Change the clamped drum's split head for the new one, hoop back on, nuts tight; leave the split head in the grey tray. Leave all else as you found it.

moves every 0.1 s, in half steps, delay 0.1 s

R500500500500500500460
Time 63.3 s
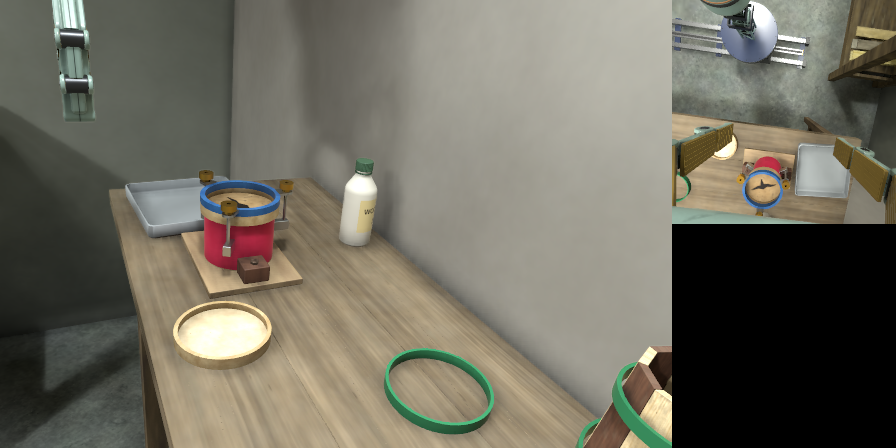C524 R419541426500600500455500589176e375381347

R505502503500510500460
R513506509500524500460
R522512518500542500460
R532516524500560500460
R538516529500572500460
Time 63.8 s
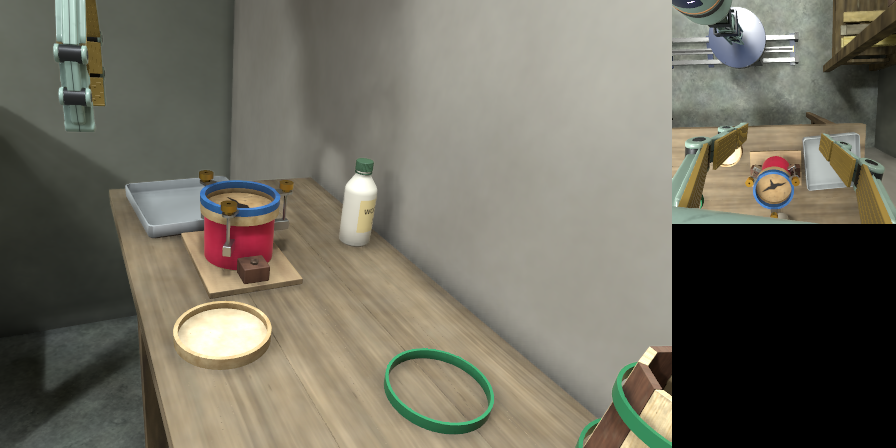C524 R424544429500600500482500598120e379384350

R542518531500574500460
R542518531501576498460
R542518531501576498460
R540518530501576498473
R540520530501574498500
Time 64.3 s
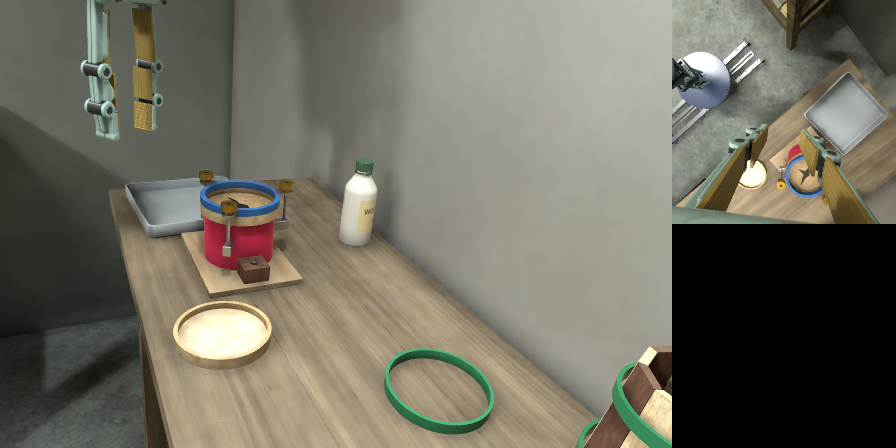C524 R435548437499600499550501587049e387391359

R540518530502574497500
R542516531502576497500
R542518531501576498500
R540520530501576498500
R540518530502576497500
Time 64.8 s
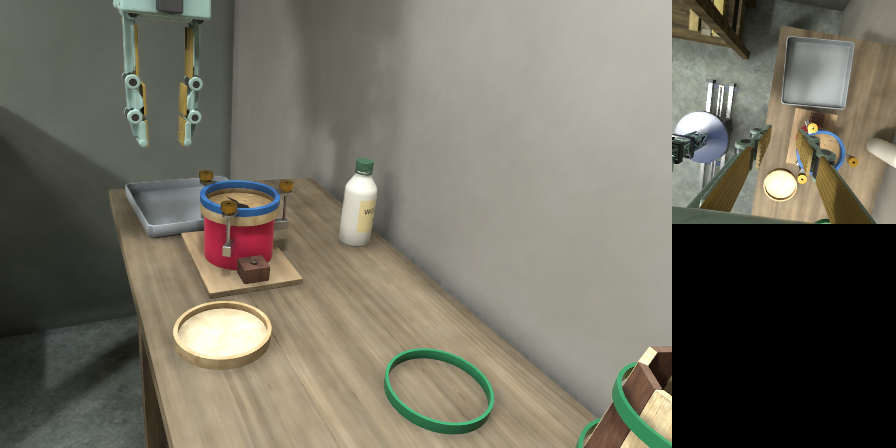C524 R445553445499600499594501535050e394399366

R540518530502576497500
R540518530501574498500
R540518530501574498500
R535514527502564497500
R528512519502550497500
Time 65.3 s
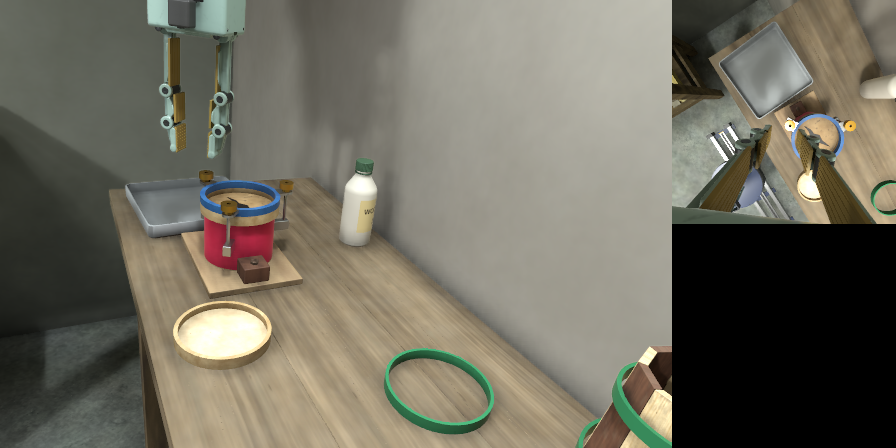C524 R455557453499600499595500470050e401408372

R515508510501528498500
R507502505501512498500
hold
hold
R498504499
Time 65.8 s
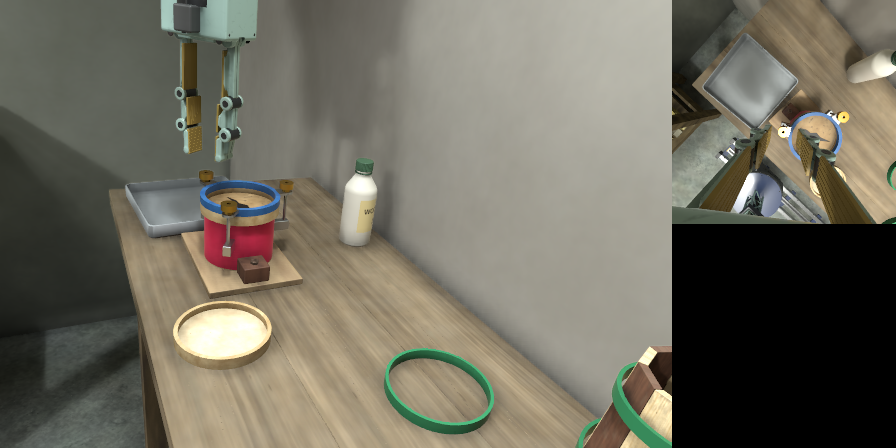C524 R458558455500600499590500457050e402409373

R497514498
R498526496
R498536496
R499538497
R500534500
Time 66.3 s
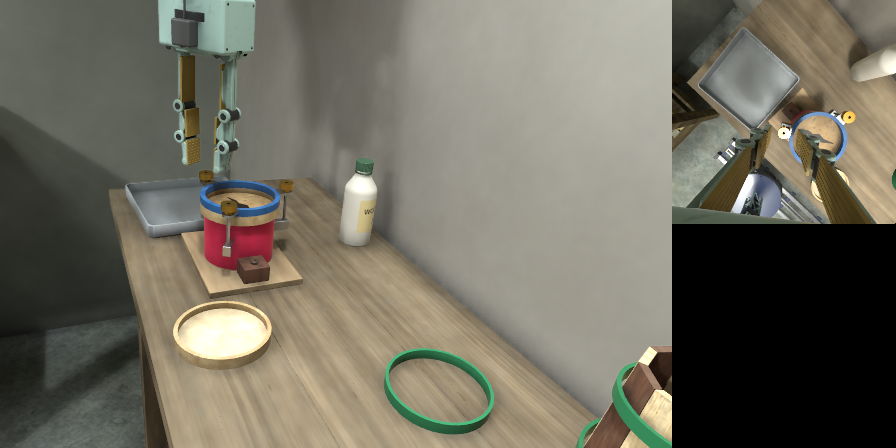C524 R457565454500600499590500457050e403411375

R500526500
R498514499
hold
R500500500
R502500501500500500466
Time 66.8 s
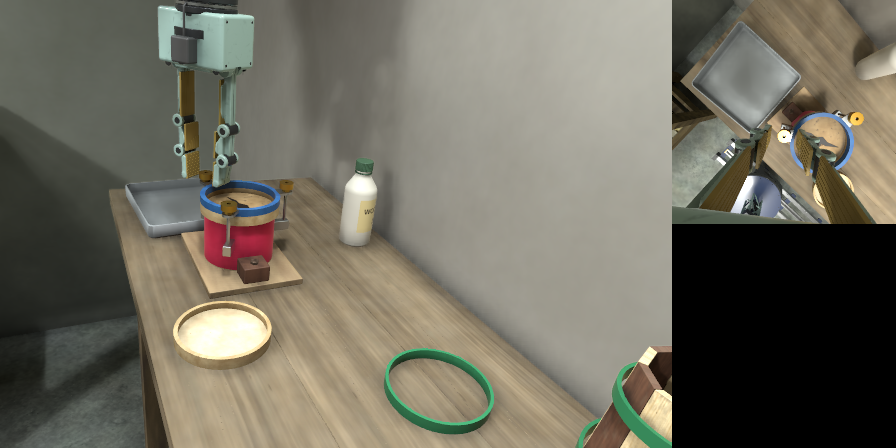C524 R457569454500600500590500457050e404413376

hold
R500500500
hold
hold
hold
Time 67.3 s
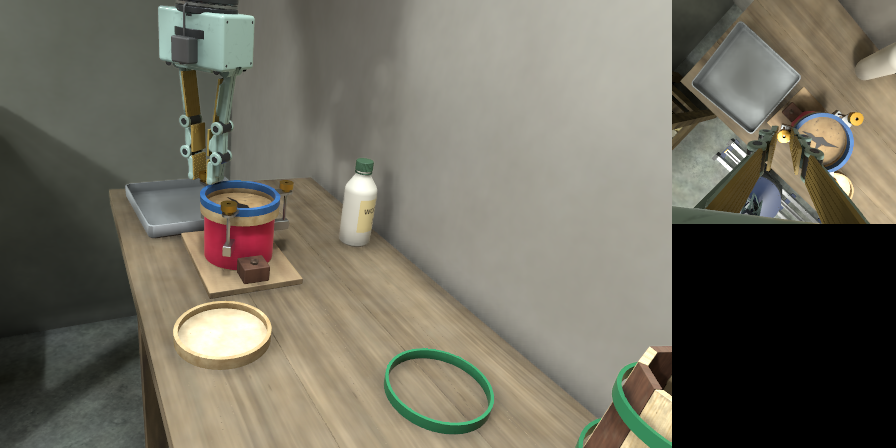C524 R457569454500600499590500457023e404413376

hold
hold
R500500500502500501490
hold
hold
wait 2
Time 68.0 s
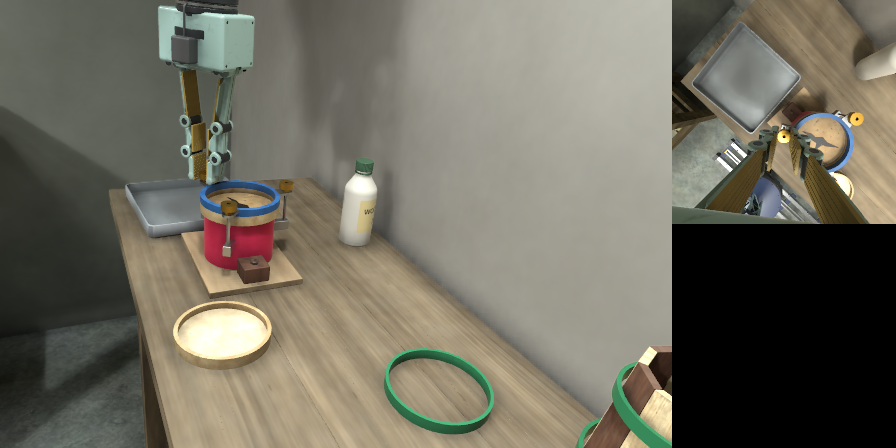C524 R457569454500600500590500457022e404413376

hold
R500500500500488500500
R500500500500472500500
R500500500502448501500
R500500500500428500500
R500500500500416500500
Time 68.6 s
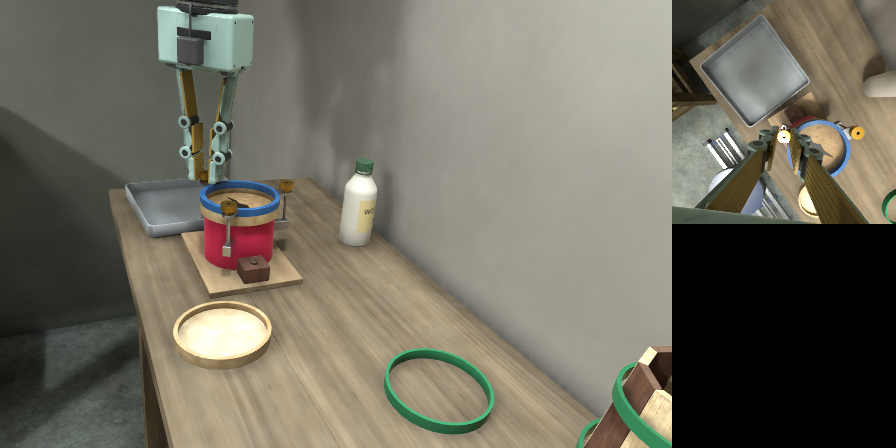C524 R457569454500600500600500490022e404413376

R500500500502414501500
R500500500500416500500
R500500500500416500500
R500500500500416500500
R500500500500416500500
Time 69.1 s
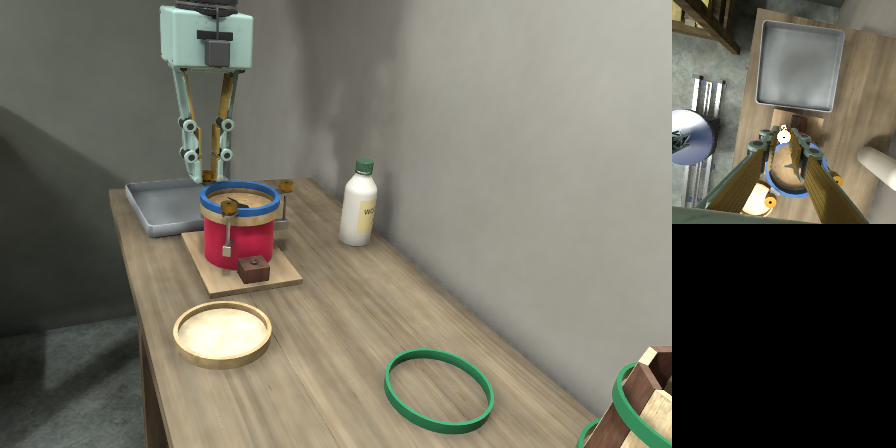C524 R457569454500600500578500563022e404413376

R500500500500416500500
R500500500500416500500
R500500500500414500500
R500500500499414502500
R498500499500416500500
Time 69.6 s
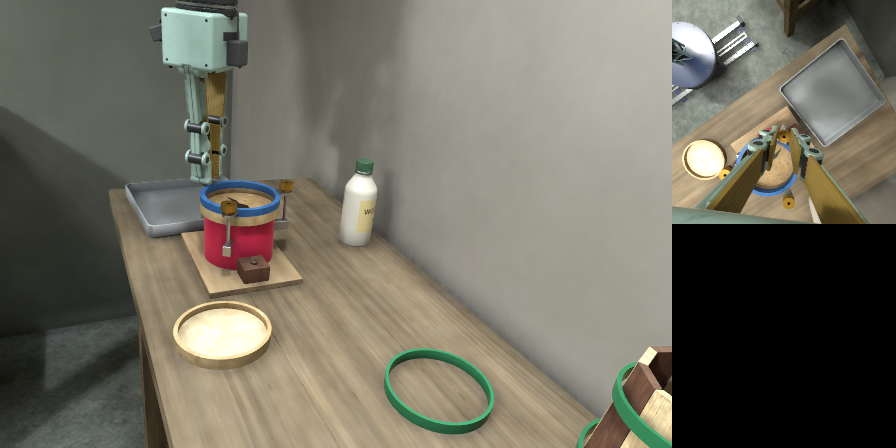C524 R457569454500600500511500599022e404413376

R498500499500416500500
R498500499499416502500
R498500499500416500500
R498500499500416500500
R498500499500416500500
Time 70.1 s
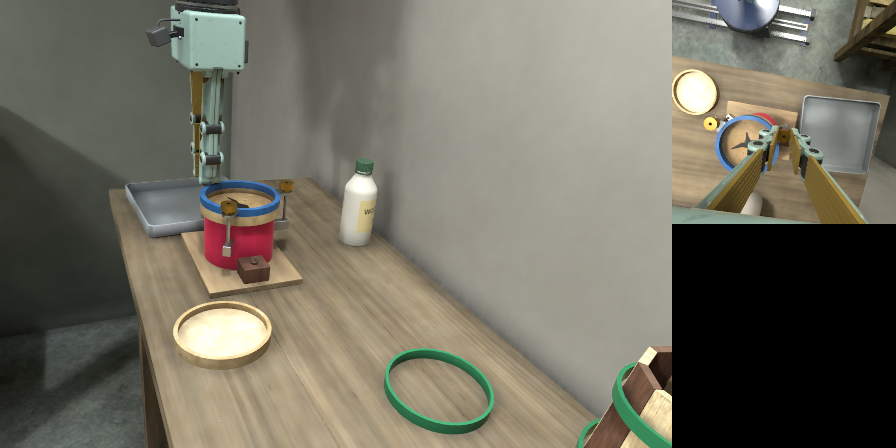C524 R457569454500600500439500579022e404412376

R498500499500416500500
R498500499498414499500
R498500499500414500500
R498500499500416500500
R499500497498416499500
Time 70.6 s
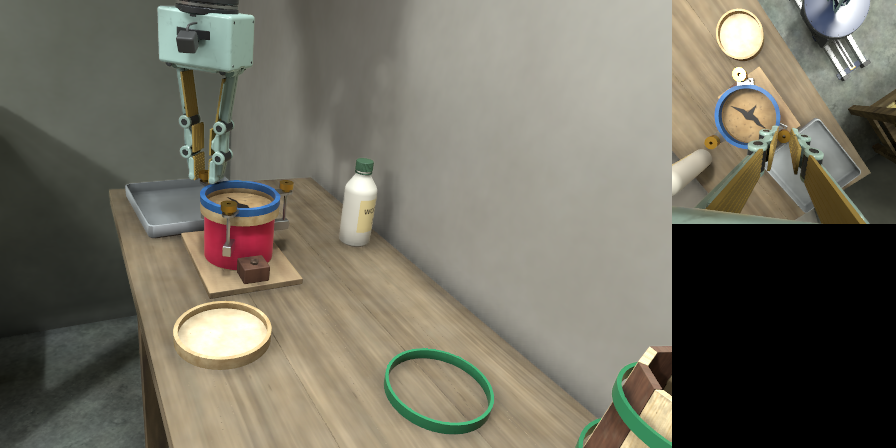C524 R457569454500600500401500513022e404413376

R498500499498416499500
R498500499500416500500
R500500500500416500500
R501500498498416499500
R501500498500416500500
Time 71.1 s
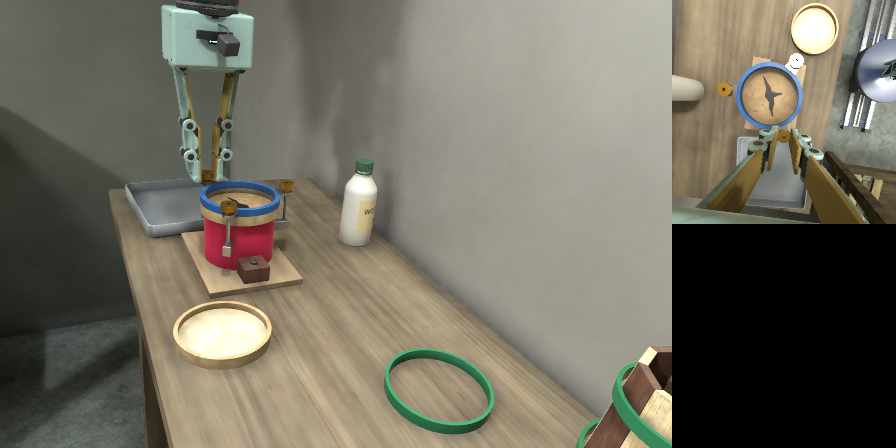C524 R457569454500600500420500440022e404413376

R501500498500416500500
R500500500501414498500
R500500500501414498500
R500500500500416500500
R501500498500416500500
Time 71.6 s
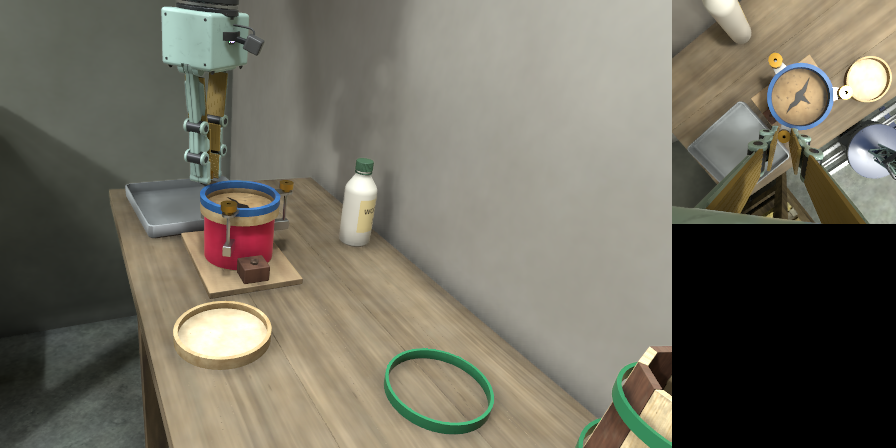C524 R457569454499600500485500401022e404413376

R501500498501416498500
R500500500501416498500
R500500500500416500500
R500500500500420500500
R500500500501436498500
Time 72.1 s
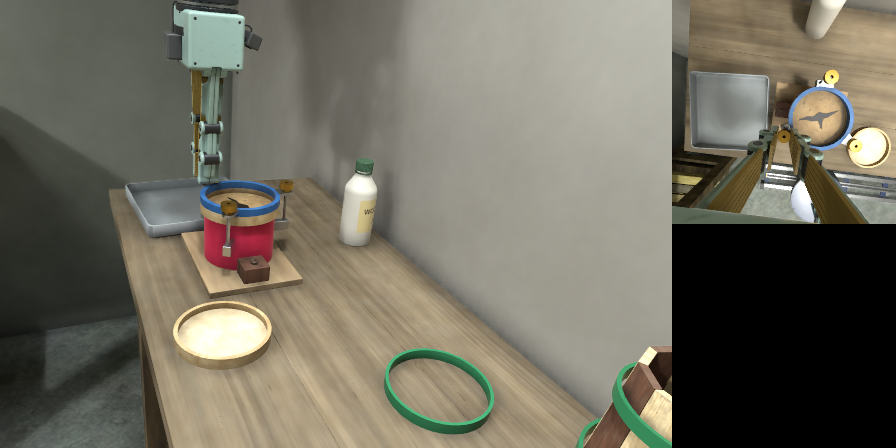C524 R457568454500600500557500418022e404413376

R500500500500454500500
R500500500500476500500
hold
hold
R500500500500504500513
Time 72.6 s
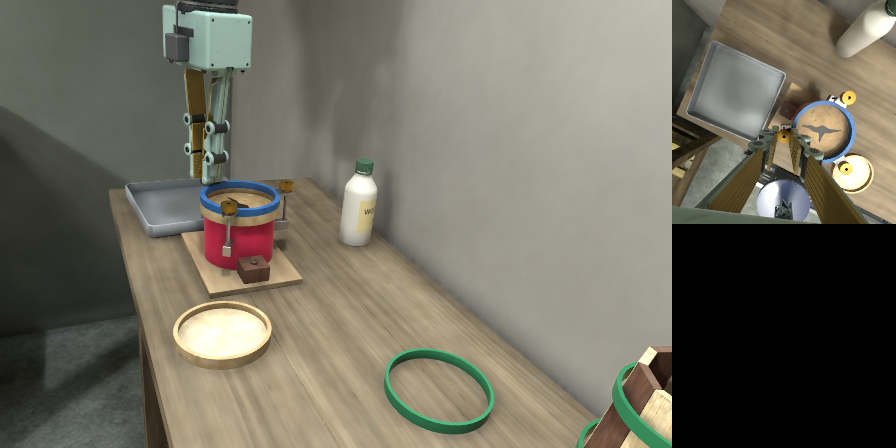C524 R457568454500600500573500432022e404413376

R500500500500508500500
R500500500500520500500
R500500500500538500500
R500498500500558500500
R500500500500574500500
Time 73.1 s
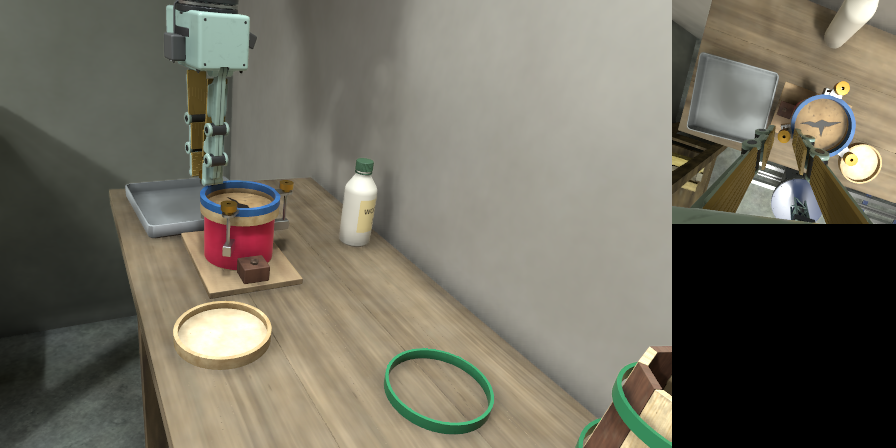C524 R457568454500600500553500415035e404413376

R500500500500582500500
R500502500500584500500
R500500500500584500500
R500500500500584500500
R500500500501584498500
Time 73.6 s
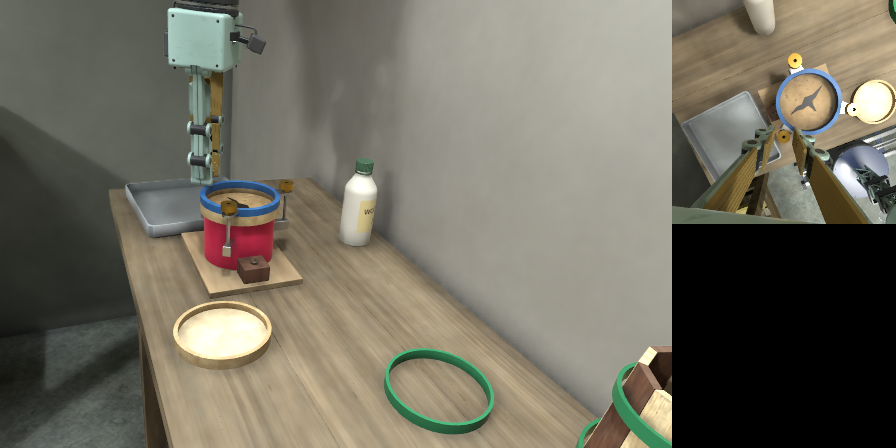C524 R457568454500600500479500402035e404413376

R500500500500584500500
R500500500500584500500
R502500501500584500500
R500500500500582500500
R500500500500582500500
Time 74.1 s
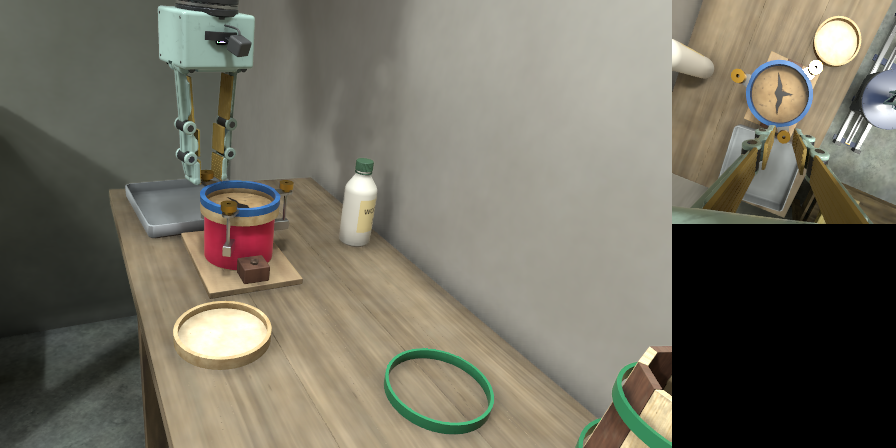C524 R457569454500600500417500444035e404413376

R500500500500584500500
R500500500500584500500
R500500500500582500500
R500500500500582500500
R500500500500584500500
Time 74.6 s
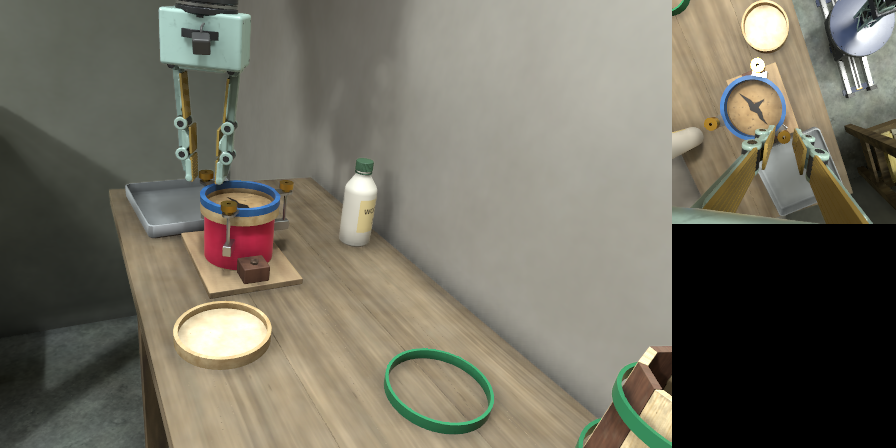C524 R457569454500600500401500517035e404413376

R500500500500584500500
R500500500500584500500
R500500500500584500500
R500500500500584500500
R500502500500582500500
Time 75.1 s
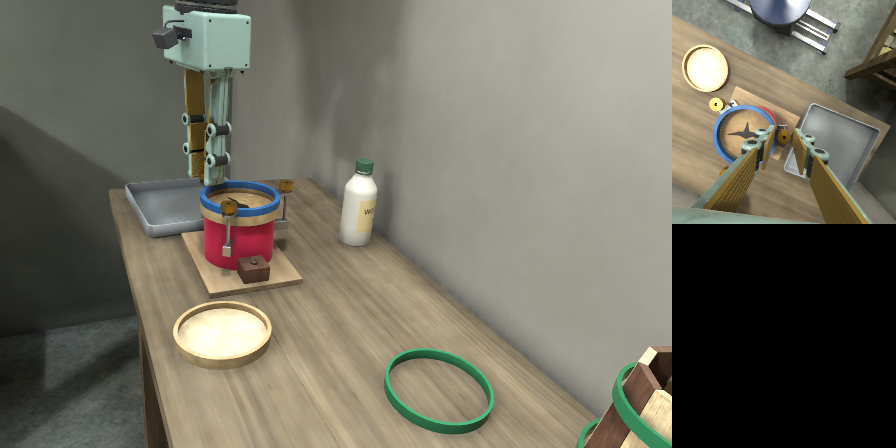C524 R457569454500600500441500581035e404413376

R500502500500582500500
R500500500500584500500
R500498500500584500500
R500500500500582500500
R500502500500584500500
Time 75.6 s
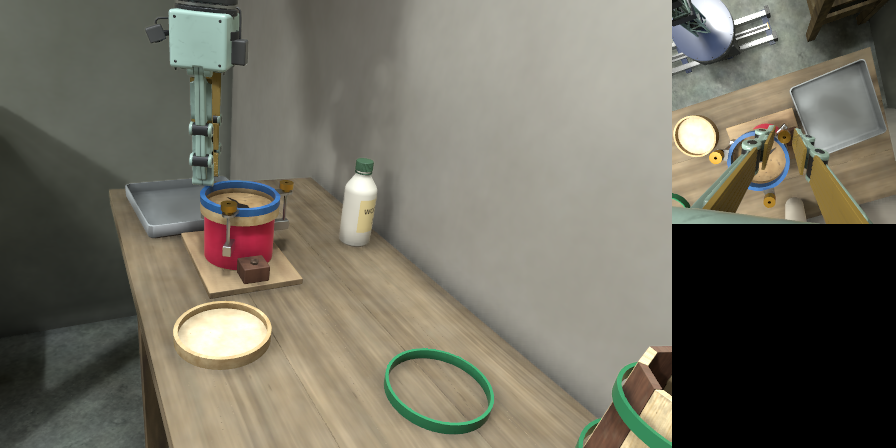C524 R457569454500600500513500599035e404413376

R500500500502584501500
R500500500502582501500
R500500500500582500500
R499502502500584500500
R500500500500584500500
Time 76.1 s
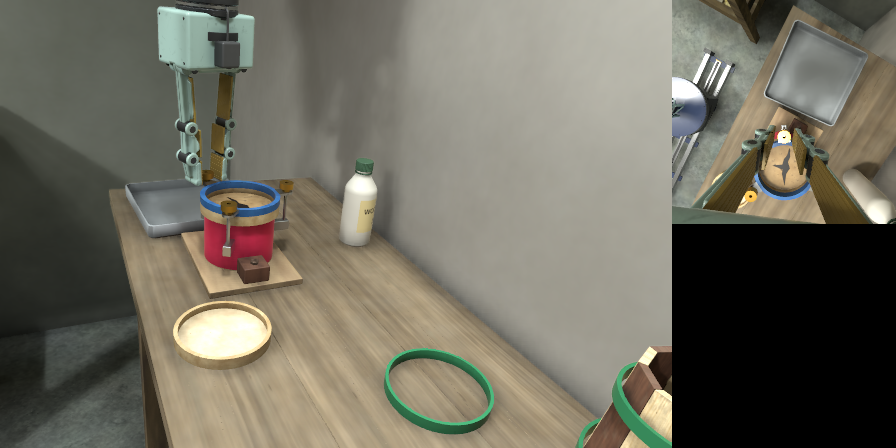C524 R457569454500600500578500562035e404413376

R500500500500584500500
R500500500500582500500
R500500500500582500500
R500500500500584500500
R500500500500580500500
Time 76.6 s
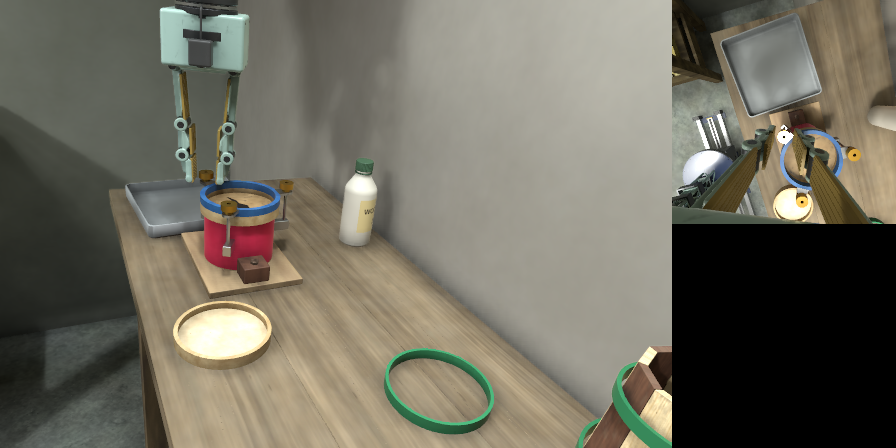C524 R457569454500600500600500490035e404413376

R500500500500564500500
R500500500500542500481
R500500500500518500500
R500500500500498500500
R500500500500478500500
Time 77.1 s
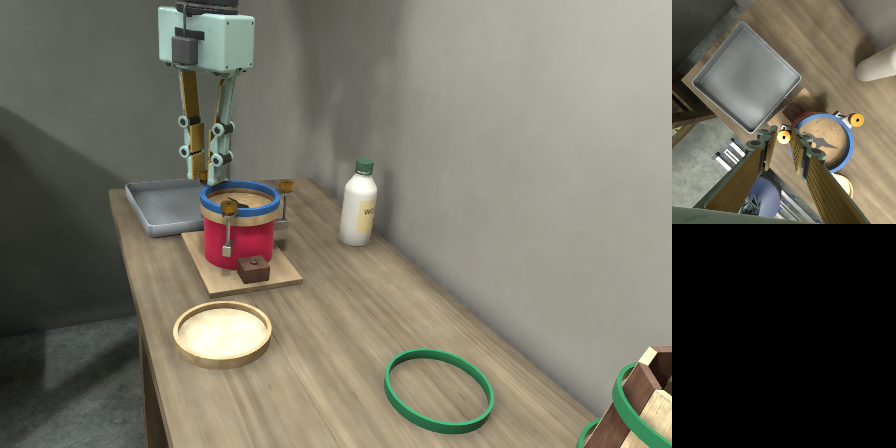C524 R457569454500600500591500459023e404413376

R500500500500458500500
R500500500500436500500
R500500500500422500500
R500500500500418500490
R500500500500418500500
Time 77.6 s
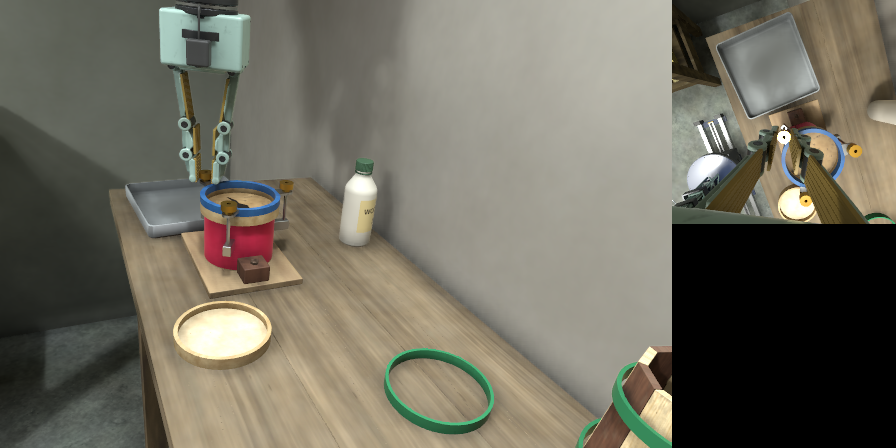C524 R457569454500600500599500515022e404413376

R500500500500416500500
R500500500500416500500
R500500500500416500500
R500500500500416500500
R500500500500418500500
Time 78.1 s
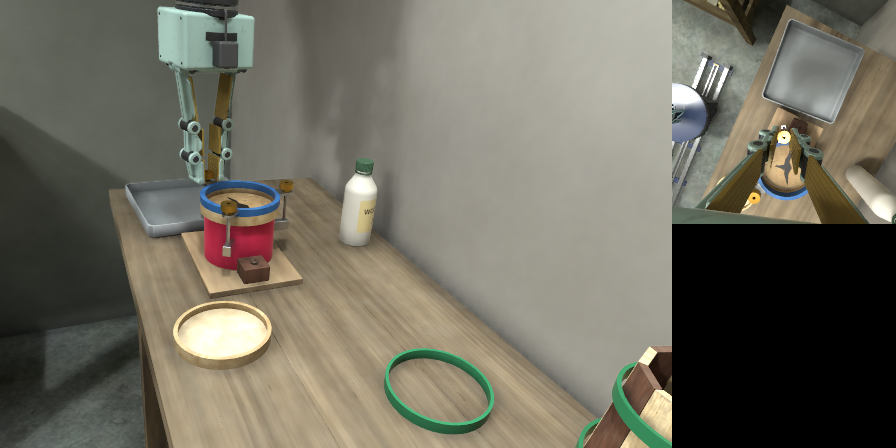C524 R457569454500600500560500580022e404413376

R500500500500418500500
R500500500500416500500
R500500500500416500500
R500500500500416500500
R498500499500416500500
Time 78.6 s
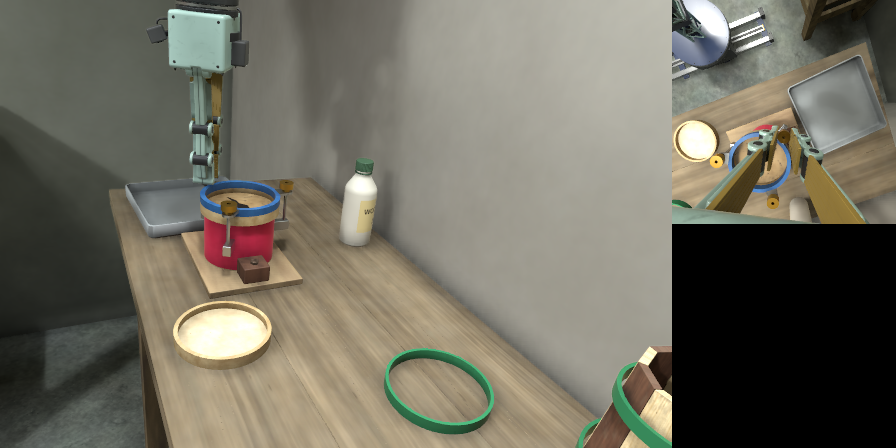C524 R457569454500600500488500599022e404413376

R498500499500416500500
R498500499500418500500
R498500499500418500500
R498500499500416500500
R498500499500416500500
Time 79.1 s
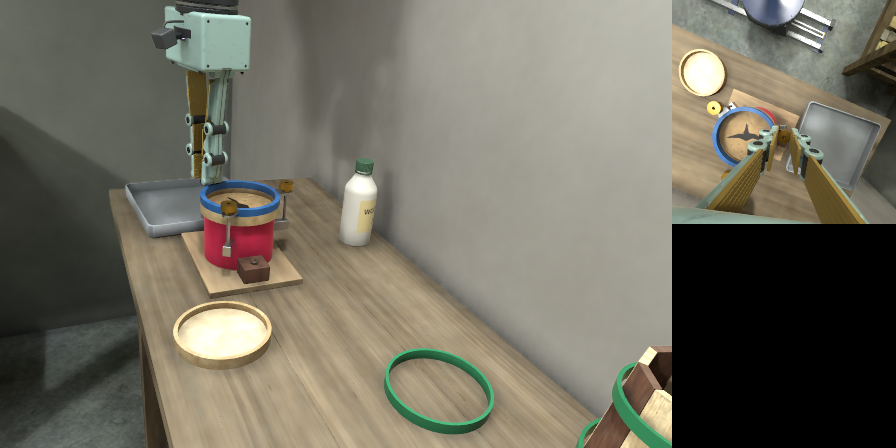C524 R457569454500600500423500563022e404413376

R498500499500416500500
R498500499500416500500
R498500499500418500500
R500500500500418500500
R500500500500416500500
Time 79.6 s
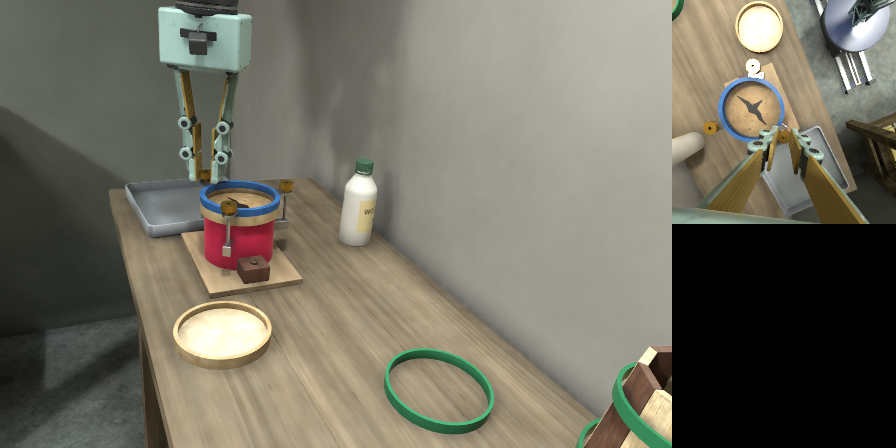C524 R457569454500600500400500492022e404413376

R500500500500416500500
R500500500500416500500
R500500500500416500500
R501500498500416500500
R500500500500418500500
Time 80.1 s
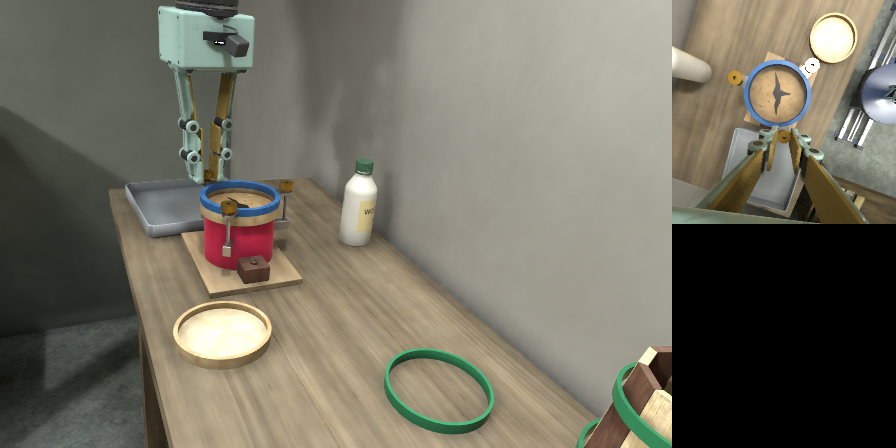C524 R457569454500600500434500425022e404413376

R500500500500418500500
R500500500500416500500
R500500500500416500500
R500500500500416500500
R500500500500416500500
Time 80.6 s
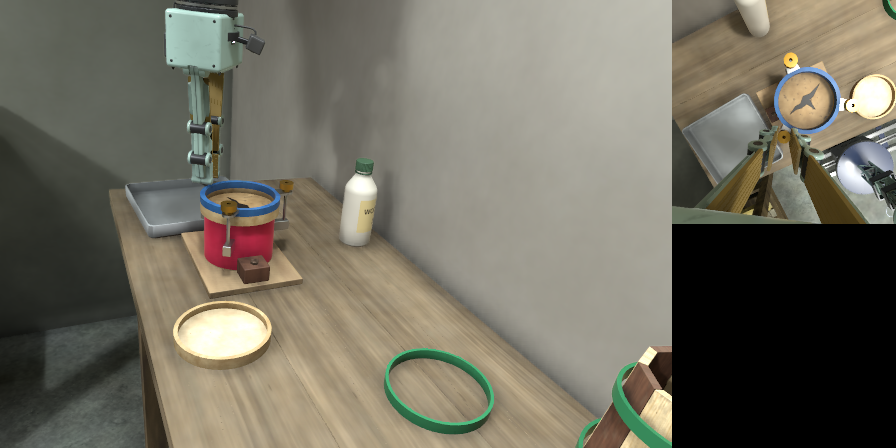C524 R457569454500600500504500400022e404413376

R500500500500416500500
R500500500500418500500
R500500500500426500500
R500500500500440500500
R500500500500460500500
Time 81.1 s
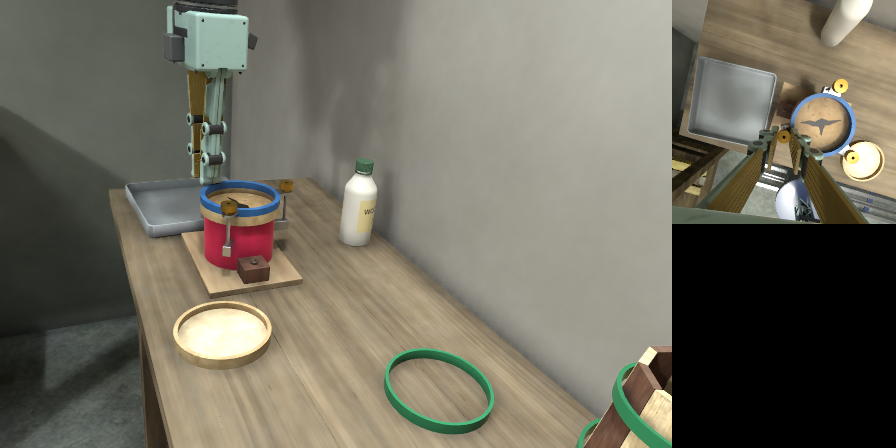C524 R457569454500600500567500426022e404413376

R500500500500480500500
hold
hold
R500500500500504500513
R500500500500508500500
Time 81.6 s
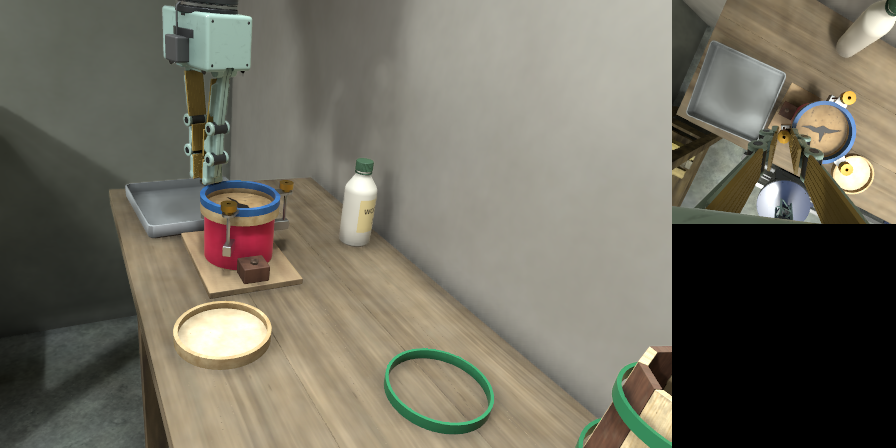C524 R457569454500600500573500431022e404413376

R500500500500520500500
R500500500500538500500
R500500500500558500500
R500500500500574500500
R500500500500582500500
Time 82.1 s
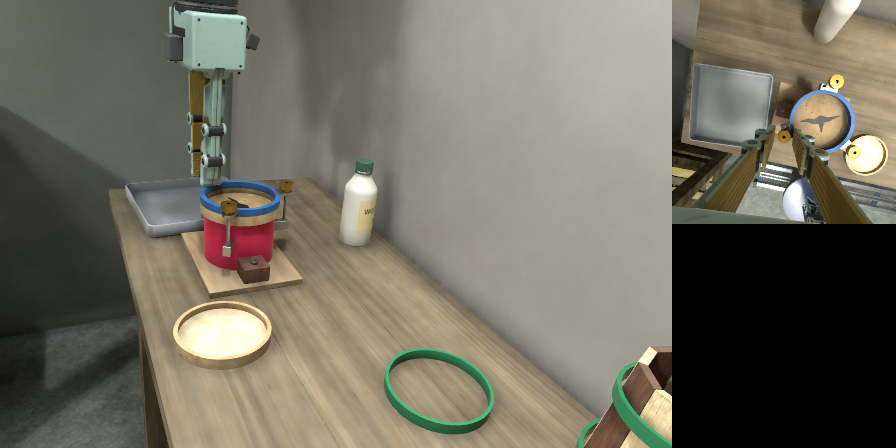C524 R457569454500600500540500408035e404413376

R500500500500584500500
R500500500500584500500
R500500500500584500500
R500500500500584500500
R500500500500584500500
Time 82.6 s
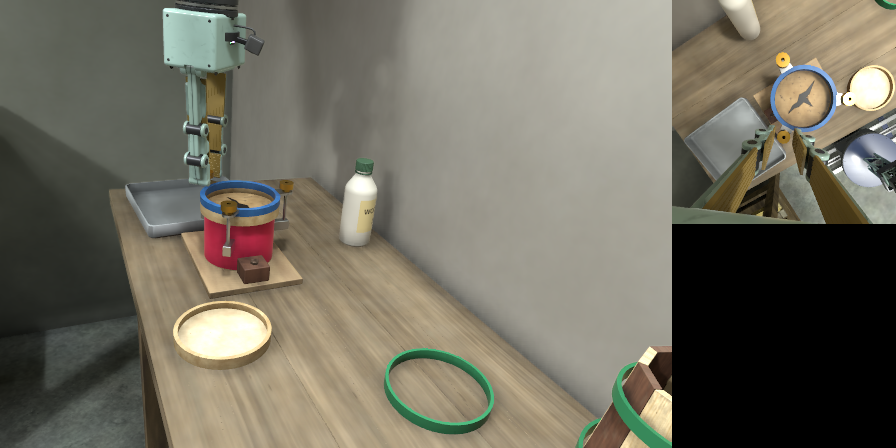C524 R457569454500600500464500407036e404413376

R500500500500584500500
R500500500500582500500
R500500500500582500500
R500500500500584500500
R500498500500584500500
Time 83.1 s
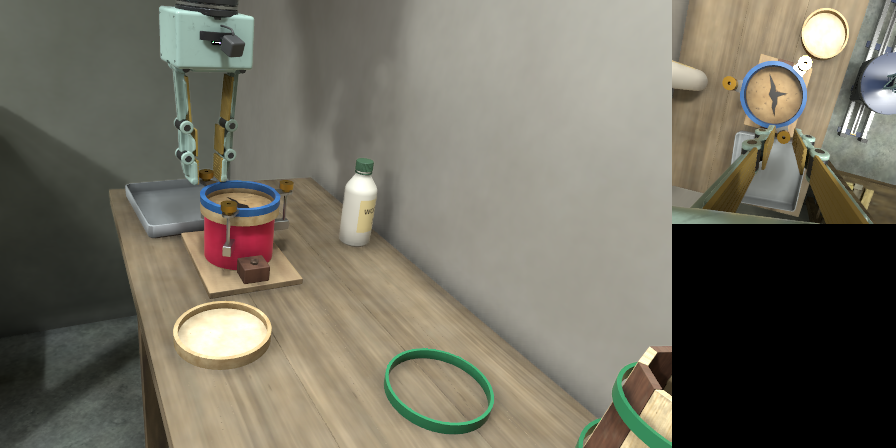C524 R457569454500600500410500457035e404413376

R500498500500584500500
R500500500500584500500
R500502500500582500500
R500500500500582500500
R500500500500584500500
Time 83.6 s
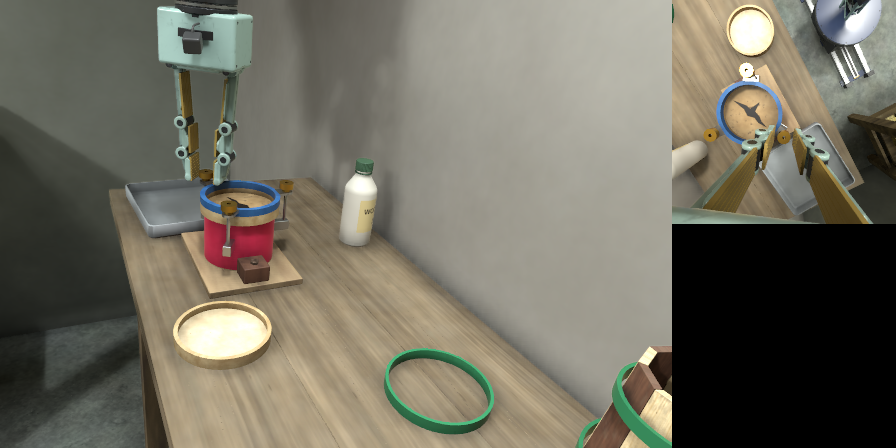C524 R457569454500600500405500532035e404413376

R500500500500584500500
R500500500500582500500
R500500500500582500500
R500500500500584500500
R500500500500584500500
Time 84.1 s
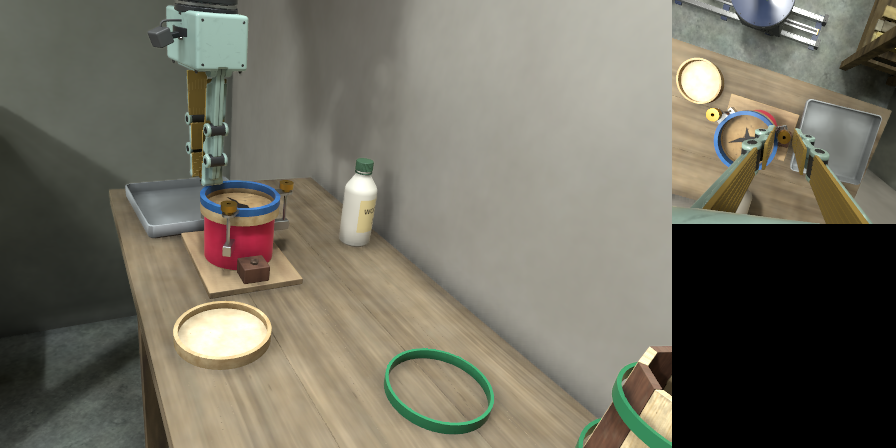C524 R457569454500600500454500589036e404413376

R500500500500584500500
R500500500500584500500
R500500500500582500500
R500500500500582500500
R500500500500584500500
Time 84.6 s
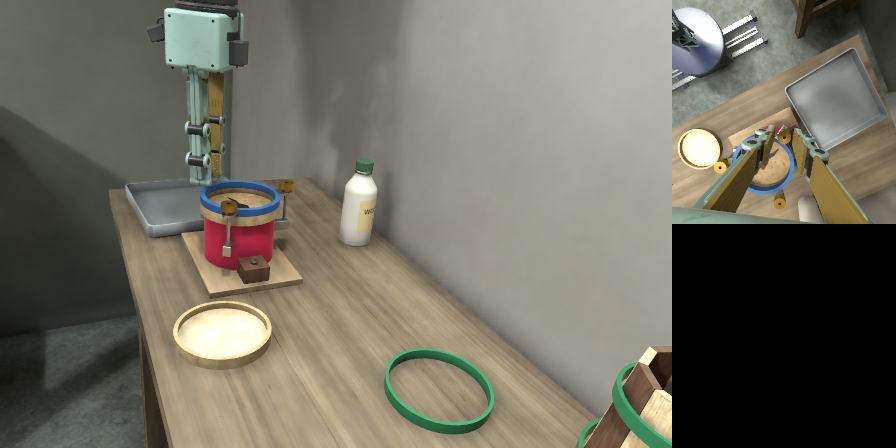C524 R457569454500600500528500596035e404413376

R500500500500584500500
R500500500500584500500
R500500500500582500500
R500500500500584500500
R500500500500584500500
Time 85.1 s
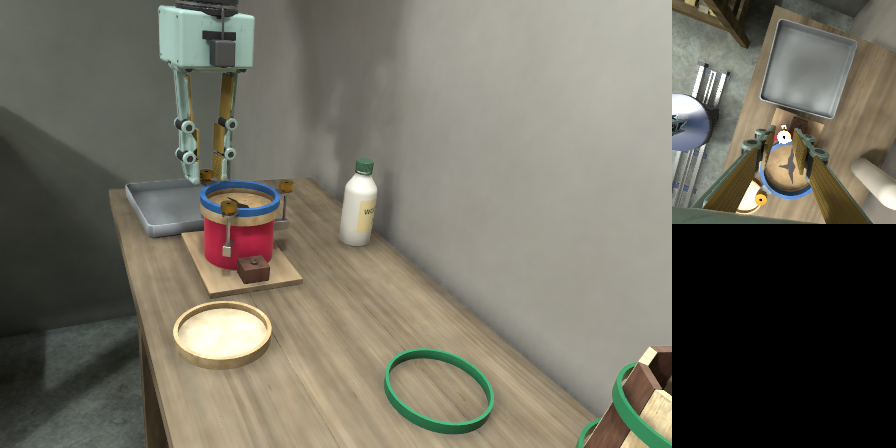C524 R457569454500600499587500550035e404413376

R500500500500584500500
R500502500500582500500
R500500500500582500500
R500500500501578498500
R500500500501564498500
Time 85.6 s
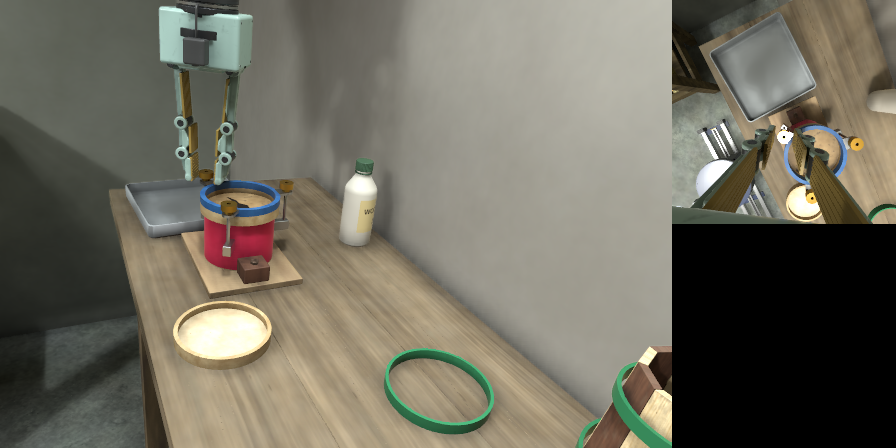C524 R457569454500600500597500477035e404413376

R500500500500544500481
hold
R500500500500498500500
R498500499500478500500
R500498500500458500500
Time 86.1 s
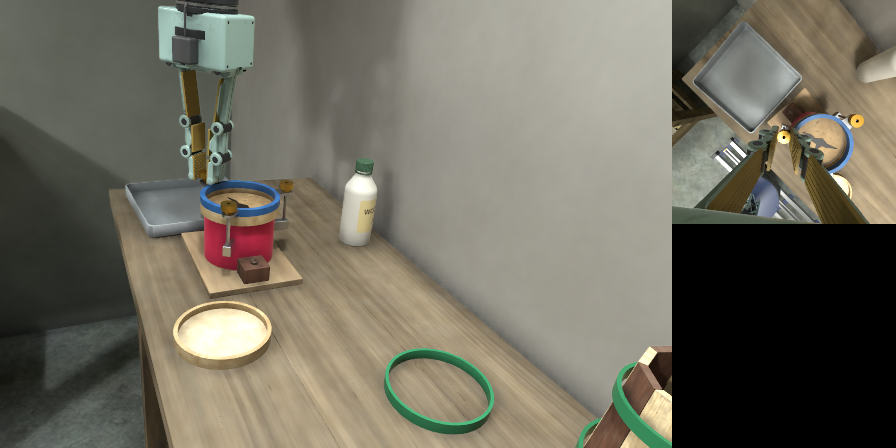C524 R457569454500600500593500464022e404413376

R500498500500436500500
R500498500500422500500
R500498500500416500490
R500498500500416500500
R500498500500416500500
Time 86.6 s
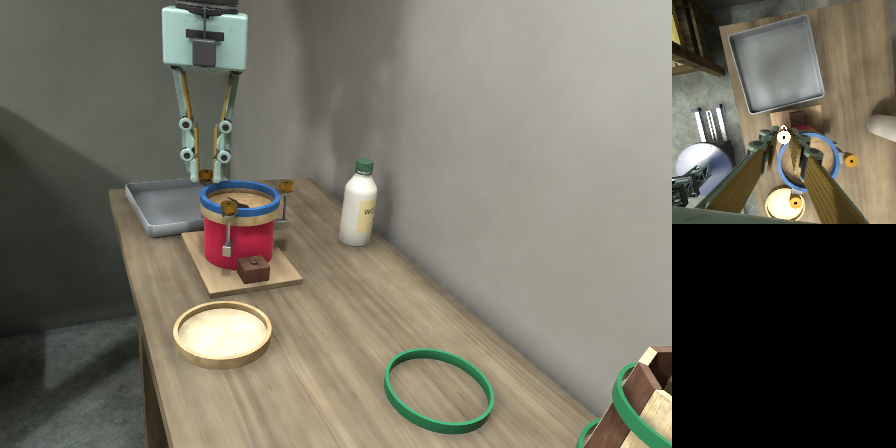C524 R457569454500600500595500531022e404413376

R500498500500418500500
R500498500500418500500
R500496500500416500500
R500496500500416500500
R500496500500418500500
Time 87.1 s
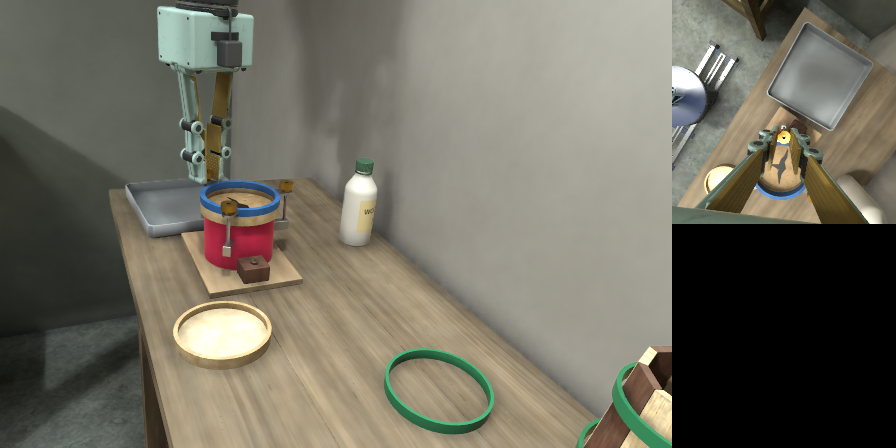C524 R457569454500600500547500588022e404413376

R500496500500416500500
R500496500500416500500
R500496500500416500500
R500496500500418500500
R500494500500418500500
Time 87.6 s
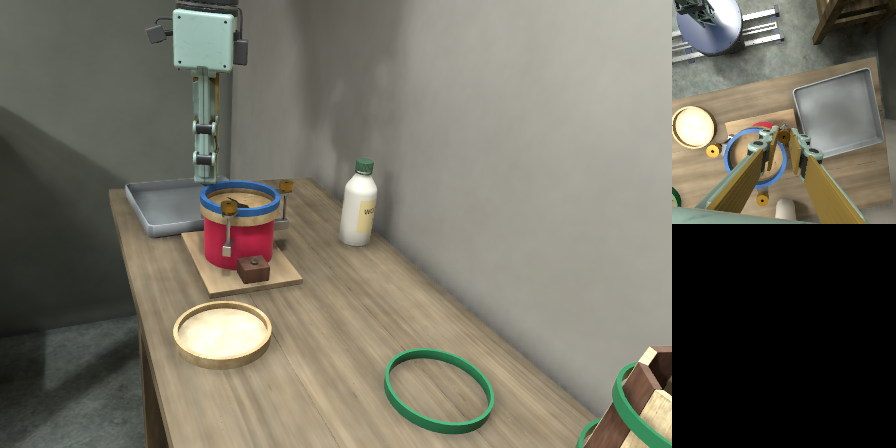C524 R457569454500600500473500596022e404413376

R500494500500416500500
R500494500500416500500
R500494500500416500500
R500494500500416500500
R500494500500416500500
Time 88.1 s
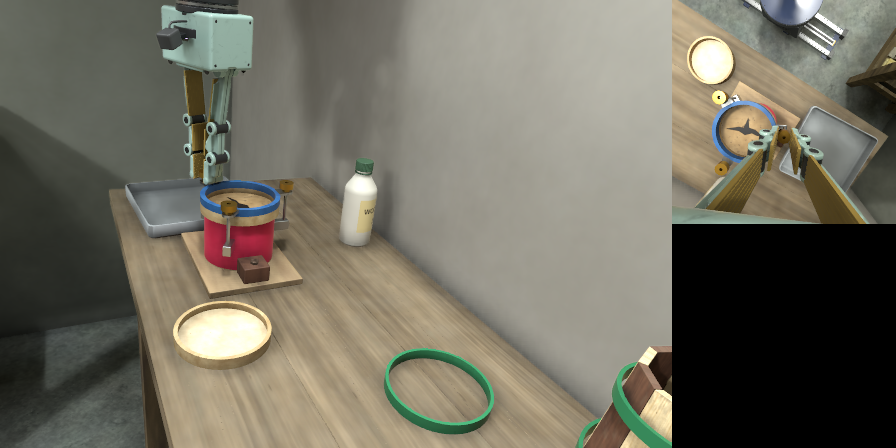C524 R457569454500600500414500551022e404413376

R500494500500416500500
R500494500500418500500
R500492500500418500500
R500492500500416500500
R500492500500416500500
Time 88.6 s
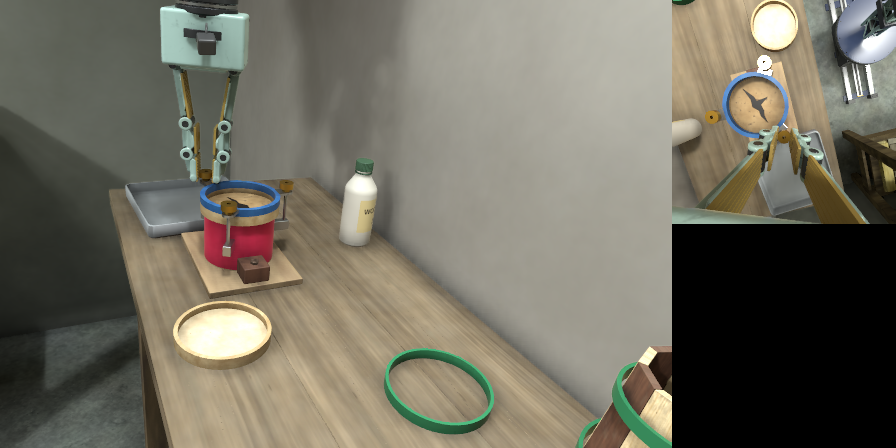C524 R457569454500600500403500477022e404413376

R500492500500416500500
R500492500500416500500
R500492500500416500500
R500492500500416500500
R500492500500416500500
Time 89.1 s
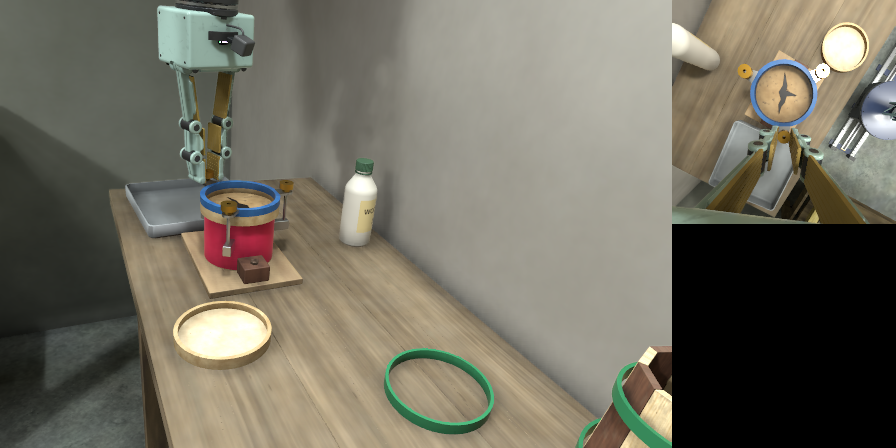C524 R457569454500600500446500416022e404413376

R500490500500418500500
R500490500500418500500
R500490500500416500500
R500490500500416500500
R500490500500416500500
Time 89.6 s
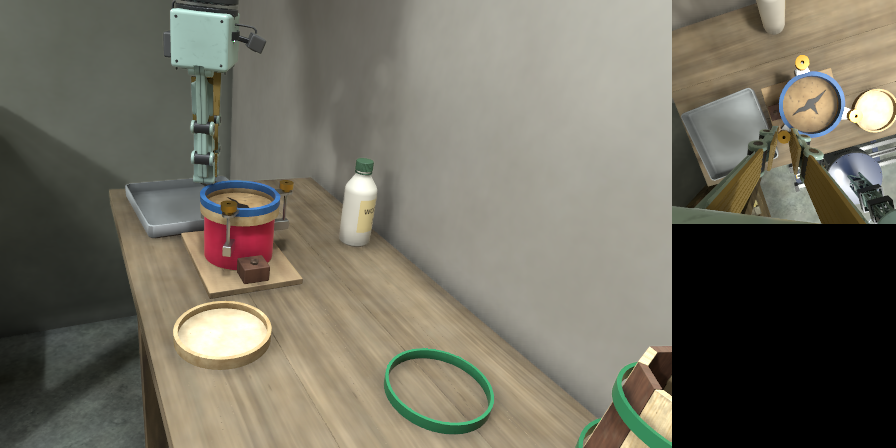C524 R457569454500600500519500402022e404413376

R500490500500416500500
R500490500500424500500
R500490500500440500500
R500490500500460500500
hold
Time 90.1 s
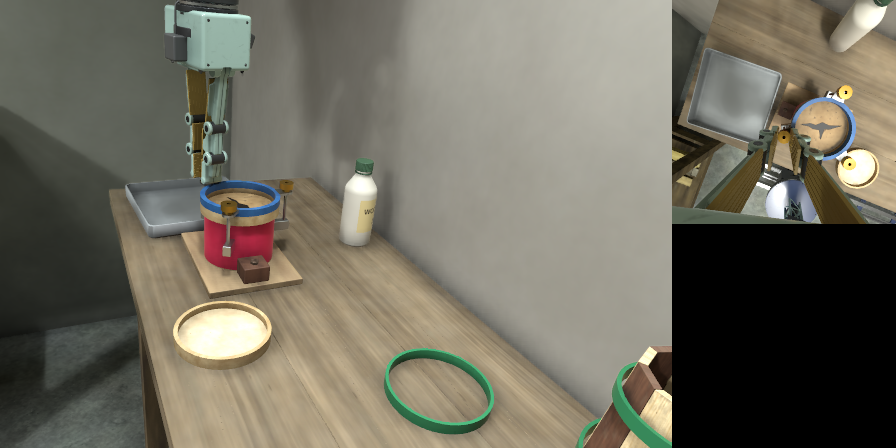C524 R457569454500600500572500430022e404413376

R500490500500496500500
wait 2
R500490500500502500514
R500490500500506500500
R500490500500520500500
R498492499500538500500
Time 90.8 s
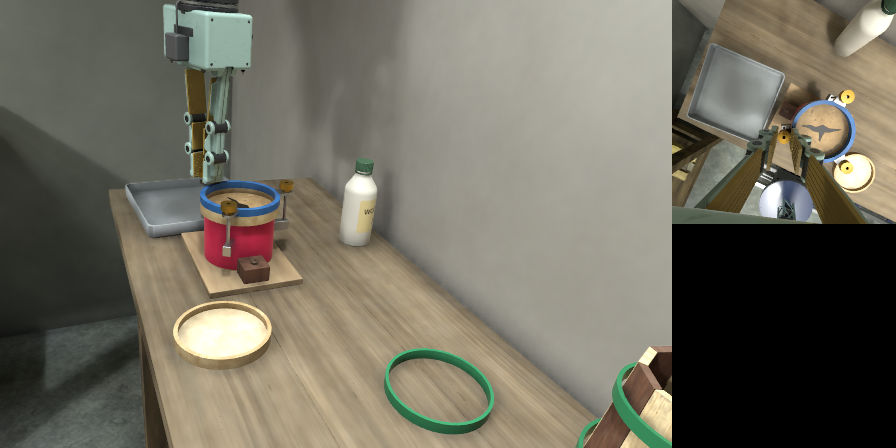C524 R457567454500600500568500427036e404412375

R498502499500560500500
R498504499500574500500
R501502498500582500500
R501502498500584500500
R500502500500584500500
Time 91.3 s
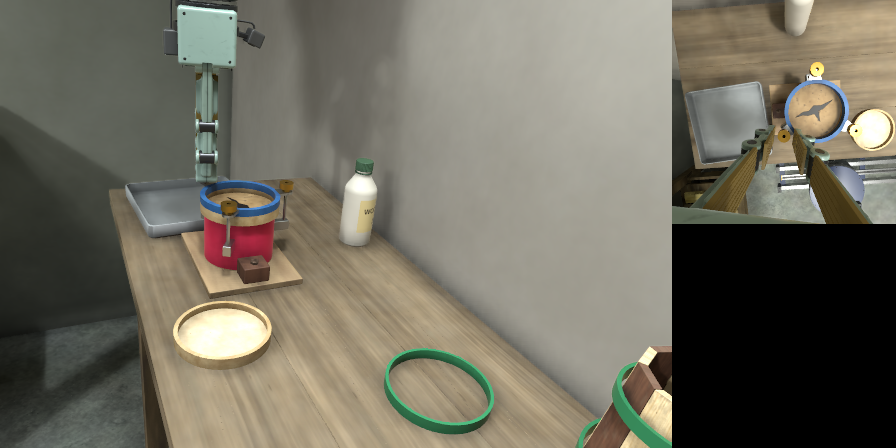C524 R457567454500600500510500400036e404412375

R497500501500584500500
R500500500500582500500
R500500500500582500500
R500500500500584500500
R500502500500584500500
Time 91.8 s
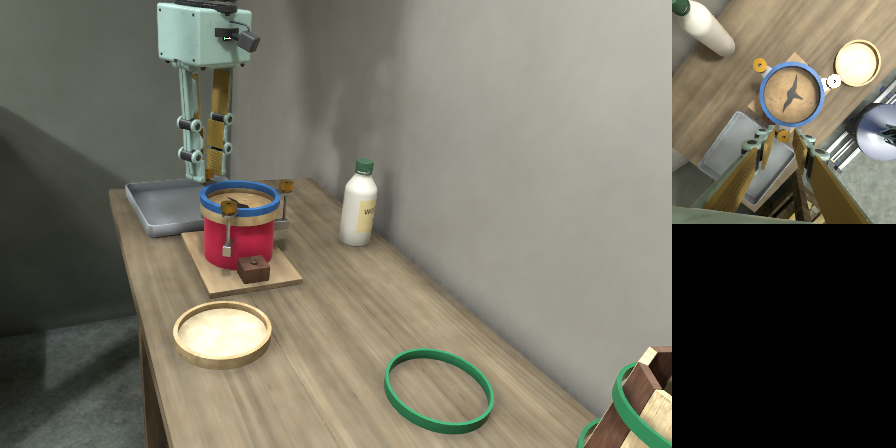C524 R457567454500600500438500422036e403412375

R500500500500584500500
R500500500500584500500
R500500500500584500500
R500502500500582500500
R500502500500582500500
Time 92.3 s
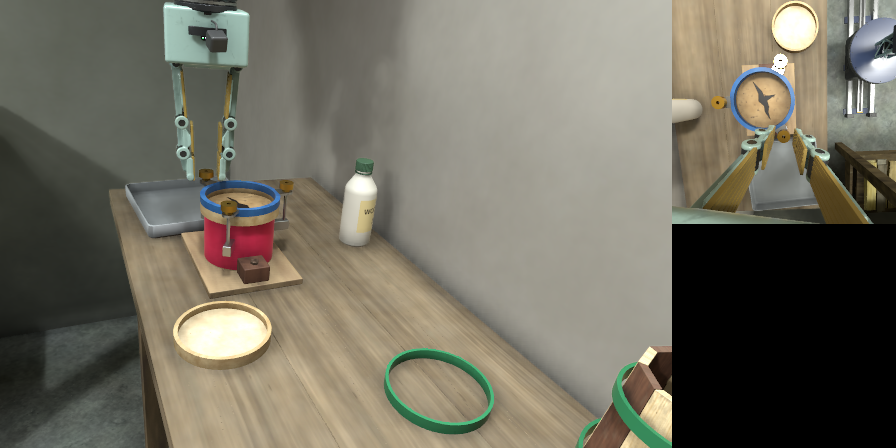C524 R457568454500600500401500487036e403412376

R500500500500584500500
R500500500502584501500
R500500500502584501500
R500500500500584500500
R500500500500582500500
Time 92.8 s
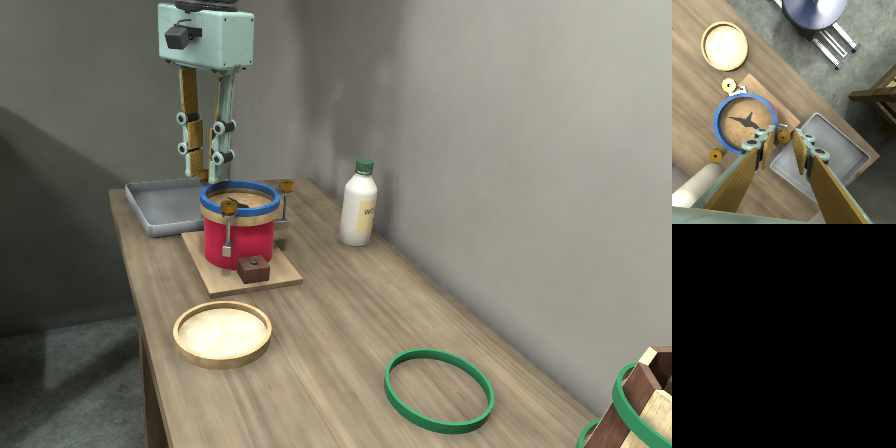C524 R457568454500600500420500559036e404412375

R500500500500582500500
R501500498500584500500
R500500500500584500500
R500502500500584500500
R500502500500582500500
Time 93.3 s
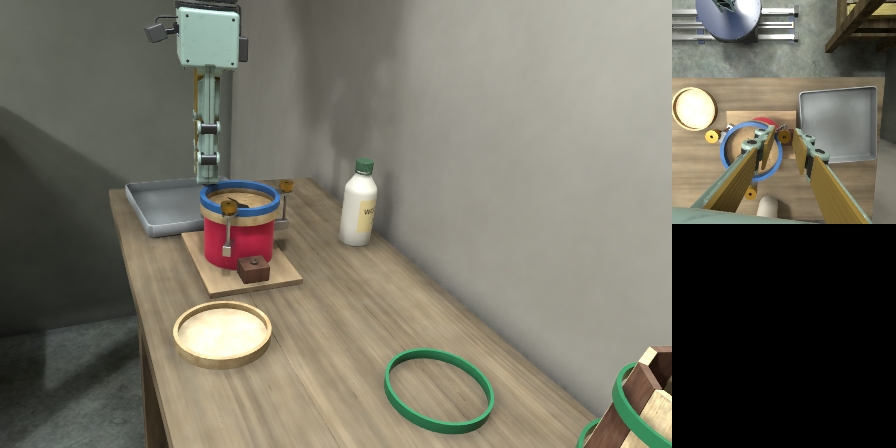C524 R457568454500600500483500599036e404412376

R500500500500582500500
R500500500500582500500
R500500500500584500500
R500502500500584500500
R500500500500584500500
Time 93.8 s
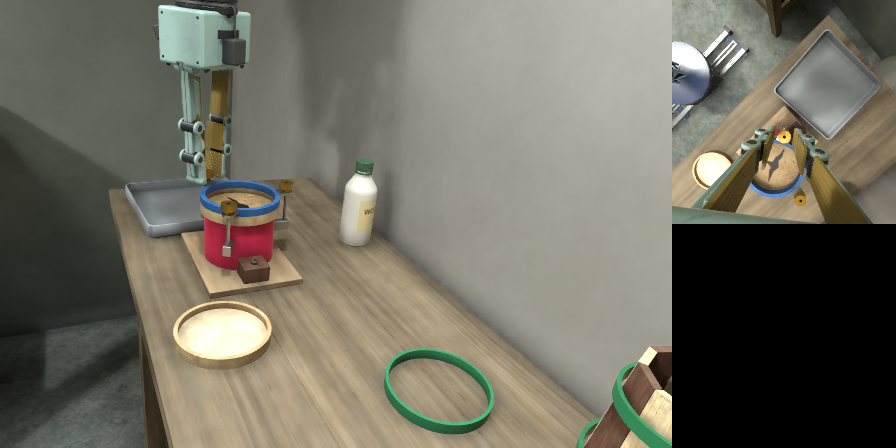C524 R457568454500600500556500583036e404412376

R500500500500582500500
R500500500500582500500
R500502500500584500500
R500502500500584500500
R500500500500584500500
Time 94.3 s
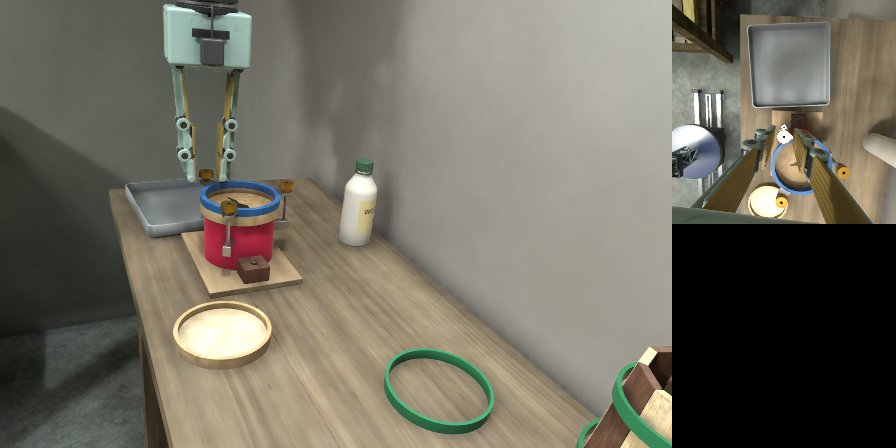C524 R457568454500600500598500521036e404413376

R500500500500584500500
R500500500500578500500
R500502500500562500500
R500500500500544500480
hold
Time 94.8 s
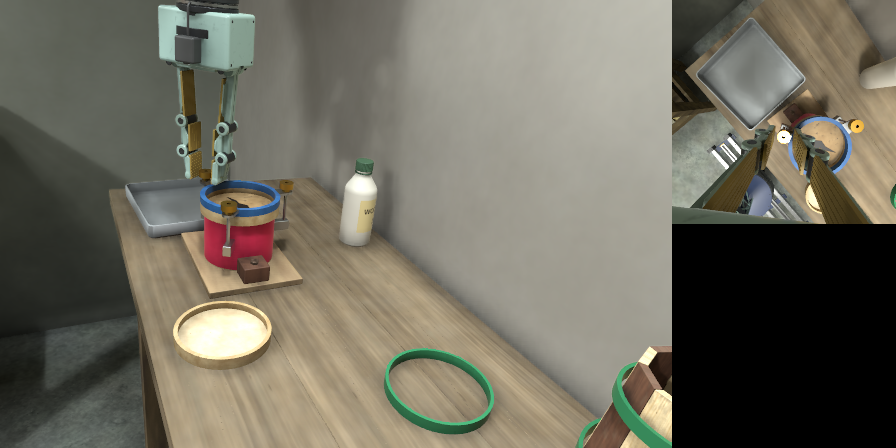C524 R457568454500600500592500460035e404413376

R500500500500498500500
R500500500501476498500
R500498500500458500500
R500498500500436500500
R500498500500422500490
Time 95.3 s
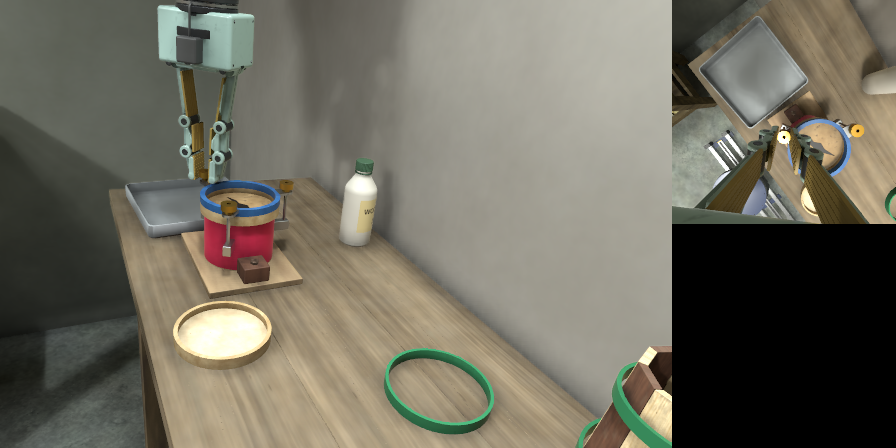C524 R457568454500600500599500485022e404413376

R500496500500418500500
R500496500500416500500
R500496500500416500500
R500494500500416500500
R500494500500418500500
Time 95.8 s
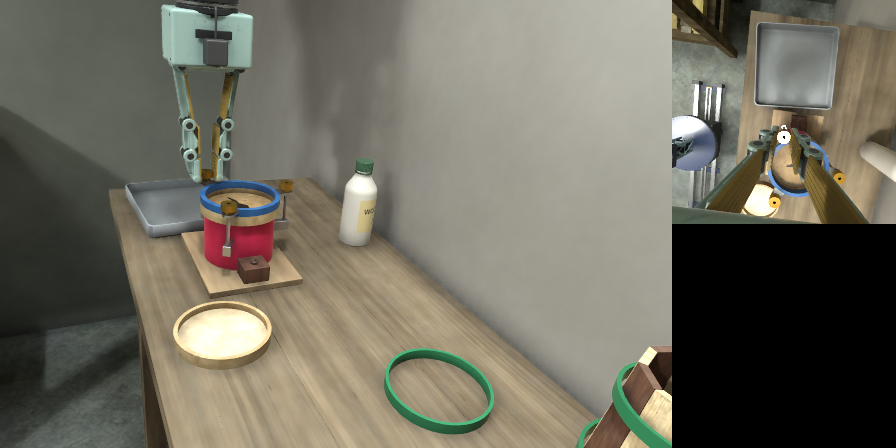C524 R457568454500600500582500558022e404413376

R500492500500416500500
R500492500500416500500
R500492500500416500500
R500498500500422500500
R500500500500436500500
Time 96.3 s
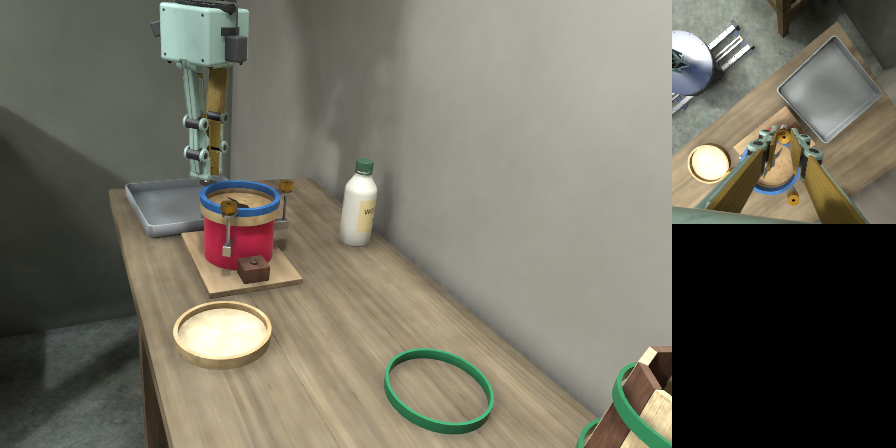C524 R457567454500600500520500598022e404412375

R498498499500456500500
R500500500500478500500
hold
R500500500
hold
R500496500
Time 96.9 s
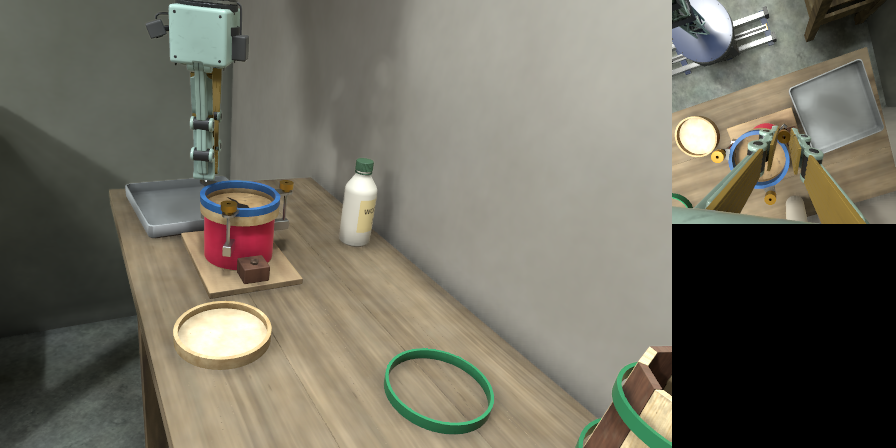C524 R457567454500600500499500600022e404412375

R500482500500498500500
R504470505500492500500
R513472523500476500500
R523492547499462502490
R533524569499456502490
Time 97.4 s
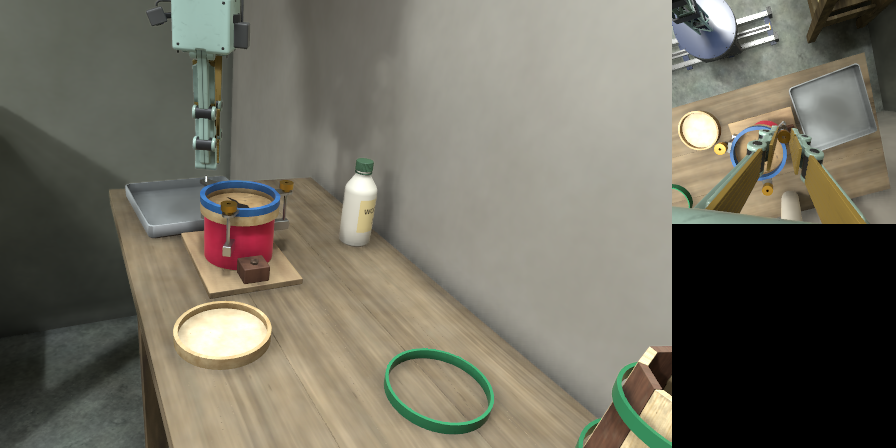C524 R459562457500600501488499599024e404413376

R539548578500456500490
R541562582501458498500
R543564583504460498500
R541564582504462498500
R541564582504464498500
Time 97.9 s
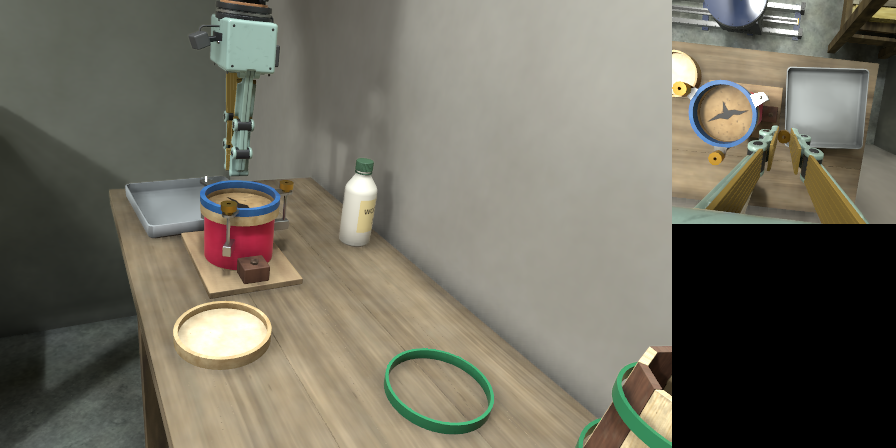C524 R469574477499600498452501587022e413438393

R541566582505468496500
R539564580505474496500
R537566577505484496500
R532566566505492496500
R520560541
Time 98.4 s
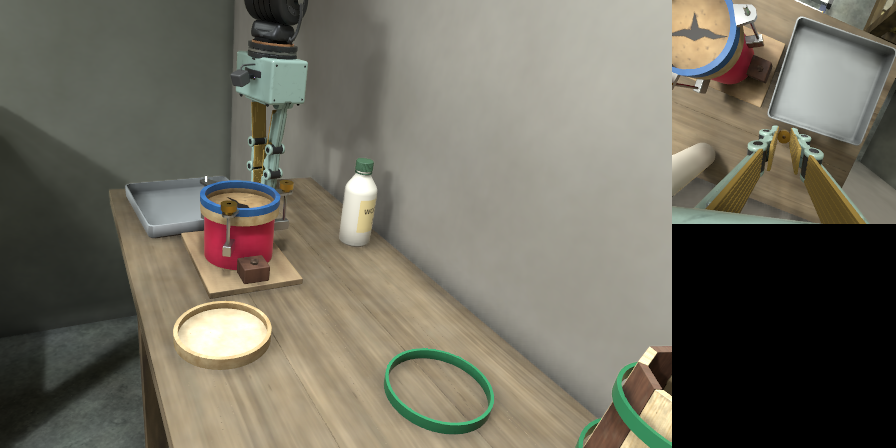C524 R478590497499600498433501574022e419469406

R508548517
R502534504
R500524500503500499500
R500512500
hold
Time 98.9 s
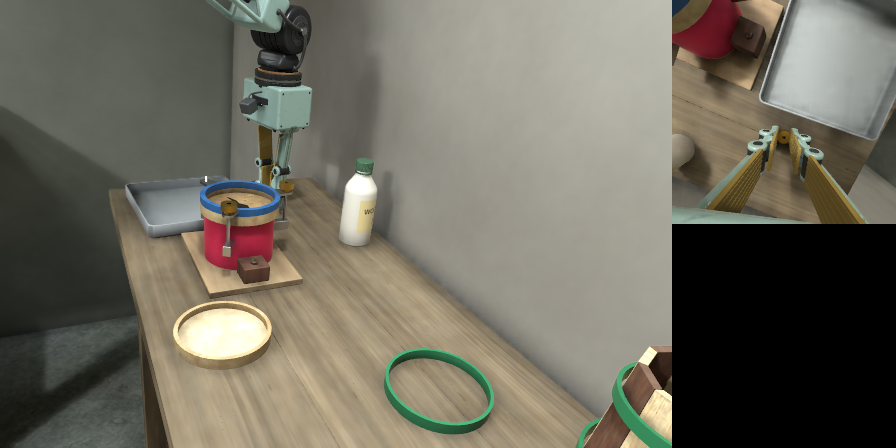C524 R480600500500600500433500574022e420474407

hold
R498504499500500500517
R498500499
hold
R500498500
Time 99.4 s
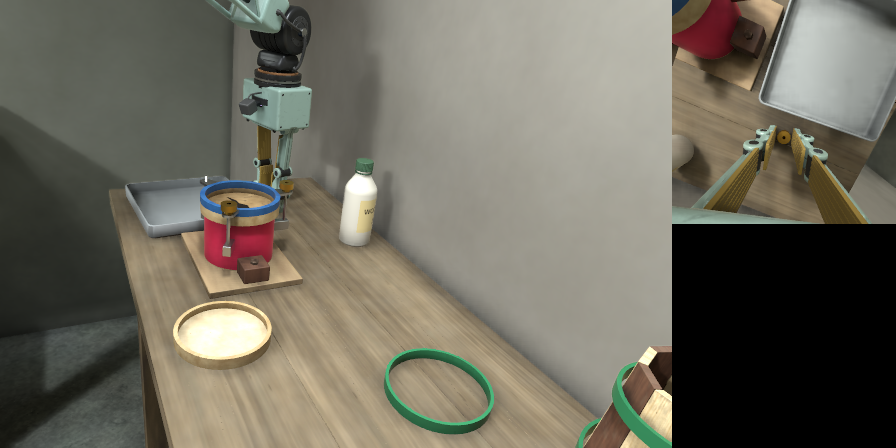C524 R480599500500600500433500574039e420473407

R502482501
R500462500500504500500
R500440500500524500500
R499432494500546500500
R499426477499564502500
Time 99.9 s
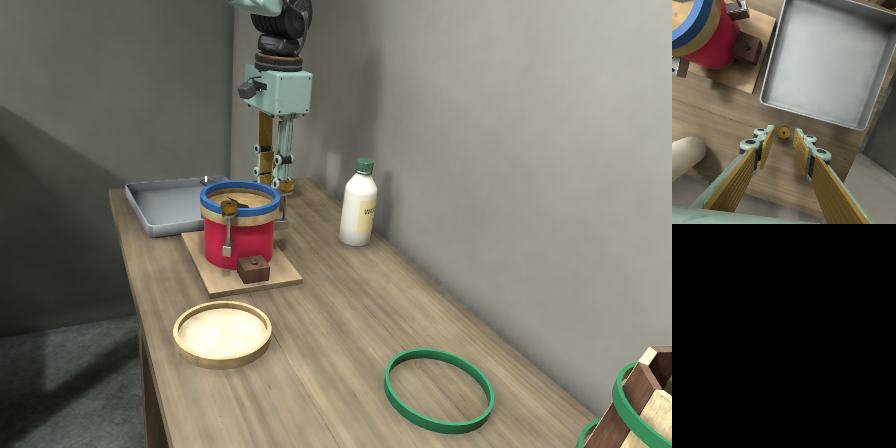C524 R480589500501600501446500584039e419467405

R496424456499574502500
R494430438499580502500
R491438428499580502500
R491448418499580502500
R491456414499580502500
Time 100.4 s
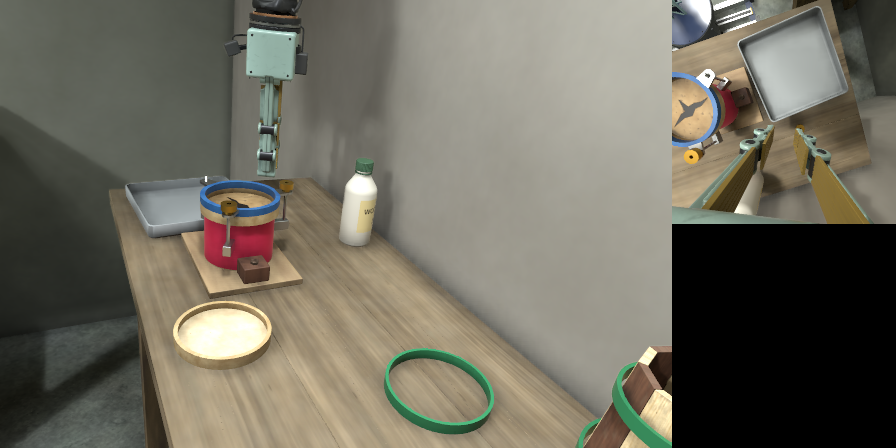C524 R479572484501600502514498599039e416442393

R492464409496580502500
R490470408496580502500
R491474407496580502500
R491476404498580503500
R491478404498580503500
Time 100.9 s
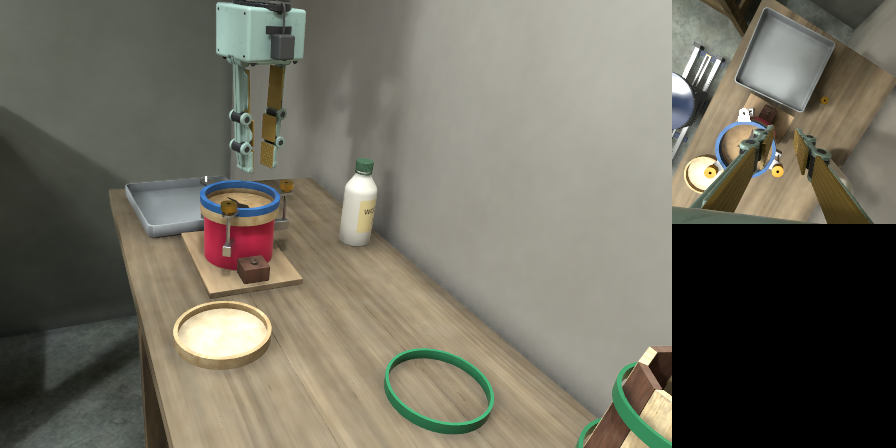C524 R476564460501600502577498564039e413420377

R490478401495580504500
R491478404495580504500
R491482407496582502500
R491484407496582502500
R490488413496578502500
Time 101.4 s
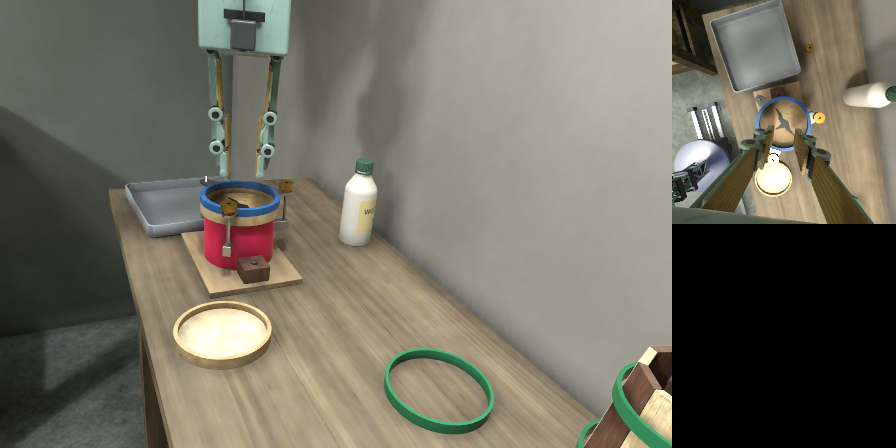C524 R473559435501600502600499495039e410405362

R494506428496576502500
R496522446496570502500
R499536473496550502500
R500540490496528502500
R500540500497512501500
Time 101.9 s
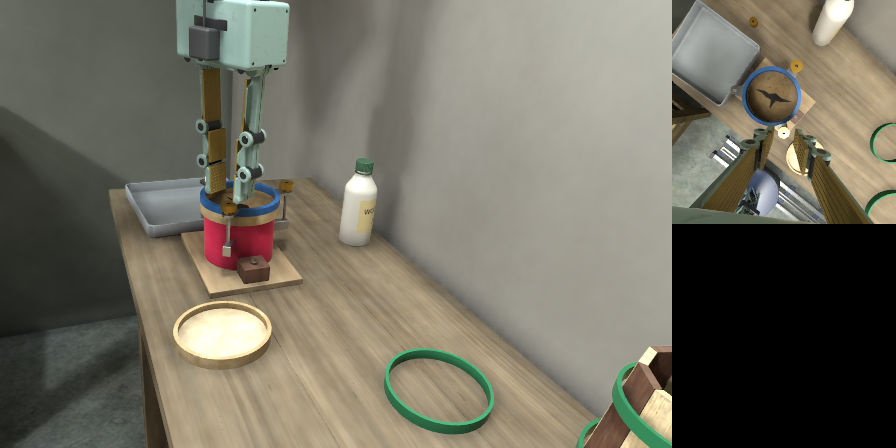C524 R472564423500600501584500446039e411403357

R502536501498504499477
R500520500500500500500
hold
hold
hold
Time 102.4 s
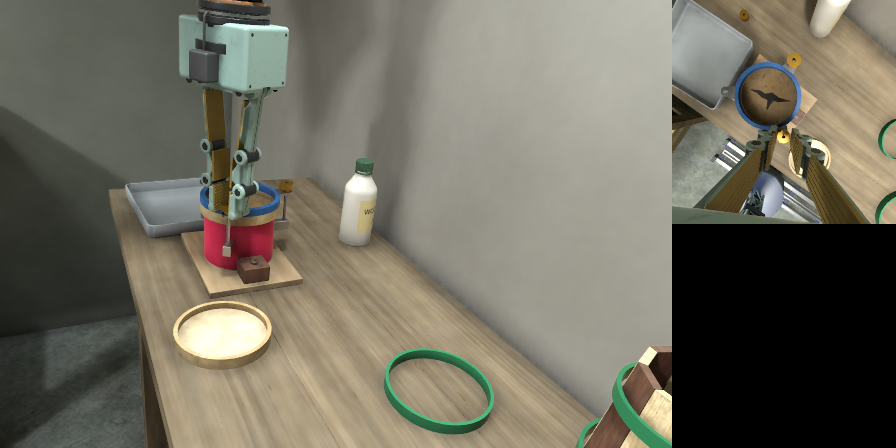C524 R472569423500600500583500444023e413405359

hold
hold
hold
R501500498500500500490
hold
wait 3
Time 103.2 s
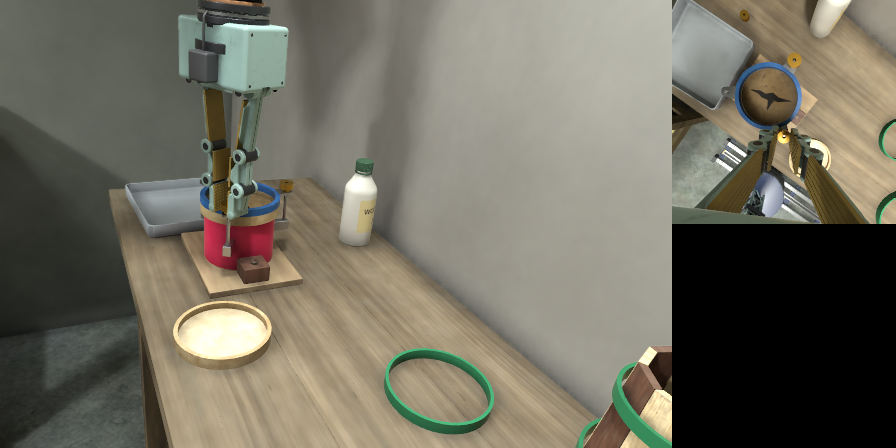C524 R472569423500600500583500444022e413405359

hold
R503500499500488500500
R503500499500472500500
R501500498500448500500
R501500498500428500500
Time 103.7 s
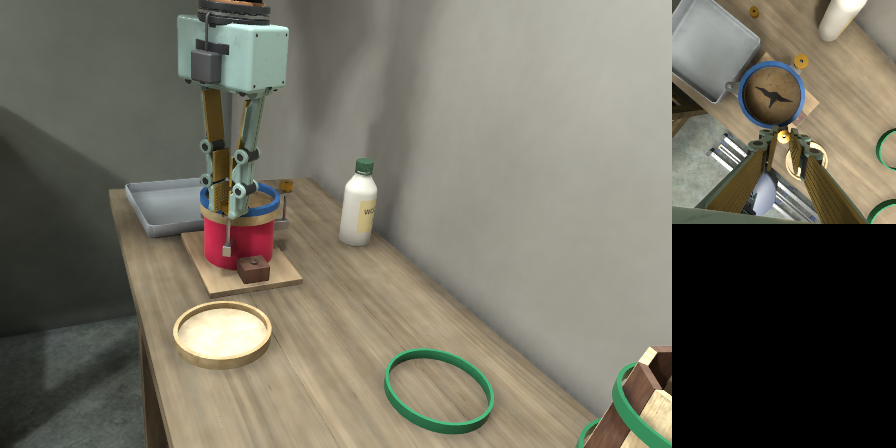C524 R472569423500600500592500461022e413405359

R501500498500416500500
R501500498500414500500
R501500498500414500500
R500500500500414500500
R500500500500414500500
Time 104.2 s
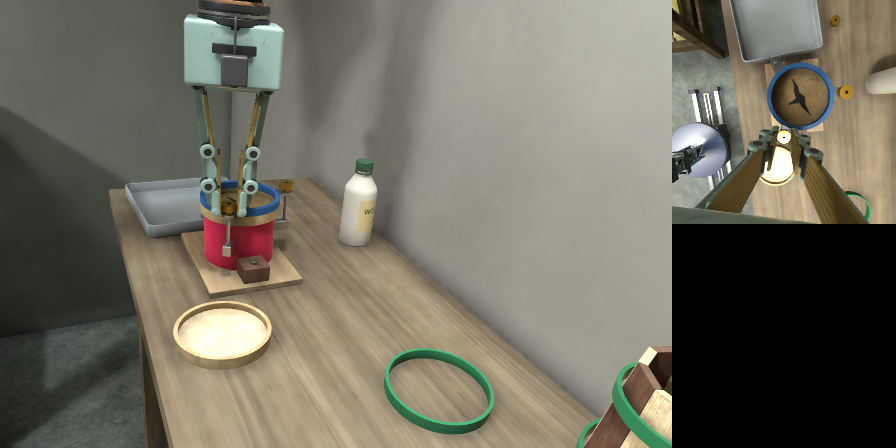C524 R472569423500600500593500536022e413405359

R500500500500414500500
R501500498500414500500
R501500498500416500500
R501500498500416500500
R500500500500416500500
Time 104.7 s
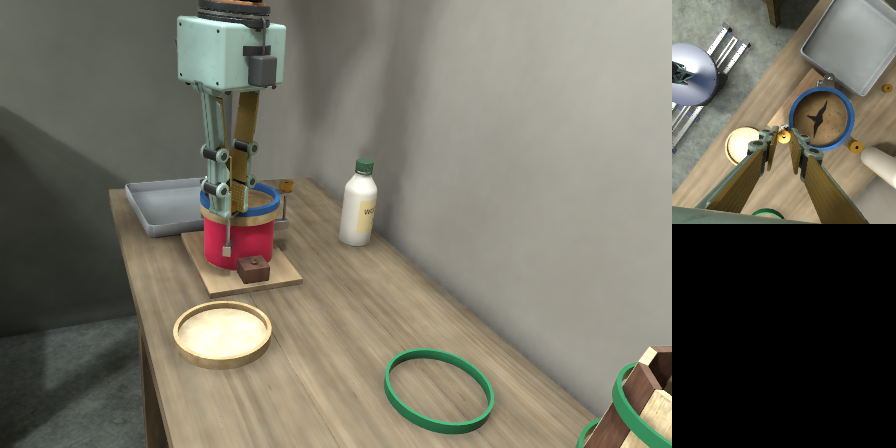C524 R472569423500600500541500591022e413405359

R500500500500416500500
R500500500500416500500
R501500498500416500500
R499500497500416500500
R499500497500416500500
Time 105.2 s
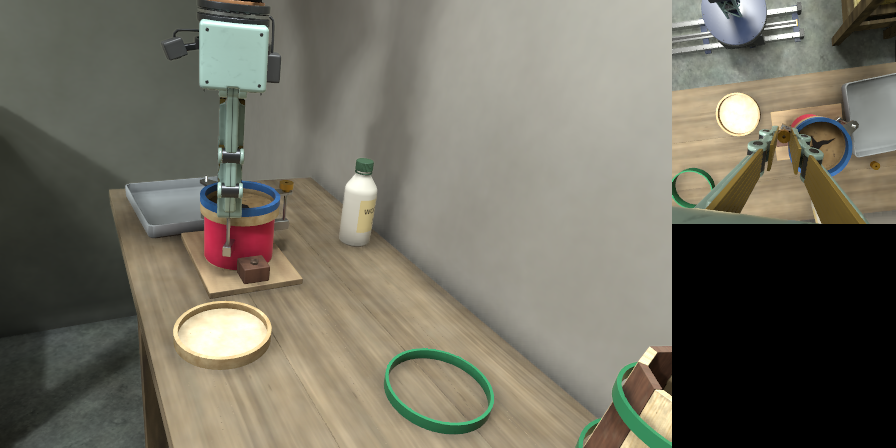C524 R472569424500600500465500594022e413405359

R499500497500416500500
R499500497500414500500
R499500497500414500500
R499500497500416500500
R499500497500416500500
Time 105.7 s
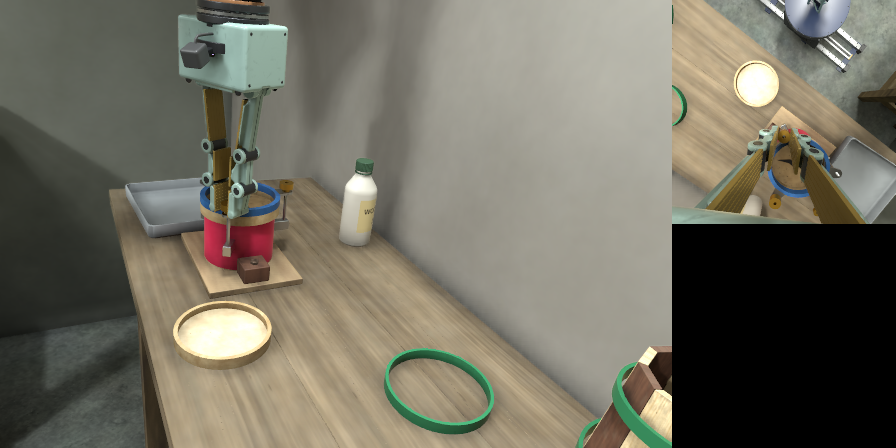C524 R472569424500600500409500542022e413405359

R501500498500416500500
R501500498500416500500
R501500498500416500500
R501500498500416500500
R501500498500416500500
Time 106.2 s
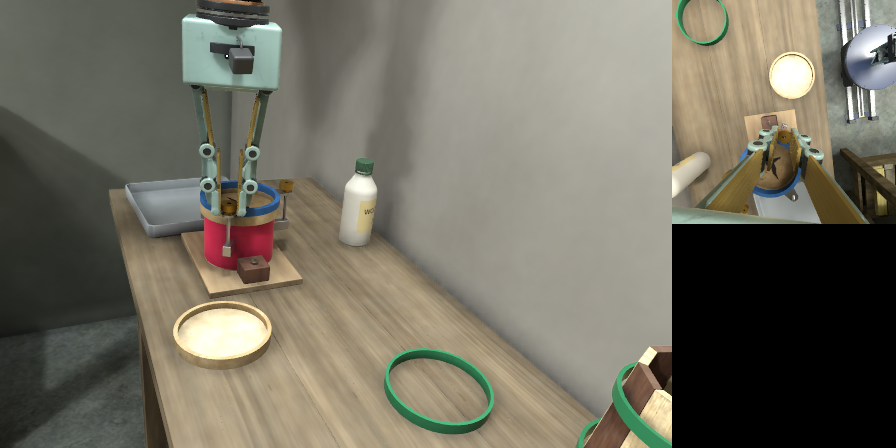C524 R472569424500600500406500467022e413405359

R502500497500416500500
R502500497500414500500
R501500498500414500500
R501500498500416500500
R501500498500416500500
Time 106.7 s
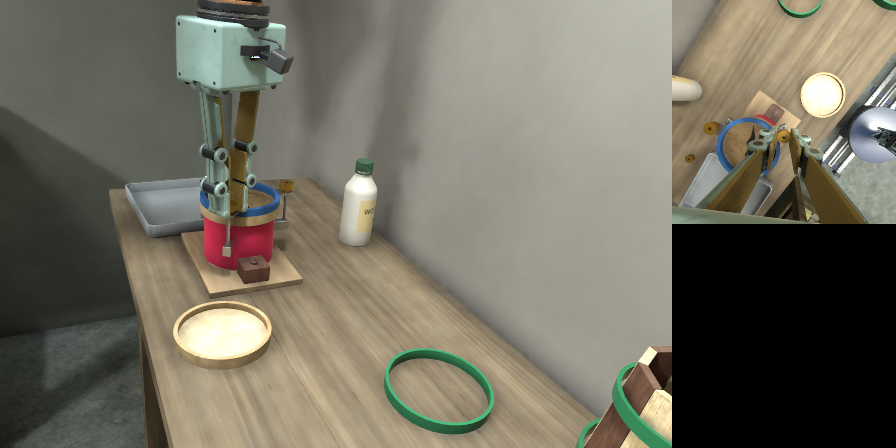C524 R472569424500600500456500410022e413405359

R501500498500416500500
R501500498500416500500
R501500498500416500500
R503500499500416500500
R503500499500420500500
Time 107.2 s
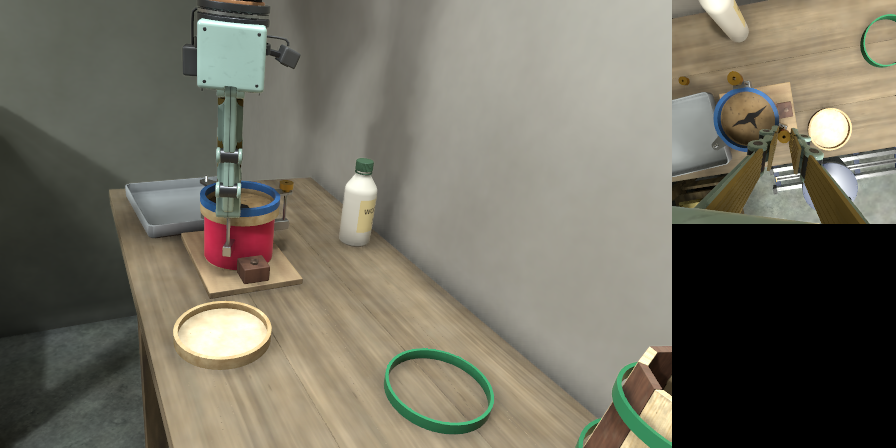C524 R472569423500600500531500405022e413405359

R503500499500436500500
R503500499500454500500
hold
R503500499500494500500
hold
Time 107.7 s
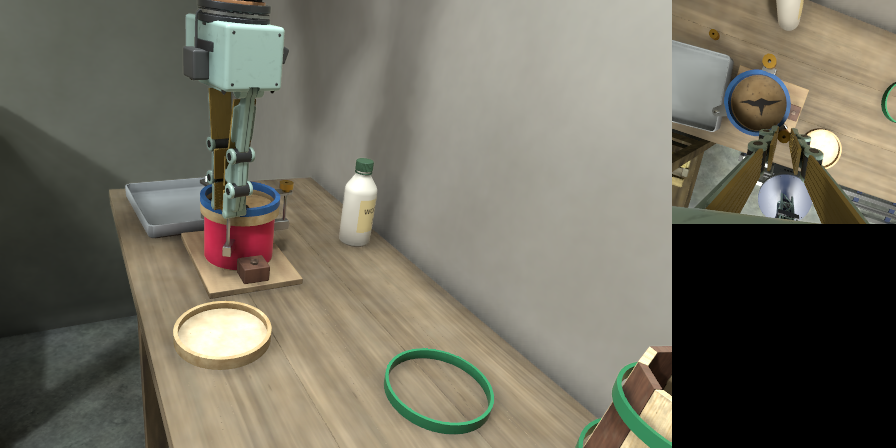C524 R472569423500600500562500421022e413405359

hold
R503500499500502500513
R503500499500508500500
R503500499500522500500
R500500500500538500500
R498500499500558500500
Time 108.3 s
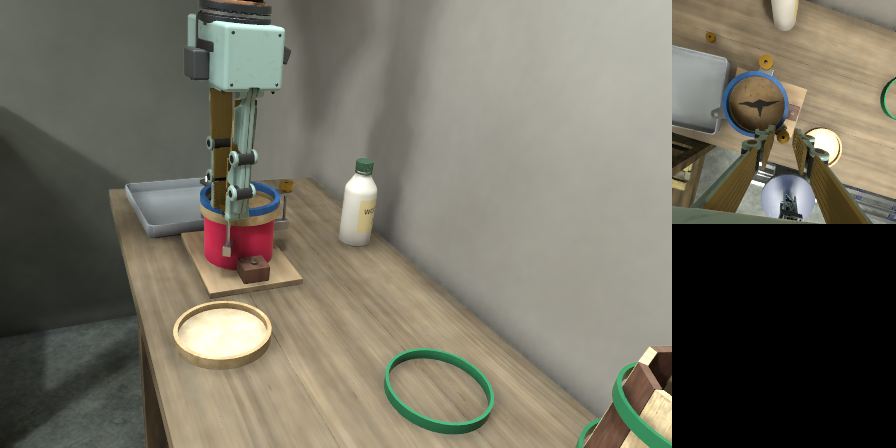C524 R473569423500600500554500416035e413405359

R500500500498576499500
R500500500498582499500
R499500502500584500500
R500500500500584500500
R500500500500584500500
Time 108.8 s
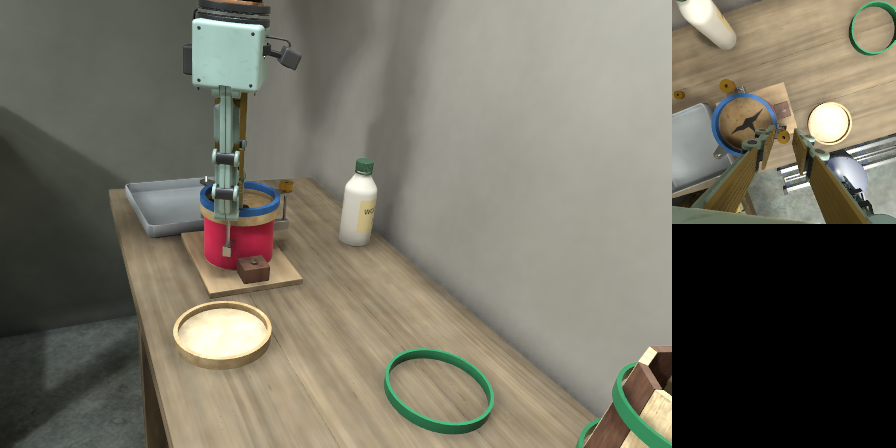C524 R472569423500600500487500401035e413405359

R500500500500584500500
R500498500500584500500
R500498500500582500500
R500500500500582500500
R500500500500584500500
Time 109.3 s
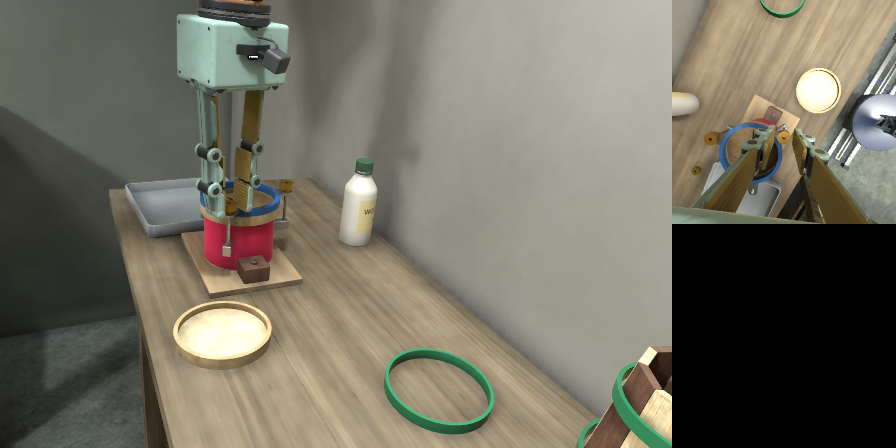C524 R472569423500600500422500437035e413405359

R500500500500584500500
R500500500500582500500
R500500500500582500500
R500500500500584500500
R500500500500584500500
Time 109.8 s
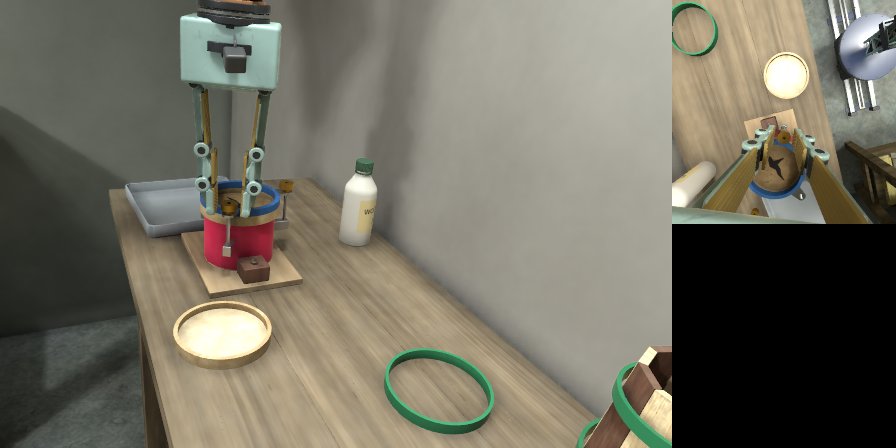C524 R472569423500600500400500509036e413405359

R499500502500584500500
R499500502500584500500
R500500500500584500500
R500500500500582500500
R500500500500582500500
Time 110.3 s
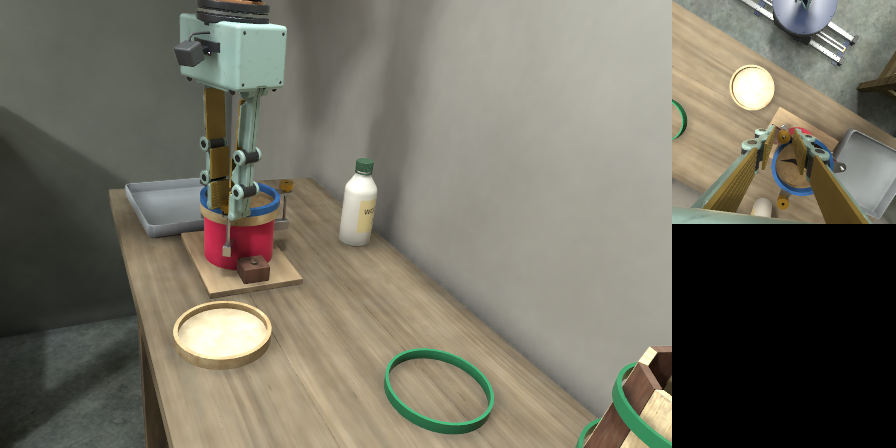C524 R472569423500600500435500576035e413405359

R500500500500584500500
R500500500500584500500
R500500500500584500500
R500500500500582500500
R500500500500584500500
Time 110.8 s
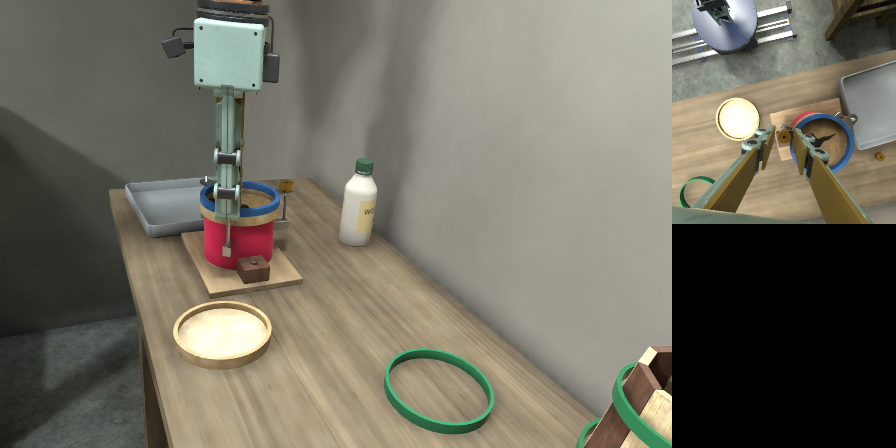C524 R472569423500600500505500600035e413405359

R500500500500584500500
R500500500500584500500
R500500500500582500500
R500500500500582500500
R500500500500584500500
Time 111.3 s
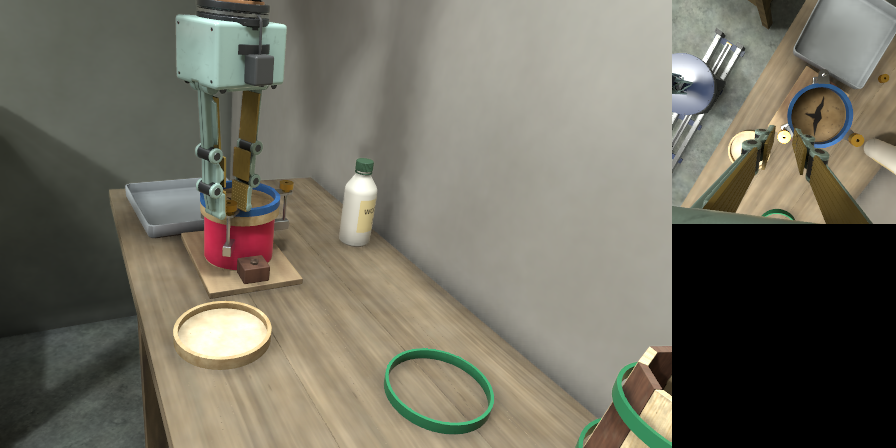C524 R472569423500600500573500568035e413405359

R500500500500584500500
R500500500500582500500
R500500500500582500500
R500500500500584500500
R500500500500584500500
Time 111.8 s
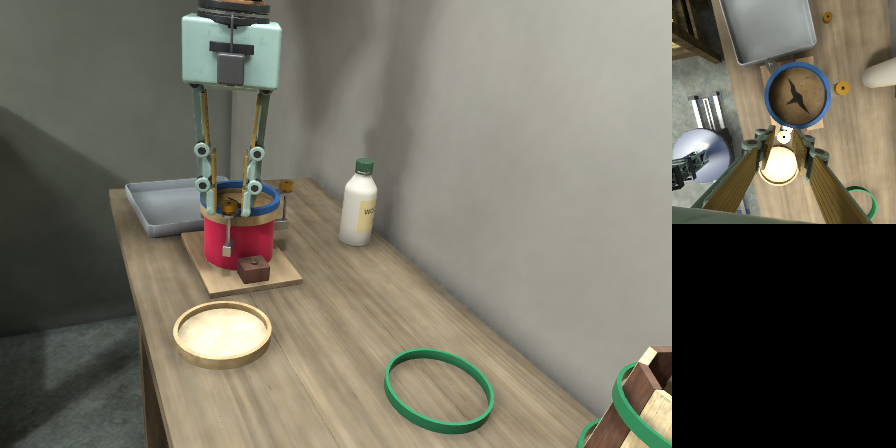C524 R472569423500600500600500499035e413405359

R500500500500578500500
R500498500500564500500
R500498500500544500481
hold
R500500500500498500500
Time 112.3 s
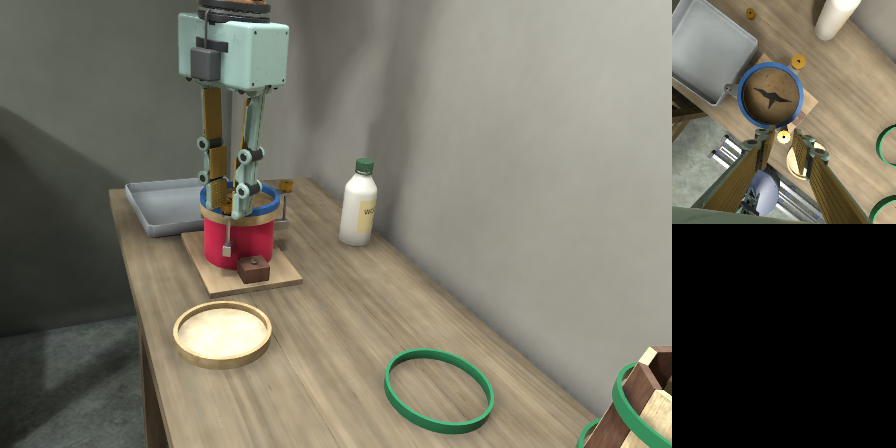C524 R472568424500600500584500445035e413405359

R500500500500476500500
R500500500500458500500
R500500500500438500500
R500500500500422500500
R500500500500416500500
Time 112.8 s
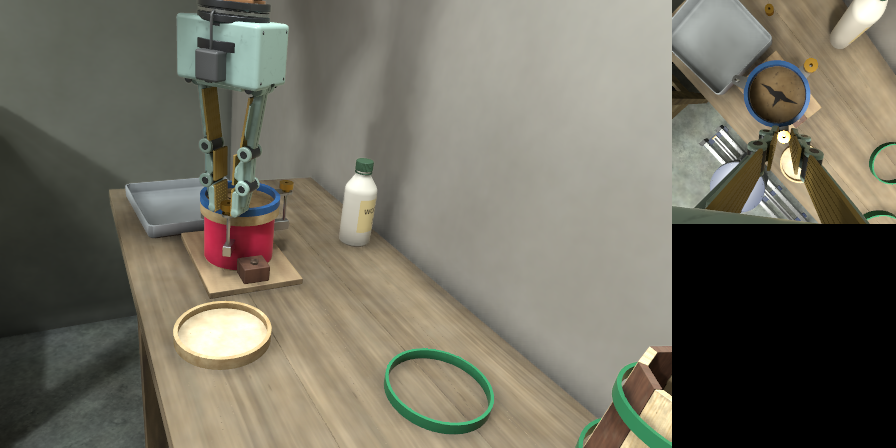C524 R472568424500600500597500478022e413405359

R500500500500416500490
R500500500500418500500
R500500500500416500500
R500500500500416500500
R500500500500416500500
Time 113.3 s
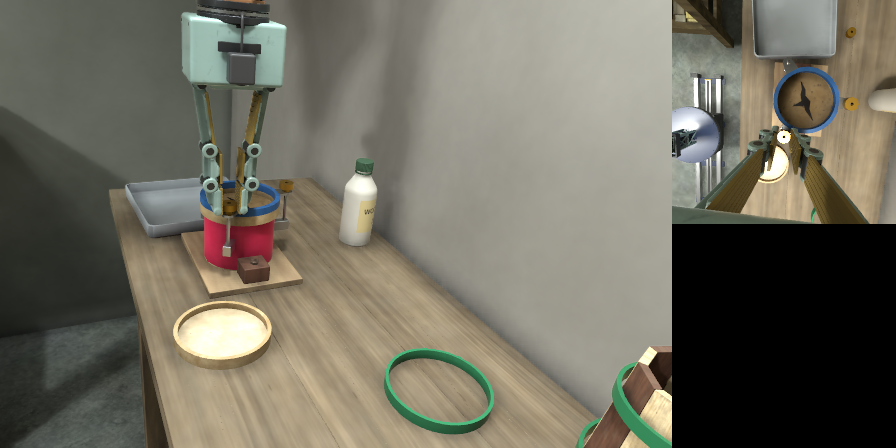C524 R472568424500600500585500552022e413405359

R500500500500418500500
R500500500500418500500
R500500500500416500500
R500500500500416500500
R500500500500416500500
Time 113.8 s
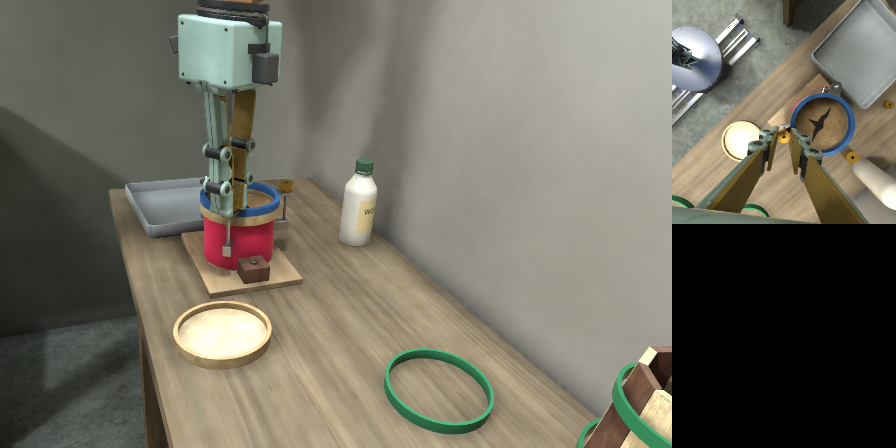C524 R472568424500600500526500597022e412405359

R500500500500416500500
R500500500500416500500
R500500500500418500500
R500500500500418500500
R500500500500416500500
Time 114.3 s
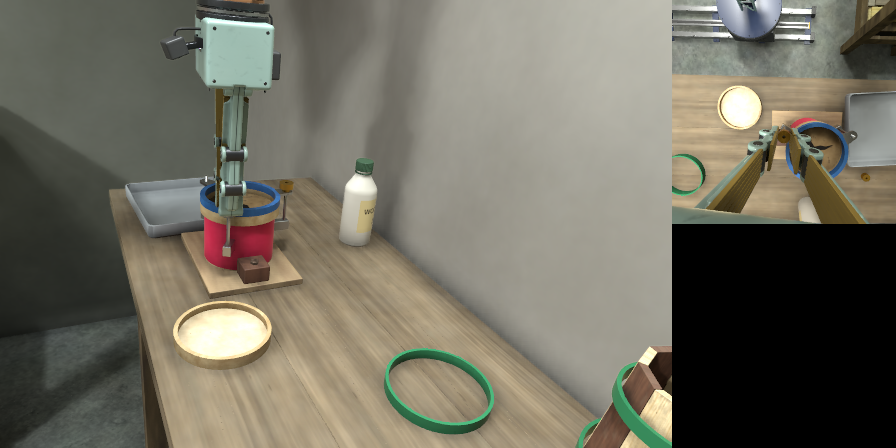C524 R472568424500600500452500588022e412405359

R500500500500416500500
R500500500500416500500
R500500500500416500500
R500500500500416500500
R500500500500418500500
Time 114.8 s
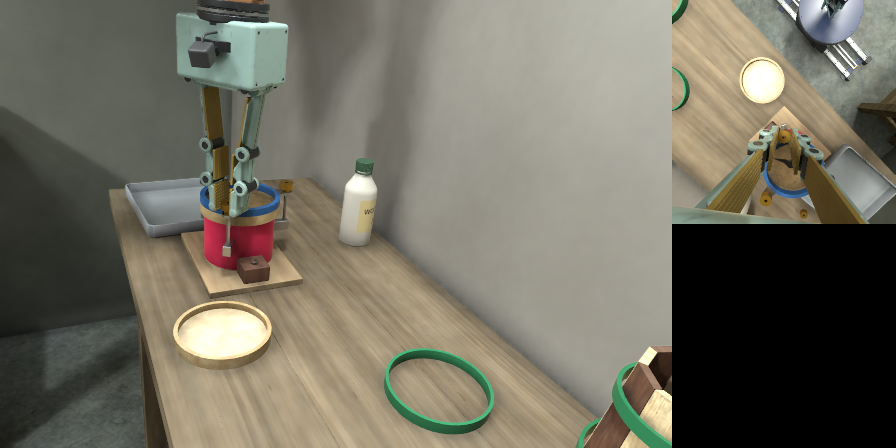C524 R472568424500600500404500529022e413405359

R500500500500418500500
R500500500500416500500
R500500500500416500500
R500500500500416500500
R500500500500416500500
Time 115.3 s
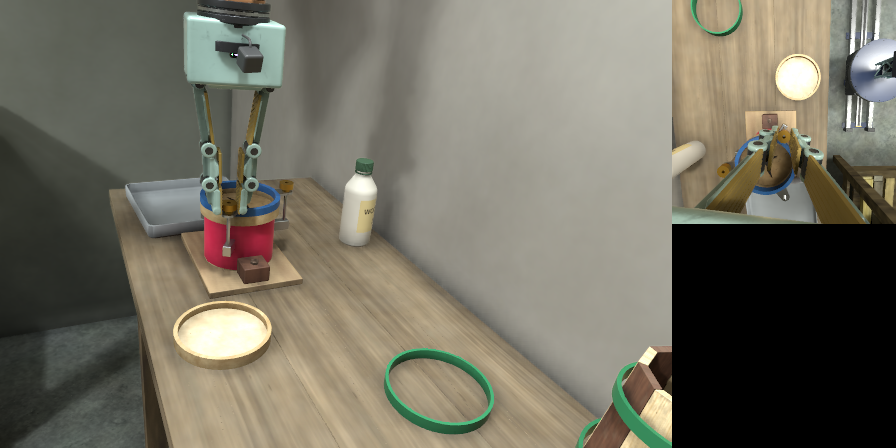C524 R472568424500600500411500455022e413405359

R500500500500416500500
R500500500500418500500
R500500500500418500500
R500500500500416500500
R500500500500416500500
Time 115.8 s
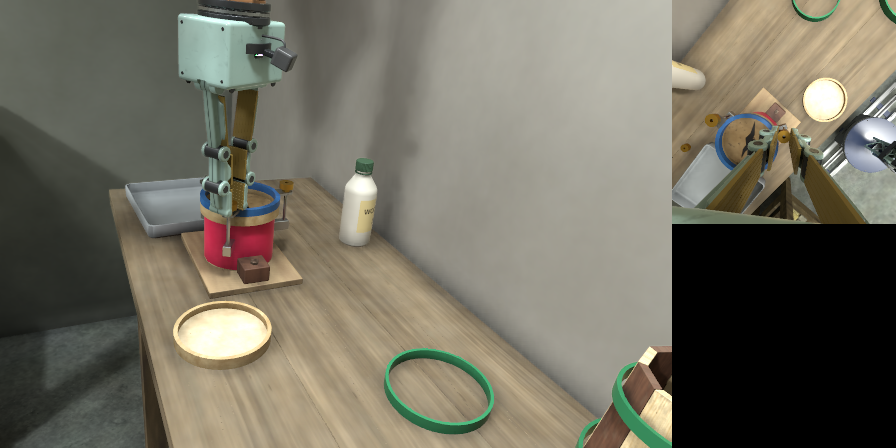C524 R472568424500600500467500406022e413405359

R500500500500416500500
R500500500500418500500
R500500500500418500500
R500500500500424500500
R500500500500438500500
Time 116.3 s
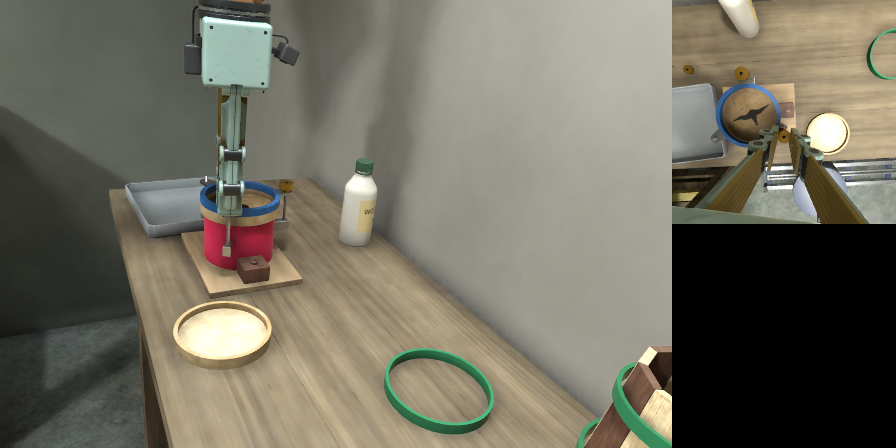C524 R472568424500600500541500409022e413405359

R500500500500460500500
R500500500500482500500
hold
hold
R500500500500502500514
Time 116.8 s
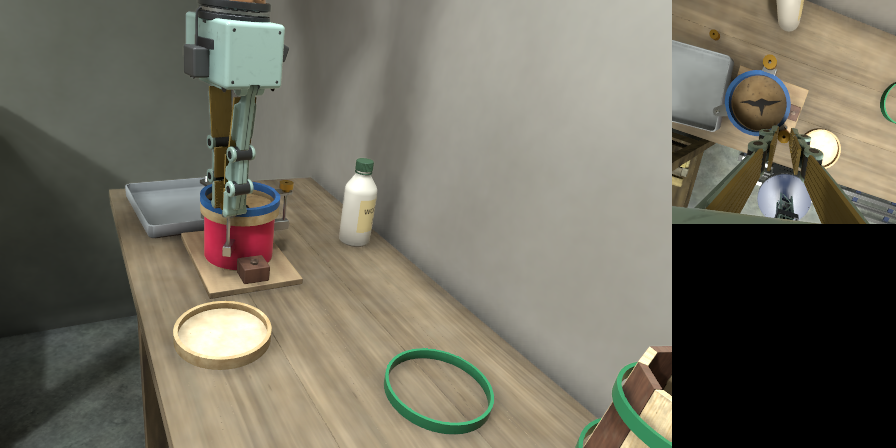C524 R472568424500600500562500421022e413405359

R500500500500506500500
R500500500500520500500
R500500500500538500500
R500500500500560500500
R500500500500576500500
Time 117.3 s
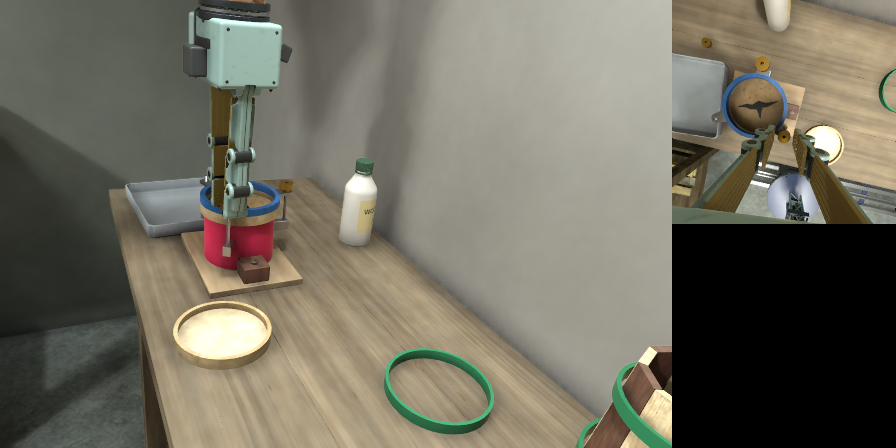C524 R472568424500600500545500411036e413405359

R500500500500582500500
R500500500500582500500
R500500500500582500500
R500500500500584500500
R500500500500584500500
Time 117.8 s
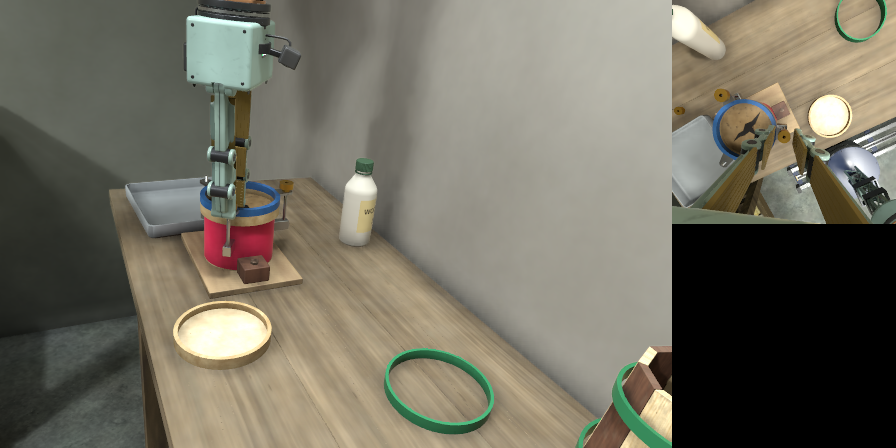C524 R472568424500600500472500404036e413405359

R500500500500584500500
R500500500500584500500
R500500500500582500500
R500500500500582500500
R500500500500584500500
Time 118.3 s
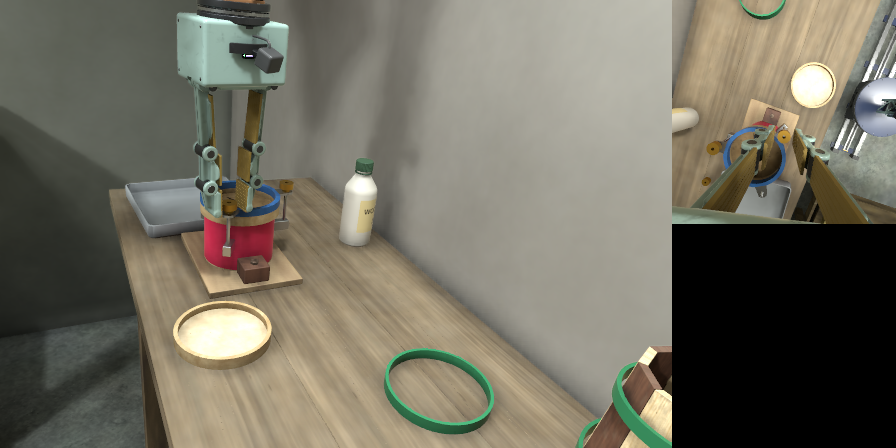C524 R472568424500600500413500450036e413405359

R500500500500584500500
R500500500500584500500
R500500500500584500500
R500500500500582500500
R502500501500582500500
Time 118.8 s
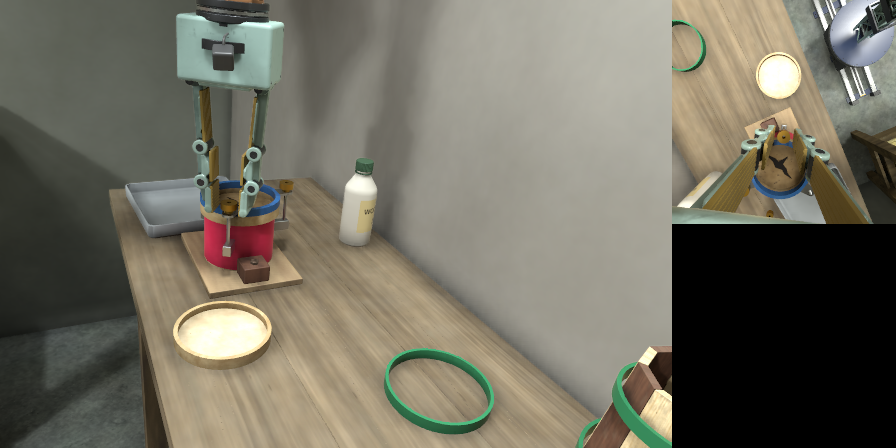C524 R472568423500600500403500524036e412404359

R500500500500584500500
R500500500500584500500
R500500500500584500500
R500500500500584500500
R500500500500584500500
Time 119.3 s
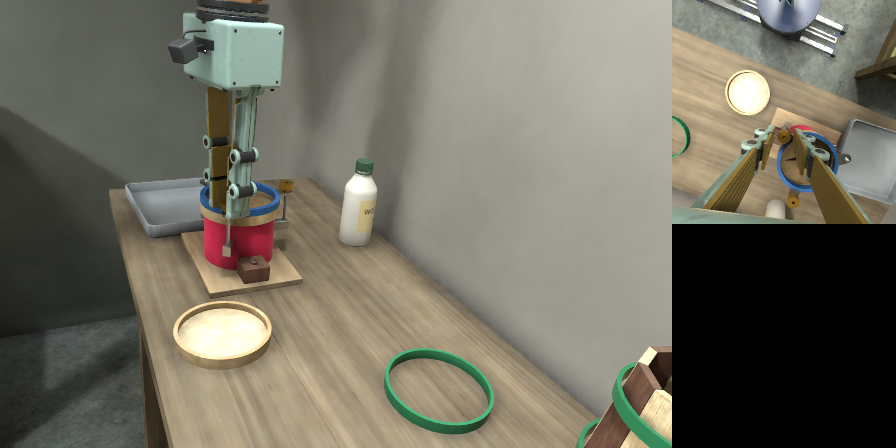C524 R472568424501600500447500585036e412405359

R500500500500582500500
R500500500500582500500
R500500500502582501500
R500500500502584501500
R500500500500584500500
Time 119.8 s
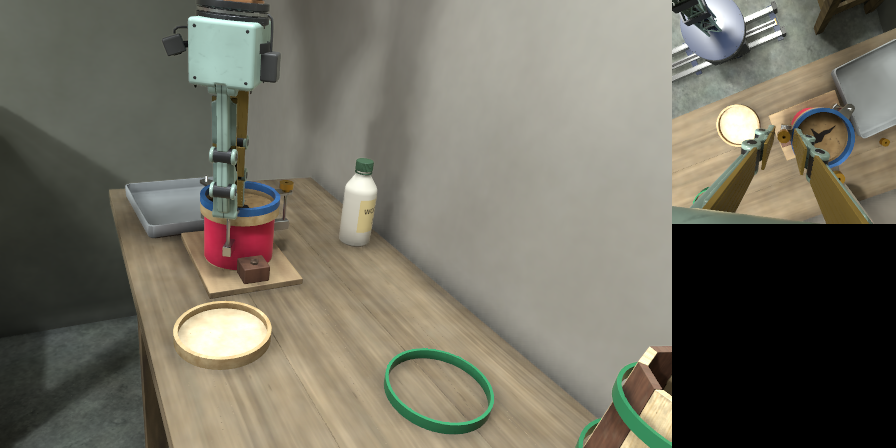C524 R472568424500600500520500598036e413405359

R500500500500584500500
R500500500500584500500
R500498500500584500500
R500500500500582500500
R500500500500582500500
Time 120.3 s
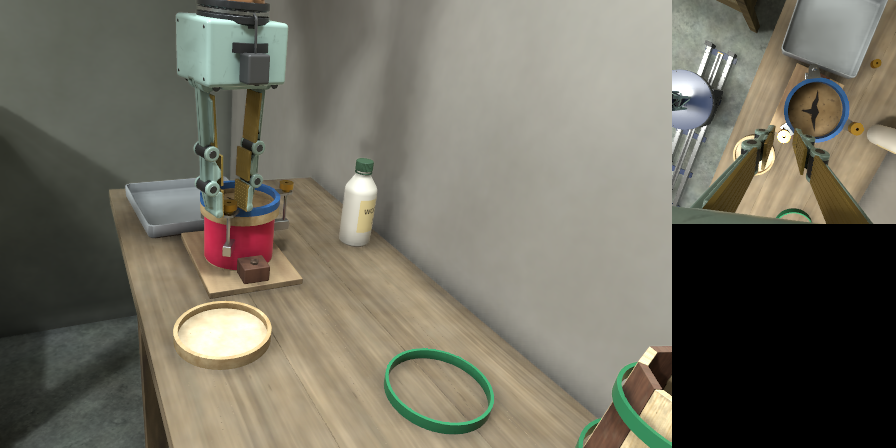C524 R472568424500600500583500556036e412405359

R500500500500584500500
R500500500500584500500
R500500500500582500500
R500500500500582500500
R500500500500580500500
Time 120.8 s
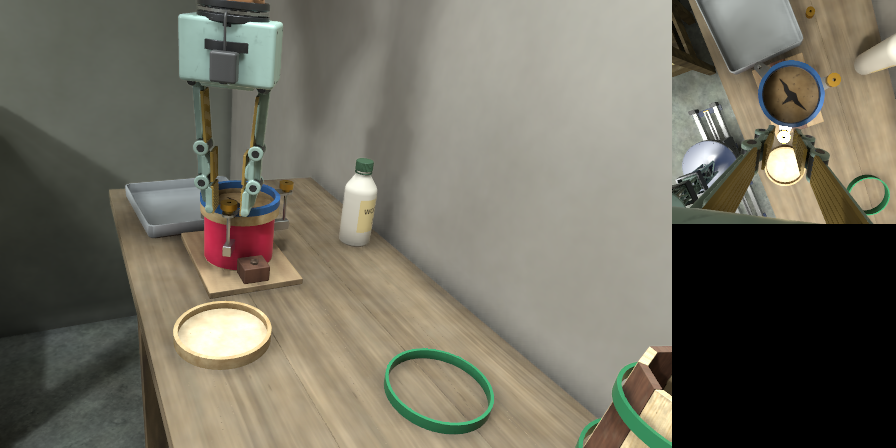C524 R472568424500600500599500484036e413405359

R500500500500564500500
R500500500500544500480
hold
R500500500500498500500
R500500500500476500500
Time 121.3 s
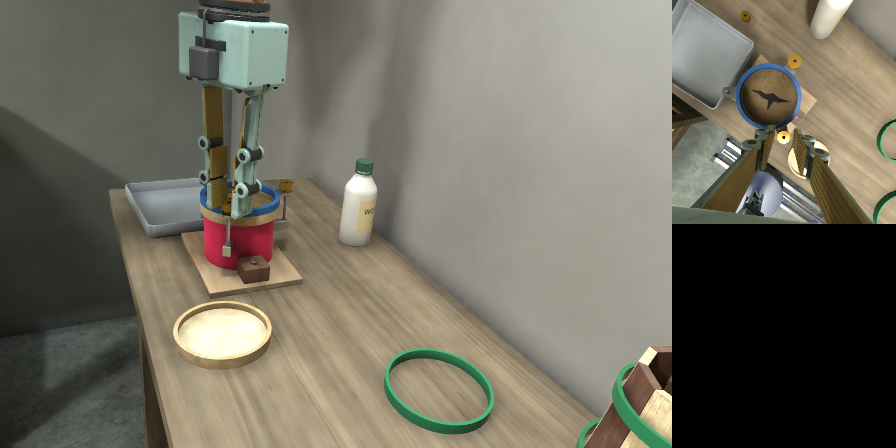C524 R472568424500600500584500445026e413405359

R500500500500458500500
R500500500500438500500
R500500500500422500500
R500500500500416500490
R500500500500416500500
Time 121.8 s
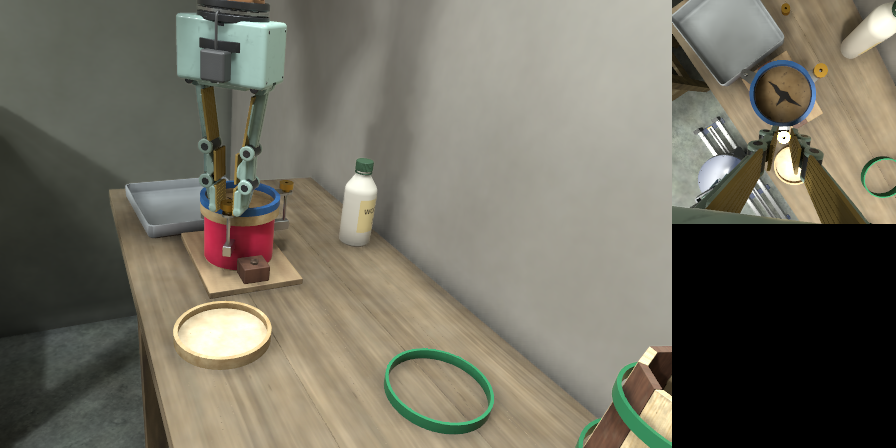C524 R472568424500600500600500493022e412405359

R501500498500418500500
R501500498500416500500
R501500498500416500500
R500500500500416500500
R500500500500418500500
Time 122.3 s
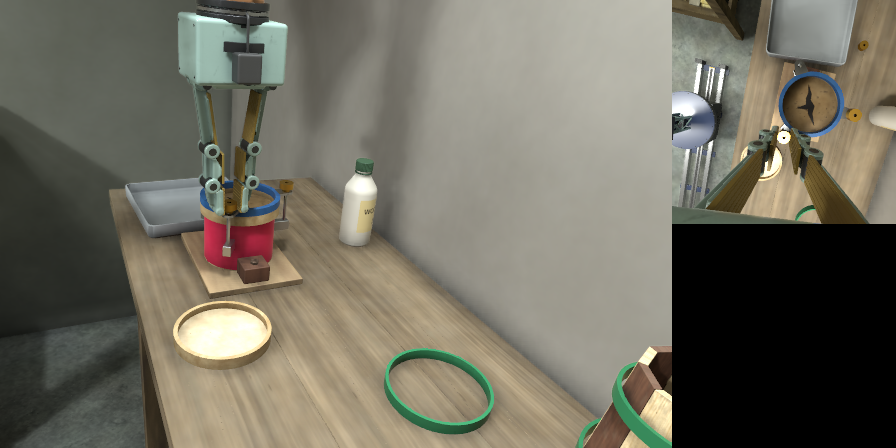C524 R472568424500600500577500564022e412405359

R500500500500416500500
R501500498500416500500
R501500498500416500500
R501500498500418500500
R502500501500418500500
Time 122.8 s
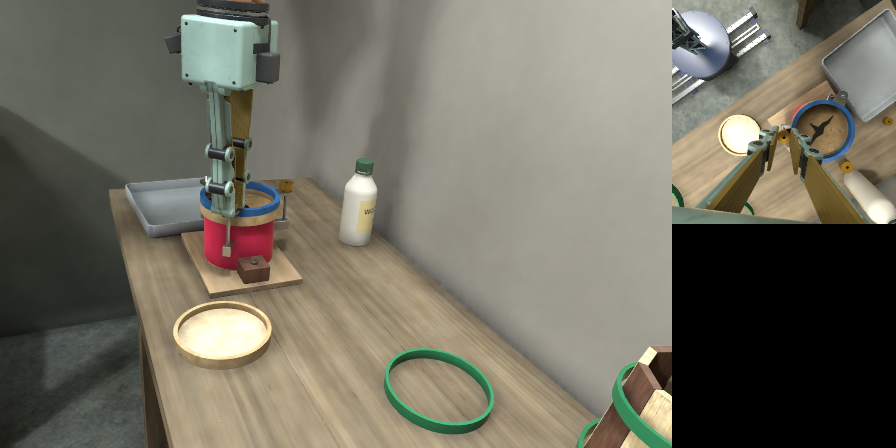C524 R472568424500600500511500599022e412404359

R502500501500416500500
R502500501500416500500
R502500501500416500500
R502500501500416500500
R502500501500416500500
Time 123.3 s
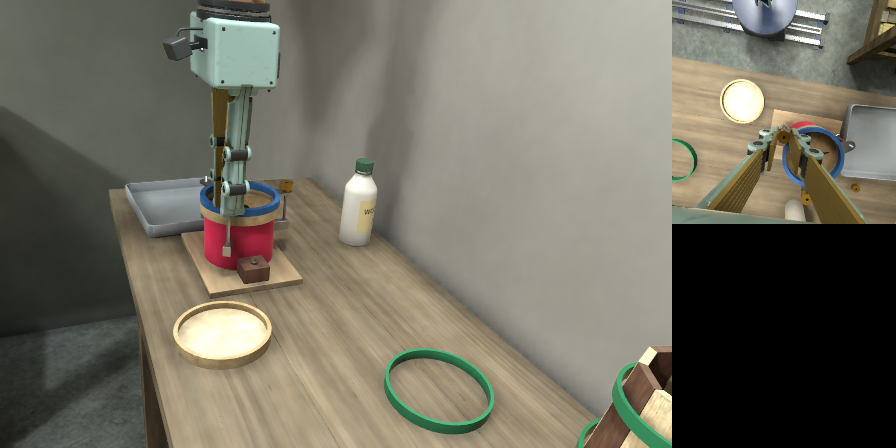C524 R472568423500600500439500579022e413405359

R502500501500416500500
R502500501500418500500
R502500501500418500500
R502500501500416500500
R500500500500416500500
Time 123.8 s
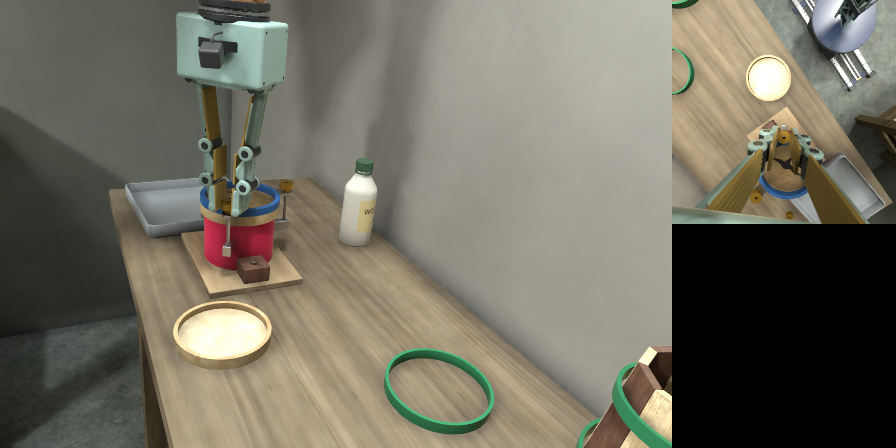C524 R472568423500600500401500515022e413405359

R500500500500416500500
R500500500500416500500
R500500500500416500500
R500500500500418500500
R500500500500418500500
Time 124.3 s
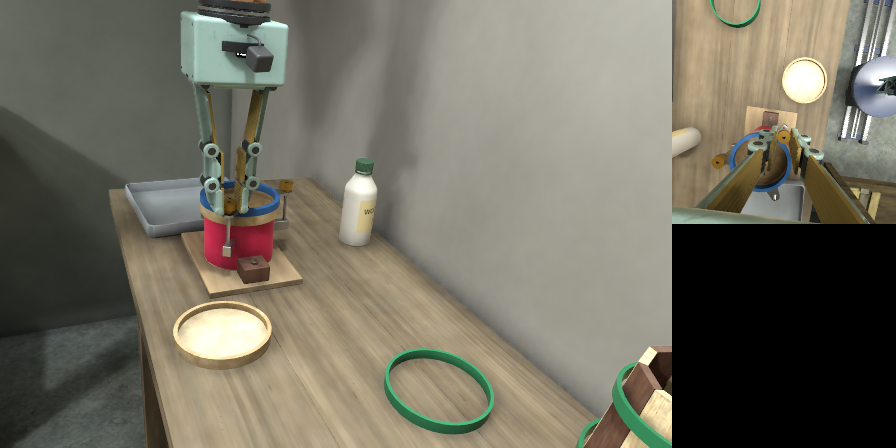C524 R472568423500600500419500442022e413405359

R500500500500416500500
R500500500500416500500
R500500500500416500500
R500500500500418500500
R500500500500418500500
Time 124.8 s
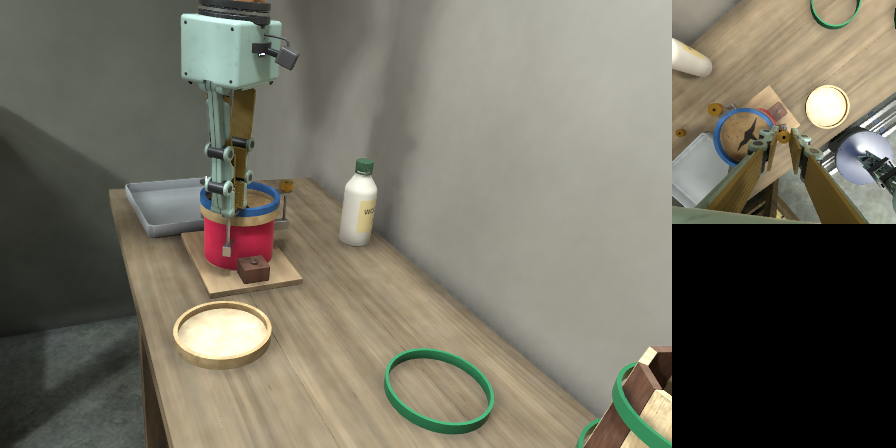C524 R472568424500600500482500402022e413405359

R500500500500416500500
R500500500500416500500
R500500500500424500500
R500500500500440500500
R500500500500460500500
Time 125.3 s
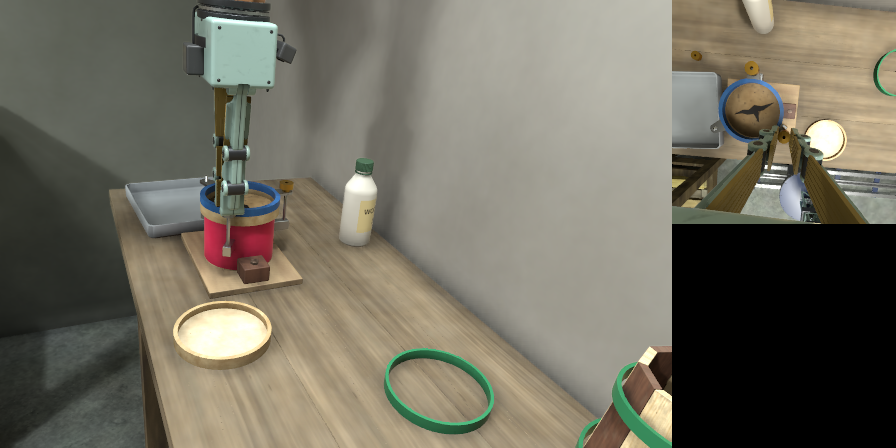C524 R472568424500600500551500414022e412405359

R500500500500482500500
hold
hold
R500500500500502500513
R500500500500506500500
R500500500500520500500
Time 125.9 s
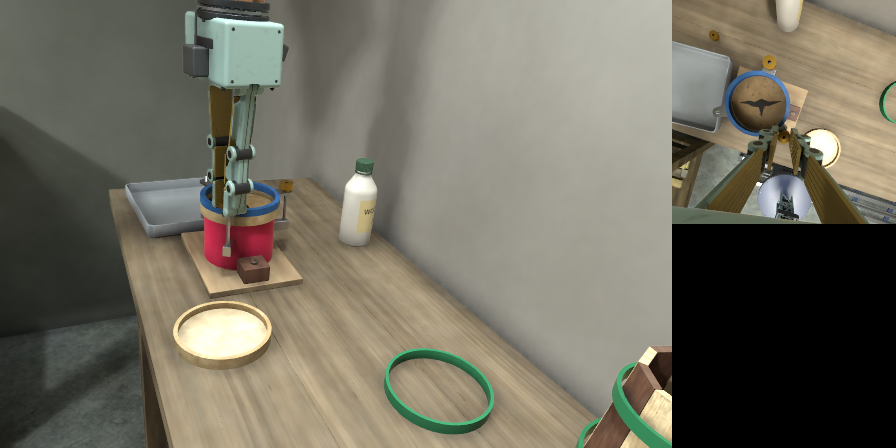C524 R472568424500600500561500421023e412405359

R500498500502538501500
R500500500502558501500
R500500500500574500500
R500500500500582500500
R500500500500584500500
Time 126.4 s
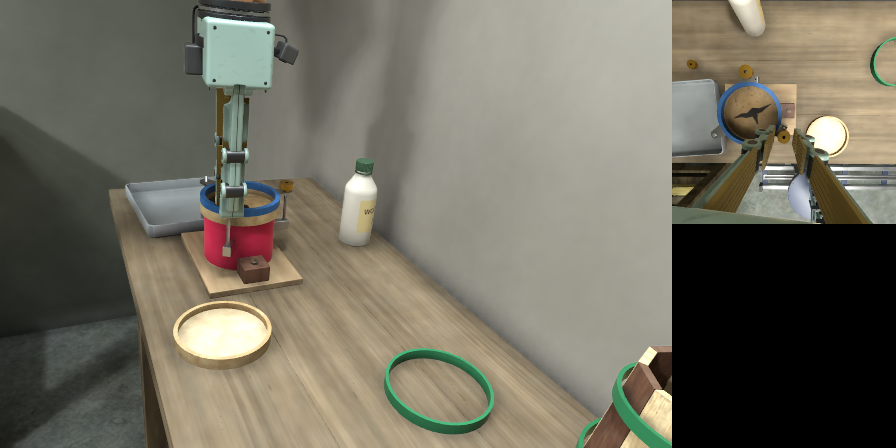C524 R472568424500600500518500402035e413405359

R501500498500584500500
R500500500500582500500
R500500500500582500500
R500500500500584500500
R500500500500584500500
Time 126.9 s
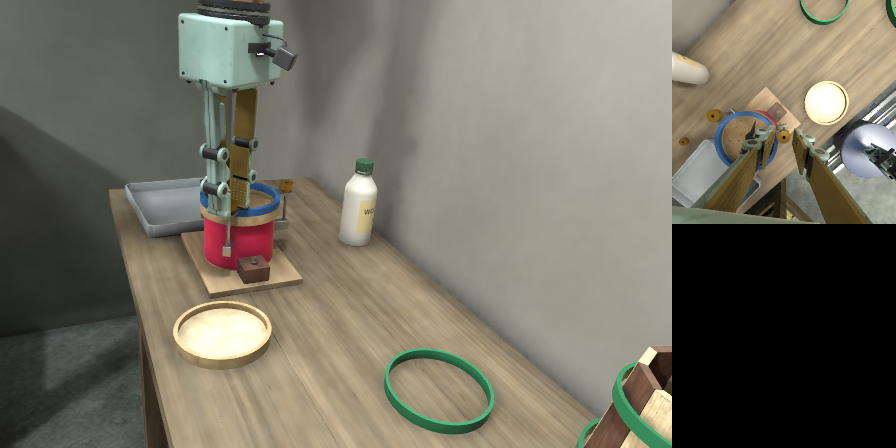C524 R472568424500600500445500417035e413404359

R500500500500582500500
R500500500500582500500
R500500500500580500500
R500500500500568500500
R500500500500550500481
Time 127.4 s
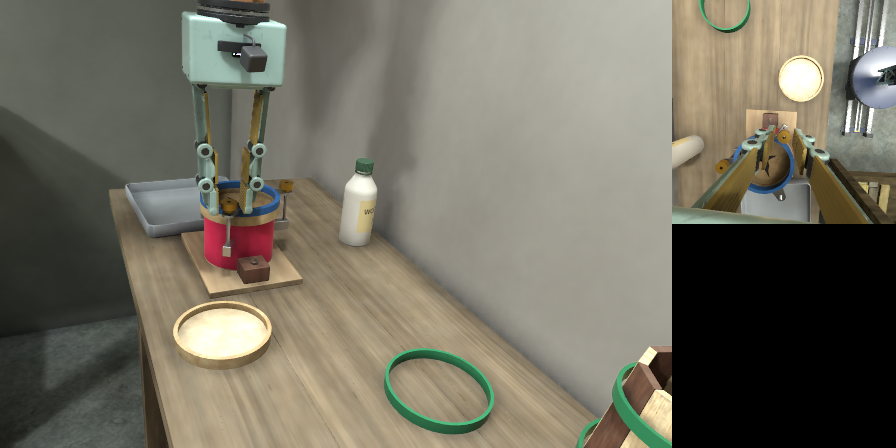C524 R472568423500600500403500476035e412404359

hold
R500500500500502500500
R499498502500480500500
R500498500500462500500
R500496500500440500500
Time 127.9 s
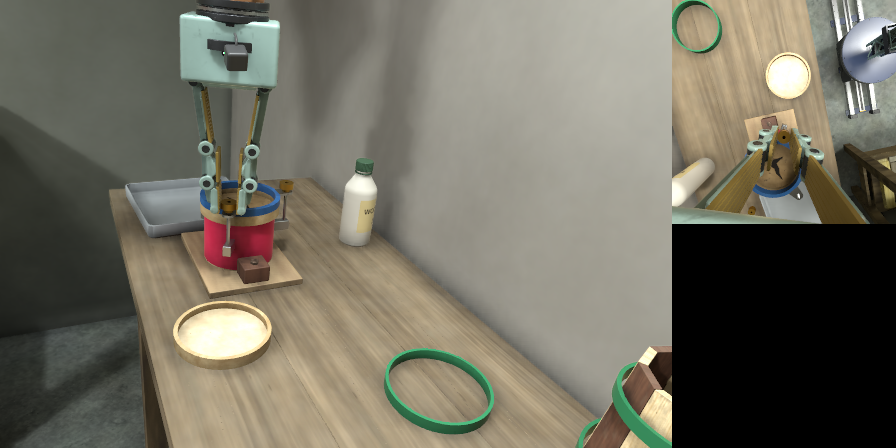C524 R472568423500600500401500483023e412404359

R500496500500424500500
R500494500500416500490
R500492500500414500500
R500490500500424500500
R500490500500442500500
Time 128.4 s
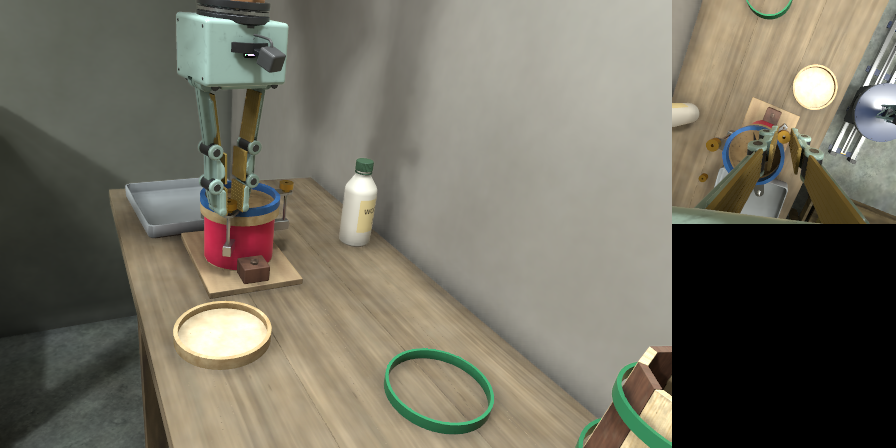C524 R472568423500600500436500423022e412404359

R500490500500466500500
R500490500500486500500
hold
hold
R500490500500488500500
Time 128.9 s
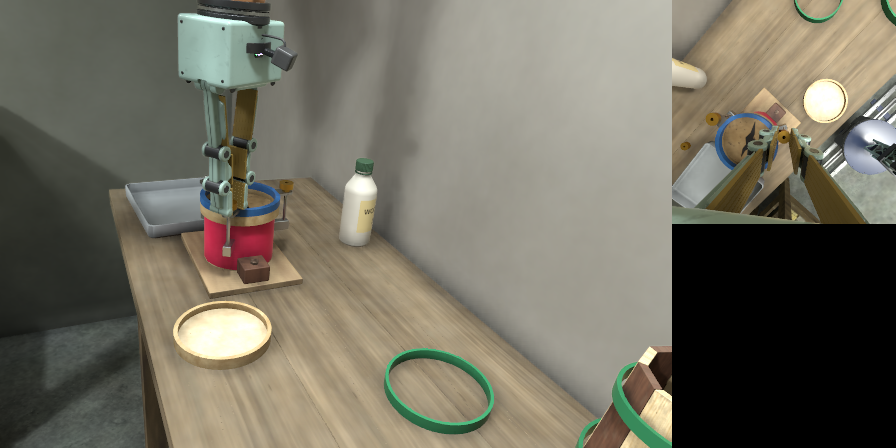C524 R472568423500600500454500411022e412404359

R500490500500474500500
R500490500500452500500
R500490500500432500500
R500490500500420500500
R498490499500420500500
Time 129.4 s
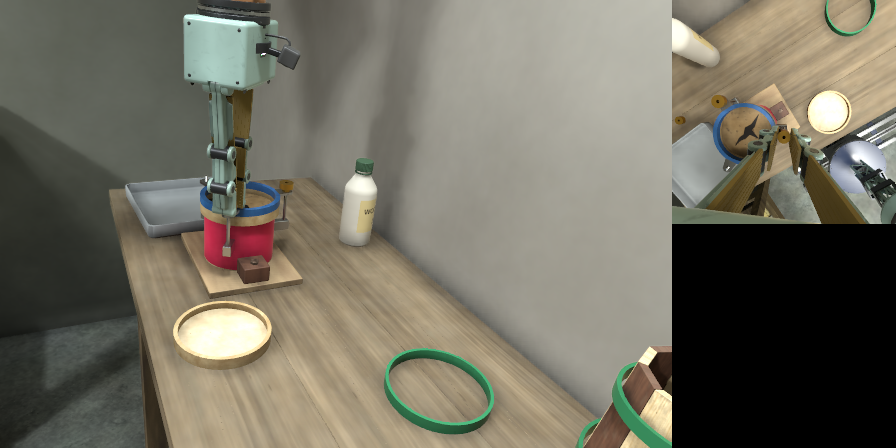C524 R472567424500600500493500400022e412404358

R498502499500420500500
R498504499500424500500
R500500500500436500500
R500500500500452500500
R500500500500474500500
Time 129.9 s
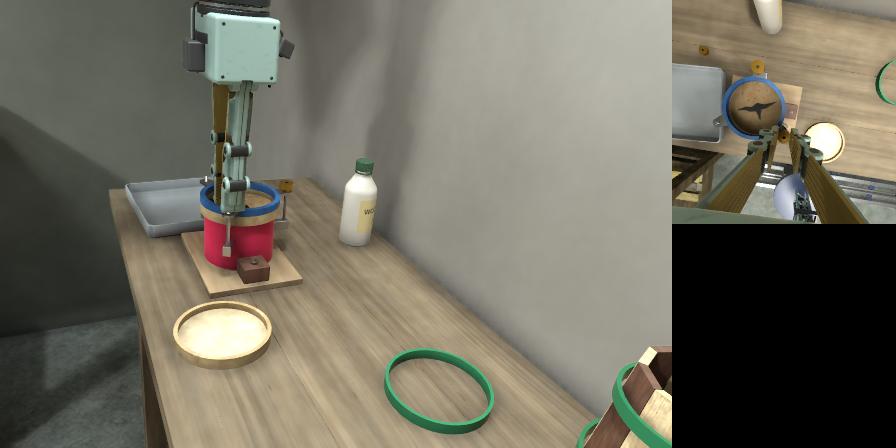C524 R472567424500600500555500417022e412404358

hold
hold
R500486500500504500500
R500474500498512499500
R499464497498534499500
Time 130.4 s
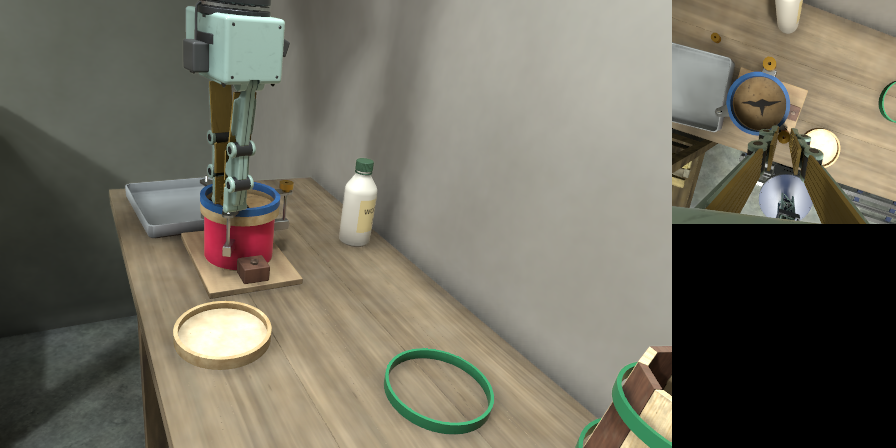C524 R472565424500600500560500420022e411403357

R503468495500558500500
R510482485499574502500
R514496476499578502500
R518512471500580500500
R519516469500580500500
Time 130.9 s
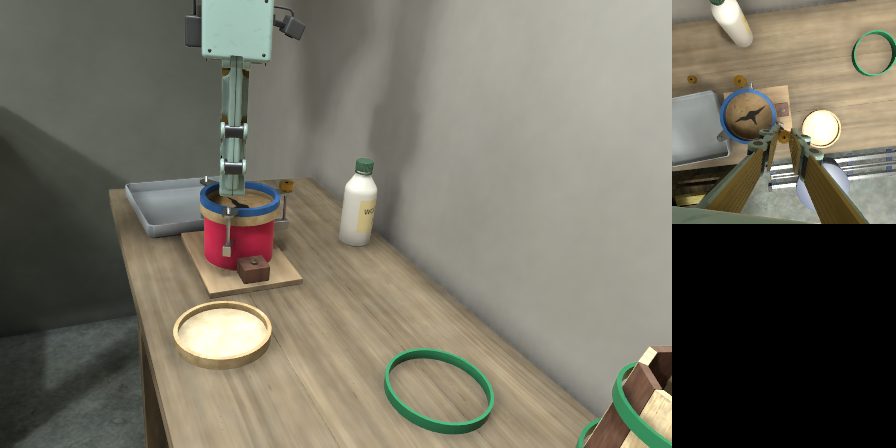C524 R474560420500600500506500400022e412401354

R521520466500580500500
R522524464500580500500
R522524464498580499500
R523524463498580499500
R522526461498580499500
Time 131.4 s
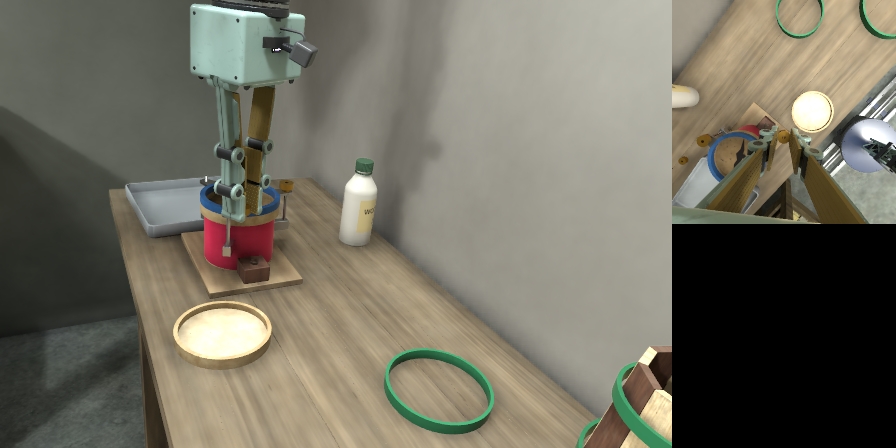C524 R480566411500600500437500422022e417402351

R522528461498580499500
R523528463498580499500
R523528463498580499500
R522528461501582498500
R522528461499582497500
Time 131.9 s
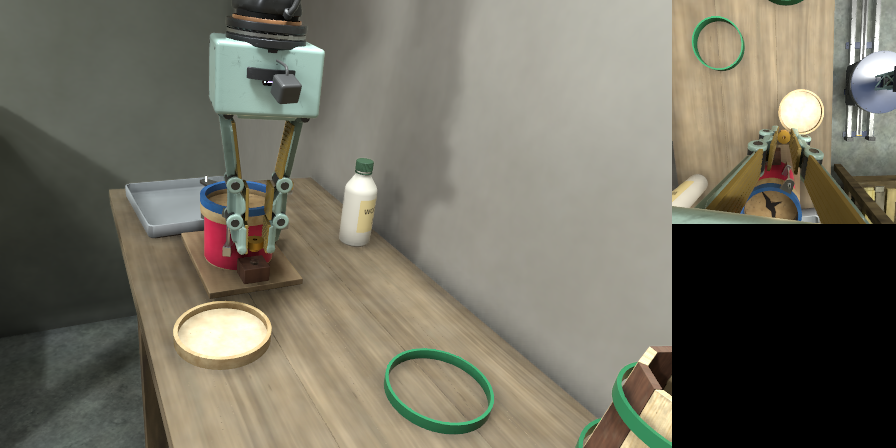C524 R486573401500600500401500485022e423405348

R522526461498580499500
R523526463498580499500
R524528461500580500500
R522528461500580500500
R522528461500580500500
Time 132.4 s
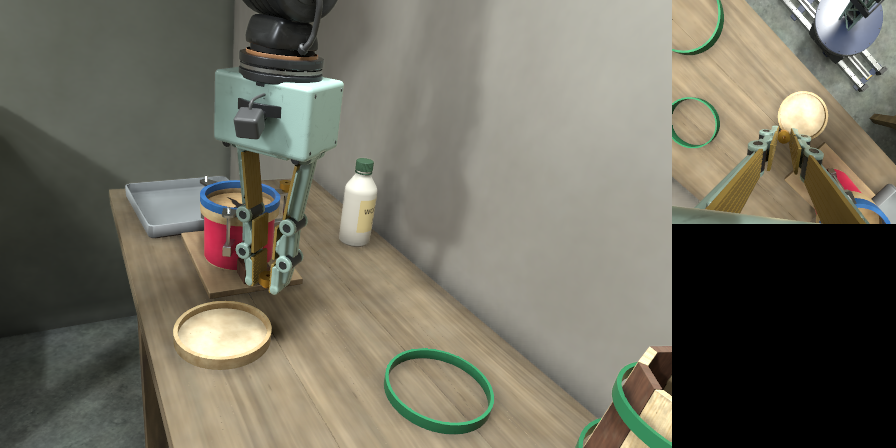C524 R492581391500600500417500555022e430408344

R523528463498582499500
R523526463498580499500
R523526463498580499500
R522526461498580499500
R523528463499580497500
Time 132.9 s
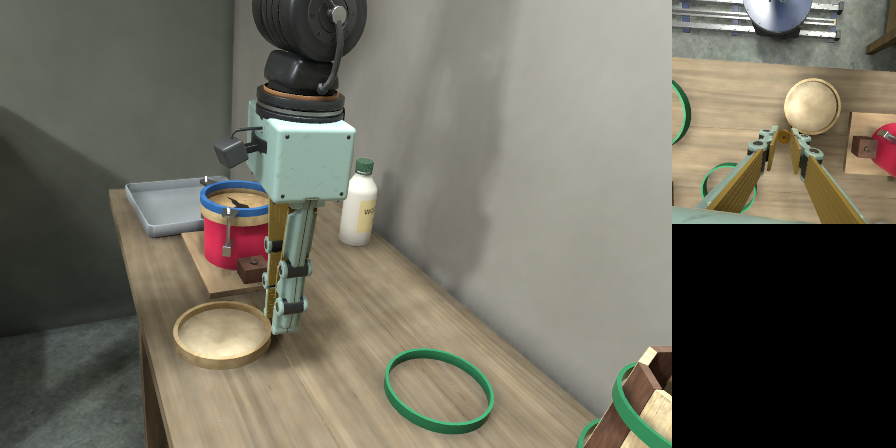C524 R498588381499600500476500597022e437412340

R521530466499582497500
R515532474500578500500
R509532484500566500500
R505532493498550499500
R500528500499528497500
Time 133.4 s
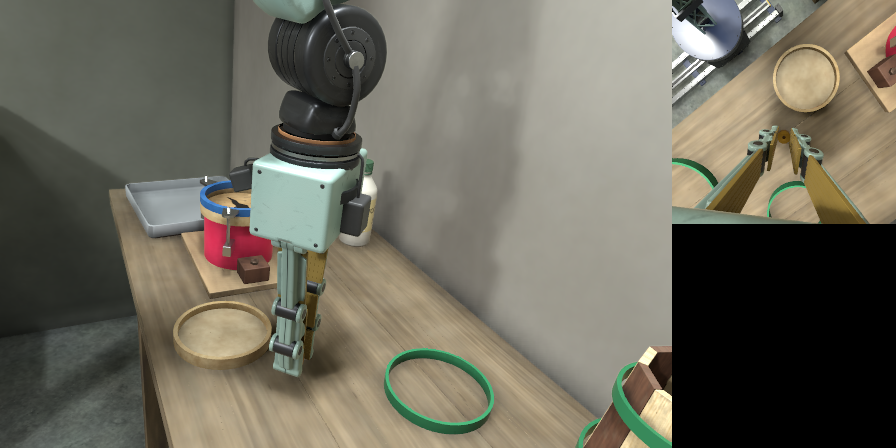C524 R502596374499600500542500591022e443416339

R499524502
R497514501
hold
R500508500
hold
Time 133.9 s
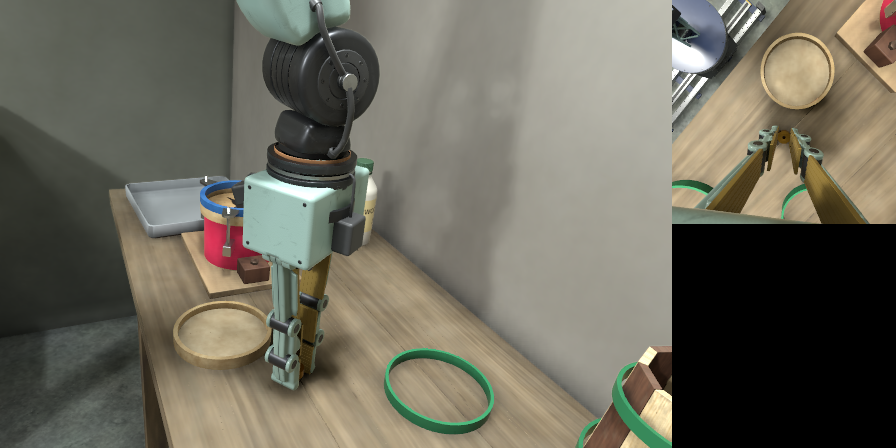C524 R502599374501600500549500587022e444418340

R500508500500500500517
R500504500500500500500
R500502500
R498498499
R500496500
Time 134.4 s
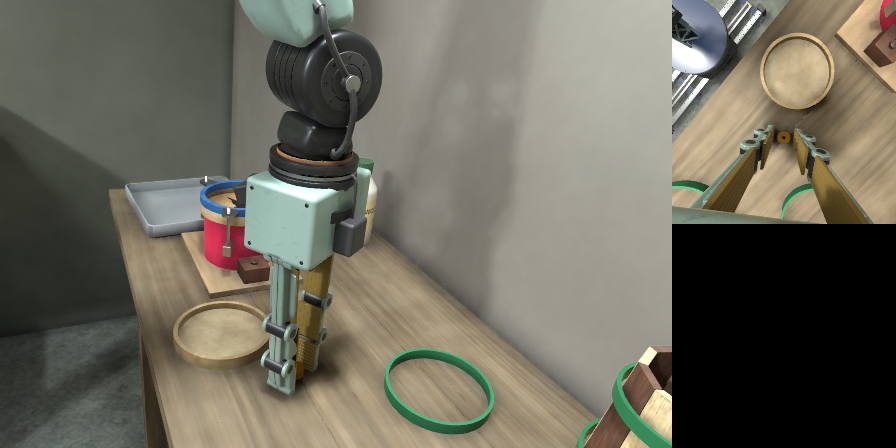C524 R502599374500600500549500587039e444418340

R500480500
R499460502
R497438508
R498426520
R494426547
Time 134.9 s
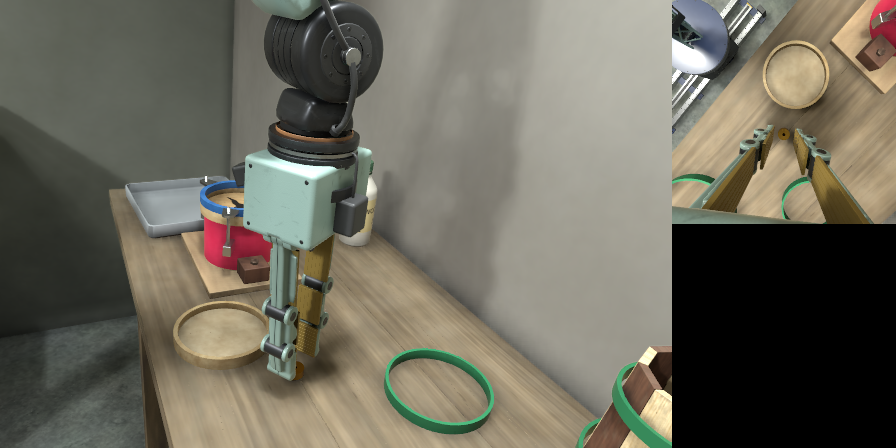C524 R502590375501600500549500587039e438411338

R489432575499506502500
R486444595499520502500
R487452603500536500500
R487462607502552501500
R484466608502562501500
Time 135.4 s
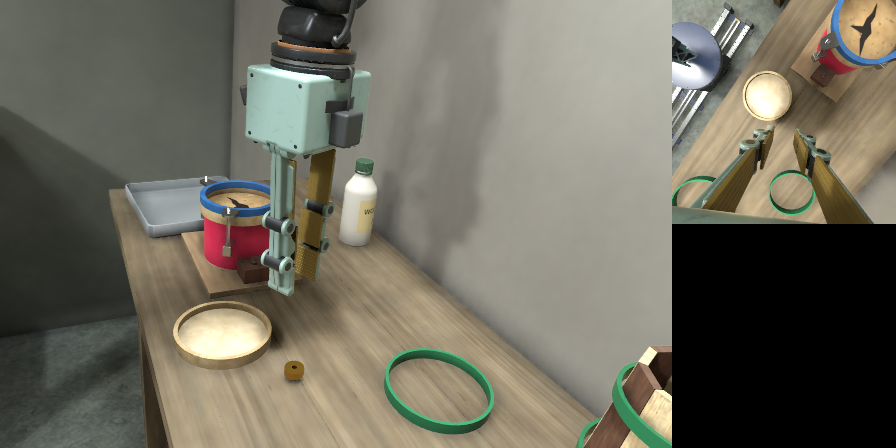C524 R499574396501600499564500577039e429409347

R485472606502568501500
R485474606503572499500
R486476605503572499500
R486474602503572499500
R486476597503572499500
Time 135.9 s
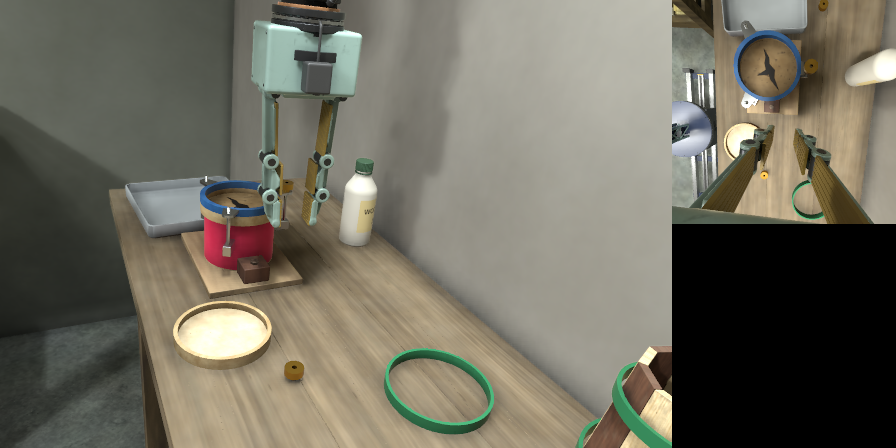C524 R495566424500600499597500523039e424414360

R486478597503572499500
R486480597503572499500
R488484596503574499500
R489502575503562499500
R494522540503540499500
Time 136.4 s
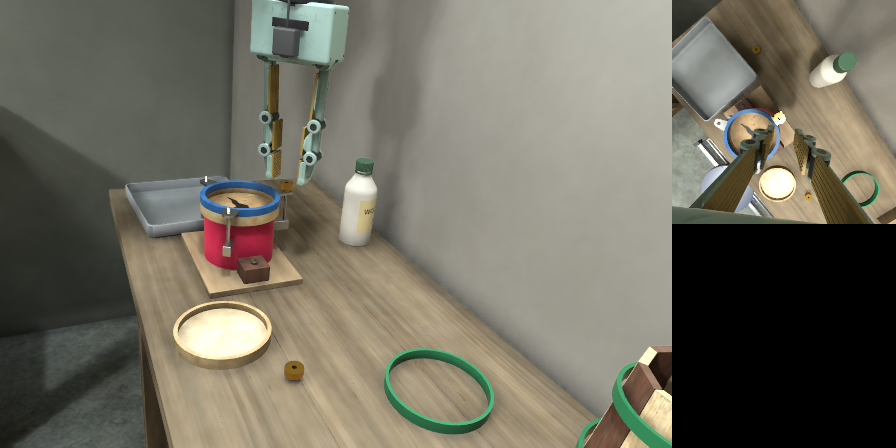C524 R491561449500600499591500458039e422423373

R498538511503520499500
R500540500
R501530498503500499477
hold
hold
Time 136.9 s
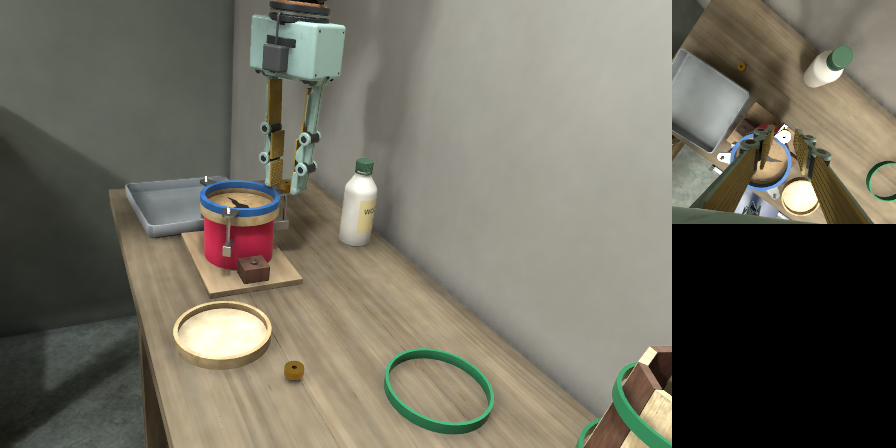C524 R491569452500600499584500446039e423426375

hold
hold
hold
hold
hold
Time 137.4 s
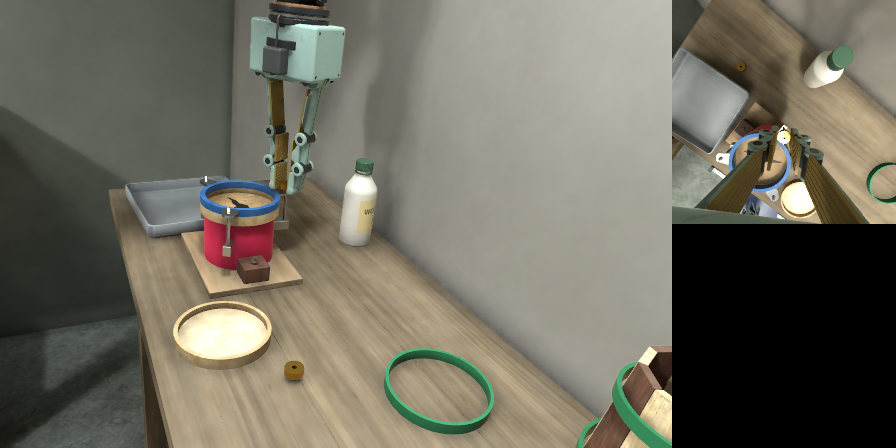C524 R491569452500600500585500447023e423426375

R500500500500500500490
hold
hold
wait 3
R500500500500488500500
R500500500500474500500
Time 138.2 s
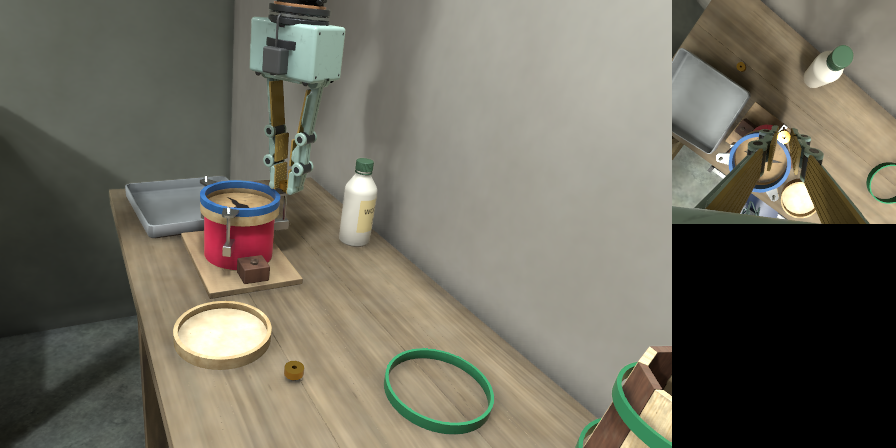C524 R491569452500600500585500447022e423426375

R500500500500448500500
R500500500500426500500
R500500500500416500500
R500500500502416501500
R500500500502416501500
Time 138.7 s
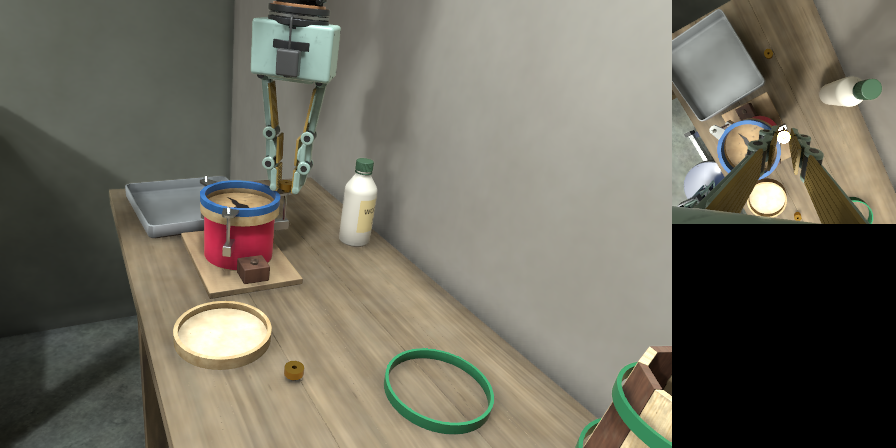C524 R491569452500600500600500502022e423426375

R500500500500416500500
R500500500500416500500
R500500500500416500500
R500500500500416500500
R500500500500416500500
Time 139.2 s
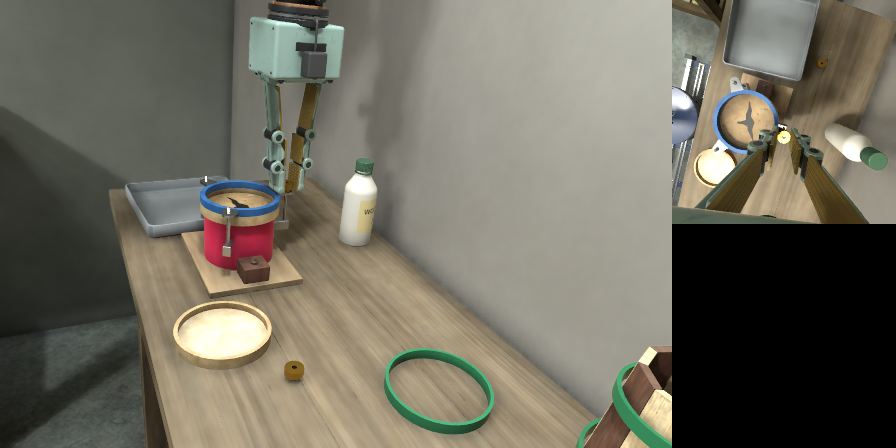C524 R491569452500600500571500571022e423426375

R500500500500414500500
R500500500500414500500
R500500500500416500500
R500500500500416500500
R500500500500416500500
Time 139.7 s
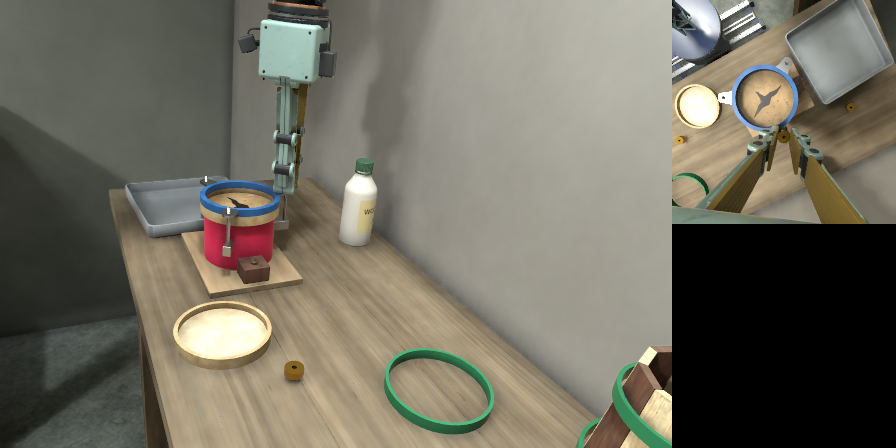C524 R491569452500600500501500600022e423425375

R500500500500416500500
R500500500500416500500
R500500500500416500500
R500500500500416500500
R500500500500414500500
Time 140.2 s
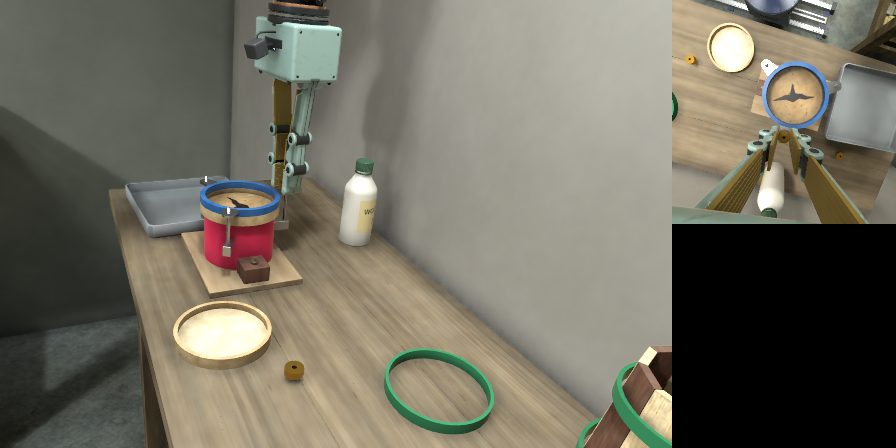C524 R491569452500600500431500572022e423425374

R500500500500414500500
R499500502500416500500
R499500502500416500500
R499500502500416500500
R500500500500416500500
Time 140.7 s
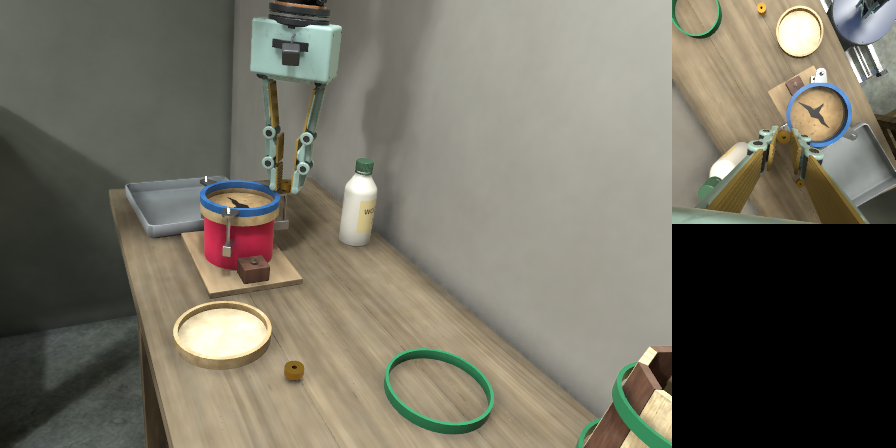C524 R491569452500600500400500503022e423426375

R500500500500416500500
R500500500500414500500
R499500502500414500500
R499500502500416500500
R499500502500416500500
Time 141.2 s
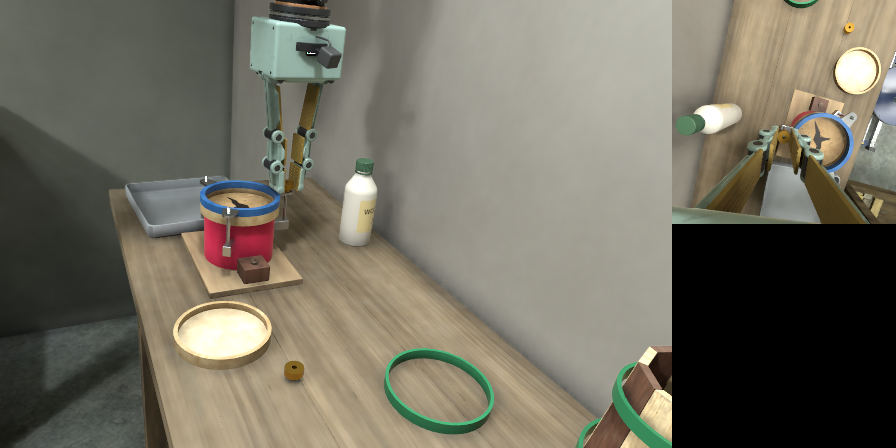C524 R491569452500600500427500432022e423426375

R500500500500416500500
R499500502500416500500
R499500502500416500500
R499500502500416500500
R500500500500416500500
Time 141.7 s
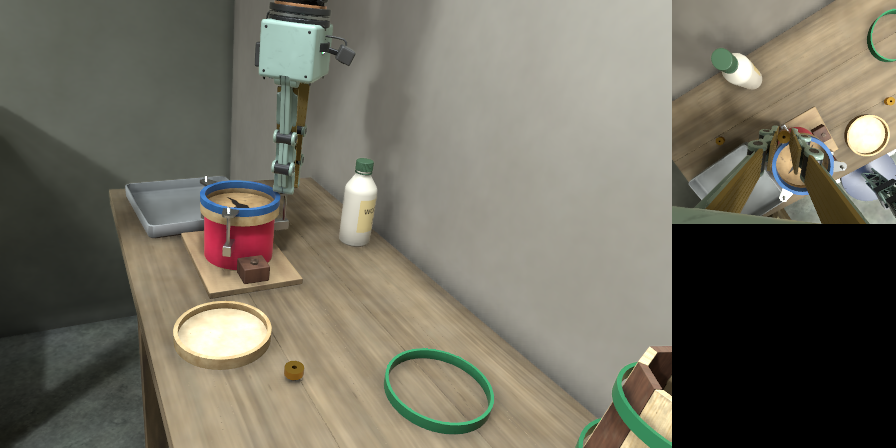C524 R491568452500600500495500400022e423426375

R500500500500414500500
R500500500500420500500
R499500502500436500500
R499500502500456500500
R500500500500478500500
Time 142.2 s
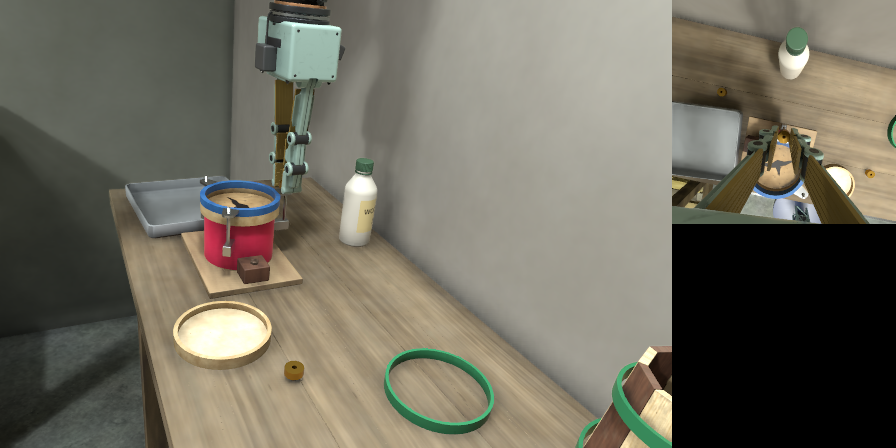C524 R491568452500600500559500419022e423426375

hold
hold
R500500500500502500513
R500500500500506500500
R500500500500520500500
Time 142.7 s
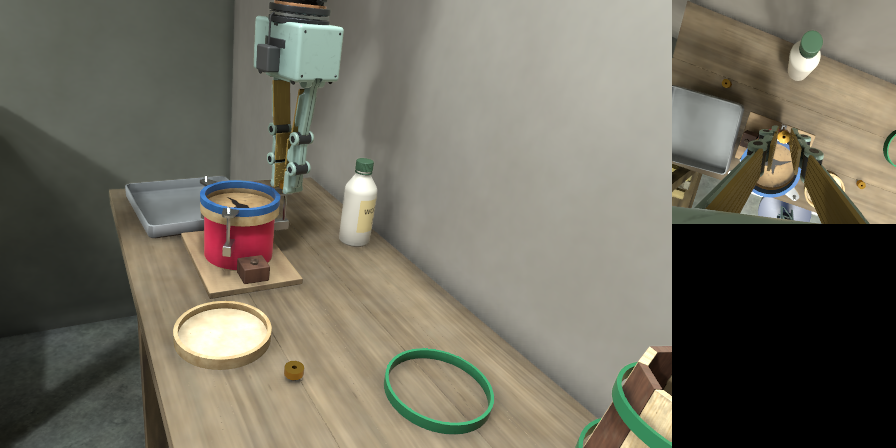C524 R491569452500600500563500422026e423426375

R500500500500538500500
R500500500500560500500
R500500500500574500500
R500500500500582500500
R500500500500584500500
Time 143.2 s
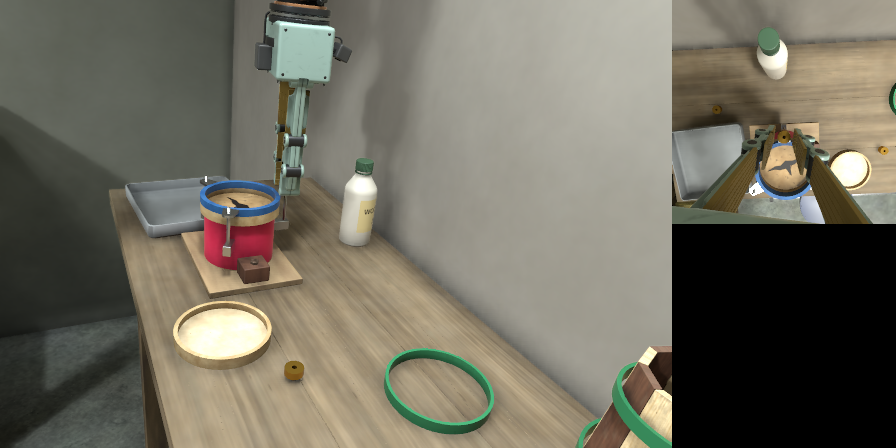C524 R491568452500600500513500401036e423426375

R500500500500584500500
R500500500500584500500
R500500500500584500500
R500500500500584500500
R500500500500582500500
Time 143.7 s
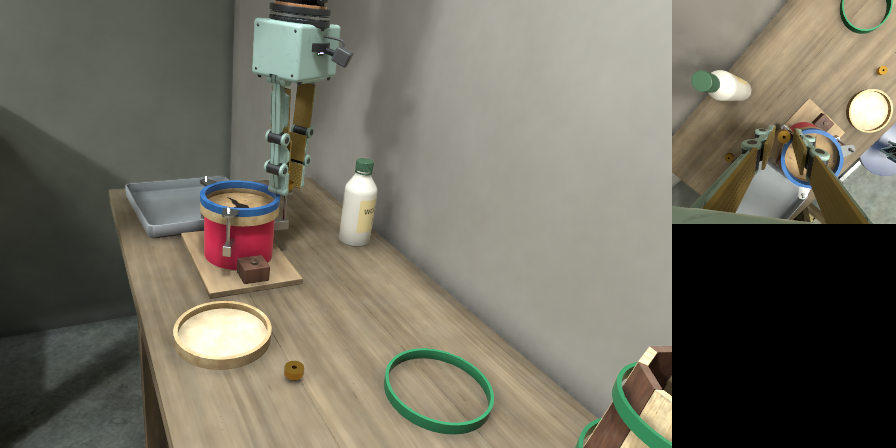C524 R491569452500600500440500420035e423426375

R500500500500582500500
R500500500500584500500
R500500500500584500500
R500500500500582500500
R500500500500582500500
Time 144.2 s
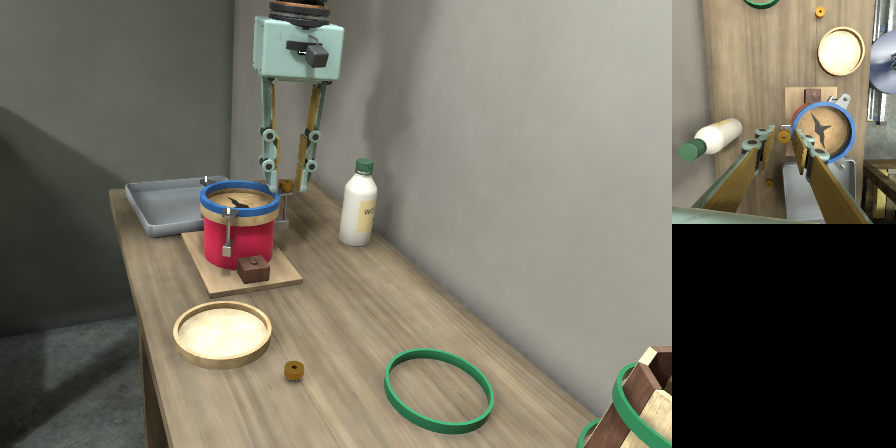C524 R491569452500600500401500484035e423426374

R499500502500584500500
R499500502500584500500
R500500500500582500500
R501500498500584500500
R500500500500584500500
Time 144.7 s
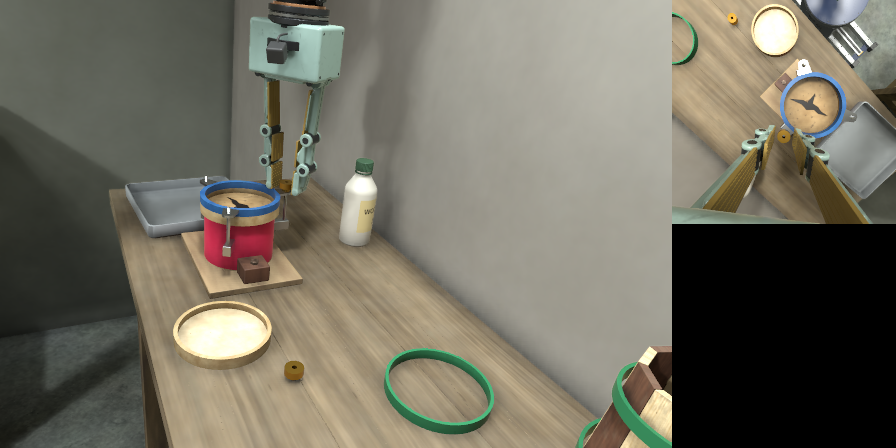C524 R491568452500600500418500557036e423425375

R500502500499584502500
R500500500499582502500
R500498500500582500500
R500498500500584500500
R500500500500584500500
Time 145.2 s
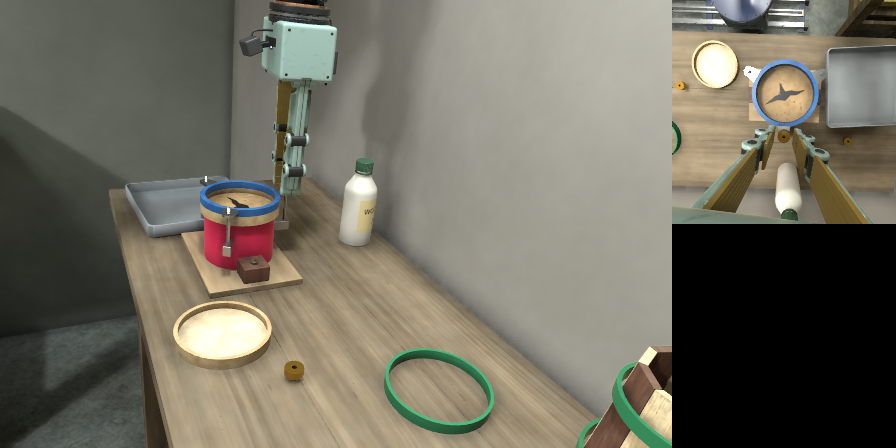C524 R491568452500600500480500598036e423426375

R500502500500584500500
R498500499500584500500
R500500500500584500500
R500500500500582500500
R500500500500582500500
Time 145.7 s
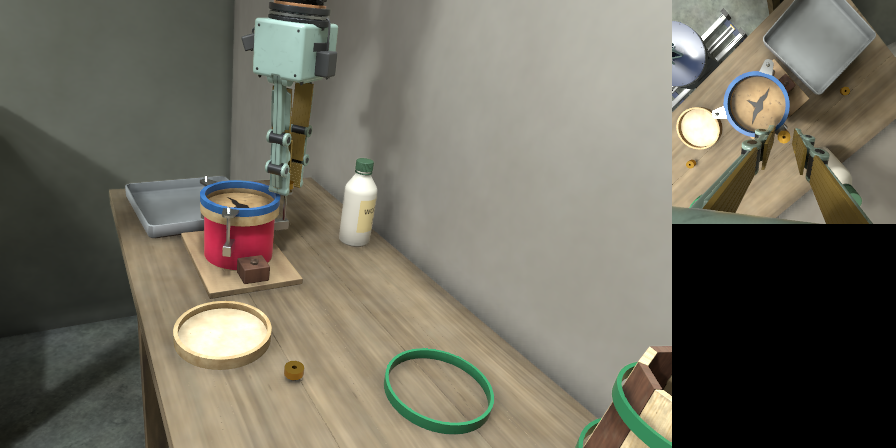C524 R491569452500600500553500584035e423426375

R500500500500584500500
R500500500500584500500
R500500500500582500500
R500500500500582500500
R500500500500584500500
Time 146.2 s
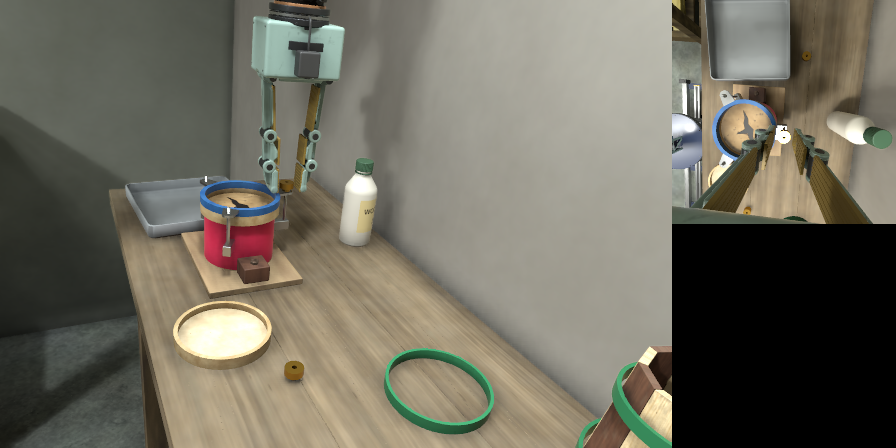C524 R491568452500600500597500524036e423426375

R500502500500584500500
R500500500500582500500
R500500500500578500500
R500500500500564500500
R500500500500544500481
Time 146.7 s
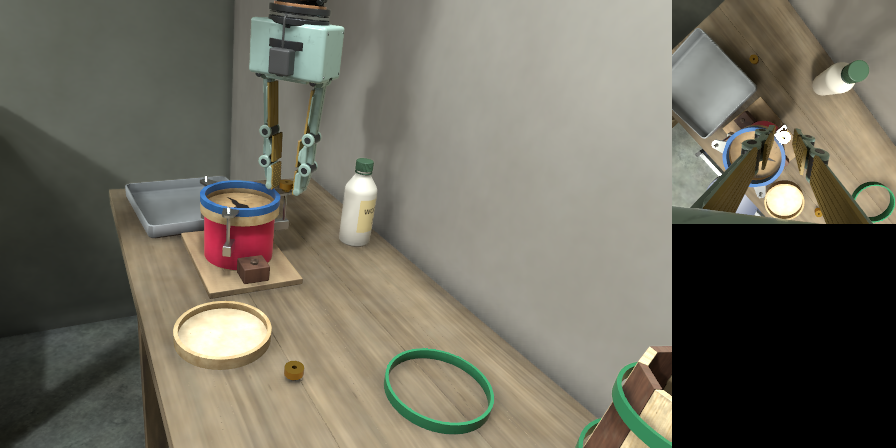C524 R491569452500600500589500455036e423426375

hold
R500500500500498500500
R500498500500478500500
R500498500500458500500
R500498500500436500500
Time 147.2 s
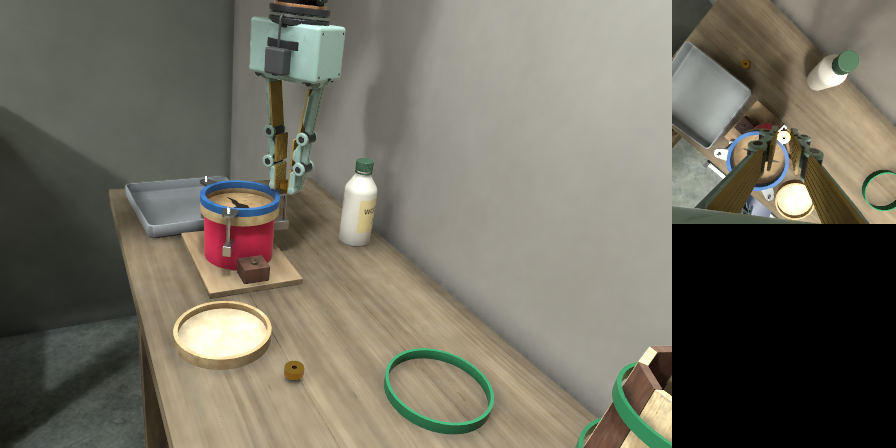C524 R491569452500600500592500461022e423426375

R500498500500422500500
R500498500500416500490
R500498500500416500500
R500498500500418500500
R500498500500418500500
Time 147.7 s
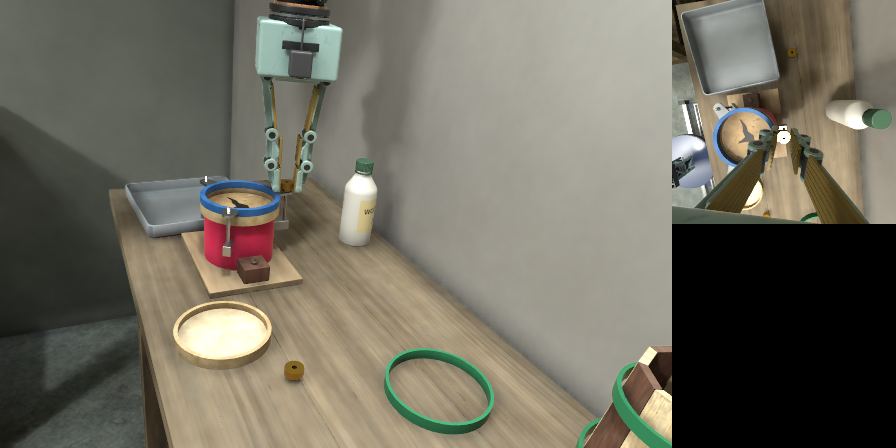C524 R491569452500600500594500533022e423426375

R500498500500416500500
R500498500500416500500
R500498500500416500500
R500498500500416500500
R500498500500416500500
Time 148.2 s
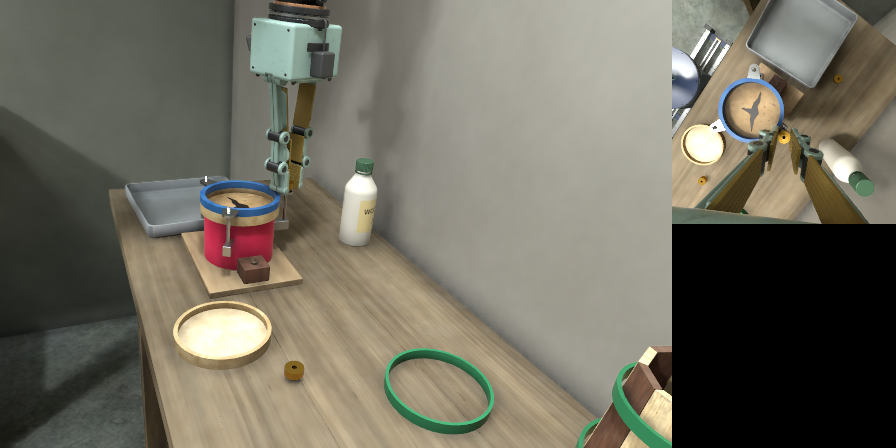C524 R491569452500600500545500589022e423426375

R500498500500418500500
R500498500500418500500
R500498500500416500500
R500498500500416500500
R500498500500416500500
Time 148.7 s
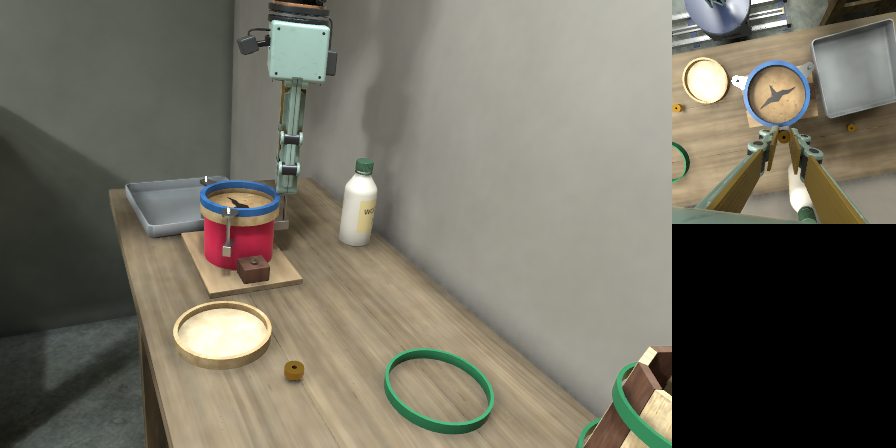C524 R491569452500600500470500596022e423426375

R500498500500416500500
R500498500500418500500
R500498500500418500500
R500498500500416500500
R500498500500416500500
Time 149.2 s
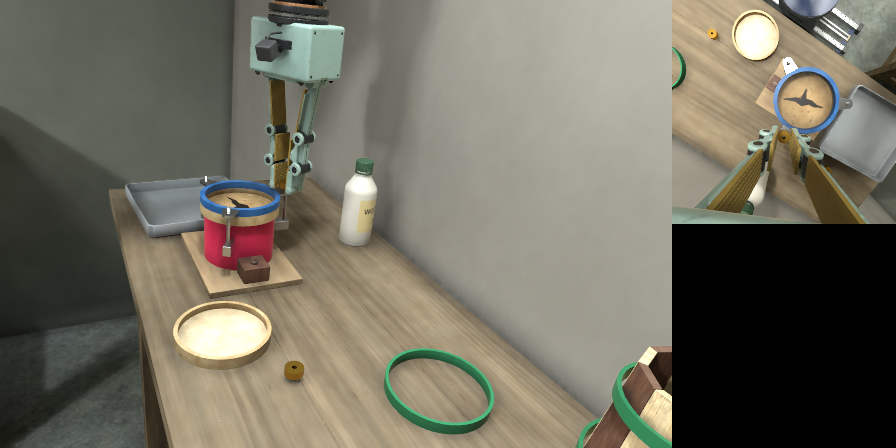C524 R491569452500600500412500548022e423425375

R500498500500416500500
R500498500500416500500
R500498500500418500500
R499498502500418500500
R499498502500416500500
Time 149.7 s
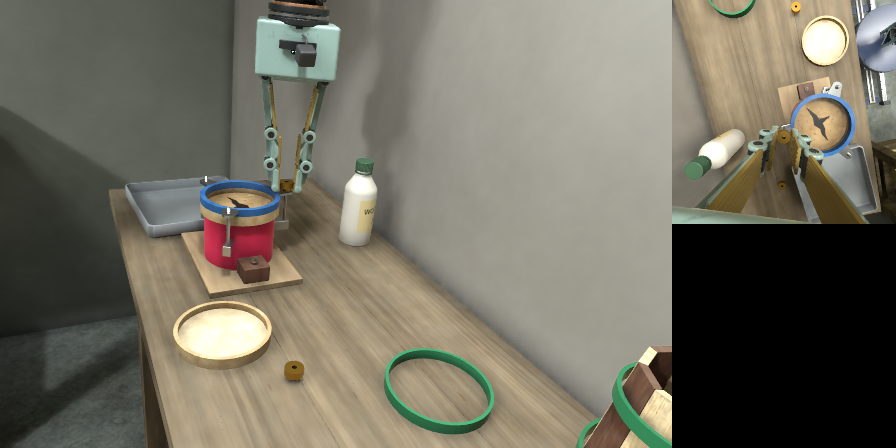C524 R491568452500600500403500475022e423425375

R500498500500416500500
R500498500500416500500
R500498500500416500500
R499498502500416500500
R499498502500418500500
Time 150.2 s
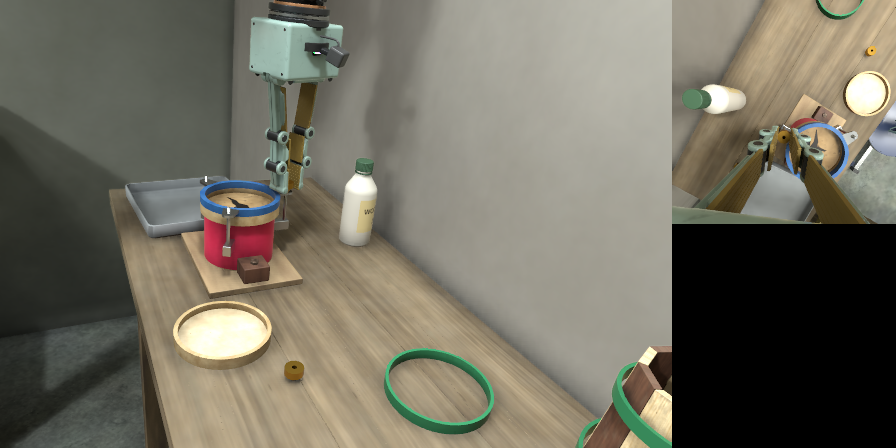C524 R491568452500600500448500414022e423425375

R499498502500418500500
R500498500500416500500
R500498500500416500500
R500498500500416500500
R499498502500416500500
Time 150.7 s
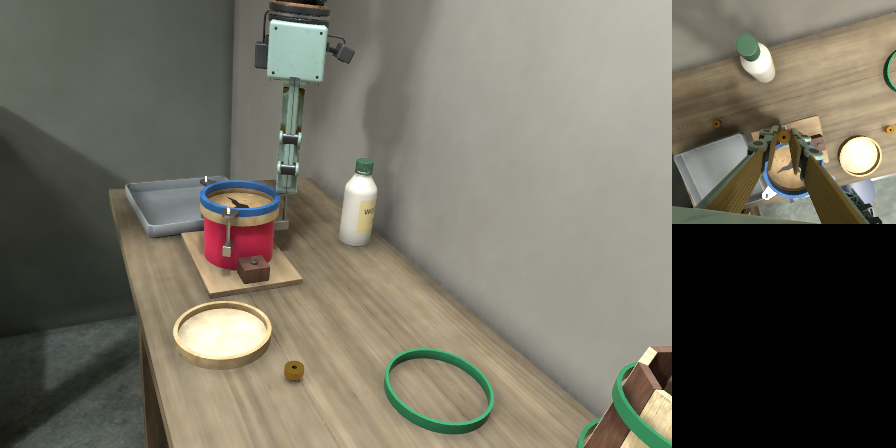C524 R491568452500600500522500402022e423426375

R499498502500424500500
R500498500500440500500
R500498500500460500500
R500498500500482500500
hold
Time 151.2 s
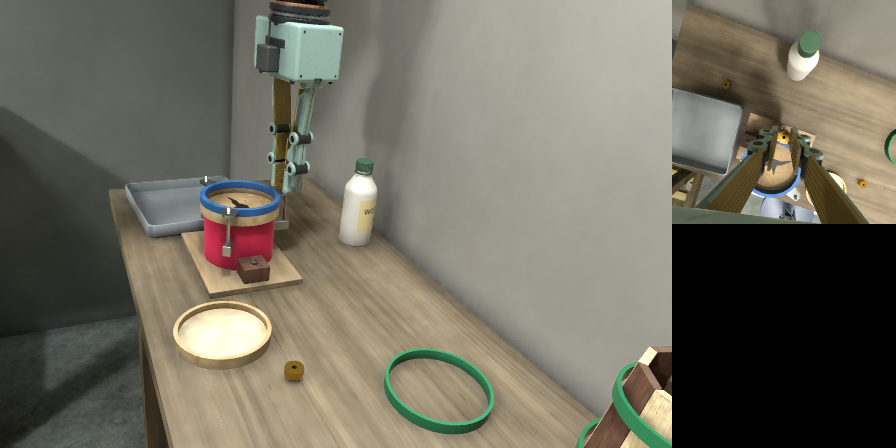C524 R491568452500600500564500423022e423426375

R500498500500500500500
hold
R500498500500502500513
hold
R500498500500510500500
R500498500500526500500
R500500500500546500500
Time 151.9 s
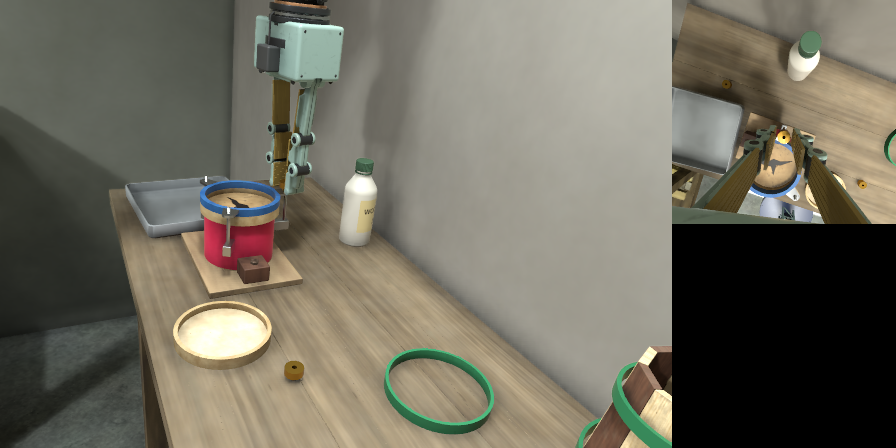C524 R491568452500600500559500420035e423425375

R500502500500566500500
R498502499500580500500
R498500499500584500500
R500500500500584500500
R500500500500582500500
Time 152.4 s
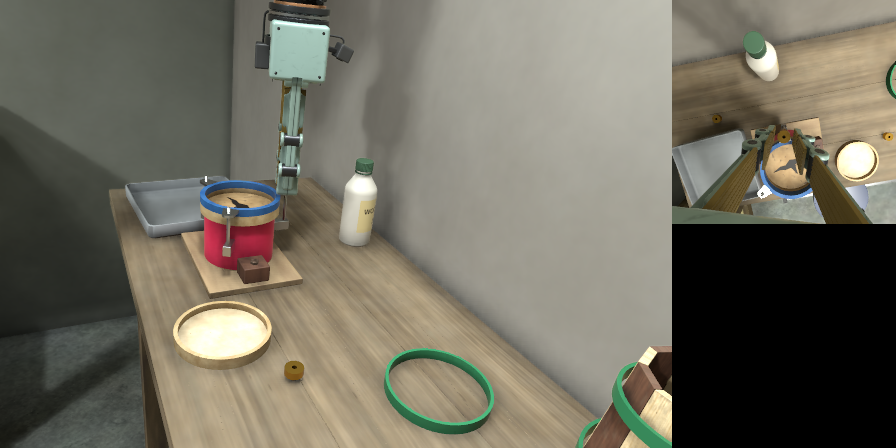C524 R491568452500600500499500400035e423425374

R500502500500584500500
R500500500500584500500
R500498500500582500500
R500500500500582500500
R500500500500584500500
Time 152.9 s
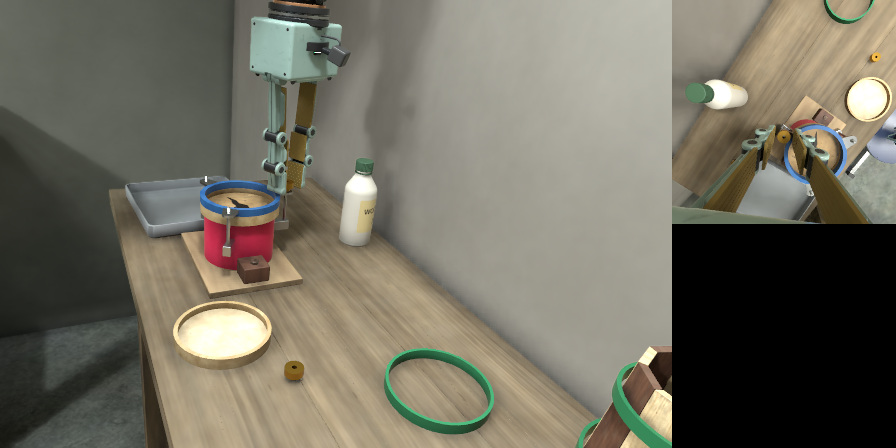C524 R491568452500600500430500429035e423425374

R500500500500584500500
R500500500499584502500
R500500500500582500500
R502502501500582500500
R499500502500584500500
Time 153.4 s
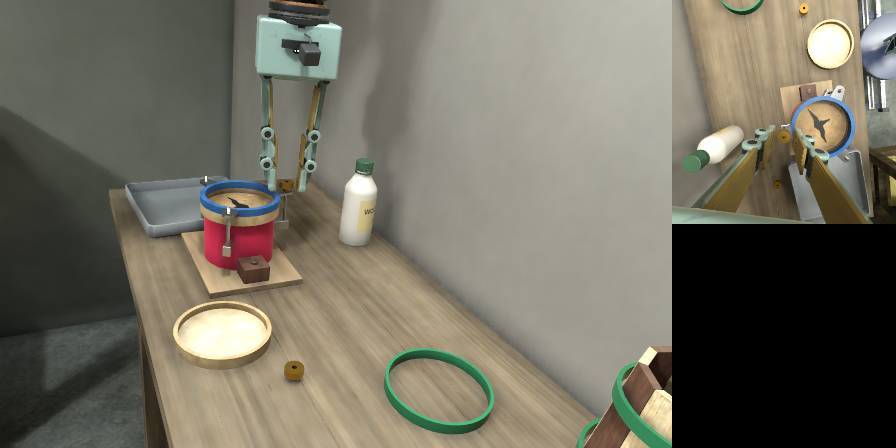C524 R491568452500600500400500497035e423425375

R500500500500584500500
R500500500500582500500
R500498500500582500500
R500500500500584500500
R500500500500584500500
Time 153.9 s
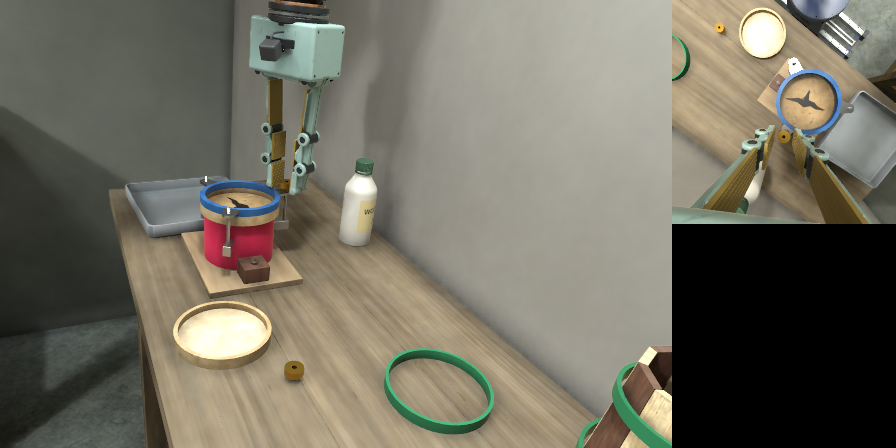C524 R491568452500600500426500567035e423426375

R500500500500584500500
R500500500500584500500
R500500500500582500500
R500500500500582500500
R500500500500584500500
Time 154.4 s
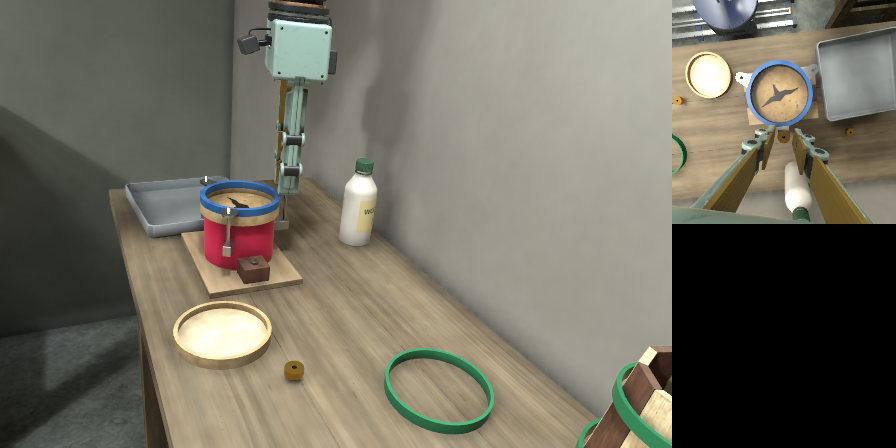C524 R491568452500600500493500600035e423426375

R500500500500584500500
R500500500500584500500
R500500500500582500500
R500500500500582500500
R500500500500584500500
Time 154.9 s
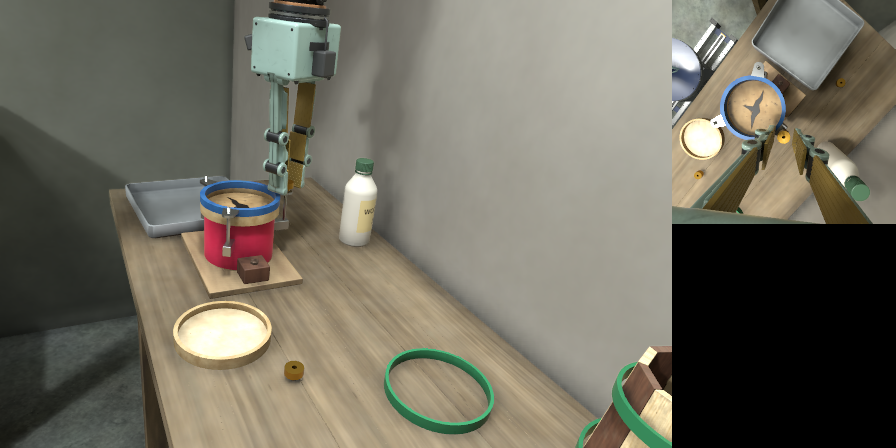C524 R491568452500600500564500577035e423426375

R500500500500584500500
R500500500500584500500
R500500500501582498500
R500500500500582500500
R498500499500584500500
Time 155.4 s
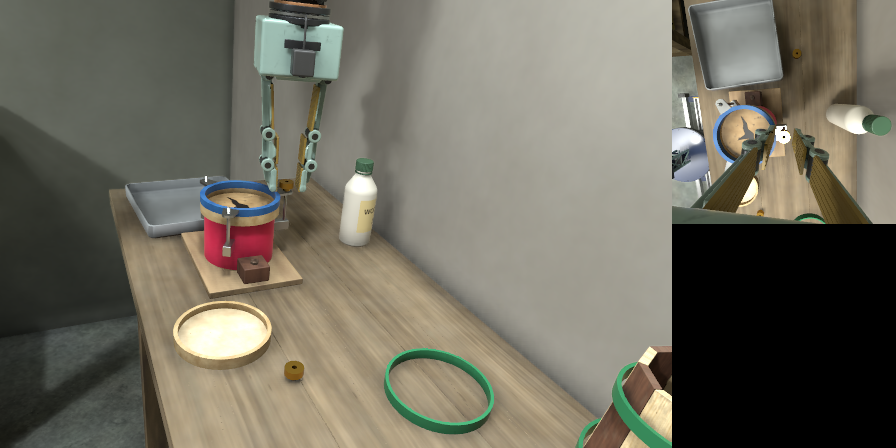C524 R491568452500600500599500511035e423426375

R500500500500584500500
R500500500500574500500
R500500500500556500481
R500500500500534500500
R500500500500512500500
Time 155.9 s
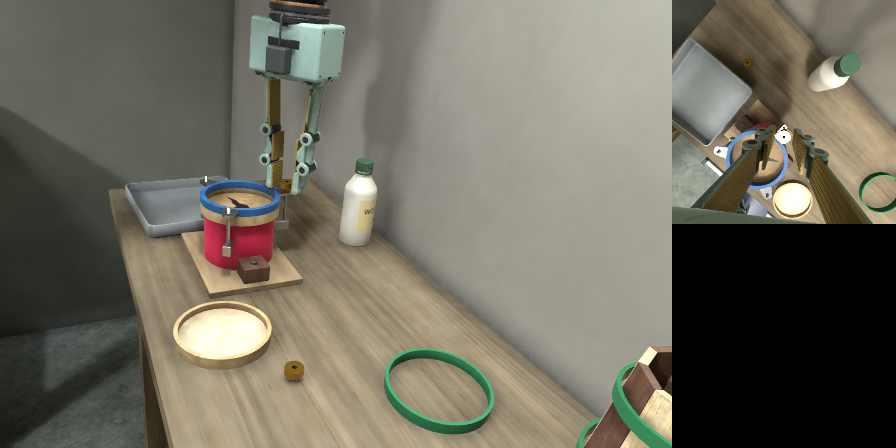C524 R491568452500600500586500449035e423426375

R500500500500488500500
R500500500500468500500
R500500500500448500500
R500500500500430500500
R500500500500420500490
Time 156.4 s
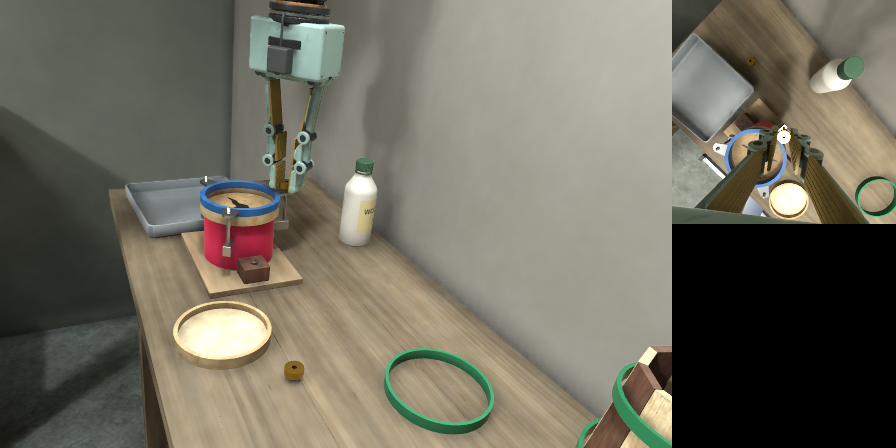C524 R491568452500600500596500472022e423426375

R500500500500418500500
R500500500500416500500
R500500500500416500500
R500500500500416500500
R500500500500416500500
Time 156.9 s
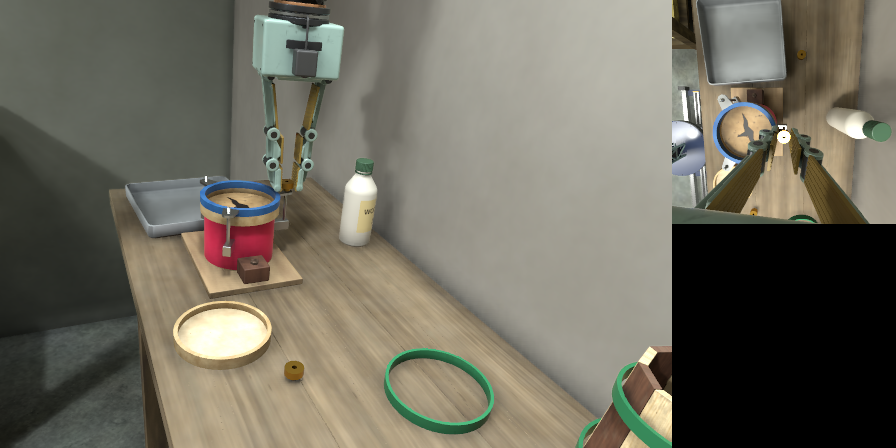C524 R491568452500600500589500546022e423426375

R500500500500416500500
R500500500500418500500
R500500500500418500500
R500500500500416500500
R500500500500416500500
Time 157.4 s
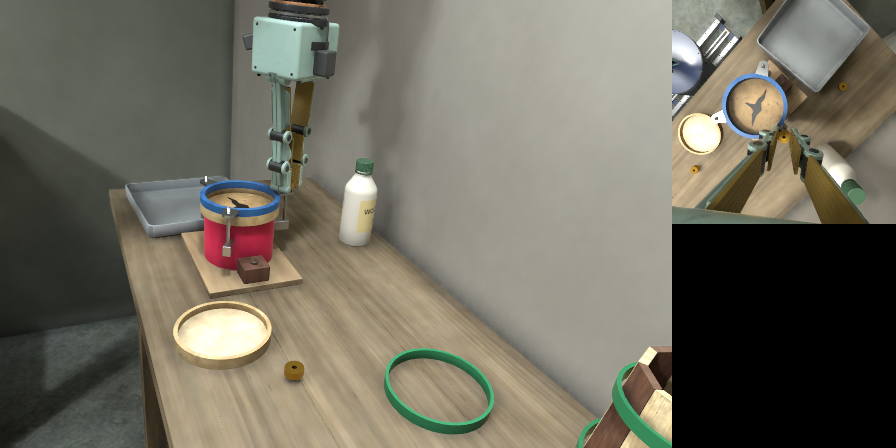C524 R491568452500600500532500595022e423425375

R500500500500418500500
R500500500500416500500
R500500500500416500500
R500500500500416500500
R500500500500416500500
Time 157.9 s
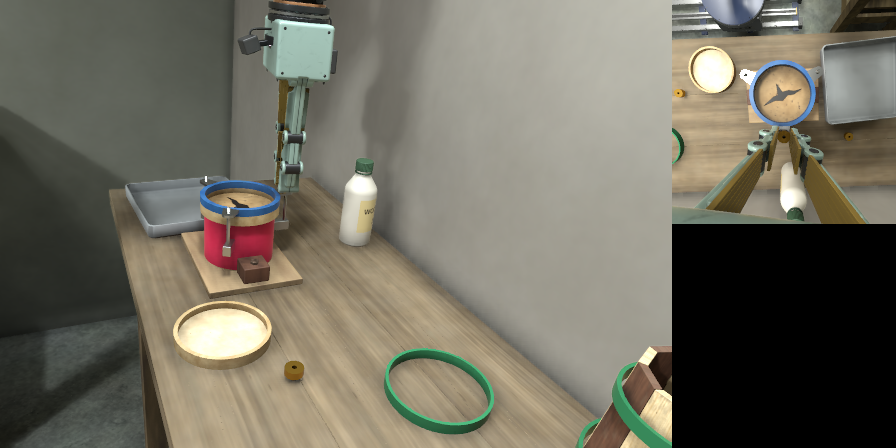C524 R491568452500600500458500591022e423425375

R500500500500416500500
R500500500500418500500
R500500500500418500500
R500500500500416500500
R500500500500416500500
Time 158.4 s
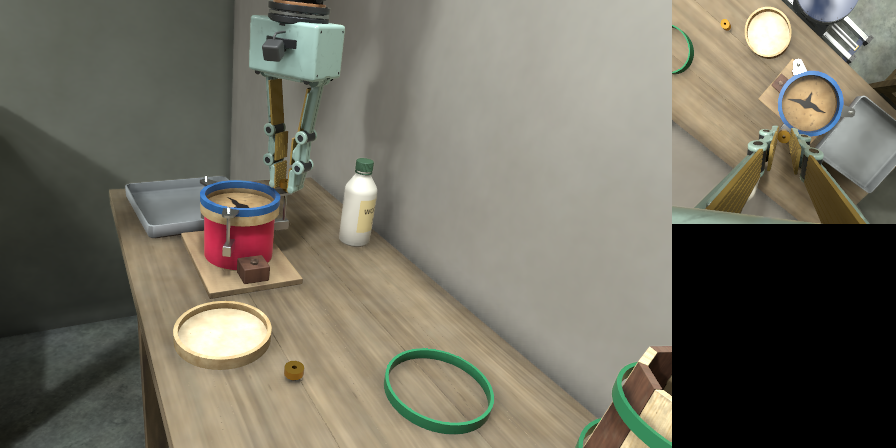C524 R491568452500600500407500536022e423425375

R500500500500416500500
R500500500500416500500
R500500500500416500500
R500500500500418500500
R500500500500416500500
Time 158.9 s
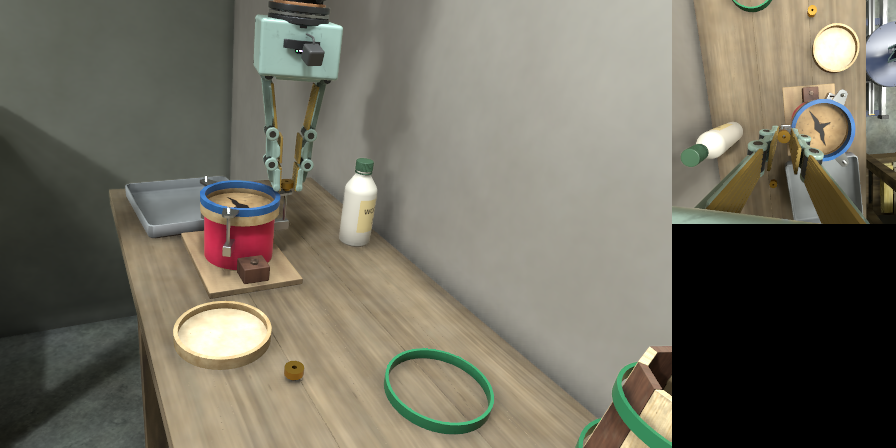C524 R491568452500600500408500461022e423425374

R500500500500416500500
R500500500500416500500
R500500500500418500500
R500500500500416500500
R500500500500416500500
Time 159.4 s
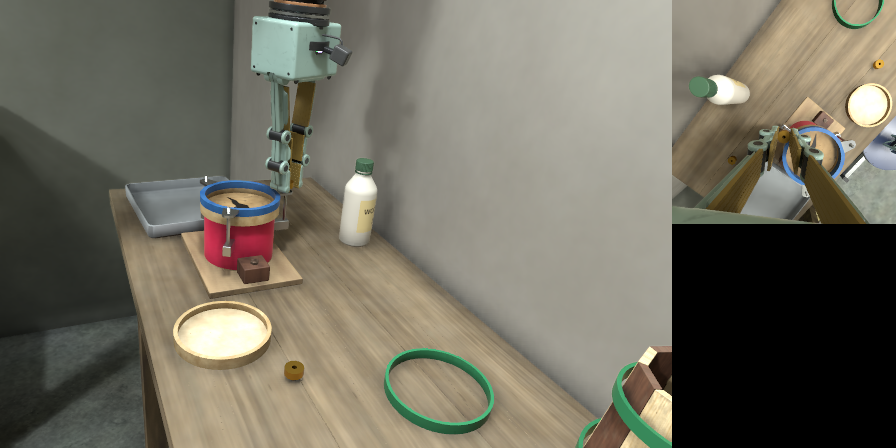C524 R491568452500600500460500408022e423425374

R500500500500416500500
R500500500500418500500
R500500500500418500500
R500500500500418500500
R500500500500430500500
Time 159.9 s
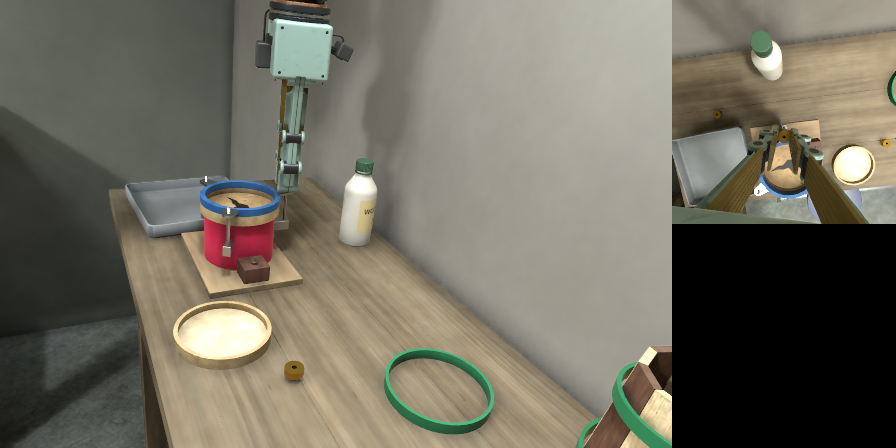C524 R491568452500600500535500406022e423425374

R500500500500446500500
R500500500500468500500
hold
hold
R500500500500504500513
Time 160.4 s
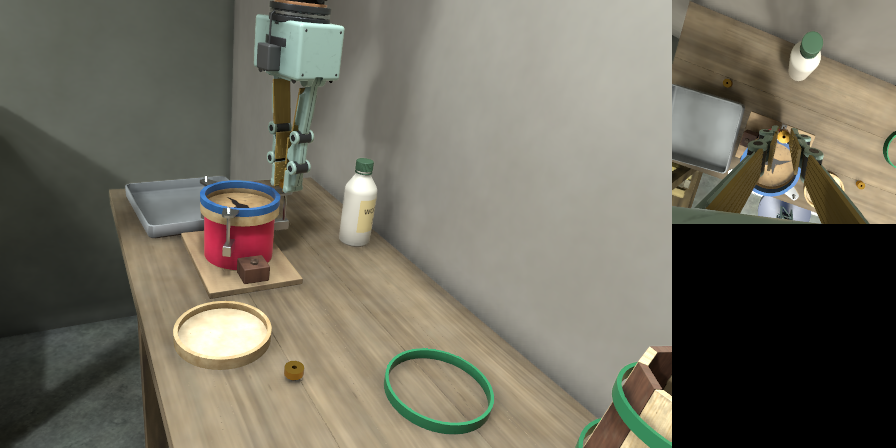C524 R491568452500600500564500423022e423426375

R500500500500508500500
R500500500500520500500
R500498500500536500500
R500500500500558500500
R500502500500576500500
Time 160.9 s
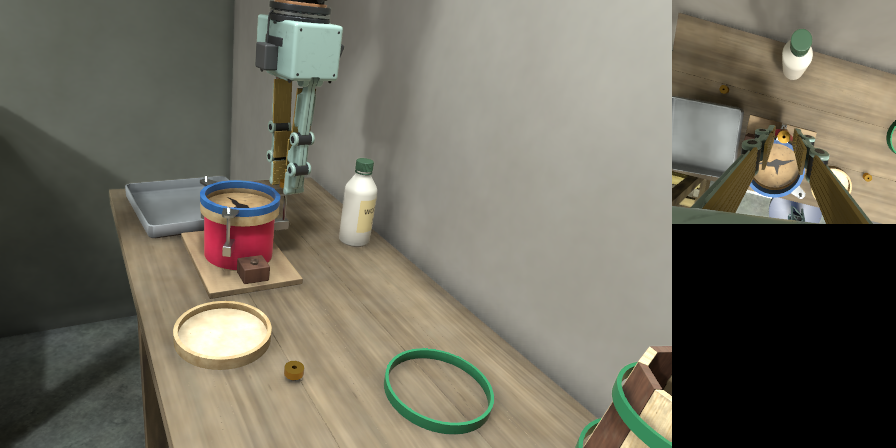C524 R491568452500600500548500412035e423425374

R500500500500582500500
R500500500500582500500
R500500500500584500500
R500500500500584500500
R500500500500584500500
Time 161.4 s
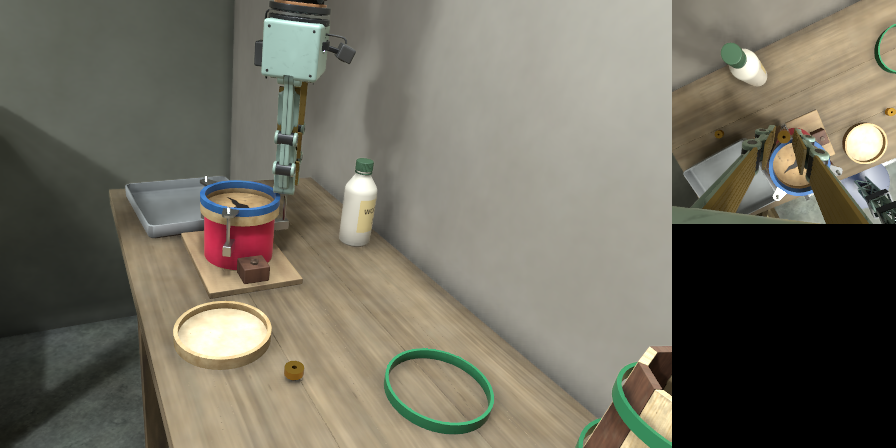C524 R491568452500600500474500403035e423425374

R500500500500582500500
R500500500500582500500
R500500500500584500500
R499500502500584500500
R499500502499580502500
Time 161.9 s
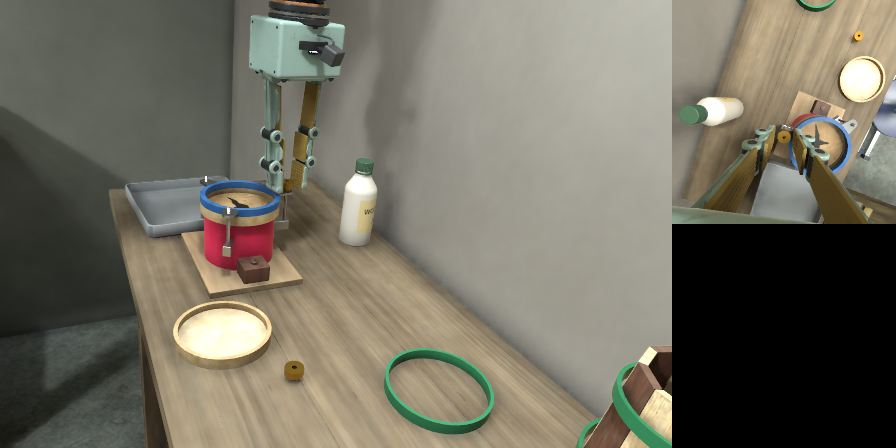C524 R491568452500600501415500448035e423425374

R500500500499566502500
R501500498500548500481
R500500500500524500500
R500500500500502500500
R500500500500480500500
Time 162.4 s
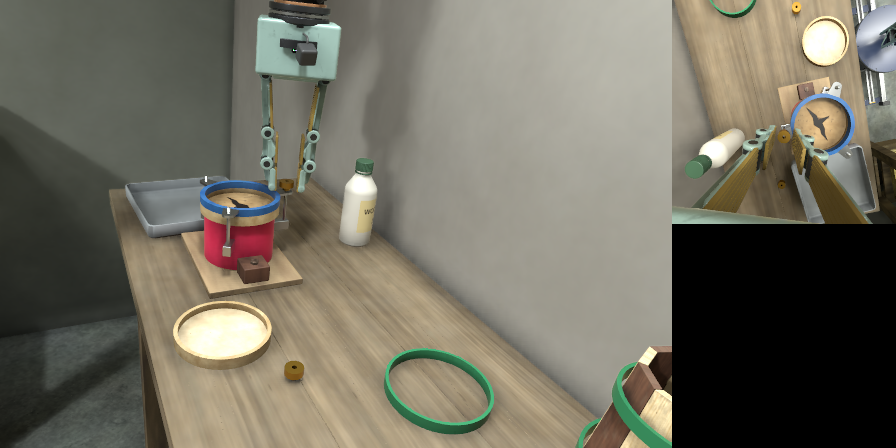C524 R491568452500600500401500490024e423425374

R500500500500462500500
R500500500500440500500
R500500500500424500500
R500498500500418500490
R500498500500418500500
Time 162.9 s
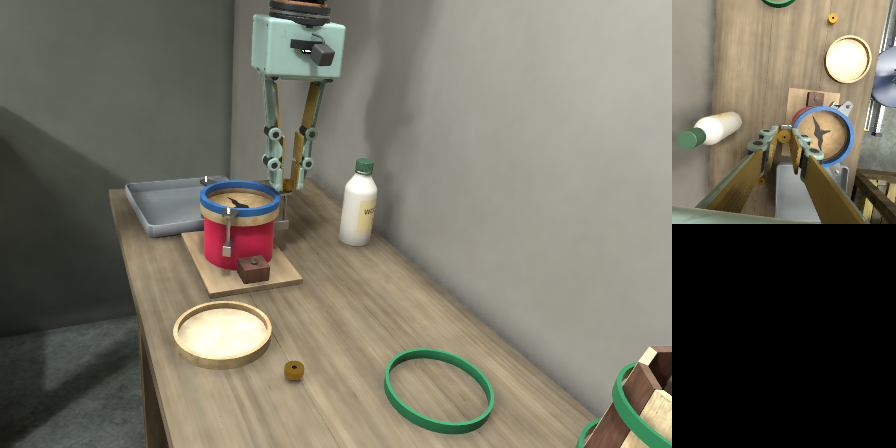C524 R491568452500600500417500444022e423426375

R500498500501418498500
R500496500500416500500
R500496500500416500500
R500494500501416498500
R500494500500418500500
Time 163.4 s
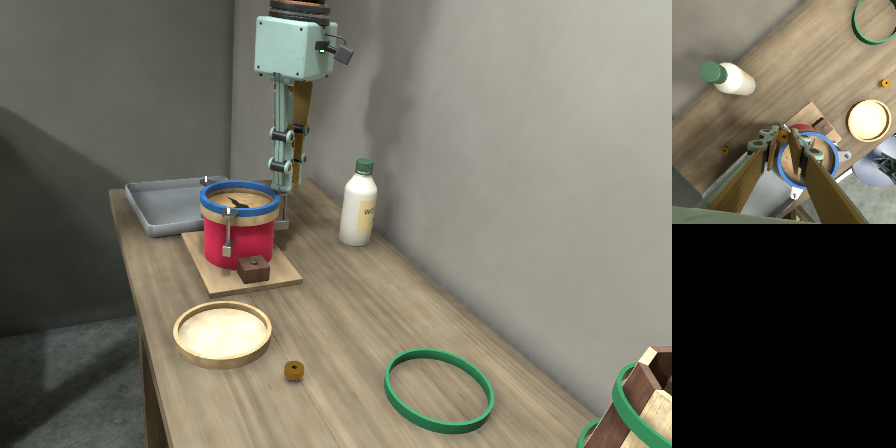C524 R491568452500600500478500402022e423425375

R500494500500418500500
R500498500500418500500
R500500500500420500500
R500498500500432500500
R500500500500450500500
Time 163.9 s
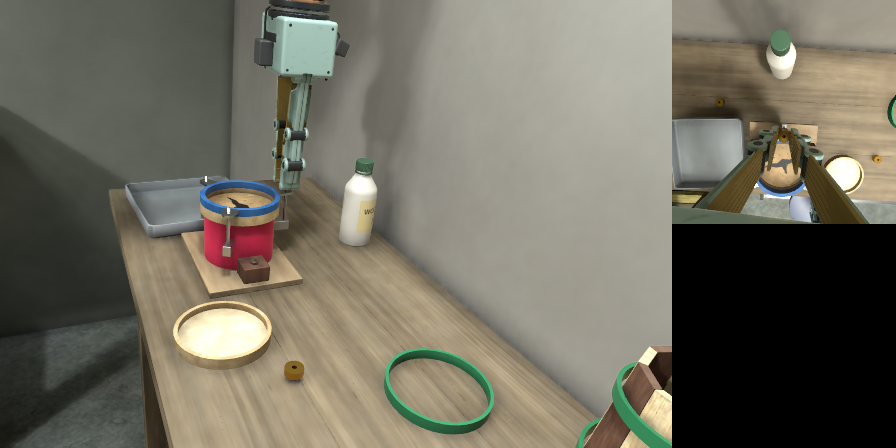C524 R491567452500600500550500413022e422425374

R500500500500474500500
hold
hold
R500486500500504500500
R500470500500512500500
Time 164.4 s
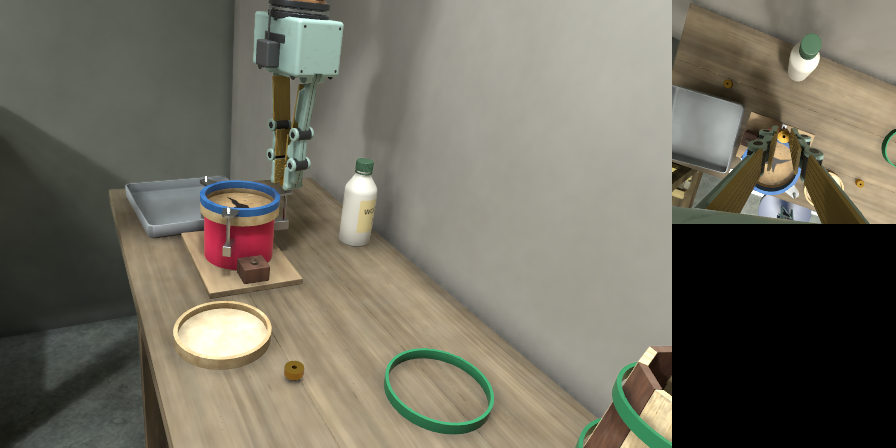C524 R491567452500600500563500423022e422425374

R501460503500536500500
R502466511500560500500
R503488524499576502500
R503510534499580502500
R507526543500582500500
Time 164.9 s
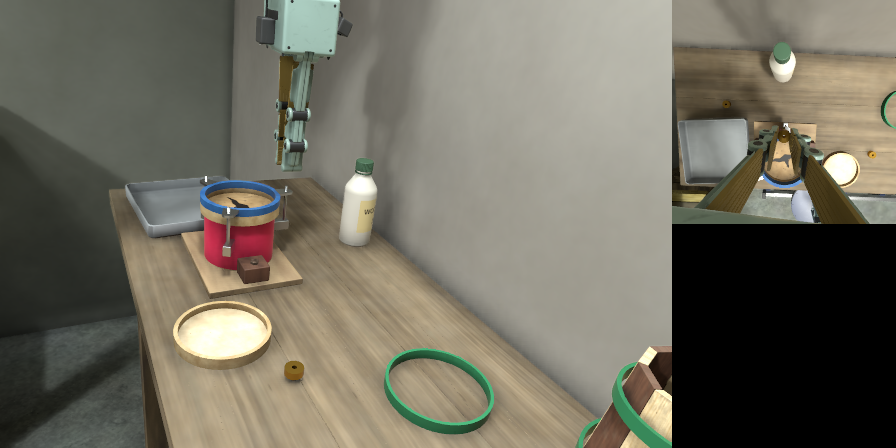C524 R491560455500600500522500402022e422426376

R504532547501582498500
R505536549501582498500
R505540549501582498500
R506540551501582498500
R505540549502584497500
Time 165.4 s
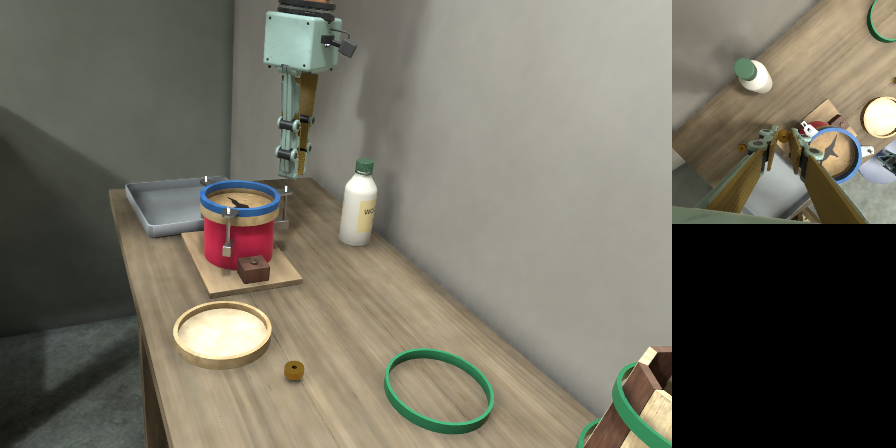C524 R493569467499600499449498414022e425440385

R505542549502584497500
R506542548504582498500
R506544548503582499500
R504546544503582499500
R503548541501582498500
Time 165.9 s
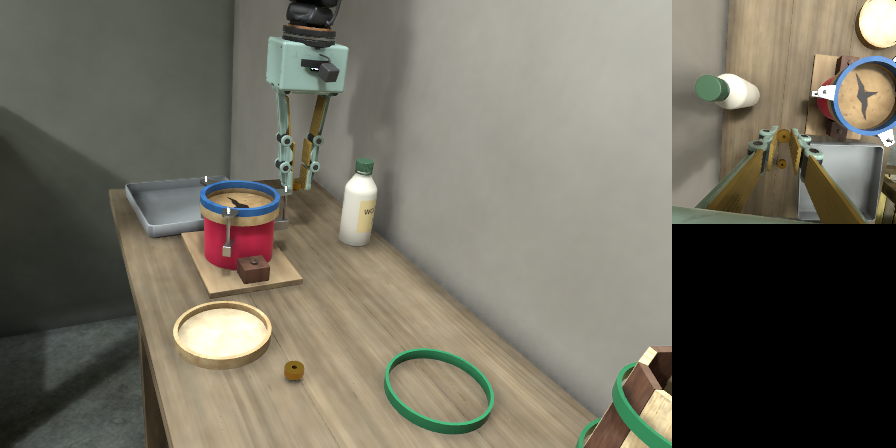C524 R494580480499600499404499473022e427456394

R506550538502582497500
R506556531502582497500
R502558521503580499500
R501550513503568499500
R499540504503552499500
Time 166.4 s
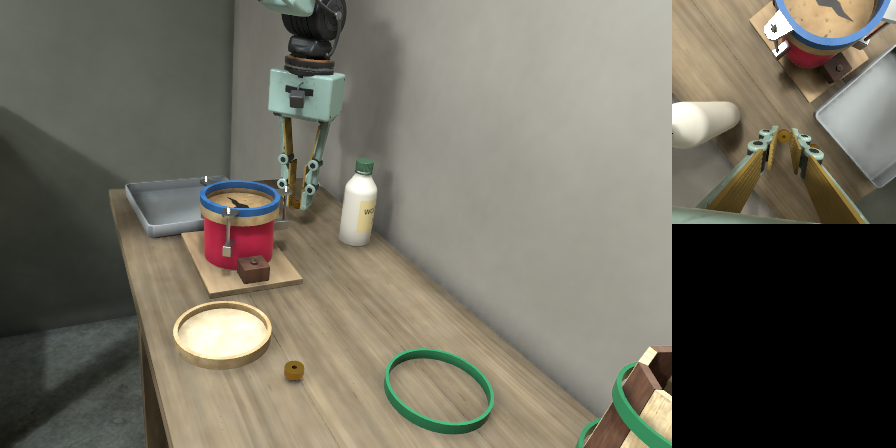C524 R495594488499600499410500544022e429470400

R500530500501530498500
R501526498
R500516500
R498510499
hold
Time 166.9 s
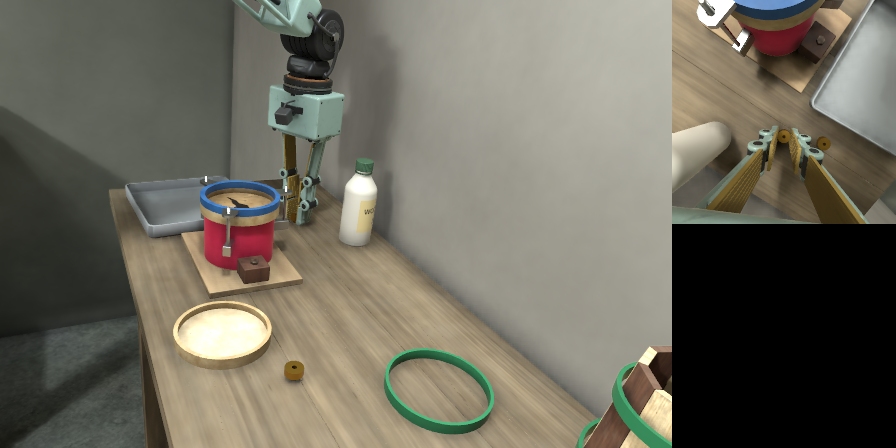C524 R495599488500600500420500560022e429471400

hold
R498506499500500500517
R498502499
hold
R500496500
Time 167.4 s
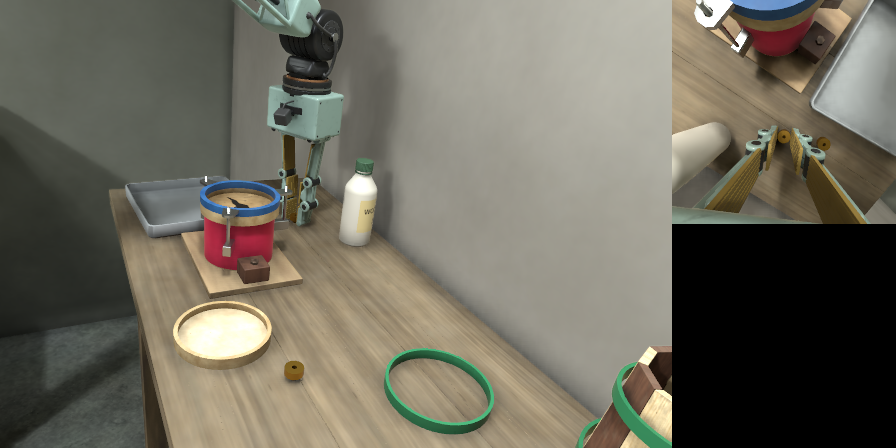C524 R495599488500600500420500560040e429471400

R500480500
R500464500500498500540
R499446497500500500540
R497432493499500502540
R488422475499500502540
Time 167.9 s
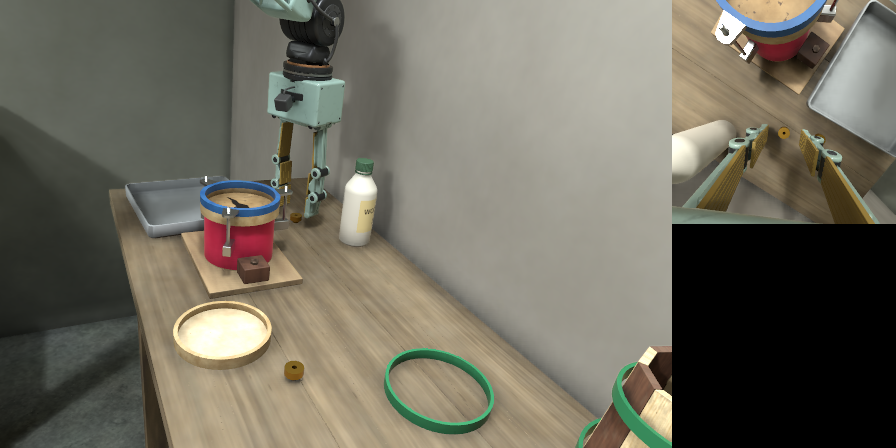C524 R494589488500600500420500560077e428464398

R477422453499502502540
R469424435500508500540
R467430429500512500540
R464436425497518501527
R464438422496522502500
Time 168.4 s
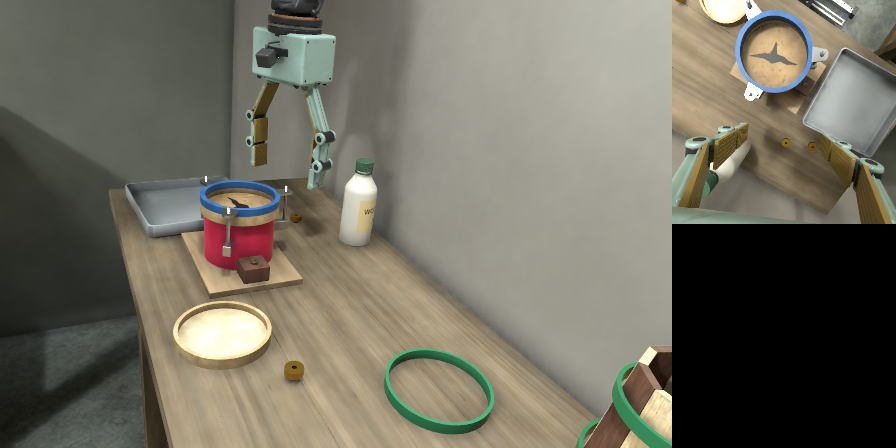C524 R487570472501600502425500566148e420436386

R462442421497526505500
R462450418497528505500
R460468414496528502500
R458492416496530502500
R465526427495528504500
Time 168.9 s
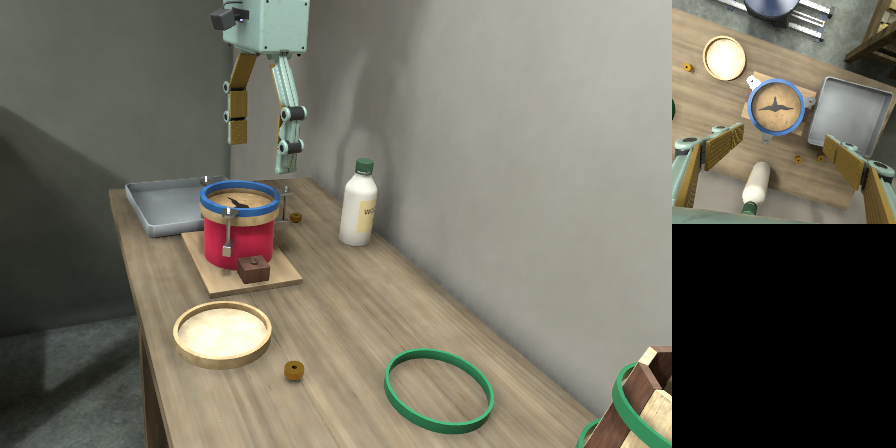C524 R477560450502600502444499583147e412413370

R476550447495524504500
R488556472496516502500
R497544491496508502500
R500532500
R502530501
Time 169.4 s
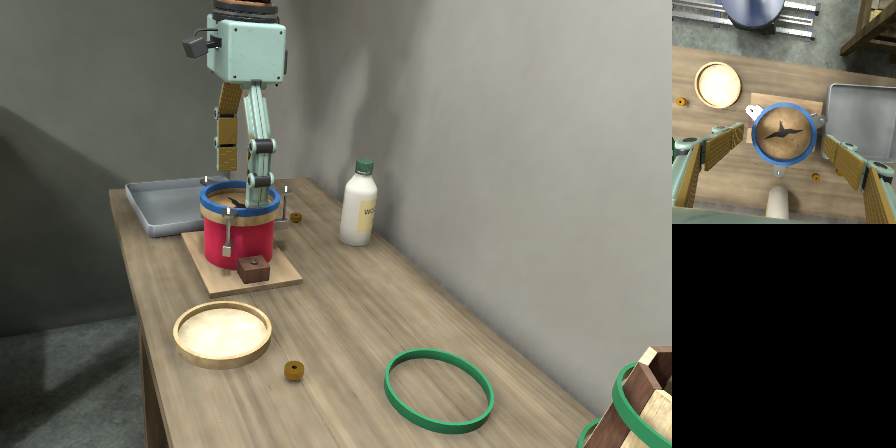C524 R473571443500600500455500589147e414415371

R498516499500500500500
R500506500
hold
R500500500500500500476
hold
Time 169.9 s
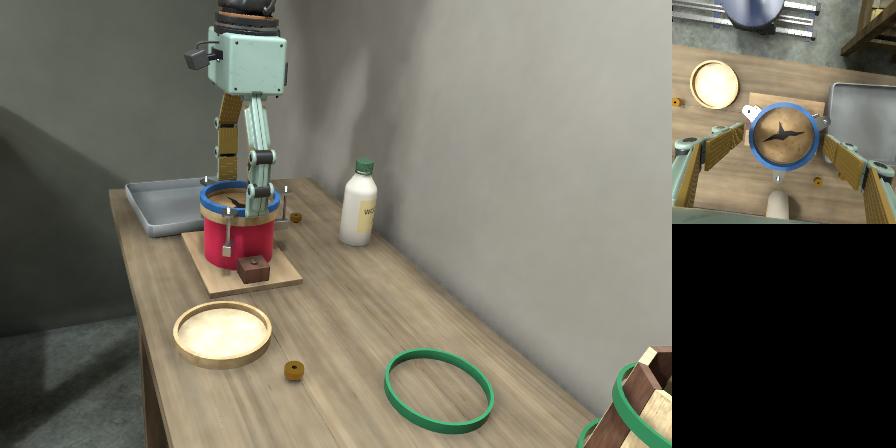C524 R473574443500600500455500589147e414416371

hold
hold
hold
R500500500500500500494
hold
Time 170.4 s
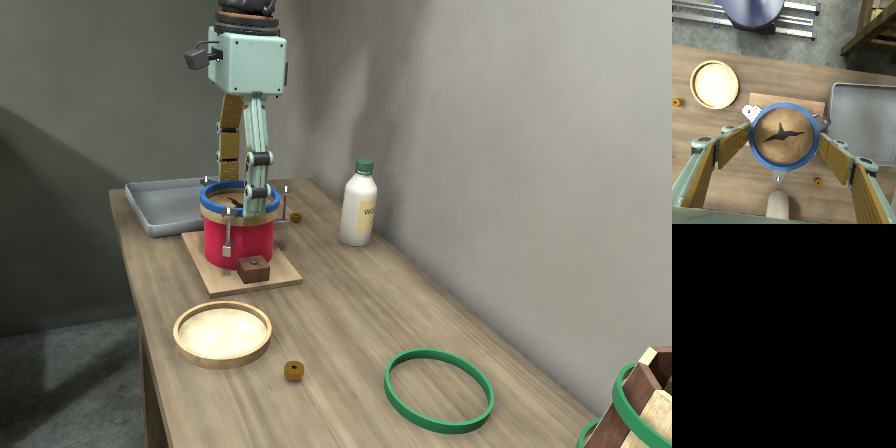C524 R473574443500600500455500589126e414416371

hold
R500486500
R500470500
R505454496
R514448490
R541450472499504502500
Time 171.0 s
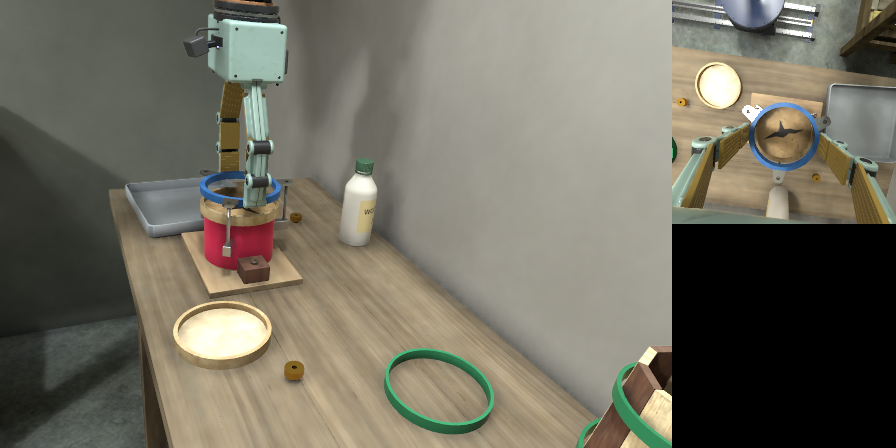C524 R474567443500600500455500589126e413412368

R567458456499510502500
R586488445500524500500
R588522442500536500500
R588546442498544499500
R583554443498544499500
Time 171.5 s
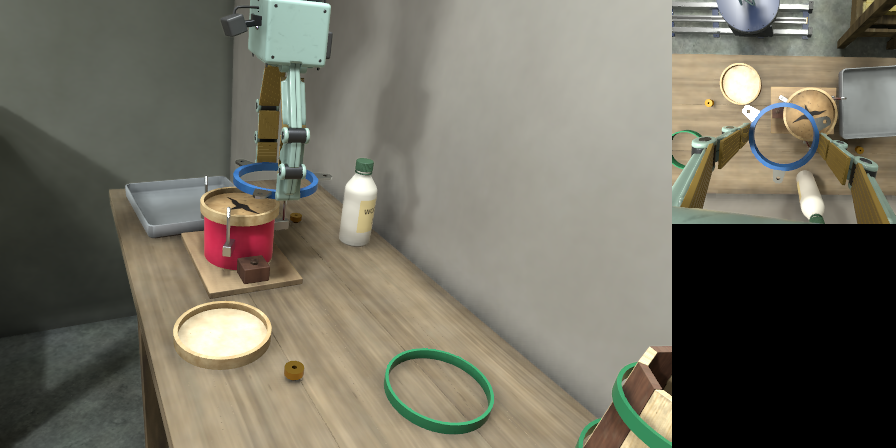C524 R493563430499600500474500597126e425415361

R579560445499540497500
R576564450501536496500
R571574454501526496500
R563582458499514497500
R550592466
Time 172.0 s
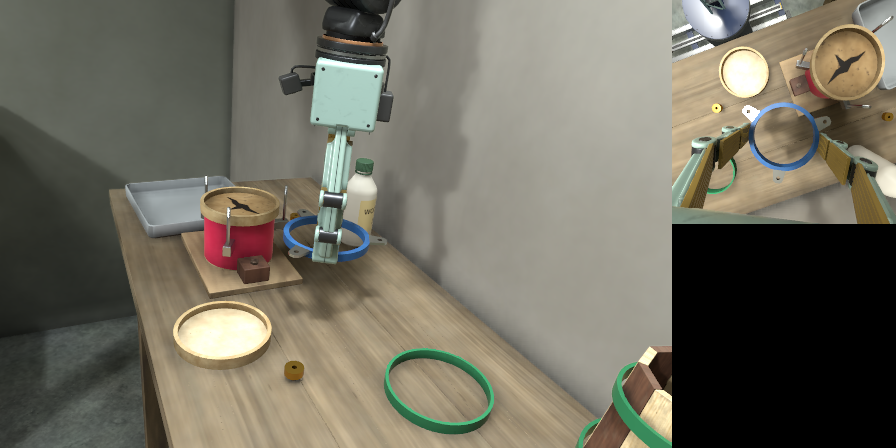C524 R512580417498600500505500600126e440427358

R535594478
R515578489
R505556496499500494500
R498538499
R497526501
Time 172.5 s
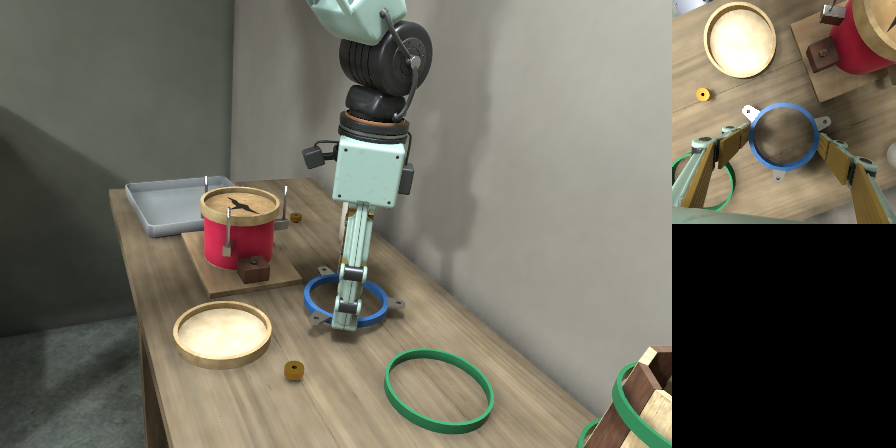C524 R519599413499600500506500600126e448438360

R499514502
hold
hold
R500504500500500500521
R500502500
hold
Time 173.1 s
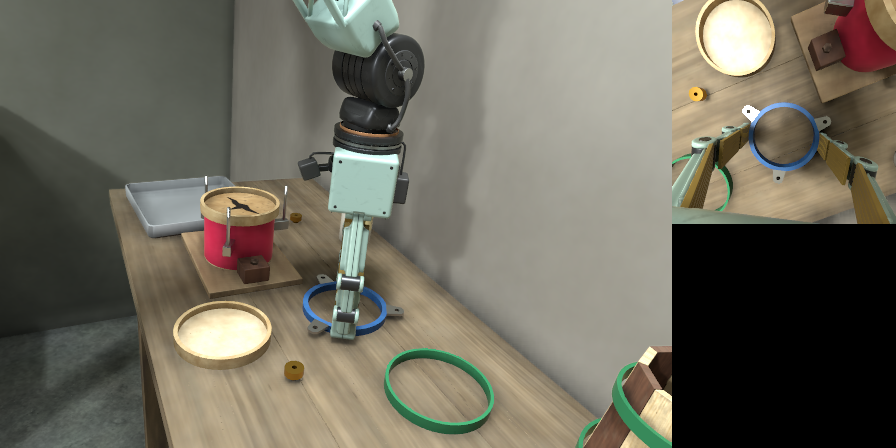C524 R519601413500600500506500600127e448438360

R499498502
R499482502
R497462501
R487444508
R472434520
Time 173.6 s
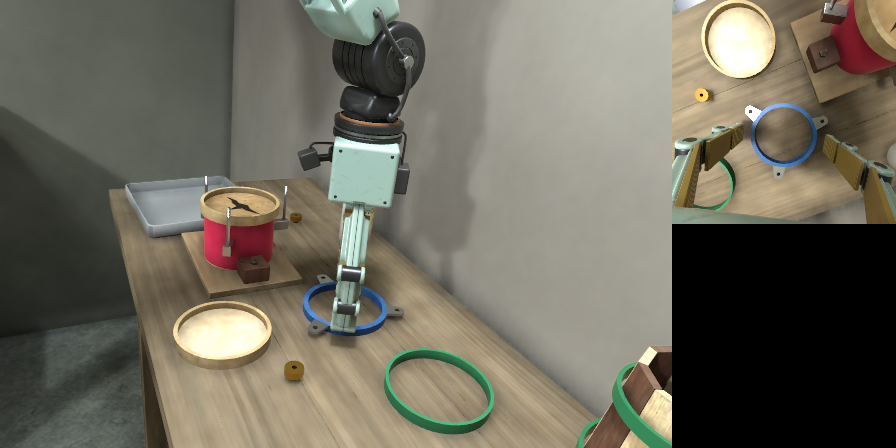C524 R518595413500600500506500600147e445434359

R450432534500506500500
R433434544499514502500
R428436548499522502500
R430434549499528502500
R432432546501534503500
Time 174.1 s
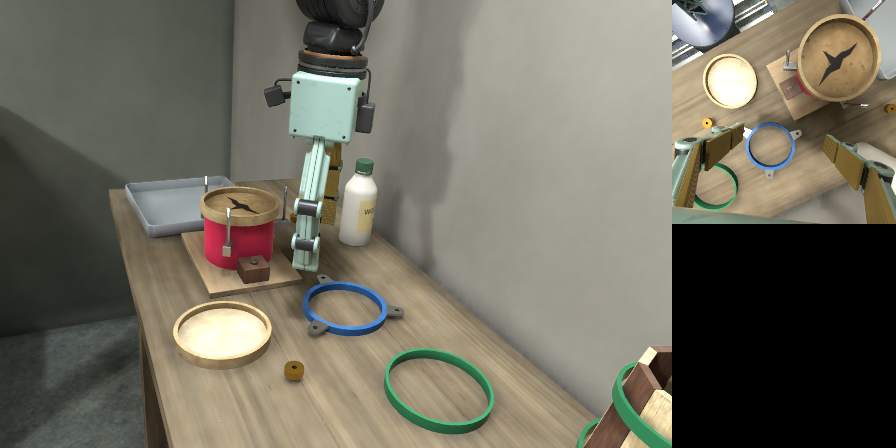C524 R502577424501600500521500598147e431420361

R431432547501538503500
R430436549501538503500
R426446551499536504500
R422472553499530504500
R422504553499520502500
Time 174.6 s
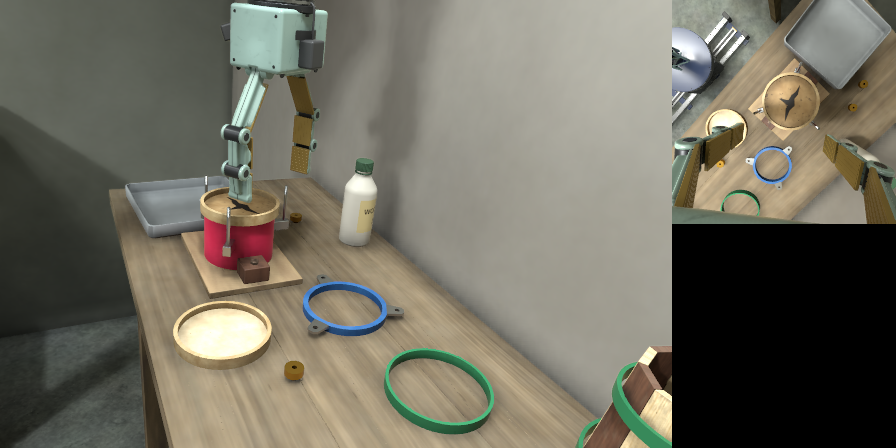C524 R483563437501600500551499586147e416411365

R438534540499510502500
R463552526
R485552511
R496540502
R501530498
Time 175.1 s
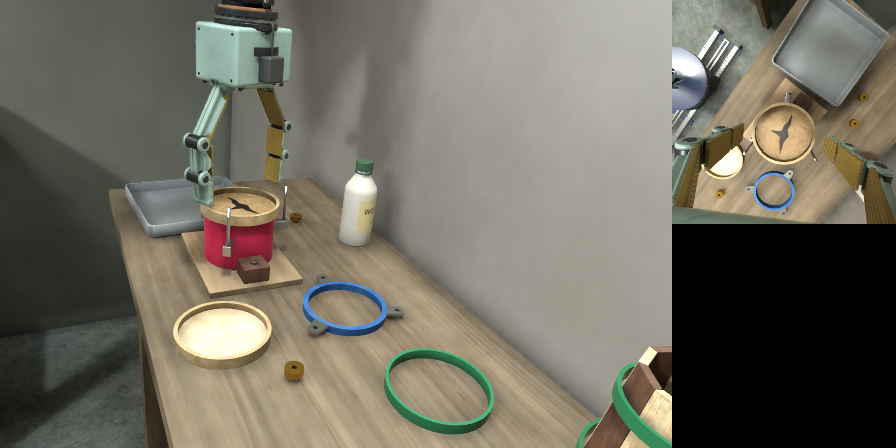C524 R473573443501600499555500583147e414416372

R501526498502500501475
R500518500
hold
hold
hold
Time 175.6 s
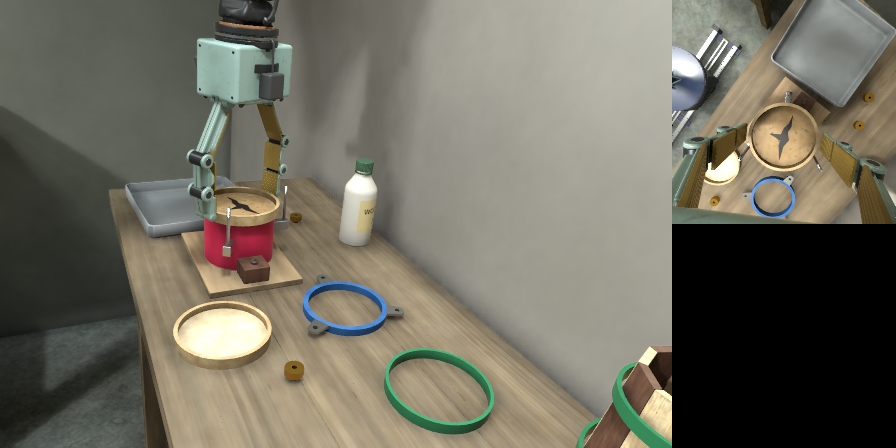C524 R473577443500600500555500583126e415417373

hold
hold
R500500500500500500495
hold
hold
hold
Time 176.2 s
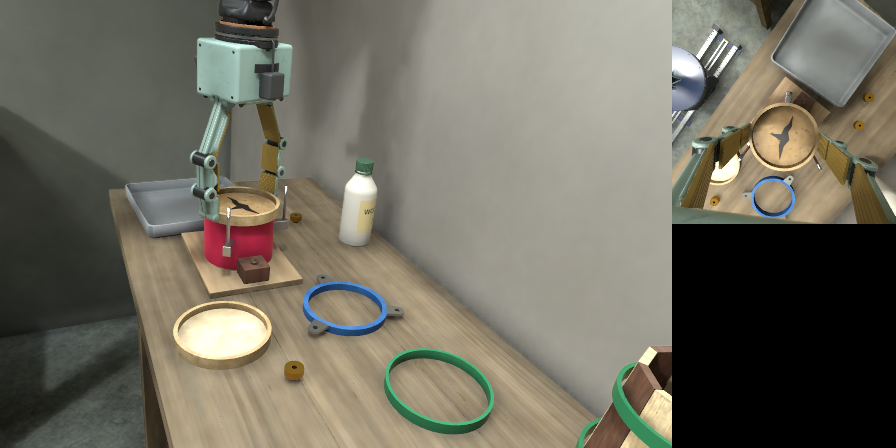C524 R473577443500600500555500583125e415417373

hold
R500484500
R500466500
R498448499
R498444503
R483438525
R466438549500498500500
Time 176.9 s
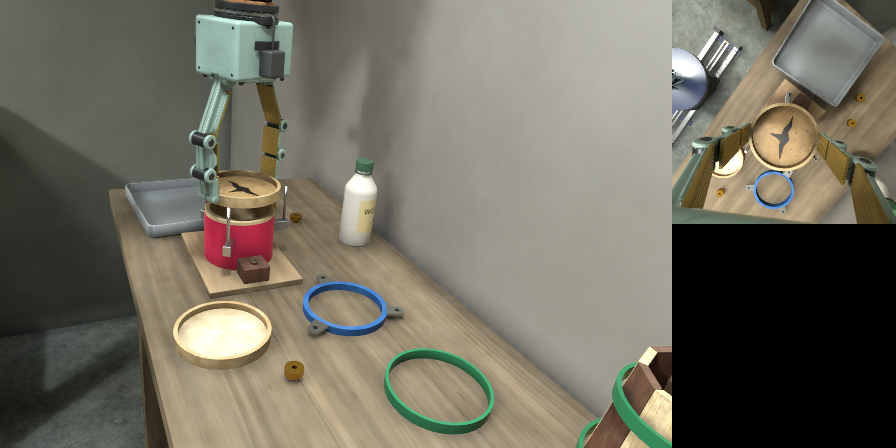C524 R473566444500600500555500583125e411412369

R452456574498490499500
R443480587500480500500
R438506593499474502500
R437518592502470501500
R439532592503470499500
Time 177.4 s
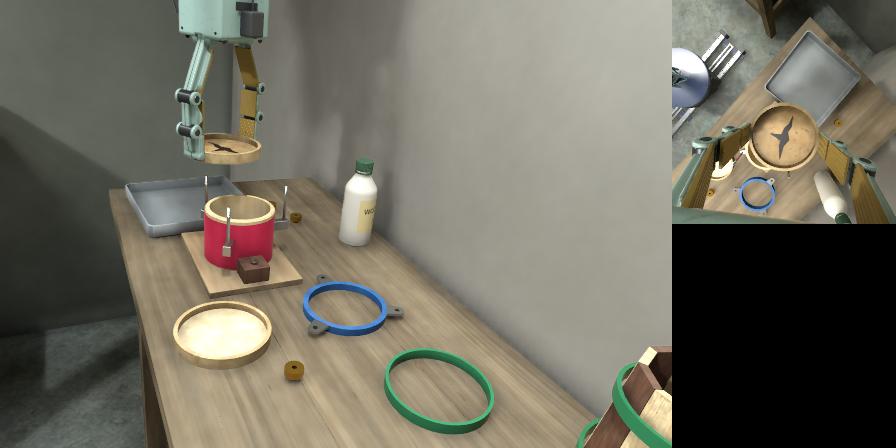C524 R459559464500600498542501591125e403417381

R443542587504472501500
R446556582504478501500
R451570571504486501500
R460586558
R473594542
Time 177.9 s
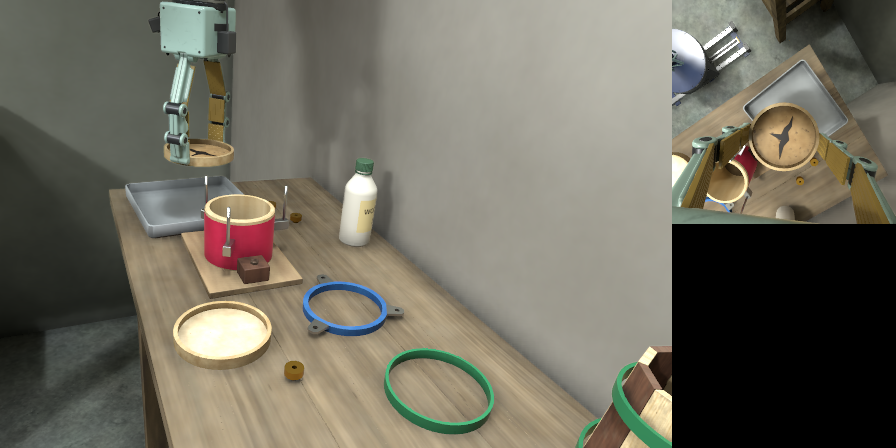C524 R445573485500600499524501597125e398431396

R484584523
R495562507
R501532498
R502512497502500501500
hold
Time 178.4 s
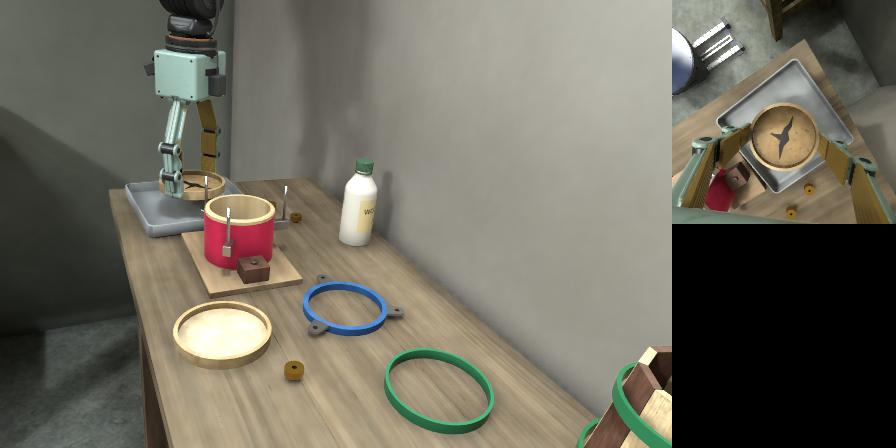C524 R442589489500600500524500597125e399438401

hold
R499514502
R497528505
R497542505
R499544502
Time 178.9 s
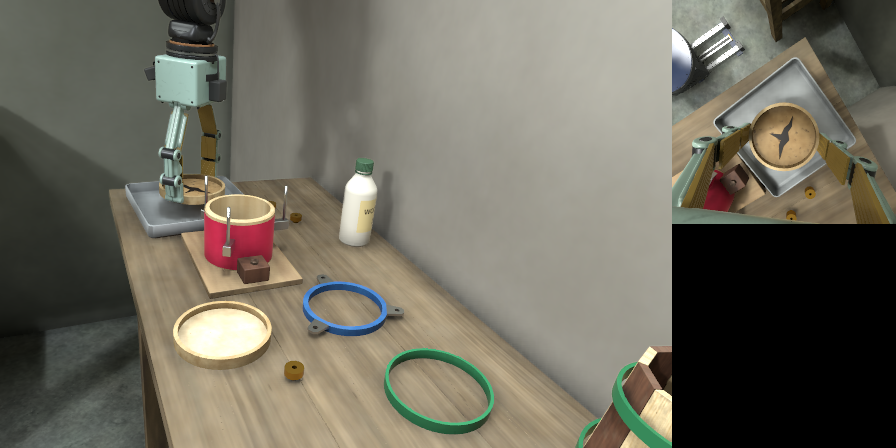C524 R442593490500600500524500597125e399442403

R500538500
R500530500
R500514500
hold
hold
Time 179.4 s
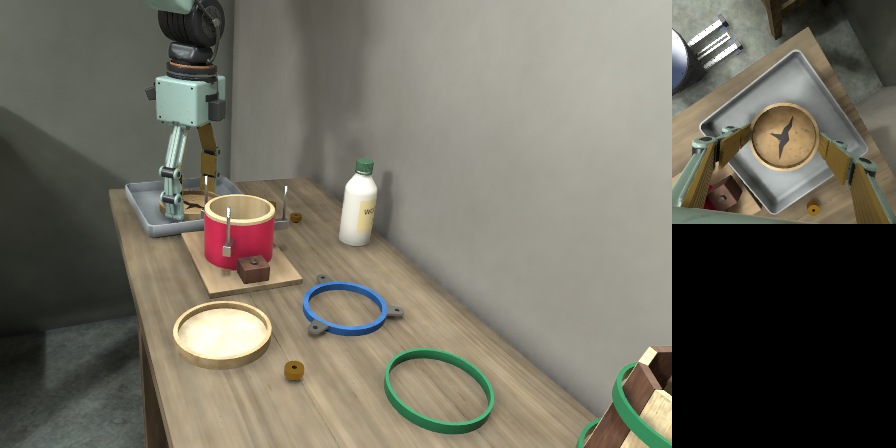C524 R442599490500600500524500597125e400445405

R501504498501500498521
R500502500
hold
R500494500
R500480500
R501464498
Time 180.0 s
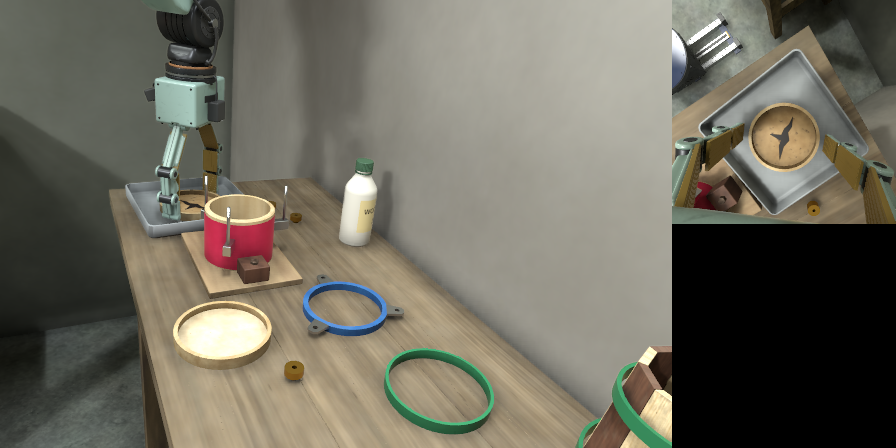C524 R442599490500600500524500597146e399443404

R502448494
R506442485
R518444456
R528454424499500502500
R536462406499502502500
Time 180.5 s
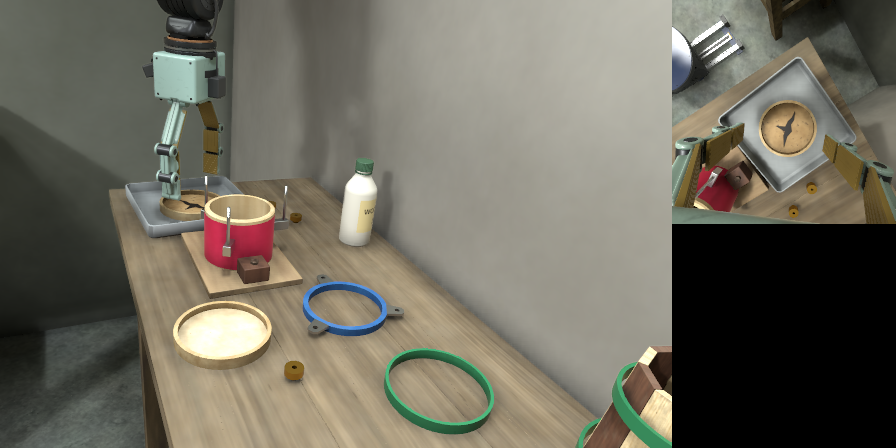C524 R444586483501600501524499597146e400431395

R535466403499504502500
R535470403497508501500
R536474401496512502500
R536474401496514502500
R539474401496516502500
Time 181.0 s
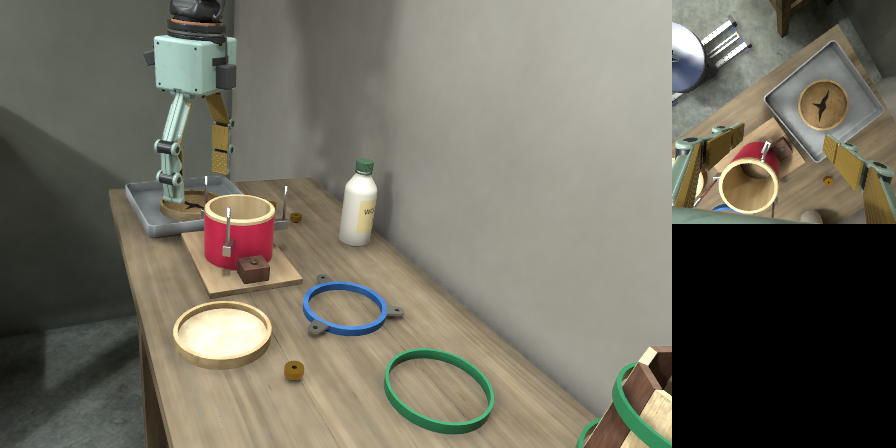C524 R454578458500600502530498595146e405416379

R538474400496516499500
R537476400496516499500
R538476400496518499500
R538480400496518502500
R538486402496516502500
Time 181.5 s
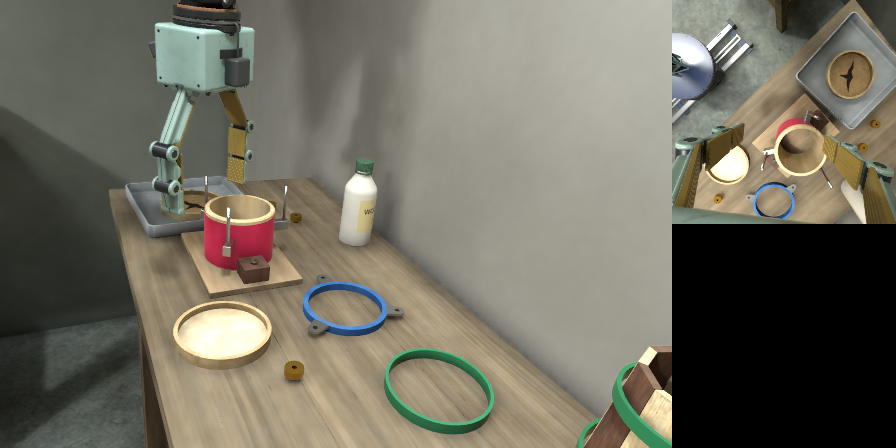C524 R463571432500600502544498590146e409405362

R539492401496514499500
R538504400496512499500
R537516400496510499500
R537536407497506501500
R533550413
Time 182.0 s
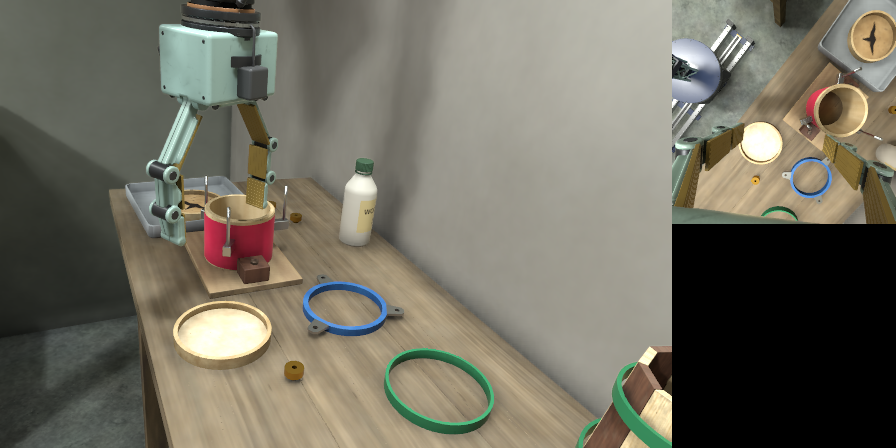C524 R473572406500600501554499584146e416401349

R528568424
R522576440
R512570465
R505556489
R500530500497502498500
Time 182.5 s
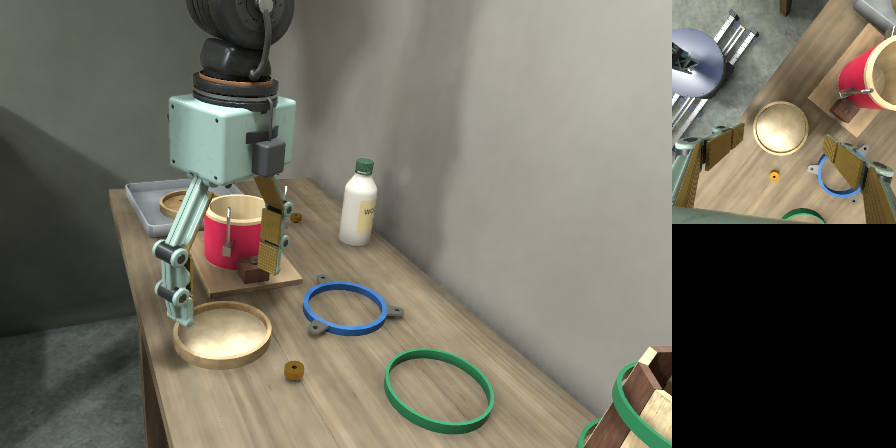C524 R479589391499600501554500584146e427408348

hold
hold
hold
R492514497
R487526494
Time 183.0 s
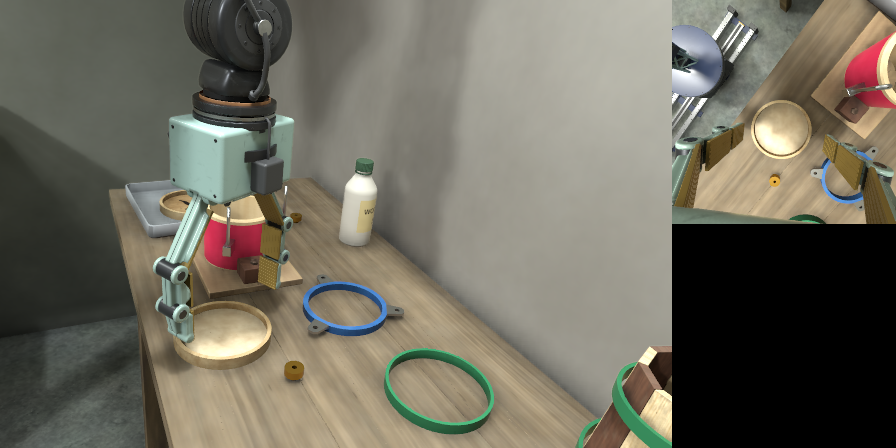C524 R479592391500600500555500583146e428409350

R489532495
R497530498
R500524500
R502522501
R500512500
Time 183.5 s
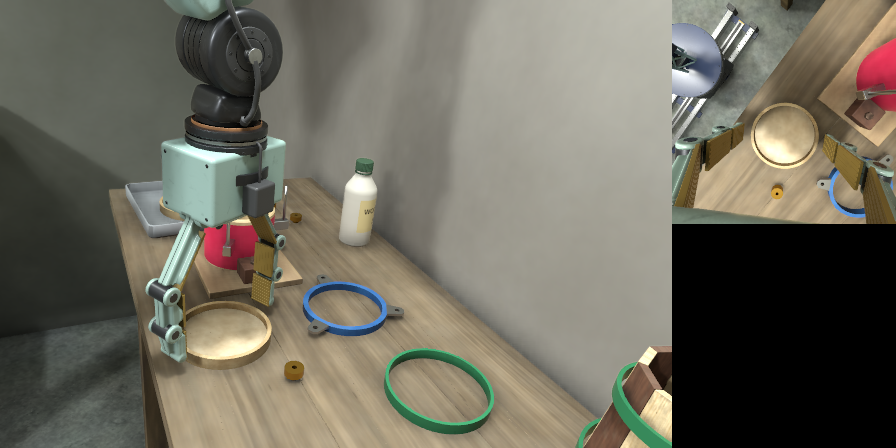C524 R477599390500600500555500583146e430413352

hold
hold
R500500500500500500476
hold
hold
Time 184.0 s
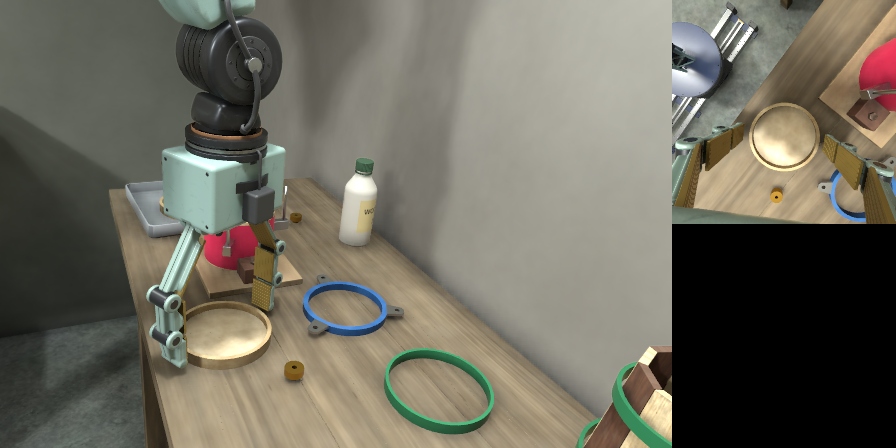C524 R477600390500600500555500583146e431414352

hold
hold
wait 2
R500500500500500500495
hold
hold
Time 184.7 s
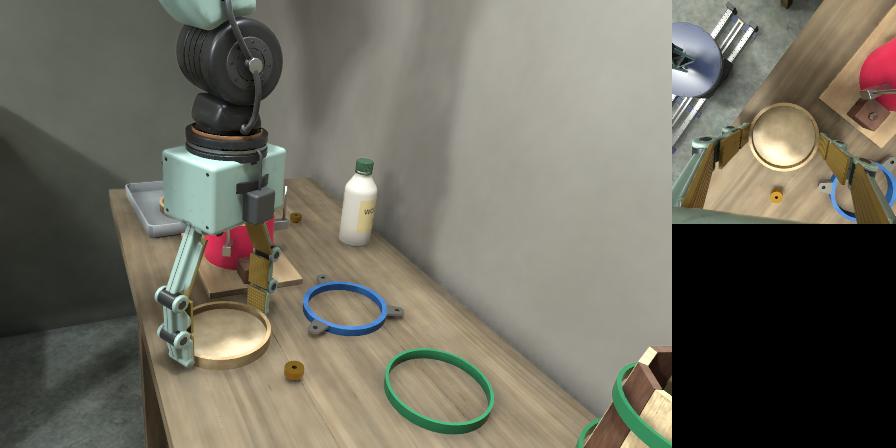C524 R477600390500600500555500583125e431414353

hold
hold
hold
R500480500
R499456502
R498426503
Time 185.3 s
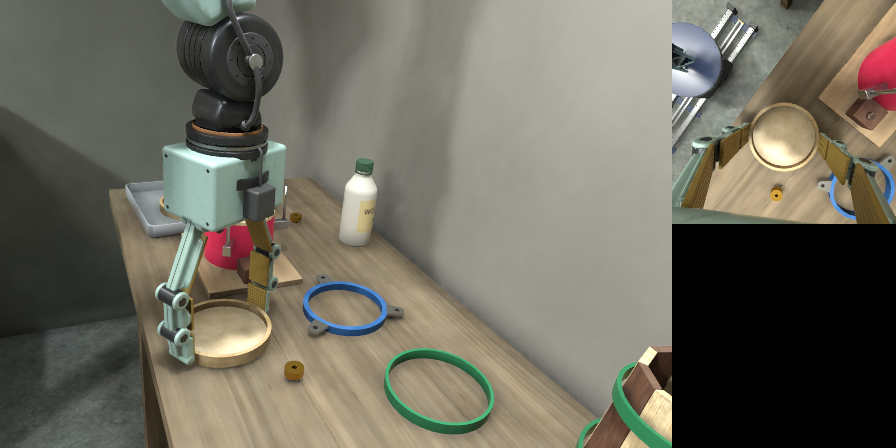C524 R477596390500600500555500583125e429411351

R500408507
R499396519
R497396532
R496404548
R496410563
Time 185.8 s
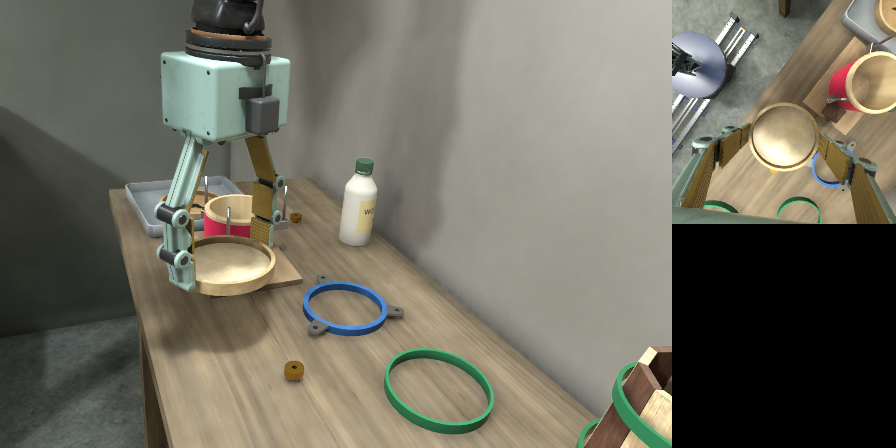C524 R477571396500600500555500583125e416398345

R494428579
R494446593
R495466603
R493480609
R492496614
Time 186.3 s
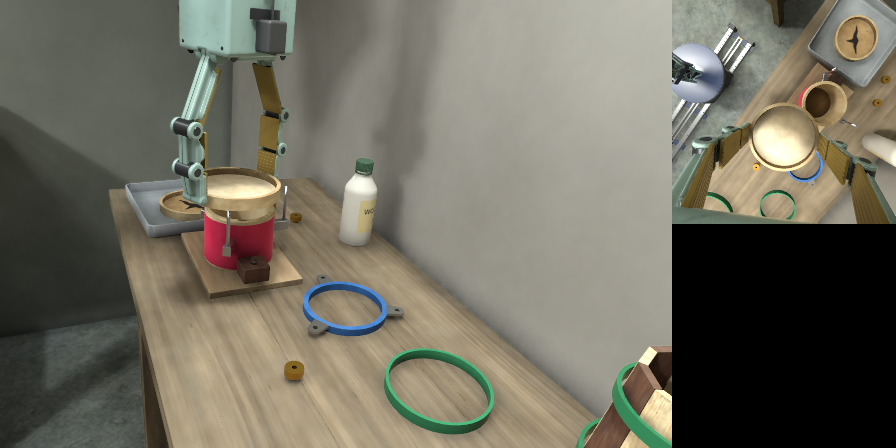C524 R475557420500600498555502583125e411400354

R492512611
R494536600
R495558584
R498566552
R498558520
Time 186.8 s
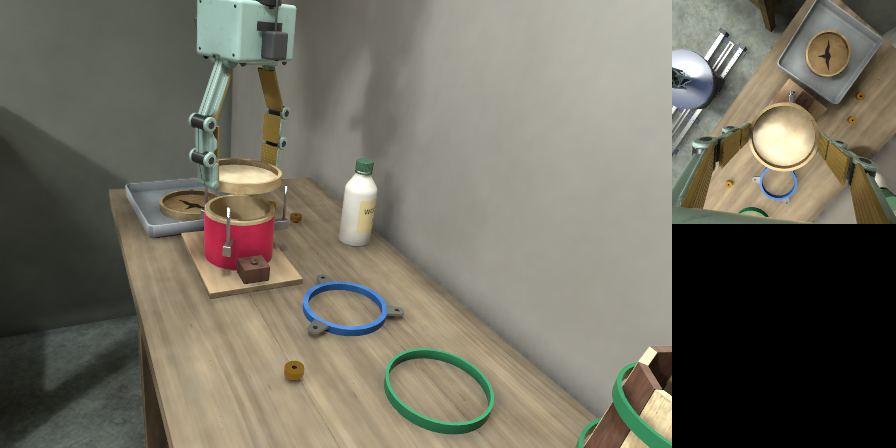C524 R473567443499600498555502583125e413413370

R500534500
hold
hold
hold
hold
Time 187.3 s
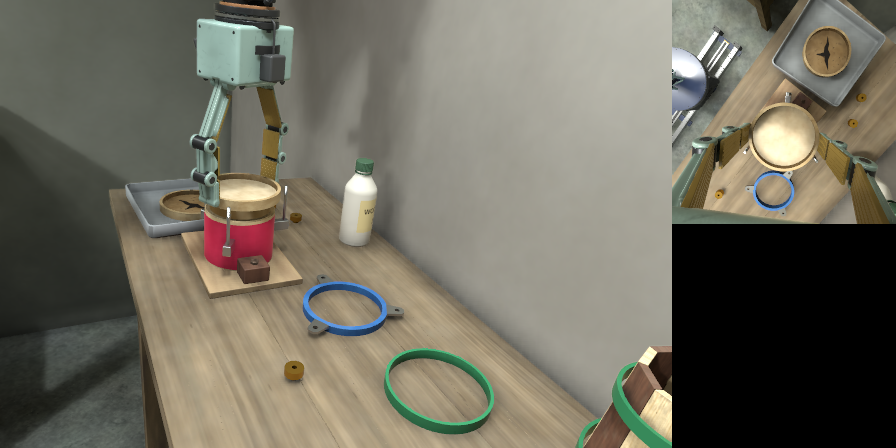C524 R474571443500600500555500583125e414414370

hold
R500510500
R500520500
R500524500
R498520499
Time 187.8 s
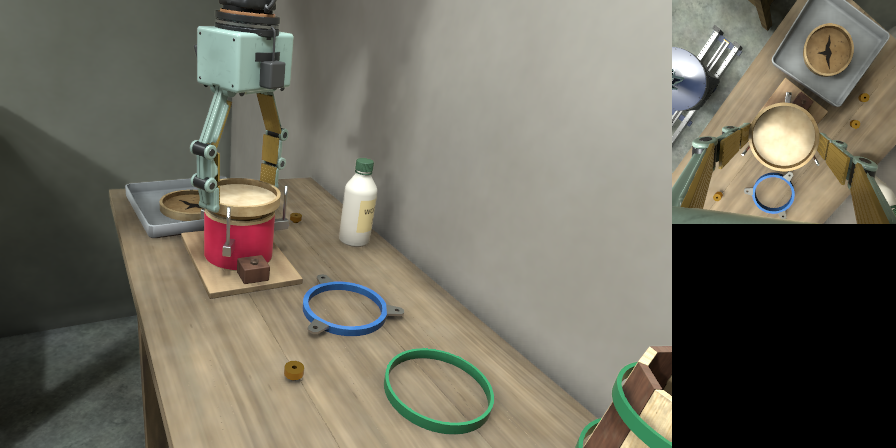C524 R474574443500600500555500583125e415416372

R498518499
R500518500
R500512500
hold
hold
R502504501500500500521
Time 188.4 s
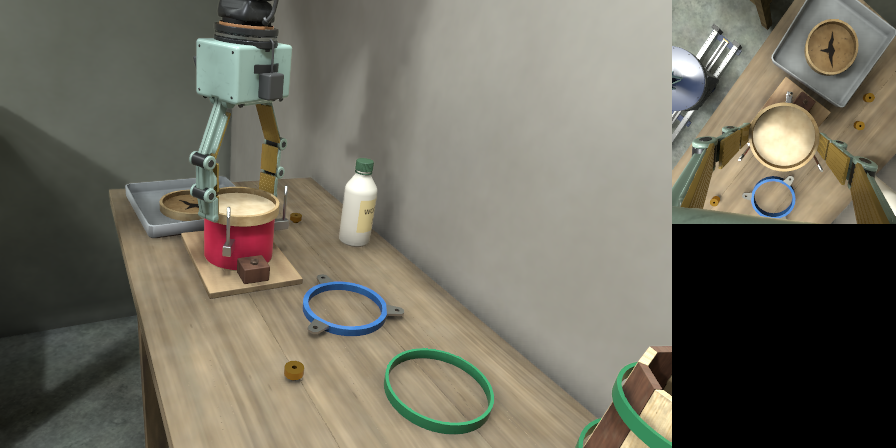C524 R473577443500600500555500583125e415417373

R502502501
hold
R500498500
R500480500
R501462498
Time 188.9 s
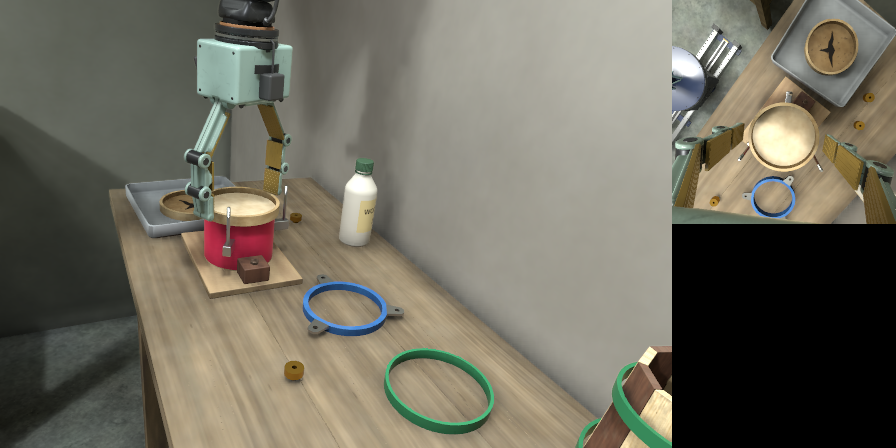C524 R473576443500600500555500584146e415417372

R510444492
R523438484500498500500
R549450468500494500500
R570472451500490500500
R585508444499482502500
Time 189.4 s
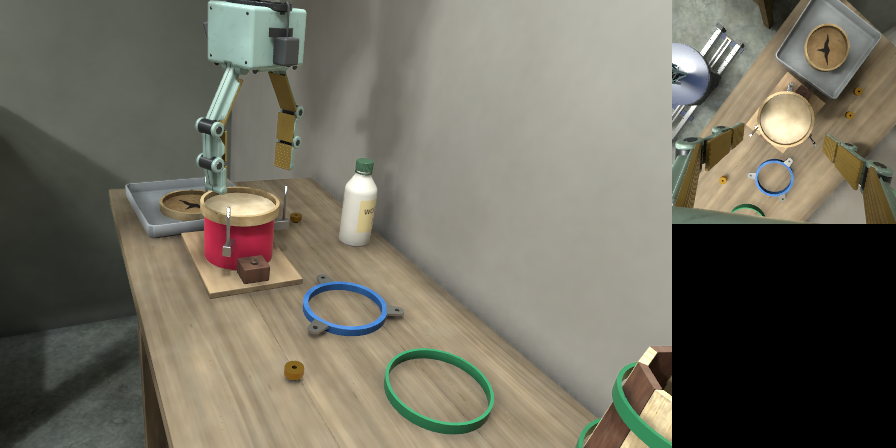C524 R483563437501600500552500586146e417412365

R585536444499474502500
R580558448500470500500
R577562448499470497500
R575562447499468497500
R576566450499468497500
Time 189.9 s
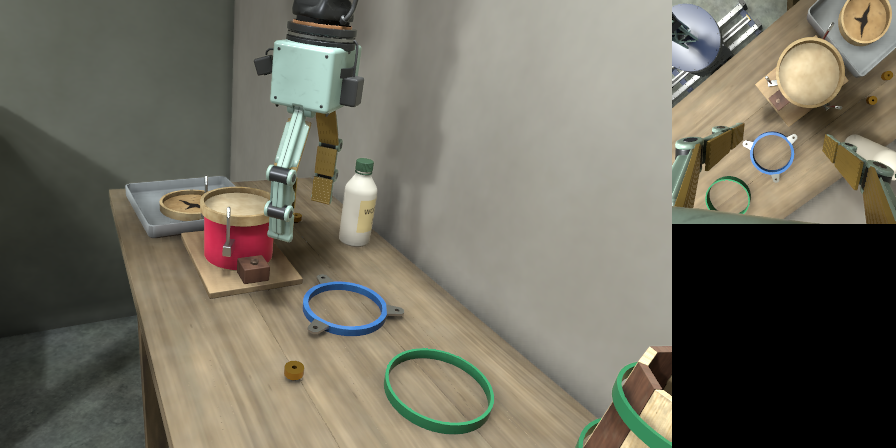C524 R503576423499600500527500596146e433421360

R573566451499470497500
R568564454501472496500
R550558466501480496500
R530546482499490497500
R509526494499496497500
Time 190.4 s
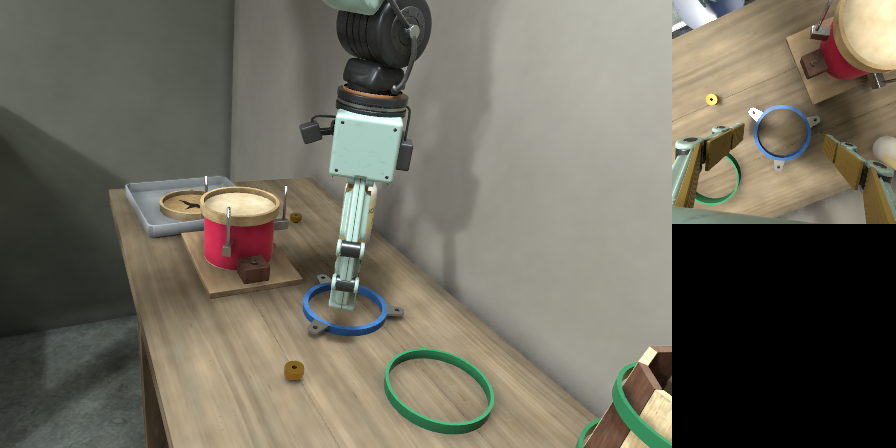C524 R518591413498600500507500600146e445433358

hold
R498500499
hold
hold
hold
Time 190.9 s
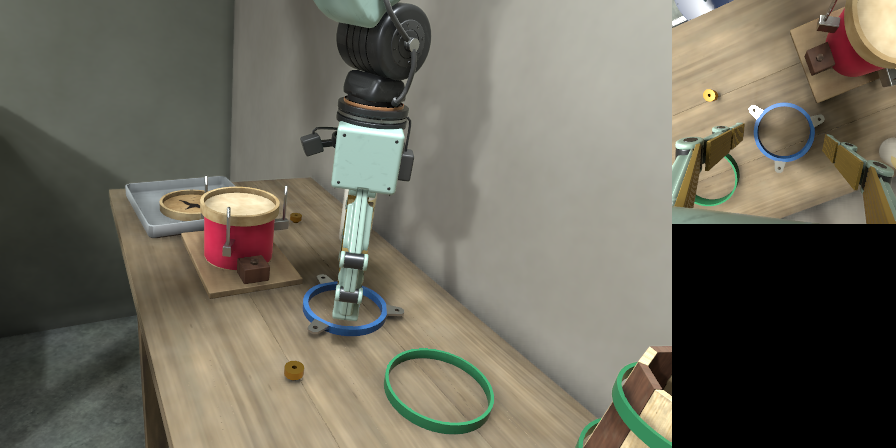C524 R518593413500600500506500600146e445433358

R502512501
R502524501
R502532501
R500528500
R500524500
R500522500
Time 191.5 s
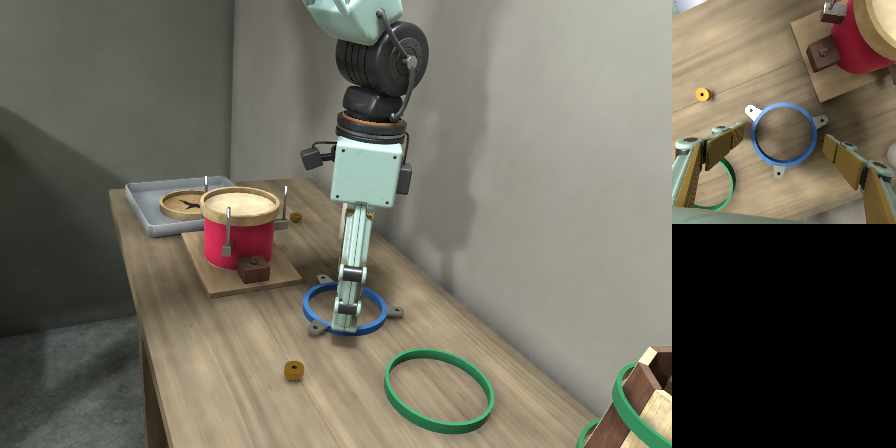C524 R519599413500600500506500600146e447437360

R500514500
hold
hold
R500500500500500500477
hold
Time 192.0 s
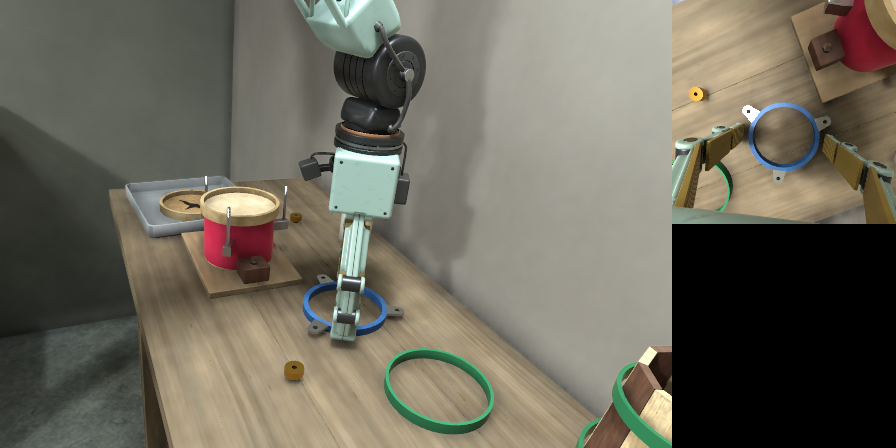C524 R519601413500600500506500600146e448438360

hold
hold
R500500500500500500494
hold
hold
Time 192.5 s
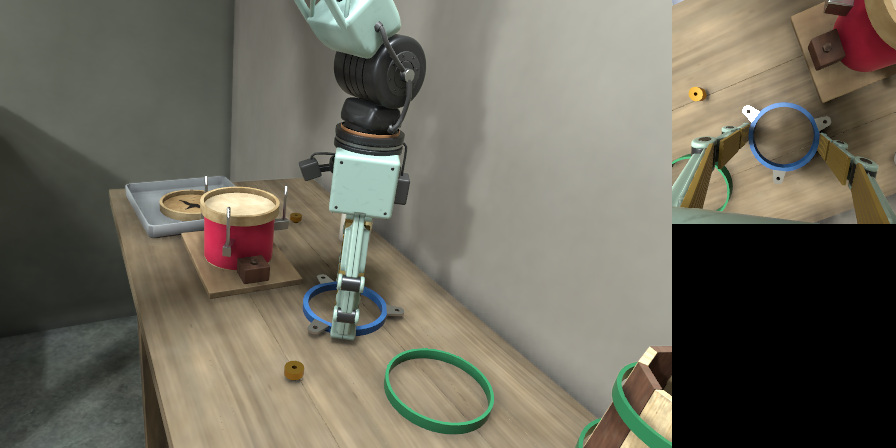C524 R519601413500600500506500600126e448438360

hold
R500480500
R500456500
R495422504
R489404509
R473396518
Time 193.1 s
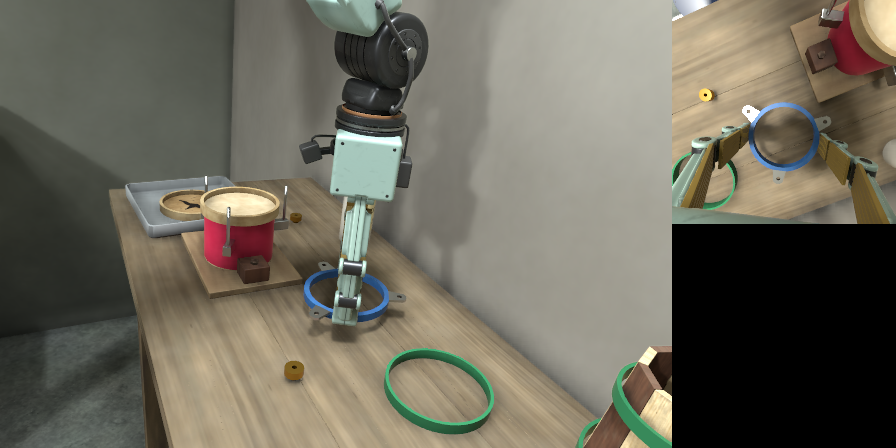C524 R518590413500600501506499600126e443430357

R459400528499498502500
R440416541499490502500
R424434550499482502500
R414454558499474502500
R410466560499466502500
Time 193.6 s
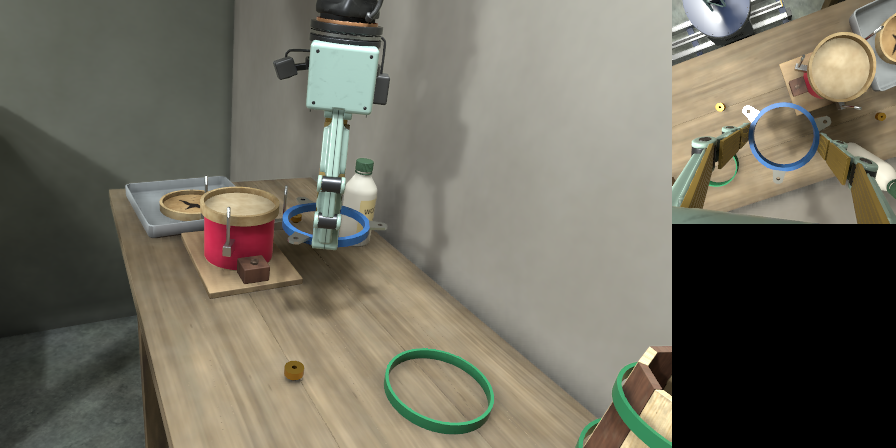C524 R504568423501600500497500600126e428416359

R409478561499462502500
R405486564501462503500
R405492564501462503500
R413498559501462503500
R440514541501474503500
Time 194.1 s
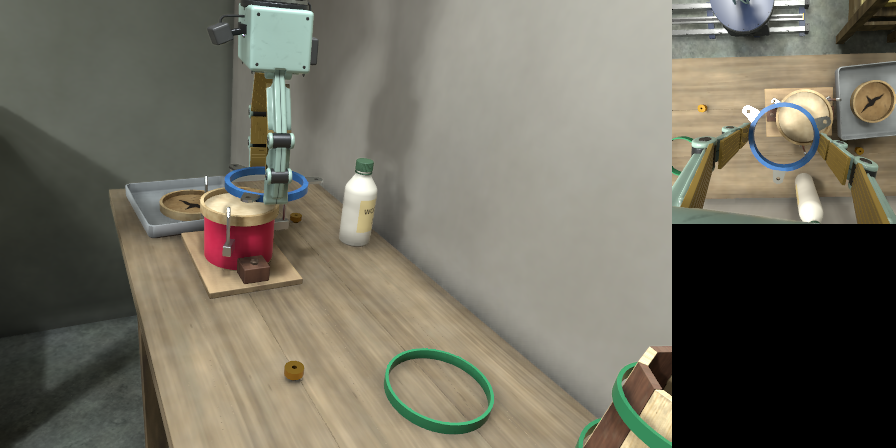C524 R479564439501600500463501593126e413411367

R472530520501488503500
R493528507502496504500
R500510500
hold
hold
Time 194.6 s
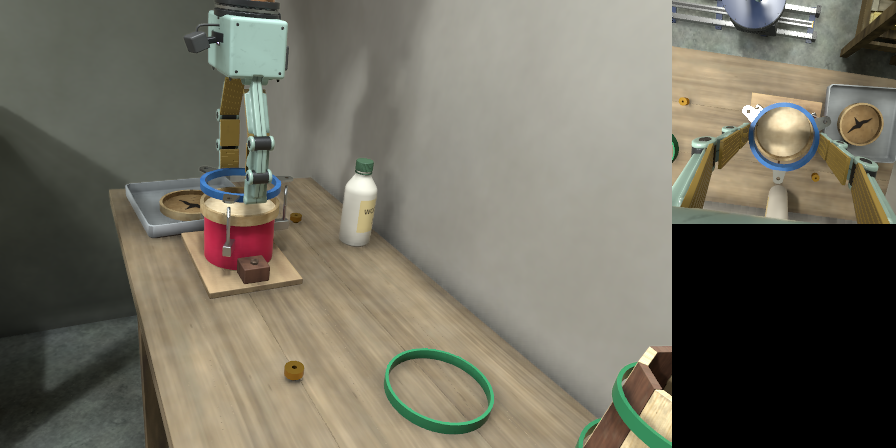C524 R473568443500600500455500589126e413413370

R500508500
R500514500
R500518500
R500516500
R500514500
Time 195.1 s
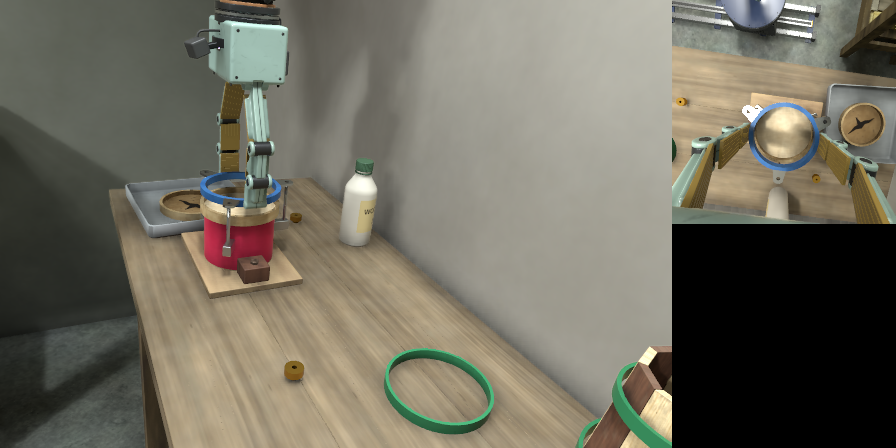C524 R473571443500600500455500589126e414415371

R500514500
R500512500
R500512500
R500508500
hold
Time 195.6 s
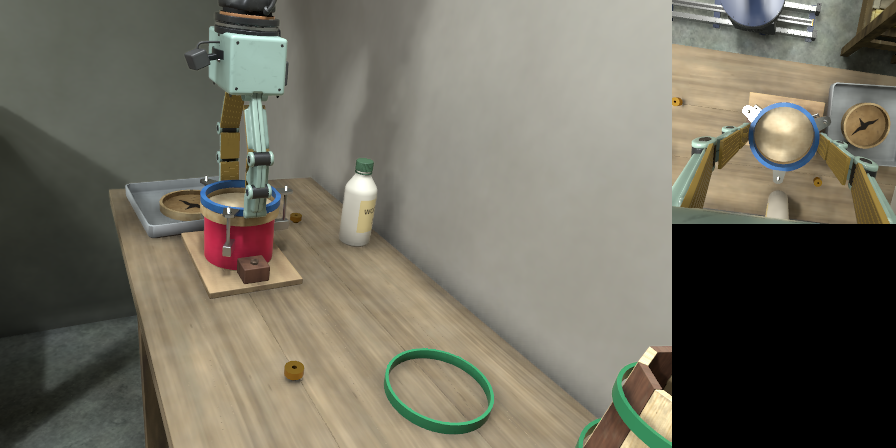C524 R473574443500600500455500589126e415416372

hold
R500502500500502500521
hold
hold
R500496500
R500480500
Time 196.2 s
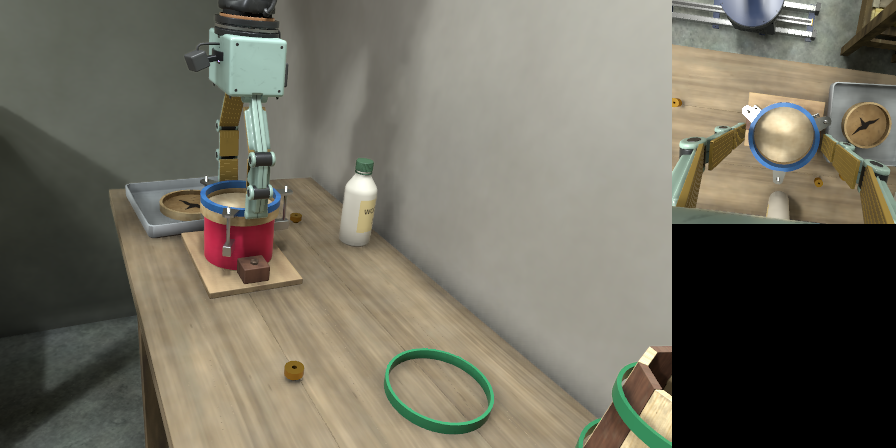C524 R473574443500600500456500590147e415416372

R502464501500500500460
R505444511500500500460
R513436526500498500460
R526448554500494500500
R538472579499490502460
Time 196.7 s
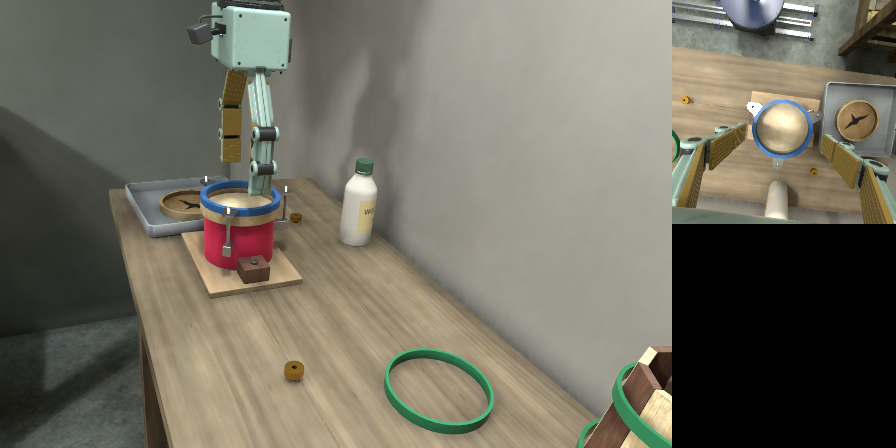C524 R475562447500600500455500589127e413414371

R543508593499484502460
R545534594500480500460
R543550590501476498460
R541558589504474498469
R539562585504472498500
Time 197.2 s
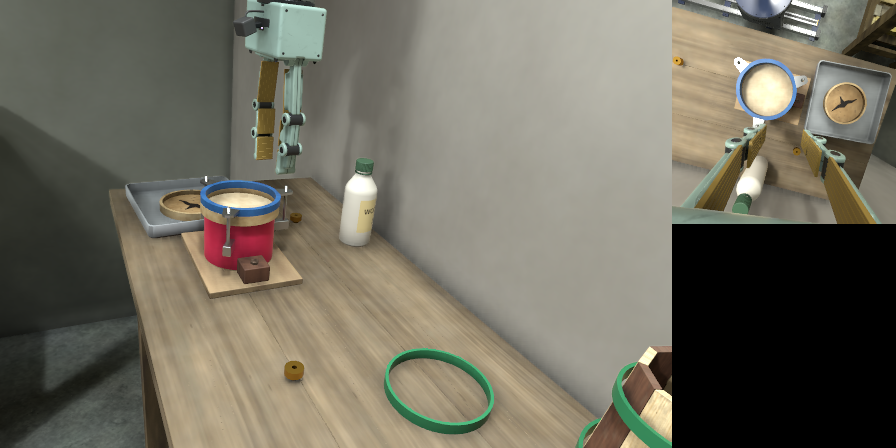C524 R486566470499600498440501580055e421438387

R539568580504472498500
R535578573505474496500
R528586558505474496500
R517576536505478496500
R509562516504484498500
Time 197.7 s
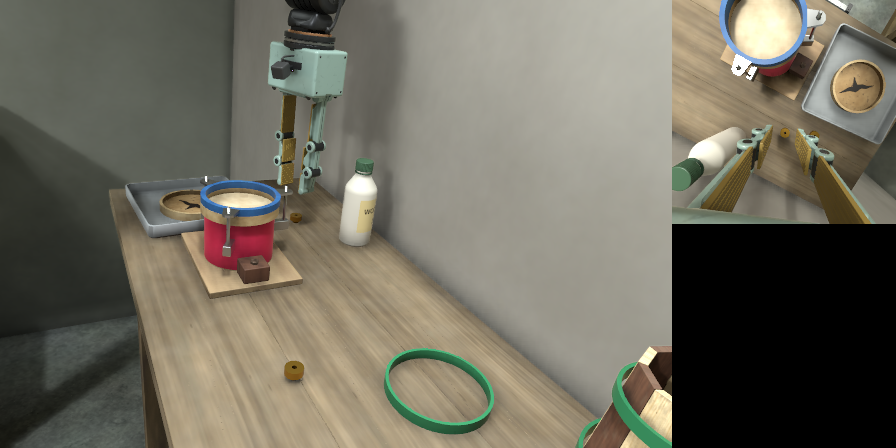C524 R494584487499600498423500564046e428466399

R502532504
hold
hold
R500500500
hold
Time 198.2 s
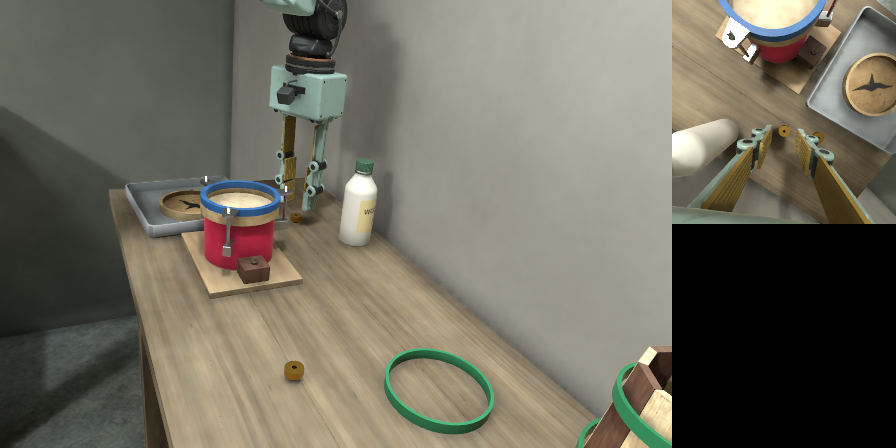C524 R495590488500600500420500560046e428467399

hold
R498512499
R498526499
R498532499
R498528499
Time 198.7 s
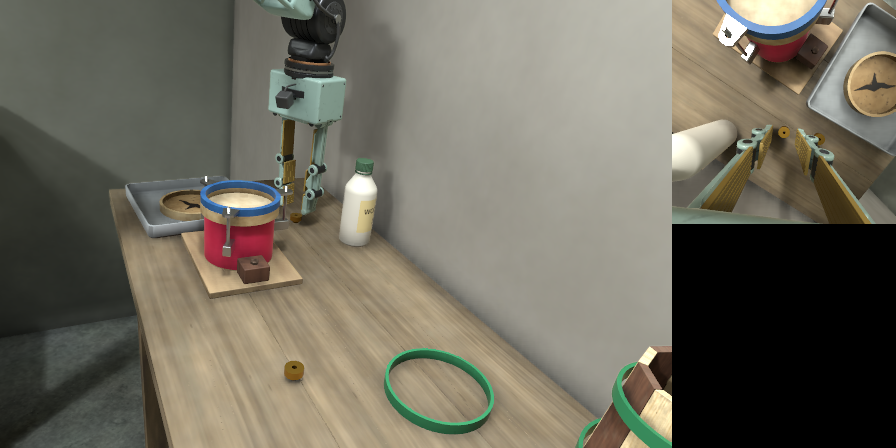C524 R495594488500600500420500560046e428469400

R498526499
R500526500
R500516500
R500504500
hold
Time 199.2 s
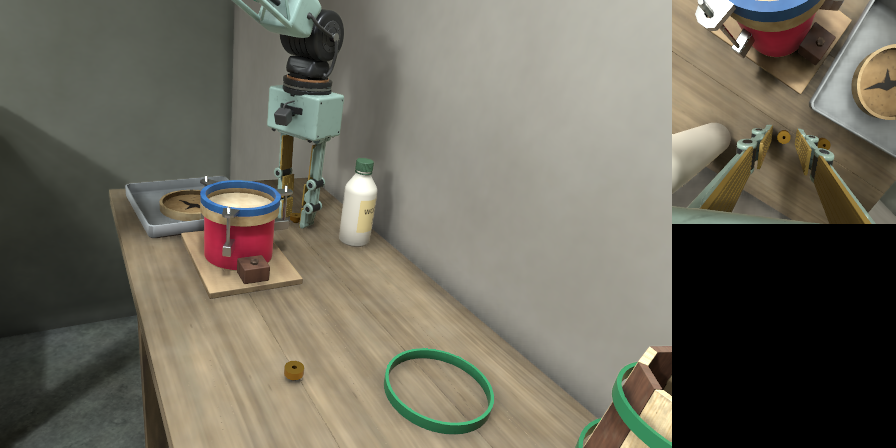C524 R495599488500600500420500560046e429471400

R500500500500500500471
hold
hold
hold
hold
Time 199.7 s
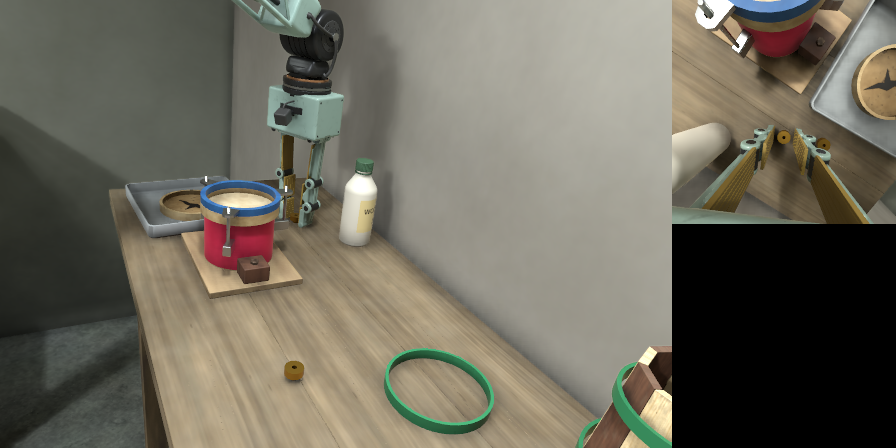C524 R495599488500600500420500560025e429471400

hold
hold
hold
R500500500500500500490
hold
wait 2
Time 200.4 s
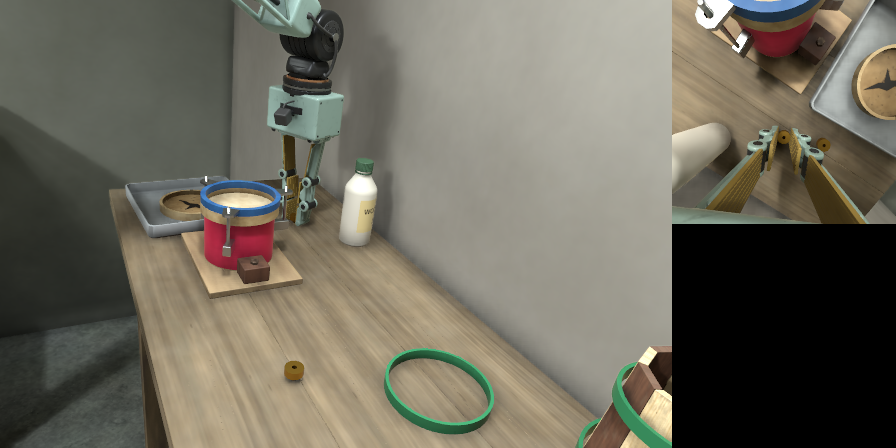C524 R495599488500600500420500560022e429471400

hold
hold
R500484500500498500500
R500468500500490500500
R500452500500468500500
R502452501500446500500
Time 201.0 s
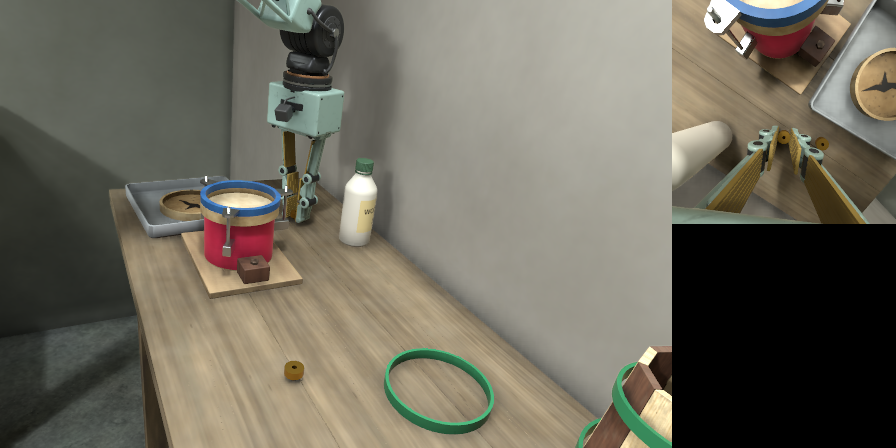C524 R494595488500600500417500555022e428468399

R501448496500432500500
R500446490500426500500
R497448483499424502500
R498448479499424502500
R498454474499424502500
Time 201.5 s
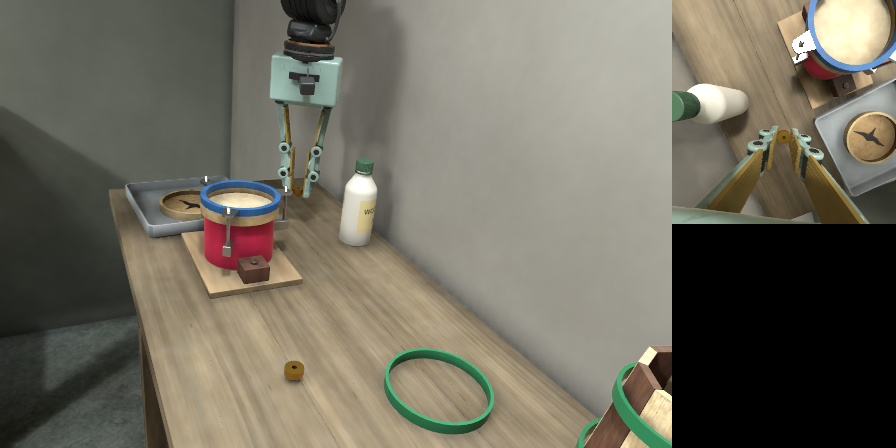C524 R494581486500600500400500494022e427457395

R498452472500424500500
R497460466497424501500
R496464461497424501500
R495468458497424501500
R495470455499424502500
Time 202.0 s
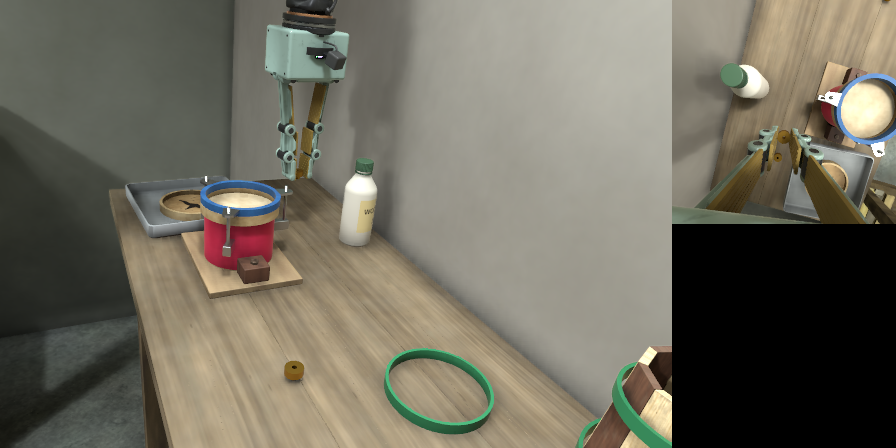C524 R494571477500600500427500432022e425444389

R496472453499424502500
R495478451499424502500
R495478448497424501500
R495478448498424499500
R494480449497424501500
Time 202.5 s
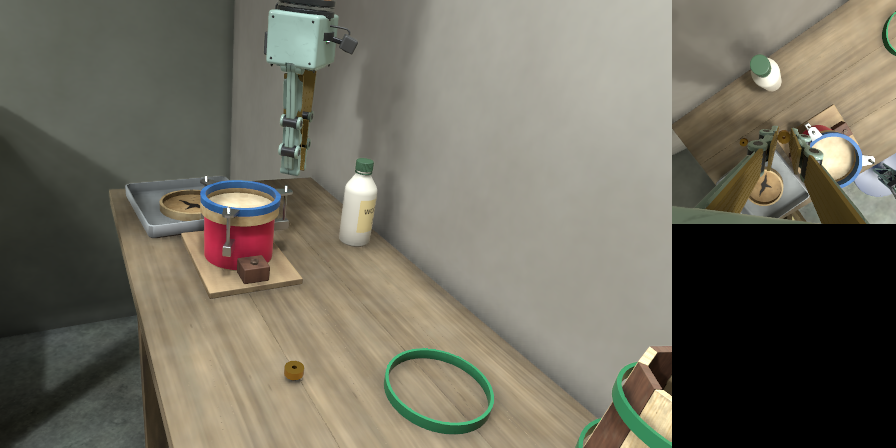C524 R492564464500600501488501401022e423430380

R494482452499424502500
R496490456497424501500
R498496460497428501500
R498510474497444501500
R500520490499462502500
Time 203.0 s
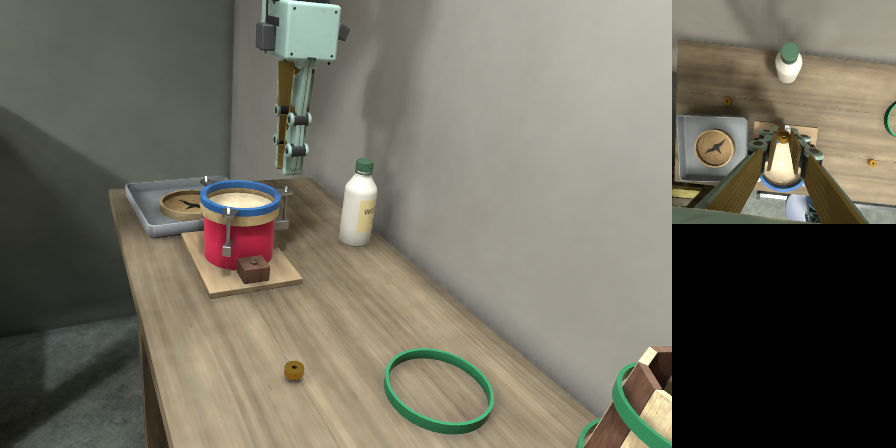C524 R491562453501600500553500415022e421423373

R500518500499480502500
hold
hold
hold
R500506500
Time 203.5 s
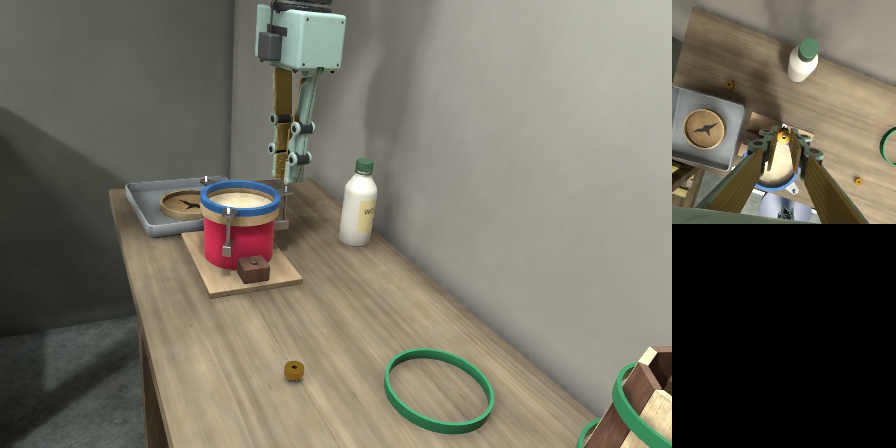C524 R491564452500600500563500423022e422424374

R500510500
R500514500
R500514500
R500512500
R500512500
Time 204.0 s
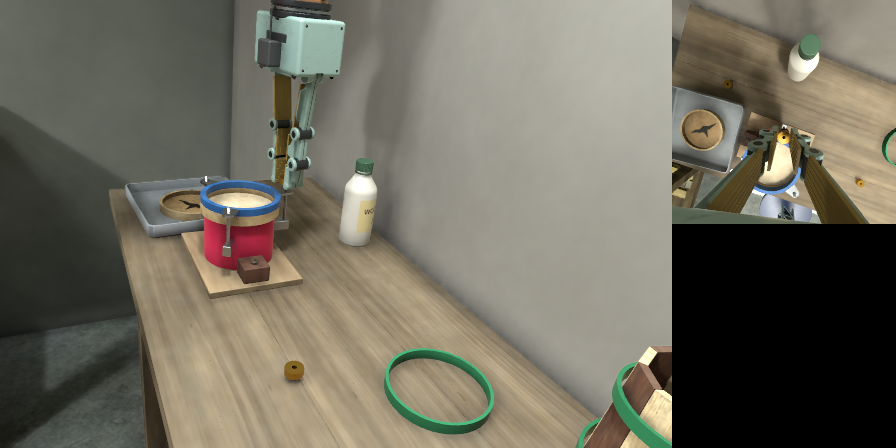C524 R491567452500600500563500422022e423426375

hold
hold
R500504500500512500500
R500504500500528500500
R499504502500552500500
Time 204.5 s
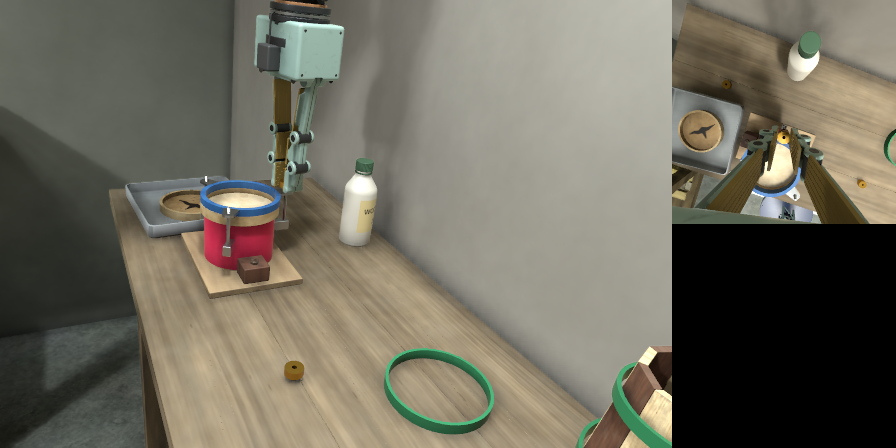C524 R491568452500600500559500419022e423426375

R499504502500572500500
R499504502500582500500
R500504500500586500500
R499504502500586500500
R499504502500586500500
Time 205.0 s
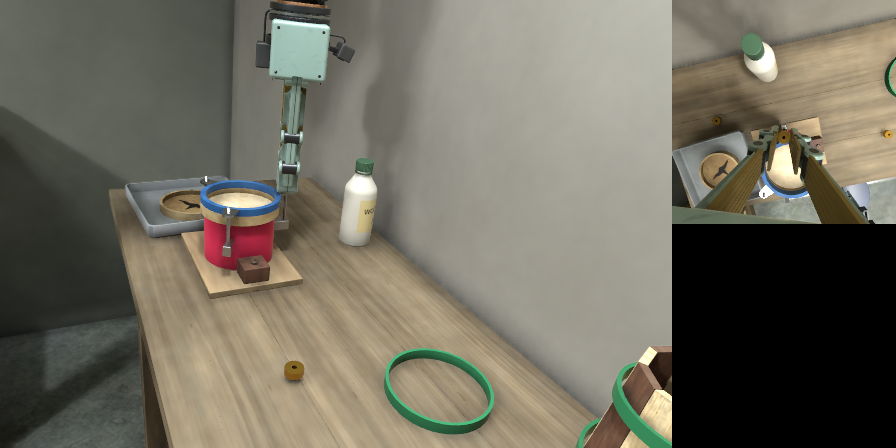C524 R491568452500600500495500400022e423426375

R499504502500586500500
R499504502500586500500
R499504502500586500500
R501504503500586500500
R501504503500586500500
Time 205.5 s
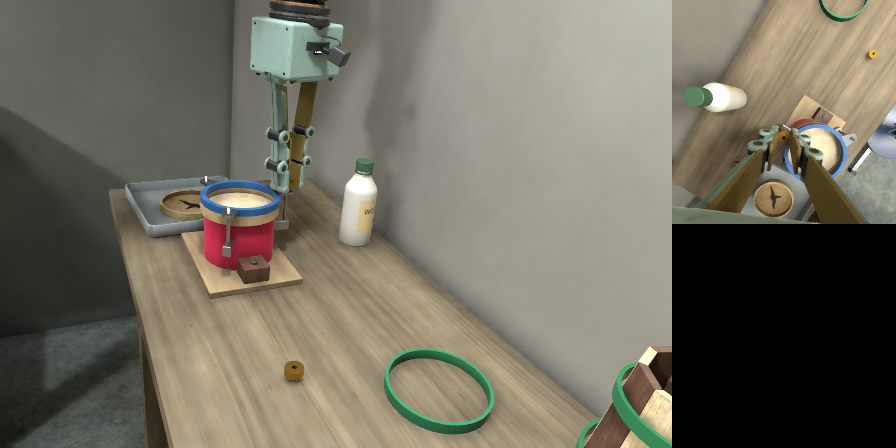C524 R491568452500600500427500432022e423426374

R499504504500586500500
R499504504500586500500
R501504503500586500500
R501504503500586500500
R501504503500586500500
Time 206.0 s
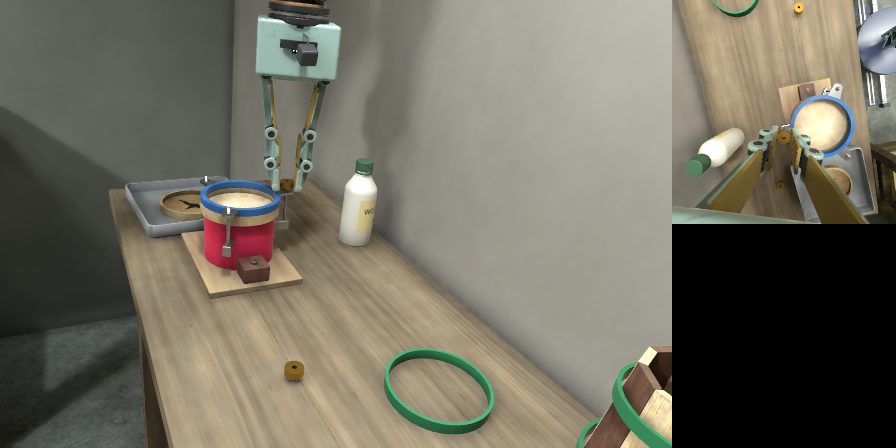C524 R491568452500600500400500502022e423425374

R501504503500586500500
R501504503500586500500
R502504504500584500500
R502504504500584500500
R502504504500586500500
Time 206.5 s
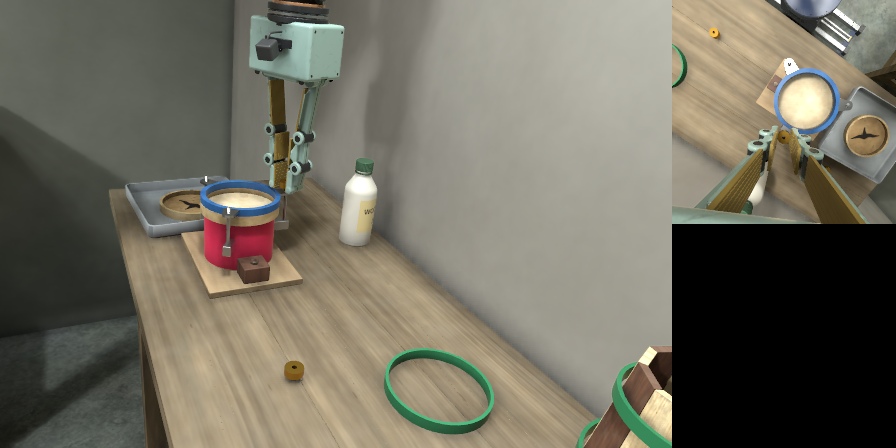C524 R491568452500600500430500571022e423425375

R502504504500586500500
R502502504500586500500
R502502504500586500500
R503502502500586500500
R502502501500586500500
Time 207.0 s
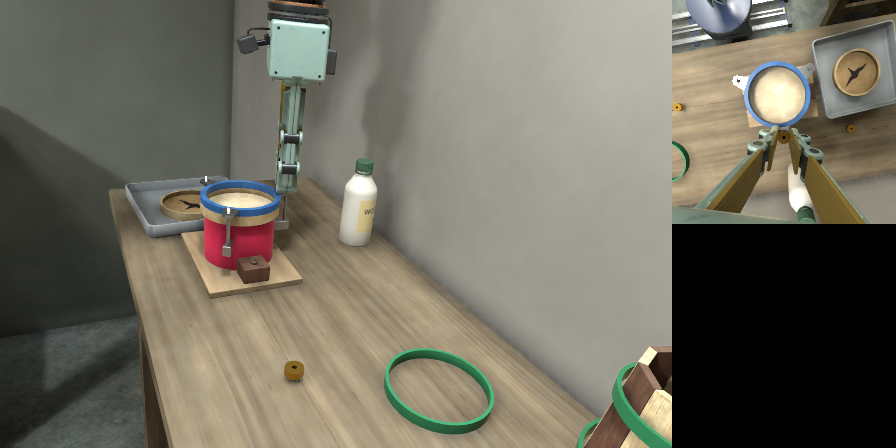C524 R491568452500600500500500600022e423426375

R502502501500586500500
R502502501500586500500
R502502501500586500500
R502502501500586500500
R502502501500586500500
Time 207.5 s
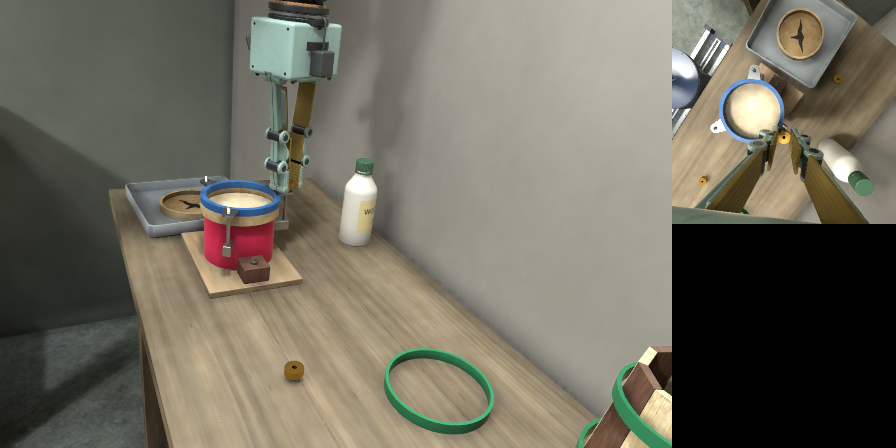C524 R491568452500600500570500571022e423426375

R502502501500586500500
R502502501500584500500
R502502501500584500500
R500502500500586500500
R500502500500586500500
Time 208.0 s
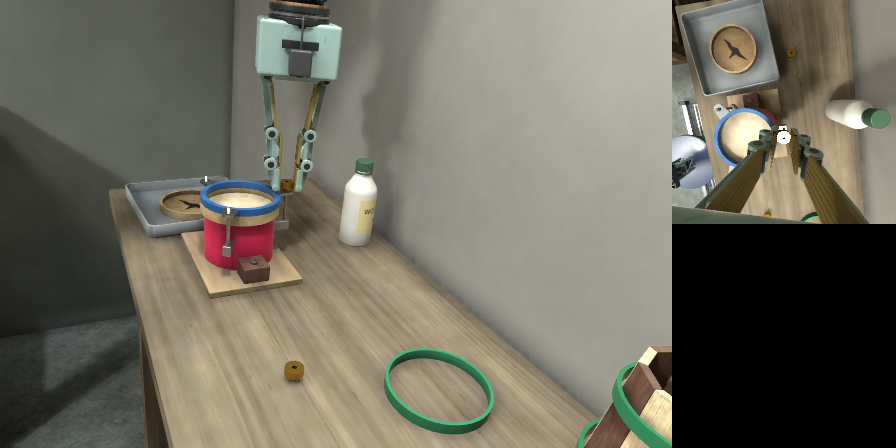C524 R491568452500600500600500502022e423426375

R500502500500580500500
R500502500500564500500
R500502500500544500500
R500502500500524500500
hold
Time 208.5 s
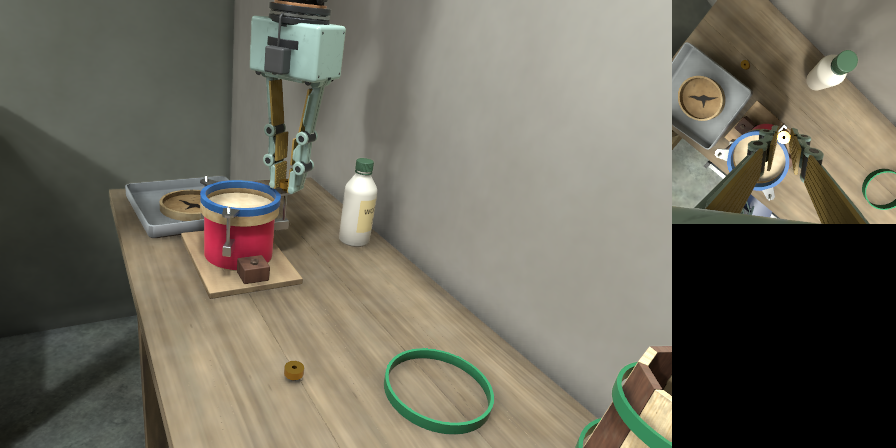C524 R491568452500600500585500447022e423426375

hold
R500502500500496500513
R500502500500492500500
R500502500500478500500
R499502502500462500500
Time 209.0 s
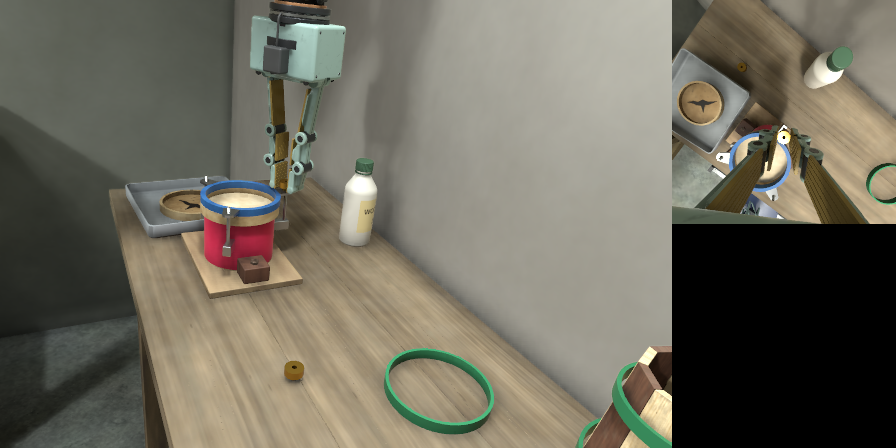C524 R491569452500600500586500449030e423426375

R499500502500440500500
R500500500500424500500
R501500498500418500500
R500498500500418500500
R500498500500416500500
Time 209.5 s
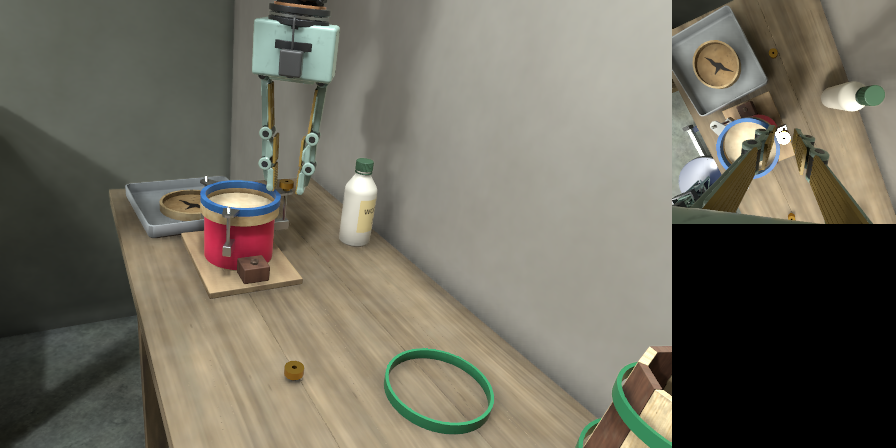C524 R491569452500600500600500508035e423426375

R500500500500416500500
R500500500500416500500
R500500500500418500500
R500500500500416500500
R500500500500416500500
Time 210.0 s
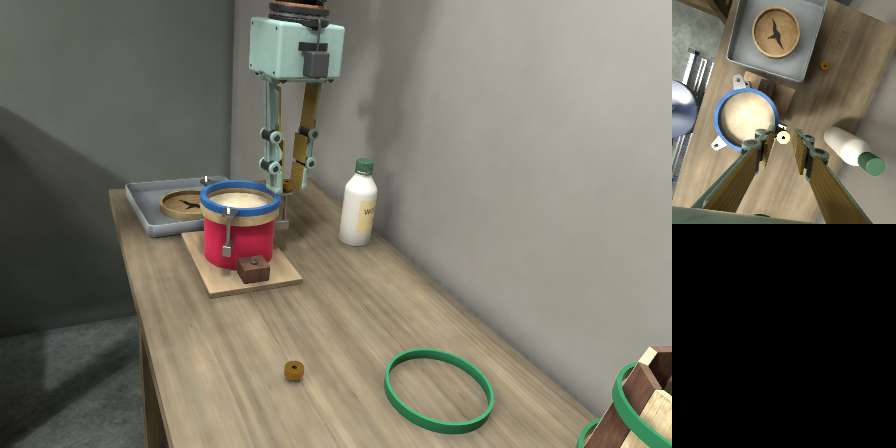C524 R491568452500600500567500575035e423426375

R500500500500416500500
R500500500500418500500
R500500500500418500500
R500500500500416500500
R500500500500416500500
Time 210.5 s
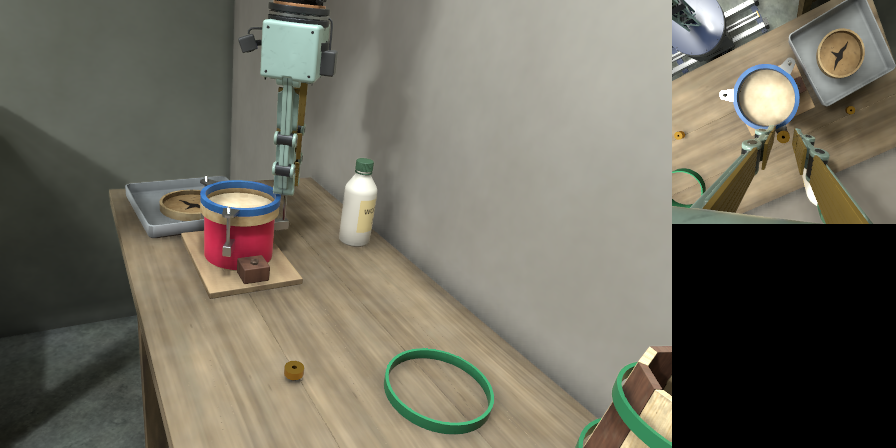C524 R491569452500600500496500600035e423426375

R500500500500418500500
R500500500500418500500
R500500500500416500500
R500500500500416500500
R500500500500416500500
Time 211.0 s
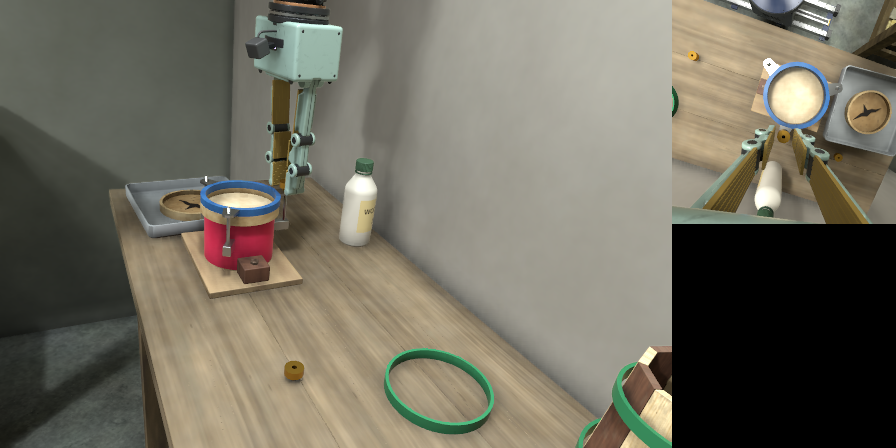C524 R491568452500600500428500569035e423426375

R500500500500416500500
R500500500500418500500
R500500500500418500500
R500500500500416500500
R500500500500416500500
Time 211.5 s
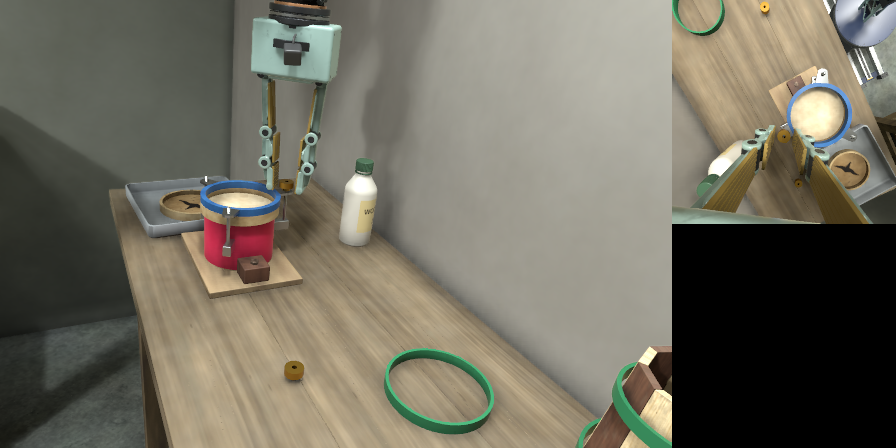C524 R491568452500600500400500500035e423426375

R500500500500418500500
R500498500500418500500
R500500500500416500500
R500500500500416500500
R500500500500416500500
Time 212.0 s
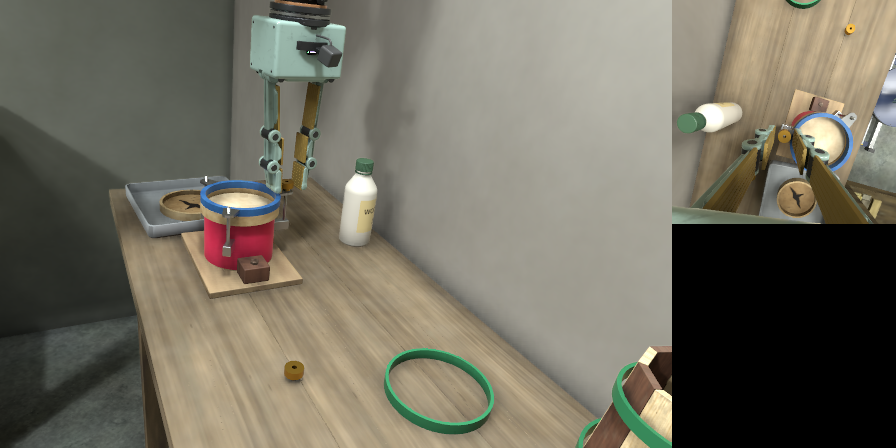C524 R491568452500600500428500431035e423426375

R500500500500416500500
R500500500500416500500
R500500500500418500500
R500498500501418498500
R500500500500418500500
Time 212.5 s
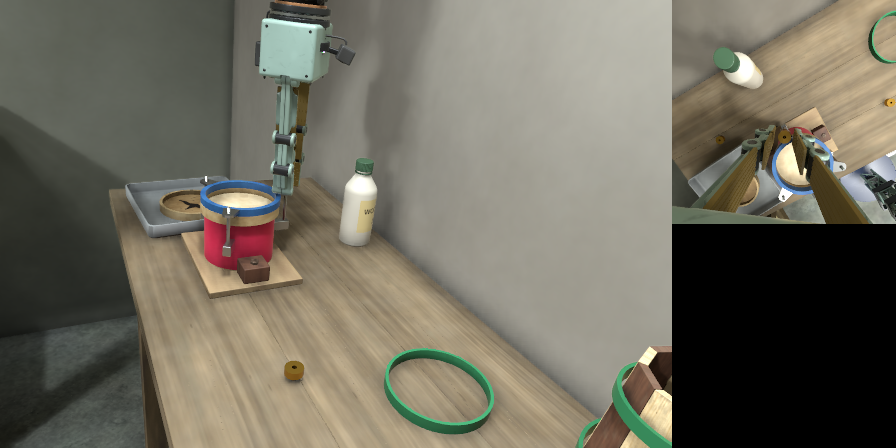C524 R491568452500600500496500400035e423426375

R498500499500416500500
R500502500500422500500
R501500498500436500500
R500500500500456500481
R500500500
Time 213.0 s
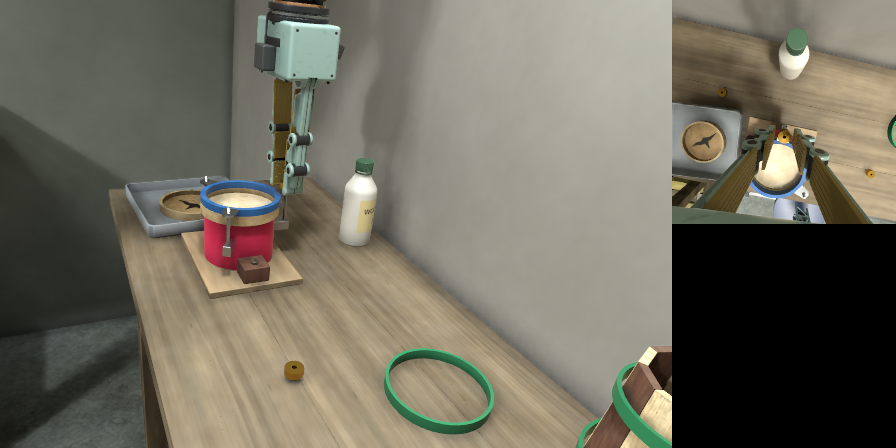C524 R491568452500600500559500419035e423426375

R500500500500502500500
R500500500500524500500
R500500500500542500500
R500500500500562500500
R500500500500578500500
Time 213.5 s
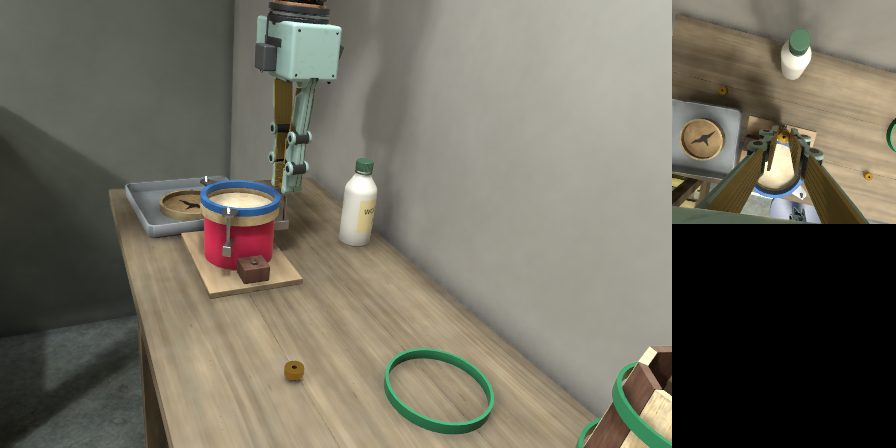C524 R491568452500600500546500411022e423426375

R500500500500584500490
R500500500500584500500
R500500500500584500500
R500500500500584500500
R500500500500584500500
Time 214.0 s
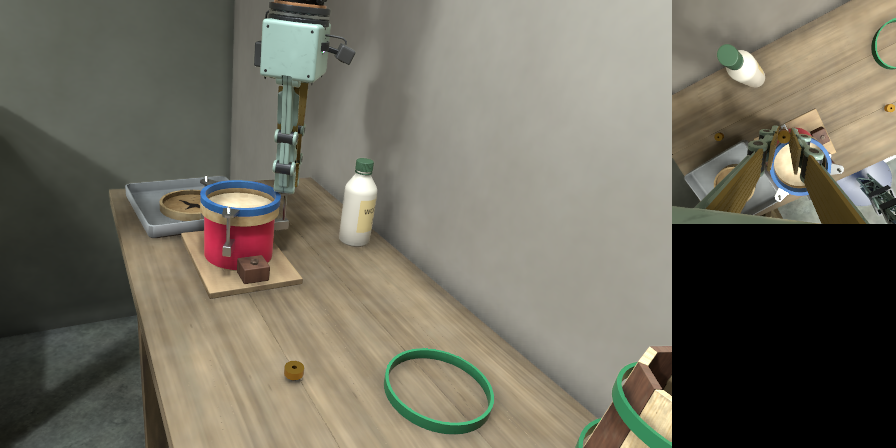C524 R491568452500600500471500404022e423426375

R499500502500582500500
R499500502500582500500
R500500500500584500500
R500500500500584500500
R500500500500584500500
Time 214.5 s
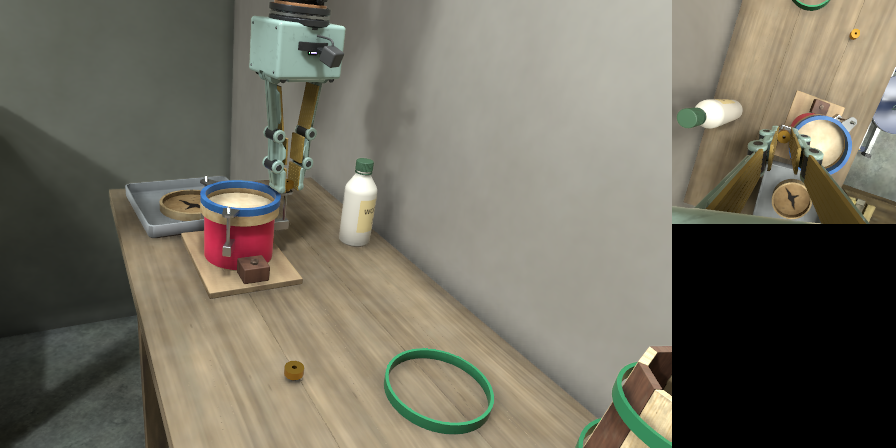C524 R491568452500600500413500451022e423426375

R499500502500584500500
R499500502500582500500
R499500502500582500500
R500500500500584500500
R500500500500584500500
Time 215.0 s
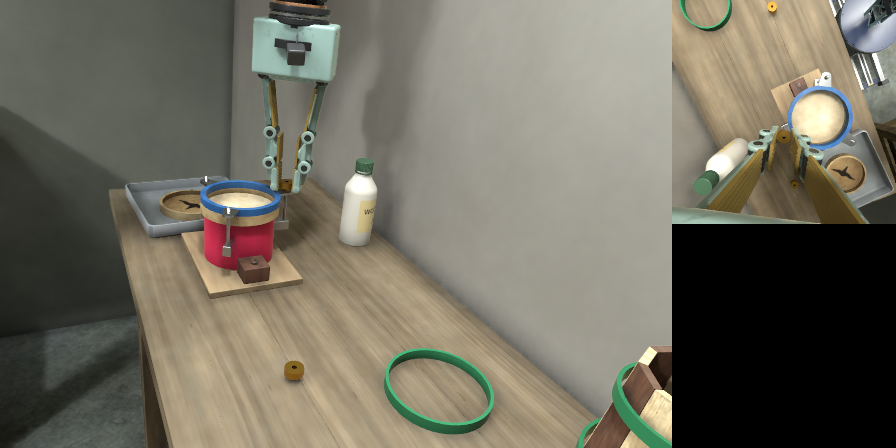C524 R491568452500600500403500524022e423426375

R500500500500584500500
R499500502500582500500
R499500502500584500500
R500500500500584500500
R500500500500584500500
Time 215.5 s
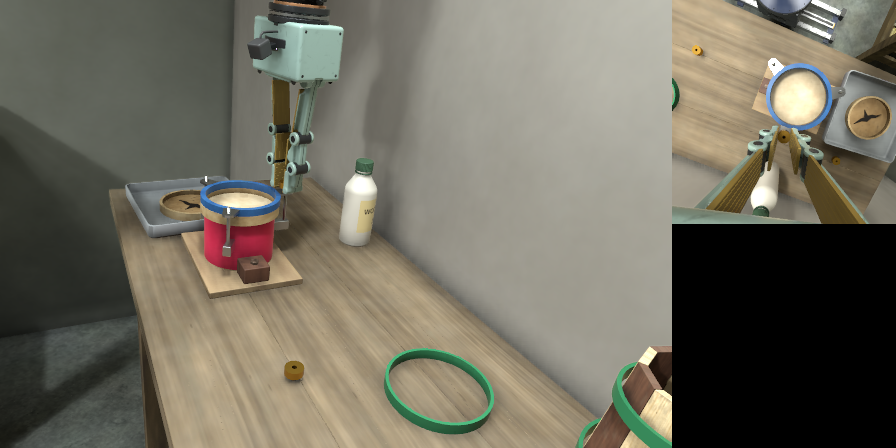C524 R491568452500600500447500585022e423425374

R500500500500584500500
R500500500500582500500
R500500500500582500500
R500500500500584500500
R500500500500584500500
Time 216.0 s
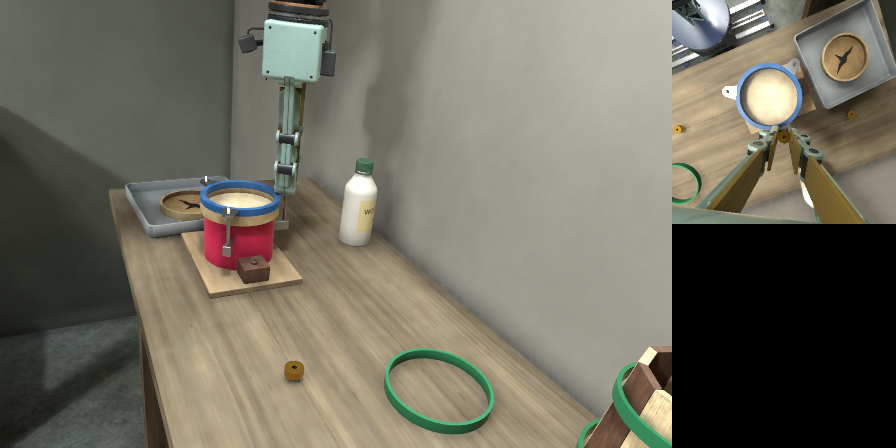C524 R491568452500600500521500598022e423425375

R500500500500584500500
R500500500500584500500
R500500500500582500500
R500500500500582500500
R500500500500584500500
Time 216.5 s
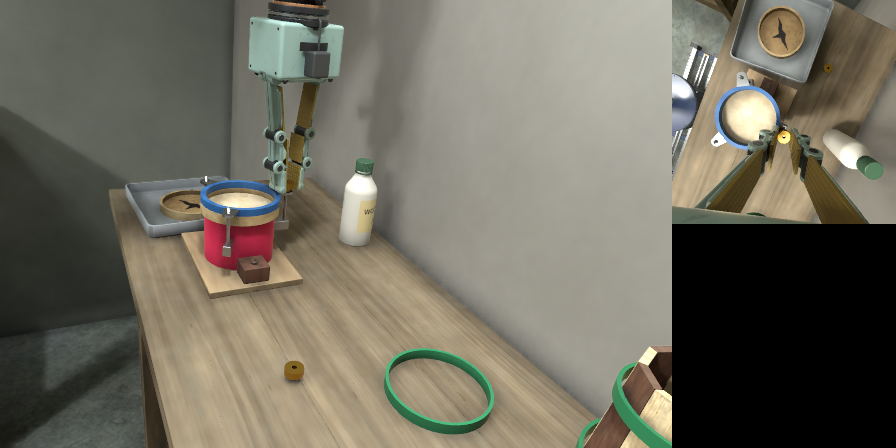C524 R491568452500600500583500556022e423425375

R500500500500584500500
R500500500500584500500
R500500500500584500500
R500500500500584500500
R500500500500576500500
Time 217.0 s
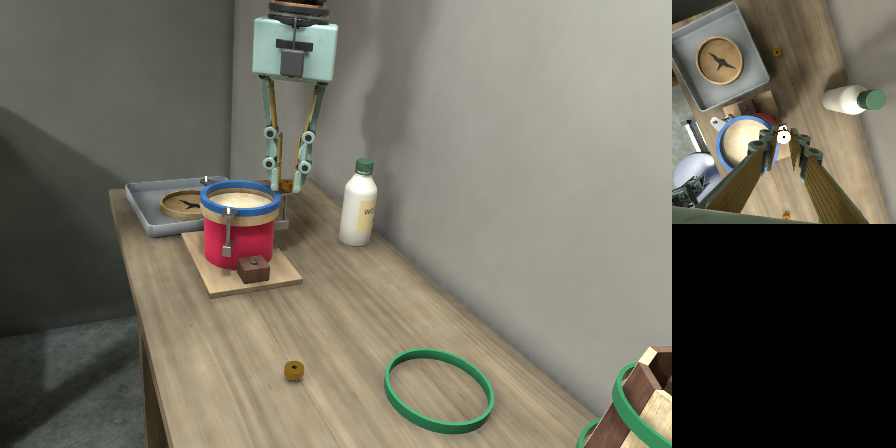C524 R491568452500600500598500483022e423426375

R500500500500560500500
R500500500500540500500
R500500500500518500500
hold
hold
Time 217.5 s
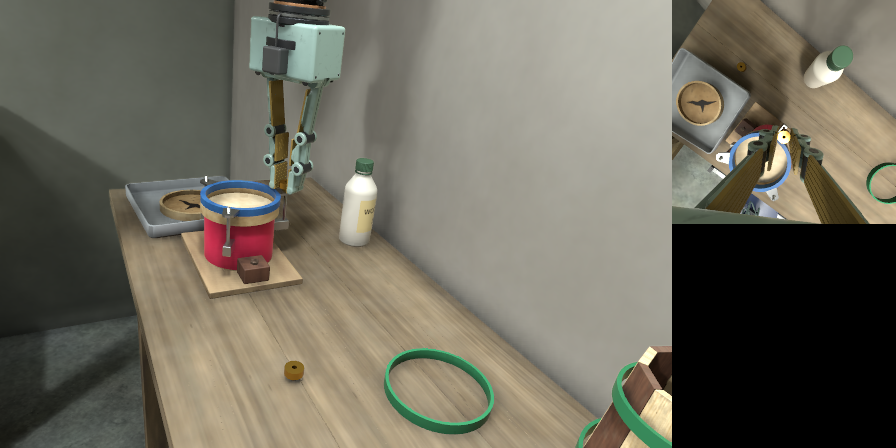C524 R491569452500600500584500446022e423426375

R500500500500498500513
R500500500500494500500
R500500500500480500500
R500500500500462500500
R500500500500440500500
R500500500500426500500
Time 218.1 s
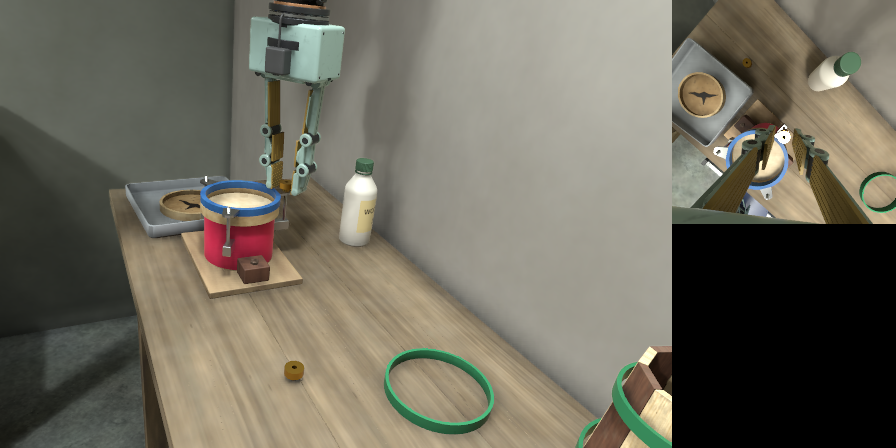C524 R491569452500600500593500464035e423426375

R500500500500418500500
R500500500500416500500
R500500500500416500500
R500500500500416500500
R500500500500416500500
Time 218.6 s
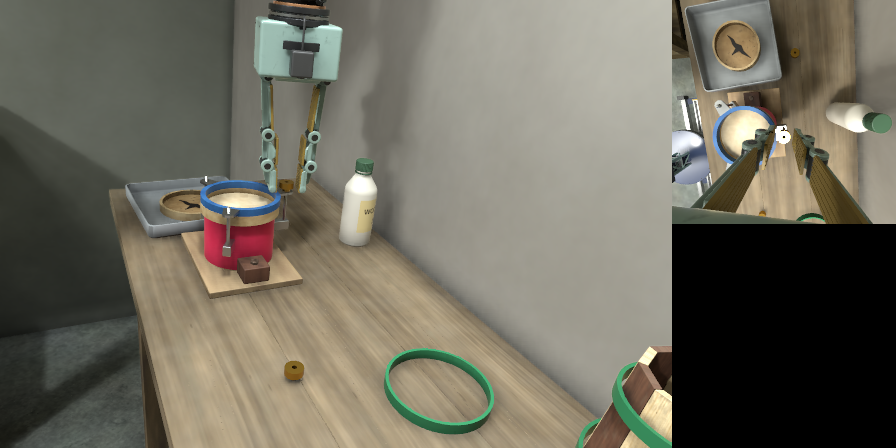C524 R491569452500600500593500538035e423426375

R500500500500418500500
R500500500500418500500
R500500500500416500500
R500500500500416500500
R500500500500416500500
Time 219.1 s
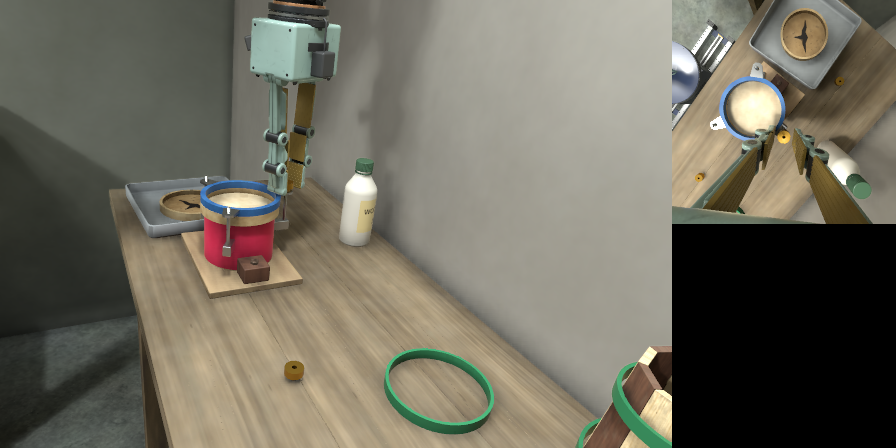C524 R491569452500600500540500591035e423425375

R500500500500418500500
R500500500500418500500
R500500500500416500500
R500500500500416500500
R500500500500418500500
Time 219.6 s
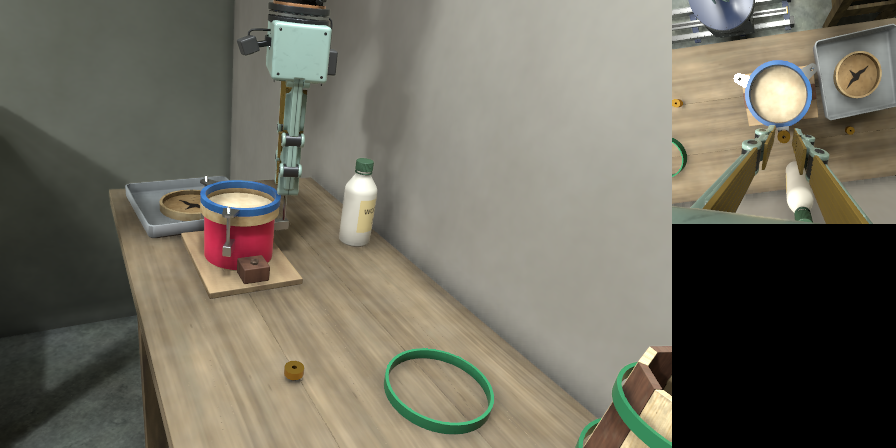C524 R491568452500600500466500594035e423425374

R500500500500416500500
R500500500500416500500
R500500500498416499500
R500500500498418499500
R499500502500418500500
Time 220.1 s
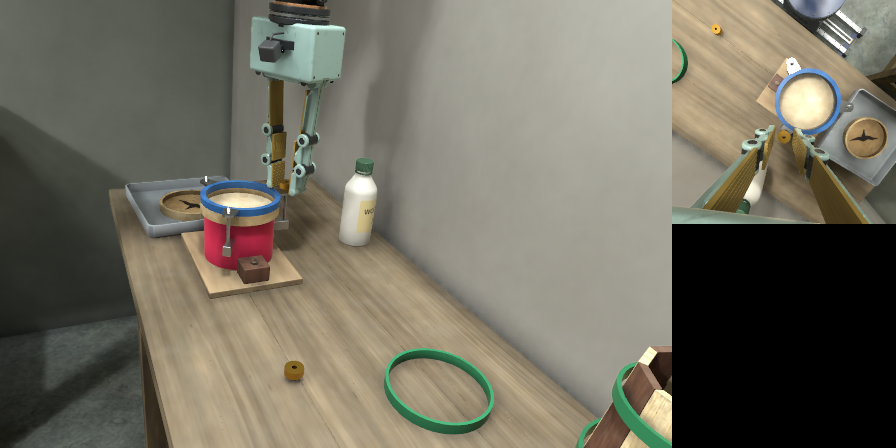C524 R491568452500600500410500544035e423426375

R500500500500416500500
R500500500500416500500
R500500500500416500500
R500500500500418500500
R500500500500416500500
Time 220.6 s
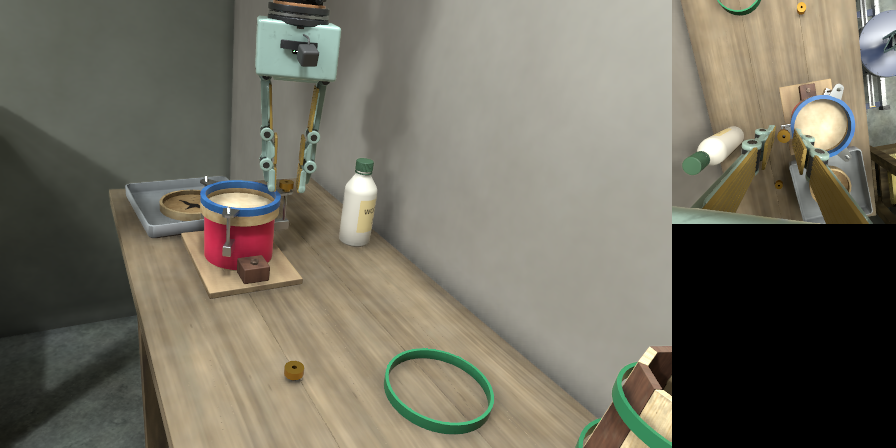C524 R491569452500600500405500470035e423426375

R500500500500416500500
R500500500500418500500
R500500500500418500500
R500500500500416500500
R500500500500416500500
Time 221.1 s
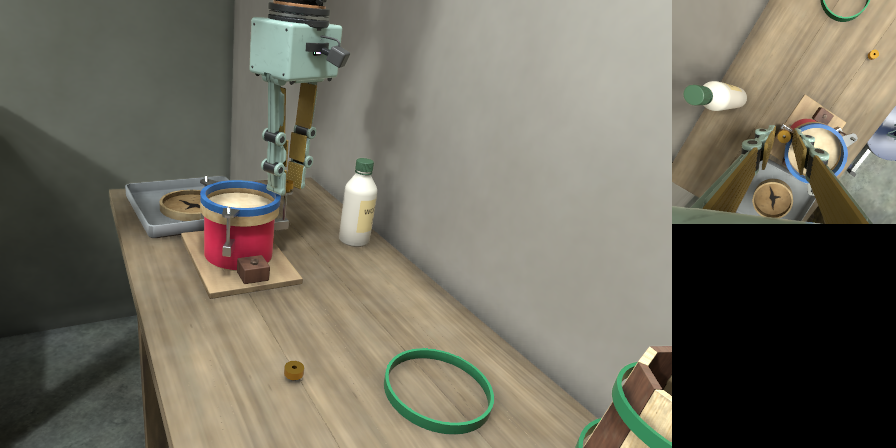C524 R491568452500600500452500412035e423426375

R500500500500418500500
R500498500500418500500
R500500500500416500500
R500500500500416500500
R500500500500422500500
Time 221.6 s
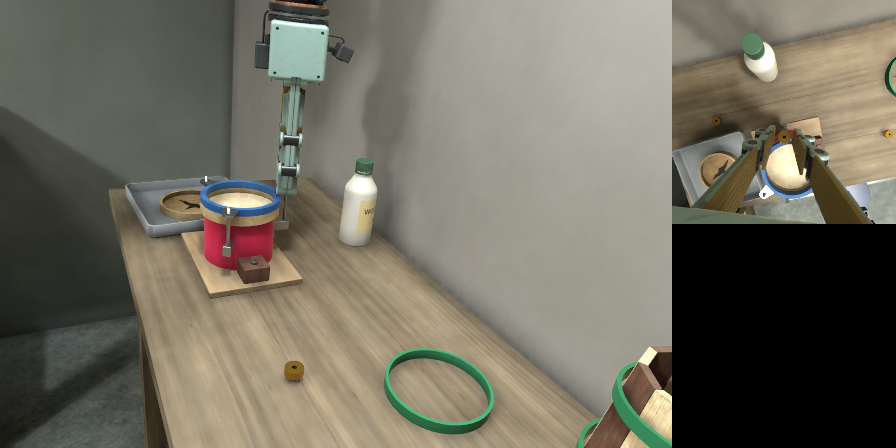C524 R491568452500600500527500404035e423426375

R500500500500436500500
R500500500500456500481
R500500500500480500500
R500500500500502500500
R500500500500524500500
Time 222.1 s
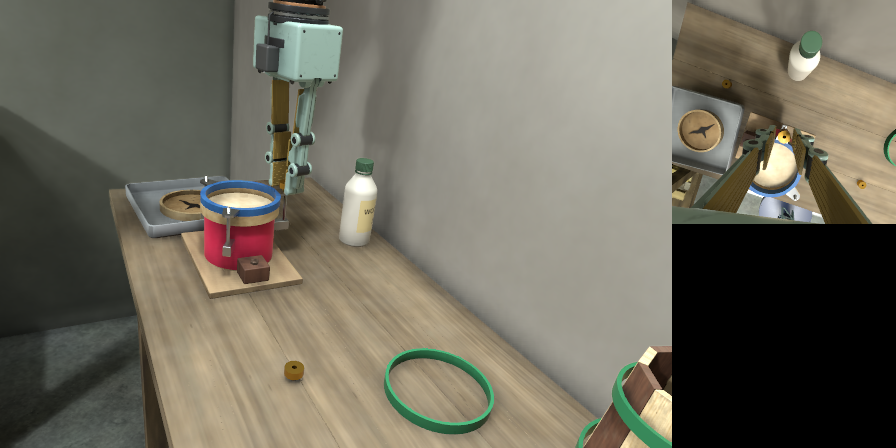C524 R491568452500600500563500422024e423426375

R500500500500542500500
R500500500500562500500
R500500500500578500500
R500500500500584500490
R500500500500584500500
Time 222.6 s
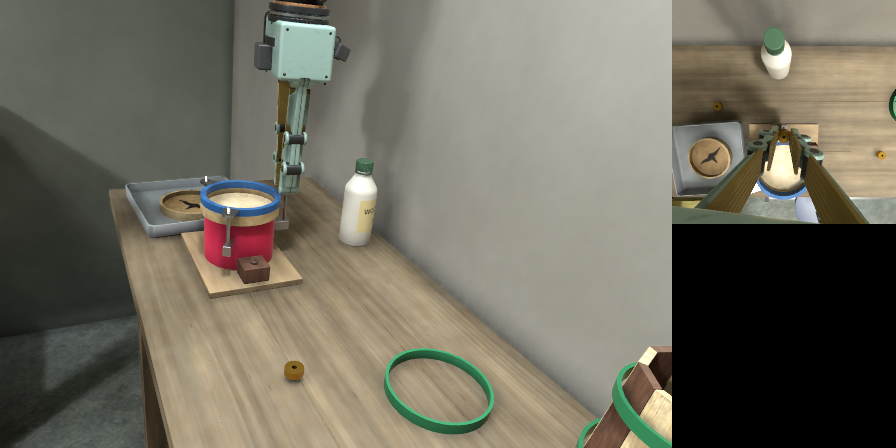C524 R491568452500600500517500401022e423426375

R500500500500584500500
R499500502500584500500
R499500502500584500500
R500500500500582500500
R500500500500582500500
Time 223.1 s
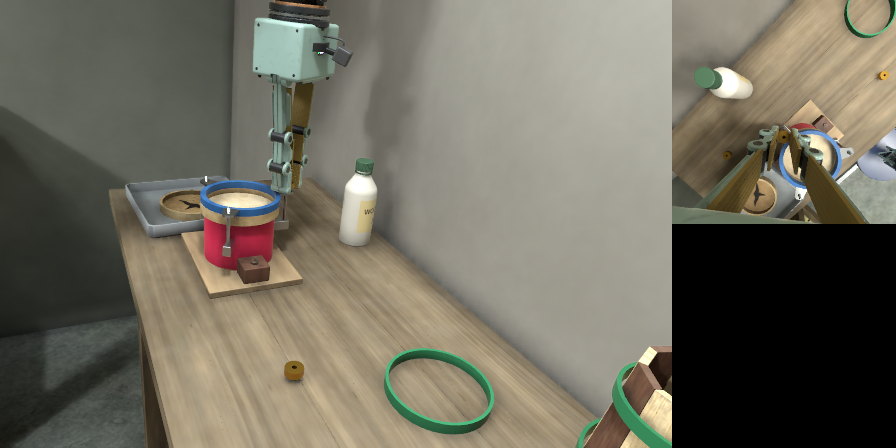C524 R491568452500600500444500417022e423426375

R500500500500584500500
R499500502500584500500
R499500502500584500500
R499500502500582500500
R500500500500582500500
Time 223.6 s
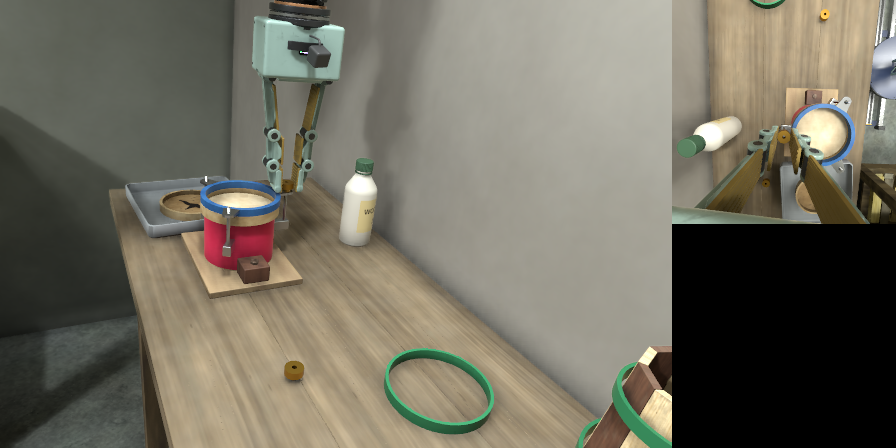C524 R491568452500600500402500479022e423426375

R500500500500584500500
R500500500500584500500
R499500502500584500500
R499500502500584500500
R499500502500584500500
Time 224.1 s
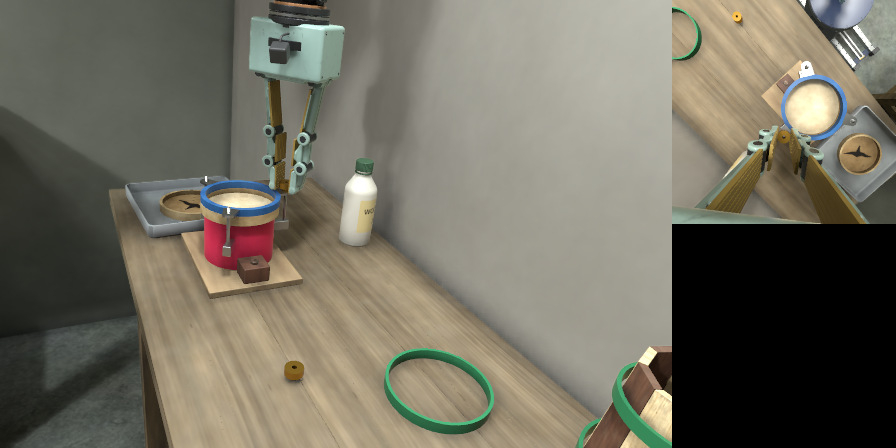C524 R491569452500600500415500553022e423426375

R500500500500582500500
R500500500500582500500
R500500500500584500500
R500500500500584500500
R500500500500584500500
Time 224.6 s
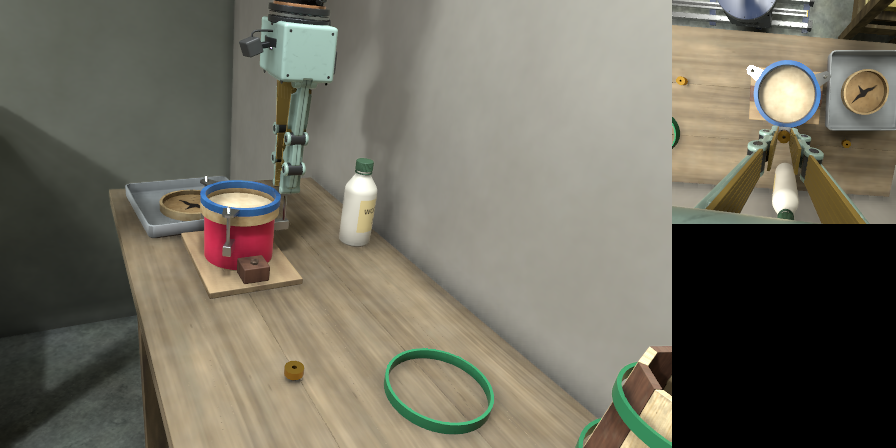C524 R491569452500600500476500597022e423425375

R500500500500582500500
R500500500500582500500
R500500500500584500500
R500500500500584500500
R500500500500584500500
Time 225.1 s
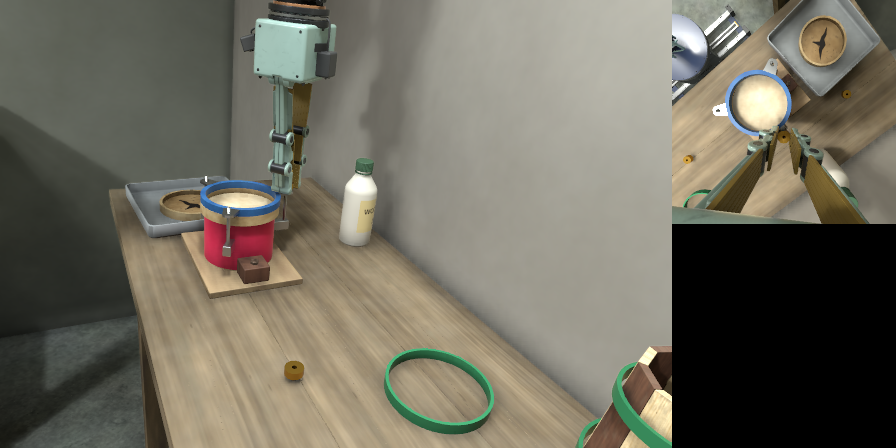C524 R491569452500600500550500587022e423425375

R500500500500584500500
R500500500500584500500
R500500500500582500500
R500500500500582500500
R500500500500584500500
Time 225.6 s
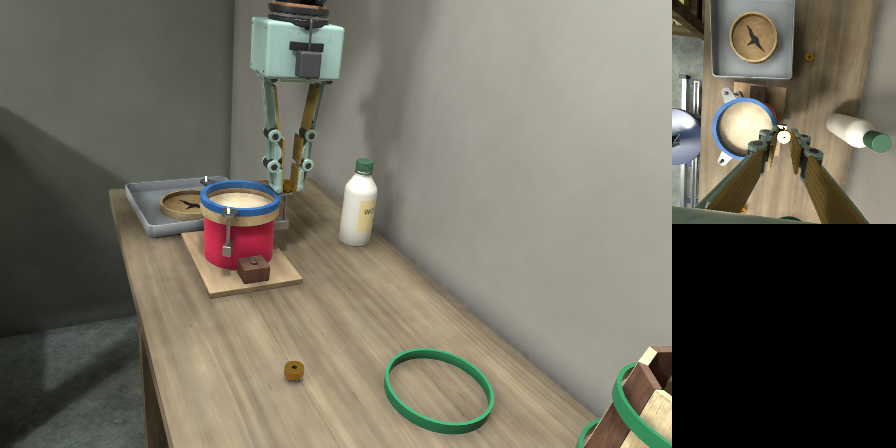C524 R491569452500600500596500529022e423426375

R500500500500584500500
R500500500500584500500
R500500500500576500500
R500500500500560500500
R500500500500540500500
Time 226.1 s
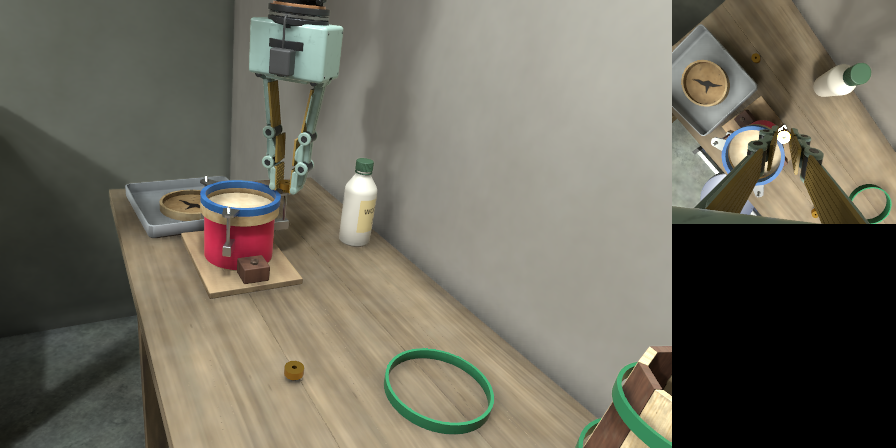C524 R491569452500600500591500458022e423426375

hold
R500500500500504500500
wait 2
R500500500500498500513
R500500500500494500500
R500500500500480500500
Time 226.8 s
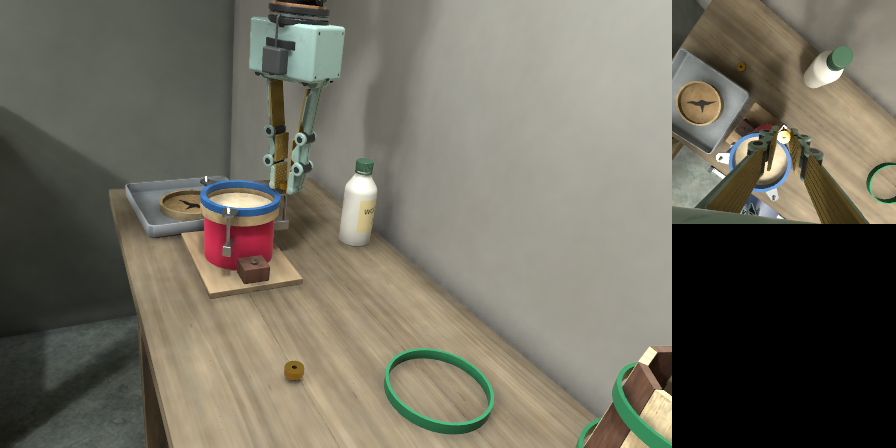C524 R491569452500600500585500447023e423426375

R500500500500462500500
R500500500500442500500
R500500500500426500500
R500500500500418500500
R500500500500418500500
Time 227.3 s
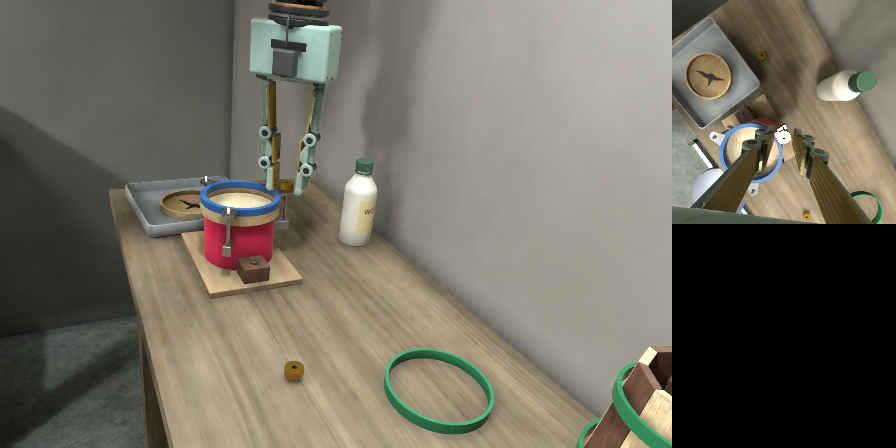C524 R491569452500600500600500492035e423426375

R500500500500424500500
R500500500500436500500
R500500500500456500481
hold
R500500500500502500500
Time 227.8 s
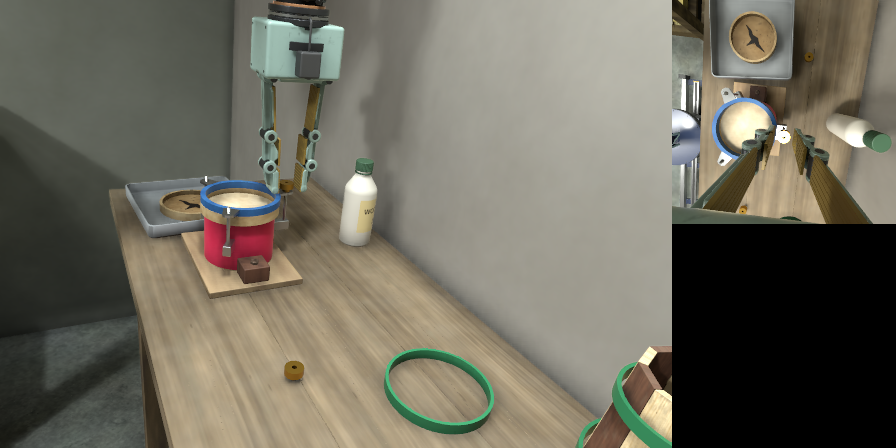C524 R491569452500600500589500546036e423426375

R500500500500524500500
R500500500500542500500
R500500500500562500500
R500500500500576500500
R500500500500582500490
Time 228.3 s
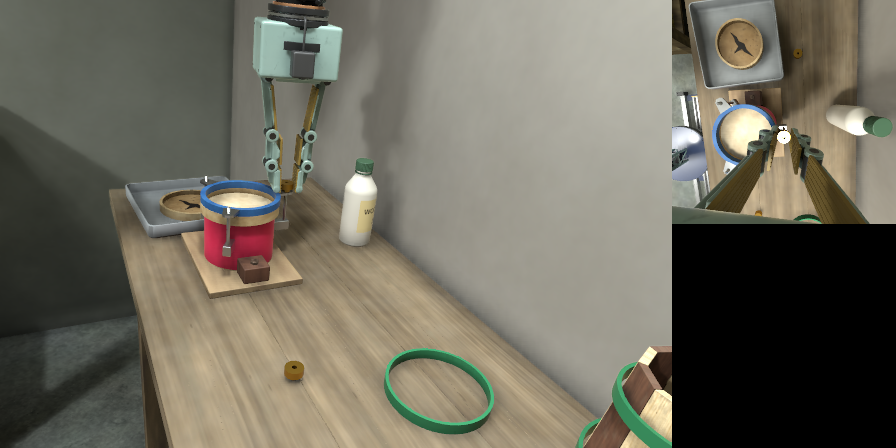C524 R491569452500600500599500513022e423426375

R500500500500582500500
R500500500500574500500
R500500500500560500500
R500500500500540500500
R500500500500520500500
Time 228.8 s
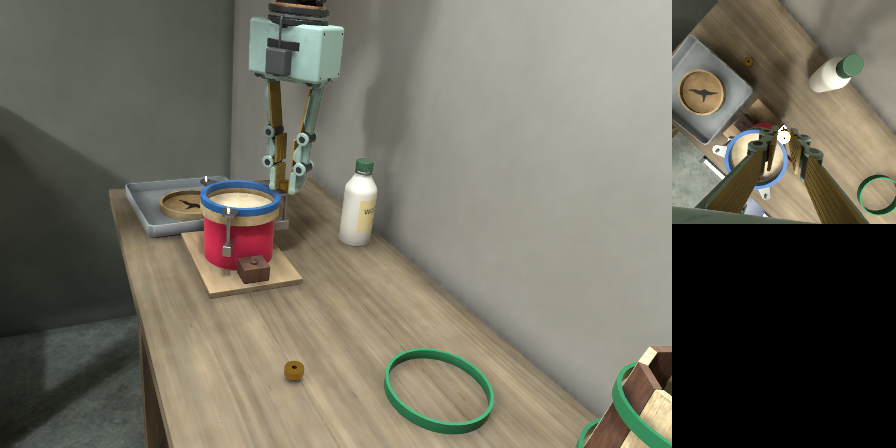C524 R491569452500600500587500450022e423426375

hold
hold
R500500500500498500517
hold
hold
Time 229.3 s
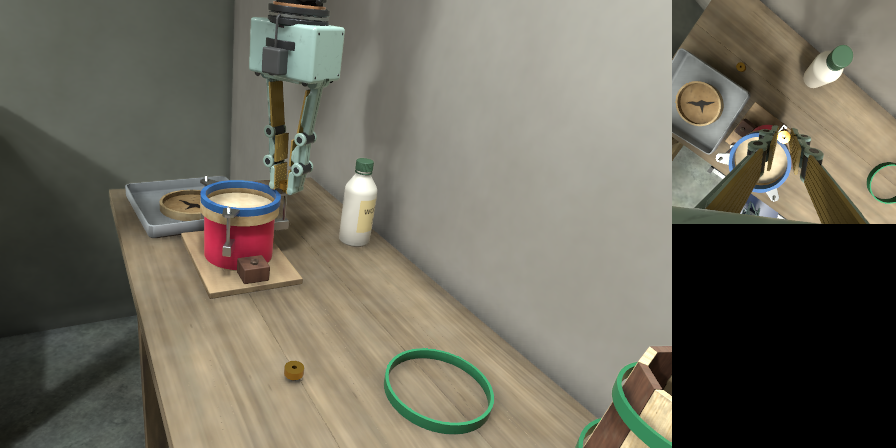C524 R491569452500600500585500447030e423426375

hold
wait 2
R500498500
R500484500
R500468500500498500506
R500454500500482500500
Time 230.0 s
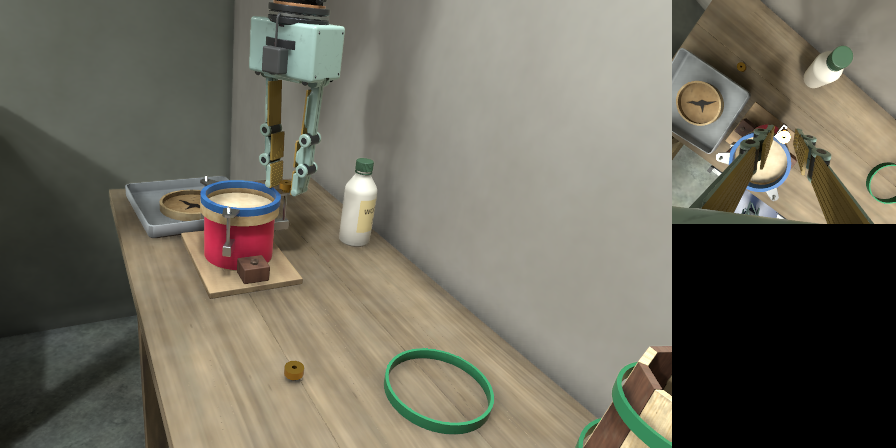C524 R491567452500600500585500447039e422424374

R501454503500462500500
R497468515500442500500
R492490529499428502500
R491514542499422502500
R490524549500422500500
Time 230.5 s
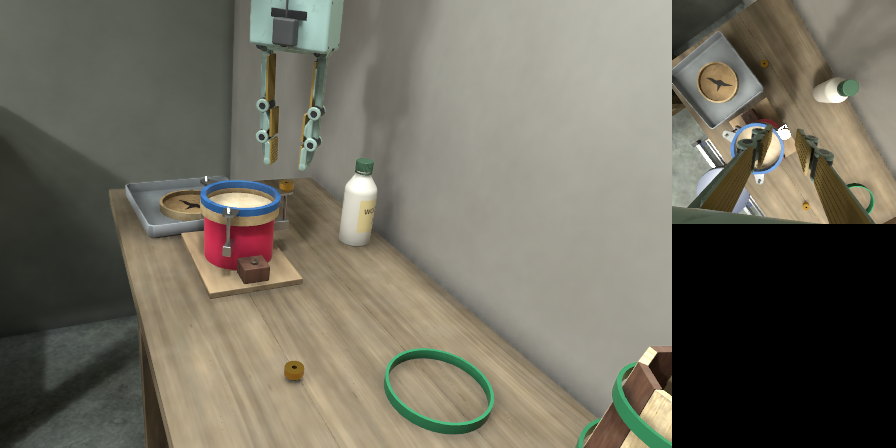C524 R490559456500600500600500490046e421425376

R488528550500422500500
R488532553500422500500
R490532554501424498500
R487534554503424499500
R487534554503422499500
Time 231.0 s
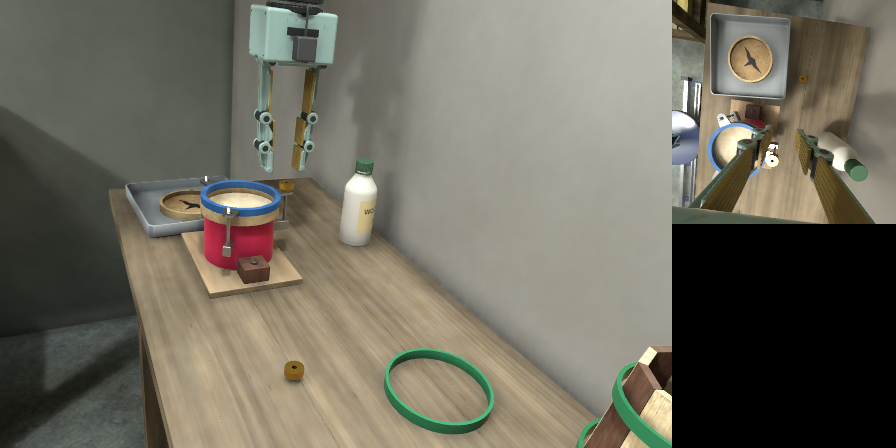C524 R487567469500600499582501557045e421436386

R489536555503422499500
R489534555503424499500
R489534555503424499500
R487536554500422500500
R490536554503422499500
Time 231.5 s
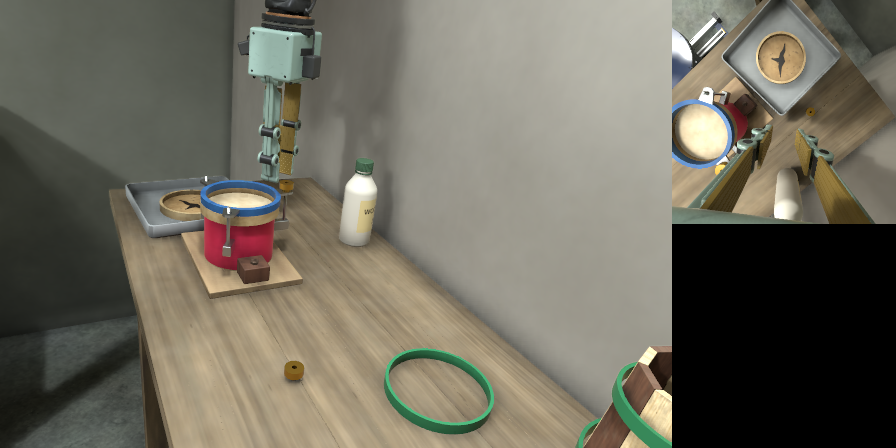C524 R484576484500600499525501597046e420450396

R490538554503422499500
R488536553503424499500
R488538553503424499500
R490538546503426499500
R496536531503440499500
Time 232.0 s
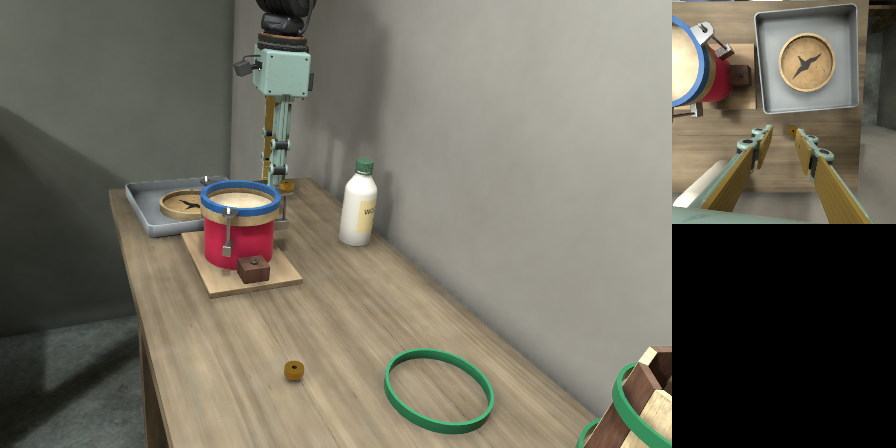C524 R481585497500600499456501590046e420466405

R496530517503456499500
R499518504503476499500
hold
hold
hold
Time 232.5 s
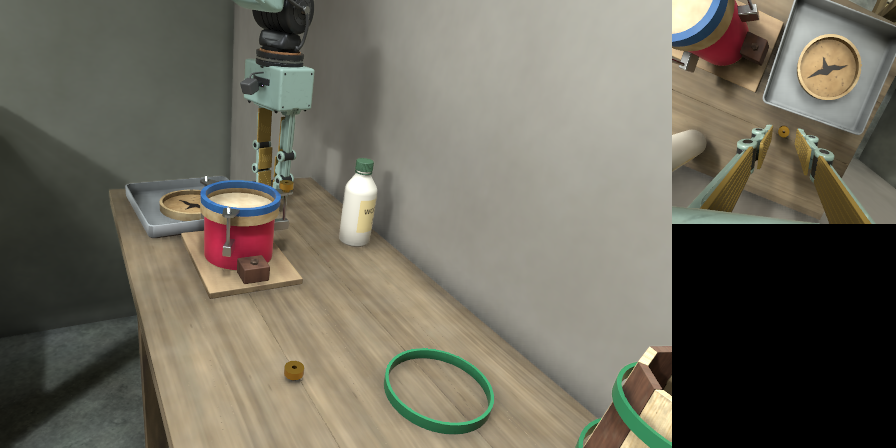C524 R480591500500600500433500574046e420470406

R500512500
R500526500
R500532500
R498528499
R500526500
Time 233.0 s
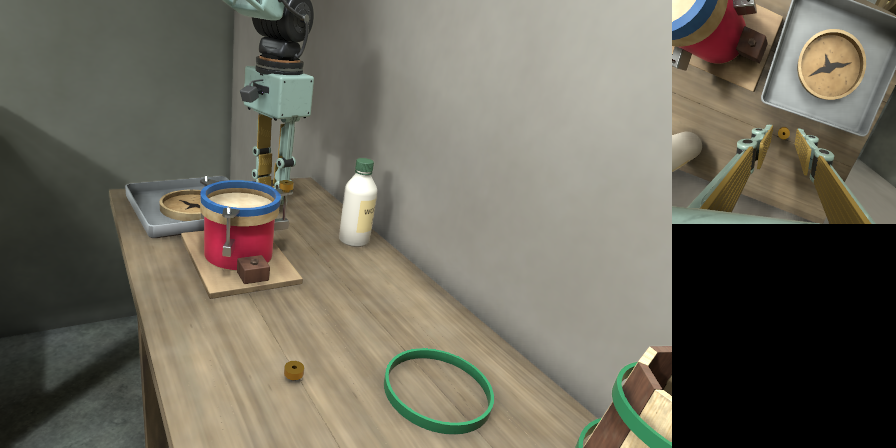C524 R480595500500600500433500574045e420472407

R500524500
R500514500
hold
R500500500500500500471
hold
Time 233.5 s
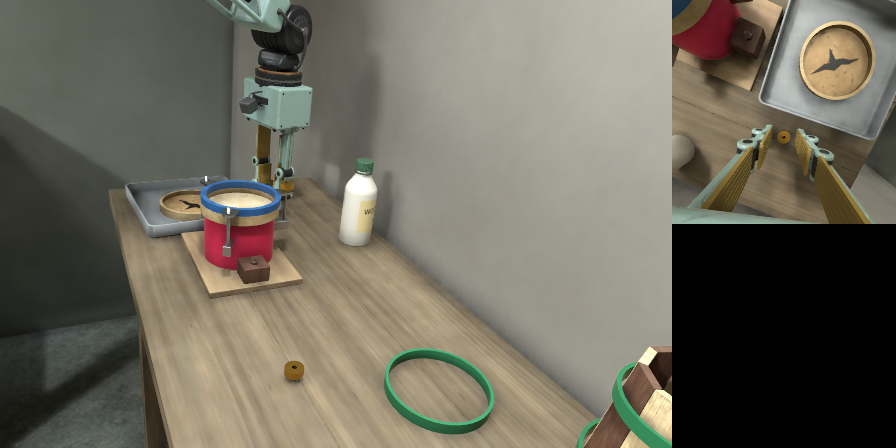C524 R480599500500600500433500574046e420474407

hold
hold
hold
hold
hold
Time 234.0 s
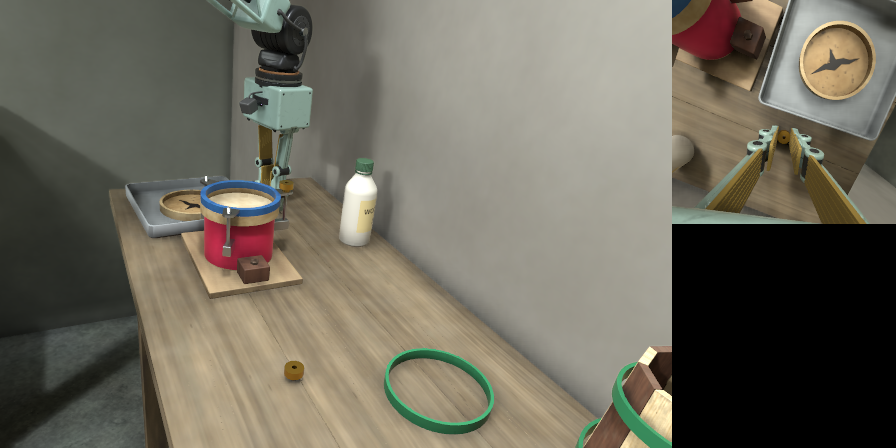C524 R480599500500600500433500574023e420474407

hold
R500500500500500500490
hold
hold
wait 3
R500482500500496500500
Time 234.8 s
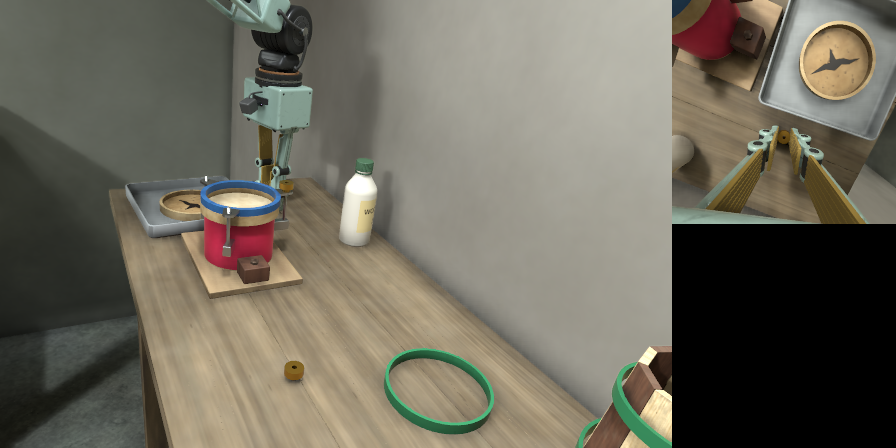C524 R480599500500600500433500574022e420474407

R500466500500490500500
R498450499500468500500
R498452496500446500500
R493452485500430500500
R489452478500426500500
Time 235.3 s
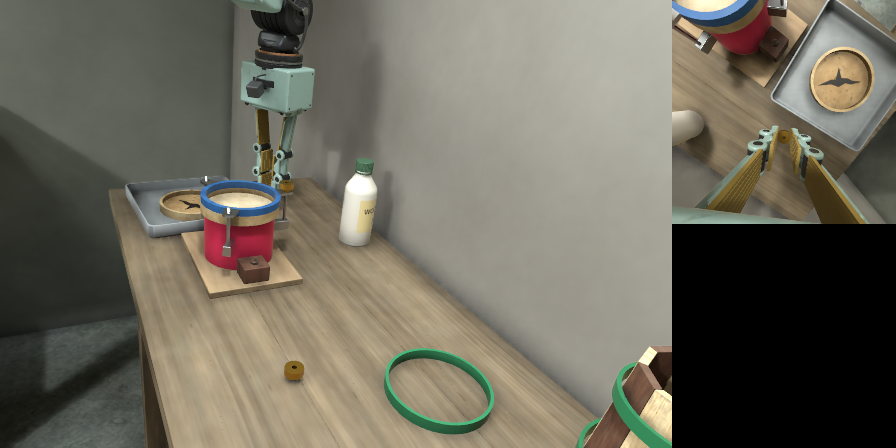C524 R480589499500600501411500546022e419465405

R484452470498424499500
R482458463497424501500
R480462459497422501500
R479464456499422502500
R477468455497424501500
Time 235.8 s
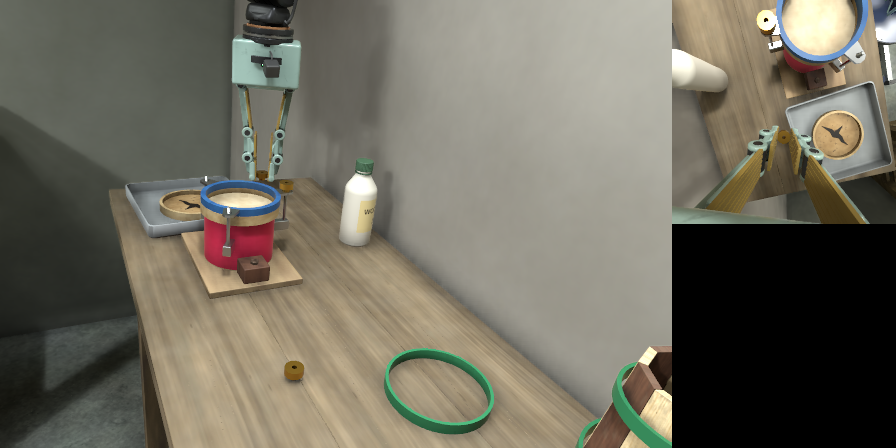C524 R475578490501600501403501477022e415447397

R477470453496424502500
R477472453496422502500
R477474453497422501500
R475476451497424501500
R475476451497424501500
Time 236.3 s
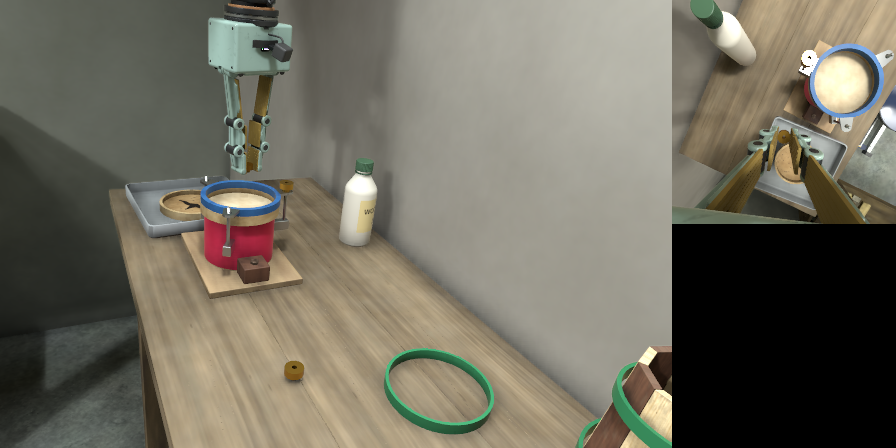C524 R469571477501600501441501420022e410431389

R475474451496422502500
R475476451496422502500
R478476451497424501500
R478478451499424502500
R477478453499424502500
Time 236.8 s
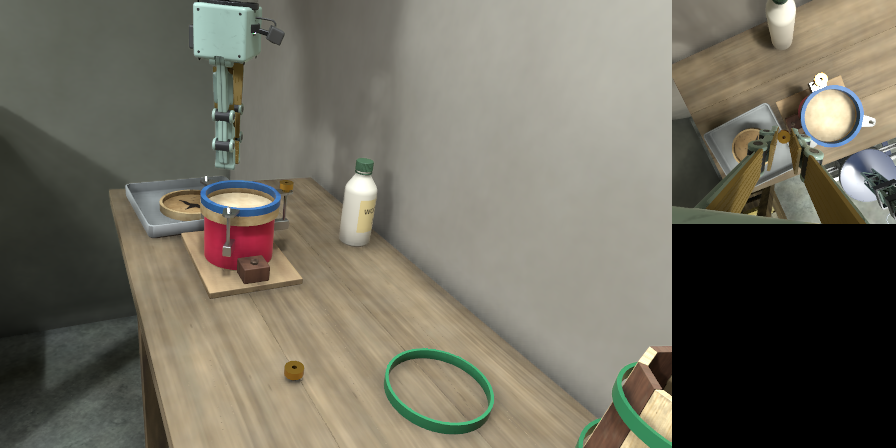C524 R462565464501600501507501400022e406418380

R476482454496424502500
R477484455496424502500
R481490460497426501500
R490506476499442502500
R496520492497462501500
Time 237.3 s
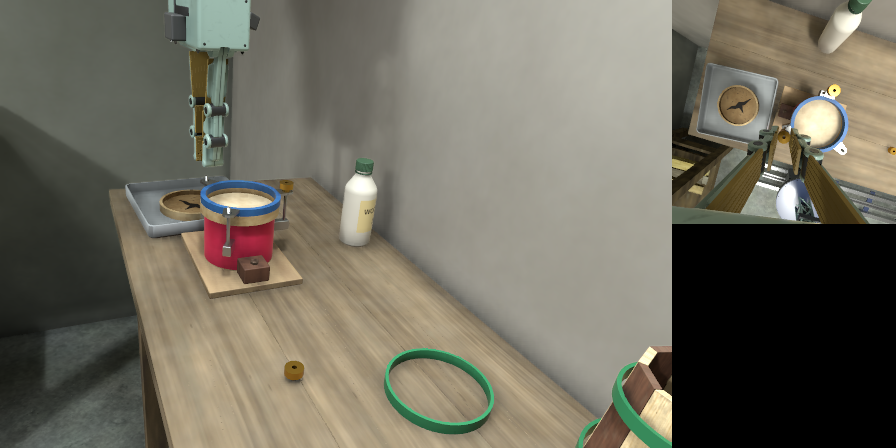C524 R457562454501600501566501425022e402409373

R498520499497482501500
hold
R500498500500500500500
hold
hold
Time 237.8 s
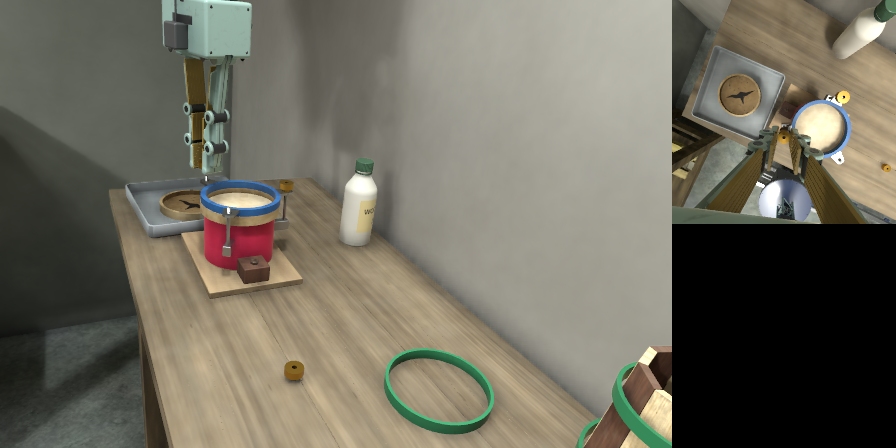C524 R457565454500600500572500431022e403411375

R500504500
R500510500
R500514500
R500514500
R500512500
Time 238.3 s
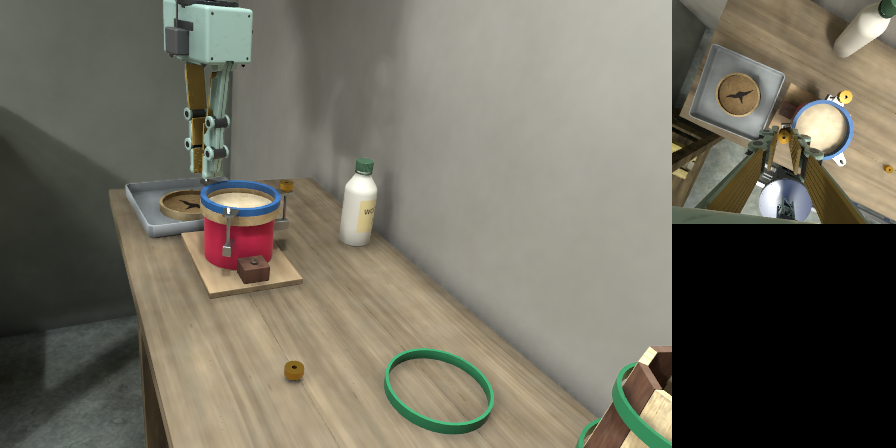C524 R457567454500600500572500431022e404412376

R500512500
hold
hold
R500504500500510500500
R500504500500526500500
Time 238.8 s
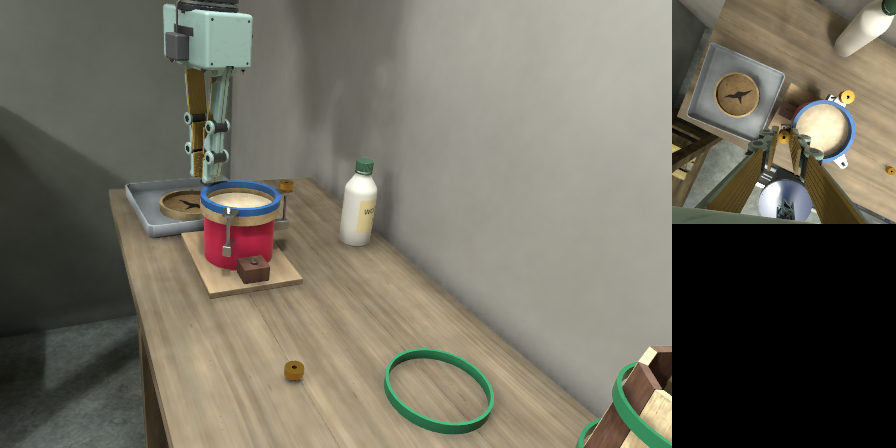C524 R457568454500600500570500429022e404413376

R500504500500552500500
R500504500500572500500
R500504500500584500500
R500504500500586500500
R500504500500586500500
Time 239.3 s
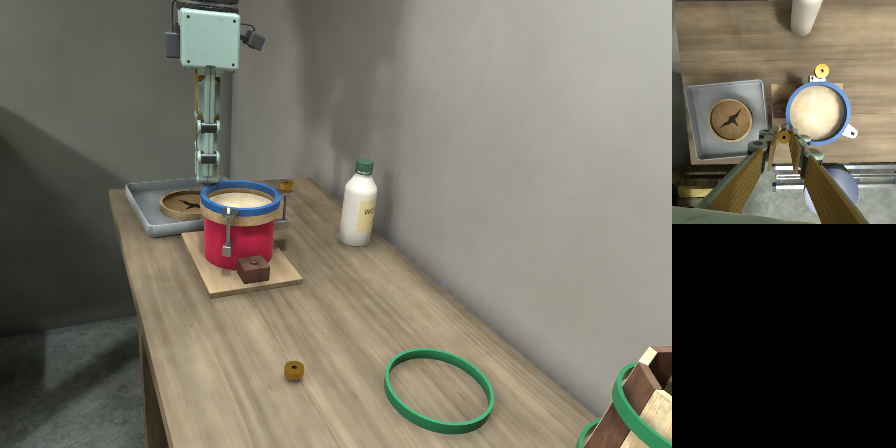C524 R457568454500600500516500401022e404413376

R500504500500586500500
R500504500500586500500
R500504500500586500500
R499502502500584500500
R499502502500586500500
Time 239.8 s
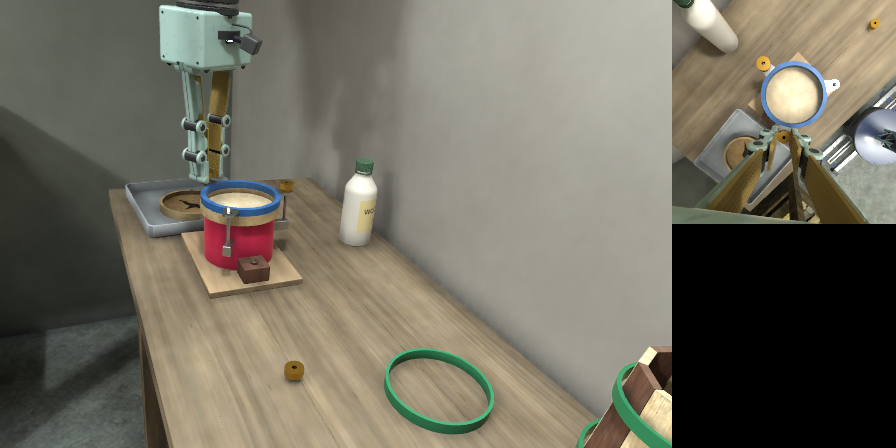C524 R457568454500600500442500418022e404413376

R499502502500586500500
R500502500500586500500
R500502500500584500500
R500502500500584500500
R499502502500584500500
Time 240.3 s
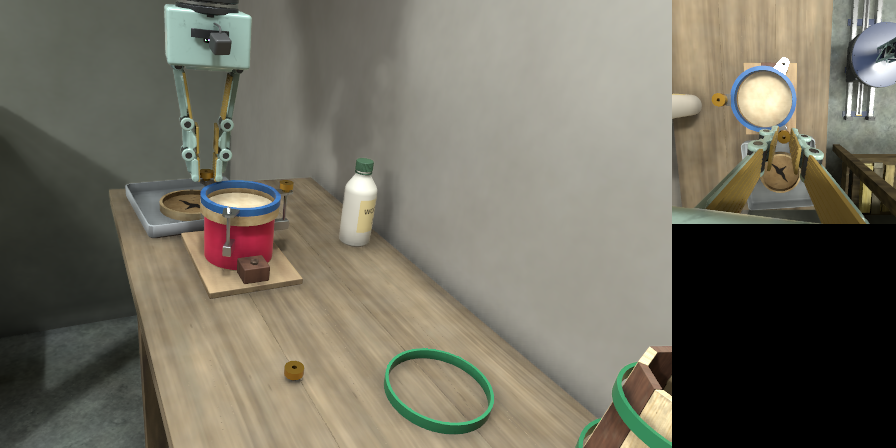C524 R457568454500600500402500483022e404413376

R499502502500584500500
R499502502500584500500
R500502500500584500500
R500502500500584500500
R500502500500584500500
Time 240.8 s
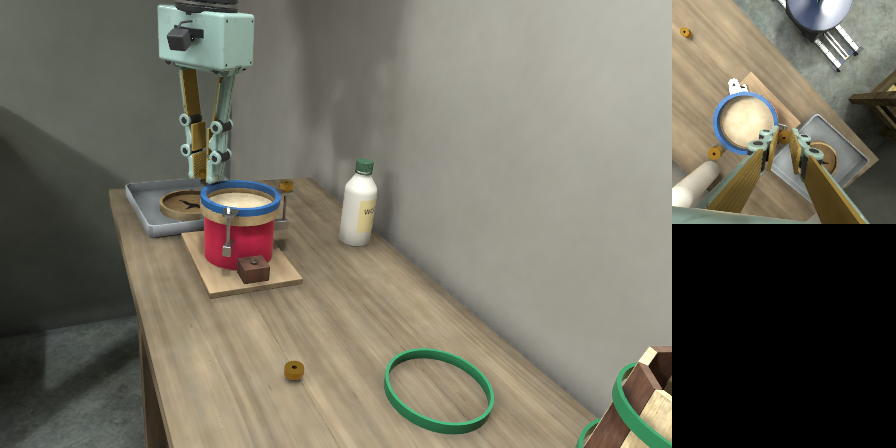C524 R457568454500600500417500556022e404412376

R499502502500584500500
R499502502500586500500
R500502500500584500500
R500502500500584500500
R500502500500584500500
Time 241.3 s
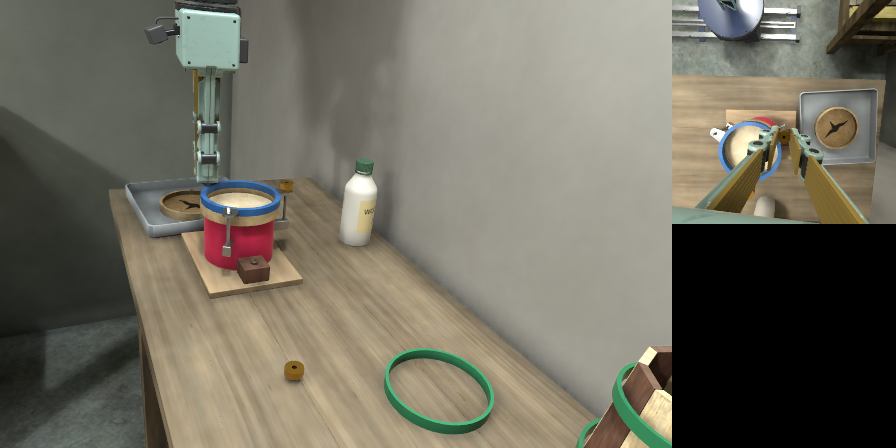C524 R457568454500600500480500598022e404412376

R500502500500584500500
R500502500500584500500
R500502500500584500500
R500502500500584500500
R500502500500586500500
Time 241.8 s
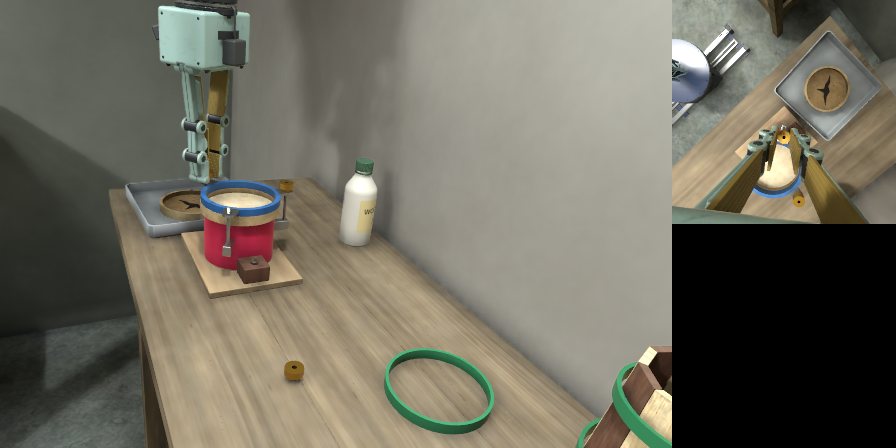C524 R457568454500600500554500584022e404412376

R500502500500586500500
R500502500500584500500
R500502500500584500500
R500502500500584500500
R500502500500584500500
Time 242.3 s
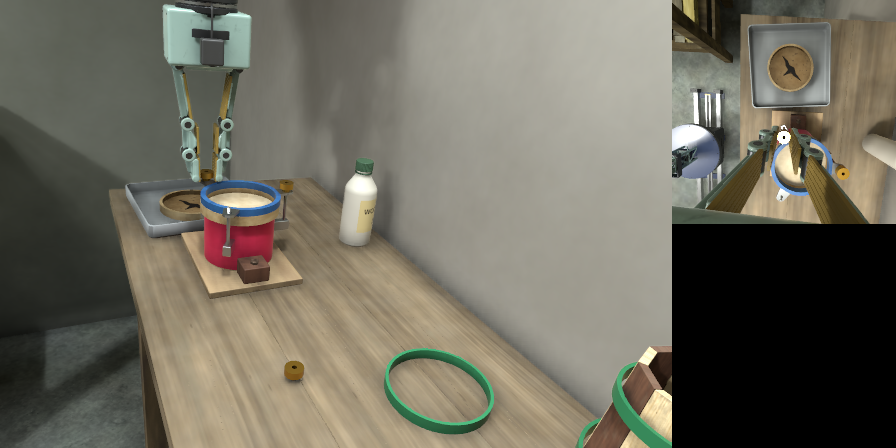C524 R457568454500600500598500522022e404413376

R500502500500584500500
R500502500500580500500
R500502500500564500500
R500502500500544500500
R500502500500522500500
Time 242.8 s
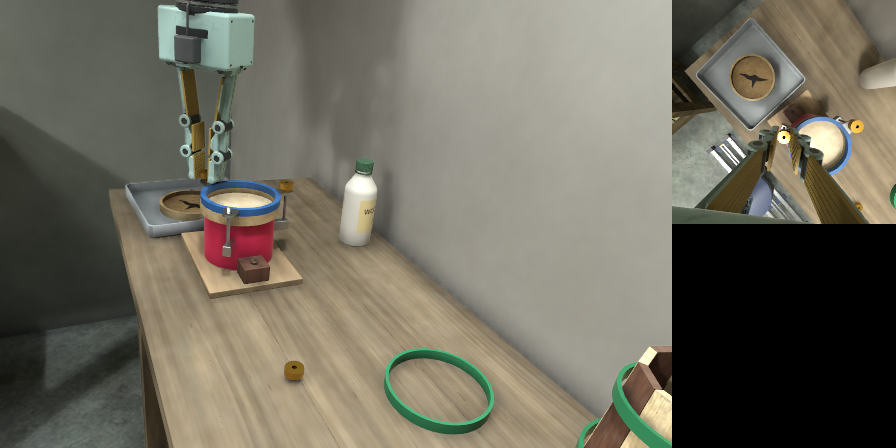C524 R457568454500600500592500460022e404413376

hold
hold
R500502500500498500513
R500502500500494500500
R500502500500478500500
R500500500500462500500
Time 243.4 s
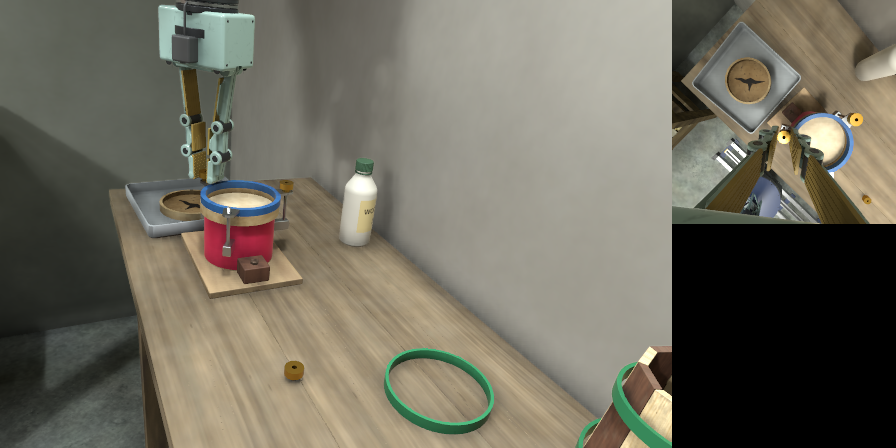C524 R457569454500600500592500460034e404413376

R500500500500440500500
R500500500502424501500
R500500500502418501500
R500498500500416500500
R500500500500416500500
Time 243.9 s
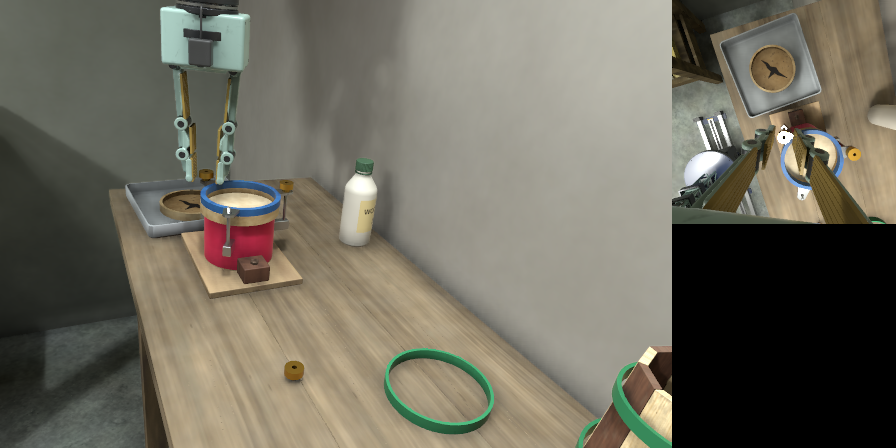C524 R457569454500600500598500520035e404413376

R500500500500416500500
R500500500500416500500
R499500502500416500500
R500500500500418500500
R501500498500418500500
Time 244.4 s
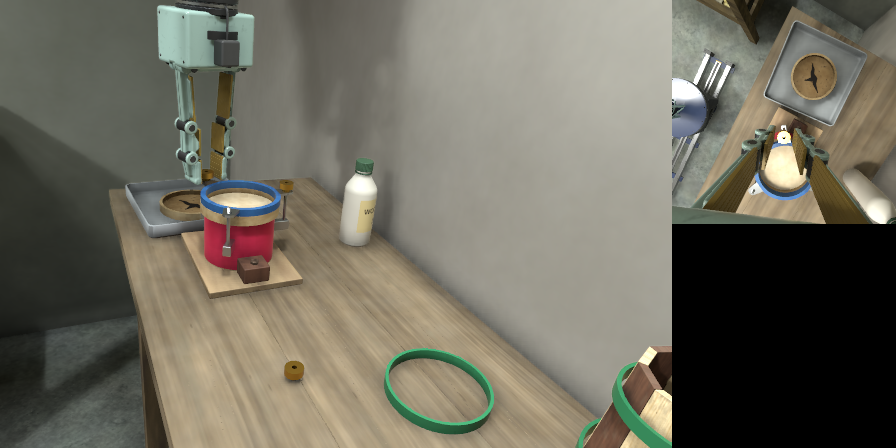C524 R457569454500600500556500583035e404413376

R500498500500418500500
R500500500500416500500
R500500500500416500500
R500500500500416500500
R500500500500418500500
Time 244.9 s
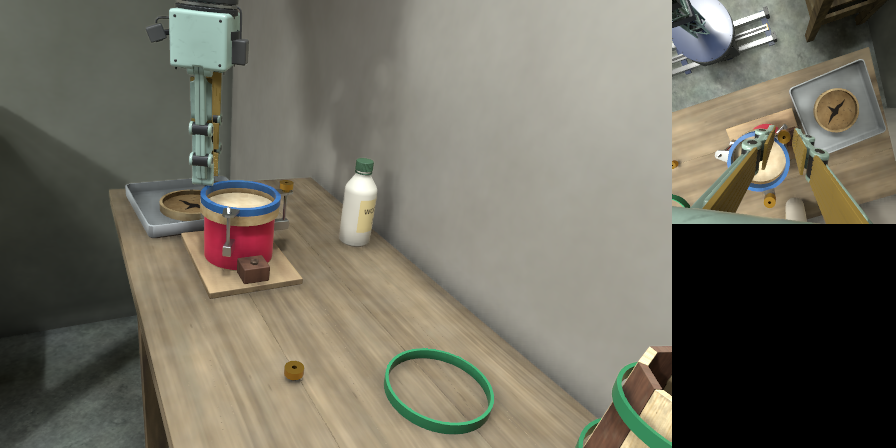C524 R457568454500600500483500599035e404413376

R500500500500418500500
R500500500500416500500
R500500500500416500500
R500500500500416500500
R500500500500418500500
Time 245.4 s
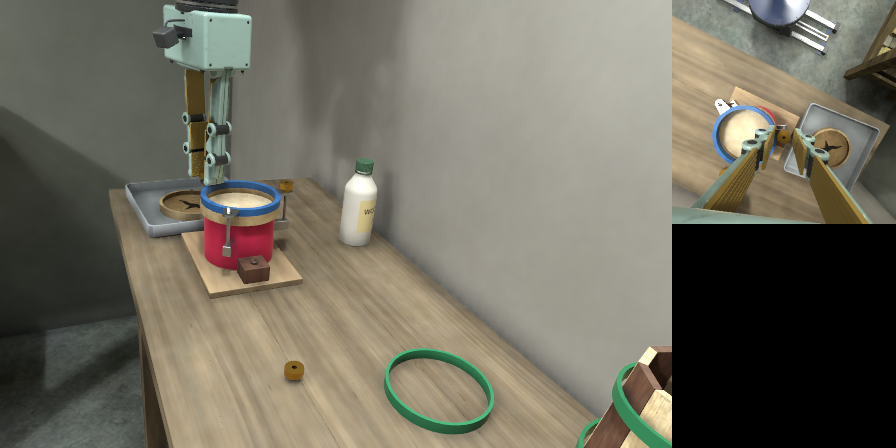C524 R457568454500600500420500560035e404413376

R500500500500418500500
R500500500500416500500
R500500500500416500500
R500500500500416500500
R500500500500418500500
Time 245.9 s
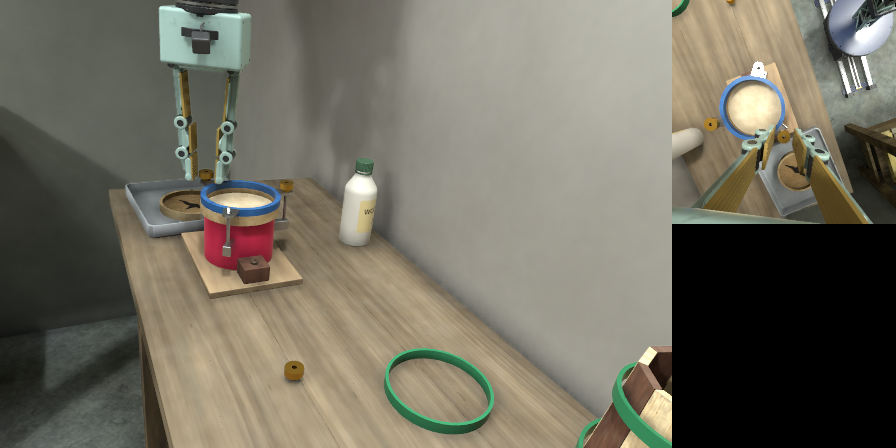C524 R457568454500600500401500487035e404413376

R500500500500416500500
R500500500500416500500
R500500500500416500500
R500500500500418500500
R500500500500418500500
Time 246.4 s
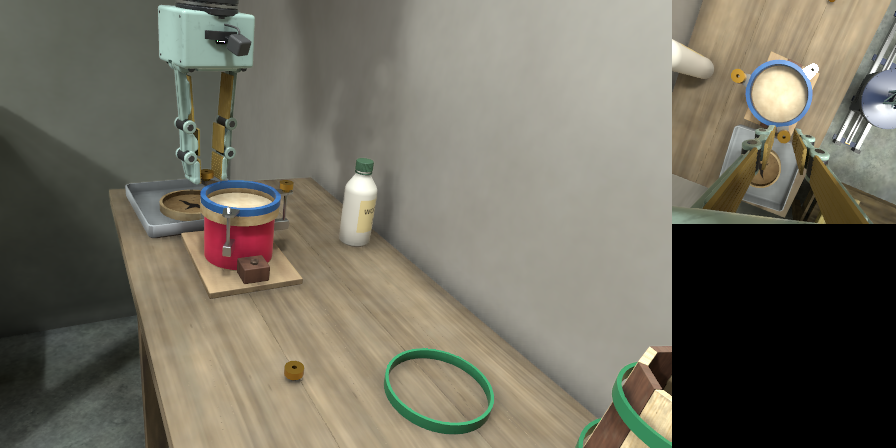C524 R457568454500600500437500422035e404413376

R500500500500416500500
R500498500500416500500
R500498500500416500500
R500500500500418500500
R500500500500418500500
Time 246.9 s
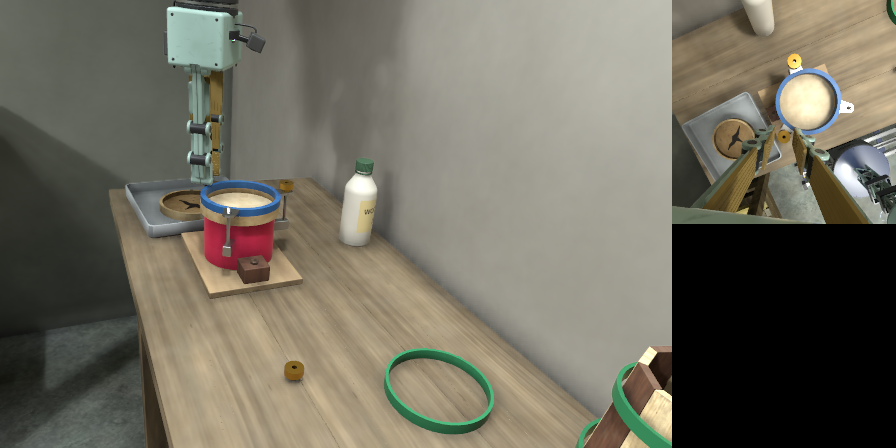C524 R457568454500600500509500400035e404413376

R500500500500416500500
R500500500500420500500
R500500500500436500500
R500500500500456500481
hold
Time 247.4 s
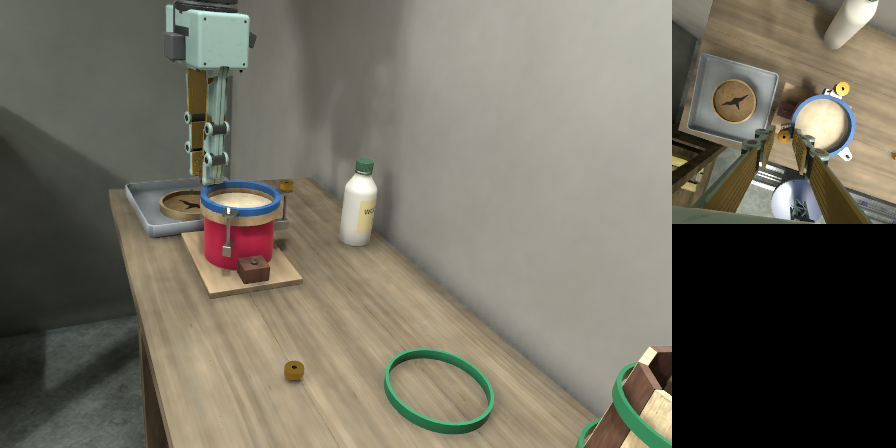C524 R457568454500600500569500428035e404413376

R500500500500502500500
R500500500500524500500
R500500500500542500500
R500500500500564500500
R500500500500578500500
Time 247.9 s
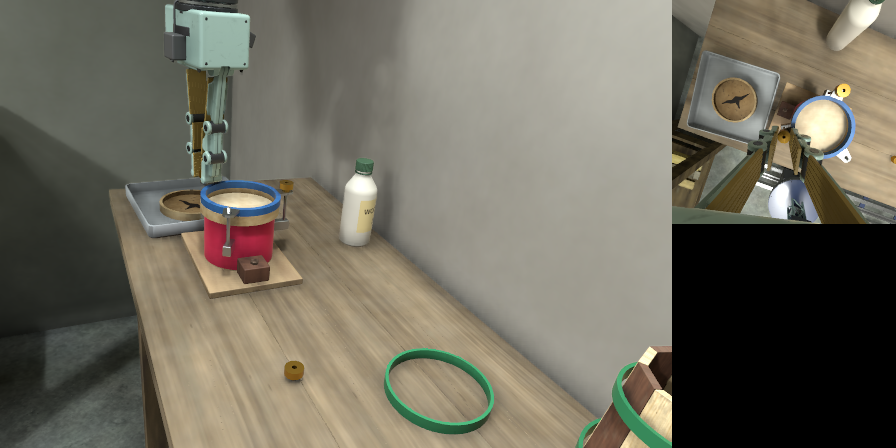C524 R457568454500600500556500417022e404413376

R500500500500582500490
R500500500500582500500
R500500500500584500500
R500500500500584500500
R500500500500584500500
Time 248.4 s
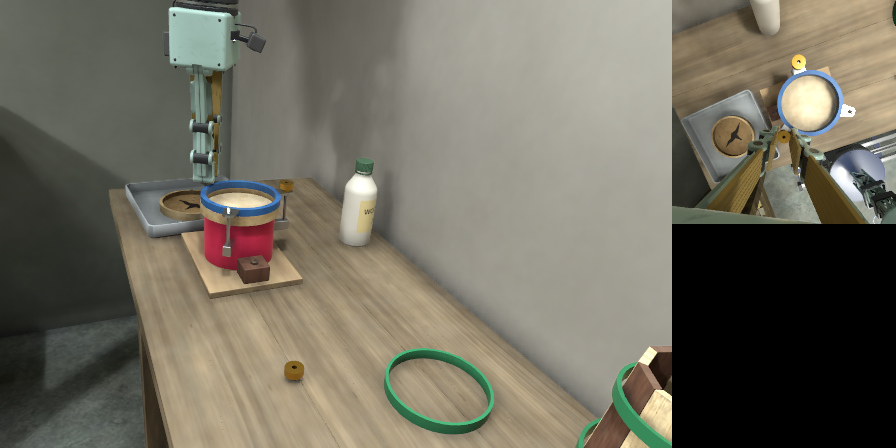C524 R457568454500600500484500401022e404413376

R500500500500584500500
R500500500500582500500
R500500500500582500500
R500500500500584500500
R500500500500584500500
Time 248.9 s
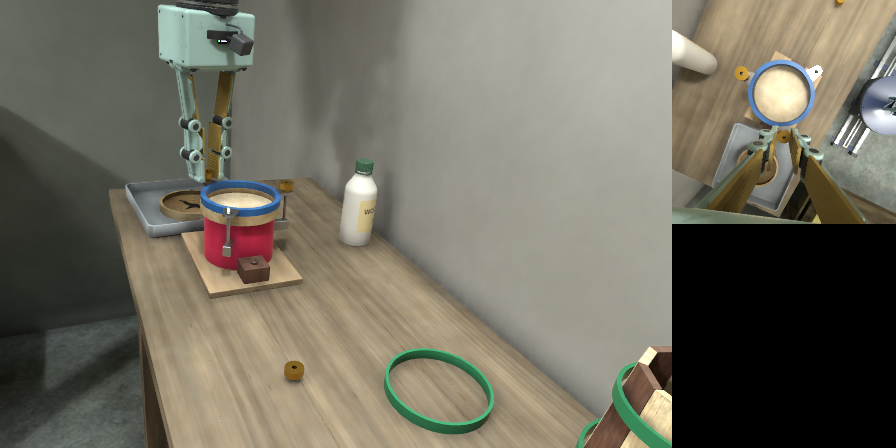C524 R457568454500600500420500440022e404413376

R500500500500584500500
R500500500500584500500
R500500500500584500500
R500500500500582500500
R500500500500582500500
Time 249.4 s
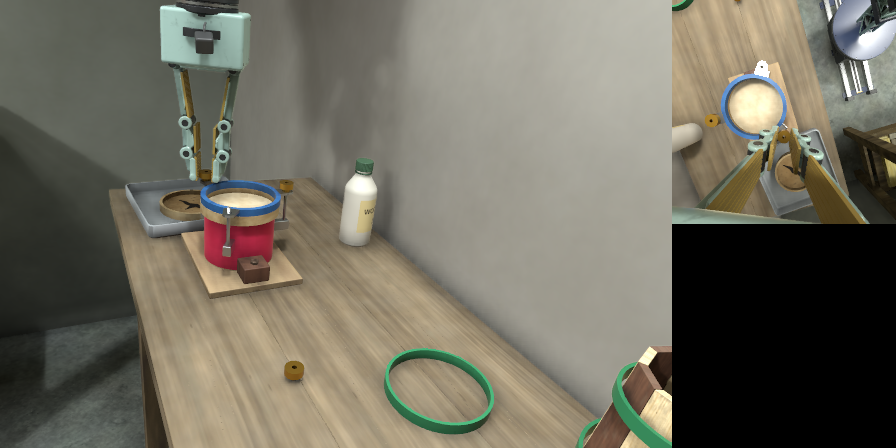C524 R457568454500600500401500513022e404413376

R500500500500584500500
R500500500500584500500
R500500500500584500500
R500500500500584500500
R500500500500584500500
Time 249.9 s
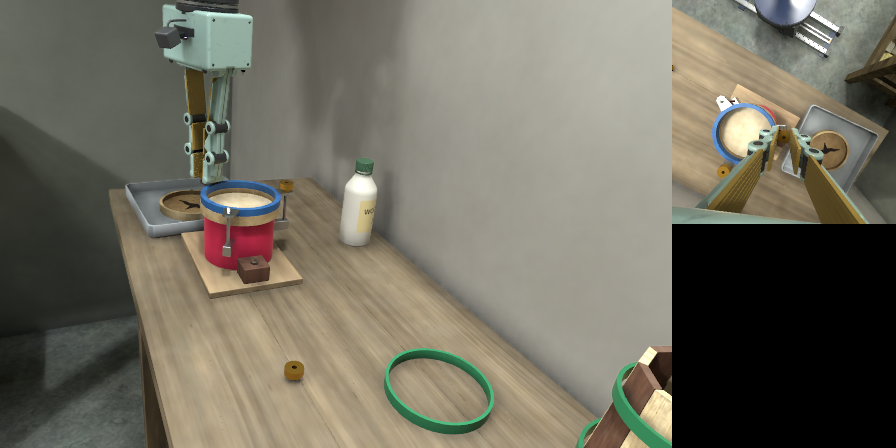C524 R457568454500600500437500578022e404413376

R500500500500582500500
R500500500500582500500
R500500500500584500500
R500500500500584500500
R500500500500584500500
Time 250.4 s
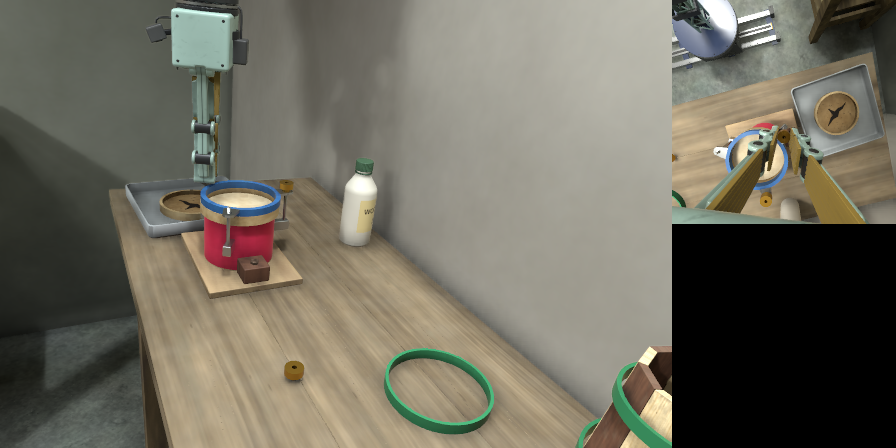C524 R457568454500600500509500600022e404413376

R500500500500584500500
R500500500500582500500
R500500500500582500500
R500500500500584500500
R500500500500584500500
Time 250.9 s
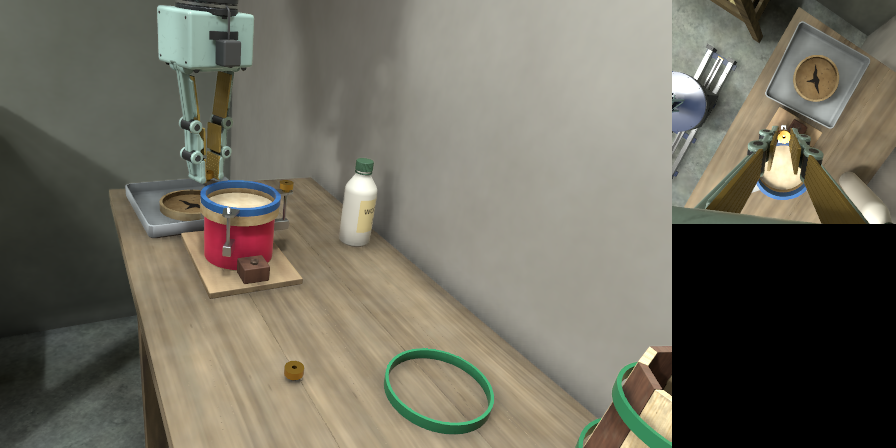C524 R457568454500600500575500566022e404412376

R500500500500584500500
R500500500500584500500
R500500500500584500500
R500500500500582500500
R500500500500576500500
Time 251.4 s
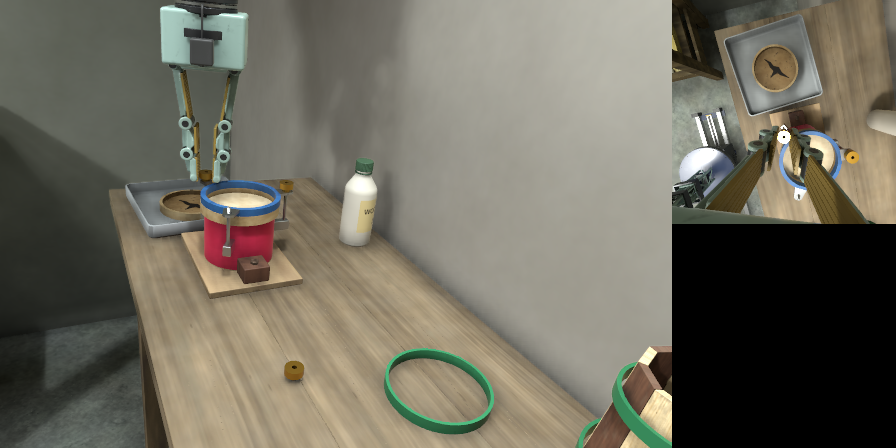C524 R457568454500600500600500495022e404412376

R500500500500560500500
R500500500500540500500
R500500500500518500500
hold
hold
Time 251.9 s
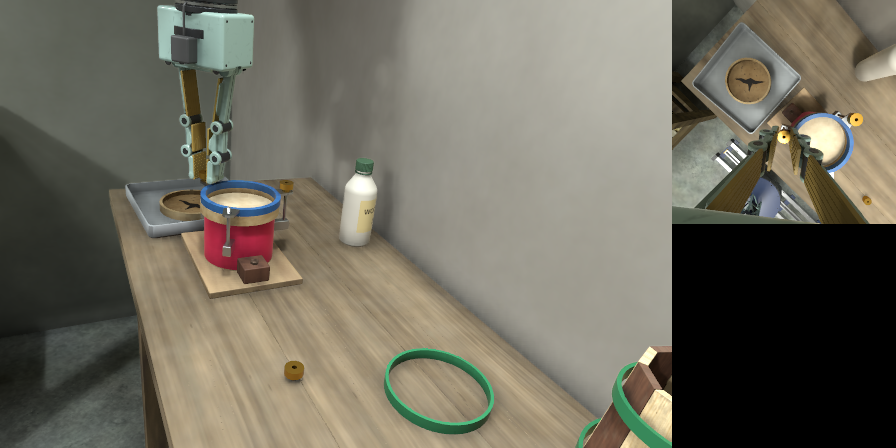C524 R457568454500600500590500457022e404412376

R500500500500498500513
R500500500500494500500
R500500500499480502500
R500500500500462500500
R500500500500442500500
R500500500500426500500
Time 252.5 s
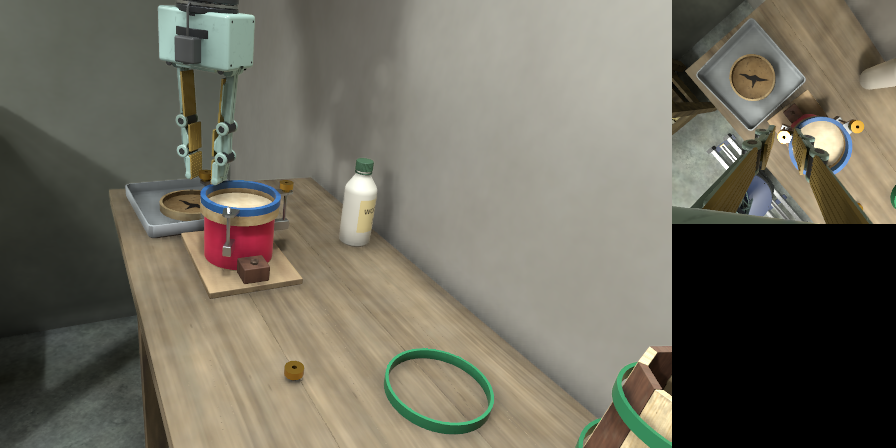C524 R457569454500600500597500476035e404413376

R502500501500418500500
R500500500500416500500
R498500499500416500500
R500500500500416500500
R500500500500416500500
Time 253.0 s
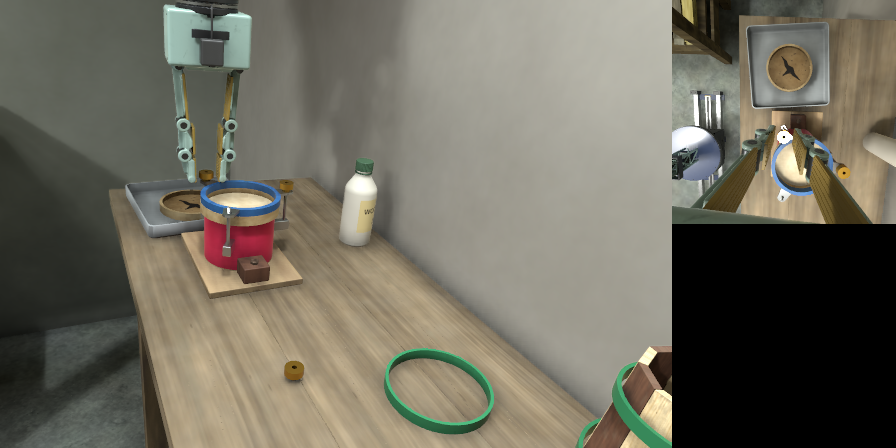C524 R457569454500600500587500549035e404413376

R500500500500418500500
R500500500500418500500
R500500500500416500500
R500500500500416500500
R500500500500418500500
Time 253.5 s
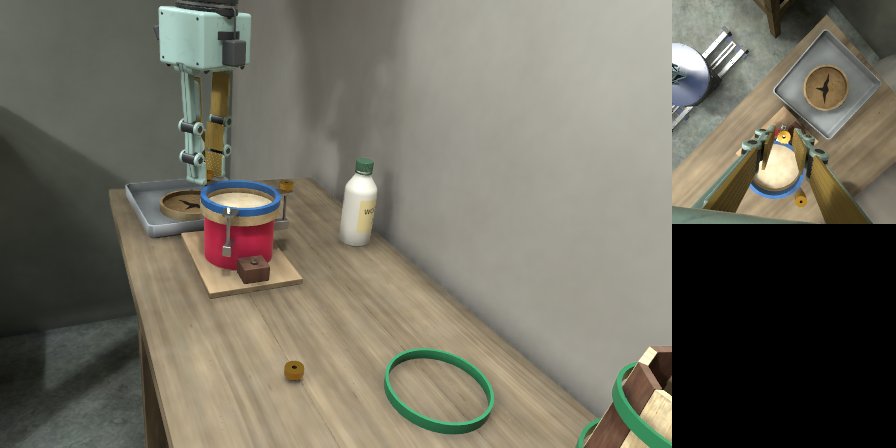C524 R457568454500600500529500596035e404413376

R500500500500418500500
R500500500500416500500
R500500500500416500500
R500500500500416500500
R500500500500416500500
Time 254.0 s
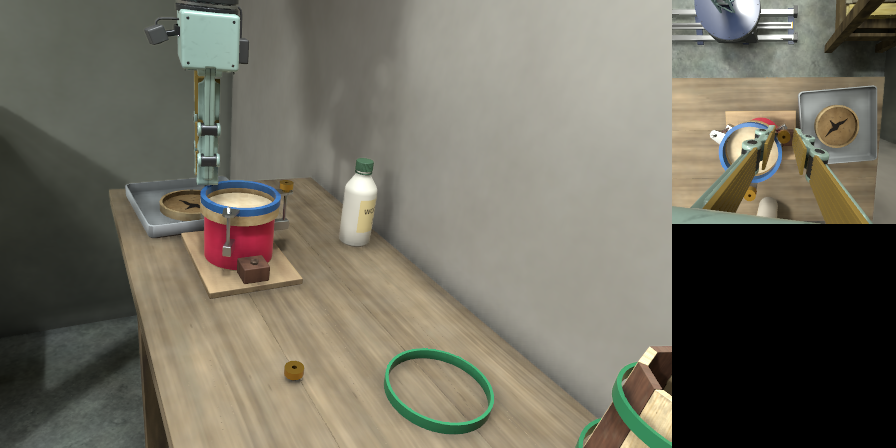C524 R457568454500600500455500589035e404413376

R500500500500418500500
R500500500500418500500
R500500500500416500500
R500500500500416500500
R500500500500418500500
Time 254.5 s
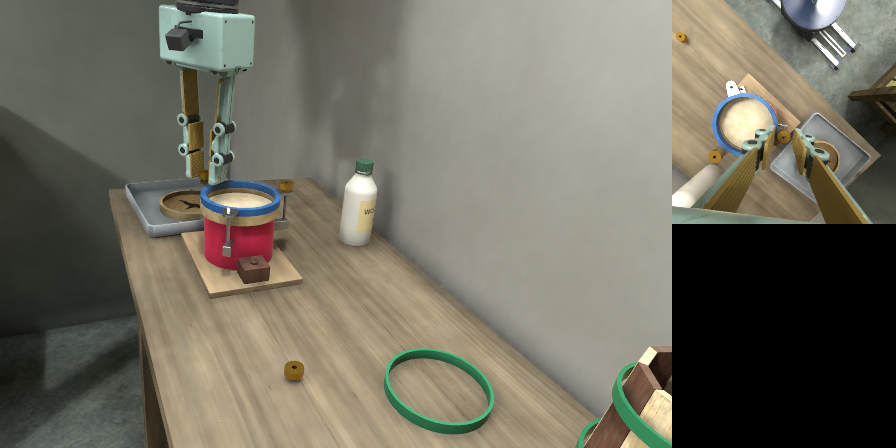C524 R457568454500600500405500533035e404413376

R500500500500418500500
R500500500500416500500
R500500500500416500500
R500500500500416500500
R500500500500416500500
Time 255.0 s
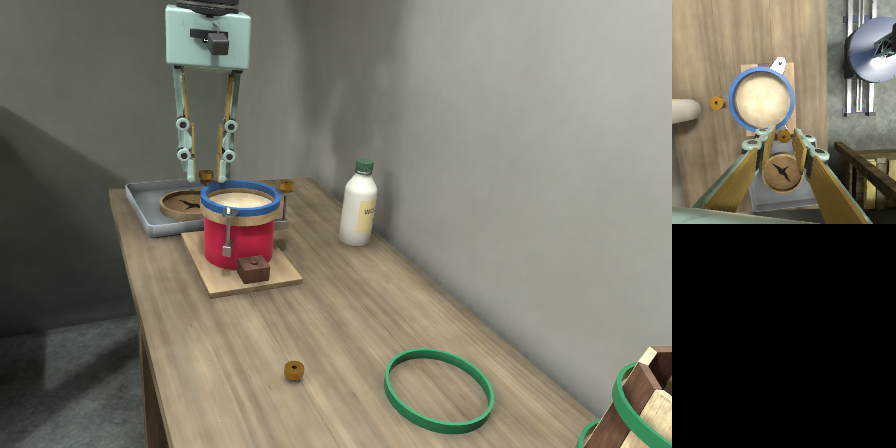C524 R457568454500600500409500458035e404413376

R500500500500418500500
R500500500500418500500
R500500500500416500500
R500500500500416500500
R500500500500418500500
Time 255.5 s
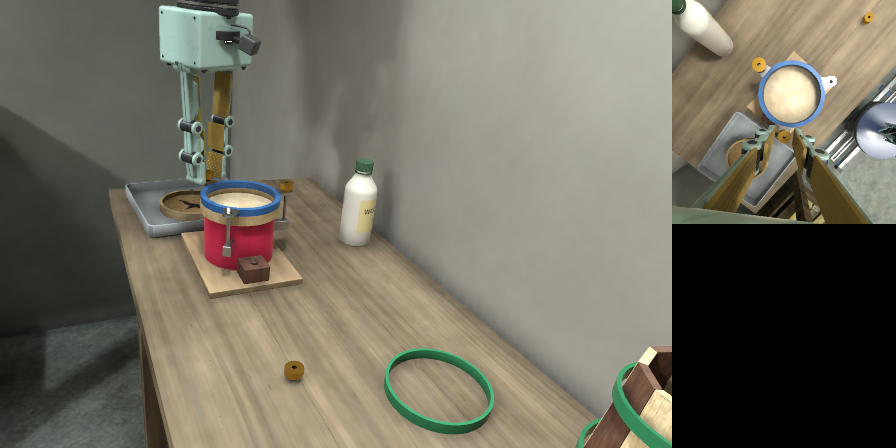C524 R457568454500600500464500407035e404413376

R500500500500418500500
R500500500500416500500
R500500500502416501500
R500500500502416501500
R501500498500422500500
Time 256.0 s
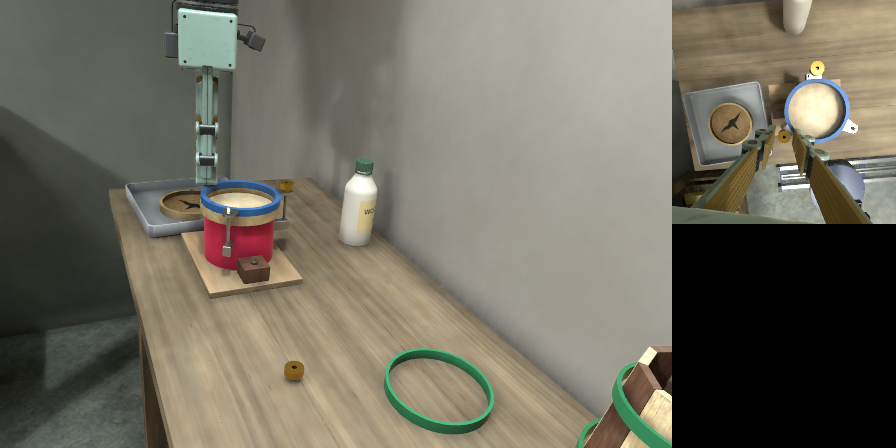C524 R457568454500600500538500408035e404413376

R500500500500436500500
R500500500500456500481
hold
R500500500500502500500
R500500500500524500500
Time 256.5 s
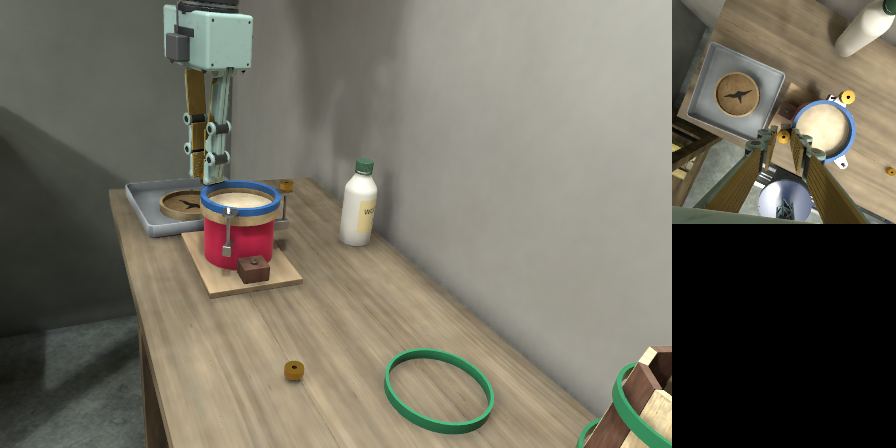C524 R457568454500600500572500431023e404413376

R500500500500542500500
R500500500500564500500
R500500500500578500490
R500500500500582500500
R500500500500582500500
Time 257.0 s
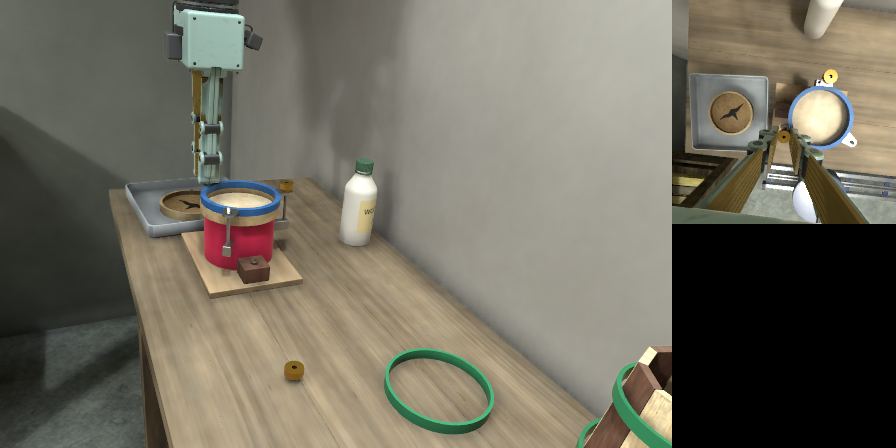C524 R457568454500600500529500404022e404413376

R500500500500584500500
R500500500500584500500
R500500500500584500500
R500500500500584500500
R500500500500584500500
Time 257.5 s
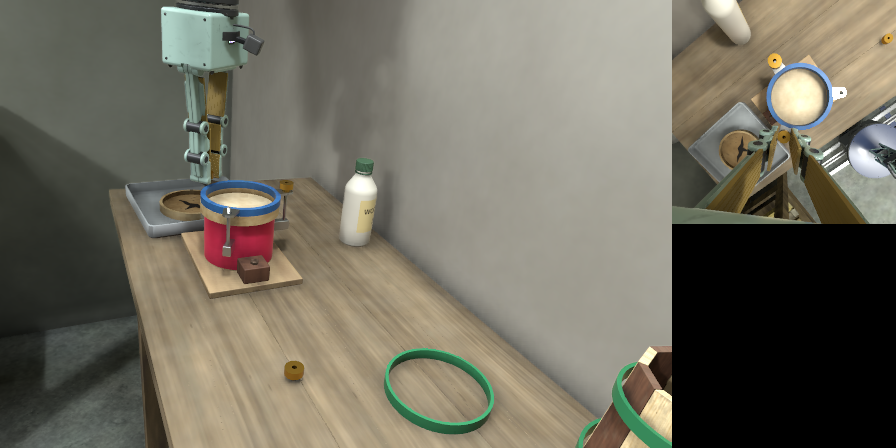C524 R457568454500600500455500411022e404413376

R500500500500582500500
R500500500500582500500
R500500500500584500500
R500500500500584500500
R500500500500584500500
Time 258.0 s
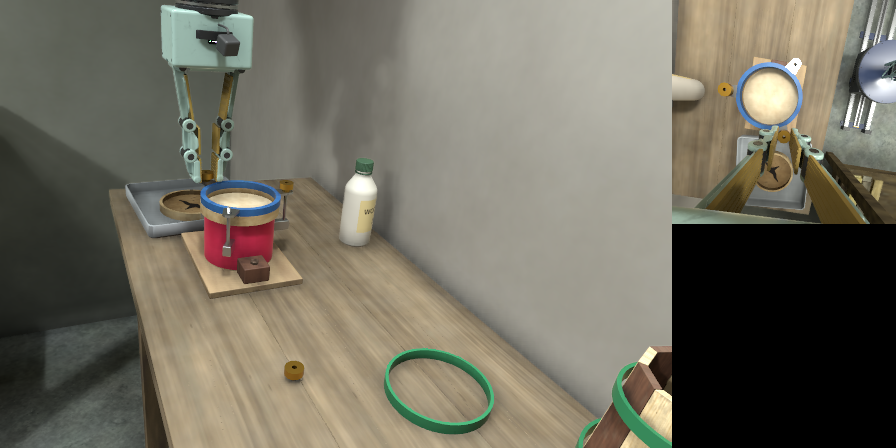C524 R457569454500600500406500467022e404412376

R500500500500584500500
R500500500500584500500
R500500500500582500500
R500500500500582500500
R500500500500584500500
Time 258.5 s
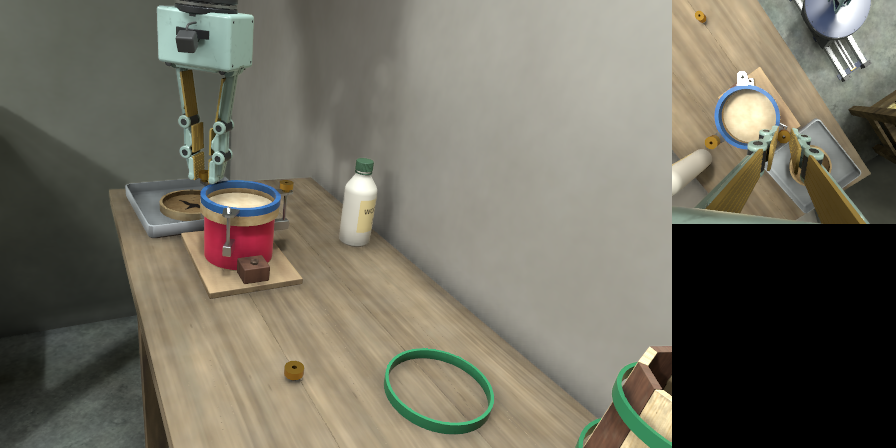C524 R457569454500600500409500542022e404412376

R500500500500584500500
R500500500500584500500
R500500500500584500500
R500500500500584500500
R500500500500582500500
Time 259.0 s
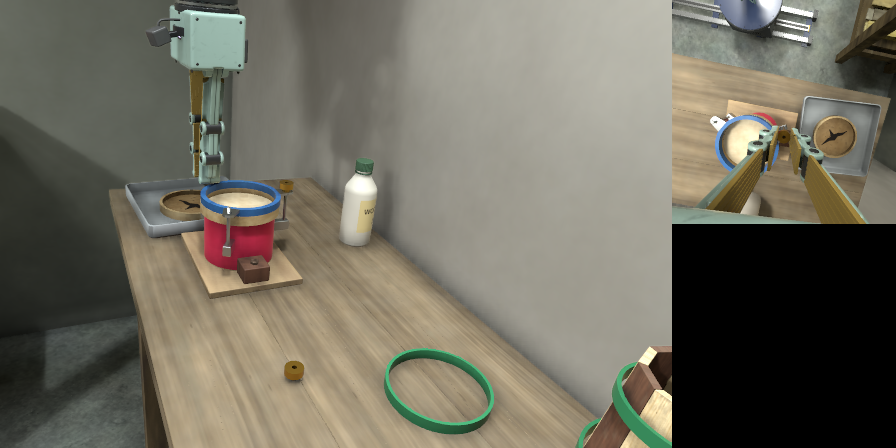C524 R457569454500600500464500593022e404413376

R500500500500582500500
R500500500500584500500
R500500500500584500500
R500500500500584500500
R500500500500582500500
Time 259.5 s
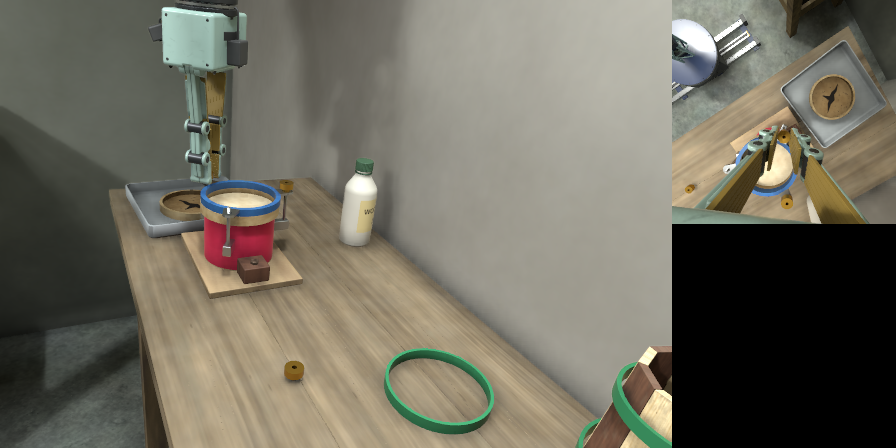C524 R457569454500600500538500592022e404413376

R500500500500582500500
R500500500500584500500
R500500500500584500500
R500500500500584500500
R500500500500584500500
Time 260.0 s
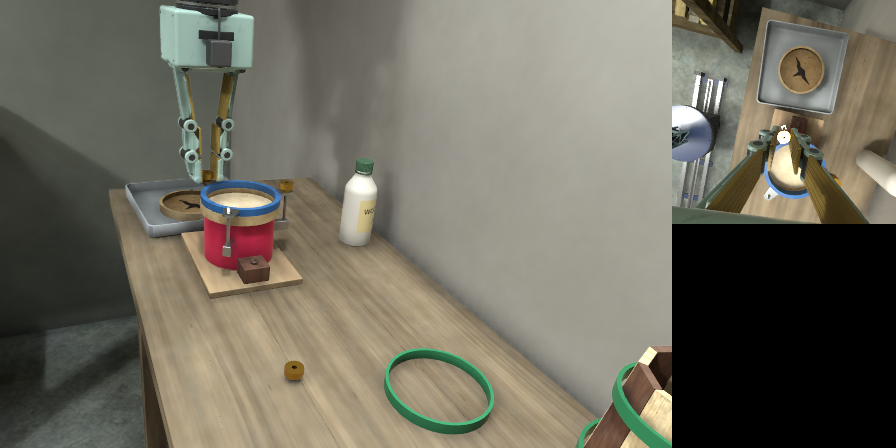C524 R457569454500600500592500540022e404413376

R500500500500584500500
R500500500500584500500
R500500500500576500500
R500500500500560500500
R500500500500540500500
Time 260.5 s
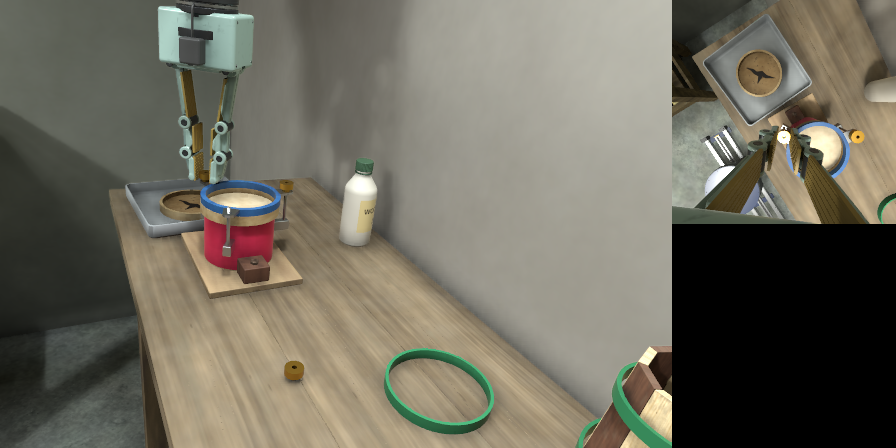C524 R457569454500600500595500469022e404413376

hold
R500500500500504500500
hold
hold
R500500500500498500513
R500500500500494500500
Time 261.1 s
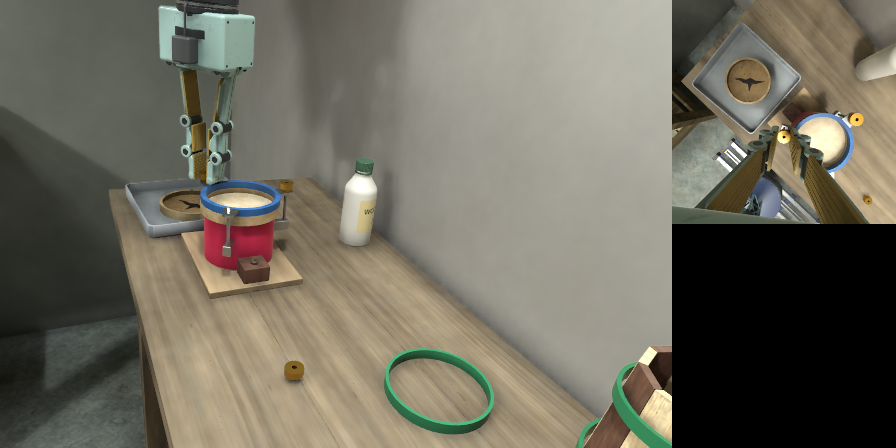C524 R457569454500600500591500458024e404413376

R500500500500480500500
R500500500500462500500
R500500500500440500500
R500500500500424500500
R500500500500418500500
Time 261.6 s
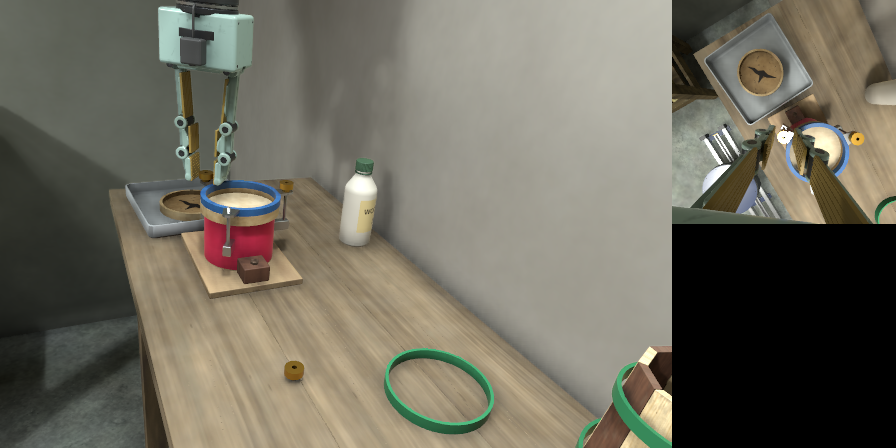C524 R457569454500600500600500498035e404413376

R500500500500416500500
R500500500500416500500
R500500500500414500500
R500500500500416500500
R500500500500416500500
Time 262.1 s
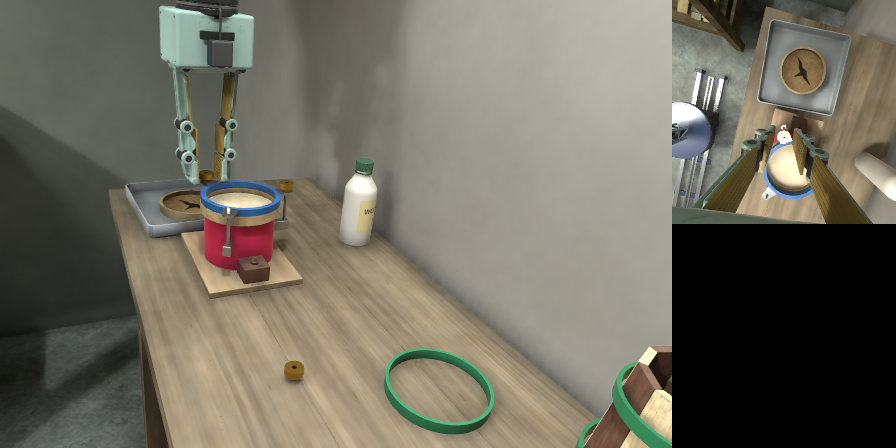C524 R457569454500600500573500568035e404413376

R500500500500416500500
R500500500500414500500
R500500500500416500500
R500500500500416500500
R500500500500416500500
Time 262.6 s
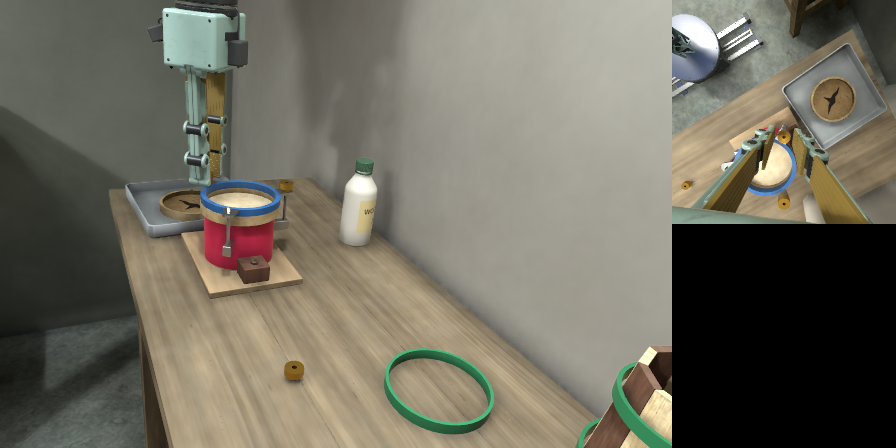C524 R457569454500600500504500600036e404413376

R500500500500416500500
R500498500500416500500
R500500500500416500500
R500500500500416500500
R500500500500422500500
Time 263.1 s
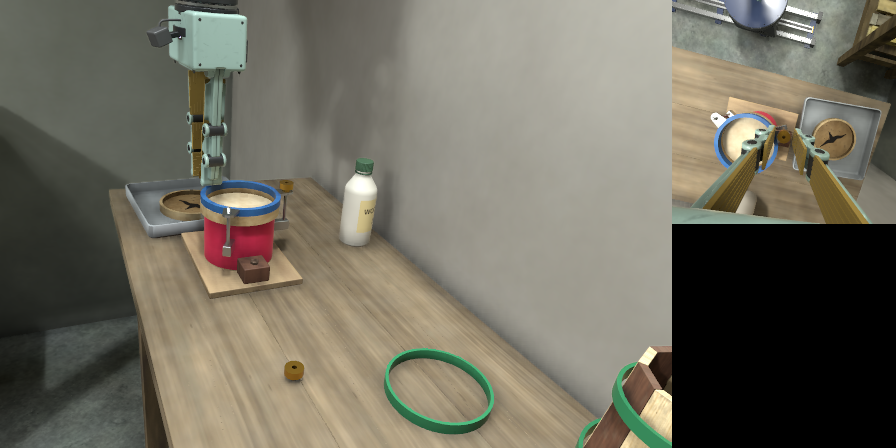C524 R457569454500600500433500574036e404413376

R500500500500438500500
R500500500500460500481
hold
R500500500500508500500
R500500500500528500500
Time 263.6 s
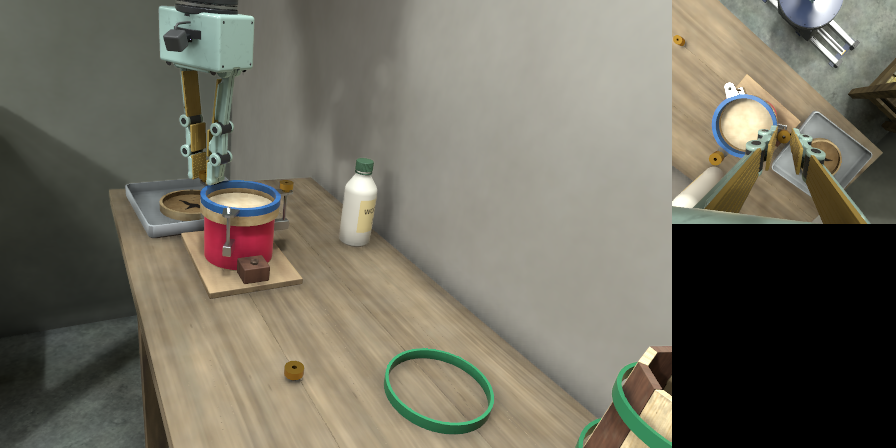C524 R457569454500600500415500552023e404413376

R500500500500546500500
R500500500500566500500
R500500500500580500500
R500500500500584500490
R500500500500584500500
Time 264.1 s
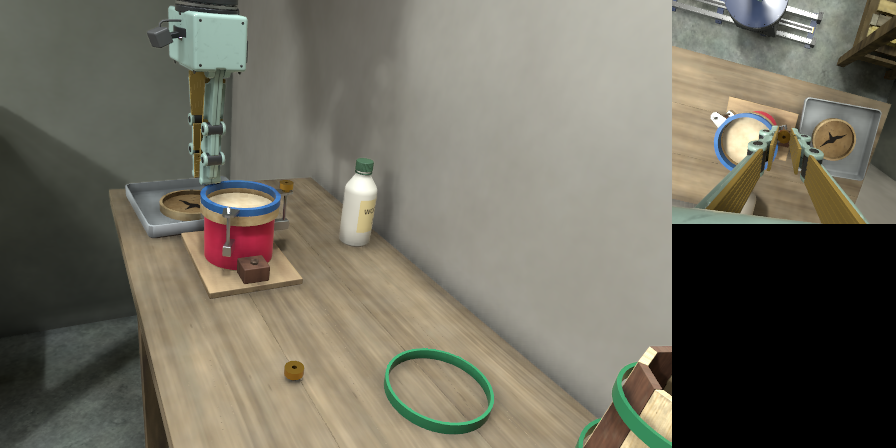C524 R457569454500600500459500591022e404413376

R500500500500582500500
R500500500500584500500
R500500500500584500500
R500500500500584500500
R500500500500584500500
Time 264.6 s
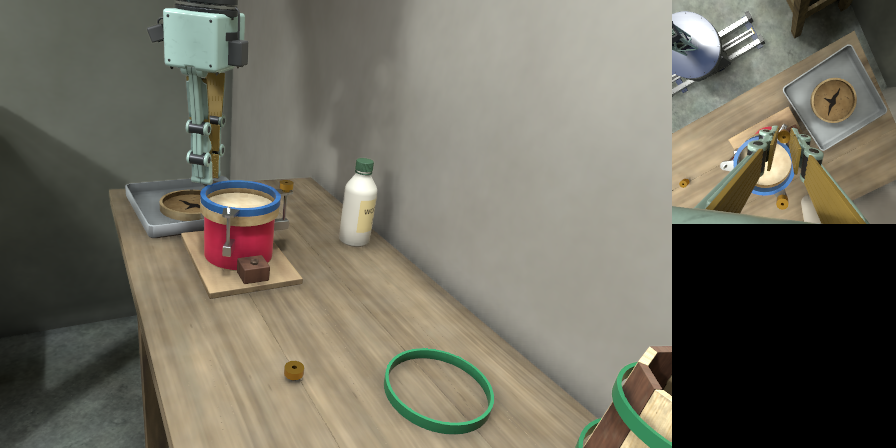C524 R457569454500600500532500595022e404413376

R500500500500586500500
R500500500500588500500
R500500500500588500500
R500500500500588500500
R500500500500588500500
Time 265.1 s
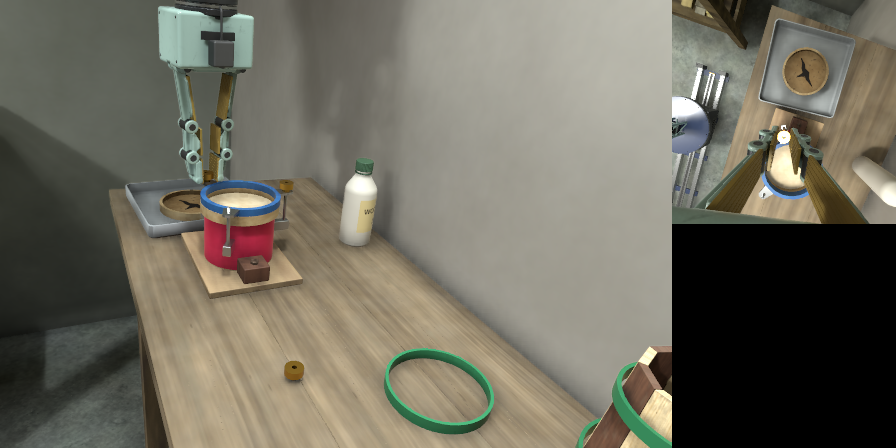C524 R457569454500600500588500548022e404413376

R500500500502588501500
R500500500502584501500
R500500500500570500500
R500500500500550500500
R500498500500528500500
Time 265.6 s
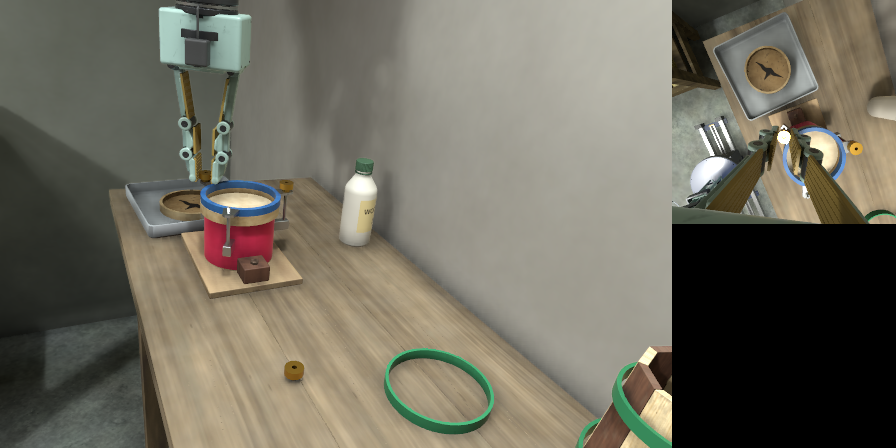C524 R457569454500600500600500490022e404413376

hold
R500498500500510500500
hold
hold
hold
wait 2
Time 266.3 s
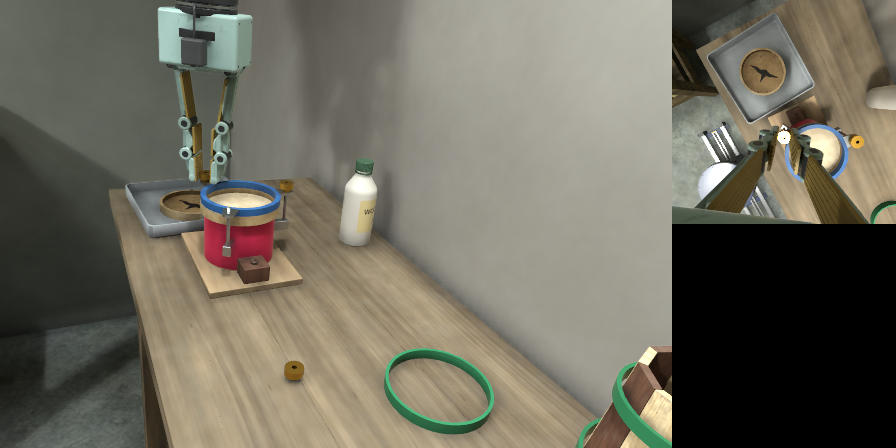C524 R457569454500600500599500487022e404413376

hold
R500496500500506500517
hold
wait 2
R500502500
hold
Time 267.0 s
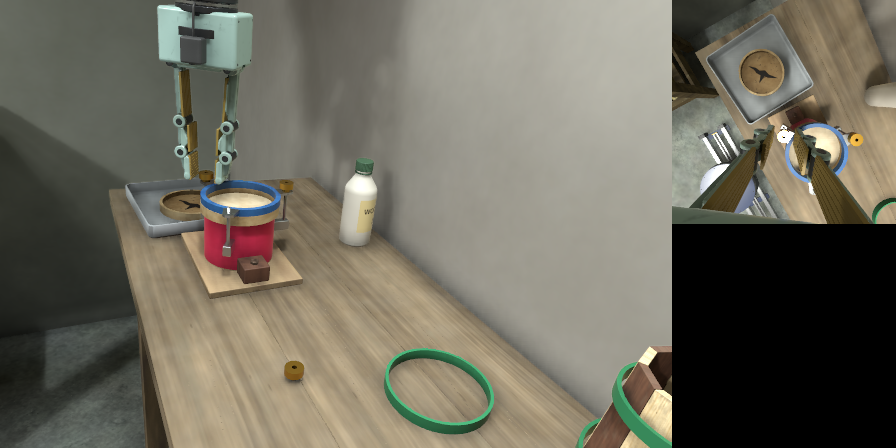C524 R457568454500600500599500485039e404413376

hold
hold
R500494500
R500476500
R503458495500500500506
R510442482
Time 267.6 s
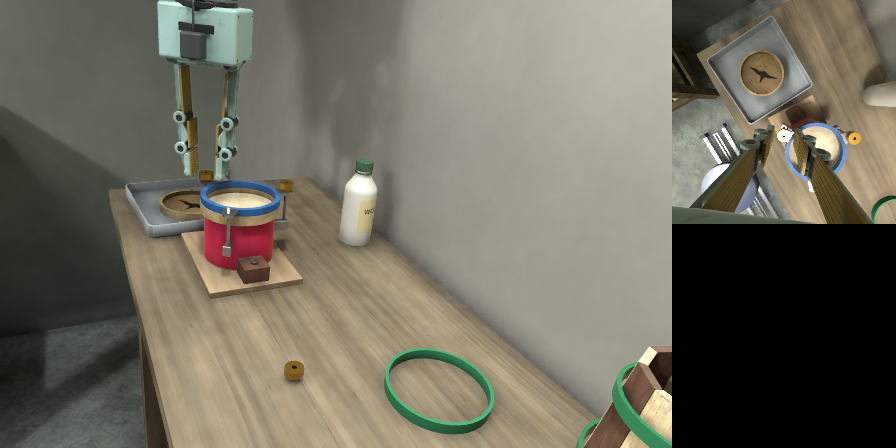C524 R457564454500600500599500484039e403410374

R522442461
R535450434499498502500
R548468416499492502500
R555494406499482502500
R553514405497472501500
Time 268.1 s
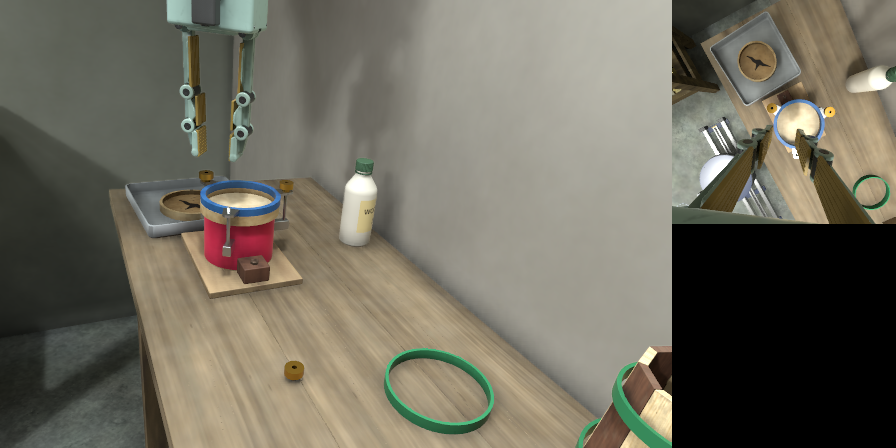C524 R467554437500600501600500491045e406402361

R552530407498464499500
R551538411498460499500
R551544411498456499500
R550548413498454499500
R548548412498454499500
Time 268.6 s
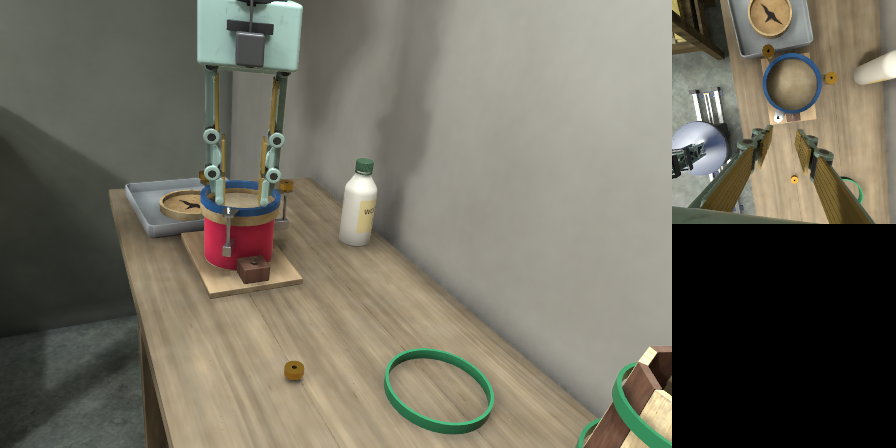C524 R480564413499600501596500528045e416402351

R550548413497454498500
R549550415497454498500
R547550414497454498500
R548550412498454499500
R549550415498454499500
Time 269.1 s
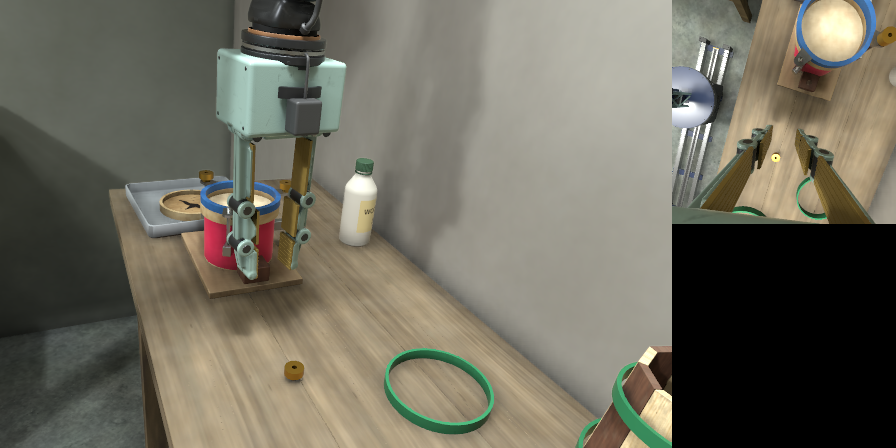C524 R493577390499600501576500565045e429406343

R548552416499454497500
R541552426498458496500
R528548449497466498500
R514536476497478498500
R506522492498490499500
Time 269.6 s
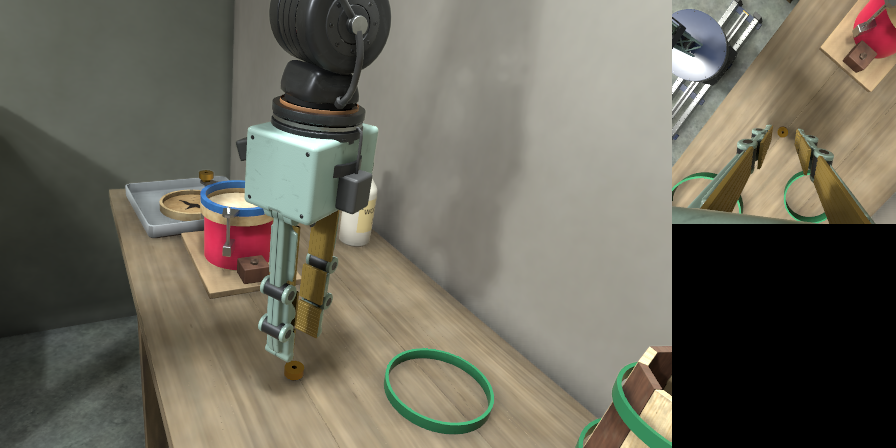C524 R502590374499600501550500586045e440412337

hold
hold
hold
R500498500498500499500
R500500500
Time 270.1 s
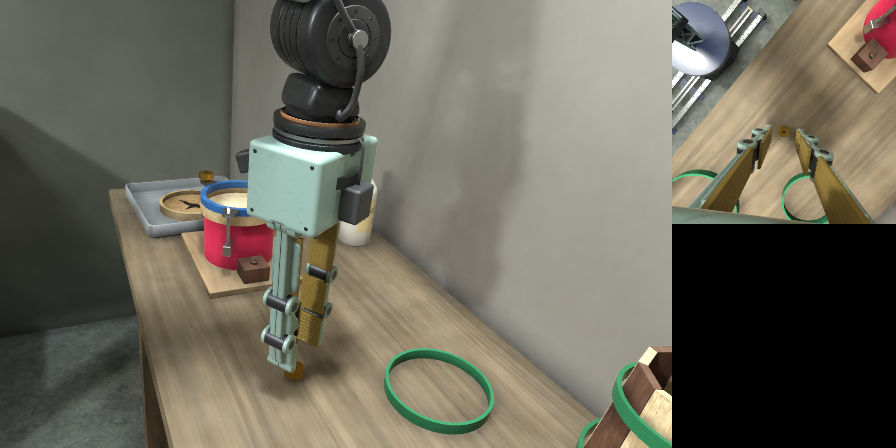C524 R502590374500600500549500587045e440412337

R499510502
R499524502
R499530502
R500530500
R500526500
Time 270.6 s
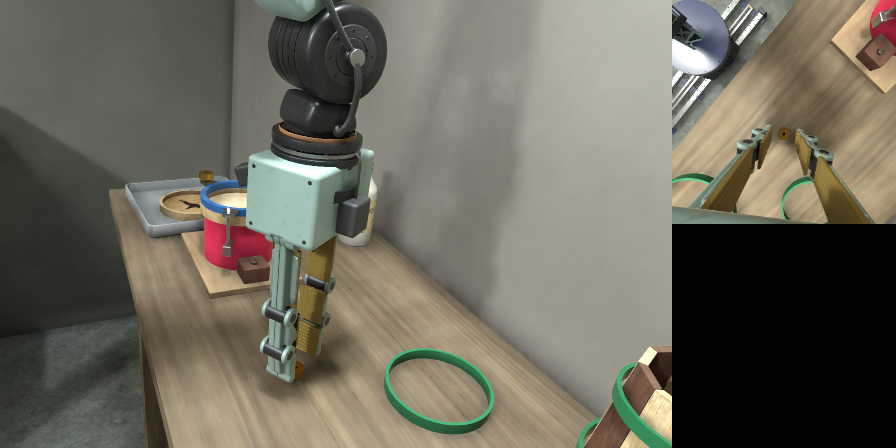C524 R502596374500600500549501587045e442416339

R500524500
R500516500
hold
hold
R498500499501500498471
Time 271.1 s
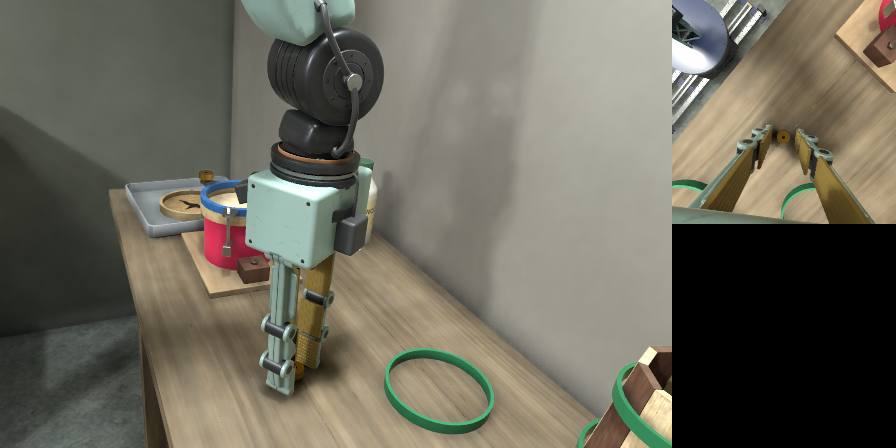C524 R502599374500600500549500587045e444418340

R500500500
R500500500500500500500
hold
hold
hold
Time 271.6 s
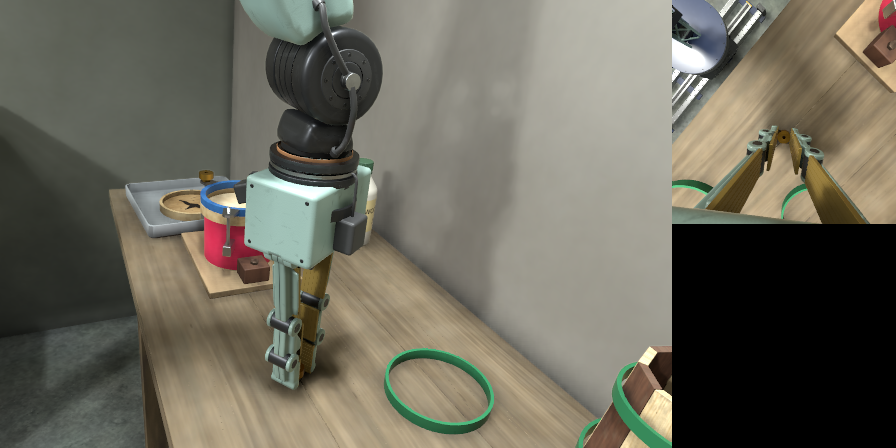C524 R502599374500600500549500587023e444418340

hold
hold
R500500500500500500490
hold
hold
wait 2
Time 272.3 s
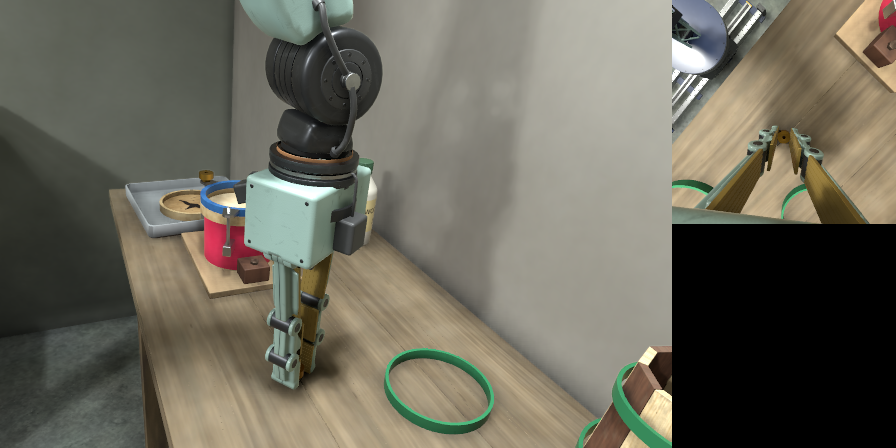C524 R502599374500600500549500587022e444418340

hold
hold
R500502500
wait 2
R500486500500496500500
R500468500500488500500
R499454502500464500500
R498454503500440500500
R494458508499426502500
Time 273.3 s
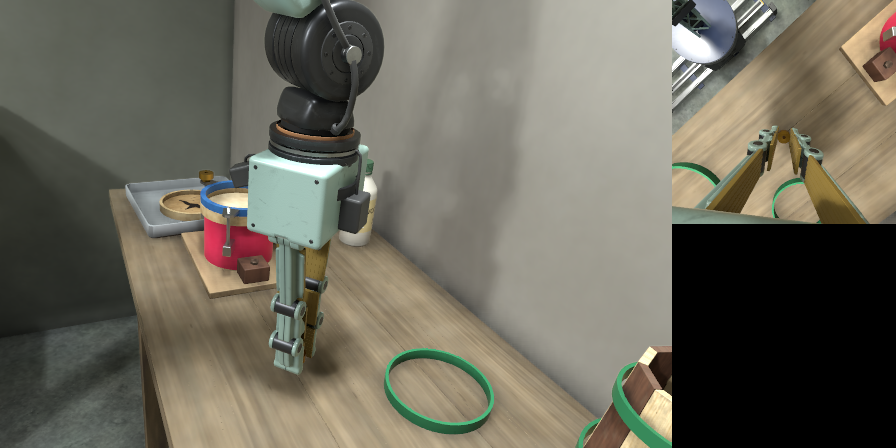C524 R502591375501600500526500596022e440413338

R491460516499420502500
R486462524499420502500
R482464529500420500500
R480468532500418500500
R481470535500418500500
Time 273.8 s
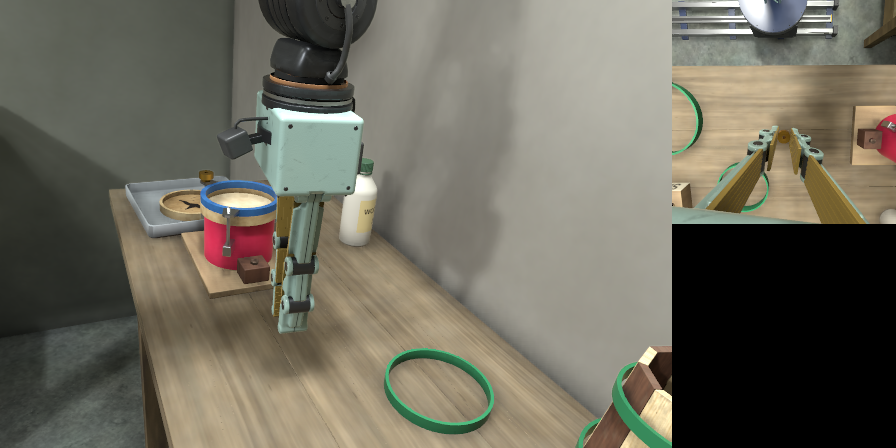C524 R498582381500600500454500589022e433407339

R481472535500418500500
R478476536501420503500
R477478537501420503500
R478478539500418500500
R476480539500418500500
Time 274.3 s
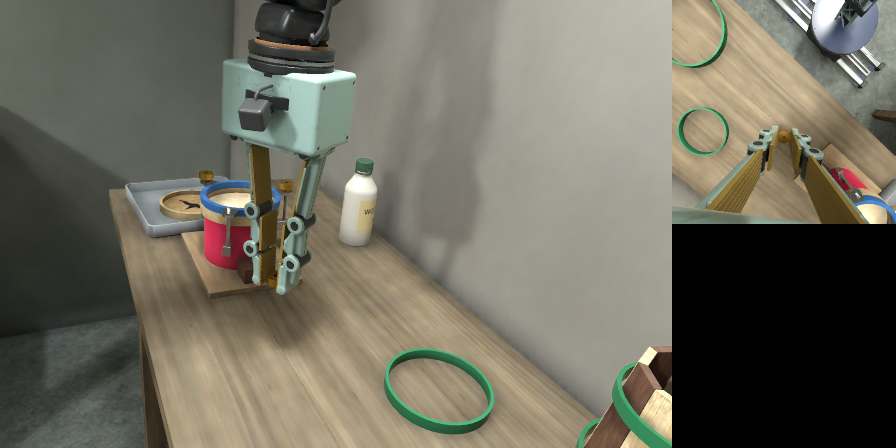C524 R492575390500600500406500534022e427404343

R476480539502420501500
R478480539502420501500
R477480540502418501500
R476482539502420501500
R476482539500420500500
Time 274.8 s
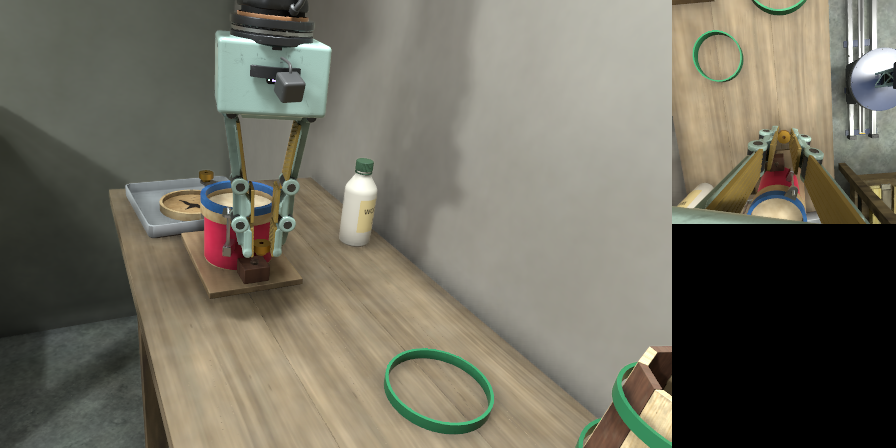C524 R486570401500600500408500462022e421402347

R476482539500418500500
R476482542502418501500
R476484542501420503500
R477482540502420501500
R477484540502418501500
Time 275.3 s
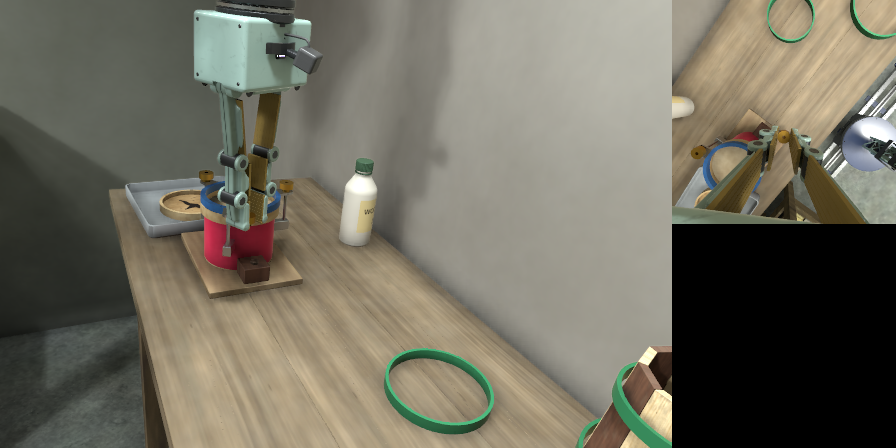C524 R480565411500600500458500409022e416402351

R477484537502418501500
R477484537500420500500
R477486537500420500500
R478490536502420501500
R481498531502422501500
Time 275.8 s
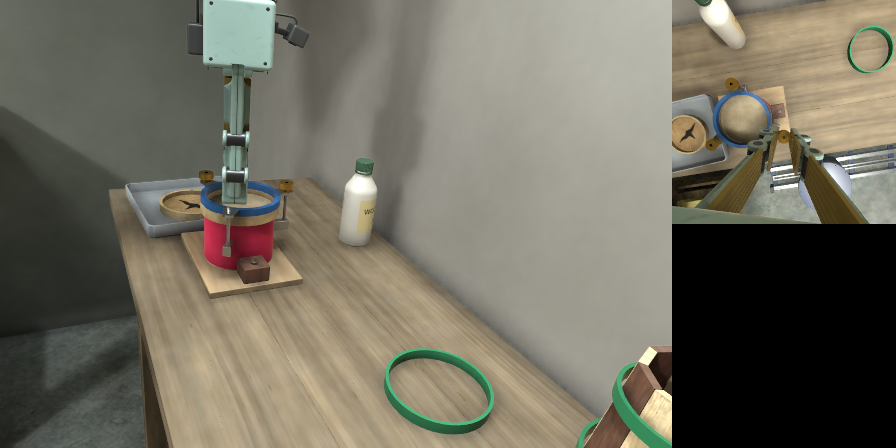C524 R474561421500600499531499405022e411401356

R489510519502438501500
R497520508502458501500
R502518501502478501500
hold
hold
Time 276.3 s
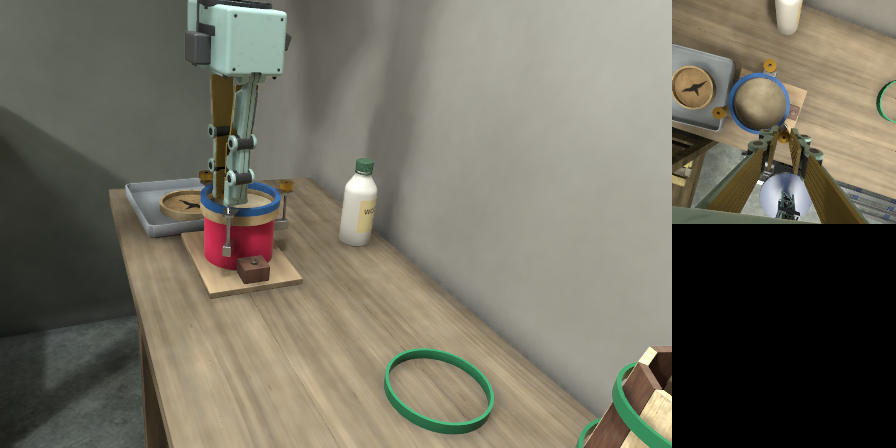C524 R472564424499600500561500421022e412403358

hold
R498508499
R499516497
R501522498
R500520500
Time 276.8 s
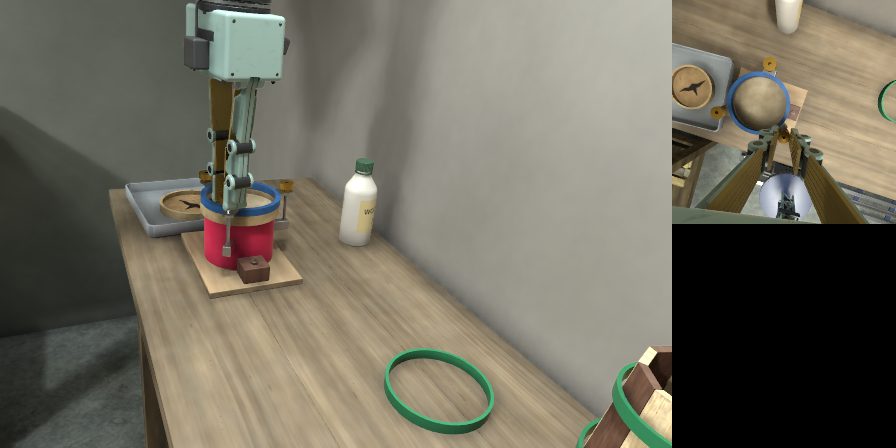C524 R472567424500600500561500421022e412404358

hold
R500504500
hold
hold
R500504500500510500500
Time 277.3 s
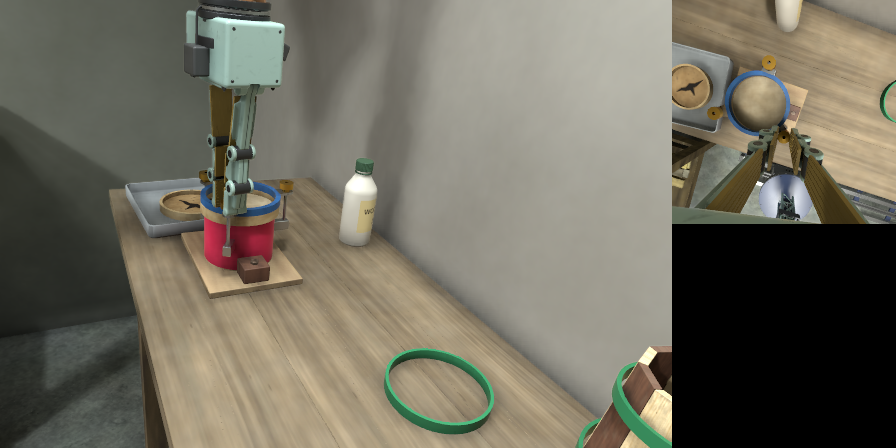C524 R472568424500600500561500421022e413405359

R500504500500526500500
R500504500500552500500
R500504500500574500500
R500504500500584500500
R500504500500586500500
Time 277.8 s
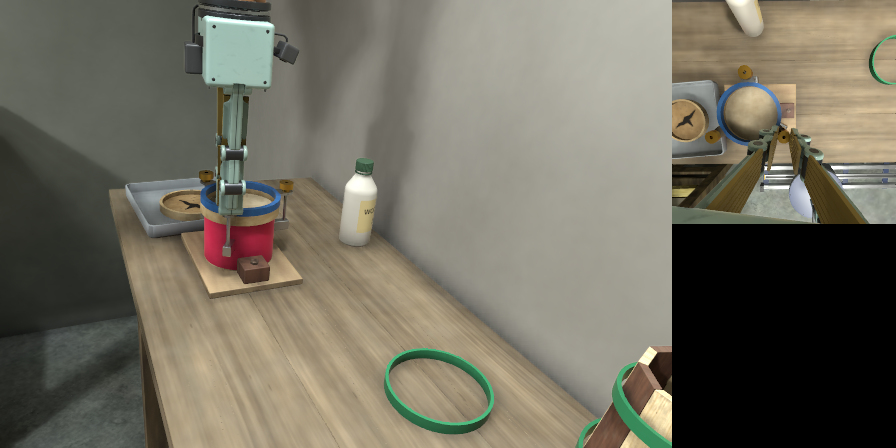C524 R472568424500600500516500401022e413405359

R500504500500584500500
R500504500500586500500
R500504500500586500500
R500504500500586500500
R500504500500586500500
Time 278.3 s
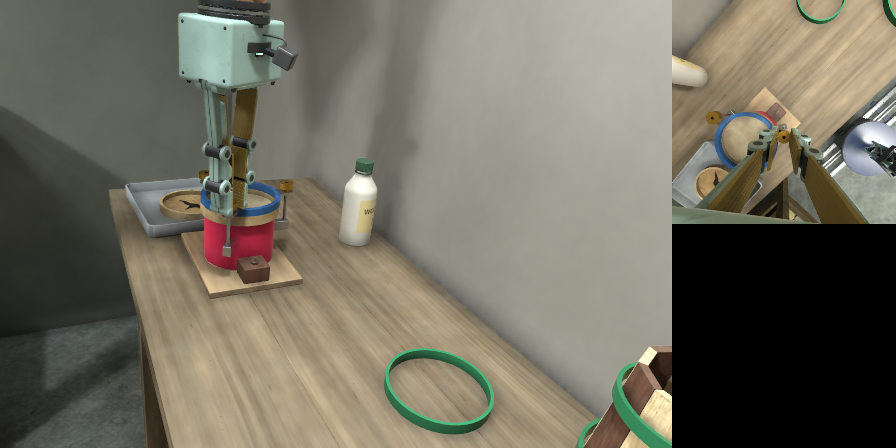C524 R472568423500600500443500418022e413404359

R501504503500586500500
R501504503500586500500
R501504503500586500500
R502504501500586500500
R502504501500586500500
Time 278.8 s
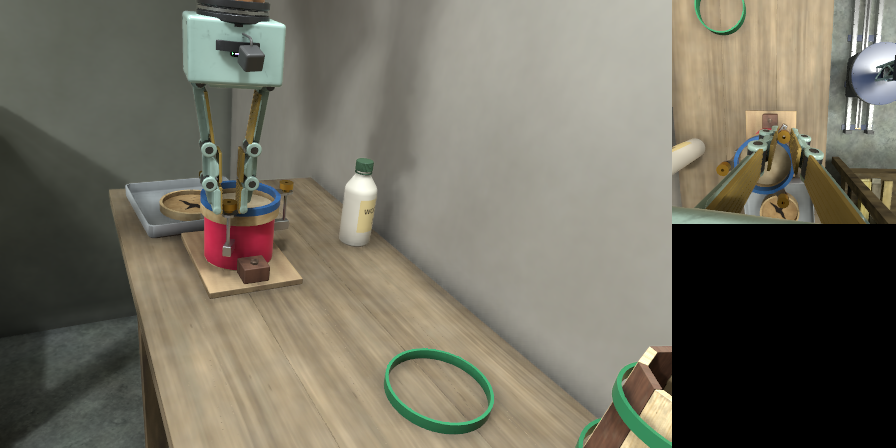C524 R472568423500600500402500482022e413404359

R502504501500586500500
R501504503500586500500
R501504503500586500500
R502504501500586500500
R502504501500586500500
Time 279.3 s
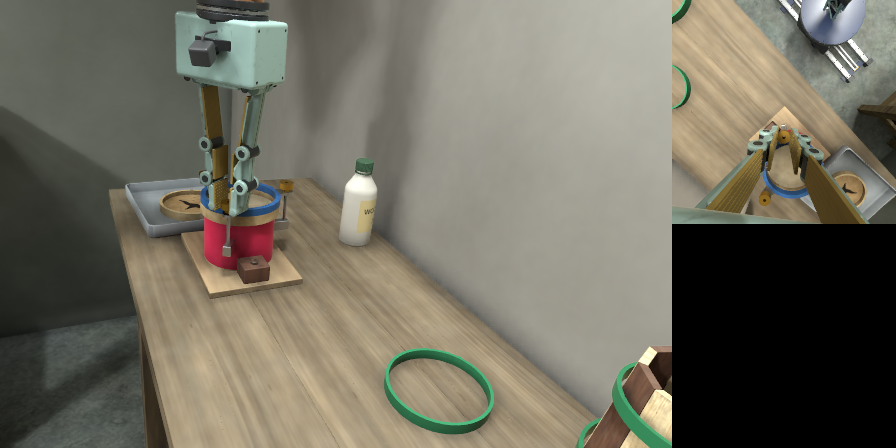C524 R472568423500600500417500556022e412404359

R502504501500586500500
R502504501500586500500
R502504501500586500500
R502504501500586500500
R502504501500586500500
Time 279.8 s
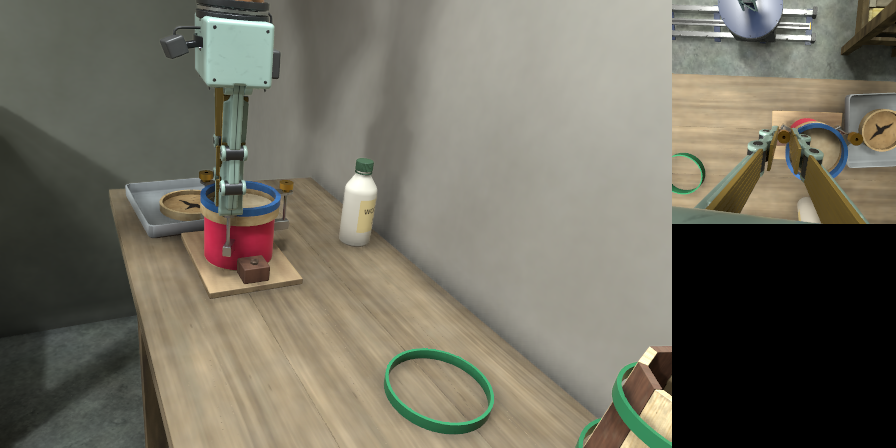C524 R472568424500600500480500598022e412404359

R502504501500586500500
R502504501500586500500
R502504501500586500500
R502504501500586500500
R503504499500586500500
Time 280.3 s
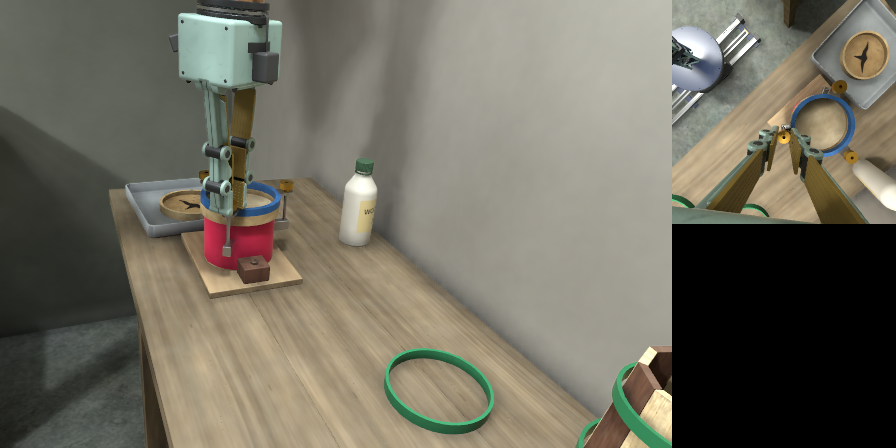C524 R472568424500600500554500584022e412405359

R503504499500584500500
R503504499500586500500
R502504501500586500500
R502502501500586500500
R502502501500586500500
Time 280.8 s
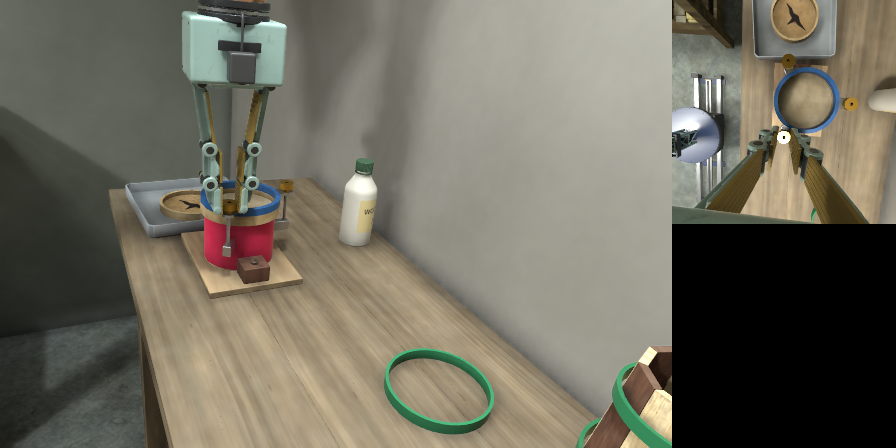C524 R472568424500600500597500523022e413405359

R501502498500586500500
R501502498500586500500
R500502500500580500500
R500502500500566500500
R500502500500546500500
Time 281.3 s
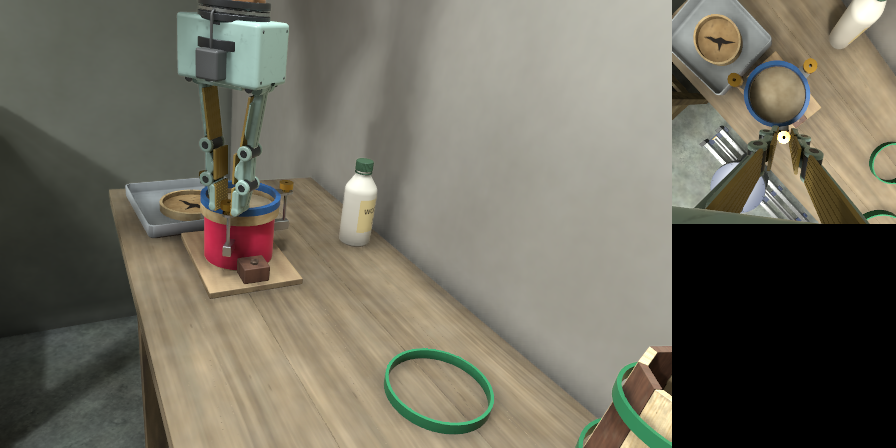C524 R472568424500600500589500454022e413405359

R500502500500524500500
hold
hold
R500502500500498500513
R500502500500494500500
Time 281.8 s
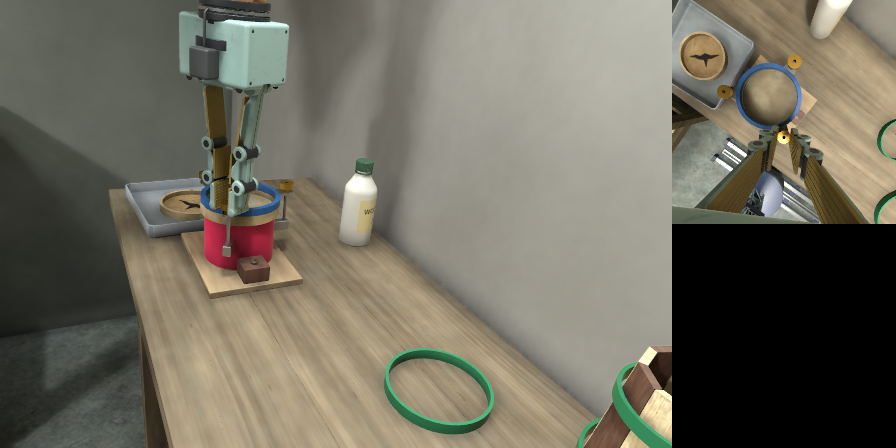C524 R472568424500600500584500445022e413405359

R500502500500480500500
R500500500500464500500
R500500500500442500500
R500500500500426500500
R500500500500418500500
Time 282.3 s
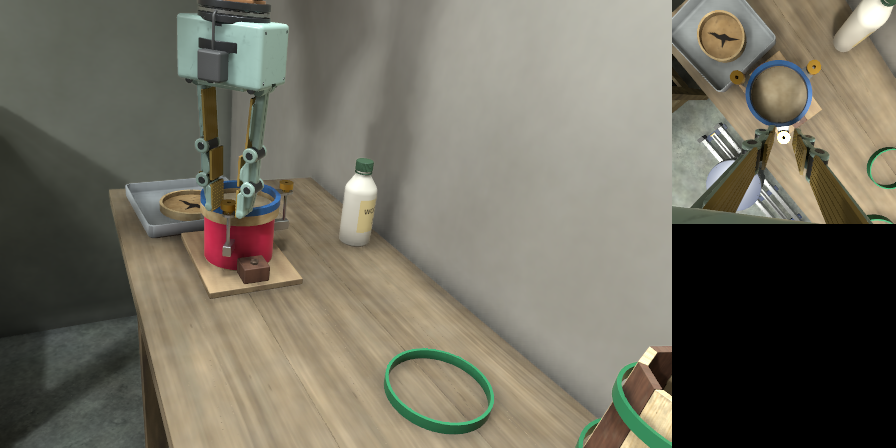C524 R472569424500600500598500482035e413405359

R500500500500416500500
R500500500500416500500
R500500500500416500500
R500498500500416500500
R500500500500416500500
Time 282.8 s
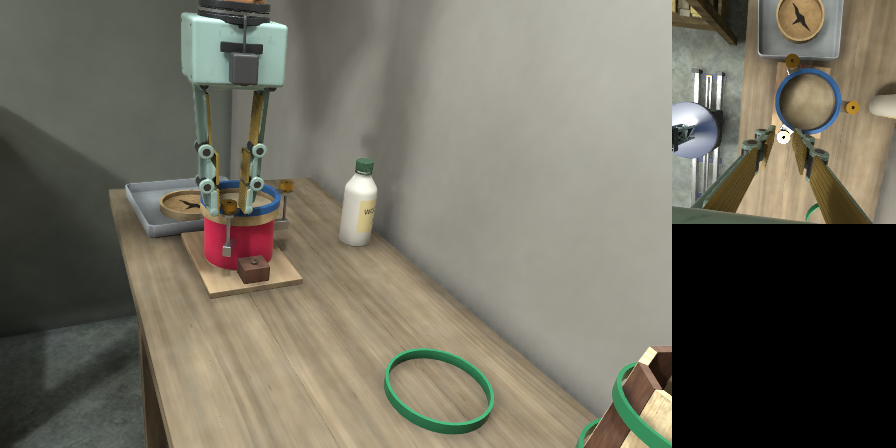C524 R472568424500600500583500556035e413405359

R500500500500416500500
R500500500500418500500
R500500500500418500500
R500500500500416500500
R500500500500416500500
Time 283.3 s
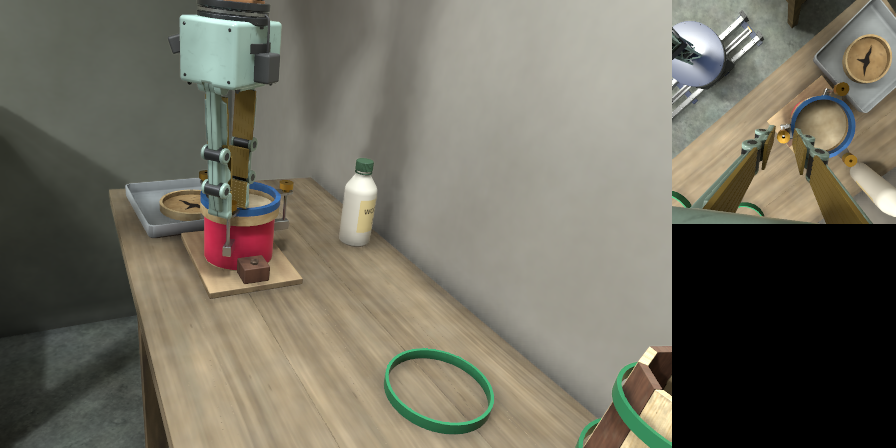C524 R472568424500600500521500598036e413405359

R500500500500418500500
R500500500500418500500
R500500500500416500500
R500500500500416500500
R500500500500418500500
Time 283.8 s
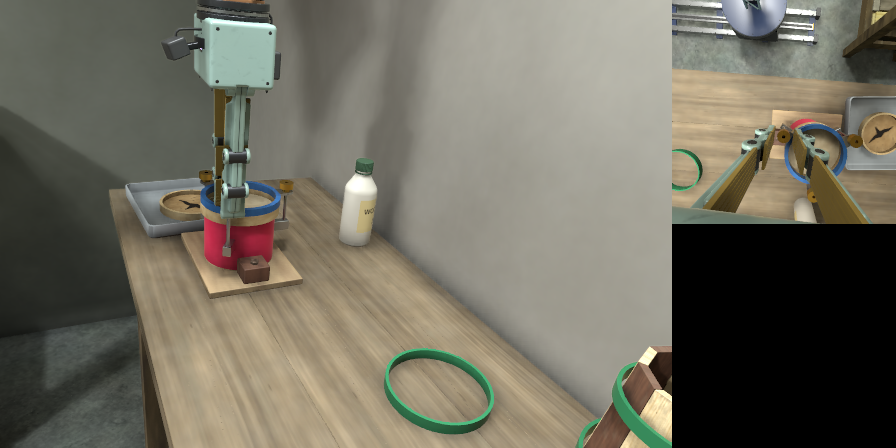C524 R472568424500600500447500585035e413405359

R500500500500418500500
R500500500500416500500
R500500500500416500500
R501500498500416500500
R501500498500418500500
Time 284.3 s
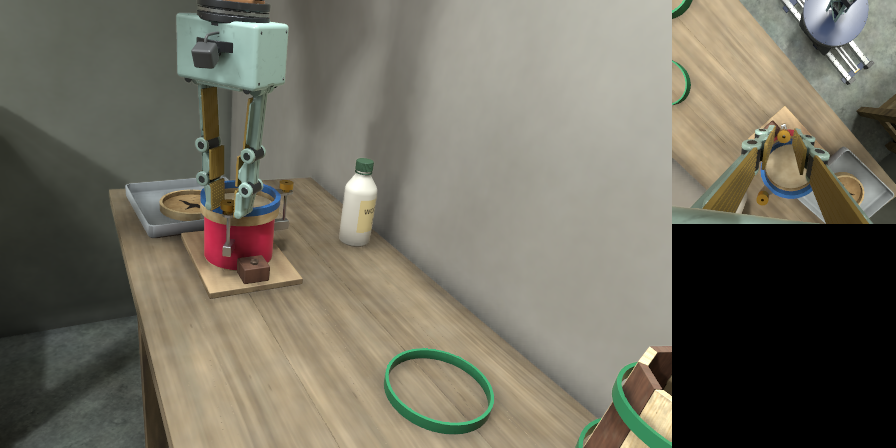C524 R472568424500600500403500525035e413405359

R500500500500418500500
R500500500500416500500
R500500500500416500500
R500500500500416500500
R500500500500416500500
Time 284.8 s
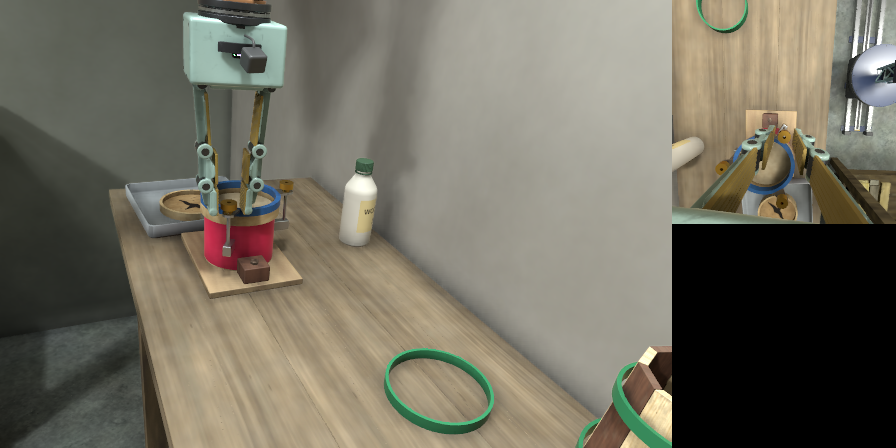C524 R472568424500600500413500451036e413405359

R500500500500418500500
R500500500500418500500
R500500500500416500500
R500500500500416500500
R500500500500416500500
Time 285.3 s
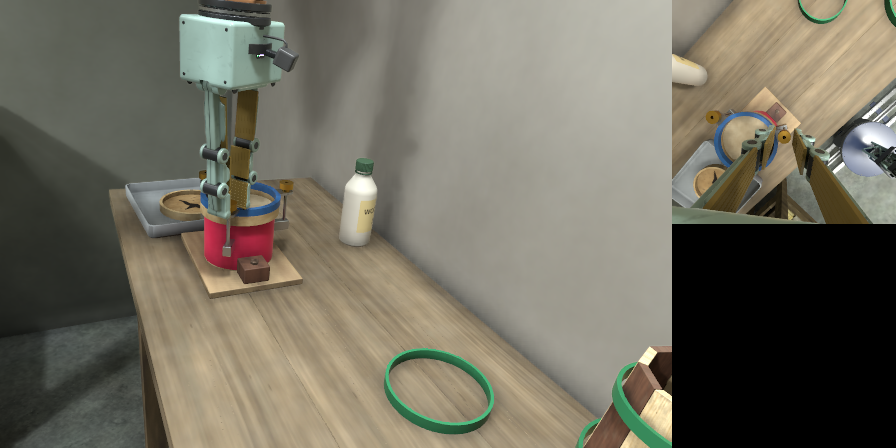C524 R472568424500600500471500404036e413405359

R500500500500418500500
R500500500500418500500
R500500500500416500500
R500500500500420500500
R500500500500436500500
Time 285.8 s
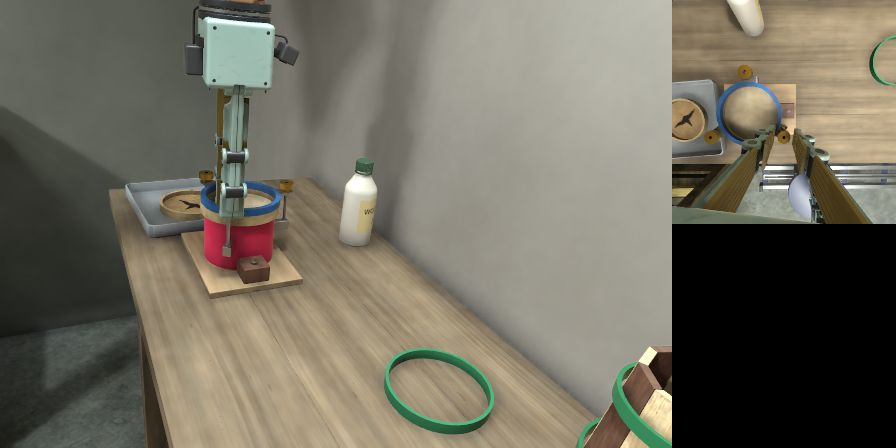C524 R472568424500600500545500411035e413405359

R500500500500456500481
hold
R500500500500504500500
R500500500500524500500
R500500500500542500500
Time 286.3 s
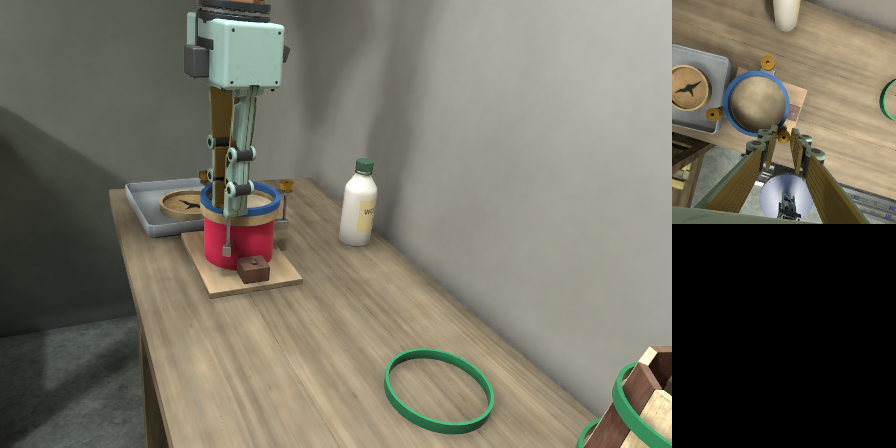C524 R472568424500600500556500417023e413405359

R500500500500562500500
R500500500500578500500
R500500500500582500500
R500500500500584500490
R500500500501584498500
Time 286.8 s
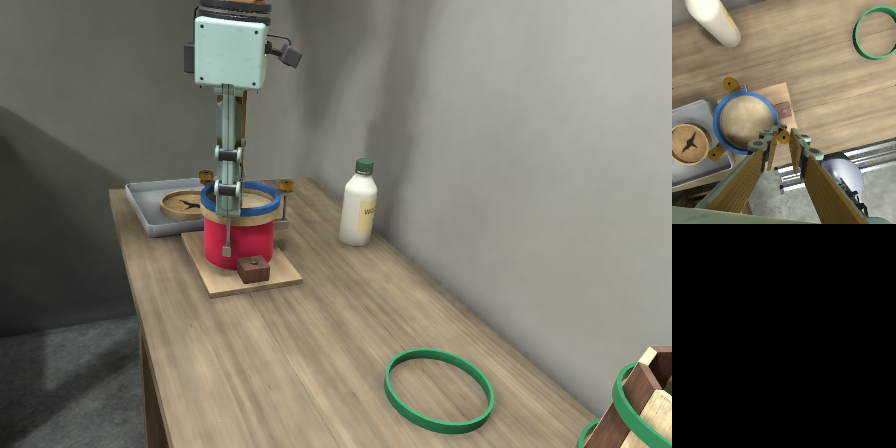C524 R472568424500600500492500400022e413405359

R500500500501584498500
R499500502500582500500
R499500502500582500500
R499500502500584500500
R499500502500584500500
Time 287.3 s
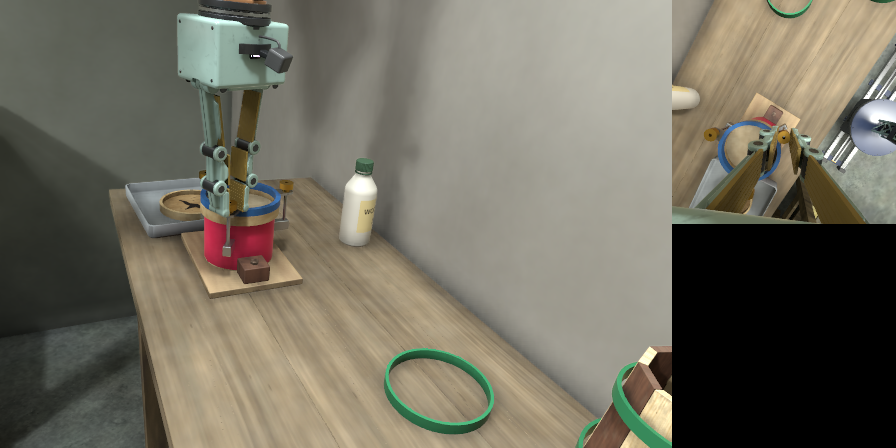C524 R472568423500600500425500434022e413405359

R499500502500584500500
R501500503500584500500
R501500503500584500500
R501500503500582500500
R501500503500582500500
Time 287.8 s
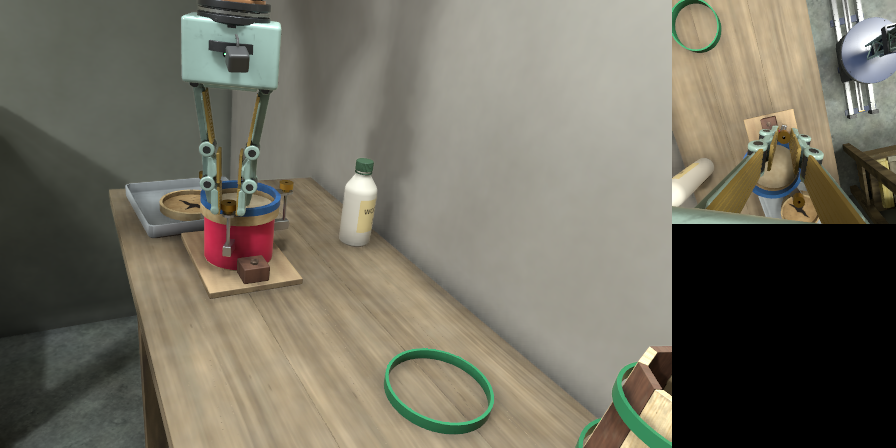C524 R472568423500600500400500504022e413405359

R501500503500584500500
R501500503500584500500
R501500503500582500500
R502500501500582500500
R502500501500584500500
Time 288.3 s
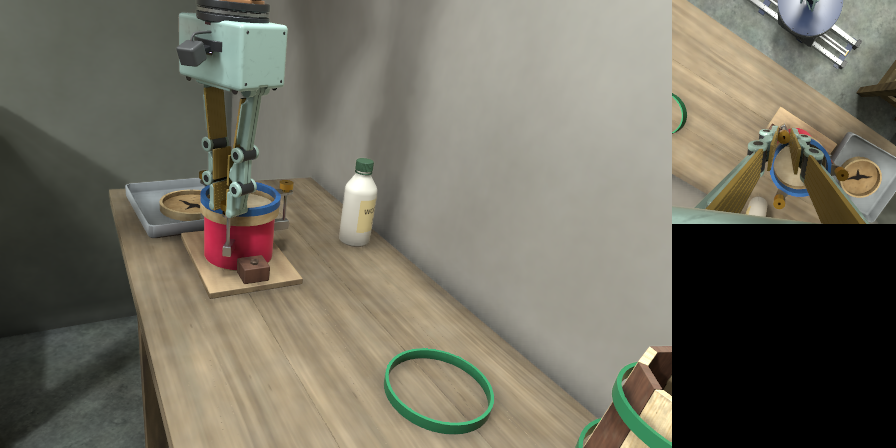C524 R472568423500600500431500572022e413405359

R502500501500584500500
R502500501500584500500
R502500501500584500500
R502500501500584500500
R502500501500584500500
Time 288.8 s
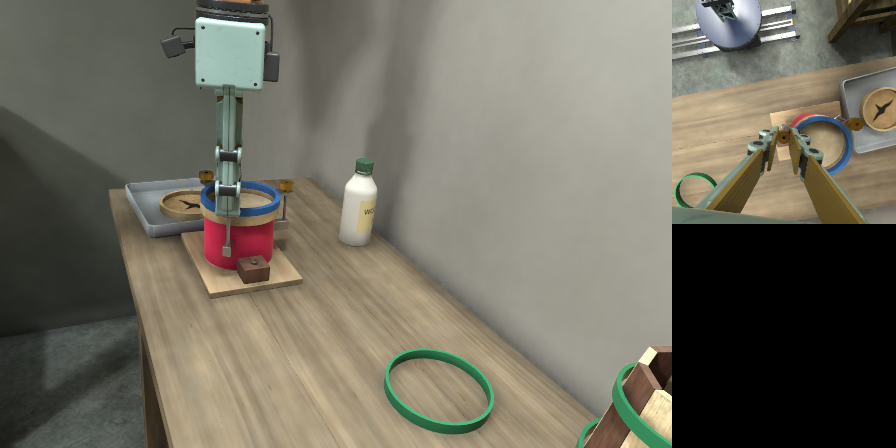C524 R472568424500600500501500600022e412404359

R502500501500582500500
R503500499500582500500
R503500499500584500500
R503500499500584500500
R503500499500582500500
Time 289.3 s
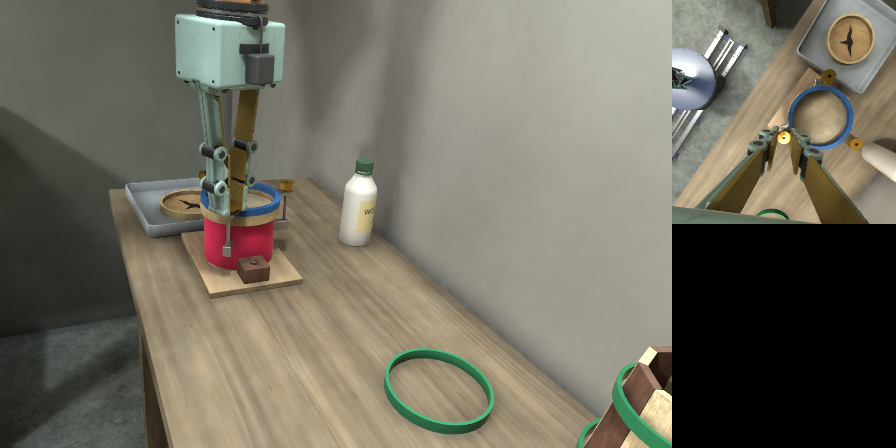C524 R472569424500600500570500572022e412405359

R503500499500584500500
R503500499500584500500
R501500498500584500500
R501500498500582500500
R501500498500584500500
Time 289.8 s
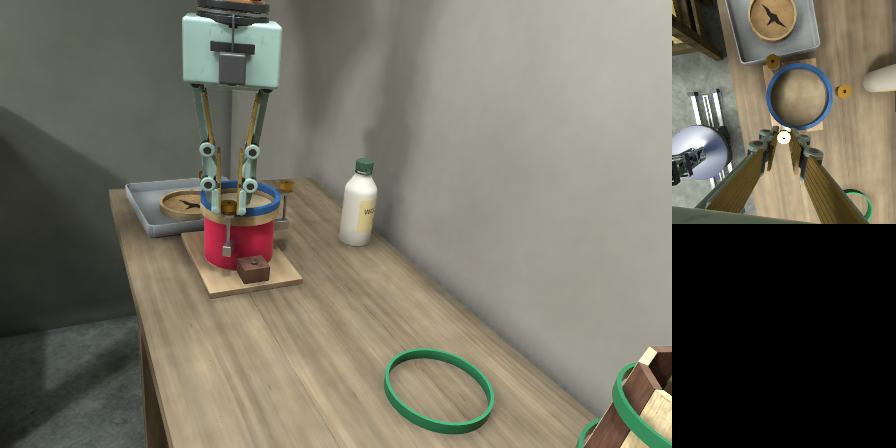C524 R472569424500600500600500503022e413405359

R501500498500584500500
R501500498500576500500
R501500498500560500500
R501500498500540500500
R501500498500518500500
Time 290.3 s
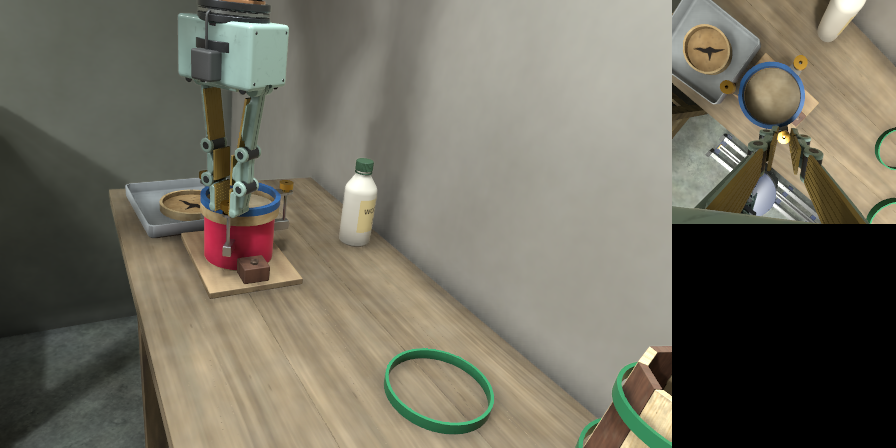C524 R472569424500600500584500446022e413405359

hold
hold
R500500500500498500513
R500500500500492500500
R500500500500478500500
R501500498500462500500
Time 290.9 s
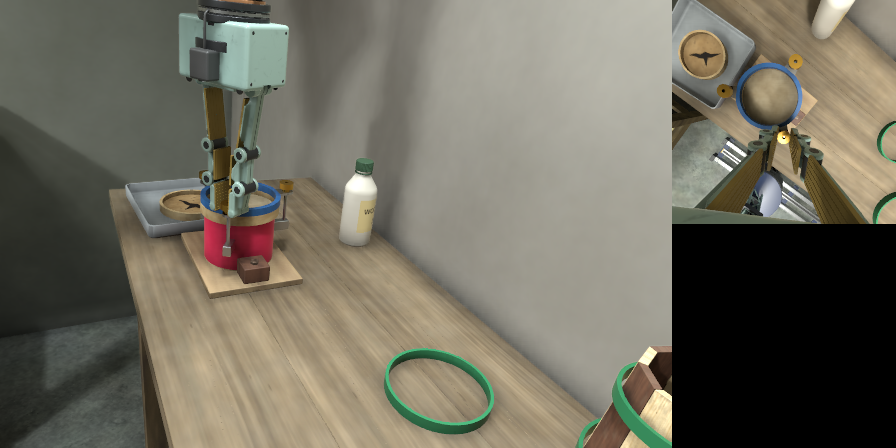C524 R472569424500600500587500450034e413405359

R500500500500442500500
R500500500500426500500
R500500500500418500500
R498500499500416500500
R500500500500416500500
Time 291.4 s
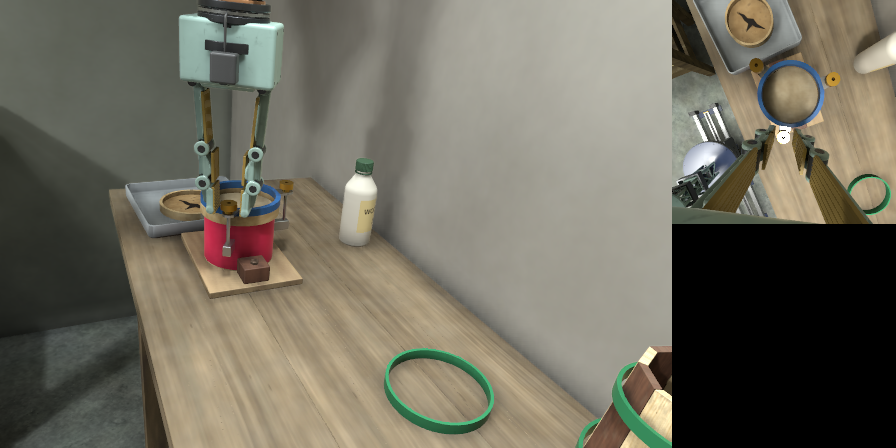C524 R472569424500600500599500513035e413405359

R500500500500416500500
R500500500500416500500
R500500500500418500500
R500498500500418500500
R500500500500416500500
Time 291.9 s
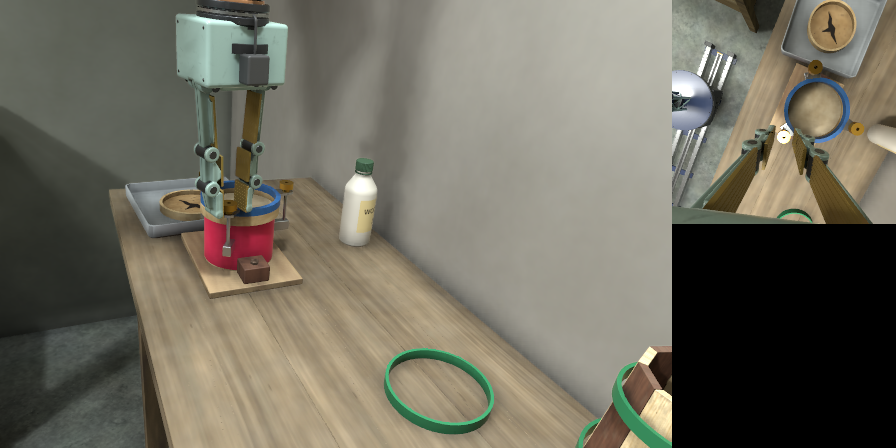C524 R472569424500600500563500578035e413405359

R500500500500416500500
R500500500500416500500
R500500500500418500500
R500500500500416500500
R502500501500416500500
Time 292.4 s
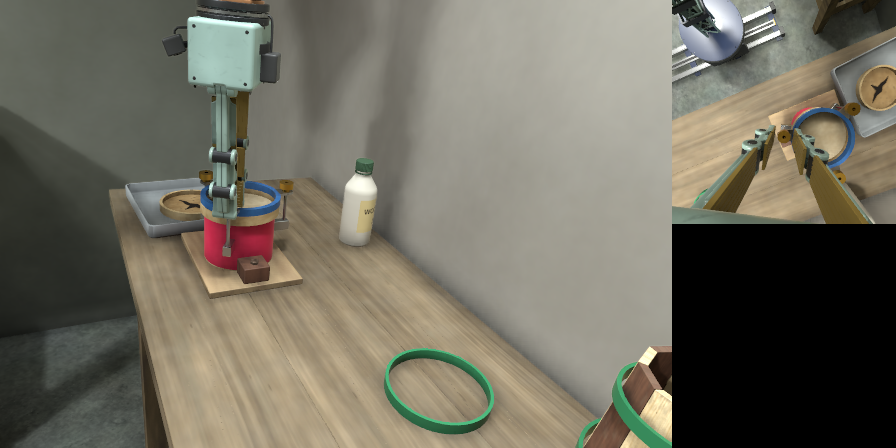C524 R472569424500600500491500600035e413405359

R500500500500418500500
R500500500500418500500
R500500500500416500500
R500500500500416500500
R500500500500416500500
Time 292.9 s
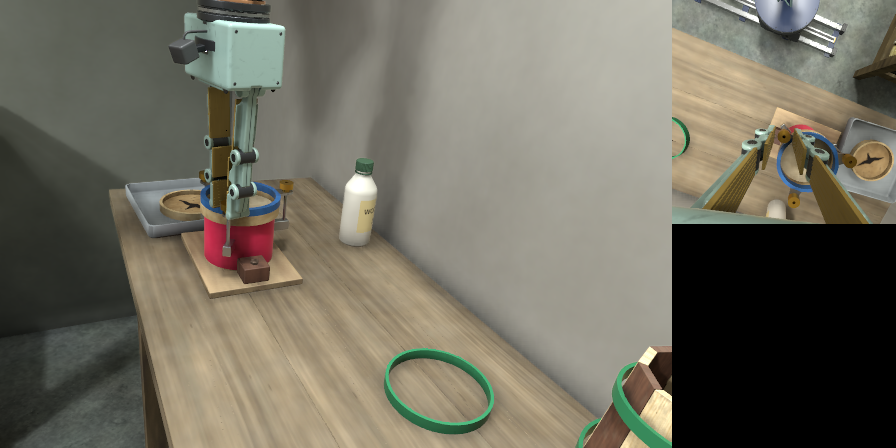C524 R472569424500600500424500565035e413405359

R500500500500416500500
R500500500500418500500
R500500500500418500500
R500500500500416500500
R500500500500416500500
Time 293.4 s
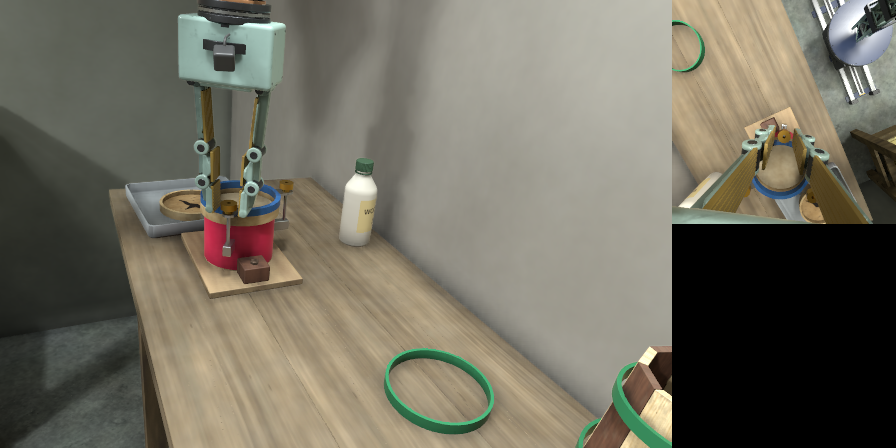C524 R472568424500600500400500495035e413405359

R500500500500416500500
R500500500500416500500
R500500500500416500500
R500500500500418500500
R500500500501418498500
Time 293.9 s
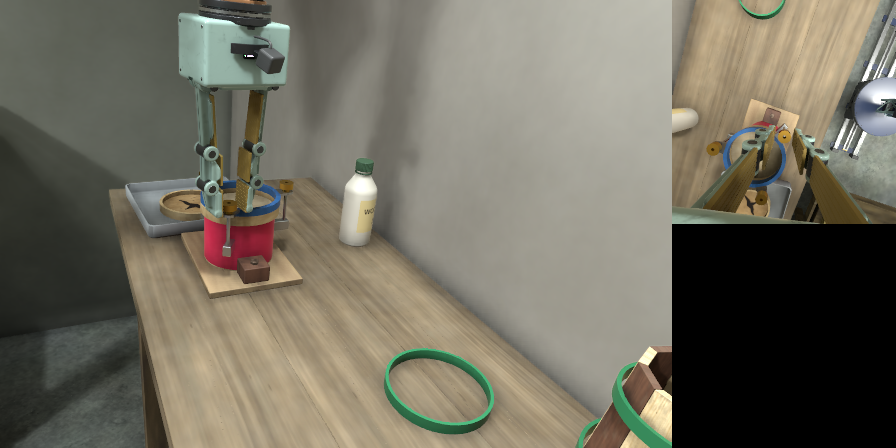C524 R472568424500600500432500427035e413405359

R500500500501416498500
R498500499500416500500
R500500500500416500500
R500500500500418500500
R500498500500418500500
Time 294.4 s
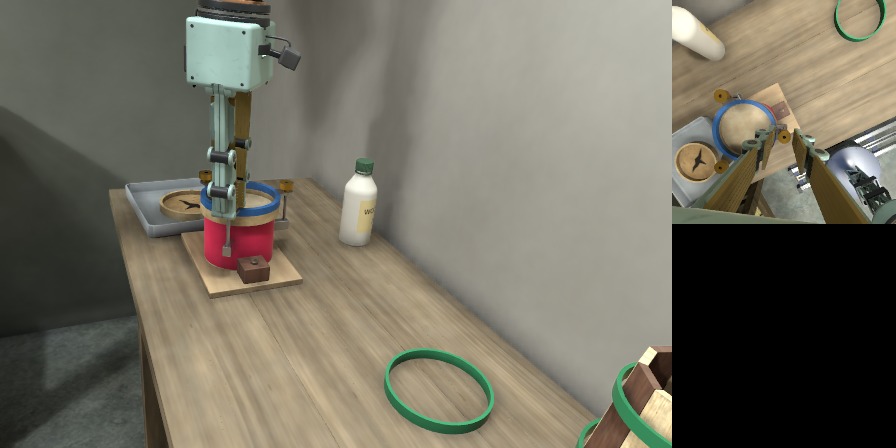C524 R472568424500600500501500400035e413405359

R500500500500416500500
R500502500500422500500
R500500500500436500500
R500500500500456500481
hold
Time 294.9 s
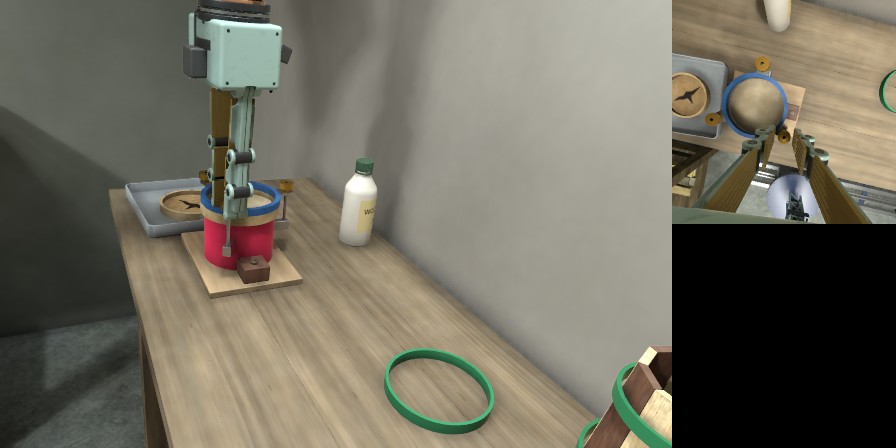C524 R472568424500600500560500420035e413405359

R500500500500502500500
R500500500500524500500
R500500500500542500500
R500500500500562500500
R500500500500578500500
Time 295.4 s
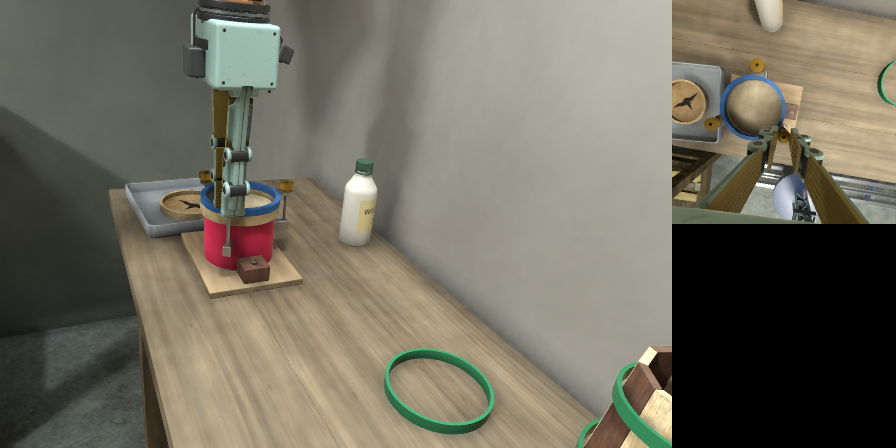C524 R472569424500600500537500407022e413405359

R500500500500584500490
R500500500500584500500
R500500500500584500500
R500500500500584500500
R500500500500582500500
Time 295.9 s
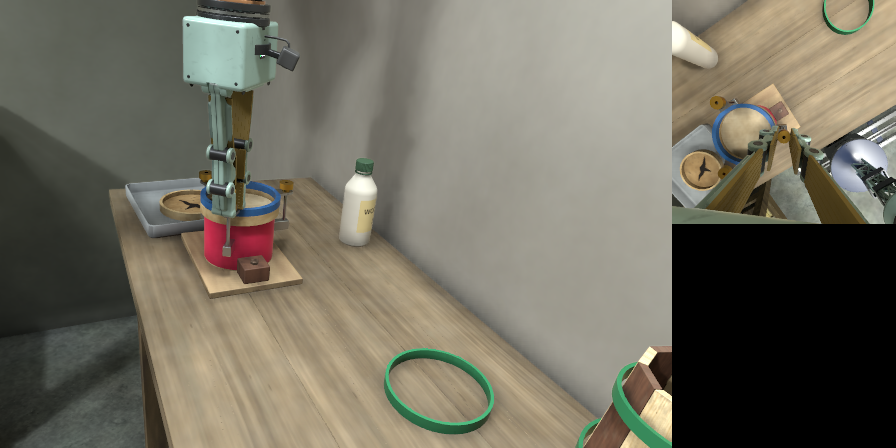C524 R472569424500600500462500408022e413405359

R500500500500582500500
R500500500500584500500
R500500500500584500500
R502500501500584500500
R502500501500584500500
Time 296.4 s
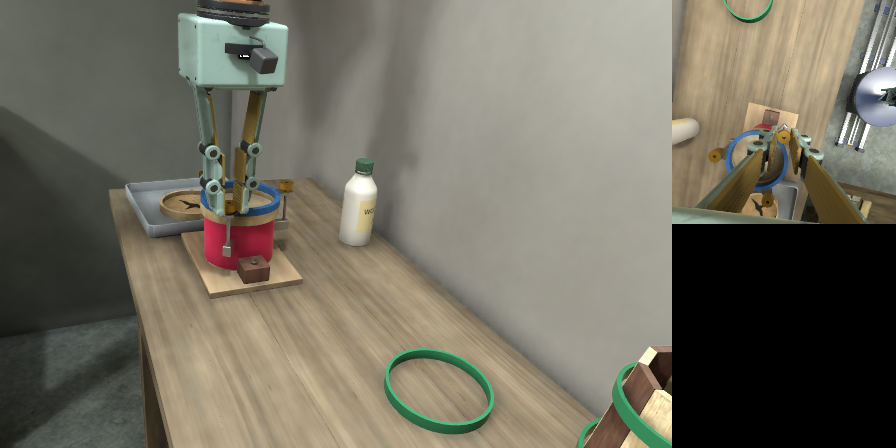C524 R472569423500600500409500460022e413405359

R502500501500584500500
R502500501500582500500
R502500501500582500500
R502500501500584500500
R502500501500584500500
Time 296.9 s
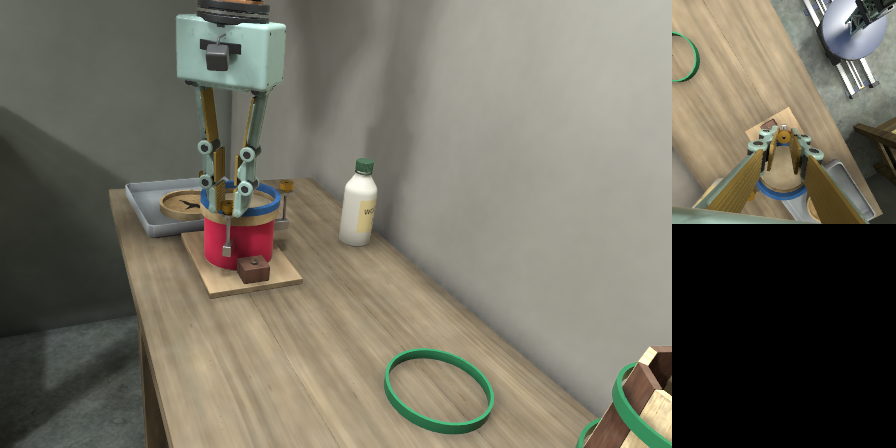C524 R472569423500600500406500534022e413405359

R502500501500584500500
R502500501500584500500
R502500501500584500500
R502500501500582500500
R502500501500582500500
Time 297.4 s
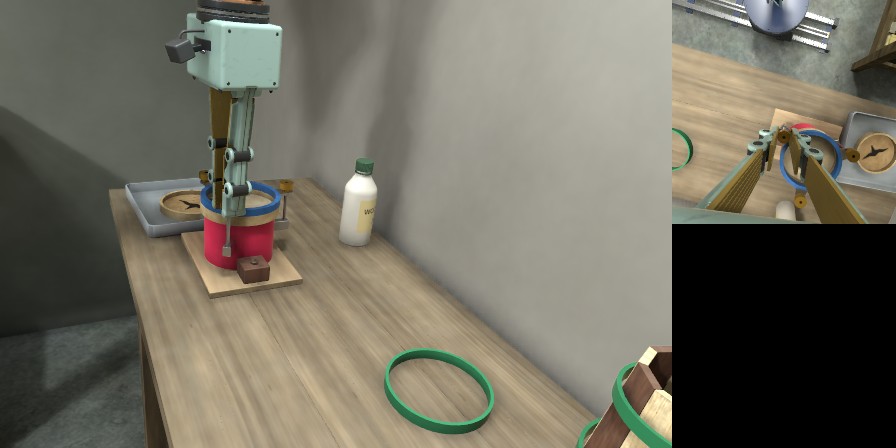C524 R472569424500600500456500590022e413405359

R502500501500584500500
R502500501500584500500
R502500501500584500500
R502500501500584500500
R502500501500584500500
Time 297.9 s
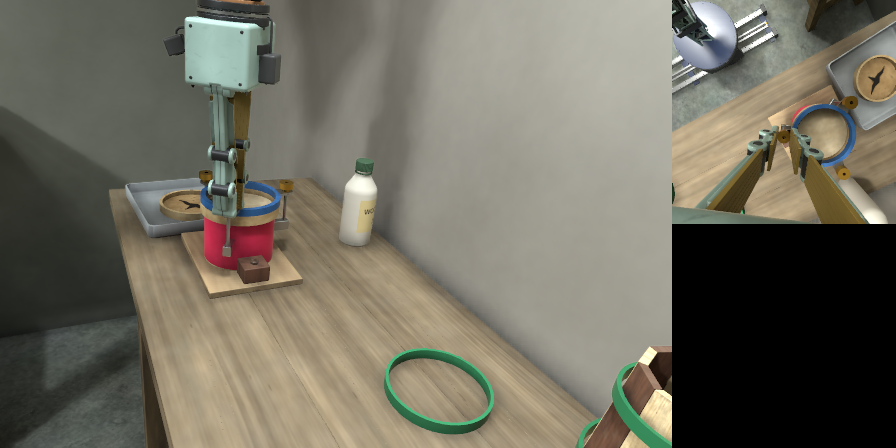C524 R472569424500600500531500595022e413405359

R502500501500584500500
R502500501500582500500
R502500501500582500500
R502500501500584500500
R502500501500584500500
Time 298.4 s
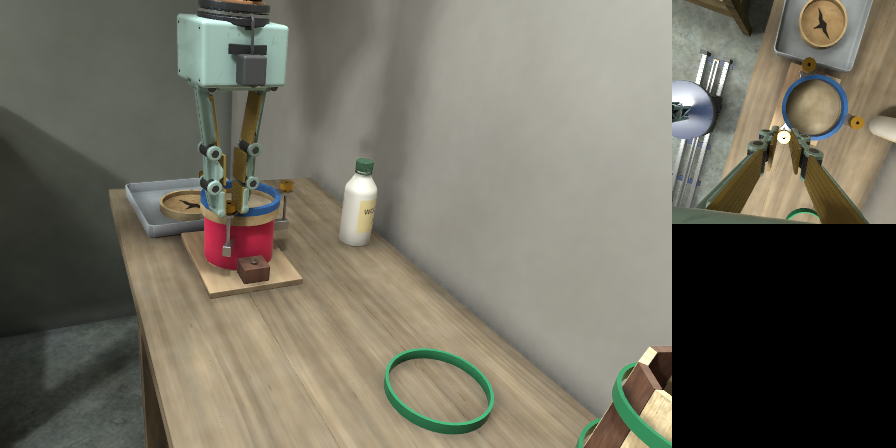C524 R472569424500600500588500547022e413405359

R500500500500584500500
R500500500500584500500
R500500500500584500500
R500500500500582500500
R500500500500576500500
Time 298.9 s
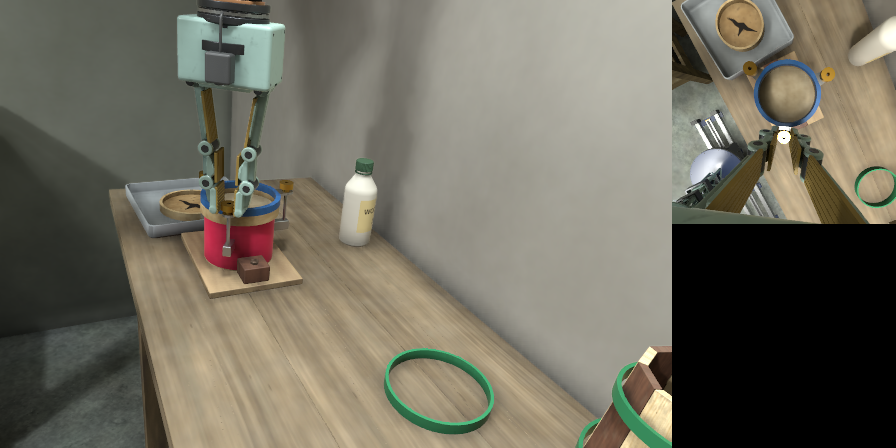C524 R472569424500600500596500473022e413405359

R500500500500560500500
R500500500500540500500
R500500500500518500500
hold
hold
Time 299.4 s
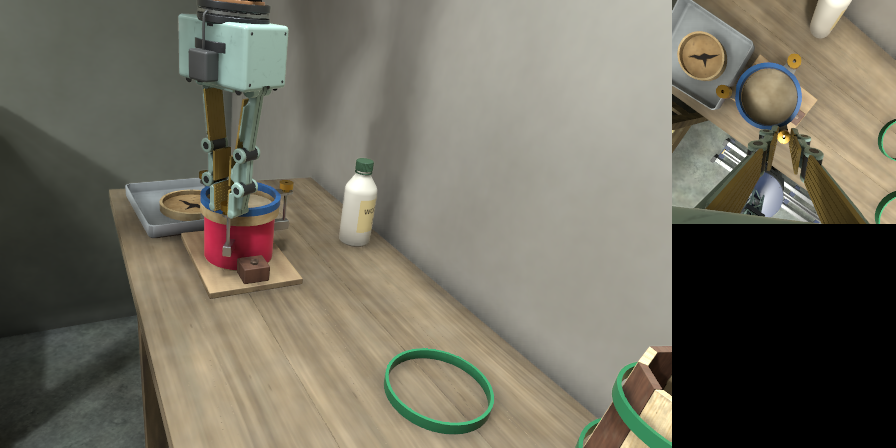C524 R472569424500600500583500444022e413405359

R500500500500498500513
R500500500500494500500
R500500500500480500500
R500498500500462500500
R500500500500440500500
R500500500500424500500
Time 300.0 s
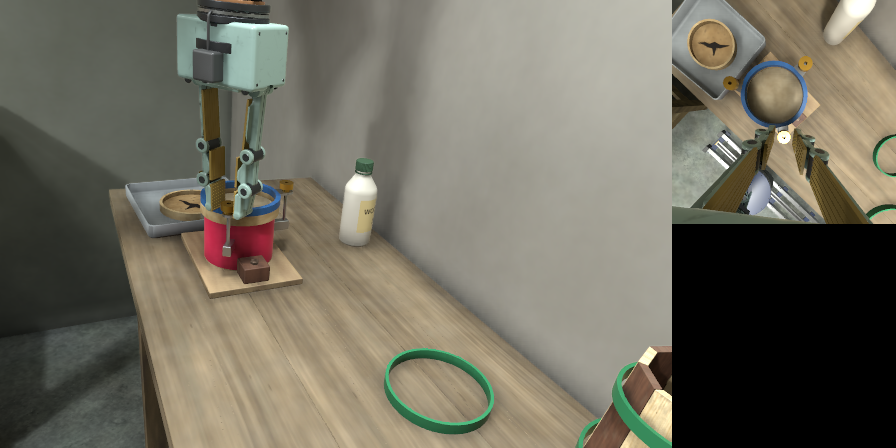C524 R472569424500600500595500468035e413405359

R500500500500416500500
R500500500500416500500
R500500500500416500500
R500500500500416500500
R500500500500414500500
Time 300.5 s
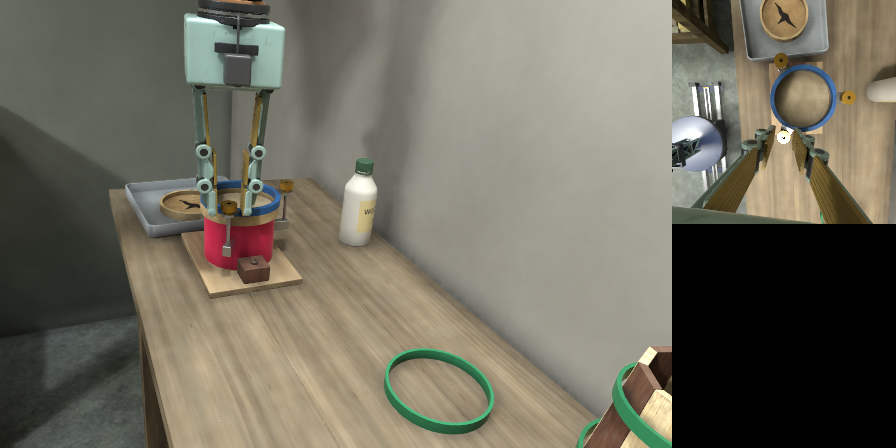C524 R472569424500600500590500543035e413405359

R500500500500416500500
R500500500500416500500
R500500500500416500500
R500500500500416500500
R500500500500416500500
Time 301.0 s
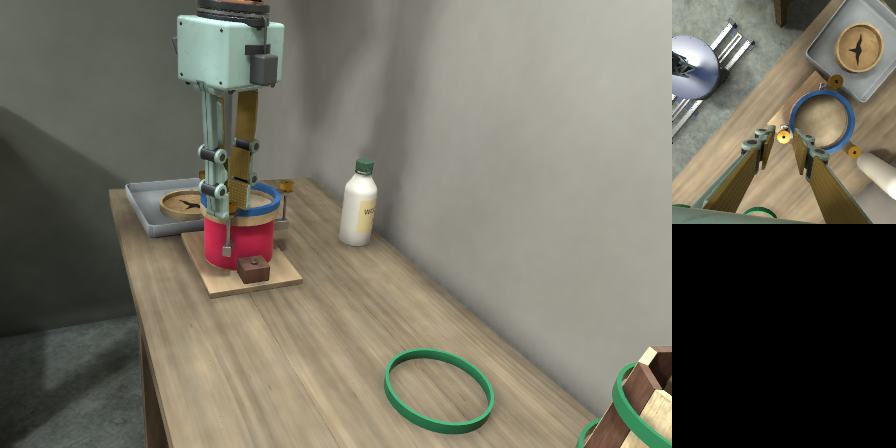C524 R472569424500600500534500594035e413405359

R500500500500416500500
R500500500500416500500
R500500500500414500500
R500500500500414500500
R500500500500416500500
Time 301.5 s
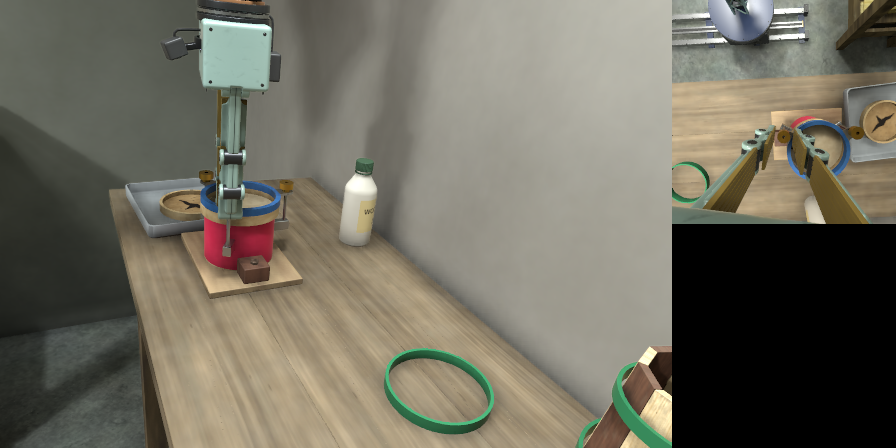C524 R472569424500600500458500591035e413405359

R500500500500424500500
R500500500500440500500
R500500500500462500481
hold
R501500498500506500500
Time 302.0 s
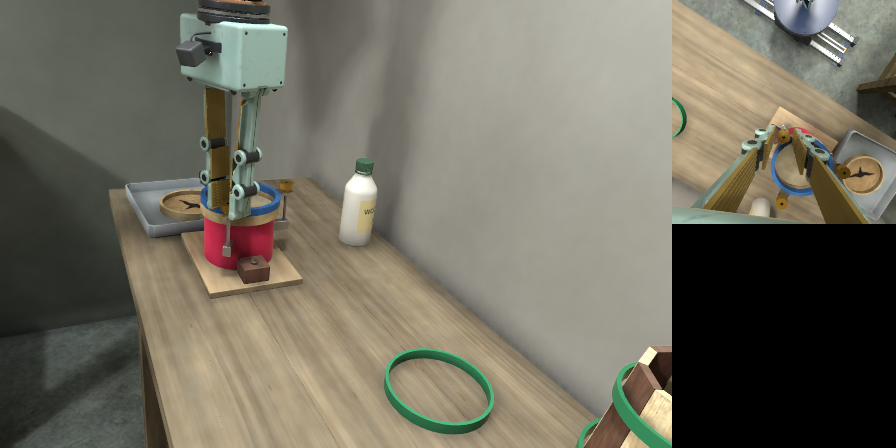C524 R472569424500600500422500562028e413405359

R501500498500526500500
R500500500500546500500
R500500500500566500500
R500500500500580500500
R500500500500584500490
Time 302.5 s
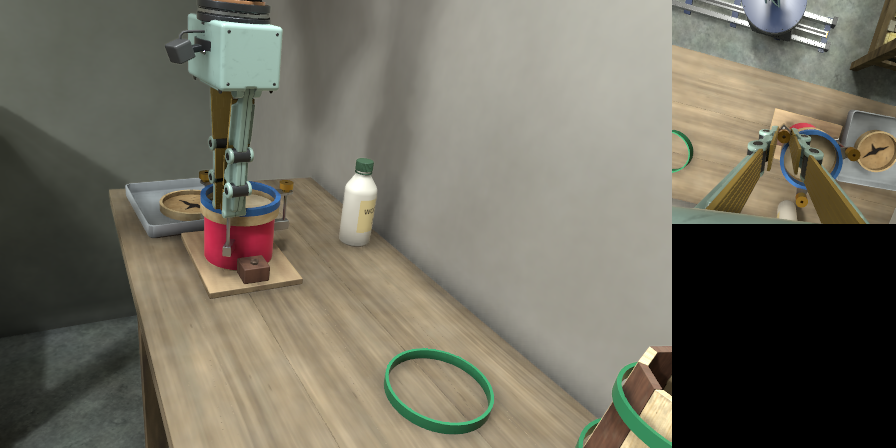C524 R472569424500600500458500591022e413405359

R500500500500584500500
R500500500500584500500
R500500500500584500500
R500500500500584500500
R500500500500584500500
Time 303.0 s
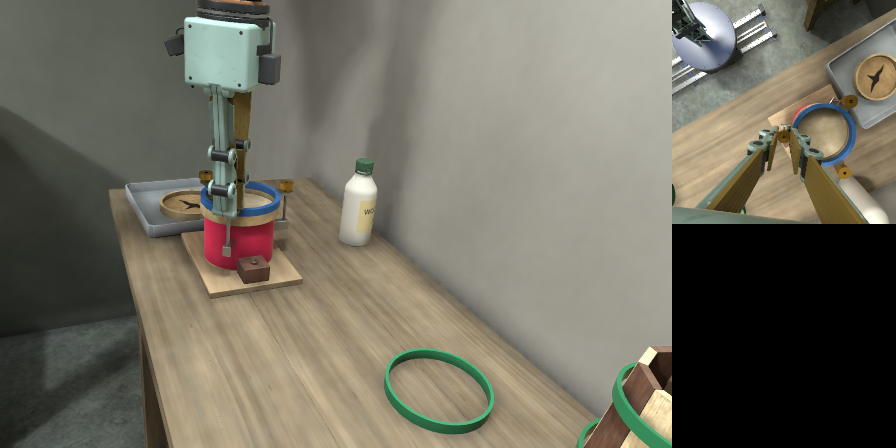C524 R472569424500600500532500595022e413405359

R500500500500584500500
R500500500500586500500
R500500500500588500500
R502500501500588500500
R502500501500588500500
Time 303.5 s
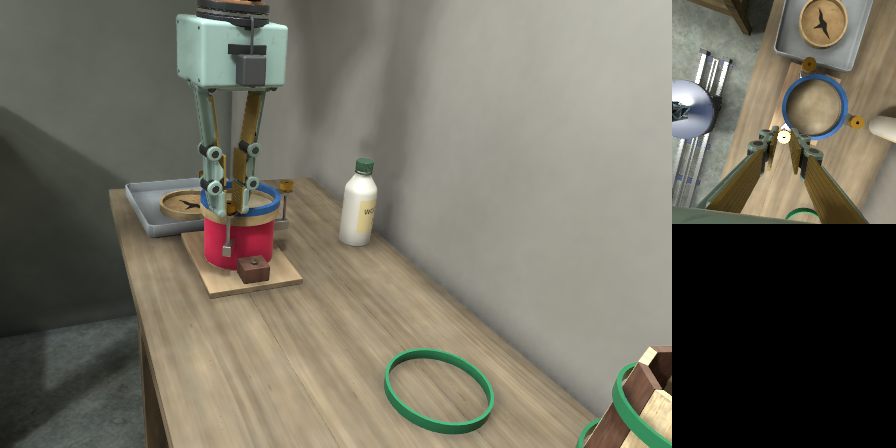C524 R472569424500600500587500549022e413405359

R502500501500590500500
R502500501500590500500
R502500501500584500500
R502500501500570500500
R500500500501552498500
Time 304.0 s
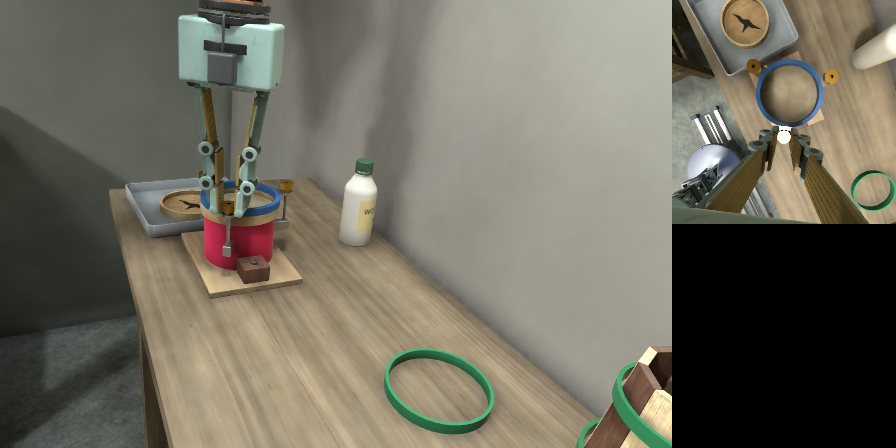C524 R472569424500600499599500483022e413405360

R500500500501532498500
hold
hold
R500500500500508500517
hold
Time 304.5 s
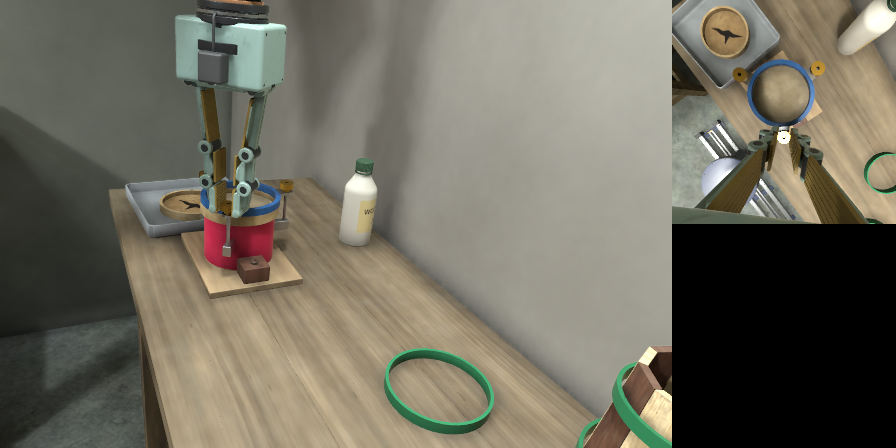C524 R472569424500600500596500473022e413405359

hold
hold
hold
hold
R500498500
R500484500
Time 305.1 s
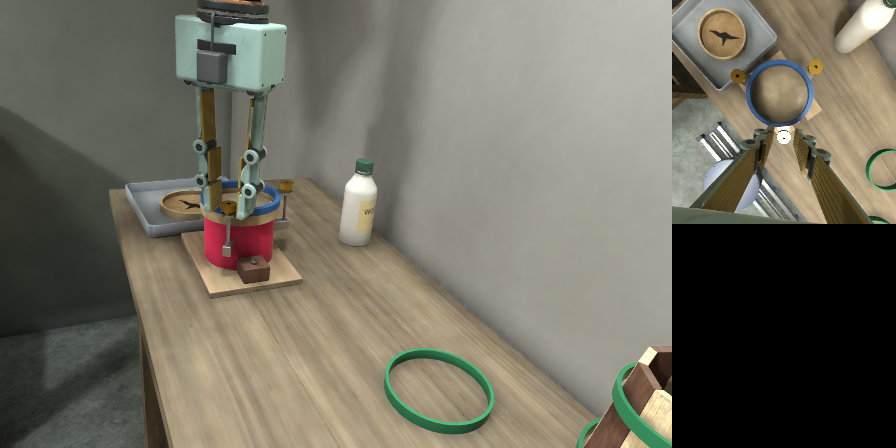C524 R472569424500600500595500470039e413405359

R500468500
R500454500500482500500
R502450501499460502500
R510460514499440502500
R520472531499426502500
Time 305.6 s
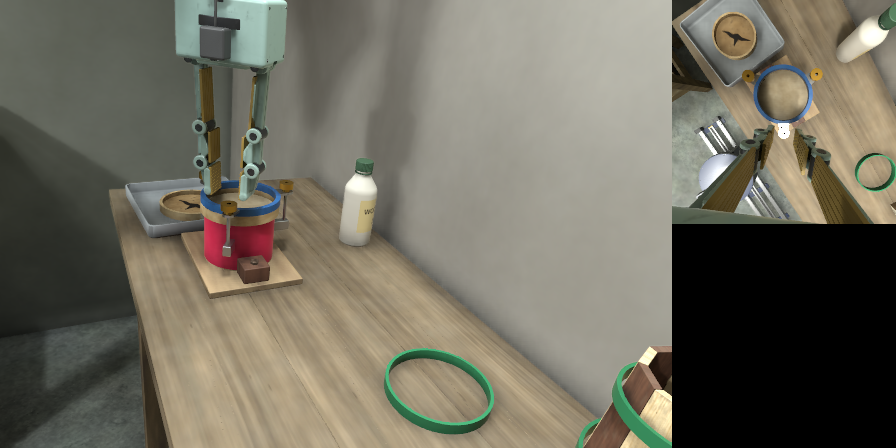C524 R472559424500600500599500488039e410401356

R530486545500420500500
R534492550500420500500
R536496554500420500500
R536500557500420500500
R536502557501420498500
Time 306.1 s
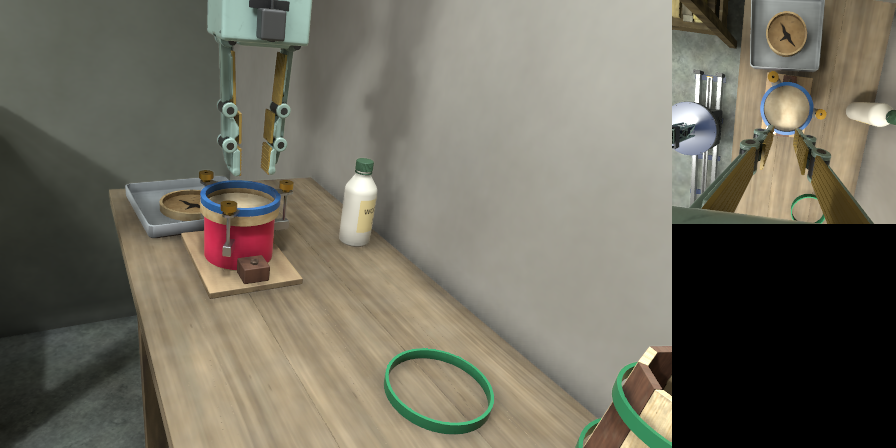C524 R481555436499600499582501557039e415409363

R536504557503420499500
R533506554503420499500
R531512550503422499500
R524522539504424498500
R516534526504426498500
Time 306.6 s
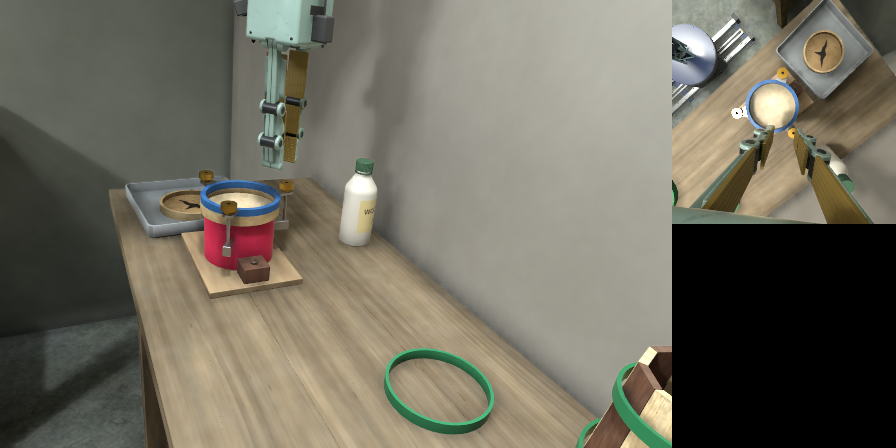C524 R489557450499600499524501597039e421421372

R508540513502446497500
R502538504501468498500
R500536500501486498500
R501532498503496499477
R500522500
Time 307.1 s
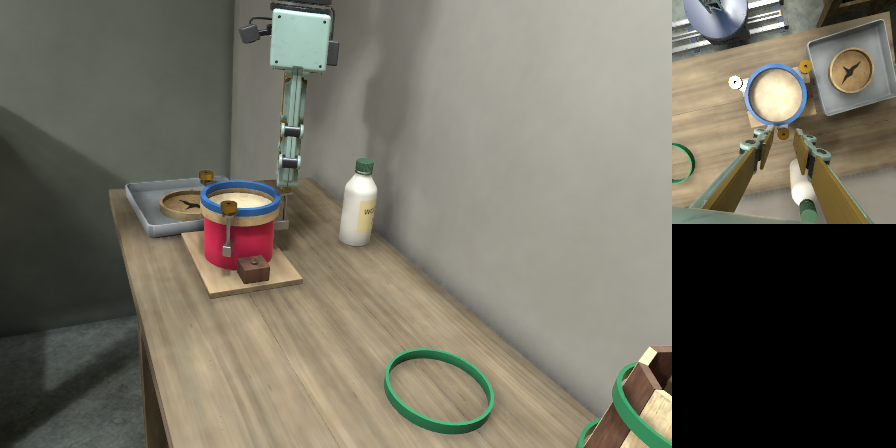C524 R491567452500600499488501599039e423426375

hold
R498500499
hold
hold
hold
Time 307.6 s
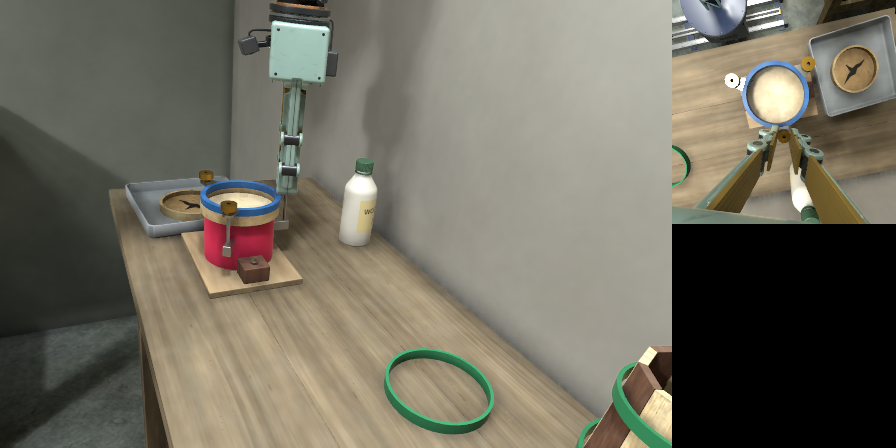C524 R491569452500600500488500599023e423426375

R500500500500500500490
hold
hold
hold
hold
R499500502500512500500
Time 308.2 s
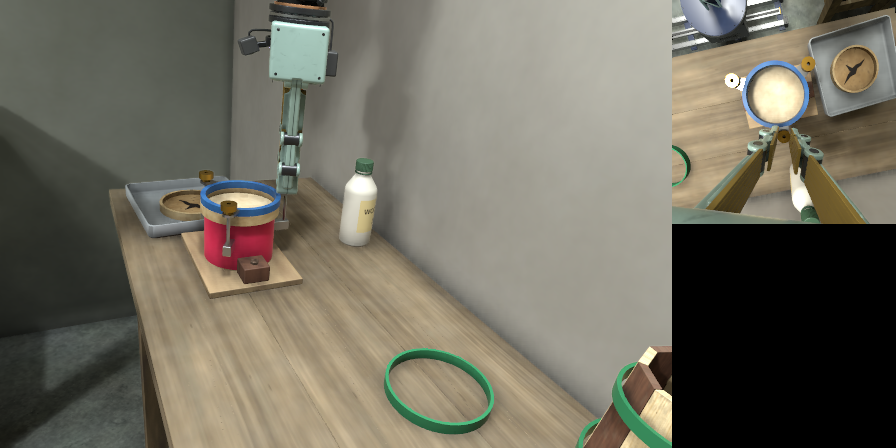C524 R491569452500600500488500599022e423426375

R499500502500528500500
R499500502500552500500
R500500500500574500500
R500500500500586500500
R499500502500588500500
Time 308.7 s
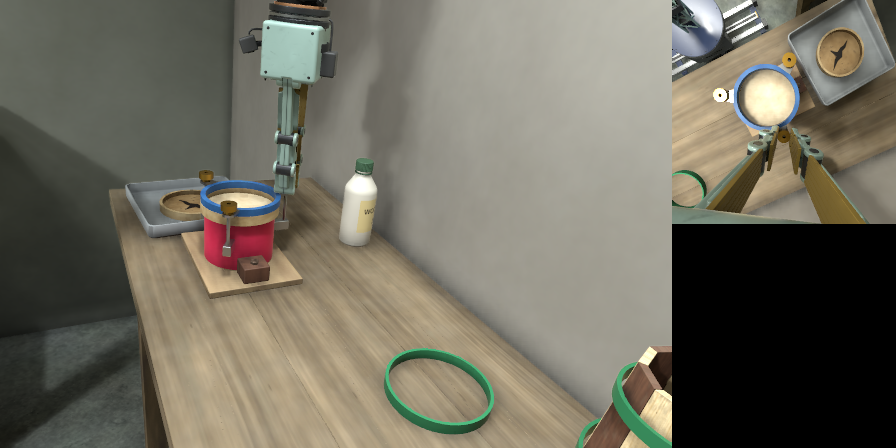C524 R491569452500600500528500596022e423426375

R499500502500588500500
R499500502500588500500
R499500502500588500500
R499500502500590500500
R499500502500592500500
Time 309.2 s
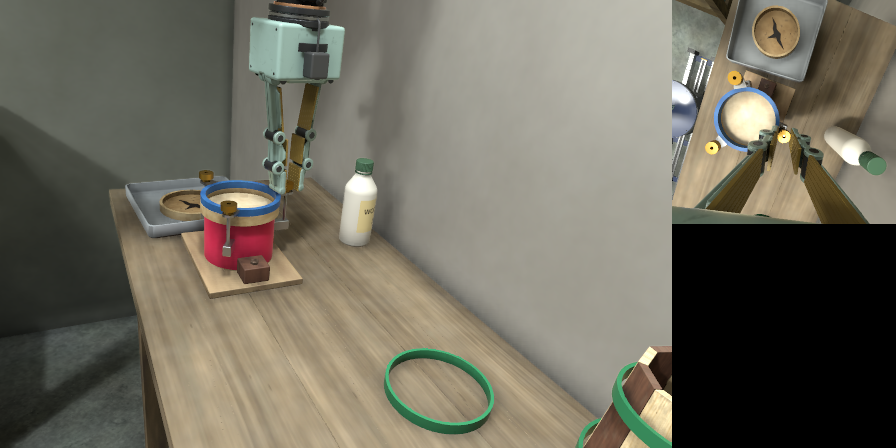C524 R491569452500600500586500552022e423426375

R501500503500584500500
R501500503500570500500
R501500503502550501500
R502498501502528501500
R500498500
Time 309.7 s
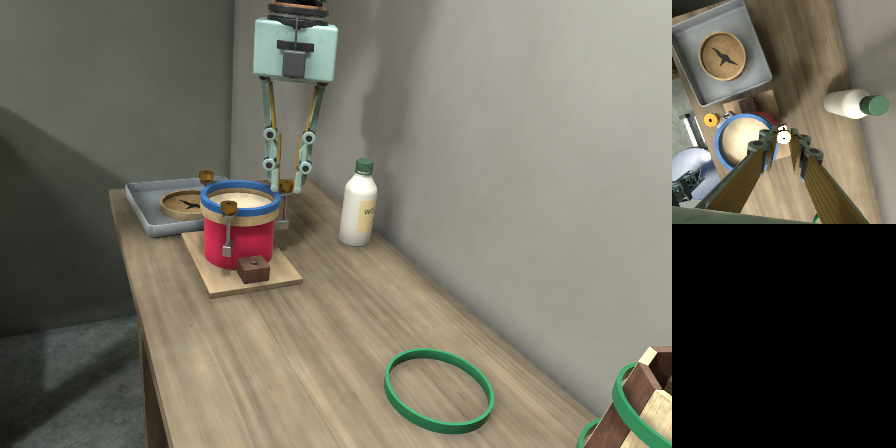C524 R491569452500600500600500499022e423426375

hold
hold
hold
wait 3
R500496500500516500500
R500496500500530500500
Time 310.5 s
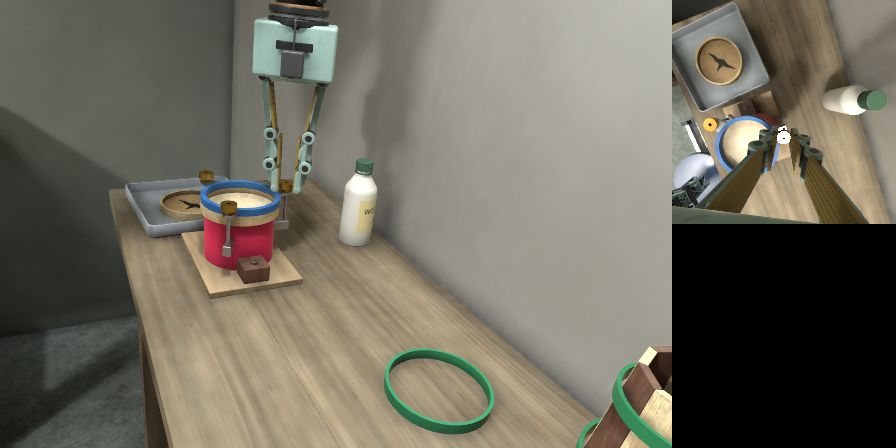C524 R491569452500600500600500496022e423426375

R500496500500540500500
R499496497500544500500
R499496497500532500500
hold
hold
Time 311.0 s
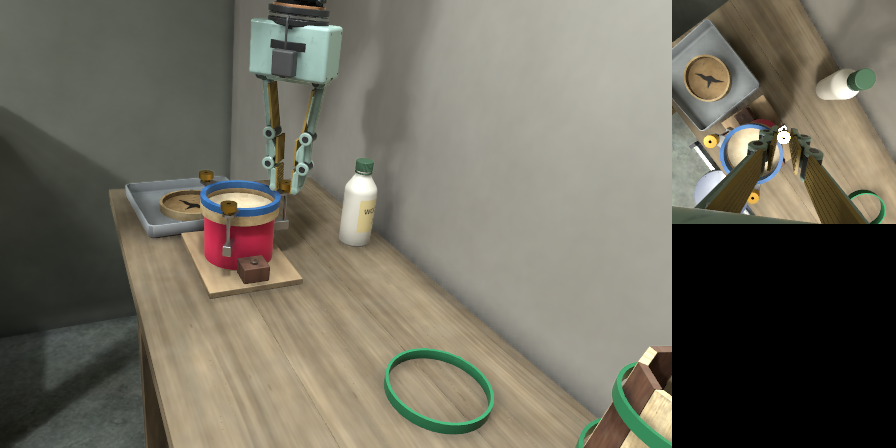C524 R491569452500600500597500474022e423426375

hold
hold
R500496500500508500517
hold
hold
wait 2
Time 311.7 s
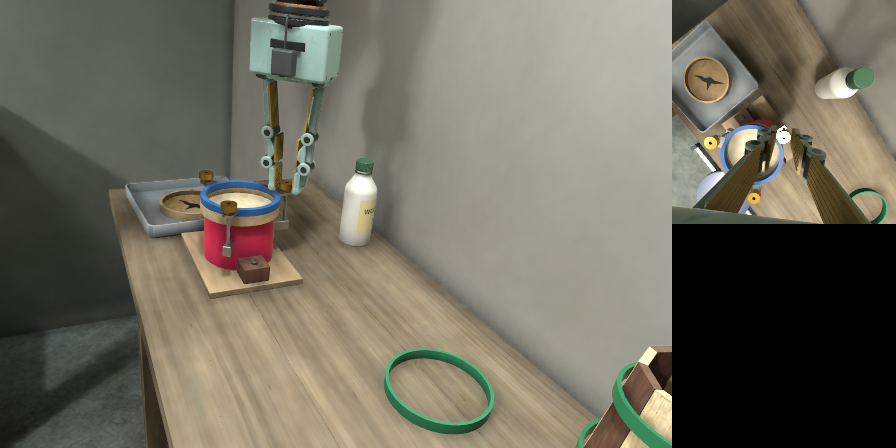C524 R491568452500600500596500472040e423425375

hold
hold
hold
R500492500
R500476500
R500462500500492500540
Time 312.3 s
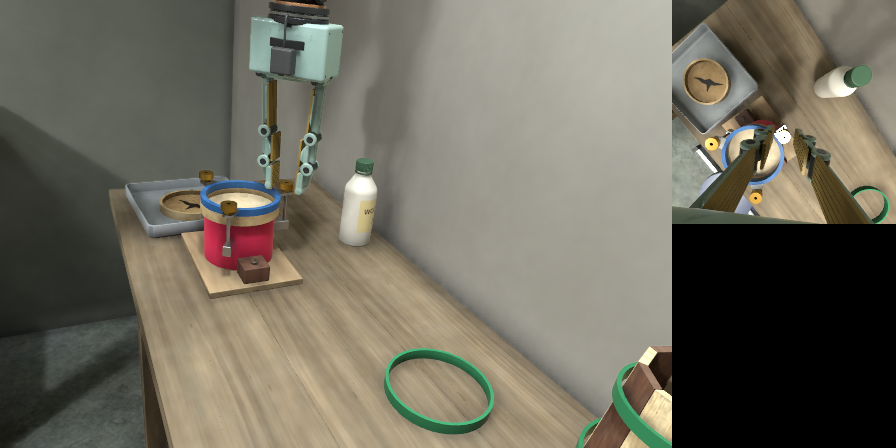C524 R491567452500600500596500470039e422425374

R498456499500476500540
R495456497500458500540
R487454494500442500540
R476458489499430502540
R469462486499428502540
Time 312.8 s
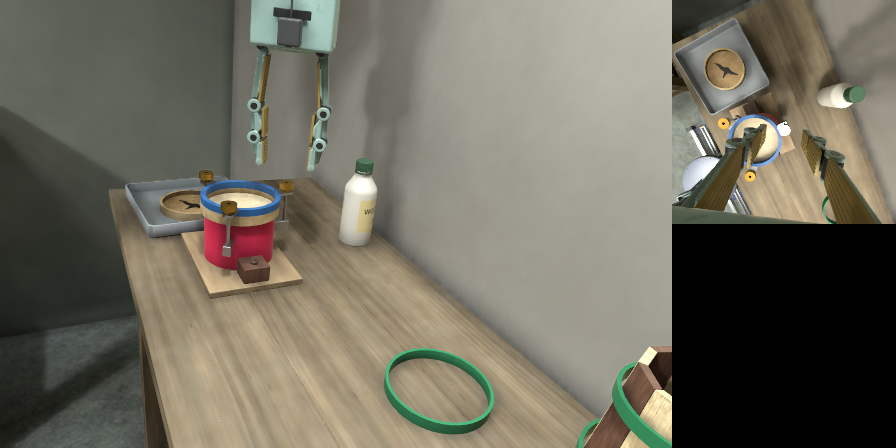C524 R489556451500600501600500504084e418418370

R464464482499428502529
R463466479498430499500
R466472482497440501500
R473478486499454502500
R483488493499472502500
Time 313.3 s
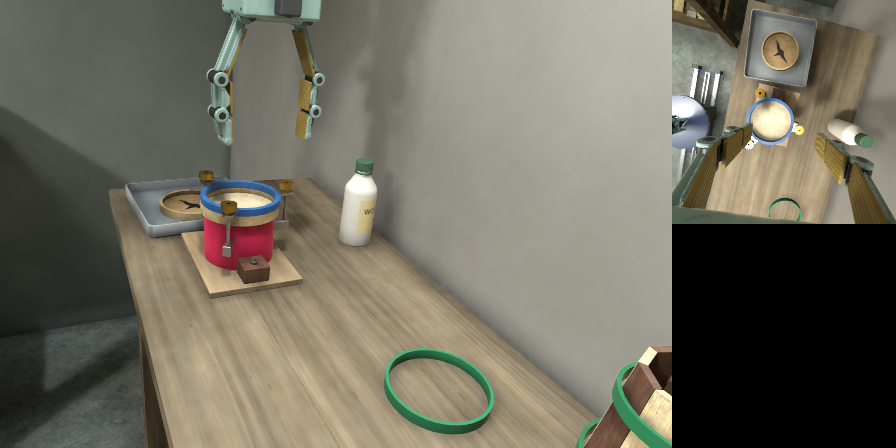C524 R480547446501600500579499561120e411408365

R491494496499488502500
hold
hold
hold
R500500500
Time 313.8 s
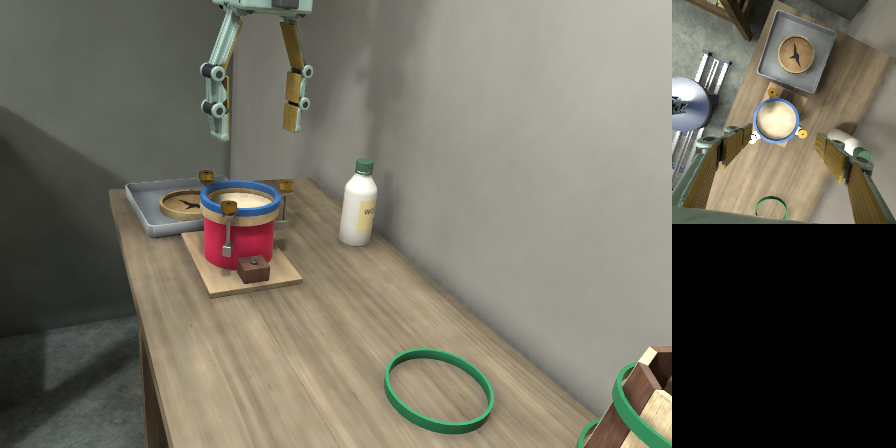C524 R479546446500600500574500568120e411408365

hold
R500502500
R500502500
hold
hold
R500500500
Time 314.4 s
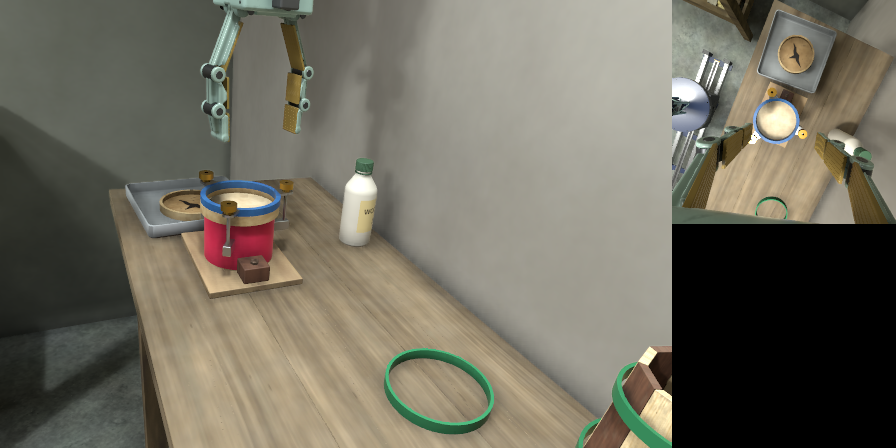C524 R479547446500600500574500568120e411408365

hold
hold
hold
hold
hold
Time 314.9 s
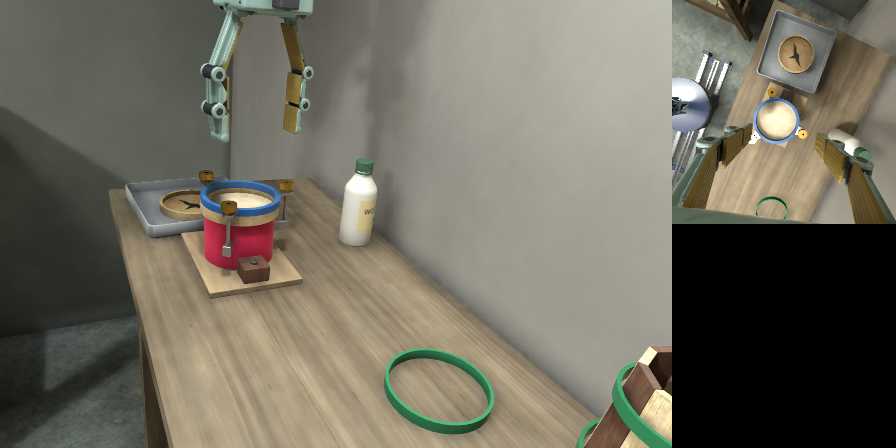C524 R479547446500600500574500568120e411408365

hold
hold
hold
hold
hold
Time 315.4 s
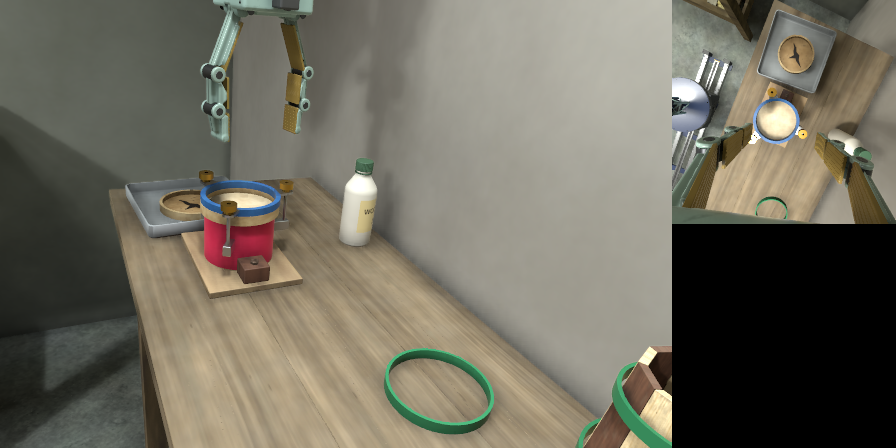C524 R479547446500600500574500568120e411408365

done
